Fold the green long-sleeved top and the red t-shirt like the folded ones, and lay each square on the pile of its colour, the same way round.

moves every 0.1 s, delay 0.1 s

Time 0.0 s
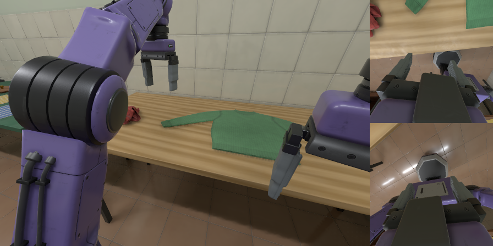C529 R541544273500600500582500443094e589522212 L481532363500600500582500443094e469517291 E534529

hold
E491500
E468500
E435500
E401500
E374500
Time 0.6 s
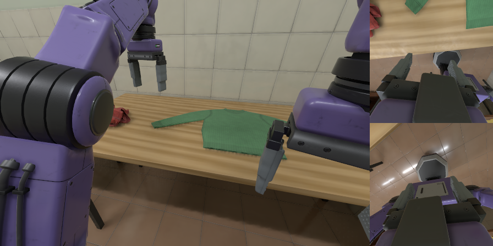C529 R536544277500600500588500452094e590522221 L467532360500600500588500452094e462517287 E528529

E359500
E358500
E371500
E396500
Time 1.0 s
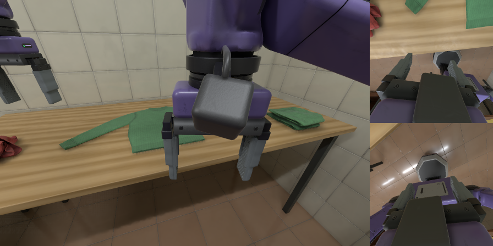C529 R505544288500600500600500506094e580522269 L402532323500600500600500506094e437517258 E497529

E432500
hold
hold
hold
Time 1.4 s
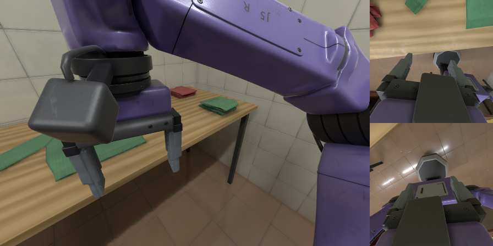C529 R483544286500600500591500541094e560522295 L374532282500600500591500541094e430517233 E476529

hold
hold
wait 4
Le503496500
hold
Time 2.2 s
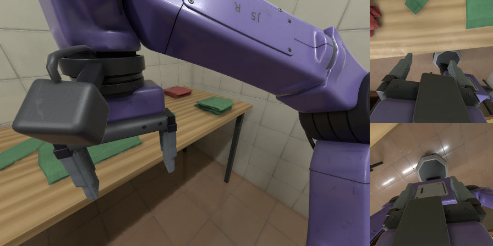C529 R482544285500600500591500542094e559522296 L373532280500600500591500542094e430517232 E475529

Re501496504 Le505492499
Re502496505 Le506491499
Re502494506 Le507489499
R500501500e502494506 Le508488499
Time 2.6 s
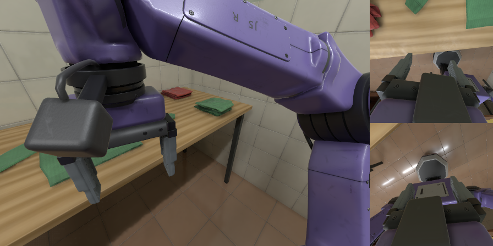C529 R482547285500600500591500542094e559523297 L373535280500600500591500542094e432517232 E475529

Re502493506 L500501500e508487499
Re502492507 Le508485500
Re502491507 Le509484500
Re502490508 Le509483500
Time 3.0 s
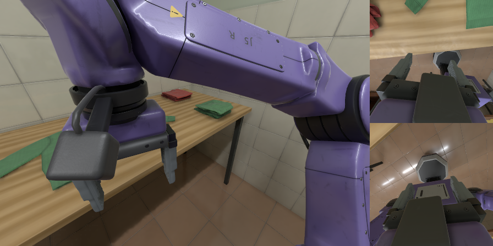C529 R482552285500600500591500542094e560525300 L373540280500600500591500542094e435516232 E475529

Re503489508 Le509482500
Re503488509 Le509481500
Re502488509 Le509480500
Re502487509 Le509479501
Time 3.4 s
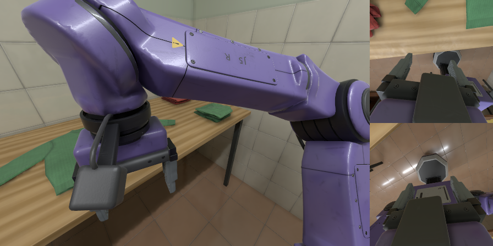C529 R482559285500600500591500542094e561527303 L373546280500600500591500542094e438516232 E475529

Re502486509 Le509478501
Re502486509 Le508478502
Re502485509 Le508477502
Re501485509 Le507477502
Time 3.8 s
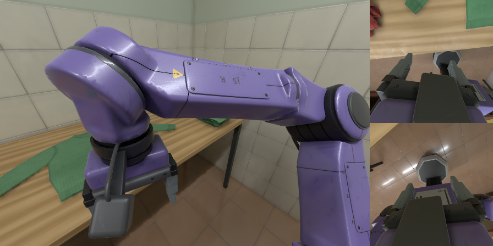C529 R482566285500600500591500542094e561530305 L373553280500600500591500542094e440517232 E475529

Re501484509 Le506476502
Re501485509 Le505476501
Re501484509 Le502475497
Re500485508 Le498473492
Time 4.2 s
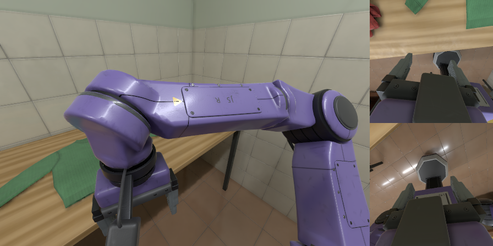C529 R482575285500600500591500542094e562533309 L373562280500600500591500542094e442517233 E475529

Re500484508 Le494472489
Re500484508 Le493472489
R500500500e499484508 Le493472490
Re499484508 Le493473492
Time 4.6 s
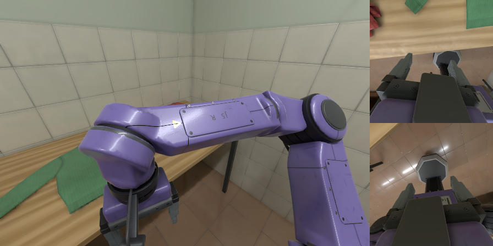C529 R482584285500600500591500542094e561536312 L373571280500600500591500542094e441516230 E475529

Re499484507 Le492473493
Re499484507 Le492474494
Re498484507 Le492474494
Re498484507 Le491475495
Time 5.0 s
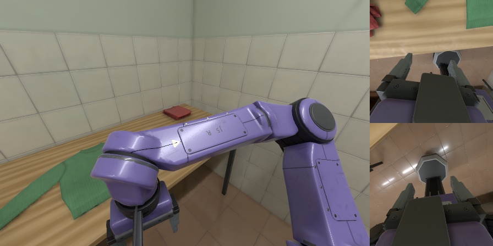C529 R482594285500600500591500542094e561539315 L373581280500600500591500542094e438514227 E475529

Re498484506 Le491475496
Re497484506 Le491476497
Re497484506 Le491476498
Re497484506 Le491476498
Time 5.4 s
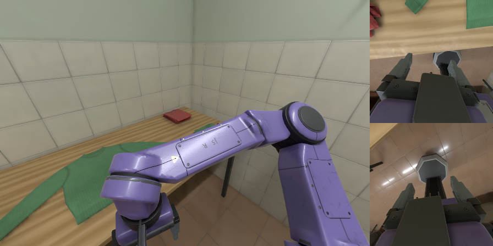C529 R482602285500600500591500542094e560543317 L373589280500600500591500542094e435515226 E475529

Re496484506 Le490476499
Re496484506 Le490477499
Re496485506 Le490478500
Re496485505 Le490479501
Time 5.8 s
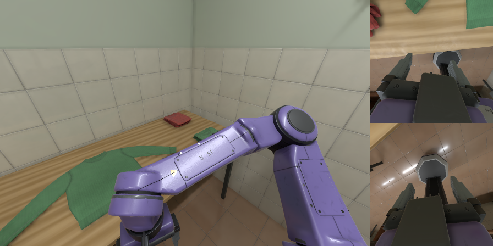C529 R482611285500600500591500542094e558546319 L373598280500600500591500542094e431516225 E475529

Re496485505 Le490479501
Re495485505 L500499500e490479502
R501499500e495485505 Le490479503
Re495485505 Le490479504
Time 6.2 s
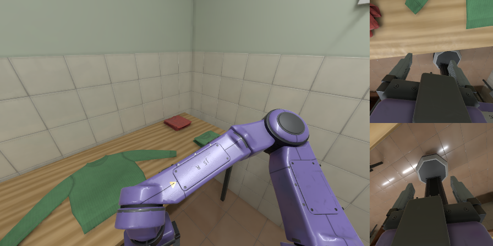C529 R482619286500600500591500542094e557549321 L373606280500600500591500542094e428516226 E475529

Re494485505 Le489479504
Re493485505 Le489479504
Re494486504 Le490481505
Re495488504 L500499500e491484504
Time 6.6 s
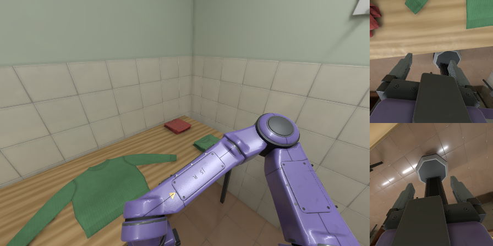C529 R482629285500600500591500542094e554552323 L373616280500600500591500542094e423517228 E475529

Re495490503 Le492487503
R500499499e496491502 Le493489503
Re496492502 Le494490503
R500499500e497492502 Le495491503
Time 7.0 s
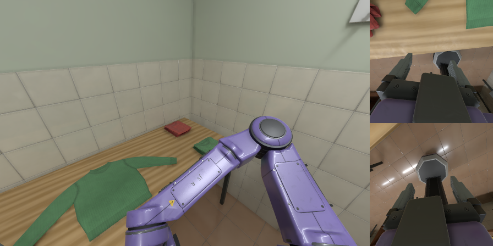C529 R482635285500600500591500542094e552554324 L373622280500600500591500542094e420519229 E475529

Re497493502 Le495492503
hold
R500499500e498495501 Le497494502
Re498496501
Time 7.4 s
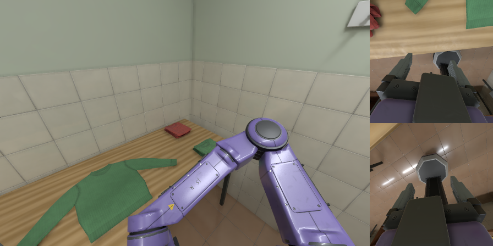C529 R482638285500600500591500542094e551555325 L373625280500600500591500542094e419519230 E475529

hold
hold
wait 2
E505503
E526514
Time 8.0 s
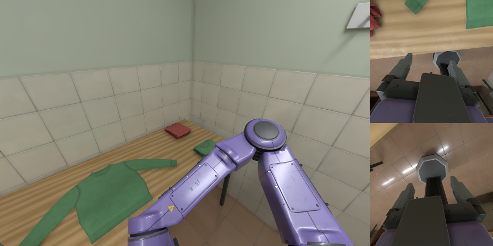C529 R482639285500600500591500542094e551556325 L373626280500600500591500542094e418520230 E475529

L500499500 E556530
E582543
E590547
E574538
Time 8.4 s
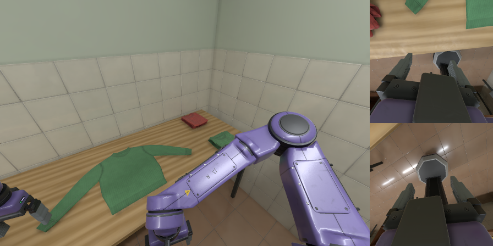C534 R493637288500600500597500525094e567554315 L385624302500600500597500526094e420518245 E485534

hold
hold
hold
hold
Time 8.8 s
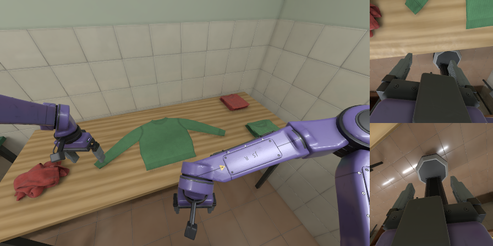C542 R508634289500600500600500500094e587551296 L407621329500600500600500501094e427515266 E500542

hold
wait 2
E500507
E500529
E500559
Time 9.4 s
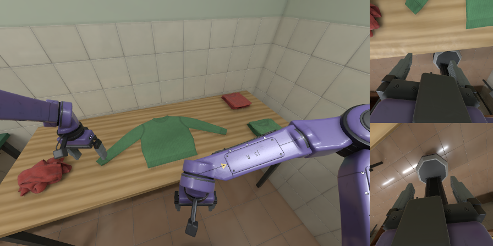C543 R508634289500600500600500500094e587551296 L407621330500600500600500500094e427514266 E500543

E500582
E500586
E500566
hold
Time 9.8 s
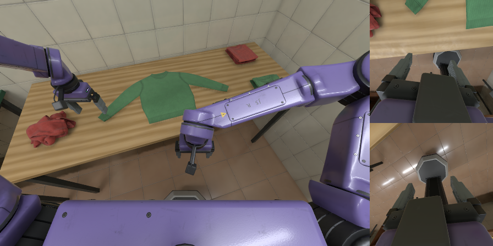C561 R508627293500600500600500500094e587545300 L407615334500600500600500500094e427508270 E500561

hold
hold
hold
hold
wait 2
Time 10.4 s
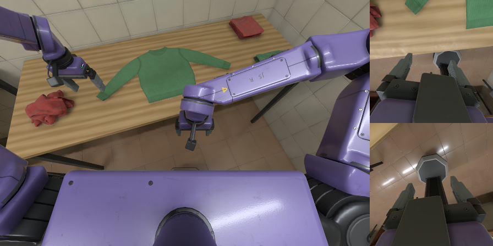C566 R508626294500600500600500500094e587543301 L407613335500600500600500500094e427507272 E500566

B504500498
B516500494
B531500489
B545499484
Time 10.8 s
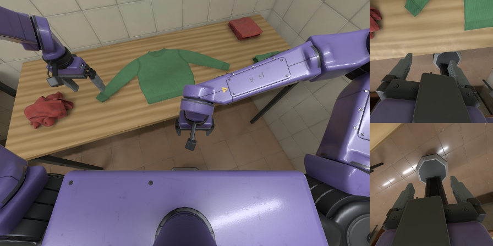C565 R508626295500600501600500500094e587543302 L407613336500600501600500500094e427507272 E500566

B555499480
B559499480
B558499481
B552499481
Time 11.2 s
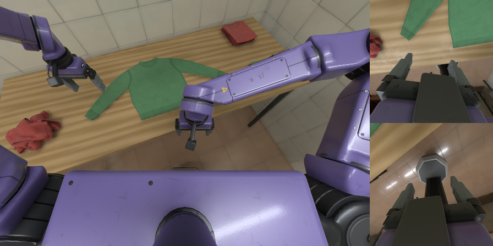C566 R508626294500600500600500500094e587543298 L407613335500600500600500500094e427507267 E500566

B543499485
B529500490
B514500497
B507500507
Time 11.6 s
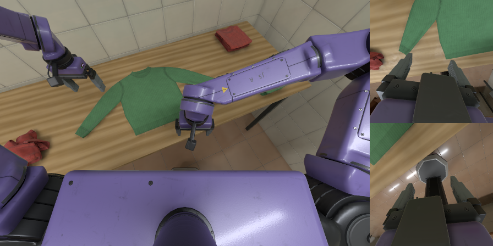C566 R508626294500600499600500500094e587543299 L407614335500600499600500500094e427507269 E500566

B511500522
L499499497 B521501539
B531501554
R498502507 L498504506 B538502564
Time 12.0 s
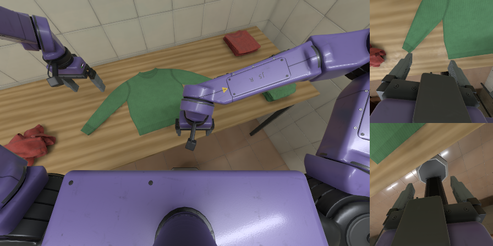C565 R508626295500600501600500500094e588543300 L407612336500600501600500500094e428507274 E500566

B541502570
L498500499 B541503571
B539502567
B534502559
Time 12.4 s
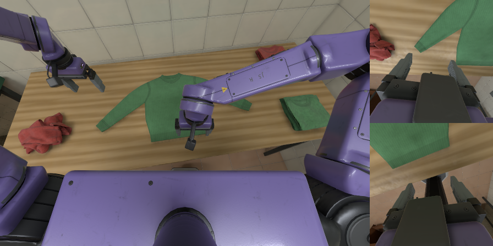C566 R508626294500600500600500500094e587543301 L407613335500600500600500500094e427507271 E500566

B527501547
B519501533
L502499499 B510501515
R502499497 L502498498
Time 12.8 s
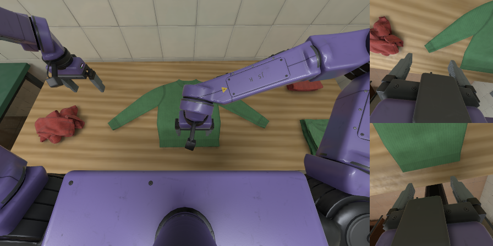C566 R508626294500600499600500500094e588543299 L407613334500600500600500500094e428507270 E500566

hold
hold
R500500500
hold
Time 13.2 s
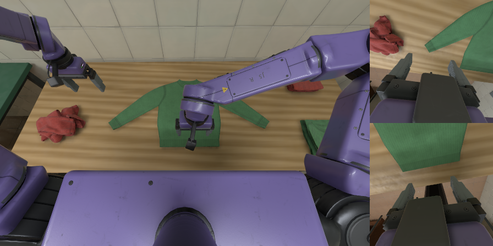C566 R508626295500600500600500500094e587543302 L407613335500600500600500500094e427507272 E500566

hold
hold
hold
hold
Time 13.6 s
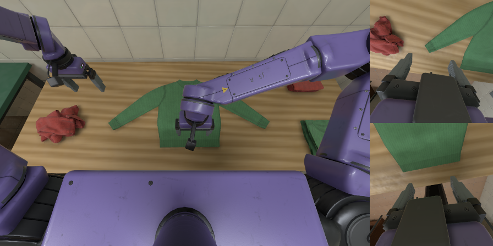C566 R508626294500600500600500500094e587543301 L407613335500600500600500500094e427507272 E500566

hold
hold
B500500500
R497500502501500501500
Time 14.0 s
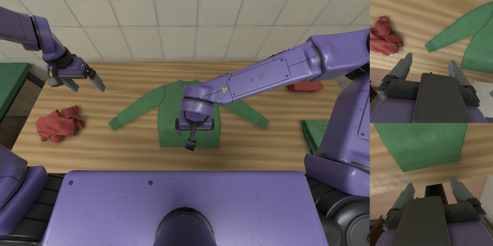C566 R508626294500600500600500500094e587543301 L407613335500600500600500500094e427507271 E500566

R493501507503499504500
R486501513505497508500
R479501519507496511500
R471500525510495515500e501505502
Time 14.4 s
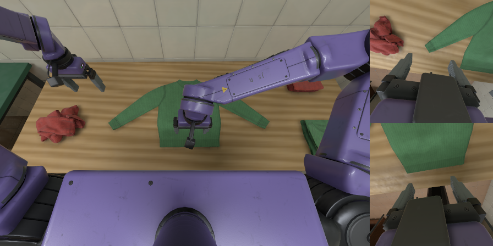C566 R505626298494600504600506502094e587544301 L407613335500600500600500500094e427507272 E500566

R464498530512493519500e501505502
R458493533515491522500e502507502
R454488534516489525500e503509502
R451483533517487527500e503512503
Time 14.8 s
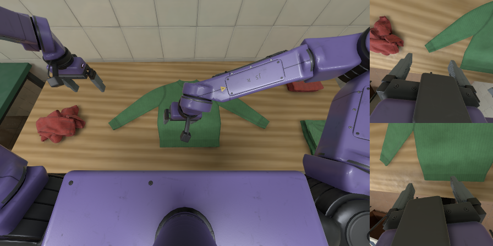C566 R492625308470594517595528514094e588546302 L407613335500600500600500500094e427507272 E500566

R449478530518484529500e503512503
R449473524520481530500e503514503
R451469515520477530500e504515503
R456466505520474529500e504516503
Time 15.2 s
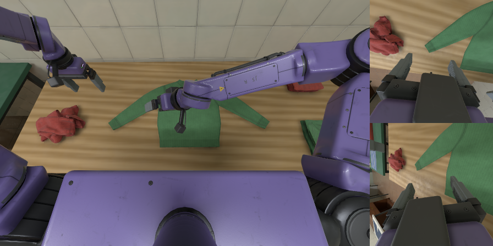C566 R473617319436572527575552541094e588550303 L407613335500600500600500500094e427507272 E500566

R463467494520470527500e505517503
R472472483520467525500e504520503
R482478476520465522500
R493482481519466519500e507519501
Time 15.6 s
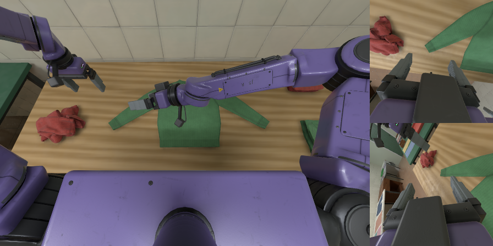C566 R460605315408538507528554579094e589557305 L407613335500600500600500500094e427507272 E500566

R505486501517471513500e507519500
R518495524515477505500e511518498
R532510541514482494500e511515497
R544527550513487485500e512514496
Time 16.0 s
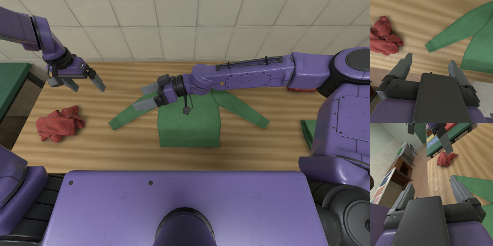C566 R463602318405529485498540591094e592561305 L407613335500600500600500500094e427507272 E500566

R556541556511492476500e509513497
R567550560510498469500e510512496
R577553564508503465500e509511496
R585552565507508463500e508508496
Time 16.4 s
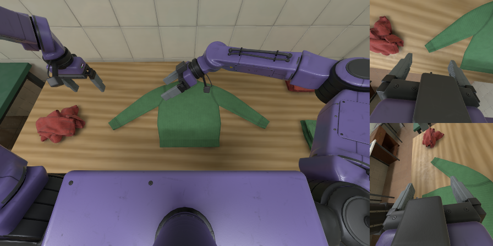C566 R484616338420557483499528596094e596566303 L407613335500600500600500500094e427507271 E500566

R590547562506512463500e506507497 Le500500501
R591540556505515464500e506506497
R588531549505516467500e506505497
R580522541504516471500e505504498
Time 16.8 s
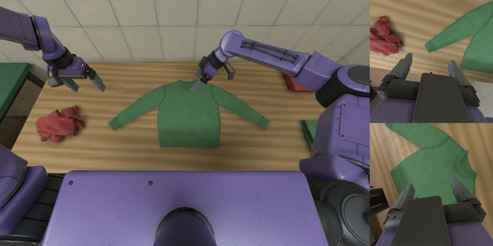C566 R516633360452588497524517596094e599570302 L407613335500600500600500500094e427507271 E500566

R569515532504514475500e504503499
R556510523503512481500e503502499
R540505515502508486500e502502499 Le500500499
R522502508501505492500
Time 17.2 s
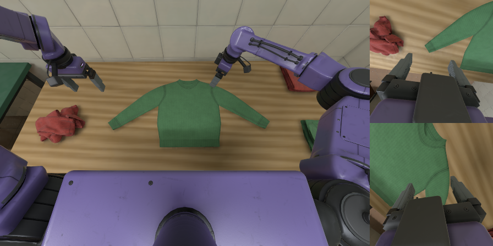C566 R541638372479598506543503590094e600571301 L407613335500600500600500500094e427507271 E500566

R508500504
hold
hold
hold
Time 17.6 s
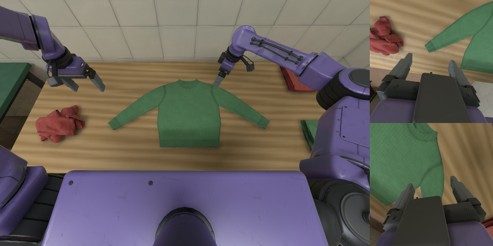C566 R545639373485599507546500589094e600571301 L407613335500600500600500500094e427507271 E500566

R500500499
hold
L500501501500502501500
L499502503500506502500
L497504506501512504500
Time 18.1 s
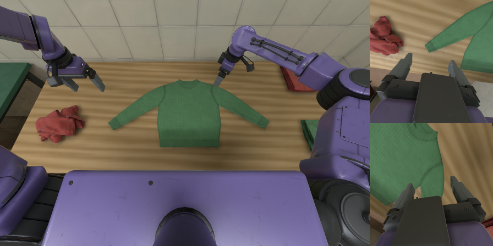C566 R545639373484598508546500589094e600571301 L407613335500600500600500499094e427507271 E500566

L496506510502518507500e497502506
L496508515502524509500e497504508
L497509520502530511500e497506511
L499511526503537512500e497508512
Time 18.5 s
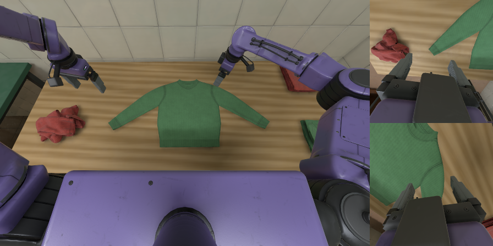C566 R545639373484598508546500589094e600571301 L406615338492600502598508479094e427508274 E500566

L503511533504543513500e496509513
L509511539505549515500e496510515
L516510545506555516500e496511516
L526510550507561517500e495513517
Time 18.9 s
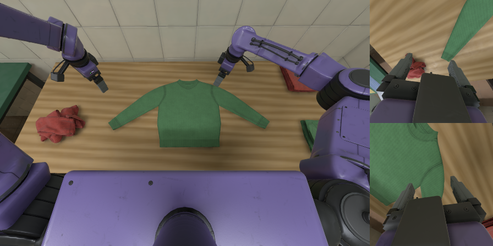C566 R545639373484598508546500589094e600571301 L407619350480597513572524435094e425511279 E500566

R500500500 L537509554508565517500e495515518
L551507557510570517500e494517519
L565505555512573518500e494518519
L578502550515577518500e494520519
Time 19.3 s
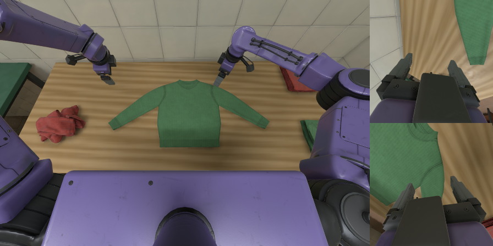C566 R545639373484598508546500589094e600572301 L419623369481590539498539408094e423517285 E500566

L591499542518579519500e494521518
L600495531522581519500e493523518
L606492518526581518500e493524518
L606488503530581518500e492525517
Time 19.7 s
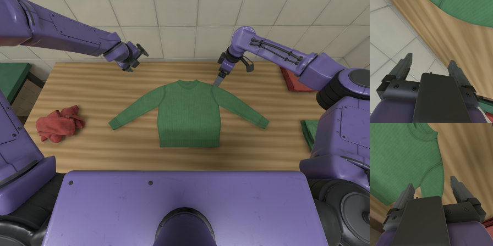C566 R545639373484598508546500589094e600572301 L450623385512578561417542463094e421525292 E500566

L603485489534581517500e491527516
L595483476538579516500e487529515
L583485465541577515500e487530514
L568488457544574514500e487531513
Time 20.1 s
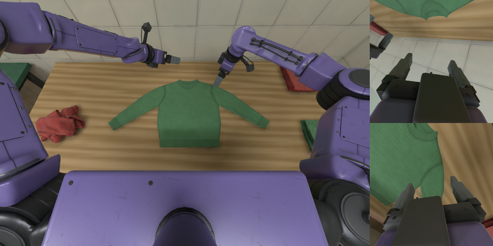C566 R545639373484598508546500589094e600571301 L487619383558562553425515564094e419533298 E500566

L552493453546572513500e488531511
L536498454547568513500e488532510
L520505458547565512500e489530508
L505511464547561512500e490529507
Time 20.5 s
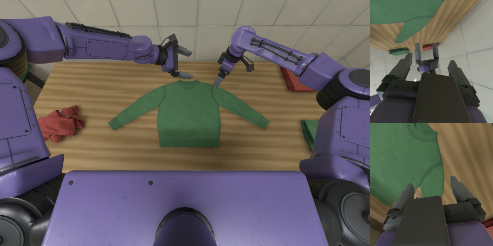C566 R545639373484598508546500589094e600572301 L509616367582555519506459591094e415544302 E500566

L492516473545558512500e491527505
L482521483544554513500e491527504
L473524493541550515500e492526503
L466526501538545516500e492524502
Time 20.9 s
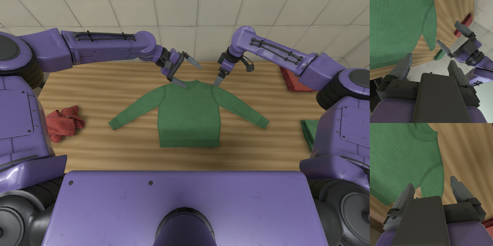C566 R545639373484598508546500589094e600572301 L508621356576564493564428527094e412554304 E500566

L461526509534541517500e493523501
L458524515531538517500e494519500
L456522519528534518500e495517500
L455519522524530518500e495515499
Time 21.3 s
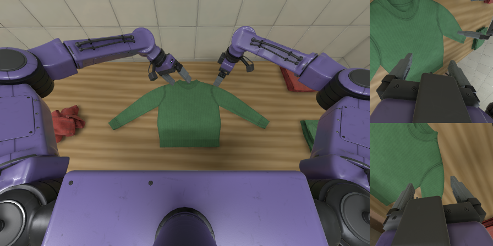C566 R545639373484598508546500589094e600572301 L494630358556582490572446458094e409562305 E500566

L455516522521525518500e493515498
L457513522517522518500e495513498
L461510520514518516500e495512498
L466507518511515514500e497510499
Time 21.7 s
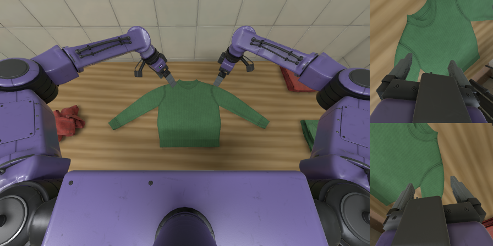C566 R545639373484598508546500589094e600572301 L478637366534594499560478423094e406568304 E500566

L472505514509511512500e496507499
L478503511507508510500e498504500
L485501508505506507500e499502500
L491501504e501501500
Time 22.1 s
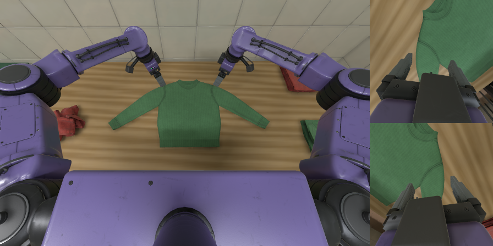C566 R545639373484598508546500589094e600572301 L467639372519598506548496412094e405571304 E500566

L496500502501501502500e500500500
L499500500e500500499
Le500500500
hold
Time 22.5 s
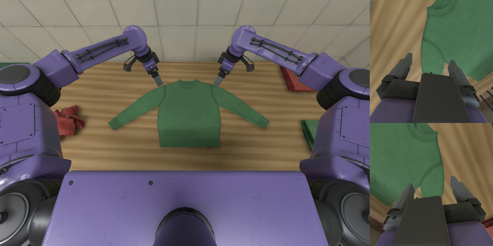C566 R545639373484598508546500589094e600571301 L464639373515598508545500411094e405571304 E500566

hold
R500506504500499499491 L503506504499500501491
R500514509500499498472 L506514508499501501472
R499525515499499497500 L510525513498501503500
R498532518498499496482 L511533516498501504482
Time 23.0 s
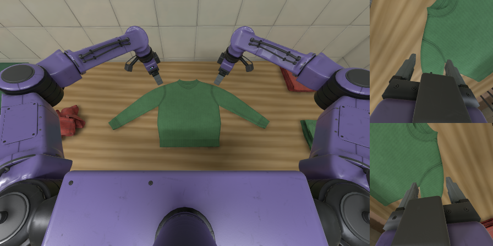C566 R545641375485599507545500589066e599572302 L466641375515599507545500411066e408572305 E500566

R498537519498499495500e467520514 L512537517498501504500e538522513
R498539517498499495496e466523512 L511539516499501504496e539525509
R497540515e467524508 L509539514499501503500
R496539512500500498500e468523507 L507539512
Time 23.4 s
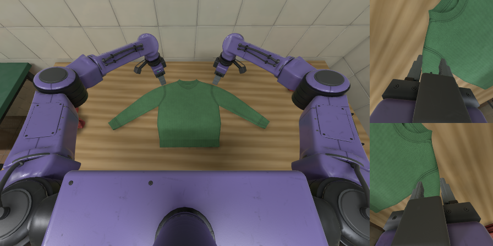C566 R544654381490599504544500590044e587579306 L469654380510599504544499410044e420579309 E500566

R496534509e473520504 L505534509
R496526506e479516503 L503527507
R498515504 L501515504
hold
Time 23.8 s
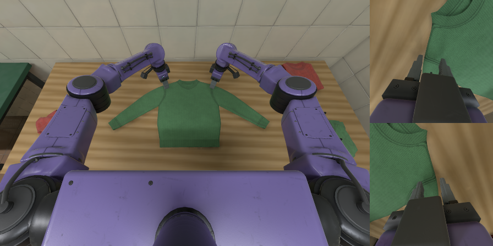C566 R543666384492600504544500590044e577587308 L472666384509600503543499410044e432587309 E500566

hold
hold
L500500500
hold
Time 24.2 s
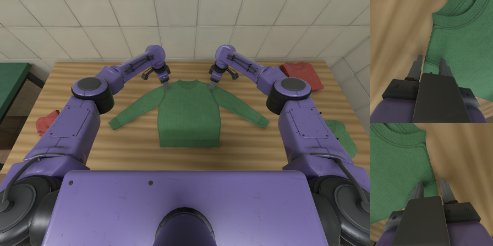C566 R542668385492600504544500590044e576587308 L472668384508600504544500410044e433588310 E500566

R500502500 L500502500
R500503500 L500504500
R500505499 L500505500
R500505500 L500505500
R499506500 L500505500
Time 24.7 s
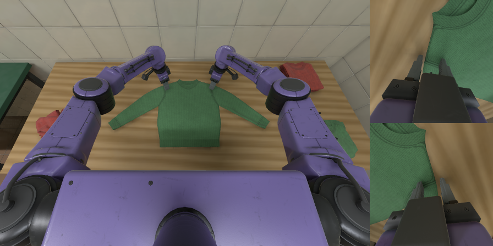C566 R542669385492600504544500590044e575588308 L472669384508600504544500410044e434589309 E500566

R499505500 L500505500
R500505500 L500505500
R501505500 L500506499
R500506500 L500506499
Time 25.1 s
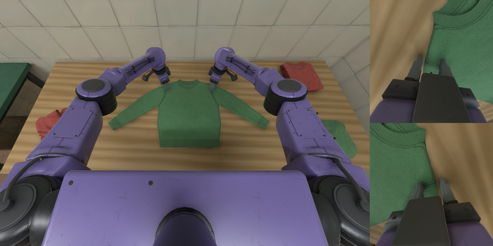C566 R542671385492600504544500590044e574589308 L472671385509600504544500410044e436590309 E500566

R500500500 L500500500
hold
hold
hold
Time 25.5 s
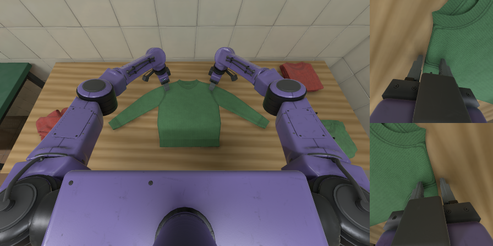C566 R542671385492600504544500590044e574589309 L472671385508600504544500410044e436590310 E500566

hold
L500500500
L500501500
R500502500 L500502500
R500503500 L500503500
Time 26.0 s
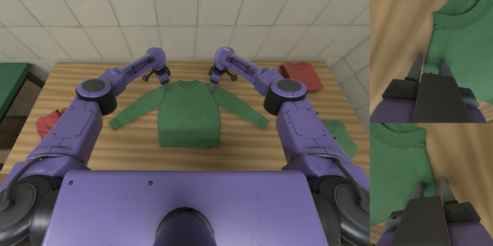C566 R542671385492600504544500590044e574589308 L472671384508600504544500410044e435589309 E500566

L500504500
hold
hold
R500504500500500500495 L500504500500500501495
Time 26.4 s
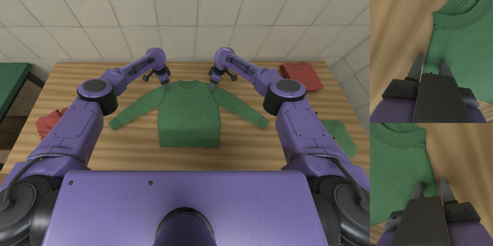C566 R542671386492600504544500590044e574589309 L472671385509600504544500410044e436590310 E500566

hold
hold
L500503501500500500500
R501504501500499500495 L500504501500500500493
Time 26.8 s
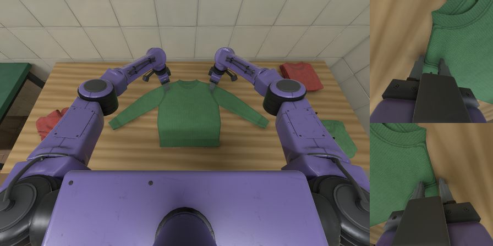C566 R542671385492600504544500590039e574589309 L472671385508600504544500410039e436590310 E500566

hold
hold
hold
R501504501500500499493 L499504502500500500496
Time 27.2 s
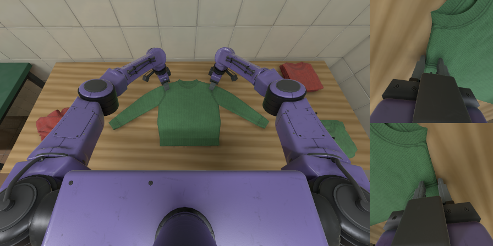C566 R542671386492600504543500590034e574589309 L472671385508600503544500410033e437590310 E500566

hold
hold
L500504501
R501504502500500500496 L500504501501500500494
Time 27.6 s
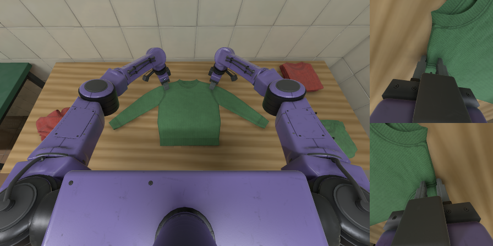C566 R542671385492600504543500590027e573589309 L472671385508600503544499410029e437590310 E500566

hold
hold
hold
R500504501501500500493 L499504502500500500495
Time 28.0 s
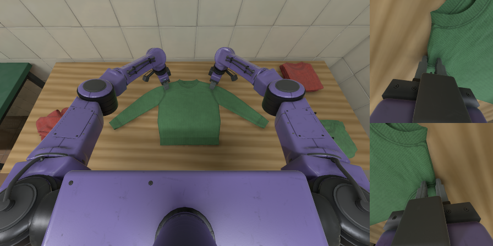C566 R542671386492600504544500590024e573589309 L472671385509600504543500410024e436590310 E500566

hold
hold
R500505502
R500505502500500500496 L499505501500500501494
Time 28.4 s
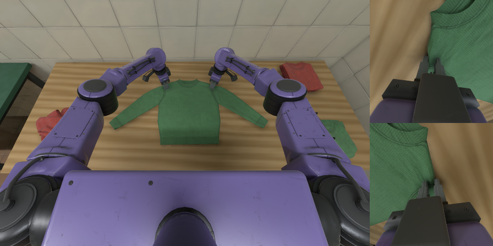C566 R542671386492600504544500590018e574589309 L472671385509600504543500410019e436590310 E500566

hold
R501504501 L499504502
hold
R501505502500500499495 L499504502500500500496
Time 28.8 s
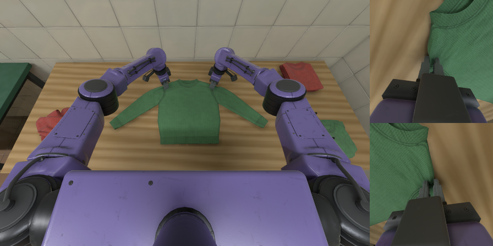C566 R542671386492600504544500590014e573589309 L472671385508600504543500410014e436590310 E500566

hold
R501504501
hold
R501505501500500500497 L499505501500500500496
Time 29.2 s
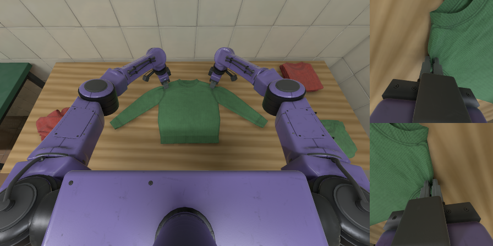C566 R542671386493600504544499590009e573589309 L472671385508600504543500410010e437590310 E500566

L499504501
R500504501500500500503 L499504501500500500503
hold
R501505501500499500495 L499504501500500500495
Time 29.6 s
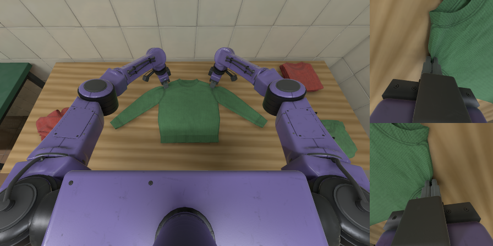C566 R542671386492600504544499590006e574589309 L472671385508600504543500410007e436590310 E500566

hold
R501504501 L499505501
hold
hold
L499504501
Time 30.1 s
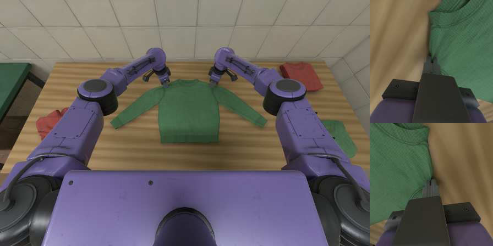C566 R542671386492600504543499590002e574589309 L472671385509600504543500410004e436590310 E500566

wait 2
R501497499500499499500 L499497500500501502500
R501489498500497497500 L498488499500502504500
R501476497500495495500 L498475498501505505500
R501466495501493494500 L498464497501506506500
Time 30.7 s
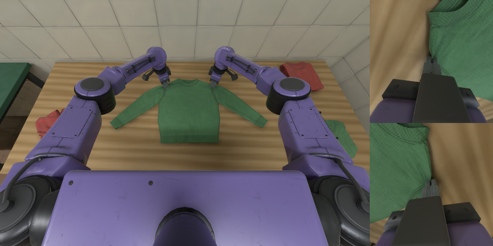C566 R542667384495600504540498591002e576586308 L472667384505600504541502409004e433586309 E500566

R501459495502493495500 L498459497502508506500
R501458497502492496500e516478499 L499458498503508505500e486478502
R501459499503492497500e515479498 L499459499504508504500
R501460500504492498500e516479497 L500459500504508502500
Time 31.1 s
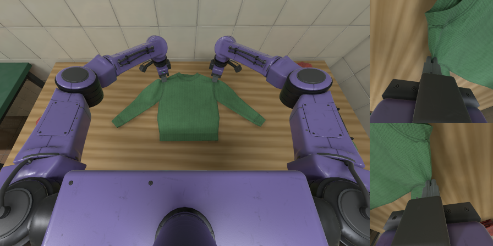C566 R543654384500600507533494594002e581579309 L471654384500600507533507406004e429580311 E500566

R500459500504492499500e515478497 L500458500504507501500
R500459499504493499500e514482496 L500459499504507501500
R500458500504493499500 L500458500504508501500
R500458500505492499500 L500458500504508502500
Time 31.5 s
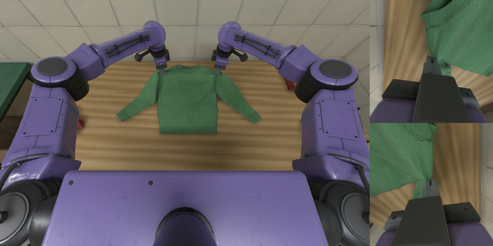C566 R542637383500599513522487597002e588570307 L471637383499599513522513403004e422570310 E500566

R501459500505492498500 L499459500505508501500
R500459500505492498500 L500459500505508501500e490482496
R500459500504493499500 L499459500505507501500e491484496
R499459500504494499500 L500459500504506501500e494484496
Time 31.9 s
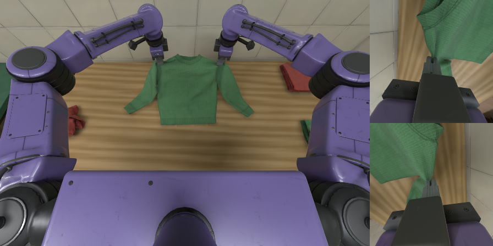C566 R543624383500598518513482597002e591564305 L471624383499598519513518403004e419564309 E500566

R500458500505496499500 L499459500505504501500e494482496
R501459500505497499500 L500459500505503501500e495481495
R501459500505498500500 L500459500505502501500e497483496
R500459501505499500500 L500459500505501501500e498484496
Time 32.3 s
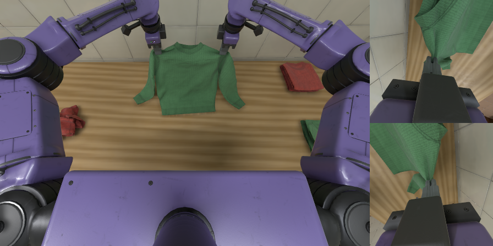C566 R543609383500597524508476597002e593558303 L471609383500597525508525403004e416558307 E500566

R500459502505499499500 L499459501505501501500
R500459502505499499500e500486496 L499458502505501501500
R500458502505499499500e500487495 L499459502505501501500
R501458502506499499500e499487496 L500459502505501500500
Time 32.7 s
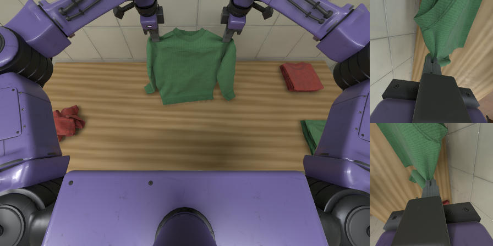C566 R542594384500595530506470595002e594552302 L471594384499595531507531405004e416552305 E500566

R501459502506499499500 L501459502506501500500
R500459502506499499500 L500458503506501501500
R500459502505499499500 L500458503506501501500
R500460503505499500500 L500460502505501501500
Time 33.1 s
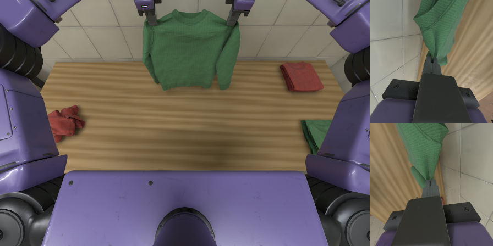C566 R543577385500593538505462593002e592545300 L471577385499593538505538408004e417544303 E500566

R500466503504499500500e495490498 L500466502504501501500e504490497
R500474502503499500500 L499474502503501500500
R500486501502500499500 L500486501502501500500
R500494501
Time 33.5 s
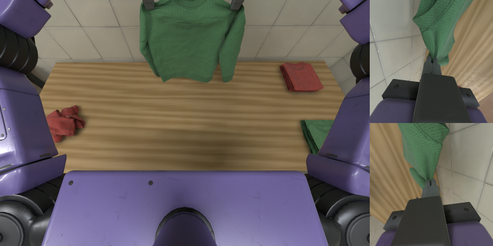C566 R542567386500591541504459591002e591542299 L471567386500591541504541409004e419541302 E500566

L500499500
hold
hold
hold
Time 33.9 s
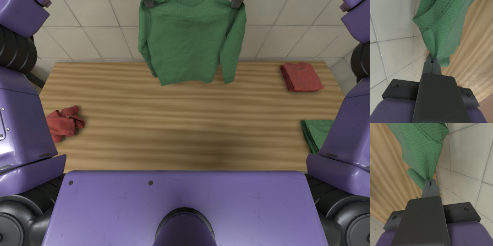C566 R542567386500591542504458591002e591542299 L471566386500591542504542409004e419541302 E500566

hold
hold
hold
hold
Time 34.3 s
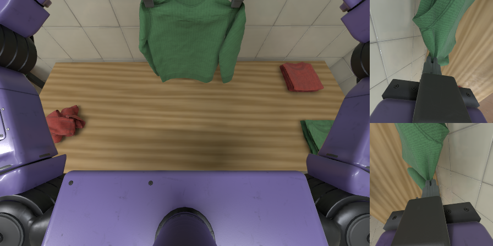C566 R542567386500591542504458591002e591542299 L471567386500591542504542409004e419541302 E500566

hold
hold
hold
hold
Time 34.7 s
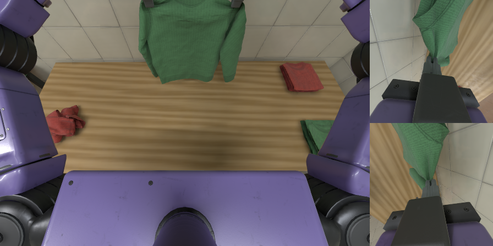C566 R542567386500591542504458591002e591542299 L471567386500591542504542409004e419541302 E500566

hold
hold
hold
hold
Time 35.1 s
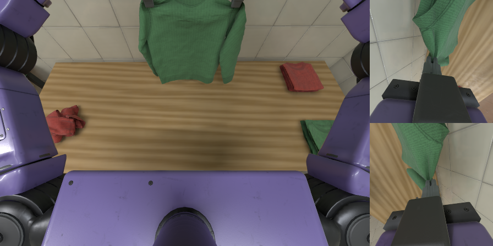C566 R542567386500591542504458591002e591542299 L471567386500591542504542409004e419541302 E500566

hold
hold
hold
hold
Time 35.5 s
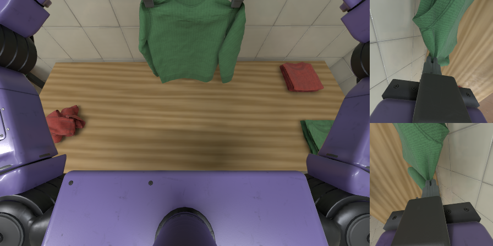C566 R542567386500591542504458591002e591542299 L471567386500591542504542409004e419541302 E500566

hold
hold
hold
hold
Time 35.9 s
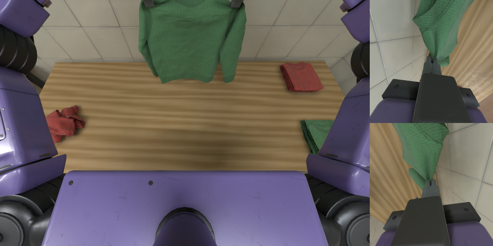C566 R542567386500591542504458591002e591542299 L471567386500591542504542409004e419541302 E500566

hold
hold
hold
hold
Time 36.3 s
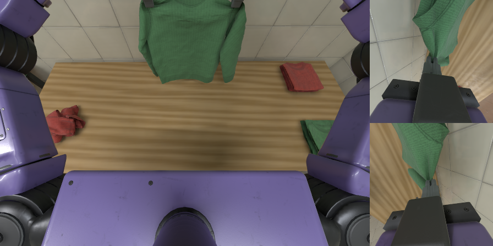C566 R542567386500591542504458591002e591542299 L471567386500591542504542409004e419541302 E500566

hold
hold
hold
hold
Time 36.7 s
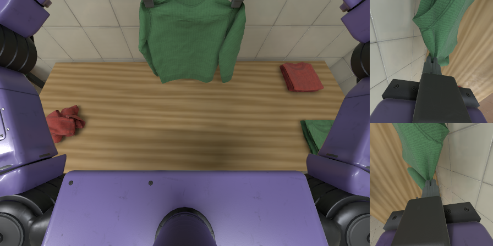C566 R542567386500591542504458591002e591542299 L471567386500591542504542409004e419541302 E500566

hold
hold
hold
R501506493 L499506494
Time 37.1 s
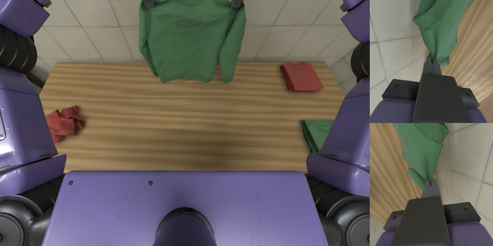C566 R542567386500591542504458591002e591542299 L471567386500591542504542409004e419541302 E500566

R501513486 L500513487
R501522476500499500500 L500522477
R500527470 L500528469
R500532465499500500500e527512488 L500532465498500500500e473509491
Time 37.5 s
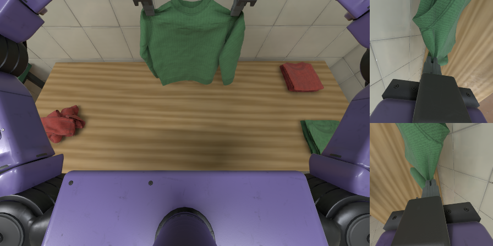C566 R543572380500591542504458591002e595543297 L472572381500591543504542410004e414541301 E500566

R500535465497501500500 L500534465497500500500
R500536465496501501500 L500535466496499500500
R501536466495501501500 L499536466495499500500
R501536466495501501500 L500536466495499500500
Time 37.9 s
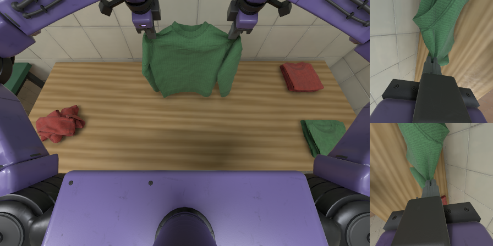C566 R543584368500592540505460592002e605546292 L472584368500592540505540408004e405544298 E500566

R500536466495501500500 L500535466495499500500e485510495
R500536466495501500500e514512492 L500536466495499499500e486512496
R500536466495501500500e513513492 L499536467495498499500e487512496
R500536467495501500500e512513492 L499536467496499500500e487510495
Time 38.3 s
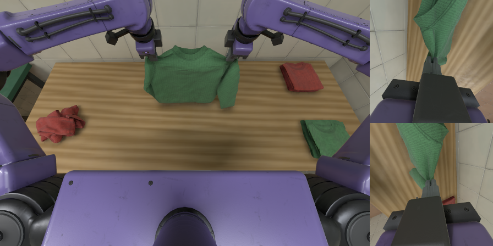C566 R543599354500594534506466594002e612551288 L472599354500594534507534406004e398548295 E500566

R500536466495501500500e511511492 L500535467496499500500e490510496
R501535466496501500500e511511492 L500535466496499500500e491510497
R501535466496501500500e510512493 L500535466495499500500e492510497
R500535466495501500500 L499535466495499500500e493510498
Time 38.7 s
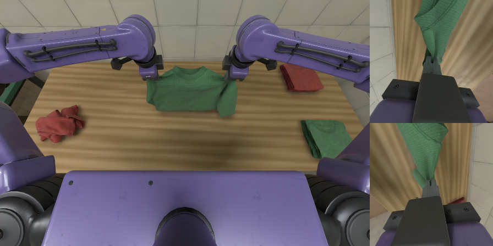C566 R543611344500595530507470595002e615554286 L472611344500595530508530405004e395551294 E500566

R500535466495501500500 L500535466495499500500e493510498
R500534466495501500500 L500535466496499500500e494512499
R500535466496500500500 L500535466496500500500
R500534466496500500500 L500534466495500500500
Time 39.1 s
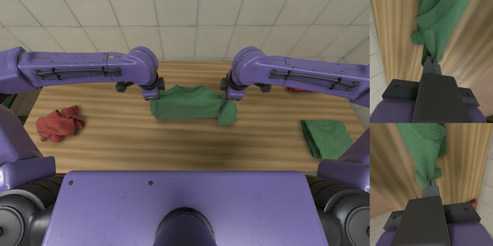C566 R543625330500597524508476597002e619560283 L471625330500597524509524403004e392556293 E500566

R500534466496500500500 L500534466495500500500
R501534466495500500500 L499534465495500500500
R501535465495500500500e503516497 L499534466496500500500e500516502
R500534465495500500500e504517497 L500534466496500500500e500518503
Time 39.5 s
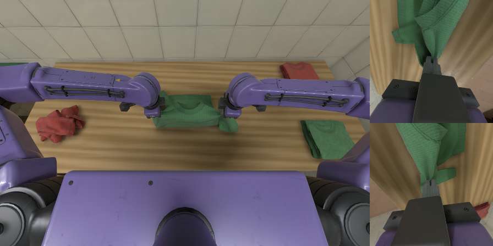C566 R543636319500598519508481598002e620563282 L471636319500598519509519402004e392559294 E500566

R500534465496500500500 L500534465496500500500e500519503
R500533465496500500500 L500534465495500500500e503518504
R500534465496500500500 L500534465495500500500e503520504
R500533465496500500500 L500534465496500500500
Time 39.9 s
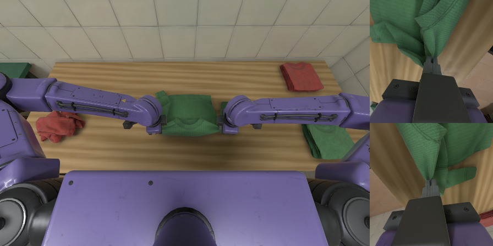C566 R543649306500599514509486599002e621569281 L471649306500599514509514401004e392566295 E500566

R500533465496500500500 L500533464496500500500
R500533464496500500500 L499532464497500500500
R500532465496500500500 L499531465497500500500e505522503
R500527471497500500500 L500527470497501500500e506520503
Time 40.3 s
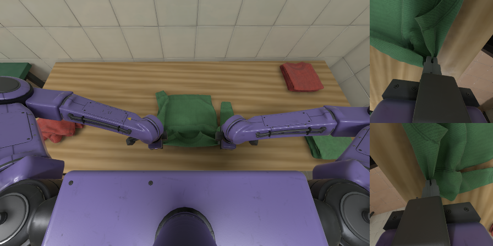C566 R542661293500600510509491599002e621575281 L471661293500600510509510401004e394573296 E500566

R500520478 L500520477e504516502
R500512487 L500511487e504510501
R500505494499500500500
hold
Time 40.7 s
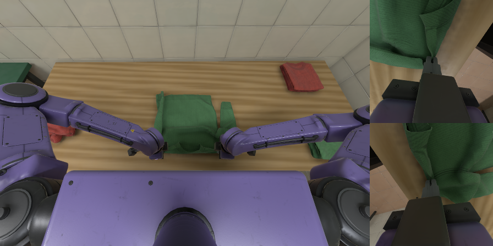C566 R542668286499600507509493599002e620580282 L471668286500600508509508401004e396580297 E500566

hold
hold
hold
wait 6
B497500500
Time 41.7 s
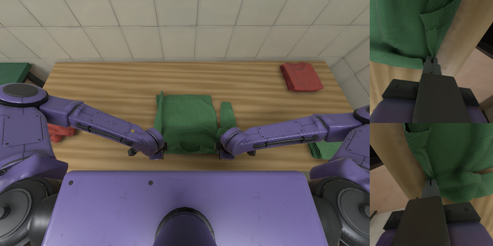C566 R542668286499600507509493599002e620580282 L471667286500600508509508401004e396580297 E500566

B486500500
B474500500
B471500500
B480500500
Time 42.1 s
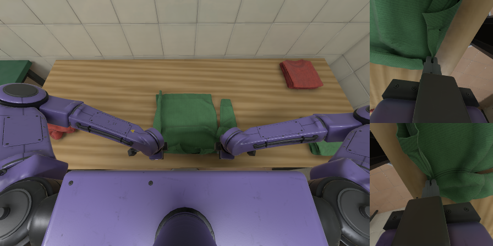C566 R542668286499600507509493599002e620580282 L471667286500600508509508401004e396580297 E500566

hold
hold
hold
hold
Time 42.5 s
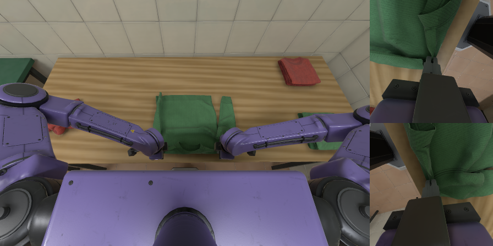C566 R542668285499600507509493599002e620580281 L471668285500600508509507401004e396580296 E500566

hold
hold
hold
hold
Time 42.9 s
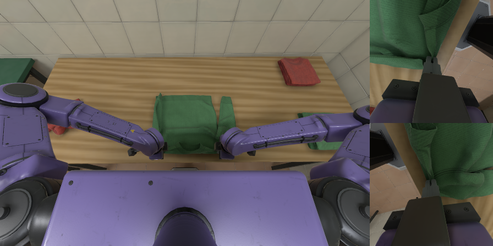C566 R542668286499600507509493599002e620580283 L471667286500600508509508401004e396580298 E500566

hold
hold
hold
hold
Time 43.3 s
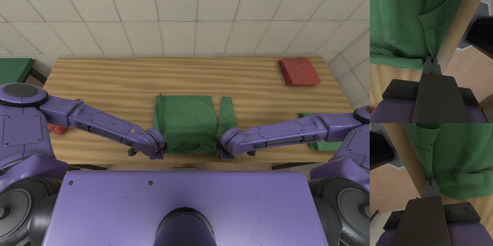C566 R542668286499600507509493599002e620580282 L471667286500600508509508401004e396580297 E500566

R500499502 L500499502
R500495508498500500500 L500495508498500500500
R501488516497500500500 L499489516496500500500
R502480526495500499500 L498481526495500500500
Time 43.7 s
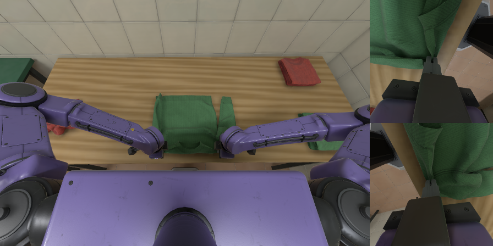C566 R542666288499600505509495599002e620578282 L471666288500600506509506401004e395578297 E500566

R502472534495500499500 L498473534495500500500e491480495
R501466537 L499467537
R500463536500500500500 L499463536499500500500
R500461534502500500500 L500461534501500500500
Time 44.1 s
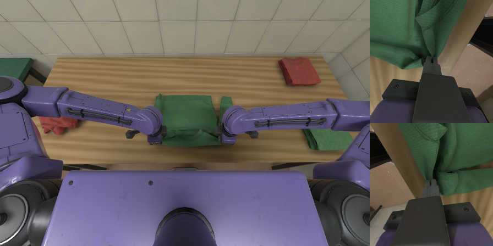C566 R543656299500600501509499600002e620572283 L471656299500600501509501400004e393572295 E500566

R501460533e499482500 L500459533502500500500
R501459533502500499500e498484501 L500459533502500501500e500480498
R501459534503500499500 L499459534503500501500e499482497
R500461534505500500500 L499460534505500500500
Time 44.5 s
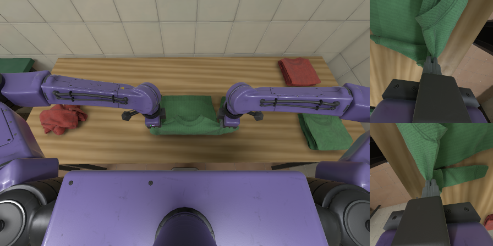C566 R543642312500600503509497600002e620566283 L471642312500600504509504400004e392563294 E500566

R500461535507500500500 L499460535508500500500
R500461536511500500500 L500461536511500500500
R500461537513500500500 L500461536513500501500e502486498
R500461538514500500500 L500461537514500500500
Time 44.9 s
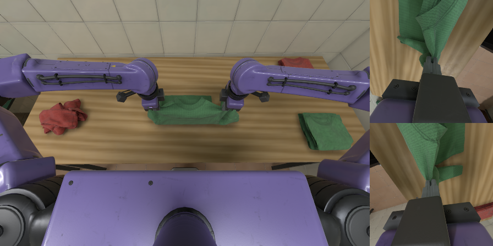C566 R543627324500599514509486599002e619560283 L471627324501599514509514401004e392557293 E500566

R500461538515500499500 L500461538514500500500
R500461538515500499500e497491501 L499461539515500500500
R500462538515500500500e496494502 L499462538515500501500
R501463538515500500500 L500463538515500501500
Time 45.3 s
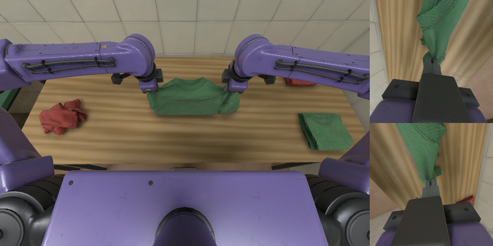C566 R543611340500594533508467594002e617555283 L471611340500594533509533406004e393551292 E500566

R501464539515501500500 L500464539515500500500
R501466539515501500500 L500466539515500500500e504494501
R500468539515500500500 L499468538515500500500e504497502
R500470538516500500500 L499470538516500500500e504499503
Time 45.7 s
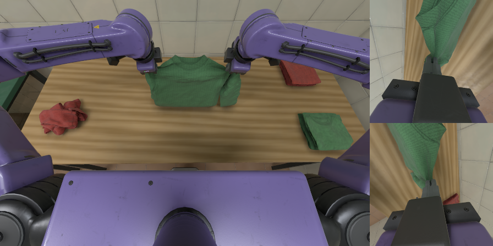C566 R543600352500588548509453588002e616552284 L471600353500588548508548412004e394549292 E500566

R500472538517500500500 L500472538517500500500e504500503
R500474537518500500500 L500474537518500500500e504500503
R500476537518500500500 L500476537518500500500e504502504
R500477537519500500500 L499477537519500500500e503503504
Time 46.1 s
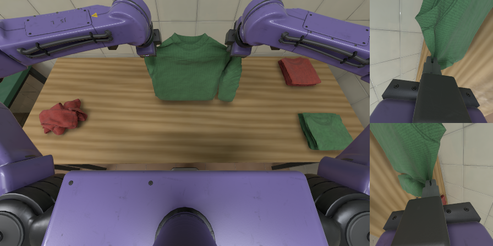C566 R543590366500576565509436576002e614551286 L471590366500576565509564424004e396548293 E500566

R500478537519500500500 L499478537519500500500e504505505
R500479536519500500500 L500479536519500500500e504505505
R500480536519500500500 L500480536519500500500e505506506
R500481536519500500500 L500481536519500500500e505507506
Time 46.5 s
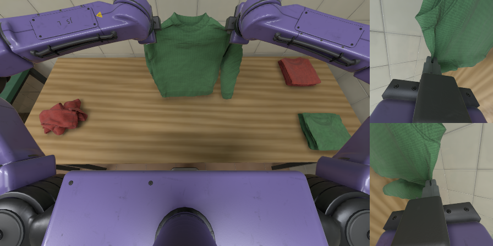C566 R543581381500557582509418557002e612553289 L471581381500557582509582443004e398550295 E500566

R500482536520500500500 L500482536520500500500
R500484536520500500500 L500483536520500500500
R500486535519500500500 L500486535519500500500
R500489529516500500500e493510509 L499489530516500500500
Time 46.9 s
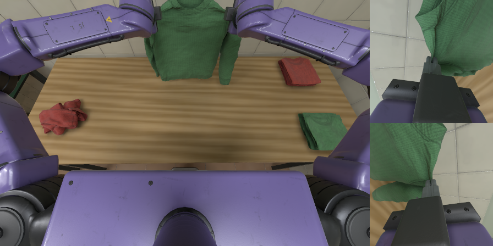C566 R543575393500539592509408539002e610554291 L471575393500539592509592461004e400551297 E500566

R500492522512500500500e494510508 L500492522512500500500
R500496512 L499496512507500500500
R500498505504500500500 L500499504
hold
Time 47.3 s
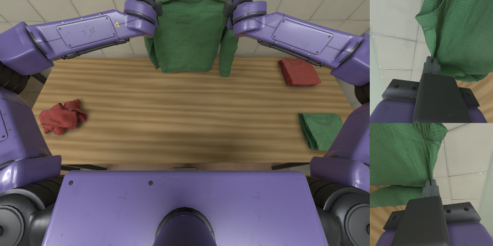C566 R543572400500527596509404527002e607557294 L471572400500526596509596474004e402553299 E500566

hold
hold
hold
hold
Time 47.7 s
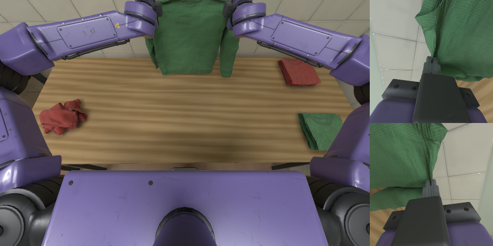C566 R543572401500526597509404525002e608558294 L471573401500526597509596474004e402554300 E500566

hold
hold
hold
hold
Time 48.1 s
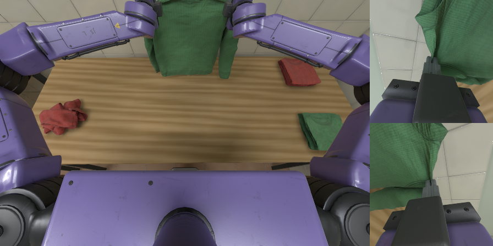C566 R543573401500526597509404526002e608558294 L471573401500526597509596474004e402554300 E500566

E500495
E500477
E500455
E500442
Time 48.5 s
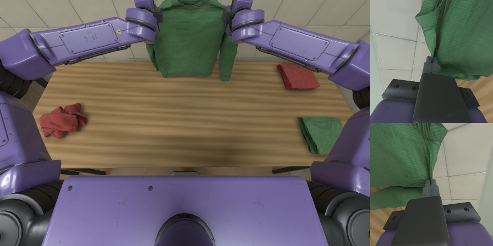C563 R543573400500526597509404526002e608558293 L471573400500526597509596474004e402554299 E500563

E500451
hold
hold
hold
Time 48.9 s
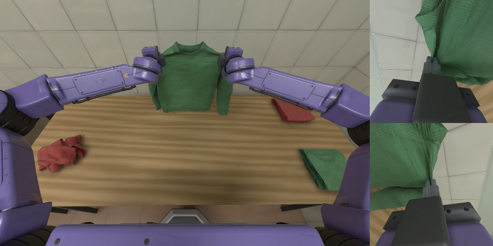C552 R543577397500526597509404526002e608562290 L471577397500526597509596474004e402558296 E500552

hold
hold
hold
hold
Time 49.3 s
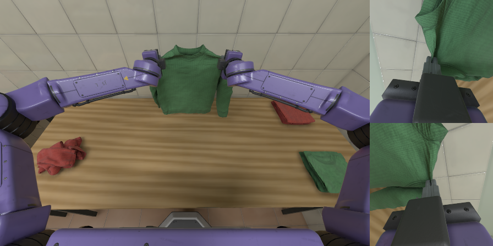C552 R543577397500526597509404526002e608562290 L471577397500526597509596474004e402558296 E500552

hold
hold
hold
hold
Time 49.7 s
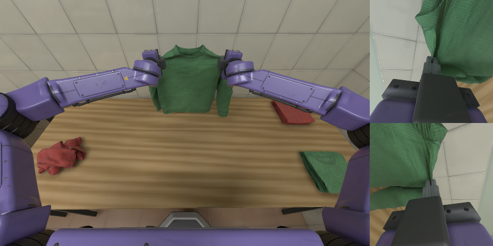C552 R543577397500526597509404526002e608562290 L471577397500526597509596474004e402558296 E500552

hold
hold
hold
hold
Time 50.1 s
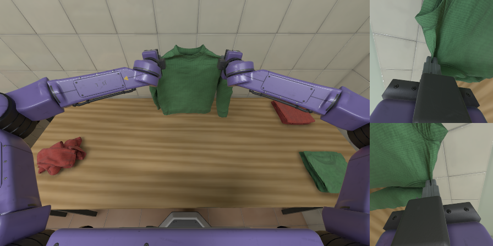C552 R543577397500526597509404526002e608562290 L471577397500526597509596474004e402558296 E500552

hold
hold
hold
hold
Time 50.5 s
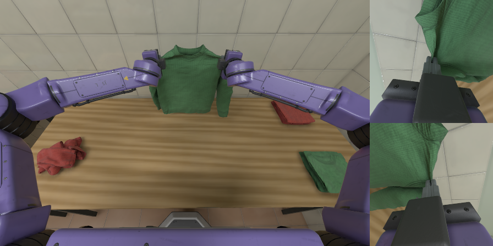C552 R543577397500526597509404526002e608562290 L471577397500526597509596474004e402558296 E500552

hold
hold
hold
hold
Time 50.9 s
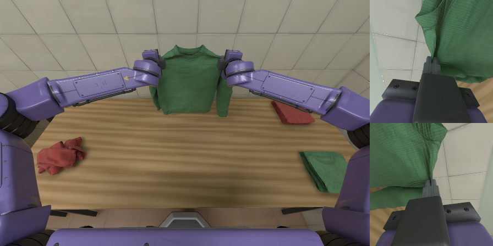C552 R543577397500526597509404526002e608562290 L471577397500526597509596474004e402558296 E500552

hold
hold
hold
hold
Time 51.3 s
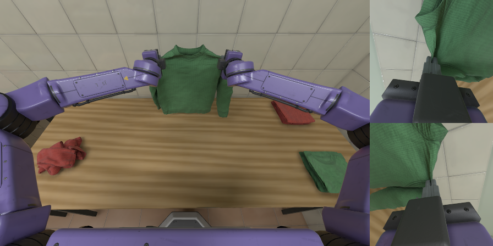C552 R543577397500526597509404526002e608562290 L471577397500526597509596474004e402558296 E500552

hold
hold
hold
hold
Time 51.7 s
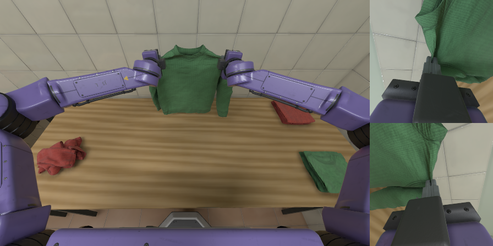C552 R543577397500526597509404526002e608562290 L471577397500526597509596474004e402558296 E500552

hold
hold
hold
hold
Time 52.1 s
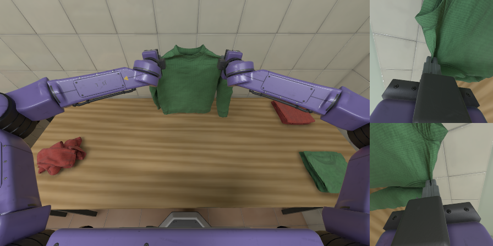C552 R543577397500526597509404526002e608562290 L471577397500526597509596474004e402558296 E500552

hold
hold
hold
hold
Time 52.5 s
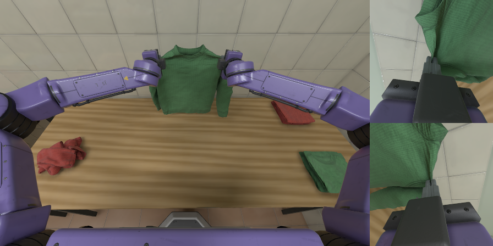C552 R543577397500526597509404526002e608562290 L471577397500526597509596474004e402558296 E500552

hold
hold
R501507495499500499500 L499507496499500500500
R501516490497500499500 L499516491498500500500
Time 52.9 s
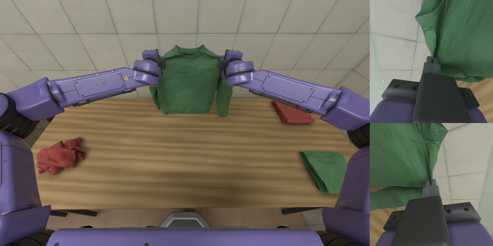C552 R543577397500526597509404526002e608562290 L471577397500526596509596474004e402558296 E500552

R501528483495500500500 L499527484497500500500e494511499
R501534478494500500500 L500534478495499500500e492513498
R501538474494500500500 L499538474494499500500
R500538471494500500500 L500538471494500500500
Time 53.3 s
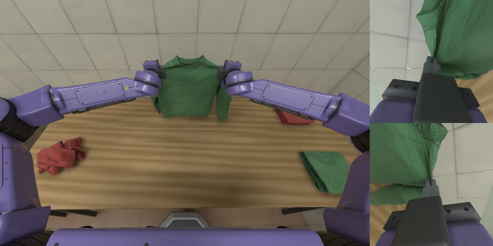C552 R543587391500531595508405531002e610564289 L471587391500531595509595469004e400561295 E500552

R500537469494501500500 L499537469494500501500
R500536468493501500500 L500536468493500501500
R501536467493500500500 L499536467493499500500e492510496
R501536466493500500500 L500536467493499500500e491511496
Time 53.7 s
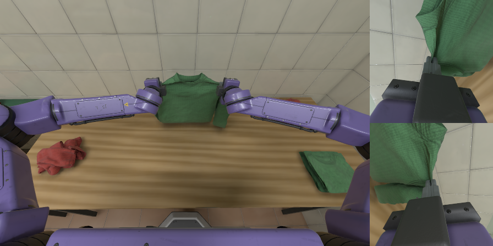C552 R543601380500539592509408539002e614567286 L471600380500538592508592462004e397564294 E500552

R501535466493500499500e509513492 L500535466493500500500e493512496
R500534466493500499500 L500535465493500500500e495512497
R500534465493500500500 L500534465494500500500
R500534465494501500500 L499535465494500500500
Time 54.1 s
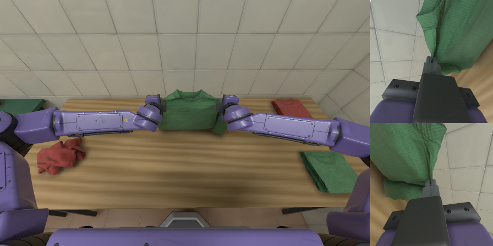C552 R543614367500547589508412546002e617571283 L471614367500546589509588454004e394568292 E500552

R500534465494501500500 L499534466494500501500
R500535466494500500500 L500535466493499501500
R501535466494500500500 L500535466494499500500
R501536467494500500500e503508496 L500536466494500500500e499517499
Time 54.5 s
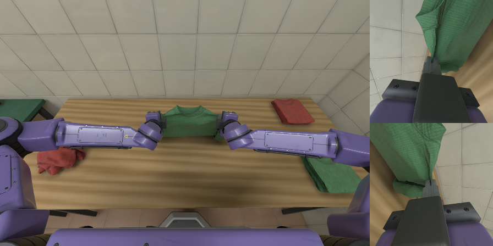C552 R543626354500553585509415553002e619575280 L471626355500553585509585448004e392572291 E500552

R500536467494500500500e502516496 L500536466495500500500e499518498
R500536467495500499500 L499536467495500500500e500519499
R500536466495500499500 L499536467495500500500e502517500
R501535466495500500500 L500536466494500500500e502517500
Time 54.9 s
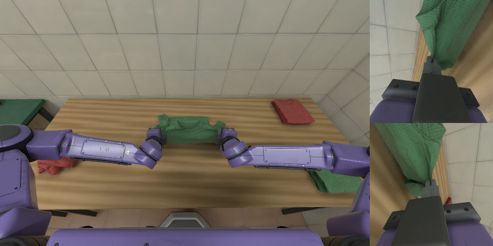C552 R543639342500558581508419558002e620580278 L471639342500558582509581442004e392579291 E500552

R501535466495501500500 L500535466494500501500e503519500
R500534466495501500500 L500534465495500500500
R500534465495500500500 L500533465495500500500
R500533464494500500500 L500532464495500500500
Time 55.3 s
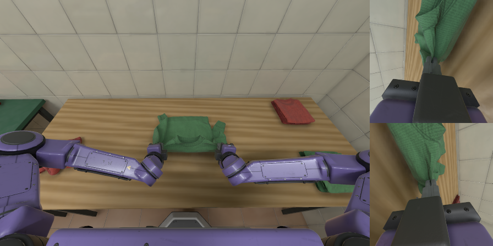C552 R543654328500564577509423563002e620587277 L471654328500563577509577437004e393587291 E500552

R501531463495500500500 L500531463495500500500
R500529462495500500500 L500530462495500501500
R500528460496500500500 L499528461496500501500e505525495
R500526460496500500500 L499526461496500500500
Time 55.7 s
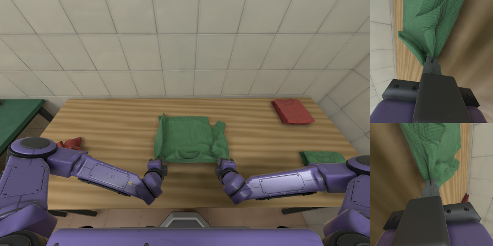C552 R543665314500568573509427568002e620593276 L471665314500568573508573432004e395595290 E500552

R500521466496500499500 L499521466496499500500
R500515474 L500516474
R500509485 L500509485
L500504493499500500500
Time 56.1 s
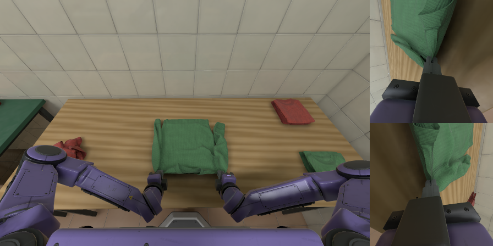C552 R543671305500571571508429570002e619597275 L471671305500570571509571430004e397601289 E500552

hold
hold
hold
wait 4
R501500499500500500514 L499500500500500500513
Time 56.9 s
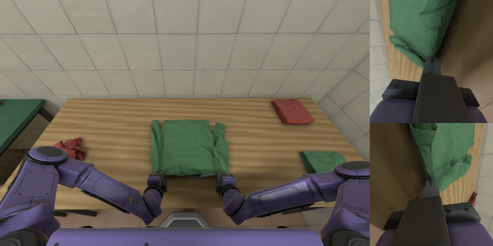C552 R543671304500571571508429570002e618598275 L471671304500571571509571430004e397602289 E500552

hold
hold
hold
hold
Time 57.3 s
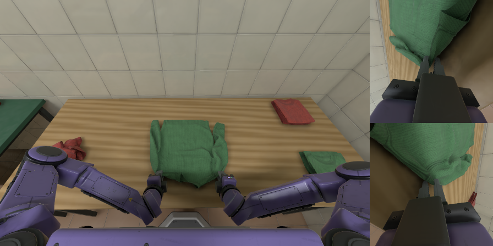C552 R543671304500571571508429570016e619598275 L471671304500571571509571430017e396601289 E500552

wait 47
R500500500499500500503 L500500500500500500503
R500498498497500500500 L500499498497500500500
R500496495493500500507 L499497495494500500507
R501495493490501501500 L499494492489500500500
R501497495491501501500 L498493491486500500500
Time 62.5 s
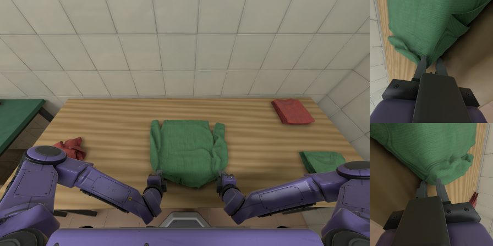C552 R543671302500574567508433574026e620595275 L471671303500574568509567427027e395599289 E500552

L499494494488500500500
L499497497
hold
hold
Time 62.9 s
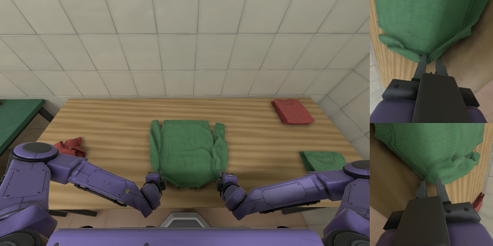C552 R543670302500578562509438578026e620594274 L470669301500582558509558419027e394596289 E500552

hold
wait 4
R500499500497500499500 L500500501497500500500
R500499501493500499500 L500500502494500500500
R500498502488500500500e503490500 L500499503490500500500e495491499
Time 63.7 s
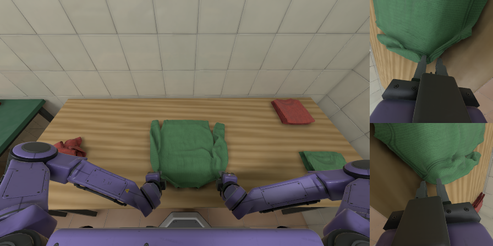C552 R543670302501580561509440579026e620594275 L470669301500583556509556418027e394596289 E500552

R500496503484500500500 L500498504487500500500
R501494503483499500500 L499497504485500500500
R501493503482499500500 L499495505484500500500
R501494503482500500500 L500495505484500500500
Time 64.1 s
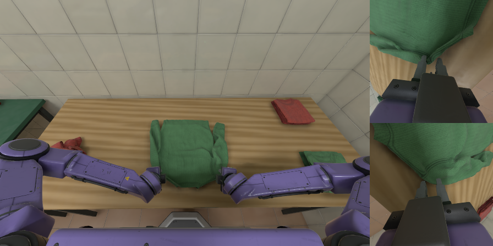C552 R544668302500590544508456589026e621589275 L470668302500591542509542410027e392591289 E500552

R501493504482501500504 L500494505484499500504
R501491504483503501500 L499493505485497500500
R503490504484507501506 L497491505485493499500e497491499
R504488504485509501500 L496490505485491499500
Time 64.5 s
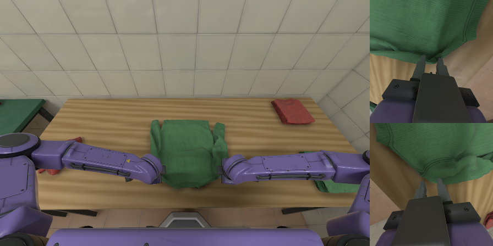C552 R544665304501598521512479597032e621582277 L470665304499598521512521403031e391585289 E500552

R506487504485511501500 L494488504486490499504
R507486505486511501500e501491500 L492486505486489499500
R509486505486511501504e501492499 L491485505486489499500
R510486505486511500500e502494499 L490485506486489499500
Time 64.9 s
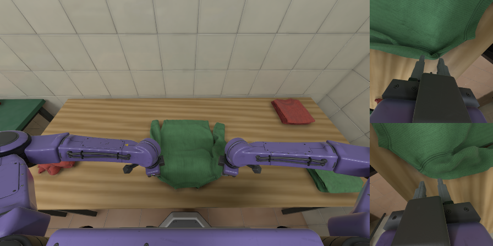C552 R547660306501600503525496597036e621579277 L467661306499600503526503403035e389581288 E500552

R510486507487512500500 L490486507487489499503
R511487509492514500500 L489487509492486500500
R512488511497516500503 L488487511497484501500
R515489514500517499500 L485488513500483502500
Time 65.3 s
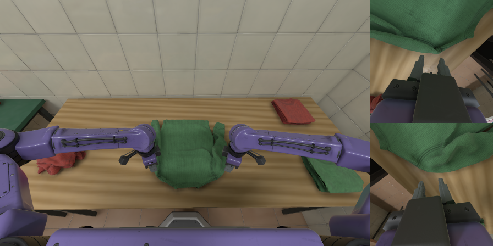C552 R550655308500600492539507592039e622576277 L464656308500600492539492408038e388578287 E500552

R517489516501517499500 L483489516501482501504
R519489519501518499500 L481489520501482501500
R520490522501518498504 L480490522501482501500e492496491
R521491524501518498500 L479490524501482502500e493497492
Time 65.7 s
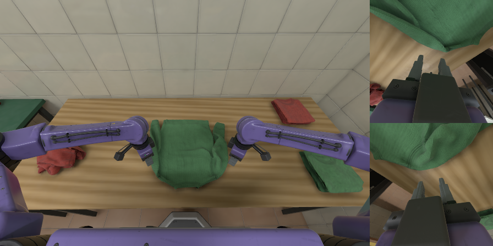C552 R556651315499600493559506581043e624574274 L458652315500600493559494419042e385575284 E500552

R522491525501517498500 L478491525501483502500
R519492522501514499500 L480493522501486501500
R515494517501511499500 L485494517501489501503
R509497510 L491497510
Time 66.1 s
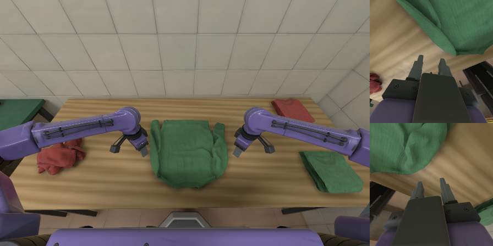C552 R564648324500600494575504566043e624572272 L450649324500600494575496434044e382574281 E500552

L496498504501497501500
hold
hold
hold
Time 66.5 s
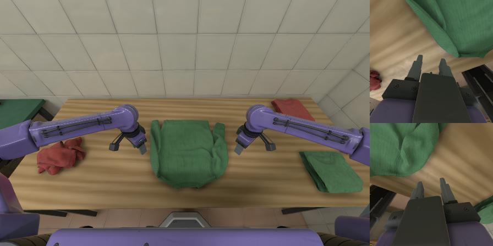C552 R566648325500600494576504565043e625572272 L448648325499600495577497436045e382573281 E500552

hold
hold
B504500500
B515500500
B525500500
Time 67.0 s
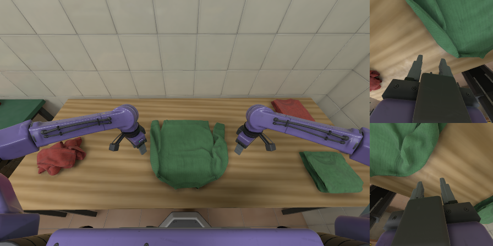C552 R565648325500600495576503565043e625572273 L449648325499600495577497436045e382573281 E500552

B527500500
B518500500
hold
hold
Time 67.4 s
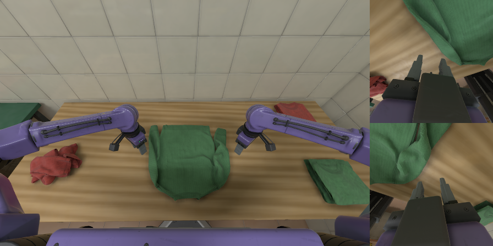C552 R565649324500600493576504565043e625572269 L449649324499600494577496436045e382573278 E500552

hold
R500499499
L500502504
hold
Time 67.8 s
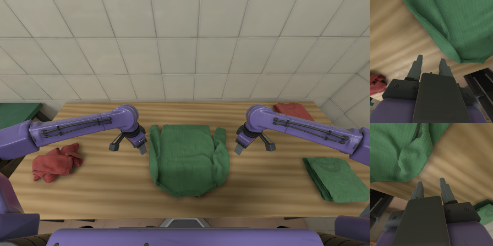C552 R565648325500600495576503565043e625572273 L449648325499600495577497436045e382573282 E500552

hold
hold
hold
hold
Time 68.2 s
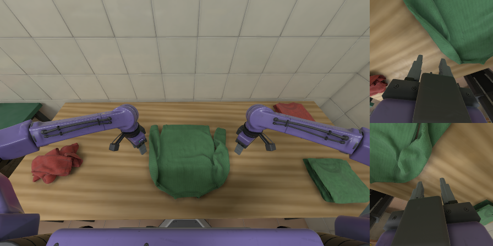C552 R565648325500600494576503565043e625572273 L449648325499600495577497436045e382573282 E500552

hold
R499500507500498500500 L501500508500503500500
R497500513501495500500 L501500515500507500500
R495500522501492500500 L502500527501511500500
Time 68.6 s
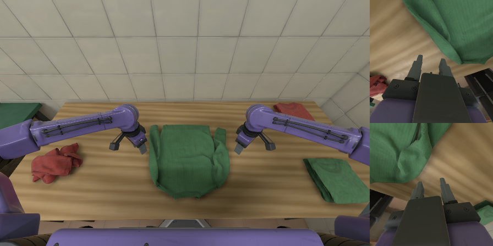C552 R565648326500600494575503566043e624572273 L449648326499600495575497434045e382573282 E500552

R495502529501490500500 L503502535501514499500
R494502532501489501500 L503502539501516499500e517505518
R494503532501488501500 L503503539501517499500e517507517
R494503531502488501500 L503503537502518500500e517508517
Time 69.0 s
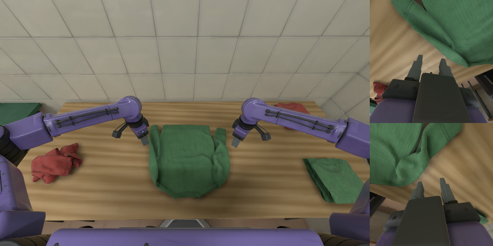C552 R563649336500600495566503575043e620572279 L450649338499600495562497422045e387574287 E500552

R494504530502488500503e491502511 L504503535502518500500e518508516
R495505530502488500500e484506518 L504504534502517500500e518508514
R494506529501488500500 L503506533502517499500e519508515
R494507528501488500500e482508516 L503508532502517499500e519510513
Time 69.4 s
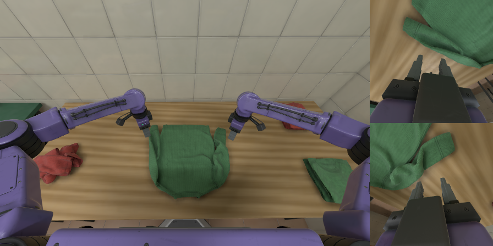C552 R561651349501600497552502585046e612575288 L451651353499600497541498409045e396577294 E500552

R495508527502488500500 L503508531502517499500e518511511
R495507528502488501500 L504508530501517499500
R495510526502488501500 L503510528501517500500
R495511526502489501500 L503512528502516500500
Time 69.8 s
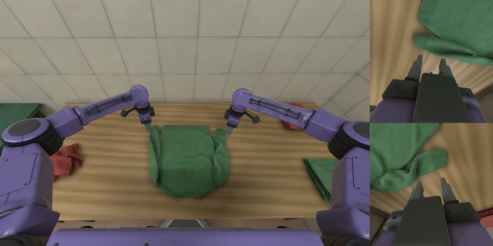C552 R559654358500600498540501592046e608577292 L452654363500600498523498403045e402581298 E500552

R496515525502490500500 L503514527502515500500
R496523524501492500500e479517512 L504522525501512500500
R496530522501494500500e477521512 L504530523501509500500
R497531518500496500500e477521511 L503532518501506500500
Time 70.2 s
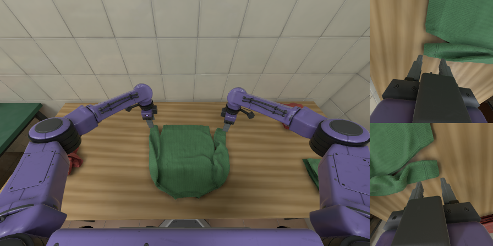C552 R558660367500600500529501596046e600580297 L454660373500600499505499400045e411585302 E500552

R498526514e480516509 L502527514501504500500
R499516508501499500500e489510504 L501516507501503500500
hold
R500501500 L500501500
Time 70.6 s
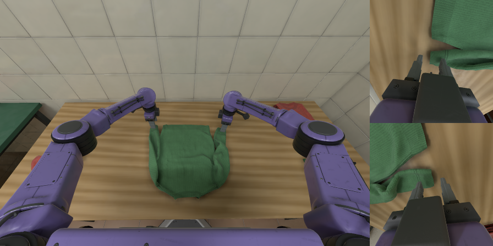C552 R557668371500600499526501597046e593586300 L454668377500600500500500400045e420591304 E500552

R500500499
hold
hold
R500501499 L500501497
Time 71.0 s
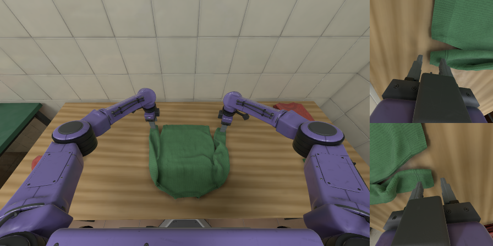C552 R557669371500600500526500597046e593587300 L454669377500600500500500400045e420591304 E500552

R499503497 L501503494
R499506495 L501506492
R498508495 L502508492
R499511497 L501511494
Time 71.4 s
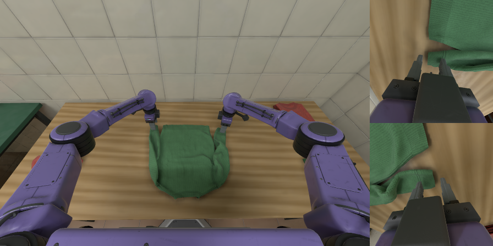C552 R557670370500600500526500597046e593587300 L455670375500600500500500400045e418591304 E500552

R499512499 L500512497
R500511500 L500511500
R500508500 L500508500
R500505500 L500505500
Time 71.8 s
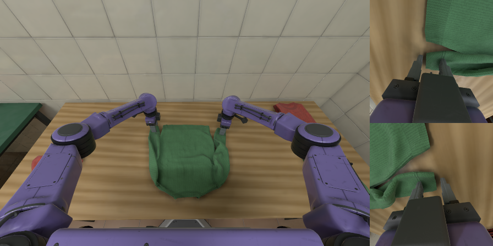C552 R556674370500600500526500597046e592589300 L455674374500600500500500400045e419593303 E500552

hold
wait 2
R500501500 L500501500
R500502500 L500502500
R500503499 L500503500
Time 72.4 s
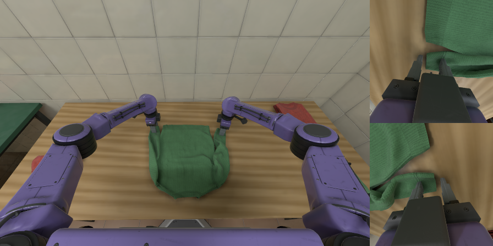C552 R556675370500600500526500597046e592589300 L455675374500600500500500400045e419593303 E500552

R500503499 L500503500
R500504500 L500504500
L500505500
R500503500500500500495 L500504500500500500497
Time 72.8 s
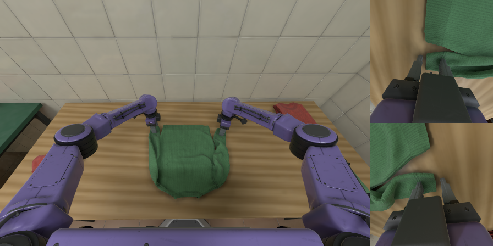C552 R556675370500600500526500597046e592590301 L455676375500600500500500400045e419593304 E500552

hold
R500504500
hold
R501504501500500499495 L500504501500500500495
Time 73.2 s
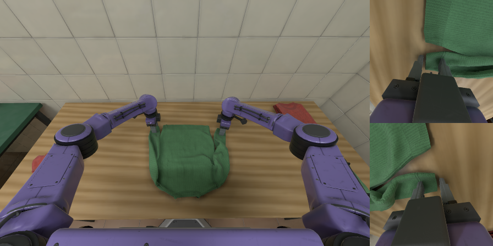C552 R556675370500600500526500597041e592590301 L455676375500600500500500400042e420593304 E500552

hold
R501503502500500500494 L500504501500499500494
R501503501500500500500
R501504502
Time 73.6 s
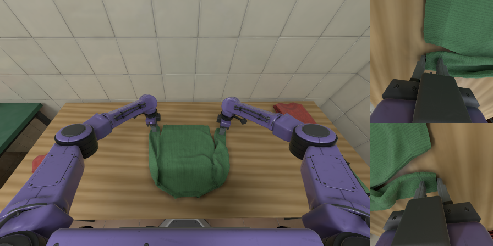C552 R556675370500600500526500597031e592590301 L455676374500600500500500400031e420594304 E500552

hold
R501504501500500500495 L500504502500500500495
hold
hold
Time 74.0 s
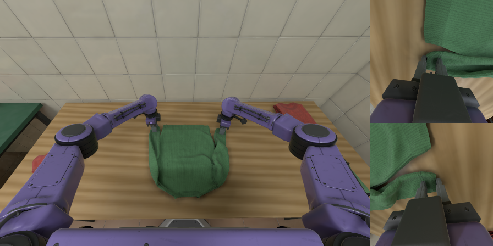C552 R556675370500600500526500597026e592590301 L455676375500600499500499400027e420594304 E500552

L499504501
R501504501500500499495 L499504501501500500495
hold
hold
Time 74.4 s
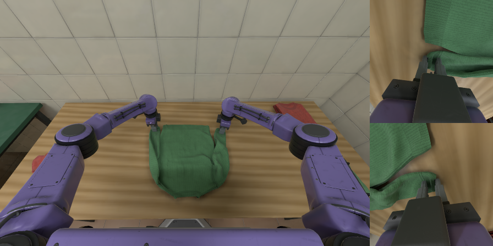C552 R556675370500600500526501597022e592590301 L455676375500600500500500400022e420594304 E500552

hold
R501504502501500500495 L499504502500500500495
hold
hold
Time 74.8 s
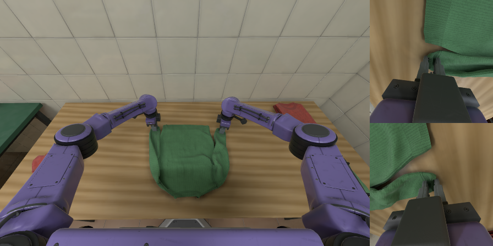C552 R556675370500600500526500597017e592590301 L455676375500600500500500400018e420594304 E500552

hold
R501504501500500500495 L499504501500500501495
hold
hold
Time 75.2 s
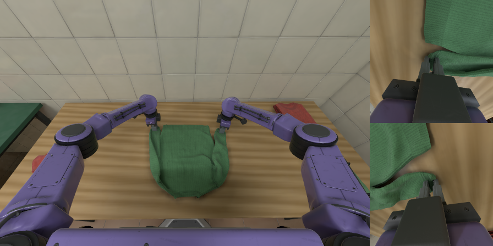C552 R556675370499600500526500597013e592590301 L455676375500600500500500400013e420593304 E500552

hold
R501504501500500499496 L499504502500500500496
hold
hold
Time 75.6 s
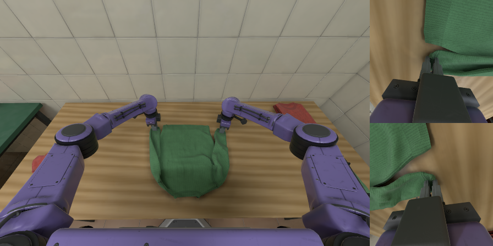C552 R556675370500600500526500597009e592590301 L455676375500600500500500400010e420594304 E500552

hold
R501504501500500500497 L499504501500500500497
L499504501501500500497
hold
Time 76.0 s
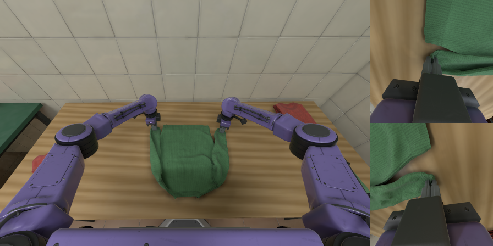C552 R556675370500600500526500597005e592590301 L455676375500600500500500400006e420593304 E500552

hold
hold
hold
hold
hold
hold
L500504501
hold
hold
hold
hold
hold
hold
hold
hold
R501505501
hold
R501504501
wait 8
R501505501
hold
R501504501
hold
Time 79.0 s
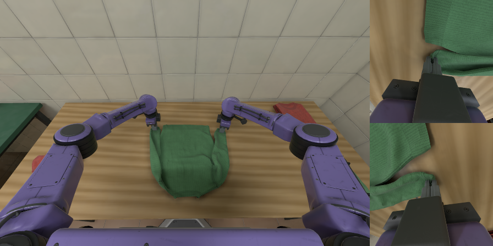C552 R556675370500600500526500597005e592590301 L455676375500600501500501400006e419593304 E500552

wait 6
R501505501
hold
R501504501
L500505501
hold
L500504501
hold
R501505501
hold
R501504500
hold
hold
hold
R501505501
hold
R501504501
hold
hold
hold
R501497500 L499497500
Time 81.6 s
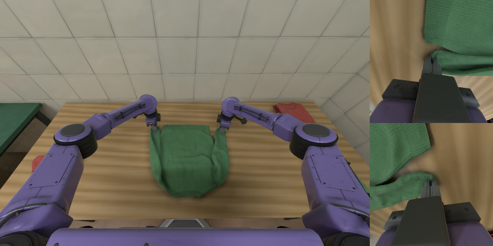C552 R556675370500600500526500597005e592589301 L455676375500600500500500400006e419593304 E500552

R502489500 L498489500
R503479500 L497479499
R505473500 L495472497500499500500
R508475498500503500500 L491474495500494500500
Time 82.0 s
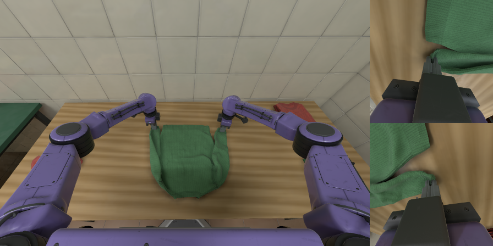C552 R557671369500600500526500597004e594585299 L454671373500600500500500400004e415589302 E500552

R512482497500506500500 L486481494499488500500
R517488497499508500500e513495493 L479488493499484500500e479493492
R522490496499509500500e516496491 L473490492499483500500e475494489
R527491495499509500500 L468491490500482500500e471494486
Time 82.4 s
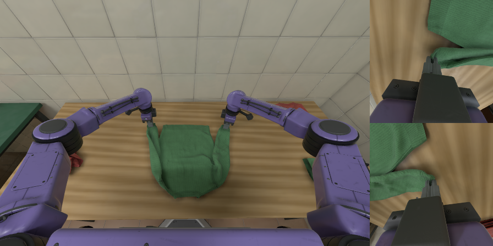C552 R561665369500600500532500595004e598583298 L450664372500600500512500401004e411586302 E500552

R530492493500509500500 L465492488500482500500
R533494492500509500500 L464493487500482500500
R533495491500509500500 L463495487499483500500
R531497491500509500500 L465497486499483500500
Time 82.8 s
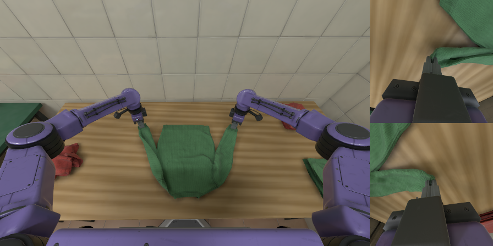C552 R571662367500600500542500591004e605581294 L438662368500600500534500406004e400584297 E500552

R530499489499510500500 L467499486499484500500
R529501486499512500500e518500484 L469501483500484500500e476499480
R529503483500513500500e520501481 L470504480500485500500
R529505479500514499500e521500478 L471506478500486500500
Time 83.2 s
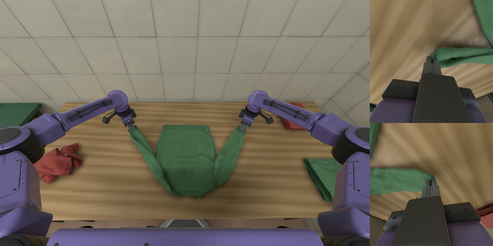C552 R582661363500600499553501584004e611579289 L425661363500600500553500415004e391581290 E500552

R529507477500514499500e520498478 L472507477499486500500
R527510476499514500500e518500479 L473509478499486500500
R526512478500513500500e516501480 L474512479500486500500
R523515482500512500500e512504484 L477516483500488500500
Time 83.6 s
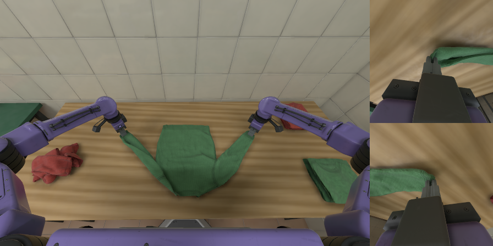C552 R593663355500600500568500574004e619579281 L415663355500600499568499426004e383581282 E500552

R520519486500510500500 L480519486500490500500
R516520490500508500500 L484520490500492500500
R511518494500506500500 L489518494500494500500
R506511497 L493512497
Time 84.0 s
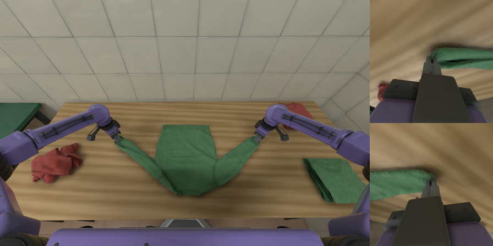C552 R601669349500600500577500564004e622581276 L407669349500600500577500436004e379582277 E500552

R502505499
hold
hold
hold
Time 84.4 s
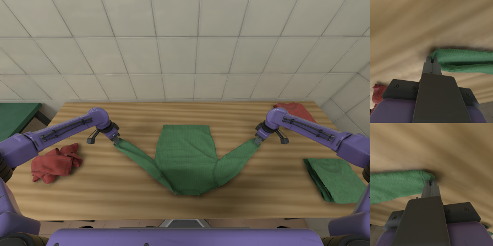C552 R602672348500600500579500562004e622581275 L406672348500600500579500438004e379583276 E500552

R500500500
hold
L501497499501499499500
L501493498503498498500
L501487496507496496500
L501482494510494494500
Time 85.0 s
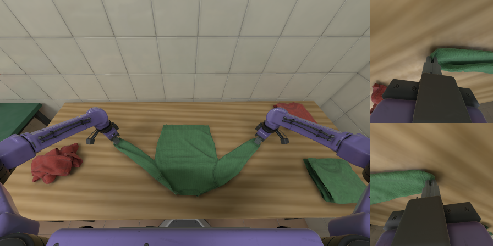C552 R602672348500600500579500562004e622581275 L406670348503600503580500440004e377582273 E500552

L502478492512493492500
L503477491513493491500
L503478491513493491500
L503479491513492492500
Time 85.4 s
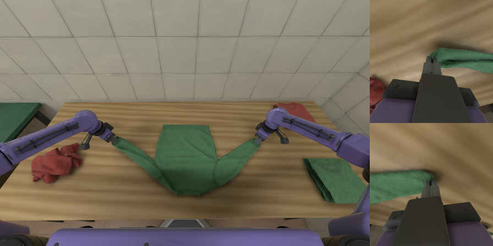C552 R602672348500600500579500562004e623581275 L407663345510598518585501447004e372580264 E500552

L503481490513492492500
L504482489514492493500
L504484488514492494500
L504484488514491495500
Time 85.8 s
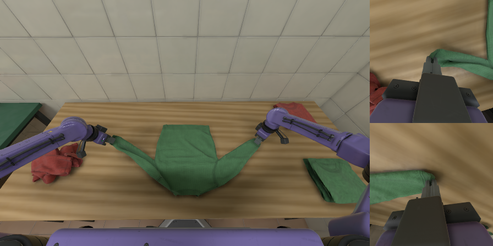C552 R602672348500600500579500562004e622581275 L408656341517592535590501456004e368578251 E500552

L505485487514491495500
L505485487514491495500
L506486486514491495500
L506487486514491495500
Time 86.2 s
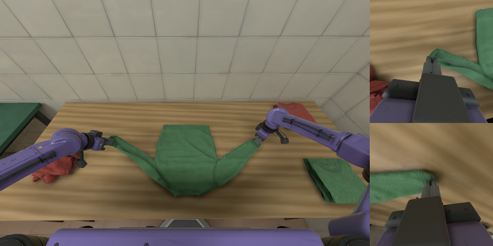C552 R602672348500600500579500562004e622581275 L410650337517583553594502467004e366577238 E500552

L507488485515492495500e502496468
L507488485515492495500e504496471
L506490486513493496500
L505492489510494497500
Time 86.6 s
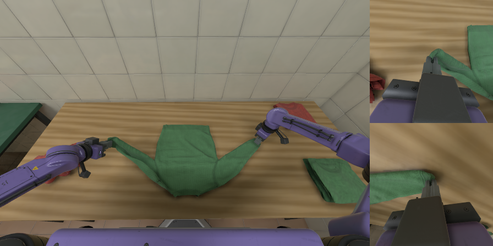C552 R602672348500600500579500562004e622581275 L412646331515569570598501479004e367576224 E500552

L504495493507496498500
L502498496504498498495
hold
hold
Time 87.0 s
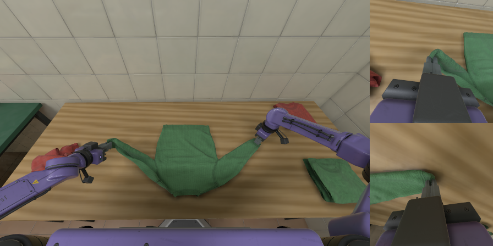C552 R602672348500600500579500562004e622581275 L413644329514564575598500482003e368577220 E500552

hold
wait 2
R497492500500501499500
R493483500500502497500
R488470500500504494500
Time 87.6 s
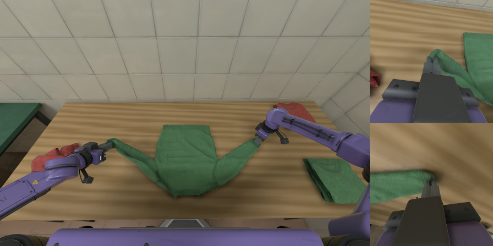C552 R602672348500600500579500561004e622581275 L413644329514564575598500482003e368577220 E500552

R483463500501505492500
R479459500501506491500e498486503
R477460500500506492500e496486505
R475461500500507495500e495488507
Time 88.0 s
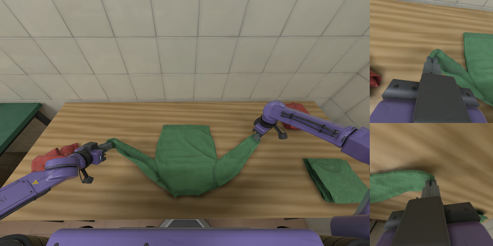C552 R595658348510599500582491556004e622575276 L413644329514564575598500482003e368577220 E500552

R472463500500507499500
R470464500501508501500
R468464500501508502500
R465465500501508502500
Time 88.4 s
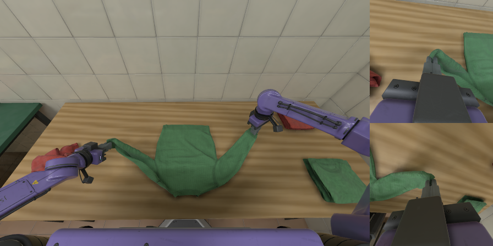C552 R586646348513599500586489549004e621571278 L413645329514564575598500482003e368577220 E500552

R464467500500508502500
R463470500500509502500e487486513
R462472500500509502500e486486513
R461475500501509502500e484486514
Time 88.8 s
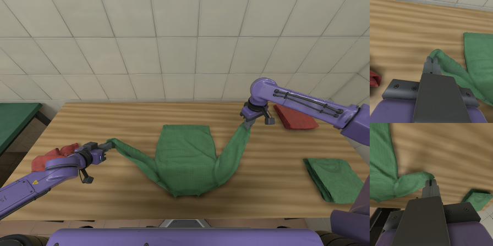C552 R574633348510599500591490540004e617565282 L413644329514564575598500482003e368577220 E500552

R460477500501509502500e482485515
R459480500501510502500e481487515
R457481500500511503500e480488515
R456482500500511504500
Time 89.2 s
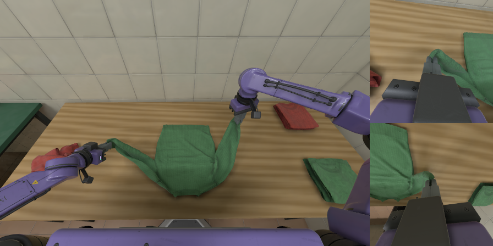C552 R559625348508600500596492528004e611560287 L413644329514564575598500482003e368577220 E500552

R455483500500511504500
R455485499501511503500
R454487500501512503500e474489514
R453491499501512504500e473492514
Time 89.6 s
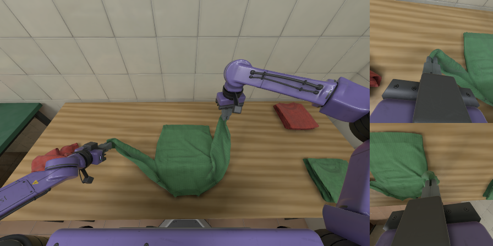C552 R541618348504600499599496513004e600554294 L413645329514564575598500482003e368577220 E500552

R453494500501512504500e473494513
R454498500501513504500e471493512
R455502500501514503500e470496512
R454507500502515503500e469498512
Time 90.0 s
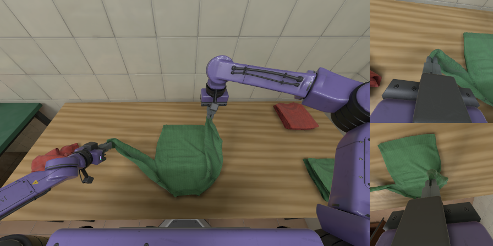C552 R526616348500600500600500499004e592552297 L413645329514564575598500482003e368577220 E500552

R454511500502515503500e468501512
R454514500502515503500e467502511
R455517500502515503500e468504509
R456518500502515503500e466505508
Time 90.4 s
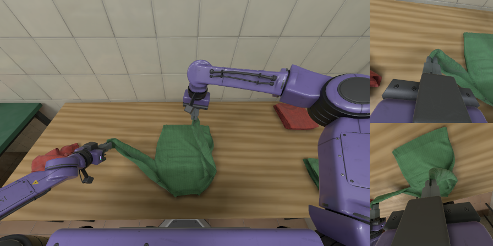C552 R507620348497600502597504477004e577552303 L413645329514564575598500482003e368577220 E500552

R458519500502515503500e466506507
R459520500502513503500e467508506
R460522499502511503500e467512506
R462525500502510503500
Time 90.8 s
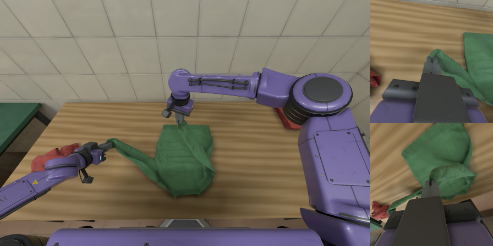C552 R493626348495600505592507462004e567554305 L413644329514564575598500482003e368577220 E500552

R463527500501510502500
R464530500501510502500
R465531500501510503500
R471528500502508503500e474520500
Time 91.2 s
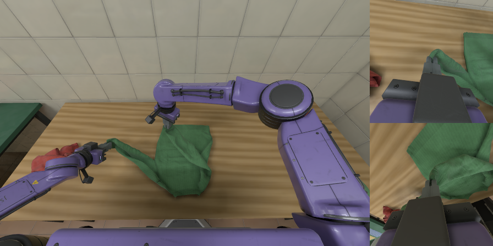C552 R479636348493600506586509450004e554559306 L413644329514564575598500482003e368577220 E500552

R479522500501506502500
R489513501501503501500
L501499500
hold
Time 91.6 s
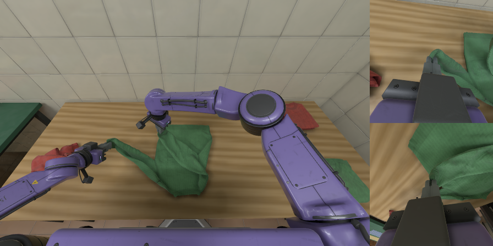C552 R470644348491599508581512443004e545565305 L413644329514564575598500482003e368577219 E500552

hold
hold
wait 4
R498509501500500501500
R496519502
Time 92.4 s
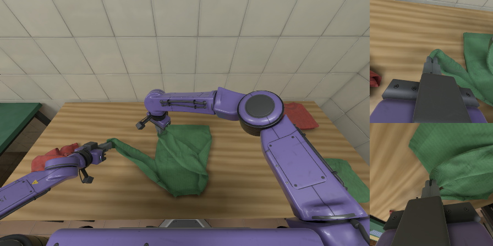C552 R470644348491599509581512443004e545565305 L413644329514564575598500482003e368577220 E500552

R493532503500500502500
R492536505501500503500
R493532505501499503500e494525500
R496521505501496502500
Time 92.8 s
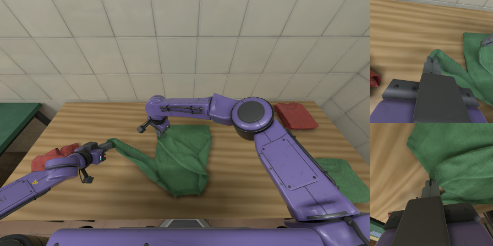C552 R468655350489599509581514443004e542573305 L413644329514564575598500482003e368577219 E500552

R500510504501491500500
R503503504501486498500
R506499504502483496500
R507498504502482496500
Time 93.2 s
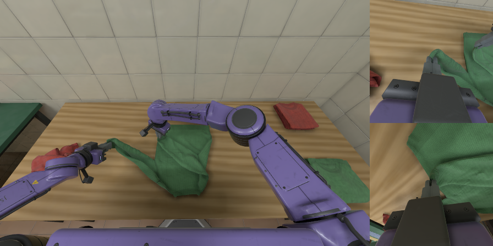C552 R467660351488599509586515451004e541577305 L413644329514564575598500482003e368577220 E500552

R510497504502481495500
R511497504502482495500
R512497504502482495500
R512498504502482495500
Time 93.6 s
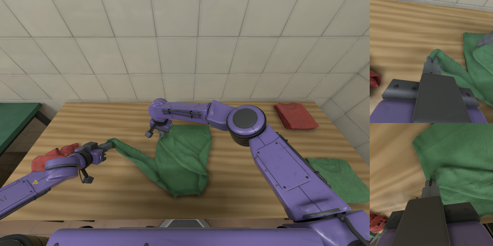C552 R471659353492599508596510473004e542576305 L413644329514564575598500482003e368577220 E500552

R512499504501482495500e506503501
R512500504499482495500e503507501
R512501505498482496495
R513501506498481496500
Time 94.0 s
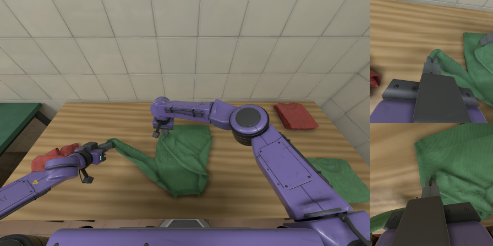C552 R475658354496600508600505496004e544577306 L413644329514564575598500482003e368577220 E500552

R514501506499482495500
R515501505499482495500
R515501505498482495500
R516501506498482495500
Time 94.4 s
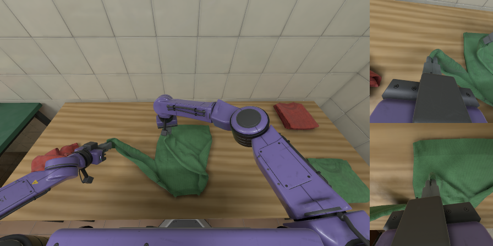C552 R480659356500600506598499519003e545578306 L413644329514564575598500482003e368577220 E500552

R516501506498482495500
R517501506499482495500
R517501506499481495500e506506501
R517502506498481495500
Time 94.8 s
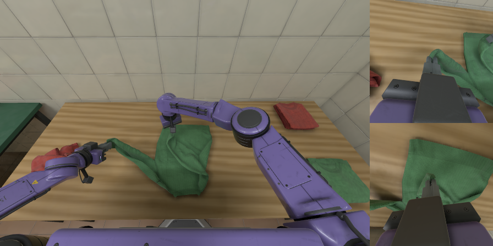C552 R485659358505600504591494541003e546579306 L413644329514564575598500482003e368577219 E500552

R516503506498482496500
R516504506497482497500
R517506506497482498500
R517509506497481498500
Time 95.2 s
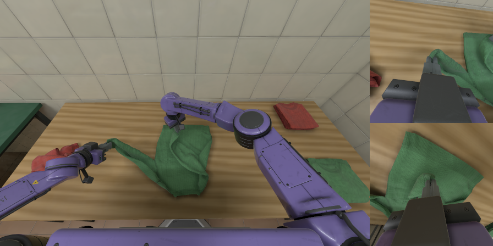C552 R491660360509600503578491562003e548582306 L413645329514564575598500482003e368577220 E500552

R517511506497481498500
R517513506497481497500
R517514507497482497500
R517515506497482498500
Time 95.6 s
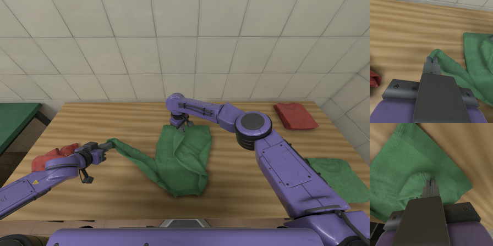C552 R498664363511599501561492579003e549584306 L413644329514564575598500482003e368577220 E500552

R515513505497485498500
R512510504498489499500
R507506502499494499500
hold
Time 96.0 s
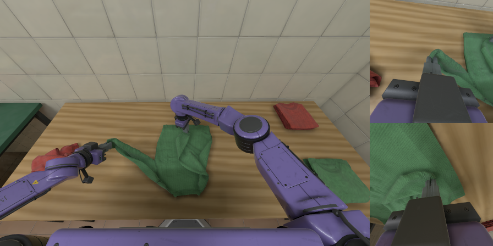C552 R503669365513599500545494589003e549588306 L413645329514564575598500482003e368577220 E500552

R500500500500499500500
hold
hold
R500500500500500500519
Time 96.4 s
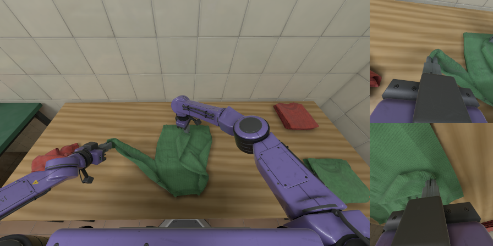C552 R504670365514599500542494590003e549588306 L413645329514564575598500482003e368577220 E500552

hold
hold
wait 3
R501498501500500500504
R502491504
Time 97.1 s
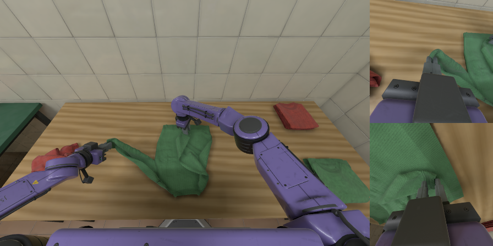C552 R504670365514599500542494590022e549588306 L413645329514564575598500482003e368577220 E500552

R503483507500500500508e503495501
R503474506500501501500e508490503
R502471502500502502503
R499471490500503504500
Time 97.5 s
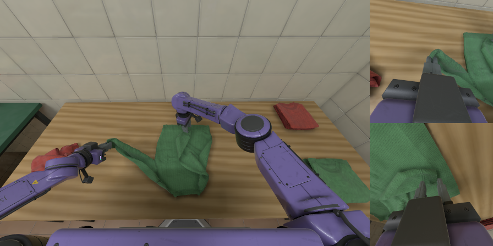C552 R505663367513599500543495590034e552584307 L413644329514564575598500482003e368577220 E500552

R495474477500504505503
R491478463500505506500
R488482456500506507503e536480501
R487487452500506507500e532486499
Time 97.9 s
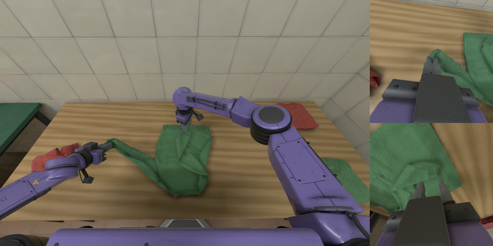C552 R503655360508600500547496588037e561578308 L413645329514564575598500482003e368577220 E500552

R487492453500506506500
R486496455
R486499458499503502503
R486501459499502500500e502494499
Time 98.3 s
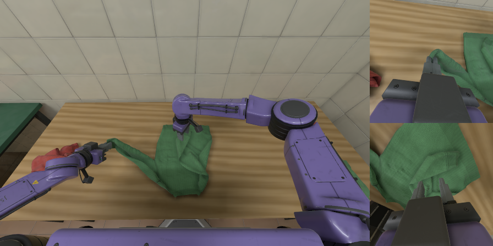C552 R498651344500600501553499585040e570572308 L413644329514564575598500482003e368577220 E500552

R486501460499503500500
R485501459
R485501460500502500503e493493500
R484502460500502500500e490496501
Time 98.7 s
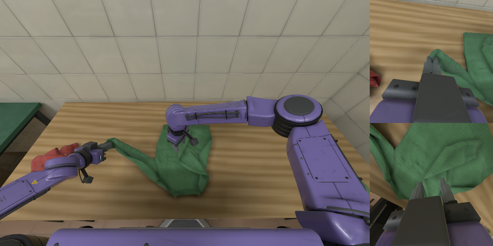C552 R492650327500600500556500583046e569568307 L413644329514564575598500482003e368577219 E500552

R484503460
R483503459499502500500
R483505459499502500503e483496500
R482505459e481500500
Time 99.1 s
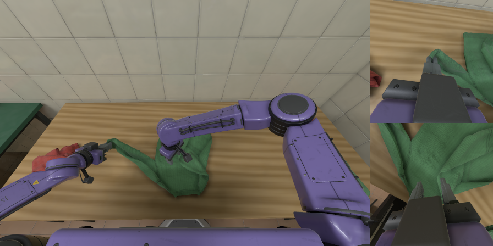C552 R487652314500600501557499582046e565568308 L413645329514564575598500482003e368577220 E500552

R482506460500502500500
R484505466
R488504475500502500500
R493503486
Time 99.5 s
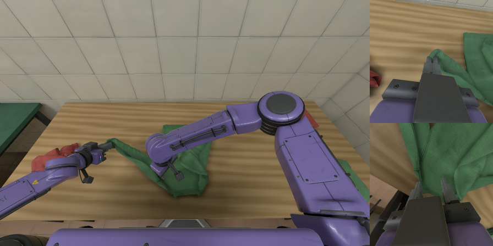C552 R480654299501600501560499580049e556566307 L413644329514564575598500482003e368577220 E500552

hold
hold
hold
R497502504500500501493
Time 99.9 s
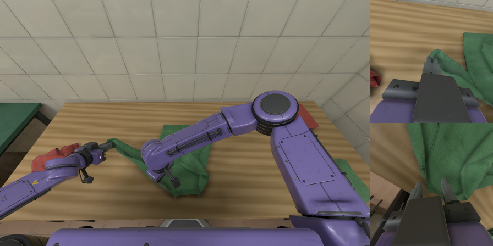C552 R479655296500600500560499580049e555566307 L413644329514564575598500482003e368577220 E500552

R494505508500500501475
R490510513e495514501
R489514515500499500485
R489517515
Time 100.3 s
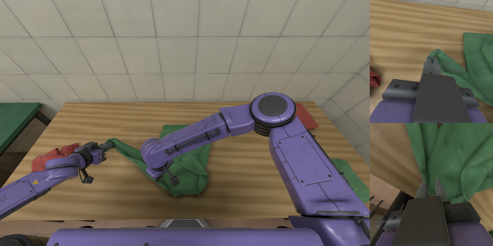C552 R477656299500600500560500580024e554569307 L413645329514564575598500482003e368577220 E500552

R491520512
R494522508
R496524504
R498525502e497518499
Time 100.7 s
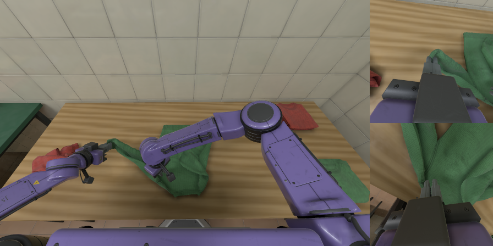C552 R473665304500600500560500580008e549576307 L413645329514564575598500482003e368577220 E500552

R498524500500500501503
R494518494500500501503
R489511487500500500497
R484505482
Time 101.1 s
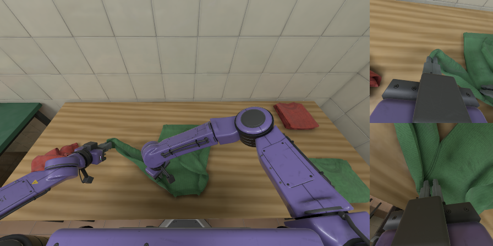C552 R472672303499600500560501580003e546580306 L413644329514564575598500482003e368577219 E500552

R482502480
R482501478
R483500478e482505494
R484500479
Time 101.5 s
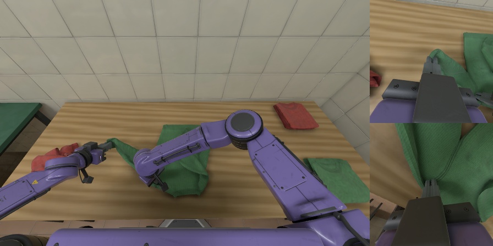C552 R466673296500600500560500580003e541581305 L413644329514564575598500482003e368577220 E500552

R486499480
R490494481
R494488483
R497482488
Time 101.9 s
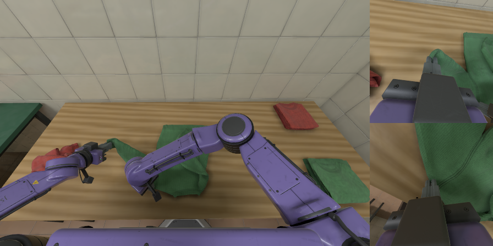C552 R461673289500600500560500580003e535582303 L413645329514564575598500482003e368577220 E500552

R500479493
R504478497e506488503
R507478500e511490505
R511479502e514488505
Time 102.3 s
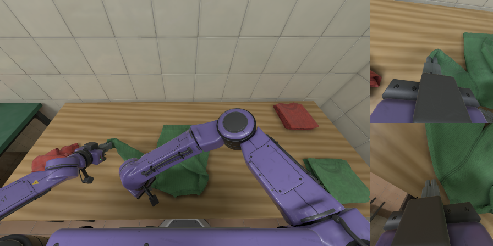C552 R460666286500600500560500580003e535577303 L413645329514564575598500482003e368577220 E500552

R514480503
R518480505
R520481506
R519483507
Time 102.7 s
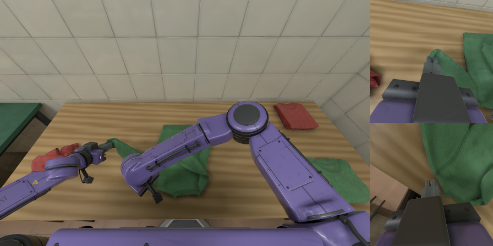C552 R465658287500600500560500580003e541572305 L413645329514564575598500482003e368577220 E500552

R516488506
R510493504
hold
hold
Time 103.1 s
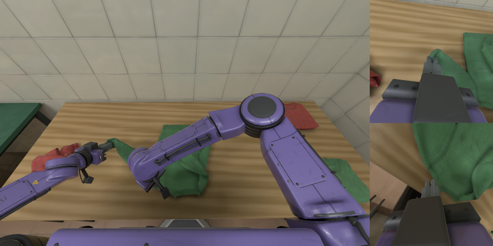C552 R471653289499600500560500580003e547567306 L413644329514564575598500482003e368577220 E500552

hold
R510499502500501500505e510502502
R522497504500502500506e521497503
R537495508500504500500e537493504
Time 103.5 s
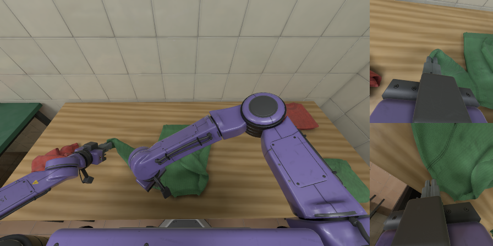C552 R473653289500600500560500580008e551567307 L414645329514564575598500482003e368577220 E500552

R547493510500505500504e546489502
R554493512500505500500e553489499
R555493513500505500504e555489495
R555493513499505499500e557493492
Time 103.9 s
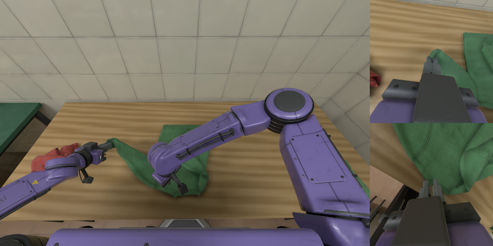C552 R490650293499600500565500576016e569563307 L413644329514564575598500482003e368577219 E500552

R555494514499505499503e556493487
R555496515500505499500e555497484
R555498516500505499504e555496479
R554498517500507499500e553499476
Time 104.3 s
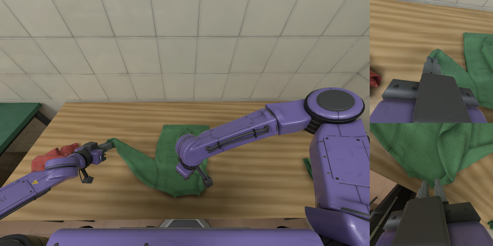C552 R507649297499600500569501573019e585561303 L413644329514564575598500482003e368577220 E500552

R554500517500509499504e551501472
R554500518500510499500e549503469
R554501518500511499504e547504466
R554500519500511499500e542505464
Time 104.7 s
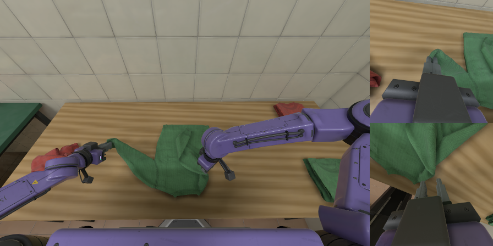C552 R527648304499600500576500565027e604562293 L413644329514564575598500482003e368577220 E500552

R553500520500511499503e537506464
R553500521500510499500e534508463
R553500522500510499504
R554500522500511499500
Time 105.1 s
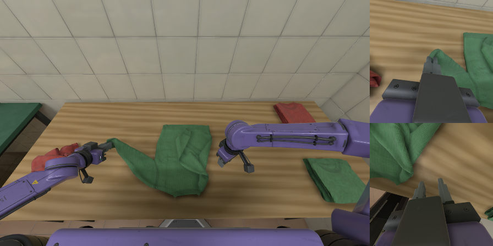C552 R546648311499600500584500554034e619564280 L413644329514564575598500482003e368577220 E500552

R553500523500511500504
R553500524500511500500
R551500524500510499500
R543500520500509499500
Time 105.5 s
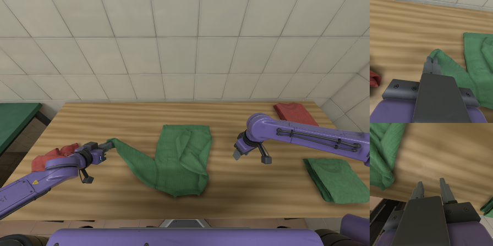C552 R568648320499600500591501541042e628568266 L413644329514564575598500482003e368577220 E500552

R532500515500507499500
R518500509
hold
hold
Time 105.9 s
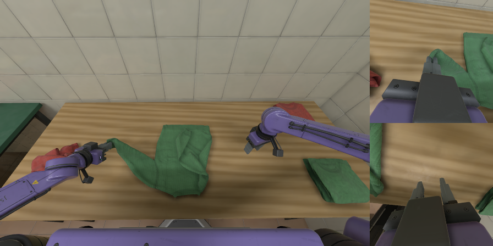C552 R578648325500600500594500534042e629568263 L413644329514564575598500482003e368577220 E500552

R500500500
hold
L500500501
R502500500 L500499503497500501500
R504500501 L501497506493500502500
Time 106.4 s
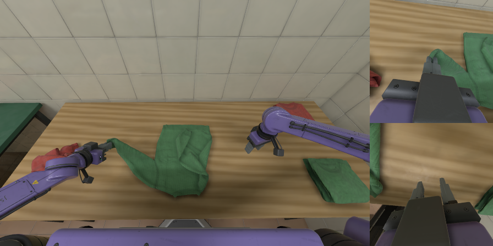C552 R579648325500600500594500534042e629568263 L413644329514564575598500482003e368577220 E500552

R507500502 L504495510488500503500
R510500502 L508493513485500503500
R512500503e504506492 L513491514482501503500
R513500503 L515489514482501503500
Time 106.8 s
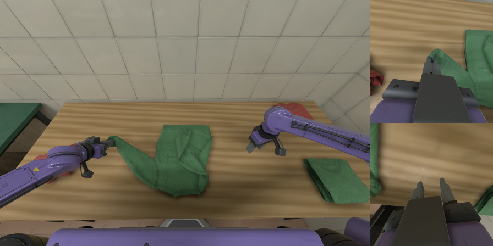C552 R581648326500600500594500534042e630569261 L415643333512575565598500482003e366577231 E500552

R514500503 L519487513481501504500
R514500504 L520486512482501504500
R515500505 L522485511482501504500
R516500505 L524484510484500504500
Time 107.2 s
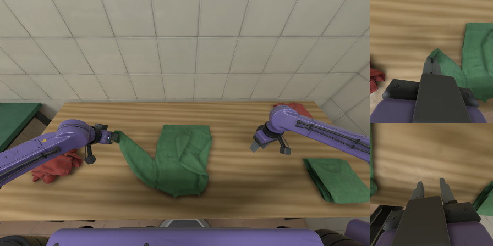C552 R586648327500600500594500534042e631570259 L422638337509589545598501480003e367576248 E500552

R518500506 L528480510486499504500
R519500507 L533477510488498505500
R520500507 L538474510489498505500e523490553
R521500508 L542474509489498506500e528486553
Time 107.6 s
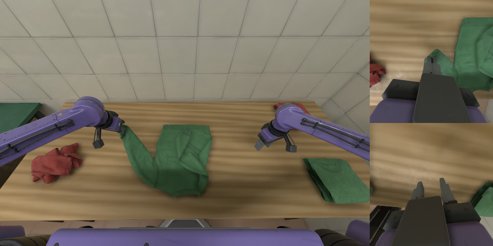C552 R592648329500600500594500534042e631571258 L430632341504595531598502481003e371574262 E500552

R521500508 L545475507490498505500e533483551
R519500508 L546477505490497505500e536480547
R517499507 L546482503492496503500e535484540
R515500506 L545486501494494500500
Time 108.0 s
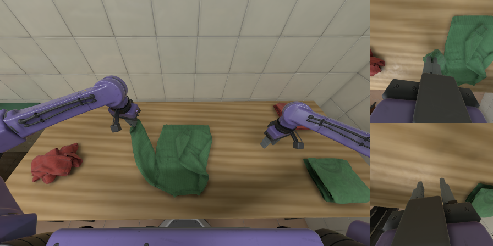C552 R599648332500600500594500534042e631571257 L446622343497598518598506483003e383568281 E500552

R514500505 L545489500496492498500
R514500504 L546490500496491497500
R513499504 L547492500497491497500e534490523
R512499504 L548493500497491497500e534493521
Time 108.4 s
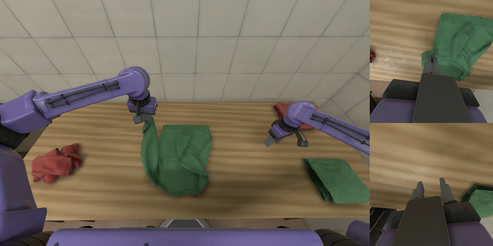C552 R606649334500600500594500534042e631571257 L465618344496599510600505493003e398562295 E500552

R509500503 L548495499497491496500e534495519
R506500502 L547496500497490496500e535494517
L546500500498489496500e535495515
L546503500499488497500e535496513
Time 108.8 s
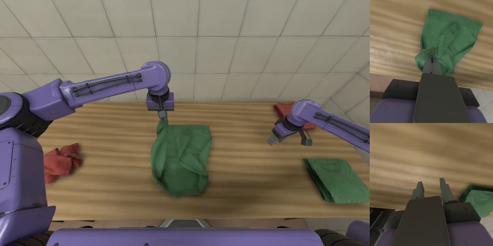C552 R608648335500600500594500534042e631571257 L480616344499600506600501503003e408560300 E500552

L546508499500487497500e535500512
L547511500500487497500e536502511
L546515500500487496500e536505510
L545516500500487496500e536506508
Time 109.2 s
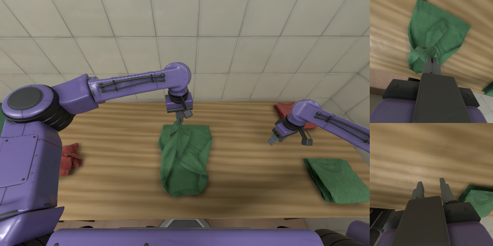C552 R609648335500600500594500534042e631571257 L497618344501600504598498519003e421560305 E500552

L544519500500487496500e535508506
L543519500501487497500e536511505
L542520500501488497500
L541522500501489497500
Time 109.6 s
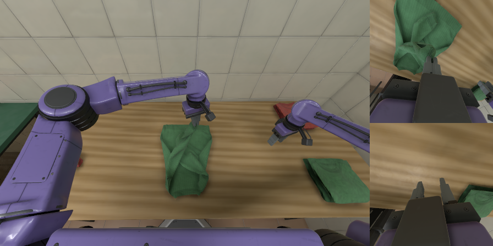C552 R609648335500600500594500534042e631571257 L516625344504600505593494537003e439563307 E500552

L539525500501490497500
L538527500502490497500e536516499
L537530500502490497500e535519497
L536530500502491497500e534520495
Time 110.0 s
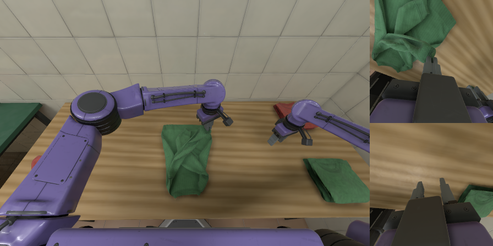C552 R609648335500600500594500534042e631571257 L530635344506600506587491549003e452569307 E500552

L529527500501492498500e530518494
L522521500501494498500
L512513501
hold
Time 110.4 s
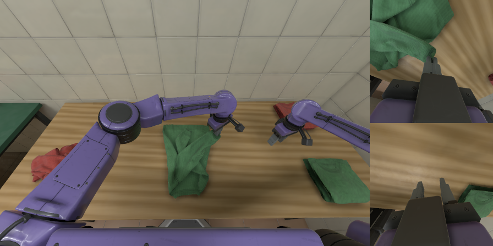C552 R608648335500600500594500534042e631571257 L540643344508599508582489556003e460573305 E500552

hold
hold
hold
hold
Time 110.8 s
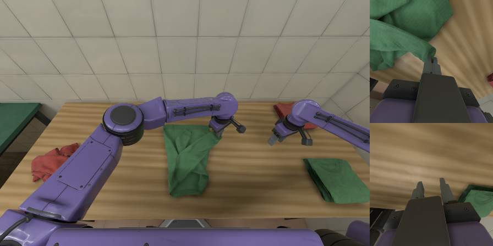C552 R609648335500600500594500534042e631571257 L541644344509599508582488557003e462574305 E500552

hold
L501508501500500499500
L503518503500500498500
L505529505500500497500
L506533506500500496500
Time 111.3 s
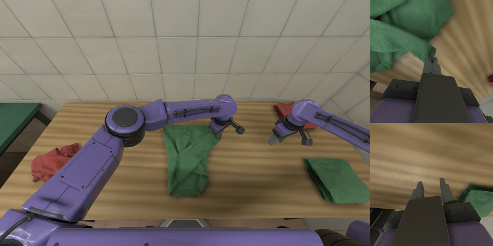C552 R609648335500600500594500534042e631571257 L542648345510599508582487556003e462576305 E500552

L504526507501503498500
L502514506501508499500e503513497
L498502506502513502500e502508498
L495498506502516503500
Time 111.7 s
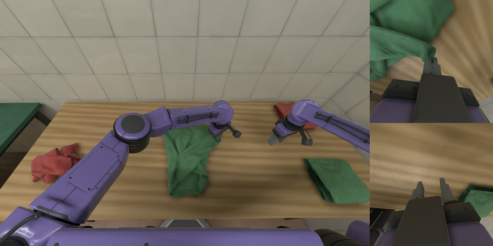C552 R609648335500600500594500534042e631571257 L543657347513599508585485551003e465582303 E500552

L492496506502518504500
L490496506502518505500
L488496506502518505500
L488496506502518505500
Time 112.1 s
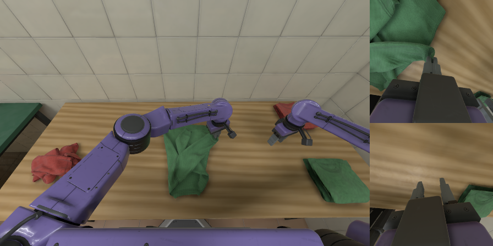C552 R609648335500600500594500534042e631571257 L540656349509599508594489531003e465583303 E500552

L487496506501519505500
L487497507501519505500
L487499507500518504500
L486500507500518504500e496505502
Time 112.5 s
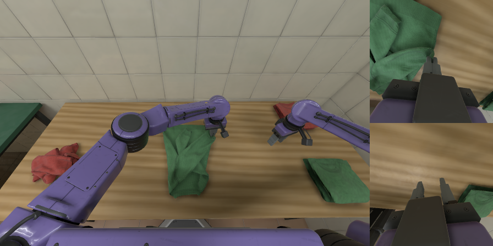C552 R609648335500600500594500534042e631571257 L535654352505600508600495505003e463582304 E500552

L485500507499518504500
L483500508499519504500
L483501508499519504500
L482502508499518504500
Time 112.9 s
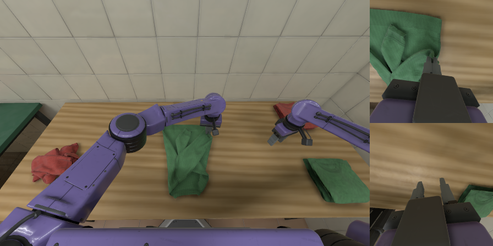C552 R609648335500600500594500534042e631571257 L529655355501600506598500481003e461583304 E500552

L482502508498518504500
L480501508498518504500
L481501508498519504500
L481501508499519504500e492504501
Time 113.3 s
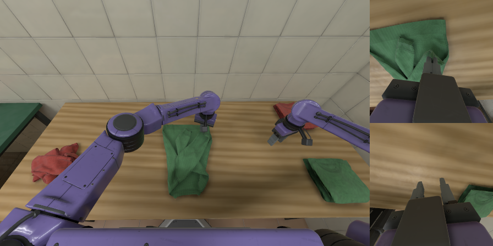C552 R609648335500600500594500534042e631571257 L523655357498600504591504459003e459583305 E500552

L481502508499518504500e493505501
L481502509499518503500e493505502
L482504509498518503500
L482506509498519502500
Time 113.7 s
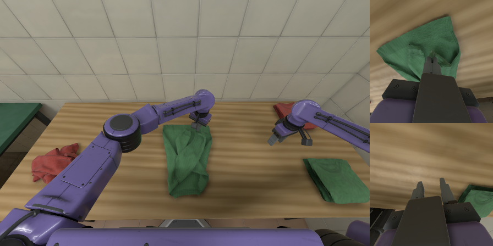C552 R609649335500600500594500534042e631571257 L517656360495600503581506441003e457585305 E500552

L481509508498519502500
L481511508498519502500
L481513508497518502500
L481515509497518502500
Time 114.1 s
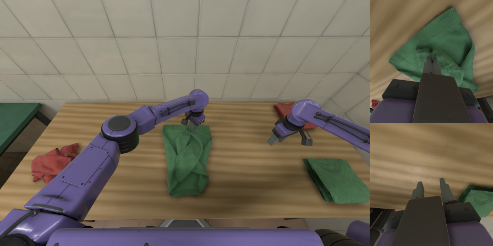C552 R609648335500600500594500534042e631571257 L510659363493600502564506424003e455587306 E500552

L482517508498519502500
L482517508498518502500
L484515507498515502500
L488511505498512501500
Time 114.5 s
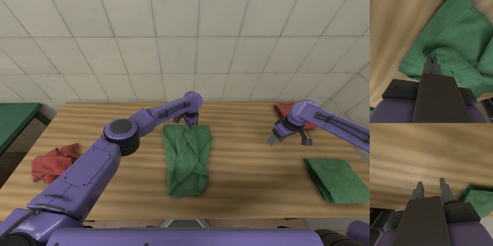C552 R609648335500600500594500534042e631571257 L502666367490600500543504410003e455591305 E500552

L494506503
hold
hold
hold
hold
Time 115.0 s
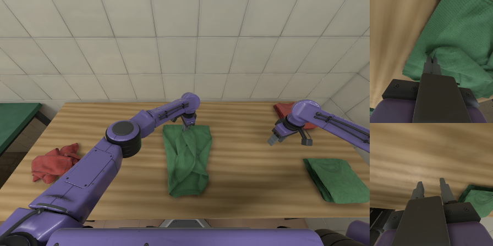C552 R609648335500600500594500534042e631571257 L501668368490600500538504407003e455591305 E500552

L500500500500500500519
hold
hold
hold
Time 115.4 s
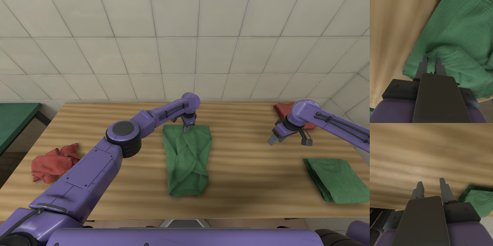C552 R609648335500600500594500534042e631571257 L501668368490599500538504407022e456591304 E500552

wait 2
R496500502 L499497500
R489500505 L499492501
R480501509 L499485502500500500504e495496502
R470502514 L499479503
R464503518 L498479503500499500500
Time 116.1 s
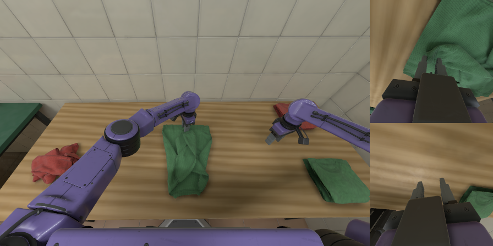C552 R605649337500600500594500534042e630570260 L501665368490599500538504407026e454590305 E500552

R461503520500501500500 L497483503501497500500
R461503520500503500497e483496531 L495490503501492499503
R461503521500505500500 L493494503501487499500
R460503522501506501500 L490496502500483498500
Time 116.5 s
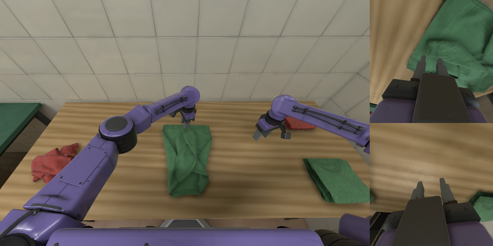C552 R590650344500600499595500532039e623567274 L500659369491600500543504410029e451587306 E500552

R460504524501506501500 L487497502500482498500
R459504524501506500500 L484498502501481497500
R460504524500507500500 L482498502501481497500
R460504524500507500500e470502529 L480498502501481498503e475500501
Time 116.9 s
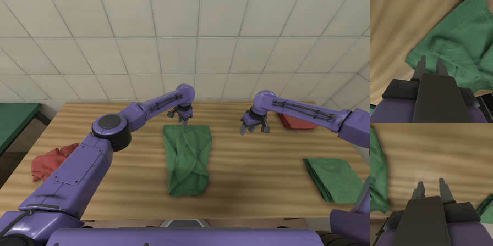C552 R575651353500600500597500524039e612566287 L495658370493600499563504422029e444586307 E500552

R462505523500507500500e469505527 L479498502501482498500
R463506522501506500497e469507525 L479499501501482498500
R464506521501506500500 L479499502501481497500
R465506520501506501500 L480500502500481497500
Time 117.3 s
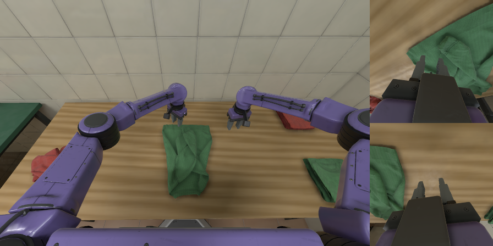C552 R563653361500600499599500517036e604567294 L488657370496600500577503437032e438586307 E500552

R468507517501506501500 L481500502500481498500
R470508515501506500500 L482501502500482499503
R473510513500505500500 L483503502501482499500
R474512512500504500500 L484507503500481500500
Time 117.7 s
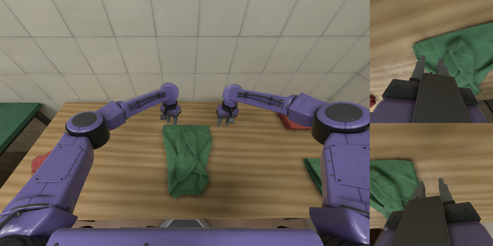C552 R551656367500600500600500509036e593569301 L482657371499600500590501457033e431584307 E500552

R475515511500504500500 L485512503500481500500
R477517510501504500497e476516508 L485515504500481500500e496508498
R479519509501504500500e476517507 L485518504500481500500
R481517507501503500500e479516505 L486518504500483500500
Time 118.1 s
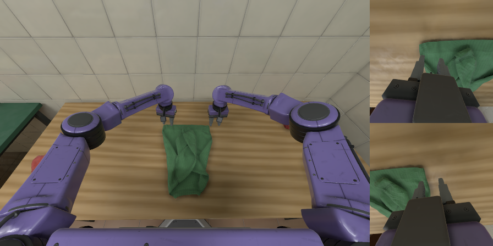C552 R541662372500600499600500503033e580576306 L475662373499600500599501483035e428586307 E500552

R485515505501502500500 L489515503500486500500
R491510503501502500500 L493510502500491500500
L497505500
hold
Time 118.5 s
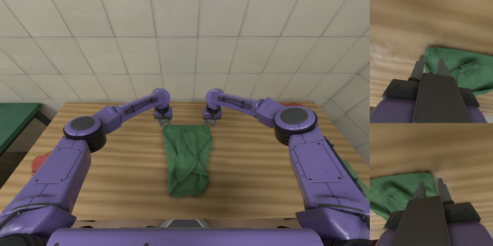C552 R536667373500600500600500500033e575579307 L471667374499600499600501499035e428588306 E500552

hold
R500499500
hold
hold
R500502499 L498502500
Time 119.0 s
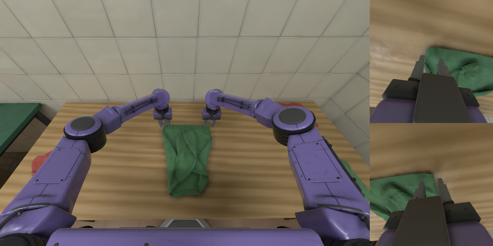C552 R536667374500600500600500500033e575579307 L471667374499600499600501499035e428588306 E500552

R500505499 L497505500
R500510498 L496509500
R499512498 L496512500
R499514498 L497514499
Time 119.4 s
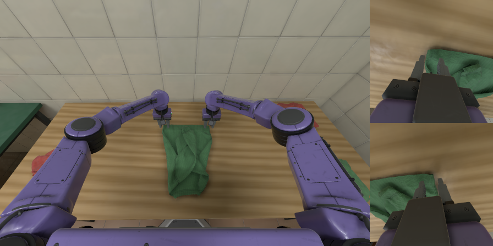C552 R536670373500600500600500500033e575581307 L470670374499600499600501499035e428590306 E500552

R500515499 L498515499
R500513500 L499513500
R500509500 L500509500
R500505500 L500505500
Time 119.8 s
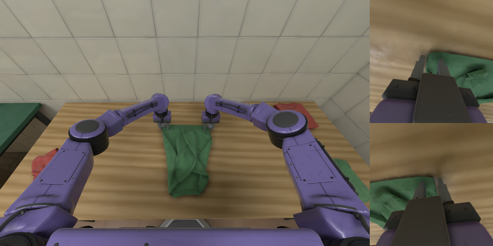C552 R536675373500600500600500500033e573584307 L469675374499600499600501499035e429592306 E500552

hold
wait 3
R500501500 L500501500
R500502500 L500502500
L501503500
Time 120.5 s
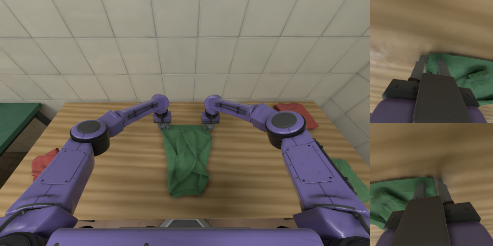C552 R536675373500600500600500500034e573584307 L469675374499600500600501499035e430592306 E500552

R500502500 L501504500
R500502500499500500494 L501504500500500500493
R499503500
R498503500500500500490 L501503500500500500493
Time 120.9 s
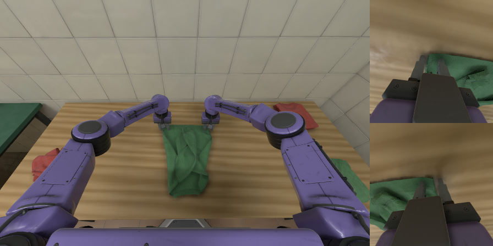C552 R536675374500600500600500500032e572584307 L470676374500600500600500499029e430593306 E500552

R498503500 L501503500
R498503500500500500490 L501503500500499501490
R498503500499500500490 L502504500500499501490
R498503500499500499497 L501504500499500501497
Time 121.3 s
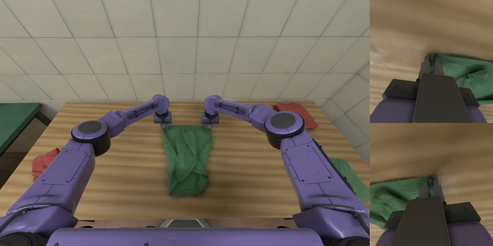C552 R535676374499600501600501499012e572585307 L470676374500600500600500500013e431593306 E500552

L502504500
R498504500500499499495 L502503500499500500495
R497504500500499500495 L503504500500500500495
R497503500
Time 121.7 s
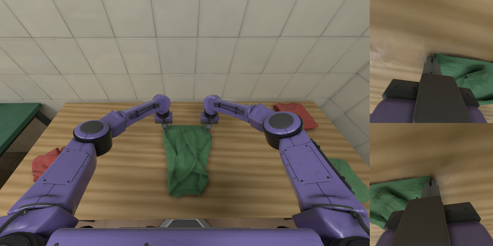C552 R534676374500600501600500500004e571585307 L471676374500600500600500500003e432593306 E500552

hold
hold
R499504501499500500490
L501503501
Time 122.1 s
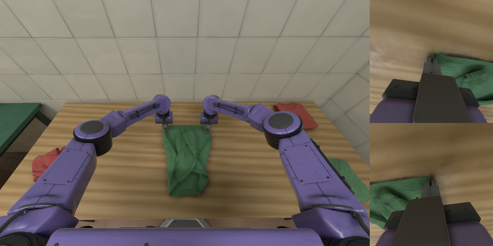C552 R534676374500600501600500500004e571585308 L472676374500600500600500500003e432593306 E500552

hold
R500504500
hold
hold
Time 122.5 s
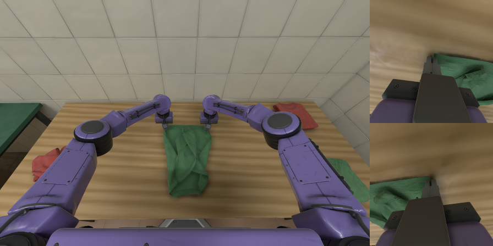C552 R534676374500600500600500500003e571585308 L472676374500600500600500500003e432593307 E500552

hold
R500503500 L500499500
L501494500
R500502500 L502488501
R500501500 L504483502
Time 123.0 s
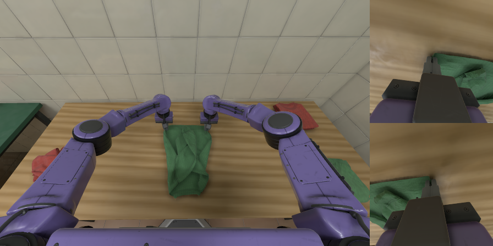C552 R534675373500600500600500500003e571585307 L472674374500600500600500500003e431592306 E500552

L505483502
R500500500 L507485501
L510489500
L514491500
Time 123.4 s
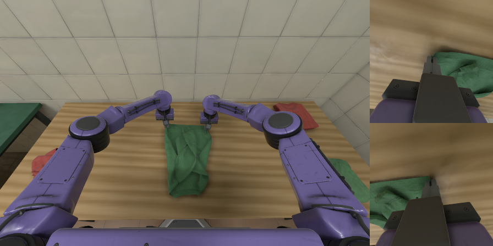C552 R534675373500600500600500500003e571584307 L474669374500600500600500500003e431589307 E500552

L517493500
L520495500
L520496501e517503500
L519498501
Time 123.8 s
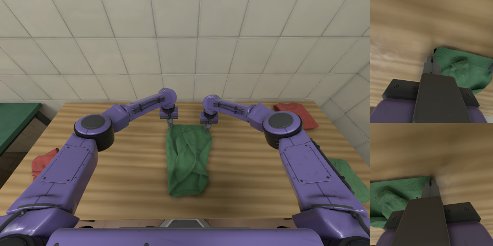C552 R534675373500600500600500500003e571584307 L480666374500600500600500500003e435587307 E500552

L517502501
L516506500
L515510500
L514513500
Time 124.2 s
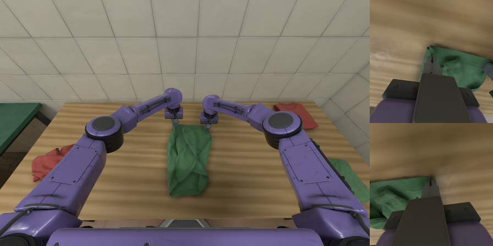C552 R534675373500600500600500500003e571584307 L487667374499600500600501500003e443590307 E500552

L511514500
L508512500
L505507501
hold
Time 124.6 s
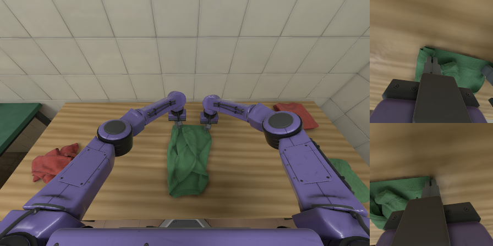C552 R534675373500600500600500500003e571584307 L490671374499600500600501500003e448592306 E500552

hold
hold
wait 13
L500500500500500500511
hold
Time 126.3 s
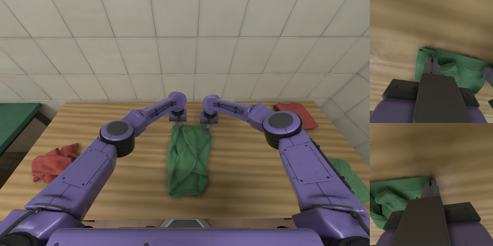C552 R534675373500600500600500500003e571584307 L491672374499600500600501500005e450592305 E500552

hold
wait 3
L502500500
L506499500
L510496499
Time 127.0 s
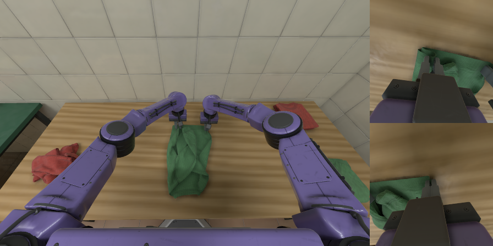C552 R534675373500600500600500500003e571584307 L491672374499600500600501500014e450592305 E500552

L512491500
L509485500
L506479500
R500500500 L501477500500500500503
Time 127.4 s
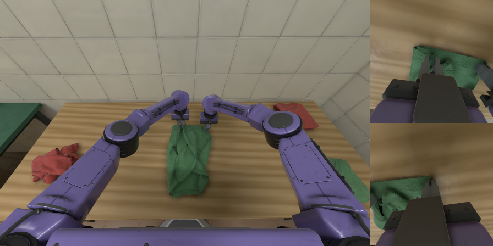C552 R534675373500600500600500500003e571584307 L495668374499600500600501500014e452590305 E500552

R500498500 L496480500
R499496500 L491484498
R498493500 L485487496e472493505
R498490500 L479488495500500500505e466494504
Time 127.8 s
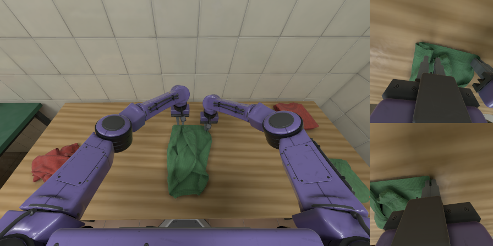C552 R534675373500600500600500500003e571584307 L494662374499600500600501500017e448587307 E500552

R497488500 L475490494
R497487501 L473491493500500500503
R496488501 L473492492
R496490500 L474493492
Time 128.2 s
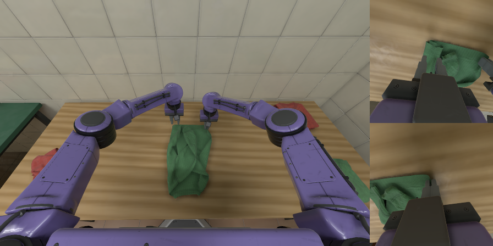C552 R533670373500600500600500500003e572581307 L486658372499600500600501500025e435584308 E500552

R495493500 L476494491499500500500
R495495500 L478495491499500500504
R493496500 L479495489e475496495
R492496500 L480496488500500500503e473497493
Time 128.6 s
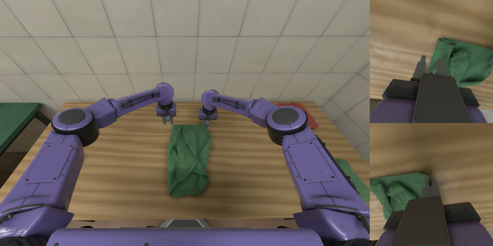C552 R531667373500600500600500500003e571579307 L476655369499600500600501500029e422580306 E500552

R491496500 L480496487e474497493
R490497500 L480497486e476496493
R489497501 L480497485e475495491
R490499500 L480498484499500500505e477495491
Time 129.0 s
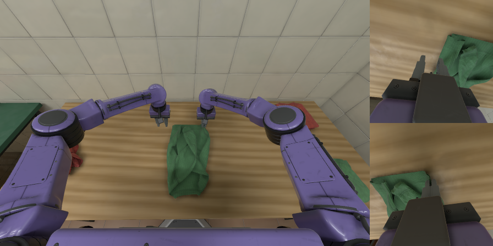C552 R527666373500600500600500500003e568579308 L468654364499600500600501500032e412579303 E500552

R490501500 L481499484e476497489
R490502500 L482499485499500500503
R490505500 L482500484
R491506501 L482499484500500500503
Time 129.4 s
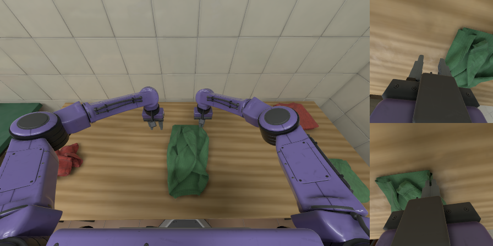C552 R524666374500600500600500500003e566580308 L462653359500600500600500500040e406578300 E500552

R490510500 L483500482
R491511500 L484500483
R492510500 L487500486
R495507501 L491500490
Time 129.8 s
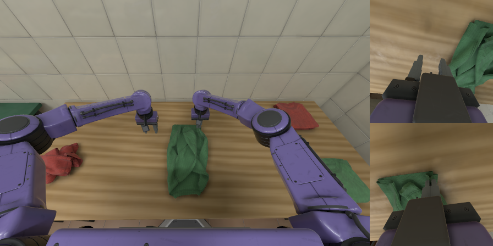C552 R521669374500600499600500500003e562583308 L456653353500600500600500500043e398576296 E500552

hold
R499502500
hold
hold
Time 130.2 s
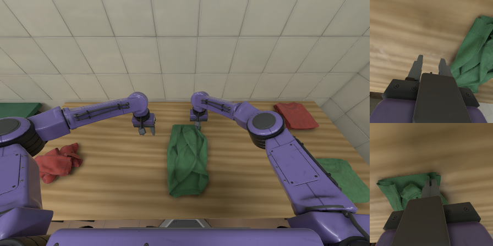C552 R519671374500600500600500500003e559584307 L454653350500600500600500500043e396575294 E500552

hold
R498499500
R497499500
R495499500
R495499500
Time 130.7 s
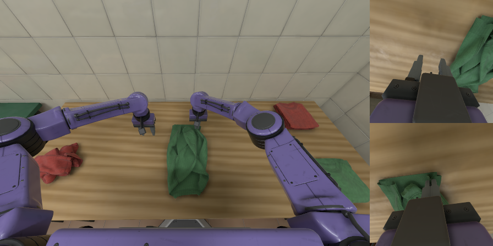C552 R518671374500600500600500500003e559584307 L454653350500600500600500500043e396575294 E500552

R494499500
R494499500
hold
hold
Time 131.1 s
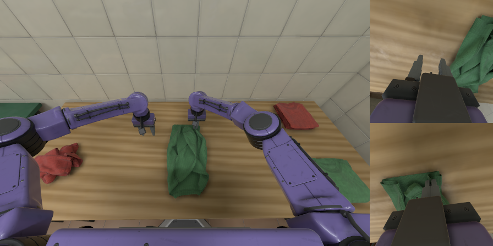C552 R516671374500600500600500500003e557585307 L454653350500600500600500500043e396575294 E500552

hold
hold
hold
R500500500500500500511
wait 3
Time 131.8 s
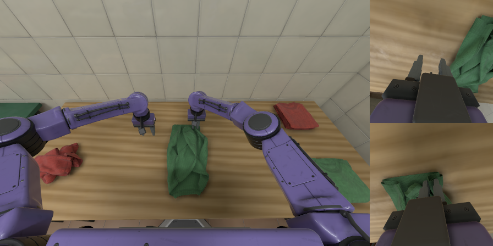C552 R516671374500600500600500500014e557585307 L454653350500600500600500500043e396575294 E500552

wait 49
R498497500
R495493500500500500504
R495484499 L502500495500505500500e498503499
R497475498500500500503 L505500489500511500500e495504496
R501472496501498500500 L508500483500516500500
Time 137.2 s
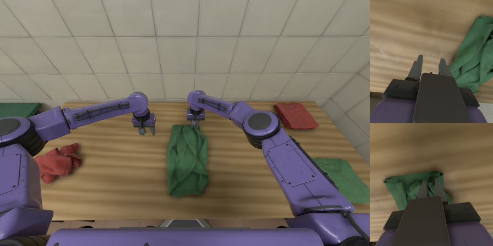C552 R515668374500600500600500500018e557583307 L454653350500600500600500498043e396575294 E500552

R503474495501494500500e518480501 L510499480501517500503
R505481492501488500500e520485501 L511500478501516500500
R506485490501484501504e522488501 L510500478501515499500
R509488486501482501500 L509500479501514499500
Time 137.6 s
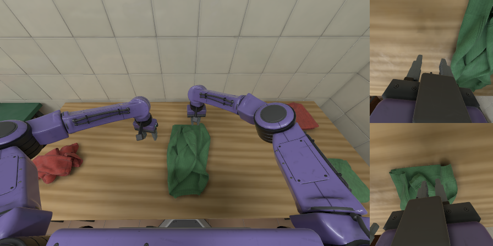C552 R516659372500600501600500510025e565575308 L457653342500600501597500476046e393577292 E500552

R511490483501481501500 L508500479501514499500
R512490480501481500500 L508500478501514500500
R513491478501481500504 L508500478501514500500
R513492476501481500500 L509500479501514499500e496504496
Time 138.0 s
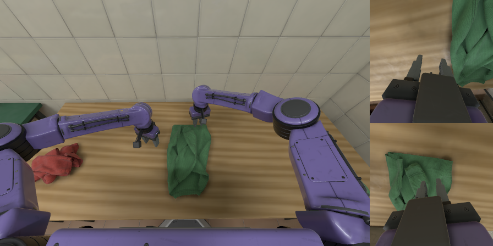C552 R519656367498600503595501530025e573571307 L460654335501600502592500461046e391577290 E500552

R513493474501481501500 L509500479501514499500e496505496
R513493473501481501500 L508500479501514499500e495505495
R513494471500481501504e531495489 L508499478501514499500
R512495471500481500500e527495489 L509499478501514499500
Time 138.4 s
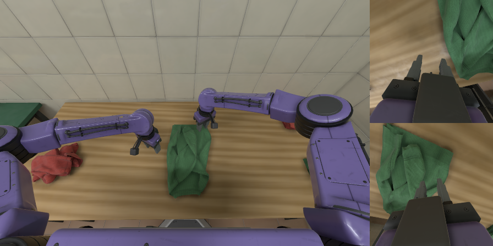C552 R524652357497600504585501552029e584566304 L463653328502600503584500445046e389578289 E500552

R510497471501481500500e525498489 L509500479501514499503
R508497472501481500500e524497488 L509500480501513500500
R506498472501481501504 L508500480501513500500
R504498472500481501500 L509500480501513499500
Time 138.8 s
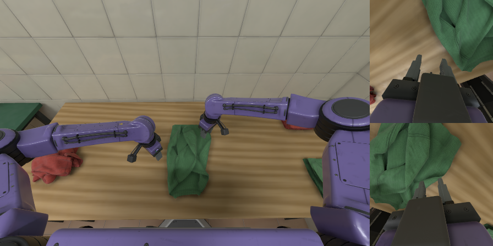C552 R528651347495600505570500571033e594565300 L466653320504600505573500431049e388579288 E500552

R502499472500481501500 L509500481501513499500
R500500471500481501500 L510501481500513499500
R499501471500481501503e513503492 L510501481500513499500
R498501470500481501500e513504492 L511500482500512499500
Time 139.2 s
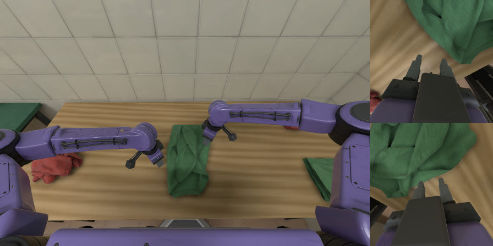C552 R529651335493600504548500588040e602565295 L470653312506600505559500419049e388579288 E500552

R497501469500481501500e511504493 L511500482501512499500
R497501467500481501500e511504493 L511500483501512499500
R497501466500481501504 L511501483500512498500
R496502466500481501500 L511501483500512498500
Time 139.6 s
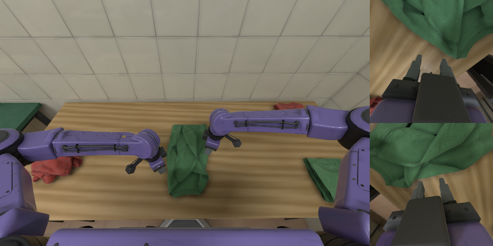C552 R528651325491600503529500596040e605566293 L474653306508600505547500412049e389580288 E500552

R496502467500481501500 L511502483500512499500
R495503468499481502500 L511502483500512499500
R495503468499481502503e505506496 L512502483501512499500e505507504
R494503468500481502500e504508497 L512502483501512498500
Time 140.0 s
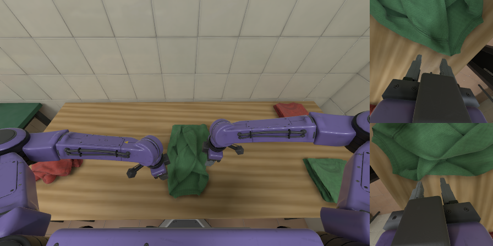C552 R526652313489599500505500600044e608567291 L478654300510599503533500406049e391581290 E500552

R494503469500481501500 L512502483501512498500
R494504471500481501500 L511502482500512499500
R494505473500481501500 L510503482500512499500
R493509475500481501500 L511507482500512499500
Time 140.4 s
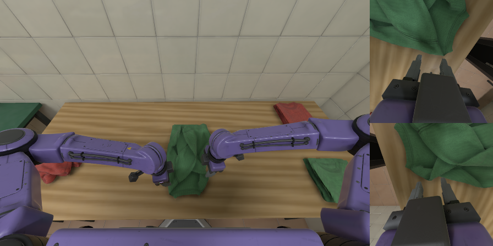C552 R524653302487599497480500598047e609569291 L482654294512599503518500402049e393583292 E500552

R493514477500482501503 L511511482500511499500
R493519482500485501500e492514507 L509515483500510499500
R494521487500489500500e493517507 L507518487500508500500
R496517492500493500500e495513505 L504514492
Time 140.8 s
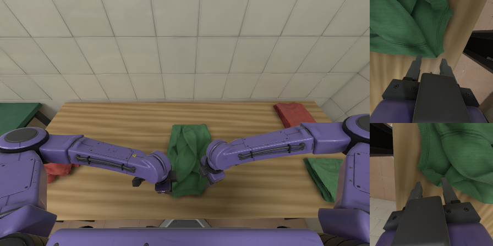C552 R521659293487599494457499590050e606573293 L486659287514599501503500400049e397587294 E500552

L502508496500502500500
hold
L500500499
R500500500
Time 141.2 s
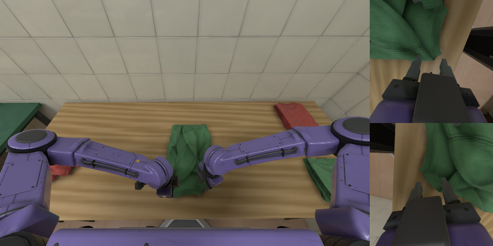C552 R521662292487599494453500588050e605575294 L487662285514599500500500400049e398588294 E500552

hold
R502498502500503500500
R504494505500506500497
R507488510500511499500
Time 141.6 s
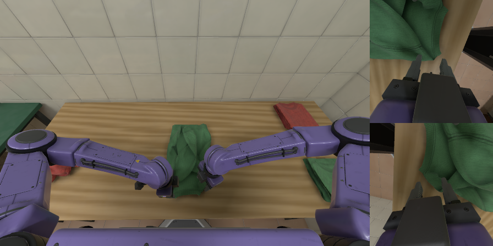C552 R521661292487599494456500590048e606574293 L487662285514599500500500400049e398588294 E500552

R509484514500515498500
R511483517500518498500
R511486518500519498496
R511491519500519498500e506493494
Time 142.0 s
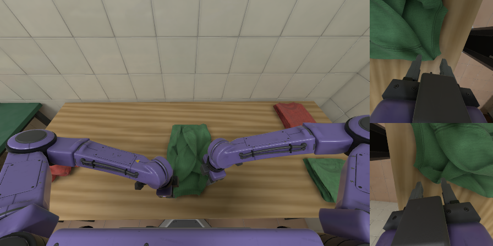C552 R525655298488599497475500597043e609570291 L487662285514599500500500400049e398588294 E500552

R510496520500519498500e504497496
R509499521500519498500e504500497
R509500522500519499500e501498498
R509500522500519499500e502497498
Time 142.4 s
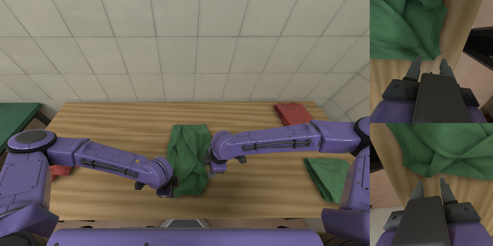C552 R528654305490599499499501600043e610569289 L487662285514599500500500400049e398588294 E500552

R509500522500519499496e500498499
R509500522499519499500
R509500523499518499500
R509500524500519499500
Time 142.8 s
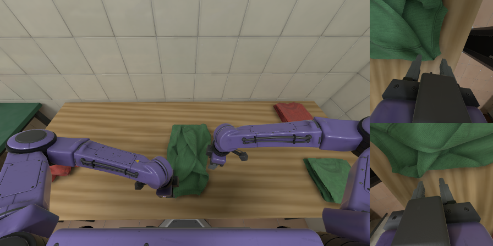C552 R531654313491600500521501598039e610568289 L487662285514599500500500400049e398588294 E500552

R509500524500519499500
R508499525500519499500
R508500525499519499497
R507500525499519499500e494500505
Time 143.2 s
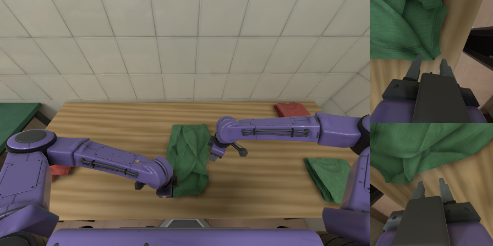C552 R534654322492600502543501590039e610566290 L487662285514599500500500400049e398588294 E500552

R507500525500519498500e496501504
R506500525500518498500
R506500526500519499497
R505499527500519499500
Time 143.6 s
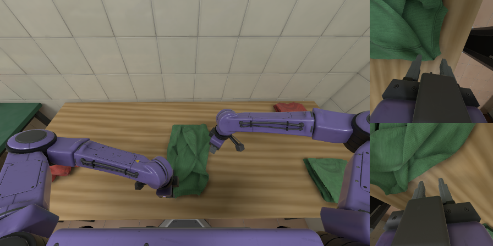C552 R537654331495600502564501577033e607566291 L487662285514599500500500400049e398588294 E500552

R504500526500519499500
R503500526500519499500
R502500526500519499500
R501500527500519499500e487502509
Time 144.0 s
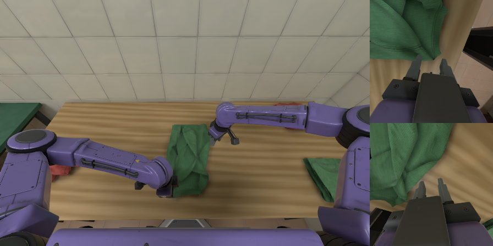C552 R538654340497600503580501559033e603565294 L487662285514599500500500400049e398588294 E500552

R500502527499519499497
R500505527499519500500
R500508527499518500500
R500512528499518500500
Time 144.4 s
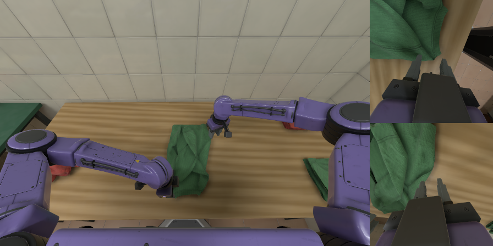C552 R539656350498600502592501538030e598566298 L487662285514599500500500400049e398588294 E500552

R499515528499519499500
R499517529499519499500
R498518529500519500497e475518512
R498516526500516500500e479520509
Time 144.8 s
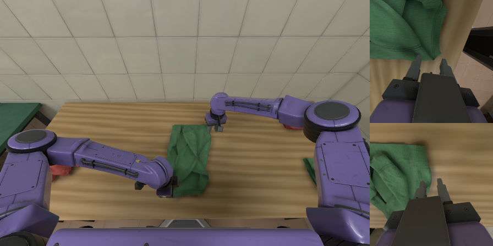C552 R538661361500600500599500515030e589570303 L487662285514599500500500400049e398588294 E500552

R499513520500513500500e483516506
R500508512500508500500
hold
hold
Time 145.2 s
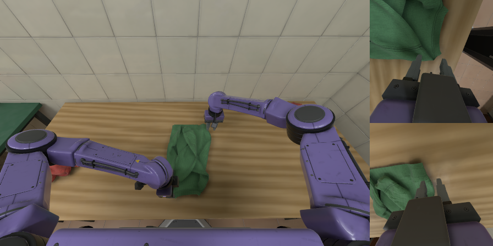C552 R538666367500600500600500500027e582576305 L487662285514599500500500400049e398588294 E500552

R500500500
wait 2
R502500500500500502500
R504500499500500505500
R508500497500500510500
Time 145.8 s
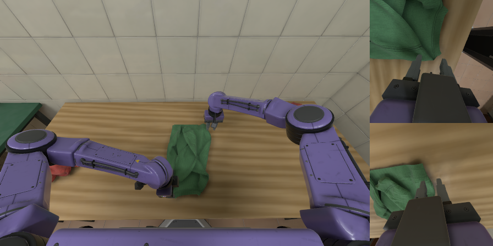C552 R538666368498600500600502500027e584576305 L487662285514599500500500400049e398588294 E500552

R511500496500500514497
R512499496500500516500
R511500496500500517500
R508499496500500518500
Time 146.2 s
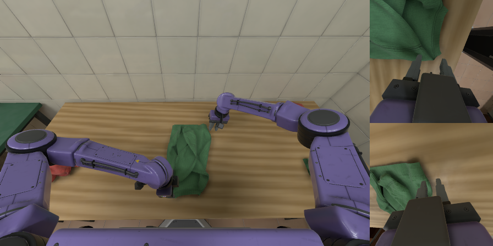C552 R542666366482598500598518500024e594578301 L487662285514599500500500400049e398588294 E500552

R506500496500500518500
R504500497500500517500
R502501498500500517500
R500503499500500517500
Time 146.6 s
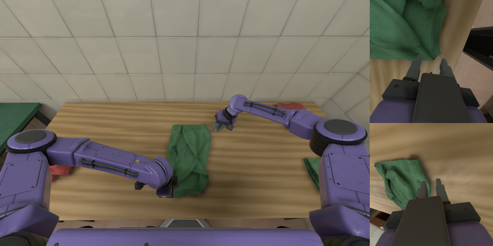C552 R544666365463593500593537500024e600581297 L487662285514599500500500400049e398588294 E500552

R498506499500500518500e508523491
R498508499500500517500e505524492
R497508499500501516500e503523493
R495507499500501511500e500517496
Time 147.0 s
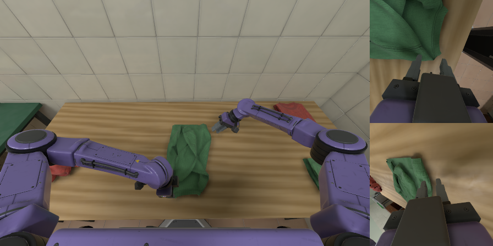C552 R544668365442581500581558500024e604591293 L487662285514599500500500400049e398588294 E500552

R490506499
R484505500
R480505500
R480504500
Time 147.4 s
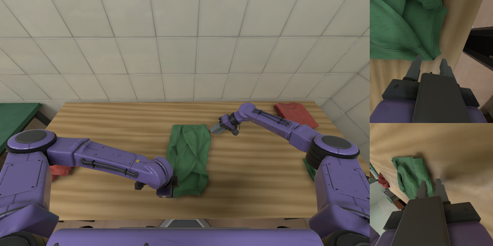C552 R540670365436577501577564500024e603593293 L487662285514599500500500400049e398588294 E500552

R483503500
R489502500
hold
hold
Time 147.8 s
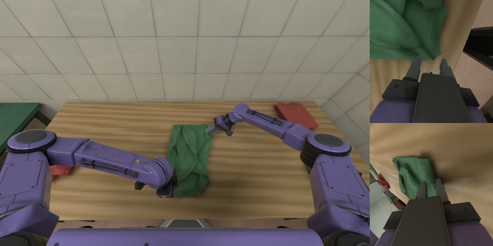C552 R534671365436577501577564500024e600594295 L487662285514599500500500400049e398588294 E500552

hold
hold
R500499500500500500488
hold
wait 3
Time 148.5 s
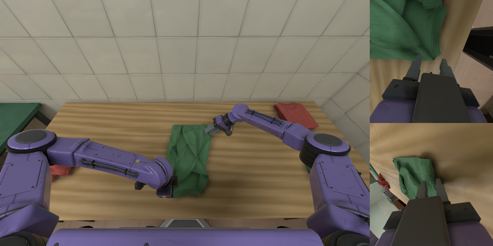C552 R534671365436577501577564500017e600594295 L487662285514599500500500400049e398588294 E500552

hold
R500500500500500500488
hold
hold
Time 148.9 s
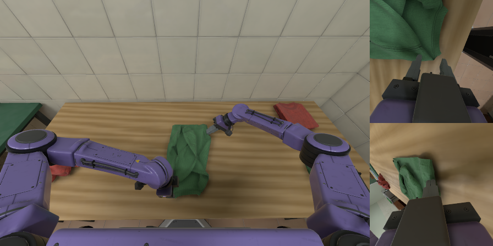C552 R534671365436577501577564500000e600594295 L487662285514599500500500400049e398588294 E500552

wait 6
R504497499500500497510
R507493498500500494509
R510489498500499489500
R510487498499499485505
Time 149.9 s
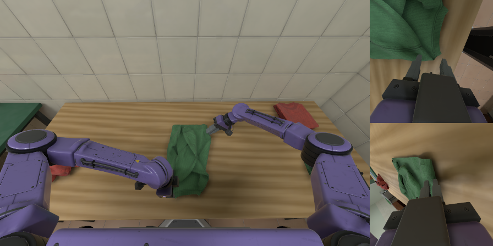C552 R535670364438579501579562500008e601592295 L487662285514599500500500400049e398588294 E500552

R507488497499499483500
R503490497500500482506e494478508
R500493497500500481500
R499494497500500481506
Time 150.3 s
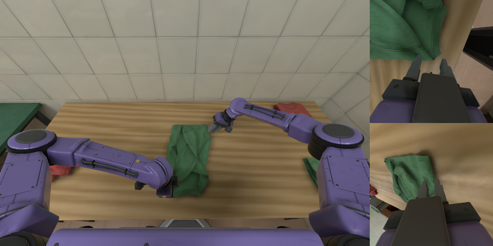C552 R538666364455589500589545500019e600583297 L487662285514599500500500400049e398588294 E500552

R499494497500500481500
R499495497500500481506
R499496497500500481500
R498497497500500482503e477487510
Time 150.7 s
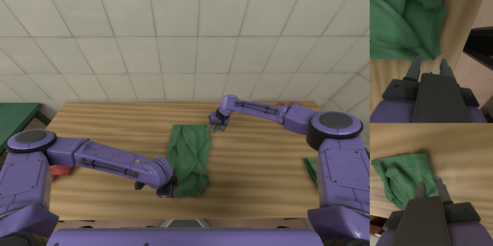C552 R537664362480598500598520500031e592574302 L487662285514599500500500400049e398588294 E500552

R498498497500500485500
R498499498500500489500
R499500498500500493500
hold
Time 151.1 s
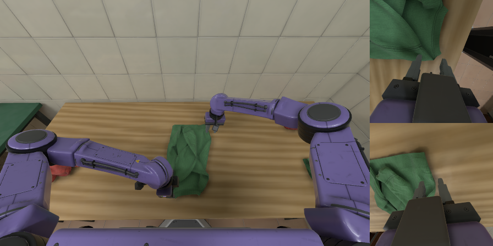C552 R537664362497600500600503500034e587572304 L487662285514599500500500400049e398589294 E500552

hold
hold
R500502500
R500505501500500500504
R501510501
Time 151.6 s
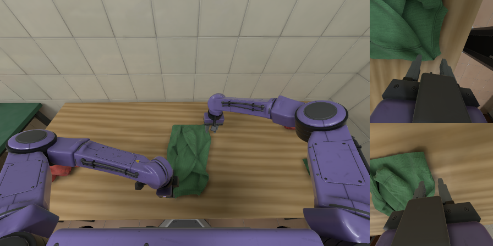C552 R537664361500600500600500500034e585571304 L487662285514599500500500400049e398588294 E500552

R501513501
R501516500
R500516500
R500516500
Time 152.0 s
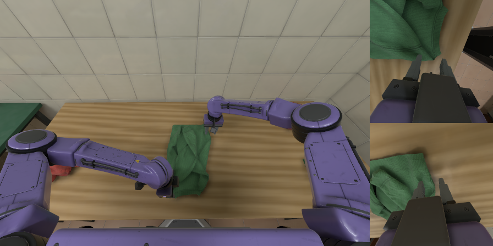C552 R537668362500600500600500500038e584574305 L487662285514599500500500400049e398588294 E500552

R500515499500500500503
R499513499
R499509500
R499505500
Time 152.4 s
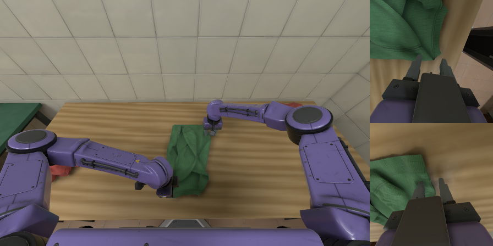C552 R537674362500600500600500500038e583577305 L487662285514599500500500400049e398588294 E500552

R500502500500500500503
R500500500500500500503
R500500500
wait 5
R500501500
R500503500
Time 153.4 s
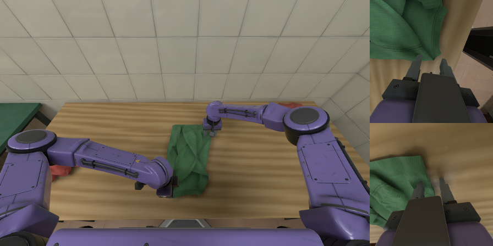C552 R537675362500600500600500500041e582578305 L487662285514599500500500400049e398588294 E500552

R500504500
R500503500500500500493
R499503500
R498503500500500500492
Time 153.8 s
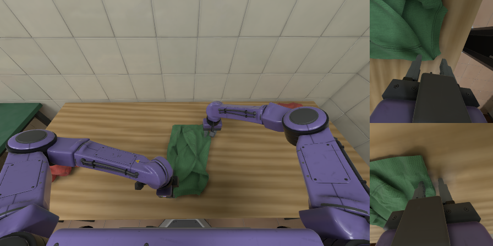C552 R536675362500600500600500500034e582578306 L487662285514599500500500400049e398589295 E500552

R497502500
R498502500500500500494
R497503500
R497503500500500499492
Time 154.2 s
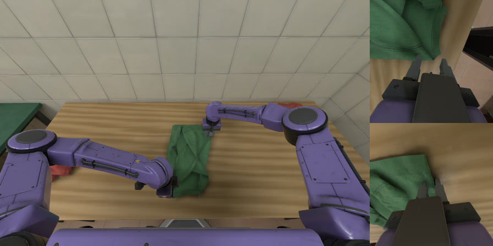C552 R535675362499600500600501500021e581578306 L487662285514599500500500400049e398589295 E500552

R496502500
R497502500500500499496
R497503500
R497503500500500500495
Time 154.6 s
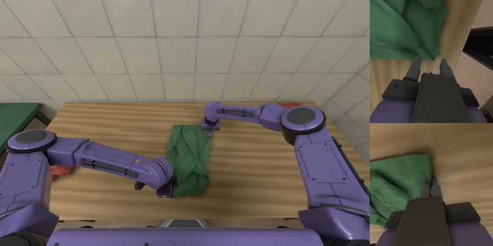C552 R534675362500600500600500500009e580578306 L487662285514599500500500400049e398589295 E500552

R495503500499500500495
R495502499
hold
R498503500
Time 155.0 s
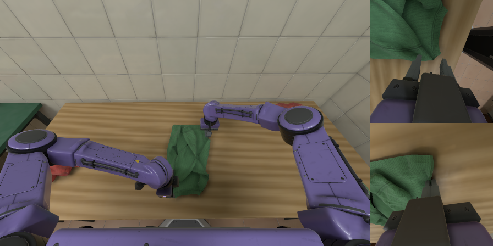C552 R533675362500600499600500500003e579578306 L487662285514599500500500400049e398589294 E500552

R499503500500500500490
hold
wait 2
R499497500
R499494500
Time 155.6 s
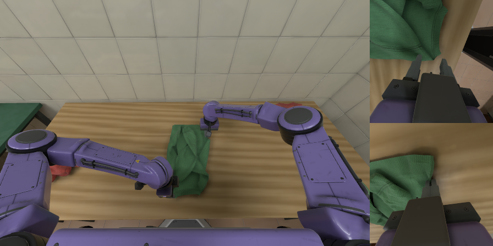C552 R533675362500600499600500500003e579578306 L487662285514599500500500400049e398589295 E500552

R498488500
R496484500
R494482500501500499500
R493483501502500498500
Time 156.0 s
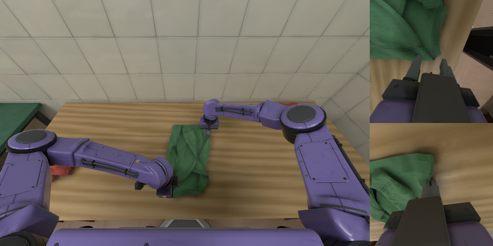C552 R532672362500600499600500500003e579576306 L487662285514599500500500400049e398588294 E500552

R489486501504499494500
R486487502507499490500
R482490502509500486500e471488504
R481491502510500485500
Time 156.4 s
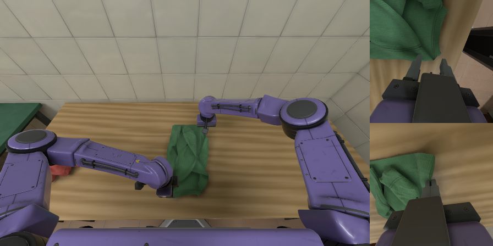C552 R528666362506600504600494500003e575571307 L487662285514599500500500400049e398588294 E500552

R482495501509500485500
R484499502507500484500
R486503501506500484500
R487505501505500483500
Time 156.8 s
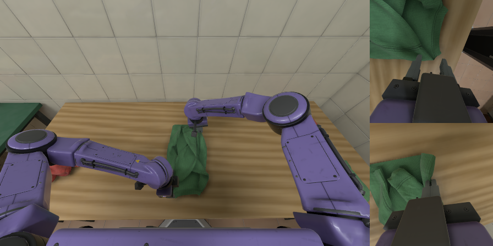C552 R522664363525596515597475498003e563568308 L487662285514599500500500400049e398588294 E500552

R487507501505500483500
R488508500505501484500
R491508500505501486500
R493507500504500490500
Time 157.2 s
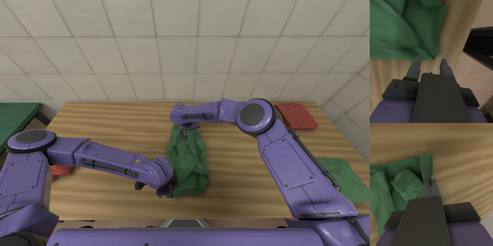C552 R517667363546586521589454495003e544574306 L487662285514599500500500400049e398588294 E500552

R496505500502500494500
hold
hold
hold
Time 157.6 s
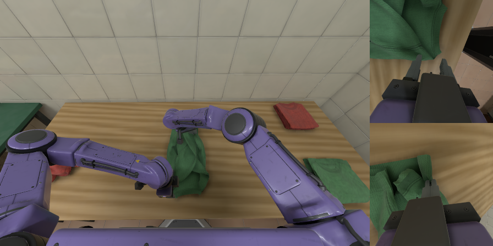C552 R516668363553582523585447494003e540577304 L487662285514599500500500400049e398588294 E500552

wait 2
R502502500501500499500
R503503501501500497500
R504504500
R504504500500500496500
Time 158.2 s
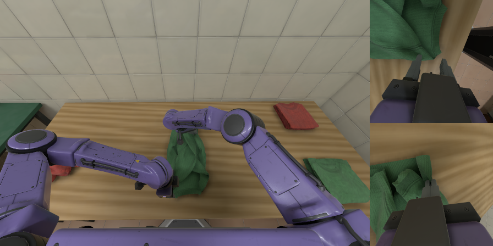C552 R516669363554581523584446493003e539578304 L487662285514599500500500400049e398588294 E500552

R504504500500501496500
R504504500
R503502501501500498500
R501502500500500499500
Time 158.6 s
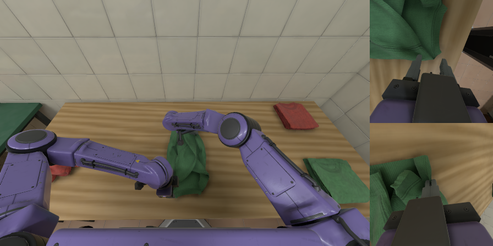C552 R518670363557579523582443493003e538580304 L487662285514599500500500400049e398588294 E500552

hold
hold
hold
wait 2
R500500500500500500510
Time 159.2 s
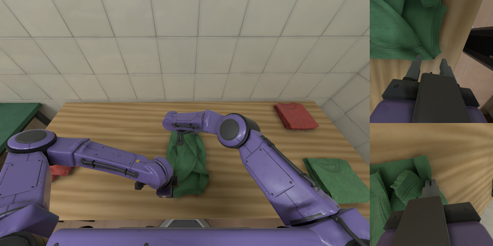C552 R518671363558578523581442493003e537581303 L487662285514599500500500400049e398588294 E500552

R500500500500500500509
hold
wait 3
R500499500
R495494499
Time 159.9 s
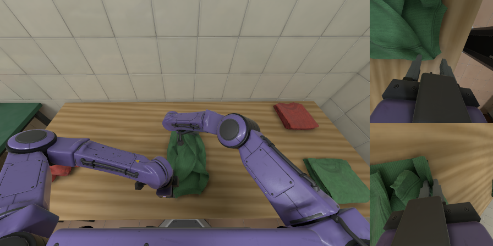C552 R518671363558578523581442493012e537581303 L487662285514599500500500400049e398588294 E500552

R490488497e499493499
R488480495499499503500e505484503
R491475494497497506504
R496473493495495510500
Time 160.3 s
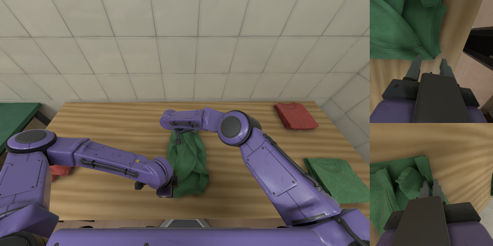C552 R515666362556580523582444494014e537579304 L487662285514599500500500400049e398589294 E500552

R500475492493494513503
R503478491493493515500
R504481491492492516500
R506486490492490514500
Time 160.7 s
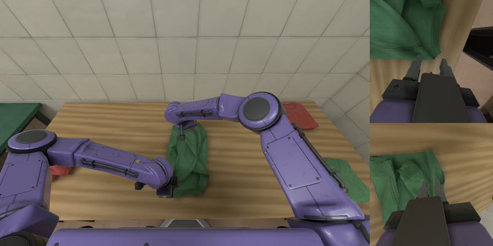C552 R514657359541589520590458505019e548566306 L487662285514599500500500400049e398589294 E500552

R507490489493488511505e541489501
R509494487494485508500
R511495486494484506500
R515496485495483505500
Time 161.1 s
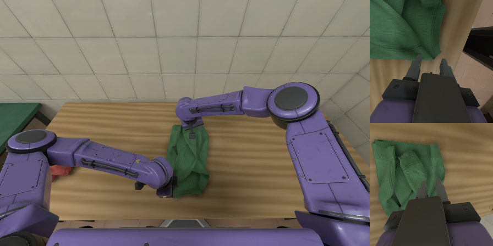C552 R517654355525595518593471523024e563560306 L487662285514599500500500400049e398589294 E500552

R517496484495483505504
R518497482495483506500
R519496482494483506500e540500491
R519497481494482506500e541503489
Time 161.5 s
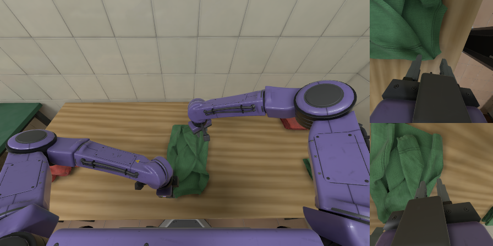C552 R524652348513598516586481547028e580557303 L487662285514599500500500400049e398589294 E500552

R519497480495482505504e540504487
R518499479495483505500
R516498479495483505500
R514499479495483505500
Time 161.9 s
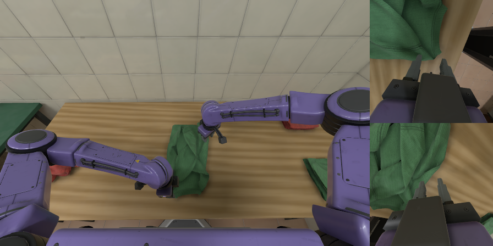C552 R530651342505599512576489564032e591558300 L487662285514599500500500400049e398588294 E500552

R511499478495483505504
R508500478495483505500
R505500478496482504500e522510488
R502500477497482503500e517508490
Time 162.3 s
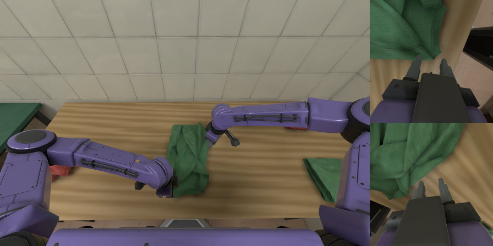C552 R533651333495600506558498581036e603561294 L487662285514599500500500400049e398588294 E500552

R500500476498481502504
R499500475499481502500
R498501474500481502500
R498502473500482502500
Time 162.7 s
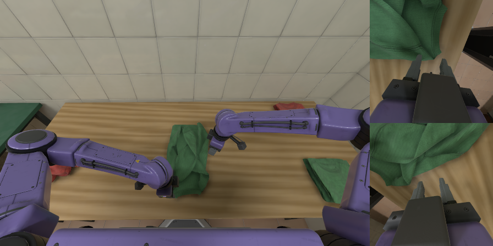C552 R533651325492600503540500592040e607562291 L487662285514599500500500400049e398588294 E500552

R498502473500482501504
R497502472500481501500e508506494
R496502472500481501500
R496503472500481502500
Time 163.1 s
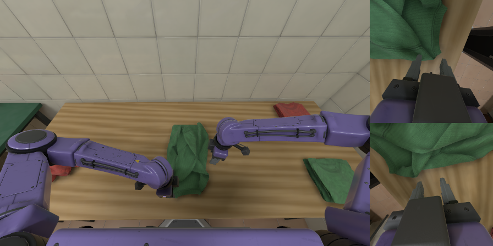C552 R532652315489599501517501599044e610563288 L487662285514599500500500400049e398588294 E500552

R496504472500481502504
R495504472500481502500
R494504473500481501500
R493505474500482501500e501506501
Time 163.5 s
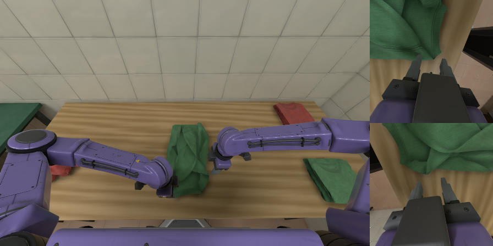C552 R531653305487599499493500600048e612565287 L487662285514599500500500400049e398588294 E500552

R492506475500482501500e498508503
R486512477500483501500
R481518479500484501500
R478520482500486500500
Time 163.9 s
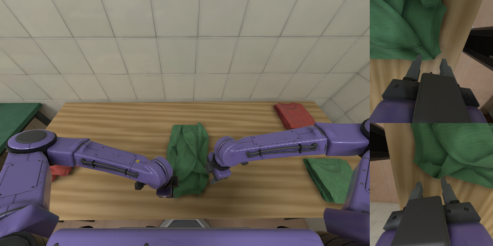C552 R526657295487599496468500595048e609568290 L487662285514599500500500400049e398588294 E500552

R480518487500490500500
R487511492500494500500
hold
hold
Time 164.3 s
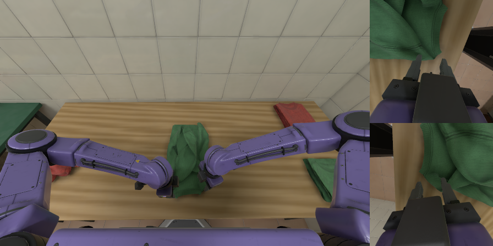C552 R521662291488599494459500591048e603571295 L487662285514599500500500400049e398588294 E500552

hold
R500500500
R500499501
R502495504
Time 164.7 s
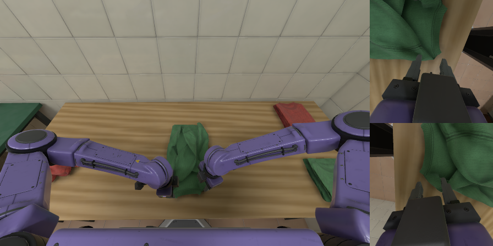C552 R521662292487599494459500591048e603571295 L487662285514599500500500400049e398588294 E500552

R506490509
R510484515e513493490
R514480521500500500503e518492486
R515484525
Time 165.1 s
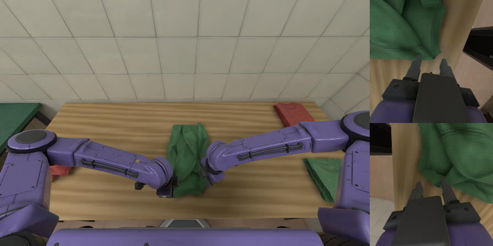C552 R523658295487599494459500591048e606569293 L487662285514599500500500400049e398589294 E500552

R515491528500501499503
R515497531501502498500
R515500533501502498500
R516501534501502498500
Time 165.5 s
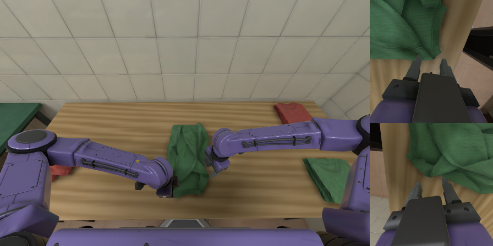C552 R529655306488599495461500592053e610567290 L487662285514599500500500400049e398589294 E500552

R516501534501502498503e501503499
R516501536501502498500e499504501
R515502537501502498500e498504502
R515502538501502498500e496502504
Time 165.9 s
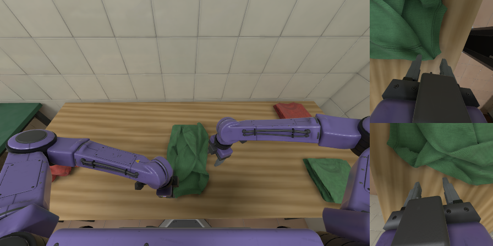C552 R535655320491599496463500593056e610568289 L487662285514599500500500400049e398589294 E500552

R514503538501503498504e493503506
R513502538501503498500e492503507
R513504537501502498500
R511503536501502498500
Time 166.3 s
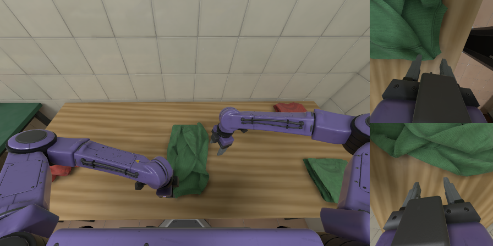C552 R540656332493600497466501594060e608568291 L487662285514599500500500400049e398588294 E500552

R510504536502502498504
R507504535502502498500
R505505534501502498500e485507511
R503509533501502498500e483511512
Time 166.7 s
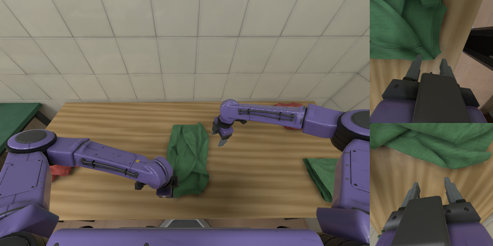C552 R543658346495600498468500595064e604569294 L487662285514599500500500400049e398588294 E500552

R502514533501501498500
R502521532502500498500
R501526531501500498500
R499527526501500498500
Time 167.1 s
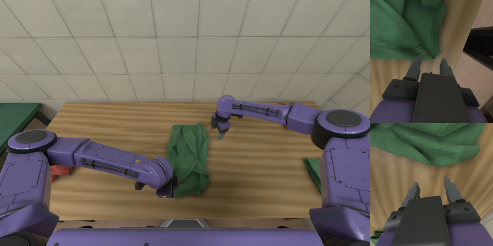C552 R544663357498600499469500595064e597574299 L487662285514599500500500400049e398589294 E500552

R496524520501500498500
R485517513
R472511508e474511508
R463505505e472510508
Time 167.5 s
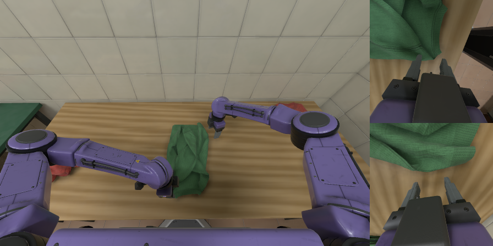C552 R541671364500600499469501595064e587580303 L487662285514599500500500400049e398589294 E500552

R462502504
R468500503
R475499501
R486499500
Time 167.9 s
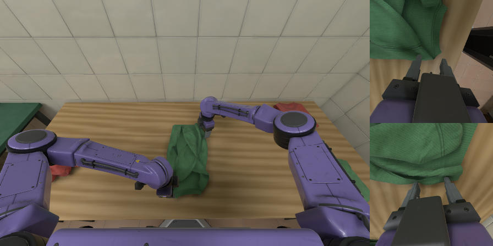C552 R527672366500600499469500595064e576583306 L487662285514599500500500400049e398588294 E500552

hold
R499500500
hold
hold
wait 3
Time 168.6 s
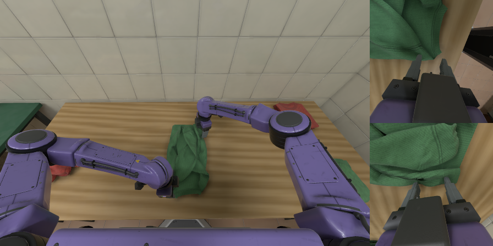C552 R526672366500600500469500595064e574583307 L487662285514599500500500400049e398588294 E500552

hold
R498499500
R496499500
R493498500
R493499499
R493502500
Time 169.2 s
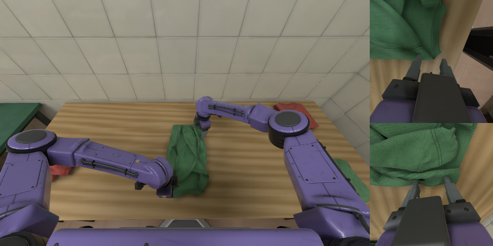C552 R524672366500600500469500595064e573583307 L487662285514599500500500400049e398588294 E500552

R495505500
R497507500
R498506500
R499504500
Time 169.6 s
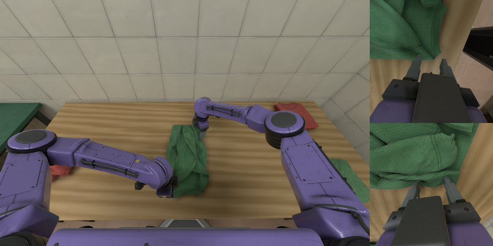C552 R522673366500600500469500595064e571584307 L487662285514599500500500400049e398588294 E500552

hold
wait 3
R500503500
R500504500
hold
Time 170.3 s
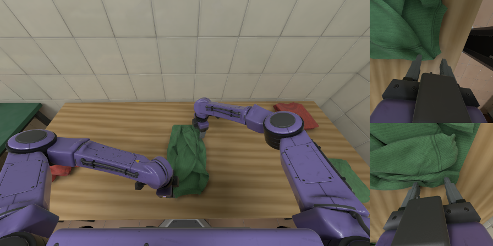C552 R522674366500600500469500595064e571584307 L487662285514599500500500400049e398588294 E500552

R500504499
hold
R500505500
hold
hold
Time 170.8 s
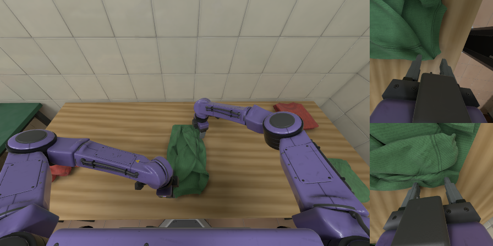C552 R522675366499600500469500595064e571585307 L487662285514599500500500400049e398589295 E500552

R500505499
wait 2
R500494500
R500486500
R500476500
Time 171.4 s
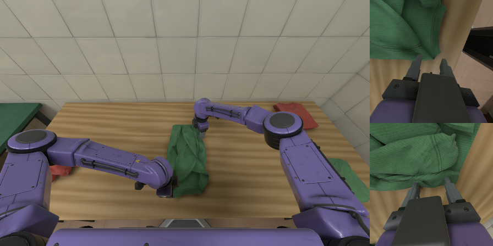C552 R522674366499600500469500595064e571584307 L487662285514599500500500400049e398589295 E500552

R501469498500500500496
R506467491500499501500
R510470483499499502500e529481495
R516476472498498503500
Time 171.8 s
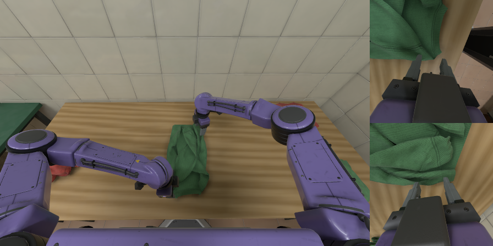C552 R523664365499600500469499595060e575577307 L487662285514599500500500400049e398588294 E500552

R520480464498498503496
R520484458498498503500
R516488455498498503500
R509494456e531491484
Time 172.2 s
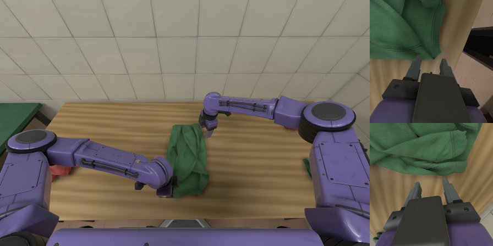C552 R529656353496600499467500594056e590570302 L487662285514599500500500400049e398589294 E500552

R503498457498498502500e525495486
R499501457e520497488
R497500457498498502497
R496501455498498502500
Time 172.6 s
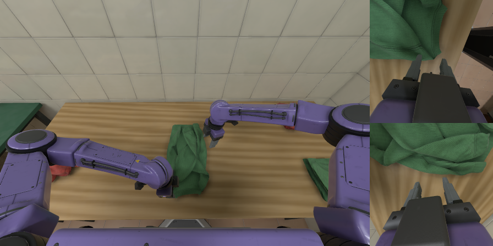C552 R531655338493600498465500594056e600567297 L487662285514599500500500400049e398588294 E500552

R495501455499498502496
R494501454499498502500e510498492
R493501455e510500493
R493502456498498501500
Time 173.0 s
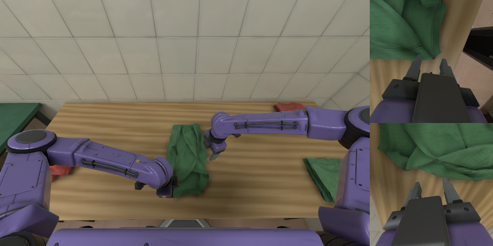C552 R529655321490599496462500593056e605565293 L487662285514599500500500400049e398588294 E500552

R492502458499498502500
R492502460499498502500
R491503462499498502500
R489510465e495507505
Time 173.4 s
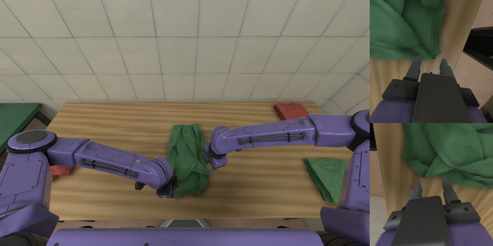C552 R526656306488599495460500592052e607566292 L487662285514599500500500400049e398589294 E500552

R487517469499499500497
R488520475
R490518482
R494511489
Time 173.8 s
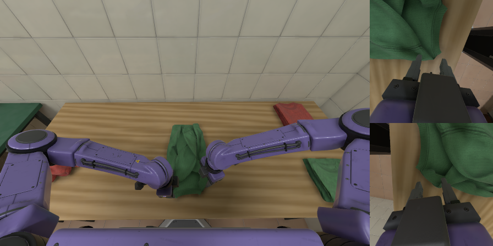C552 R522661294488599494459501591049e603568295 L487662285514599500500500400049e398589294 E500552

hold
R500501499
hold
hold
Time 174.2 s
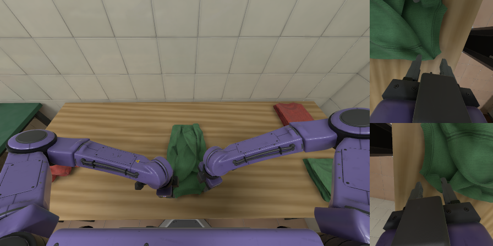C552 R521664291488599494459501591049e601570296 L487662285514599500500500400049e398589294 E500552

hold
hold
R500502500501499500500 L500503500
R500505501501497499497 L500507500500500501497
R500509501501494499500 L499511500500500502500
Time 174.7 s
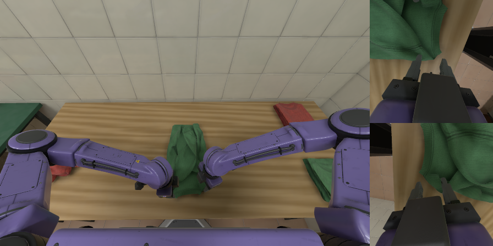C552 R521664292488599494458500591048e601570296 L487663285514599500500500400049e398589294 E500552

R500511502501492498500 L499514500500500503497
R500513501502492498500 L498517500500500503500
R500514500502492498500e492509505 L499517500500500503500
R501516500e496511503 L499517500
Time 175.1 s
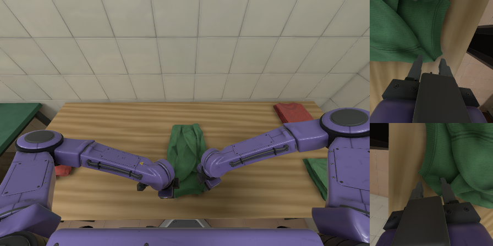C552 R521669292491600495449500586046e598572298 L486669285510600500500500400044e401591295 E500552

R501516500501497499497e497512503 L500516499
R500514500 L500514500
R500510500 L500510500
R500506500 L500506500
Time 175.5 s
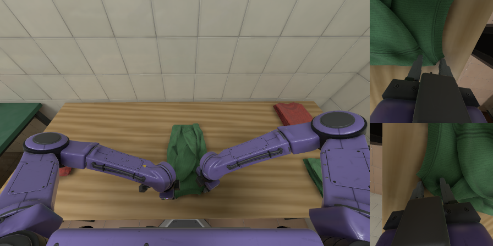C552 R521674292492600496447500585043e597575299 L486674285509600500500500400044e402593295 E500552

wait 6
L500501500
R500501500
R500502500 L500502500
hold
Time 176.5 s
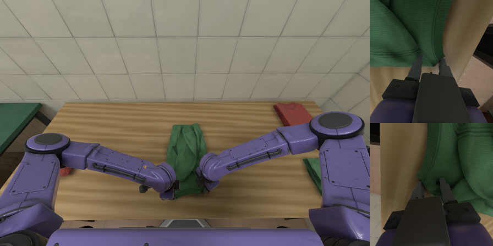C552 R521675292492600496447499585043e597576299 L486675285509600500500500400044e402594295 E500552

R500502500499500500495 L500502500499500500492
R499502500
R499502501499500500491 L501502501499500500490
hold
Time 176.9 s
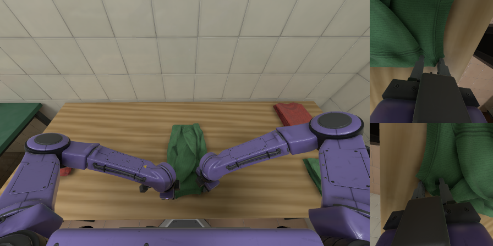C552 R521675292492600496447499585030e597576299 L486675285509600500500500400031e402594296 E500552

R500502501500500500496 L500502501500500500495
R499502501
R499502501499500500493 L500503501500500500494
L500502501
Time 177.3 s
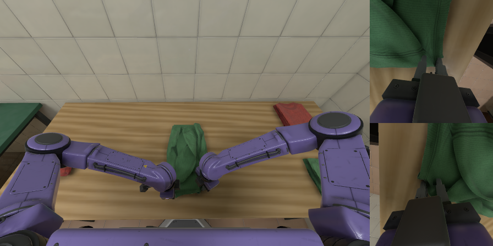C552 R520675293492600496447499585020e596576300 L486675286509600501500501400021e402594296 E500552

R500502501499501500494 L500502501499500500493
R499502501
R499502501500500500494 L500502502499499500494
R499503502
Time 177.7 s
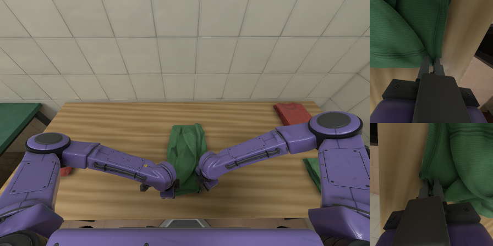C552 R520675293492600496447499585009e596576300 L487675286509600500500500400010e402594296 E500552

L500503502500500500495
R499502502 L500503502500500500495
L500502502
hold
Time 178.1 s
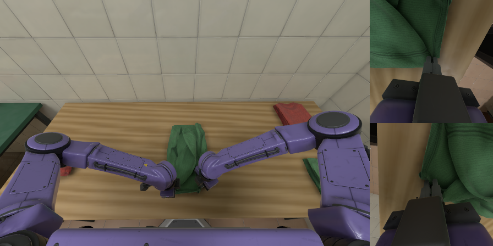C552 R520675294492600496447499585008e596576300 L487675287509600500500500400004e402594296 E500552

L500503502
L499503501500500500490
hold
hold
R500501502 L500502501
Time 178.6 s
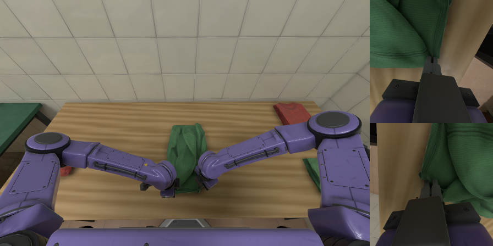C552 R520675294492600496447499585008e595576300 L486675287509600500500500400004e402594296 E500552

R500500502 L500501501
L499500501
R500499501 L499499501
hold
hold
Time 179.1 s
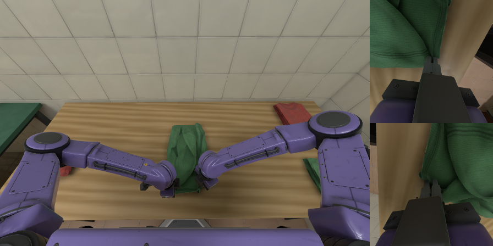C552 R520674294492600496447500585008e596576300 L486674287509600500500500400004e402593296 E500552

R499500500500500500495
hold
hold
hold
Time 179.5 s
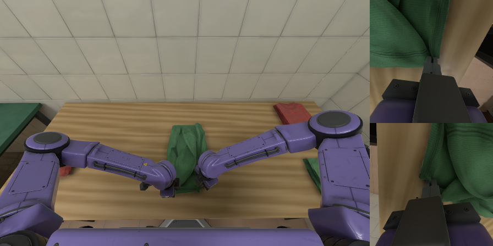C552 R520674294492600496447499585004e595576300 L486674287509600500500500400004e402593296 E500552

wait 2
R501495500500501500500 L500495501
R501489500500502500500 L500488501
R501482502500503500500 L500479503
R501477503500504499500 L500474504e497484502
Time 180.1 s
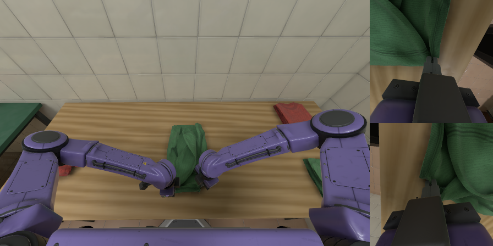C552 R520672294492600496448499586004e596574299 L486672287509600500500500400004e402592296 E500552

R501475505499504499500 L500472506e497485501
R501475506499504499500 L500472507e497484501
R501476508499505500500 L500472509e498483501
R500477509500506500500 L500473511e498482501
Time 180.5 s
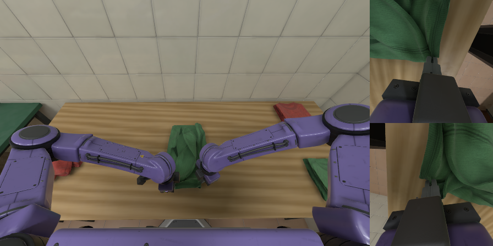C552 R520663296492600495453500588004e598568298 L486662290509600500500500400004e401586297 E500552

R500478511500507501500 L500473513e498484500
R500478513500507501500 L500474516e495486499
R500479516500508500500 L500474519
R500480518500507500500 L500475520
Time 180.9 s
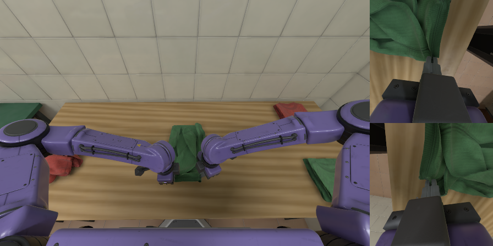C552 R520654300491600496460500592004e600564296 L486652295509600500500500400004e399580297 E500552

R500481519500507500500 L500476522500500499500
R500482520500507501500e504494496 L500478523
R500484520500508501500e503496497 L500481523
R500486520500508500500e502496498 L500483524
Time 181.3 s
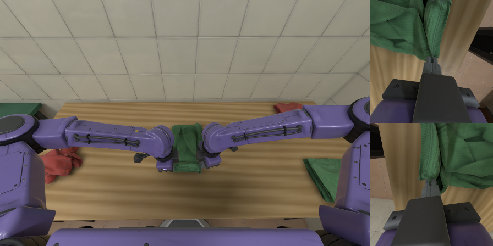C552 R520648307490599497469500595004e601560295 L486643303510600500500500400004e398575296 E500552

R500488521500508500500 L500485524
R500489521500508500500 L500486525
R500490522500509500500 L500487526
R500490522500509500500 L500489527e502500502
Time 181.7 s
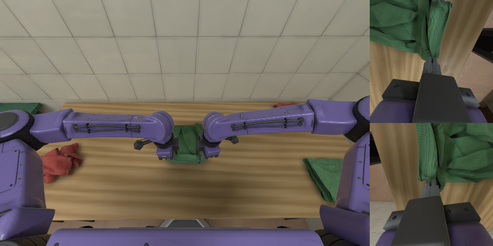C552 R520643314490599498479500598004e601558294 L486637312510600500500500400004e399572296 E500552

R500491524500509500500 L500490527
R500492525500509500500 L500491529
R500493526500509500500e495501503 L500492530
R500494525500509500500 L500493530
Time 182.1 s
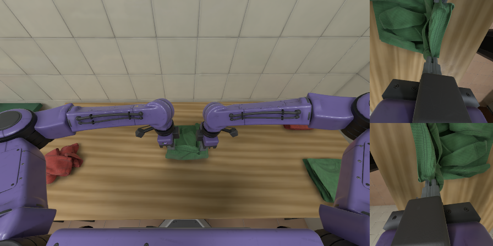C552 R520640324490599499492501600004e599556295 L487634323510600500500500400004e402571298 E500552

R500496522501508500500 L500495526
R500498516501506500500 L500496520
R500499509 L500498511
hold
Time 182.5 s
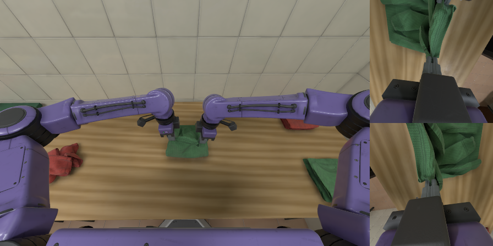C552 R520639331490599500499500600004e597556296 L486632331510600500500500400004e403571299 E500552

hold
hold
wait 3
R500500505500502500500 L499500506
R500501510500504500500 L499501513500500499500
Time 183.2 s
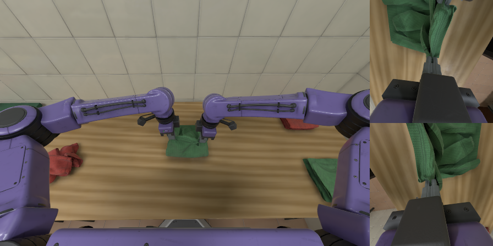C552 R520639331490599500500500600004e597556296 L486632331510600500500500400004e404571299 E500552

R500503518500506501500 L500504521e505507503
R501506522500507501500 L500506527500500498500e507509504
R501507525500508502500 L500509529e508512505
R501508524500508502500 L499509530500500498500
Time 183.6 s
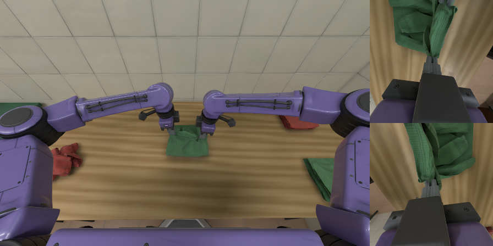C552 R520639338489599501507500600004e596557297 L486633339512599500500500400004e406572300 E500552

R500508523501508501500e493508506 L500511527
R500510521501508501500 L499512526501500498500
R500510521500508501500 L500513525500500498500
R500511520499508502500 L499513525
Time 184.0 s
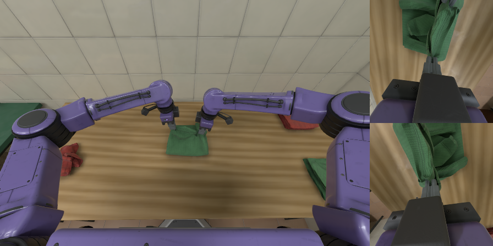C552 R520643347487599502518500598004e592561300 L486638350514599499500499400004e410577302 E500552

R501513519497509502500 L499516523498500498500
R501515518497509502500 L499519522497500498500
R501517517496508502500 L500521521497500497500
R500519516496508502500 L500523520497499497500
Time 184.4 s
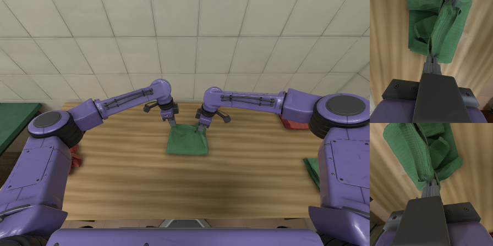C552 R521649354485599499529505596004e588565302 L486645359517599495499495400004e416581304 E500552

R500520515496508502500 L500524519497499497500
R500520514496508502500 L500525518496500497500e521518503
R500521513496508502500 L500525516496500498500e523520502
R500521512495508501500 L500526514496500498500e525519502
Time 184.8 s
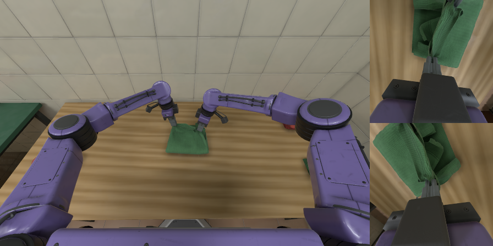C552 R521655359482598496537511592004e585570304 L486653365520598491500491400004e421585305 E500552

R500522511493507500500 L500527512497499499500
R500521509492506499500 L499527511497499500500
R500519507493505499500 L499523508497500500500
R500514505495504499500 L500518505497500500500
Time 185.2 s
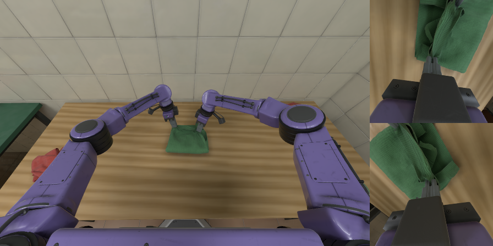C552 R521663362481598488545519588004e578577306 L486663369521597486500486401004e431592306 E500552

R501508503 L500510502
hold
hold
R500500499 L500500500
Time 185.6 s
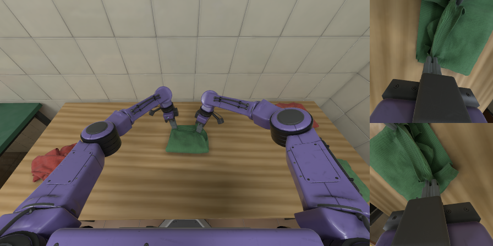C552 R521666363481597486547521586004e574581307 L486666370521596484500484401004e437594306 E500552

hold
hold
hold
hold
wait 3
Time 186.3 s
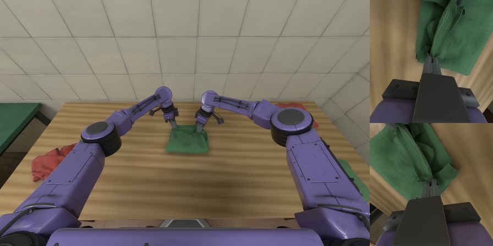C552 R521666363482597486547521586004e574581307 L486666370521596484500484401004e437594306 E500552

hold
hold
hold
hold
hold
hold
R500500500500501500510 L500500500500500500511
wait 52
R501501503502500500500 L500500503502500500500
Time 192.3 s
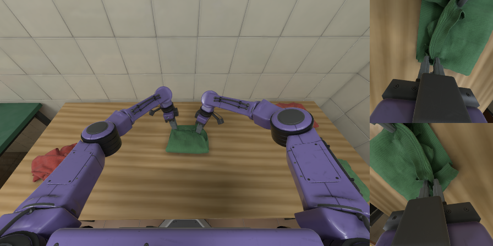C552 R521666363481597486548521585014e574580307 L486666370521596484500484401015e437594306 E500552

R503501508506499500500 L501501507505500500500
R505501514511499500500e511500498 L501501512509500501500
R507500518514499500500e514497497 L500500515511500501500
R507495518515498500500 L498495515510500501500
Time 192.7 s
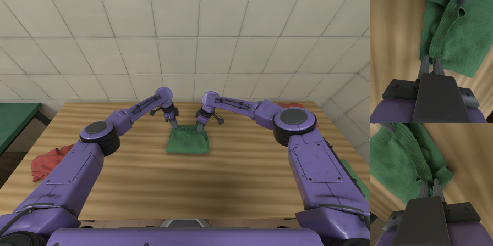C552 R522667367482598494547514587014e576580307 L486667373521597491500491400015e437593306 E500552

R508489516513495500507 L496489513508500501507
R509482508508492499500 L494483506
R511479501503491497506 L491479499502500503506
R513477494500490496500 L488477493500500504500
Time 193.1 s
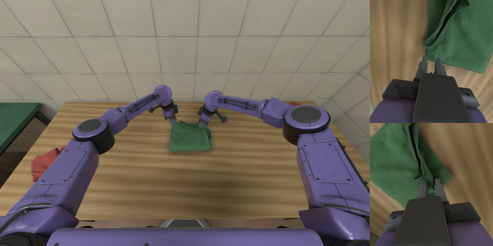C552 R525662371482598507541501591026e581577306 L484662377519598500500500400026e433591306 E500552

R515479490499490496504 L486478489500500504504
R516483489499490497500 L485483487500500503500
R516489489499491497500 L485489487500500503500e477494496
R515494489499492497500 L485494487499499503500e480497495
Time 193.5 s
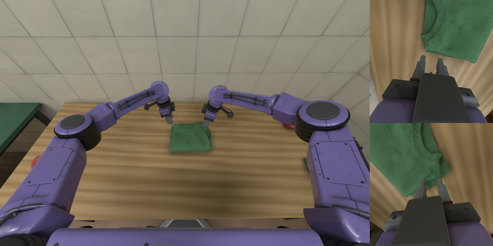C552 R530655368486599504529500596030e586571304 L480655373515599501500501400031e424586306 E500552

R515497489499494497504 L485497487499498503504
R516498488499495497500e514497494 L485498485499498503500
R516498487499496498500e515499494 L484498484500498502500
R516498486499496498500 L483498483500498502500
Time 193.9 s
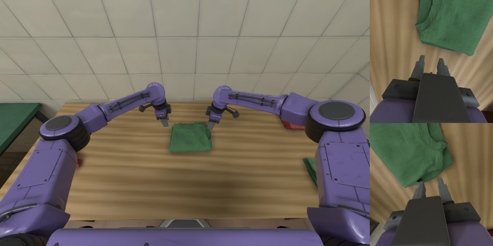C552 R537654363489599502521500598034e592569301 L473654367511599500502500400035e415584303 E500552

R516498486499495498503 L483499482500497502503
R516499486499495497500 L483499480499497503500
R516500486499495497500 L482499480
R516500485500495498500 L481499479499498503500
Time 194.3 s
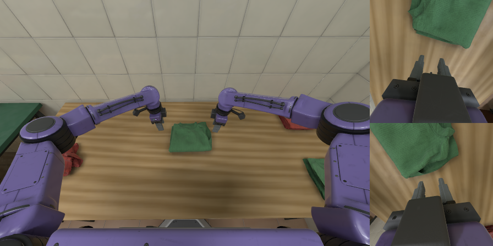C552 R542654359492600501516500599037e596568299 L468654361508600501506500400038e408583301 E500552

R517499484500496498500 L481500478500498502503e477499487
R515499486500497498500 L484499480500498502500
R511500489499497498503 L488500484
R506500494 L492500491499499501500
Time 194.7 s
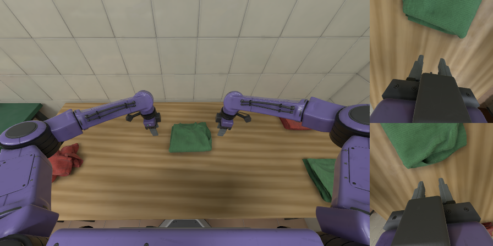C552 R548654354494600501511500599038e601566296 L461654354506600501508501400041e400582297 E500552

hold
hold
hold
hold
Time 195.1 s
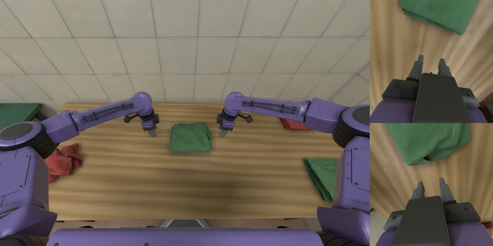C552 R549654353495600500509500600040e603566295 L460654352505600500509500400041e398582295 E500552

hold
hold
L506500504
L512500508500501499500
L520500513500502498500
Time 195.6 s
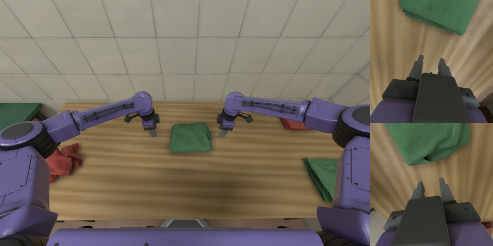C552 R549654353495600500509500600040e603566295 L462654354505600500508500400041e400582297 E500552

L526500516501502497500
L530500518501502496500e524506513
L531500518501502496500e527508513
L530500518500502496500e527508511
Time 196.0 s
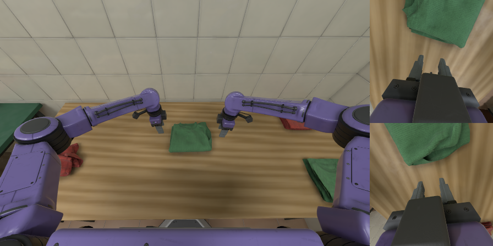C552 R549654353495600500509500600040e603565295 L470653359509600500506500400041e406582300 E500552

L530499517501502496497e528506511
L531500516501502496500
L531501516501501496500
L531502516501500496500
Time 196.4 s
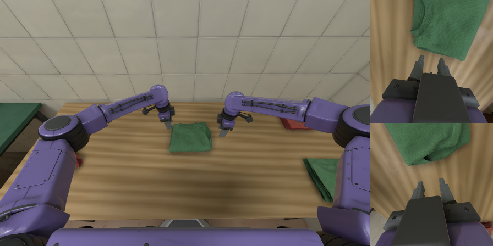C552 R549654353495600500509500600040e603566295 L482654365514599500503500400038e416585304 E500552

L531504516501500496500
L532506515501500496500
L532507514500500496500
L532508514500500496500e539511500
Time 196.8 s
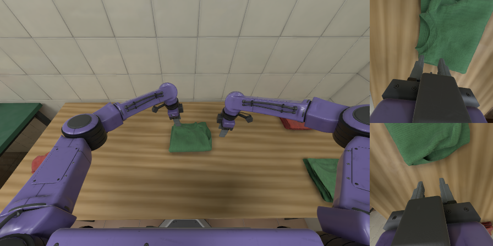C552 R549654353495600500509500600040e603566295 L493655371519598501503500400038e428586307 E500552

L531509513501500496500
L526509511501500497500
L520507508
L511503505
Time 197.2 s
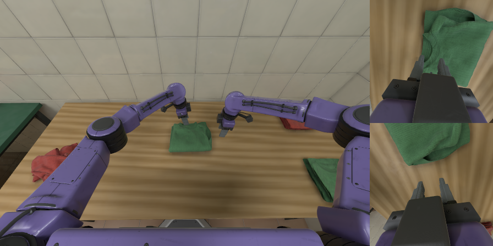C552 R549653353495600500509500600040e603566295 L503658375523597500503500400038e443590307 E500552

L505501502501500499500
hold
hold
hold
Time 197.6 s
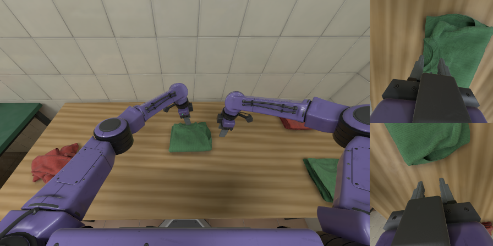C552 R549653353495600500509500600040e603566295 L506659376524597501503500400038e448590306 E500552

L501503499500499501500
L503506497
L505511496499500503500
L506515495499500504500
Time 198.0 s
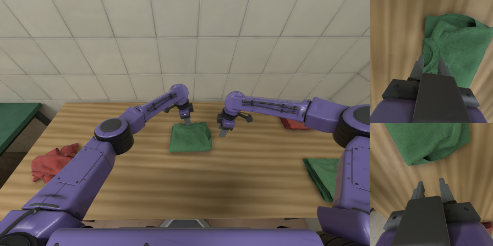C552 R549653353495600500509500600040e603566295 L506660376523597501504500400038e448590306 E500552

L505517496499500504500
L504518497500499504500
L502518499
L500518499
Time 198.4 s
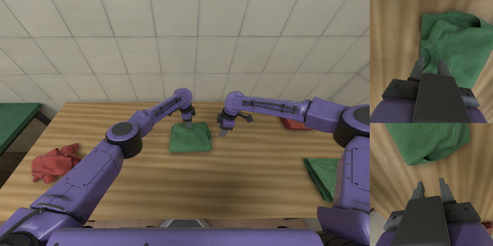C552 R549654353495600500509500600040e602566295 L508666374518598500504500400038e456592304 E500552

L499515500
L500512500e523505490
Le519503492
hold
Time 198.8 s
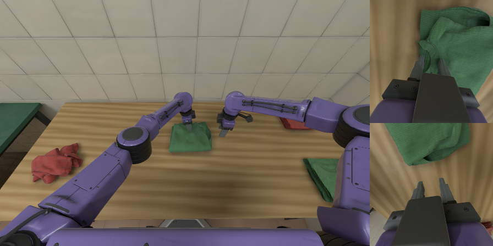C552 R549654353495600500509500600040e603566295 L508672374518598500504500400038e463595301 E500552

L499500500500500500497
L499500500
L499500500500500500490
L500500500
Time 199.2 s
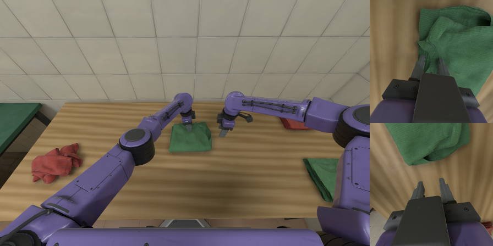C552 R549654353495600500509500600040e603566295 L508672374518598500504500400027e465595300 E500552

L500500500500500500510
hold
hold
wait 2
L500501500500500500490
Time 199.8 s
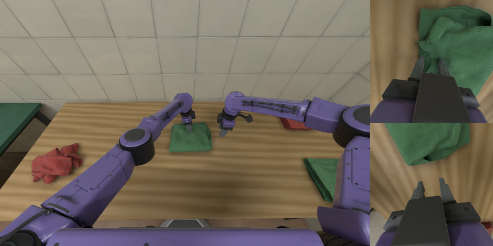C552 R549654353495600500509500600040e603566295 L508672374518598500504500400037e465595300 E500552

L500501500500500500490
L500502499
hold
L500501500500500500490
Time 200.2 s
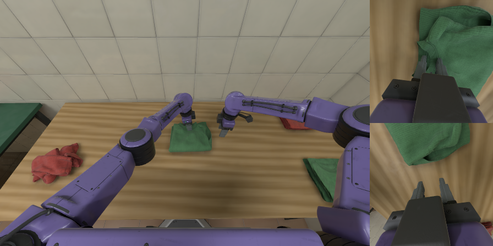C552 R549654353495600500509500600040e603566295 L508673374518598500504500400027e466595300 E500552

L500500500500500500490
L500500500500500500503
hold
hold
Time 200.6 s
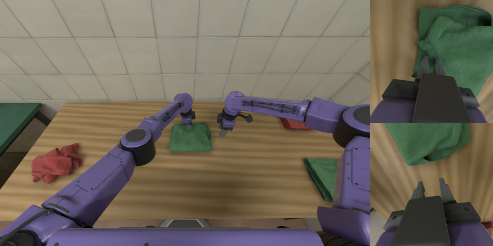C552 R549654353495600500509500600040e603566295 L508673374518598500504500400020e466595300 E500552

L500500500500500500490
L500500500500500500490
hold
hold
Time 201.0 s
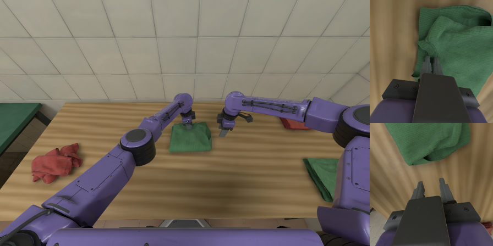C552 R549654353495600500509500600040e603566295 L508673374518598500504500400009e466595300 E500552

L500500500500500500495
L500500500500500500495
hold
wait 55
L500496500e488500506
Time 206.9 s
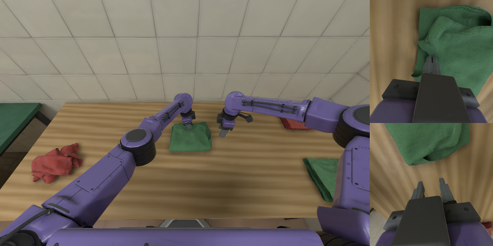C552 R549654353495600500509500600040e603566295 L508673374518598500504500400002e466595300 E500552

L500492500
L499487499
L499483498500501500500
L499480496
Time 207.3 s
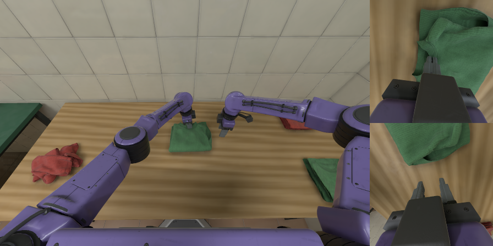C552 R549654353495600500509501600040e603566295 L508670374518598500504500400002e457594303 E500552

L500480494
L500481494
L500482493500500500500
L499483493500500501500
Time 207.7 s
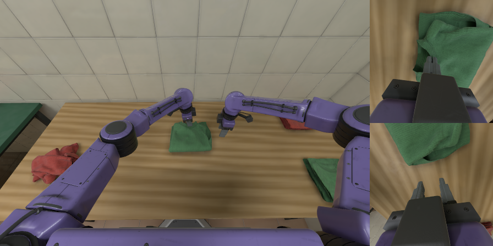C552 R549653353495600500509500600040e603566295 L508663372517598500503500400002e450592305 E500552

L499483492
L500484491500501501500
L500484489
L500485488500500501500
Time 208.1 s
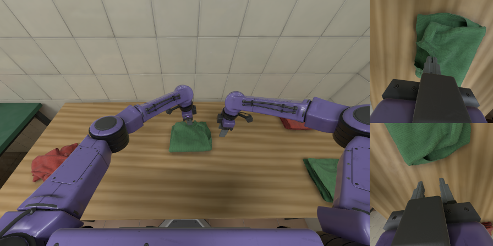C552 R549654353495600500509501600040e603566295 L508657370516599501503500400002e444588307 E500552

L499485487
L500485486499500501500
L499485485499500501500
L500486484
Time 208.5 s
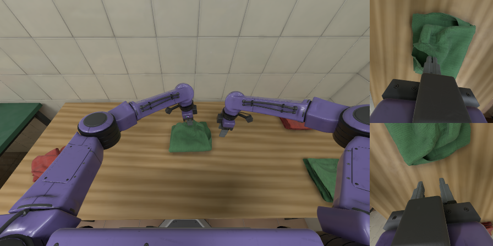C552 R549653353495600500509501600040e603566295 L508651364515599501503500400002e438584308 E500552

L499488484500500501500
L500490486e490496500
L500492489
L500495493
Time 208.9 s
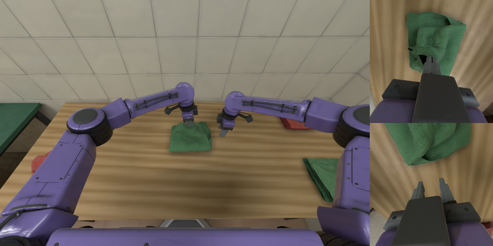C552 R549654353495600500509501600040e603566295 L508647360514599501503501400002e434581308 E500552

hold
hold
hold
hold
L500496494501500501500
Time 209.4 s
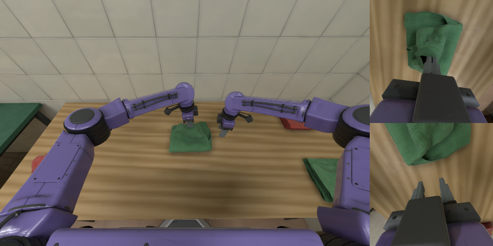C552 R549654353495600500509501600040e603566295 L508646358514599501503500400002e433581308 E500552

L500493488502500501500
L500488479503500501500
L499486473504500501500
L499486469505500502500e483487498
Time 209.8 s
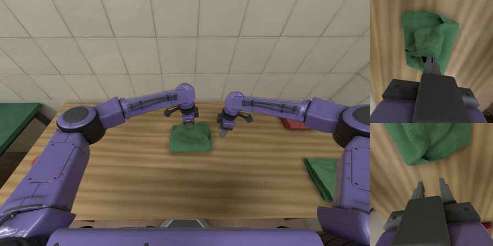C552 R549654353495600500509501600040e603566295 L508643353513599504503503400002e430579308 E500552

L499489469505500502500e483490497
L499492469505500502500e486490497
L499494469505500501500e487489497
L499496469505500501500e489490497
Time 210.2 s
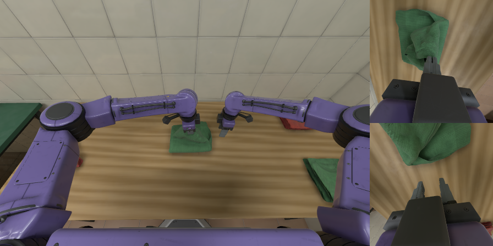C552 R549653353495600500509501600040e603566295 L507639342511599511503510401002e424574307 E500552

L500499469505500501500e493492498
R500500499 L500503469506500502500e494493498
L500506469506500501500e497495499
L499510468507500501500e497497499
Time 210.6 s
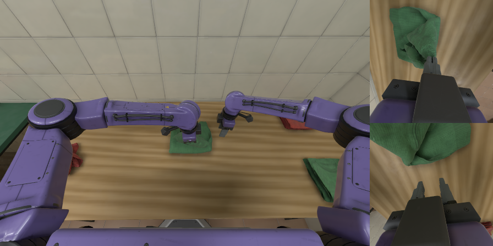C552 R549653353495600500509501600040e603565295 L507639329510598519503519402002e420570306 E500552

L499512469507500501500e499498500
L499516469507500501500e503502501
L500517470506500501500e506503502
L500518471506500501500e509503502
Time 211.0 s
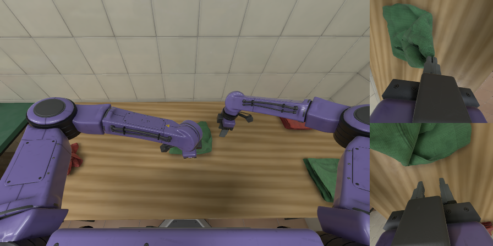C552 R549653353495600500509500600040e603566295 L507644319509596527503527404002e420570306 E500552

L500518472507500500500e511504503
Re501501500 L499519474508500500500e512507502
L499519475508500500500
L499523477508500500500
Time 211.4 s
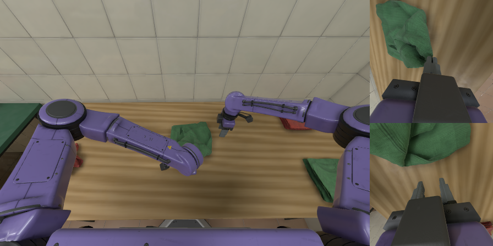C552 R549654353495600500509501600040e603566295 L507651309509593536503536407002e424572307 E500552

L499524478508500500500
L499526479508500500500e521517502
L499527480508500500500
L500527481508500500500
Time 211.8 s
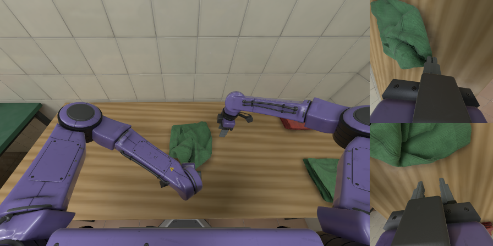C552 R549654353495600500509501600040e603566295 L506660301508589545503545411002e431576308 E500552

L500526482507500500500
L500521484505500500500
L500516488503500500500
L500510493
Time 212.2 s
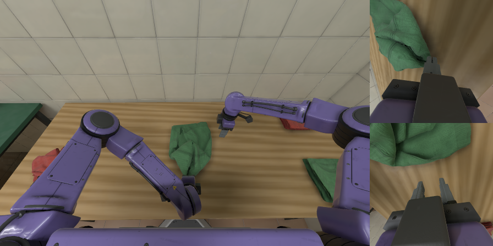C552 R549654353495600500509501600040e603566295 L506669295508585552503552415002e439583308 E500552

hold
hold
hold
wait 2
L500499500500500500514
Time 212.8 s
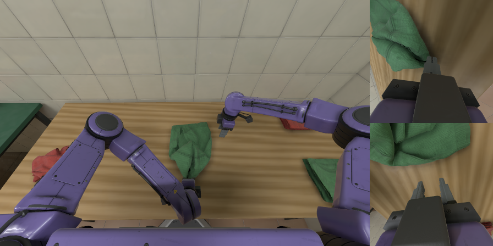C552 R549654353495600500509500600040e603566295 L506671294508585553503553415002e441585308 E500552

hold
hold
hold
hold
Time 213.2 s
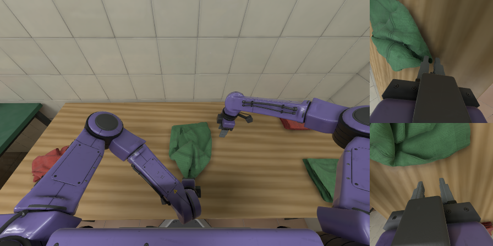C552 R549654353495600500509500600040e603566295 L506671294508585553503553415016e441585308 E500552

hold
L499500499
L499497495497500500500e496501500
L499492491494500500503e492497501
L499484490489500500500e485491501
L498478493485499500503e477485501
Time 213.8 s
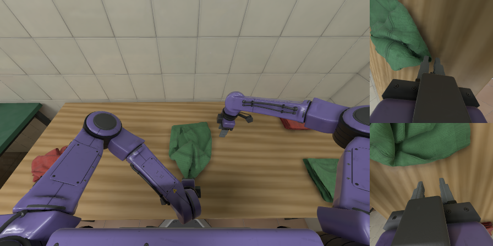C552 R549653353495600500509500600040e603566295 L506668292508587549503548413019e438583308 E500552

L496471500483498499500e469481499
L494468506482498499503e464480497
L494470512483498499500e463482496
L494476515484498499500e468488495
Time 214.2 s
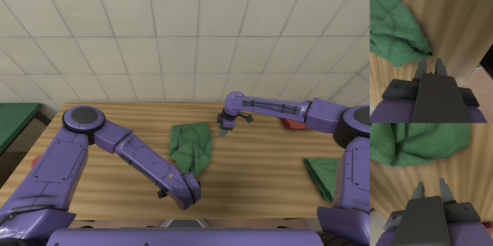C552 R549653353495600500509500600040e603566295 L505660292508594532505532405025e429578308 E500552

L495485520488498498500e474495494
L496491523492498498503e479498495
L497496529495499498500e483503495
L497496533496499498500e486503496
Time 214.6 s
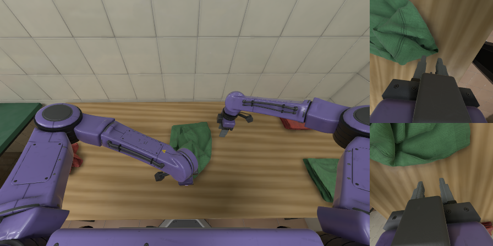C552 R549653353495600500509500600040e603566295 L503653298510598516508516402028e419575306 E500552

L497497538496499498500e488504496
L497497542496498498503e491504497
L497497545496498498500e492505497
L498498547497498498500e498507499
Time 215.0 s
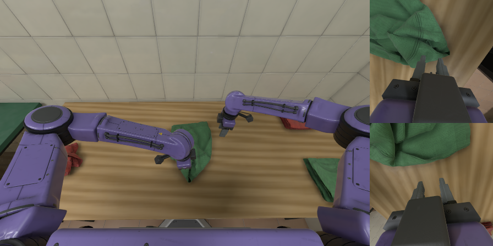C552 R549653353495600500509500600040e603566295 L502651311512599511510510401031e414576304 E500552

L498498548497499498500
L498500548497499498503
L499498548497499497500e507507502
L499499546497498497500e510508503
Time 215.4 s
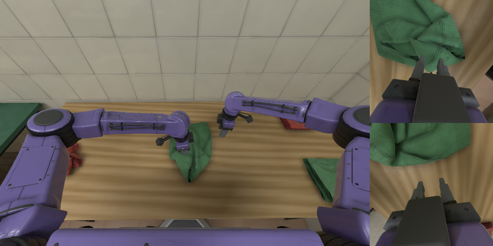C552 R549653353495600500509500600040e603566295 L501651331514599506512504401034e415579304 E500552

L499500544497498497500e511508503
L499501542498497498500e515509504
L501504540499496498500
L502507539500495497503
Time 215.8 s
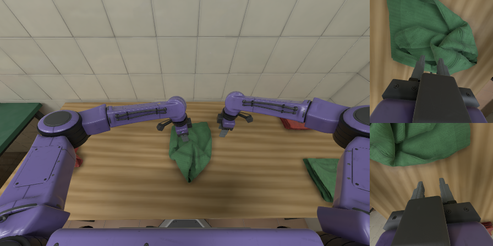C552 R549653353495600500509500600040e603566295 L501651345517598503514500401034e419581305 E500552

L503511538501495497500
L504513538502495497500
L505516538502495498500
L505517537501495497500e529516501
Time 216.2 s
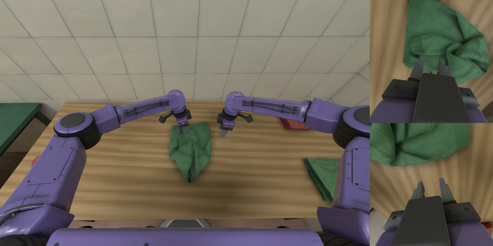C552 R549654353495600500509500600040e603566295 L502655361521598504521499402037e429586307 E500552

L505516532501496498500e530517500
L504513524501497498500e524512499
L503508514
hold
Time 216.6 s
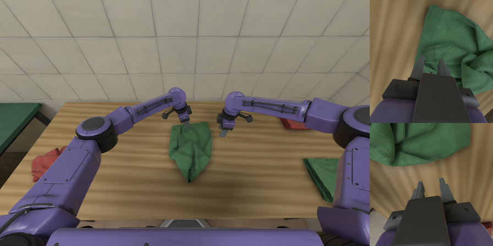C552 R549654352495600500509500600040e603566295 L504660372523597505525499403037e438590307 E500552

L501500501501499500500
hold
hold
L499503500500497501500
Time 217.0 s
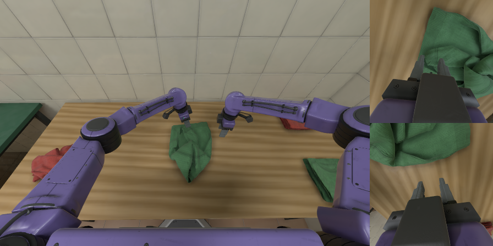C552 R549653353495600500509500600040e603566295 L504661373523597506526500403037e438590307 E500552

L499506500500494501503
L498511500500489502500
L498514500500487502500
L499517500499487502500
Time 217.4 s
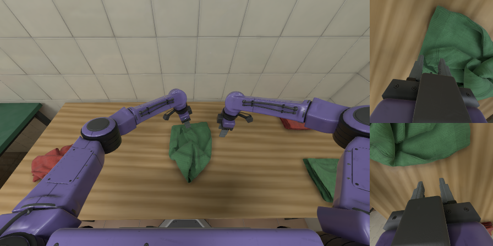C552 R549654353495600500509500600040e603566295 L504663373521597507532500405040e439590307 E500552

L499517500499490501500
L500517500500494501500
L500516499
L500514499500499500500
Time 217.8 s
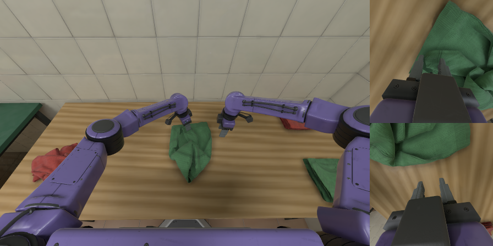C552 R549654353495600500509500600040e603566295 L503669373518598509545500411040e441592306 E500552

L500511500
L500506500
hold
hold
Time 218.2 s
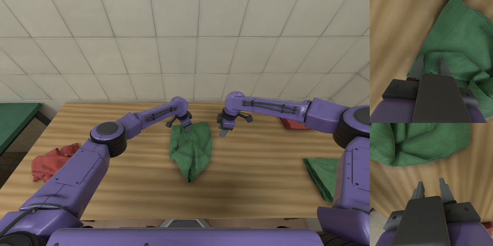C552 R549654353495600500509500600040e603566295 L503673373518598509545500411040e443594306 E500552

hold
L500500500500500500489
hold
hold
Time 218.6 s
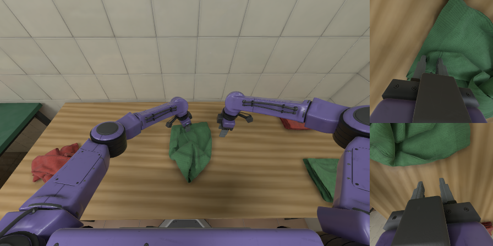C552 R549654353495600500509500600040e603566295 L503673373518598509545500411029e443594306 E500552

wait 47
L499500500500500500490
hold
hold
L500500500
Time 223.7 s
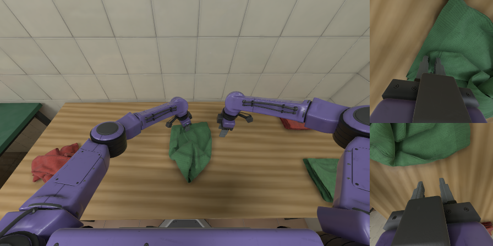C552 R549654353495600500509500600040e603566295 L503673373518598509545500411019e443594306 E500552

L500500500500500500491
hold
hold
hold
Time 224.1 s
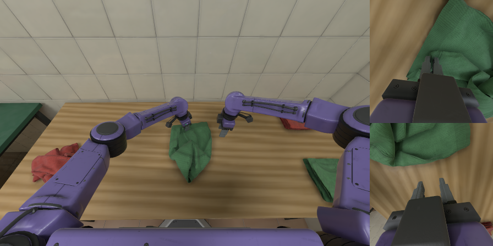C552 R549654353495600500509500600040e603566295 L503673373518598509545500411010e443594306 E500552

L500500500500500500495
L500500500500500500495
hold
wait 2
L500500500500500500490
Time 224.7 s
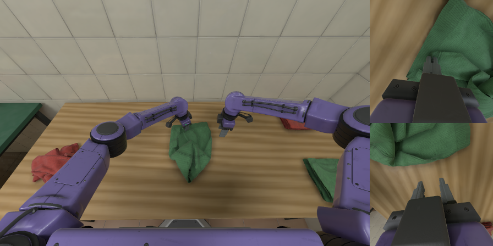C552 R549654353495600500509500600040e603566295 L503673373518598509545500411004e443594306 E500552

hold
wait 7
L500497499
L500493498e493498500
L500488496e490497501
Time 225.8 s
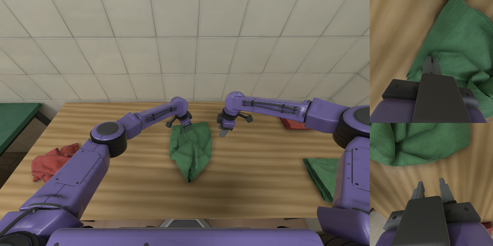C552 R549654353495600500509500600040e603566295 L503673373518598509546500411003e442594306 E500552

L500485495
L501483494
L501483494
L501483494
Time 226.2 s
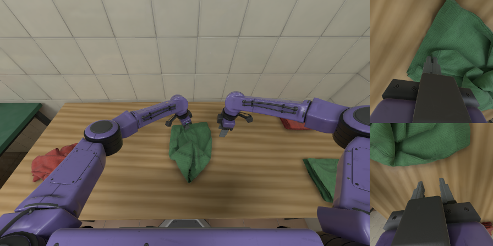C552 R549654353495600500509500600040e603566295 L503668371518598510546500411003e438591307 E500552

L500484494500500500500
L500485495
L500489496
hold
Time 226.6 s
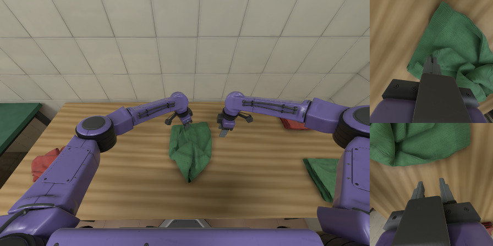C552 R549654353495600500509501600040e603566295 L504663369518598510546500411003e435588307 E500552

hold
hold
L500491495500499501500
L499482490499498502500
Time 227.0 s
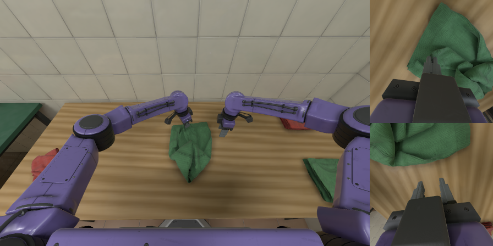C552 R549654353495600500509501600040e603566295 L504661369518598509546500411003e434587307 E500552

L497469484498497503500e485482500
L495462480498496503500e484478501
L493459477498495504500e481475499
L491460477497495504500e483474499
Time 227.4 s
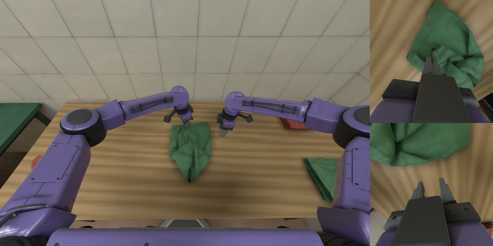C552 R549654353495600500509501600040e603566295 L502648362514599509550501413003e428579307 E500552

L488464478497495504500
L487467480496495504500
L485472481497494504500
L483476482497494504500
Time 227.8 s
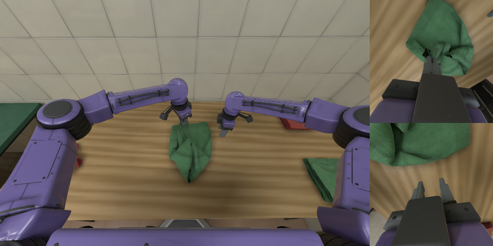C552 R549654353495600500509501600040e603566295 L498636354509599506556500417003e422570306 E500552

R499500501 L478479483497494504500
R497500502 L471481483497494503500e476486491
R495499502 L464482484497493503500e470488488
R493499503 L459483484497493502500e466490485
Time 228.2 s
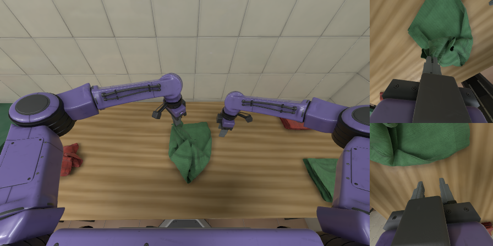C552 R548654353495600500509501600040e602566295 L488629348505600504562500421003e414564303 E500552

R492499503 L455485486497493503500e466490483
R491500504 L454488487497493503500
R491500504 L454492490498494503500
R490500505500502500500 L456496493498494502500
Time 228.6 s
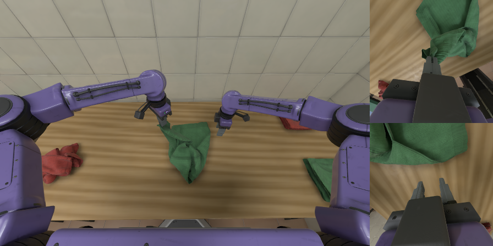C552 R545653355495600500509501600040e600567297 L472624343501600502568500427003e402561296 E500552

R486500505500504501500 L457501496498495502500e473503482
R482501507501507501500 L459506497499496501500
R477502508501508501500 L459513498499497501500
R473503509501509501500 L460517498500497500500
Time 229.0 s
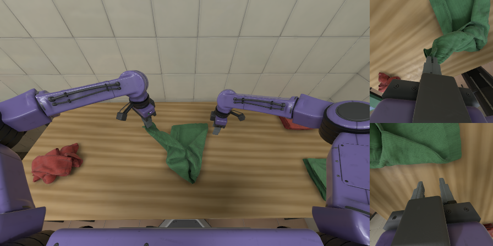C552 R539654357494600501517500599040e595567300 L457626342500600500572500431003e392563289 E500552

R470503510501509502500 L460521498500497500500
R468503510501509502500e476507511 L460524498500497500500e479515481
R469503510500508502500 L462526499500497501500e481518482
R471503509500508501500 L463527499500497501500e484515483
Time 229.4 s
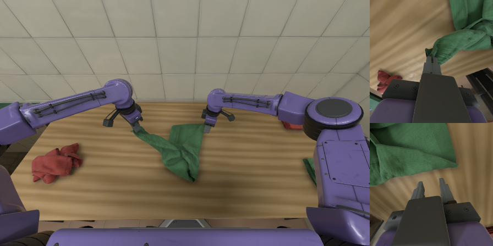C552 R528655361493600502527500596040e586568304 L442634341500600500575500433003e384568283 E500552

R474504508501507501500 L465527500500497501500e486513484
R478504506501507501500 L467527500500497500500
R481504505501505502500 L469527500
R482505504501504502500 L470529500500498500500
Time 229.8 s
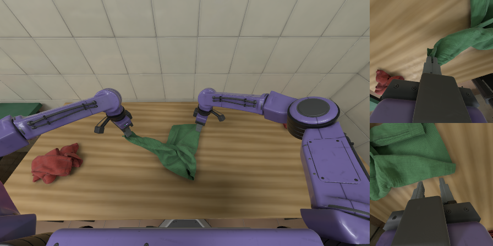C552 R520656363492600503535500594040e580570306 L432643341500600500577500436003e380571278 E500552

R483506504501503502500 L472531501
R484507504501503502500 L472533502500498500500
R486507503501504502500 L473535502
R487507502501504502500 L475535502
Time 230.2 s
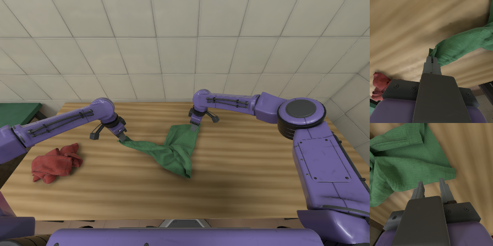C552 R514659365490599504539500592040e575571307 L421655342500600499578499437003e378575275 E500552

R490506501501503502500 L480531502501499501500
R493505501 L486524501e500511499
R496503501501501501500 L493513501
L497505500500499500500
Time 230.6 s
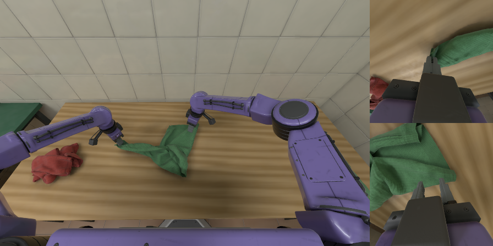C552 R510661365488599506542500591040e572573307 L414665342500600500578500438003e377578274 E500552

hold
hold
hold
hold
hold
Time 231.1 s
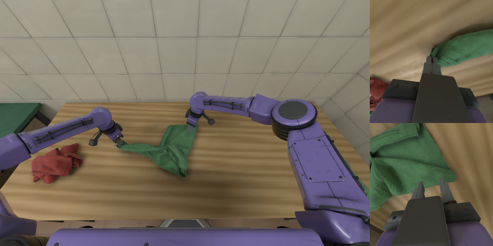C552 R510661365488599506542500591040e571573307 L414666342500600500579500438003e377580274 E500552

hold
hold
hold
hold
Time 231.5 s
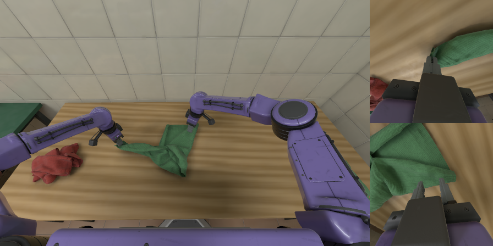C552 R510661365488599506542500591040e572573307 L414666342500600500579500438003e377580274 E500552

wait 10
L500500500500500500521
hold
hold
hold
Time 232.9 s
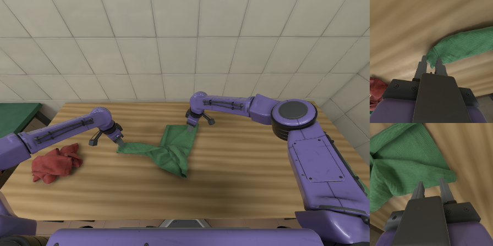C552 R510661365488599506542500591040e572573307 L414666343500600500579500438024e377580274 E500552

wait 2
R501499499 L500498500
R503493496 L500491499500500500503
R505485492 L499482498500500500506
R506479486 L499476496500502500500
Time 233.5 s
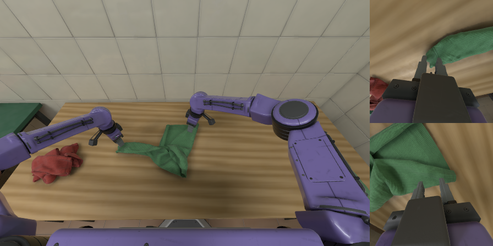C552 R510660364488599506542500591040e573571307 L414664342500600500579500438030e377579273 E500552

R507478481500500501500e522483494 L500476494501504499500
R505482478500501502500 L505483492501509499500
R502487479501502503500 L510491489501513498504
R500491480501502503500 L517497487501517498500
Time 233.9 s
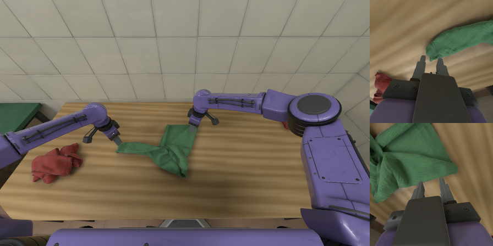C552 R512653359486599507543500590040e579566306 L414657341501600501576500435030e375577270 E500552

R499493480501502503500 L523499484501518498500
R499494480501502503500 L529499482501518498500
R499494480501503503500 L533498481501518498503
R499496481501503503500e513494494 L535499481501518498500
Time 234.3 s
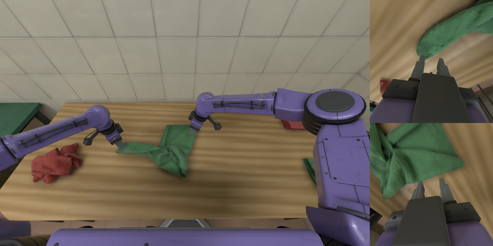C552 R512650351483598509545500589040e585561303 L422656335503600502560500420034e374576268 E500552

R499496481501502503500 L535499482501518498500
R499498481501502503500 L534500483501518498500
R498498481501502503500 L533500484501518497503e503504505
R498499481501502503500 L529500485501518497500
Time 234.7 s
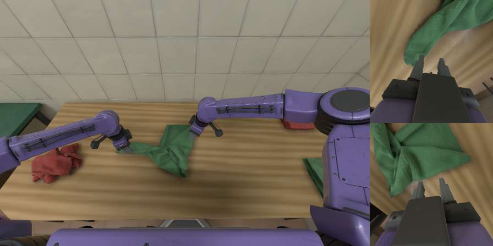C552 R512648345479597511548500588040e589559301 L434656329506600502540500408037e375576270 E500552

R498499481501502502503 L526500487501518497500
R498500482501503502500 L524500489500518498500
R497500482501503502504 L523501490500518498500
R497501482501502502500e505497497 L522502491499518498500
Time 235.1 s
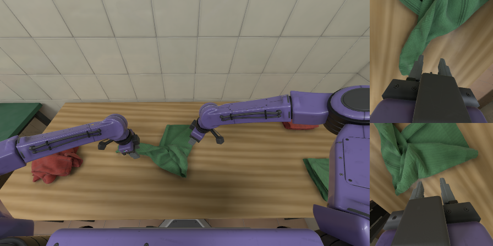C552 R511648338477596514551500586043e591556299 L444656324510600502518500402040e376578272 E500552

R496501482501502502500e505497497 L522503491500518497503
R496501482501502502500e503498498 L521503492500518497500
R496502482501502502503 L521503492500517497500
R495502482501502502500 L520503493500517498500
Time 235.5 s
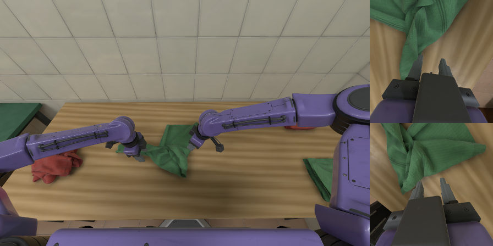C552 R509649330474595516554500584047e593555298 L453657320513599498492499400043e379579277 E500552

R495503482501502502500 L520504493500518498500e509508511
R494503482501502502500 L519505494500518498500e509507511
R494504483501502502500 L518505495499517497500e508506510
R495504485501502501500 L515504497500515498500e507504509
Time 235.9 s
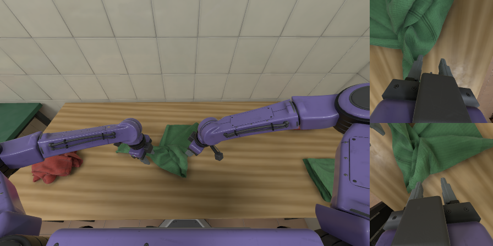C552 R508650325473595518556500583047e592554298 L459658318514599495473499404043e382581280 E500552

R497503489501501501503 L510503498500511498500
R498501494 L506501498500507499500
hold
R500500499
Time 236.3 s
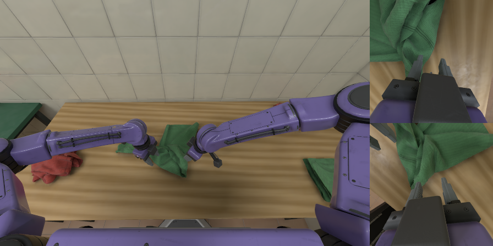C552 R506650320472594520557500582050e592554298 L464659317516598493458500409043e384581283 E500552

L500500500
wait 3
R496501502498502498497 L494498501
R491502504497504496494 L487495501
R483503506495506493500 L478491502
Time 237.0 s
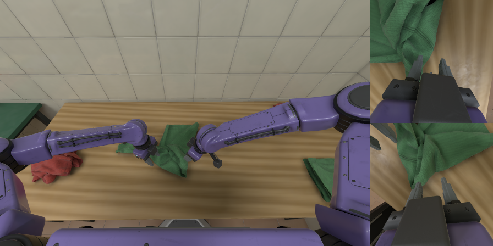C552 R506651320472594519557500582047e591553298 L463659317516598492457500410043e384581283 E500552

R478504507493507491500 L471490502
R474505507493507491500 L466491502
R472507506493506492496e458508512 L465494501
R471510505494504493500e459512510 L466496499
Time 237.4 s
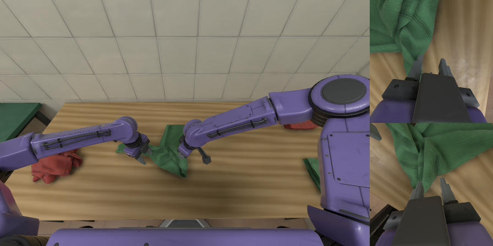C552 R498652323485598513565500576040e574553304 L453656318516598493457500410043e377579274 E500552

R471511505495503494500e461515508 L467497499
R475510504496503495500e467513505 L471498500
R480507503497502496500 L477498500
R489505502 L487499500
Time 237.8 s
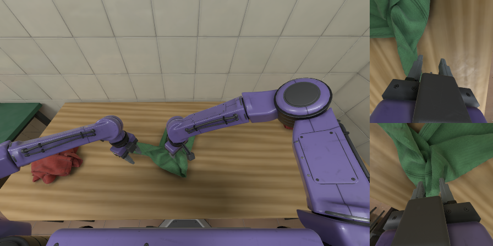C552 R489656325492599507568500574040e563557306 L442655317516598493457500410043e373578267 E500552

hold
hold
L501500500
hold
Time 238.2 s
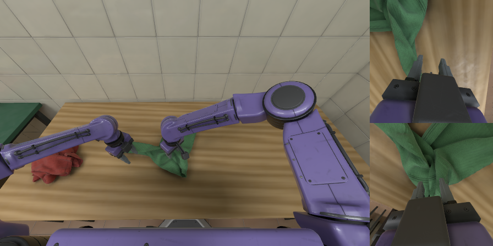C552 R486657325494600506568500573040e559559306 L439654318516598492457500410043e372578265 E500552

R500500500500501500496
R501502501
R502505503499500500491
R504510505499500499500
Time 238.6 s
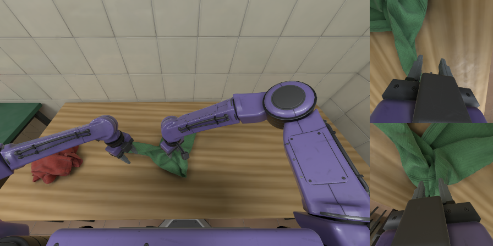C552 R486658325494600506569500573030e560560306 L439655318516598492457500410043e372578265 E500552

R504513507499500499494
R504515506499500498500
R503516504
R502516502
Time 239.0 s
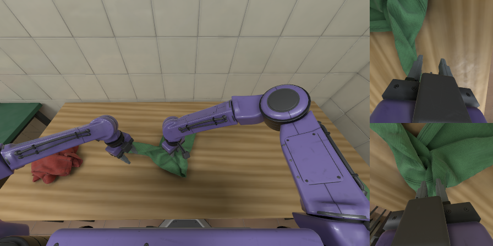C552 R487662327495600504569500573024e559562307 L439655318516598492457500410043e372578265 E500552

R501517501e498513502
R500517500
R500516500
R500514500
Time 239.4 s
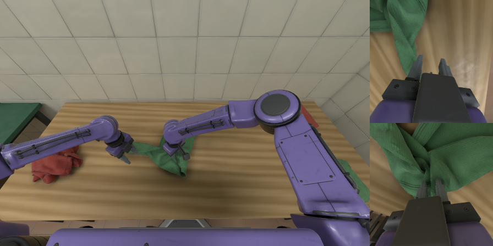C552 R488668328496600504569500573024e558567307 L439655318516598492457500410043e372578265 E500552

R500511500
hold
hold
hold
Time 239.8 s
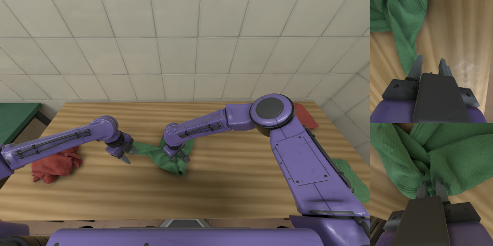C552 R488672328496600504569500573024e556569308 L439655318516598492457500410043e372578265 E500552

hold
R500501500500500500490
R500501500499500500490
hold
hold
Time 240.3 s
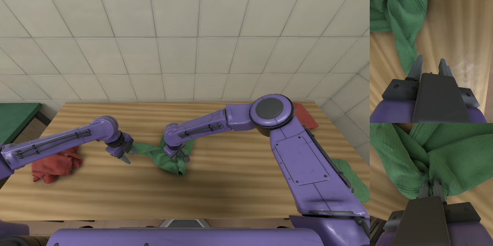C552 R488672328496600503569500573015e556569308 L439655318516598492457500410043e372578265 E500552

hold
R500500500500500500494
hold
R500500500500500500495
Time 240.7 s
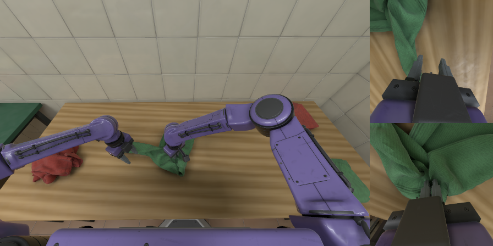C552 R488672328496600503569500573008e556569308 L439655318516598492457500410043e372578265 E500552

hold
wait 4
R501497500
R502493500
R503487500
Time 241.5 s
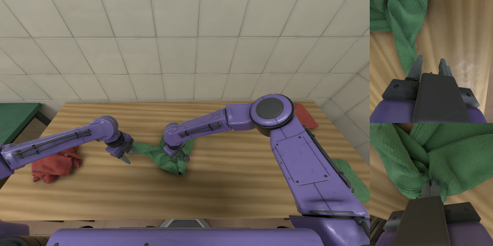C552 R488672328496600503569500573004e556569308 L439655318516598492457500410043e372578265 E500552

R504483499
R506481498e510488499
R507481498e510489499
R508482498e512488498
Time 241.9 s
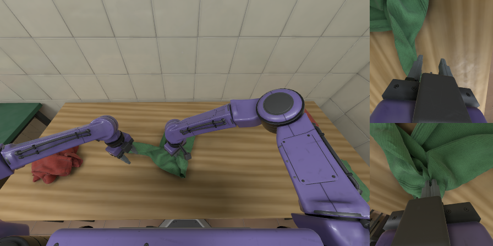C552 R490665327496600503569500573004e560564307 L439655318516598492457500410043e372578265 E500552

R508483499500499500500e511488498
R509484498500497500500e512490498
R511485497500495500500
R513486496500494500500
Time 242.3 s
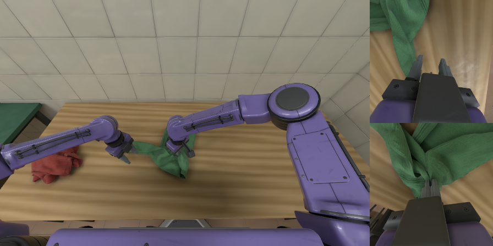C552 R492659327496600504567500574004e563561307 L439655318516598492457500410043e372578265 E500552

R514487495500494499500
R515488494500494499500
R516489494500494499500
R514491496500495500500
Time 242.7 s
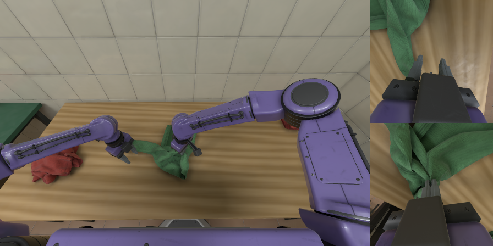C552 R497654325496600504561500579004e569557305 L439655318516598492457500410043e372578265 E500552

R511493496500496500500
R507496498
hold
hold
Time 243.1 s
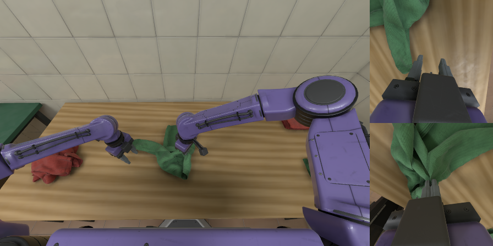C552 R501652324496600503558500582004e573554304 L439655318516598492457500410043e372578265 E500552

hold
hold
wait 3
R504498498500497501500 L503499500500498500500
R509496495501495501500e515500497 L506499501500495500500
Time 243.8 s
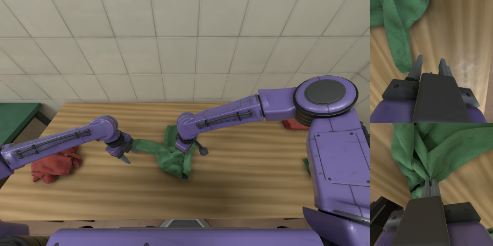C552 R501652324496600503558500582004e573554304 L439655318516598492457500409043e372578265 E500552

R516493493501492502500 L510498501500492500500
R520492490501490503500 L513497502500489501500
R523492490501488504500 L515497502500488501500
R524493490501488503500 L516497502500488500500
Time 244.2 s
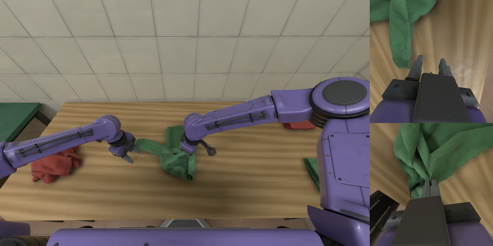C552 R508649321491600504547500588004e584553301 L443654318516599494469500405043e374578267 E500552

R524495490501488503500 L517498502500488500500
R524497490502488503500e535505486 L517499502500488500500
R524499491501488503500 L518499502500487500500e506504510
R525501491501488503500 L518499501500486500496e505504509
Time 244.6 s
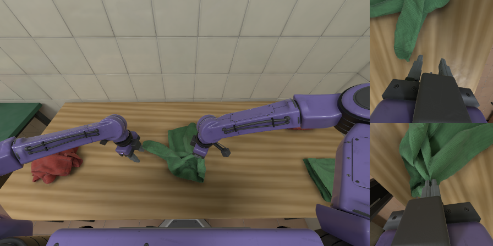C552 R517648317486599505533500594004e596555296 L449653319517599497484500401043e376578271 E500552

R525502492500488503500 L518500501500485500500e506503510
R525503491501489503500 L518500502500484500500e507499512
R525503492501489503500 L519500502500484500500
R524505492501489502500 L520500502500485500497
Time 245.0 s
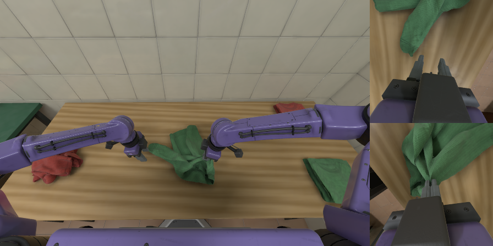C552 R526649314482598504519500598004e608558289 L456653320517599500504499400039e378578276 E500552

R521505494500490502500 L517500501501488500500
R516504496500492501500 L513499501501491500500
R509503497 L507500500500494499500
hold
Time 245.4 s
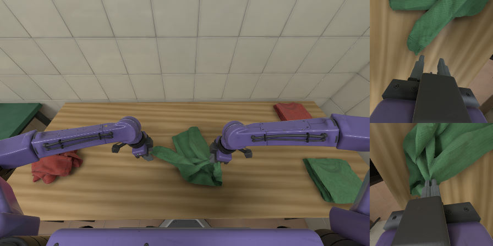C552 R532651313480598502509500600004e613561285 L461653320516599503516500401036e380578279 E500552

R500500500500500500500
hold
hold
hold
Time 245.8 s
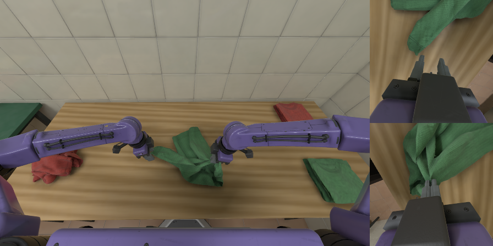C552 R532651313480598502509500600004e614561284 L461654320517598503518500402036e381578279 E500552

hold
R500494501501500501500
R501488503
R502480506502500502500
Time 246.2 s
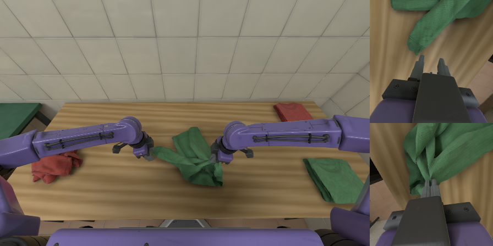C552 R532650313479598502509499600004e614561284 L461654320517598503518500402036e381578279 E500552

R503475508503499502500
R504472510504499502500e510494486
R504472510504500502500e509496487
R504472511504500502500e509497487
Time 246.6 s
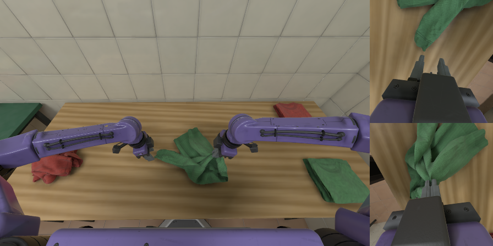C552 R533641316477597506508496600004e617558280 L461653320517598503518500402036e381578279 E500552

R504472512503500502500
R504472512504500502500 L500500500
R505473513504500503500
R505473513504499503500
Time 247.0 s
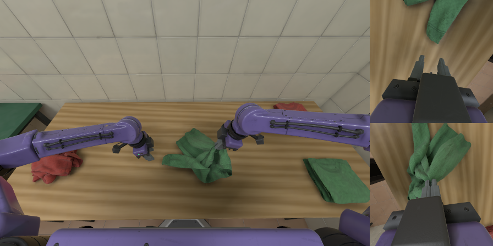C552 R535631320474596511509491599004e620557275 L461653320517598503518500402036e381578279 E500552

R506474514504499504500
R506474514504499504500
R506475515504500504500
R506474516504500503500
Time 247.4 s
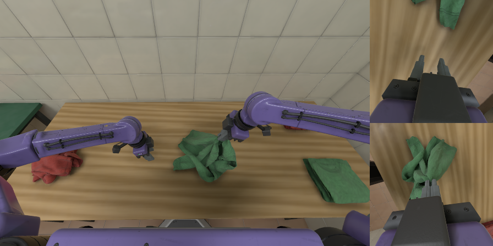C552 R537621325469594515508487599004e622556271 L461653320517598503518500402036e381578279 E500552

R507474516504499503500
R507475517504499504500
R507477517504499504500
R506480515504500503500e503503496
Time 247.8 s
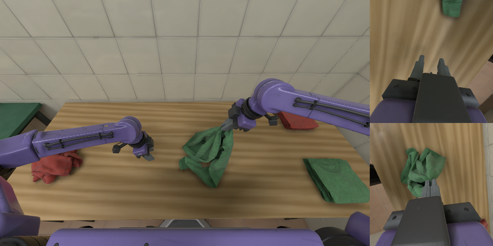C552 R540612331465592519508482598004e624555268 L461653320517598503518500402036e381578279 E500552

R505485512503500502500
R503491507
hold
hold
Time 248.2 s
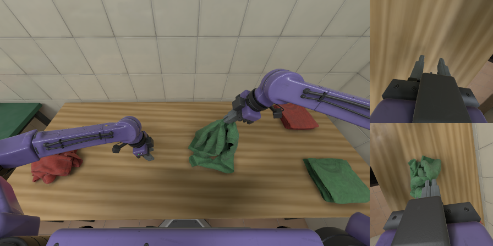C552 R541607335463590522509480598004e624556267 L461653320517598503518500402036e381578279 E500552

hold
hold
hold
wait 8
L506500500501501498500
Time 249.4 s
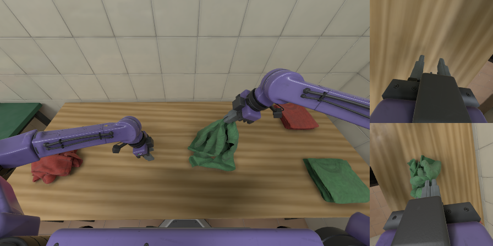C552 R541607335463590522509480598004e624556267 L461653320517598503518500402036e381578279 E500552

L514500499501502496500
L524500498501504493500
L531499498501505491503
L536499498501505490500e510509511
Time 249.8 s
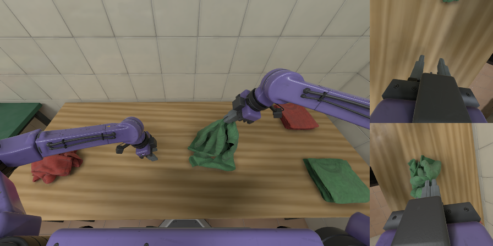C552 R541607335463590522509480598004e624556267 L468653320524597503514500401039e382579281 E500552

L537499498501505489500
L537500498501505489500
L536500498502505488500
L536500499502505489500
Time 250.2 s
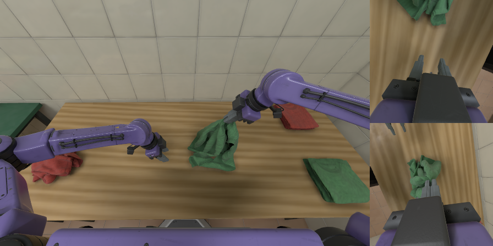C552 R541607335463590522509480598004e624556267 L480653319536593502508499400039e385581285 E500552

L536500499502504489500e511513509
L537500499501503490500
L536500500500502490500
L536501500500502491500
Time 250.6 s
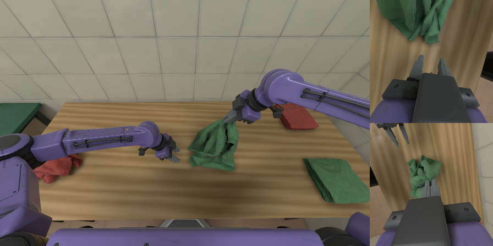C552 R541607335463590522509480598004e624556267 L495653319549587502503500400039e392586290 E500552

L536502500500502491500
L537502500501501491500e518515510
L536502500501501491500e519517509
L536503499500501491500e519517508
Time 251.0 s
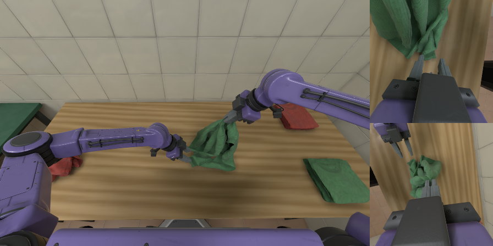C552 R541607335463590522509480598004e624556267 L507654319557582501501500400039e397589293 E500552

L535504500500501491500e520516508
L530503500500501492500e517513506
L522503500501500494500e512510504
L512501500e507506502
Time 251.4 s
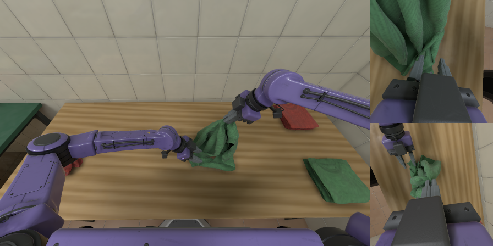C552 R541607335463590522509480598004e624556267 L520656319566575500500500400039e405596296 E500552

L505501499
hold
hold
hold
hold
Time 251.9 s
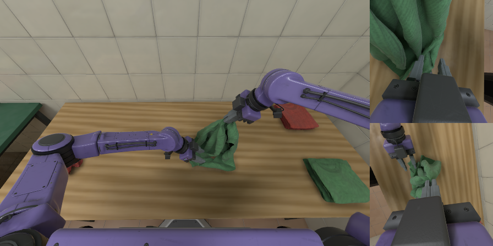C552 R541607335463590522509480598004e624556267 L521656319567575501500501400039e406597297 E500552

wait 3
L503500499500499499500
L507500498500498498497
L513500497500496497500
L516500497500495496497
L519500497500494496500
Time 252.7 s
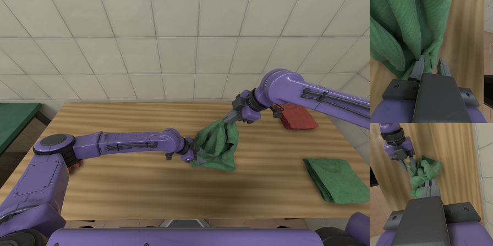C552 R541607335463590522509480598004e624556267 L523656318568573502503501400036e407597297 E500552

L519501497500493496497
L519500498500493495500
L518501499501493495497e509516497
L518501499501494495500e510518496
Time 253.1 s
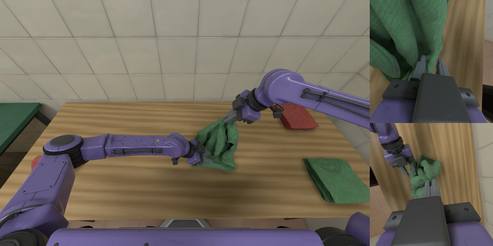C552 R541607335463590522509480598004e624556267 L531656317572569509512500401028e411602297 E500552

L517501500501494496500
L517501500500495496500
L517502501500496497500
L517504502500497498500
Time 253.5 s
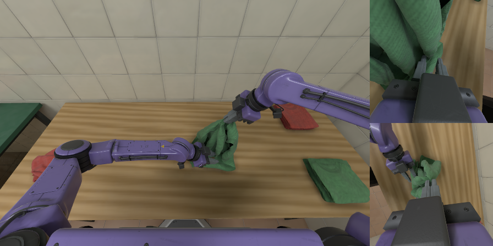C552 R541607335463590522509480598004e624556267 L537657317574566514518500402028e414606297 E500552

L517506504
L516507505
L515508505
L515509505
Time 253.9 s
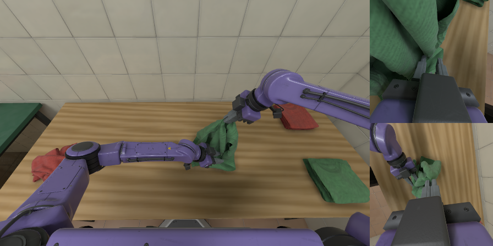C552 R541607335463590522509480598004e624556267 L544659319575564515520500402028e421609297 E500552

L514510504
L511510504
L508508503
hold
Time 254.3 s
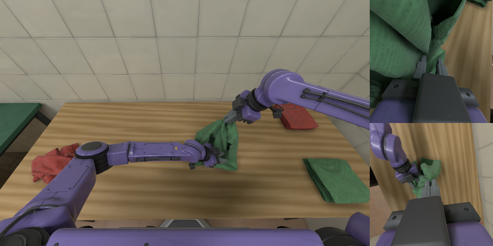C552 R541607335463590522509480598004e624556267 L548662320575564515521500402028e426610298 E500552

hold
hold
L500500499
hold
hold
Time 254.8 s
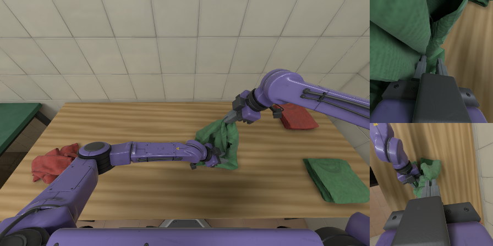C552 R541607335463590522509480598004e624556267 L549663321575564516521500402028e427611298 E500552

L500500500
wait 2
L500500499500497500500
L500500498500494500500
L500500497500490500500e500520487
L500500498500487500500
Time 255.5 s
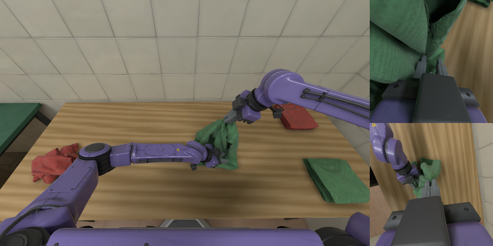C552 R541607335463590522509480598004e624556267 L549663320574564519525500403028e427614296 E500552

L500500498500484500500
L501500499501484500500
L502500499501486500500
L503500501500489500500
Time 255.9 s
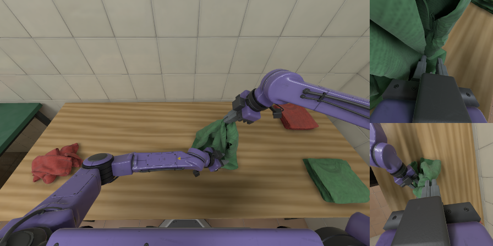C552 R541607335463590522509480598004e624556267 L549664320570564531540500408028e428621291 E500552

L505501502500493500500
L508502504
L509503503
L507502503
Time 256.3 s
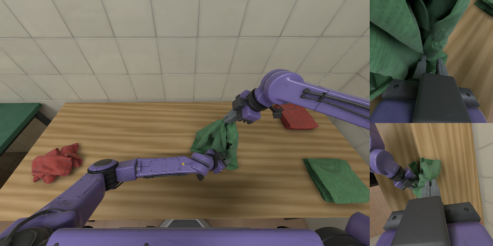C552 R541607335463590522509480598004e624556267 L551664320566564538550500413028e432625289 E500552

L504501502
L502500501
hold
hold
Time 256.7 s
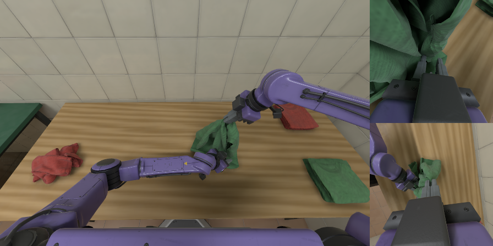C552 R541607335463590522509480598004e624556267 L553665321566564538550500413028e434624289 E500552

hold
hold
L500500500500500500491
hold
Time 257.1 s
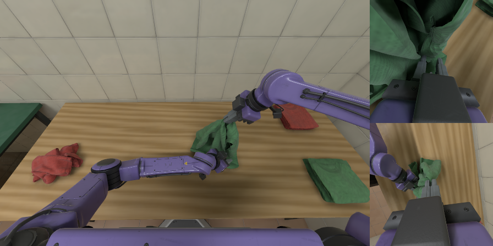C552 R541607335463590522509480598004e624556267 L553665321566564538550500413028e434624289 E500552

hold
hold
L500500499500500500492
hold
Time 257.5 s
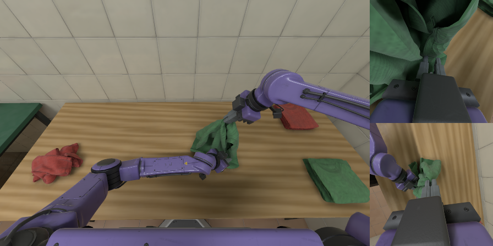C552 R541607335463590522509480598004e624556267 L553665321566564538550500413011e434624289 E500552

hold
hold
L499500500500500500490
hold
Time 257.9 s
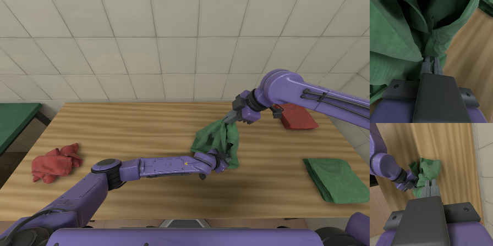C552 R541607335463590522509480598004e624556267 L553665321566564538550500413000e434624289 E500552

hold
L500499500
hold
hold
L500500500
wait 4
L496498498500500500510
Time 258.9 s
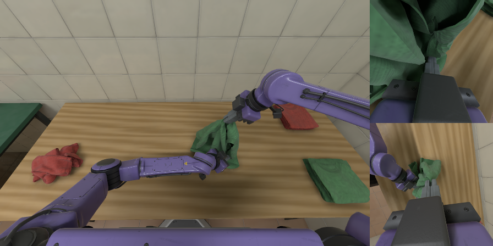C552 R541607335463590522509480598004e624556267 L553665321566564538550500413000e434624289 E500552

L492496495500500500508
L487493492
L486491489500499500505
L488490488499498500500e489505494
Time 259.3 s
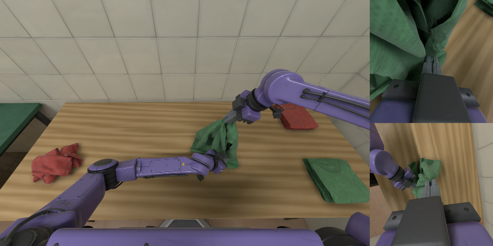C552 R541607335463590522509480598004e624556267 L549662319566564538550500413008e430624288 E500552

L492491488499495501517
L496493489498490502500
L499493489497486503511
L500493489496483504500
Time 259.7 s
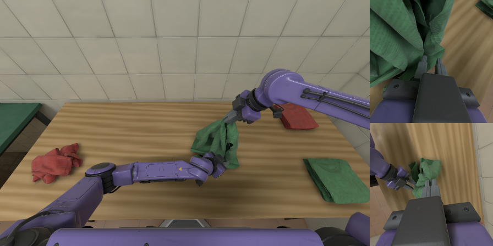C552 R541607335463590522509480598004e624556267 L547659314561567543559499419036e430628285 E500552

L500494489496482504511
L500494489496481504500
L500495490497482504506
L500496491497485504500
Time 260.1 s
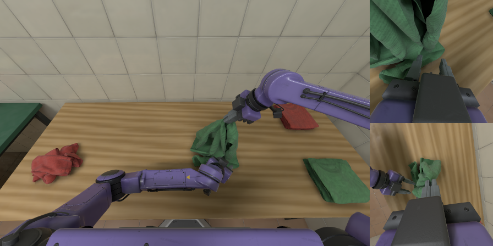C552 R541607335463590522509480598004e624556267 L547657311548571551574499432053e437632281 E500552

L500497494498488503500
hold
hold
hold
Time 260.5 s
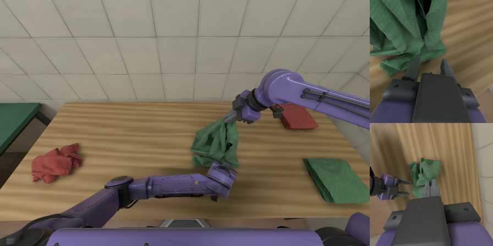C552 R541607335463590522509480598004e624556267 L547656309539574555582500443053e444635277 E500552

L501502501
L502503503501499500497
L503505507502499499500e501494508
L504507510502499499500e500491512
L505508512502499499500e500490514
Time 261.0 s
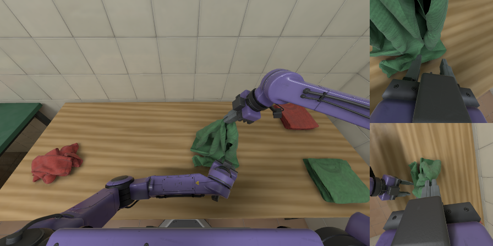C552 R541607335463590522509480597004e624556267 L548658311539573557583500444050e444633279 E500552

L505508511502499499500e502491512
L506507511503498498500e503491511
L506507511e504490510
L507505512e505489511
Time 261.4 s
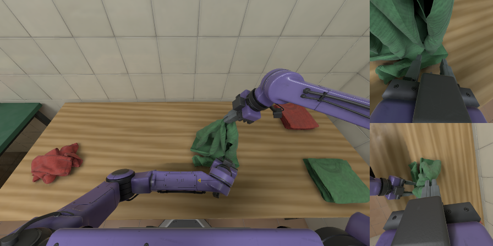C552 R541607335463590522509480598004e624556267 L550660314539571559583500445050e445630282 E500552

L507505512e505489511
L507505512
L507505511
L508504511
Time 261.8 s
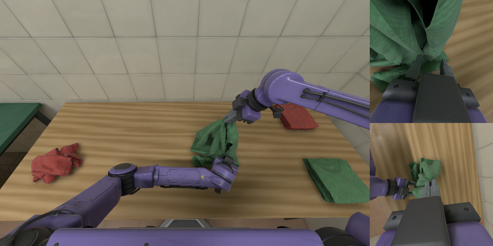C552 R541607335463590522509480598004e624556267 L553663319539570560584500446050e448626286 E500552

L508503511
L507503509
L505502507e505492506
L503501504
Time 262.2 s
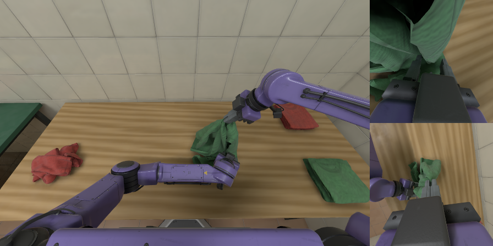C552 R541607335463590522509480598004e624556267 L555664323539570560584500446050e450625287 E500552

hold
hold
hold
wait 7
L500500500500500500485
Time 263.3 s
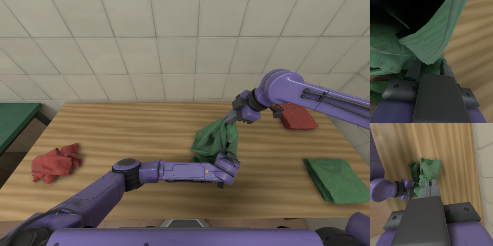C552 R541607335463590522509480598004e624556267 L556664324539570560584500446050e451623289 E500552

hold
hold
hold
L500500500500500500488
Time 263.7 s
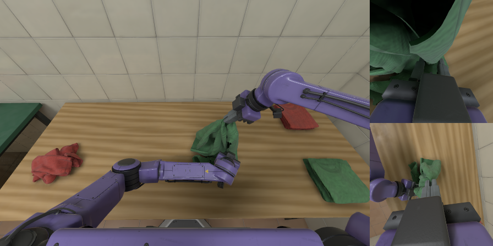C552 R541607335463590522509480598004e624556267 L556664324539570560584500446035e451623289 E500552

hold
hold
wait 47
L500499500500500500490
L500499500500500500490
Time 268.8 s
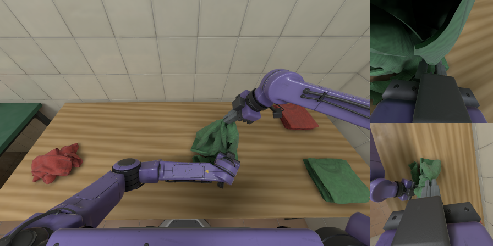C552 R541607335463590522509480598004e624556267 L556664324539570560584500446023e451623289 E500552

L500499500501500500497
L500500499
hold
hold
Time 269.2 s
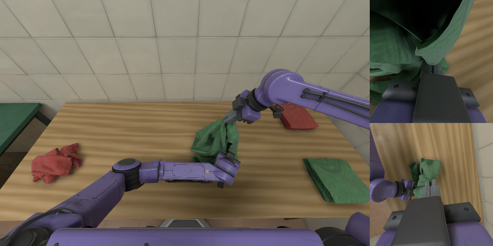C552 R541607335463590522509480598004e624556267 L556664324539570560584501446009e451623289 E500552

hold
L500500500500500500495
L500500500500500500495
hold
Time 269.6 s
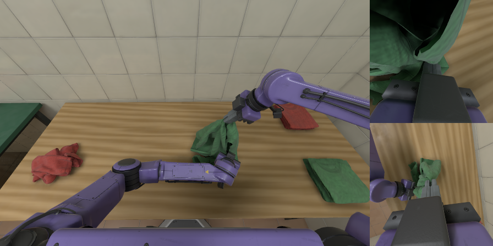C552 R541607335463590522509480598004e624556267 L556664324539570561584501446004e451623289 E500552

hold
hold
L500500500500500500490
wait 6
L494495497499503500500
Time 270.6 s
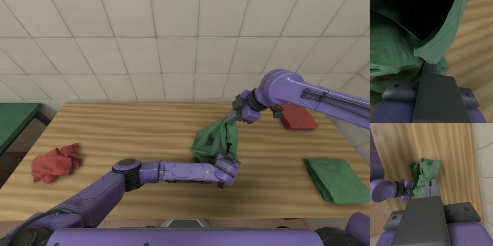C552 R541607335463590522509480598004e624556267 L556664324539570560584501446003e451623289 E500552

L488491494498507501500
L479485491496512502500
L473481491496515503500
L468479493495516504500
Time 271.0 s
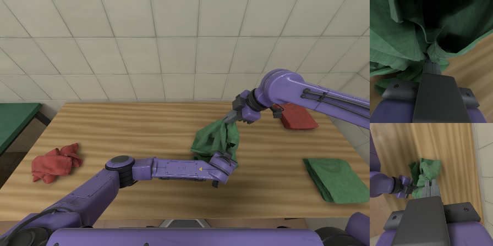C552 R541607335462590522509480598004e624556267 L550660321544572553576500436003e442621292 E500552

L465479496495516505500e458482512
R501499500 L464479499495515506500e459480510
L462480501495515506500e460478508
R502498501 L460480503496514507500e461476506
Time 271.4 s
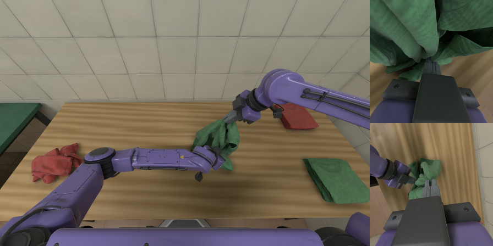C552 R541607335463590522509480598004e624556267 L537652320548578539563501422003e427614296 E500552

R502497501 L459480503496514507500e461476503
R502496501 L459480503496514507500e463476501
R501496501 L459480503495514507500e465475500
R501496501 L461479504495514507500e469475499
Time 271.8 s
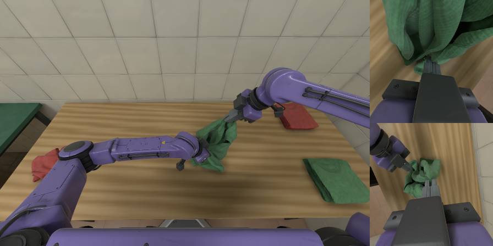C552 R542606336463590522509480598004e625556267 L524646321548583529550501413003e416607297 E500552

R501496502 L463478504496514507500e473475498
R500495502501500499500 L465476506497512508500e478476498
R500495503502500497500 L467475507499510509500e482477499
R499493505503500495500 L469473509501508509500
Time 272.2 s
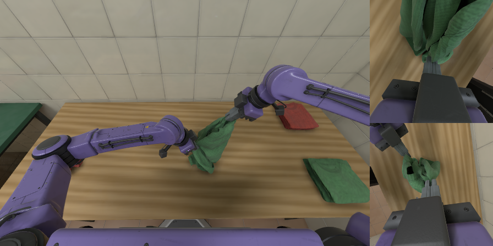C552 R542605336463590523509479597004e624556267 L511638323544588518535501407003e406599296 E500552

R499492507503500494500 L470472511503508510500
R498489509503500494500 L471470515504507510500
R498488510503500494500 L472470517504507510500
R497487512503500494500 L473469519504506510500e495478501
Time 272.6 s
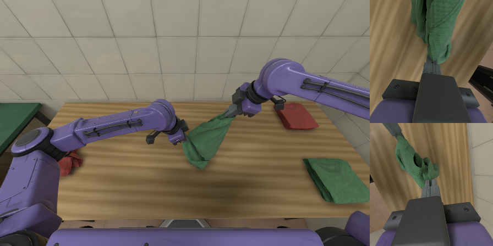C552 R542601339471592526507475597004e621551270 L499626328533593517525509404003e400587296 E500552

R497487513503500493500 L474468520504507510500e499478502
R497487514503500493500 L476467521504507510500e499478502
R497486514503501493500 L478467522504507510500e502477503
R496486515504501494500e487489510 L479468522505505510500e503479503
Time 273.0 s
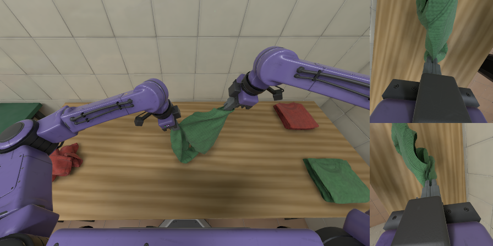C552 R541597344477593529505472596004e618547273 L491616334525595519516516403003e400581296 E500552

R496485515504501494500 L481469523505504509500
R497486515504501495500 L482470523507502508500
R497485516505501495500 L484469524508501506500
R496485517506502495500 L484469524508500506500
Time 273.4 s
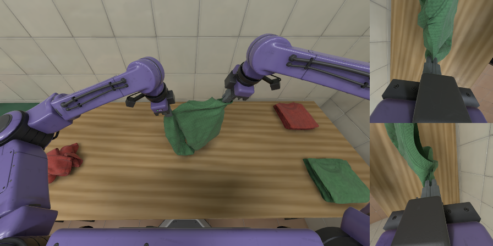C552 R539592349484593533504467594004e612543276 L484605343515596525509524403003e401573297 E500552

R495485518506502495500 L484469525508500505500e503489501
R495484520506502496500 L485469526508500505500
R496484521506502496500 L486470528509499505500
R496483522506502495500 L487469529509499505500
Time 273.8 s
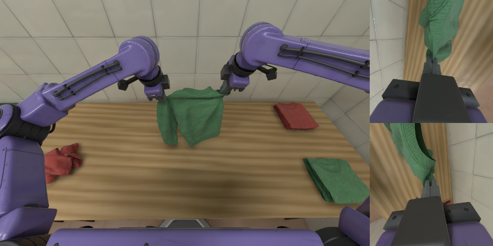C552 R537586356490591540504460592004e607539279 L479593352510594534507534406003e402568298 E500552

R496482523506502495500 L488469530509499505500
R495481524506502495500 L489469531509499505500e509490503
R495482524506502495500 L490470531509499505500e512492505
R496485520505502496500 L492474527508500505500e512494505
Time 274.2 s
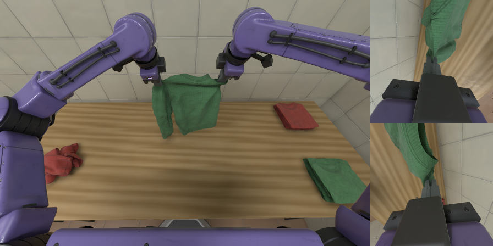C552 R535579365496589546504454589004e600535282 L475582363504590544505544410003e405563299 E500552

R497489516504501497500 L494480521506500504500
R499494509503500498500 L497489512
hold
hold
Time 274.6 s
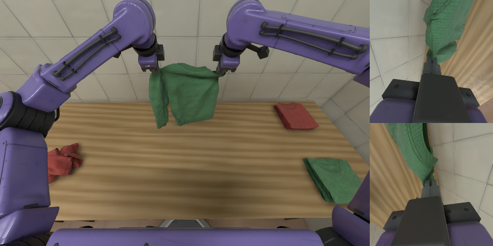C552 R534576370499587550504450586004e595533285 L473576370500587549504549413003e409561300 E500552

hold
R501500500
L499500500
hold
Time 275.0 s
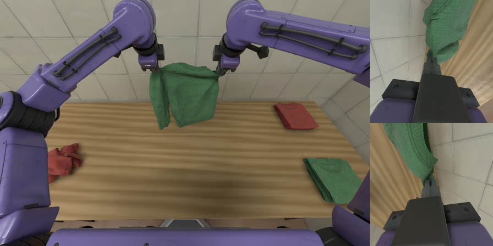C552 R534576370499586551503450586004e595533285 L473576370500587549503549413003e409561300 E500552

hold
hold
hold
hold
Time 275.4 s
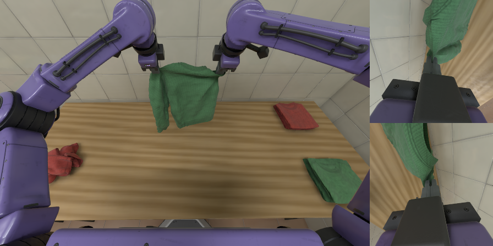C552 R534576370499586551503450586004e595533285 L473576370500587549503549413003e409561300 E500552

hold
hold
hold
hold
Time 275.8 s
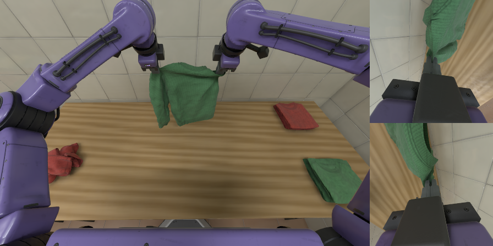C552 R534576370499586551503450586004e595533285 L473576370500587549503549413003e409561300 E500552

hold
hold
hold
hold
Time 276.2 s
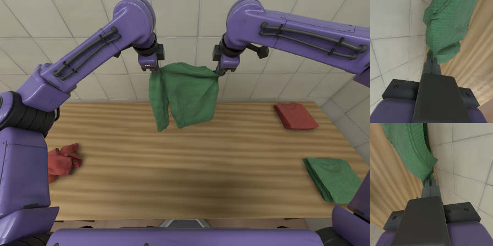C552 R534576370499586551503450586004e595533285 L473576370500587549503549413003e409561300 E500552

hold
hold
hold
hold
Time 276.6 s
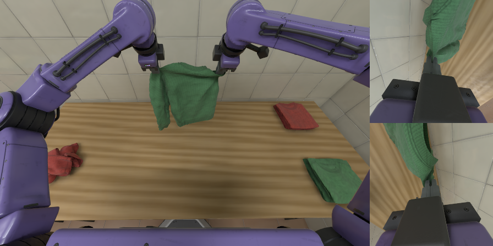C552 R534576370499586551503450586004e595533285 L473576370500587549503549413003e409561300 E500552

hold
hold
hold
hold
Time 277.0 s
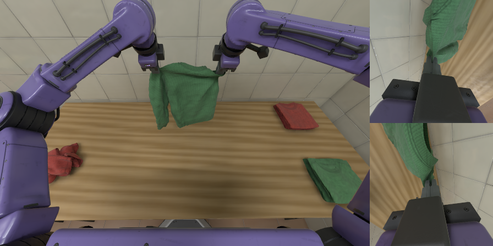C552 R534576370499586551503450586004e595533285 L473576370500587549503549413003e409561300 E500552

hold
hold
hold
hold
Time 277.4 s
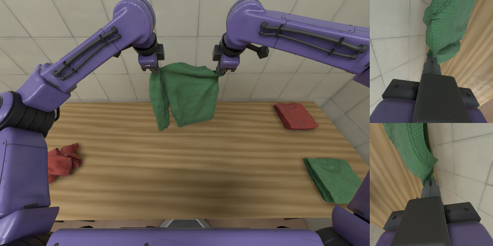C552 R534576370499586551503450586004e595533285 L473576370500587549503549413003e409561300 E500552

hold
hold
hold
hold
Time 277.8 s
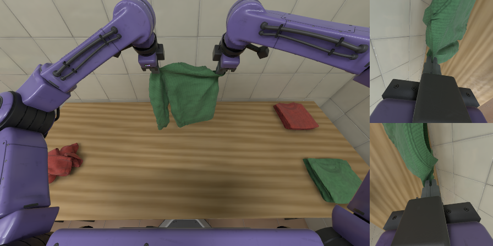C552 R534576370499586551503450586004e595533285 L473576370500587549503549413003e409561300 E500552

hold
hold
hold
hold
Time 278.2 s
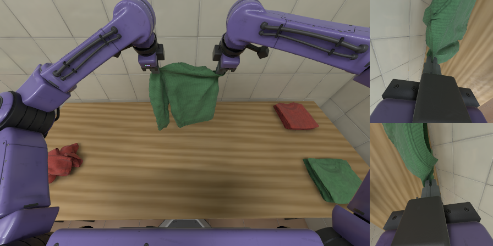C552 R534576370499586551503450586004e595533285 L473576370500587549503549413003e409561300 E500552

hold
hold
R502500510503501499500e499504504 L499500510504500500500
R502500521507501499500 L500500520508500500500
R501501533512500499500 L500501532513499500500
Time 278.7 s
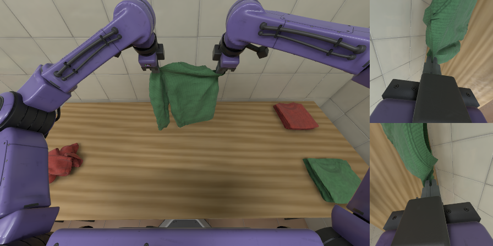C552 R534576372500585552504448585004e595534285 L473576372500586551503551414003e409561301 E500552

R501503539516500499500 L500502538516499500500e505516505
R501503537518500500500 L500503537518500500500
R501503531519500500500 L500503531519500500500
R501502523519500500500 L500502523520500500500
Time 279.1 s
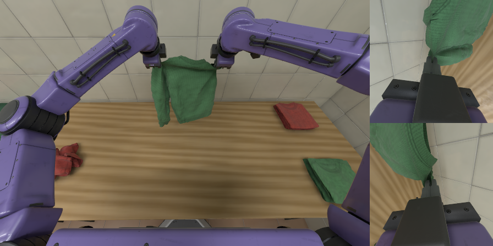C552 R534576386500572569504431572004e593537288 L473576386500573568504568427003e410567302 E500552

R501503516519500499500e506507501 L500502516520500500500
R501504510519501499500 L500503511520500500500
R501507506518500500500 L499506506519500500500e487518495
R501513499516500500500 L500513499517500500500e484520493
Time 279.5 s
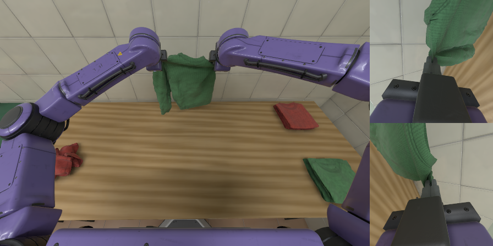C552 R534577391501557582504418557004e594538289 L473577391499557582503582443003e408570301 E500552

R502521491513500500500e507507500 L500521491514500499500e483521491
R501531481510500500500e513511499 L500531481510500499500e482521489
R501538473506500500500e514513500 L500538474506500499500e482521488
R501541469502500500500e513515500 L499541470502500500500e484520488
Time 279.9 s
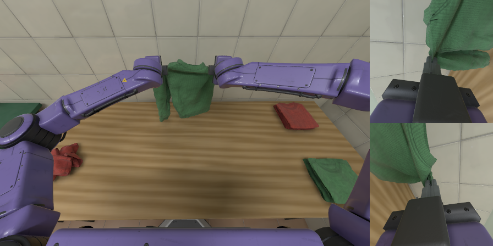C552 R534585387500543590504410543004e598541288 L473585387500543590504590457003e402577298 E500552

R502540469498501500500e510512499 L500540469498500500500e488517489
R502538469496501501500 L500538468496499499500
R501537468495501501500 L500537468495499499500
R501537466495501501500 L499536467495499499500
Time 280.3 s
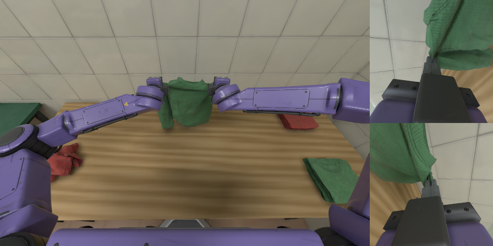C552 R534601375500545589505411545004e603546288 L473601374500545589505589455003e396585294 E500552

R501536465495501500500 L499536466495500499500e491514490
R502536465495501500500 L500535465495499499500e491516490
R502536465495501500500 L500535465495499499500
R501535465494501501500 L500535465495499499500
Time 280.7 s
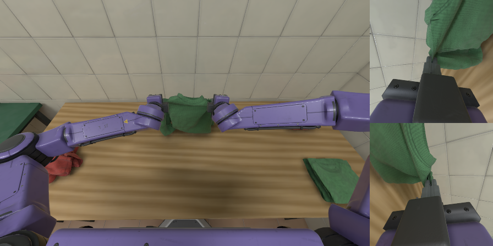C552 R534613363501550586506414550004e604549289 L474613362500550586506586450003e394590291 E500552

R501535465494501501500e504513503 L500535465495500499500
R501535465494501501500 L500535465495500499500
R501536465495501500500 L500535465495499499500
R501536465495500500500 L500536466495499499500e496516491
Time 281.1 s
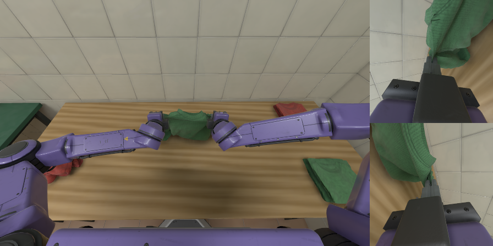C552 R534626350501556583507417556004e605554290 L473626350500555583507583445003e391594287 E500552

R501537465494500500500 L500535466494499499500e496518490
R501537466494500500500 L500536467494500500500
R502537466494501500500 L500535467494500500500
R501536466494501500500 L500536467494500500500
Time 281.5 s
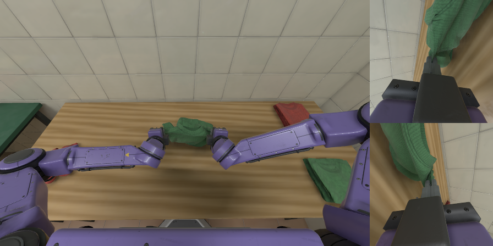C552 R534637340500560580507421560004e605558292 L474637340500560580507580440003e391598285 E500552

R501536466494501500500 L499535467494499499500
R501535465494500500500e495523508 L499535466495499499500e499517489
R501535464494500500500e496525507 L499534465495499499500e499517488
R501533464494500500500 L500533464494500500500e500517489
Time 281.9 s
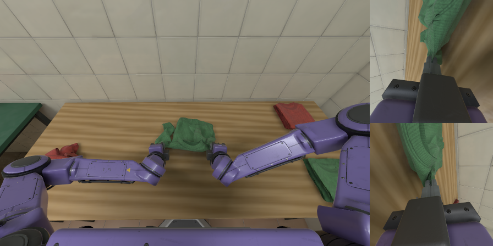C552 R534649328500566575508425565004e602565295 L474650327500565576509575435003e390603282 E500552

R501532463494501500500 L500531464494500500500
R501531462494501500500 L500531463495500500500
R501530461495501500500 L499530462495500500500
R501528460495500500500 L500528461496500500500
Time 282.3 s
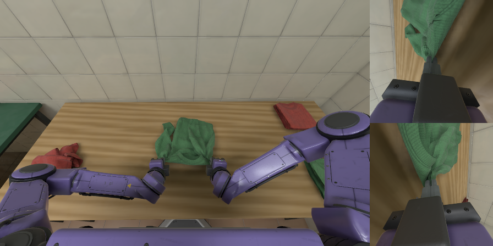C552 R534662313501571571509430571004e599576298 L473662313500571571509571430003e391610277 E500552

R501527460496500500500 L500525461496500500500e502516487
R501522465496500500500 L500521466497500500500e502515487
R501517472 L500516474497500500500
R501509483 L500509485
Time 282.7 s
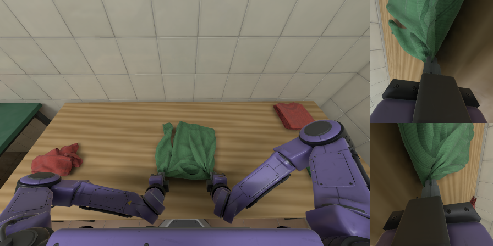C552 R534670302500573568509432573004e596584299 L473670301500573568509568427003e391615274 E500552

hold
hold
hold
hold
R501501499499500500514 L499500500500499500515
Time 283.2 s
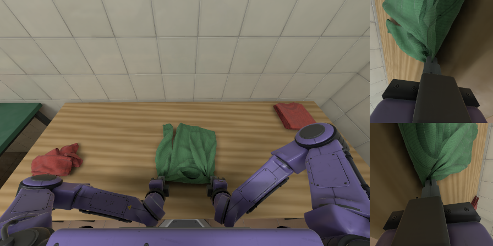C552 R534671299500574567509433574004e596587299 L474671299500574567509567426003e391616273 E500552

hold
hold
R500500500
hold
hold
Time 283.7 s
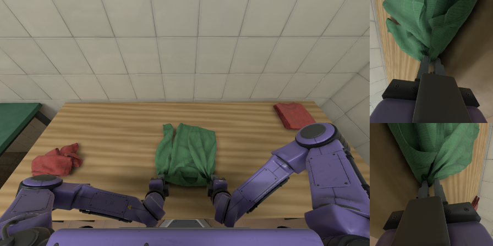C552 R534671299500574567509433574018e596587299 L473671299500574567509567427018e392616272 E500552

R500499500499500500503 L500499500499500500503
R501498498497500499500 L500498498496500500500
R501496496493500499506 L499496497493500500509
R502494495489500500500 L498493496489500500500
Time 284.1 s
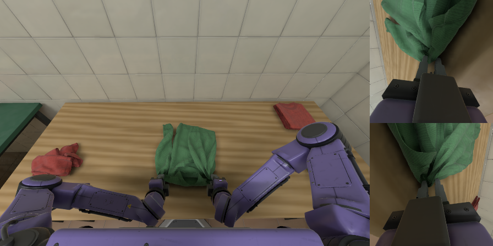C552 R534671298501577564508436577027e596585299 L473671298500577564509564424028e391616273 E500552

R502493495485500500500e515475495 L497491495485500500500
R502493497483500500500 L497491496483500500500
R502493498482500500503 L497492498482500500500
R503492499482500500500 L498493500482500500500
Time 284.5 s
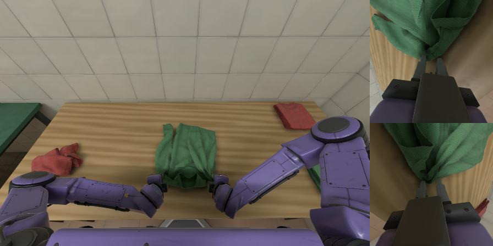C552 R535669297501587550508450586030e600578297 L472668297500586550509550414028e389613274 E500552

R503492499482500500500 L498494500482500500504
R503493499482500500500 L498494500482500500500e497490505
R503493500482500500503 L497493500482500500500
R504492500482500500500 L496491500482500500500
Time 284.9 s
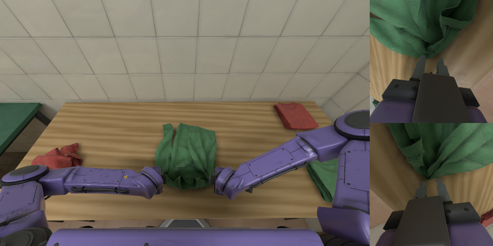C552 R536666297501596529508471595033e605569294 L471666297500595530509530405032e388608276 E500552

R505489501482500500503e511486489 L494489501483500500504
R510482505483500500500e515487484 L490483504483500500500
R515476509484500500503 L485477508483500500503
R520475513486500500500 L480475513485500500500
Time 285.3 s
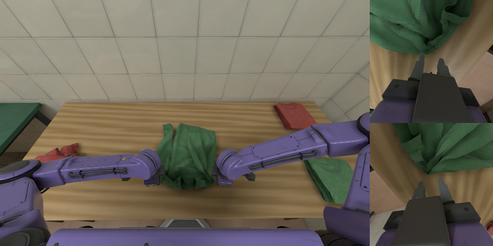C552 R539660298501600505509495599039e611562287 L468660298500600506509506401039e386601278 E500552

R523478515488499500500 L477478515488501500500
R524483516492498500500 L475483516492502500500e488486491
R525487517496497500503 L474487517496503500503e488490488
R527490518499497500500 L474490518499503500500
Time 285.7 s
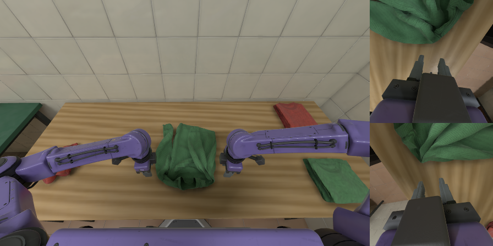C552 R547653303500600494507506600042e616560282 L460653303500600494507494400042e383596277 E500552

R528492519500497499500 L472492519500503500500
R530494520500497499500 L471493520501503500500
R529496520500496500500e513508483 L470495520501503500500
R526497518500497500500 L474497518500503500500
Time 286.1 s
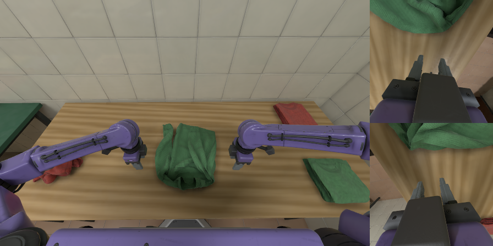C552 R558650311500600494502506600042e623561273 L449650311500600495503495400042e377591271 E500552

R520498514500498500503 L480498514500503500503
R512499508 L488499508
L495500503
R501500501
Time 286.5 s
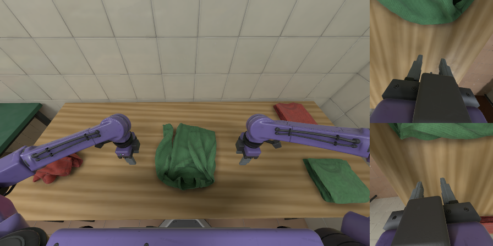C552 R564650315500600493500507600045e624562270 L443650315500600494500494400045e376590269 E500552

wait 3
L500500500
hold
hold
R497500502501503500500 L503500499500501500500
R494500504501507500500 L507500497500503499500
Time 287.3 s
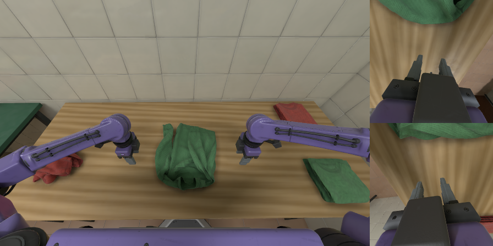C552 R564650315500600494500506600045e624562271 L443650315500600495500495400045e376590269 E500552

R490500507501512501500 L513500495500506499500
R486500508502516501500 L516501494500508498500e505507506
R483500510502518501500 L518501494501509498500e505508506
R481500510502518501500 L518501493501509497500e505508505
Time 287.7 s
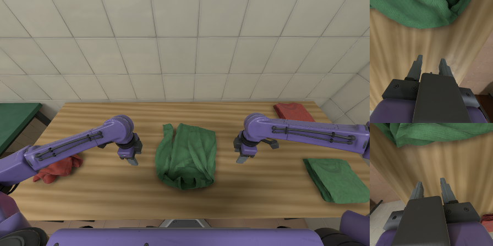C552 R561650317499600495513505599045e622561273 L447650314501600495494495400045e377591270 E500552

R480500511502518502500 L518501493501510497500
R479500511503518502500 L517501493500510497500
R477501511503519502500 L517502494501509498500
R476501511502519501500 L517502494501509498500
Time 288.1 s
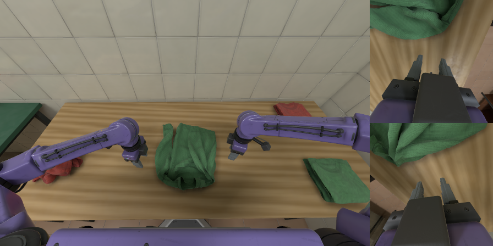C552 R552650321496600499538502592045e616558281 L454650311504600495480496402045e379593273 E500552

R476501511502519501500e482496518 L517502494501509497500
R475500511502518501500 L516502493500509497500
R474501511503518502500 L516502493500509497500
R474501512503518502500 L515503493501509498500
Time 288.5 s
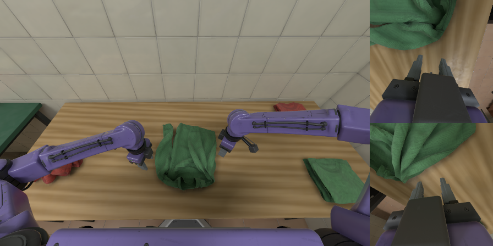C552 R545650325496600502557501582045e611556286 L460651309506600496471498404045e381595275 E500552

R473501512502519502500 L515503494501509498500
R472501512502519501500 L515503494501509498500e506509504
R471502512501518501500e472497518 L515503494500508498500
R469504512501518500500e469500519 L515505494499507498500
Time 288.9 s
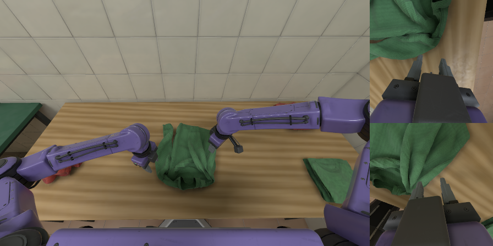C552 R535651329495600506575500566045e602554292 L465652307508600496460499408045e383597277 E500552

R467507513500518500500 L514506495499505498500
R465509513500519500500 L514507494499505498500
R464510513500519501500 L513508494500505498500
R464510512501518501500e461506515 L512508494500505499500
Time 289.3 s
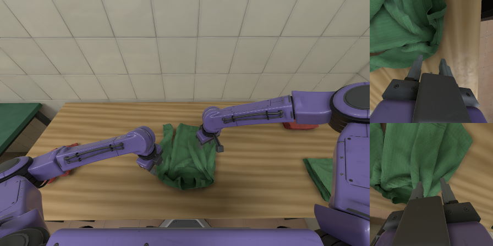C552 R523653334497600507588499547045e589554299 L471654305510599494453499412045e386600279 E500552

R469509511501515500500e467506511 L510507496500504499500
R476507508501511500500e474507508 L508505497499503499500
R486504505500507500500 L505503498
R494502502500503501500
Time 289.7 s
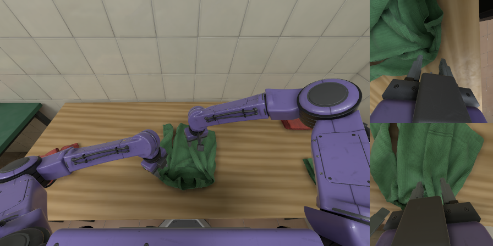C552 R512657338498600508596499529045e576556304 L475657303511599493448500415045e389603281 E500552

hold
hold
L500500500
R500500500500500500497 L500501500500500500503
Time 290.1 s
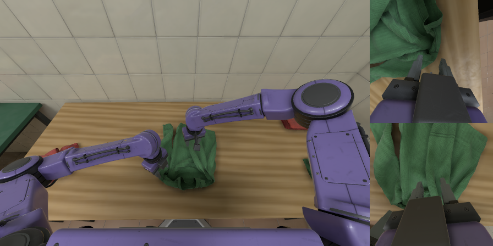C552 R510657339498600508597500526045e575557305 L475657303512599492447500415045e389603281 E500552

R500502498 L500503499500499500500
R501506497 L502506497501498501500
R502511495499500500500 L503511494501495501500
R502514494498500499496 L504514493501494501500
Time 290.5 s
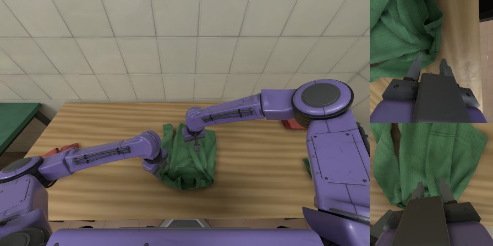C552 R510658338498600508597500526042e575557305 L475658302511599493448500414048e389603281 E500552

R502516495 L503516494501493502500e503510497
R501517496 L502517496501493502503
R501517498499500500500 L500517498
R500517499 L500517499
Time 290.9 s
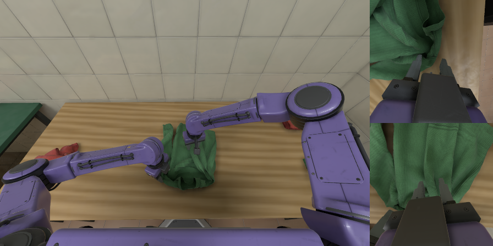C552 R511664336499600506597499526038e573560306 L476665300509599495457500410051e391607280 E500552

R500516500 L500518500
R500516500e499511502 L500518500
R500514500e499511502 L500515500501500500500
R500510500 L500511500
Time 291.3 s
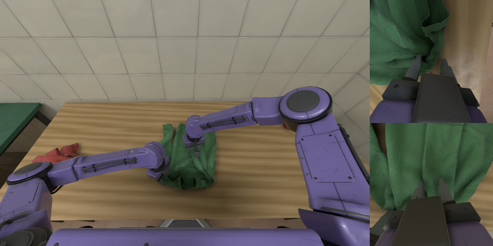C552 R511670336499600505597500526038e572565307 L476671300509599495457500410051e391609279 E500552

R500506500
L500502500
hold
hold
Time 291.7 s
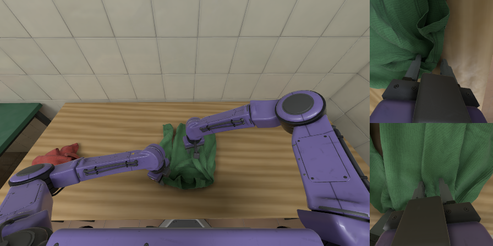C552 R511673336499600505597500526038e572566307 L476673300509599496457500410051e391610278 E500552

R500500500500500500490 L500500500500500500479
R500500500500500500490
hold
hold
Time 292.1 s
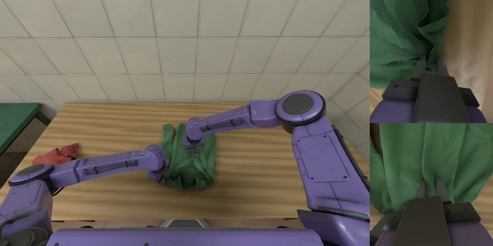C552 R511673336499600505597500526028e572566307 L476673300509599496457500410030e391610278 E500552

R500500499500500500490 L500500500500500500490
R500500499500500500490
hold
hold
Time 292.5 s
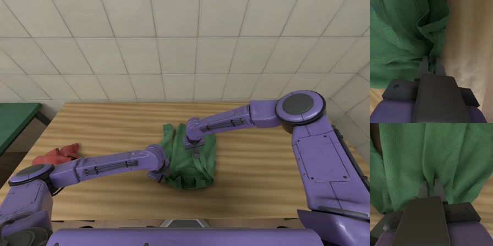C552 R511673336499600505597500526018e572566307 L476673300509599496457500410020e391610278 E500552

R500500500500500500491 L500500499500500500490
hold
hold
L500500500
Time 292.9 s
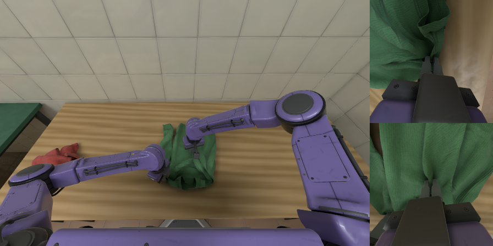C552 R511673336499600505597500526008e572566307 L476673300509599496457500410010e391610278 E500552

R500500500500500500495 L500500500500500500495
L500500500500500500495
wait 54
R501495500
R502489500
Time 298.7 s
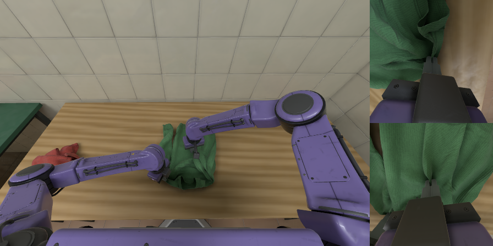C552 R511673336499600505597500526004e572566307 L476673300509599496457500410003e391610278 E500552

R503481499
R505477498
R507476497e512486495
R508477496500499500500
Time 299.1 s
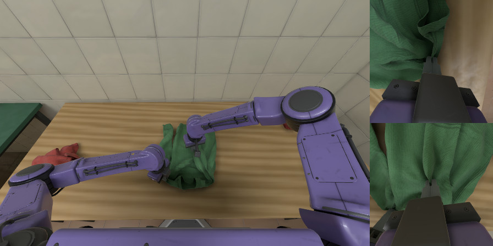C552 R512667336499600506597500526004e573561306 L476673300509599496457500410003e391610278 E500552

R510478496500497500500
R512480496500495500500
R515482495499493500500
R517483495499492500500
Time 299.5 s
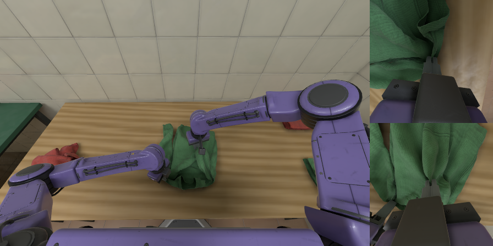C552 R516658334498600506595500530004e581555303 L476673300509599496457500410003e391610278 E500552

R520484494499492500500
R522485494500492500500e525494489
R520489494500493500500e523497490
R516492495500495500500e517499492
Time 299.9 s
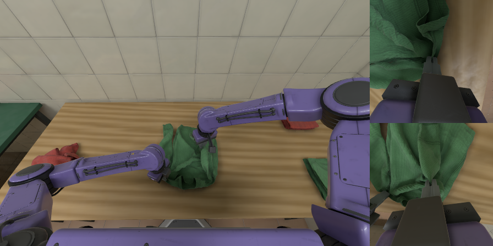C552 R523652332498600505592500539004e590552299 L476673300509599496457500410003e391610278 E500552

R509496497
hold
hold
R500500500
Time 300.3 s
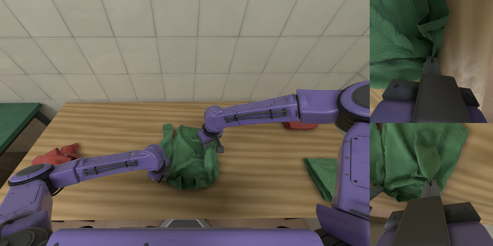C552 R526651331497600505591500542004e592552297 L476673300509599496457500410003e391610278 E500552

hold
hold
R505497499500498500500
R511493497500497500500
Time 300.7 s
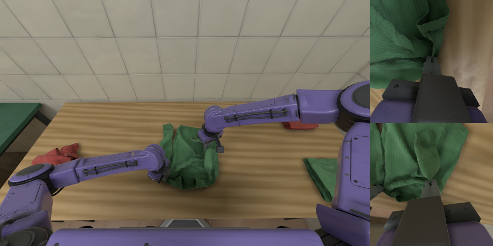C552 R527651331497600505590500543004e592552297 L476673300509599496457500410003e391610278 E500552

R519489495500496500500
R525487493500495500500
R528488492500494500500e526498482
R528490492499494499500e528500481
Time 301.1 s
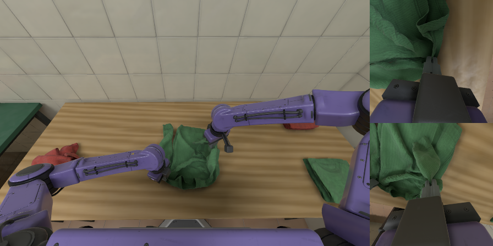C552 R535646329497600505588500548004e601550292 L476673300509599496457500410003e391610278 E500552

R528492492499494499500
R528493492500493499500
R528495492500493500500
R528497491500493499500
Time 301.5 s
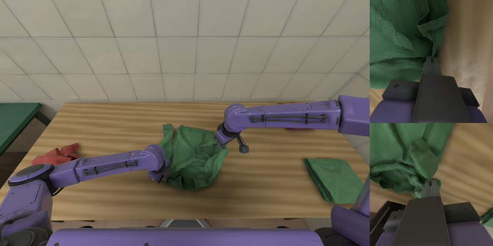C552 R545644326497600505583500555004e610551284 L476673300509599496457500410003e391610278 E500552

R528500492499493499500
R528503492499493499500e521511480
R528506492498492499500e521513480
R529509491498492498500e519514481
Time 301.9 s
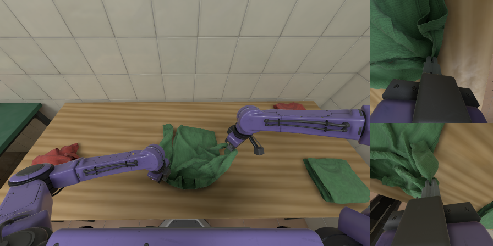C552 R555644323497600503578500563004e618554276 L476673300509599496457500410003e391610278 E500552

R529511491499491498500
R528512491499492498500
R528513491499492499500
R527514492498492499500
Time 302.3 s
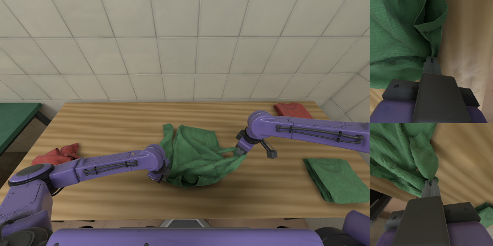C552 R564648320499600502572500570004e623558271 L476673300509599496457500410003e391610278 E500552

R526515493499492499500
R525515493499492498500
R524516493499494498500
R523517493500495499500
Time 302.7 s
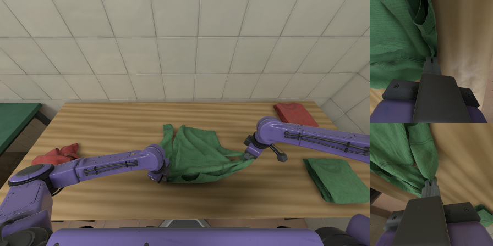C552 R574653318500600500564500576004e627563264 L476673300509599496457500410003e391610278 E500552

R522519494500496500500
R521521494500496500500
R521523494500496499500
R519523495500496499500
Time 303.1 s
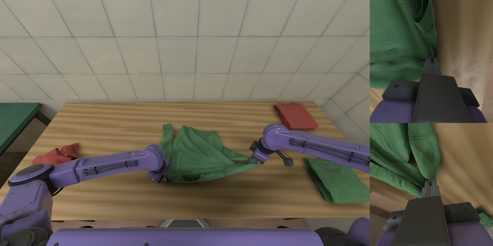C552 R582661315500600500560500580004e630567259 L476673300510599496457501410003e391610278 E500552

R516520496
R512516498500498500500
R507509498
hold
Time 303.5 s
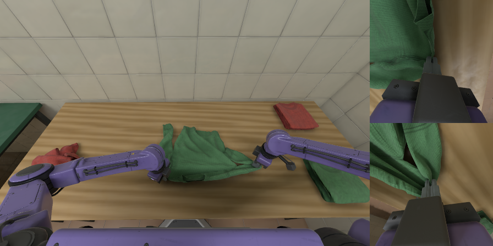C552 R587668314500600500558500582004e631570257 L477673300510599496457501410003e391610278 E500552

R501500500
hold
hold
hold
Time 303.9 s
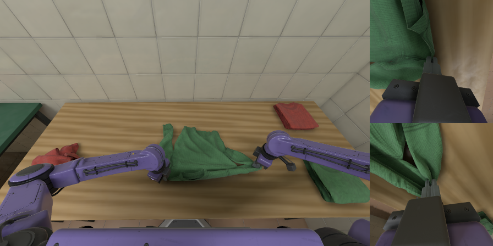C552 R587668314500600500558500582004e631570257 L477673300510599496457501410003e391610278 E500552

hold
hold
hold
hold
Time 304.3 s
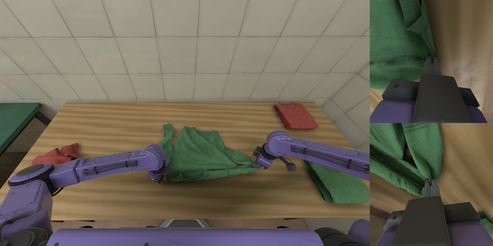C552 R587668314500600500558500582004e631570257 L477673300510599496457501410003e391610278 E500552

hold
hold
hold
hold
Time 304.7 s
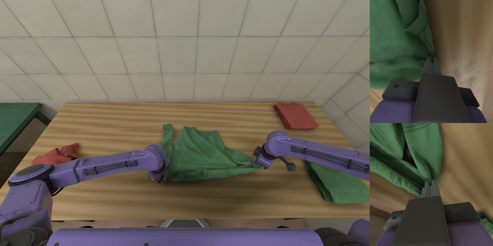C552 R587668314500600500558500582004e631570257 L477673300510599496457501410003e391610278 E500552

hold
hold
hold
hold
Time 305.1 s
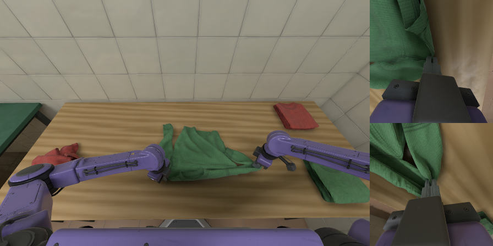C552 R587668314500600500558500582004e631570257 L477673300510599496457501410003e391610278 E500552

hold
hold
hold
hold
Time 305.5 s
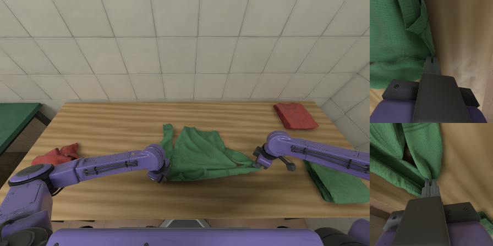C552 R587668314500600500558500582004e631570257 L477673300510599496457501410003e391610278 E500552

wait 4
R498501500
R495503500
R493505500e498501507
R493505501e498501507
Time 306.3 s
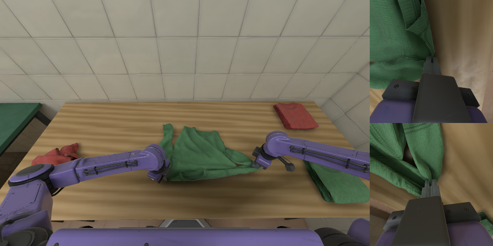C552 R586669314500600500558500582004e631570258 L477673300510599496457501410003e391610278 E500552

Re499501504
hold
hold
hold
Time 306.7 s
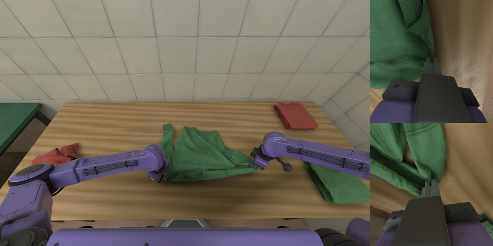C552 R585670314500600500558500582004e630571259 L476673300510599496457501410003e391610278 E500552

hold
hold
R500500500500499500520
hold
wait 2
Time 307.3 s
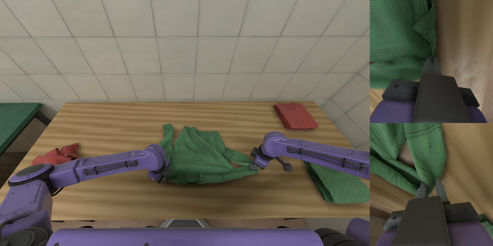C552 R585670314500600500557500582024e630571259 L476673300509599496457500410003e391610278 E500552

hold
hold
R500498500
R500491500500500500503
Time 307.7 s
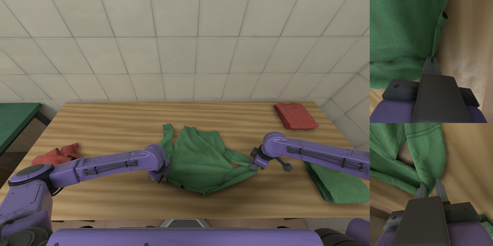C552 R585670314500600500557500582024e630571259 L476673300509599496457500410003e391610278 E500552

R500483500500500500508
R499474500 L500500500
R499470500500499500500
R497474500501494501500
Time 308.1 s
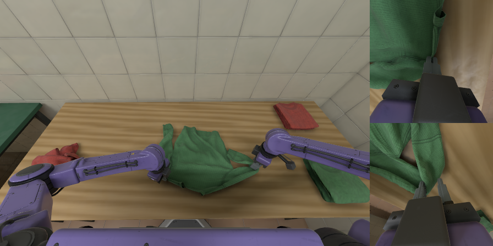C552 R585662314500600500557500582032e632570255 L476673300509599496457500410003e391610278 E500552

R494482499501489502503
R488489497501484503500
R483492497501482503500
R478493496501482503500
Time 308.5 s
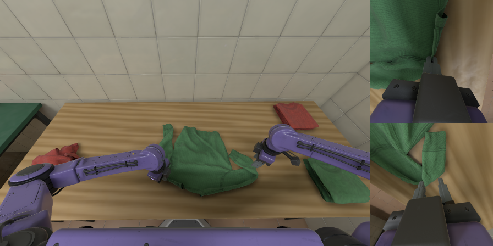C552 R581657313497600501542500591035e633571252 L476673300509599496457500410003e391610278 E500552

R474494495501482503504
R471495494501482504500
R470496493501481504500
R470498493501482504500
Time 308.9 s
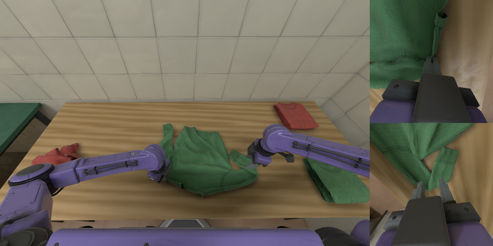C552 R573655312493600501523500597039e632569255 L476673300509599496457500410003e391610278 E500552

R470500493501482504500
R468504493501483503500
R467507492500483503500e489493526
R470508492500486503500e489496524
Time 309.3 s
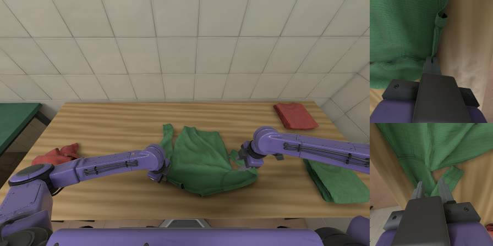C552 R561656309489599500500500600039e629566262 L476673300509599496457500410003e391610278 E500552

R477507493500489502500e490499519
R486504496500494502500
hold
hold
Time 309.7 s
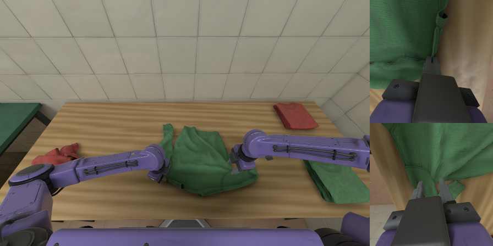C552 R553658307486599498487500599039e625565270 L476673300509599496457500410003e391610278 E500552

hold
hold
R496501493500500499500
R491503485500499499503
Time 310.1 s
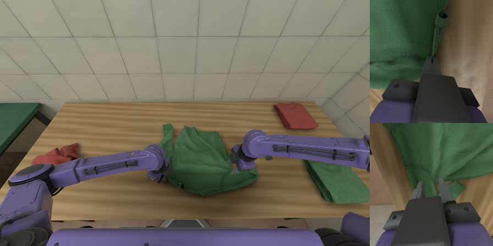C552 R553658307486599498487500599039e625565269 L476673300509599496457500410003e391610278 E500552

R485507475500498498500
R482511470500498498503
R481516469500498498500
R483519473500498499500e487507520
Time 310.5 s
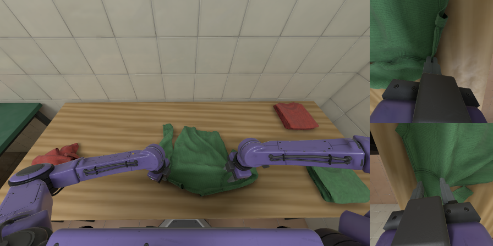C552 R548661298488599498485500599043e623564273 L476673300509599496457500410003e391610278 E500552

R486523479500498499500e486512521
R488525485e487514520
R492524490e488515516
R494520494
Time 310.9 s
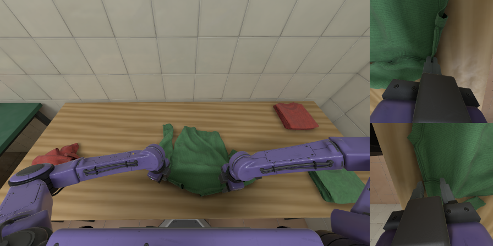C552 R543669291490599498483500599043e618567281 L476673300509599496457500410003e391610278 E500552

R497513497
hold
R500501500
hold
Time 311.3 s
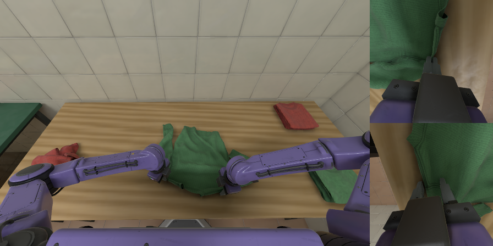C552 R542673290490599498483500599043e616570284 L476673300509599496457500410003e391610278 E500552

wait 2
R500501500500499499500
R500503500
R500504500
R500504500501500500500
hold
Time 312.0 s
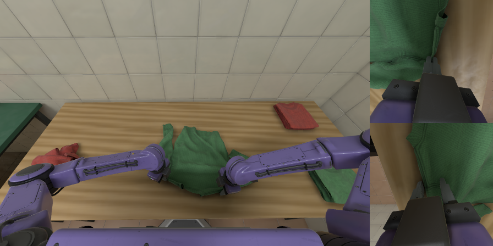C552 R542674290490600498482500598043e615571285 L476673300509599496457500410003e391610278 E500552

R500501500
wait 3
R500501500
R500502500
hold
R500502500500500500495
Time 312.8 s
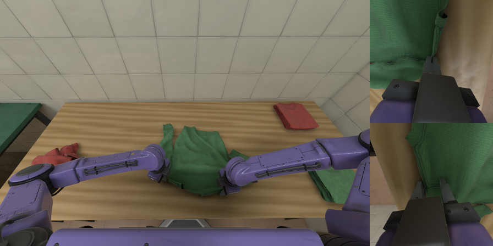C552 R542675290490600499483499598043e615571285 L476673300509599496457500410003e391610278 E500552

hold
hold
hold
R500502499499500500492
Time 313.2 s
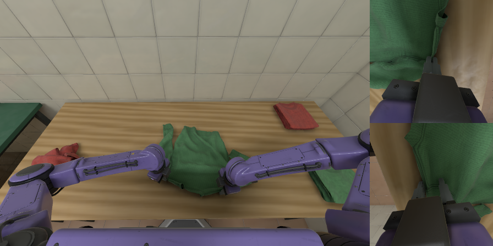C552 R542675290490600500482499598038e615571285 L476673300509599496457500410003e391610278 E500552

hold
hold
hold
R500503499499500500495
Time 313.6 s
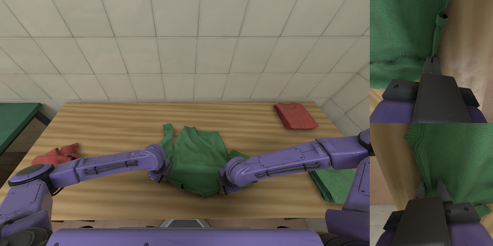C552 R542675290490600499482499598030e615571285 L476673300509599496457500410003e391610278 E500552

hold
R500502499
hold
R500502499499500501494
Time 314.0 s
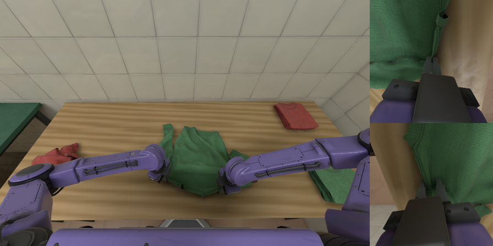C552 R542675290491600499482499598025e615571285 L476673300509599496457500410003e391610278 E500552

hold
hold
hold
R500503499499500500494
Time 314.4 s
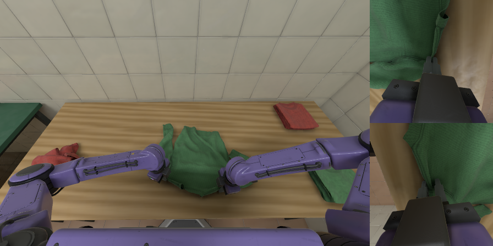C552 R542675290490599499482499598020e615571285 L476673300509599496457500410003e391610278 E500552

hold
hold
R500502499
R500502499499500500495
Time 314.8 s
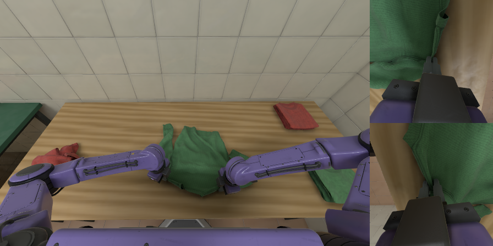C552 R542675290490599499482499598014e615571285 L476673300509599496457500410003e391610278 E500552

hold
hold
hold
R501502499500500500495
R500503499500500500495
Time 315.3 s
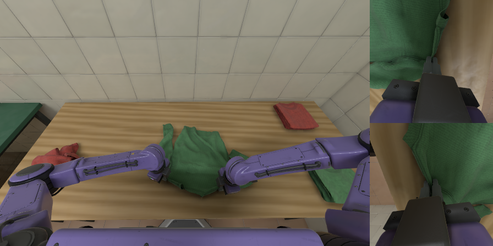C552 R542675290490599499482499598010e615571285 L476673300509599496457500410003e391610278 E500552

hold
R501502499
hold
R500502499499500500490
hold
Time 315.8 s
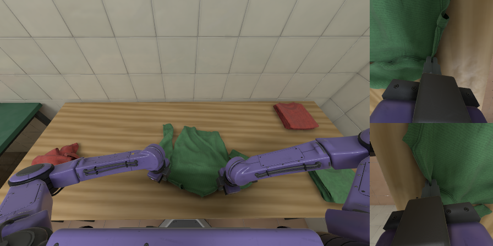C552 R542675290490599499482499598004e615571285 L476673300509599496457500410003e391610278 E500552

hold
hold
R500503499
hold
R501502499
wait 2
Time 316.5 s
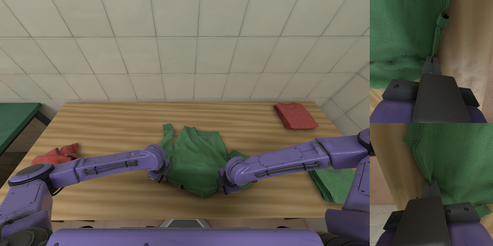C552 R542675290490600499482499598003e615571285 L476673300509599496457500410003e391610278 E500552

R500499502501500499500 L500497500501497501500
R500495506503501498500 L499494501503494501500
R499489512506502497500 L498489502506490502500e498499498
R498483517507503497500 L497486503508487503500
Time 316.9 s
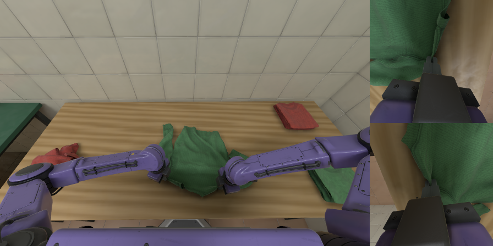C552 R542674291492600501483498599003e614570285 L476672300509600499461502408003e391609278 E500552

R498478519508503496500 L496482503509485503500
R498476521509503496500 L496479505510485503500
R498474522510503496500 L496477506510485503500
R497473523510503496500e495485501 L496475507510486503500e502493507
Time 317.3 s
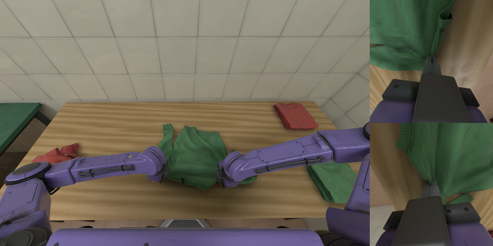C552 R541665299497599513487486598003e612564287 L475664302503599513481514403003e390607279 E500552

R497469524511503498500 L496472510512490502500e499492505
R497466526513503500500 L495468514513494500500e496490502
R498463527515503501500 L494464519514496499500e494486502
R497460528516503501500 L494460524515497499500e494485503
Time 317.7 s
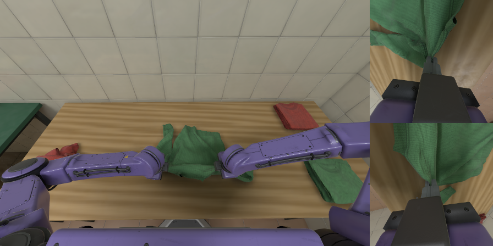C552 R540655307499597526490474596003e612560285 L473655305501596526490526404003e390605280 E500552

R497457529516503501500 L494457529516497499500e495484504
R497455530515503501500 L494455532515497499500e496483505
R497454531515503501500 L494454535515497499500e497483505
R497454532515503502500 L495453537515497499500e498484506
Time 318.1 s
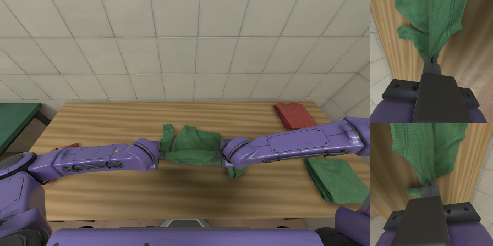C552 R539637319499589546494454589003e614552280 L471637318501589546495546412003e388597282 E500552

R498455533516503501500 L496453538515497499500e500485507
R498456534516503501500 L496454538515497499500e502487507
R499457534515503501500 L498457537515497499500
R499459534514502501500 L498459536515498499500
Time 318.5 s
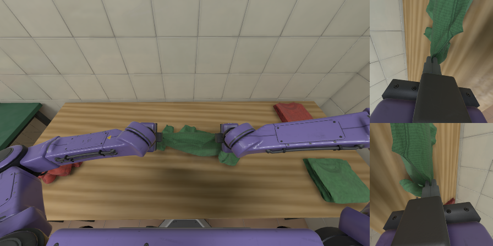C552 R538620331500578562498438578003e614548278 L470620332500579562499562421003e388592285 E500552

R500461535513501501500 L499461535514499499500
R500462535513501500500 L499462535513499499500e504493506
R500463536512500500500 L500463536512500500500e505495507
R500464537512500500500 L500464537512500500500e508496508
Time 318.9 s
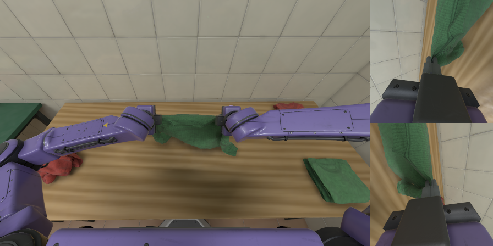C552 R538608343500569573500427569003e614545277 L469608343500569573500573431003e389589287 E500552

R500464538512500500500 L499465538511500500500e508495508
R500465539512500500500 L500465538511500500500e507495508
R500466539512500500500 L500465539512500500500e508496508
R500467540512500500500 L500466540512500500500
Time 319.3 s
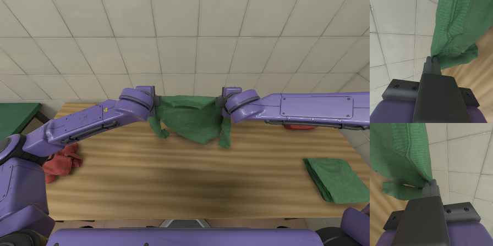C552 R538595357500558582500418558003e612543277 L470595357500558581500581442003e392588290 E500552

R500467541512500500500e493500508 L500467541512500500500
R500467542512500500500 L499467542512500500500
R500468542511500500500 L499468542512500500500
R501470541511500500500 L499470542512500500500e512496509
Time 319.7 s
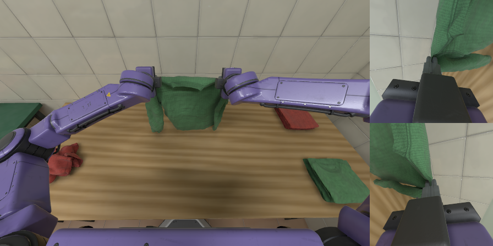C552 R538583372500546589500411546003e609543280 L469583372500546589500589454003e395585293 E500552

R501475535510500500500 L500475535510500500500
R500481527508500500500 L500481527508500500500
R500489516505500500500 L500489515
hold
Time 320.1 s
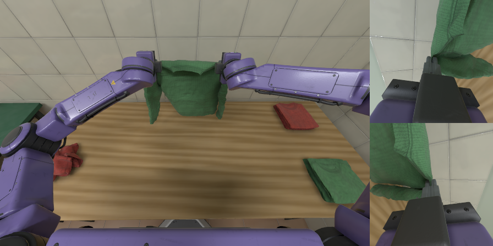C552 R538575384500536593500407536003e605542283 L469574384500536593500593464003e399583296 E500552

L500499501
hold
hold
hold
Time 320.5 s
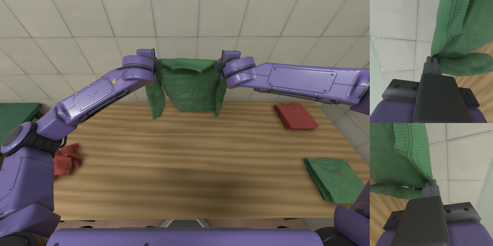C552 R538574385500535594500406535003e605542284 L469573385500535594500594465003e400583297 E500552

hold
hold
hold
hold
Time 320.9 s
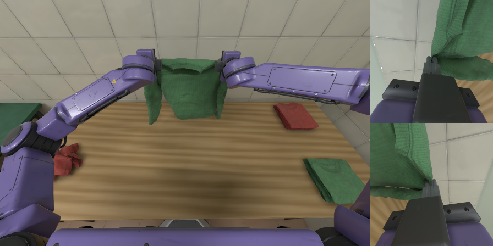C552 R538574385500535594500406535003e605542284 L470573385500535594500594465003e400583296 E500552

hold
hold
hold
hold
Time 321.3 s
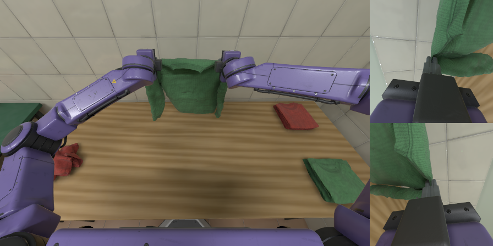C552 R538574385500535594500406535003e605542284 L470574385500535594500594465003e400583296 E500552

hold
hold
hold
hold
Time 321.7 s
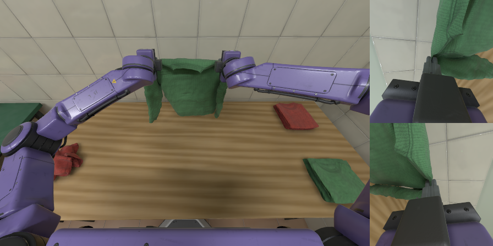C552 R538574385500535594500406535003e605542284 L470574385500535594500594465003e400583296 E500552

hold
hold
hold
hold
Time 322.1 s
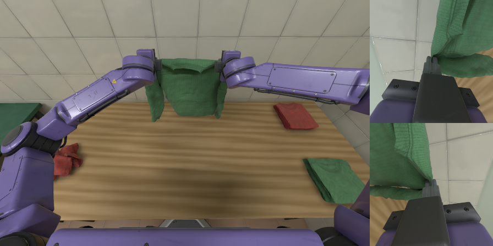C552 R538574385500535594500406535003e605542284 L470574385500535594500594465003e400583296 E500552

hold
hold
hold
hold
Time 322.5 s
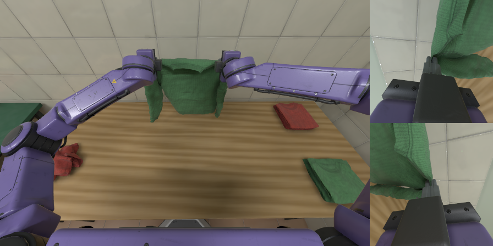C552 R538574385500535594500406535003e605542284 L470574385500535594500594465003e400583296 E500552

hold
hold
hold
hold
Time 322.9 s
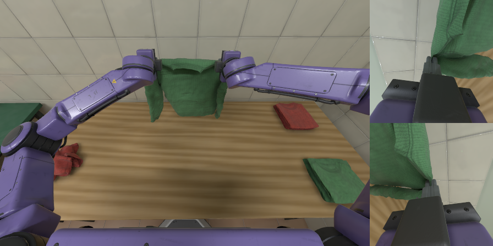C552 R538574385500535594500406535003e605542284 L470574385500535594500594465003e400583296 E500552

hold
hold
hold
hold
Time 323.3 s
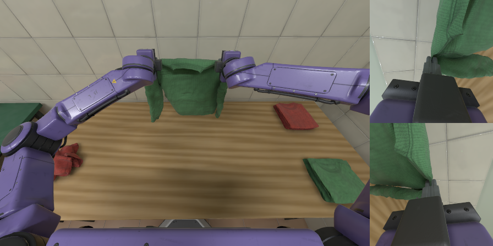C552 R538574385500535594500406535003e605542284 L470574385500535594500594465003e400583296 E500552

hold
hold
hold
hold
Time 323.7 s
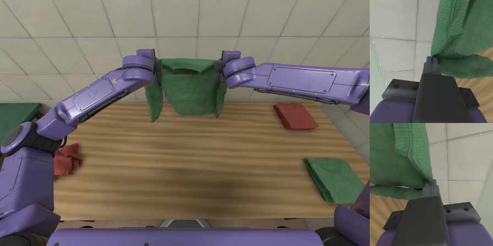C552 R538574385500535594500406535003e605542284 L470574385500535594500594465003e400583296 E500552

hold
hold
hold
hold
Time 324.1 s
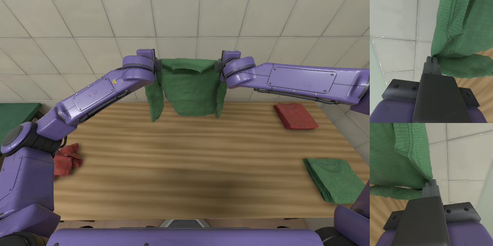C552 R538574385500535594500406535003e605542284 L470574385500535594500594465003e400583296 E500552

hold
hold
hold
hold
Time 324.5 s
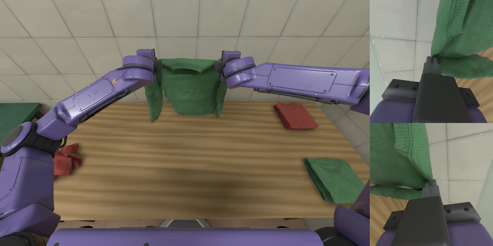C552 R538574385500535594500406535003e605542284 L470574385500535594500594465003e400583296 E500552

hold
hold
hold
hold
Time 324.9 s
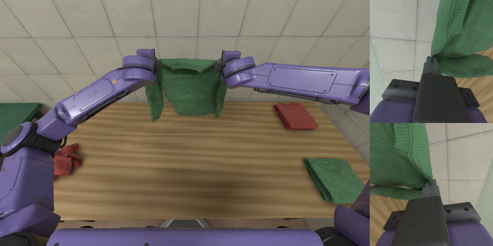C552 R538574385500535594500406535003e605542284 L470574385500535594500594465003e400583296 E500552

hold
hold
hold
hold
R501506499 L500507499
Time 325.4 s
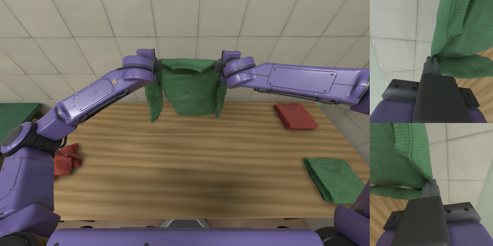C552 R538574385500535594500406535003e605542284 L470574385500535594500594465003e400583296 E500552

R501514498 L500516498501500501500
R501526497e503512505 L499527496
R500532495e503515506 L499534494e493516493
R500537493 L499537492e494519492
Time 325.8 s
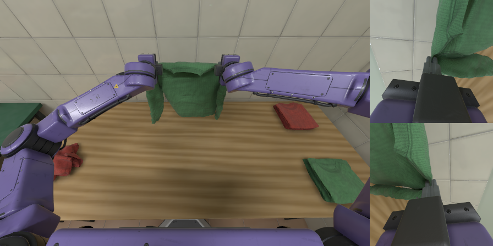C552 R538580384500535594500406535003e606545285 L469580384500534594500594466003e398586295 E500552

R500536491 L500538490
R501536487499501500500 L500536487499500500500
R501535484 L500535484
R500534481498500500500 L500534481498500500500
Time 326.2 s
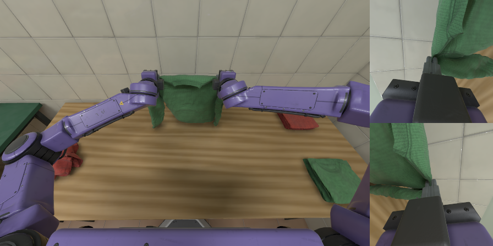C552 R538592381500535594500406535003e606549287 L470592381500534594500594466003e396591292 E500552

R500534478498500500500 L500534478498500500500e494514490
R500533476498500500500 L499534476498500500500e493516488
R500533474498500500500 L499533474498500500500
R500532473498500500500 L499532474498499500500
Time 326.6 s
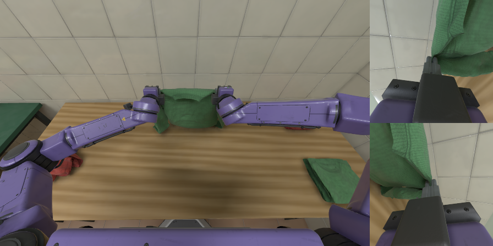C552 R538606373500537593500407537003e608554287 L469606372501537593500593463003e392597287 E500552

R501531473498501500500e506516501 L500532473497499500500
R501532473498501500500e504516502 L500531473
R501532473498500500500e503515502 L500532473497500501500
R500531474497500500500e500513503 L500531474497500501500
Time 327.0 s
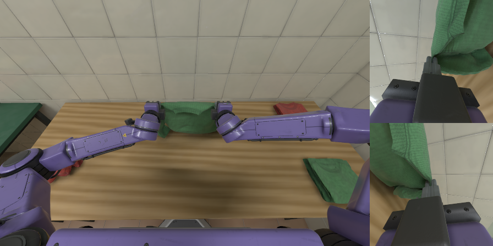C552 R538616364500540592500408540003e609558288 L469616364500539592500592461003e391600284 E500552

R500531474495500500500e502513502 L499531475495500500500
R500531474494500500500 L499531475495500500500
R500531474495500500500 L500531474495500500500
R501531474495500500500 L500531473495500500500
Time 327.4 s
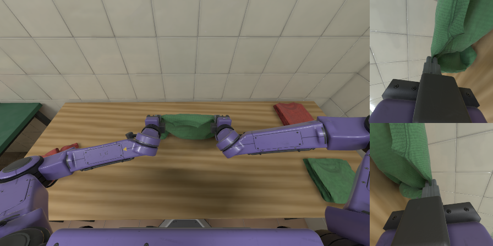C552 R538628354500544590500410544003e610563289 L469628354500544590500590456003e389603280 E500552

R500530473495500500500 L500530473494500500500
R500529472495500500500 L500530473494499500500e498512489
R500530471494501500500 L500530472495499500500e499513489
R500529472494501500500 L500529472495500500500e499512489
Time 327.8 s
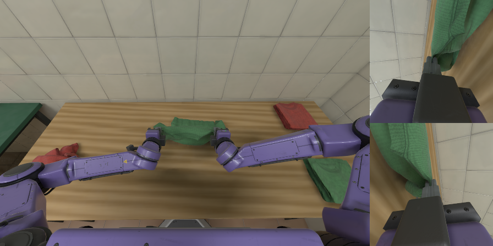C552 R538639345500550587500413550003e610568290 L469639345500550587500587450003e388607277 E500552

R500528472494500499500 L500528472495500501500e498510490
R500528471494500500500 L500528471494500500500e499509490
R501528470494500500500 L500528470493500500500e499508490
R501528470493500500500 L499528470493500500500e499508490
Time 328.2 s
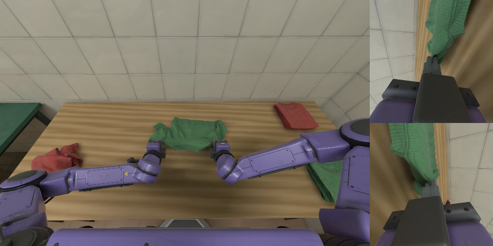C552 R538649334500556583500417556003e609573291 L470649334500555583499583445003e387611273 E500552

R500528469492500500500 L499529470492500501500e499508490
R500528469492500500500 L500529469492500500500e500509490
R500527468491500500500 L500527468491500500500
R500524468491500500500 L500524468491500500500
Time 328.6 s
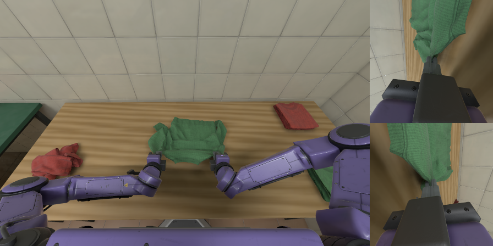C552 R538661322500564577500423564003e607581292 L469661322500564577499577436003e387614268 E500552

R500520467490500500500 L500520468490500500500
R501516467487500499500 L499516468487500500500
R501514467483500499500 L499513467483499500500
R501511467481500500500 L499511466481499500500e498502494
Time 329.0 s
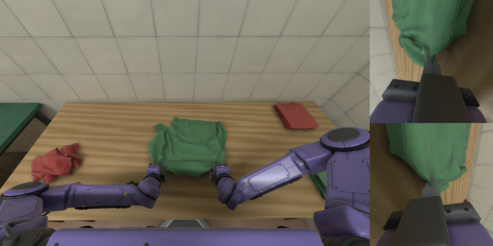C552 R538667311500572569500431572003e607583292 L469667311500572569499569428003e386615266 E500552

R501509468481501500500e506495496 L499509467481500500500e499502494
R502506472484500500500 L499506472484500500500e498501495
R501503478488500500500 L499503479488500501500
R501501487493500500500 L499502488493500501500
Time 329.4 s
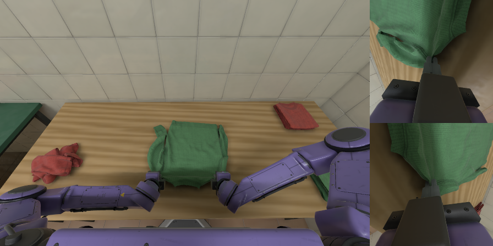C552 R538671299500587549500451587003e609581291 L469671299500587550500550413003e386616264 E500552

hold
L500500499499500500500
L500500500
hold
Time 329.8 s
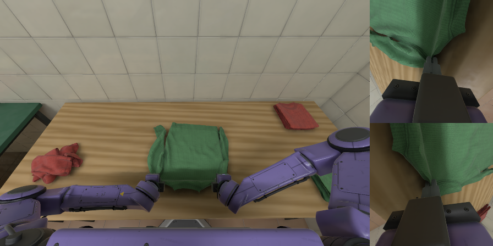C552 R539671296500589546500454589003e609581290 L469671296500589546499546411003e386616264 E500552

hold
L499500500500500500517
R500500500
hold
hold
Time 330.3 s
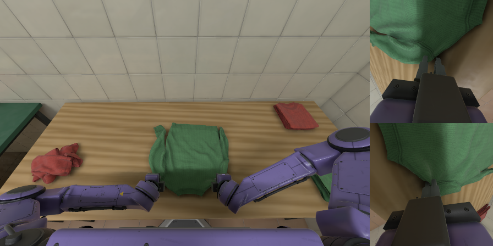C552 R539671296500589546500454589003e609581291 L469671296500589546499546411020e385615264 E500552

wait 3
L500499500497500500500
L500497501493500500500
L499494502489499500500
L499490502485499500503
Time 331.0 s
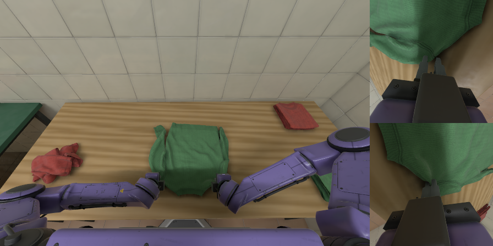C552 R539671297500589546500454589003e609581291 L469671297500591541499541409020e385615265 E500552

L498486503483499500500
L498483505482500500500e501490513
L497479511482500500500e502488515
L496476517482500500505e503486518
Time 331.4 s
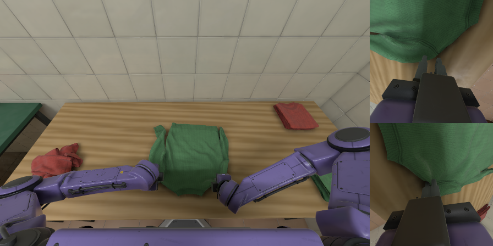C552 R539671296500589546500454589003e609581291 L468666298500598521500521402023e386612269 E500552

L495477523485499499500e503486517
L495480528489497499500e503488515
L493484535494495498500e504489513
L492485542497493498505e505491513
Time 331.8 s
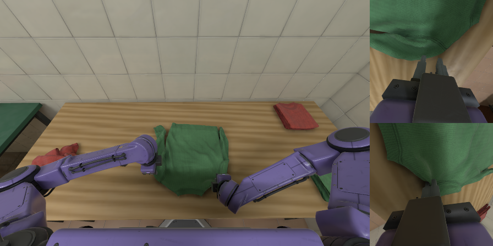C552 R539671296500589546500454589003e609581291 L466658307500600504502504400028e387607275 E500552

L492487548498493498500e507494513
L493489552499493499500e511496515
L494492554499493499500e514497517
L495494554499493499505e517498518
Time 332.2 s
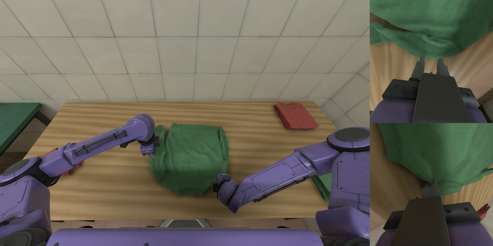C552 R539671296500589546500454589003e609581291 L463653325502600501511501401033e390604280 E500552

L496497553500493498500e519500518
L498500551500493499500e521501518
L500504549501493499500e523503517
L501506549501493499503e526503517
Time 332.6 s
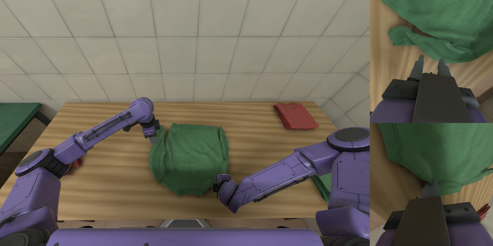C552 R539671296500589546500454589003e609581291 L462652346504600500521499402038e399604289 E500552

L501509549502494499500e528503517
L501512549502494499500e531502517
L502515549501494499500e535501517
L503516548501493499503e539499518
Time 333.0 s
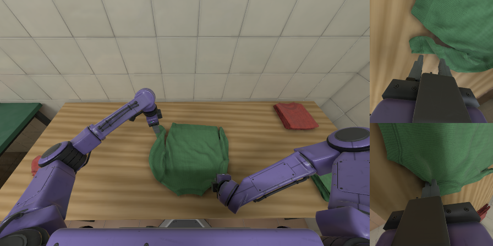C552 R539671296500589546500454589003e609581291 L463656362506600501528499404041e407605294 E500552

L504516540
L503513530502496500500
L502508518
hold
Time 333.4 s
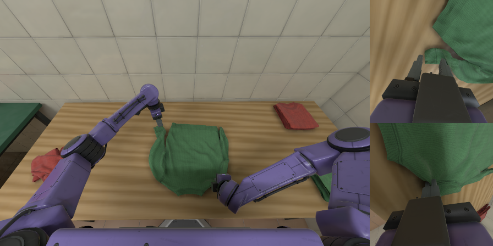C552 R538671296500589546500454589003e609581290 L464661375507600501534499406044e420603300 E500552

hold
hold
hold
L500505500500498500500
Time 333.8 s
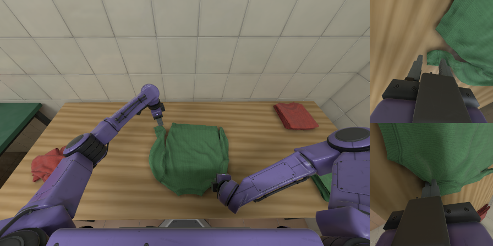C552 R539671296500589546500454589003e609581291 L464661377507600502534500406044e422603301 E500552

L500510500500497500500
L501517500500494501500
L501521500500493501500
L501524500500492501500e510509499
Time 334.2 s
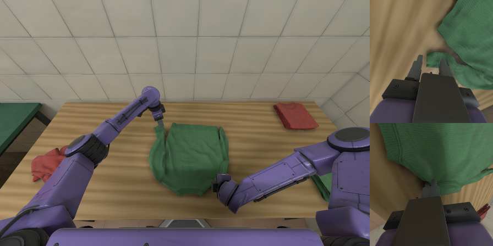C552 R539671296500589546500454589003e609581291 L464665377506600503539500408044e423604301 E500552

L501524500500493501500
L500521500
L500515500
L500509499
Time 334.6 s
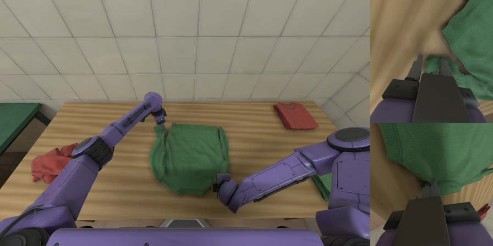C552 R539671296500589546500454589003e609581291 L464674377505600503545500411044e426606300 E500552

hold
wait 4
L500502500
hold
L500503500
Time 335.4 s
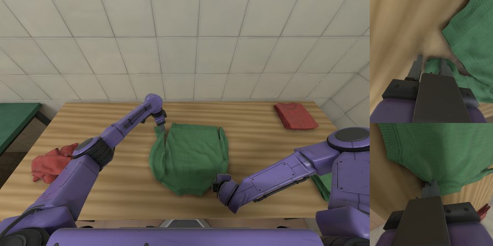C552 R539671296500589546500454589003e609581291 L464675377505600503545501411044e427607300 E500552

L500503500500500500494
hold
hold
L499503501
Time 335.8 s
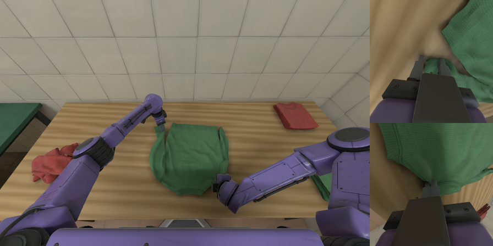C552 R539671297500589546500454589003e609581291 L464675377505600503545500411038e427607300 E500552

L499504501500500500495
hold
L499503500500500500497
hold
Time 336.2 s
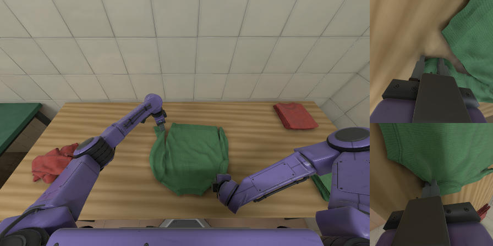C552 R538671297500589546500454589003e609581291 L464675377505600502546500411031e427607301 E500552

L499503501500500501495
hold
hold
L500503500501500500500
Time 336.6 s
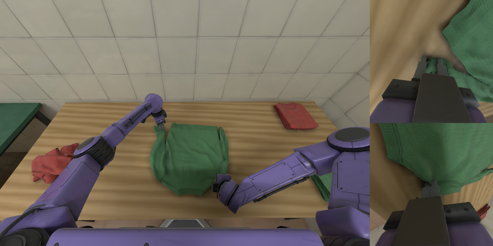C552 R538671297500589546500454589003e609581291 L464675377504600502546500411026e427607301 E500552

L500504500501500500493
hold
hold
L499503501
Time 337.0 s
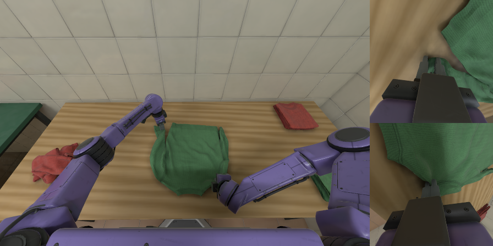C552 R539671297500589546500454589003e609581291 L465675377504600503546500411020e427607301 E500552

L499503501500500500495
hold
L499504500
hold
L499503500500500500494
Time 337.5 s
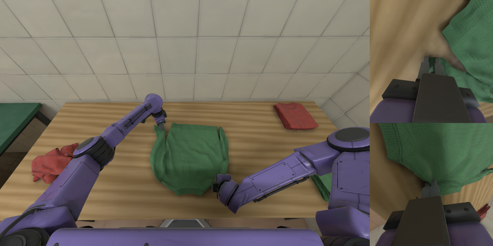C552 R538671297500589546500454589003e609581291 L464675377504600503546500411015e427607301 E500552

hold
L499504501
hold
L499504500500500500495
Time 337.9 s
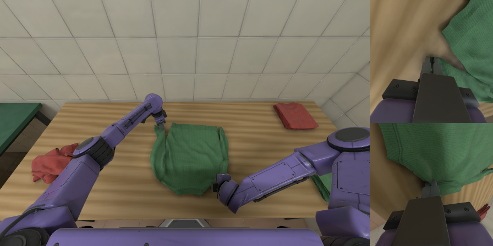C552 R538671297500589546500454589003e609581291 L464675377505600503546500411009e427607301 E500552

L499503500
hold
L500504500
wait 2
L499503500
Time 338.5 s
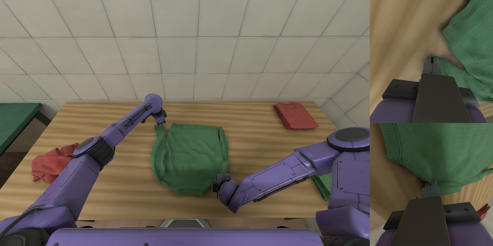C552 R539671297500589546500454589003e609581291 L464675377505600503546500411005e427607301 E500552

hold
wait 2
L498492499500499500500
L496482497500498500500
L492469495500497500500
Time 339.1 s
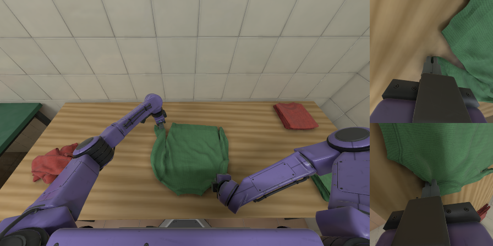C552 R538671296500589546500454589003e609581291 L464674376504600503546500411005e424606300 E500552

L487463493500496500500e475492497
L481465491500494500500e473494495
L475473490499492500500
L467482490499490500500
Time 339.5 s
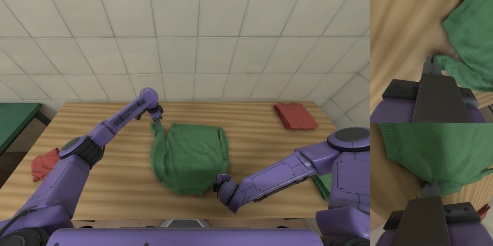C552 R539671297500589546500454589003e609581291 L459662374504600504551501414005e415604298 E500552

L459486490499489500500
L452489489500488500500e464496482
L449491487500488500500e465497481
L449494486500488500500e467498479
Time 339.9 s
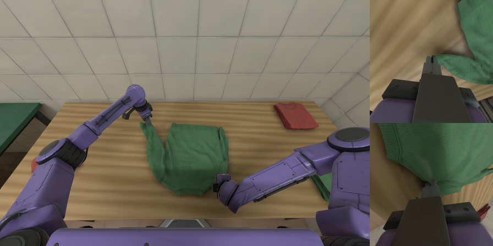C552 R539671296500589546500454589003e609581291 L444657370504600504563501422005e402602292 E500552

L451497486499488500500e469496478
L454501486499487500500e472496478
L456505485500486500500e474497477
L458510483500485500500e476498477
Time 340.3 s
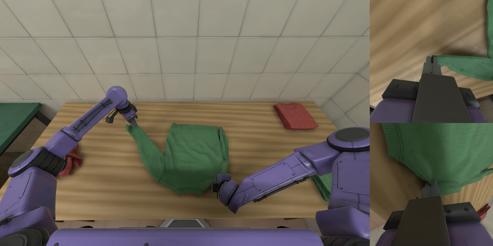C552 R539671296500589546500454589003e609581291 L428656365503600504573500431005e393601286 E500552

L459513483500485500500e478498476
L465514484500487500500e482499480
L474511488500490500500
L485507493
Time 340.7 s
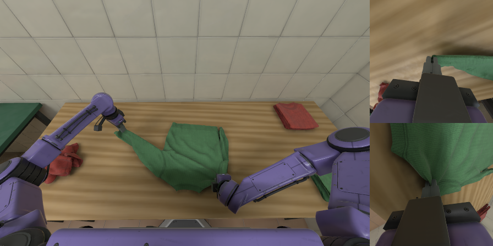C552 R539671296500589546500454589003e609581291 L414660359503600505584500446005e385600278 E500552

hold
hold
hold
hold
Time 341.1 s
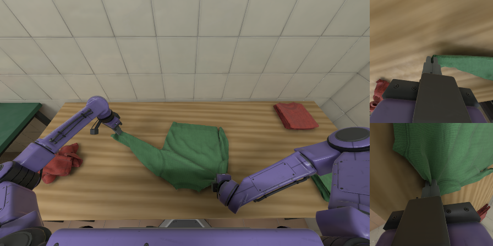C552 R538671296500589546500454589003e609581291 L410662358502600505586500450005e383600275 E500552

hold
hold
R500500500500500500517
hold
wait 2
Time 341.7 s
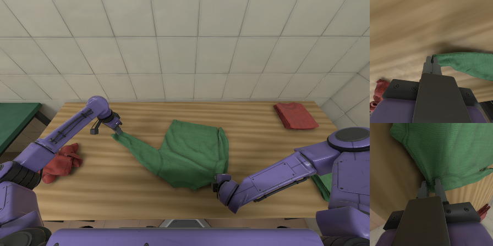C552 R538671296500589546500454589020e609581291 L410662358502600505586500450005e383600275 E500552

hold
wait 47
R501499500499500500500
R501498500496500500500
R502496500492500500500
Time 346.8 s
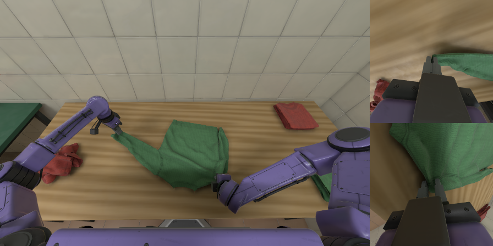C552 R539671296500589546500454589020e609581291 L410662358502600505586500450005e383600275 E500552

R502493500487500500500
R502490500483500500503
R502486502482502500500
R500482505482503500500
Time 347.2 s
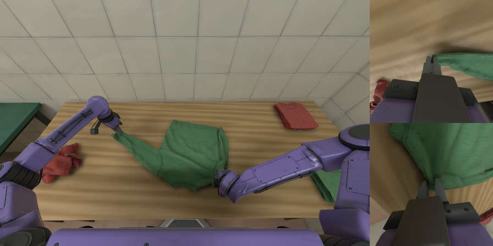C552 R539669297500595533500467595023e611575289 L410662358502600505586500450005e383600275 E500552

R499477511482505501500
R497476516484507502503e501481496
R496479520487510503500e501487497
R495483521492512503500e498493500
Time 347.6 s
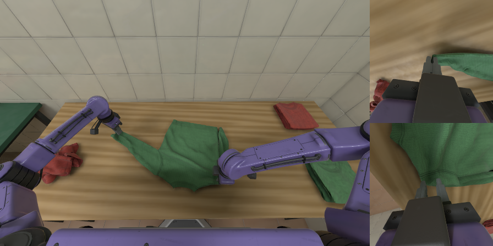C552 R539660301500600509507491599026e612565287 L410662358502600505586500450005e383600275 E500552

R493487523496515504500
R491489525500517504500
R488491527501518505500
R486491529502518505503
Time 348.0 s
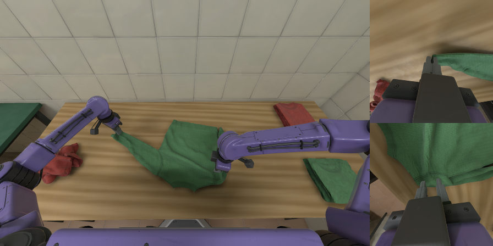C552 R536656309496600505526496596026e611563288 L410662358502600505586500450005e383600275 E500552

R483492530502518505500
R482492531502518505500e488499510
R480493531502517505500e487501511
R480494531502517505500
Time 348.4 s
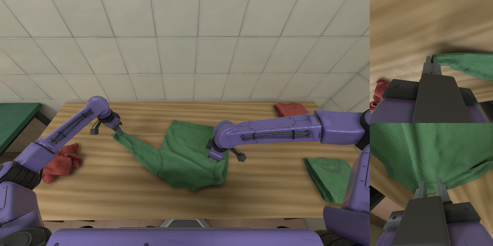C552 R531653319492599508545497589029e607562291 L410662358502600505586500450005e383600275 E500552

R479495531502518505500
R479497531501518505503
R479497531502518505500
R479498530502517505500e480502512
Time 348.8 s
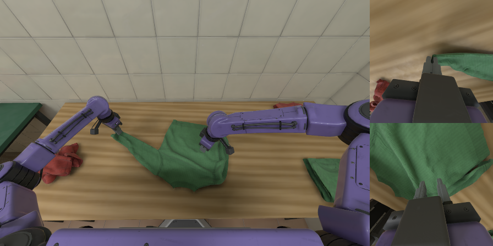C552 R523651331488599512564498577032e601562296 L410662358502600505586500450005e383600275 E500552

R479499528503518504500e479503512
R479501528504518503500e477503512
R479502527505518502500
R478503528505518501503
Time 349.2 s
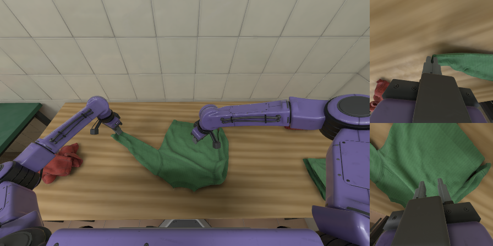C552 R516651341487598518580500560032e592563300 L410662358502600505586500450005e383600275 E500552

R477504527504518501500
R476505528504518501500
R476506527505518502500e466507510
R476507527505518501500e464511509
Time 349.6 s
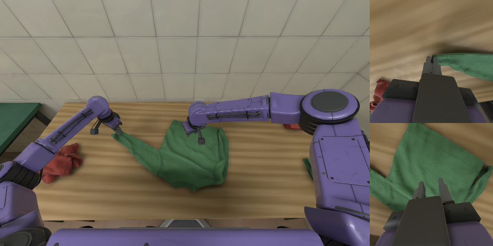C552 R506653353491596526593498537035e577563305 L410662358502600505586500450005e383600275 E500552

R475509526505518501500
R474510527504518501500
R473511527504518502500
R473512527505517501503
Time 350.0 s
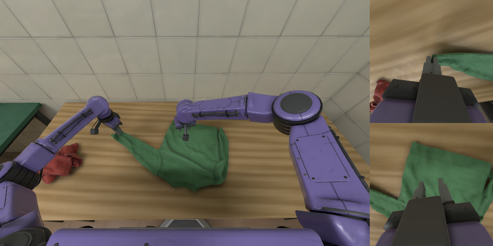C552 R497656363497595532599498515035e562568308 L410662358502600505586500450005e383600275 E500552

R472514526505517501500
R473513524505517501500
R477511520504514501500
R484508515503510501500
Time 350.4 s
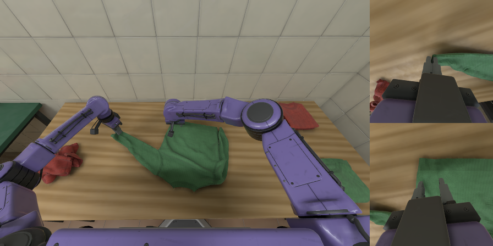C552 R488660371502593537600499496038e549574307 L410662358502600505586500450005e383600275 E500552

R492505508
R498502504501502500500
hold
hold
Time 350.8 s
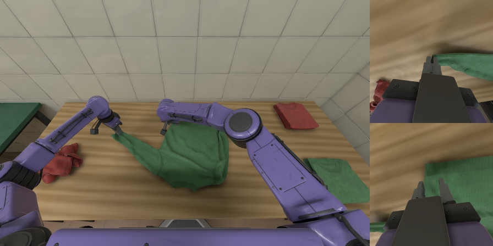C552 R484662375505592538599500486038e541579305 L410662358502600505586500450005e383600275 E500552

hold
R499503502
R499507505500501500500
R499513507500502500500
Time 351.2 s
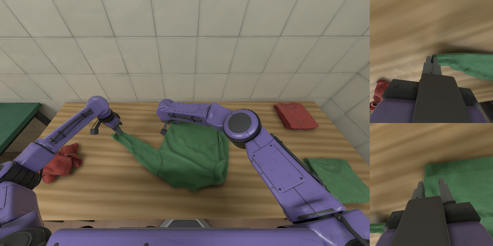C552 R484663376505592539599500486038e540581304 L410662358502600505586500450005e383600275 E500552

R499517509
R499519509501502500500
R499520509501502500500
R500517506
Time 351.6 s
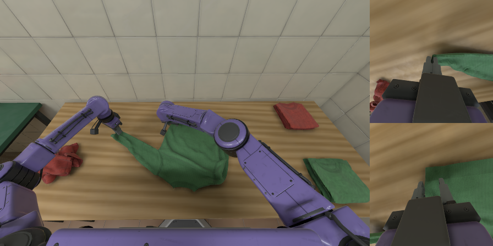C552 R483669379506592539599500484038e535587302 L410662358502600505586500450005e383600275 E500552

R500513504
R500507502
hold
R500501500500500500497
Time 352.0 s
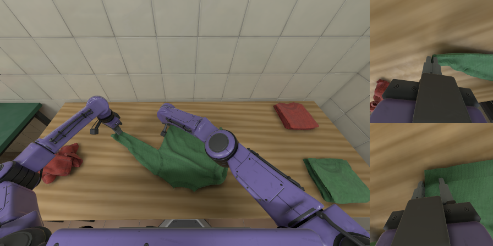C552 R483674380507592539599500483038e529594297 L410662358502600505586500450005e383600275 E500552

R501500500500500500509
hold
hold
hold
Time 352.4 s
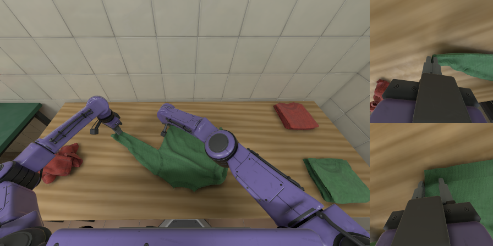C552 R483674380507592539599500483037e529594297 L410662358502600505586500450005e383600275 E500552

hold
R500501500
hold
R500502500
R500503500
Re497508495
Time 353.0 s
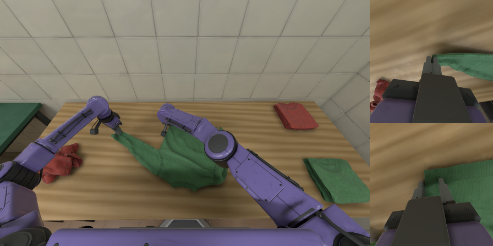C552 R483674380507592539599500483037e529594297 L410662358502600505586500450005e383600275 E500552

hold
R501503500500500500493
hold
R500503500
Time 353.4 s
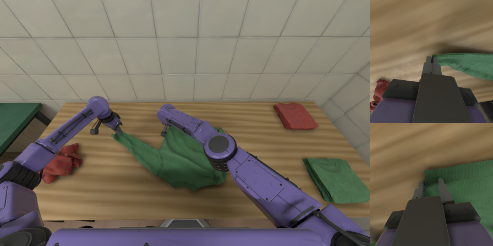C552 R483674380507592539599500483031e528596296 L410662358502600505586500450005e383600276 E500552

hold
hold
R500504500500500501493
hold
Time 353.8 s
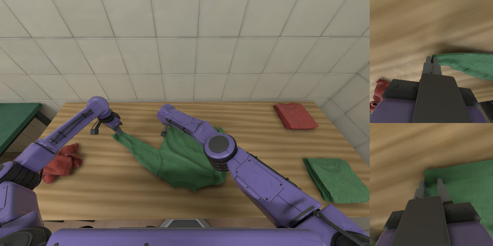C552 R483674381507592539599500483024e528596296 L410662358502600505586500450005e383600276 E500552

R500504500499500501495
hold
R499504500500500500494
R499504500500500500500
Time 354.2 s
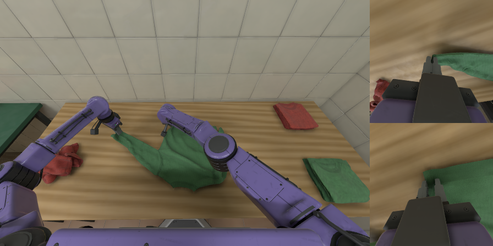C552 R483674381507592539599500483015e527597296 L410662358502600505586500450005e383600276 E500552

R499504500500500500495
hold
R499504500500500501495
R499504500500500501495
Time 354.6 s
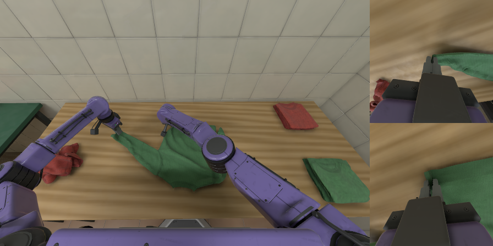C552 R483674381507592539598500483010e526597295 L410662358502600505586500450005e383600276 E500552

hold
hold
hold
R500504500500500500490
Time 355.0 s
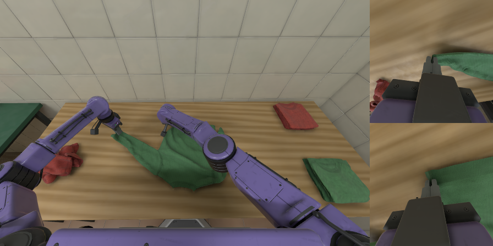C552 R483674381507592539598500483004e527597296 L410662358502600505586501450005e383600276 E500552

hold
hold
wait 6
R500502499499500501500 L502493500
R500501499500500502500e519499511 L506485500501500499500
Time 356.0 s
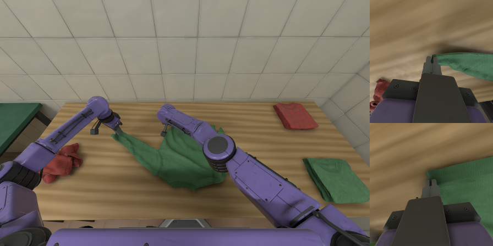C552 R483674381507592539598500483004e527597296 L410662358502600505586500450005e383600276 E500552

R500498499500500504500 L511475499502500498500
R501495498500500505500 L516469498503500498500
R501493498500500506500 L519464497503500498500e495491497
R502492498500500506500 L521464496503500497500e497492499
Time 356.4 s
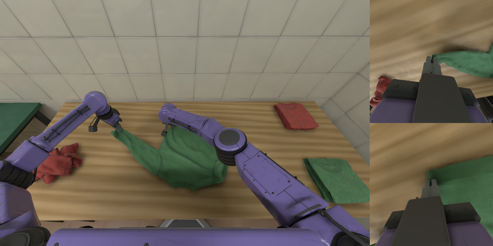C552 R483673380503592539598504483004e535595300 L414652357504600508586500450005e381597274 E500552

R502492498500500506500 L522465496503500497500e498493500
R503492499501500506500 L522467497503500497500
R504492499501500507500 L524468497504501498500
R505492499501500508500 L526469496504501498500
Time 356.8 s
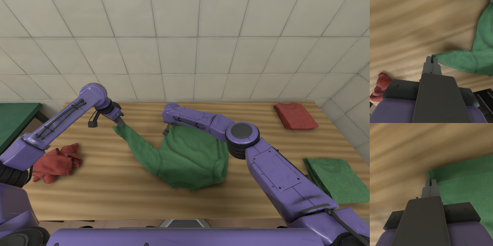C552 R484670379496592540598512483004e544592304 L422640356508599512586500450005e380594274 E500552

R506491498501500509500 L529469495504502497500
R507491498501500509500 L530470495504502497500e502496505
R509492498501499509500 L531472495504503497500
R509493498501499509500 L532474495504502497500
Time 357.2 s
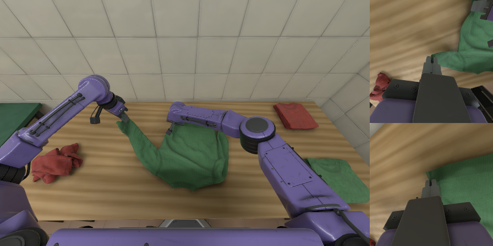C552 R487666379485590542596524483003e557588307 L434627354511598518585500447005e381591276 E500552

R509496498501500509500 L532475495504502497500
R509497499501500509500e526502499 L533477494504502497500
R510499499501500509500e525504498 L534478494504502497500e508498512
R511500498502500509500e526505497 L535478494504502497500e510499513
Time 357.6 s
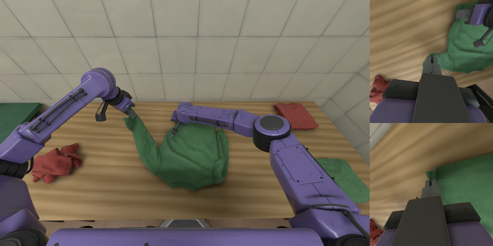C552 R490665378476587543593533484003e564588307 L444620352515596522584500445005e382589279 E500552

R511501498502500509500 L537479495504502497500e512498515
R511500498501500510500 L538479494504502497500e512495515
R511500499501500510500 L538483494504502497500e513497515
R511500499501500510500 L538485493504502497500e516498516
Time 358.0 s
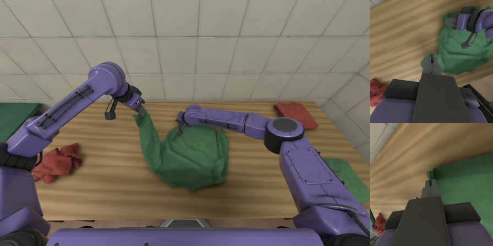C552 R494665378466583544588544484003e573590306 L457612350519595527582500443005e386588284 E500552

R511501499502500509500 L538490494503502498500e515500515
R511502498502500509500 L539493494503502498500e519500517
R511503498502500509500 L540496494503503498500e519501516
R512504499501500509500 L540496493502503498500e520500516
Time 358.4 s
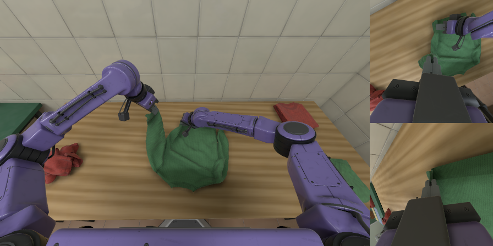C552 R498666377457578546583554485003e581591304 L472608348522593530581500441005e392587290 E500552

R511507498501500509500 L540497493502503498500e522500516
R511508499501500509500 L540498493502503498500e524500516
R511510499502500509500 L541499494502503499500e526501516
R511510499502500509500 L540499494502503499500e526500515
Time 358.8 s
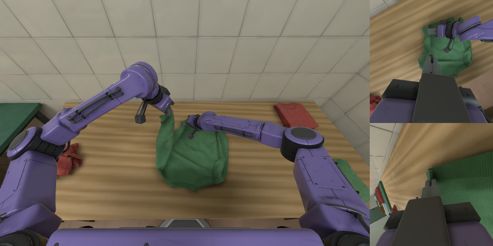C552 R502668377449572547576564486003e587595301 L486608345525592531579500438005e400588296 E500552

R510509499501500508500 L534499495e522501512
R507507499501500506500 L526499495501502499500
R504504499 L515499497
hold
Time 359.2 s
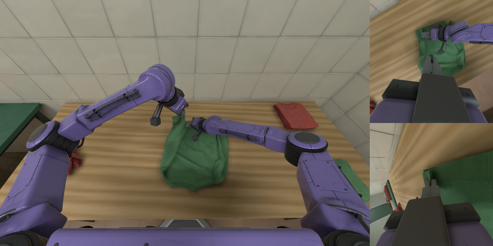C552 R505671376442566548570570487003e591597298 L498607343526591532577500436005e408587301 E500552

R500500500 L500500500500500499500
hold
L500500500
hold
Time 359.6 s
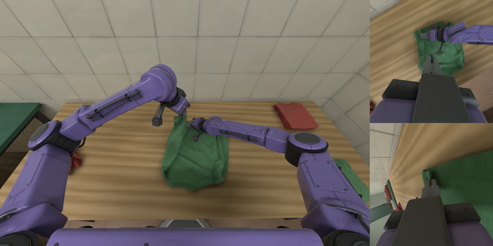C552 R505672376442566548570571487003e591598298 L499607344527591532577500436005e410587301 E500552

hold
hold
hold
hold
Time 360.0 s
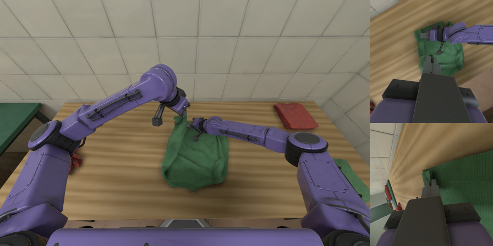C552 R505672376442566548570571487003e591598298 L499607344527591532577500436005e410587301 E500552

hold
hold
hold
hold
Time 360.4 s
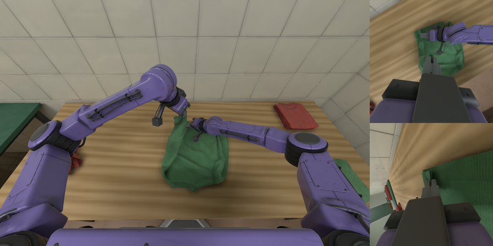C552 R505672376442566548570571487003e591598298 L499607344527591532577500436005e410587301 E500552

hold
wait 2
L506501496
L514503492
L524506488e515502506
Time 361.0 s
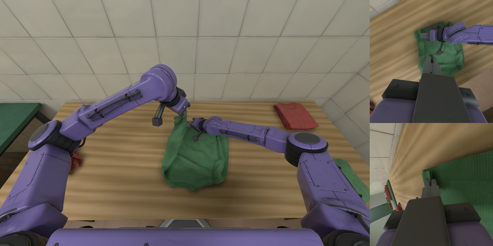C552 R505672376442566548570571487003e591598298 L499607343527591532577499436005e410587301 E500552

R500499500500500501510 L531509485e523503508
R501498500500500501507 L536513485e526505508
R503497500500500500506 L537515485e528504508
R507494499500500499500 L532515489e526505506
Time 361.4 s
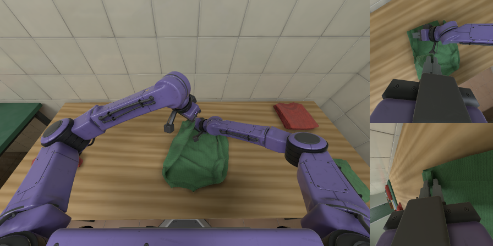C552 R505671376442565548569571487010e591598298 L509610338527591532577500436005e417588304 E500552

R513490498500500498503 L526514491e521506504
R522483496499500497500 L518511495e515506502
R531478494499500496500 L514509497
R536477494500498494500 L511507498
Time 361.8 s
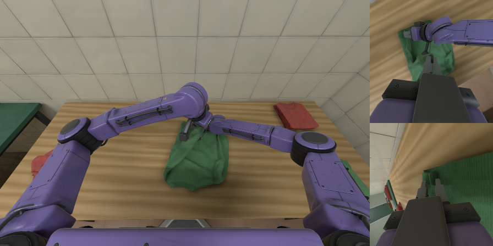C552 R509668376443567548571570487022e595595297 L519615335527591532577500436005e425590305 E500552

R537480494500497493503 L511508498
R537483494501495493500 L510508498501500500500
R537484494500495493500 L510509498
R538485494501494493500e522490484 L510508498
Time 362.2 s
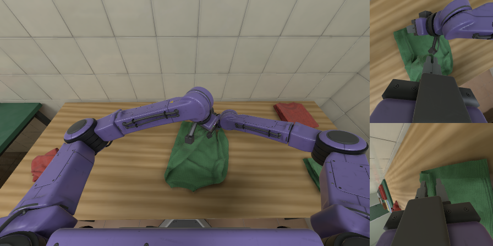C552 R523660374447571547576564489025e605587293 L523618334527591532577500436005e428591306 E500552

R538485495501494493503e522493481 L510509498
R539487495501494493500 L510509498e510507499
R539488496500494493500 L511510498e510508499
R540489497500495493500 L511510498
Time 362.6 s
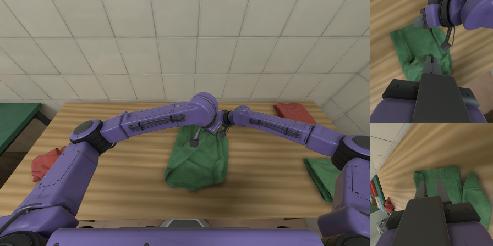C552 R539655371451575544583556497028e615584285 L528623334527591533577500436005e432593306 E500552

R539488498500494493503 L512511498
R539488498500492492500 L513512499500501500500
R539489498499489491500 L514514498
R540489499498487490500 L515516498e513508498
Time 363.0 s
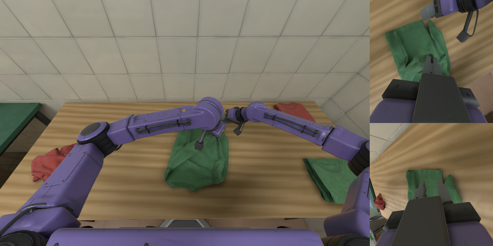C552 R553650370454580540588548504031e620581279 L532626333527591532576500435005e437595306 E500552

R540491499497487489503 L516517498500501499500e514511497
R540490500497487489500 L518519498e515511496
R539491500497486489500 L519520499500502500500e516510496
R539491500497486490500 L519521499e517509496
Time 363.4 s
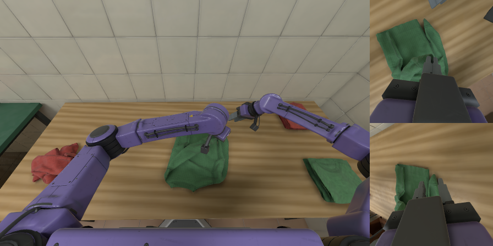C552 R568646370459586530591537518034e621579278 L538633333528591532576500435005e442599304 E500552

R539492500497487490500 L519521498e517510495
R533493500497489491500 L517518498500501499500
R525495500498492493503 L513515499
R514497499499495496500 L507509500
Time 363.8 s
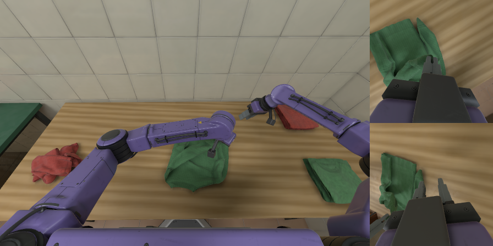C552 R580644370465591522591528530034e620578279 L544640332528591531575500434005e447601303 E500552

hold
hold
L500499499
hold
hold
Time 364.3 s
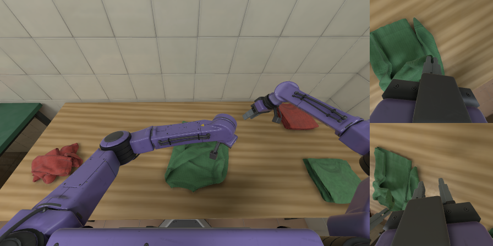C552 R584643370467593519591525534037e620577279 L546642332529591531574500433005e448602303 E500552

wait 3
L503503498
L506506495501500500500
L510511491502501499500
R500500500 L512514489
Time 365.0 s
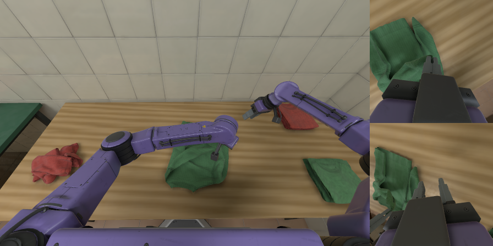C552 R584643370467593519591525534037e620577279 L548644330529590532574500433005e450602302 E500552

L514516487502500498500e508510494
L514517487503500498500e509511494
L514517487503500497500e508512493
L513517488503500497500
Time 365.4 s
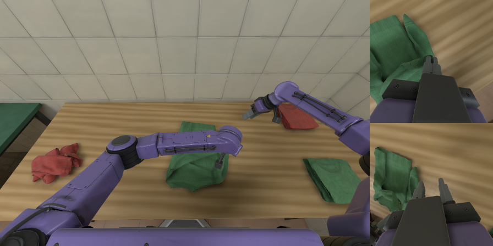C552 R584643370467593519591525534037e620577279 L553649326531589535574501433005e452605301 E500552

L512514490
L509510492502500498500
L505506496
L502502498
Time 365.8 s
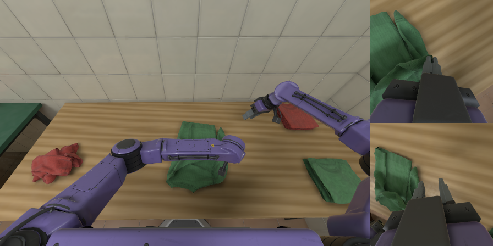C552 R584643370467593519591525534037e620577279 L557655323533587537574500433005e455608299 E500552

hold
hold
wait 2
L496496504499501501500
L491491508
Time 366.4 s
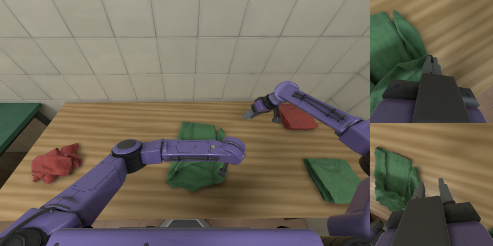C552 R584643370467593519591525534037e620577279 L557655323533587537574500433005e455608299 E500552

L484485514498502502500
L479483519497502503500e485492507
L476486522496503503500e484494506
L476491524496502503500e485495505
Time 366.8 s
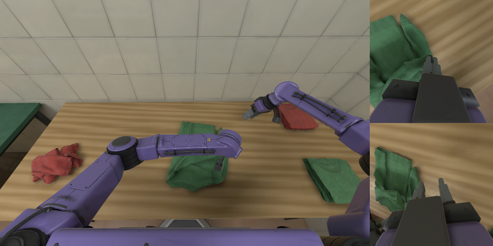C552 R584643370467593519591525534037e620577279 L552650327532588535573500431005e451605301 E500552

L476496525497502503500e485495504
L477498526497503503500e488495504
L476499528497503503500e488496503
L476500529497503503500e490496503
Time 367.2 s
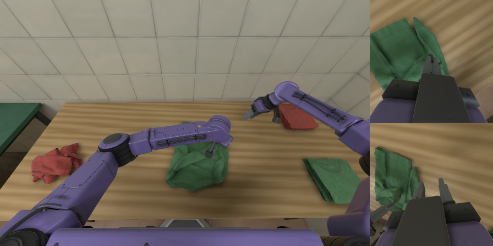C552 R584643370467593519591525534037e620577279 L544648336530591529571500429005e446604302 E500552

L476501529498502503500e491497502
L477501528498503503500
L477501528498503503500
L477502528497503503500
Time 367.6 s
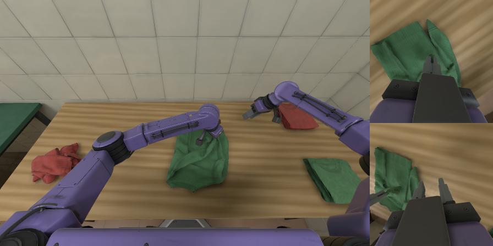C552 R584643370467593519591525534037e620577279 L535648347527593525568500427005e442602303 E500552

L477505526497502503500e497497501
L477508526497502504500e499499500
L477511525498503504500e500500500
L477514525498503503500e502501500
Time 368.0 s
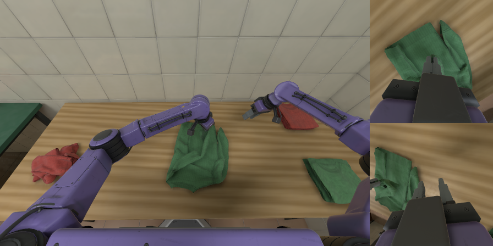C552 R584643370467593519591525534037e620577279 L527650357524595521566500425004e441601304 E500552

L478517524498503503500e503501499
L478520523498503503500e506502499
L478520522498503503500e507501500
L479520522498503503500e510501499
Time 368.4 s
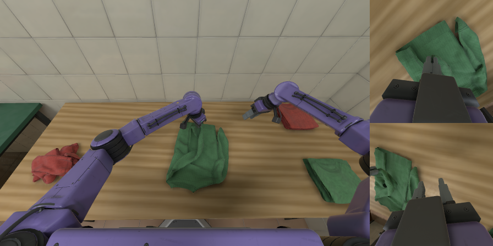C552 R584643370467593519591525534037e620577279 L519656366521596517563500422004e442601303 E500552

L479522521498503503500
L480523518498504503500
L483520514499503502500
L488515510499503501500
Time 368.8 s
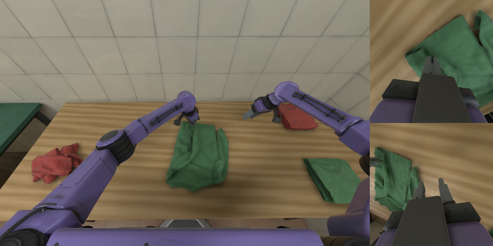C552 R584643370467593519591525534037e620577279 L511664373518598513559500419004e446601303 E500552

L493509506
hold
hold
hold
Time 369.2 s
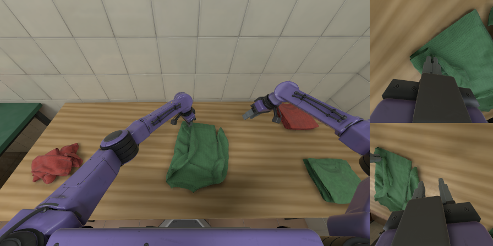C552 R584643370467593519591525534037e620577279 L508668376517598512557500418004e449601303 E500552

R497501500500497498500 L500501499
R493503500501493497500 L500502497
R488506500501489495500 L499504495
R485508500502485494503e493505508 L499505494
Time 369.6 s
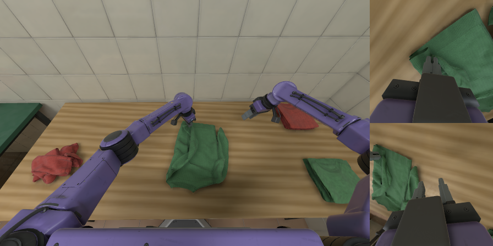C552 R582644370469593518589522539037e619577280 L508668376517598512557500418004e449601303 E500552

R482509500502483493500 L500504495
R482509500502482493500 L500503497500500500510
R482510500501483493500 L500500498500500500508
R483511500501483493504 L499500499500500501508
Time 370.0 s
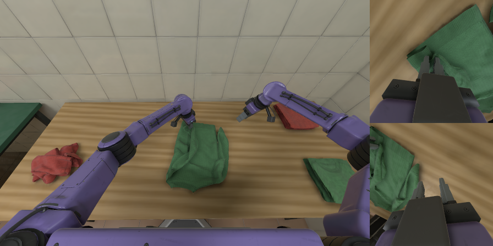C552 R575647370474596514579513560040e615578284 L508669374517598512557500418013e446603303 E500552

R482511500501482494500
R482511500501482494500 L500498500500500500509
R482512500500482494500 L500496500501499499500
R482512500500482493503 L499493499502498498500
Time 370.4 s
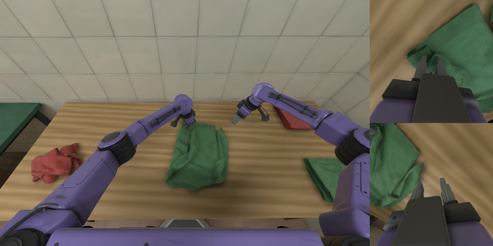C552 R569651370478597510567508574044e612579288 L508669374517598512557500418026e446602303 E500552

R481512500500482493500e483507514 L498489499503497497500
R480511500500483494500e484508512 L496485499503496496503e481502501
R480512500500483494500 L497480499503496496500e481501500
R482512501500483494503 L497478498502496497500
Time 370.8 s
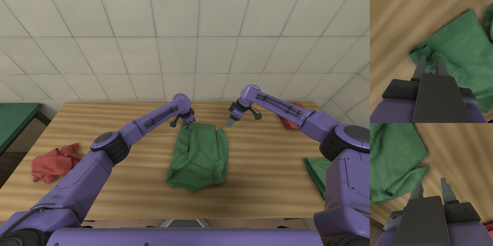C552 R562656370485599505546503589047e605582294 L507664373521596517561501421029e439603303 E500552

R485514501500482494500 L498478498503496497500
R489515501500483494500 L498478497503495496507
R492517501500486496500 L501479495506492494500
R494519500500489497500 L504479493507490492500e476504496
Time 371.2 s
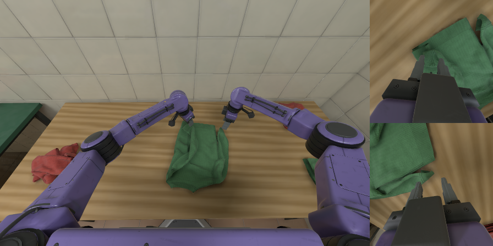C552 R557661371491600502528501596050e600583297 L506657373523595521565501424036e434602303 E500552

R496518500500491498500 L505483492507490492500
R498514500500493499500 L505487493505492494500
R499508501 L504492496503495496500
L502497498501498498503
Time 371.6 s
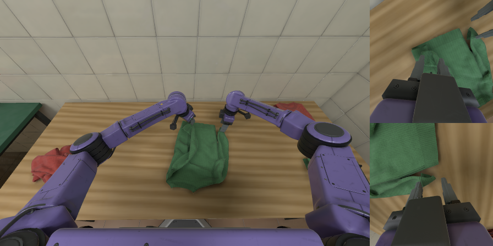C552 R556667371493600501517500598050e596587299 L508651370529590532574501433036e426603301 E500552

hold
hold
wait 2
R500504500
R500508500
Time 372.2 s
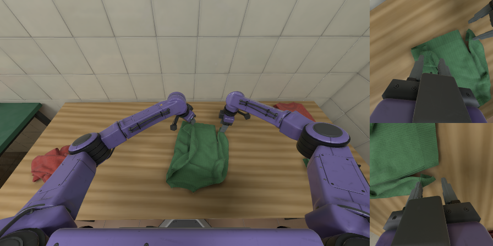C552 R556667371493600501517500598050e595587299 L508650370529590532574500433039e425603301 E500552

R500512499501500500500
R500512500
R500512500 L500500500
R500511500
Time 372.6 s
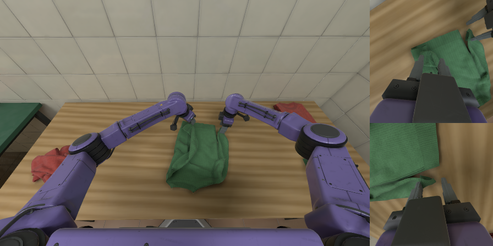C552 R556672371493600502518500598050e595589299 L508650370529590532574500433039e425603301 E500552

R500508499
hold
hold
hold
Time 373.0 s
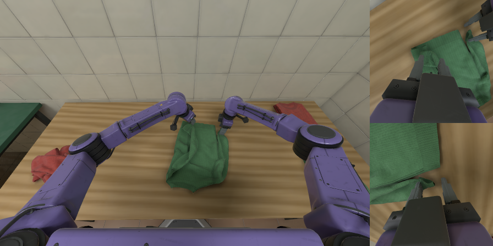C552 R556674371493600502517499598050e594589299 L508651370529590532574500433039e425603301 E500552

R500501500
hold
R500502500
R500502500
R500502500500500500494
R500503500
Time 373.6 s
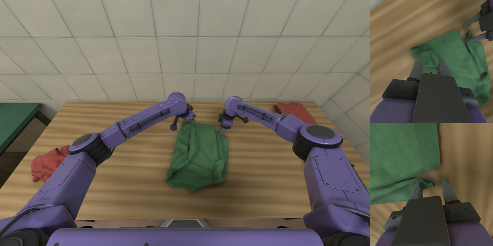C552 R556674371493600502518500598044e594590299 L508650370529590532574500433039e425603302 E500552

hold
hold
R500503501500500500494
hold
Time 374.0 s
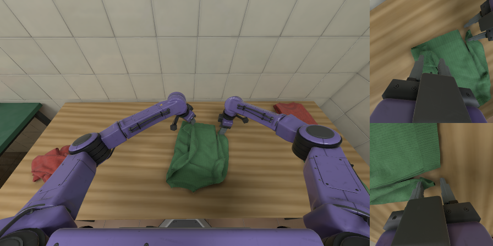C552 R556675371493600501518500598039e594590300 L508650370529590533574500433039e425603302 E500552

hold
hold
R500503500501500499494
hold
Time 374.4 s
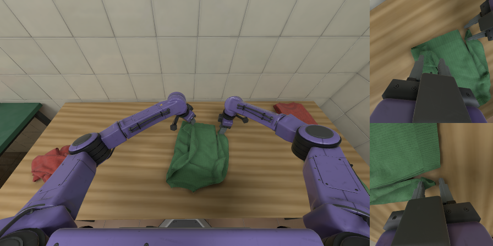C552 R556675371493600501518500598033e593590300 L508650370529590533574500433039e425603302 E500552

hold
hold
R501503501500500500494
hold
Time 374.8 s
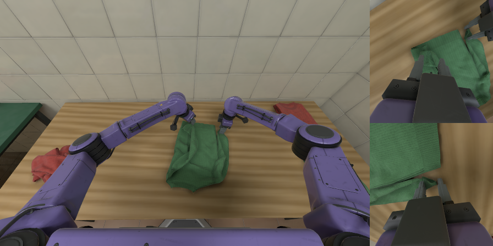C552 R556675371494600501518500598027e593590300 L508650370529590533574500433039e425603302 E500552

hold
hold
R500503501501500500492
hold
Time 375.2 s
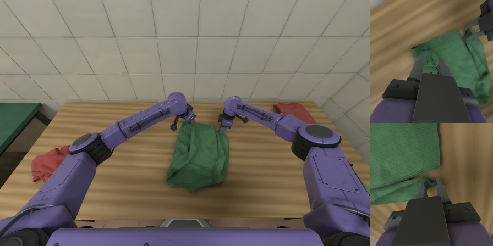C552 R556675371494600501518500598020e593590300 L508650370529590533574500433039e425603302 E500552

hold
hold
R500503500500500500494
hold
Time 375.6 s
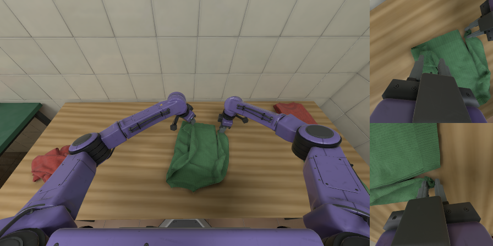C552 R556675371494600502518500598014e593590300 L508650370529590533574500433039e425603302 E500552

hold
hold
R501503501500500500495
hold
hold
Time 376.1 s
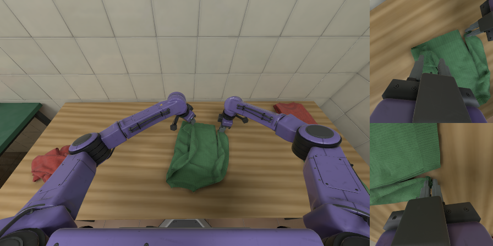C552 R556675371494600501518500598009e593590300 L508650370529590533574500433039e425603302 E500552

hold
R500504500501500500495
R500503500501500500495
hold
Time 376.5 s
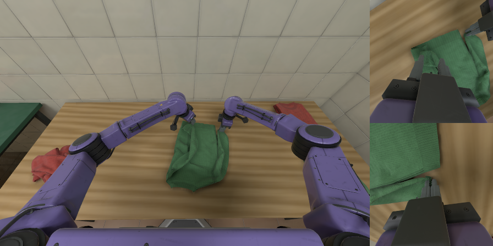C552 R556675371494600502518499598005e594590300 L508650370529590533574500433039e425603302 E500552

hold
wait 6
R502492500500501500500
R504482499499502500500
R508469497499504501500
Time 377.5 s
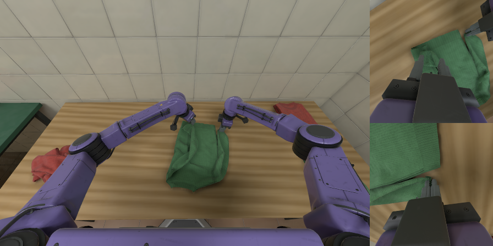C552 R556674371494600502518499598005e594589299 L508650370529590532574500433039e425603302 E500552

R511462494499505501500
R516465490499510501500
R520474488499514500500e523486487
R524482485499517500500e526489482
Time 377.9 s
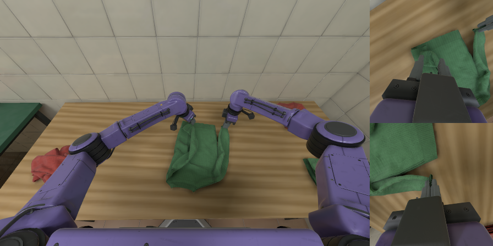C552 R561661368493600502527500596005e603581295 L508650370529590532574500433039e425603302 E500552

R528486483500518500500e527492481
R530488480500519500500
R532490477500519500500
R532492475499519500500
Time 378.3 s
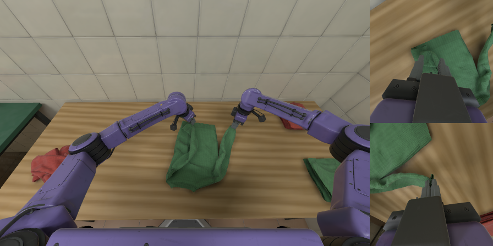C552 R570656363493600503546500589005e611578289 L508650370529590532574500433039e425603301 E500552

R532495473499519500500
R530498473499519500500
R528500472500519500500
R527502471500519500500
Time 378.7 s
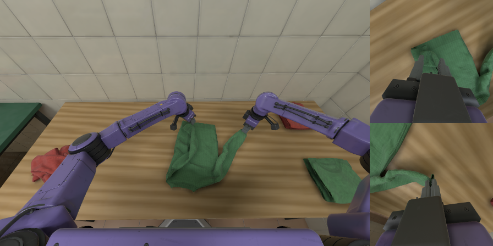C552 R582654352494600505568500573005e622575276 L508650370529590532574500433039e425603301 E500552

R526505469500519500500
R526507466499519500500
R525509464499519500500
R525511463499519500500
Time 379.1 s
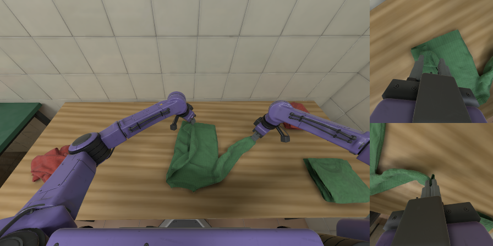C552 R591655342495600506582500557005e628575267 L508650370529590532574500433039e425603301 E500552

R524513463500518500500
R520513467500515500500
R515510474500512500500
R509506485499507500500
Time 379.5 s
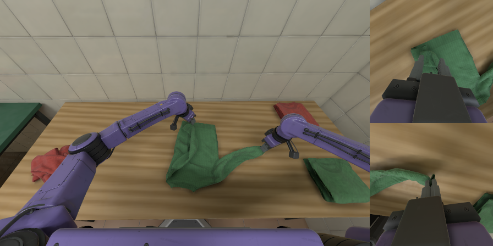C552 R599659329497600507593500537005e633576253 L508650370529590532574500433039e425603301 E500552

R504503494
R500501499
hold
hold
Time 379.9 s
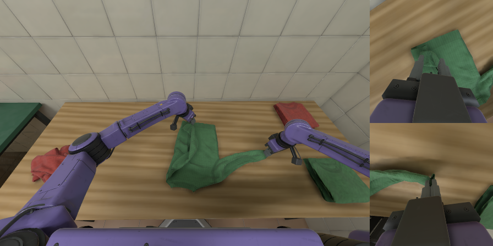C552 R602661325497600507595501531005e633577249 L508650370529590532574500433039e425603301 E500552

hold
L508500500501499500500
L516501500502498499500
L528502500503496498500
L535503500504495498503e526502502
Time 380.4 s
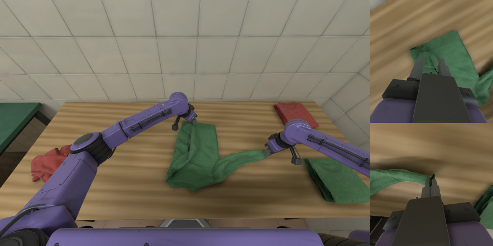C552 R602661325497600507595500531005e634577249 L512650370529589534575500434039e429603302 E500552

L538504500504494497500e530503501
L537506500504494497500e530504499
L534508501504494497500e529504498
L532510501504494497500
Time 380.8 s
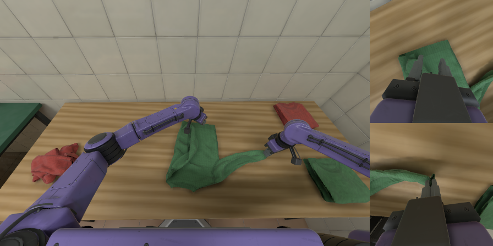C552 R602662325497600507595501532005e633577249 L525653370529587540580501440042e440604302 E500552

L530512501505494497500
L528513501505494497503
L525514501505495497500
L523514502504495497500
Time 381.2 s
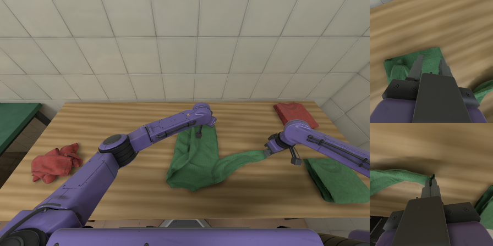C552 R602662325497600506595501532005e633577249 L536657371529583547584501446045e450605301 E500552

L521517503503496498500e526505492
L519521504e528505490
L516527505501499499500
L512529505
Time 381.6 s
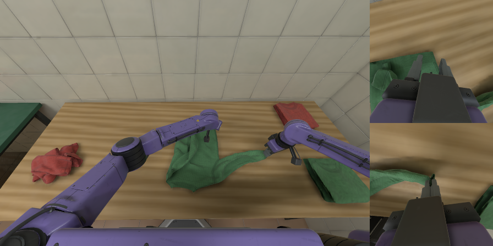C552 R602661325497600507595501532005e633577249 L543662372529581551587501450045e457606299 E500552

L507525505
L503518503
L500510502
L500505500
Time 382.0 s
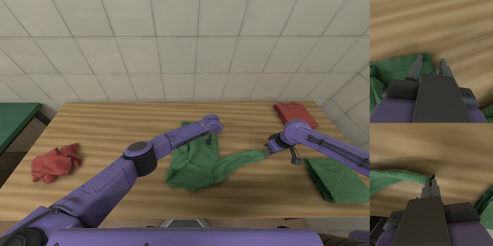C552 R602661325497600507595501531005e633577249 L546672374529581552587501450045e466606295 E500552

hold
hold
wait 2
L499501500
hold
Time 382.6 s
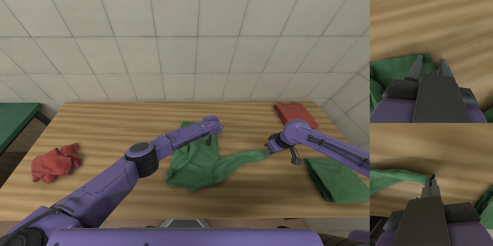C552 R602661325497600507595501532005e633577249 L546673374529581552587501450045e467607295 E500552

hold
L500501500500500500494
L499501500
L499501501500500500494
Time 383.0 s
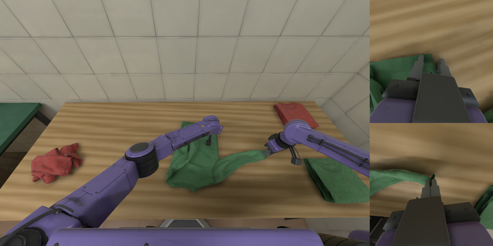C552 R602661325497600507595501532005e633577249 L546673374529581552587501450039e467607295 E500552

hold
L499501501499500500492
hold
L498502501500500500495
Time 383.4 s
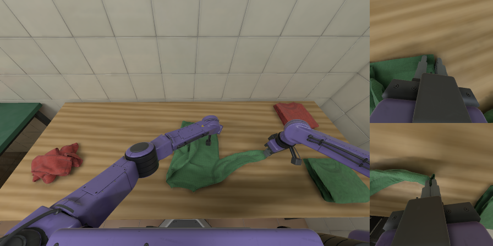C552 R602661325497600507595501532005e633577249 L546673374529581551587501450025e467607295 E500552

L498502501500500500500
L498502501500500500494
hold
L499502501500500500495
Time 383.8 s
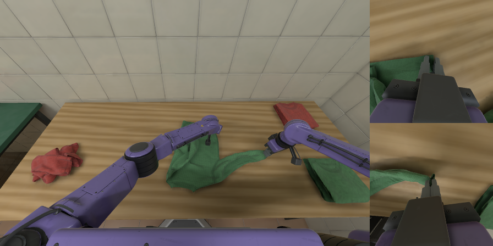C552 R602661325497600507595501532005e633577249 L545673374529581552587501450014e467607295 E500552

L498502501
L498502501499500500495
L498502501
L498502501
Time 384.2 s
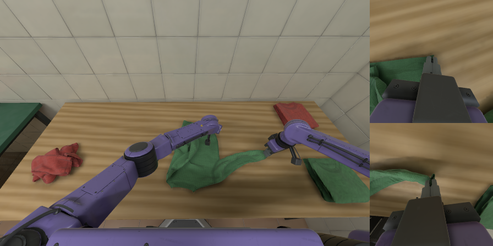C552 R602661325497600507595501532005e633577249 L545673375529581551587500450003e466607296 E500552

L498502501500500500500
hold
hold
hold
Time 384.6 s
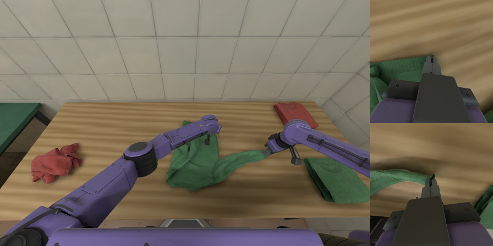C552 R602661325497600507595501532005e633577249 L545673375529581551587500450003e466607296 E500552

hold
R498493500501500500500 L499501500
R495485500 L499499500499500499500
R490473500502501500500 L498497500498499498500
R487466500503501501500 L498494500498499498500
R483463499503500501500 L497492500498499498500
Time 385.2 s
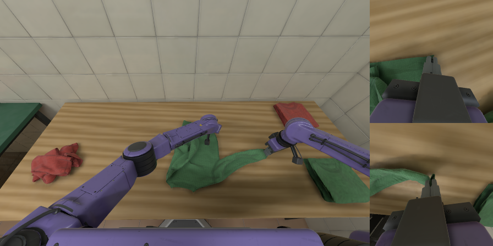C552 R600657325497600508595500531005e634577247 L544673374530581551587499450003e465607296 E500552

R481463499503500501500 L498491499498500497500
R480465499503500501500 L497491500497499496500
R478466500504500501500 L496491500496499496500
R476467501504499501500 L495491501496498495500
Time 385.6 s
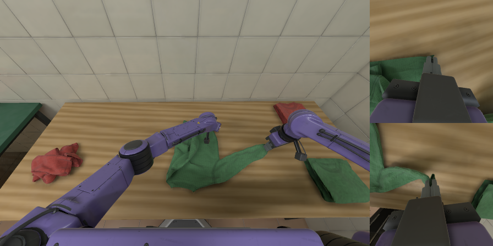C552 R594643325496599512595500531005e634576245 L544670374532581549587495451003e461607297 E500552

R474467502505499502500 L495491501495498494500
R472469503505499502500 L493491501495498494500
R470470503505499502500 L492491501495498494500
R469472503504498502500 L491492501495498494500
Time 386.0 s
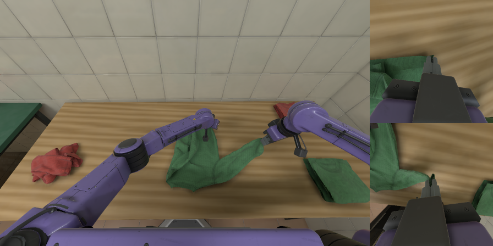C552 R585631326494598518595500532005e634574245 L542667375536582545588486454003e457606299 E500552

R468473504504498502500 L491494501495497493500
R467475504505498502500e497493517 L491496501495498493500
R466476504505499502500e495493519 L491498501495498493500
R465478503505498502500e494492520 L490500501494498493500
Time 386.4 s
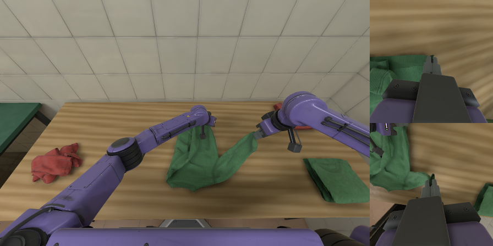C552 R572620327491597525594500534005e633571252 L538664375543581540587475458003e450607300 E500552

R464478504504498502500e493491523 L491500500494498492500
R463479504504498502500 L490501501494498492500e488508497
R461481504504498502500 L489500501495498492500e489509498
R461484504505498502500 L489500502495498493500
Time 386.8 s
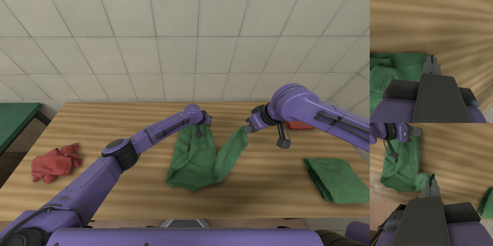C552 R560613328489595529593500536005e630568259 L535664375548580536586465462003e447609299 E500552

R460488504505498502500 L489500501495498493500
R460493504504498502500 L490501501494498493500
R460497505503498502500 L489502501494498493500
R460499505503498502500 L489503502495499493500
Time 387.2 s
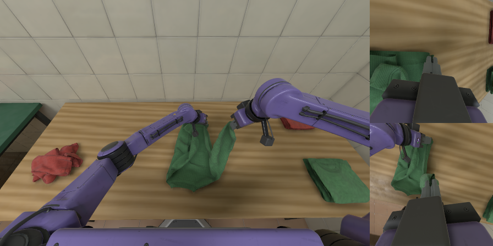C552 R546608330487593534592499538005e625564269 L531665376555577532583455467003e443611299 E500552

R460500505502498501500 L489505502495499493500
R460500504502498501500e476492529 L490507501495499493500
R459499504502498501500e474494529 L490508501495499493500
R458499505502498502500 L490510501495499493500
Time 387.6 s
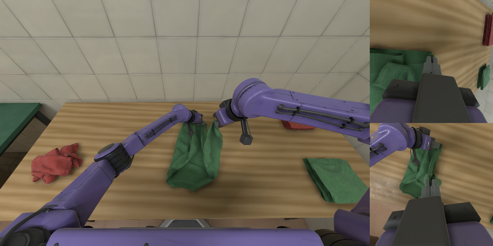C552 R529608332484592536591500541005e615559283 L527667376562574527579445472003e440614297 E500552

R459500505502498501500 L490510501495498493500
R465500504502498501500 L492509501496499495500
R473500503 L493508501497499496500
R485500501501499501500
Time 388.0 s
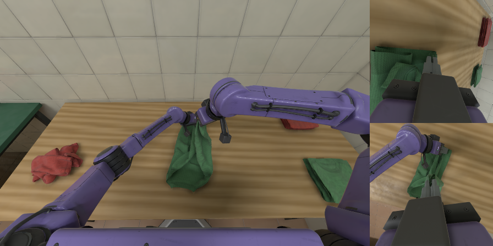C552 R515608333483591538590499543005e605556291 L524670377567571524575437477003e440616296 E500552

hold
hold
hold
hold
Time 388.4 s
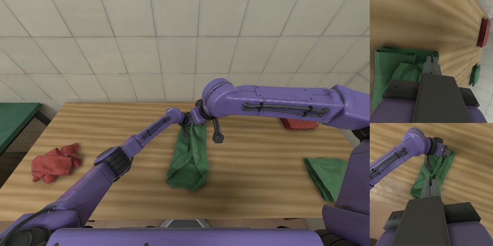C552 R512608334482591538590500544005e604556292 L523671377568570524574436478003e439616296 E500552

hold
hold
hold
hold
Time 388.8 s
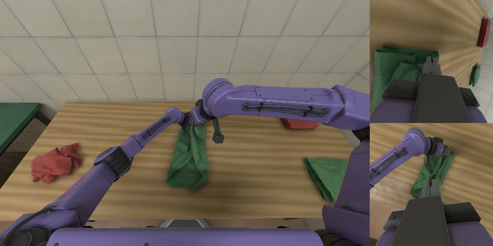C552 R513608334482591538590500544005e604556292 L523671377568570524574436478003e440616296 E500552

hold
hold
hold
hold
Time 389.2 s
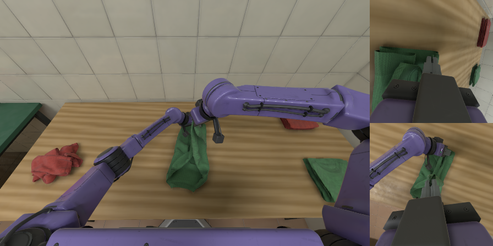C552 R513608334482591538590500544005e604556292 L523671377567570524574436478003e439616296 E500552

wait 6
R493502500
R484504499e487502510 L500500500500500500510
R472509499 L499499500500500500505
R465513499 L498497500500500500509
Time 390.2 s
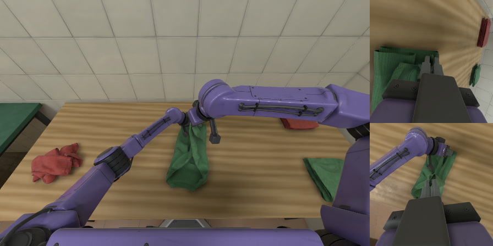C552 R508610334482591538590500544005e599556295 L523671377567570524574436478007e439616296 E500552

R464515500 L495493500
R468515500e471504515 L491487501500500501500
R475512500e478506511 L481479502500500502500e480497501
R482510500 L473472504500500503504e474495502
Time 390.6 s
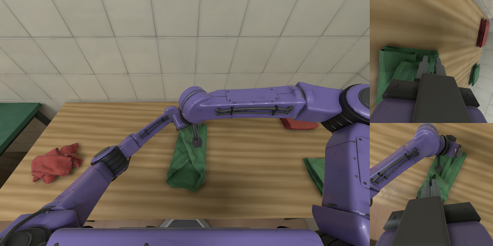C552 R497615334482591538590500543005e591556299 L521668377567570524574437478020e437615296 E500552

R486508501 L466472504501501504500e471493501
R487509500500499501500 L464476503501502505500e472491501
R488509500 L462481503501503505500e473491500
R489509501 L461482503501503505500e474491499
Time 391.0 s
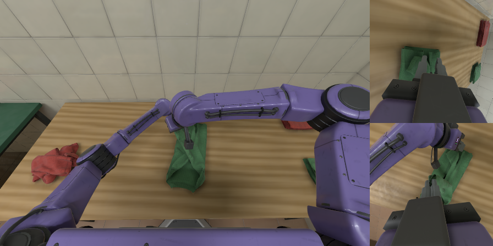C552 R491618334481591538590500544005e585558302 L509658378563574524577441476024e427613297 E500552

R489509501 L460484503501503506500e475491498
R488509501 L458485502501503506503e476491497
R488509501500499500500 L457487501501503506500
R488509501 L457488501501503505500
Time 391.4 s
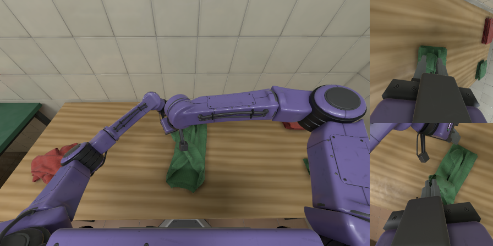C552 R487622334481591538590500545005e580560304 L492652379558578523581448472027e415609296 E500552

R488509501 L458489501501503505500
R488510501 L458491501501503506500e480493494
R487510501501499500500 L459491499502504506500e481494494
R487511501 L459492497502505507503e481494493
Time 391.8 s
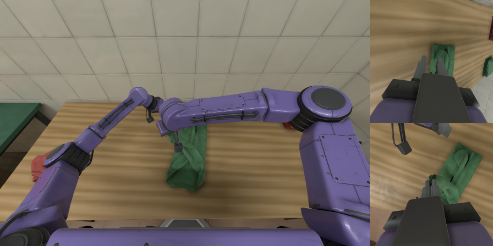C552 R483625335481591537589500545005e576561305 L478648380554581522583453468027e409606294 E500552

R487511501 L459493494501505507500e480492492
R488512501501500501500 L459493491501506508500e479492490
R487513501 L459494487501506508500
R487513501501499501500 L459494485501506508500
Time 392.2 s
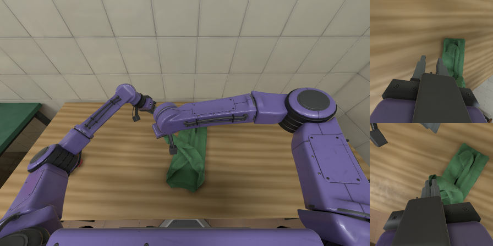C552 R478630335480590538589500546005e572564306 L463646377548585521584462462030e402604291 E500552

R486513501501499501500 L459494483501505507500
R485514501 L459495482501505507503e476493482
R484516500501500501500e484512502 L460496480501505507500e476492481
R484517501502499501500e483514502 L461497480501506508500e476487481
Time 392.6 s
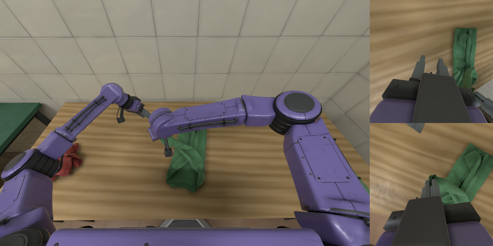C552 R473635336479590539589500546005e567567307 L448644371542589519584470456033e392600285 E500552

R482519500e482515501 L462498480501506508500e476483481
R480521500502499501500e479514501 L463499481501506507500e479487480
R476525499503500502500e475517500 L463500480501506507500
R474528498504500502500e473519498 L465500480501507507503e488495486
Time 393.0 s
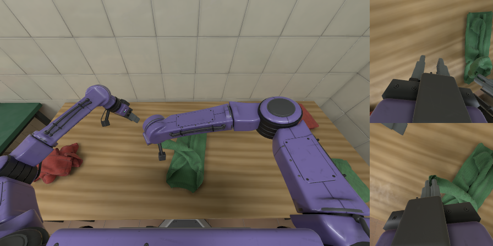C552 R466642336478589540588500547005e560572308 L434643364535592518583479449033e383596278 E500552

R475527497503500502500e475518497 L471500482501506506500e486492483
R481521497503500502500e480515497 L479500486501504504500e489493487
R489513498 L488500491500502503500
hold
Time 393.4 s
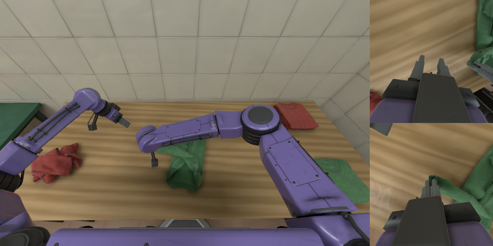C552 R458651335477587544588500547005e551578307 L424643358529594517581485443036e378593271 E500552

R500501500500500500500
L501500500500500500500
hold
hold
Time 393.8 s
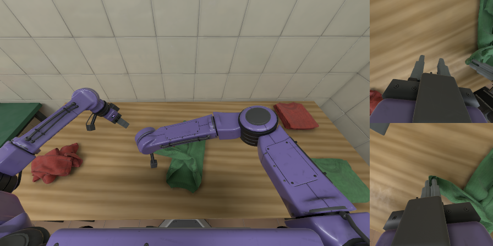C552 R457652335476587544588500547005e550579307 L424643357528594517581486443036e377592270 E500552

L500500500
R500499500
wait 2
R505496502499499500500 L500500500
R511492505498499499500
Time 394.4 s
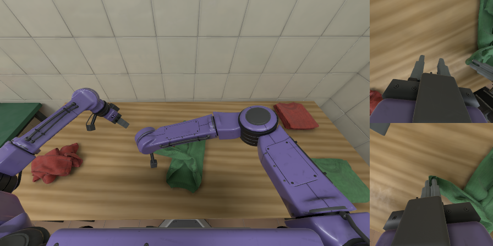C552 R457652335477587544588500547005e550579307 L424643357528594517581486443036e377592270 E500552

R519486510497498498500
R525484513496498498500
R528487515496497498500e527494502
R529492516496497497500e527499502
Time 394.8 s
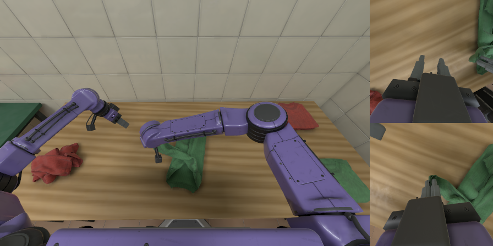C552 R463648338477588541587500549005e556576308 L424643358528594517581486443036e377592270 E500552

R530496517496497497500
R530499519496498497500
R531500520496498498500
R531500520496497498500
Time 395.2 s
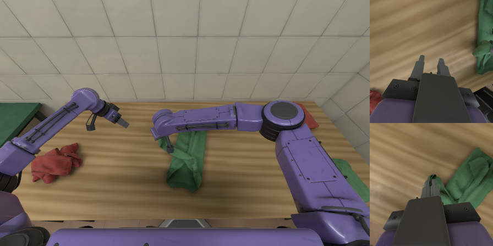C552 R475645345479591535585500552005e567575308 L424643358528594517581486443036e377592270 E500552

R531500520496497498500e522502498
R531500520497497498500e520503498
R531501519497498497500e519503497
R531501518497498497500e519503496
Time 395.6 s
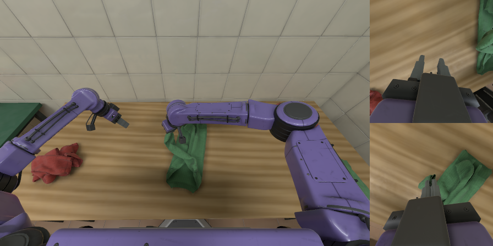C552 R486646352480593530583500555005e575575307 L424643358528594517581486443036e377592270 E500552

R531503517497498497500e515505497
R531507516497497498500
R531512515497497498500
R531515515496497498500
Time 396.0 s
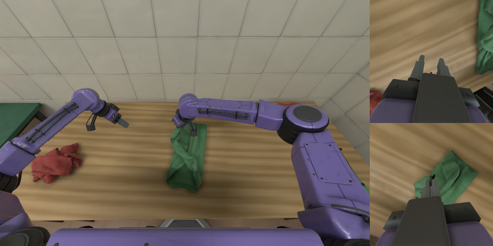C552 R498648359482595526582500558005e581578306 L424644358528594517581486443036e377593270 E500552

R530518514496497497500
R529519513497497497500e508513497
R528521512497497497500
R527521512498497498500
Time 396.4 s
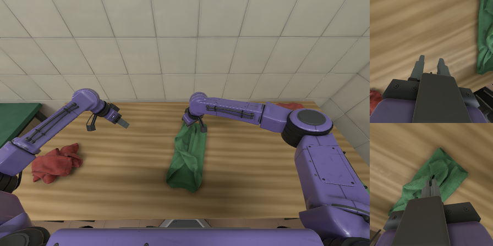C552 R507653363484596521580500561005e583580305 L424644358528594517581486443036e377593270 E500552

R526522511498496498500
R524523510498495498500
R520521508498495498500
R514516506498496499500
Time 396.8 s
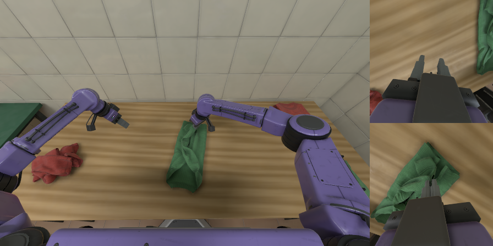C552 R518662368486598517576500565005e585586304 L424643358528594517581486443036e377593270 E500552

R508510503
hold
hold
hold
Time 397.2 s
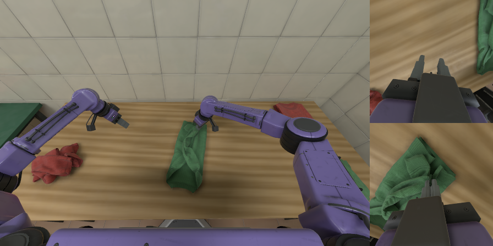C552 R521666369486598515574501567005e585587303 L424643358528594517581486443036e377593270 E500552

R503501502501498500500
R506503506501496500500
R509505508500495500500
R509506509500495500500e499508499
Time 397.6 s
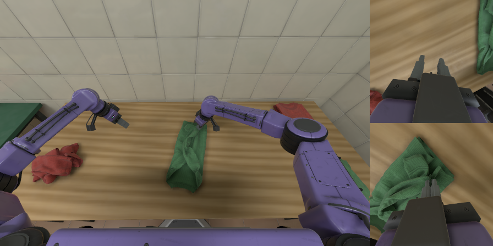C552 R522667370485598515572500570005e585588303 L424643358528594517581486443036e377593270 E500552

R509506509500495499500e499508498
R508505508501495499500
R505503505501496500500
hold
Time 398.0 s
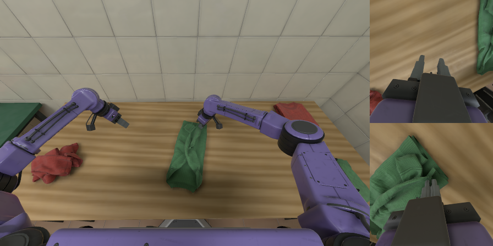C552 R525668373485598514568499574005e584589303 L424643358528594517581486443036e377592270 E500552

R501500501
hold
hold
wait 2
R500500500500500500519
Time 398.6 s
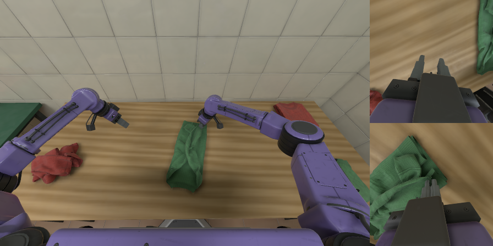C552 R525668374484598515567499574005e584590303 L424643358528594517581486443036e377592270 E500552

hold
hold
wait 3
R500499499 L501500499500501500500
R500491499500499500503 L504500496501503500500
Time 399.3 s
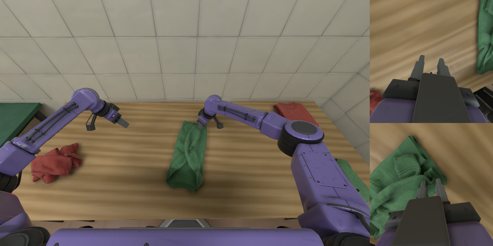C552 R525668374484598515567499574024e584590303 L424643358528594517581486443036e377592270 E500552

R501482499499497499506 L509500491501507501503
R501472498499495499500 L517500483502511502500
R502467497499494500503 L523500477502515503500
R502469491500493500500e515487496 L528500472502518504500
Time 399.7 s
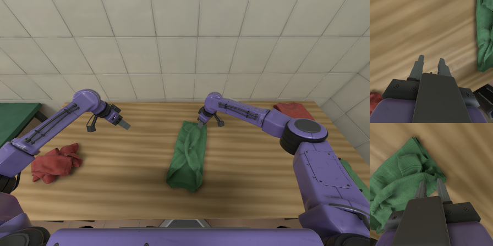C552 R525663373485598513565500576030e585587303 L427643355529594516577488437039e377592269 E500552

R503475483500491501503e519491494 L531501471502519504503
R504482470500490500500e527491489 L534502470502519504500
R505484461500490501500e531492486 L535503470502518503500
R505488450500490500500e536492481 L535504468502518503500
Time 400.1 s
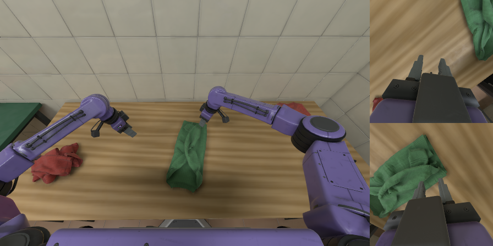C552 R527653366483598512555499584036e595581300 L439644343527596512558494419042e376592268 E500552

R505489444500490501505e537492478 L535505468502518504504
R505492439499490500500e533493478 L535506468501519504500
R504493439499490501503e531495477 L535506469501519504500e508511508
R503497441499490500500e527497478 L534506468501518503500
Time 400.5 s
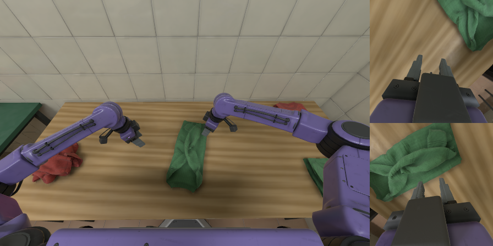C552 R528649349481598511546499589041e605579294 L450645333525596509541498409046e377594269 E500552

R500500444499490501500e521500481 L533507468501518502503
R497502446499491500500e517501484 L531507468501517501500
R494503447499491501505 L530508468500517500500
R491506448499491500500 L529509468500516500500
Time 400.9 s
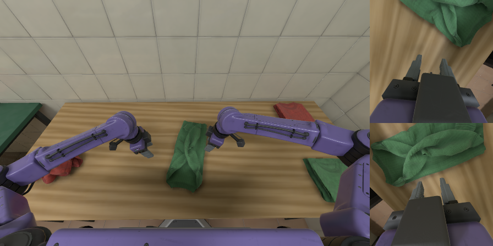C552 R528648326479597508533499594049e615579285 L464648320524597504517500401049e381599272 E500552

R489508448500491501500 L529510468499516500503
R486510447500491501500e502506497 L528511468500516500500
R485511447500491501503e498510500 L527511468500516500500
R486510454499493500500e497511503 L522509472500513500500
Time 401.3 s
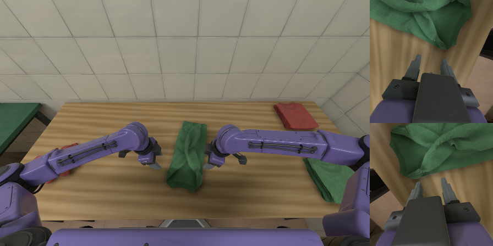C552 R524651306477597506522499597052e616581284 L474652308524597499496500400052e385603275 E500552

R489509465499494500500 L517507478500510500500
R493506479 L510504488500506500500
hold
hold
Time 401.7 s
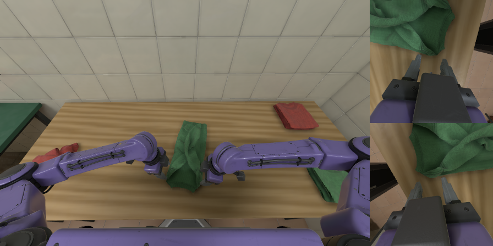C552 R521654295477597504516500599052e615583285 L480654301523597497485500401052e387605277 E500552

hold
R497503499 L502503498
R494507497500500499500 L504507495
R490513494500500498500 L506513491500500502500
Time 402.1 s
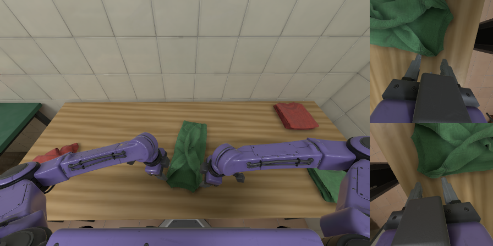C552 R520655294477597504516500599052e614583285 L480655300523597496484500401052e387605277 E500552

R488517493500500497500 L507517489500500503500e509512501
R488520493500500497500 L508520489500499503500e510514500
R490521494 L507520490500499503500e509514499
R493522495499500498500 L505521492501500503500
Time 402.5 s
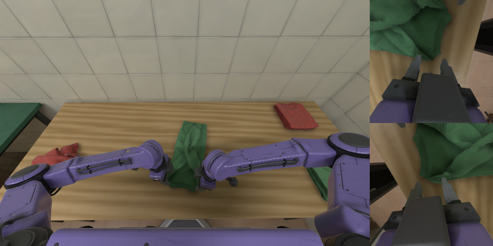C552 R515662291481598503516500599052e607588291 L483662296520598496485499401052e391611277 E500552

R495522497499500498500 L503521495
R497522498 L502523497500500501500
R498522498500500499500e495515500 L501523498
R499519499 L501520499
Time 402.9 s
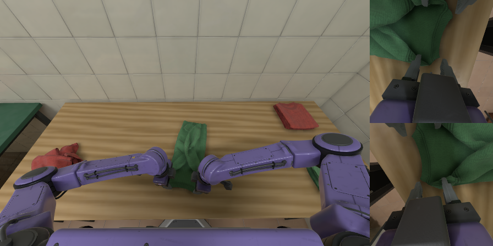C552 R514669291482598502515500599052e604591293 L484669295518598497484500401052e393613277 E500552

R500515499 L500515499
R500508500 L500508500
hold
hold
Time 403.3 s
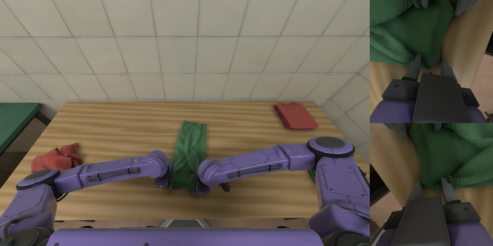C552 R513674291483598503516500599052e603594293 L484674295518598497484500401052e393615276 E500552

hold
hold
R500502500 L500502500
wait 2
R500502500500500500492 L500502500500500501493
hold
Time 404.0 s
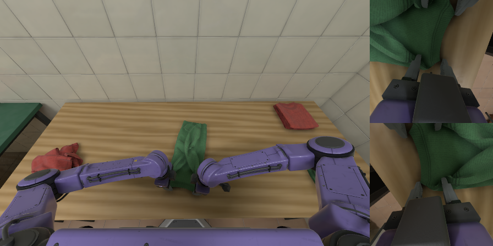C552 R514674291483598503516499599048e603594293 L484674295518598497484500401052e393615276 E500552

hold
L500502499499500500497
L500502499499500500490
hold
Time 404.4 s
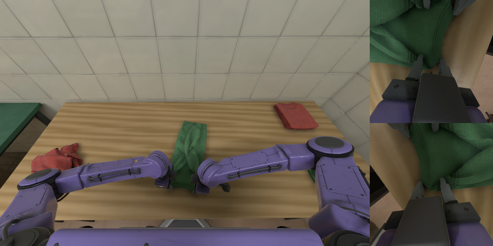C552 R514674291483598504516499599044e603594293 L484674295517598498484501401036e393615276 E500552

R500502499499500500503 L500502499499500500509
hold
hold
R500502500499500500497 L499503500
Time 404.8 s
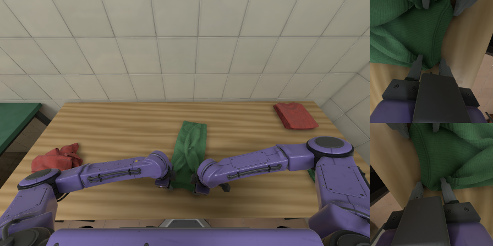C552 R514674291483598504516499599047e603594293 L485674295518598498484501401044e394615277 E500552

hold
hold
R500502499499500501494 L500502500499500500492
hold
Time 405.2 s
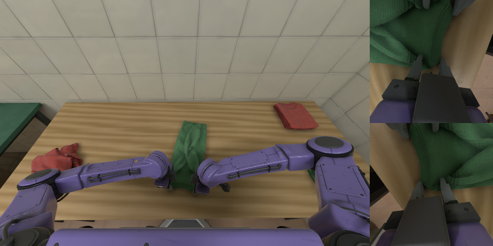C552 R513674291483598504516499599038e603594293 L484674295518598498484501401044e393615276 E500552

L500503500
hold
R500502499499500500494 L499502499499500500495
hold
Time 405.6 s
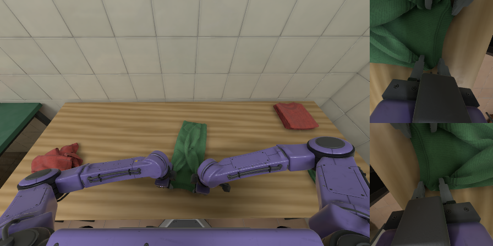C552 R513674291482598504516499599033e603594292 L485674295518598498484501401032e393615276 E500552

R500503499499500500493 L499503499499500500493
hold
R500502498499500500494 L500503499499500500495
hold
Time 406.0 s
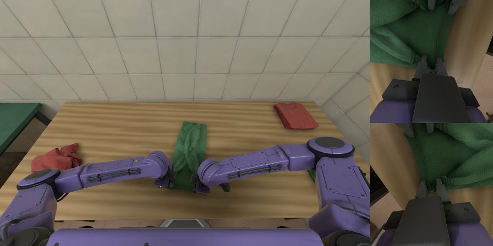C552 R513674291482598504516499599021e603594293 L484674295518598498484501401021e393615276 E500552

R500502499499500500492 L500502499498500500493
hold
R500502499499500500495 L499503499499500500495
hold
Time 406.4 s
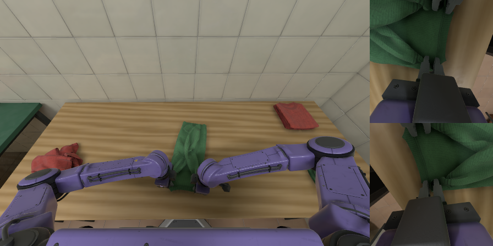C552 R513674291482598504516499599010e603594292 L484674295518598497484500401009e393615276 E500552

R500503499499500500495 L499503499499500500495
R500503499499500500495 L500502499499500500495
L500502499
R500502499 L500503499
hold
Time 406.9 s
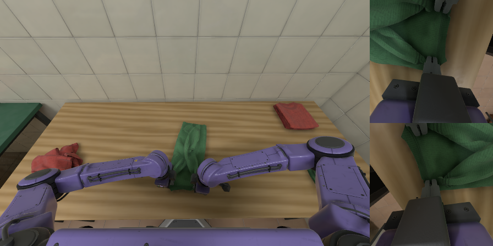C552 R513674291482598503516499599005e603594293 L484674295518598497484500401003e393615276 E500552

R500502499499500500490
L499502499
hold
R500503499
L500503499
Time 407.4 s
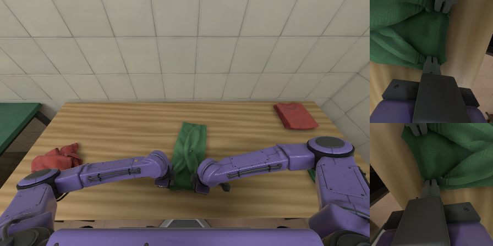C552 R513674291482598503516500599004e603594293 L484674295518598498484500401003e393615276 E500552

hold
R501502499
hold
hold
R500503499 L500502499
hold
hold
R500502499
L499503499
hold
hold
hold
R500503499
hold
hold
R500502499
hold
hold
hold
hold
hold
R500503499
hold
hold
R500502499
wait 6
R500503499
hold
hold
R500502499
hold
hold
hold
hold
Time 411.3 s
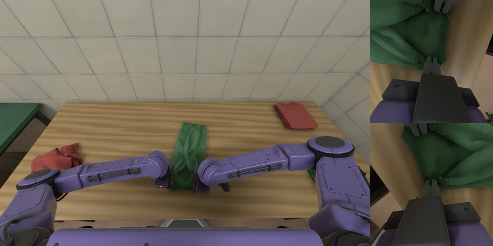C552 R513674291482598503516500599004e603594293 L484674295518598498484500401003e393615276 E500552

hold
hold
R500503499
hold
R500502499
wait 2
R501495499 L500496500
R501488500 L500488502
R502477503500500501500 L500477505499499500500
R503470507 L500469508e499488509
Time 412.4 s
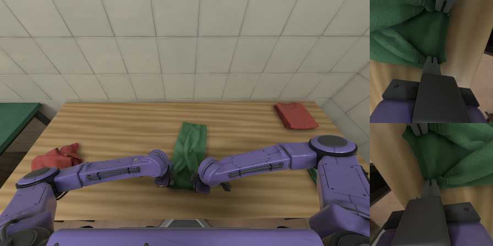C552 R514672291482598503516500599004e603593293 L484672295518598497484500401002e393614277 E500552

R504466510500500501500 L501466512499500499500e500487510
R504467514500500501500 L502466516e501487511
R504468519500500502500 L503468520499500498500e503487513
R504470524 L504470524
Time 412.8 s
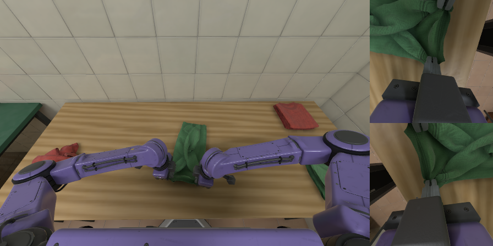C552 R515660295481598503516500599004e606586292 L485660300519598496485499401002e393609281 E500552

R505472527 L505472527500500498500
R505474529500500501500e507487496 L505474528
R505477529500500502500e506493495 L505477529500500498500
R506480530 L505479530
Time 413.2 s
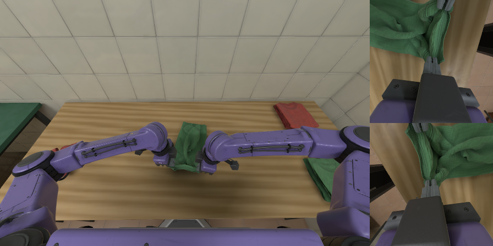C552 R517649305479598503516501599004e609579290 L487649310521598496485499401002e395604286 E500552

R506482531501500501500 L506481531e511493512
R506482533501500501500 L506482533500500499500e514494513
R506484535 L506484534500500498500e514495512
R506485536501500502500 L506485536e515494513
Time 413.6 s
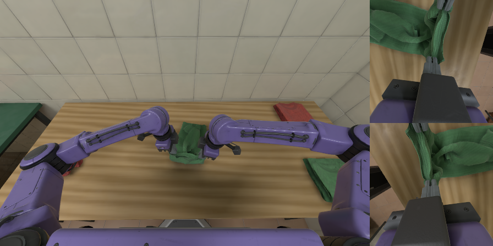C552 R519642318477597503516500599004e611576289 L489642323523597495485499401002e400601292 E500552

R506487536 L506487536e516494513
R507490537 L506490536500500499500e517495512
R507494537500500501500 L507493536e518497511
R506497536 L506497536e520498511
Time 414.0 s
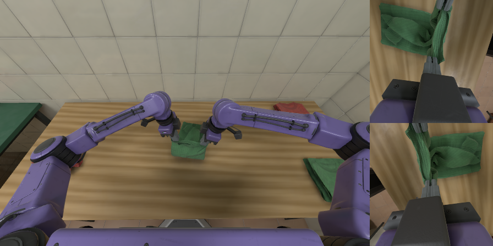C552 R521638329475597504516500599004e610576290 L491638334524597495485499401002e405599295 E500552

R506502536 L507502536501500499500e521500510
R507505536 L507506536e523501510
R507510536501500500500 L507510536e525503509
R507512536 L507513536
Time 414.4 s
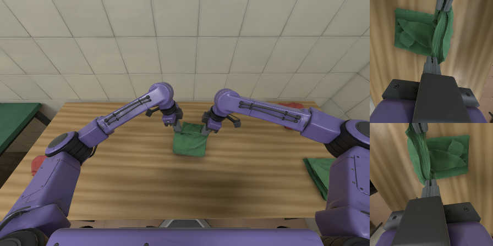C552 R524639344475597503515501599004e605577294 L494639349525597495484499401002e415599300 E500552

R507515535 L507515535
R507516533 L506517533
R506519531e486511508 L505519531
R505521528e485513508 L505521529
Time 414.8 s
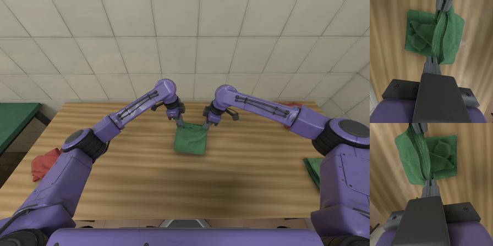C552 R526645357475597503515501599004e600580297 L496645361525597495484499401002e425599303 E500552

R505525526e484517507 L505525527
R505526524 L505527524
R504525519 L504526519
R503520514 L503521514e523504501
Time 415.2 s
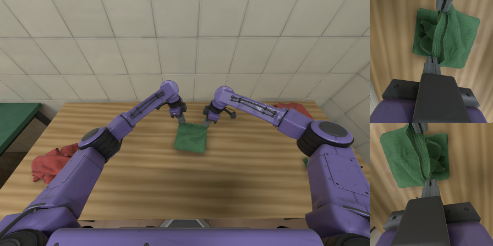C552 R528654365475597503515501599004e595585299 L498654370525597495484499401002e434599304 E500552

R501512508 L501513508
R501505503
hold
hold
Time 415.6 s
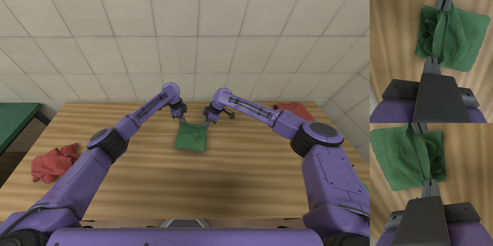C552 R529657368475597504516500599004e592587300 L498657372525597496484499401002e440600304 E500552

hold
hold
hold
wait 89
R500502501500500501500 L501502501500500499500
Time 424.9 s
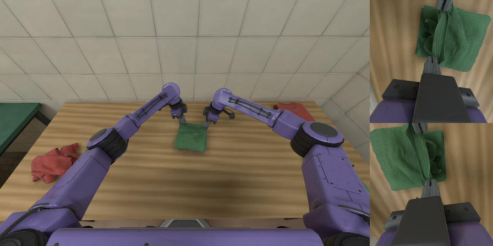C552 R529657368475597504516500599004e593587300 L498657372525597496485500401002e439600304 E500552

R501506503501500503500 L501506503500500497500
R501511505502500505500 L502511505500500494500
R502514506503500507500 L502514506500500493500
R502516506504500508500 L502517505500500491500
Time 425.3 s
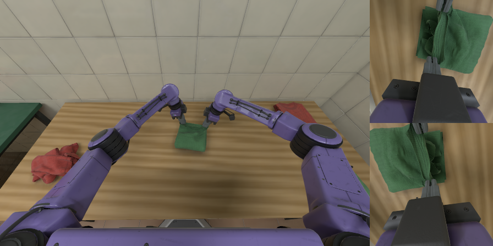C552 R529660369471595505515500599004e593589300 L499660374530595496485500401002e440600304 E500552

R502517505504500509500 L501517504501500491500
R501514503503500508500 L501514503501500491500
R500510502502500506500 L500510502501500493500
R500506501502500504500 L500507501
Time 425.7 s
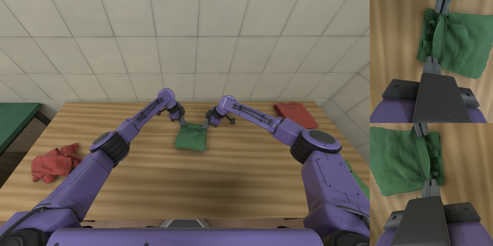C552 R529666370460591509516497599004e595594297 L499666375541591496485503401002e441603303 E500552

hold
hold
hold
hold
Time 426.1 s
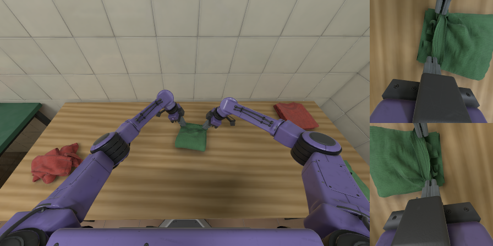C552 R529667371459590510516496599004e596595297 L499667375542591496485503401002e441604302 E500552

hold
hold
R500500500500500500512 L500500500500500500514
hold
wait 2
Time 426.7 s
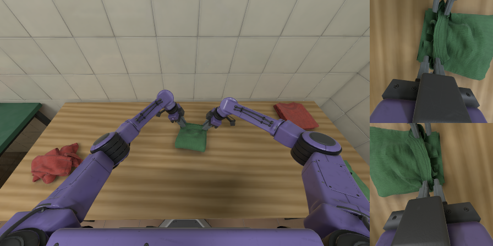C552 R529667371459590510516496599016e596595297 L499667375542591496485503401016e441604302 E500552

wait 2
L500499500
R501497502501500500500 L499496503501500498500
R502493505503500501503 L498492506503501497503
R506486506504500501500 L495486507504501497500
R509481503505500501504e514495493 L492480507506500498506
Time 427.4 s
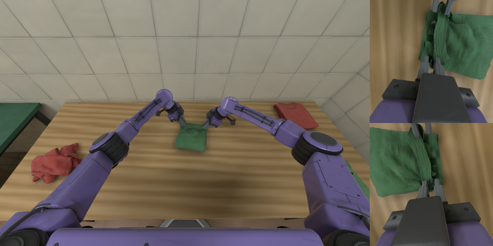C552 R530665372458590512516495599019e596595297 L499665377544590498484505401016e440604302 E500552

R513478501506500500500 L487478505506500499500e475503497
R516478499506500498506 L484478503506500500511
R518480497505500496500 L481481501506500502500
R518482495504500494506 L480482500506499503506
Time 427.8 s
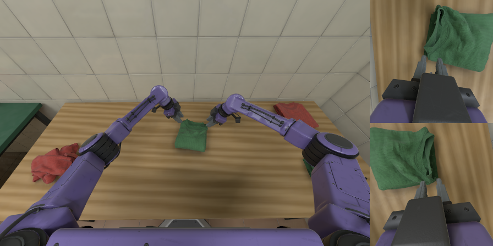C552 R535658372459589518516487598028e602592294 L494658379545589505484513402027e432604302 E500552

R519485491503501493500 L478485497505499505500
R519486488503501493500 L478486495505499505503
R518489487503501494500 L480489494504499505500e477500494
R514493489502501496500 L484492494503499504500e483502494
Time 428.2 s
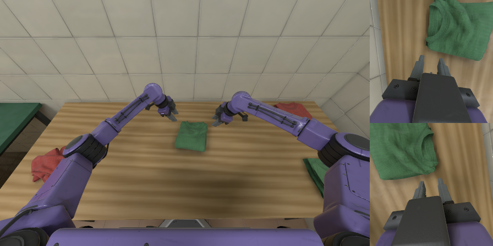C552 R543652368467592523516481597034e610586289 L486651377539591512485520403036e419603300 E500552

R508496494 L490496496e490502495
R504499497500500499503 L496499499501500501500
R501500499
R500500500
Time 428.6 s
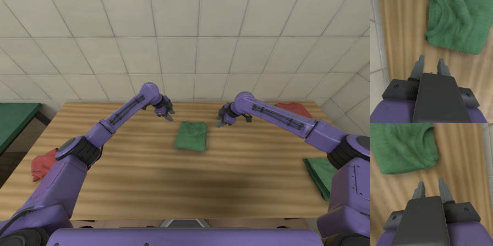C552 R545651366469592524515480597037e612585287 L483651376537592514485521403036e417604299 E500552

hold
hold
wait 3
R499500500499503501500 L501500500498497499500
R499501500497507502500 L502500500496493498500
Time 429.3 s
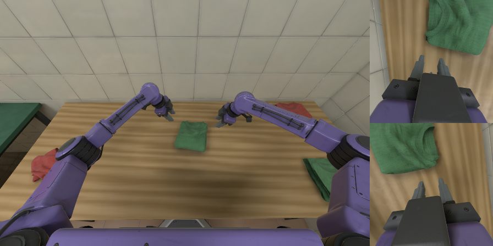C552 R545651366469592524516480597037e612585288 L483651376537592514486520403036e417604299 E500552

R498501501495512504500 L503501500494488497500
R497502501494516506500e499503500 L504502500492484497500
R496502501493519507500 L505503500491482497500
R496503501493519507500 L506503499491481496503
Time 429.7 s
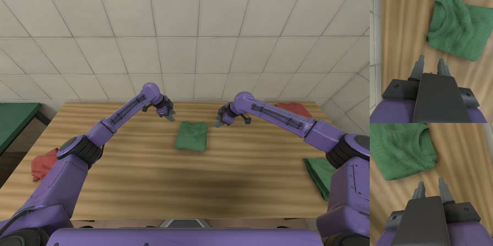C552 R544651367468592524532487594037e611585288 L484651376538592512501513401036e417603299 E500552

R495503501492519507500 L507503499491481496500e504502501
R495503502493519507503 L506503499491481496500e504503500
R495503501492519506500 L506503500490481496500e505502500
R495503501493519506500 L506504500490481496500e504500500
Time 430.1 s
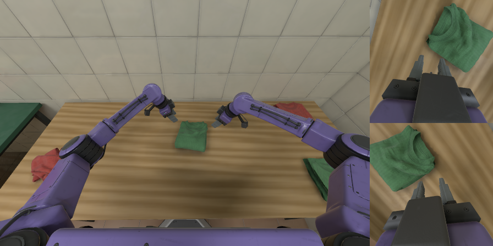C552 R542652367466591523554499584040e610586289 L487652376539591511525501403039e419603300 E500552

R495503501493519507500 L507504499491481496500e504501501
R495504502493519507500 L507504499491481496500e503502500
R495504502492519506500 L507504499491481497500e504502500
R494504502493519504500 L507504499492481498500
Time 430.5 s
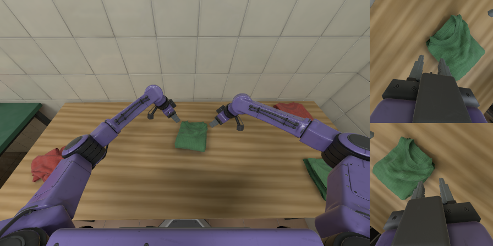C552 R540654368464590523572512568040e609586289 L489654376541590510548488413039e421604300 E500552

R494504502493519502500 L507504500493480500500
R493504501493520500503 L507504499493480502503
R492503502493520499500 L508504499493480503500
R492504503493520499500e488498510 L509504499494480503500e510498503
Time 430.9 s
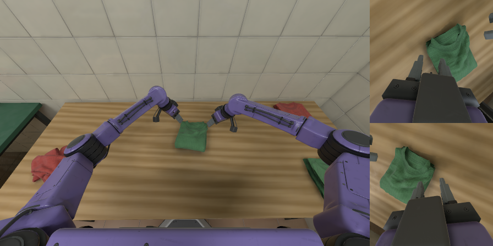C552 R538655369467592523586519547043e607585292 L492655376538592512568481429043e422603301 E500552

R492505503493520499500e486500510 L509504499494480503500e511498504
R492505503493520499500 L509505499493480503500e513498503
R492505502493520498500 L508505499493480504500e514497504
R492506502492520499500 L508506499493480504500
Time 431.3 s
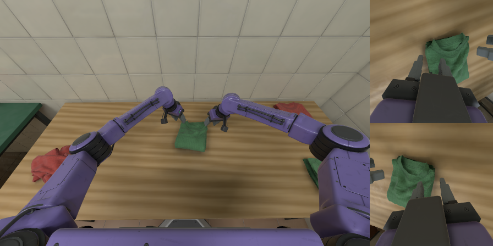C552 R535657370474594522595521522043e602585295 L495657376531594513584479450042e426602302 E500552

R493508501492520499500 L507507499494480504500
R494509502493520499500 L506508499494481503500
R495510501494517499500 L505511499494483503500
R496513500495514499500 L503514500495486502500
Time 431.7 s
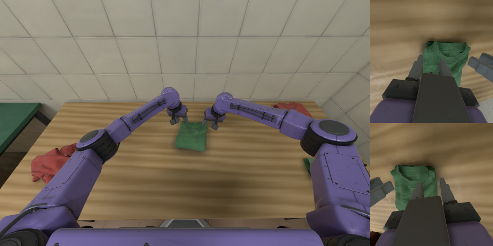C552 R532660370481596518598520495043e596583299 L497660375524596512595480474042e431601303 E500552

R498520500497508499500 L502521500
R498527500e491515502 L502527500e511510496
R499527500 L501528499500499500500e510512496
R500523499 L501523500
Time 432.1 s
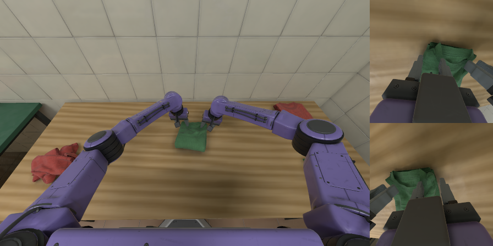C552 R531668370484597516597519485043e592586301 L498668375521597511597480484042e436602303 E500552

R500513500 L501513500
R500506500
hold
hold
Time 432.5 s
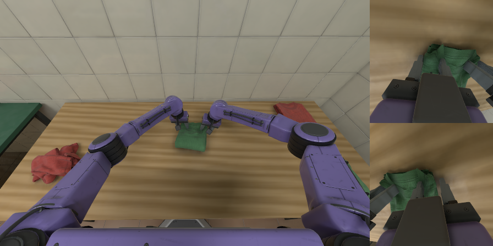C552 R531673371484597517597519485043e590589301 L499672375521597511597480485043e439604302 E500552

hold
L500501500
R500502500
R499503500 L500502500
R499504500 L500502500
R499503501500500500496 L501503500500500500494
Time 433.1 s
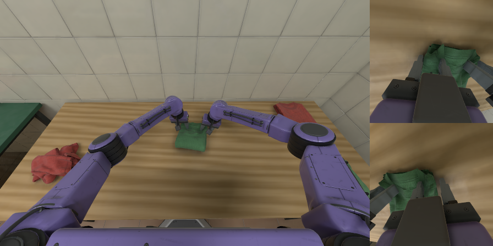C552 R531673371483597517597519485043e590590301 L499673375521597511597480485043e439604302 E500552

R499503501 L501503500
R499503501 L502503500
L501503500
R500502500500500500494 L501503501500500501495
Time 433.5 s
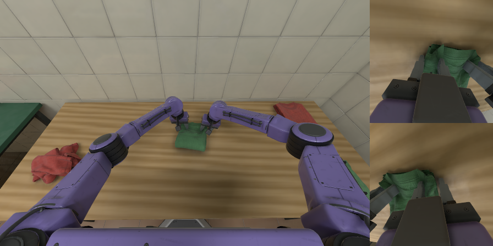C552 R531674371483597517597519485039e590590301 L499674375521597511597480485037e439605302 E500552

hold
R500502501 L500502501
R500503501 L500503500500500500500
hold
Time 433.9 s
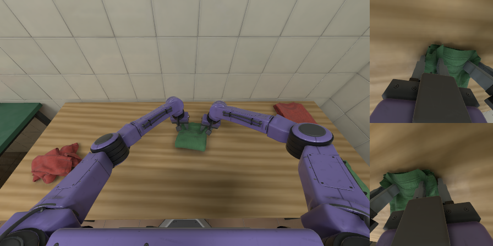C552 R531674371483597517597520485033e590590301 L499674376521597511597481485032e440605303 E500552

L500503501
hold
L500503501
hold
R500504501
L500504501
R500503501
L500503501
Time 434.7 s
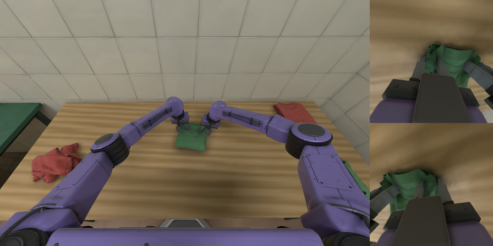C552 R531674371483597517597520485033e589590302 L499674376521597511597481485032e441605303 E500552

hold
R500504501 L500504501
hold
R500503501
L500503501
hold
R500504501 L500504501
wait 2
R500503501
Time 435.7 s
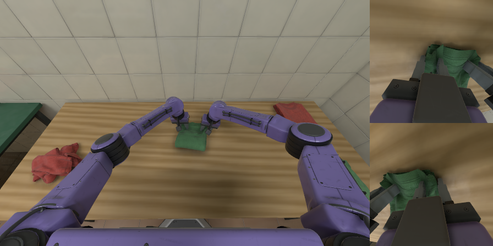C552 R531674371483597517597520485033e589590302 L500674376521597511597481485032e441605303 E500552

hold
hold
R500504501
L500503501
hold
L500504501
R500503501
hold
hold
R500504501
hold
hold
hold
hold
R500503501
hold
R500504501
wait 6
R500503501
hold
R500504501
hold
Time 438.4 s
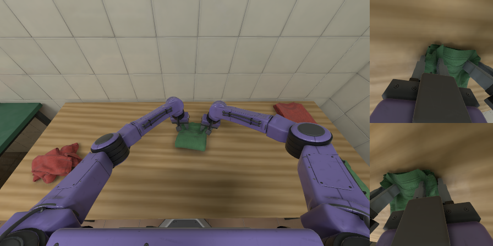C552 R531674371483597517597520485033e589590302 L500674376521597511597481485032e441604303 E500552

R500504501500500499490 L500504501500500500493
R500504501500500499490
R500504501500500500497 L500504501
R501504500500500500503
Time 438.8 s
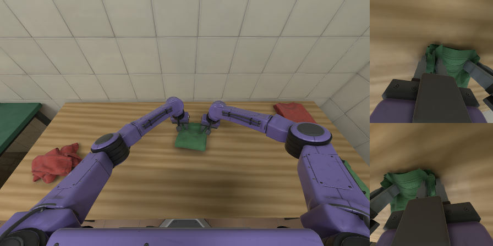C552 R530674371483597517597519485024e589590302 L500674376522597511597480485026e441604303 E500552

R500504500500500500493 L500505501500500501493
hold
R499504501499500499491 L499505501
L499504501
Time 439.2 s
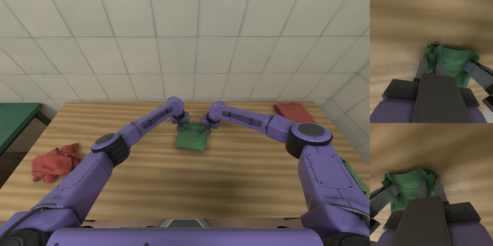C552 R530674371482597517597520485020e589590302 L500674376522597511597480485021e441604303 E500552

R501505501499500499494 L499504501500500501492
R501505501 L499505501
L499505501
hold
R501505501500500499493 L499505501500500501494
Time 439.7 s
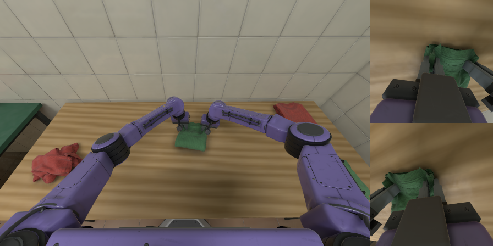C552 R530674372482597517597520485015e589590302 L500674376521597511597480484015e441604303 E500552

hold
R502506501500500498495
R502505500
R502506500 L499505501500500500495
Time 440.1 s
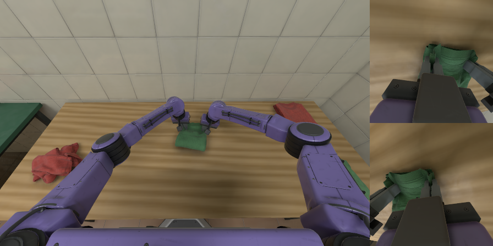C552 R529674372482597517597520485007e589590302 L501674376521597511597480484011e441604303 E500552

R501506501 L500505500500500500495
hold
hold
R502505500
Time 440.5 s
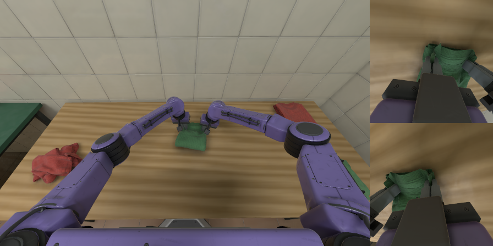C552 R529674372483597517597520485007e588590302 L501674376522597511597480484008e441604303 E500552

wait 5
R501502500501500500500 L499502500501499501500
R501499499502501500500 L499499500502499500500
R501494498505501499500 L498493499504499500500
R501489498507501499500 L498488498506499499500
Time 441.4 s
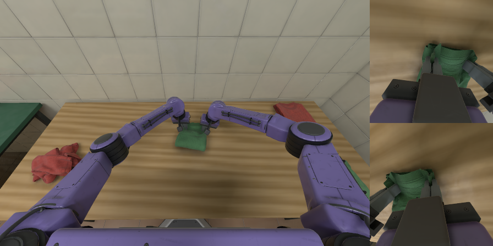C552 R529673371483597519597520484006e590588301 L501673375522597513597480485007e438604302 E500552

R501484497508501499490 L498484497508498498500
R500483497508502500500 L499483497508498498500
R500482497508502500500 L499483497507498498500
R500484497507502500500 L500484498507498498500e482500497
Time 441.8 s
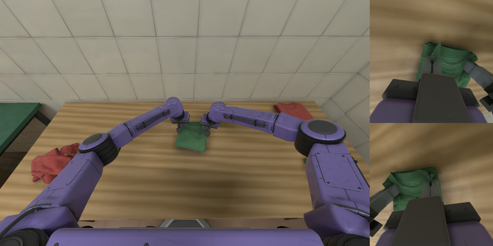C552 R529667370484594529597521485005e595584300 L501667374524595522597479485007e429604302 E500552

R500486498506501500500 L500486498506499498500e485501497
R500490498505501500500 L500489498505499499500
R500493499
hold
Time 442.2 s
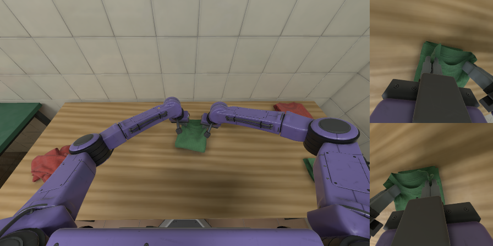C552 R529662369485592536596522485005e598581299 L501662373525592530596478485007e424604301 E500552

hold
hold
hold
hold
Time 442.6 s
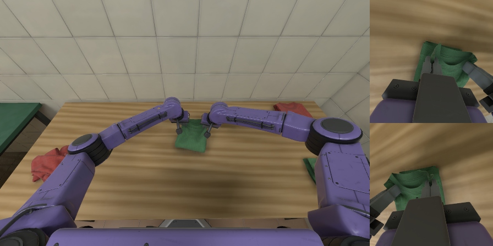C552 R529662369484592537596522485005e597581298 L500662373525592530597479485007e424603301 E500552

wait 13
R500500500
hold
hold
hold
R500496498503500499500 L499496499503501499500
R500492497506499498500e507498496 L499491497506501499500
R499486494511498498500e512497493 L498486495511502498500
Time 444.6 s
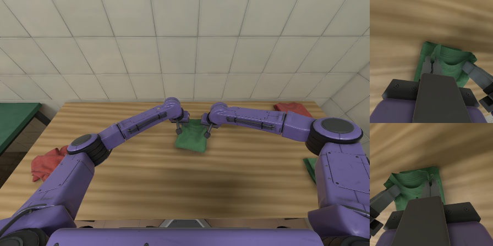C552 R529661368485591539597522486005e598580298 L500661373526591533596478484007e422603300 E500552

R499482492514498497500 L499482493514502498500
R498480490516498497500 L499480491516503498500
R499480489516498497500 L499479490516503498500e475503489
R498481488515498497500 L498480489516502498500
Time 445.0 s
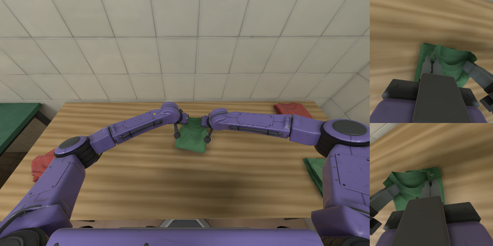C552 R529655366487584553597521491005e602580296 L500656370529584546595479478007e416603299 E500552

R498481488514498497500 L498480489515501498500
R498480488514499497500 L498480488514501497500
R498480487514500498500 L498480487514500497500
R498481485514500498500 L498480485514500498500
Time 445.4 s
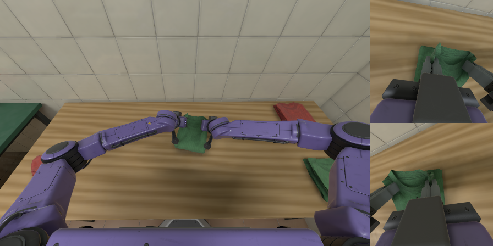C552 R528647361489572569598518497005e607579293 L499647366533571562594481472007e406605294 E500552

R497482485513500498500 L498482485513500498500
R498485487511500498500 L498485487511500499500
R499488490508500499500 L498489490508500499500
R499494494505500499500 L498493494
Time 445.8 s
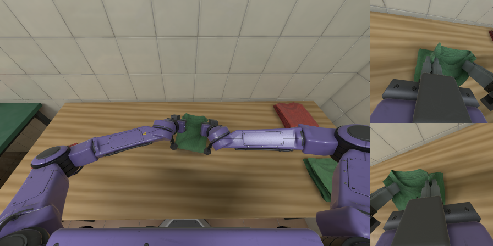C552 R527641356490561579599516500005e609579291 L499641361534561571594484469007e402606290 E500552

L499497498502500500500
L500499500
hold
hold
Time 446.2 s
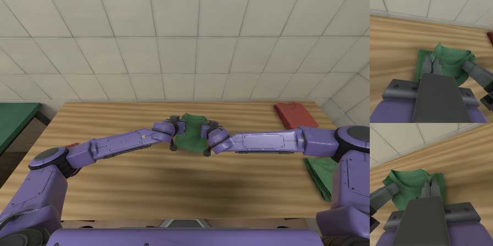C552 R527641355490560580599516500005e608580291 L498640360534560573594484469007e401606290 E500552

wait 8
R500497496 L499498497
R500495492 L498496493501500500500
R499491487501500500500 L498493487e494503494
R498489483 L497490483502500500500
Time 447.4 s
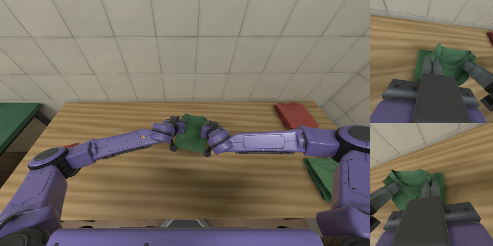C552 R527640354490560580599516500005e609579291 L498640359534560573594484469007e401606289 E500552

R497488481502500500500 L497488481
R498487481e504501496 L497487482502499500500
R498487482502500499500 L497487482
R498486482 L497487482
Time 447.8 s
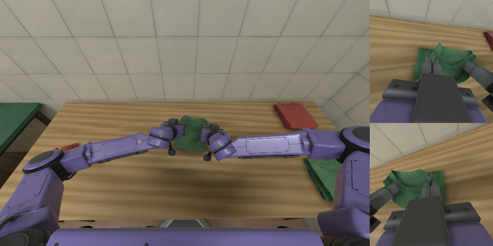C552 R526636348490558581599516500005e610579290 L497636353534558574594484469007e398606287 E500552

R497486482 L497486482501500500500
R497486482 L497486483
R497485483 L497485483
R498485484 L497486484
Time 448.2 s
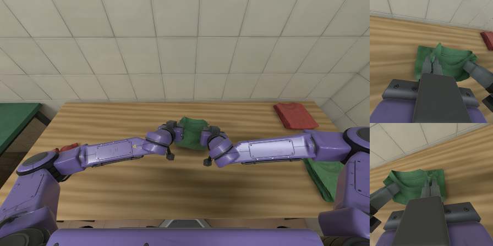C552 R525631341491557581599516501005e611578289 L496631346534557575594484469007e396605286 E500552

R498487486 L498488486
R499491489 L499490489
R499495494 L499494494
hold
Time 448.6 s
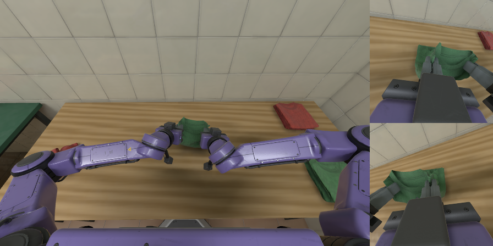C552 R524626336491557581599515501005e611577289 L495626340534557575594484469007e394604285 E500552

hold
hold
hold
hold
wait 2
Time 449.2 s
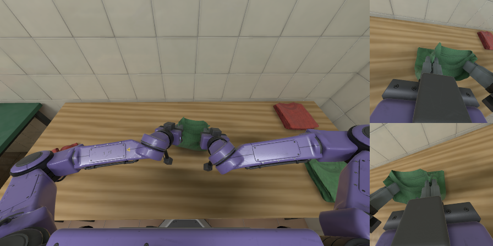C552 R524626336491557581599515500005e611577289 L495626340534557575594485469007e394604285 E500552

hold
R503500500 L503500500
R507500501 L506500501e506505503
R511500502 L511500503e511507506
R514500503 L514500504
R516500504 L516500504
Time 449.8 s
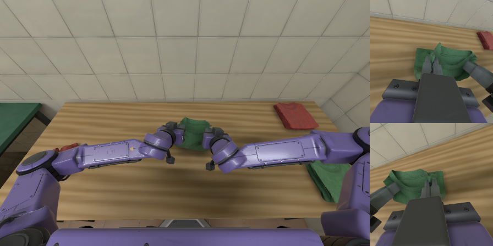C552 R527626336491557581599515500005e613576287 L498626341534557575594484469007e396605286 E500552

R517500504 L516500504
R517501504 L516500504
R516500504 L516500504
R513500504 L513500503
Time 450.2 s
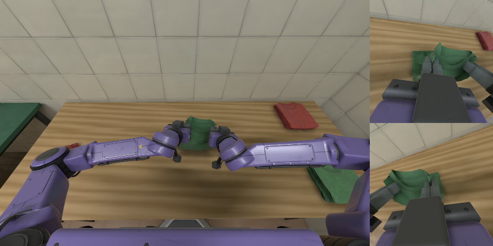C552 R532626338491557581599516500005e618576282 L504626343534557575594485469007e402606290 E500552

R510500503 L510500502
R506500501
hold
hold
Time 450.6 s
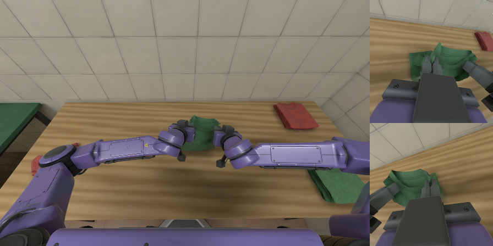C552 R536626339491557581599516501005e621575278 L507626343534557575594485469007e406607292 E500552

R500500500
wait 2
R499501500498497500500 L499500498497498500500
R498501499495494500500 L498501495495495500500
R497503499492491501500 L496503490491491500500
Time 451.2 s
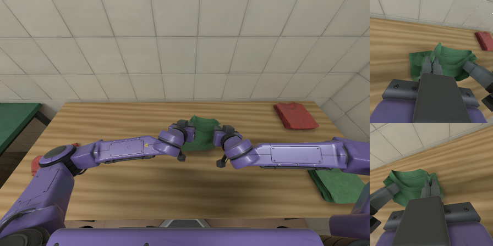C552 R536626339489558580599515502005e622575277 L507626343533558574594484470007e407607293 E500552

R497505499489489501500 L495505487489489500500e514509502
R496508498487487501500 L495507485487487501500
R495509497486487501500 L494509484486488501500
R493512491485491501500 L493512483484492501500
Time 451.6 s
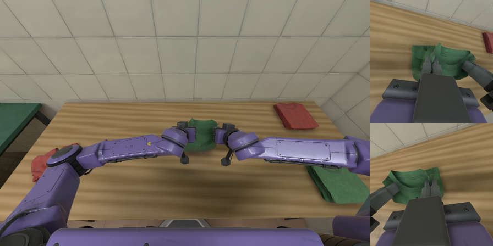C552 R534628338478569569597518513005e624573273 L505628338523568569597481486007e412610294 E500552

R493515487484496500500 L493515483483496500500
R493516489486499499500 L493516488486498499500e498504496
R494515496489500499500 L494516496490499499500e496505495
R495513508 L495514509495500500500e497504496
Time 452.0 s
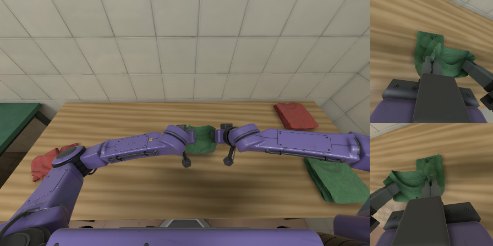C552 R532634335474580555597521515005e622571276 L503634333520580556598479495007e411611292 E500552

R497512518499500500500 L496512519e498501498
R498511526e491507512 L496511527501500501500e499500499
R498511529502499500500 L496511529
R497511528500499500500 L497512528500500500500
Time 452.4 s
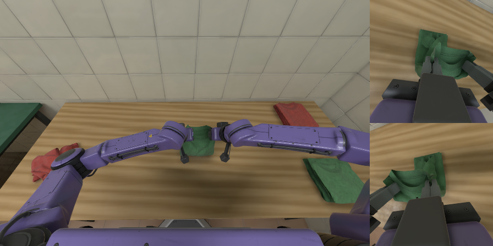C552 R531638340475581552597521514005e619572280 L502638339520582554598479496007e411612292 E500552

R498513525499500500500 L498513525498500500500
R499515522496500500500 L498515522496500499500e504502501
R500517520495500499500 L499516520495500499500e506503501
R500518519494500499500 L499518519494500499500e507503502
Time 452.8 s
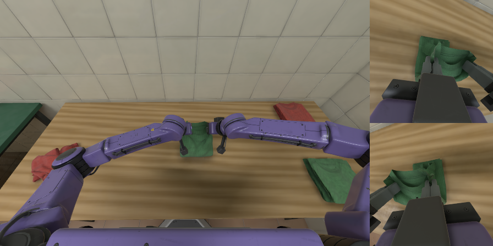C552 R530643350474582551597521514005e615574285 L501643348519583552598479496007e412611293 E500552

R499520518493500500500 L499519518494500500500e508501503
R499520517492500500500 L498520518492500500500e509501503
R499520517491500500500 L499520517491500500500
R500521516489500499500 L499521515489500499500
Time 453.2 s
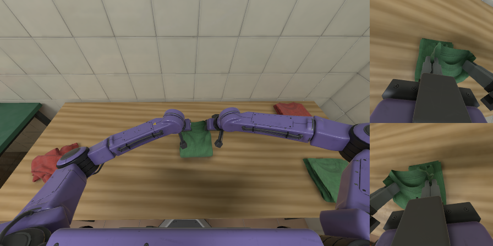C552 R529651357475587542597522512005e609576291 L501651356520588544598478498007e416612294 E500552

R500522514488500499500 L499521514488500499500
R500519511489500499500 L499518511489500499500
R500514508492500499500 L499514508491500499500
R500507505495500500500 L500508504495500500500
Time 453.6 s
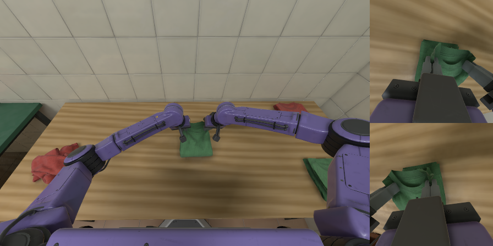C552 R529658362475592530597523509005e603577295 L500657360521592532597477501007e420612295 E500552

L500503501
R500500500
hold
hold
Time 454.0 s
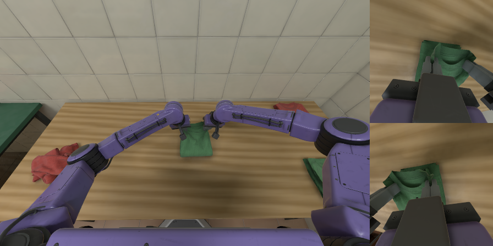C552 R529660363475593526597523508005e601578296 L500659361521594528597477502007e421611296 E500552

hold
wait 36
R500502500499499499500 L499503501499500500500
R500506501497499499500 L499507502497500500500e505504499
R499511502495500499500 L498512503495500500500
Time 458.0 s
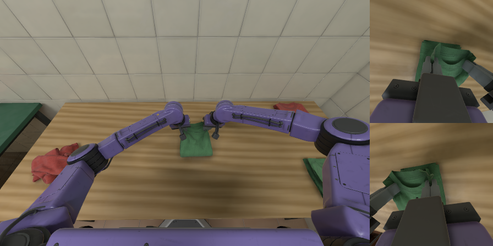C552 R529660363476593526597523508005e601578297 L500660361521594528597477502007e421612296 E500552

R499514504494500499500 L498515504494500500500
R499516504493500499500 L498516504493500500500
R498516504493500499500e486514506 L498516504493500500500
R499513503494500499500e488512505 L498514503494500500500
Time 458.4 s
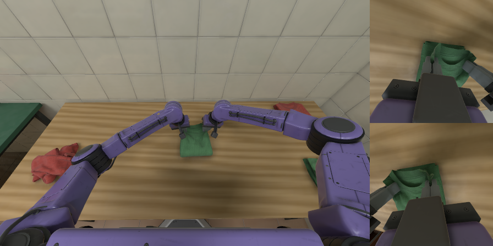C552 R529664364477595519597523507005e597581299 L500664363521595521597477503007e424612296 E500552

R499511502495500499500 L499510502496500500500
L499506501
hold
hold
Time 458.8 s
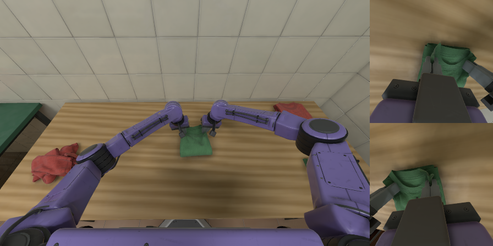C552 R528669365478597512597522505005e593584300 L499669364521596515597478505007e427613297 E500552

hold
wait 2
R500500500500499500521 L500500500499500500519
hold
hold
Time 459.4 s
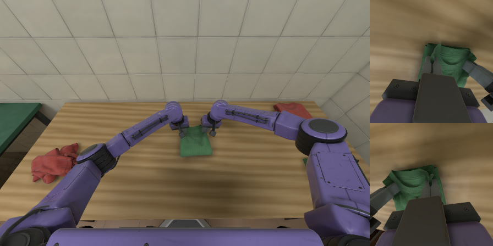C552 R528669365478597513597522505016e593584300 L499669364521597515597478505015e427613297 E500552

hold
hold
hold
R501497500500500501503 L498497500500500499503
R505492500500500502500 L495492499500500498500
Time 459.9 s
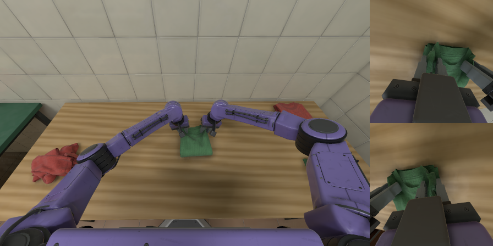C552 R528669365477597512597522506027e593584300 L499669364521597515597478505026e428612297 E500552

R509485500501499503503 L492485499501501497503e487500498
R511481500503494504500 L491480498503506498500e484499497
R511479498505489503500 L492478496505511498500e482499496
R511479497507486502500 L492479495507515499500e481498496
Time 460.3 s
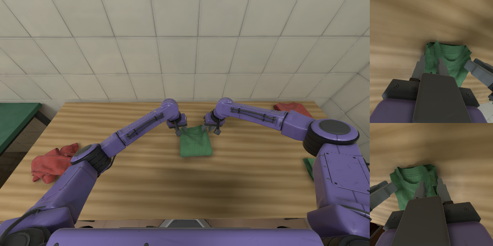C552 R531663365473595513596526511032e597583299 L497663363525596516597475500032e424612296 E500552

R510481496507484501503 L493482494507516499503e482498495
R508483495507483501500 L494484494508517500500e484499495
R507486493507483501500 L496486494507517500500
R507489492507483501500 L496489493507517501500
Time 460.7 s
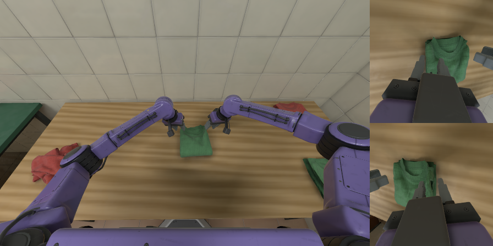C552 R535657363469594516591525532035e604581294 L494657361529594519594475478035e417611295 E500552

R507490492507483500504 L496490491506517501504
R506492490506482499500 L496491489506518502500
R506492488505482498500 L496492487505518503500e490500495
R506493486505482497500 L496493486505518503500e491501495
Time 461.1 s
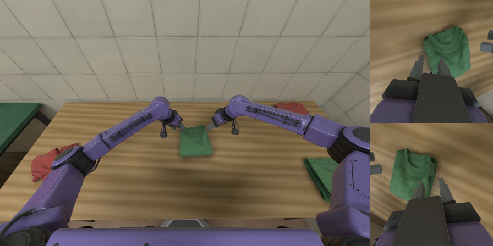C552 R537653360465592517582521553039e609580290 L493653358532593520587479456039e412610293 E500552

R506493485505482497504 L496494484504517504504e490500495
R506494483505482497500 L496494483505518504500e489499495
R505494482505482497500 L497494482505518504500e490499495
R504496482505482497500 L497496482504518503500
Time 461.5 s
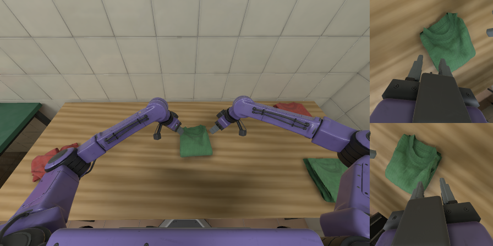C552 R539650354465592515568514572043e613579287 L491650352532593519576487436043e408610291 E500552

R503497482505482497504 L498497482504518503504
R502498483504482497500 L498498482504518503500
R502499483504482497500e507502492 L499499483504518503500
R500499483503482497500e505503494 L500500484502518503500
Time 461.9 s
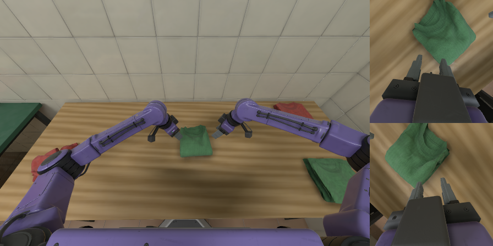C552 R540649348465593513550507586047e617579283 L491649345533593516560493420047e404610290 E500552

R499500484502482498504e504503495 L502501484501518503504
R498501484501482498500e502502498 L503500484501518503500e501501499
R498503484501482498500 L504502484501519502500e502503499
R497503484501481498500 L505502484501519502500e502503500
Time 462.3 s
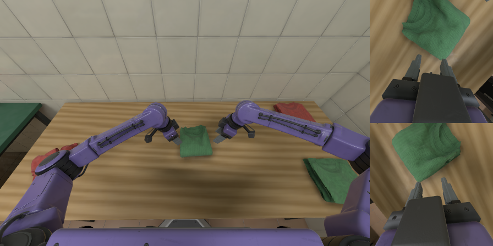C552 R540650342466594507529503596051e618580281 L491650339532594511540497408051e403610289 E500552

R496503484501481498504 L506503484501519502504e503501501
R495504484501481497500 L507504484501518503500e505502501
R495504484501483498500 L507504486501517502500
R495504487501486498500 L506504488501514502500
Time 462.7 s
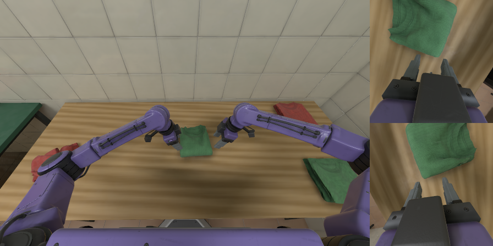C552 R539651336468595500503501600055e618581282 L494651333531595504515499401055e405611289 E500552

R496503491501490499500 L504503492501510501500
R498502495 L503502495
L501500498500502500500
hold
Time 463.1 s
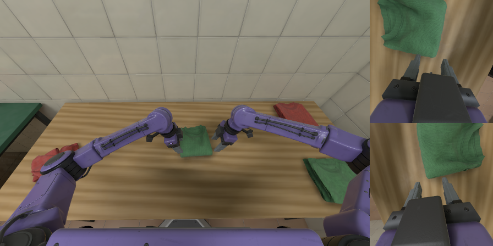C552 R538652333469595498494500600055e618581282 L495652331531595502506500400055e406611289 E500552

hold
hold
R496502499 L504502500
R492504498500500499503 L508505499500500501503
R488508497 L513509499
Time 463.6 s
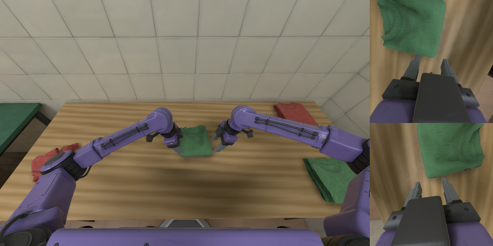C552 R537652333469595498494500600056e617581283 L496652331531595502505500400056e407611290 E500552

R486511497 L515512499e513508503
R485514497500500499500 L515515498e514510501
R486516497 L514516498e513510500
R488516499 L512516499500500501500e512508500
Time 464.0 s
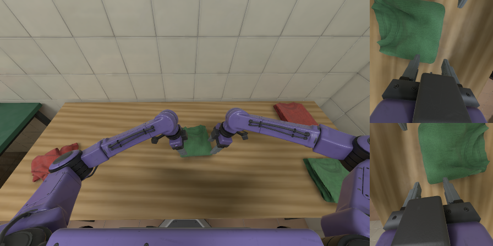C552 R533656332470595498494500600058e615582285 L500656330530595501505500400058e410613291 E500552

R490517499 L510518499
R492519499 L509519500
R494520499 L506520500
R495521500e494512503 L504521500
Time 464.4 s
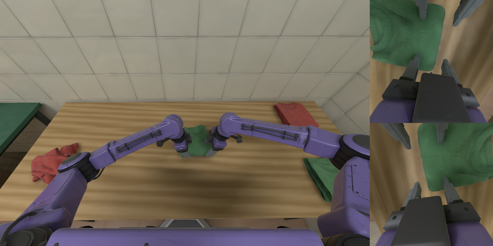C552 R529662332470596498494500600058e611585288 L504662330529596501505500400058e414616291 E500552

R497520500e495511502 L503520500
R498517500e496510501 L501518500
R500513500500500499500e497507501 L501513500
R500508500 L500508500
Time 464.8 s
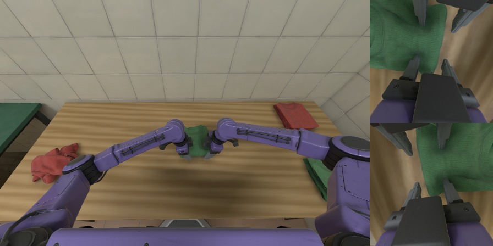C552 R527670332470596498494500600058e609589289 L506670330529596501505500400058e416619289 E500552

L500504500
R500501500
hold
hold
hold
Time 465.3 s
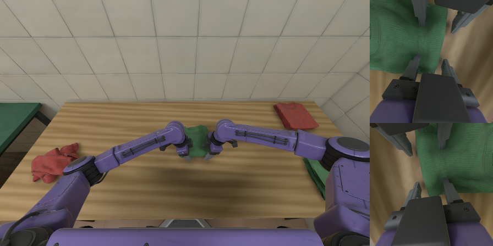C552 R527671332471596498494500600058e609590289 L506671330529596502505500400058e416619289 E500552

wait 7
R500501500
hold
R500502500 L500502500
R499502500
R499502500500500500494 L500502500500500500494
hold
R500502501 L500502500
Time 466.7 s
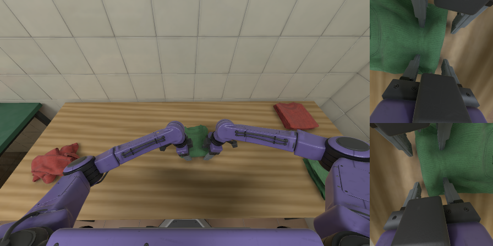C552 R527672332471596498494500600052e609590289 L506672330529596502505501400052e416619289 E500552

hold
R500502500499500500494 L500502500499500500494
R500501500
L501502501
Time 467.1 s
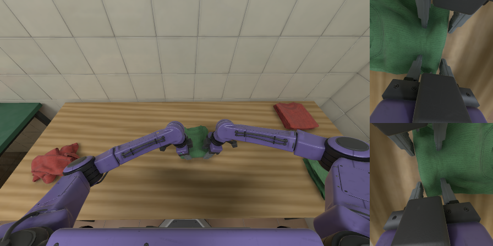C552 R527672332471596498494500600046e609590289 L506672331529596502505501400047e416619289 E500552

R499502500500500500500
L500502500
hold
R500501500499500500494 L500502500499500500490
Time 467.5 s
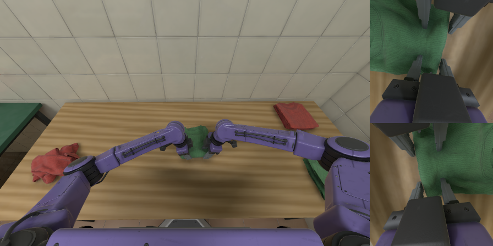C552 R527672332471596499495500600046e608590290 L506672331529596502505501400046e416619289 E500552

L500502500499500500490
R500501501
R500502500 L501502500499500501503
R500502500
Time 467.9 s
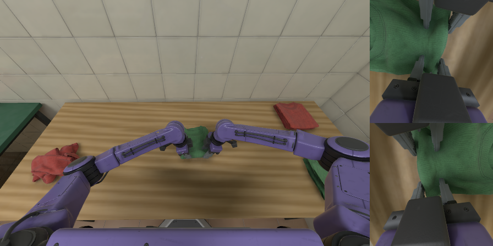C552 R527672332471596498495500600040e608590290 L506672331530596502505500400040e416619289 E500552

hold
L500502500
R499503500
hold
hold
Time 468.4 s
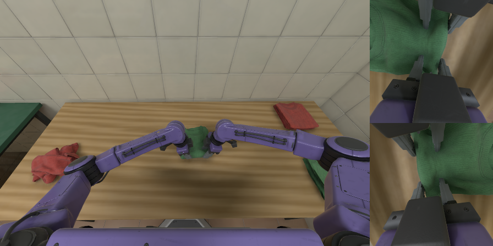C552 R527672332471596498495500600040e608590290 L506672331529596502505500400040e417619289 E500552

R500502500
hold
hold
L500503500
R499503500
L500502500
hold
R500502500
L500503500
hold
hold
R500503500
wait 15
R499503500
hold
hold
hold
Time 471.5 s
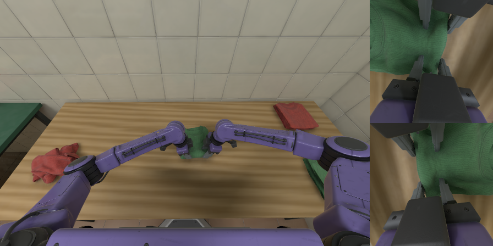C552 R527672333471596499495500600040e608590290 L506672331529596502505500400040e417619290 E500552

R500502500
hold
R500503500
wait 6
R499503500500500500490 L500502501500500500491
R499503500500500500490
L501503501
R500502500499500500503 L501503500499500500500
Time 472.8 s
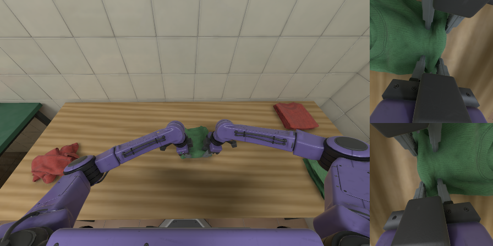C552 R527673333471596499495499600031e608590290 L506672331529596503505501400032e417619289 E500552

R500502500499500500495 L500502500499500500494
R500503501499500500490 L500502501
R499503501 L500503501
hold
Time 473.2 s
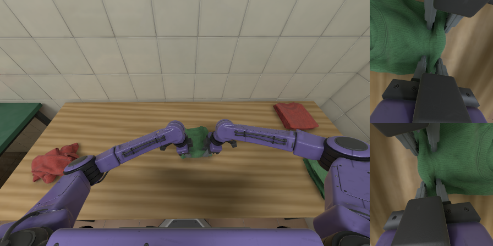C552 R527672333471596499495500600026e608590290 L506672331529596502505501400028e417619290 E500552

R500503500499500500494 L500503500499500500492
R500503501 L500503501
hold
hold
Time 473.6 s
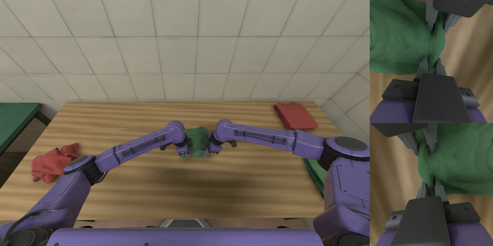C552 R527672333470595499495500600021e608590290 L506672332529596502505500400021e417619290 E500552

R500503501500500499493 L500503501500500500493
hold
R500503501500500499492 L500503502
L500503501
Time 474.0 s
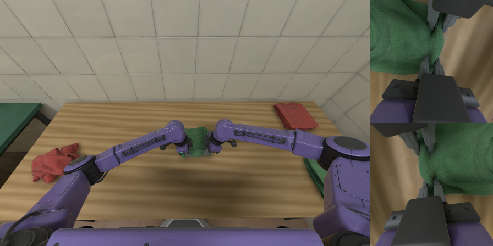C552 R527672333471596499495500600016e608590290 L506672332529596502505501400016e417619290 E500552

L500503501499500500493
L500503501
R500503502
hold
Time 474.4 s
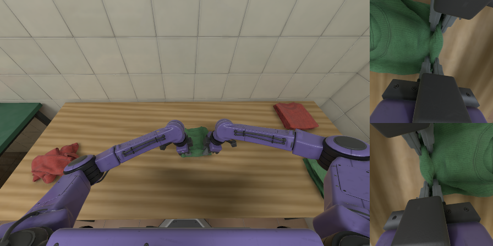C552 R527672333471596499495500600011e608590290 L506672332530596502505500400011e417619290 E500552

R500502502499500500494 L500503502500500501495
R501502502499500500494
R500503502500500500495 L500503503
hold
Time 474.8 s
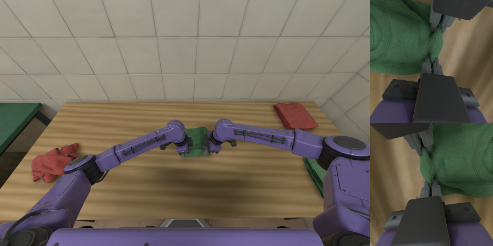C552 R527672333471596498495500600009e608590291 L506672332529596502505500400009e417619290 E500552

R501503502
hold
hold
hold
hold
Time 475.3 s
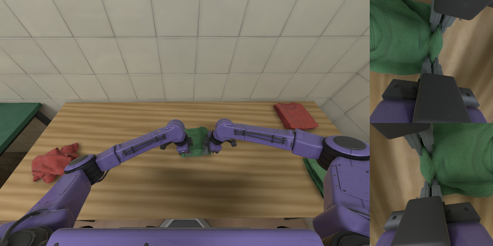C552 R527672334471596499495500600009e608590291 L506672333529596502505500400009e417619290 E500552

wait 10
R501497502 L499497502
R501490503 L499491503
R501480505 L499482505
R501472506 L499474506e498490506
R500467507502500500500 L499468507502500500500e497489506
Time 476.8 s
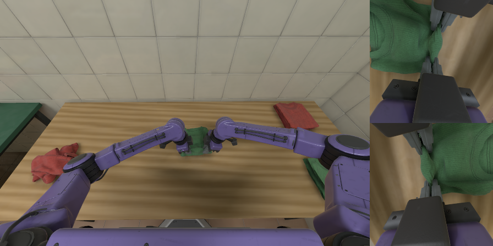C552 R527669334471596499495500600008e608588290 L506669333529596502505500400008e417617291 E500552

R500466507504500500500 L499466507505501500500e497489506
R500466508506500500500 L499467508506500500500e496487507
R500466509507500500500 L499467509507500500500e497487507
R499467510507499500500 L499467511507500500500e497486508
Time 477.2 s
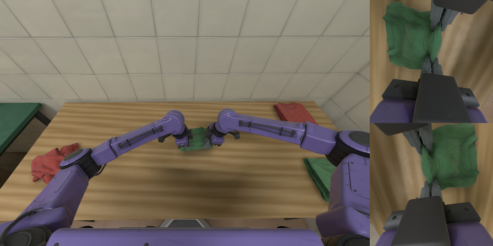C552 R527657337471596503495496600008e610583290 L505657335529595506505505400008e416613293 E500552

R500467510506500500500 L499467511507500501500e498486508
R500467510506500500500 L499467510506500501500e499485508
R500466510506500500500 L499467509506500501500e500485507
R499466510506500500500 L499466509506500500500e500485507
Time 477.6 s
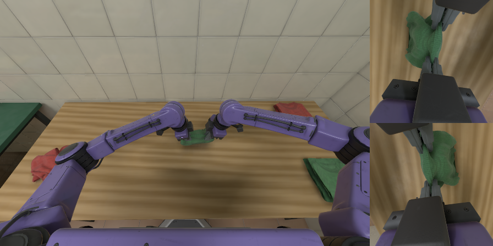C552 R527645340471595510495488599008e612578288 L505645339529595514505513401008e415608296 E500552

R499466509506500501500 L499466509506500500500e500485507
R499467508506500501500 L499466508506500500500e500485507
R500467507506500500500 L499466507506500501500e501484507
R500466505505500500500 L500467505505500501500e501483507
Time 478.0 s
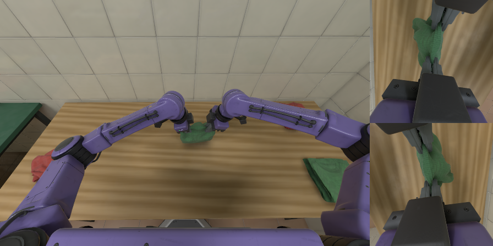C552 R526631344470594518495479598008e613572287 L505631343528593522505521402008e415601299 E500552

R500465503504500500500 L500466503e501482507
R500465502503499500500 L500466502503500500500e502481507
R500467502 L500466502e501482506
R500472502502500500500 L499472501502500500500e502485505
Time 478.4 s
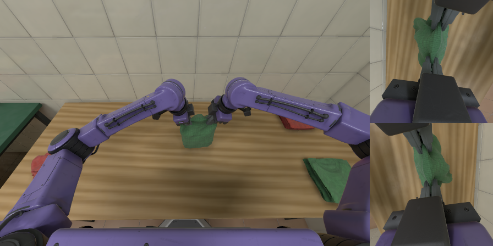C552 R526620345470593523495475597008e613568287 L505620344528593526505525403008e415596301 E500552

R500478501 L499478501
R500487500 L500488500501500500500
L500494500
hold
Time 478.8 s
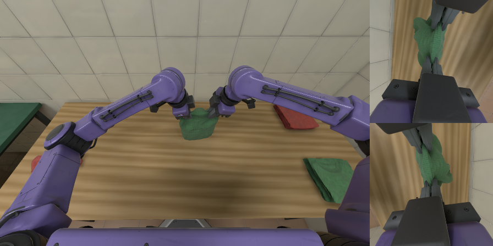C552 R526611346470592524495473596008e613565286 L505611344528592527505527404008e416591303 E500552

hold
hold
hold
hold
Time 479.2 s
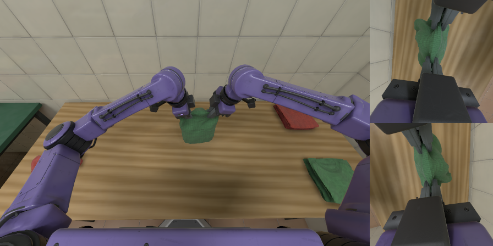C552 R526611346470592524495473596008e613565286 L505611344528592528505527404008e416591303 E500552

hold
hold
hold
hold
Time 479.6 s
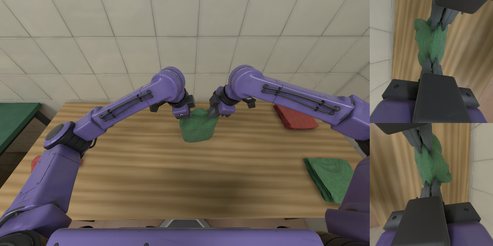C552 R526611346470592524495473596008e613565286 L505611344528592528505527404008e416591303 E500552

hold
hold
hold
hold
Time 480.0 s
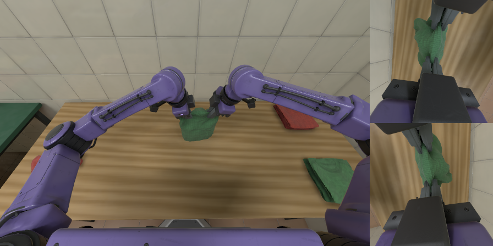C552 R526611346470592524495473596008e613565286 L505611344528592528505527404008e416591303 E500552

hold
hold
hold
hold
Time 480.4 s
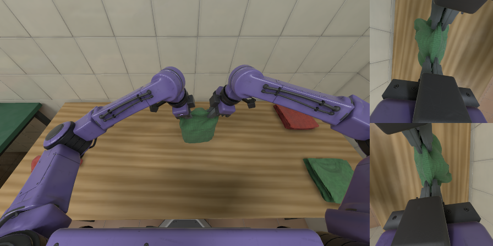C552 R526611346470592524495473596008e613565286 L505611344528592528505527404008e416591303 E500552

hold
hold
hold
hold
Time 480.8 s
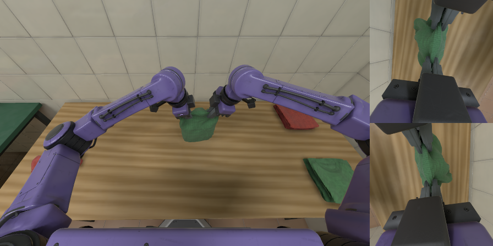C552 R526611346470592524495473596008e613565286 L505611344528592528505527404008e416591303 E500552

hold
hold
hold
hold
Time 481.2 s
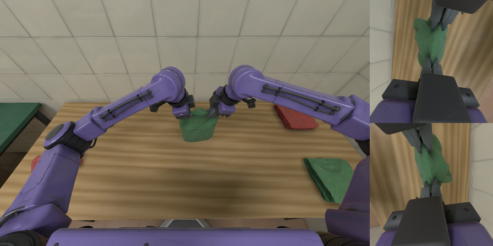C552 R526611346470592524495473596008e613565286 L505611344528592528505527404008e416591303 E500552

hold
hold
hold
hold
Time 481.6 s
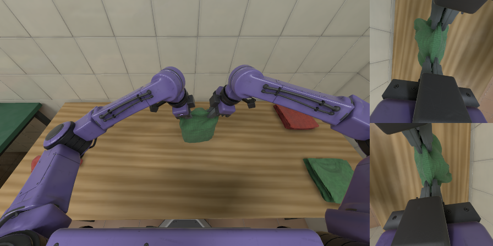C552 R526611346470592524495473596008e613565286 L505611344528592528505527404008e416591303 E500552

hold
hold
hold
hold
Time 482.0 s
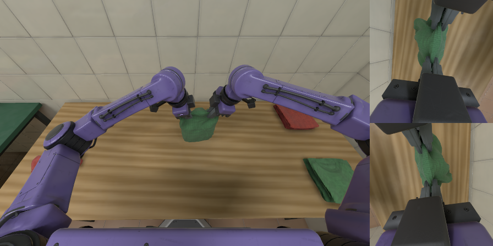C552 R526611346470592524495473596008e613565286 L505611344528592528505527404008e416591303 E500552

hold
hold
R500496498 L500496498
R500492497 L500492497
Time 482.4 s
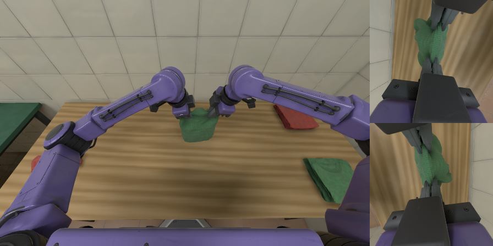C552 R526611346470592524495473596008e613565286 L505611344528592527505527404008e416591303 E500552

R500486495 L500487495499501500500
R500483493499500501500 L500483493
R501481492 L500481492498500500500e502487503
R501480492498499500500 L500481492e503487503
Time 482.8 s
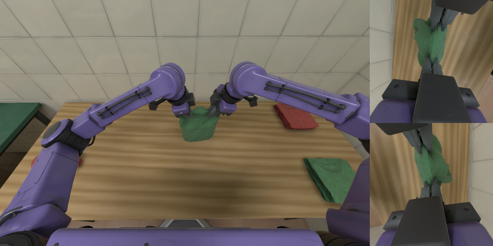C552 R526607344470592524495474596008e613563285 L505607343528592526505526404008e415588303 E500552

R501483493 L501484494e502490502
R500487495499500500500e500498499 L500487495499500501500e502491501
R500493497 L500493497e501494501
hold
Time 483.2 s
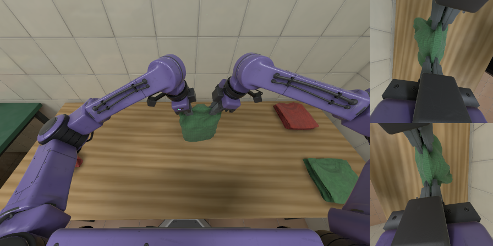C552 R527601342470593522495475597008e613561285 L505602341528593525505525403008e416584304 E500552

L500499500
hold
hold
hold
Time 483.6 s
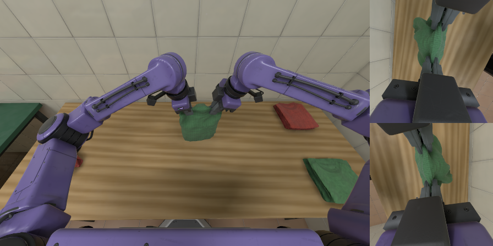C552 R527601341469593522495476597008e614561285 L505601340528593525505524403008e416583304 E500552

hold
hold
B499500496
B498500490
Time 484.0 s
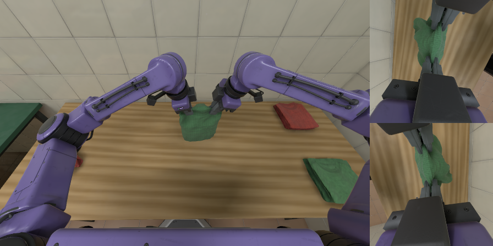C552 R527601341469593522495476597008e614561284 L505601340528593525505524403008e416583304 E500552

B497500482
B496500475
B494500468
L501500499500501500500 B493500462
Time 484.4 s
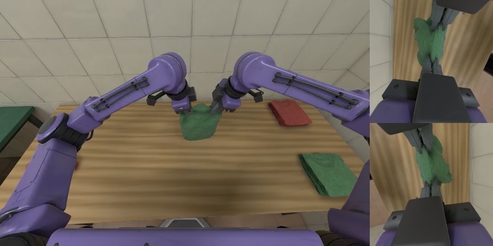C552 R527601341470593522495476597008e614561284 L505601340528593525505524403008e417583304 E500552

R501499499 L501500499 B492500455
B491500449
B489501443
L501499499 B488501438
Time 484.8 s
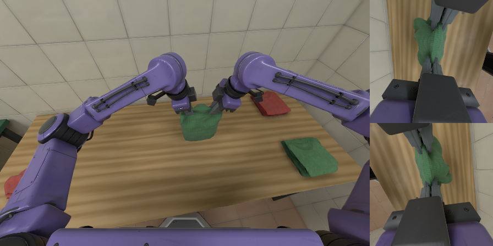C552 R527601341470593522495476597008e615561281 L505601340528593524504524403008e419583305 E500552

R501499499 L501499499 B488501433
B487501429
B486501425
B486501422
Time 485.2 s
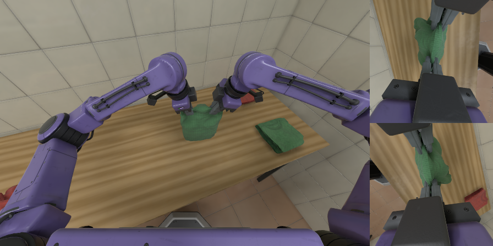C552 R527601341469593522495475597008e616561280 L505601340528593524504524403008e419583306 E500552

R501499498 B486501418
B485501416
B484501414
L500499499 B484501414
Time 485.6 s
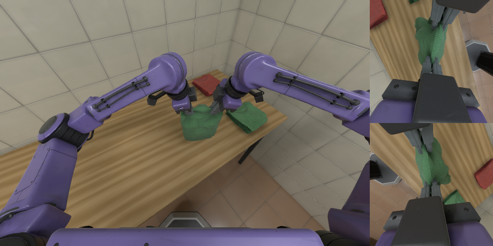C552 R527601341469593522495475597008e614561284 L506601340528593524504524403008e417583304 E500552

B484501413
B484502413
B484502413
B485501416
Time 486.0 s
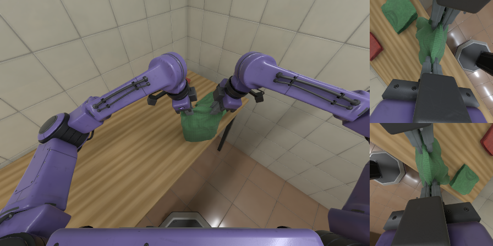C552 R527601341469593522495475597008e614561284 L506601340528593524504524403008e417583304 E500552

B485501419
B485501421
B486501423
B487501427
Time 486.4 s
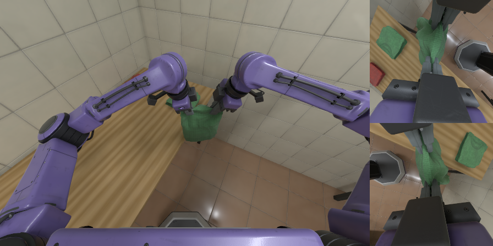C552 R527601341469593522495475597008e616561280 L506601340528593524504524403008e419583306 E500552

B487501431
R499500501 B488501436
B489501441
B491501447
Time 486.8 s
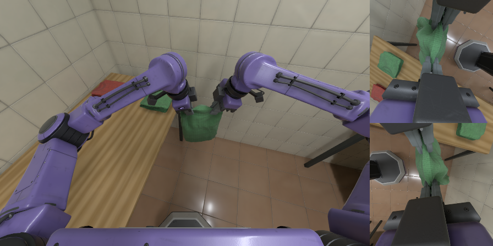C552 R527601341469593522495475597008e615561281 L505601340528593524504524403008e418583306 E500552

L498500500 B492501454
R499500500 B493501460
B494501466
B495501473
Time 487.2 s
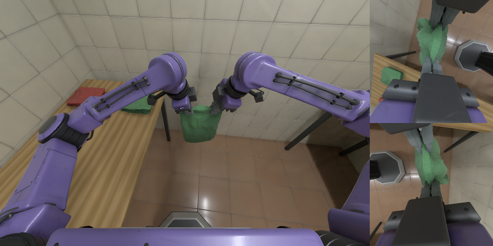C552 R527601341469593522495475597008e614561283 L505601340528593524504524403008e417583305 E500552

R499499500 B496501480
B497501487
L498500500
B504501499
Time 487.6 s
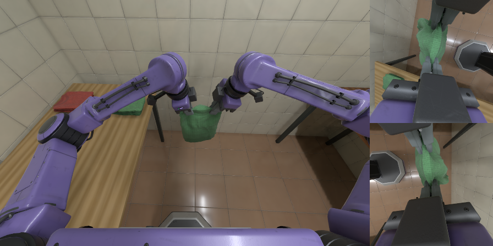C552 R527601341469593522495475597008e613561285 L505601340528593524504524403008e416583304 E500552

B512501500
B522501497
L500501503500500500500 B530500494
R500502504 B539500491
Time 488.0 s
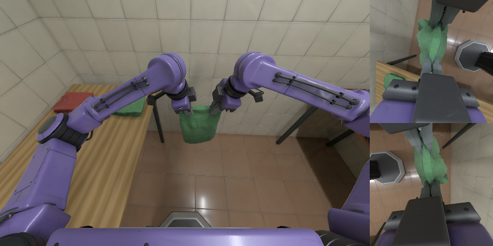C552 R527600342469593522495475597008e614561286 L505601341528593525504524403008e416583306 E500552

L501501502 B546500491
B553500492
B559499491
B564499491
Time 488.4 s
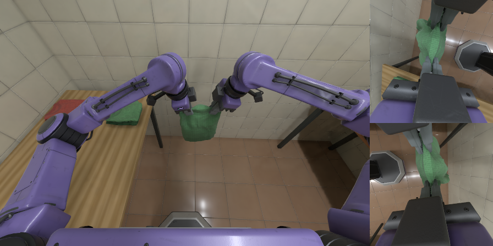C552 R526601342469593522495475597008e614561288 L505601340528593525505525403008e416583308 E500552

B568499492
B571499493
B572499493
B572499494
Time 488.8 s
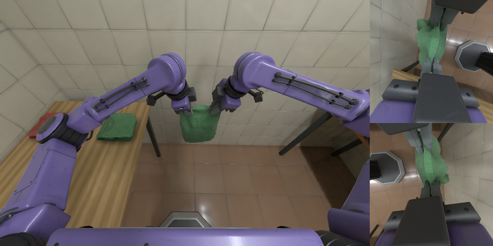C552 R527601341469593522495475597008e613561285 L505601340528593525504524403008e416583304 E500552

B571499494
B569499494
B565499495
B560499496
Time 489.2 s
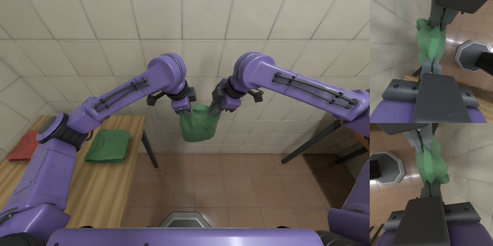C552 R527601341469593522495475597008e614561284 L505601340528593525504524403008e416583304 E500552

B555499497
B548499498
B541499499
B532500499
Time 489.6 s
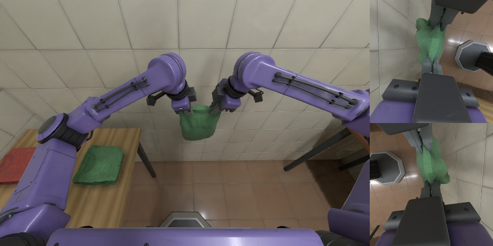C552 R527601341469593522495476597008e613561284 L505601340528593524504524403008e416583304 E500552

B524500500
B514500500
hold
hold
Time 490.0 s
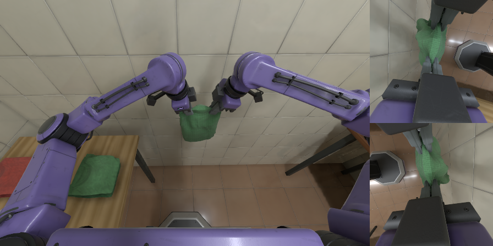C552 R527601341469593522495476597008e614561284 L505601340528593524504524403008e416583303 E500552

B500500500
hold
hold
hold
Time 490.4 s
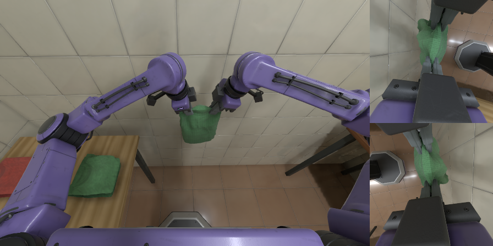C552 R526601342469593522495475597008e613561285 L505601340528593525504525403008e416583305 E500552

hold
hold
hold
hold
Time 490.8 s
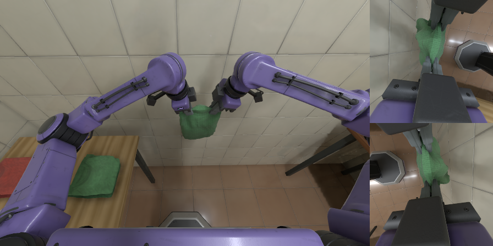C552 R527601341469593522495475597008e614561285 L505601340528593525504524403008e416583304 E500552

hold
hold
hold
hold
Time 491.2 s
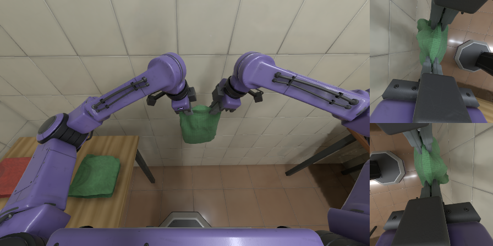C552 R527601341469593522495475597008e614561285 L505601340528593525504524403008e416583304 E500552

hold
hold
hold
hold
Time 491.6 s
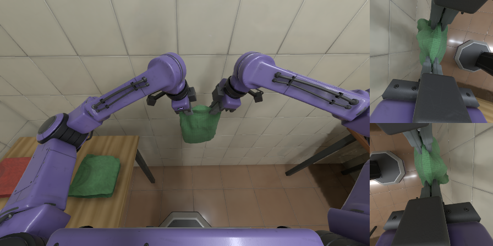C552 R527601341469593522495475597008e614561285 L505601340528593525504524403008e416583304 E500552

hold
hold
hold
hold
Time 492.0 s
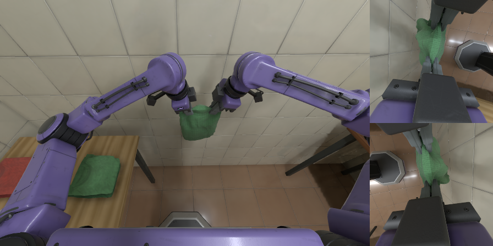C552 R527601341469593522495475597008e614561285 L505601340528593525504524403008e416583304 E500552

hold
hold
hold
hold
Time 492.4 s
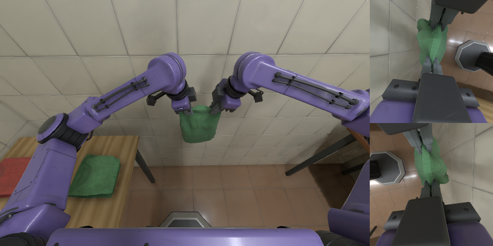C552 R527601341469593522495475597008e613561285 L505601340528593525504524403008e416583304 E500552

hold
hold
hold
hold
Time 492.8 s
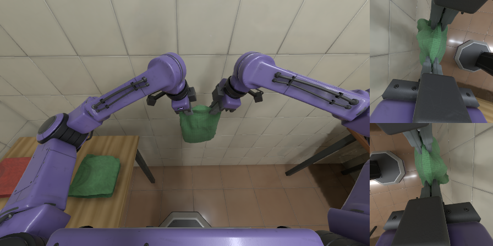C552 R527601341469593522495475597008e614561285 L505601340528593525504524403008e416583304 E500552

hold
hold
hold
hold
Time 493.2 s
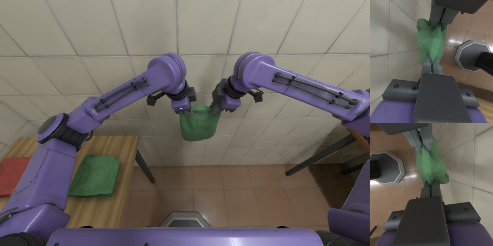C552 R527601341469593522495475597008e614561285 L505601340528593525504524403008e416583304 E500552

hold
hold
hold
hold
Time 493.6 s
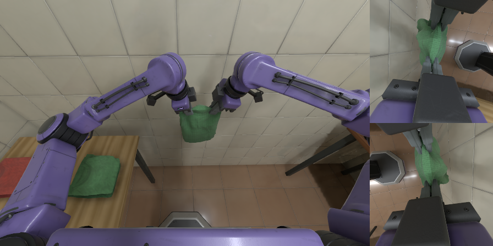C552 R527601341469593522495475597008e614561285 L505601340528593525504524403008e416583304 E500552

hold
B500500501
B500500506
B500500516
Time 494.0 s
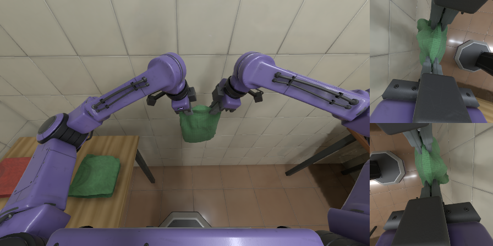C552 R526601341469593522495475597008e613561285 L505601340528593525504524403008e416583304 E500552

B500500527
R498500500 L498500500 B500500537
B500500546
R498500500 L498500500 B500500554
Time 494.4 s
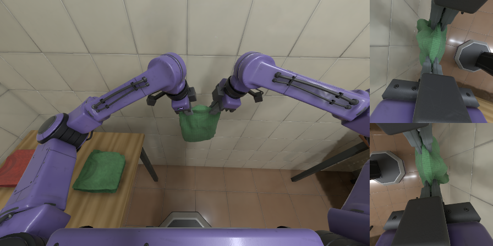C552 R526601341469593522495475597008e613561285 L505601340528593525504524403008e416583304 E500552

B500500562
R499499500 B500500568
B500500574
L498499499 B500500577
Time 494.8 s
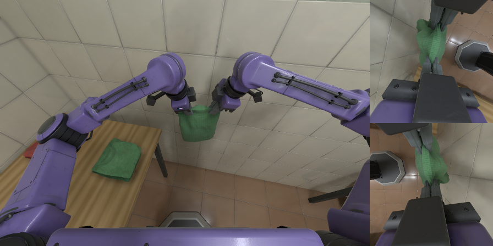C552 R526601342469593522495475597008e611561288 L505601340528593525504524403008e413583302 E500552

B500500581
R499499499 B500500583
R499499499500499500500 L500500500500499500500 B500500584
L500500500 B500500582
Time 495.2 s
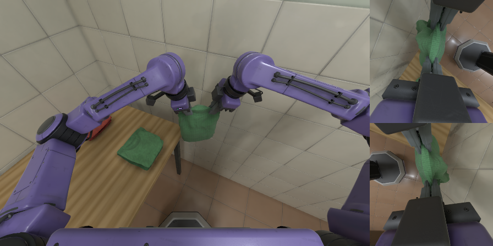C552 R526601342469593522495475597007e613561285 L505601340528593525504524403008e416583304 E500552

B500500580
L500499499 B500500577
B500500572
B500500566
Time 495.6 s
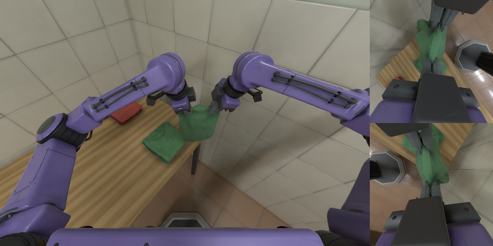C552 R526601342469593522494476597007e611561288 L505601340528593525505524403008e414583302 E500552

R501500499 B500500560
B500500552
B500500543
L501500500 B500500534
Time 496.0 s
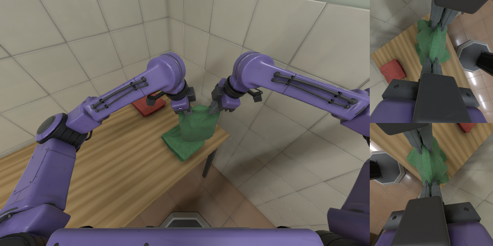C552 R526601341469593522494476597007e613561285 L505601340528593525505524403008e416583304 E500552

L502500500 B500500524
R502499500 B500500514
L502499499
hold
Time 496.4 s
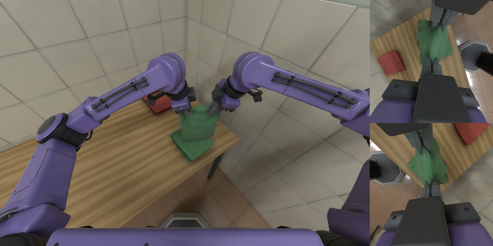C552 R526601341469593522494476597007e614561285 L505601340528593525505524403008e416583304 E500552

R501500499
L500500500
hold
hold
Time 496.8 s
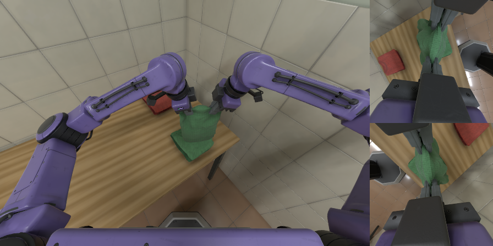C552 R526601341469593522494476597007e613561285 L505601340528593525505524403008e416583304 E500552

hold
hold
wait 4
R498500505500497500500 L499500502500497500500
R496500511500494500500 L499500505500494500500
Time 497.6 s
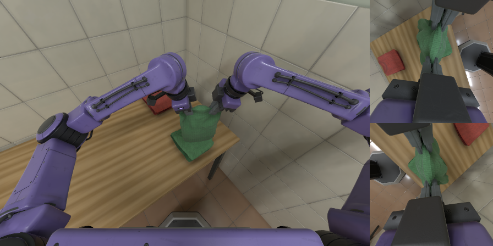C552 R526601341469593522494476597007e614561285 L505601340528593525505524403008e416583304 E500552

R494500519499489500500 L497500509499489500500
R492500525499486500500 L496501512499486499500
R490501528499485499500 L494501514499484499500
R489502529499484499500 L493501515499484499500e502496501
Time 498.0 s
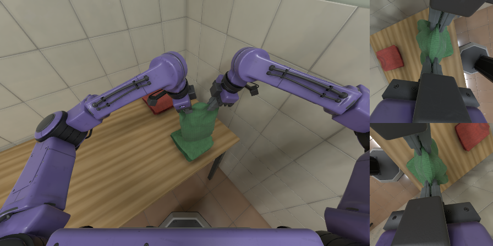C552 R525601347467593517483477596007e610562289 L504601343525593527516523404008e416581305 E500552

R488502528500484500500 L492502515499484500500e503498501
R489502527500484500500e473508520 L492502516499484500500
R488502527500485500500e471508519 L491503517499484499500
R488503526499485499500 L490503517500484499500
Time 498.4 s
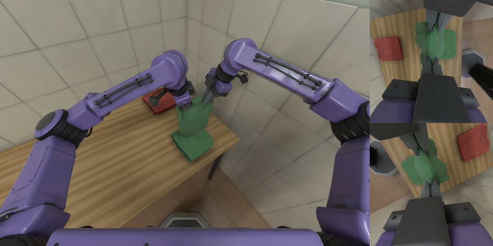C552 R521602358465593509464478591007e600563296 L502602349519593530535522409008e417580305 E500552

R486503525500485500500 L489503518500485499500
R485504524500486500500 L488503518500486500500
R484506523500491500500 L487505519499490500500
R485507522 L486507519
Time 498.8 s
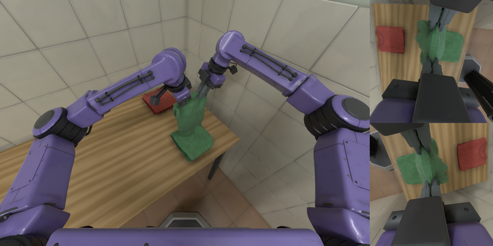C552 R516603367464593501448479583007e588565302 L498603355514593533552521417008e417578305 E500552

R485510522 L485510521
R485511522 L484512522e497513498
R487511519 L486511519
R490508514501500500500 L489509514
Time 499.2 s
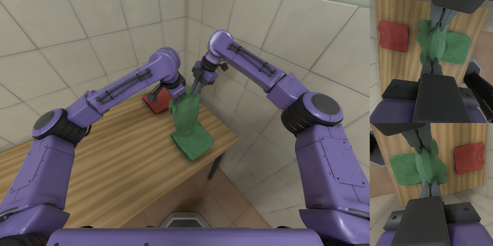C552 R510606375465594499445480581007e575566306 L493606363513594533556520419008e416580305 E500552

R495504507 L494505508
hold
R501500500
hold
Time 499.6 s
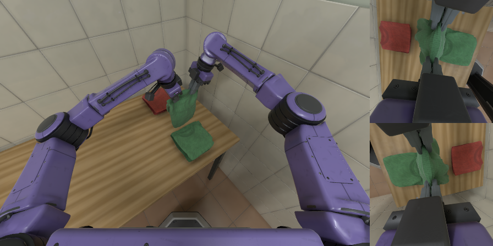C552 R508609379465594500445479581007e569567307 L490609367513594533556520419008e416582304 E500552

hold
hold
hold
hold
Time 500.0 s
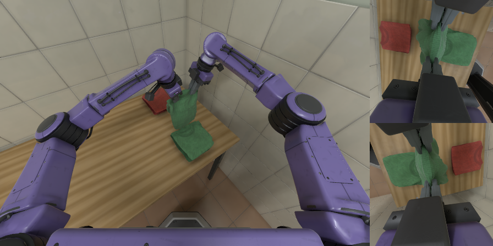C552 R508609379465594500445479581007e569568307 L490609367513594533556521419008e416582304 E500552

hold
hold
hold
hold
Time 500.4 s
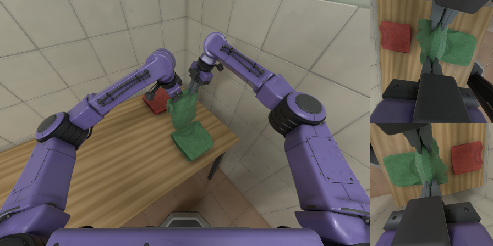C552 R508609379465593500445479581007e569568307 L490609367513594533556521419008e416582304 E500552

hold
hold
hold
hold
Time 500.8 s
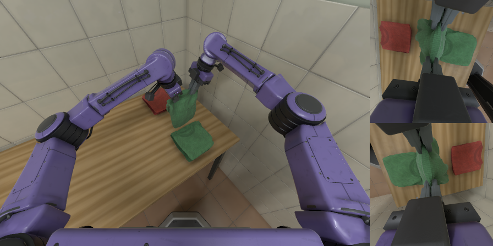C552 R508609379465594500445479581007e569568307 L490609367513594533556521419008e416582304 E500552

hold
hold
hold
hold
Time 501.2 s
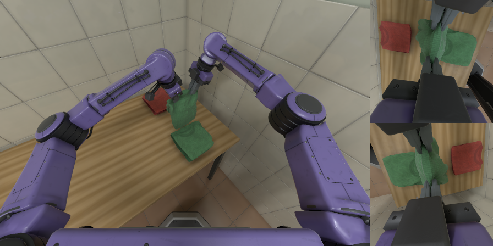C552 R508609379465594500445479581007e569568307 L490609367513594533556521419008e416582304 E500552

hold
hold
hold
hold
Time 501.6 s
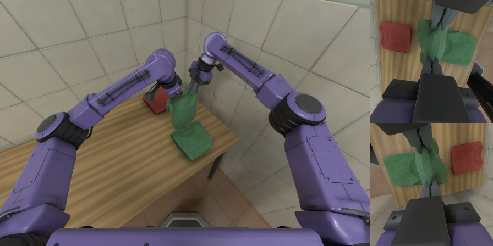C552 R508609379465594500445479581007e569568307 L490609367513594533556521419008e416582304 E500552

hold
hold
hold
hold
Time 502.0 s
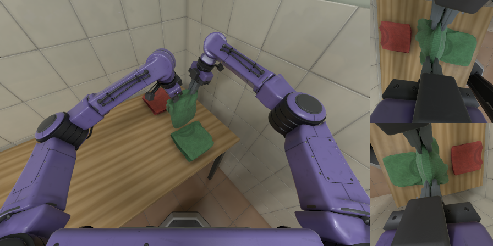C552 R508609379465594500445479581007e569568307 L490609367513594533556521419008e416582304 E500552

hold
hold
hold
hold
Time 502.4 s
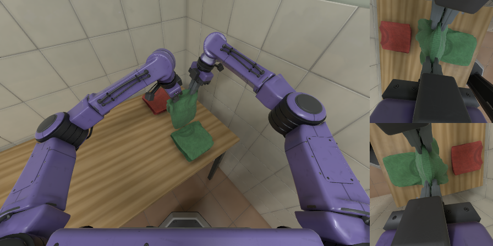C552 R508609379465594500445479581007e569568307 L490609367513594533556521419008e416582304 E500552

hold
hold
hold
hold
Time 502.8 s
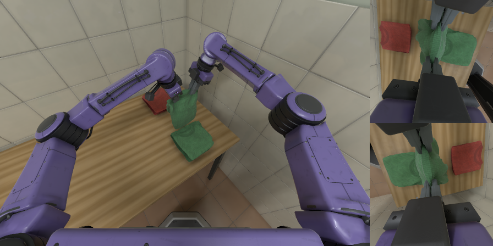C552 R508609379465594500445479581007e569568307 L490609367513594533556521419008e416582304 E500552

hold
hold
R500504501 L500504501
R500509502 L500509502
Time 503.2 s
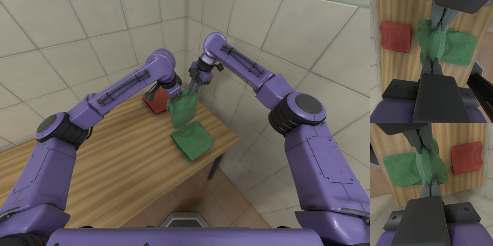C552 R508609379465593500445479581007e569568307 L490609367513594533556521419008e416582304 E500552

R500515503 L501515503
R501518503 L502518503
R503518500e505512500 L503518500501500501500
R505516495501499501500 L505516495502500501500
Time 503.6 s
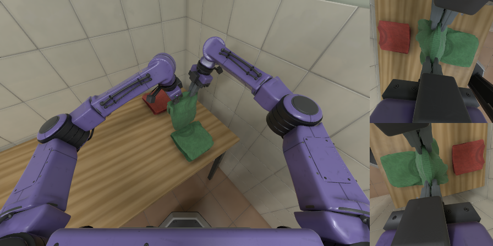C552 R508614380465594500445479581007e569569307 L490614368513594533556521419008e416584304 E500552

R508514489502499501500 L508514488502500501500
R511512484503500502500 L511512484502500501500e500509498
R512513482 L512512482502500501500
R512513483502500502500 L511512483502500501500
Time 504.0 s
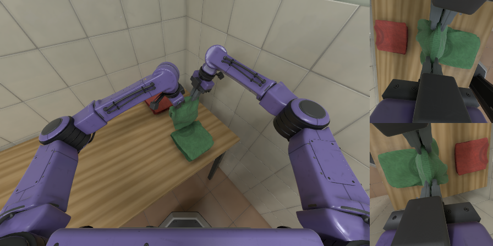C552 R510619377464593502445477580007e577573306 L493619365511593535555523420008e416587304 E500552

R510513485 L510514485502500501500
R510514485501499501500e523510492 L509514486502500501500e501503500
R509514485501499501500e522511492 L510514486501500501500e504506500
R510514485502500501500 L510514485501500501500e503509499
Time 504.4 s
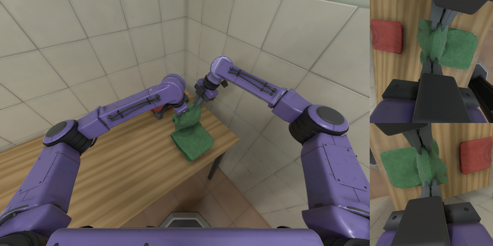C552 R515625371462592504445474579007e589577303 L497625358510592537555526420008e417590303 E500552

R510513486502500501500 L510514485501500501500
R509514486 L509514486502500501500
R507512489501499501500 L507512489
R505510491 L505510491501500501500
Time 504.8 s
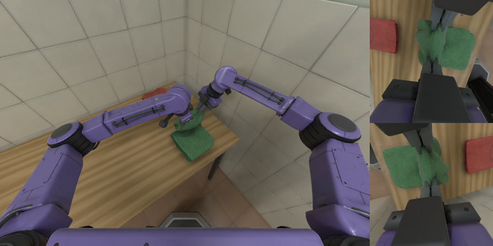C552 R518629366461592506446472579007e595579300 L500629354509592539554528421008e417592303 E500552

R504506495
R502502498500500500500 L501502498
hold
L500500500
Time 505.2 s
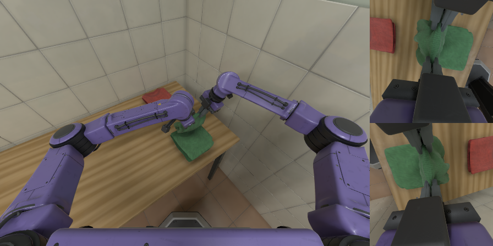C552 R519632364460592506446471579007e598580298 L501632352508591539554529421008e418593303 E500552

hold
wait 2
R502502497 L502502497
R503506494 L504506494
R506511490 L506511490
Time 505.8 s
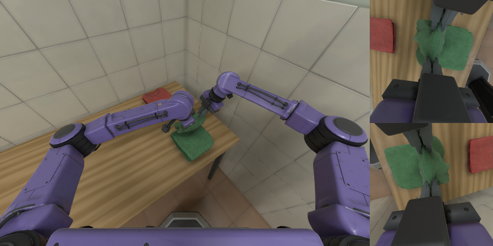C552 R519632364460592506446471579007e598580298 L502632352508592539554529421008e418593303 E500552

R508514487 L509514487e504508499
R510516485 L510515485e505511498
R510516485499500500500 L510516485
R510516485 L510517485499499499500
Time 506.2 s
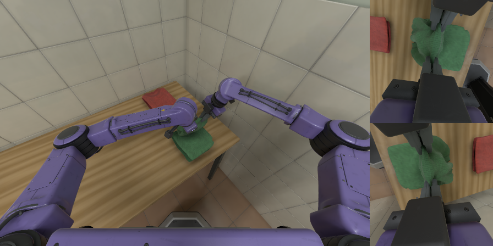C552 R522637359460592506446471579007e602581296 L505637347508591540554529421008e420595303 E500552

R510516485 L510517486
R510517485e512508490 L510517485
R510517486499499499500e511509490 L510516485
R510516485498499499500 L510516485499500499500
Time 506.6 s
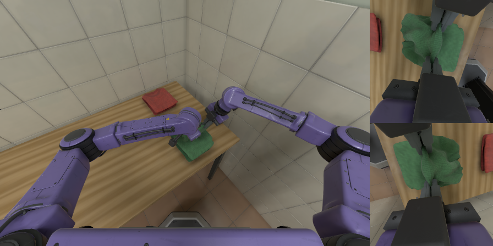C552 R526643354461592506446472579007e607583292 L508643342509592539555528421008e422598302 E500552

R511516485497500498500 L510516485497500498500
R510516484497500497500 L510516485496500498500e505512496
R511516484496500497500 L510516484496500497500e505512496
R510516484496500497500 L510516484496500497500e505511496
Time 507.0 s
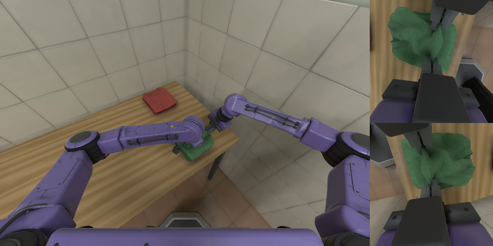C552 R530650348463593503445476580007e610585289 L512650336511593536555524420008e424603301 E500552

R510517485496500497500 L510517485496500497500e504510496
R508518488495500497500 L508518488495500497500e503510496
R507519491494499496500 L506519491494500496500e500511495
R504517494494499496500 L504517494494500496500
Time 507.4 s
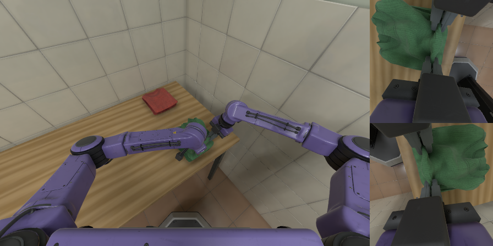C552 R533656343466594498444482581007e611587288 L516656331514594530556518419008e425607300 E500552

R503514496495500496500 L502514496495500496500
R501509498496500497500 L501509498497500497500
hold
hold
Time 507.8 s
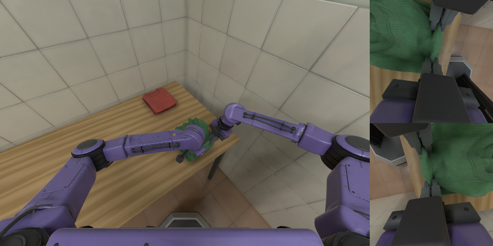C552 R534660342470595492444489582008e609588290 L517660330518595526556511418008e425608299 E500552

hold
hold
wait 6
R501503498500500500500 L500501499
R501501497 L499499498500500501500
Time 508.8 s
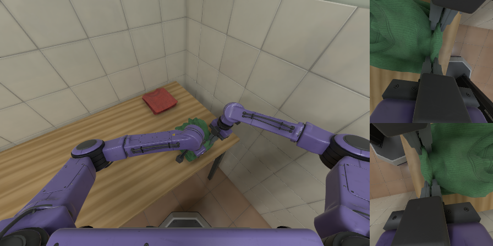C552 R534660342470595492443489582008e609587290 L517660330519595526556511418008e425608299 E500552

R501499495501500501500 L500497497500500502500
R502498493501500501500 L500496495501500502500
R503498492502500501500 L502496493502500502500
R504499492502500501500 L503498492502500502500
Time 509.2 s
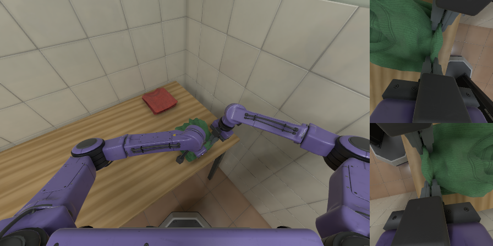C552 R535659340468595494444486582007e612587287 L517659328517595527556514418008e425607299 E500552

R504501493502500502500 L504500493502500502500
R505502494502500501500 L504501495
R503502496501500501500 L503501497501500501500e504504499
hold
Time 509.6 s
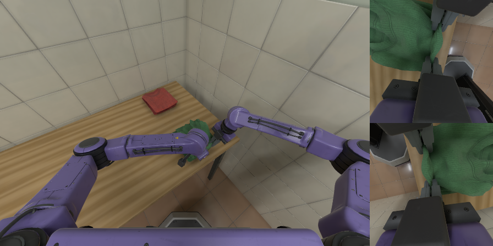C552 R536659338467594497444483581007e614587285 L518659326515595529556516419008e426607300 E500552

L500501499
hold
hold
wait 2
R500501500500500500523 L500500500500500500522
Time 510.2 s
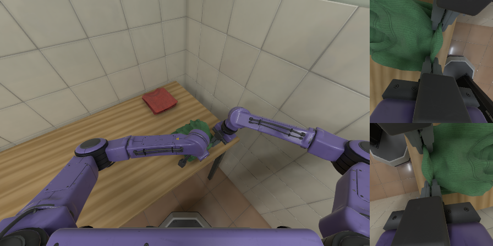C552 R536659338466594497444483581007e614587284 L518659326514594529556517419008e427608300 E500552

hold
hold
hold
hold
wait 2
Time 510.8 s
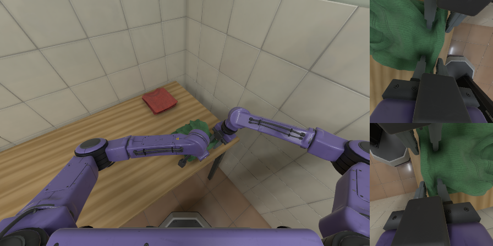C552 R536659338466594497444483581030e614587284 L518659326514594529556517419030e427608300 E500552

hold
R500497500 L500497500
R501491501499500500500 L499492499500500499500
R502484502498500500503 L497485498500500497504
R504477503497499500500e500494501 L495478497500500496500
R505473505497499501500 L493474496500500496500
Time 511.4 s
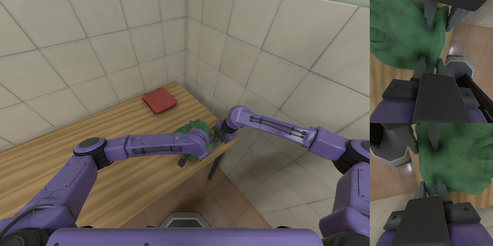C552 R537656338466594495444484582033e615585284 L517655325516594530556516419034e424606300 E500552

R506473508497499501500 L491474496501500497500e485492500
R506475512497500502500 L487475497501501497500e483493498
R506476517497500502500 L482476500501501497500e480492497
R505477521498500503500 L478477502e476491496
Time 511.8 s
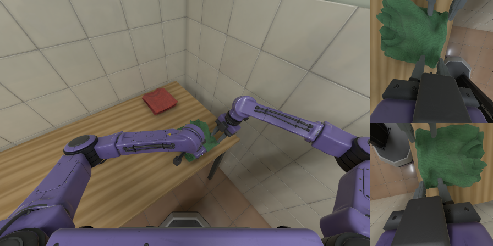C552 R539647341465593492444486582033e615583285 L514647324520593530556514419034e420604300 E500552

R504479524498499502500 L476480504502500498500
R504480525499499502500 L475481505
R503483525 L475483506501500499500
R503484525 L475484507e477492492
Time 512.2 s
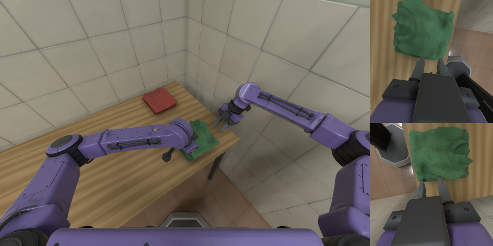C552 R540639349463592489444487581033e612581288 L506639325523592532556514419034e411600298 E500552

R502486526 L475486508e478493491
R500488525 L476488508e481494491
R499491522 L480491508
R499495514 L486495505
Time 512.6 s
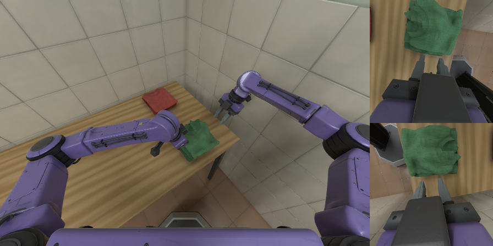C552 R541634358462592489443486581033e606579293 L497634328524592532556514419034e403597295 E500552

R500497507
R501499502
hold
hold
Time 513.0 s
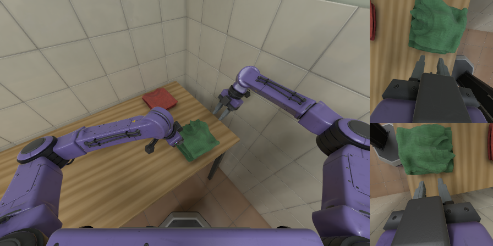C552 R541632362462592489444486581033e603578295 L494632329524592532556514419034e400596293 E500552

L500500500
B500500501
B500500505
B500500511
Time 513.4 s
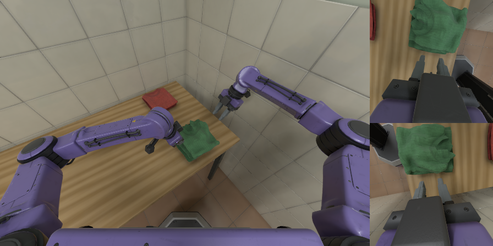C552 R541632362462592489444486581033e603578295 L494632329523592532556514419034e400596294 E500552

B500500517
B500500522
B500500528
R499500500 L499500500 B500500533
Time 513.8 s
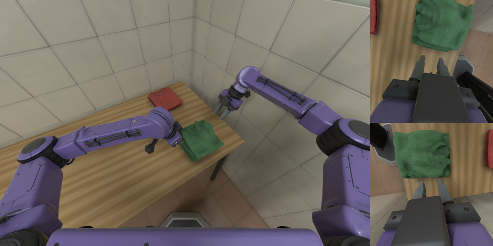C552 R541632362462592489444486581033e603578295 L494632329523592532556514419034e400596294 E500552

B500500538
B500500543
R499500500 B500500548
B500500553
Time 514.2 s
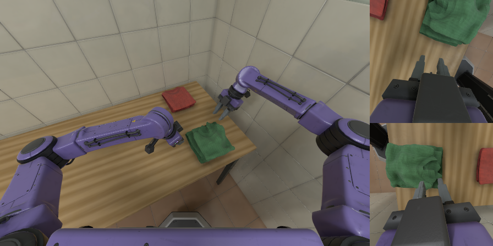C552 R541632362462592489444486581033e603578295 L493632330523592532556514419034e400596293 E500552

B500500557
L499499500 B500500561
R499499500 B500500565
B500500569
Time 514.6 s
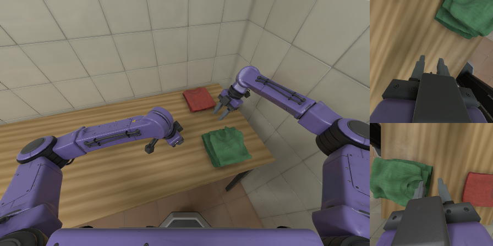C552 R541632362462592489444486581033e605578293 L493632330523592532556514419034e402596296 E500552

L499500499 B500500573
B500500576
R499500499 B500500579
B500500581
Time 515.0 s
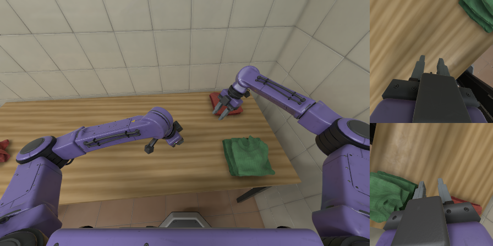C552 R541632362462592489444486581033e605578292 L493632329523592532556514419034e402596296 E500552

B500500583
B500500585
B500500587
B500500588
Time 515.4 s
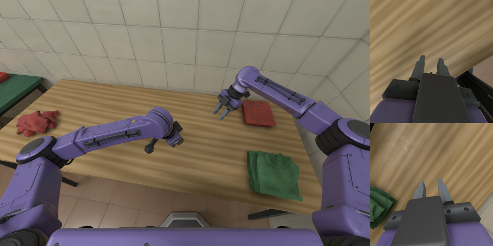C552 R540632362462592489444486581033e605578292 L493632329523592532556514419034e402596296 E500552

B500500589
B500500589
B500500590
B500500589
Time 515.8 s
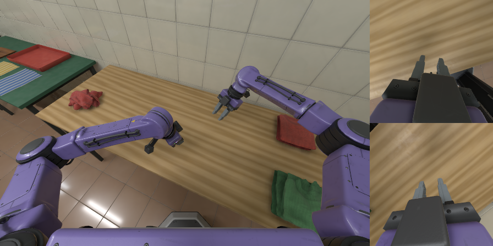C552 R540632362462592489444486581033e606578292 L493632329523592532556514419034e402596296 E500552

B500500589
B500500587
B500500586
B500500584
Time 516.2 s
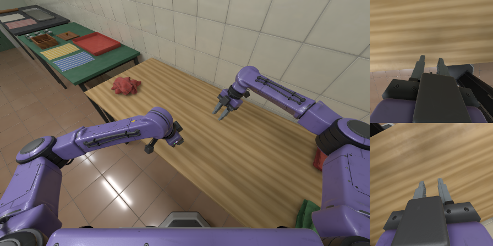C552 R540632362462592489444486581033e603578295 L493632329523592532556514419034e400596293 E500552

B500500582
B500500580
B500500577
B500500574
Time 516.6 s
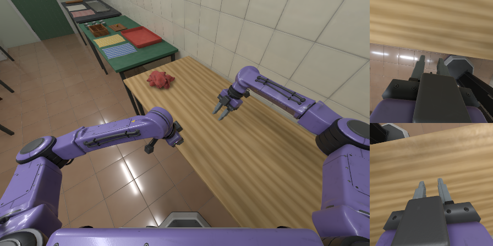C552 R540632362462592489444486581033e603578295 L493632329523592532556514419034e400596293 E500552

B500500570
B500500567
B500500563
B500500559
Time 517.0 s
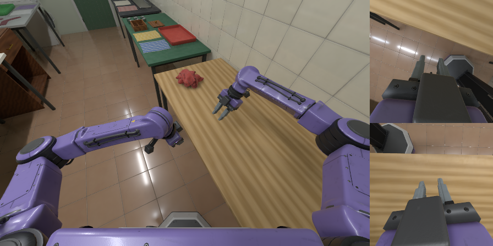C552 R540632362462592489444486581033e605578293 L493632329523592532556514419034e402596296 E500552

R501500500 B500500554
L501500500 B500500550
B500500545
B500500540
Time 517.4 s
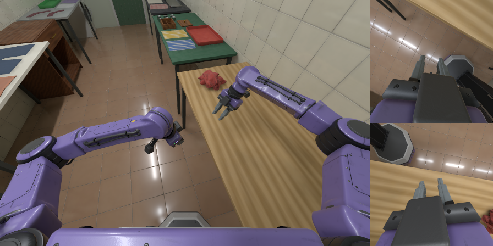C552 R541632362462592489444486581033e603578295 L493632329523592532556514419034e400596293 E500552

B500500534
B500500529
B500500524
R501499499 B500500518
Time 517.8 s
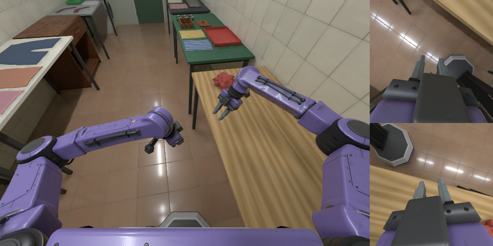C552 R541632362462592489444486581033e604578294 L493632329523592532556514419034e401596294 E500552

R502500499 L501500500 B500500512
B500500507
R501500500 B501500503
B505500500
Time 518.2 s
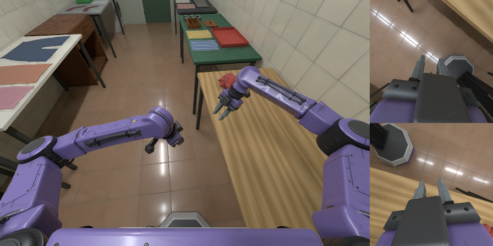C552 R541632362462592489444486581033e604578295 L494632330523592532556514419034e400596294 E500552

B512500500
B520500500
B527500500
B533500500
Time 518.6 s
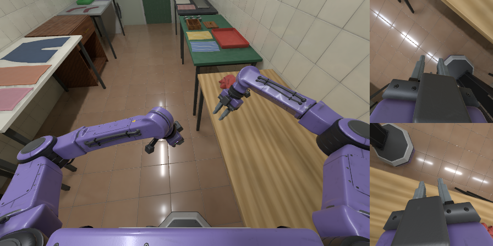C552 R541632362462592490444486581033e603578296 L494632330523592532556514419034e400596294 E500552

B539500501
B545500501
B551500501
B556500501
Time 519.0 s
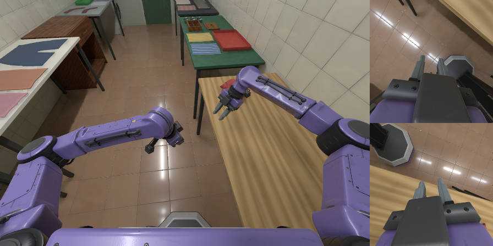C552 R541632362462592490444486581033e603578293 L494632330523592532556514419034e400596292 E500552

B560500502
B564500502
B568500502
B570500502
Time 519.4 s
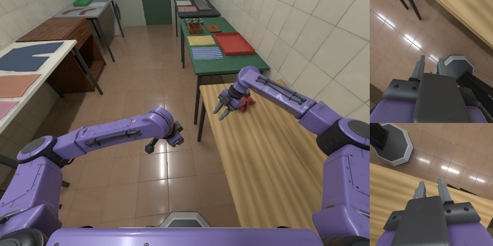C552 R541632362462592489444486581033e603578295 L494632330523592532556514419034e400596294 E500552

B572500502
B574500502
B575500502
B575500502
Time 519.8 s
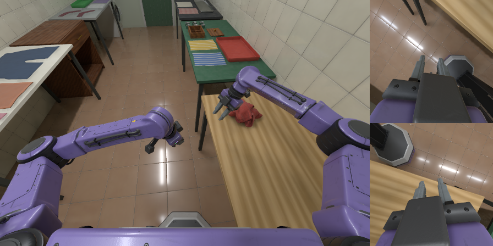C552 R541632362462592489444486581033e603578291 L494632330523592532556514419034e400596290 E500552

B575500502
B574500502
B572500501
B569500501
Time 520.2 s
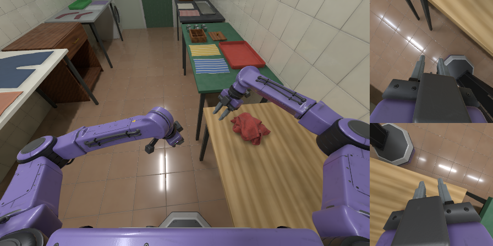C552 R541632362462592489444486581033e603578291 L494632329523592532556514419034e400596290 E500552

B566500502
B562500502
B558500501
B554500501
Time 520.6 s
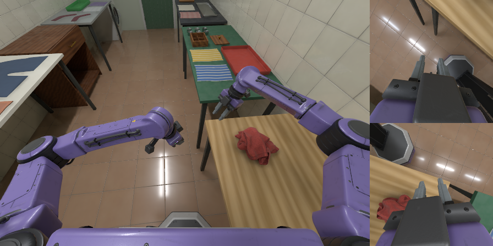C552 R541632362462592489444486581033e603578292 L494632329523592532556514419034e400596290 E500552

B549500501
B543500501
B536500501
B530500501
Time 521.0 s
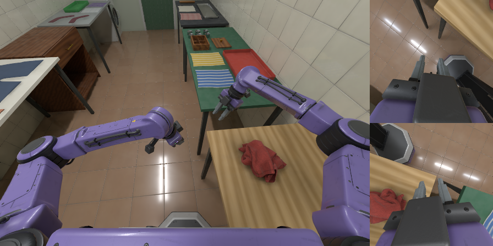C552 R541633362462592489444486581033e603578292 L494633329523592532556514419034e400596291 E500552

B523500501
B516500500
B509500500
hold
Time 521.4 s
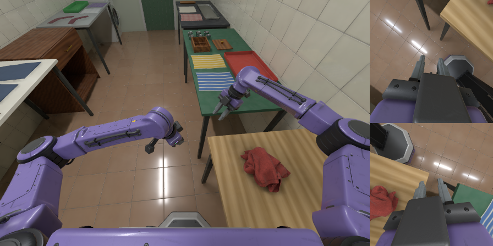C552 R541633362462592489444486581033e603578294 L494633329523592532556514419034e400596292 E500552

hold
hold
hold
hold
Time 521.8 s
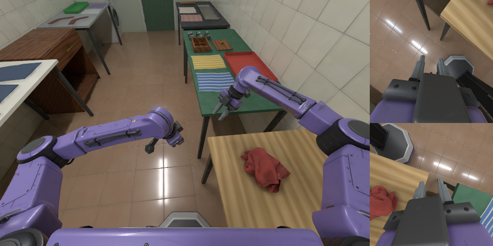C552 R541632362462592489444486581033e603578295 L494632330523592532556514419034e400596294 E500552

hold
B507500500
B521500500
B537500500
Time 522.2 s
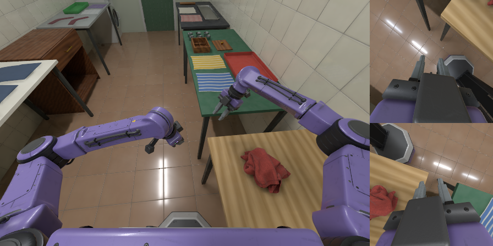C551 R541632363462592490444486581033e603578296 L494632330523592532556514419034e400596294 E500552

B548500500
B554500500
B552500499
B544500499
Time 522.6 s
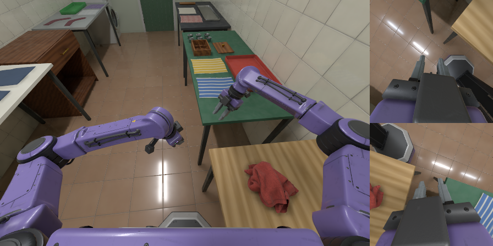C552 R541633362462592489444486581033e603578291 L493633329523592532556514419034e400596289 E500552

B529500499
B513500500
B502500497
B499500490
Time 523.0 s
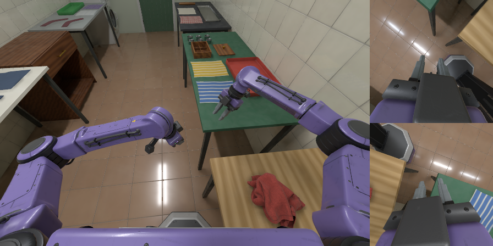C552 R541633362462592489444487581033e603578294 L494633329523592531556514419034e400596292 E500552

B499500482
B500500474
R502502502 B500500468
L501500501 B500500461
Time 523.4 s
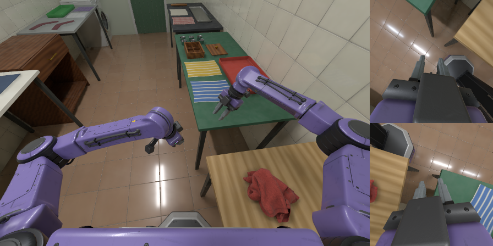C552 R541632362462592489444486581033e603578296 L494632330523592532556514419034e399596292 E500552

L501499499 B500500455
L501499498 B500500449
R501499499 B500500443
B500500438
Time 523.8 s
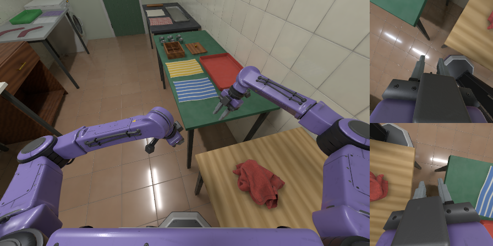C552 R541632362462592489444486581033e602578297 L494632330523592532556514419034e399596292 E500552

R501500500 L501500500 B500500433
B500500428
B500500424
B500500421
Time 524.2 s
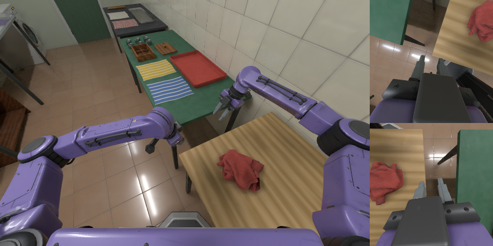C552 R541632362462592489444486581033e604578295 L494632329523592532556514419034e400596294 E500552

R501500500 B500500419
B500500416
B500500414
B500500413
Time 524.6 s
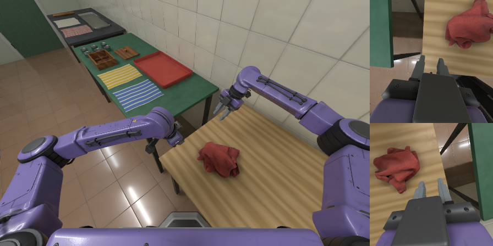C552 R542632362462592489444486581033e601578298 L494632329523592532556514419034e398596290 E500552

B500500413
B500500413
B500500413
B500500415
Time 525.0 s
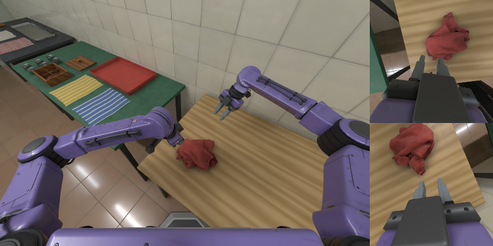C552 R542632362462592489444486581033e604578295 L494632329523592532556514419034e400596294 E500552

B500500417
B500500420
B500500423
B500500428
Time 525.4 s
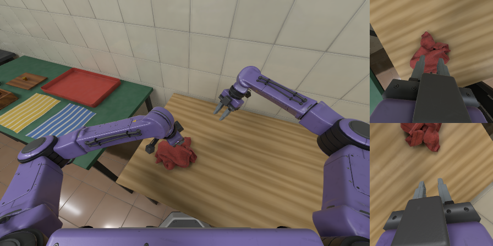C552 R542632362462592489444486581033e601578298 L494632329523592532556514419034e398596291 E500552

B500500432
B500500437
B500500441
B500500447
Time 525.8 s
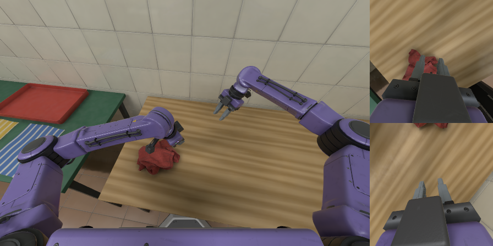C552 R542632362462592489444486581033e602578297 L494632329523592532556514419034e399596292 E500552

R499500500 B500500454
B500500461
R498499500 L499500500 B500500467
B500500473
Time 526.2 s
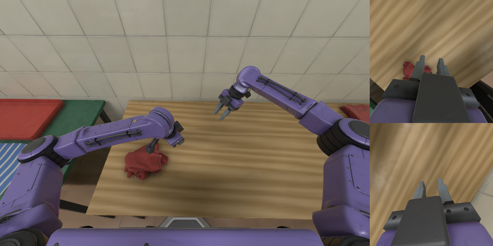C552 R541632362462592489444486581033e603578295 L494632330523592532556514419034e400596294 E500552

L499500500 B500500480
R499500500 B500500488
R498500500 L498500500
hold
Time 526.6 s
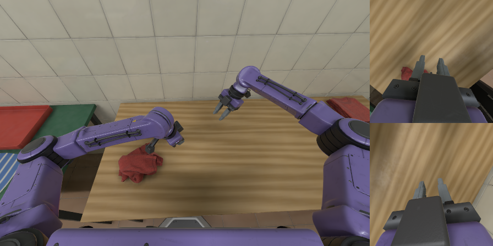C552 R541632362462592489444486581033e603578295 L494632330523592532556514419034e400596294 E500552

R499500500
hold
hold
hold
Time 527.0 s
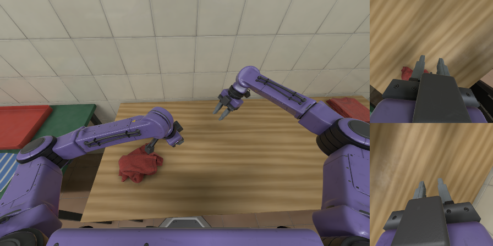C552 R541632362462592489444486581033e603578295 L493632330523592532556514419034e400596293 E500552

R494502494501497502500 L490497500499502501500
R486504487502493504503 L477494500497504502503
R476507478504489507500 L461490500494508503500e473489483
R469509473506485509500 L451489499492510504500e470488478
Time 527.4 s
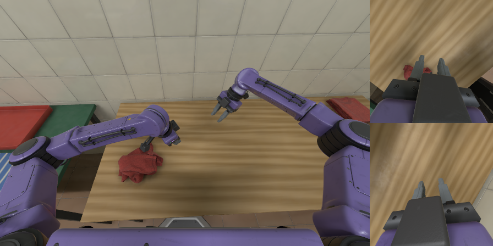C552 R538633359460591489440483578036e604579294 L488631330523593529554513417037e397595292 E500552

R465511470507483511500 L447488498491511505500e468487475
R464512470506483512500 L448490498491512505503e474486477
R463512471506483512500 L451492499491512506500e477488479
R462512472506483512503 L454494499491512506500e482489482
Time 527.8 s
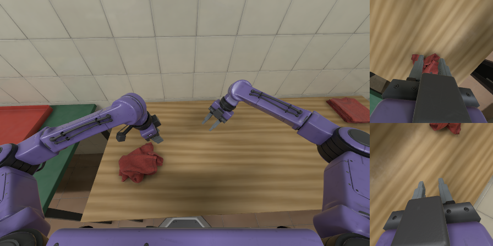C552 R524638348449585486428467560036e607585292 L468627329520597514539505408040e384589282 E500552

R461512473508484512500 L458496499493511505500e486492484
R461513473510487513500 L461498499495510505500
R460513474513490515500 L464501499497509504500
R460512475514492516500e502526490 L466501498498508504504
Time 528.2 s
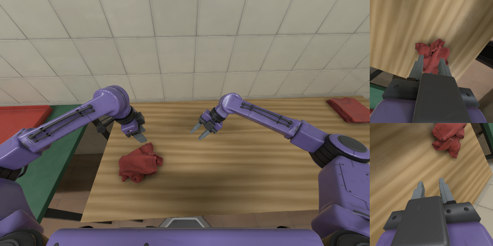C552 R511642339441579485424451544039e606590291 L455626329516599505527501404040e380587277 E500552

R460513476515492516500e500527490 L468503498499508503500
R459513476515492516500e497529490 L470504497499508503504
R458514477515493517500e493530491 L471506498500508503500
R457514478515493517503e490531491 L473508497500508503500
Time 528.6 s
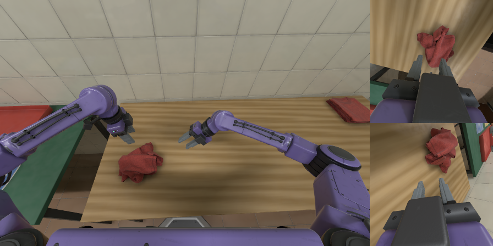C552 R496647330427568492433431525039e606600288 L443627328513599503517500401045e376585271 E500552

R457515479515493517500e486533491 L476509497499508503500
R457514480514493516500e482533492 L480510497499508503500
R463513484512494513500e482530492 L485510498499507503500
R472509488509496510500 L489508499500505502500
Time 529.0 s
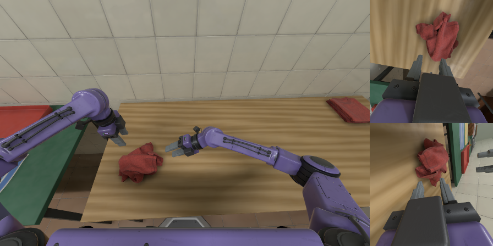C552 R481652323415553496447415505042e601611285 L435630327510599501507500400045e373585266 E500552

R484506493505498506500 L494504499
R494503497 L498502499
hold
hold
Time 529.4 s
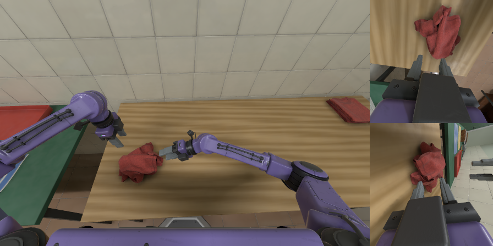C552 R475654320412547497453412499042e597617283 L433632327509600500504500400045e373585264 E500552

hold
L498504505500497500500
L497508510500494501497
L495515516500490502500
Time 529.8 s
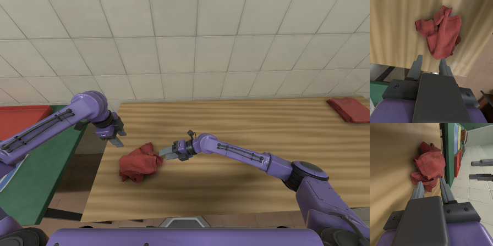C552 R475654320412547497453412499042e597617283 L432633328508600500507500400042e373585265 E500552

L494519521500488502500
L493523522500486502500
L493524520500485502496
L495525515500485502500e507512508
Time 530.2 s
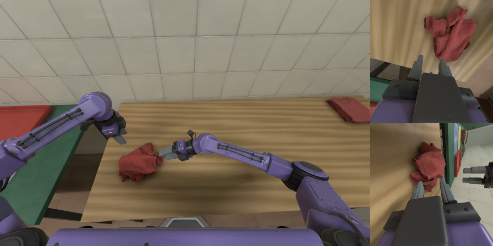C552 R475654320412547497453412499042e597617283 L430641336506600501524500403038e375588269 E500552

L496525512500486502500
L498526508500488501500
L499527504500490501500
L500529501
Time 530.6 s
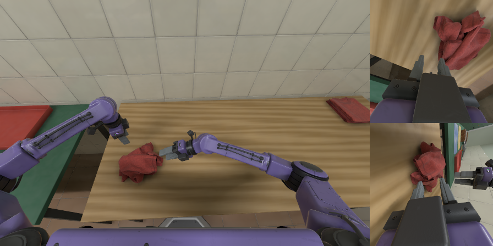C552 R475654320412547497453412499042e597617283 L429651339504600501539500408038e377592271 E500552

L500530499
L500531498e503513499
L501530498
L502529497
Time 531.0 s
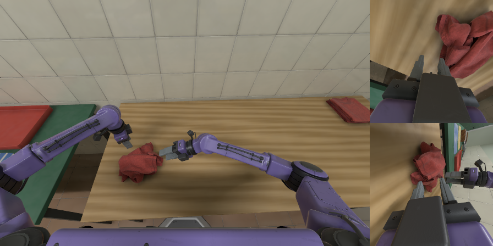C552 R475654320412547497453412499042e597617283 L429661339503600501540500409038e378594271 E500552

L503526495
L505522488
L508518481
L509511480
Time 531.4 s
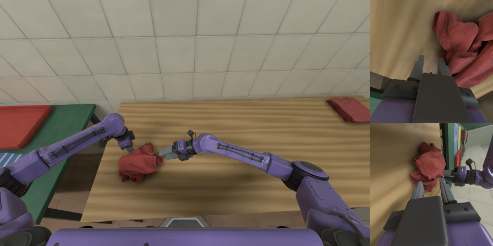C552 R475654320412547497453412499042e597617283 L430670335503600501541500409038e379598269 E500552

L508505483
L504501490
L502500496
hold
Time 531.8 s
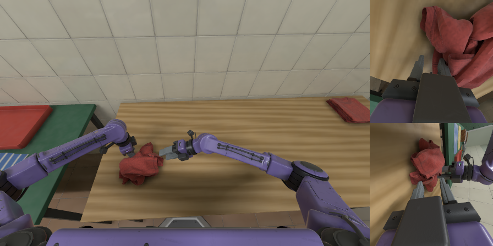C552 R475654320412547497453412499042e597617283 L432672331503600502540500409038e378598268 E500552

hold
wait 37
L500500499
L501501497
L502502495
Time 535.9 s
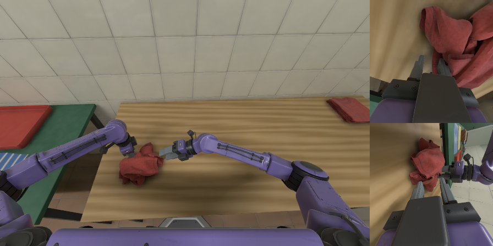C552 R475654320412547497453412499042e597617283 L433672330503600502540500409038e378598268 E500552

L503504495500499500500
L502505496e501505498
L501506498
L500507499
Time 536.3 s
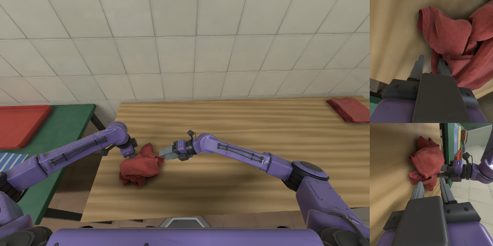C552 R475654320412547497453412499042e597617283 L433673329503600502541500409038e377598267 E500552

hold
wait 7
L500501500
L500502500
hold
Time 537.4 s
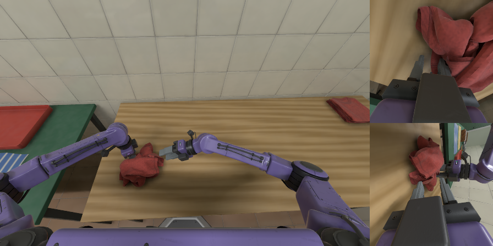C552 R475654320412547497453412499042e597617283 L433675329503600501541500409038e378599267 E500552

L500502500500500500495
hold
L500503500500500501494
hold
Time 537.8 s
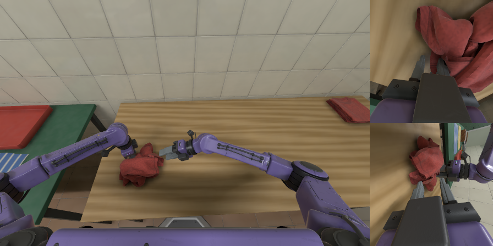C552 R475654320412547497453412499042e597617283 L433675329504600501541500409028e378599267 E500552

L500502501500500500494
L500503501500500500500
L499503501500500500494
L499502501
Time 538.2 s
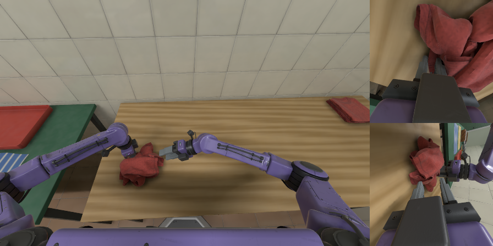C552 R475654320412547497453412499042e597617283 L434675329504600501541499409016e378599268 E500552

L499502501500500501492
L499503501501500501492
hold
hold
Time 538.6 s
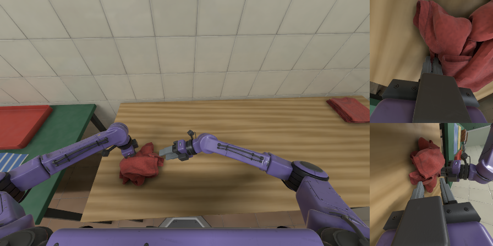C552 R475654320412547497453412499042e597617283 L434675329503600501541500409007e378599268 E500552

L499502501
hold
L499503501
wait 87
R506496501 L497495506500501500500
R514492502 L496485512500502499500
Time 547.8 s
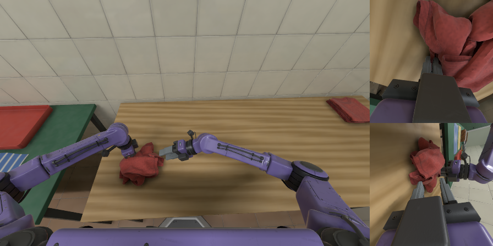C552 R475654320412547497453412499042e597617284 L433675329503600501541500409007e378599268 E500552

R524487504499500499500 L496472518501503499495
R530484505496500497500 L497461519501504498500
R534483506492501495500 L500454517501505498500
R533484506487502493500e517480499 L503451514501506498500e500488506
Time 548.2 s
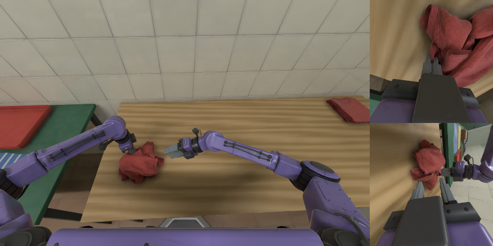C552 R484649321413549496451413501042e605611282 L432665335505600502537500407006e378595269 E500552

R532486507485502492500e514481500 L506451511501506498500e501490506
R530487507483502492500e510482502 L507451510501506498500e502490508
R529488507483502492500 L508451509501506498500e502488509
R527488507484502492503 L510451507501506498500e503488510
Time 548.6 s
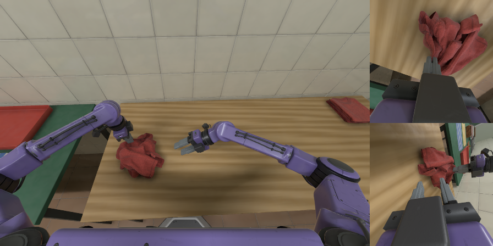C552 R494645324417555489444418516042e609606282 L434649339508600503531500405003e378592271 E500552

R525488507484503492500 L510453507502505498500
R523489506485505493500 L511456506503505499500
R521490505485507493500 L511457506505504499500
R520490505485508494500 L512458506506504500500
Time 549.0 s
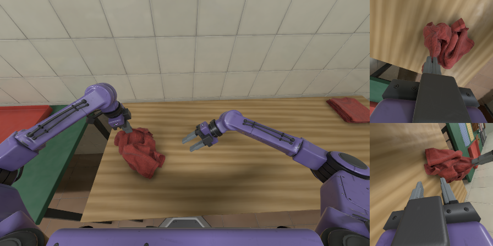C552 R504640326422559481438429535045e611600283 L437632341510599505524502403003e379587275 E500552

R519490505485509494500 L513459505507504500500e504490508
R518491505485509494500 L514460505507504500500
R517491506486509494500 L515461505507504500500
R516492505486509494503 L515461505507504500500
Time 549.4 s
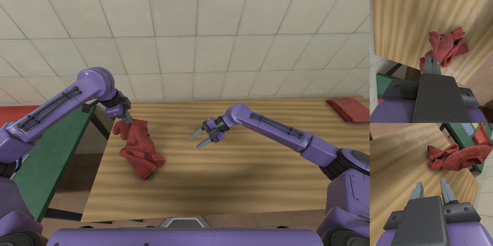C552 R511637328424561478438443554045e613595283 L442617343510599512519510402003e380583278 E500552

R516492505485509493500 L515461505507504500500
R515491505485509493500 L516461504508504499500e506489509
R513490505485509494500 L515461504508504499500e509490511
R512491505486509494500e501494501 L515461505508504500500
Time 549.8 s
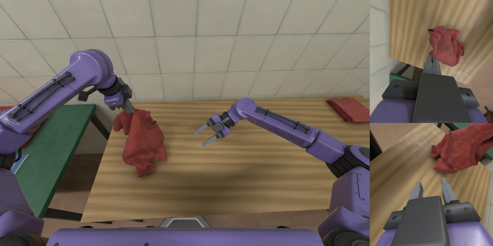C552 R517634330426563476442459570048e615591283 L447602345511597521514519403003e382578281 E500552

R511490505487510497500 L514461505508503500500
R510491505489512499500 L514462505509503500500
R510490505490514502500 L513461505510503500500
R509490505490515503500 L513461505510503500500
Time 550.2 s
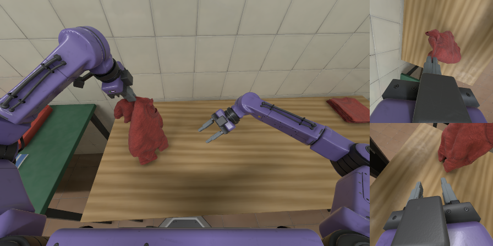C552 R521630332426562475450475583048e616588282 L453588347513595530510529405003e386573285 E500552

R509490505490515503500 L513461505510502500500
R508490505491515503500 L513462506510502500500e511487509
R508489505491515503500 L512462506511502501500e511489509
R507490505491516503500 L512462505511502501500e512489509
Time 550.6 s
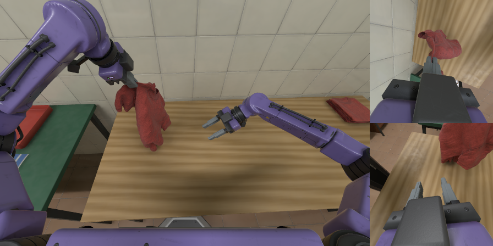C552 R524626334419556483470485594048e621586277 L458572349514590542507542409003e390566289 E500552

R506489505491516503500 L512461505511502500500
R505490505491515503500 L512463505510502500500
R504491504492512503500 L510468504509502500500
R503494503494509503500 L508476503507502500500
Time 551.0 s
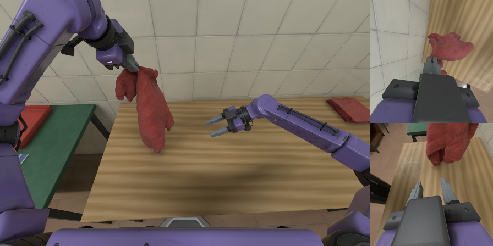C552 R526623336415552492487494599048e623585273 L462560351514584552505552415003e393563291 E500552

R502497502 L504487502
hold
R499499500499501500500
hold
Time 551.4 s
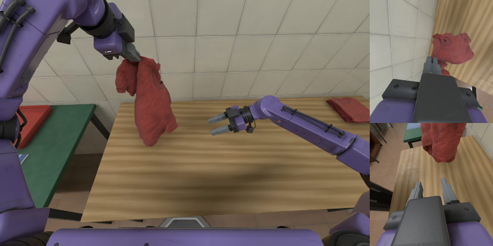C552 R527621337413550496496500600048e624585271 L464554352515581557503557418003e395560292 E500552

L500500500
hold
hold
hold
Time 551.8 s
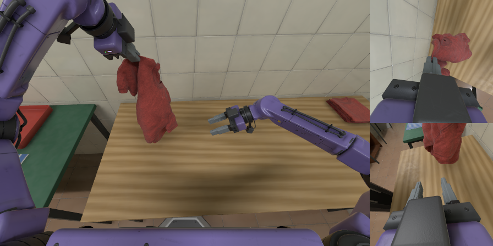C552 R527621337413550497496500600048e624585271 L464554352515581557503557418003e395560292 E500552

hold
hold
hold
hold
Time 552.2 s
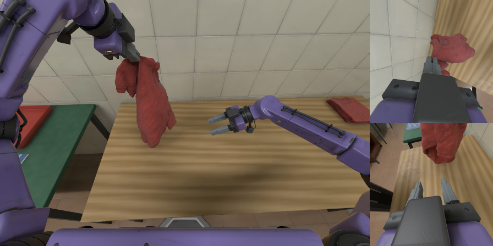C552 R527621337413550497496500600048e624585271 L464554352515581557503557418003e395560292 E500552

hold
hold
hold
hold
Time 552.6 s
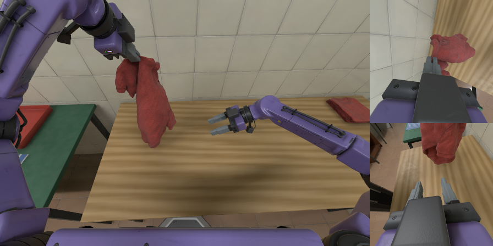C552 R527621337413550497496500600048e624585271 L464554352515581557503557418003e395560292 E500552

hold
hold
hold
hold
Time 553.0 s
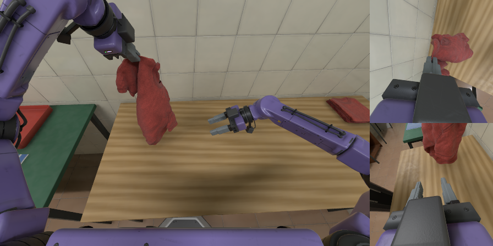C552 R527621337413550497496500600048e624585271 L464554352515581557503557418003e395560292 E500552

hold
hold
hold
hold
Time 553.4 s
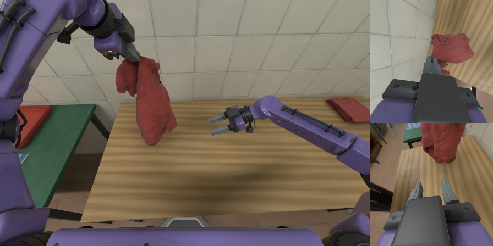C552 R527621337413550497496500600048e624585271 L464554352515581557503557418003e395560292 E500552

hold
hold
hold
hold
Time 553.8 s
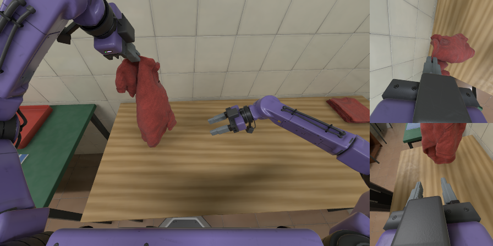C552 R527621337413550497496500600048e624585271 L464554352515581557503557418003e395560292 E500552

hold
hold
hold
hold
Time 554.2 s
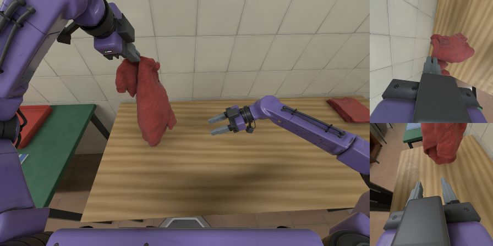C552 R527621337413550497496500600048e624585271 L464554352515581557503557418003e395560292 E500552

hold
hold
hold
hold
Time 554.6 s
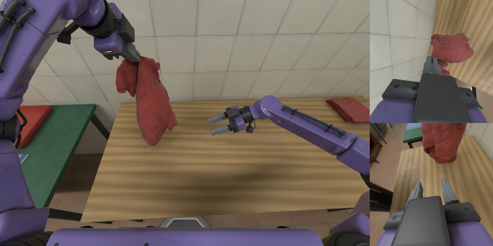C552 R527621337413550497496500600048e624585271 L464554352515581557503557418003e395560292 E500552

hold
hold
hold
hold
R499499499500500501500 L500499498501503500500
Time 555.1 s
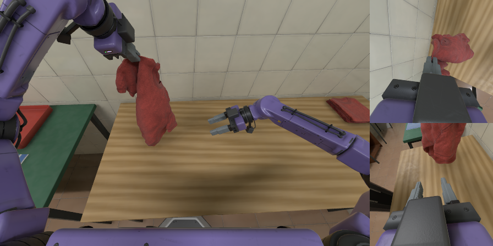C552 R527621337413550497496500600048e624585271 L464554352515581557503557418003e395560292 E500552

R498497499500500503500 L500499496501507500500
R497495498500500506500 L499499493501512500500
R496494498500500507500 L499499491500516500500e490505493
R496493497500500508500 L499500490500519500500e488502490
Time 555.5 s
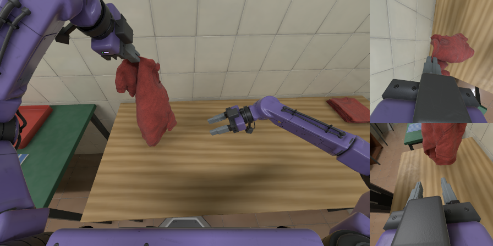C552 R527620336412547497496500600048e625585271 L464554351519580556497558418003e394561291 E500552

R495493497500500509500 L500499489500519500500e488499489
R495493497500500509500 L500499489500519500500e488500489
R495493497500500509500 L500499489500519500500e490499490
R496493497500500509500 L500500489500519500500e491503492
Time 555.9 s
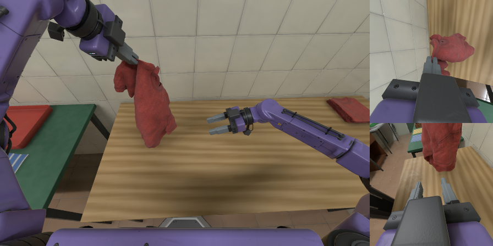C552 R525617335407536496496500600048e625587270 L464554347533581549476558422003e389562286 E500552

R495494497499500509500 L500500489500519500500e492501492
R495493497499500509500 L499499490500519500500e493501493
R495493497500500508500 L499499490500519500500e495502495
R495493497500500508500 L500499490500519500500e497502497
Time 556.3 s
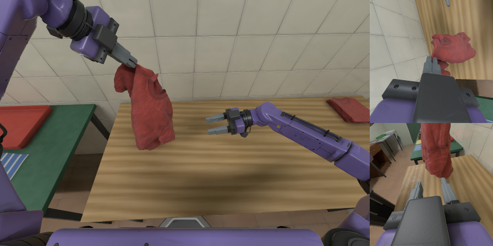C552 R523615334403526496496500600048e625589269 L464554343544581540458558430003e386563284 E500552

R495494497500500508500 L500500489500519500500e497501497
R495493497500500509500 L500500489499519500500e497498496
R496493497500500509500 L500500490499518500500
R496494497500500508500 L500499491500516500500
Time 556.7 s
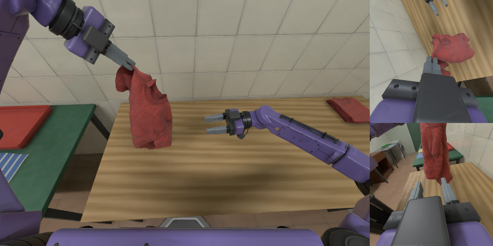C552 R521613333402517496496499600048e625591268 L464554339551581529444558440003e385563283 E500552

R497495498499500506500 L500499493500512500500
L500499496500507500500
R499499499500500501500
hold
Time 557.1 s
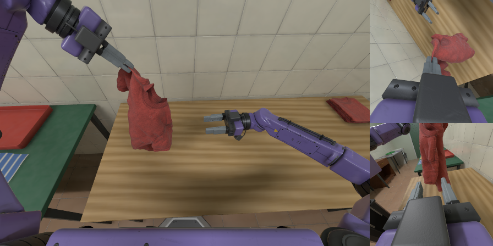C552 R520611332400509496496500600048e625592268 L464553337556581520435557450003e385563283 E500552

hold
hold
hold
hold
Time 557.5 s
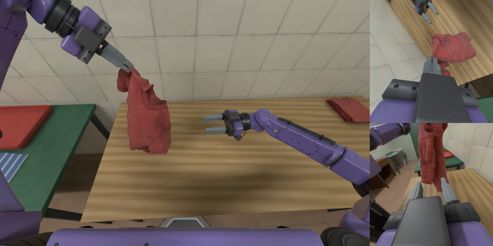C552 R520611332400509496496499600048e625593268 L464553337556581520435557450003e385563283 E500552

hold
hold
hold
hold
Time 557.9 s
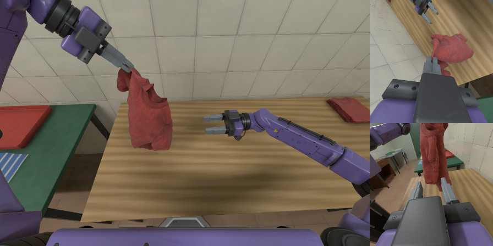C552 R520611332400509496496499600048e625593268 L464553337556581520435557450003e385563283 E500552

hold
hold
hold
hold
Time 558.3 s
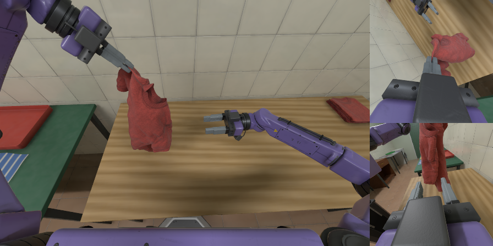C552 R520611332400509496496499600048e625593268 L464553337556581520435557450003e385563283 E500552

hold
hold
hold
hold
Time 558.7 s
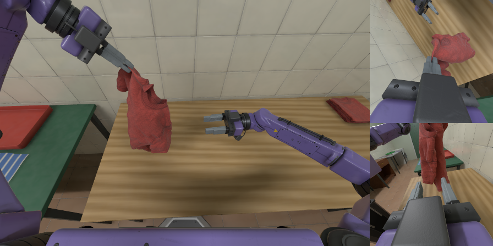C552 R520611332400509496496499600048e625593268 L464553337556581520435557450003e385563283 E500552

hold
hold
hold
hold
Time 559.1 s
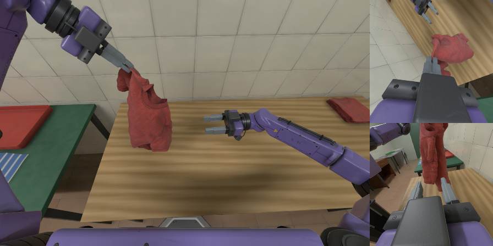C552 R520611332400509496496499600048e625593268 L464553337556581520435557450003e385563283 E500552

hold
hold
hold
hold
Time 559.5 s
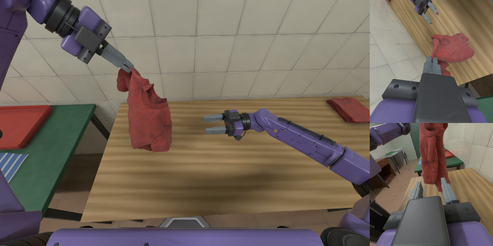C552 R520611332400509496496499600048e625593268 L464553337556581520435557450003e385563283 E500552

hold
hold
hold
hold
hold
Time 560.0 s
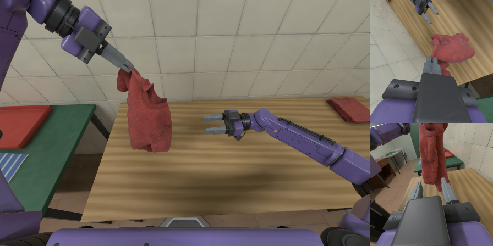C552 R520611332400509496496499600048e625593268 L464553337556581520435557450003e385563283 E500552

hold
R495499502500499500503
R490497504500498500506
R483495507500497500500
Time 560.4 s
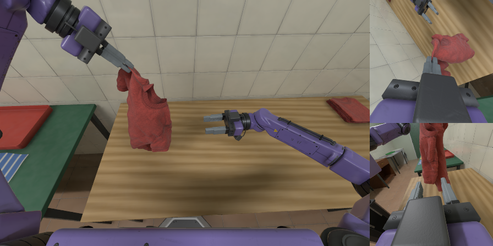C552 R520611333400509496496499600049e624593269 L464553337556581520435557450003e385563283 E500552

R478494508500496500503
R474494508500496500500e483509521
R474495507499496500500e482508521
R474496506499496500500
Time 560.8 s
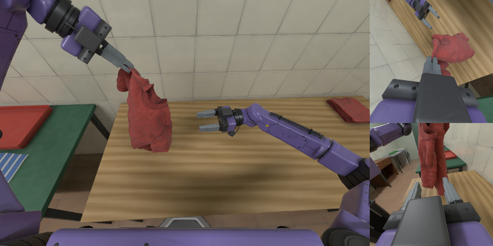C552 R512609335401509491491499600057e620594275 L464553337555581520435557450003e385563283 E500552

R474496505500496500505
R474497504500496500500
R474497503500496500500
R474498501500497500500
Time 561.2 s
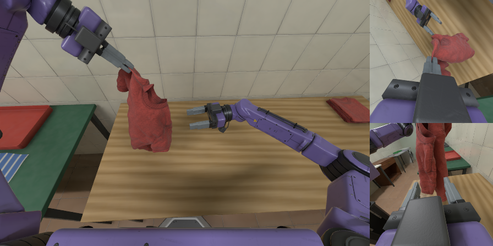C552 R502608337401509485485500599062e611597284 L464553337556581520435557450003e385563283 E500552

R474499499500498500500
R474501498
R474501497
R474502495
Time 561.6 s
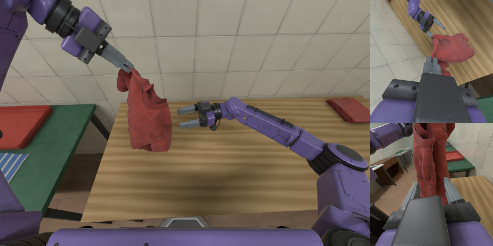C552 R492608337402508482482500598062e605597289 L464553337556581520435557450003e385563283 E500552

R474502494
R478502494
R484502496
R491501497
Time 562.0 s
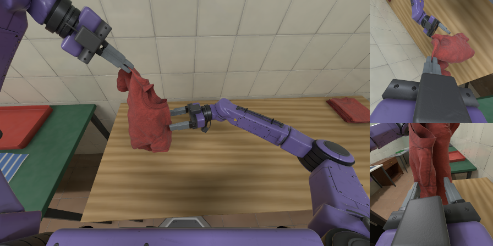C552 R484608336402509483482500598062e602598292 L464553337556581520435557450003e385563283 E500552

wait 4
R500500500500500500490
hold
hold
hold
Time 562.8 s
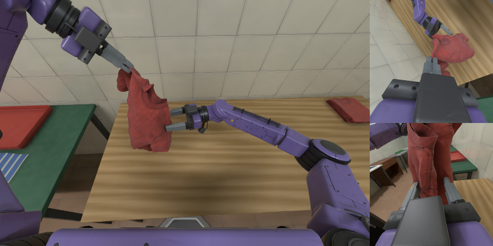C552 R481609335402509483483500598062e601598292 L464553337556581520435557450003e385563283 E500552

hold
hold
R500500500500500500488
hold
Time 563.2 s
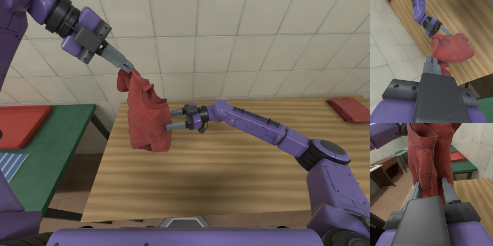C552 R481609335402509483483500598041e601598292 L464553337556581520435557450003e385563283 E500552

hold
hold
R500500499500500500488
hold
hold
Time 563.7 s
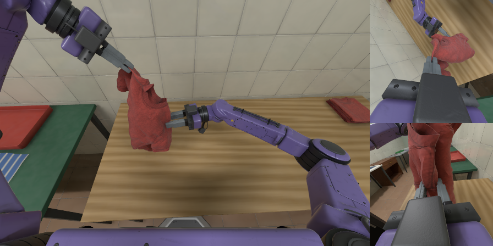C552 R481609335402509483483500598028e601598292 L464553337556581520435557450003e385563283 E500552

hold
hold
hold
R500500500500500500490
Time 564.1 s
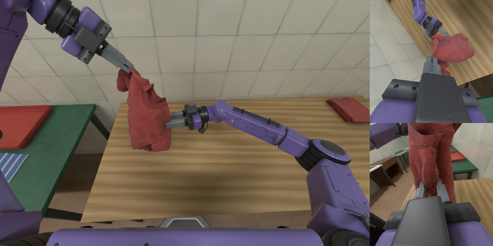C552 R481609335402509483483500598028e601598292 L464553337556581520435557450003e385563283 E500552

hold
R500500500500500500497
R500500500500500500491
hold
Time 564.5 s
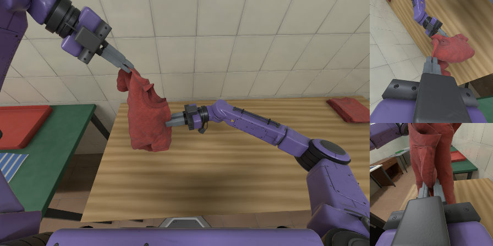C552 R481609335402509483483500598016e601598292 L464553337556581520435557450003e385563283 E500552

hold
R500499500500500500495
hold
hold
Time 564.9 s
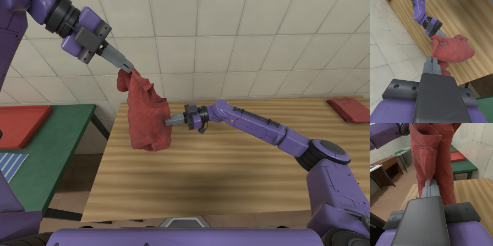C552 R481609335402509483483500598003e601598292 L464553337556581520435557450003e385563283 E500552

hold
hold
hold
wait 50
R506498502502501497500 L500501501499498501500
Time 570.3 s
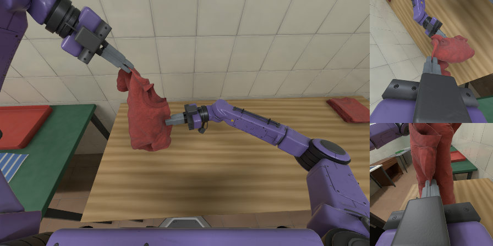C552 R481609335402509483483500598003e601598292 L464553337556581520435557450003e385563283 E500552

R513496505505502493500 L500502503498496502500
R522493508508504489500e517477496 L501503505497493503500
R528490511510505485500e520470494 L502503507496491503500
R530488512511505483500 L502504509495489504500
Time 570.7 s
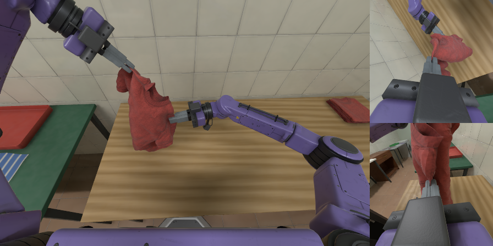C552 R487607337403519487486495599003e604594292 L464554338552583521437554445003e386562283 E500552

R530486514511505483500 L501504510494489504500
R529486514511506483500 L501505510494489504500
R528485514511506483500 L501506510494489504500
R526484514512506482500 L501505510494488504500
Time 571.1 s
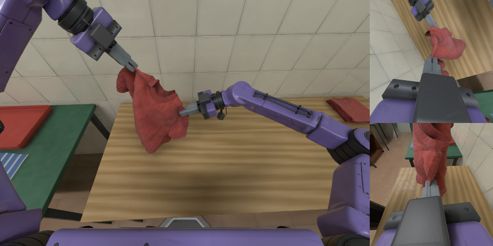C552 R497602342408540498491484598003e611581289 L464556342545587521443547433003e388559285 E500552

R525484514512505482500 L502505510495488504500
R524483514512506482500 L502505511496488504500
R522482514511507483500 L502506512498489503500
R521479514511508484500 L502505512502488501500e503501503
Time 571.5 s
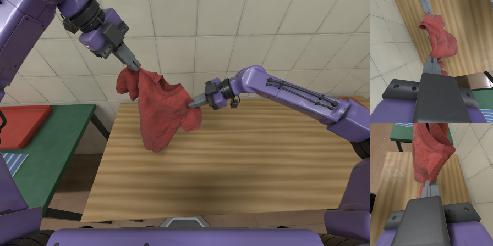C552 R507596347420559512493471596003e614569286 L465558346537590522451539422003e391555287 E500552

R521476514512509485500 L502506512507486500500e498507501
R521472513512510485500 L503506511510485499500e496507499
R521470513512510485500 L503506512510485499500
R520468513512510485500e497477494 L504507512510486498500
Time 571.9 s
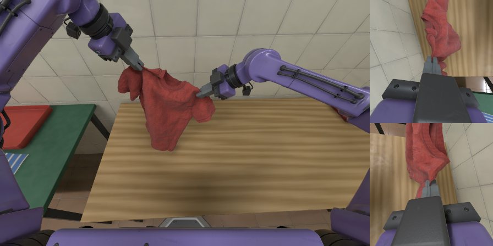C552 R514587352435570529497459591003e614559283 L466560350532588535465546418003e392557288 E500552

R519467514512510485500 L504507513510486499500
R518468515512511485500 L504507514511486499500
R517469515512511485500 L504507515511485499500
R515473515512510485500 L503507515511485498500
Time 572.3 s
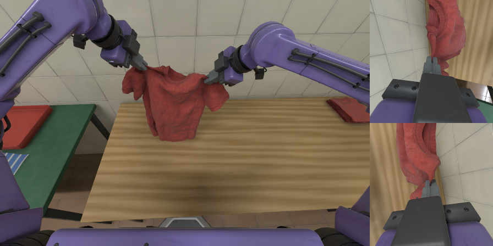C552 R522574358456575550500444583003e612548280 L467563356525581553483558420003e391558287 E500552

R513476516512510485500 L503506516511485498500
R510482518512510485500 L502505517510486499500e505502505
R508486520513510486500 L501504519511486499500e507504507
R505493522515510489500 L500504522513488500500
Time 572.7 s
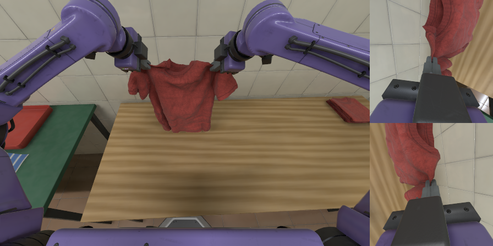C552 R526567364475573563498434575003e608542281 L468565361516574566496567426003e392558288 E500552

R503497524518508493500 L499504525517490502500
R502500527520507495500e493502508 L498503528519493503500
R501500531520506497500 L498501531520494504500
R500501535521505497500 L497501534521495505500
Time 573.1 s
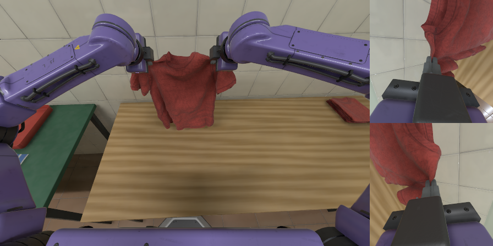C552 R527566374490557582499418557003e603539284 L468567372505556582503582443003e394562291 E500552

R499502537520505498500 L497501536521495505500e508513509
R499503532518504498500 L497501532518495504500e507513508
R499503525514503498500 L497501525513496502500e507510507
R500502514508502499500 L497500514508498501500e503506503
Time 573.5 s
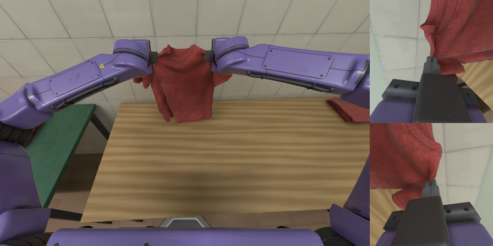C552 R527567386496537593498407537003e599542288 L467567384497537593501593463003e397566294 E500552

Le501502501
hold
hold
L500500500
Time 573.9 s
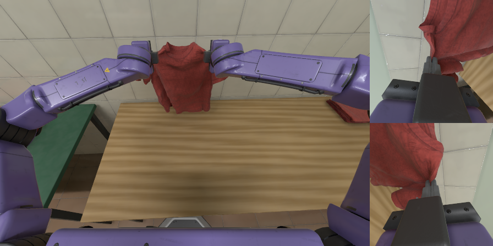C552 R527567388497535594499406535003e598542289 L466567385497534594501594466003e397566294 E500552

hold
hold
hold
L500500500
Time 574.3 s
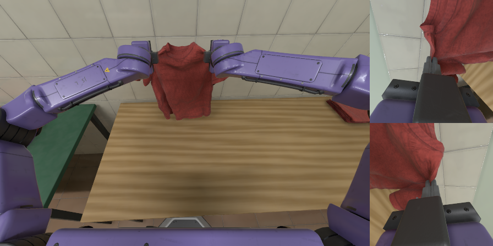C552 R527567388497535594499406535003e598542289 L466567385497534594501594466003e396566294 E500552

hold
hold
hold
hold
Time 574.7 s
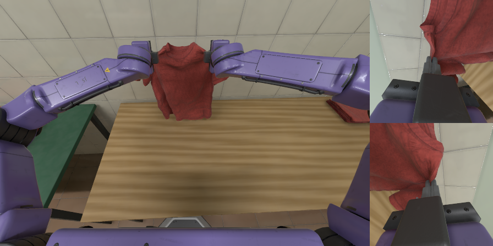C552 R527567388497535594499406535003e598542289 L466567386497534594501594466003e397566294 E500552

hold
hold
hold
hold
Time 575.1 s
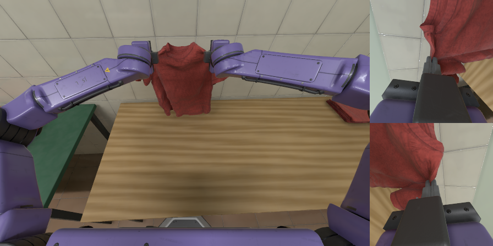C552 R527567388497535594499406535003e598542289 L466567386497534594501594466003e397566294 E500552

hold
hold
hold
hold
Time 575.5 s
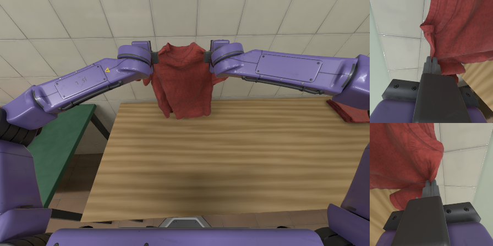C552 R527567388497535594499406535003e598542289 L466567386497534594501594466003e397566294 E500552

hold
hold
hold
hold
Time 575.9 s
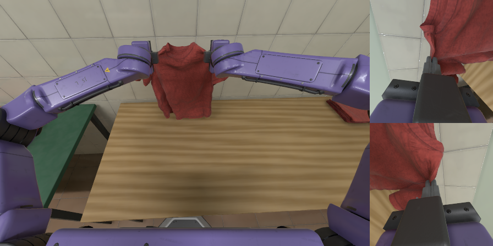C552 R527567388497535594499406535003e598542289 L466567386497534594501594466003e397566294 E500552

hold
hold
hold
hold
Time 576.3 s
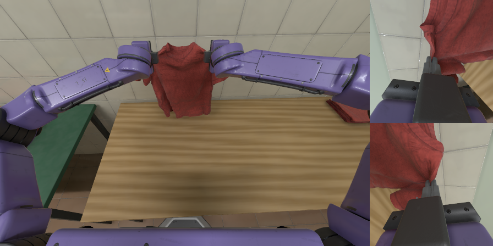C552 R527567388497535594499406535003e598542289 L466567386497534594501594466003e397566294 E500552

hold
hold
hold
hold
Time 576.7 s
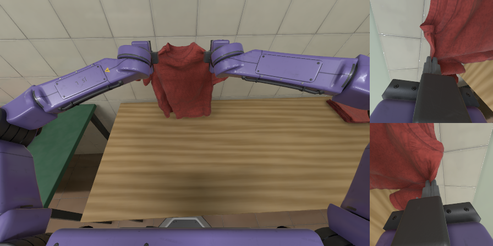C552 R527567388497535594499406535003e598542289 L466567386497534594501594466003e397566294 E500552

hold
hold
R502501501501500500500 L499501501
R503503503502500500500 L497503502501500500500
R505507504503500500500 L495506503503500501500
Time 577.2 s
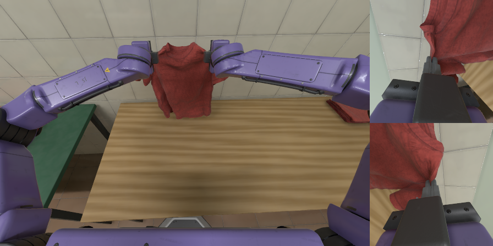C552 R527567388497534594499406534003e598542289 L466567386497534594501594466003e397566294 E500552

R505509503504500500500 L494508502504500501500
R505510502504500500500 L495510501
R504511501 L496510500503500500500
R503512500502500500500 L497512500
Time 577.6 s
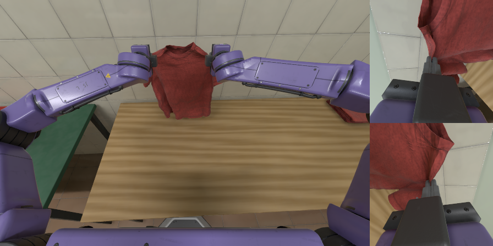C552 R529571389497530595499405530003e600545289 L464571387497531595501595469003e395569293 E500552

R502512500502500500500 L498513500502499500500
R502511500502500500500 L498511500502499500500
R501509500 L499508500e499509500
R501505500501500500500 L499505500e498505499
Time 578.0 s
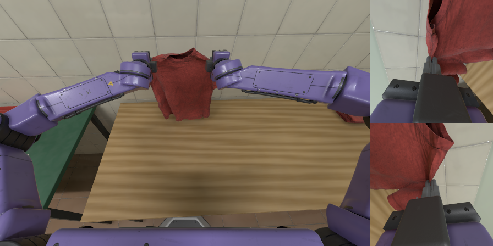C552 R530575389496528596499404528003e600547290 L464575387496528596501596472003e394570292 E500552

Le500503500
hold
hold
hold
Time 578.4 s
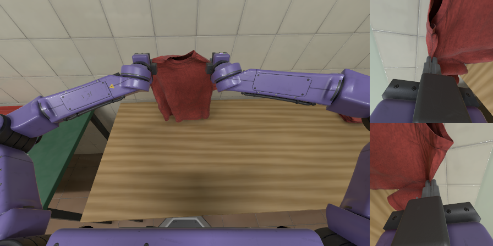C552 R530576389496528596499404528003e601547290 L464576387496528596501596472003e394571292 E500552

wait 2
L500500499
R500500499
hold
L499499499
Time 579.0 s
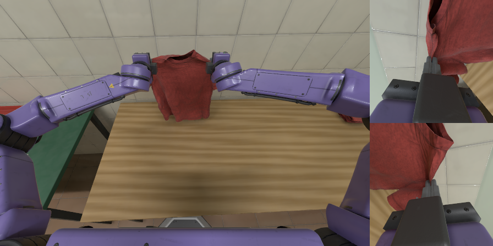C552 R530576389496528596499404528003e601547290 L464575387496528596501596472003e394571292 E500552

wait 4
L500500500
hold
hold
hold
R500506498 L500506497
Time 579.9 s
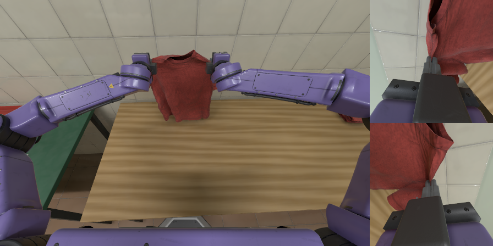C552 R530576389496528596499404527003e601547290 L463575387496528596501596472003e394571292 E500552

R500514495499500500500 L500514495499500500500
R501524490498500500500e505510502 L500525491
R501531487498501500500 L501531488498501499500
R501535484497501500500 L501535485497501499500e493514495
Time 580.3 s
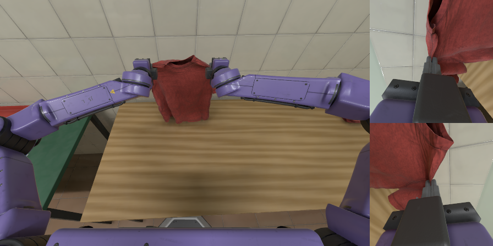C552 R530581387496529596499404529003e601549290 L464582384496529596501596471003e393572292 E500552

R501535483497500500500 L501535483497500500500
R501534481497500500500 L500536482497500500500
R501533481497500500500 L501534481497500500500
R501534479497500500500 L500533479497500500500
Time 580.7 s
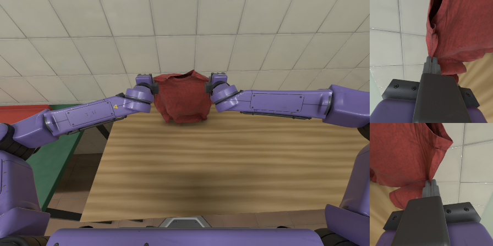C552 R530595380497533594499406533003e604554291 L464595377497533594501594467003e390577289 E500552

R501534478497500500500 L501533478497500500500
R501533477497500500500 L501533477497500500500e496514494
R501532477496500500500e504512502 L501533477496499500500e496515495
R501532476496500500500e503515502 L500532476496499500500
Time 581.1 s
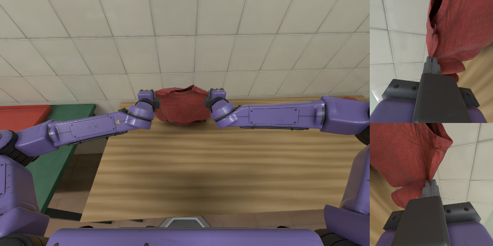C552 R531608372496537593499407537003e605558291 L464608369497537593501593463003e388583287 E500552

R501532476 L501532476497500500500
R501531476497501499500 L501530476497500500500
R501531475496500499500 L501531476496500500500
R501531475495500500500 L500530475495500500500
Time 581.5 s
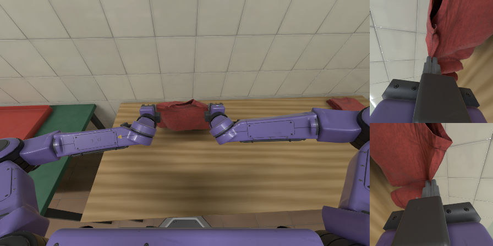C552 R531618364497540592499408540003e606562292 L464618361497540592502592460003e387586285 E500552

R501531475495500500500 L500531475495500500500
R502530475495501500500 L501530474495500500500
R501529474495500500500 L501530474495500500500e499514494
R501529473494500500500 L501529474495500500500
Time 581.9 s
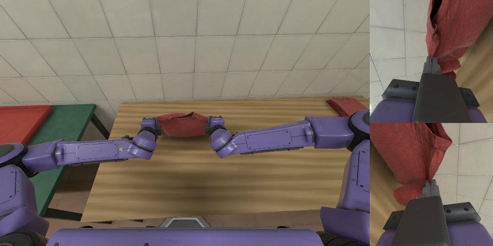C552 R531631353497546589499411546003e607567292 L465631351497546589502589454003e386590283 E500552

R501529473494500499500 L501529473494500500500
R501529473495500499500e501517501 L501529473494499500500
R501529473495500499500e501517501 L501529472494499500500
R502529472495500500500 L501529472495500500500
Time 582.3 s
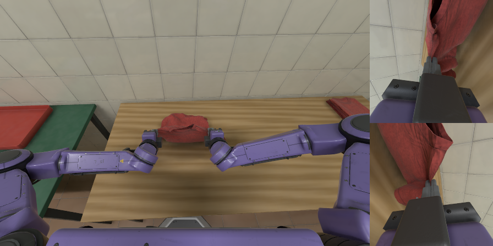C552 R532642344497552585498415552003e607573293 L465642341497552585502585448003e386595281 E500552

R502528472494500500500 L501528472495500500500
R501528471494501500500 L501528472494500500500
R501528471493500500500 L501528472493500499500
R501529471493500500500 L501529471492500499500
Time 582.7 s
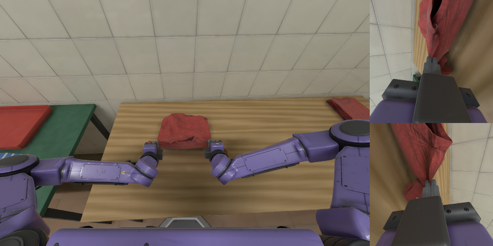C552 R532650334497557582498418557003e606576293 L465650332497557582502582443003e386598280 E500552

R502529471492500499500 L501529471492500500500e501513493
R501528471492500499500 L501528470492500500500
R501527470491500499500 L501527470492500500500
R501524469491500500500e499515498 L501524470491500500500
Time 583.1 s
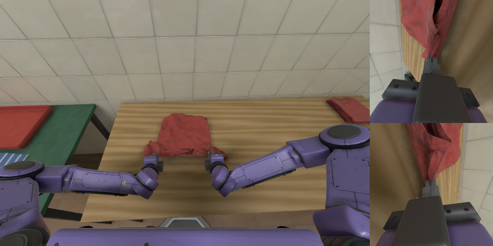C552 R532661324497565576498424565003e605582294 L466661321498565576503576435003e386603278 E500552

R501520469490500500500 L501521469490500500500
R502516468487500500500 L501516468487500500500
R502514468484500499500 L501514467484500499500
R502511467482500499500 L501512467482500499500
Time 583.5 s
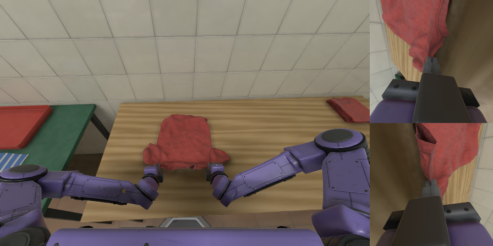C552 R533668312497575566497434575003e605586293 L466668310498575567503567425003e386605276 E500552

R502510467482500499500 L500510468481500499500e497499496
R502507472484500499500 L500506472484500500500e497501496
R501504479488500499500 L500504479488500500500
R501501488493500500500 L500502488493500500500
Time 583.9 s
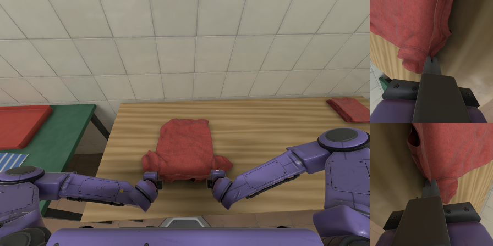C552 R533672301498587549497451587003e606584293 L466671299499587549503549413003e385605275 E500552

L500501495
hold
R500500500
hold
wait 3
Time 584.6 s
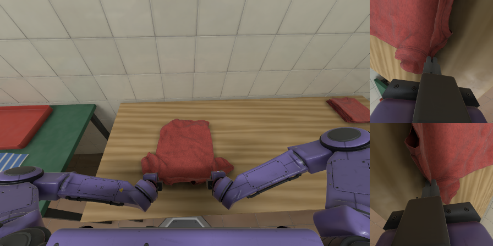C552 R533672299498589546497454589003e606583292 L467672297499589545503545411003e385605275 E500552

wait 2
R500496507503500500500 L499496507503500500500
R499492516507500500500 L499491515507499501500
R499484527512501500500e502498499 L499484527512499501500
R498479534515501500500 L499479534516500501500
R498474538516501500500 L499474538517500501500
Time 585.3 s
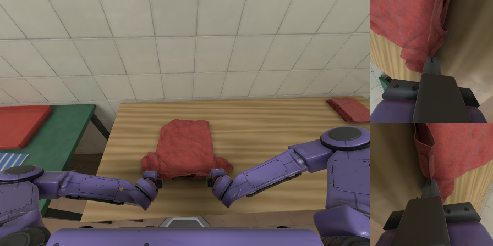C552 R533668306498584554497446584003e607583292 L466668303498584554504554416003e386604276 E500552

R498472538516500500500 L499471537516500501500e499495503
R498468536514500500500 L499467536514500501500
R499465534511500500500 L498465534511500500500
R499462533509500500500 L499462532510500500500
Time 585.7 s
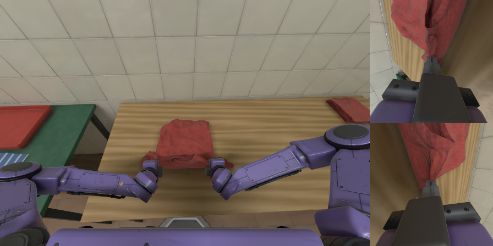C552 R532659317498574567497433574003e607580292 L466659315497574567503568426003e385602277 E500552

R499460532509500500500e507482495 L499461531509500500500
R499458531509500501500 L499458530509500501500
R500457530509500501500 L498457530508500501500e497486504
R499456529509500500500 L499456529508500501500
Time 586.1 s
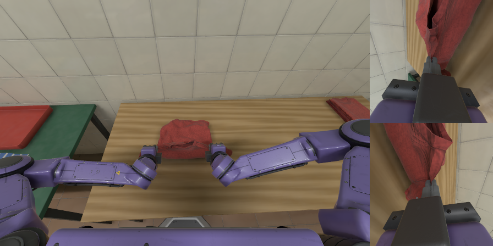C552 R532645329498566575498425566003e609573291 L466645327497565576503576435003e385596279 E500552

R499455529509500500500 L499455530508500500500
R499455530508500500500 L499455530509499500500
R499456530508500500500 L498456530509500500500
R499457531508500500500 L499456530509500500500e501486505
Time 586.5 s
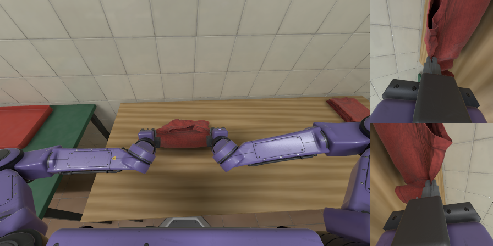C552 R532629340498557582498418557003e611565289 L465629338497558582502582443003e384590281 E500552

R499458531508500500500 L498457531508500500500e501488504
R498458532508500501500 L499458532507500500500
R499457532507500500500e500489497 L499458532506500501500
R499457532506500500500 L499456532506500501500
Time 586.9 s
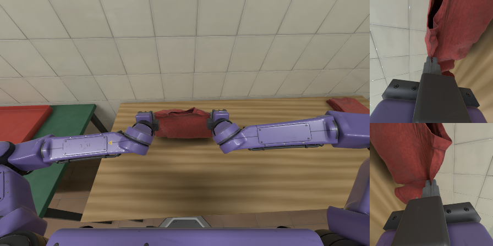C552 R531611353497548588498412548003e610559287 L465611351497548587502588452003e385584284 E500552

R499456532506500500500 L499456531506500500500
R499457532506500500500 L498456532506500500500
R499457532506500501500 L498457532506500500500e505489507
R499458533506500501500 L498458533506500500500e507491508
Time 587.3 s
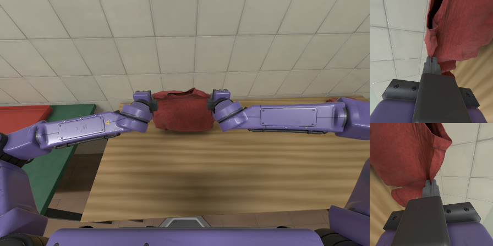C552 R531595365497542591498409542003e609554287 L464595363496542591502591458003e387578287 E500552

R499460534506500501500 L499460533506500500500
R499462535506500500500e491493505 L499462535507500500500
R499465536506500500500e489496507 L499465536506500500500
R498468537506500500500 L498469538506500501500
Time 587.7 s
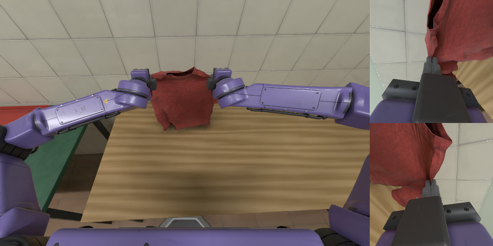C552 R530583376497536593499407536003e606551288 L464583373496537593502593464003e390576289 E500552

R499472539506500500500 L498471539506500501500
R499475542506500500500 L497475542507500500500
R499477544506500500500 L497477544507500500500e515497511
R499480547506500500500 L497480547506500500500e519497513
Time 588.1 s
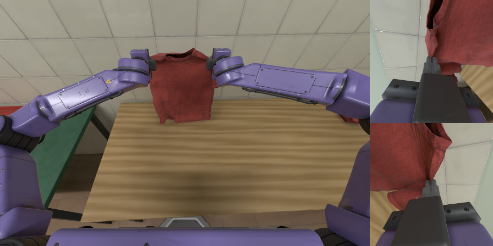C552 R530572390497530595499405530003e601549291 L463572388496530595501595470003e395572293 E500552

R499483547506500500500 L497482547506500500500e520498513
R500487542506500500500 L497486541505500500500e517497510
R500491532 L498491531505500501500
R500496518503500500500 L499495518
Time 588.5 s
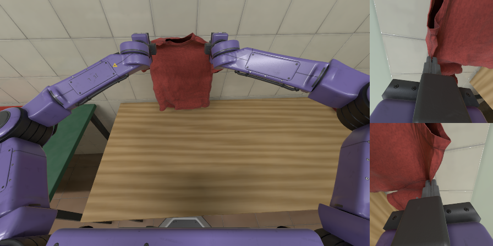C552 R529565407497523597499403523003e592549296 L462565404496523597501597477003e402571298 E500552

hold
R501500500
hold
hold
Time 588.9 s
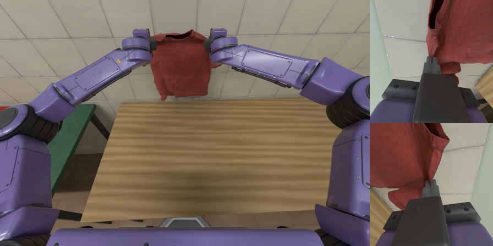C552 R529563412497521598499402521003e590550298 L462563409496521598501598479003e405570299 E500552

L499501500
hold
hold
L499500500
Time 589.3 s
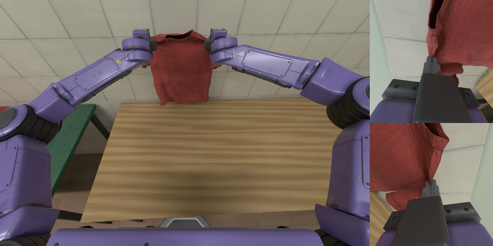C552 R529564412497521598499402521003e590550298 L462564409496521598501598479003e404570299 E500552

hold
hold
hold
L500500499
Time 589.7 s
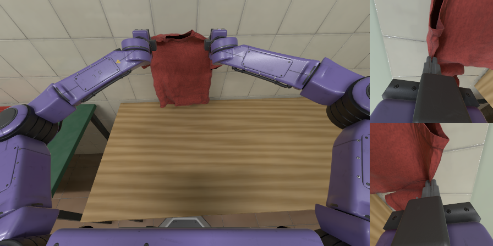C552 R529564412497521598499402521003e590550298 L462564409496521598501598479003e404570299 E500552

L500500499
hold
hold
hold
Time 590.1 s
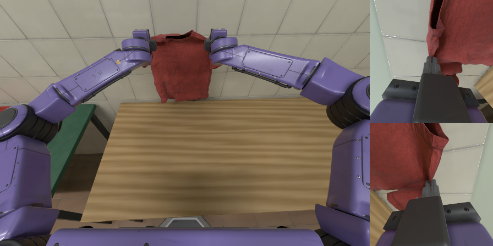C552 R530564412497521598499402521003e590550298 L462564409496521598501598479003e404570299 E500552

hold
hold
hold
hold
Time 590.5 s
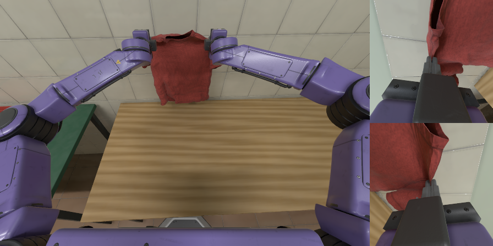C552 R530564412497521598499402521003e590550298 L462564409496521598501598479003e404570299 E500552

hold
hold
hold
hold
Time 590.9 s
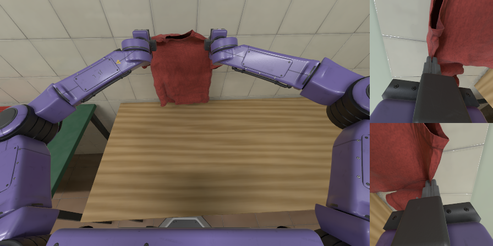C552 R530564412497521598499402521003e590550298 L462564409496521598501598479003e404570299 E500552

hold
hold
hold
hold
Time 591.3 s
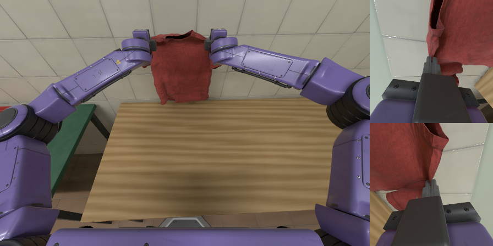C552 R530564412497521598499402521003e590550298 L462564409496521598501598479003e404570299 E500552

hold
hold
hold
hold
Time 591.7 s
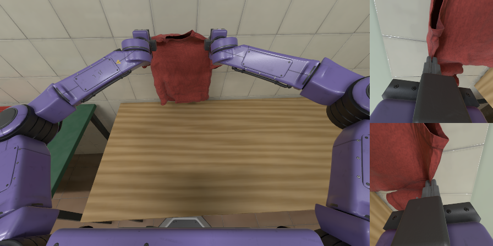C552 R530564412497521598499402521003e590550298 L462564409496521598501598479003e404570299 E500552

hold
hold
hold
R500508498499500500500 L500508498
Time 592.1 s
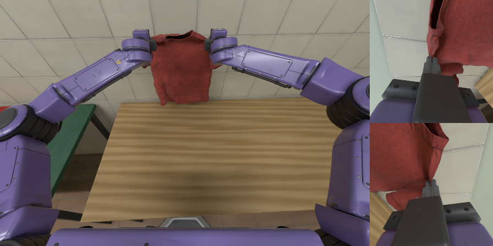C552 R530564412497521598499402521003e590550298 L462564409496521598501598479003e404570299 E500552

R500517495 L501517494499500499500
R501528489498499500500e511511499 L501528488
R501531483498499500500e515514498 L501532482498501499500
R501530474498500500500e518510494 L501531474497501500500
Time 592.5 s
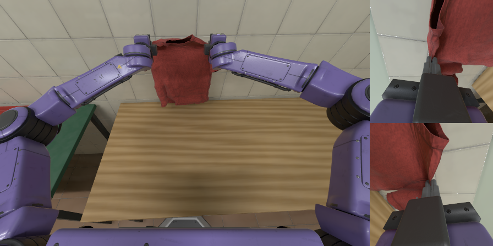C552 R530571409496522597499403522003e593553297 L462571406496522598501598478003e401574298 E500552

R502525466497500500500e519506492 L502525466497500500500
R502521459497500500500 L502521459497500500500e483511488
R502519455497500500500 L501519456497500500500e483510487
R502520456497500500500 L501520457497500500500e484509487
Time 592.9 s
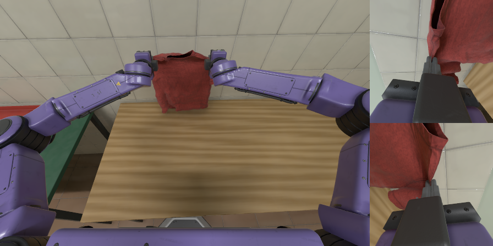C552 R530579399496525597499403525003e598555295 L463579396497525597501597475003e397576294 E500552

R502521458497501500500 L501522459496499500500e486508488
R502524461496501500500 L501524461496499500500e488508489
R501525462496500500500 L501525462496499500500e488508489
R501526463496500500500 L501526462496500500500e490510489
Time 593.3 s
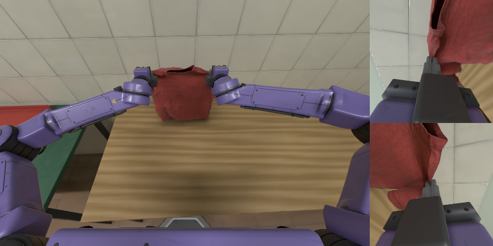C552 R531587383496529596499404529003e605557291 L463587381497529596502596471003e391580290 E500552

R502528463496500499500 L502528463496500500500e489509489
R502529464496501499500 L501529464496500500500e492510490
R502531466496500499500 L501531466496500500500
R502532468495500500500 L501532468495499500500
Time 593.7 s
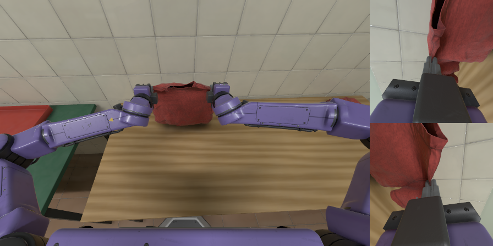C552 R531597370496533594499406533003e609560288 L464597367497533594502594467003e387583286 E500552

R501533469495500500500 L501533469495499500500
R501534469495501500500 L501534470495500500500
R501535470495501500500 L501535470495500500500
R501535471496500500500 L501535471495500500500e497515492
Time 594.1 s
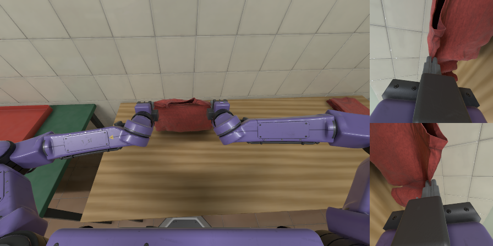C552 R531610357496539592499408539003e611564287 L464610354497539592502592461003e384587282 E500552

R501536471496500500500 L501536471496500500500
R502536471495500500500 L501536472496500500500
R501536472495500499500e501519502 L501537472495500500500
R501536473494500499500e500519502 L501537473494499500500
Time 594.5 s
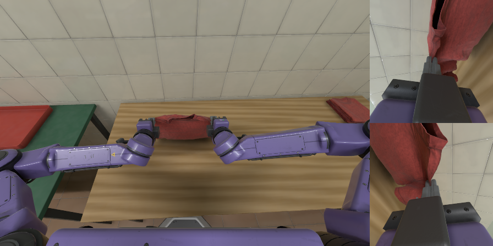C552 R532622347496544590499410544003e612568288 L465622345497543590502590457003e384592280 E500552

R501538474493500499500 L501537473493499500500
R501538474493500500500 L501538474493500500500
R501538474493500500500 L501538475493500500500
R501538474493500500500 L501538475493500500500e501516493
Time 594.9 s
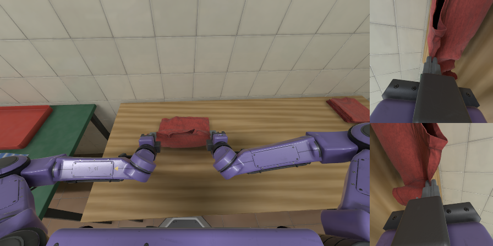C552 R532637336496551586498414551003e611576289 L465637334497551586502586449003e384598277 E500552

R501538474493501500500 L501538474493500500500
R502538474493501499500 L501538473493500500500
R502537473493500499500 L501537473493500500500
R502537472492500500500 L501538472491500500500
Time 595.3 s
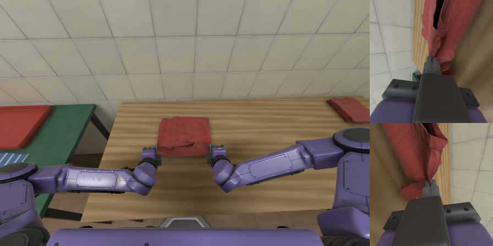C552 R533649328497558582498418558003e609581290 L465649326497557582502582443003e384602276 E500552

R501537470490500500500e497518500 L501538470490500500500
R501534469489500500500e497517499 L501534469489500499500
R501530469488500499500e498512500 L501530469488500499500
R501523470485500499500e500505499 L501523470485500499500
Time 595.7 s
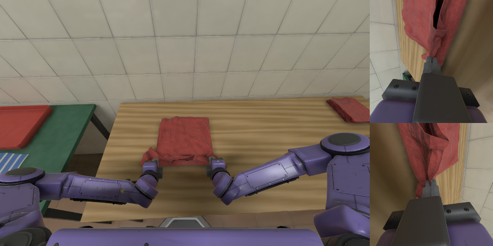C552 R533663317497567575498425567003e608588290 L466663315497566575503575434003e386607274 E500552

R501518470483500499500 L501518470483500500500
R501513471481500499500 L501513471481500500500
R501510472481500499500 L501510472481500500500e497500497
R501506477484500500500 L500506477484500499500
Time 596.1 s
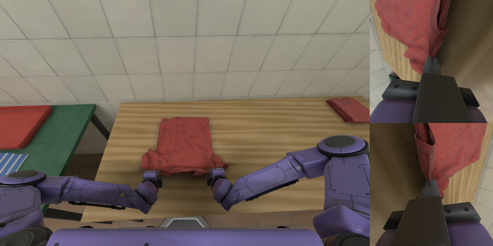C552 R533670306498580560497440580003e608589290 L466671304498580560503560420003e386608273 E500552

R501503482488500500500 L500504482488500499500
R501501490493500500500 L500501490493500500500
hold
hold
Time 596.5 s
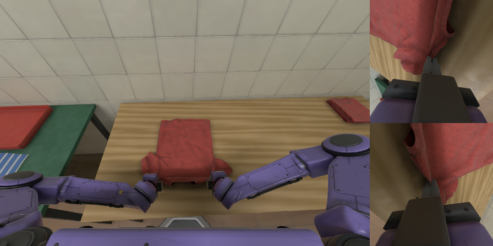C552 R534672300498589546497454589003e609587290 L466672297499589546504546411003e385607272 E500552

L500500500
hold
hold
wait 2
R500500499500500500517 L500500500500500500517
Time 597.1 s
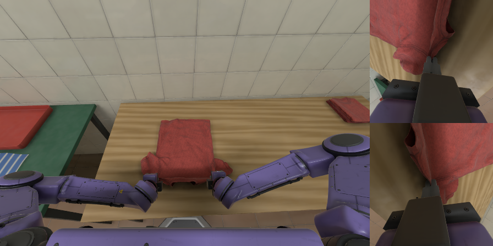C552 R534672299498589545497454589003e609587290 L466672297499589546503546411003e385607272 E500552

hold
hold
hold
hold
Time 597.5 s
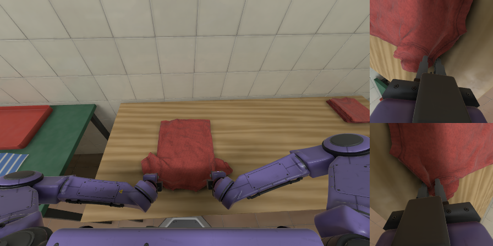C552 R534672299498589545497455589020e609587290 L466672297499589546503546411020e385607272 E500552

hold
R500500500499500500500
R501499500497500499500 L500499500497500500500
R501497501493500499500 L500497500493500499500
R501494501489500499500 L499493501489500499500
R501490501485500499503 L498490501485500499503
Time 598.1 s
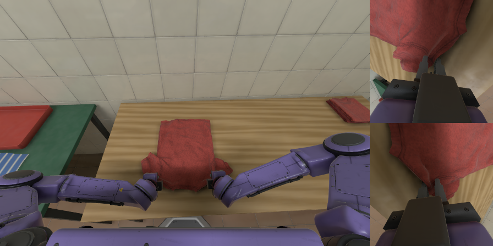C552 R534671299499591541497459591020e609584290 L466672297499591541504541409020e384605273 E500552

R501487501484501499500 L498487501483499500500
R502484502483502499500e506482497 L496484502483497500500
R502481507483504500500 L495480505483496499500e497486505
R501478511484506501504 L492477509484494498504
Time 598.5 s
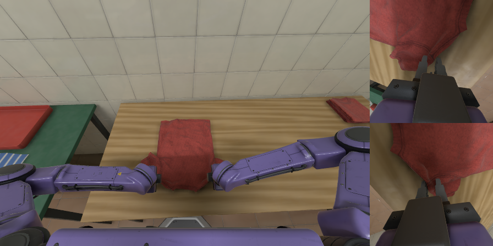C552 R535667300500598521498479598023e611577289 L465667297499598522506522403023e383600276 E500552

R501477515486508502500 L491477510486492497500
R501478516489510502500 L489479509489491497500
R502480517494512504500 L487482506493488497500
R503481518498514505503 L486483505497486497505
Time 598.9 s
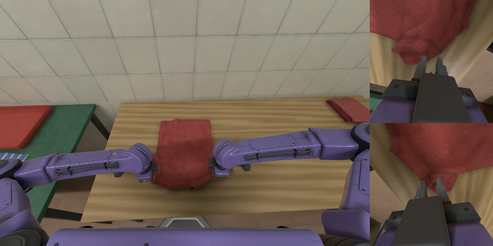C552 R535659304499600506507494600027e612573288 L462659300501600507514506401027e381595275 E500552

R504482520500515506500 L484484504500484497500
R504483521501516507500 L482485504501484496500
R504484523502516507500 L480486503501484496500
R504485525502516506504e509501490 L478487503501484496505
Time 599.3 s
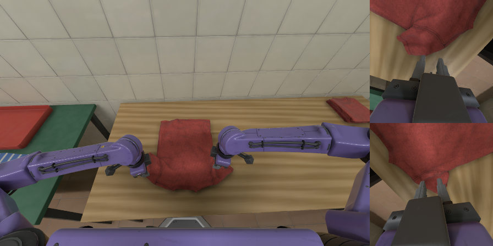C552 R536652311493600505525497597030e615570285 L457653302504600505533503406032e376590270 E500552

R505486526501516506500e507499492 L477488502501484497500
R506487528501516506500e506500493 L475489502500484497500
R506488530502516507500 L474490502500484496500
R506489530502516506500 L473492501500484496503
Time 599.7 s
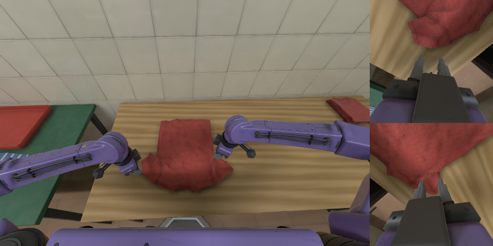C552 R538647321486599509544498590034e618569281 L448649303507599507551502414037e371584260 E500552

R505491526502514505500 L476494500501486497500
R504493520501510504503 L481496500501490498500
R503497512 L489498500
R502499506500502501500 L496499500500498500500
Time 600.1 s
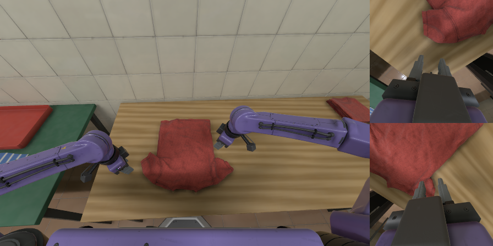C552 R540643331481597514560500580037e619568280 L439646303511599510566500425040e367579247 E500552

hold
hold
hold
hold
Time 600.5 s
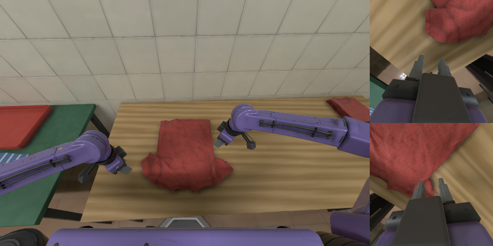C552 R540643332481597514561500579037e619568280 L439646303510599510567500426040e367579247 E500552

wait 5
B504500501
B517500505
B531500510
B538500513
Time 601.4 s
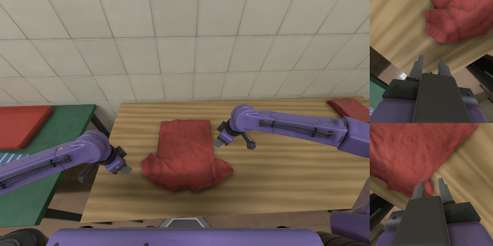C551 R540643333481597515561500579037e619568282 L439645304510599510567501426040e367579249 E500552

B533500512
B518500508
hold
L501496491
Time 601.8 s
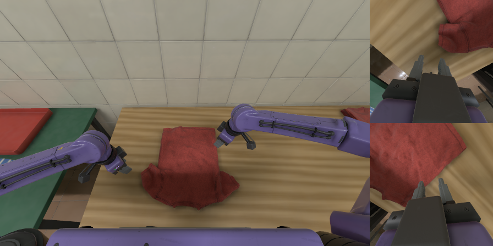C552 R540644330481597513561501579037e619568276 L439646302510599509567500426040e367578243 E500552

hold
hold
hold
hold
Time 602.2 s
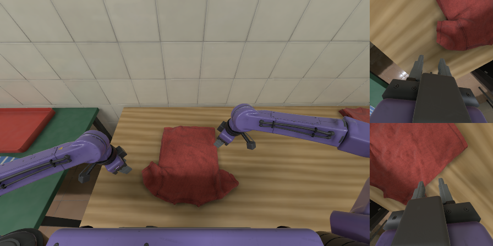C552 R540643333481597515561500579037e619568282 L439645304510599510567501426040e367579249 E500552

hold
hold
hold
hold
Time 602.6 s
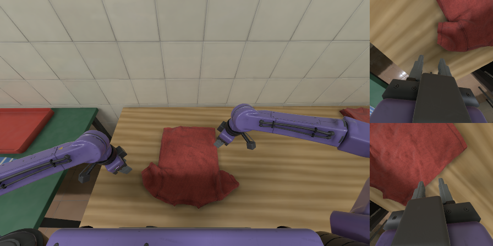C552 R540643332481597514561500579037e619568281 L439645303510599510567501426040e367579248 E500552

hold
R493501504500502500500
R486501507501504501500 L501500500
R475503513502507501500 L502501501
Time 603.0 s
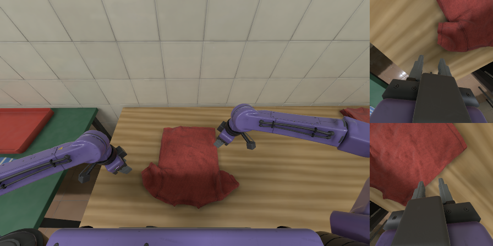C552 R540643332481597514561500579037e618568281 L439646303510599510567500426040e367579247 E500552

R468505518502509502500 L503503502499500501500
R464507521502510502500e472500527 L503504502
R463507522503510503500e470503526 L504505502499499501500
R463507521503510503500e468505525 L505505502
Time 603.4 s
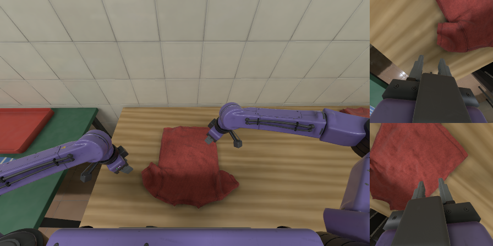C552 R529645338481597518569500572037e610567289 L440646304509599509567500426040e368580250 E500552

R463507521503510503500e467503523 L506505502499499501500
R463507521503510502500e465504522 L506506502
R463508522503510502500e464505520 L506506502499500501503
R463508521503510502500e464507518 L506507502
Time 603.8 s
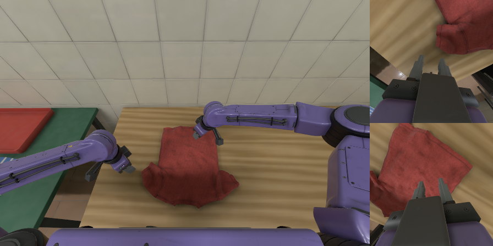C552 R514648347481595524579500562037e594569300 L442649305508599508568500427040e369582254 E500552

R464509521503510503500 L507507501499499500500
R463509522503511502500 L508507501499499500500
R461509523504511502500 L509508502499499501500
R459509524504512502500e454512511 L510509502499499501500
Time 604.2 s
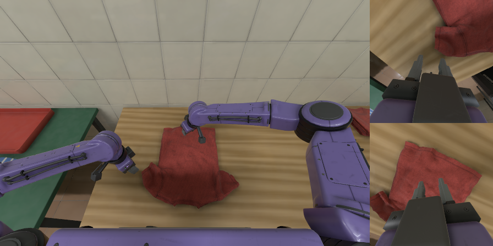C552 R503652354482594529585500552037e584572305 L444651305508599507569500427043e370583257 E500552

R458509525504512502500 L511509502499499501500
R458510525504512502500 L512510502499499501500
R460511524504511501500 L513511502499499502500
R463513522504511501500 L512514502
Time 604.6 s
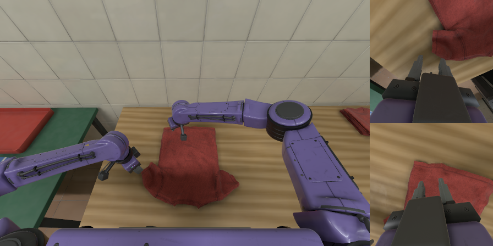C552 R486655364486592536593500537037e561576308 L448655306506600505569500428043e373587264 E500552

R468514520504511501500 L511515501499499501500
R474516517504511502500e459521493 L508518501499499501500
R481520514503509502500e467523491 L507522500499499501500
R488527511502506501500e473526489 L505530500
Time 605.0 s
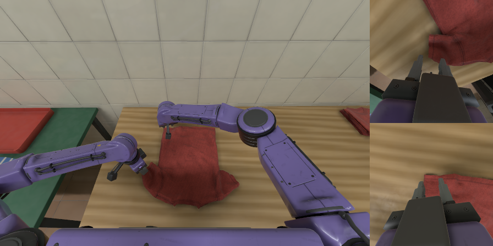C552 R474661371490591541597500524037e546584306 L452661307504600504570500429043e376591269 E500552

R492532508 L503537500
R496529505 L501533500
R499522502 L500523500
R501512501 L500511500
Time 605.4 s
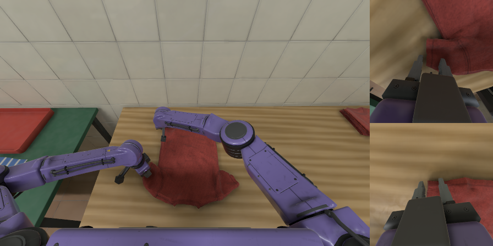C552 R471670373491590542598500521037e539590302 L453672307503600504571500429043e378594270 E500552

hold
R500500500
hold
L500500500
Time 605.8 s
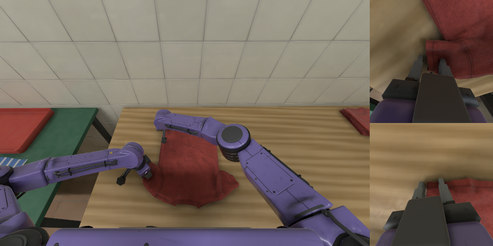C552 R471673373491590543598500521037e537592302 L453675307503600504571500429043e378595271 E500552

hold
hold
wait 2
R500502500 L500501500
R500503500 L500502500
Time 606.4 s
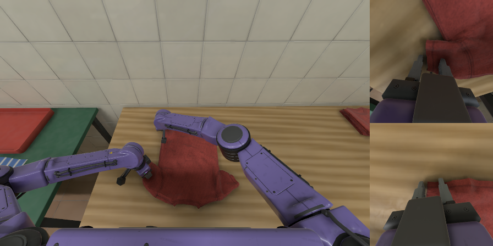C552 R471673373491590543598500521037e537592302 L453675307503600504571500429043e378595271 E500552

R500504500 L500503500
R501504500500500500496 L500504500500500500496
hold
R501504500
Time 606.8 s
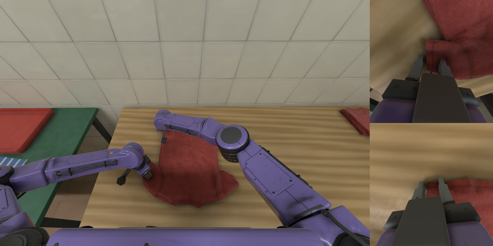C552 R471674374491590543598500521033e537593302 L453675307504600504571500429043e378596271 E500552

L500503500
R501504500500500500494
hold
L499502501500500500494
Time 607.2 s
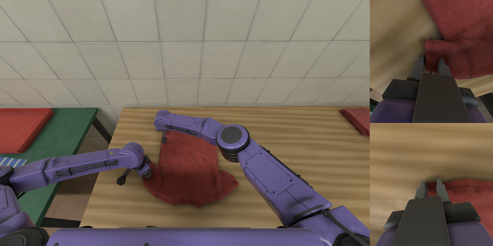C552 R472674374491590544598499521027e537593302 L453675307504600504571500429039e378596271 E500552

R500504500499500501500
R500504500499500501495 L499503501500500500490
R501504500 L499503501500500501490
L499503501500500501504
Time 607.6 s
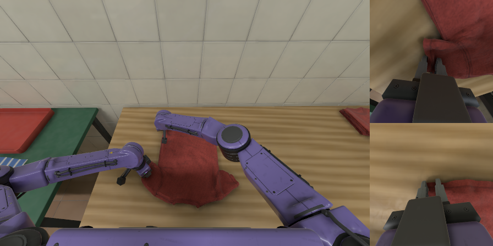C552 R472674374491590543598500521022e537593302 L453675307504600503571499429024e378596271 E500552

hold
R500505500499500500496 L500502500500500500490
L500503500501500500490
R500504500 L500503501501500500497
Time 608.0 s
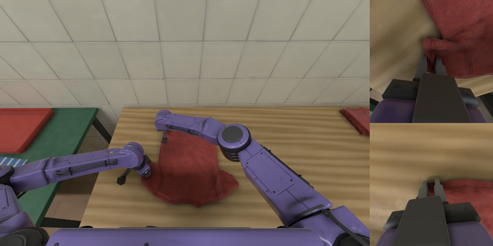C552 R472674374491590543598500521019e537592302 L453675307504600503571500429018e378596272 E500552

L499503501500500500504
R500504500499500500494 L500503501500500500494
R501504500 L500503500
hold
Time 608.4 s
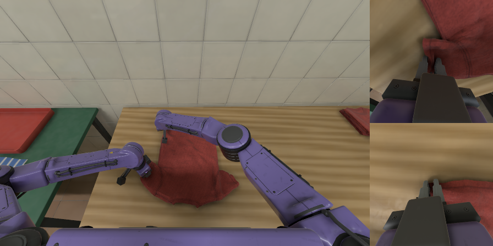C552 R472674374491590543598500521013e537592302 L453675307504600504571500429014e378595271 E500552

hold
R500504500500500500497 L499503501500500500495
R501504499500500500505
R500504500500500501509
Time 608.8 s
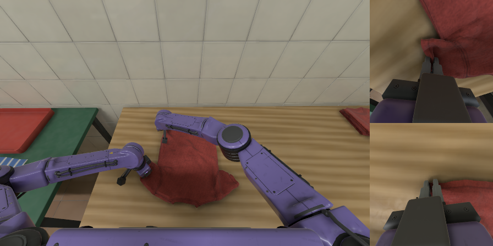C552 R472674374491590543598499521009e538592302 L453675307504600504571500429009e378595271 E500552

R500504500
R501504500499500500495 L499503501500499500495
R502505500499500500495 L499503501500499500495
hold
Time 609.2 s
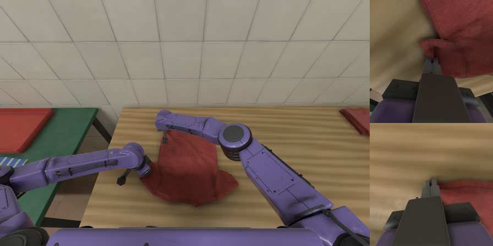C552 R472674374491590543598500521004e538592303 L453675307504600503571500429005e378595271 E500552

R502504500
hold
R501504501499500500490
hold
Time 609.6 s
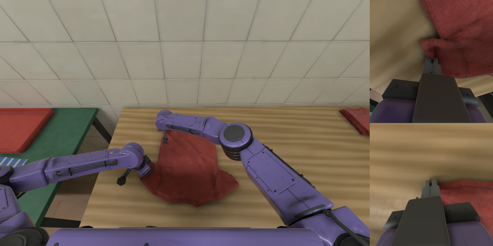C552 R473674374490590543598500521004e539592303 L453675307504600503571499430005e378595271 E500552

hold
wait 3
R501502501 L499496500500498501500
R501499501499501501500 L499489499501495500500
R502494501499502503500 L500479497501492500500
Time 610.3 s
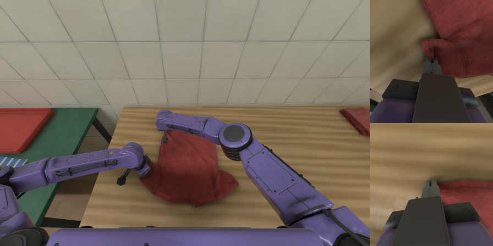C552 R473674374490590543598500521004e539592303 L453675307504600503572500430005e378595271 E500552

R504489500499503505500 L501472495501489500500
R505487499499503506500 L503468495501487500500
R506487500499503507500 L506469494501485500500
R507488500499503508500 L511470495501485499500
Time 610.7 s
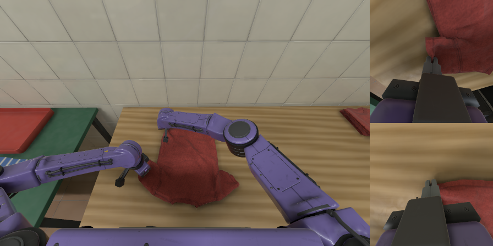C552 R474671373487590542598505518004e543589304 L454666305503600506580501440005e377591270 E500552

R509488500499503508500 L517472495500485499500e507497512
R511489499499503509500 L523474496500485499500e511500518
R512490498498504509500 L527476495500484500500
R513492498498504510500 L529480495501484500500
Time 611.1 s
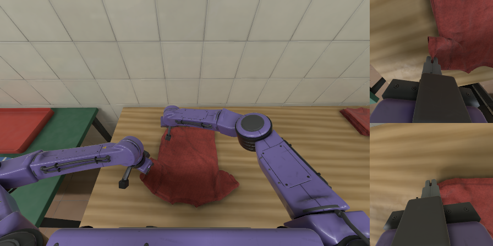C552 R477666373480589542598515514004e552585307 L459655303503600507590500456004e378589273 E500552

R513495499498503509500 L529484495501485500500
R513497499499502510500e528502501 L530487496500485500500
R513498499499502510500 L532488497500485500500
R514498499499503510500 L534491497500485500500e530499530
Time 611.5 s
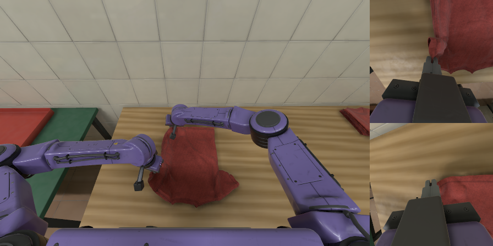C552 R481664373471586541596527510003e561583308 L469649301501600508597501474004e386588284 E500552

R514498500498503510500 L535493496500485499500
R514500499498502510500 L534497496500486499500
R513501499498502510500 L533501496500487499500
R513503499498502510500 L533506497500489500500e535502521
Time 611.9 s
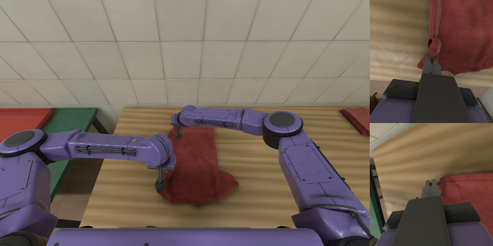C552 R487663373461583541591541505003e573585307 L483646300500600508600501495004e401587297 E500552

R513504499498502510500 L533511497500489500500e535506518
R513505499498502510500 L532514497500490500500e534510514
R512505499498502510500 L530515497500489499500e532509511
R511506499498502509500 L528516497500490499500e530511508
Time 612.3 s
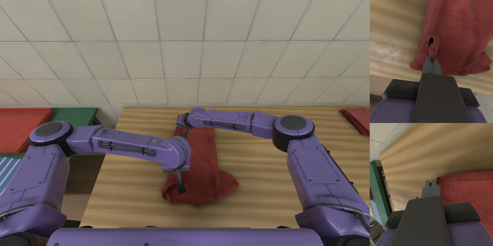C552 R491664372453579540586550502003e579587305 L494649299498600508600501507004e411588301 E500552

R511507499499502508500 L527518498501491499500
R511508499499501508500 L526520499500492500500
R511509499499501508500 L525522499500492500500
R511510500498501509500 L523524499500492499500e525517500
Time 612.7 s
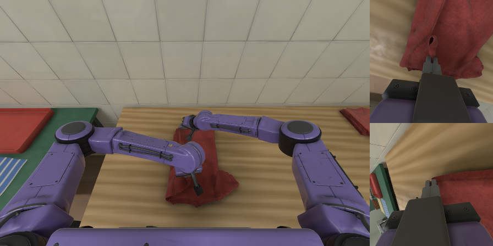C552 R495667372446574540580560500003e584590303 L504656298498600508598501519004e422592304 E500552

R511511500498502508500 L521526499501493499500e522519498
R509510500498501507500 L517523499500494499500e518517497
R506507500499501505500 L512518499500495499500e514511498
R504504500 L507510499e507506499
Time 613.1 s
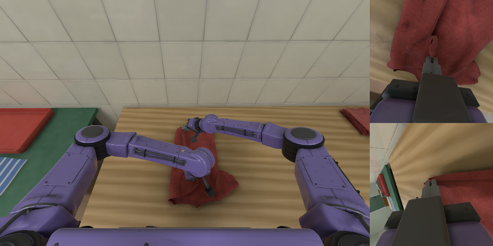C552 R499671372439569539574567497003e588595300 L512665298497600508596501528004e431598304 E500552

Le503503499
R500500500
hold
hold
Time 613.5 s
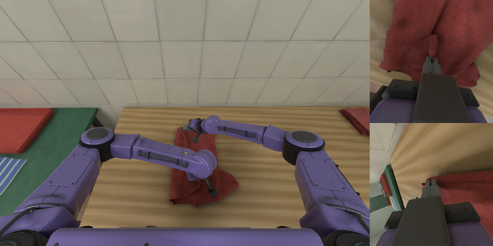C552 R500672372437568539572569496003e589597299 L513668298497600508595500530004e433599304 E500552

hold
R498498499 L499500500500499501500
R495497499 L497499500
R492495499500500501500 L495498500
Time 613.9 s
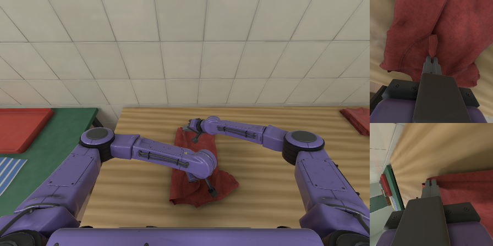C552 R500672372437568539572569496003e589597299 L513668298497600508595501531004e433599304 E500552

R491495500 L494498500
R491496500 L493500500
R492498500 L494502500
R493500500 L494505500501499500500
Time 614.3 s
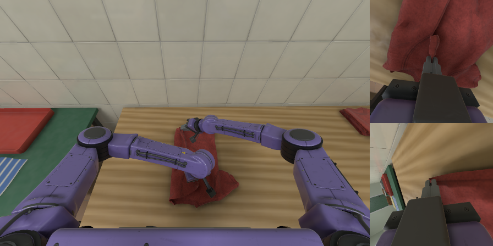C552 R496670372437567539572570496003e587596300 L511667298497600508595501531004e431599304 E500552

R494502500e495504501 L494508500
R495502500e497503500 L495509500
R496503500e497503500 L496508500
Re498501500 L498505500
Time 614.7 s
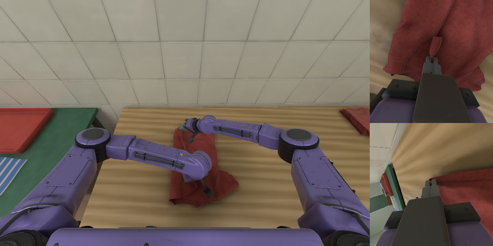C552 R494670372437567539572570496003e586596301 L509670298497600509595500532004e429599304 E500552

hold
hold
hold
R500499500500500500513 L500500500500500500512
R500498500
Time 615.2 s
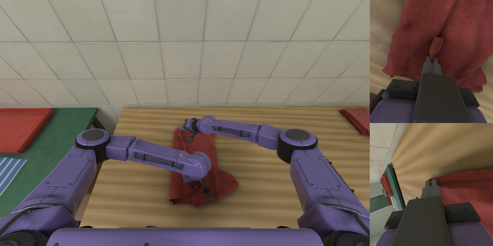C552 R494671372437567539572570496003e585597301 L509671298497600509595500532004e429600303 E500552

R500497500
R501497500 L501500500
R508496499 L508499499e507504500
R517493499500500500503 L516498499499501499504
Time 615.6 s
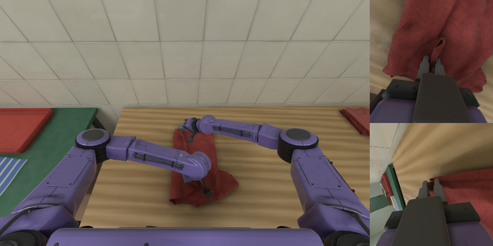C552 R494670372437567539572570496016e586596301 L509671298497600509595500532016e430600303 E500552

R528486498501499497500 L517491499500502499500
R534479497501498494503 L512482501501504500500
R537474496501496491500e529478491 L505473503502505500500e503485505
R537473495501494490500 L500469505502506500504e498483505
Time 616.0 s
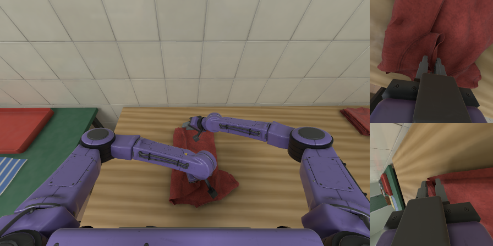C552 R504664371440570539575566498022e595589298 L514667298497600509596500529020e433598304 E500552

R539475494501493489500 L493471507502506501500e492484504
R542479493500493489504 L487475509502506501500e486484503
R545482492500492488500 L479479512502506501500e478488500
R547483491499492488500 L474482514502507501500
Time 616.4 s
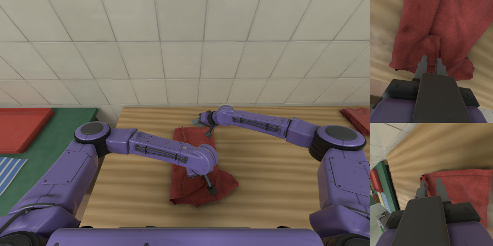C552 R517657369445576536582557504026e603585295 L512657300498599512598500522024e431593306 E500552

R546485490500492488500 L471484516503507501500
R546488489499492489504 L472487517503507501504
R543492488499492489500e519492483 L479490519503506500500e475496494
R541495486499492488500e517493483 L486492520503506501500e482500495
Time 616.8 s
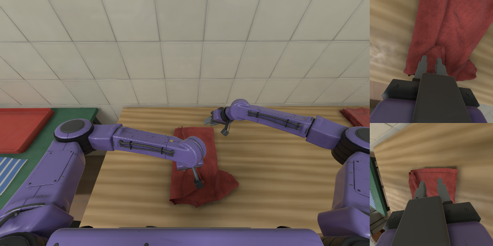C552 R534651366454583531589545512030e611579289 L503651306498599515599500514028e420589304 E500552

R539498482498493487500e516494483 L493495523503506501500
R538499477497493487504 L498497527504507501500
R537500470497493487500 L502498531504507500500
R536500464497492487500 L503498534505507500504
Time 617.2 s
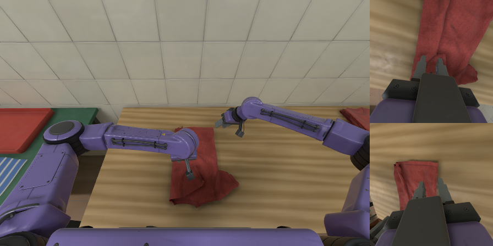C552 R548650360464590526593531520034e618577282 L499649314499598519600500505028e416590303 E500552

R535501459496492486500 L504498537505507500500e503505500
R533500456496492486504 L506498539505507500500e504507500
R529500454496493486500 L507499540504507500500e507507501
R524500455497493486500 L507499539505507500500e509504502
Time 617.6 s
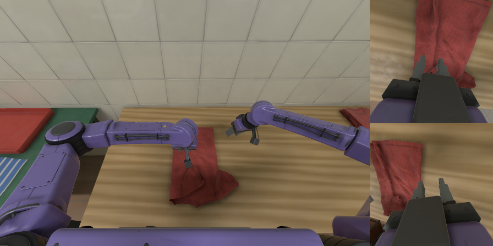C552 R561650346477595519594517528038e624574273 L500649327501597524600500496032e417591303 E500552

R517501457496493487500 L508499537505507499500e509504502
R511501460496493488500 L509499535505507499503e510504502
R505502462496494491500 L512501533505506499500e512504502
R502502465497495495503 L516503531504505499500e518505503
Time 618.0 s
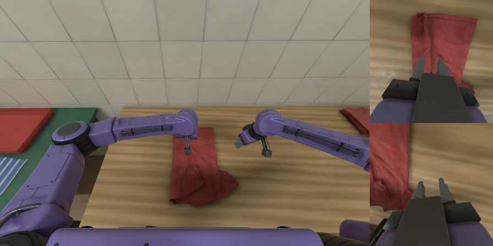C552 R568649330491599514593503536038e629573264 L503648341504596529599500487035e420592304 E500552

R500505467497495497500 L522505529504504499500e523506503
R499507468497496499504 L527507529504504499500e528506503
R497508468497496499500 L532509528505504499500e534506503
R495510469498496499500 L536512527505504499503e538506501
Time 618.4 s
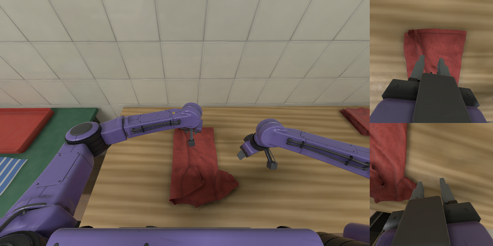C552 R568651318495599511591500541042e631575258 L510650352506594533598500482035e428594305 E500552

R493511470498496499500 L541514526504504499500e546507499
R491512470498496499500 L544515525504504498500e551506497
R489513471497496499500 L548516525504504498500e556505492
R487514473497496499500 L549516523505504498500e561502488
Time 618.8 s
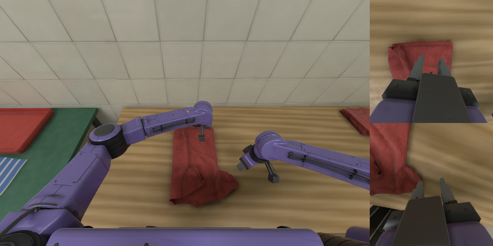C552 R566655305496600508589500546042e632577253 L526656364509592538597500476038e450596304 E500552

R486512478498497499500 L543515519504503499500e558500483
R488509483498498499500 L533511514504502499500
R492505490 L520506507
L509502503502501499500
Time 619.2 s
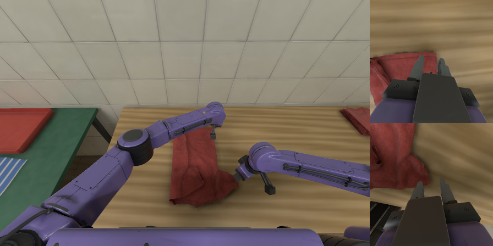C552 R561659298497600505587500549042e631577256 L539660370511591541596500473038e465596300 E500552

hold
hold
hold
R500503499 L501502501501501499500
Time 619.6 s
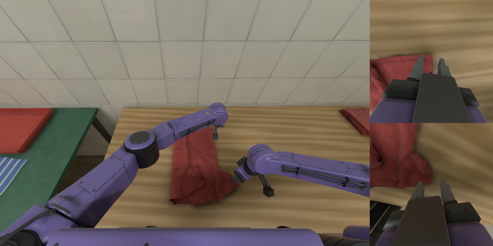C552 R561660297498600505587500550042e632577257 L542661371512590542596500472038e469596299 E500552

R499507497 L502504503503502499500
R498513495 L502508505505504498500
R497517495500499500500 L503511506506506498500
R497519495 L502515505507507497500
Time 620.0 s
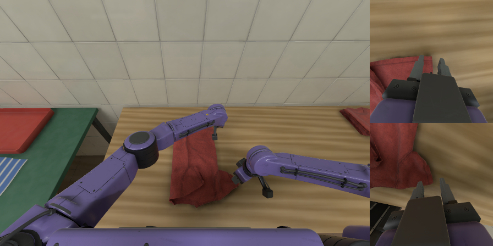C552 R560663296498600504587500550042e631578258 L542663372515588545595500469038e467598299 E500552

R497520495 L502516504507507497503
R498520496 L501517503507506497500
R499519498 L501516502505505498500
R500516499 L500515500503503499500
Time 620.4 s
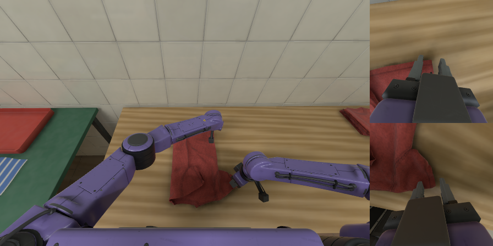C552 R559670294498600504586500550042e630579260 L543668373521584550592500462041e465600299 E500552

R500512500 L500512500
R500507500 L500507500
L500503500
hold
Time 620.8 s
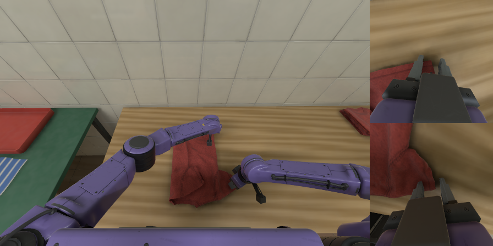C552 R559675294498600504586500550042e629581263 L543673374523582552591500460041e466602298 E500552

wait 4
R500500500 L500500500
R500501500 L500501500
R500502500
R500503500 L500502500
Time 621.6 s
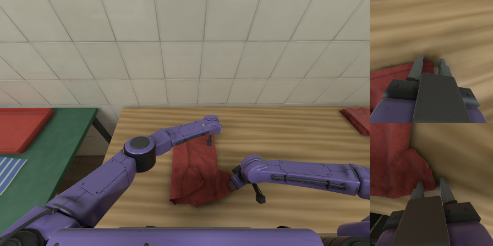C552 R559675294497600504586500550042e629581263 L543673374523582552591500459041e466602298 E500552

R500503500500500500496 L500501500500500500494
R500503500 L499501500
R500503500501500500494 L499501500500500500490
R500502500 L499501501
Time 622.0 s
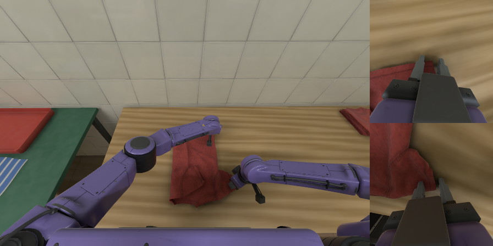C552 R559675294497600504586500550033e629581263 L543673374523582552591500459030e466602298 E500552

R500502500500500500494 L499501501500500500495
R499502500 L499502501
R499502500500500500491 L499502501500500500493
hold
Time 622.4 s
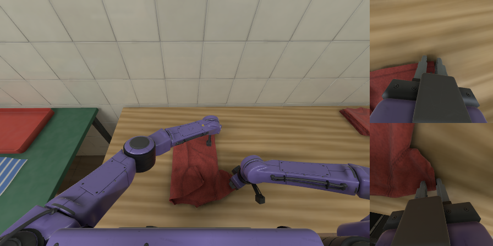C552 R559675294497600504586501550018e629581264 L542673374523582552591500459018e466602298 E500552

R500503500501500499496 L499502501500500500496
R499502499
R500502499500500499494 L499502501500500500495
R499503499 L499503501
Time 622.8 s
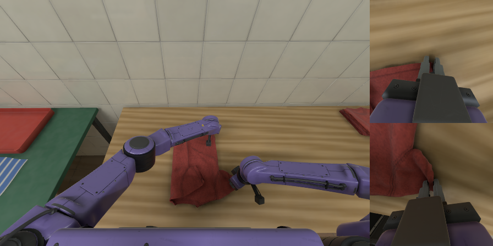C552 R558675294497600505586500551009e629581264 L542673374523582553591500460009e466602298 E500552

L498503501499500500495
R499502499500500500495 L498502501
L498502501
L498503501500500500500
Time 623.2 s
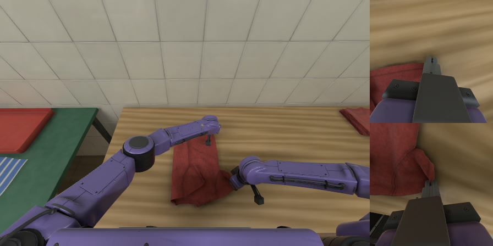C552 R558675294497600505586500550003e629581265 L542673374523582552591500459003e465602298 E500552

hold
R499503500 L498502501
R500503500500500500490
hold
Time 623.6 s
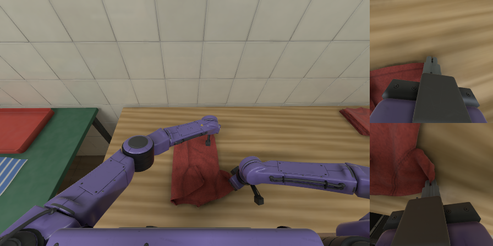C552 R558675294497600505586500551003e628581265 L542673374523582553591500459003e465602299 E500552

R500503500
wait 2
R500496500500503500500 L499500501499499499500
R499489500500505500500 L499497501
R497479501500508500500 L498494501498498497500
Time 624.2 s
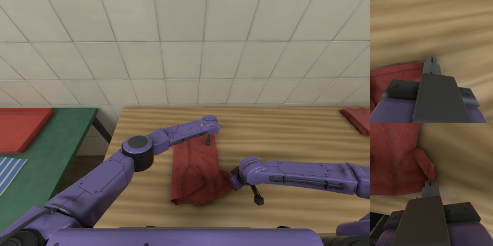C552 R558674293497600505587500549003e628581264 L541673374524582552592499460003e464602298 E500552

R495472501500510500500 L498490500497498496500
R493469501500511500500 L497489499496497495500
R490470501499512500500 L496489499496497494500
R485472502499512500500 L495490499496497493500
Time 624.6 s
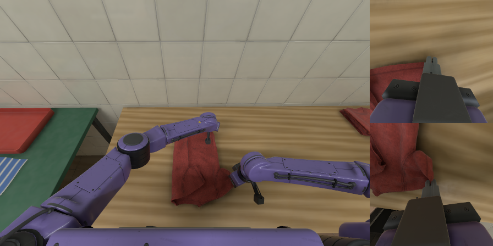C552 R555663294498600505593500536003e629577263 L540670374527583549593492463003e460601301 E500552

R480474504499512500500 L493491500496497492500
R475477504500512500500 L491492500495497491500
R472479503500512500500e482491531 L490493500495497491500
R470482501500512500500 L490494500495497491500
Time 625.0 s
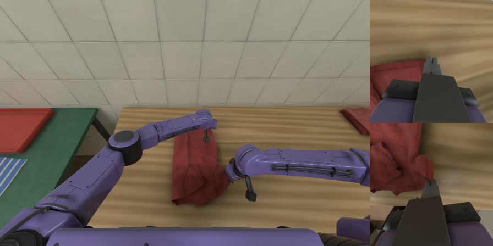C552 R547654295499600505598500521003e625573272 L537667374533582546593480468003e452600302 E500552

R470486500500513500500 L491495500495496491500
R469489501500513501500 L491497499495496491500e481507500
R468491502500514501500 L490499500495496490500
R467493503500514500500 L489499500495496490500
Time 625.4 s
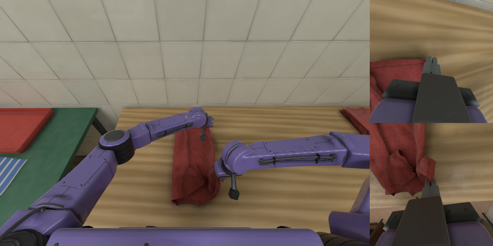C552 R537650295499600505600500507003e618570281 L535665374540581543591470473003e447601303 E500552

R466496502500513500500e467493531 L489500500495497490500
R466501502500512500500e465498529 L489501500494497490500
R467506502500510501500e467502525 L489503500494498490500
R468511501500510501500e466505523 L490504500494498490500
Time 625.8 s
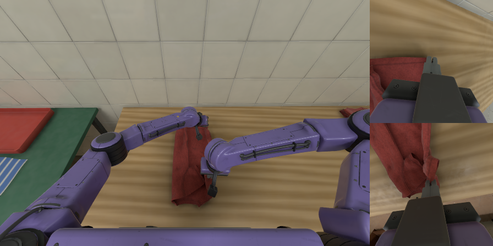C552 R525649296501600505600500491003e606567293 L531665374548578539588456480003e440604302 E500552

R469514502500510501500 L490505500495498490500
R471515501500509500500 L490506500495498490500
R473517501500508500500 L490506500496498490500
R474519501501507500500e471514513 L491506499496499491500
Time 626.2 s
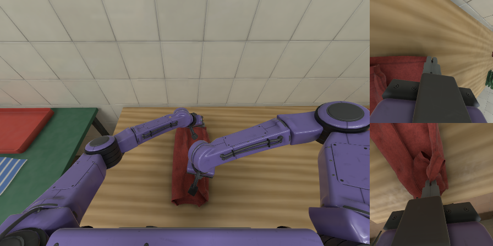C552 R514654297501600505598500479003e593569301 L527667374557574536582445485003e435607301 E500552

R476522501501507501500e474517511 L491506500497499492500
R477524501500507501500e474518509 L492507500497499492500e493511493
R480525501500507501500e475516507 L492508500497499492500e495508495
R483524501500506500500e480516505 L494508499497499493500e495512494
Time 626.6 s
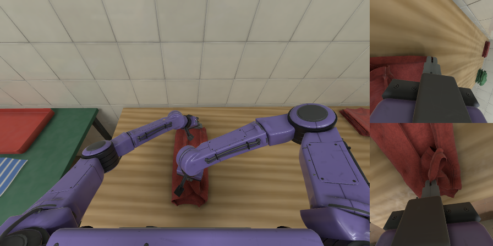C552 R504664297502600505595500469003e580576306 L523670374565569533575435489003e430611298 E500552

R488518501501504500500e485512503 L496504501498500494500
R494511501 L498503500
R498504500500501501500
hold
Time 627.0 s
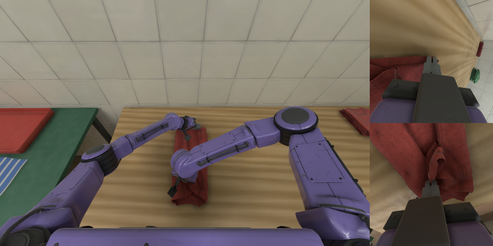C552 R501669297502600505594500466003e576579307 L522671374568566532571431491003e430614297 E500552

hold
hold
R499501500 L497500499
R499502500 L494500499
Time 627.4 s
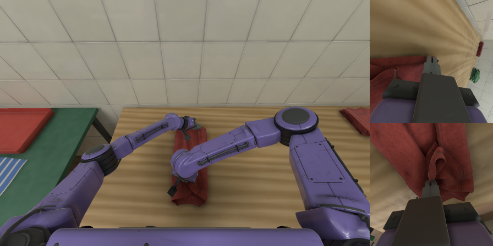C552 R501669297501600505594501466003e576579307 L522671374568566532571431491003e430614297 E500552

R499504500 L491500499
R499504500 L490501499
R499504500 L490501499
R499503500 L492501499
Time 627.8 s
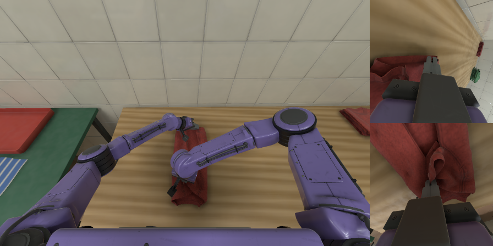C552 R501670298501600505594501466003e576580307 L519672374568566532571431491003e427614296 E500552

R500502500 L494500500
hold
hold
hold
hold
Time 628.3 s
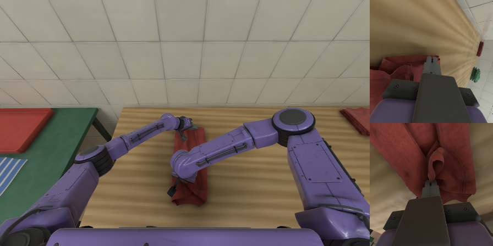C552 R501671298501600505594501466003e575580307 L517672373568566532571431491003e425614296 E500552

R500500500500500500515 L500500500500500500515
hold
hold
hold
hold
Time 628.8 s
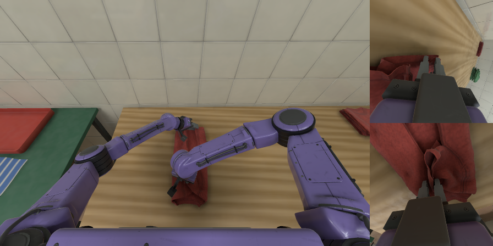C552 R501671298501600505594501466018e575581307 L517671374568566532571431490017e425613296 E500552

hold
R499499500 L498501500
R497495501 L492499501500500500503
R495490501500499500506 L483495502500500501506
R495485502501494499500e498493501 L475490502502503504500e481496498
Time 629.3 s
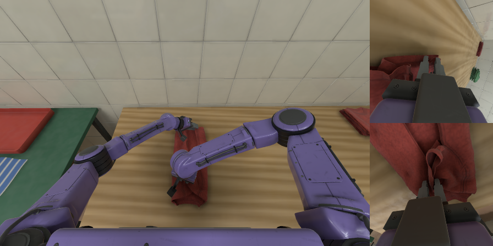C552 R500670298501600505594501466018e575580307 L517671374568566532571430491018e425613296 E500552

R496481501501489499505 L470486500504507507506
R500480501502483499500 L471482496507512510500
R504480500502479500505 L474481492508514511505
R506483501502477500500e513494498 L477483488509515512500
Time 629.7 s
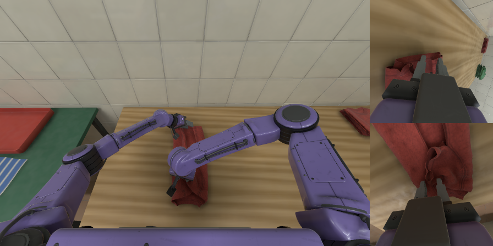C552 R499664298501600506597500477028e575576307 L507667373566569530575436482029e417610295 E500552

R507487500501477500504 L478485486509515513503
R509492501502478499500 L478490485507516514500
R510496501502479500500 L478493485506517514500e485489498
R512499501502480500500 L478496482504518514500e487491498
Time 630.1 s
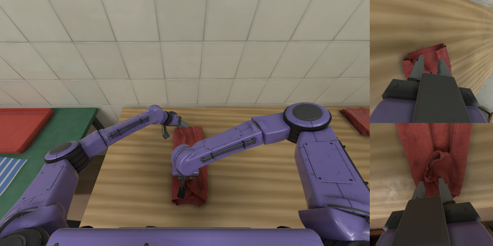C552 R502658298499600509600500509037e581574306 L497661368558577525579454459037e407604295 E500552

R515500501502480501504 L478496480504518514505e487491497
R518500502502480501500 L478496477503518515500e487489497
R521500502502480501503 L478497475503518515500
R524500502502481501500 L479497472503518515500
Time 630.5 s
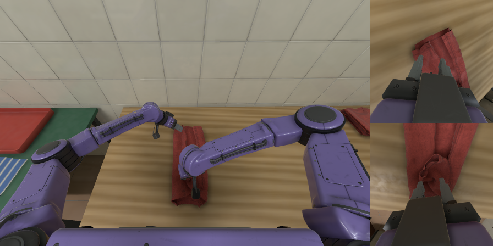C552 R508658299495599511594501534044e590575302 L489659361549586518574471439042e402600293 E500552

R527500502502481501500e535505482 L479498470503518515504
R530500503502480501500 L479498468503518515500
R532501503502480501505 L480499466503518515503
R534501504502480501500 L480499463503518515500e485491492
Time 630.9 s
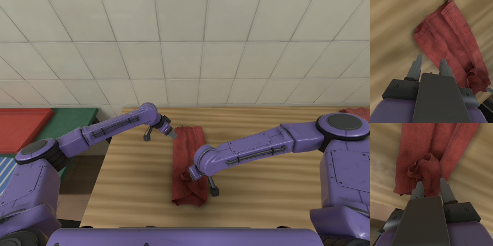C552 R516658300491599512584501554044e600577297 L482659351537592513564485425046e398597292 E500552

R535500505502481500500 L480500462502518514500e486494491
R531500504502484500500 L483499467502515512500
R524500503502488500500 L488500475501511509500
R514500501501493500500 L493500485501507506500
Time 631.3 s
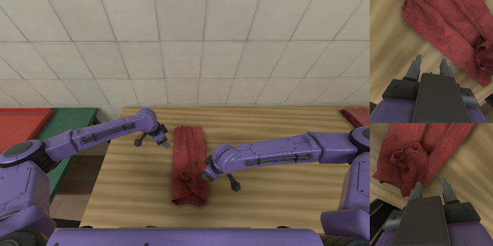C552 R529658302487598512568500574049e616576284 L475658337522597510546499411049e392593288 E500552

hold
hold
hold
hold
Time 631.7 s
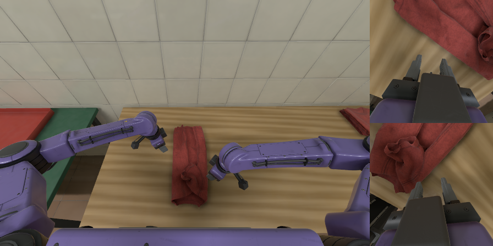C552 R532658302487598512564500576049e617576282 L473658335519598510542501409049e391593288 E500552

R500499500
R500495500e500497499 L501495500e500496500
R500487500e501489499 L500487500e500488500
R500478500e501480499 L500478500e500480500
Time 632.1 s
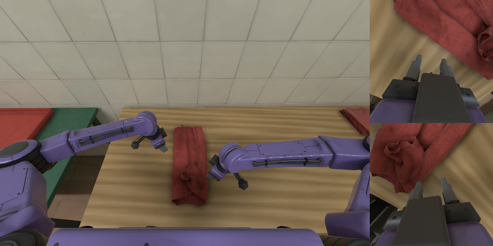C552 R532658302487598512565500576049e617576283 L473658335519598509543501409049e391593288 E500552

R500473500e500475499 L500473500e500475500
R500473500e500474500 L500473499e500474500
R500478500e499477501 L500478500e500477500
R500488500e499485501 L500488500e500485500
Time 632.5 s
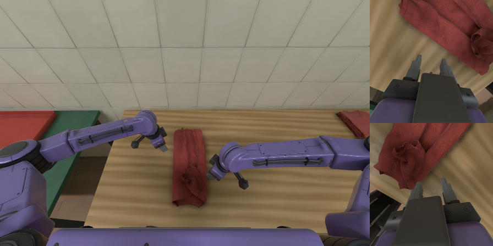C552 R532657302487598512565500576049e618576282 L474657335519598509543501410049e391592288 E500552

hold
hold
hold
hold
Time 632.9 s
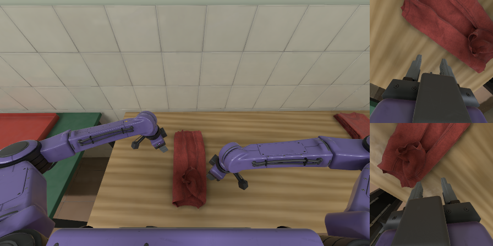C552 R532658302487598512565500576049e617576282 L473658335519598509543501410049e391593288 E500552

R500499497500498500500 L501499492500502500500
R499500495500495500500 L503499483500504500500
R498501491500492500500 L505500471500507500500
R497502487500490500500 L507501464499509500500e494503493
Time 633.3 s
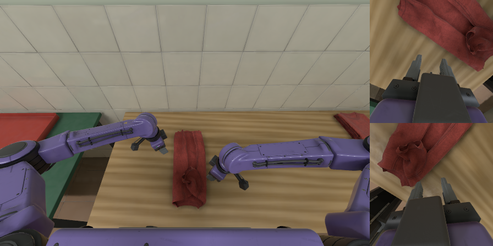C552 R532658300486598511561500579049e618576282 L474658329519598509539501408049e390592287 E500552

R497503485500488500500 L509503459499510501500e495505493
R496505485500488500500 L510504458499511501500
R495506484500488500500 L510505459500511501500
R495508483500488500500 L510506460500511500500
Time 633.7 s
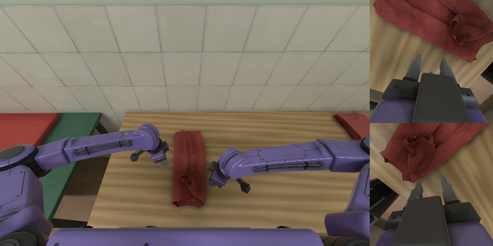C552 R530660296485598509550500587049e617577282 L477660317519598506528500404049e389594285 E500552

R494508483499488500500e498508502 L510507460499510500500e500507498
R494508483499488500500 L511507461499510500500e503509499
R493508482500488500500 L512507461499510501500e506510502
R493509481500488500500 L513508461500510501500e507510503
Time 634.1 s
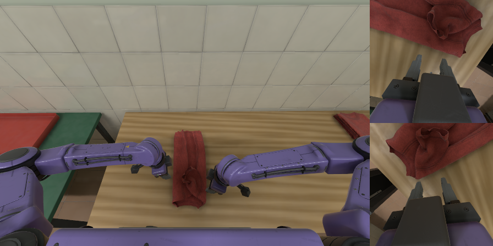C552 R528663289484599506534500594049e616580284 L482662300519598503513500401049e389596284 E500552

R490511478500488500500 L514511459500509501500e510513504
R488512476500487500500 L516513457500508501500e513516505
R487514474500487500500 L517516458499507501500e517519506
R487516476500487500500 L516519461499507501500
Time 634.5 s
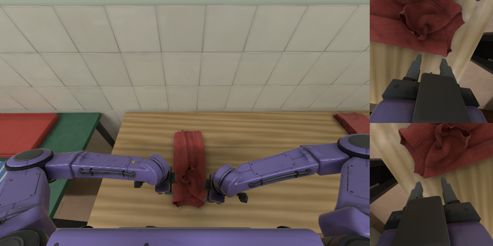C552 R525667281483599504521500598049e613583287 L486666287518598501504500400049e392600286 E500552

R490520481500488500500 L512523470500506500500
R493523488500490500500 L509525480500506500500
R497523494500493501500 L504525490
R499521497 L502522496e504512496
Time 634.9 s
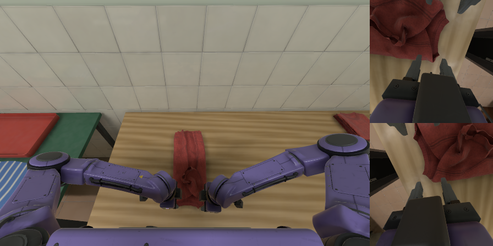C552 R521675275483599501506500600049e607589291 L491674277518598499496500400049e398607287 E500552

R500514499 L500515499e501508495
Le500505497
hold
hold
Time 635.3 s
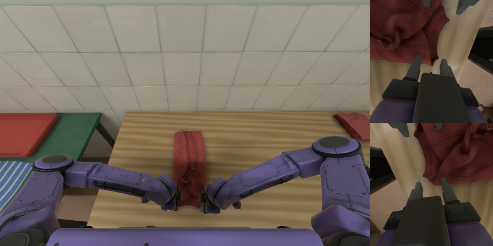C552 R521679275482598501505500600049e606592291 L491679276518598499495500400049e399610286 E500552

hold
R500502501 L500502501
R500505501 L500504501
R500509501 L500508500
R500512500500501499500 L500511500
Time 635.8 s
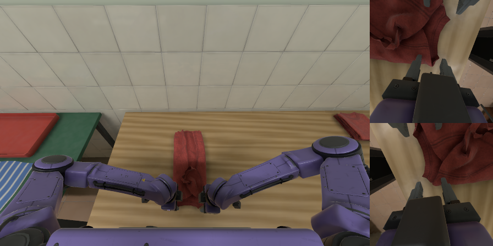C552 R521680275482598501505500600049e606592291 L491680276518598499495500400049e399610286 E500552

R500513500 L500513501
R500513501e497510498 L500513501501500501500
R500510501 L500510500
R500508501 L500508500
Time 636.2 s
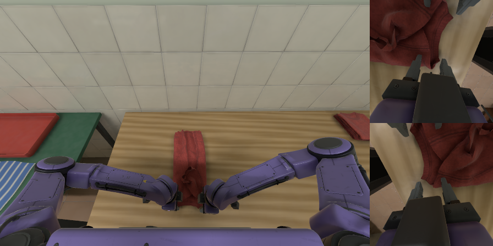C552 R521684275483599501505500600049e604595291 L491684277517598499495500400049e400612285 E500552

hold
hold
R500500500
hold
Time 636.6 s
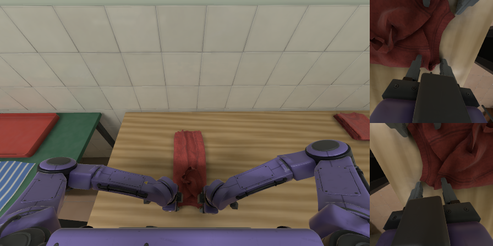C552 R521686275483599501506500600049e604596291 L491686277517599499495500400049e401612285 E500552

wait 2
R500501500 L500501500
R500502500 L500502500
R500503500 L500503500
R500502500500500500495 L500503500500500500495
R500502500 L500503500
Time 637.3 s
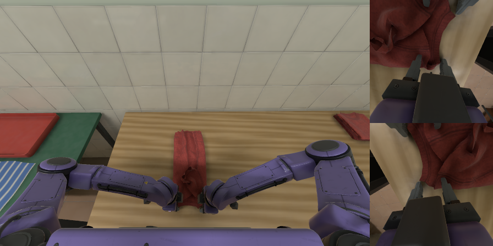C552 R521687275483599501506500600049e604596291 L491687277517599500495500400049e401613285 E500552

L500503500
hold
R500502499499500500494 L500503500499500500492
hold
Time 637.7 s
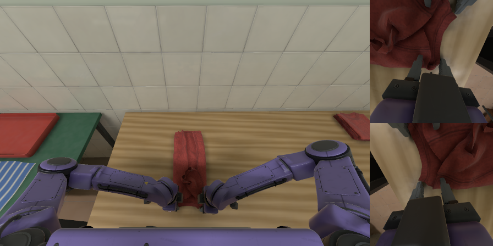C552 R521687275483599502506499600044e604597291 L491687277517599500495501400044e401613285 E500552

hold
L500502499
R500503500499500500494 L500502499499500500495
L500503499
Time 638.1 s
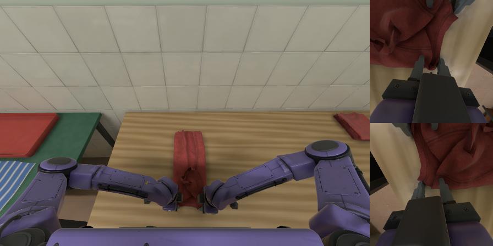C552 R521687275483599501505500600033e604597291 L491687277517599500495501400032e401613285 E500552

R500502499
hold
R500502499499500500492 L500502499499500499493
hold
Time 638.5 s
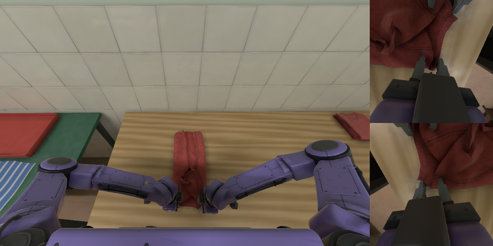C552 R521687275483599501505500600033e604596291 L491687277517599500495501400032e401613285 E500552

L500503499
hold
R500502499500500500494 L500503499499500500494
hold
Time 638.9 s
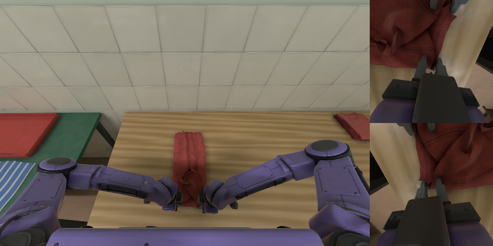C552 R521687275483599501505500600025e604596291 L491687277517598500495501400026e400612285 E500552

L500502499
hold
R500503499499500500494 L500503499499500500493
hold
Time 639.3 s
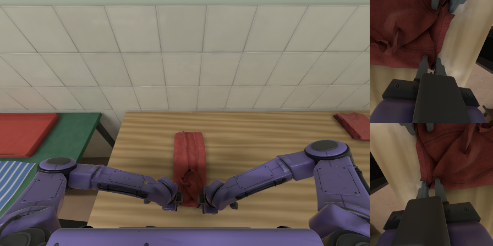C552 R521687275483599502505499600020e604597291 L491687277517598500495501400021e400612285 E500552

R500502500
L500502499
R500502499499500500494 L500502499500500500494
hold
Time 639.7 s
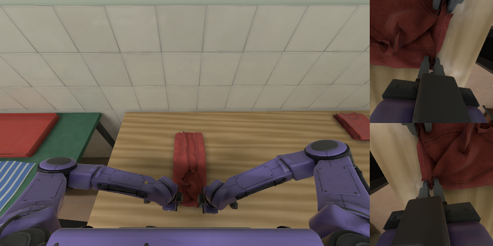C552 R521687275483599501505500600015e604596291 L491687277517598500494501400015e401612285 E500552

hold
L500503499
R500503500500500500495 L500503499499499500495
R500502500500500500495 L499503499499499500495
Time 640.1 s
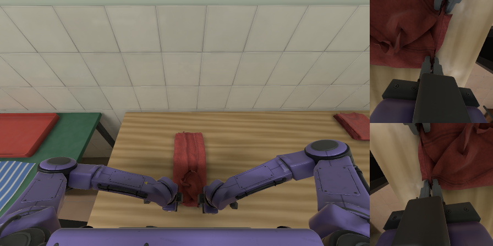C552 R521687275483599501505500600004e604596291 L491687277517598500494501400006e401612285 E500552

hold
hold
R500503500
R500502500499500500490 L500502500
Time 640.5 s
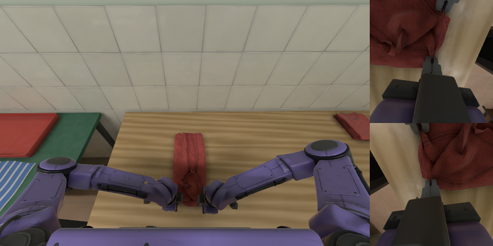C552 R521687275483599501505500600004e604596291 L491687277517598500495501400006e400612285 E500552

hold
L500503500
hold
hold
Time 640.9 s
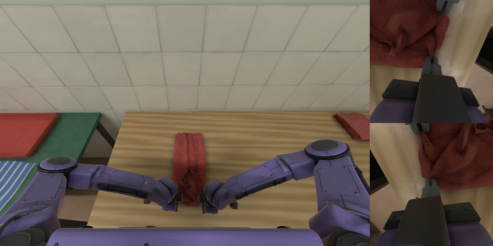C552 R521687275483599501505500600004e604596291 L491687277517598500495501400006e401612285 E500552

hold
R500503500
L499502500
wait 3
R501496501 L500496501
R501489502 L500489502
R501479505 L500480504
R500472507501500501500 L500473506499501500490
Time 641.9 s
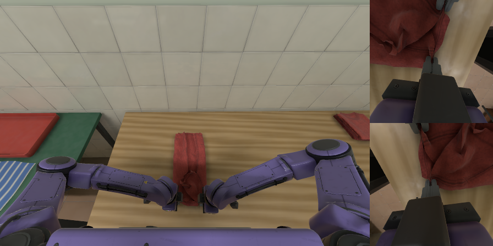C552 R521685275483599500505501600004e605594291 L491684277517598499495500400006e400610286 E500552

R501469510e509481499 L500469509e498486506
R501469512500500500500e508481498 L500469512
R501470516 L501470516500500501500
R501471519 L501471520
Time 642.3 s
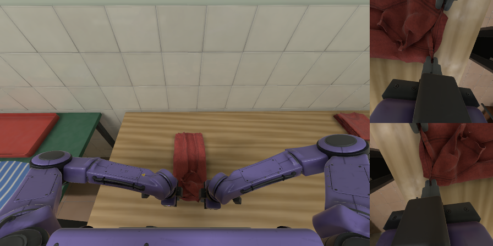C552 R521675279482598501505500600003e607588291 L491675280517598499494500400005e399606288 E500552

R501473523 L501473522
R501474525 L501474525
R501476526 L501476526e499486506
R501478527 L502477527e500488505
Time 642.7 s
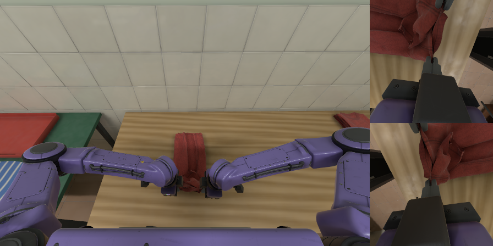C552 R522665286483598501505500600003e609580290 L491665288517599499494500400005e399599291 E500552

R501480527 L502480527
R501482528e503490497 L501482528
R501483529 L501484529
R501484531 L501484531
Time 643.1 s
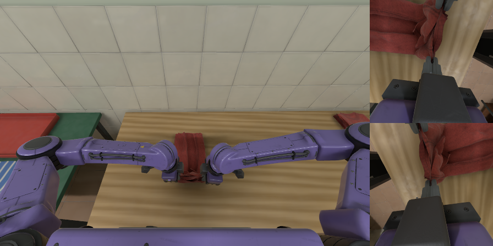C552 R522657296483598501505500600003e611575290 L492657298517599499494499400005e399595294 E500552

R501485532 L501484532e503492505
R500486533 L501485533e504494505
R500488533 L501487534e505495505
R501489534 L501489534e505495505
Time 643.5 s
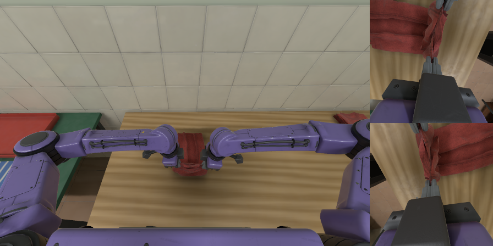C552 R523651308483598501505500600003e610572290 L492651309517599498494499400005e401591295 E500552

R501492534 L500492534
R501495534 L500495533
R501498534 L501498533
R501502534e491505507 L501502534e510502505
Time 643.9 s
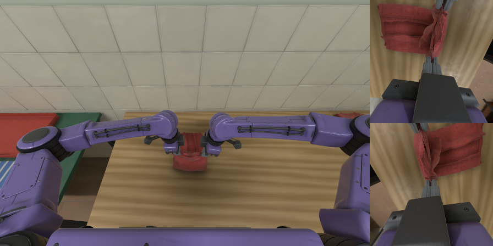C552 R523648320483598500505501600003e608570292 L493648322517599498494499400005e403589298 E500552

R501506533e491508508 L501506534e512506505
R501510533e489510509 L500510534e512508504
R501512534e488509509 L501512533e513508504
R500514533e486510509 L500514533e514508504
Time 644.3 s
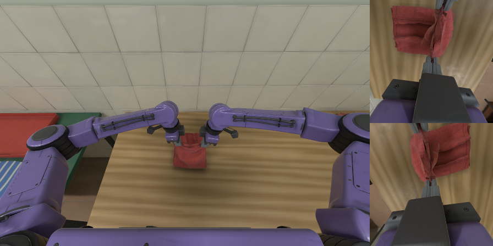C552 R523650333483598500505501600003e604572295 L493649334517599498494499400005e408591300 E500552

R500515532e486511509 L500516531e515509504
R500516530e486511508 L500516530
R501518529e485513508 L500518529
R500519528 L501519528
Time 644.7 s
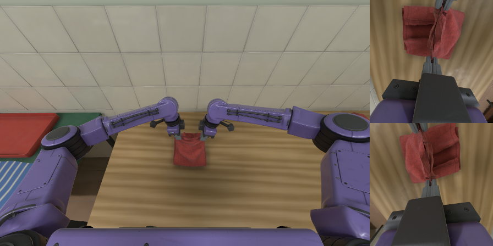C552 R523655344483598500505501600003e599576298 L493655346517599498494499400005e414594301 E500552

R501522526 L501522527
R500525525 L501525525
R501527523 L500526523
R500528520 L500527520e519514500
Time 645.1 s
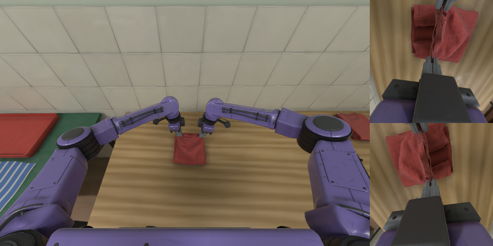C552 R523663354483598500505501600003e592582301 L493663356517599498494499400005e421597303 E500552

R501529517 L500529517
R500529514 L500530514
R501526510 L500526510
R500521506 L500521506
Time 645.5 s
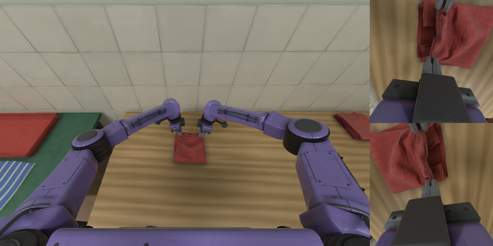C552 R524673361482598500505501600003e585588303 L493673363517599498494499400005e429601303 E500552

R500512503 L501512503
hold
L500501500
hold
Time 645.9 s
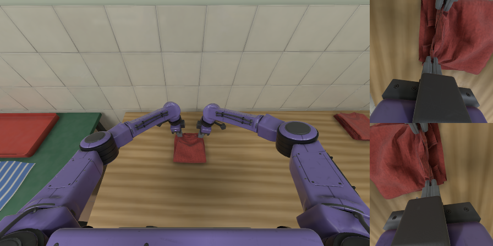C552 R524679363483598501505500600003e582591303 L494679364517599499494500400005e432603303 E500552

hold
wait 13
R500500500500500500518 L500500500500500500517
hold
hold
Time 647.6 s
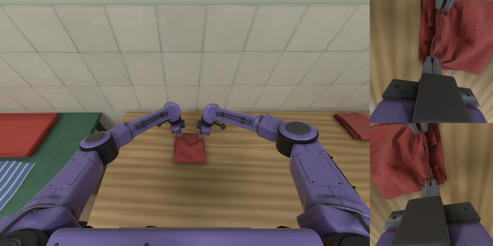C552 R524679363483598501505500600021e582591303 L493679364517599499494500400022e432603303 E500552

hold
hold
hold
R500499500 L500499500
R500494503e501501499 L500494502
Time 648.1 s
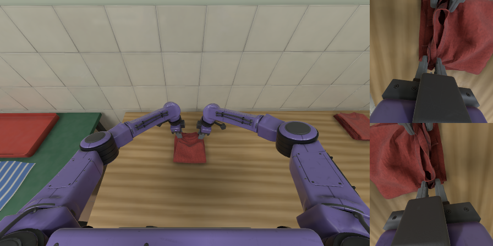C552 R524679363483598501505500600021e582591303 L493679364517599499494500400022e432603303 E500552

R500487505500500500506 L500487505500499499505
R500477505 L501477505e496493502
R500470502501500501507 L502470503500500498509e492490503
R499468497 L503467497500500498500e487490502
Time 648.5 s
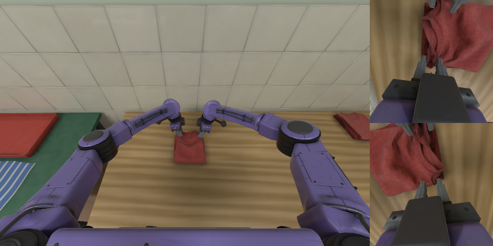C552 R523673364482598501505500600034e583590303 L494673366518598499495500400036e432601303 E500552

R498471491500500502507 L503471491500500498507
R496479484499499503500 L504479483500499497500
R495487478499499504507 L503487477500499497506
R495493471500498504500 L503493470499498496500
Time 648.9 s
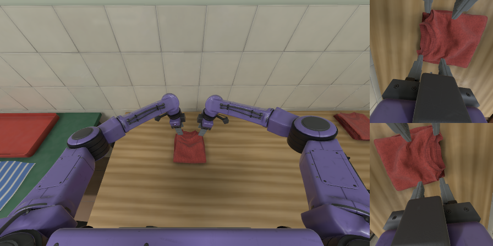C552 R522663360479598501505500600049e590583302 L495663361521598500496501400049e424598303 E500552

R494496466500498504507e523497490 L504495464499498496507e473504491
R494497462500498504500e523498489 L504497460499499496500e473506489
R495498462500499504500e521499489 L503499459499499496500e475506489
R495500464500499503500e518499489 L503501463500499497500e478503490
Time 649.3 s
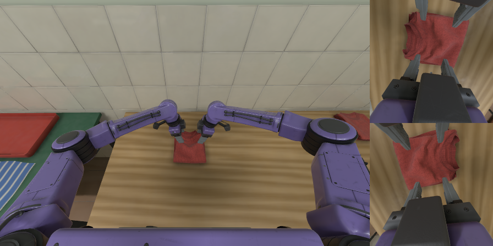C552 R521662348475597501503499600056e596582299 L496662349525597500498500400056e416599301 E500552

R496504466 L502505465499499497500e482505490
R497511468499499502500 L502511468e486507490
R498517471499500502503 L501516471499500498503e489509491
R498518476 L501518476e492509492
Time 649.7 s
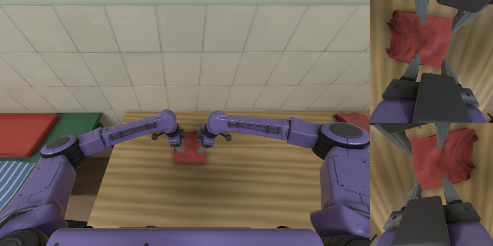C552 R519664336472596501502499600056e602583296 L497665336529596500499500400056e409601297 E500552

R498515482 L501515482e495508494
R499509490 L500510490
R500504495
hold
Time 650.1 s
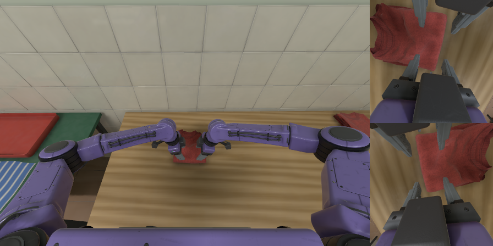C552 R519669330471596501502500600059e604585294 L497669330529596499499500400059e407603294 E500552

hold
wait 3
R500503500 L500503500
R500507500 L500506500
R500512500 L500511499
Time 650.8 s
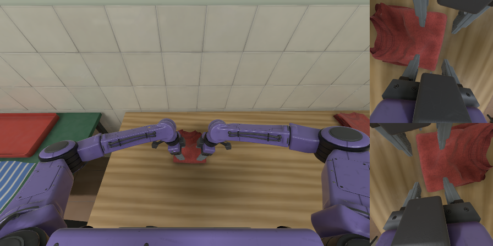C552 R519670330471596501502500600059e604585294 L497670330529596499499500400059e407604294 E500552

R500515500 L500514499
R500517500500500501500 L500517499
R500517499 L500517500501500500500
R500517499 L500517500e503510496
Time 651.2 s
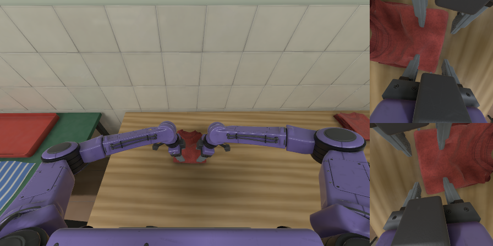C552 R519674330471596501502500600059e603587294 L497674330529596499499499400059e407605294 E500552

R500517499 L500517500
R500517500 L500517500
R500517500500499500500e497511499 L500516500500501500500
R500514500 L500514499
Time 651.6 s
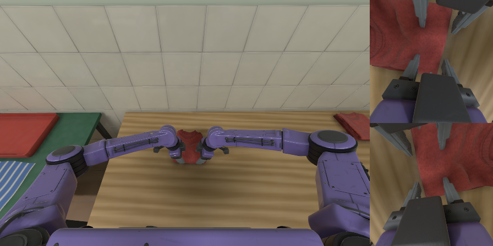C552 R519681330471596501502500600059e601590295 L497681330529596500499500400059e409608293 E500552

R500511500 L500511499
hold
hold
hold
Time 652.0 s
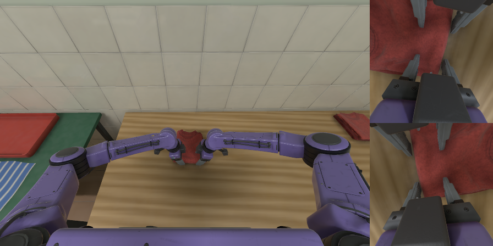C552 R519685330470596500501500600058e600593295 L497685330529596499498500400059e410610292 E500552

R500501500
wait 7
L500501500
R500502500 L500502500
hold
R500502500500500500493 L500502500500500500493
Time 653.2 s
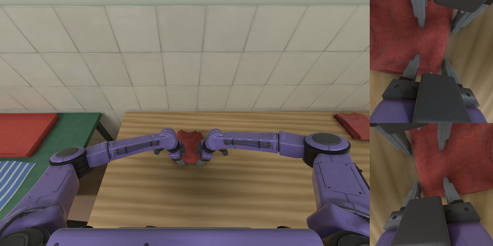C552 R519685330470596501501500600058e600593295 L497685330529596500498500400059e410610293 E500552

hold
hold
R500502499
R500502499499500500492 L500502500500500500492
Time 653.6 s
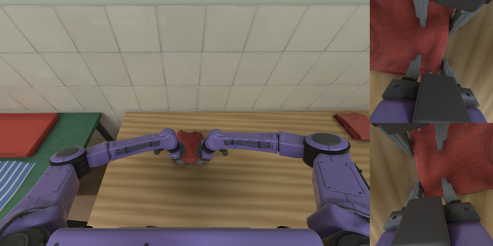C552 R519685330470596501501499600052e600593295 L497686330529596500498501400052e410610292 E500552

hold
R500503499499500500494 L500502500499500500494
L500502499
R500502499500500500493 L500502499499500500493
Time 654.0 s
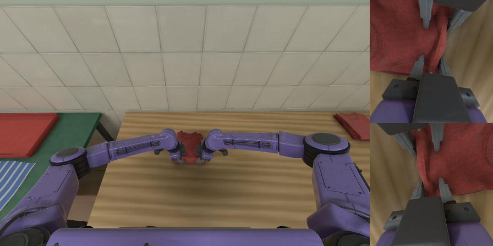C552 R519685330470596501501499600039e600593295 L497686331529596500498501400039e410610293 E500552

L500503499
R500503499499500500493 L500503499500500500494
R500503499
R500503499499500500492 L500502499499500500492
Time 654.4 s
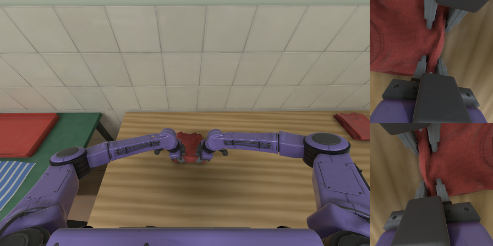C552 R519685330470595501501499600027e600593295 L497686331530596500498501400028e410610293 E500552

hold
R501503499499500500493 L500503500499500500492
hold
R500503499499500500492 L500503499499500501492
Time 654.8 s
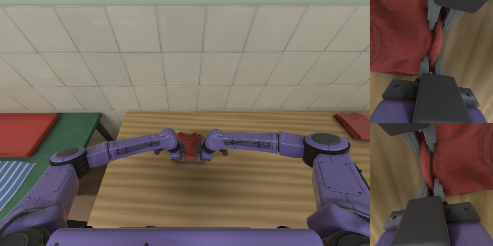C552 R519685330470595501501499600016e600593295 L497686331530595500498501400017e410610293 E500552

R500503500500500500492
R500503500500500500494 L500503500500500500493
R500503500499500500494 L500503500500500500493
R500503500499500500495 L499503499500500500494
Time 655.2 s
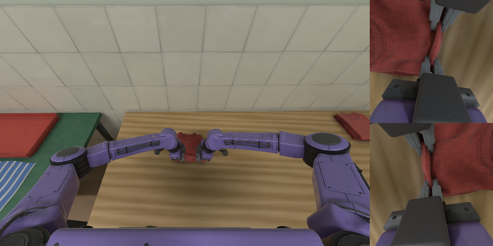C552 R519685330470595501501499600010e600593295 L497686331529596500498501400012e410610293 E500552

R500502500499500500495 L499503500499500500494
R501503500500500500495 L500503500499500500494
hold
hold
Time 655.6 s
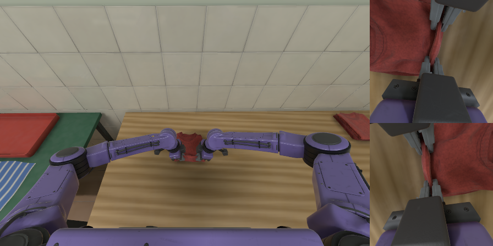C552 R519685330470595501501499600010e600593295 L497686331530595500498501400012e410610293 E500552

hold
R500503500
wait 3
R500497500 L499497500
R500491500500500499500 L499490500501500500500
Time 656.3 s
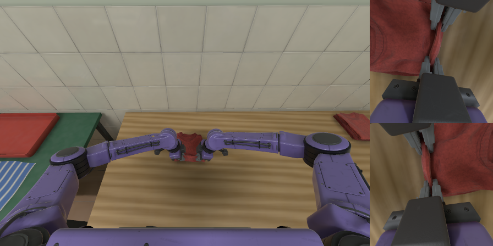C552 R519685330470595501501499600010e600593295 L497685331530596500498501400012e410610293 E500552

R500482502501501499500 L499481502502500500500
R500475503503501499500 L499474503503500501500e494489503
R500470504504500499500 L500470504504500501500e494489503
R500470505505500500500 L500469506505501500500e494488503
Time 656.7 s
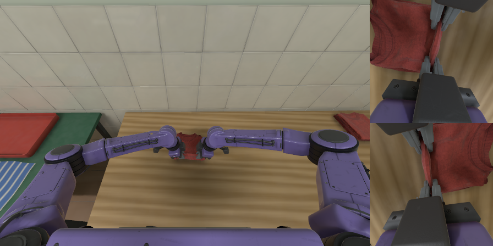C552 R519678331471596504502497600009e602589295 L497678331529596503498503400011e408607293 E500552

R500470508505500500500 L500470509506501500500e494488503
R500471510506500500500 L500470511507500500500e495487503
R500472513507500499500 L500471512507500500500e496488503
R501472515508500500500 L500471514507500500500e497489503
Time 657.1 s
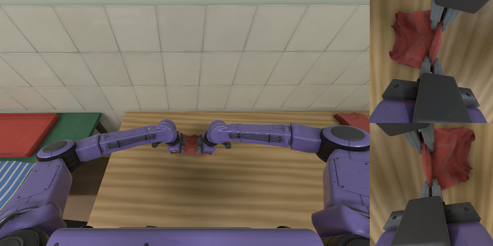C552 R519667334471595510502490599009e604584294 L497667334529595510498511401011e406603294 E500552

R500473516508500500500 L500472516507500500500
R501472517508500500500 L500472517508500500500
R501472517508500500500e503492498 L500473517508500500500
R500473517508500500500 L500473517508500500500
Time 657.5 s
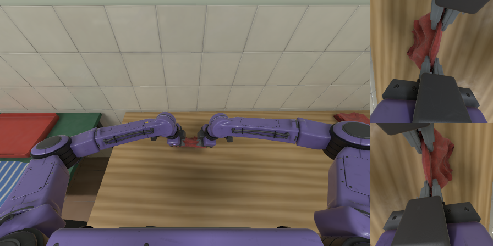C552 R519657340471594519502480598009e606579293 L497657340529594519498520402011e405598296 E500552

R500473517508500500500 L501473517508500500500
R500473518508500499500 L501472517509500500500e499492502
R501473518508501499500 L500472518509500499500
R500473519509501500500 L500473518509500500500
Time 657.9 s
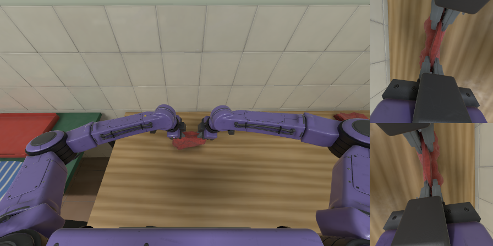C552 R519646347472591530502470595009e606574293 L497646347529591529498531405011e404594297 E500552

R500473518509500500500 L500473518509500500500
R500472517509500500500e502492498 L500472517509500500500
R501472513509500500500e503492497 L500472514509500500500
R500472510508500500500e503493497 L500471510508500500500
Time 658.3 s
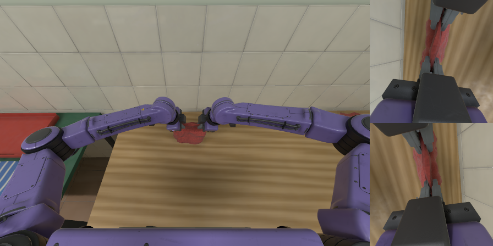C552 R519637352472588538502461592009e607571292 L497637353529588538498540408011e405590298 E500552

R500471506508500500500e504491496 L500471506508500500500
R500470504508500499500e504491496 L500470504508500500500
R500469502507500500500 L500470502507500500500
R500469502507500500500 L500469502507500500500e497491500
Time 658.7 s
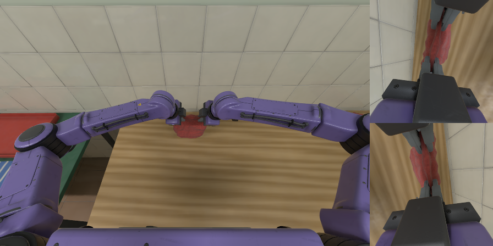C552 R519625355472583548502451587009e609568291 L497625355529583547498550413011e404586298 E500552

R500469502507500500500 L500469501507500499500e498491500
R500469502507500500500 L500468502507500500500e497490500
R500468501507500500500 L500467501507500500500e497487500
R500468501506500500500 L500468501506500500500e500488501
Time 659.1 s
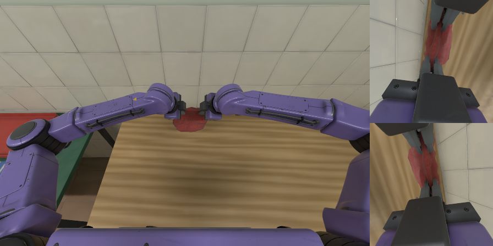C552 R519615355472580554502445583009e610565289 L498615356530579553498556417011e403583298 E500552

R500473500505500499500 L500473500506500500500
R500479500504500499500 L500479500
R500488500503500500500 L499488500503500500500
hold
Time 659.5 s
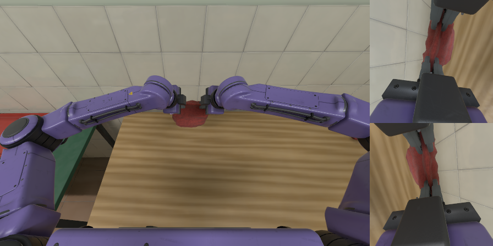C552 R519606356472576558501440580009e610561288 L498606356530576558498561421011e403579299 E500552

hold
hold
hold
hold
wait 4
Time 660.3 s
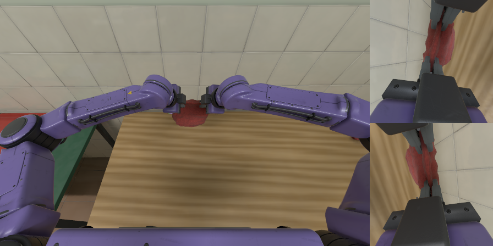C552 R519605356472576559502439579009e611561288 L497605356530576558498561421011e402578298 E500552

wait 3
B499500496
B497500487
B494500476
R502499499 L502499499 B491500464
R503499498 B488500454
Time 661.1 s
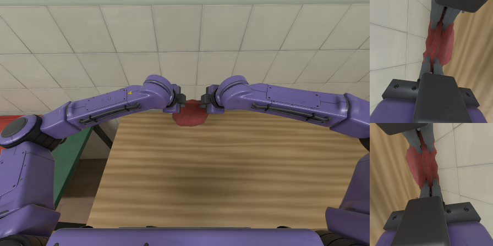C552 R519605355472576559502439579009e611561287 L498605356530576558498561421011e403578298 E500552

L503499498 B485501444
B484501437
R501499499 B482501431
B481501426
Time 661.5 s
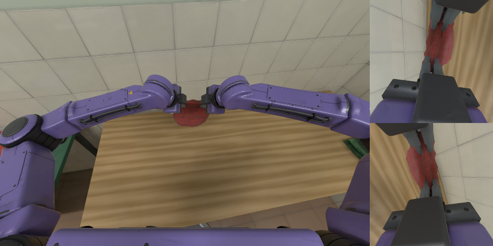C552 R519605356472576559502439579009e611561287 L498605356530576558498561421011e403578298 E500552

R500500499500501500500 B479502420
R501499499 L500499499500501500500 B479502417
L501499499 B478502417
B479502418
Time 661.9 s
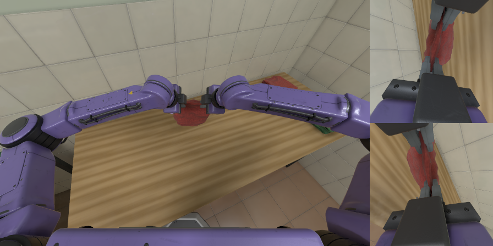C552 R520605355472576559502439579009e611561287 L498605356530576558498561421011e403578298 E500552

B479502420
B480502424
B481502430
R499500499 B483501436
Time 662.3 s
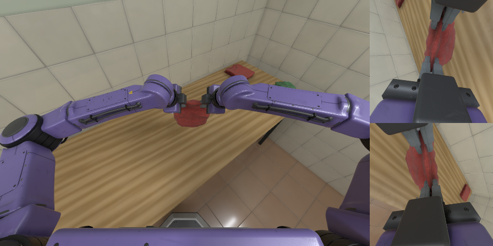C552 R520605356472576559502439579009e611561287 L498605356530576558498561421011e403578299 E500552

B485501444
R498500500 L498500500 B488501452
B490501461
B493501472
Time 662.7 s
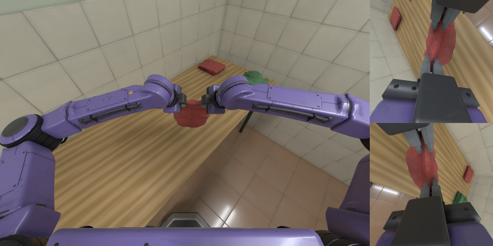C552 R520605356472576559502439579009e610561288 L498605356530576558498561421011e402578299 E500552

R499500501 B496501483
R498500501 L498500500 B499501492
B501501492
L498500501500500500500 B503501481
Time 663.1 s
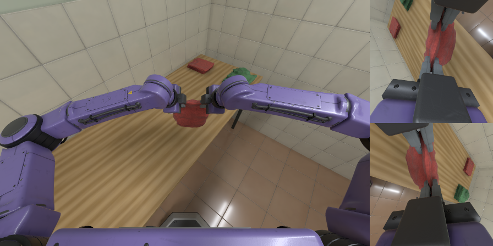C552 R519605356472576559502439579009e610561288 L498605356530576558498561421011e402578299 E500552

B505500466
R503500500 L503500500 B507500452
B509500442
R503500500 L503500500 B511500434
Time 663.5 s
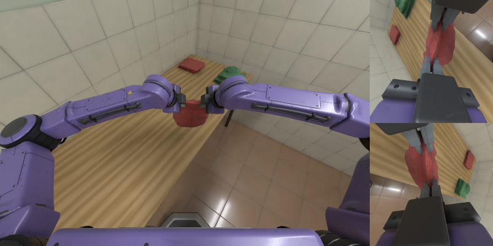C552 R519605356473576559502439579009e611561288 L498605356530575558499561421011e403578299 E500552

R501500500 B512500427
L500500500 B513500422
R501500499 B513500419
B513500419
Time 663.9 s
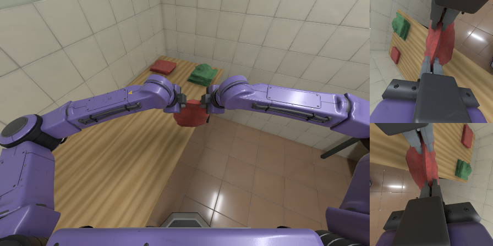C552 R520605356472576559502439579009e613561285 L498605356530576558498561421010e406578302 E500552

B512500422
B511500427
R499499499 L499499499 B510500435
B509500445
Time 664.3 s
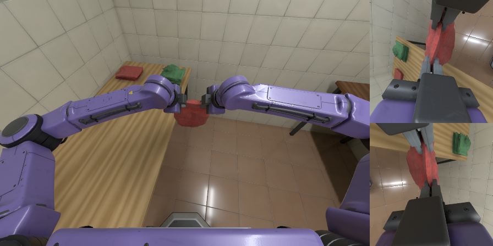C552 R520605355472576559502439579009e610561287 L498605356530576558498561421010e402578298 E500552

L498499499 B507500457
R499499500 B505500470
R498499500 B503500485
L497499499 B503500497
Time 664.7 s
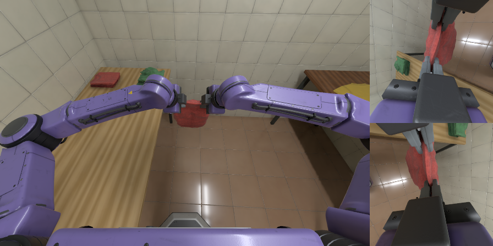C552 R520605355472576559502439579009e610561287 L498605356530576558498561421010e402578298 E500552

B507500502
R498500500 B513500502
B520500499
B527500497
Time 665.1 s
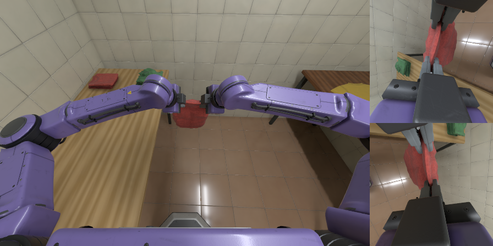C552 R519605356472576559502439579009e611561289 L497605356530575558498562421010e403578300 E500552

B533500496
B539500496
R500500501500500500500 B545500496
B550500497
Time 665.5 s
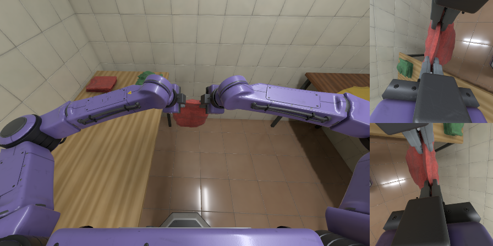C552 R519605356472576559502439579009e610561288 L497605356530576558498561421010e402578299 E500552

B554500497
B559499497
B564499496
B567499498
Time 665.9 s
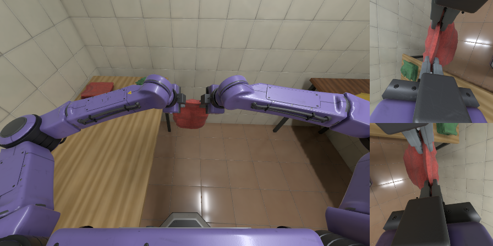C552 R519605356472576559502439579009e611561291 L497605356530575558498561421010e402578302 E500552

B569499499
B572499499
B574500500
B575500501
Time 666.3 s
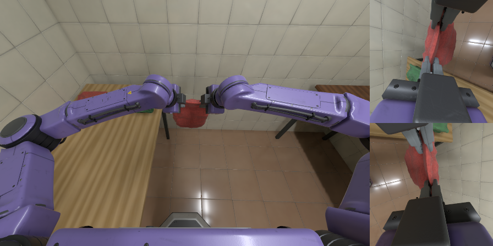C552 R519605356472576559502439579009e610561288 L497605356530576558498561421010e402578299 E500552

B575500500
L500500500 B576500499
B575500500
B574500500
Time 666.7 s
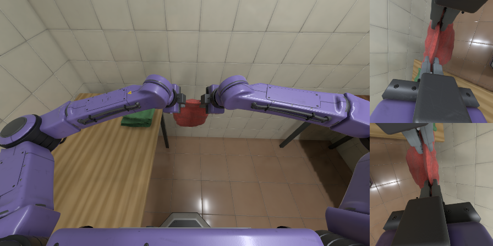C552 R519605356472576559502439579009e610561288 L497605356530576558498561421010e402578298 E500552

B571500500
B569500500
B566500500
B563500499
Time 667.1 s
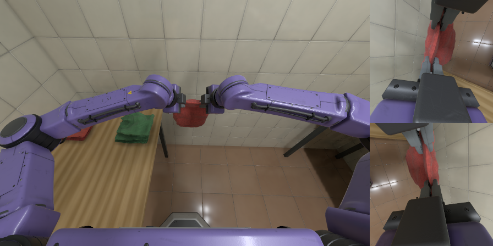C552 R519605356472576559502439579009e610560287 L497605356530576558498561421010e402578298 E500552

B559500499
B554500499
B549500500
B544500500
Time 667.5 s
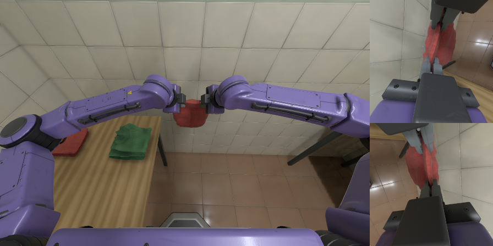C552 R519605355472576559502439579009e610560289 L497605356530576558498561421010e402578300 E500552

B538500500
B532500500
B525500500
B519500500
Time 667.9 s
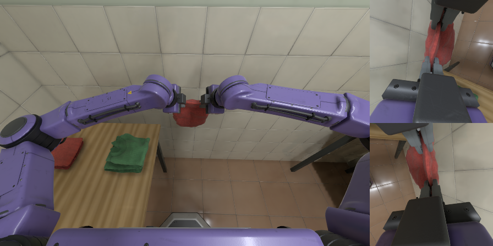C552 R519605356472576559502439579009e610560288 L498605356530576558498561421010e402578299 E500552

B512500500
B506500500
hold
hold
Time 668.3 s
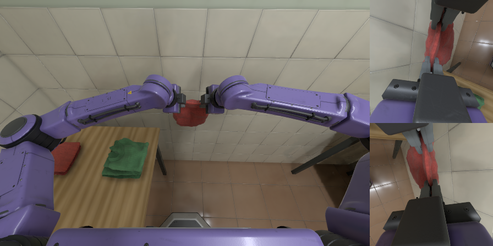C552 R519605356472576559502439579009e610560287 L497605356530576558498561421010e402578298 E500552

hold
hold
hold
hold
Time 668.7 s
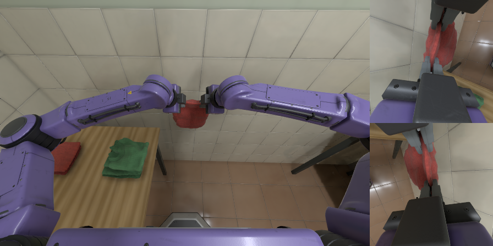C552 R519605356472576559502439579009e610561288 L497605356530576558498561421010e402578299 E500552

hold
hold
hold
hold
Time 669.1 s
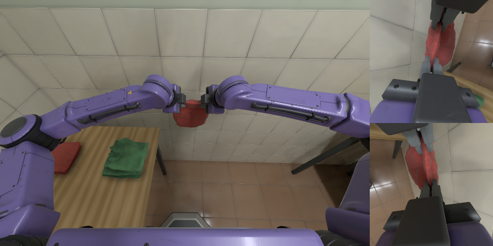C552 R519605356472576559502439579009e610561288 L497605356530576558498561421010e402578298 E500552

hold
L501500500
hold
hold
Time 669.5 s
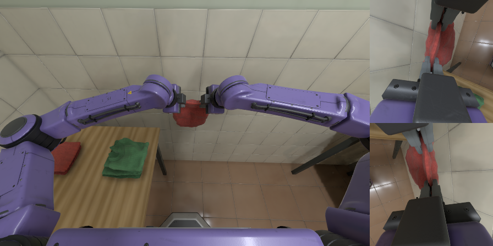C552 R519605356472576559502439579009e610561288 L498605356530576558498561421010e402578298 E500552

hold
hold
hold
hold
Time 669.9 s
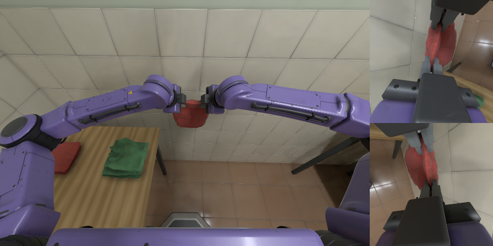C552 R519605356472576559502439579009e610561288 L498605356530576558498561421010e403578299 E500552

hold
hold
hold
hold
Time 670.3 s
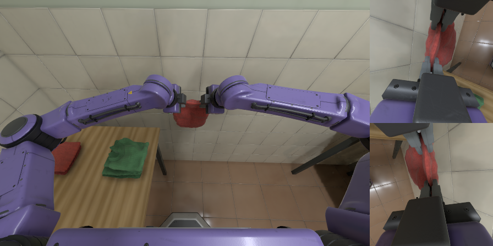C552 R519605356472576559502439579009e610561288 L498605356530576558498561421010e403578299 E500552

hold
hold
hold
hold
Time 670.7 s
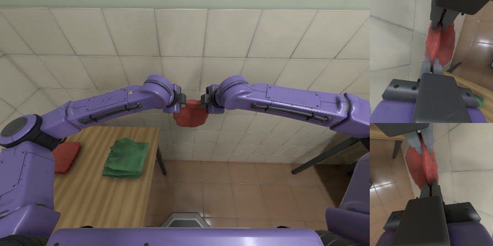C552 R519605356472576559502439579009e610561288 L498605356530576558498561421010e403578298 E500552

hold
hold
hold
hold
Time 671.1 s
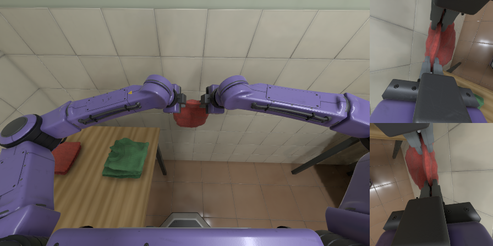C552 R519605356472576559502439579009e610561288 L498605356530576558498561421010e403578298 E500552

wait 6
L499499500
B501500503
B503500511
B505500521
L498501500 B507500530
R498500501 B509500537
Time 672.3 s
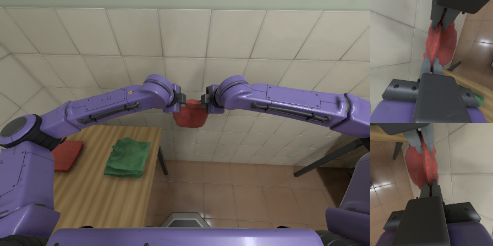C552 R519605356472576559502439579009e610561288 L497605356530576558498561421010e402578299 E500552

B511500544
R498500500 L499500500 B513501552
B514501559
B515501564
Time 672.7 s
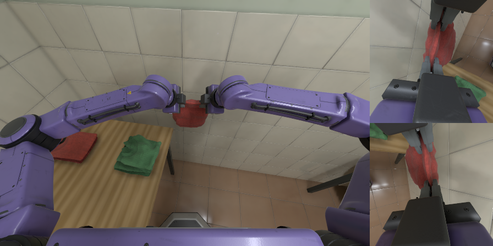C552 R519605356472576559502439579009e610560288 L497605356530576558498561421010e402578298 E500552

L498500500 B517501568
B518501574
B519501578
R499500500 B520502582
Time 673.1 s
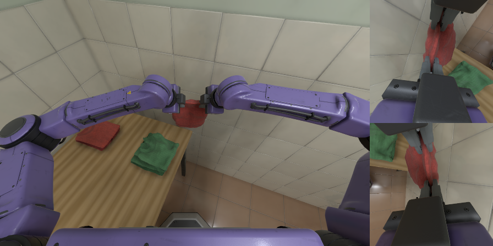C552 R519605356472576559502439579009e610560288 L497605356530576558498561421010e402578298 E500552

L499499500500499500500 B521502584
B521502584
R499499500500499499500 B521502583
B520502584
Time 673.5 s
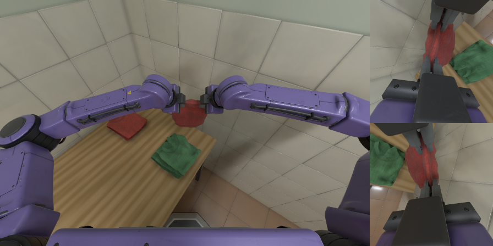C552 R519605356472576559502439579009e610560288 L497605356530576558498561421010e402578298 E500552

B520502583
B520502581
B519502578
B518502575
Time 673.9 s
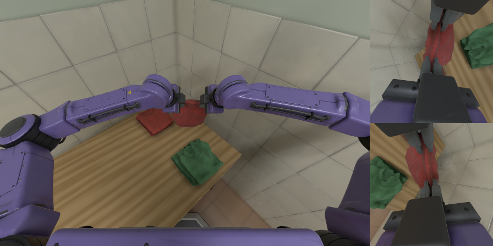C552 R519605356472576559501439579009e608560292 L497605356530576558498561421010e400578296 E500552

B517502570
B516501564
B514501558
R501500499 B513501552
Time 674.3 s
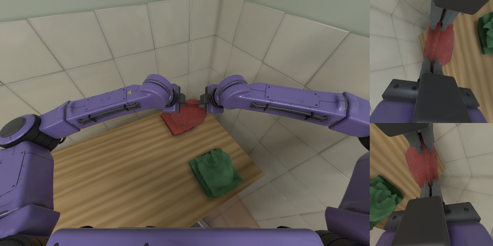C552 R519605356472576559501439579009e610560288 L497605356530576558498561421010e402578298 E500552

B511501546
R501500499 L501500499 B509501538
B507501531
B505501522
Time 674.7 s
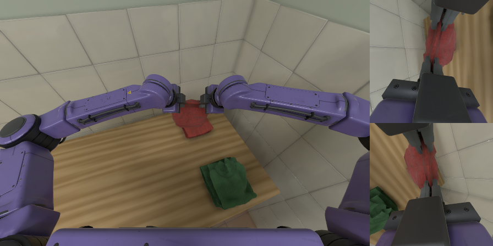C552 R519605356472576559501439579009e610560288 L497605356530576558498561421010e402578298 E500552

R502499499 L501499499 B503501514
L502499499
hold
hold
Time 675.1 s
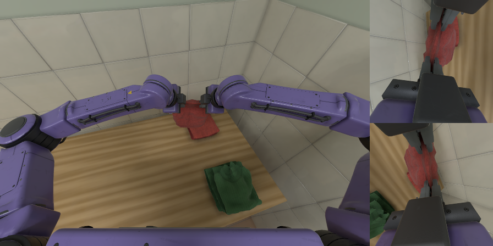C552 R519605356472576559501439579009e610560288 L498605356530576558498561421010e403578298 E500552

hold
R500500500500500500500 L499500500500500499500
hold
hold
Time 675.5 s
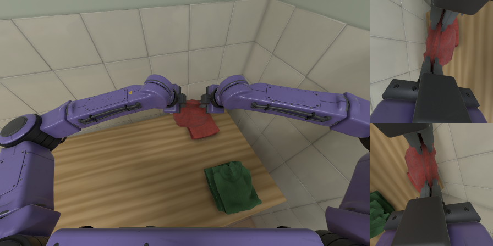C552 R519605356472576559501439579009e610560288 L498605356530576558498561421010e402578299 E500552

hold
B500500500
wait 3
R502500505500499500500 L502500504500499500500
R505500510501498500500 L505500509501498500500
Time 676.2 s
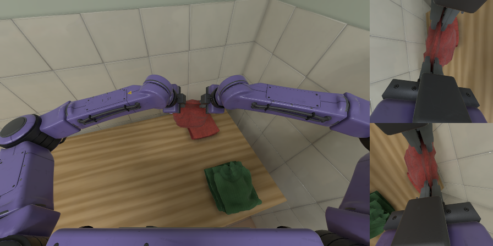C552 R519605356472576559501439579009e610560288 L497605356530576558499561421010e402578298 E500552

R509500518501497500500 L509500516501497500500
R512501523501496500500 L512501521501496500500
R513501527501495500500 L513501523501495500500
R513502528501495500500 L512502523501495500500e520502509
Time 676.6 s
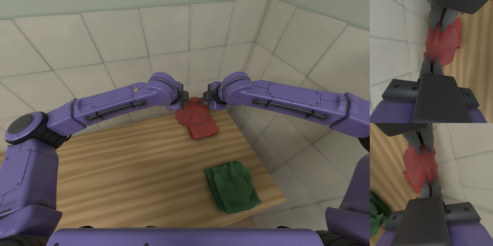C552 R522605363470575558498439579009e611562288 L501606362528575560501562421010e409577302 E500552

R511502527502495500500 L511501523501495500500e522502509
R510502527502495500500 L510502523502495500500e521502508
R509502526502495500500 L510502523502495499500e520501507
R509503527501495500500 L510503523502495499500e519501506
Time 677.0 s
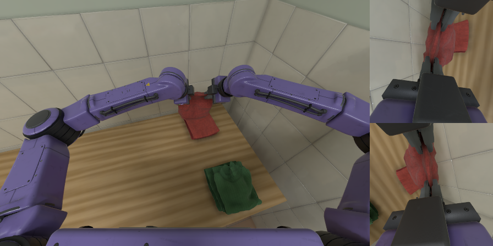C552 R526606373466574557493437578009e610564289 L505606371524575562506563422010e416578305 E500552

R508503526501495500500 L508503524501495500500e521502506
R508504527501495500500 L507504523501495500500
R507504526502495500500e492509508 L507504523501495500500
R506505526502495500500e491512509 L506504522502495500500
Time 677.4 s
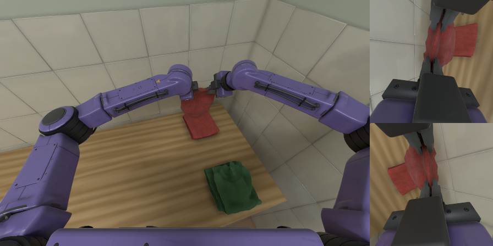C552 R529608381463574556489437577009e608566291 L508608378520574564510563423010e422578306 E500552

R505506526502495500500 L506505522502495500500
R505507526501495500500 L505507522502495500500
R504509526501495500500 L504510522501495500500
R503510526501496500500 L504510523502495500500e521505502
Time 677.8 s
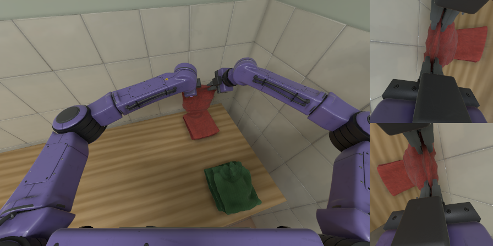C552 R531611392458573554484436575009e603571295 L510611388516573567515565425010e431579308 E500552

R503512526502496500500 L504511522502495500500e521507501
R502513526502496500500 L503513522502495500500
R502514526502495500500 L502514522501495500500
R501514525502495500500 L502515521501495500500
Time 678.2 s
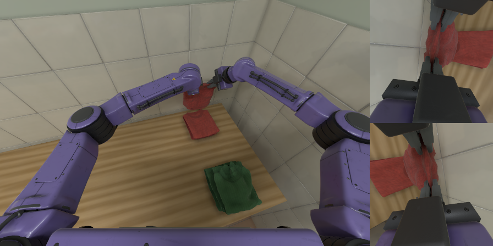C552 R532614400456572553480435573009e598574298 L512614395512572568519566427010e437580308 E500552

R500513521501496500500 L501513518501496500500
R500509516 L500510514502497500500
R500505508501499500500
hold
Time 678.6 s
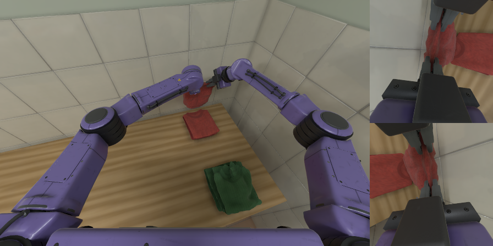C552 R532619409453572551477434571009e590578302 L512619402508571570522567429010e445581308 E500552

hold
hold
R500500500 L500500500
hold
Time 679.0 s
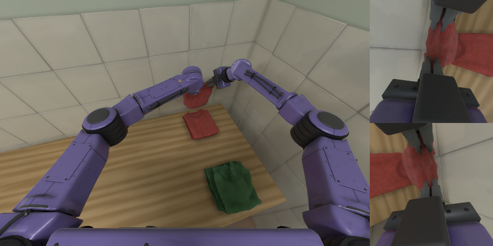C552 R533620409453571552477433571009e589579303 L512620403508571570523567430010e445581308 E500552

hold
hold
hold
hold
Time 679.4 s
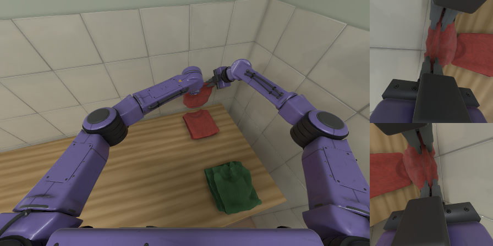C552 R533620409453571552477433571009e589579303 L512620403508571570523567430010e445581308 E500552

hold
hold
hold
hold
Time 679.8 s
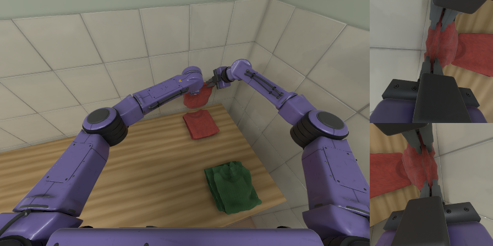C552 R532620409453571552477433571009e589579303 L512620403508571570523567430010e445581308 E500552

hold
hold
hold
hold
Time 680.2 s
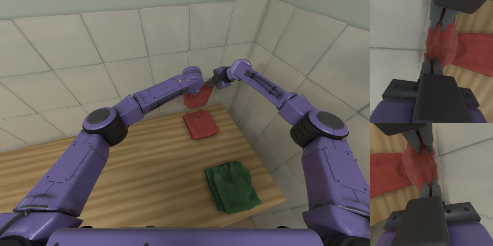C552 R533620409453571552477433571009e589579303 L512620403508571570523567430010e445581308 E500552

hold
hold
R499503502 L499503502
R498508505501500500500 L498508505
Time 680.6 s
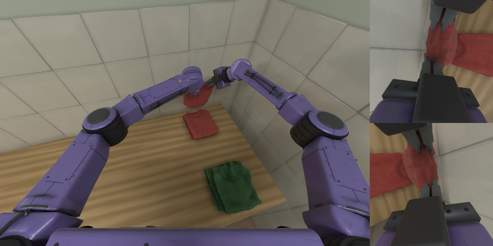C552 R533620410453571552477433571009e589579303 L512620403508571570523567430010e445581308 E500552

R497515507 L497515508501499500500
R497519508502500501500 L498519509
R498522507 L498522507502500500500e506512499
R498523505502500501500 L498522505e505513499
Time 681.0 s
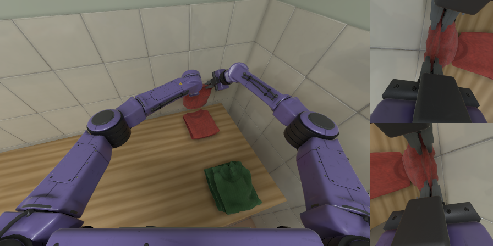C552 R532625412452570553477432570009e586581304 L511625405507570571523568430010e448582307 E500552

R499522501 L499523501501500500500
R500522498 L500522499
R501522496499499499500 L502523495499500500500
R502523493497499499500 L502521493497500499500
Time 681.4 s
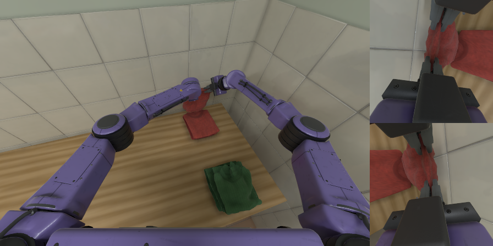C552 R531634412452569553478431569009e584586304 L511635406507570571523568431010e449587307 E500552

R503521491496500498500 L503520491496500498500
R504519489495500498500e504508497 L503519489495499498500
R504517486495500498500 L504518486495499498500
R505517483495500498500 L505516484495500498500
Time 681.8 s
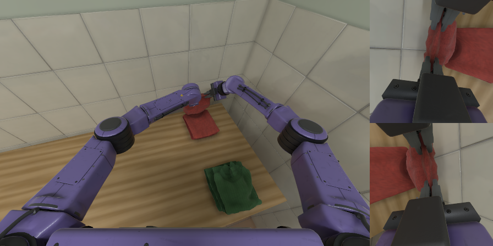C552 R532641409453573550476435573009e584588303 L512641403508573568524564427010e449589306 E500552

R506516482495500498500 L506516482495500498500
R506516482494499498500 L506516482494500498500e497510498
R506516482494499498500 L506516482494500498500
R505516483493499498500 L505516483493500498500
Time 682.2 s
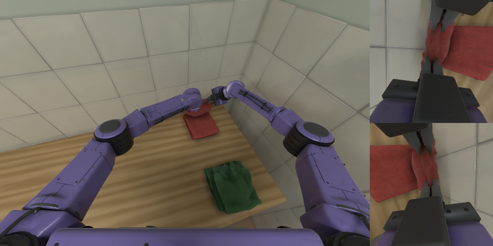C552 R534647403454577545475441577009e588589302 L514647396510577562526559423010e448592306 E500552

R506517483493500498500 L505517483493500498500
R505516483493500497500 L505516484493500498500
R505517483493500497500 L505516484493500498500
R505516484492500497500 L505516483492500497500
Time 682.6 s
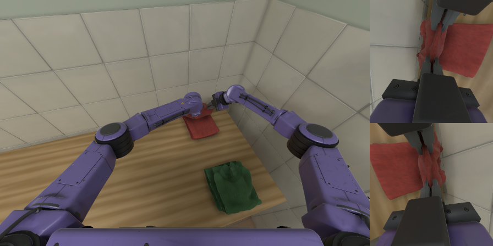C552 R536653397457582538473448581009e591590300 L516653390512582556527551419010e447595305 E500552

R506517484492500497500 L505517483492500497500
R505517484492500498500 L505517484492500497500
R505517484492500497500 L505517485492500497500e503510497
R505517484491500497500e498507499 L505517485491500497500
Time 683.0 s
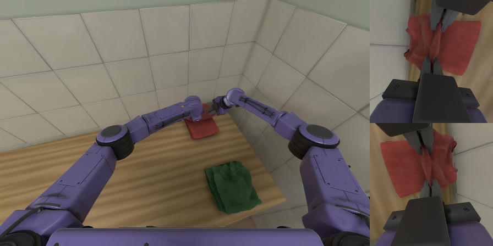C552 R538659391459586530472457586008e592590300 L518659385515587548528542414010e447597305 E500552

R505517485491499497500 L505517484490500497500
R505518485490500497500 L505518484490500497500
R505518485490500497500 L505518485490500497500
R504517486490500496500 L505518486490500497500
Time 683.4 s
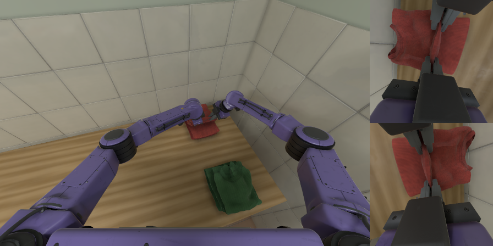C552 R540666386462591520471468590008e591592300 L520666379519591537530531410010e448600303 E500552

R504514488491500497500 L504515488492500497500
R503511491493500497500 L503511491494500498500
R502506494 L501506494
L500502497
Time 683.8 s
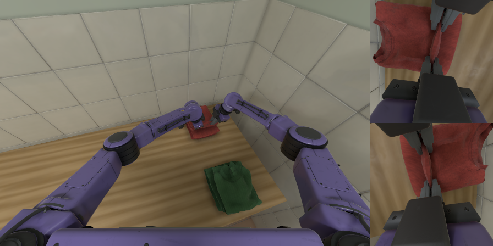C552 R542671382466593510470479593008e588594301 L521671375521593528530521407010e450602302 E500552

R500500499 L500500499499500500500
hold
hold
hold
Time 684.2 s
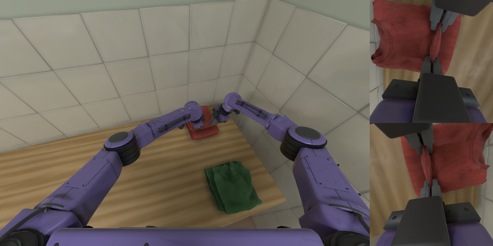C552 R542671381466594510470479593008e588594301 L521671375521594527530520407010e451602302 E500552

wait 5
R501502498499500500500 L500501498
R501503496 L501503496499500499500
R502504494498500500500 L501504494498500499500
R502504494 L501504494498500499500
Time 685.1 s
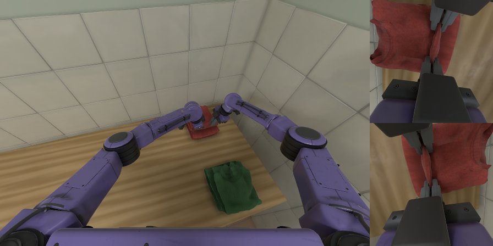C552 R542672380466594509470480593008e588594301 L522672374522594527531520407010e451602302 E500552

R502504494498500499500 L502504494498500499500
R502504495498500499500 L502504494
R501503496
hold
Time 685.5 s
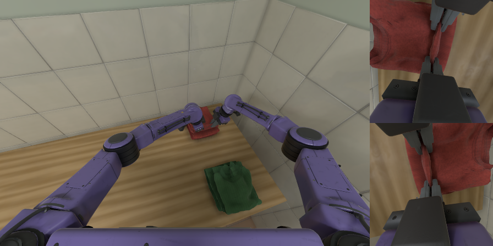C552 R543673379467594507470482594008e589594300 L522673372523594526531518407010e450603302 E500552

hold
L500501499
hold
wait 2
R500501499499499500513 L500501500499500500513
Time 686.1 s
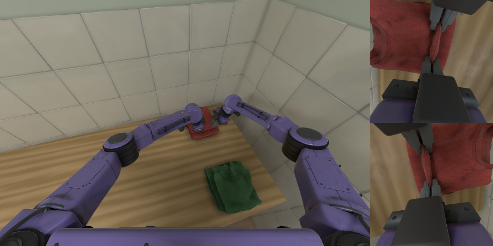C552 R543673378467594507470482594008e589594300 L522673372523594526531518407010e450603302 E500552

hold
R500500500500500500500
hold
hold
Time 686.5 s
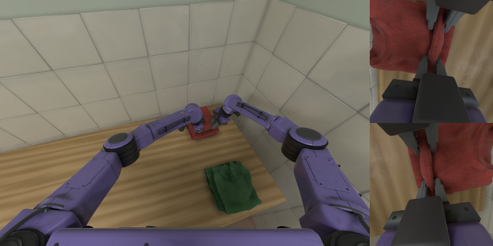C552 R543674378467594507469482594021e589594300 L522674372523594525531517406023e450603302 E500552

hold
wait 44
R500500500500500500514 L500500500500500500514
hold
hold
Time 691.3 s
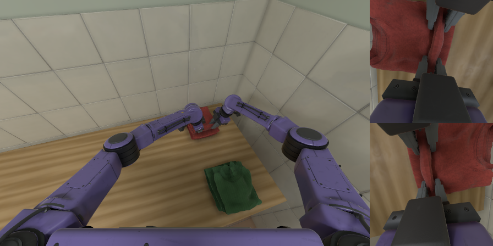C552 R543674378467594507469482594032e589594300 L522674372523594525531517406024e450603302 E500552

hold
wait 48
R500499500500500500503 L500499499
R500495499 L500495499
R500489498500500500503 L500490498500500500505e495500501
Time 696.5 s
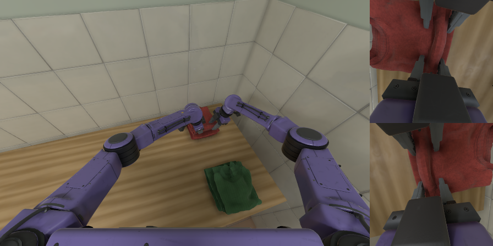C552 R543673378467594507469482594038e589594300 L522673371523594525531517406037e450603302 E500552

R501482497 L500482497e492498502
R503475496499500500503 L500476495499500500504
R504471495 L499471493
R507470495499500500504 L497471492500500500503
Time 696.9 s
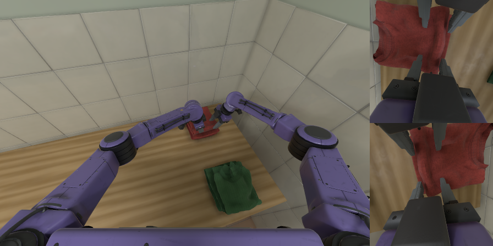C552 R543667377467594506469483594044e592591300 L522667370523594524531517406046e448602302 E500552

R509472495e515489495 L495472491500500500500
R511474495 L493474490500500500503
R513476495 L492476488e481495502
R514478494500499500505 L492478486
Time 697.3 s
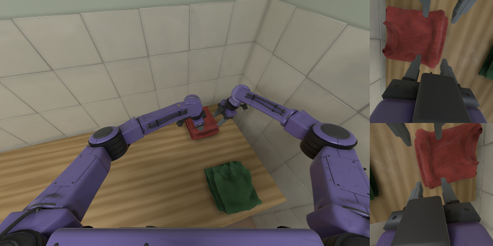C552 R547656375467594506469483594048e598586298 L521656367523594525531517406052e441598304 E500552

R517480493 L491480484
R519481492 L489481483499500500505
R522482491 L487482480
R523483490500500500505 L486483478e477496499
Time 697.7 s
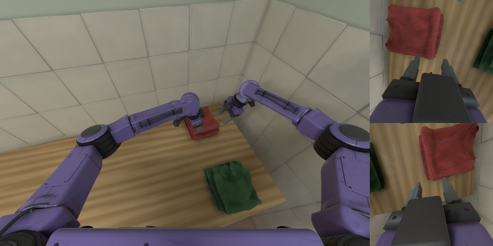C552 R553649373467594506469483593053e604582295 L517649361523594524531517406057e433597305 E500552

R526485489 L485485476e475497497
R527487489 L485487475500500500504e477497497
R524489490 L486490478e478497496
R519493492 L489494482
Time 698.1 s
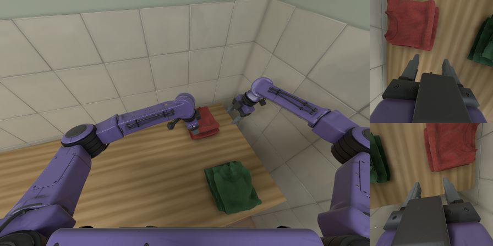C552 R564643369467594506469483593058e612579288 L511643352523594525531517406061e422595304 E500552

R511496495 L493497489
hold
R502500500
hold
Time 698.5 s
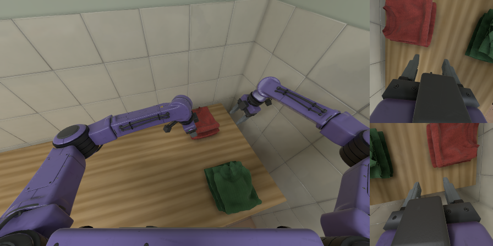C552 R566642367467594506469483593058e614578286 L509642349523594524531517406061e419594303 E500552

hold
R496496496500501500504 L495496498500501500503
R491492492501503500508 L488492497501502500506
R486486487501504500500 L479486495502504501500
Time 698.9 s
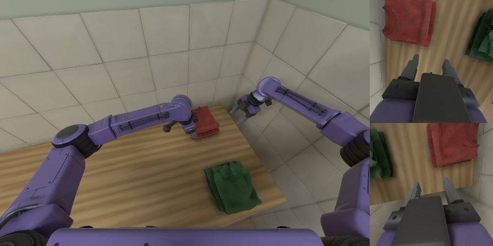C552 R566642367467594506469483594066e614578286 L508642348523594524530517406067e419594303 E500552

R482482483502505500504 L473482493502505501504e474494492
R479479480502506500500 L470479492502506501500e472494490
R479479479502506501504 L469479492502506500505
R479479480502506501500e509495489 L469480492501506500500
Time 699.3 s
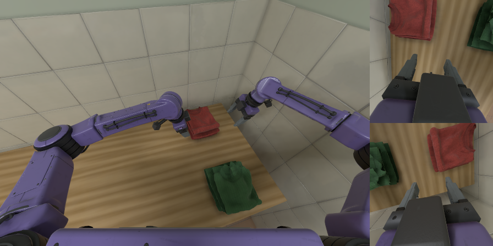C552 R560635361468594511476480595074e618575282 L499635346524594525524520405076e410592300 E500552

R480480480501506501505 L469480493501506501504
R479479480501506500500 L470479493502506501500
R479479480501506500504 L470479493502507501504
R479480480502506500500 L469479492502507501500e474494482
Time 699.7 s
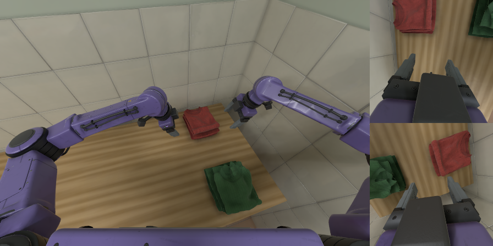C552 R552628353468593516484478596083e620573279 L488628343526593526517522404084e399588295 E500552

R479480480502506501504 L469479492502506501505
R479479480502506501500 L469480492502506501500
R480480481502506501500 L471480492502506501500
R483483484501505500500 L475483494501505500500
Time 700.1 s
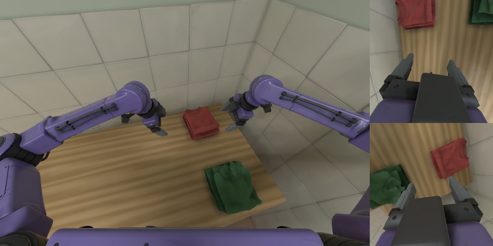C552 R544620346469593521491475597087e622569277 L477620341527593526509525404089e390585289 E500552

R487488488501504500500 L481487495501503500500
R493493493 L489493498500502500500
R497497497500501500503
hold
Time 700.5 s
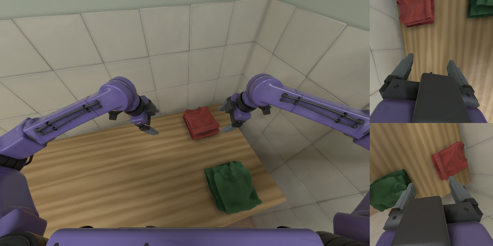C552 R540616342470592524496474596087e622567276 L470616339528592526504526404089e384582283 E500552

hold
hold
R500500500
hold
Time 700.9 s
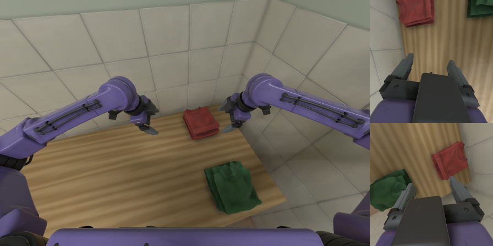C552 R540616342470593523496474597090e621567276 L470616339528592526504526403089e384582283 E500552

hold
hold
hold
hold
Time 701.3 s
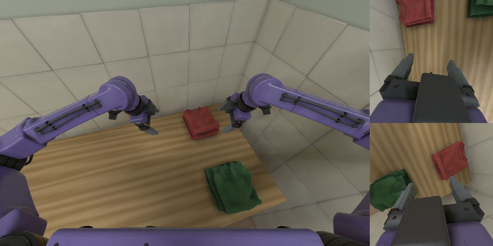C552 R540616342470593523496474597090e621567276 L470616339528592526504526403089e384582283 E500552

hold
hold
hold
hold
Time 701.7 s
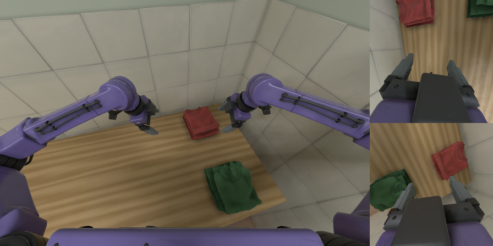C552 R540616342470593523496474597090e622567276 L470616339528592526504526403089e384582283 E500552

done
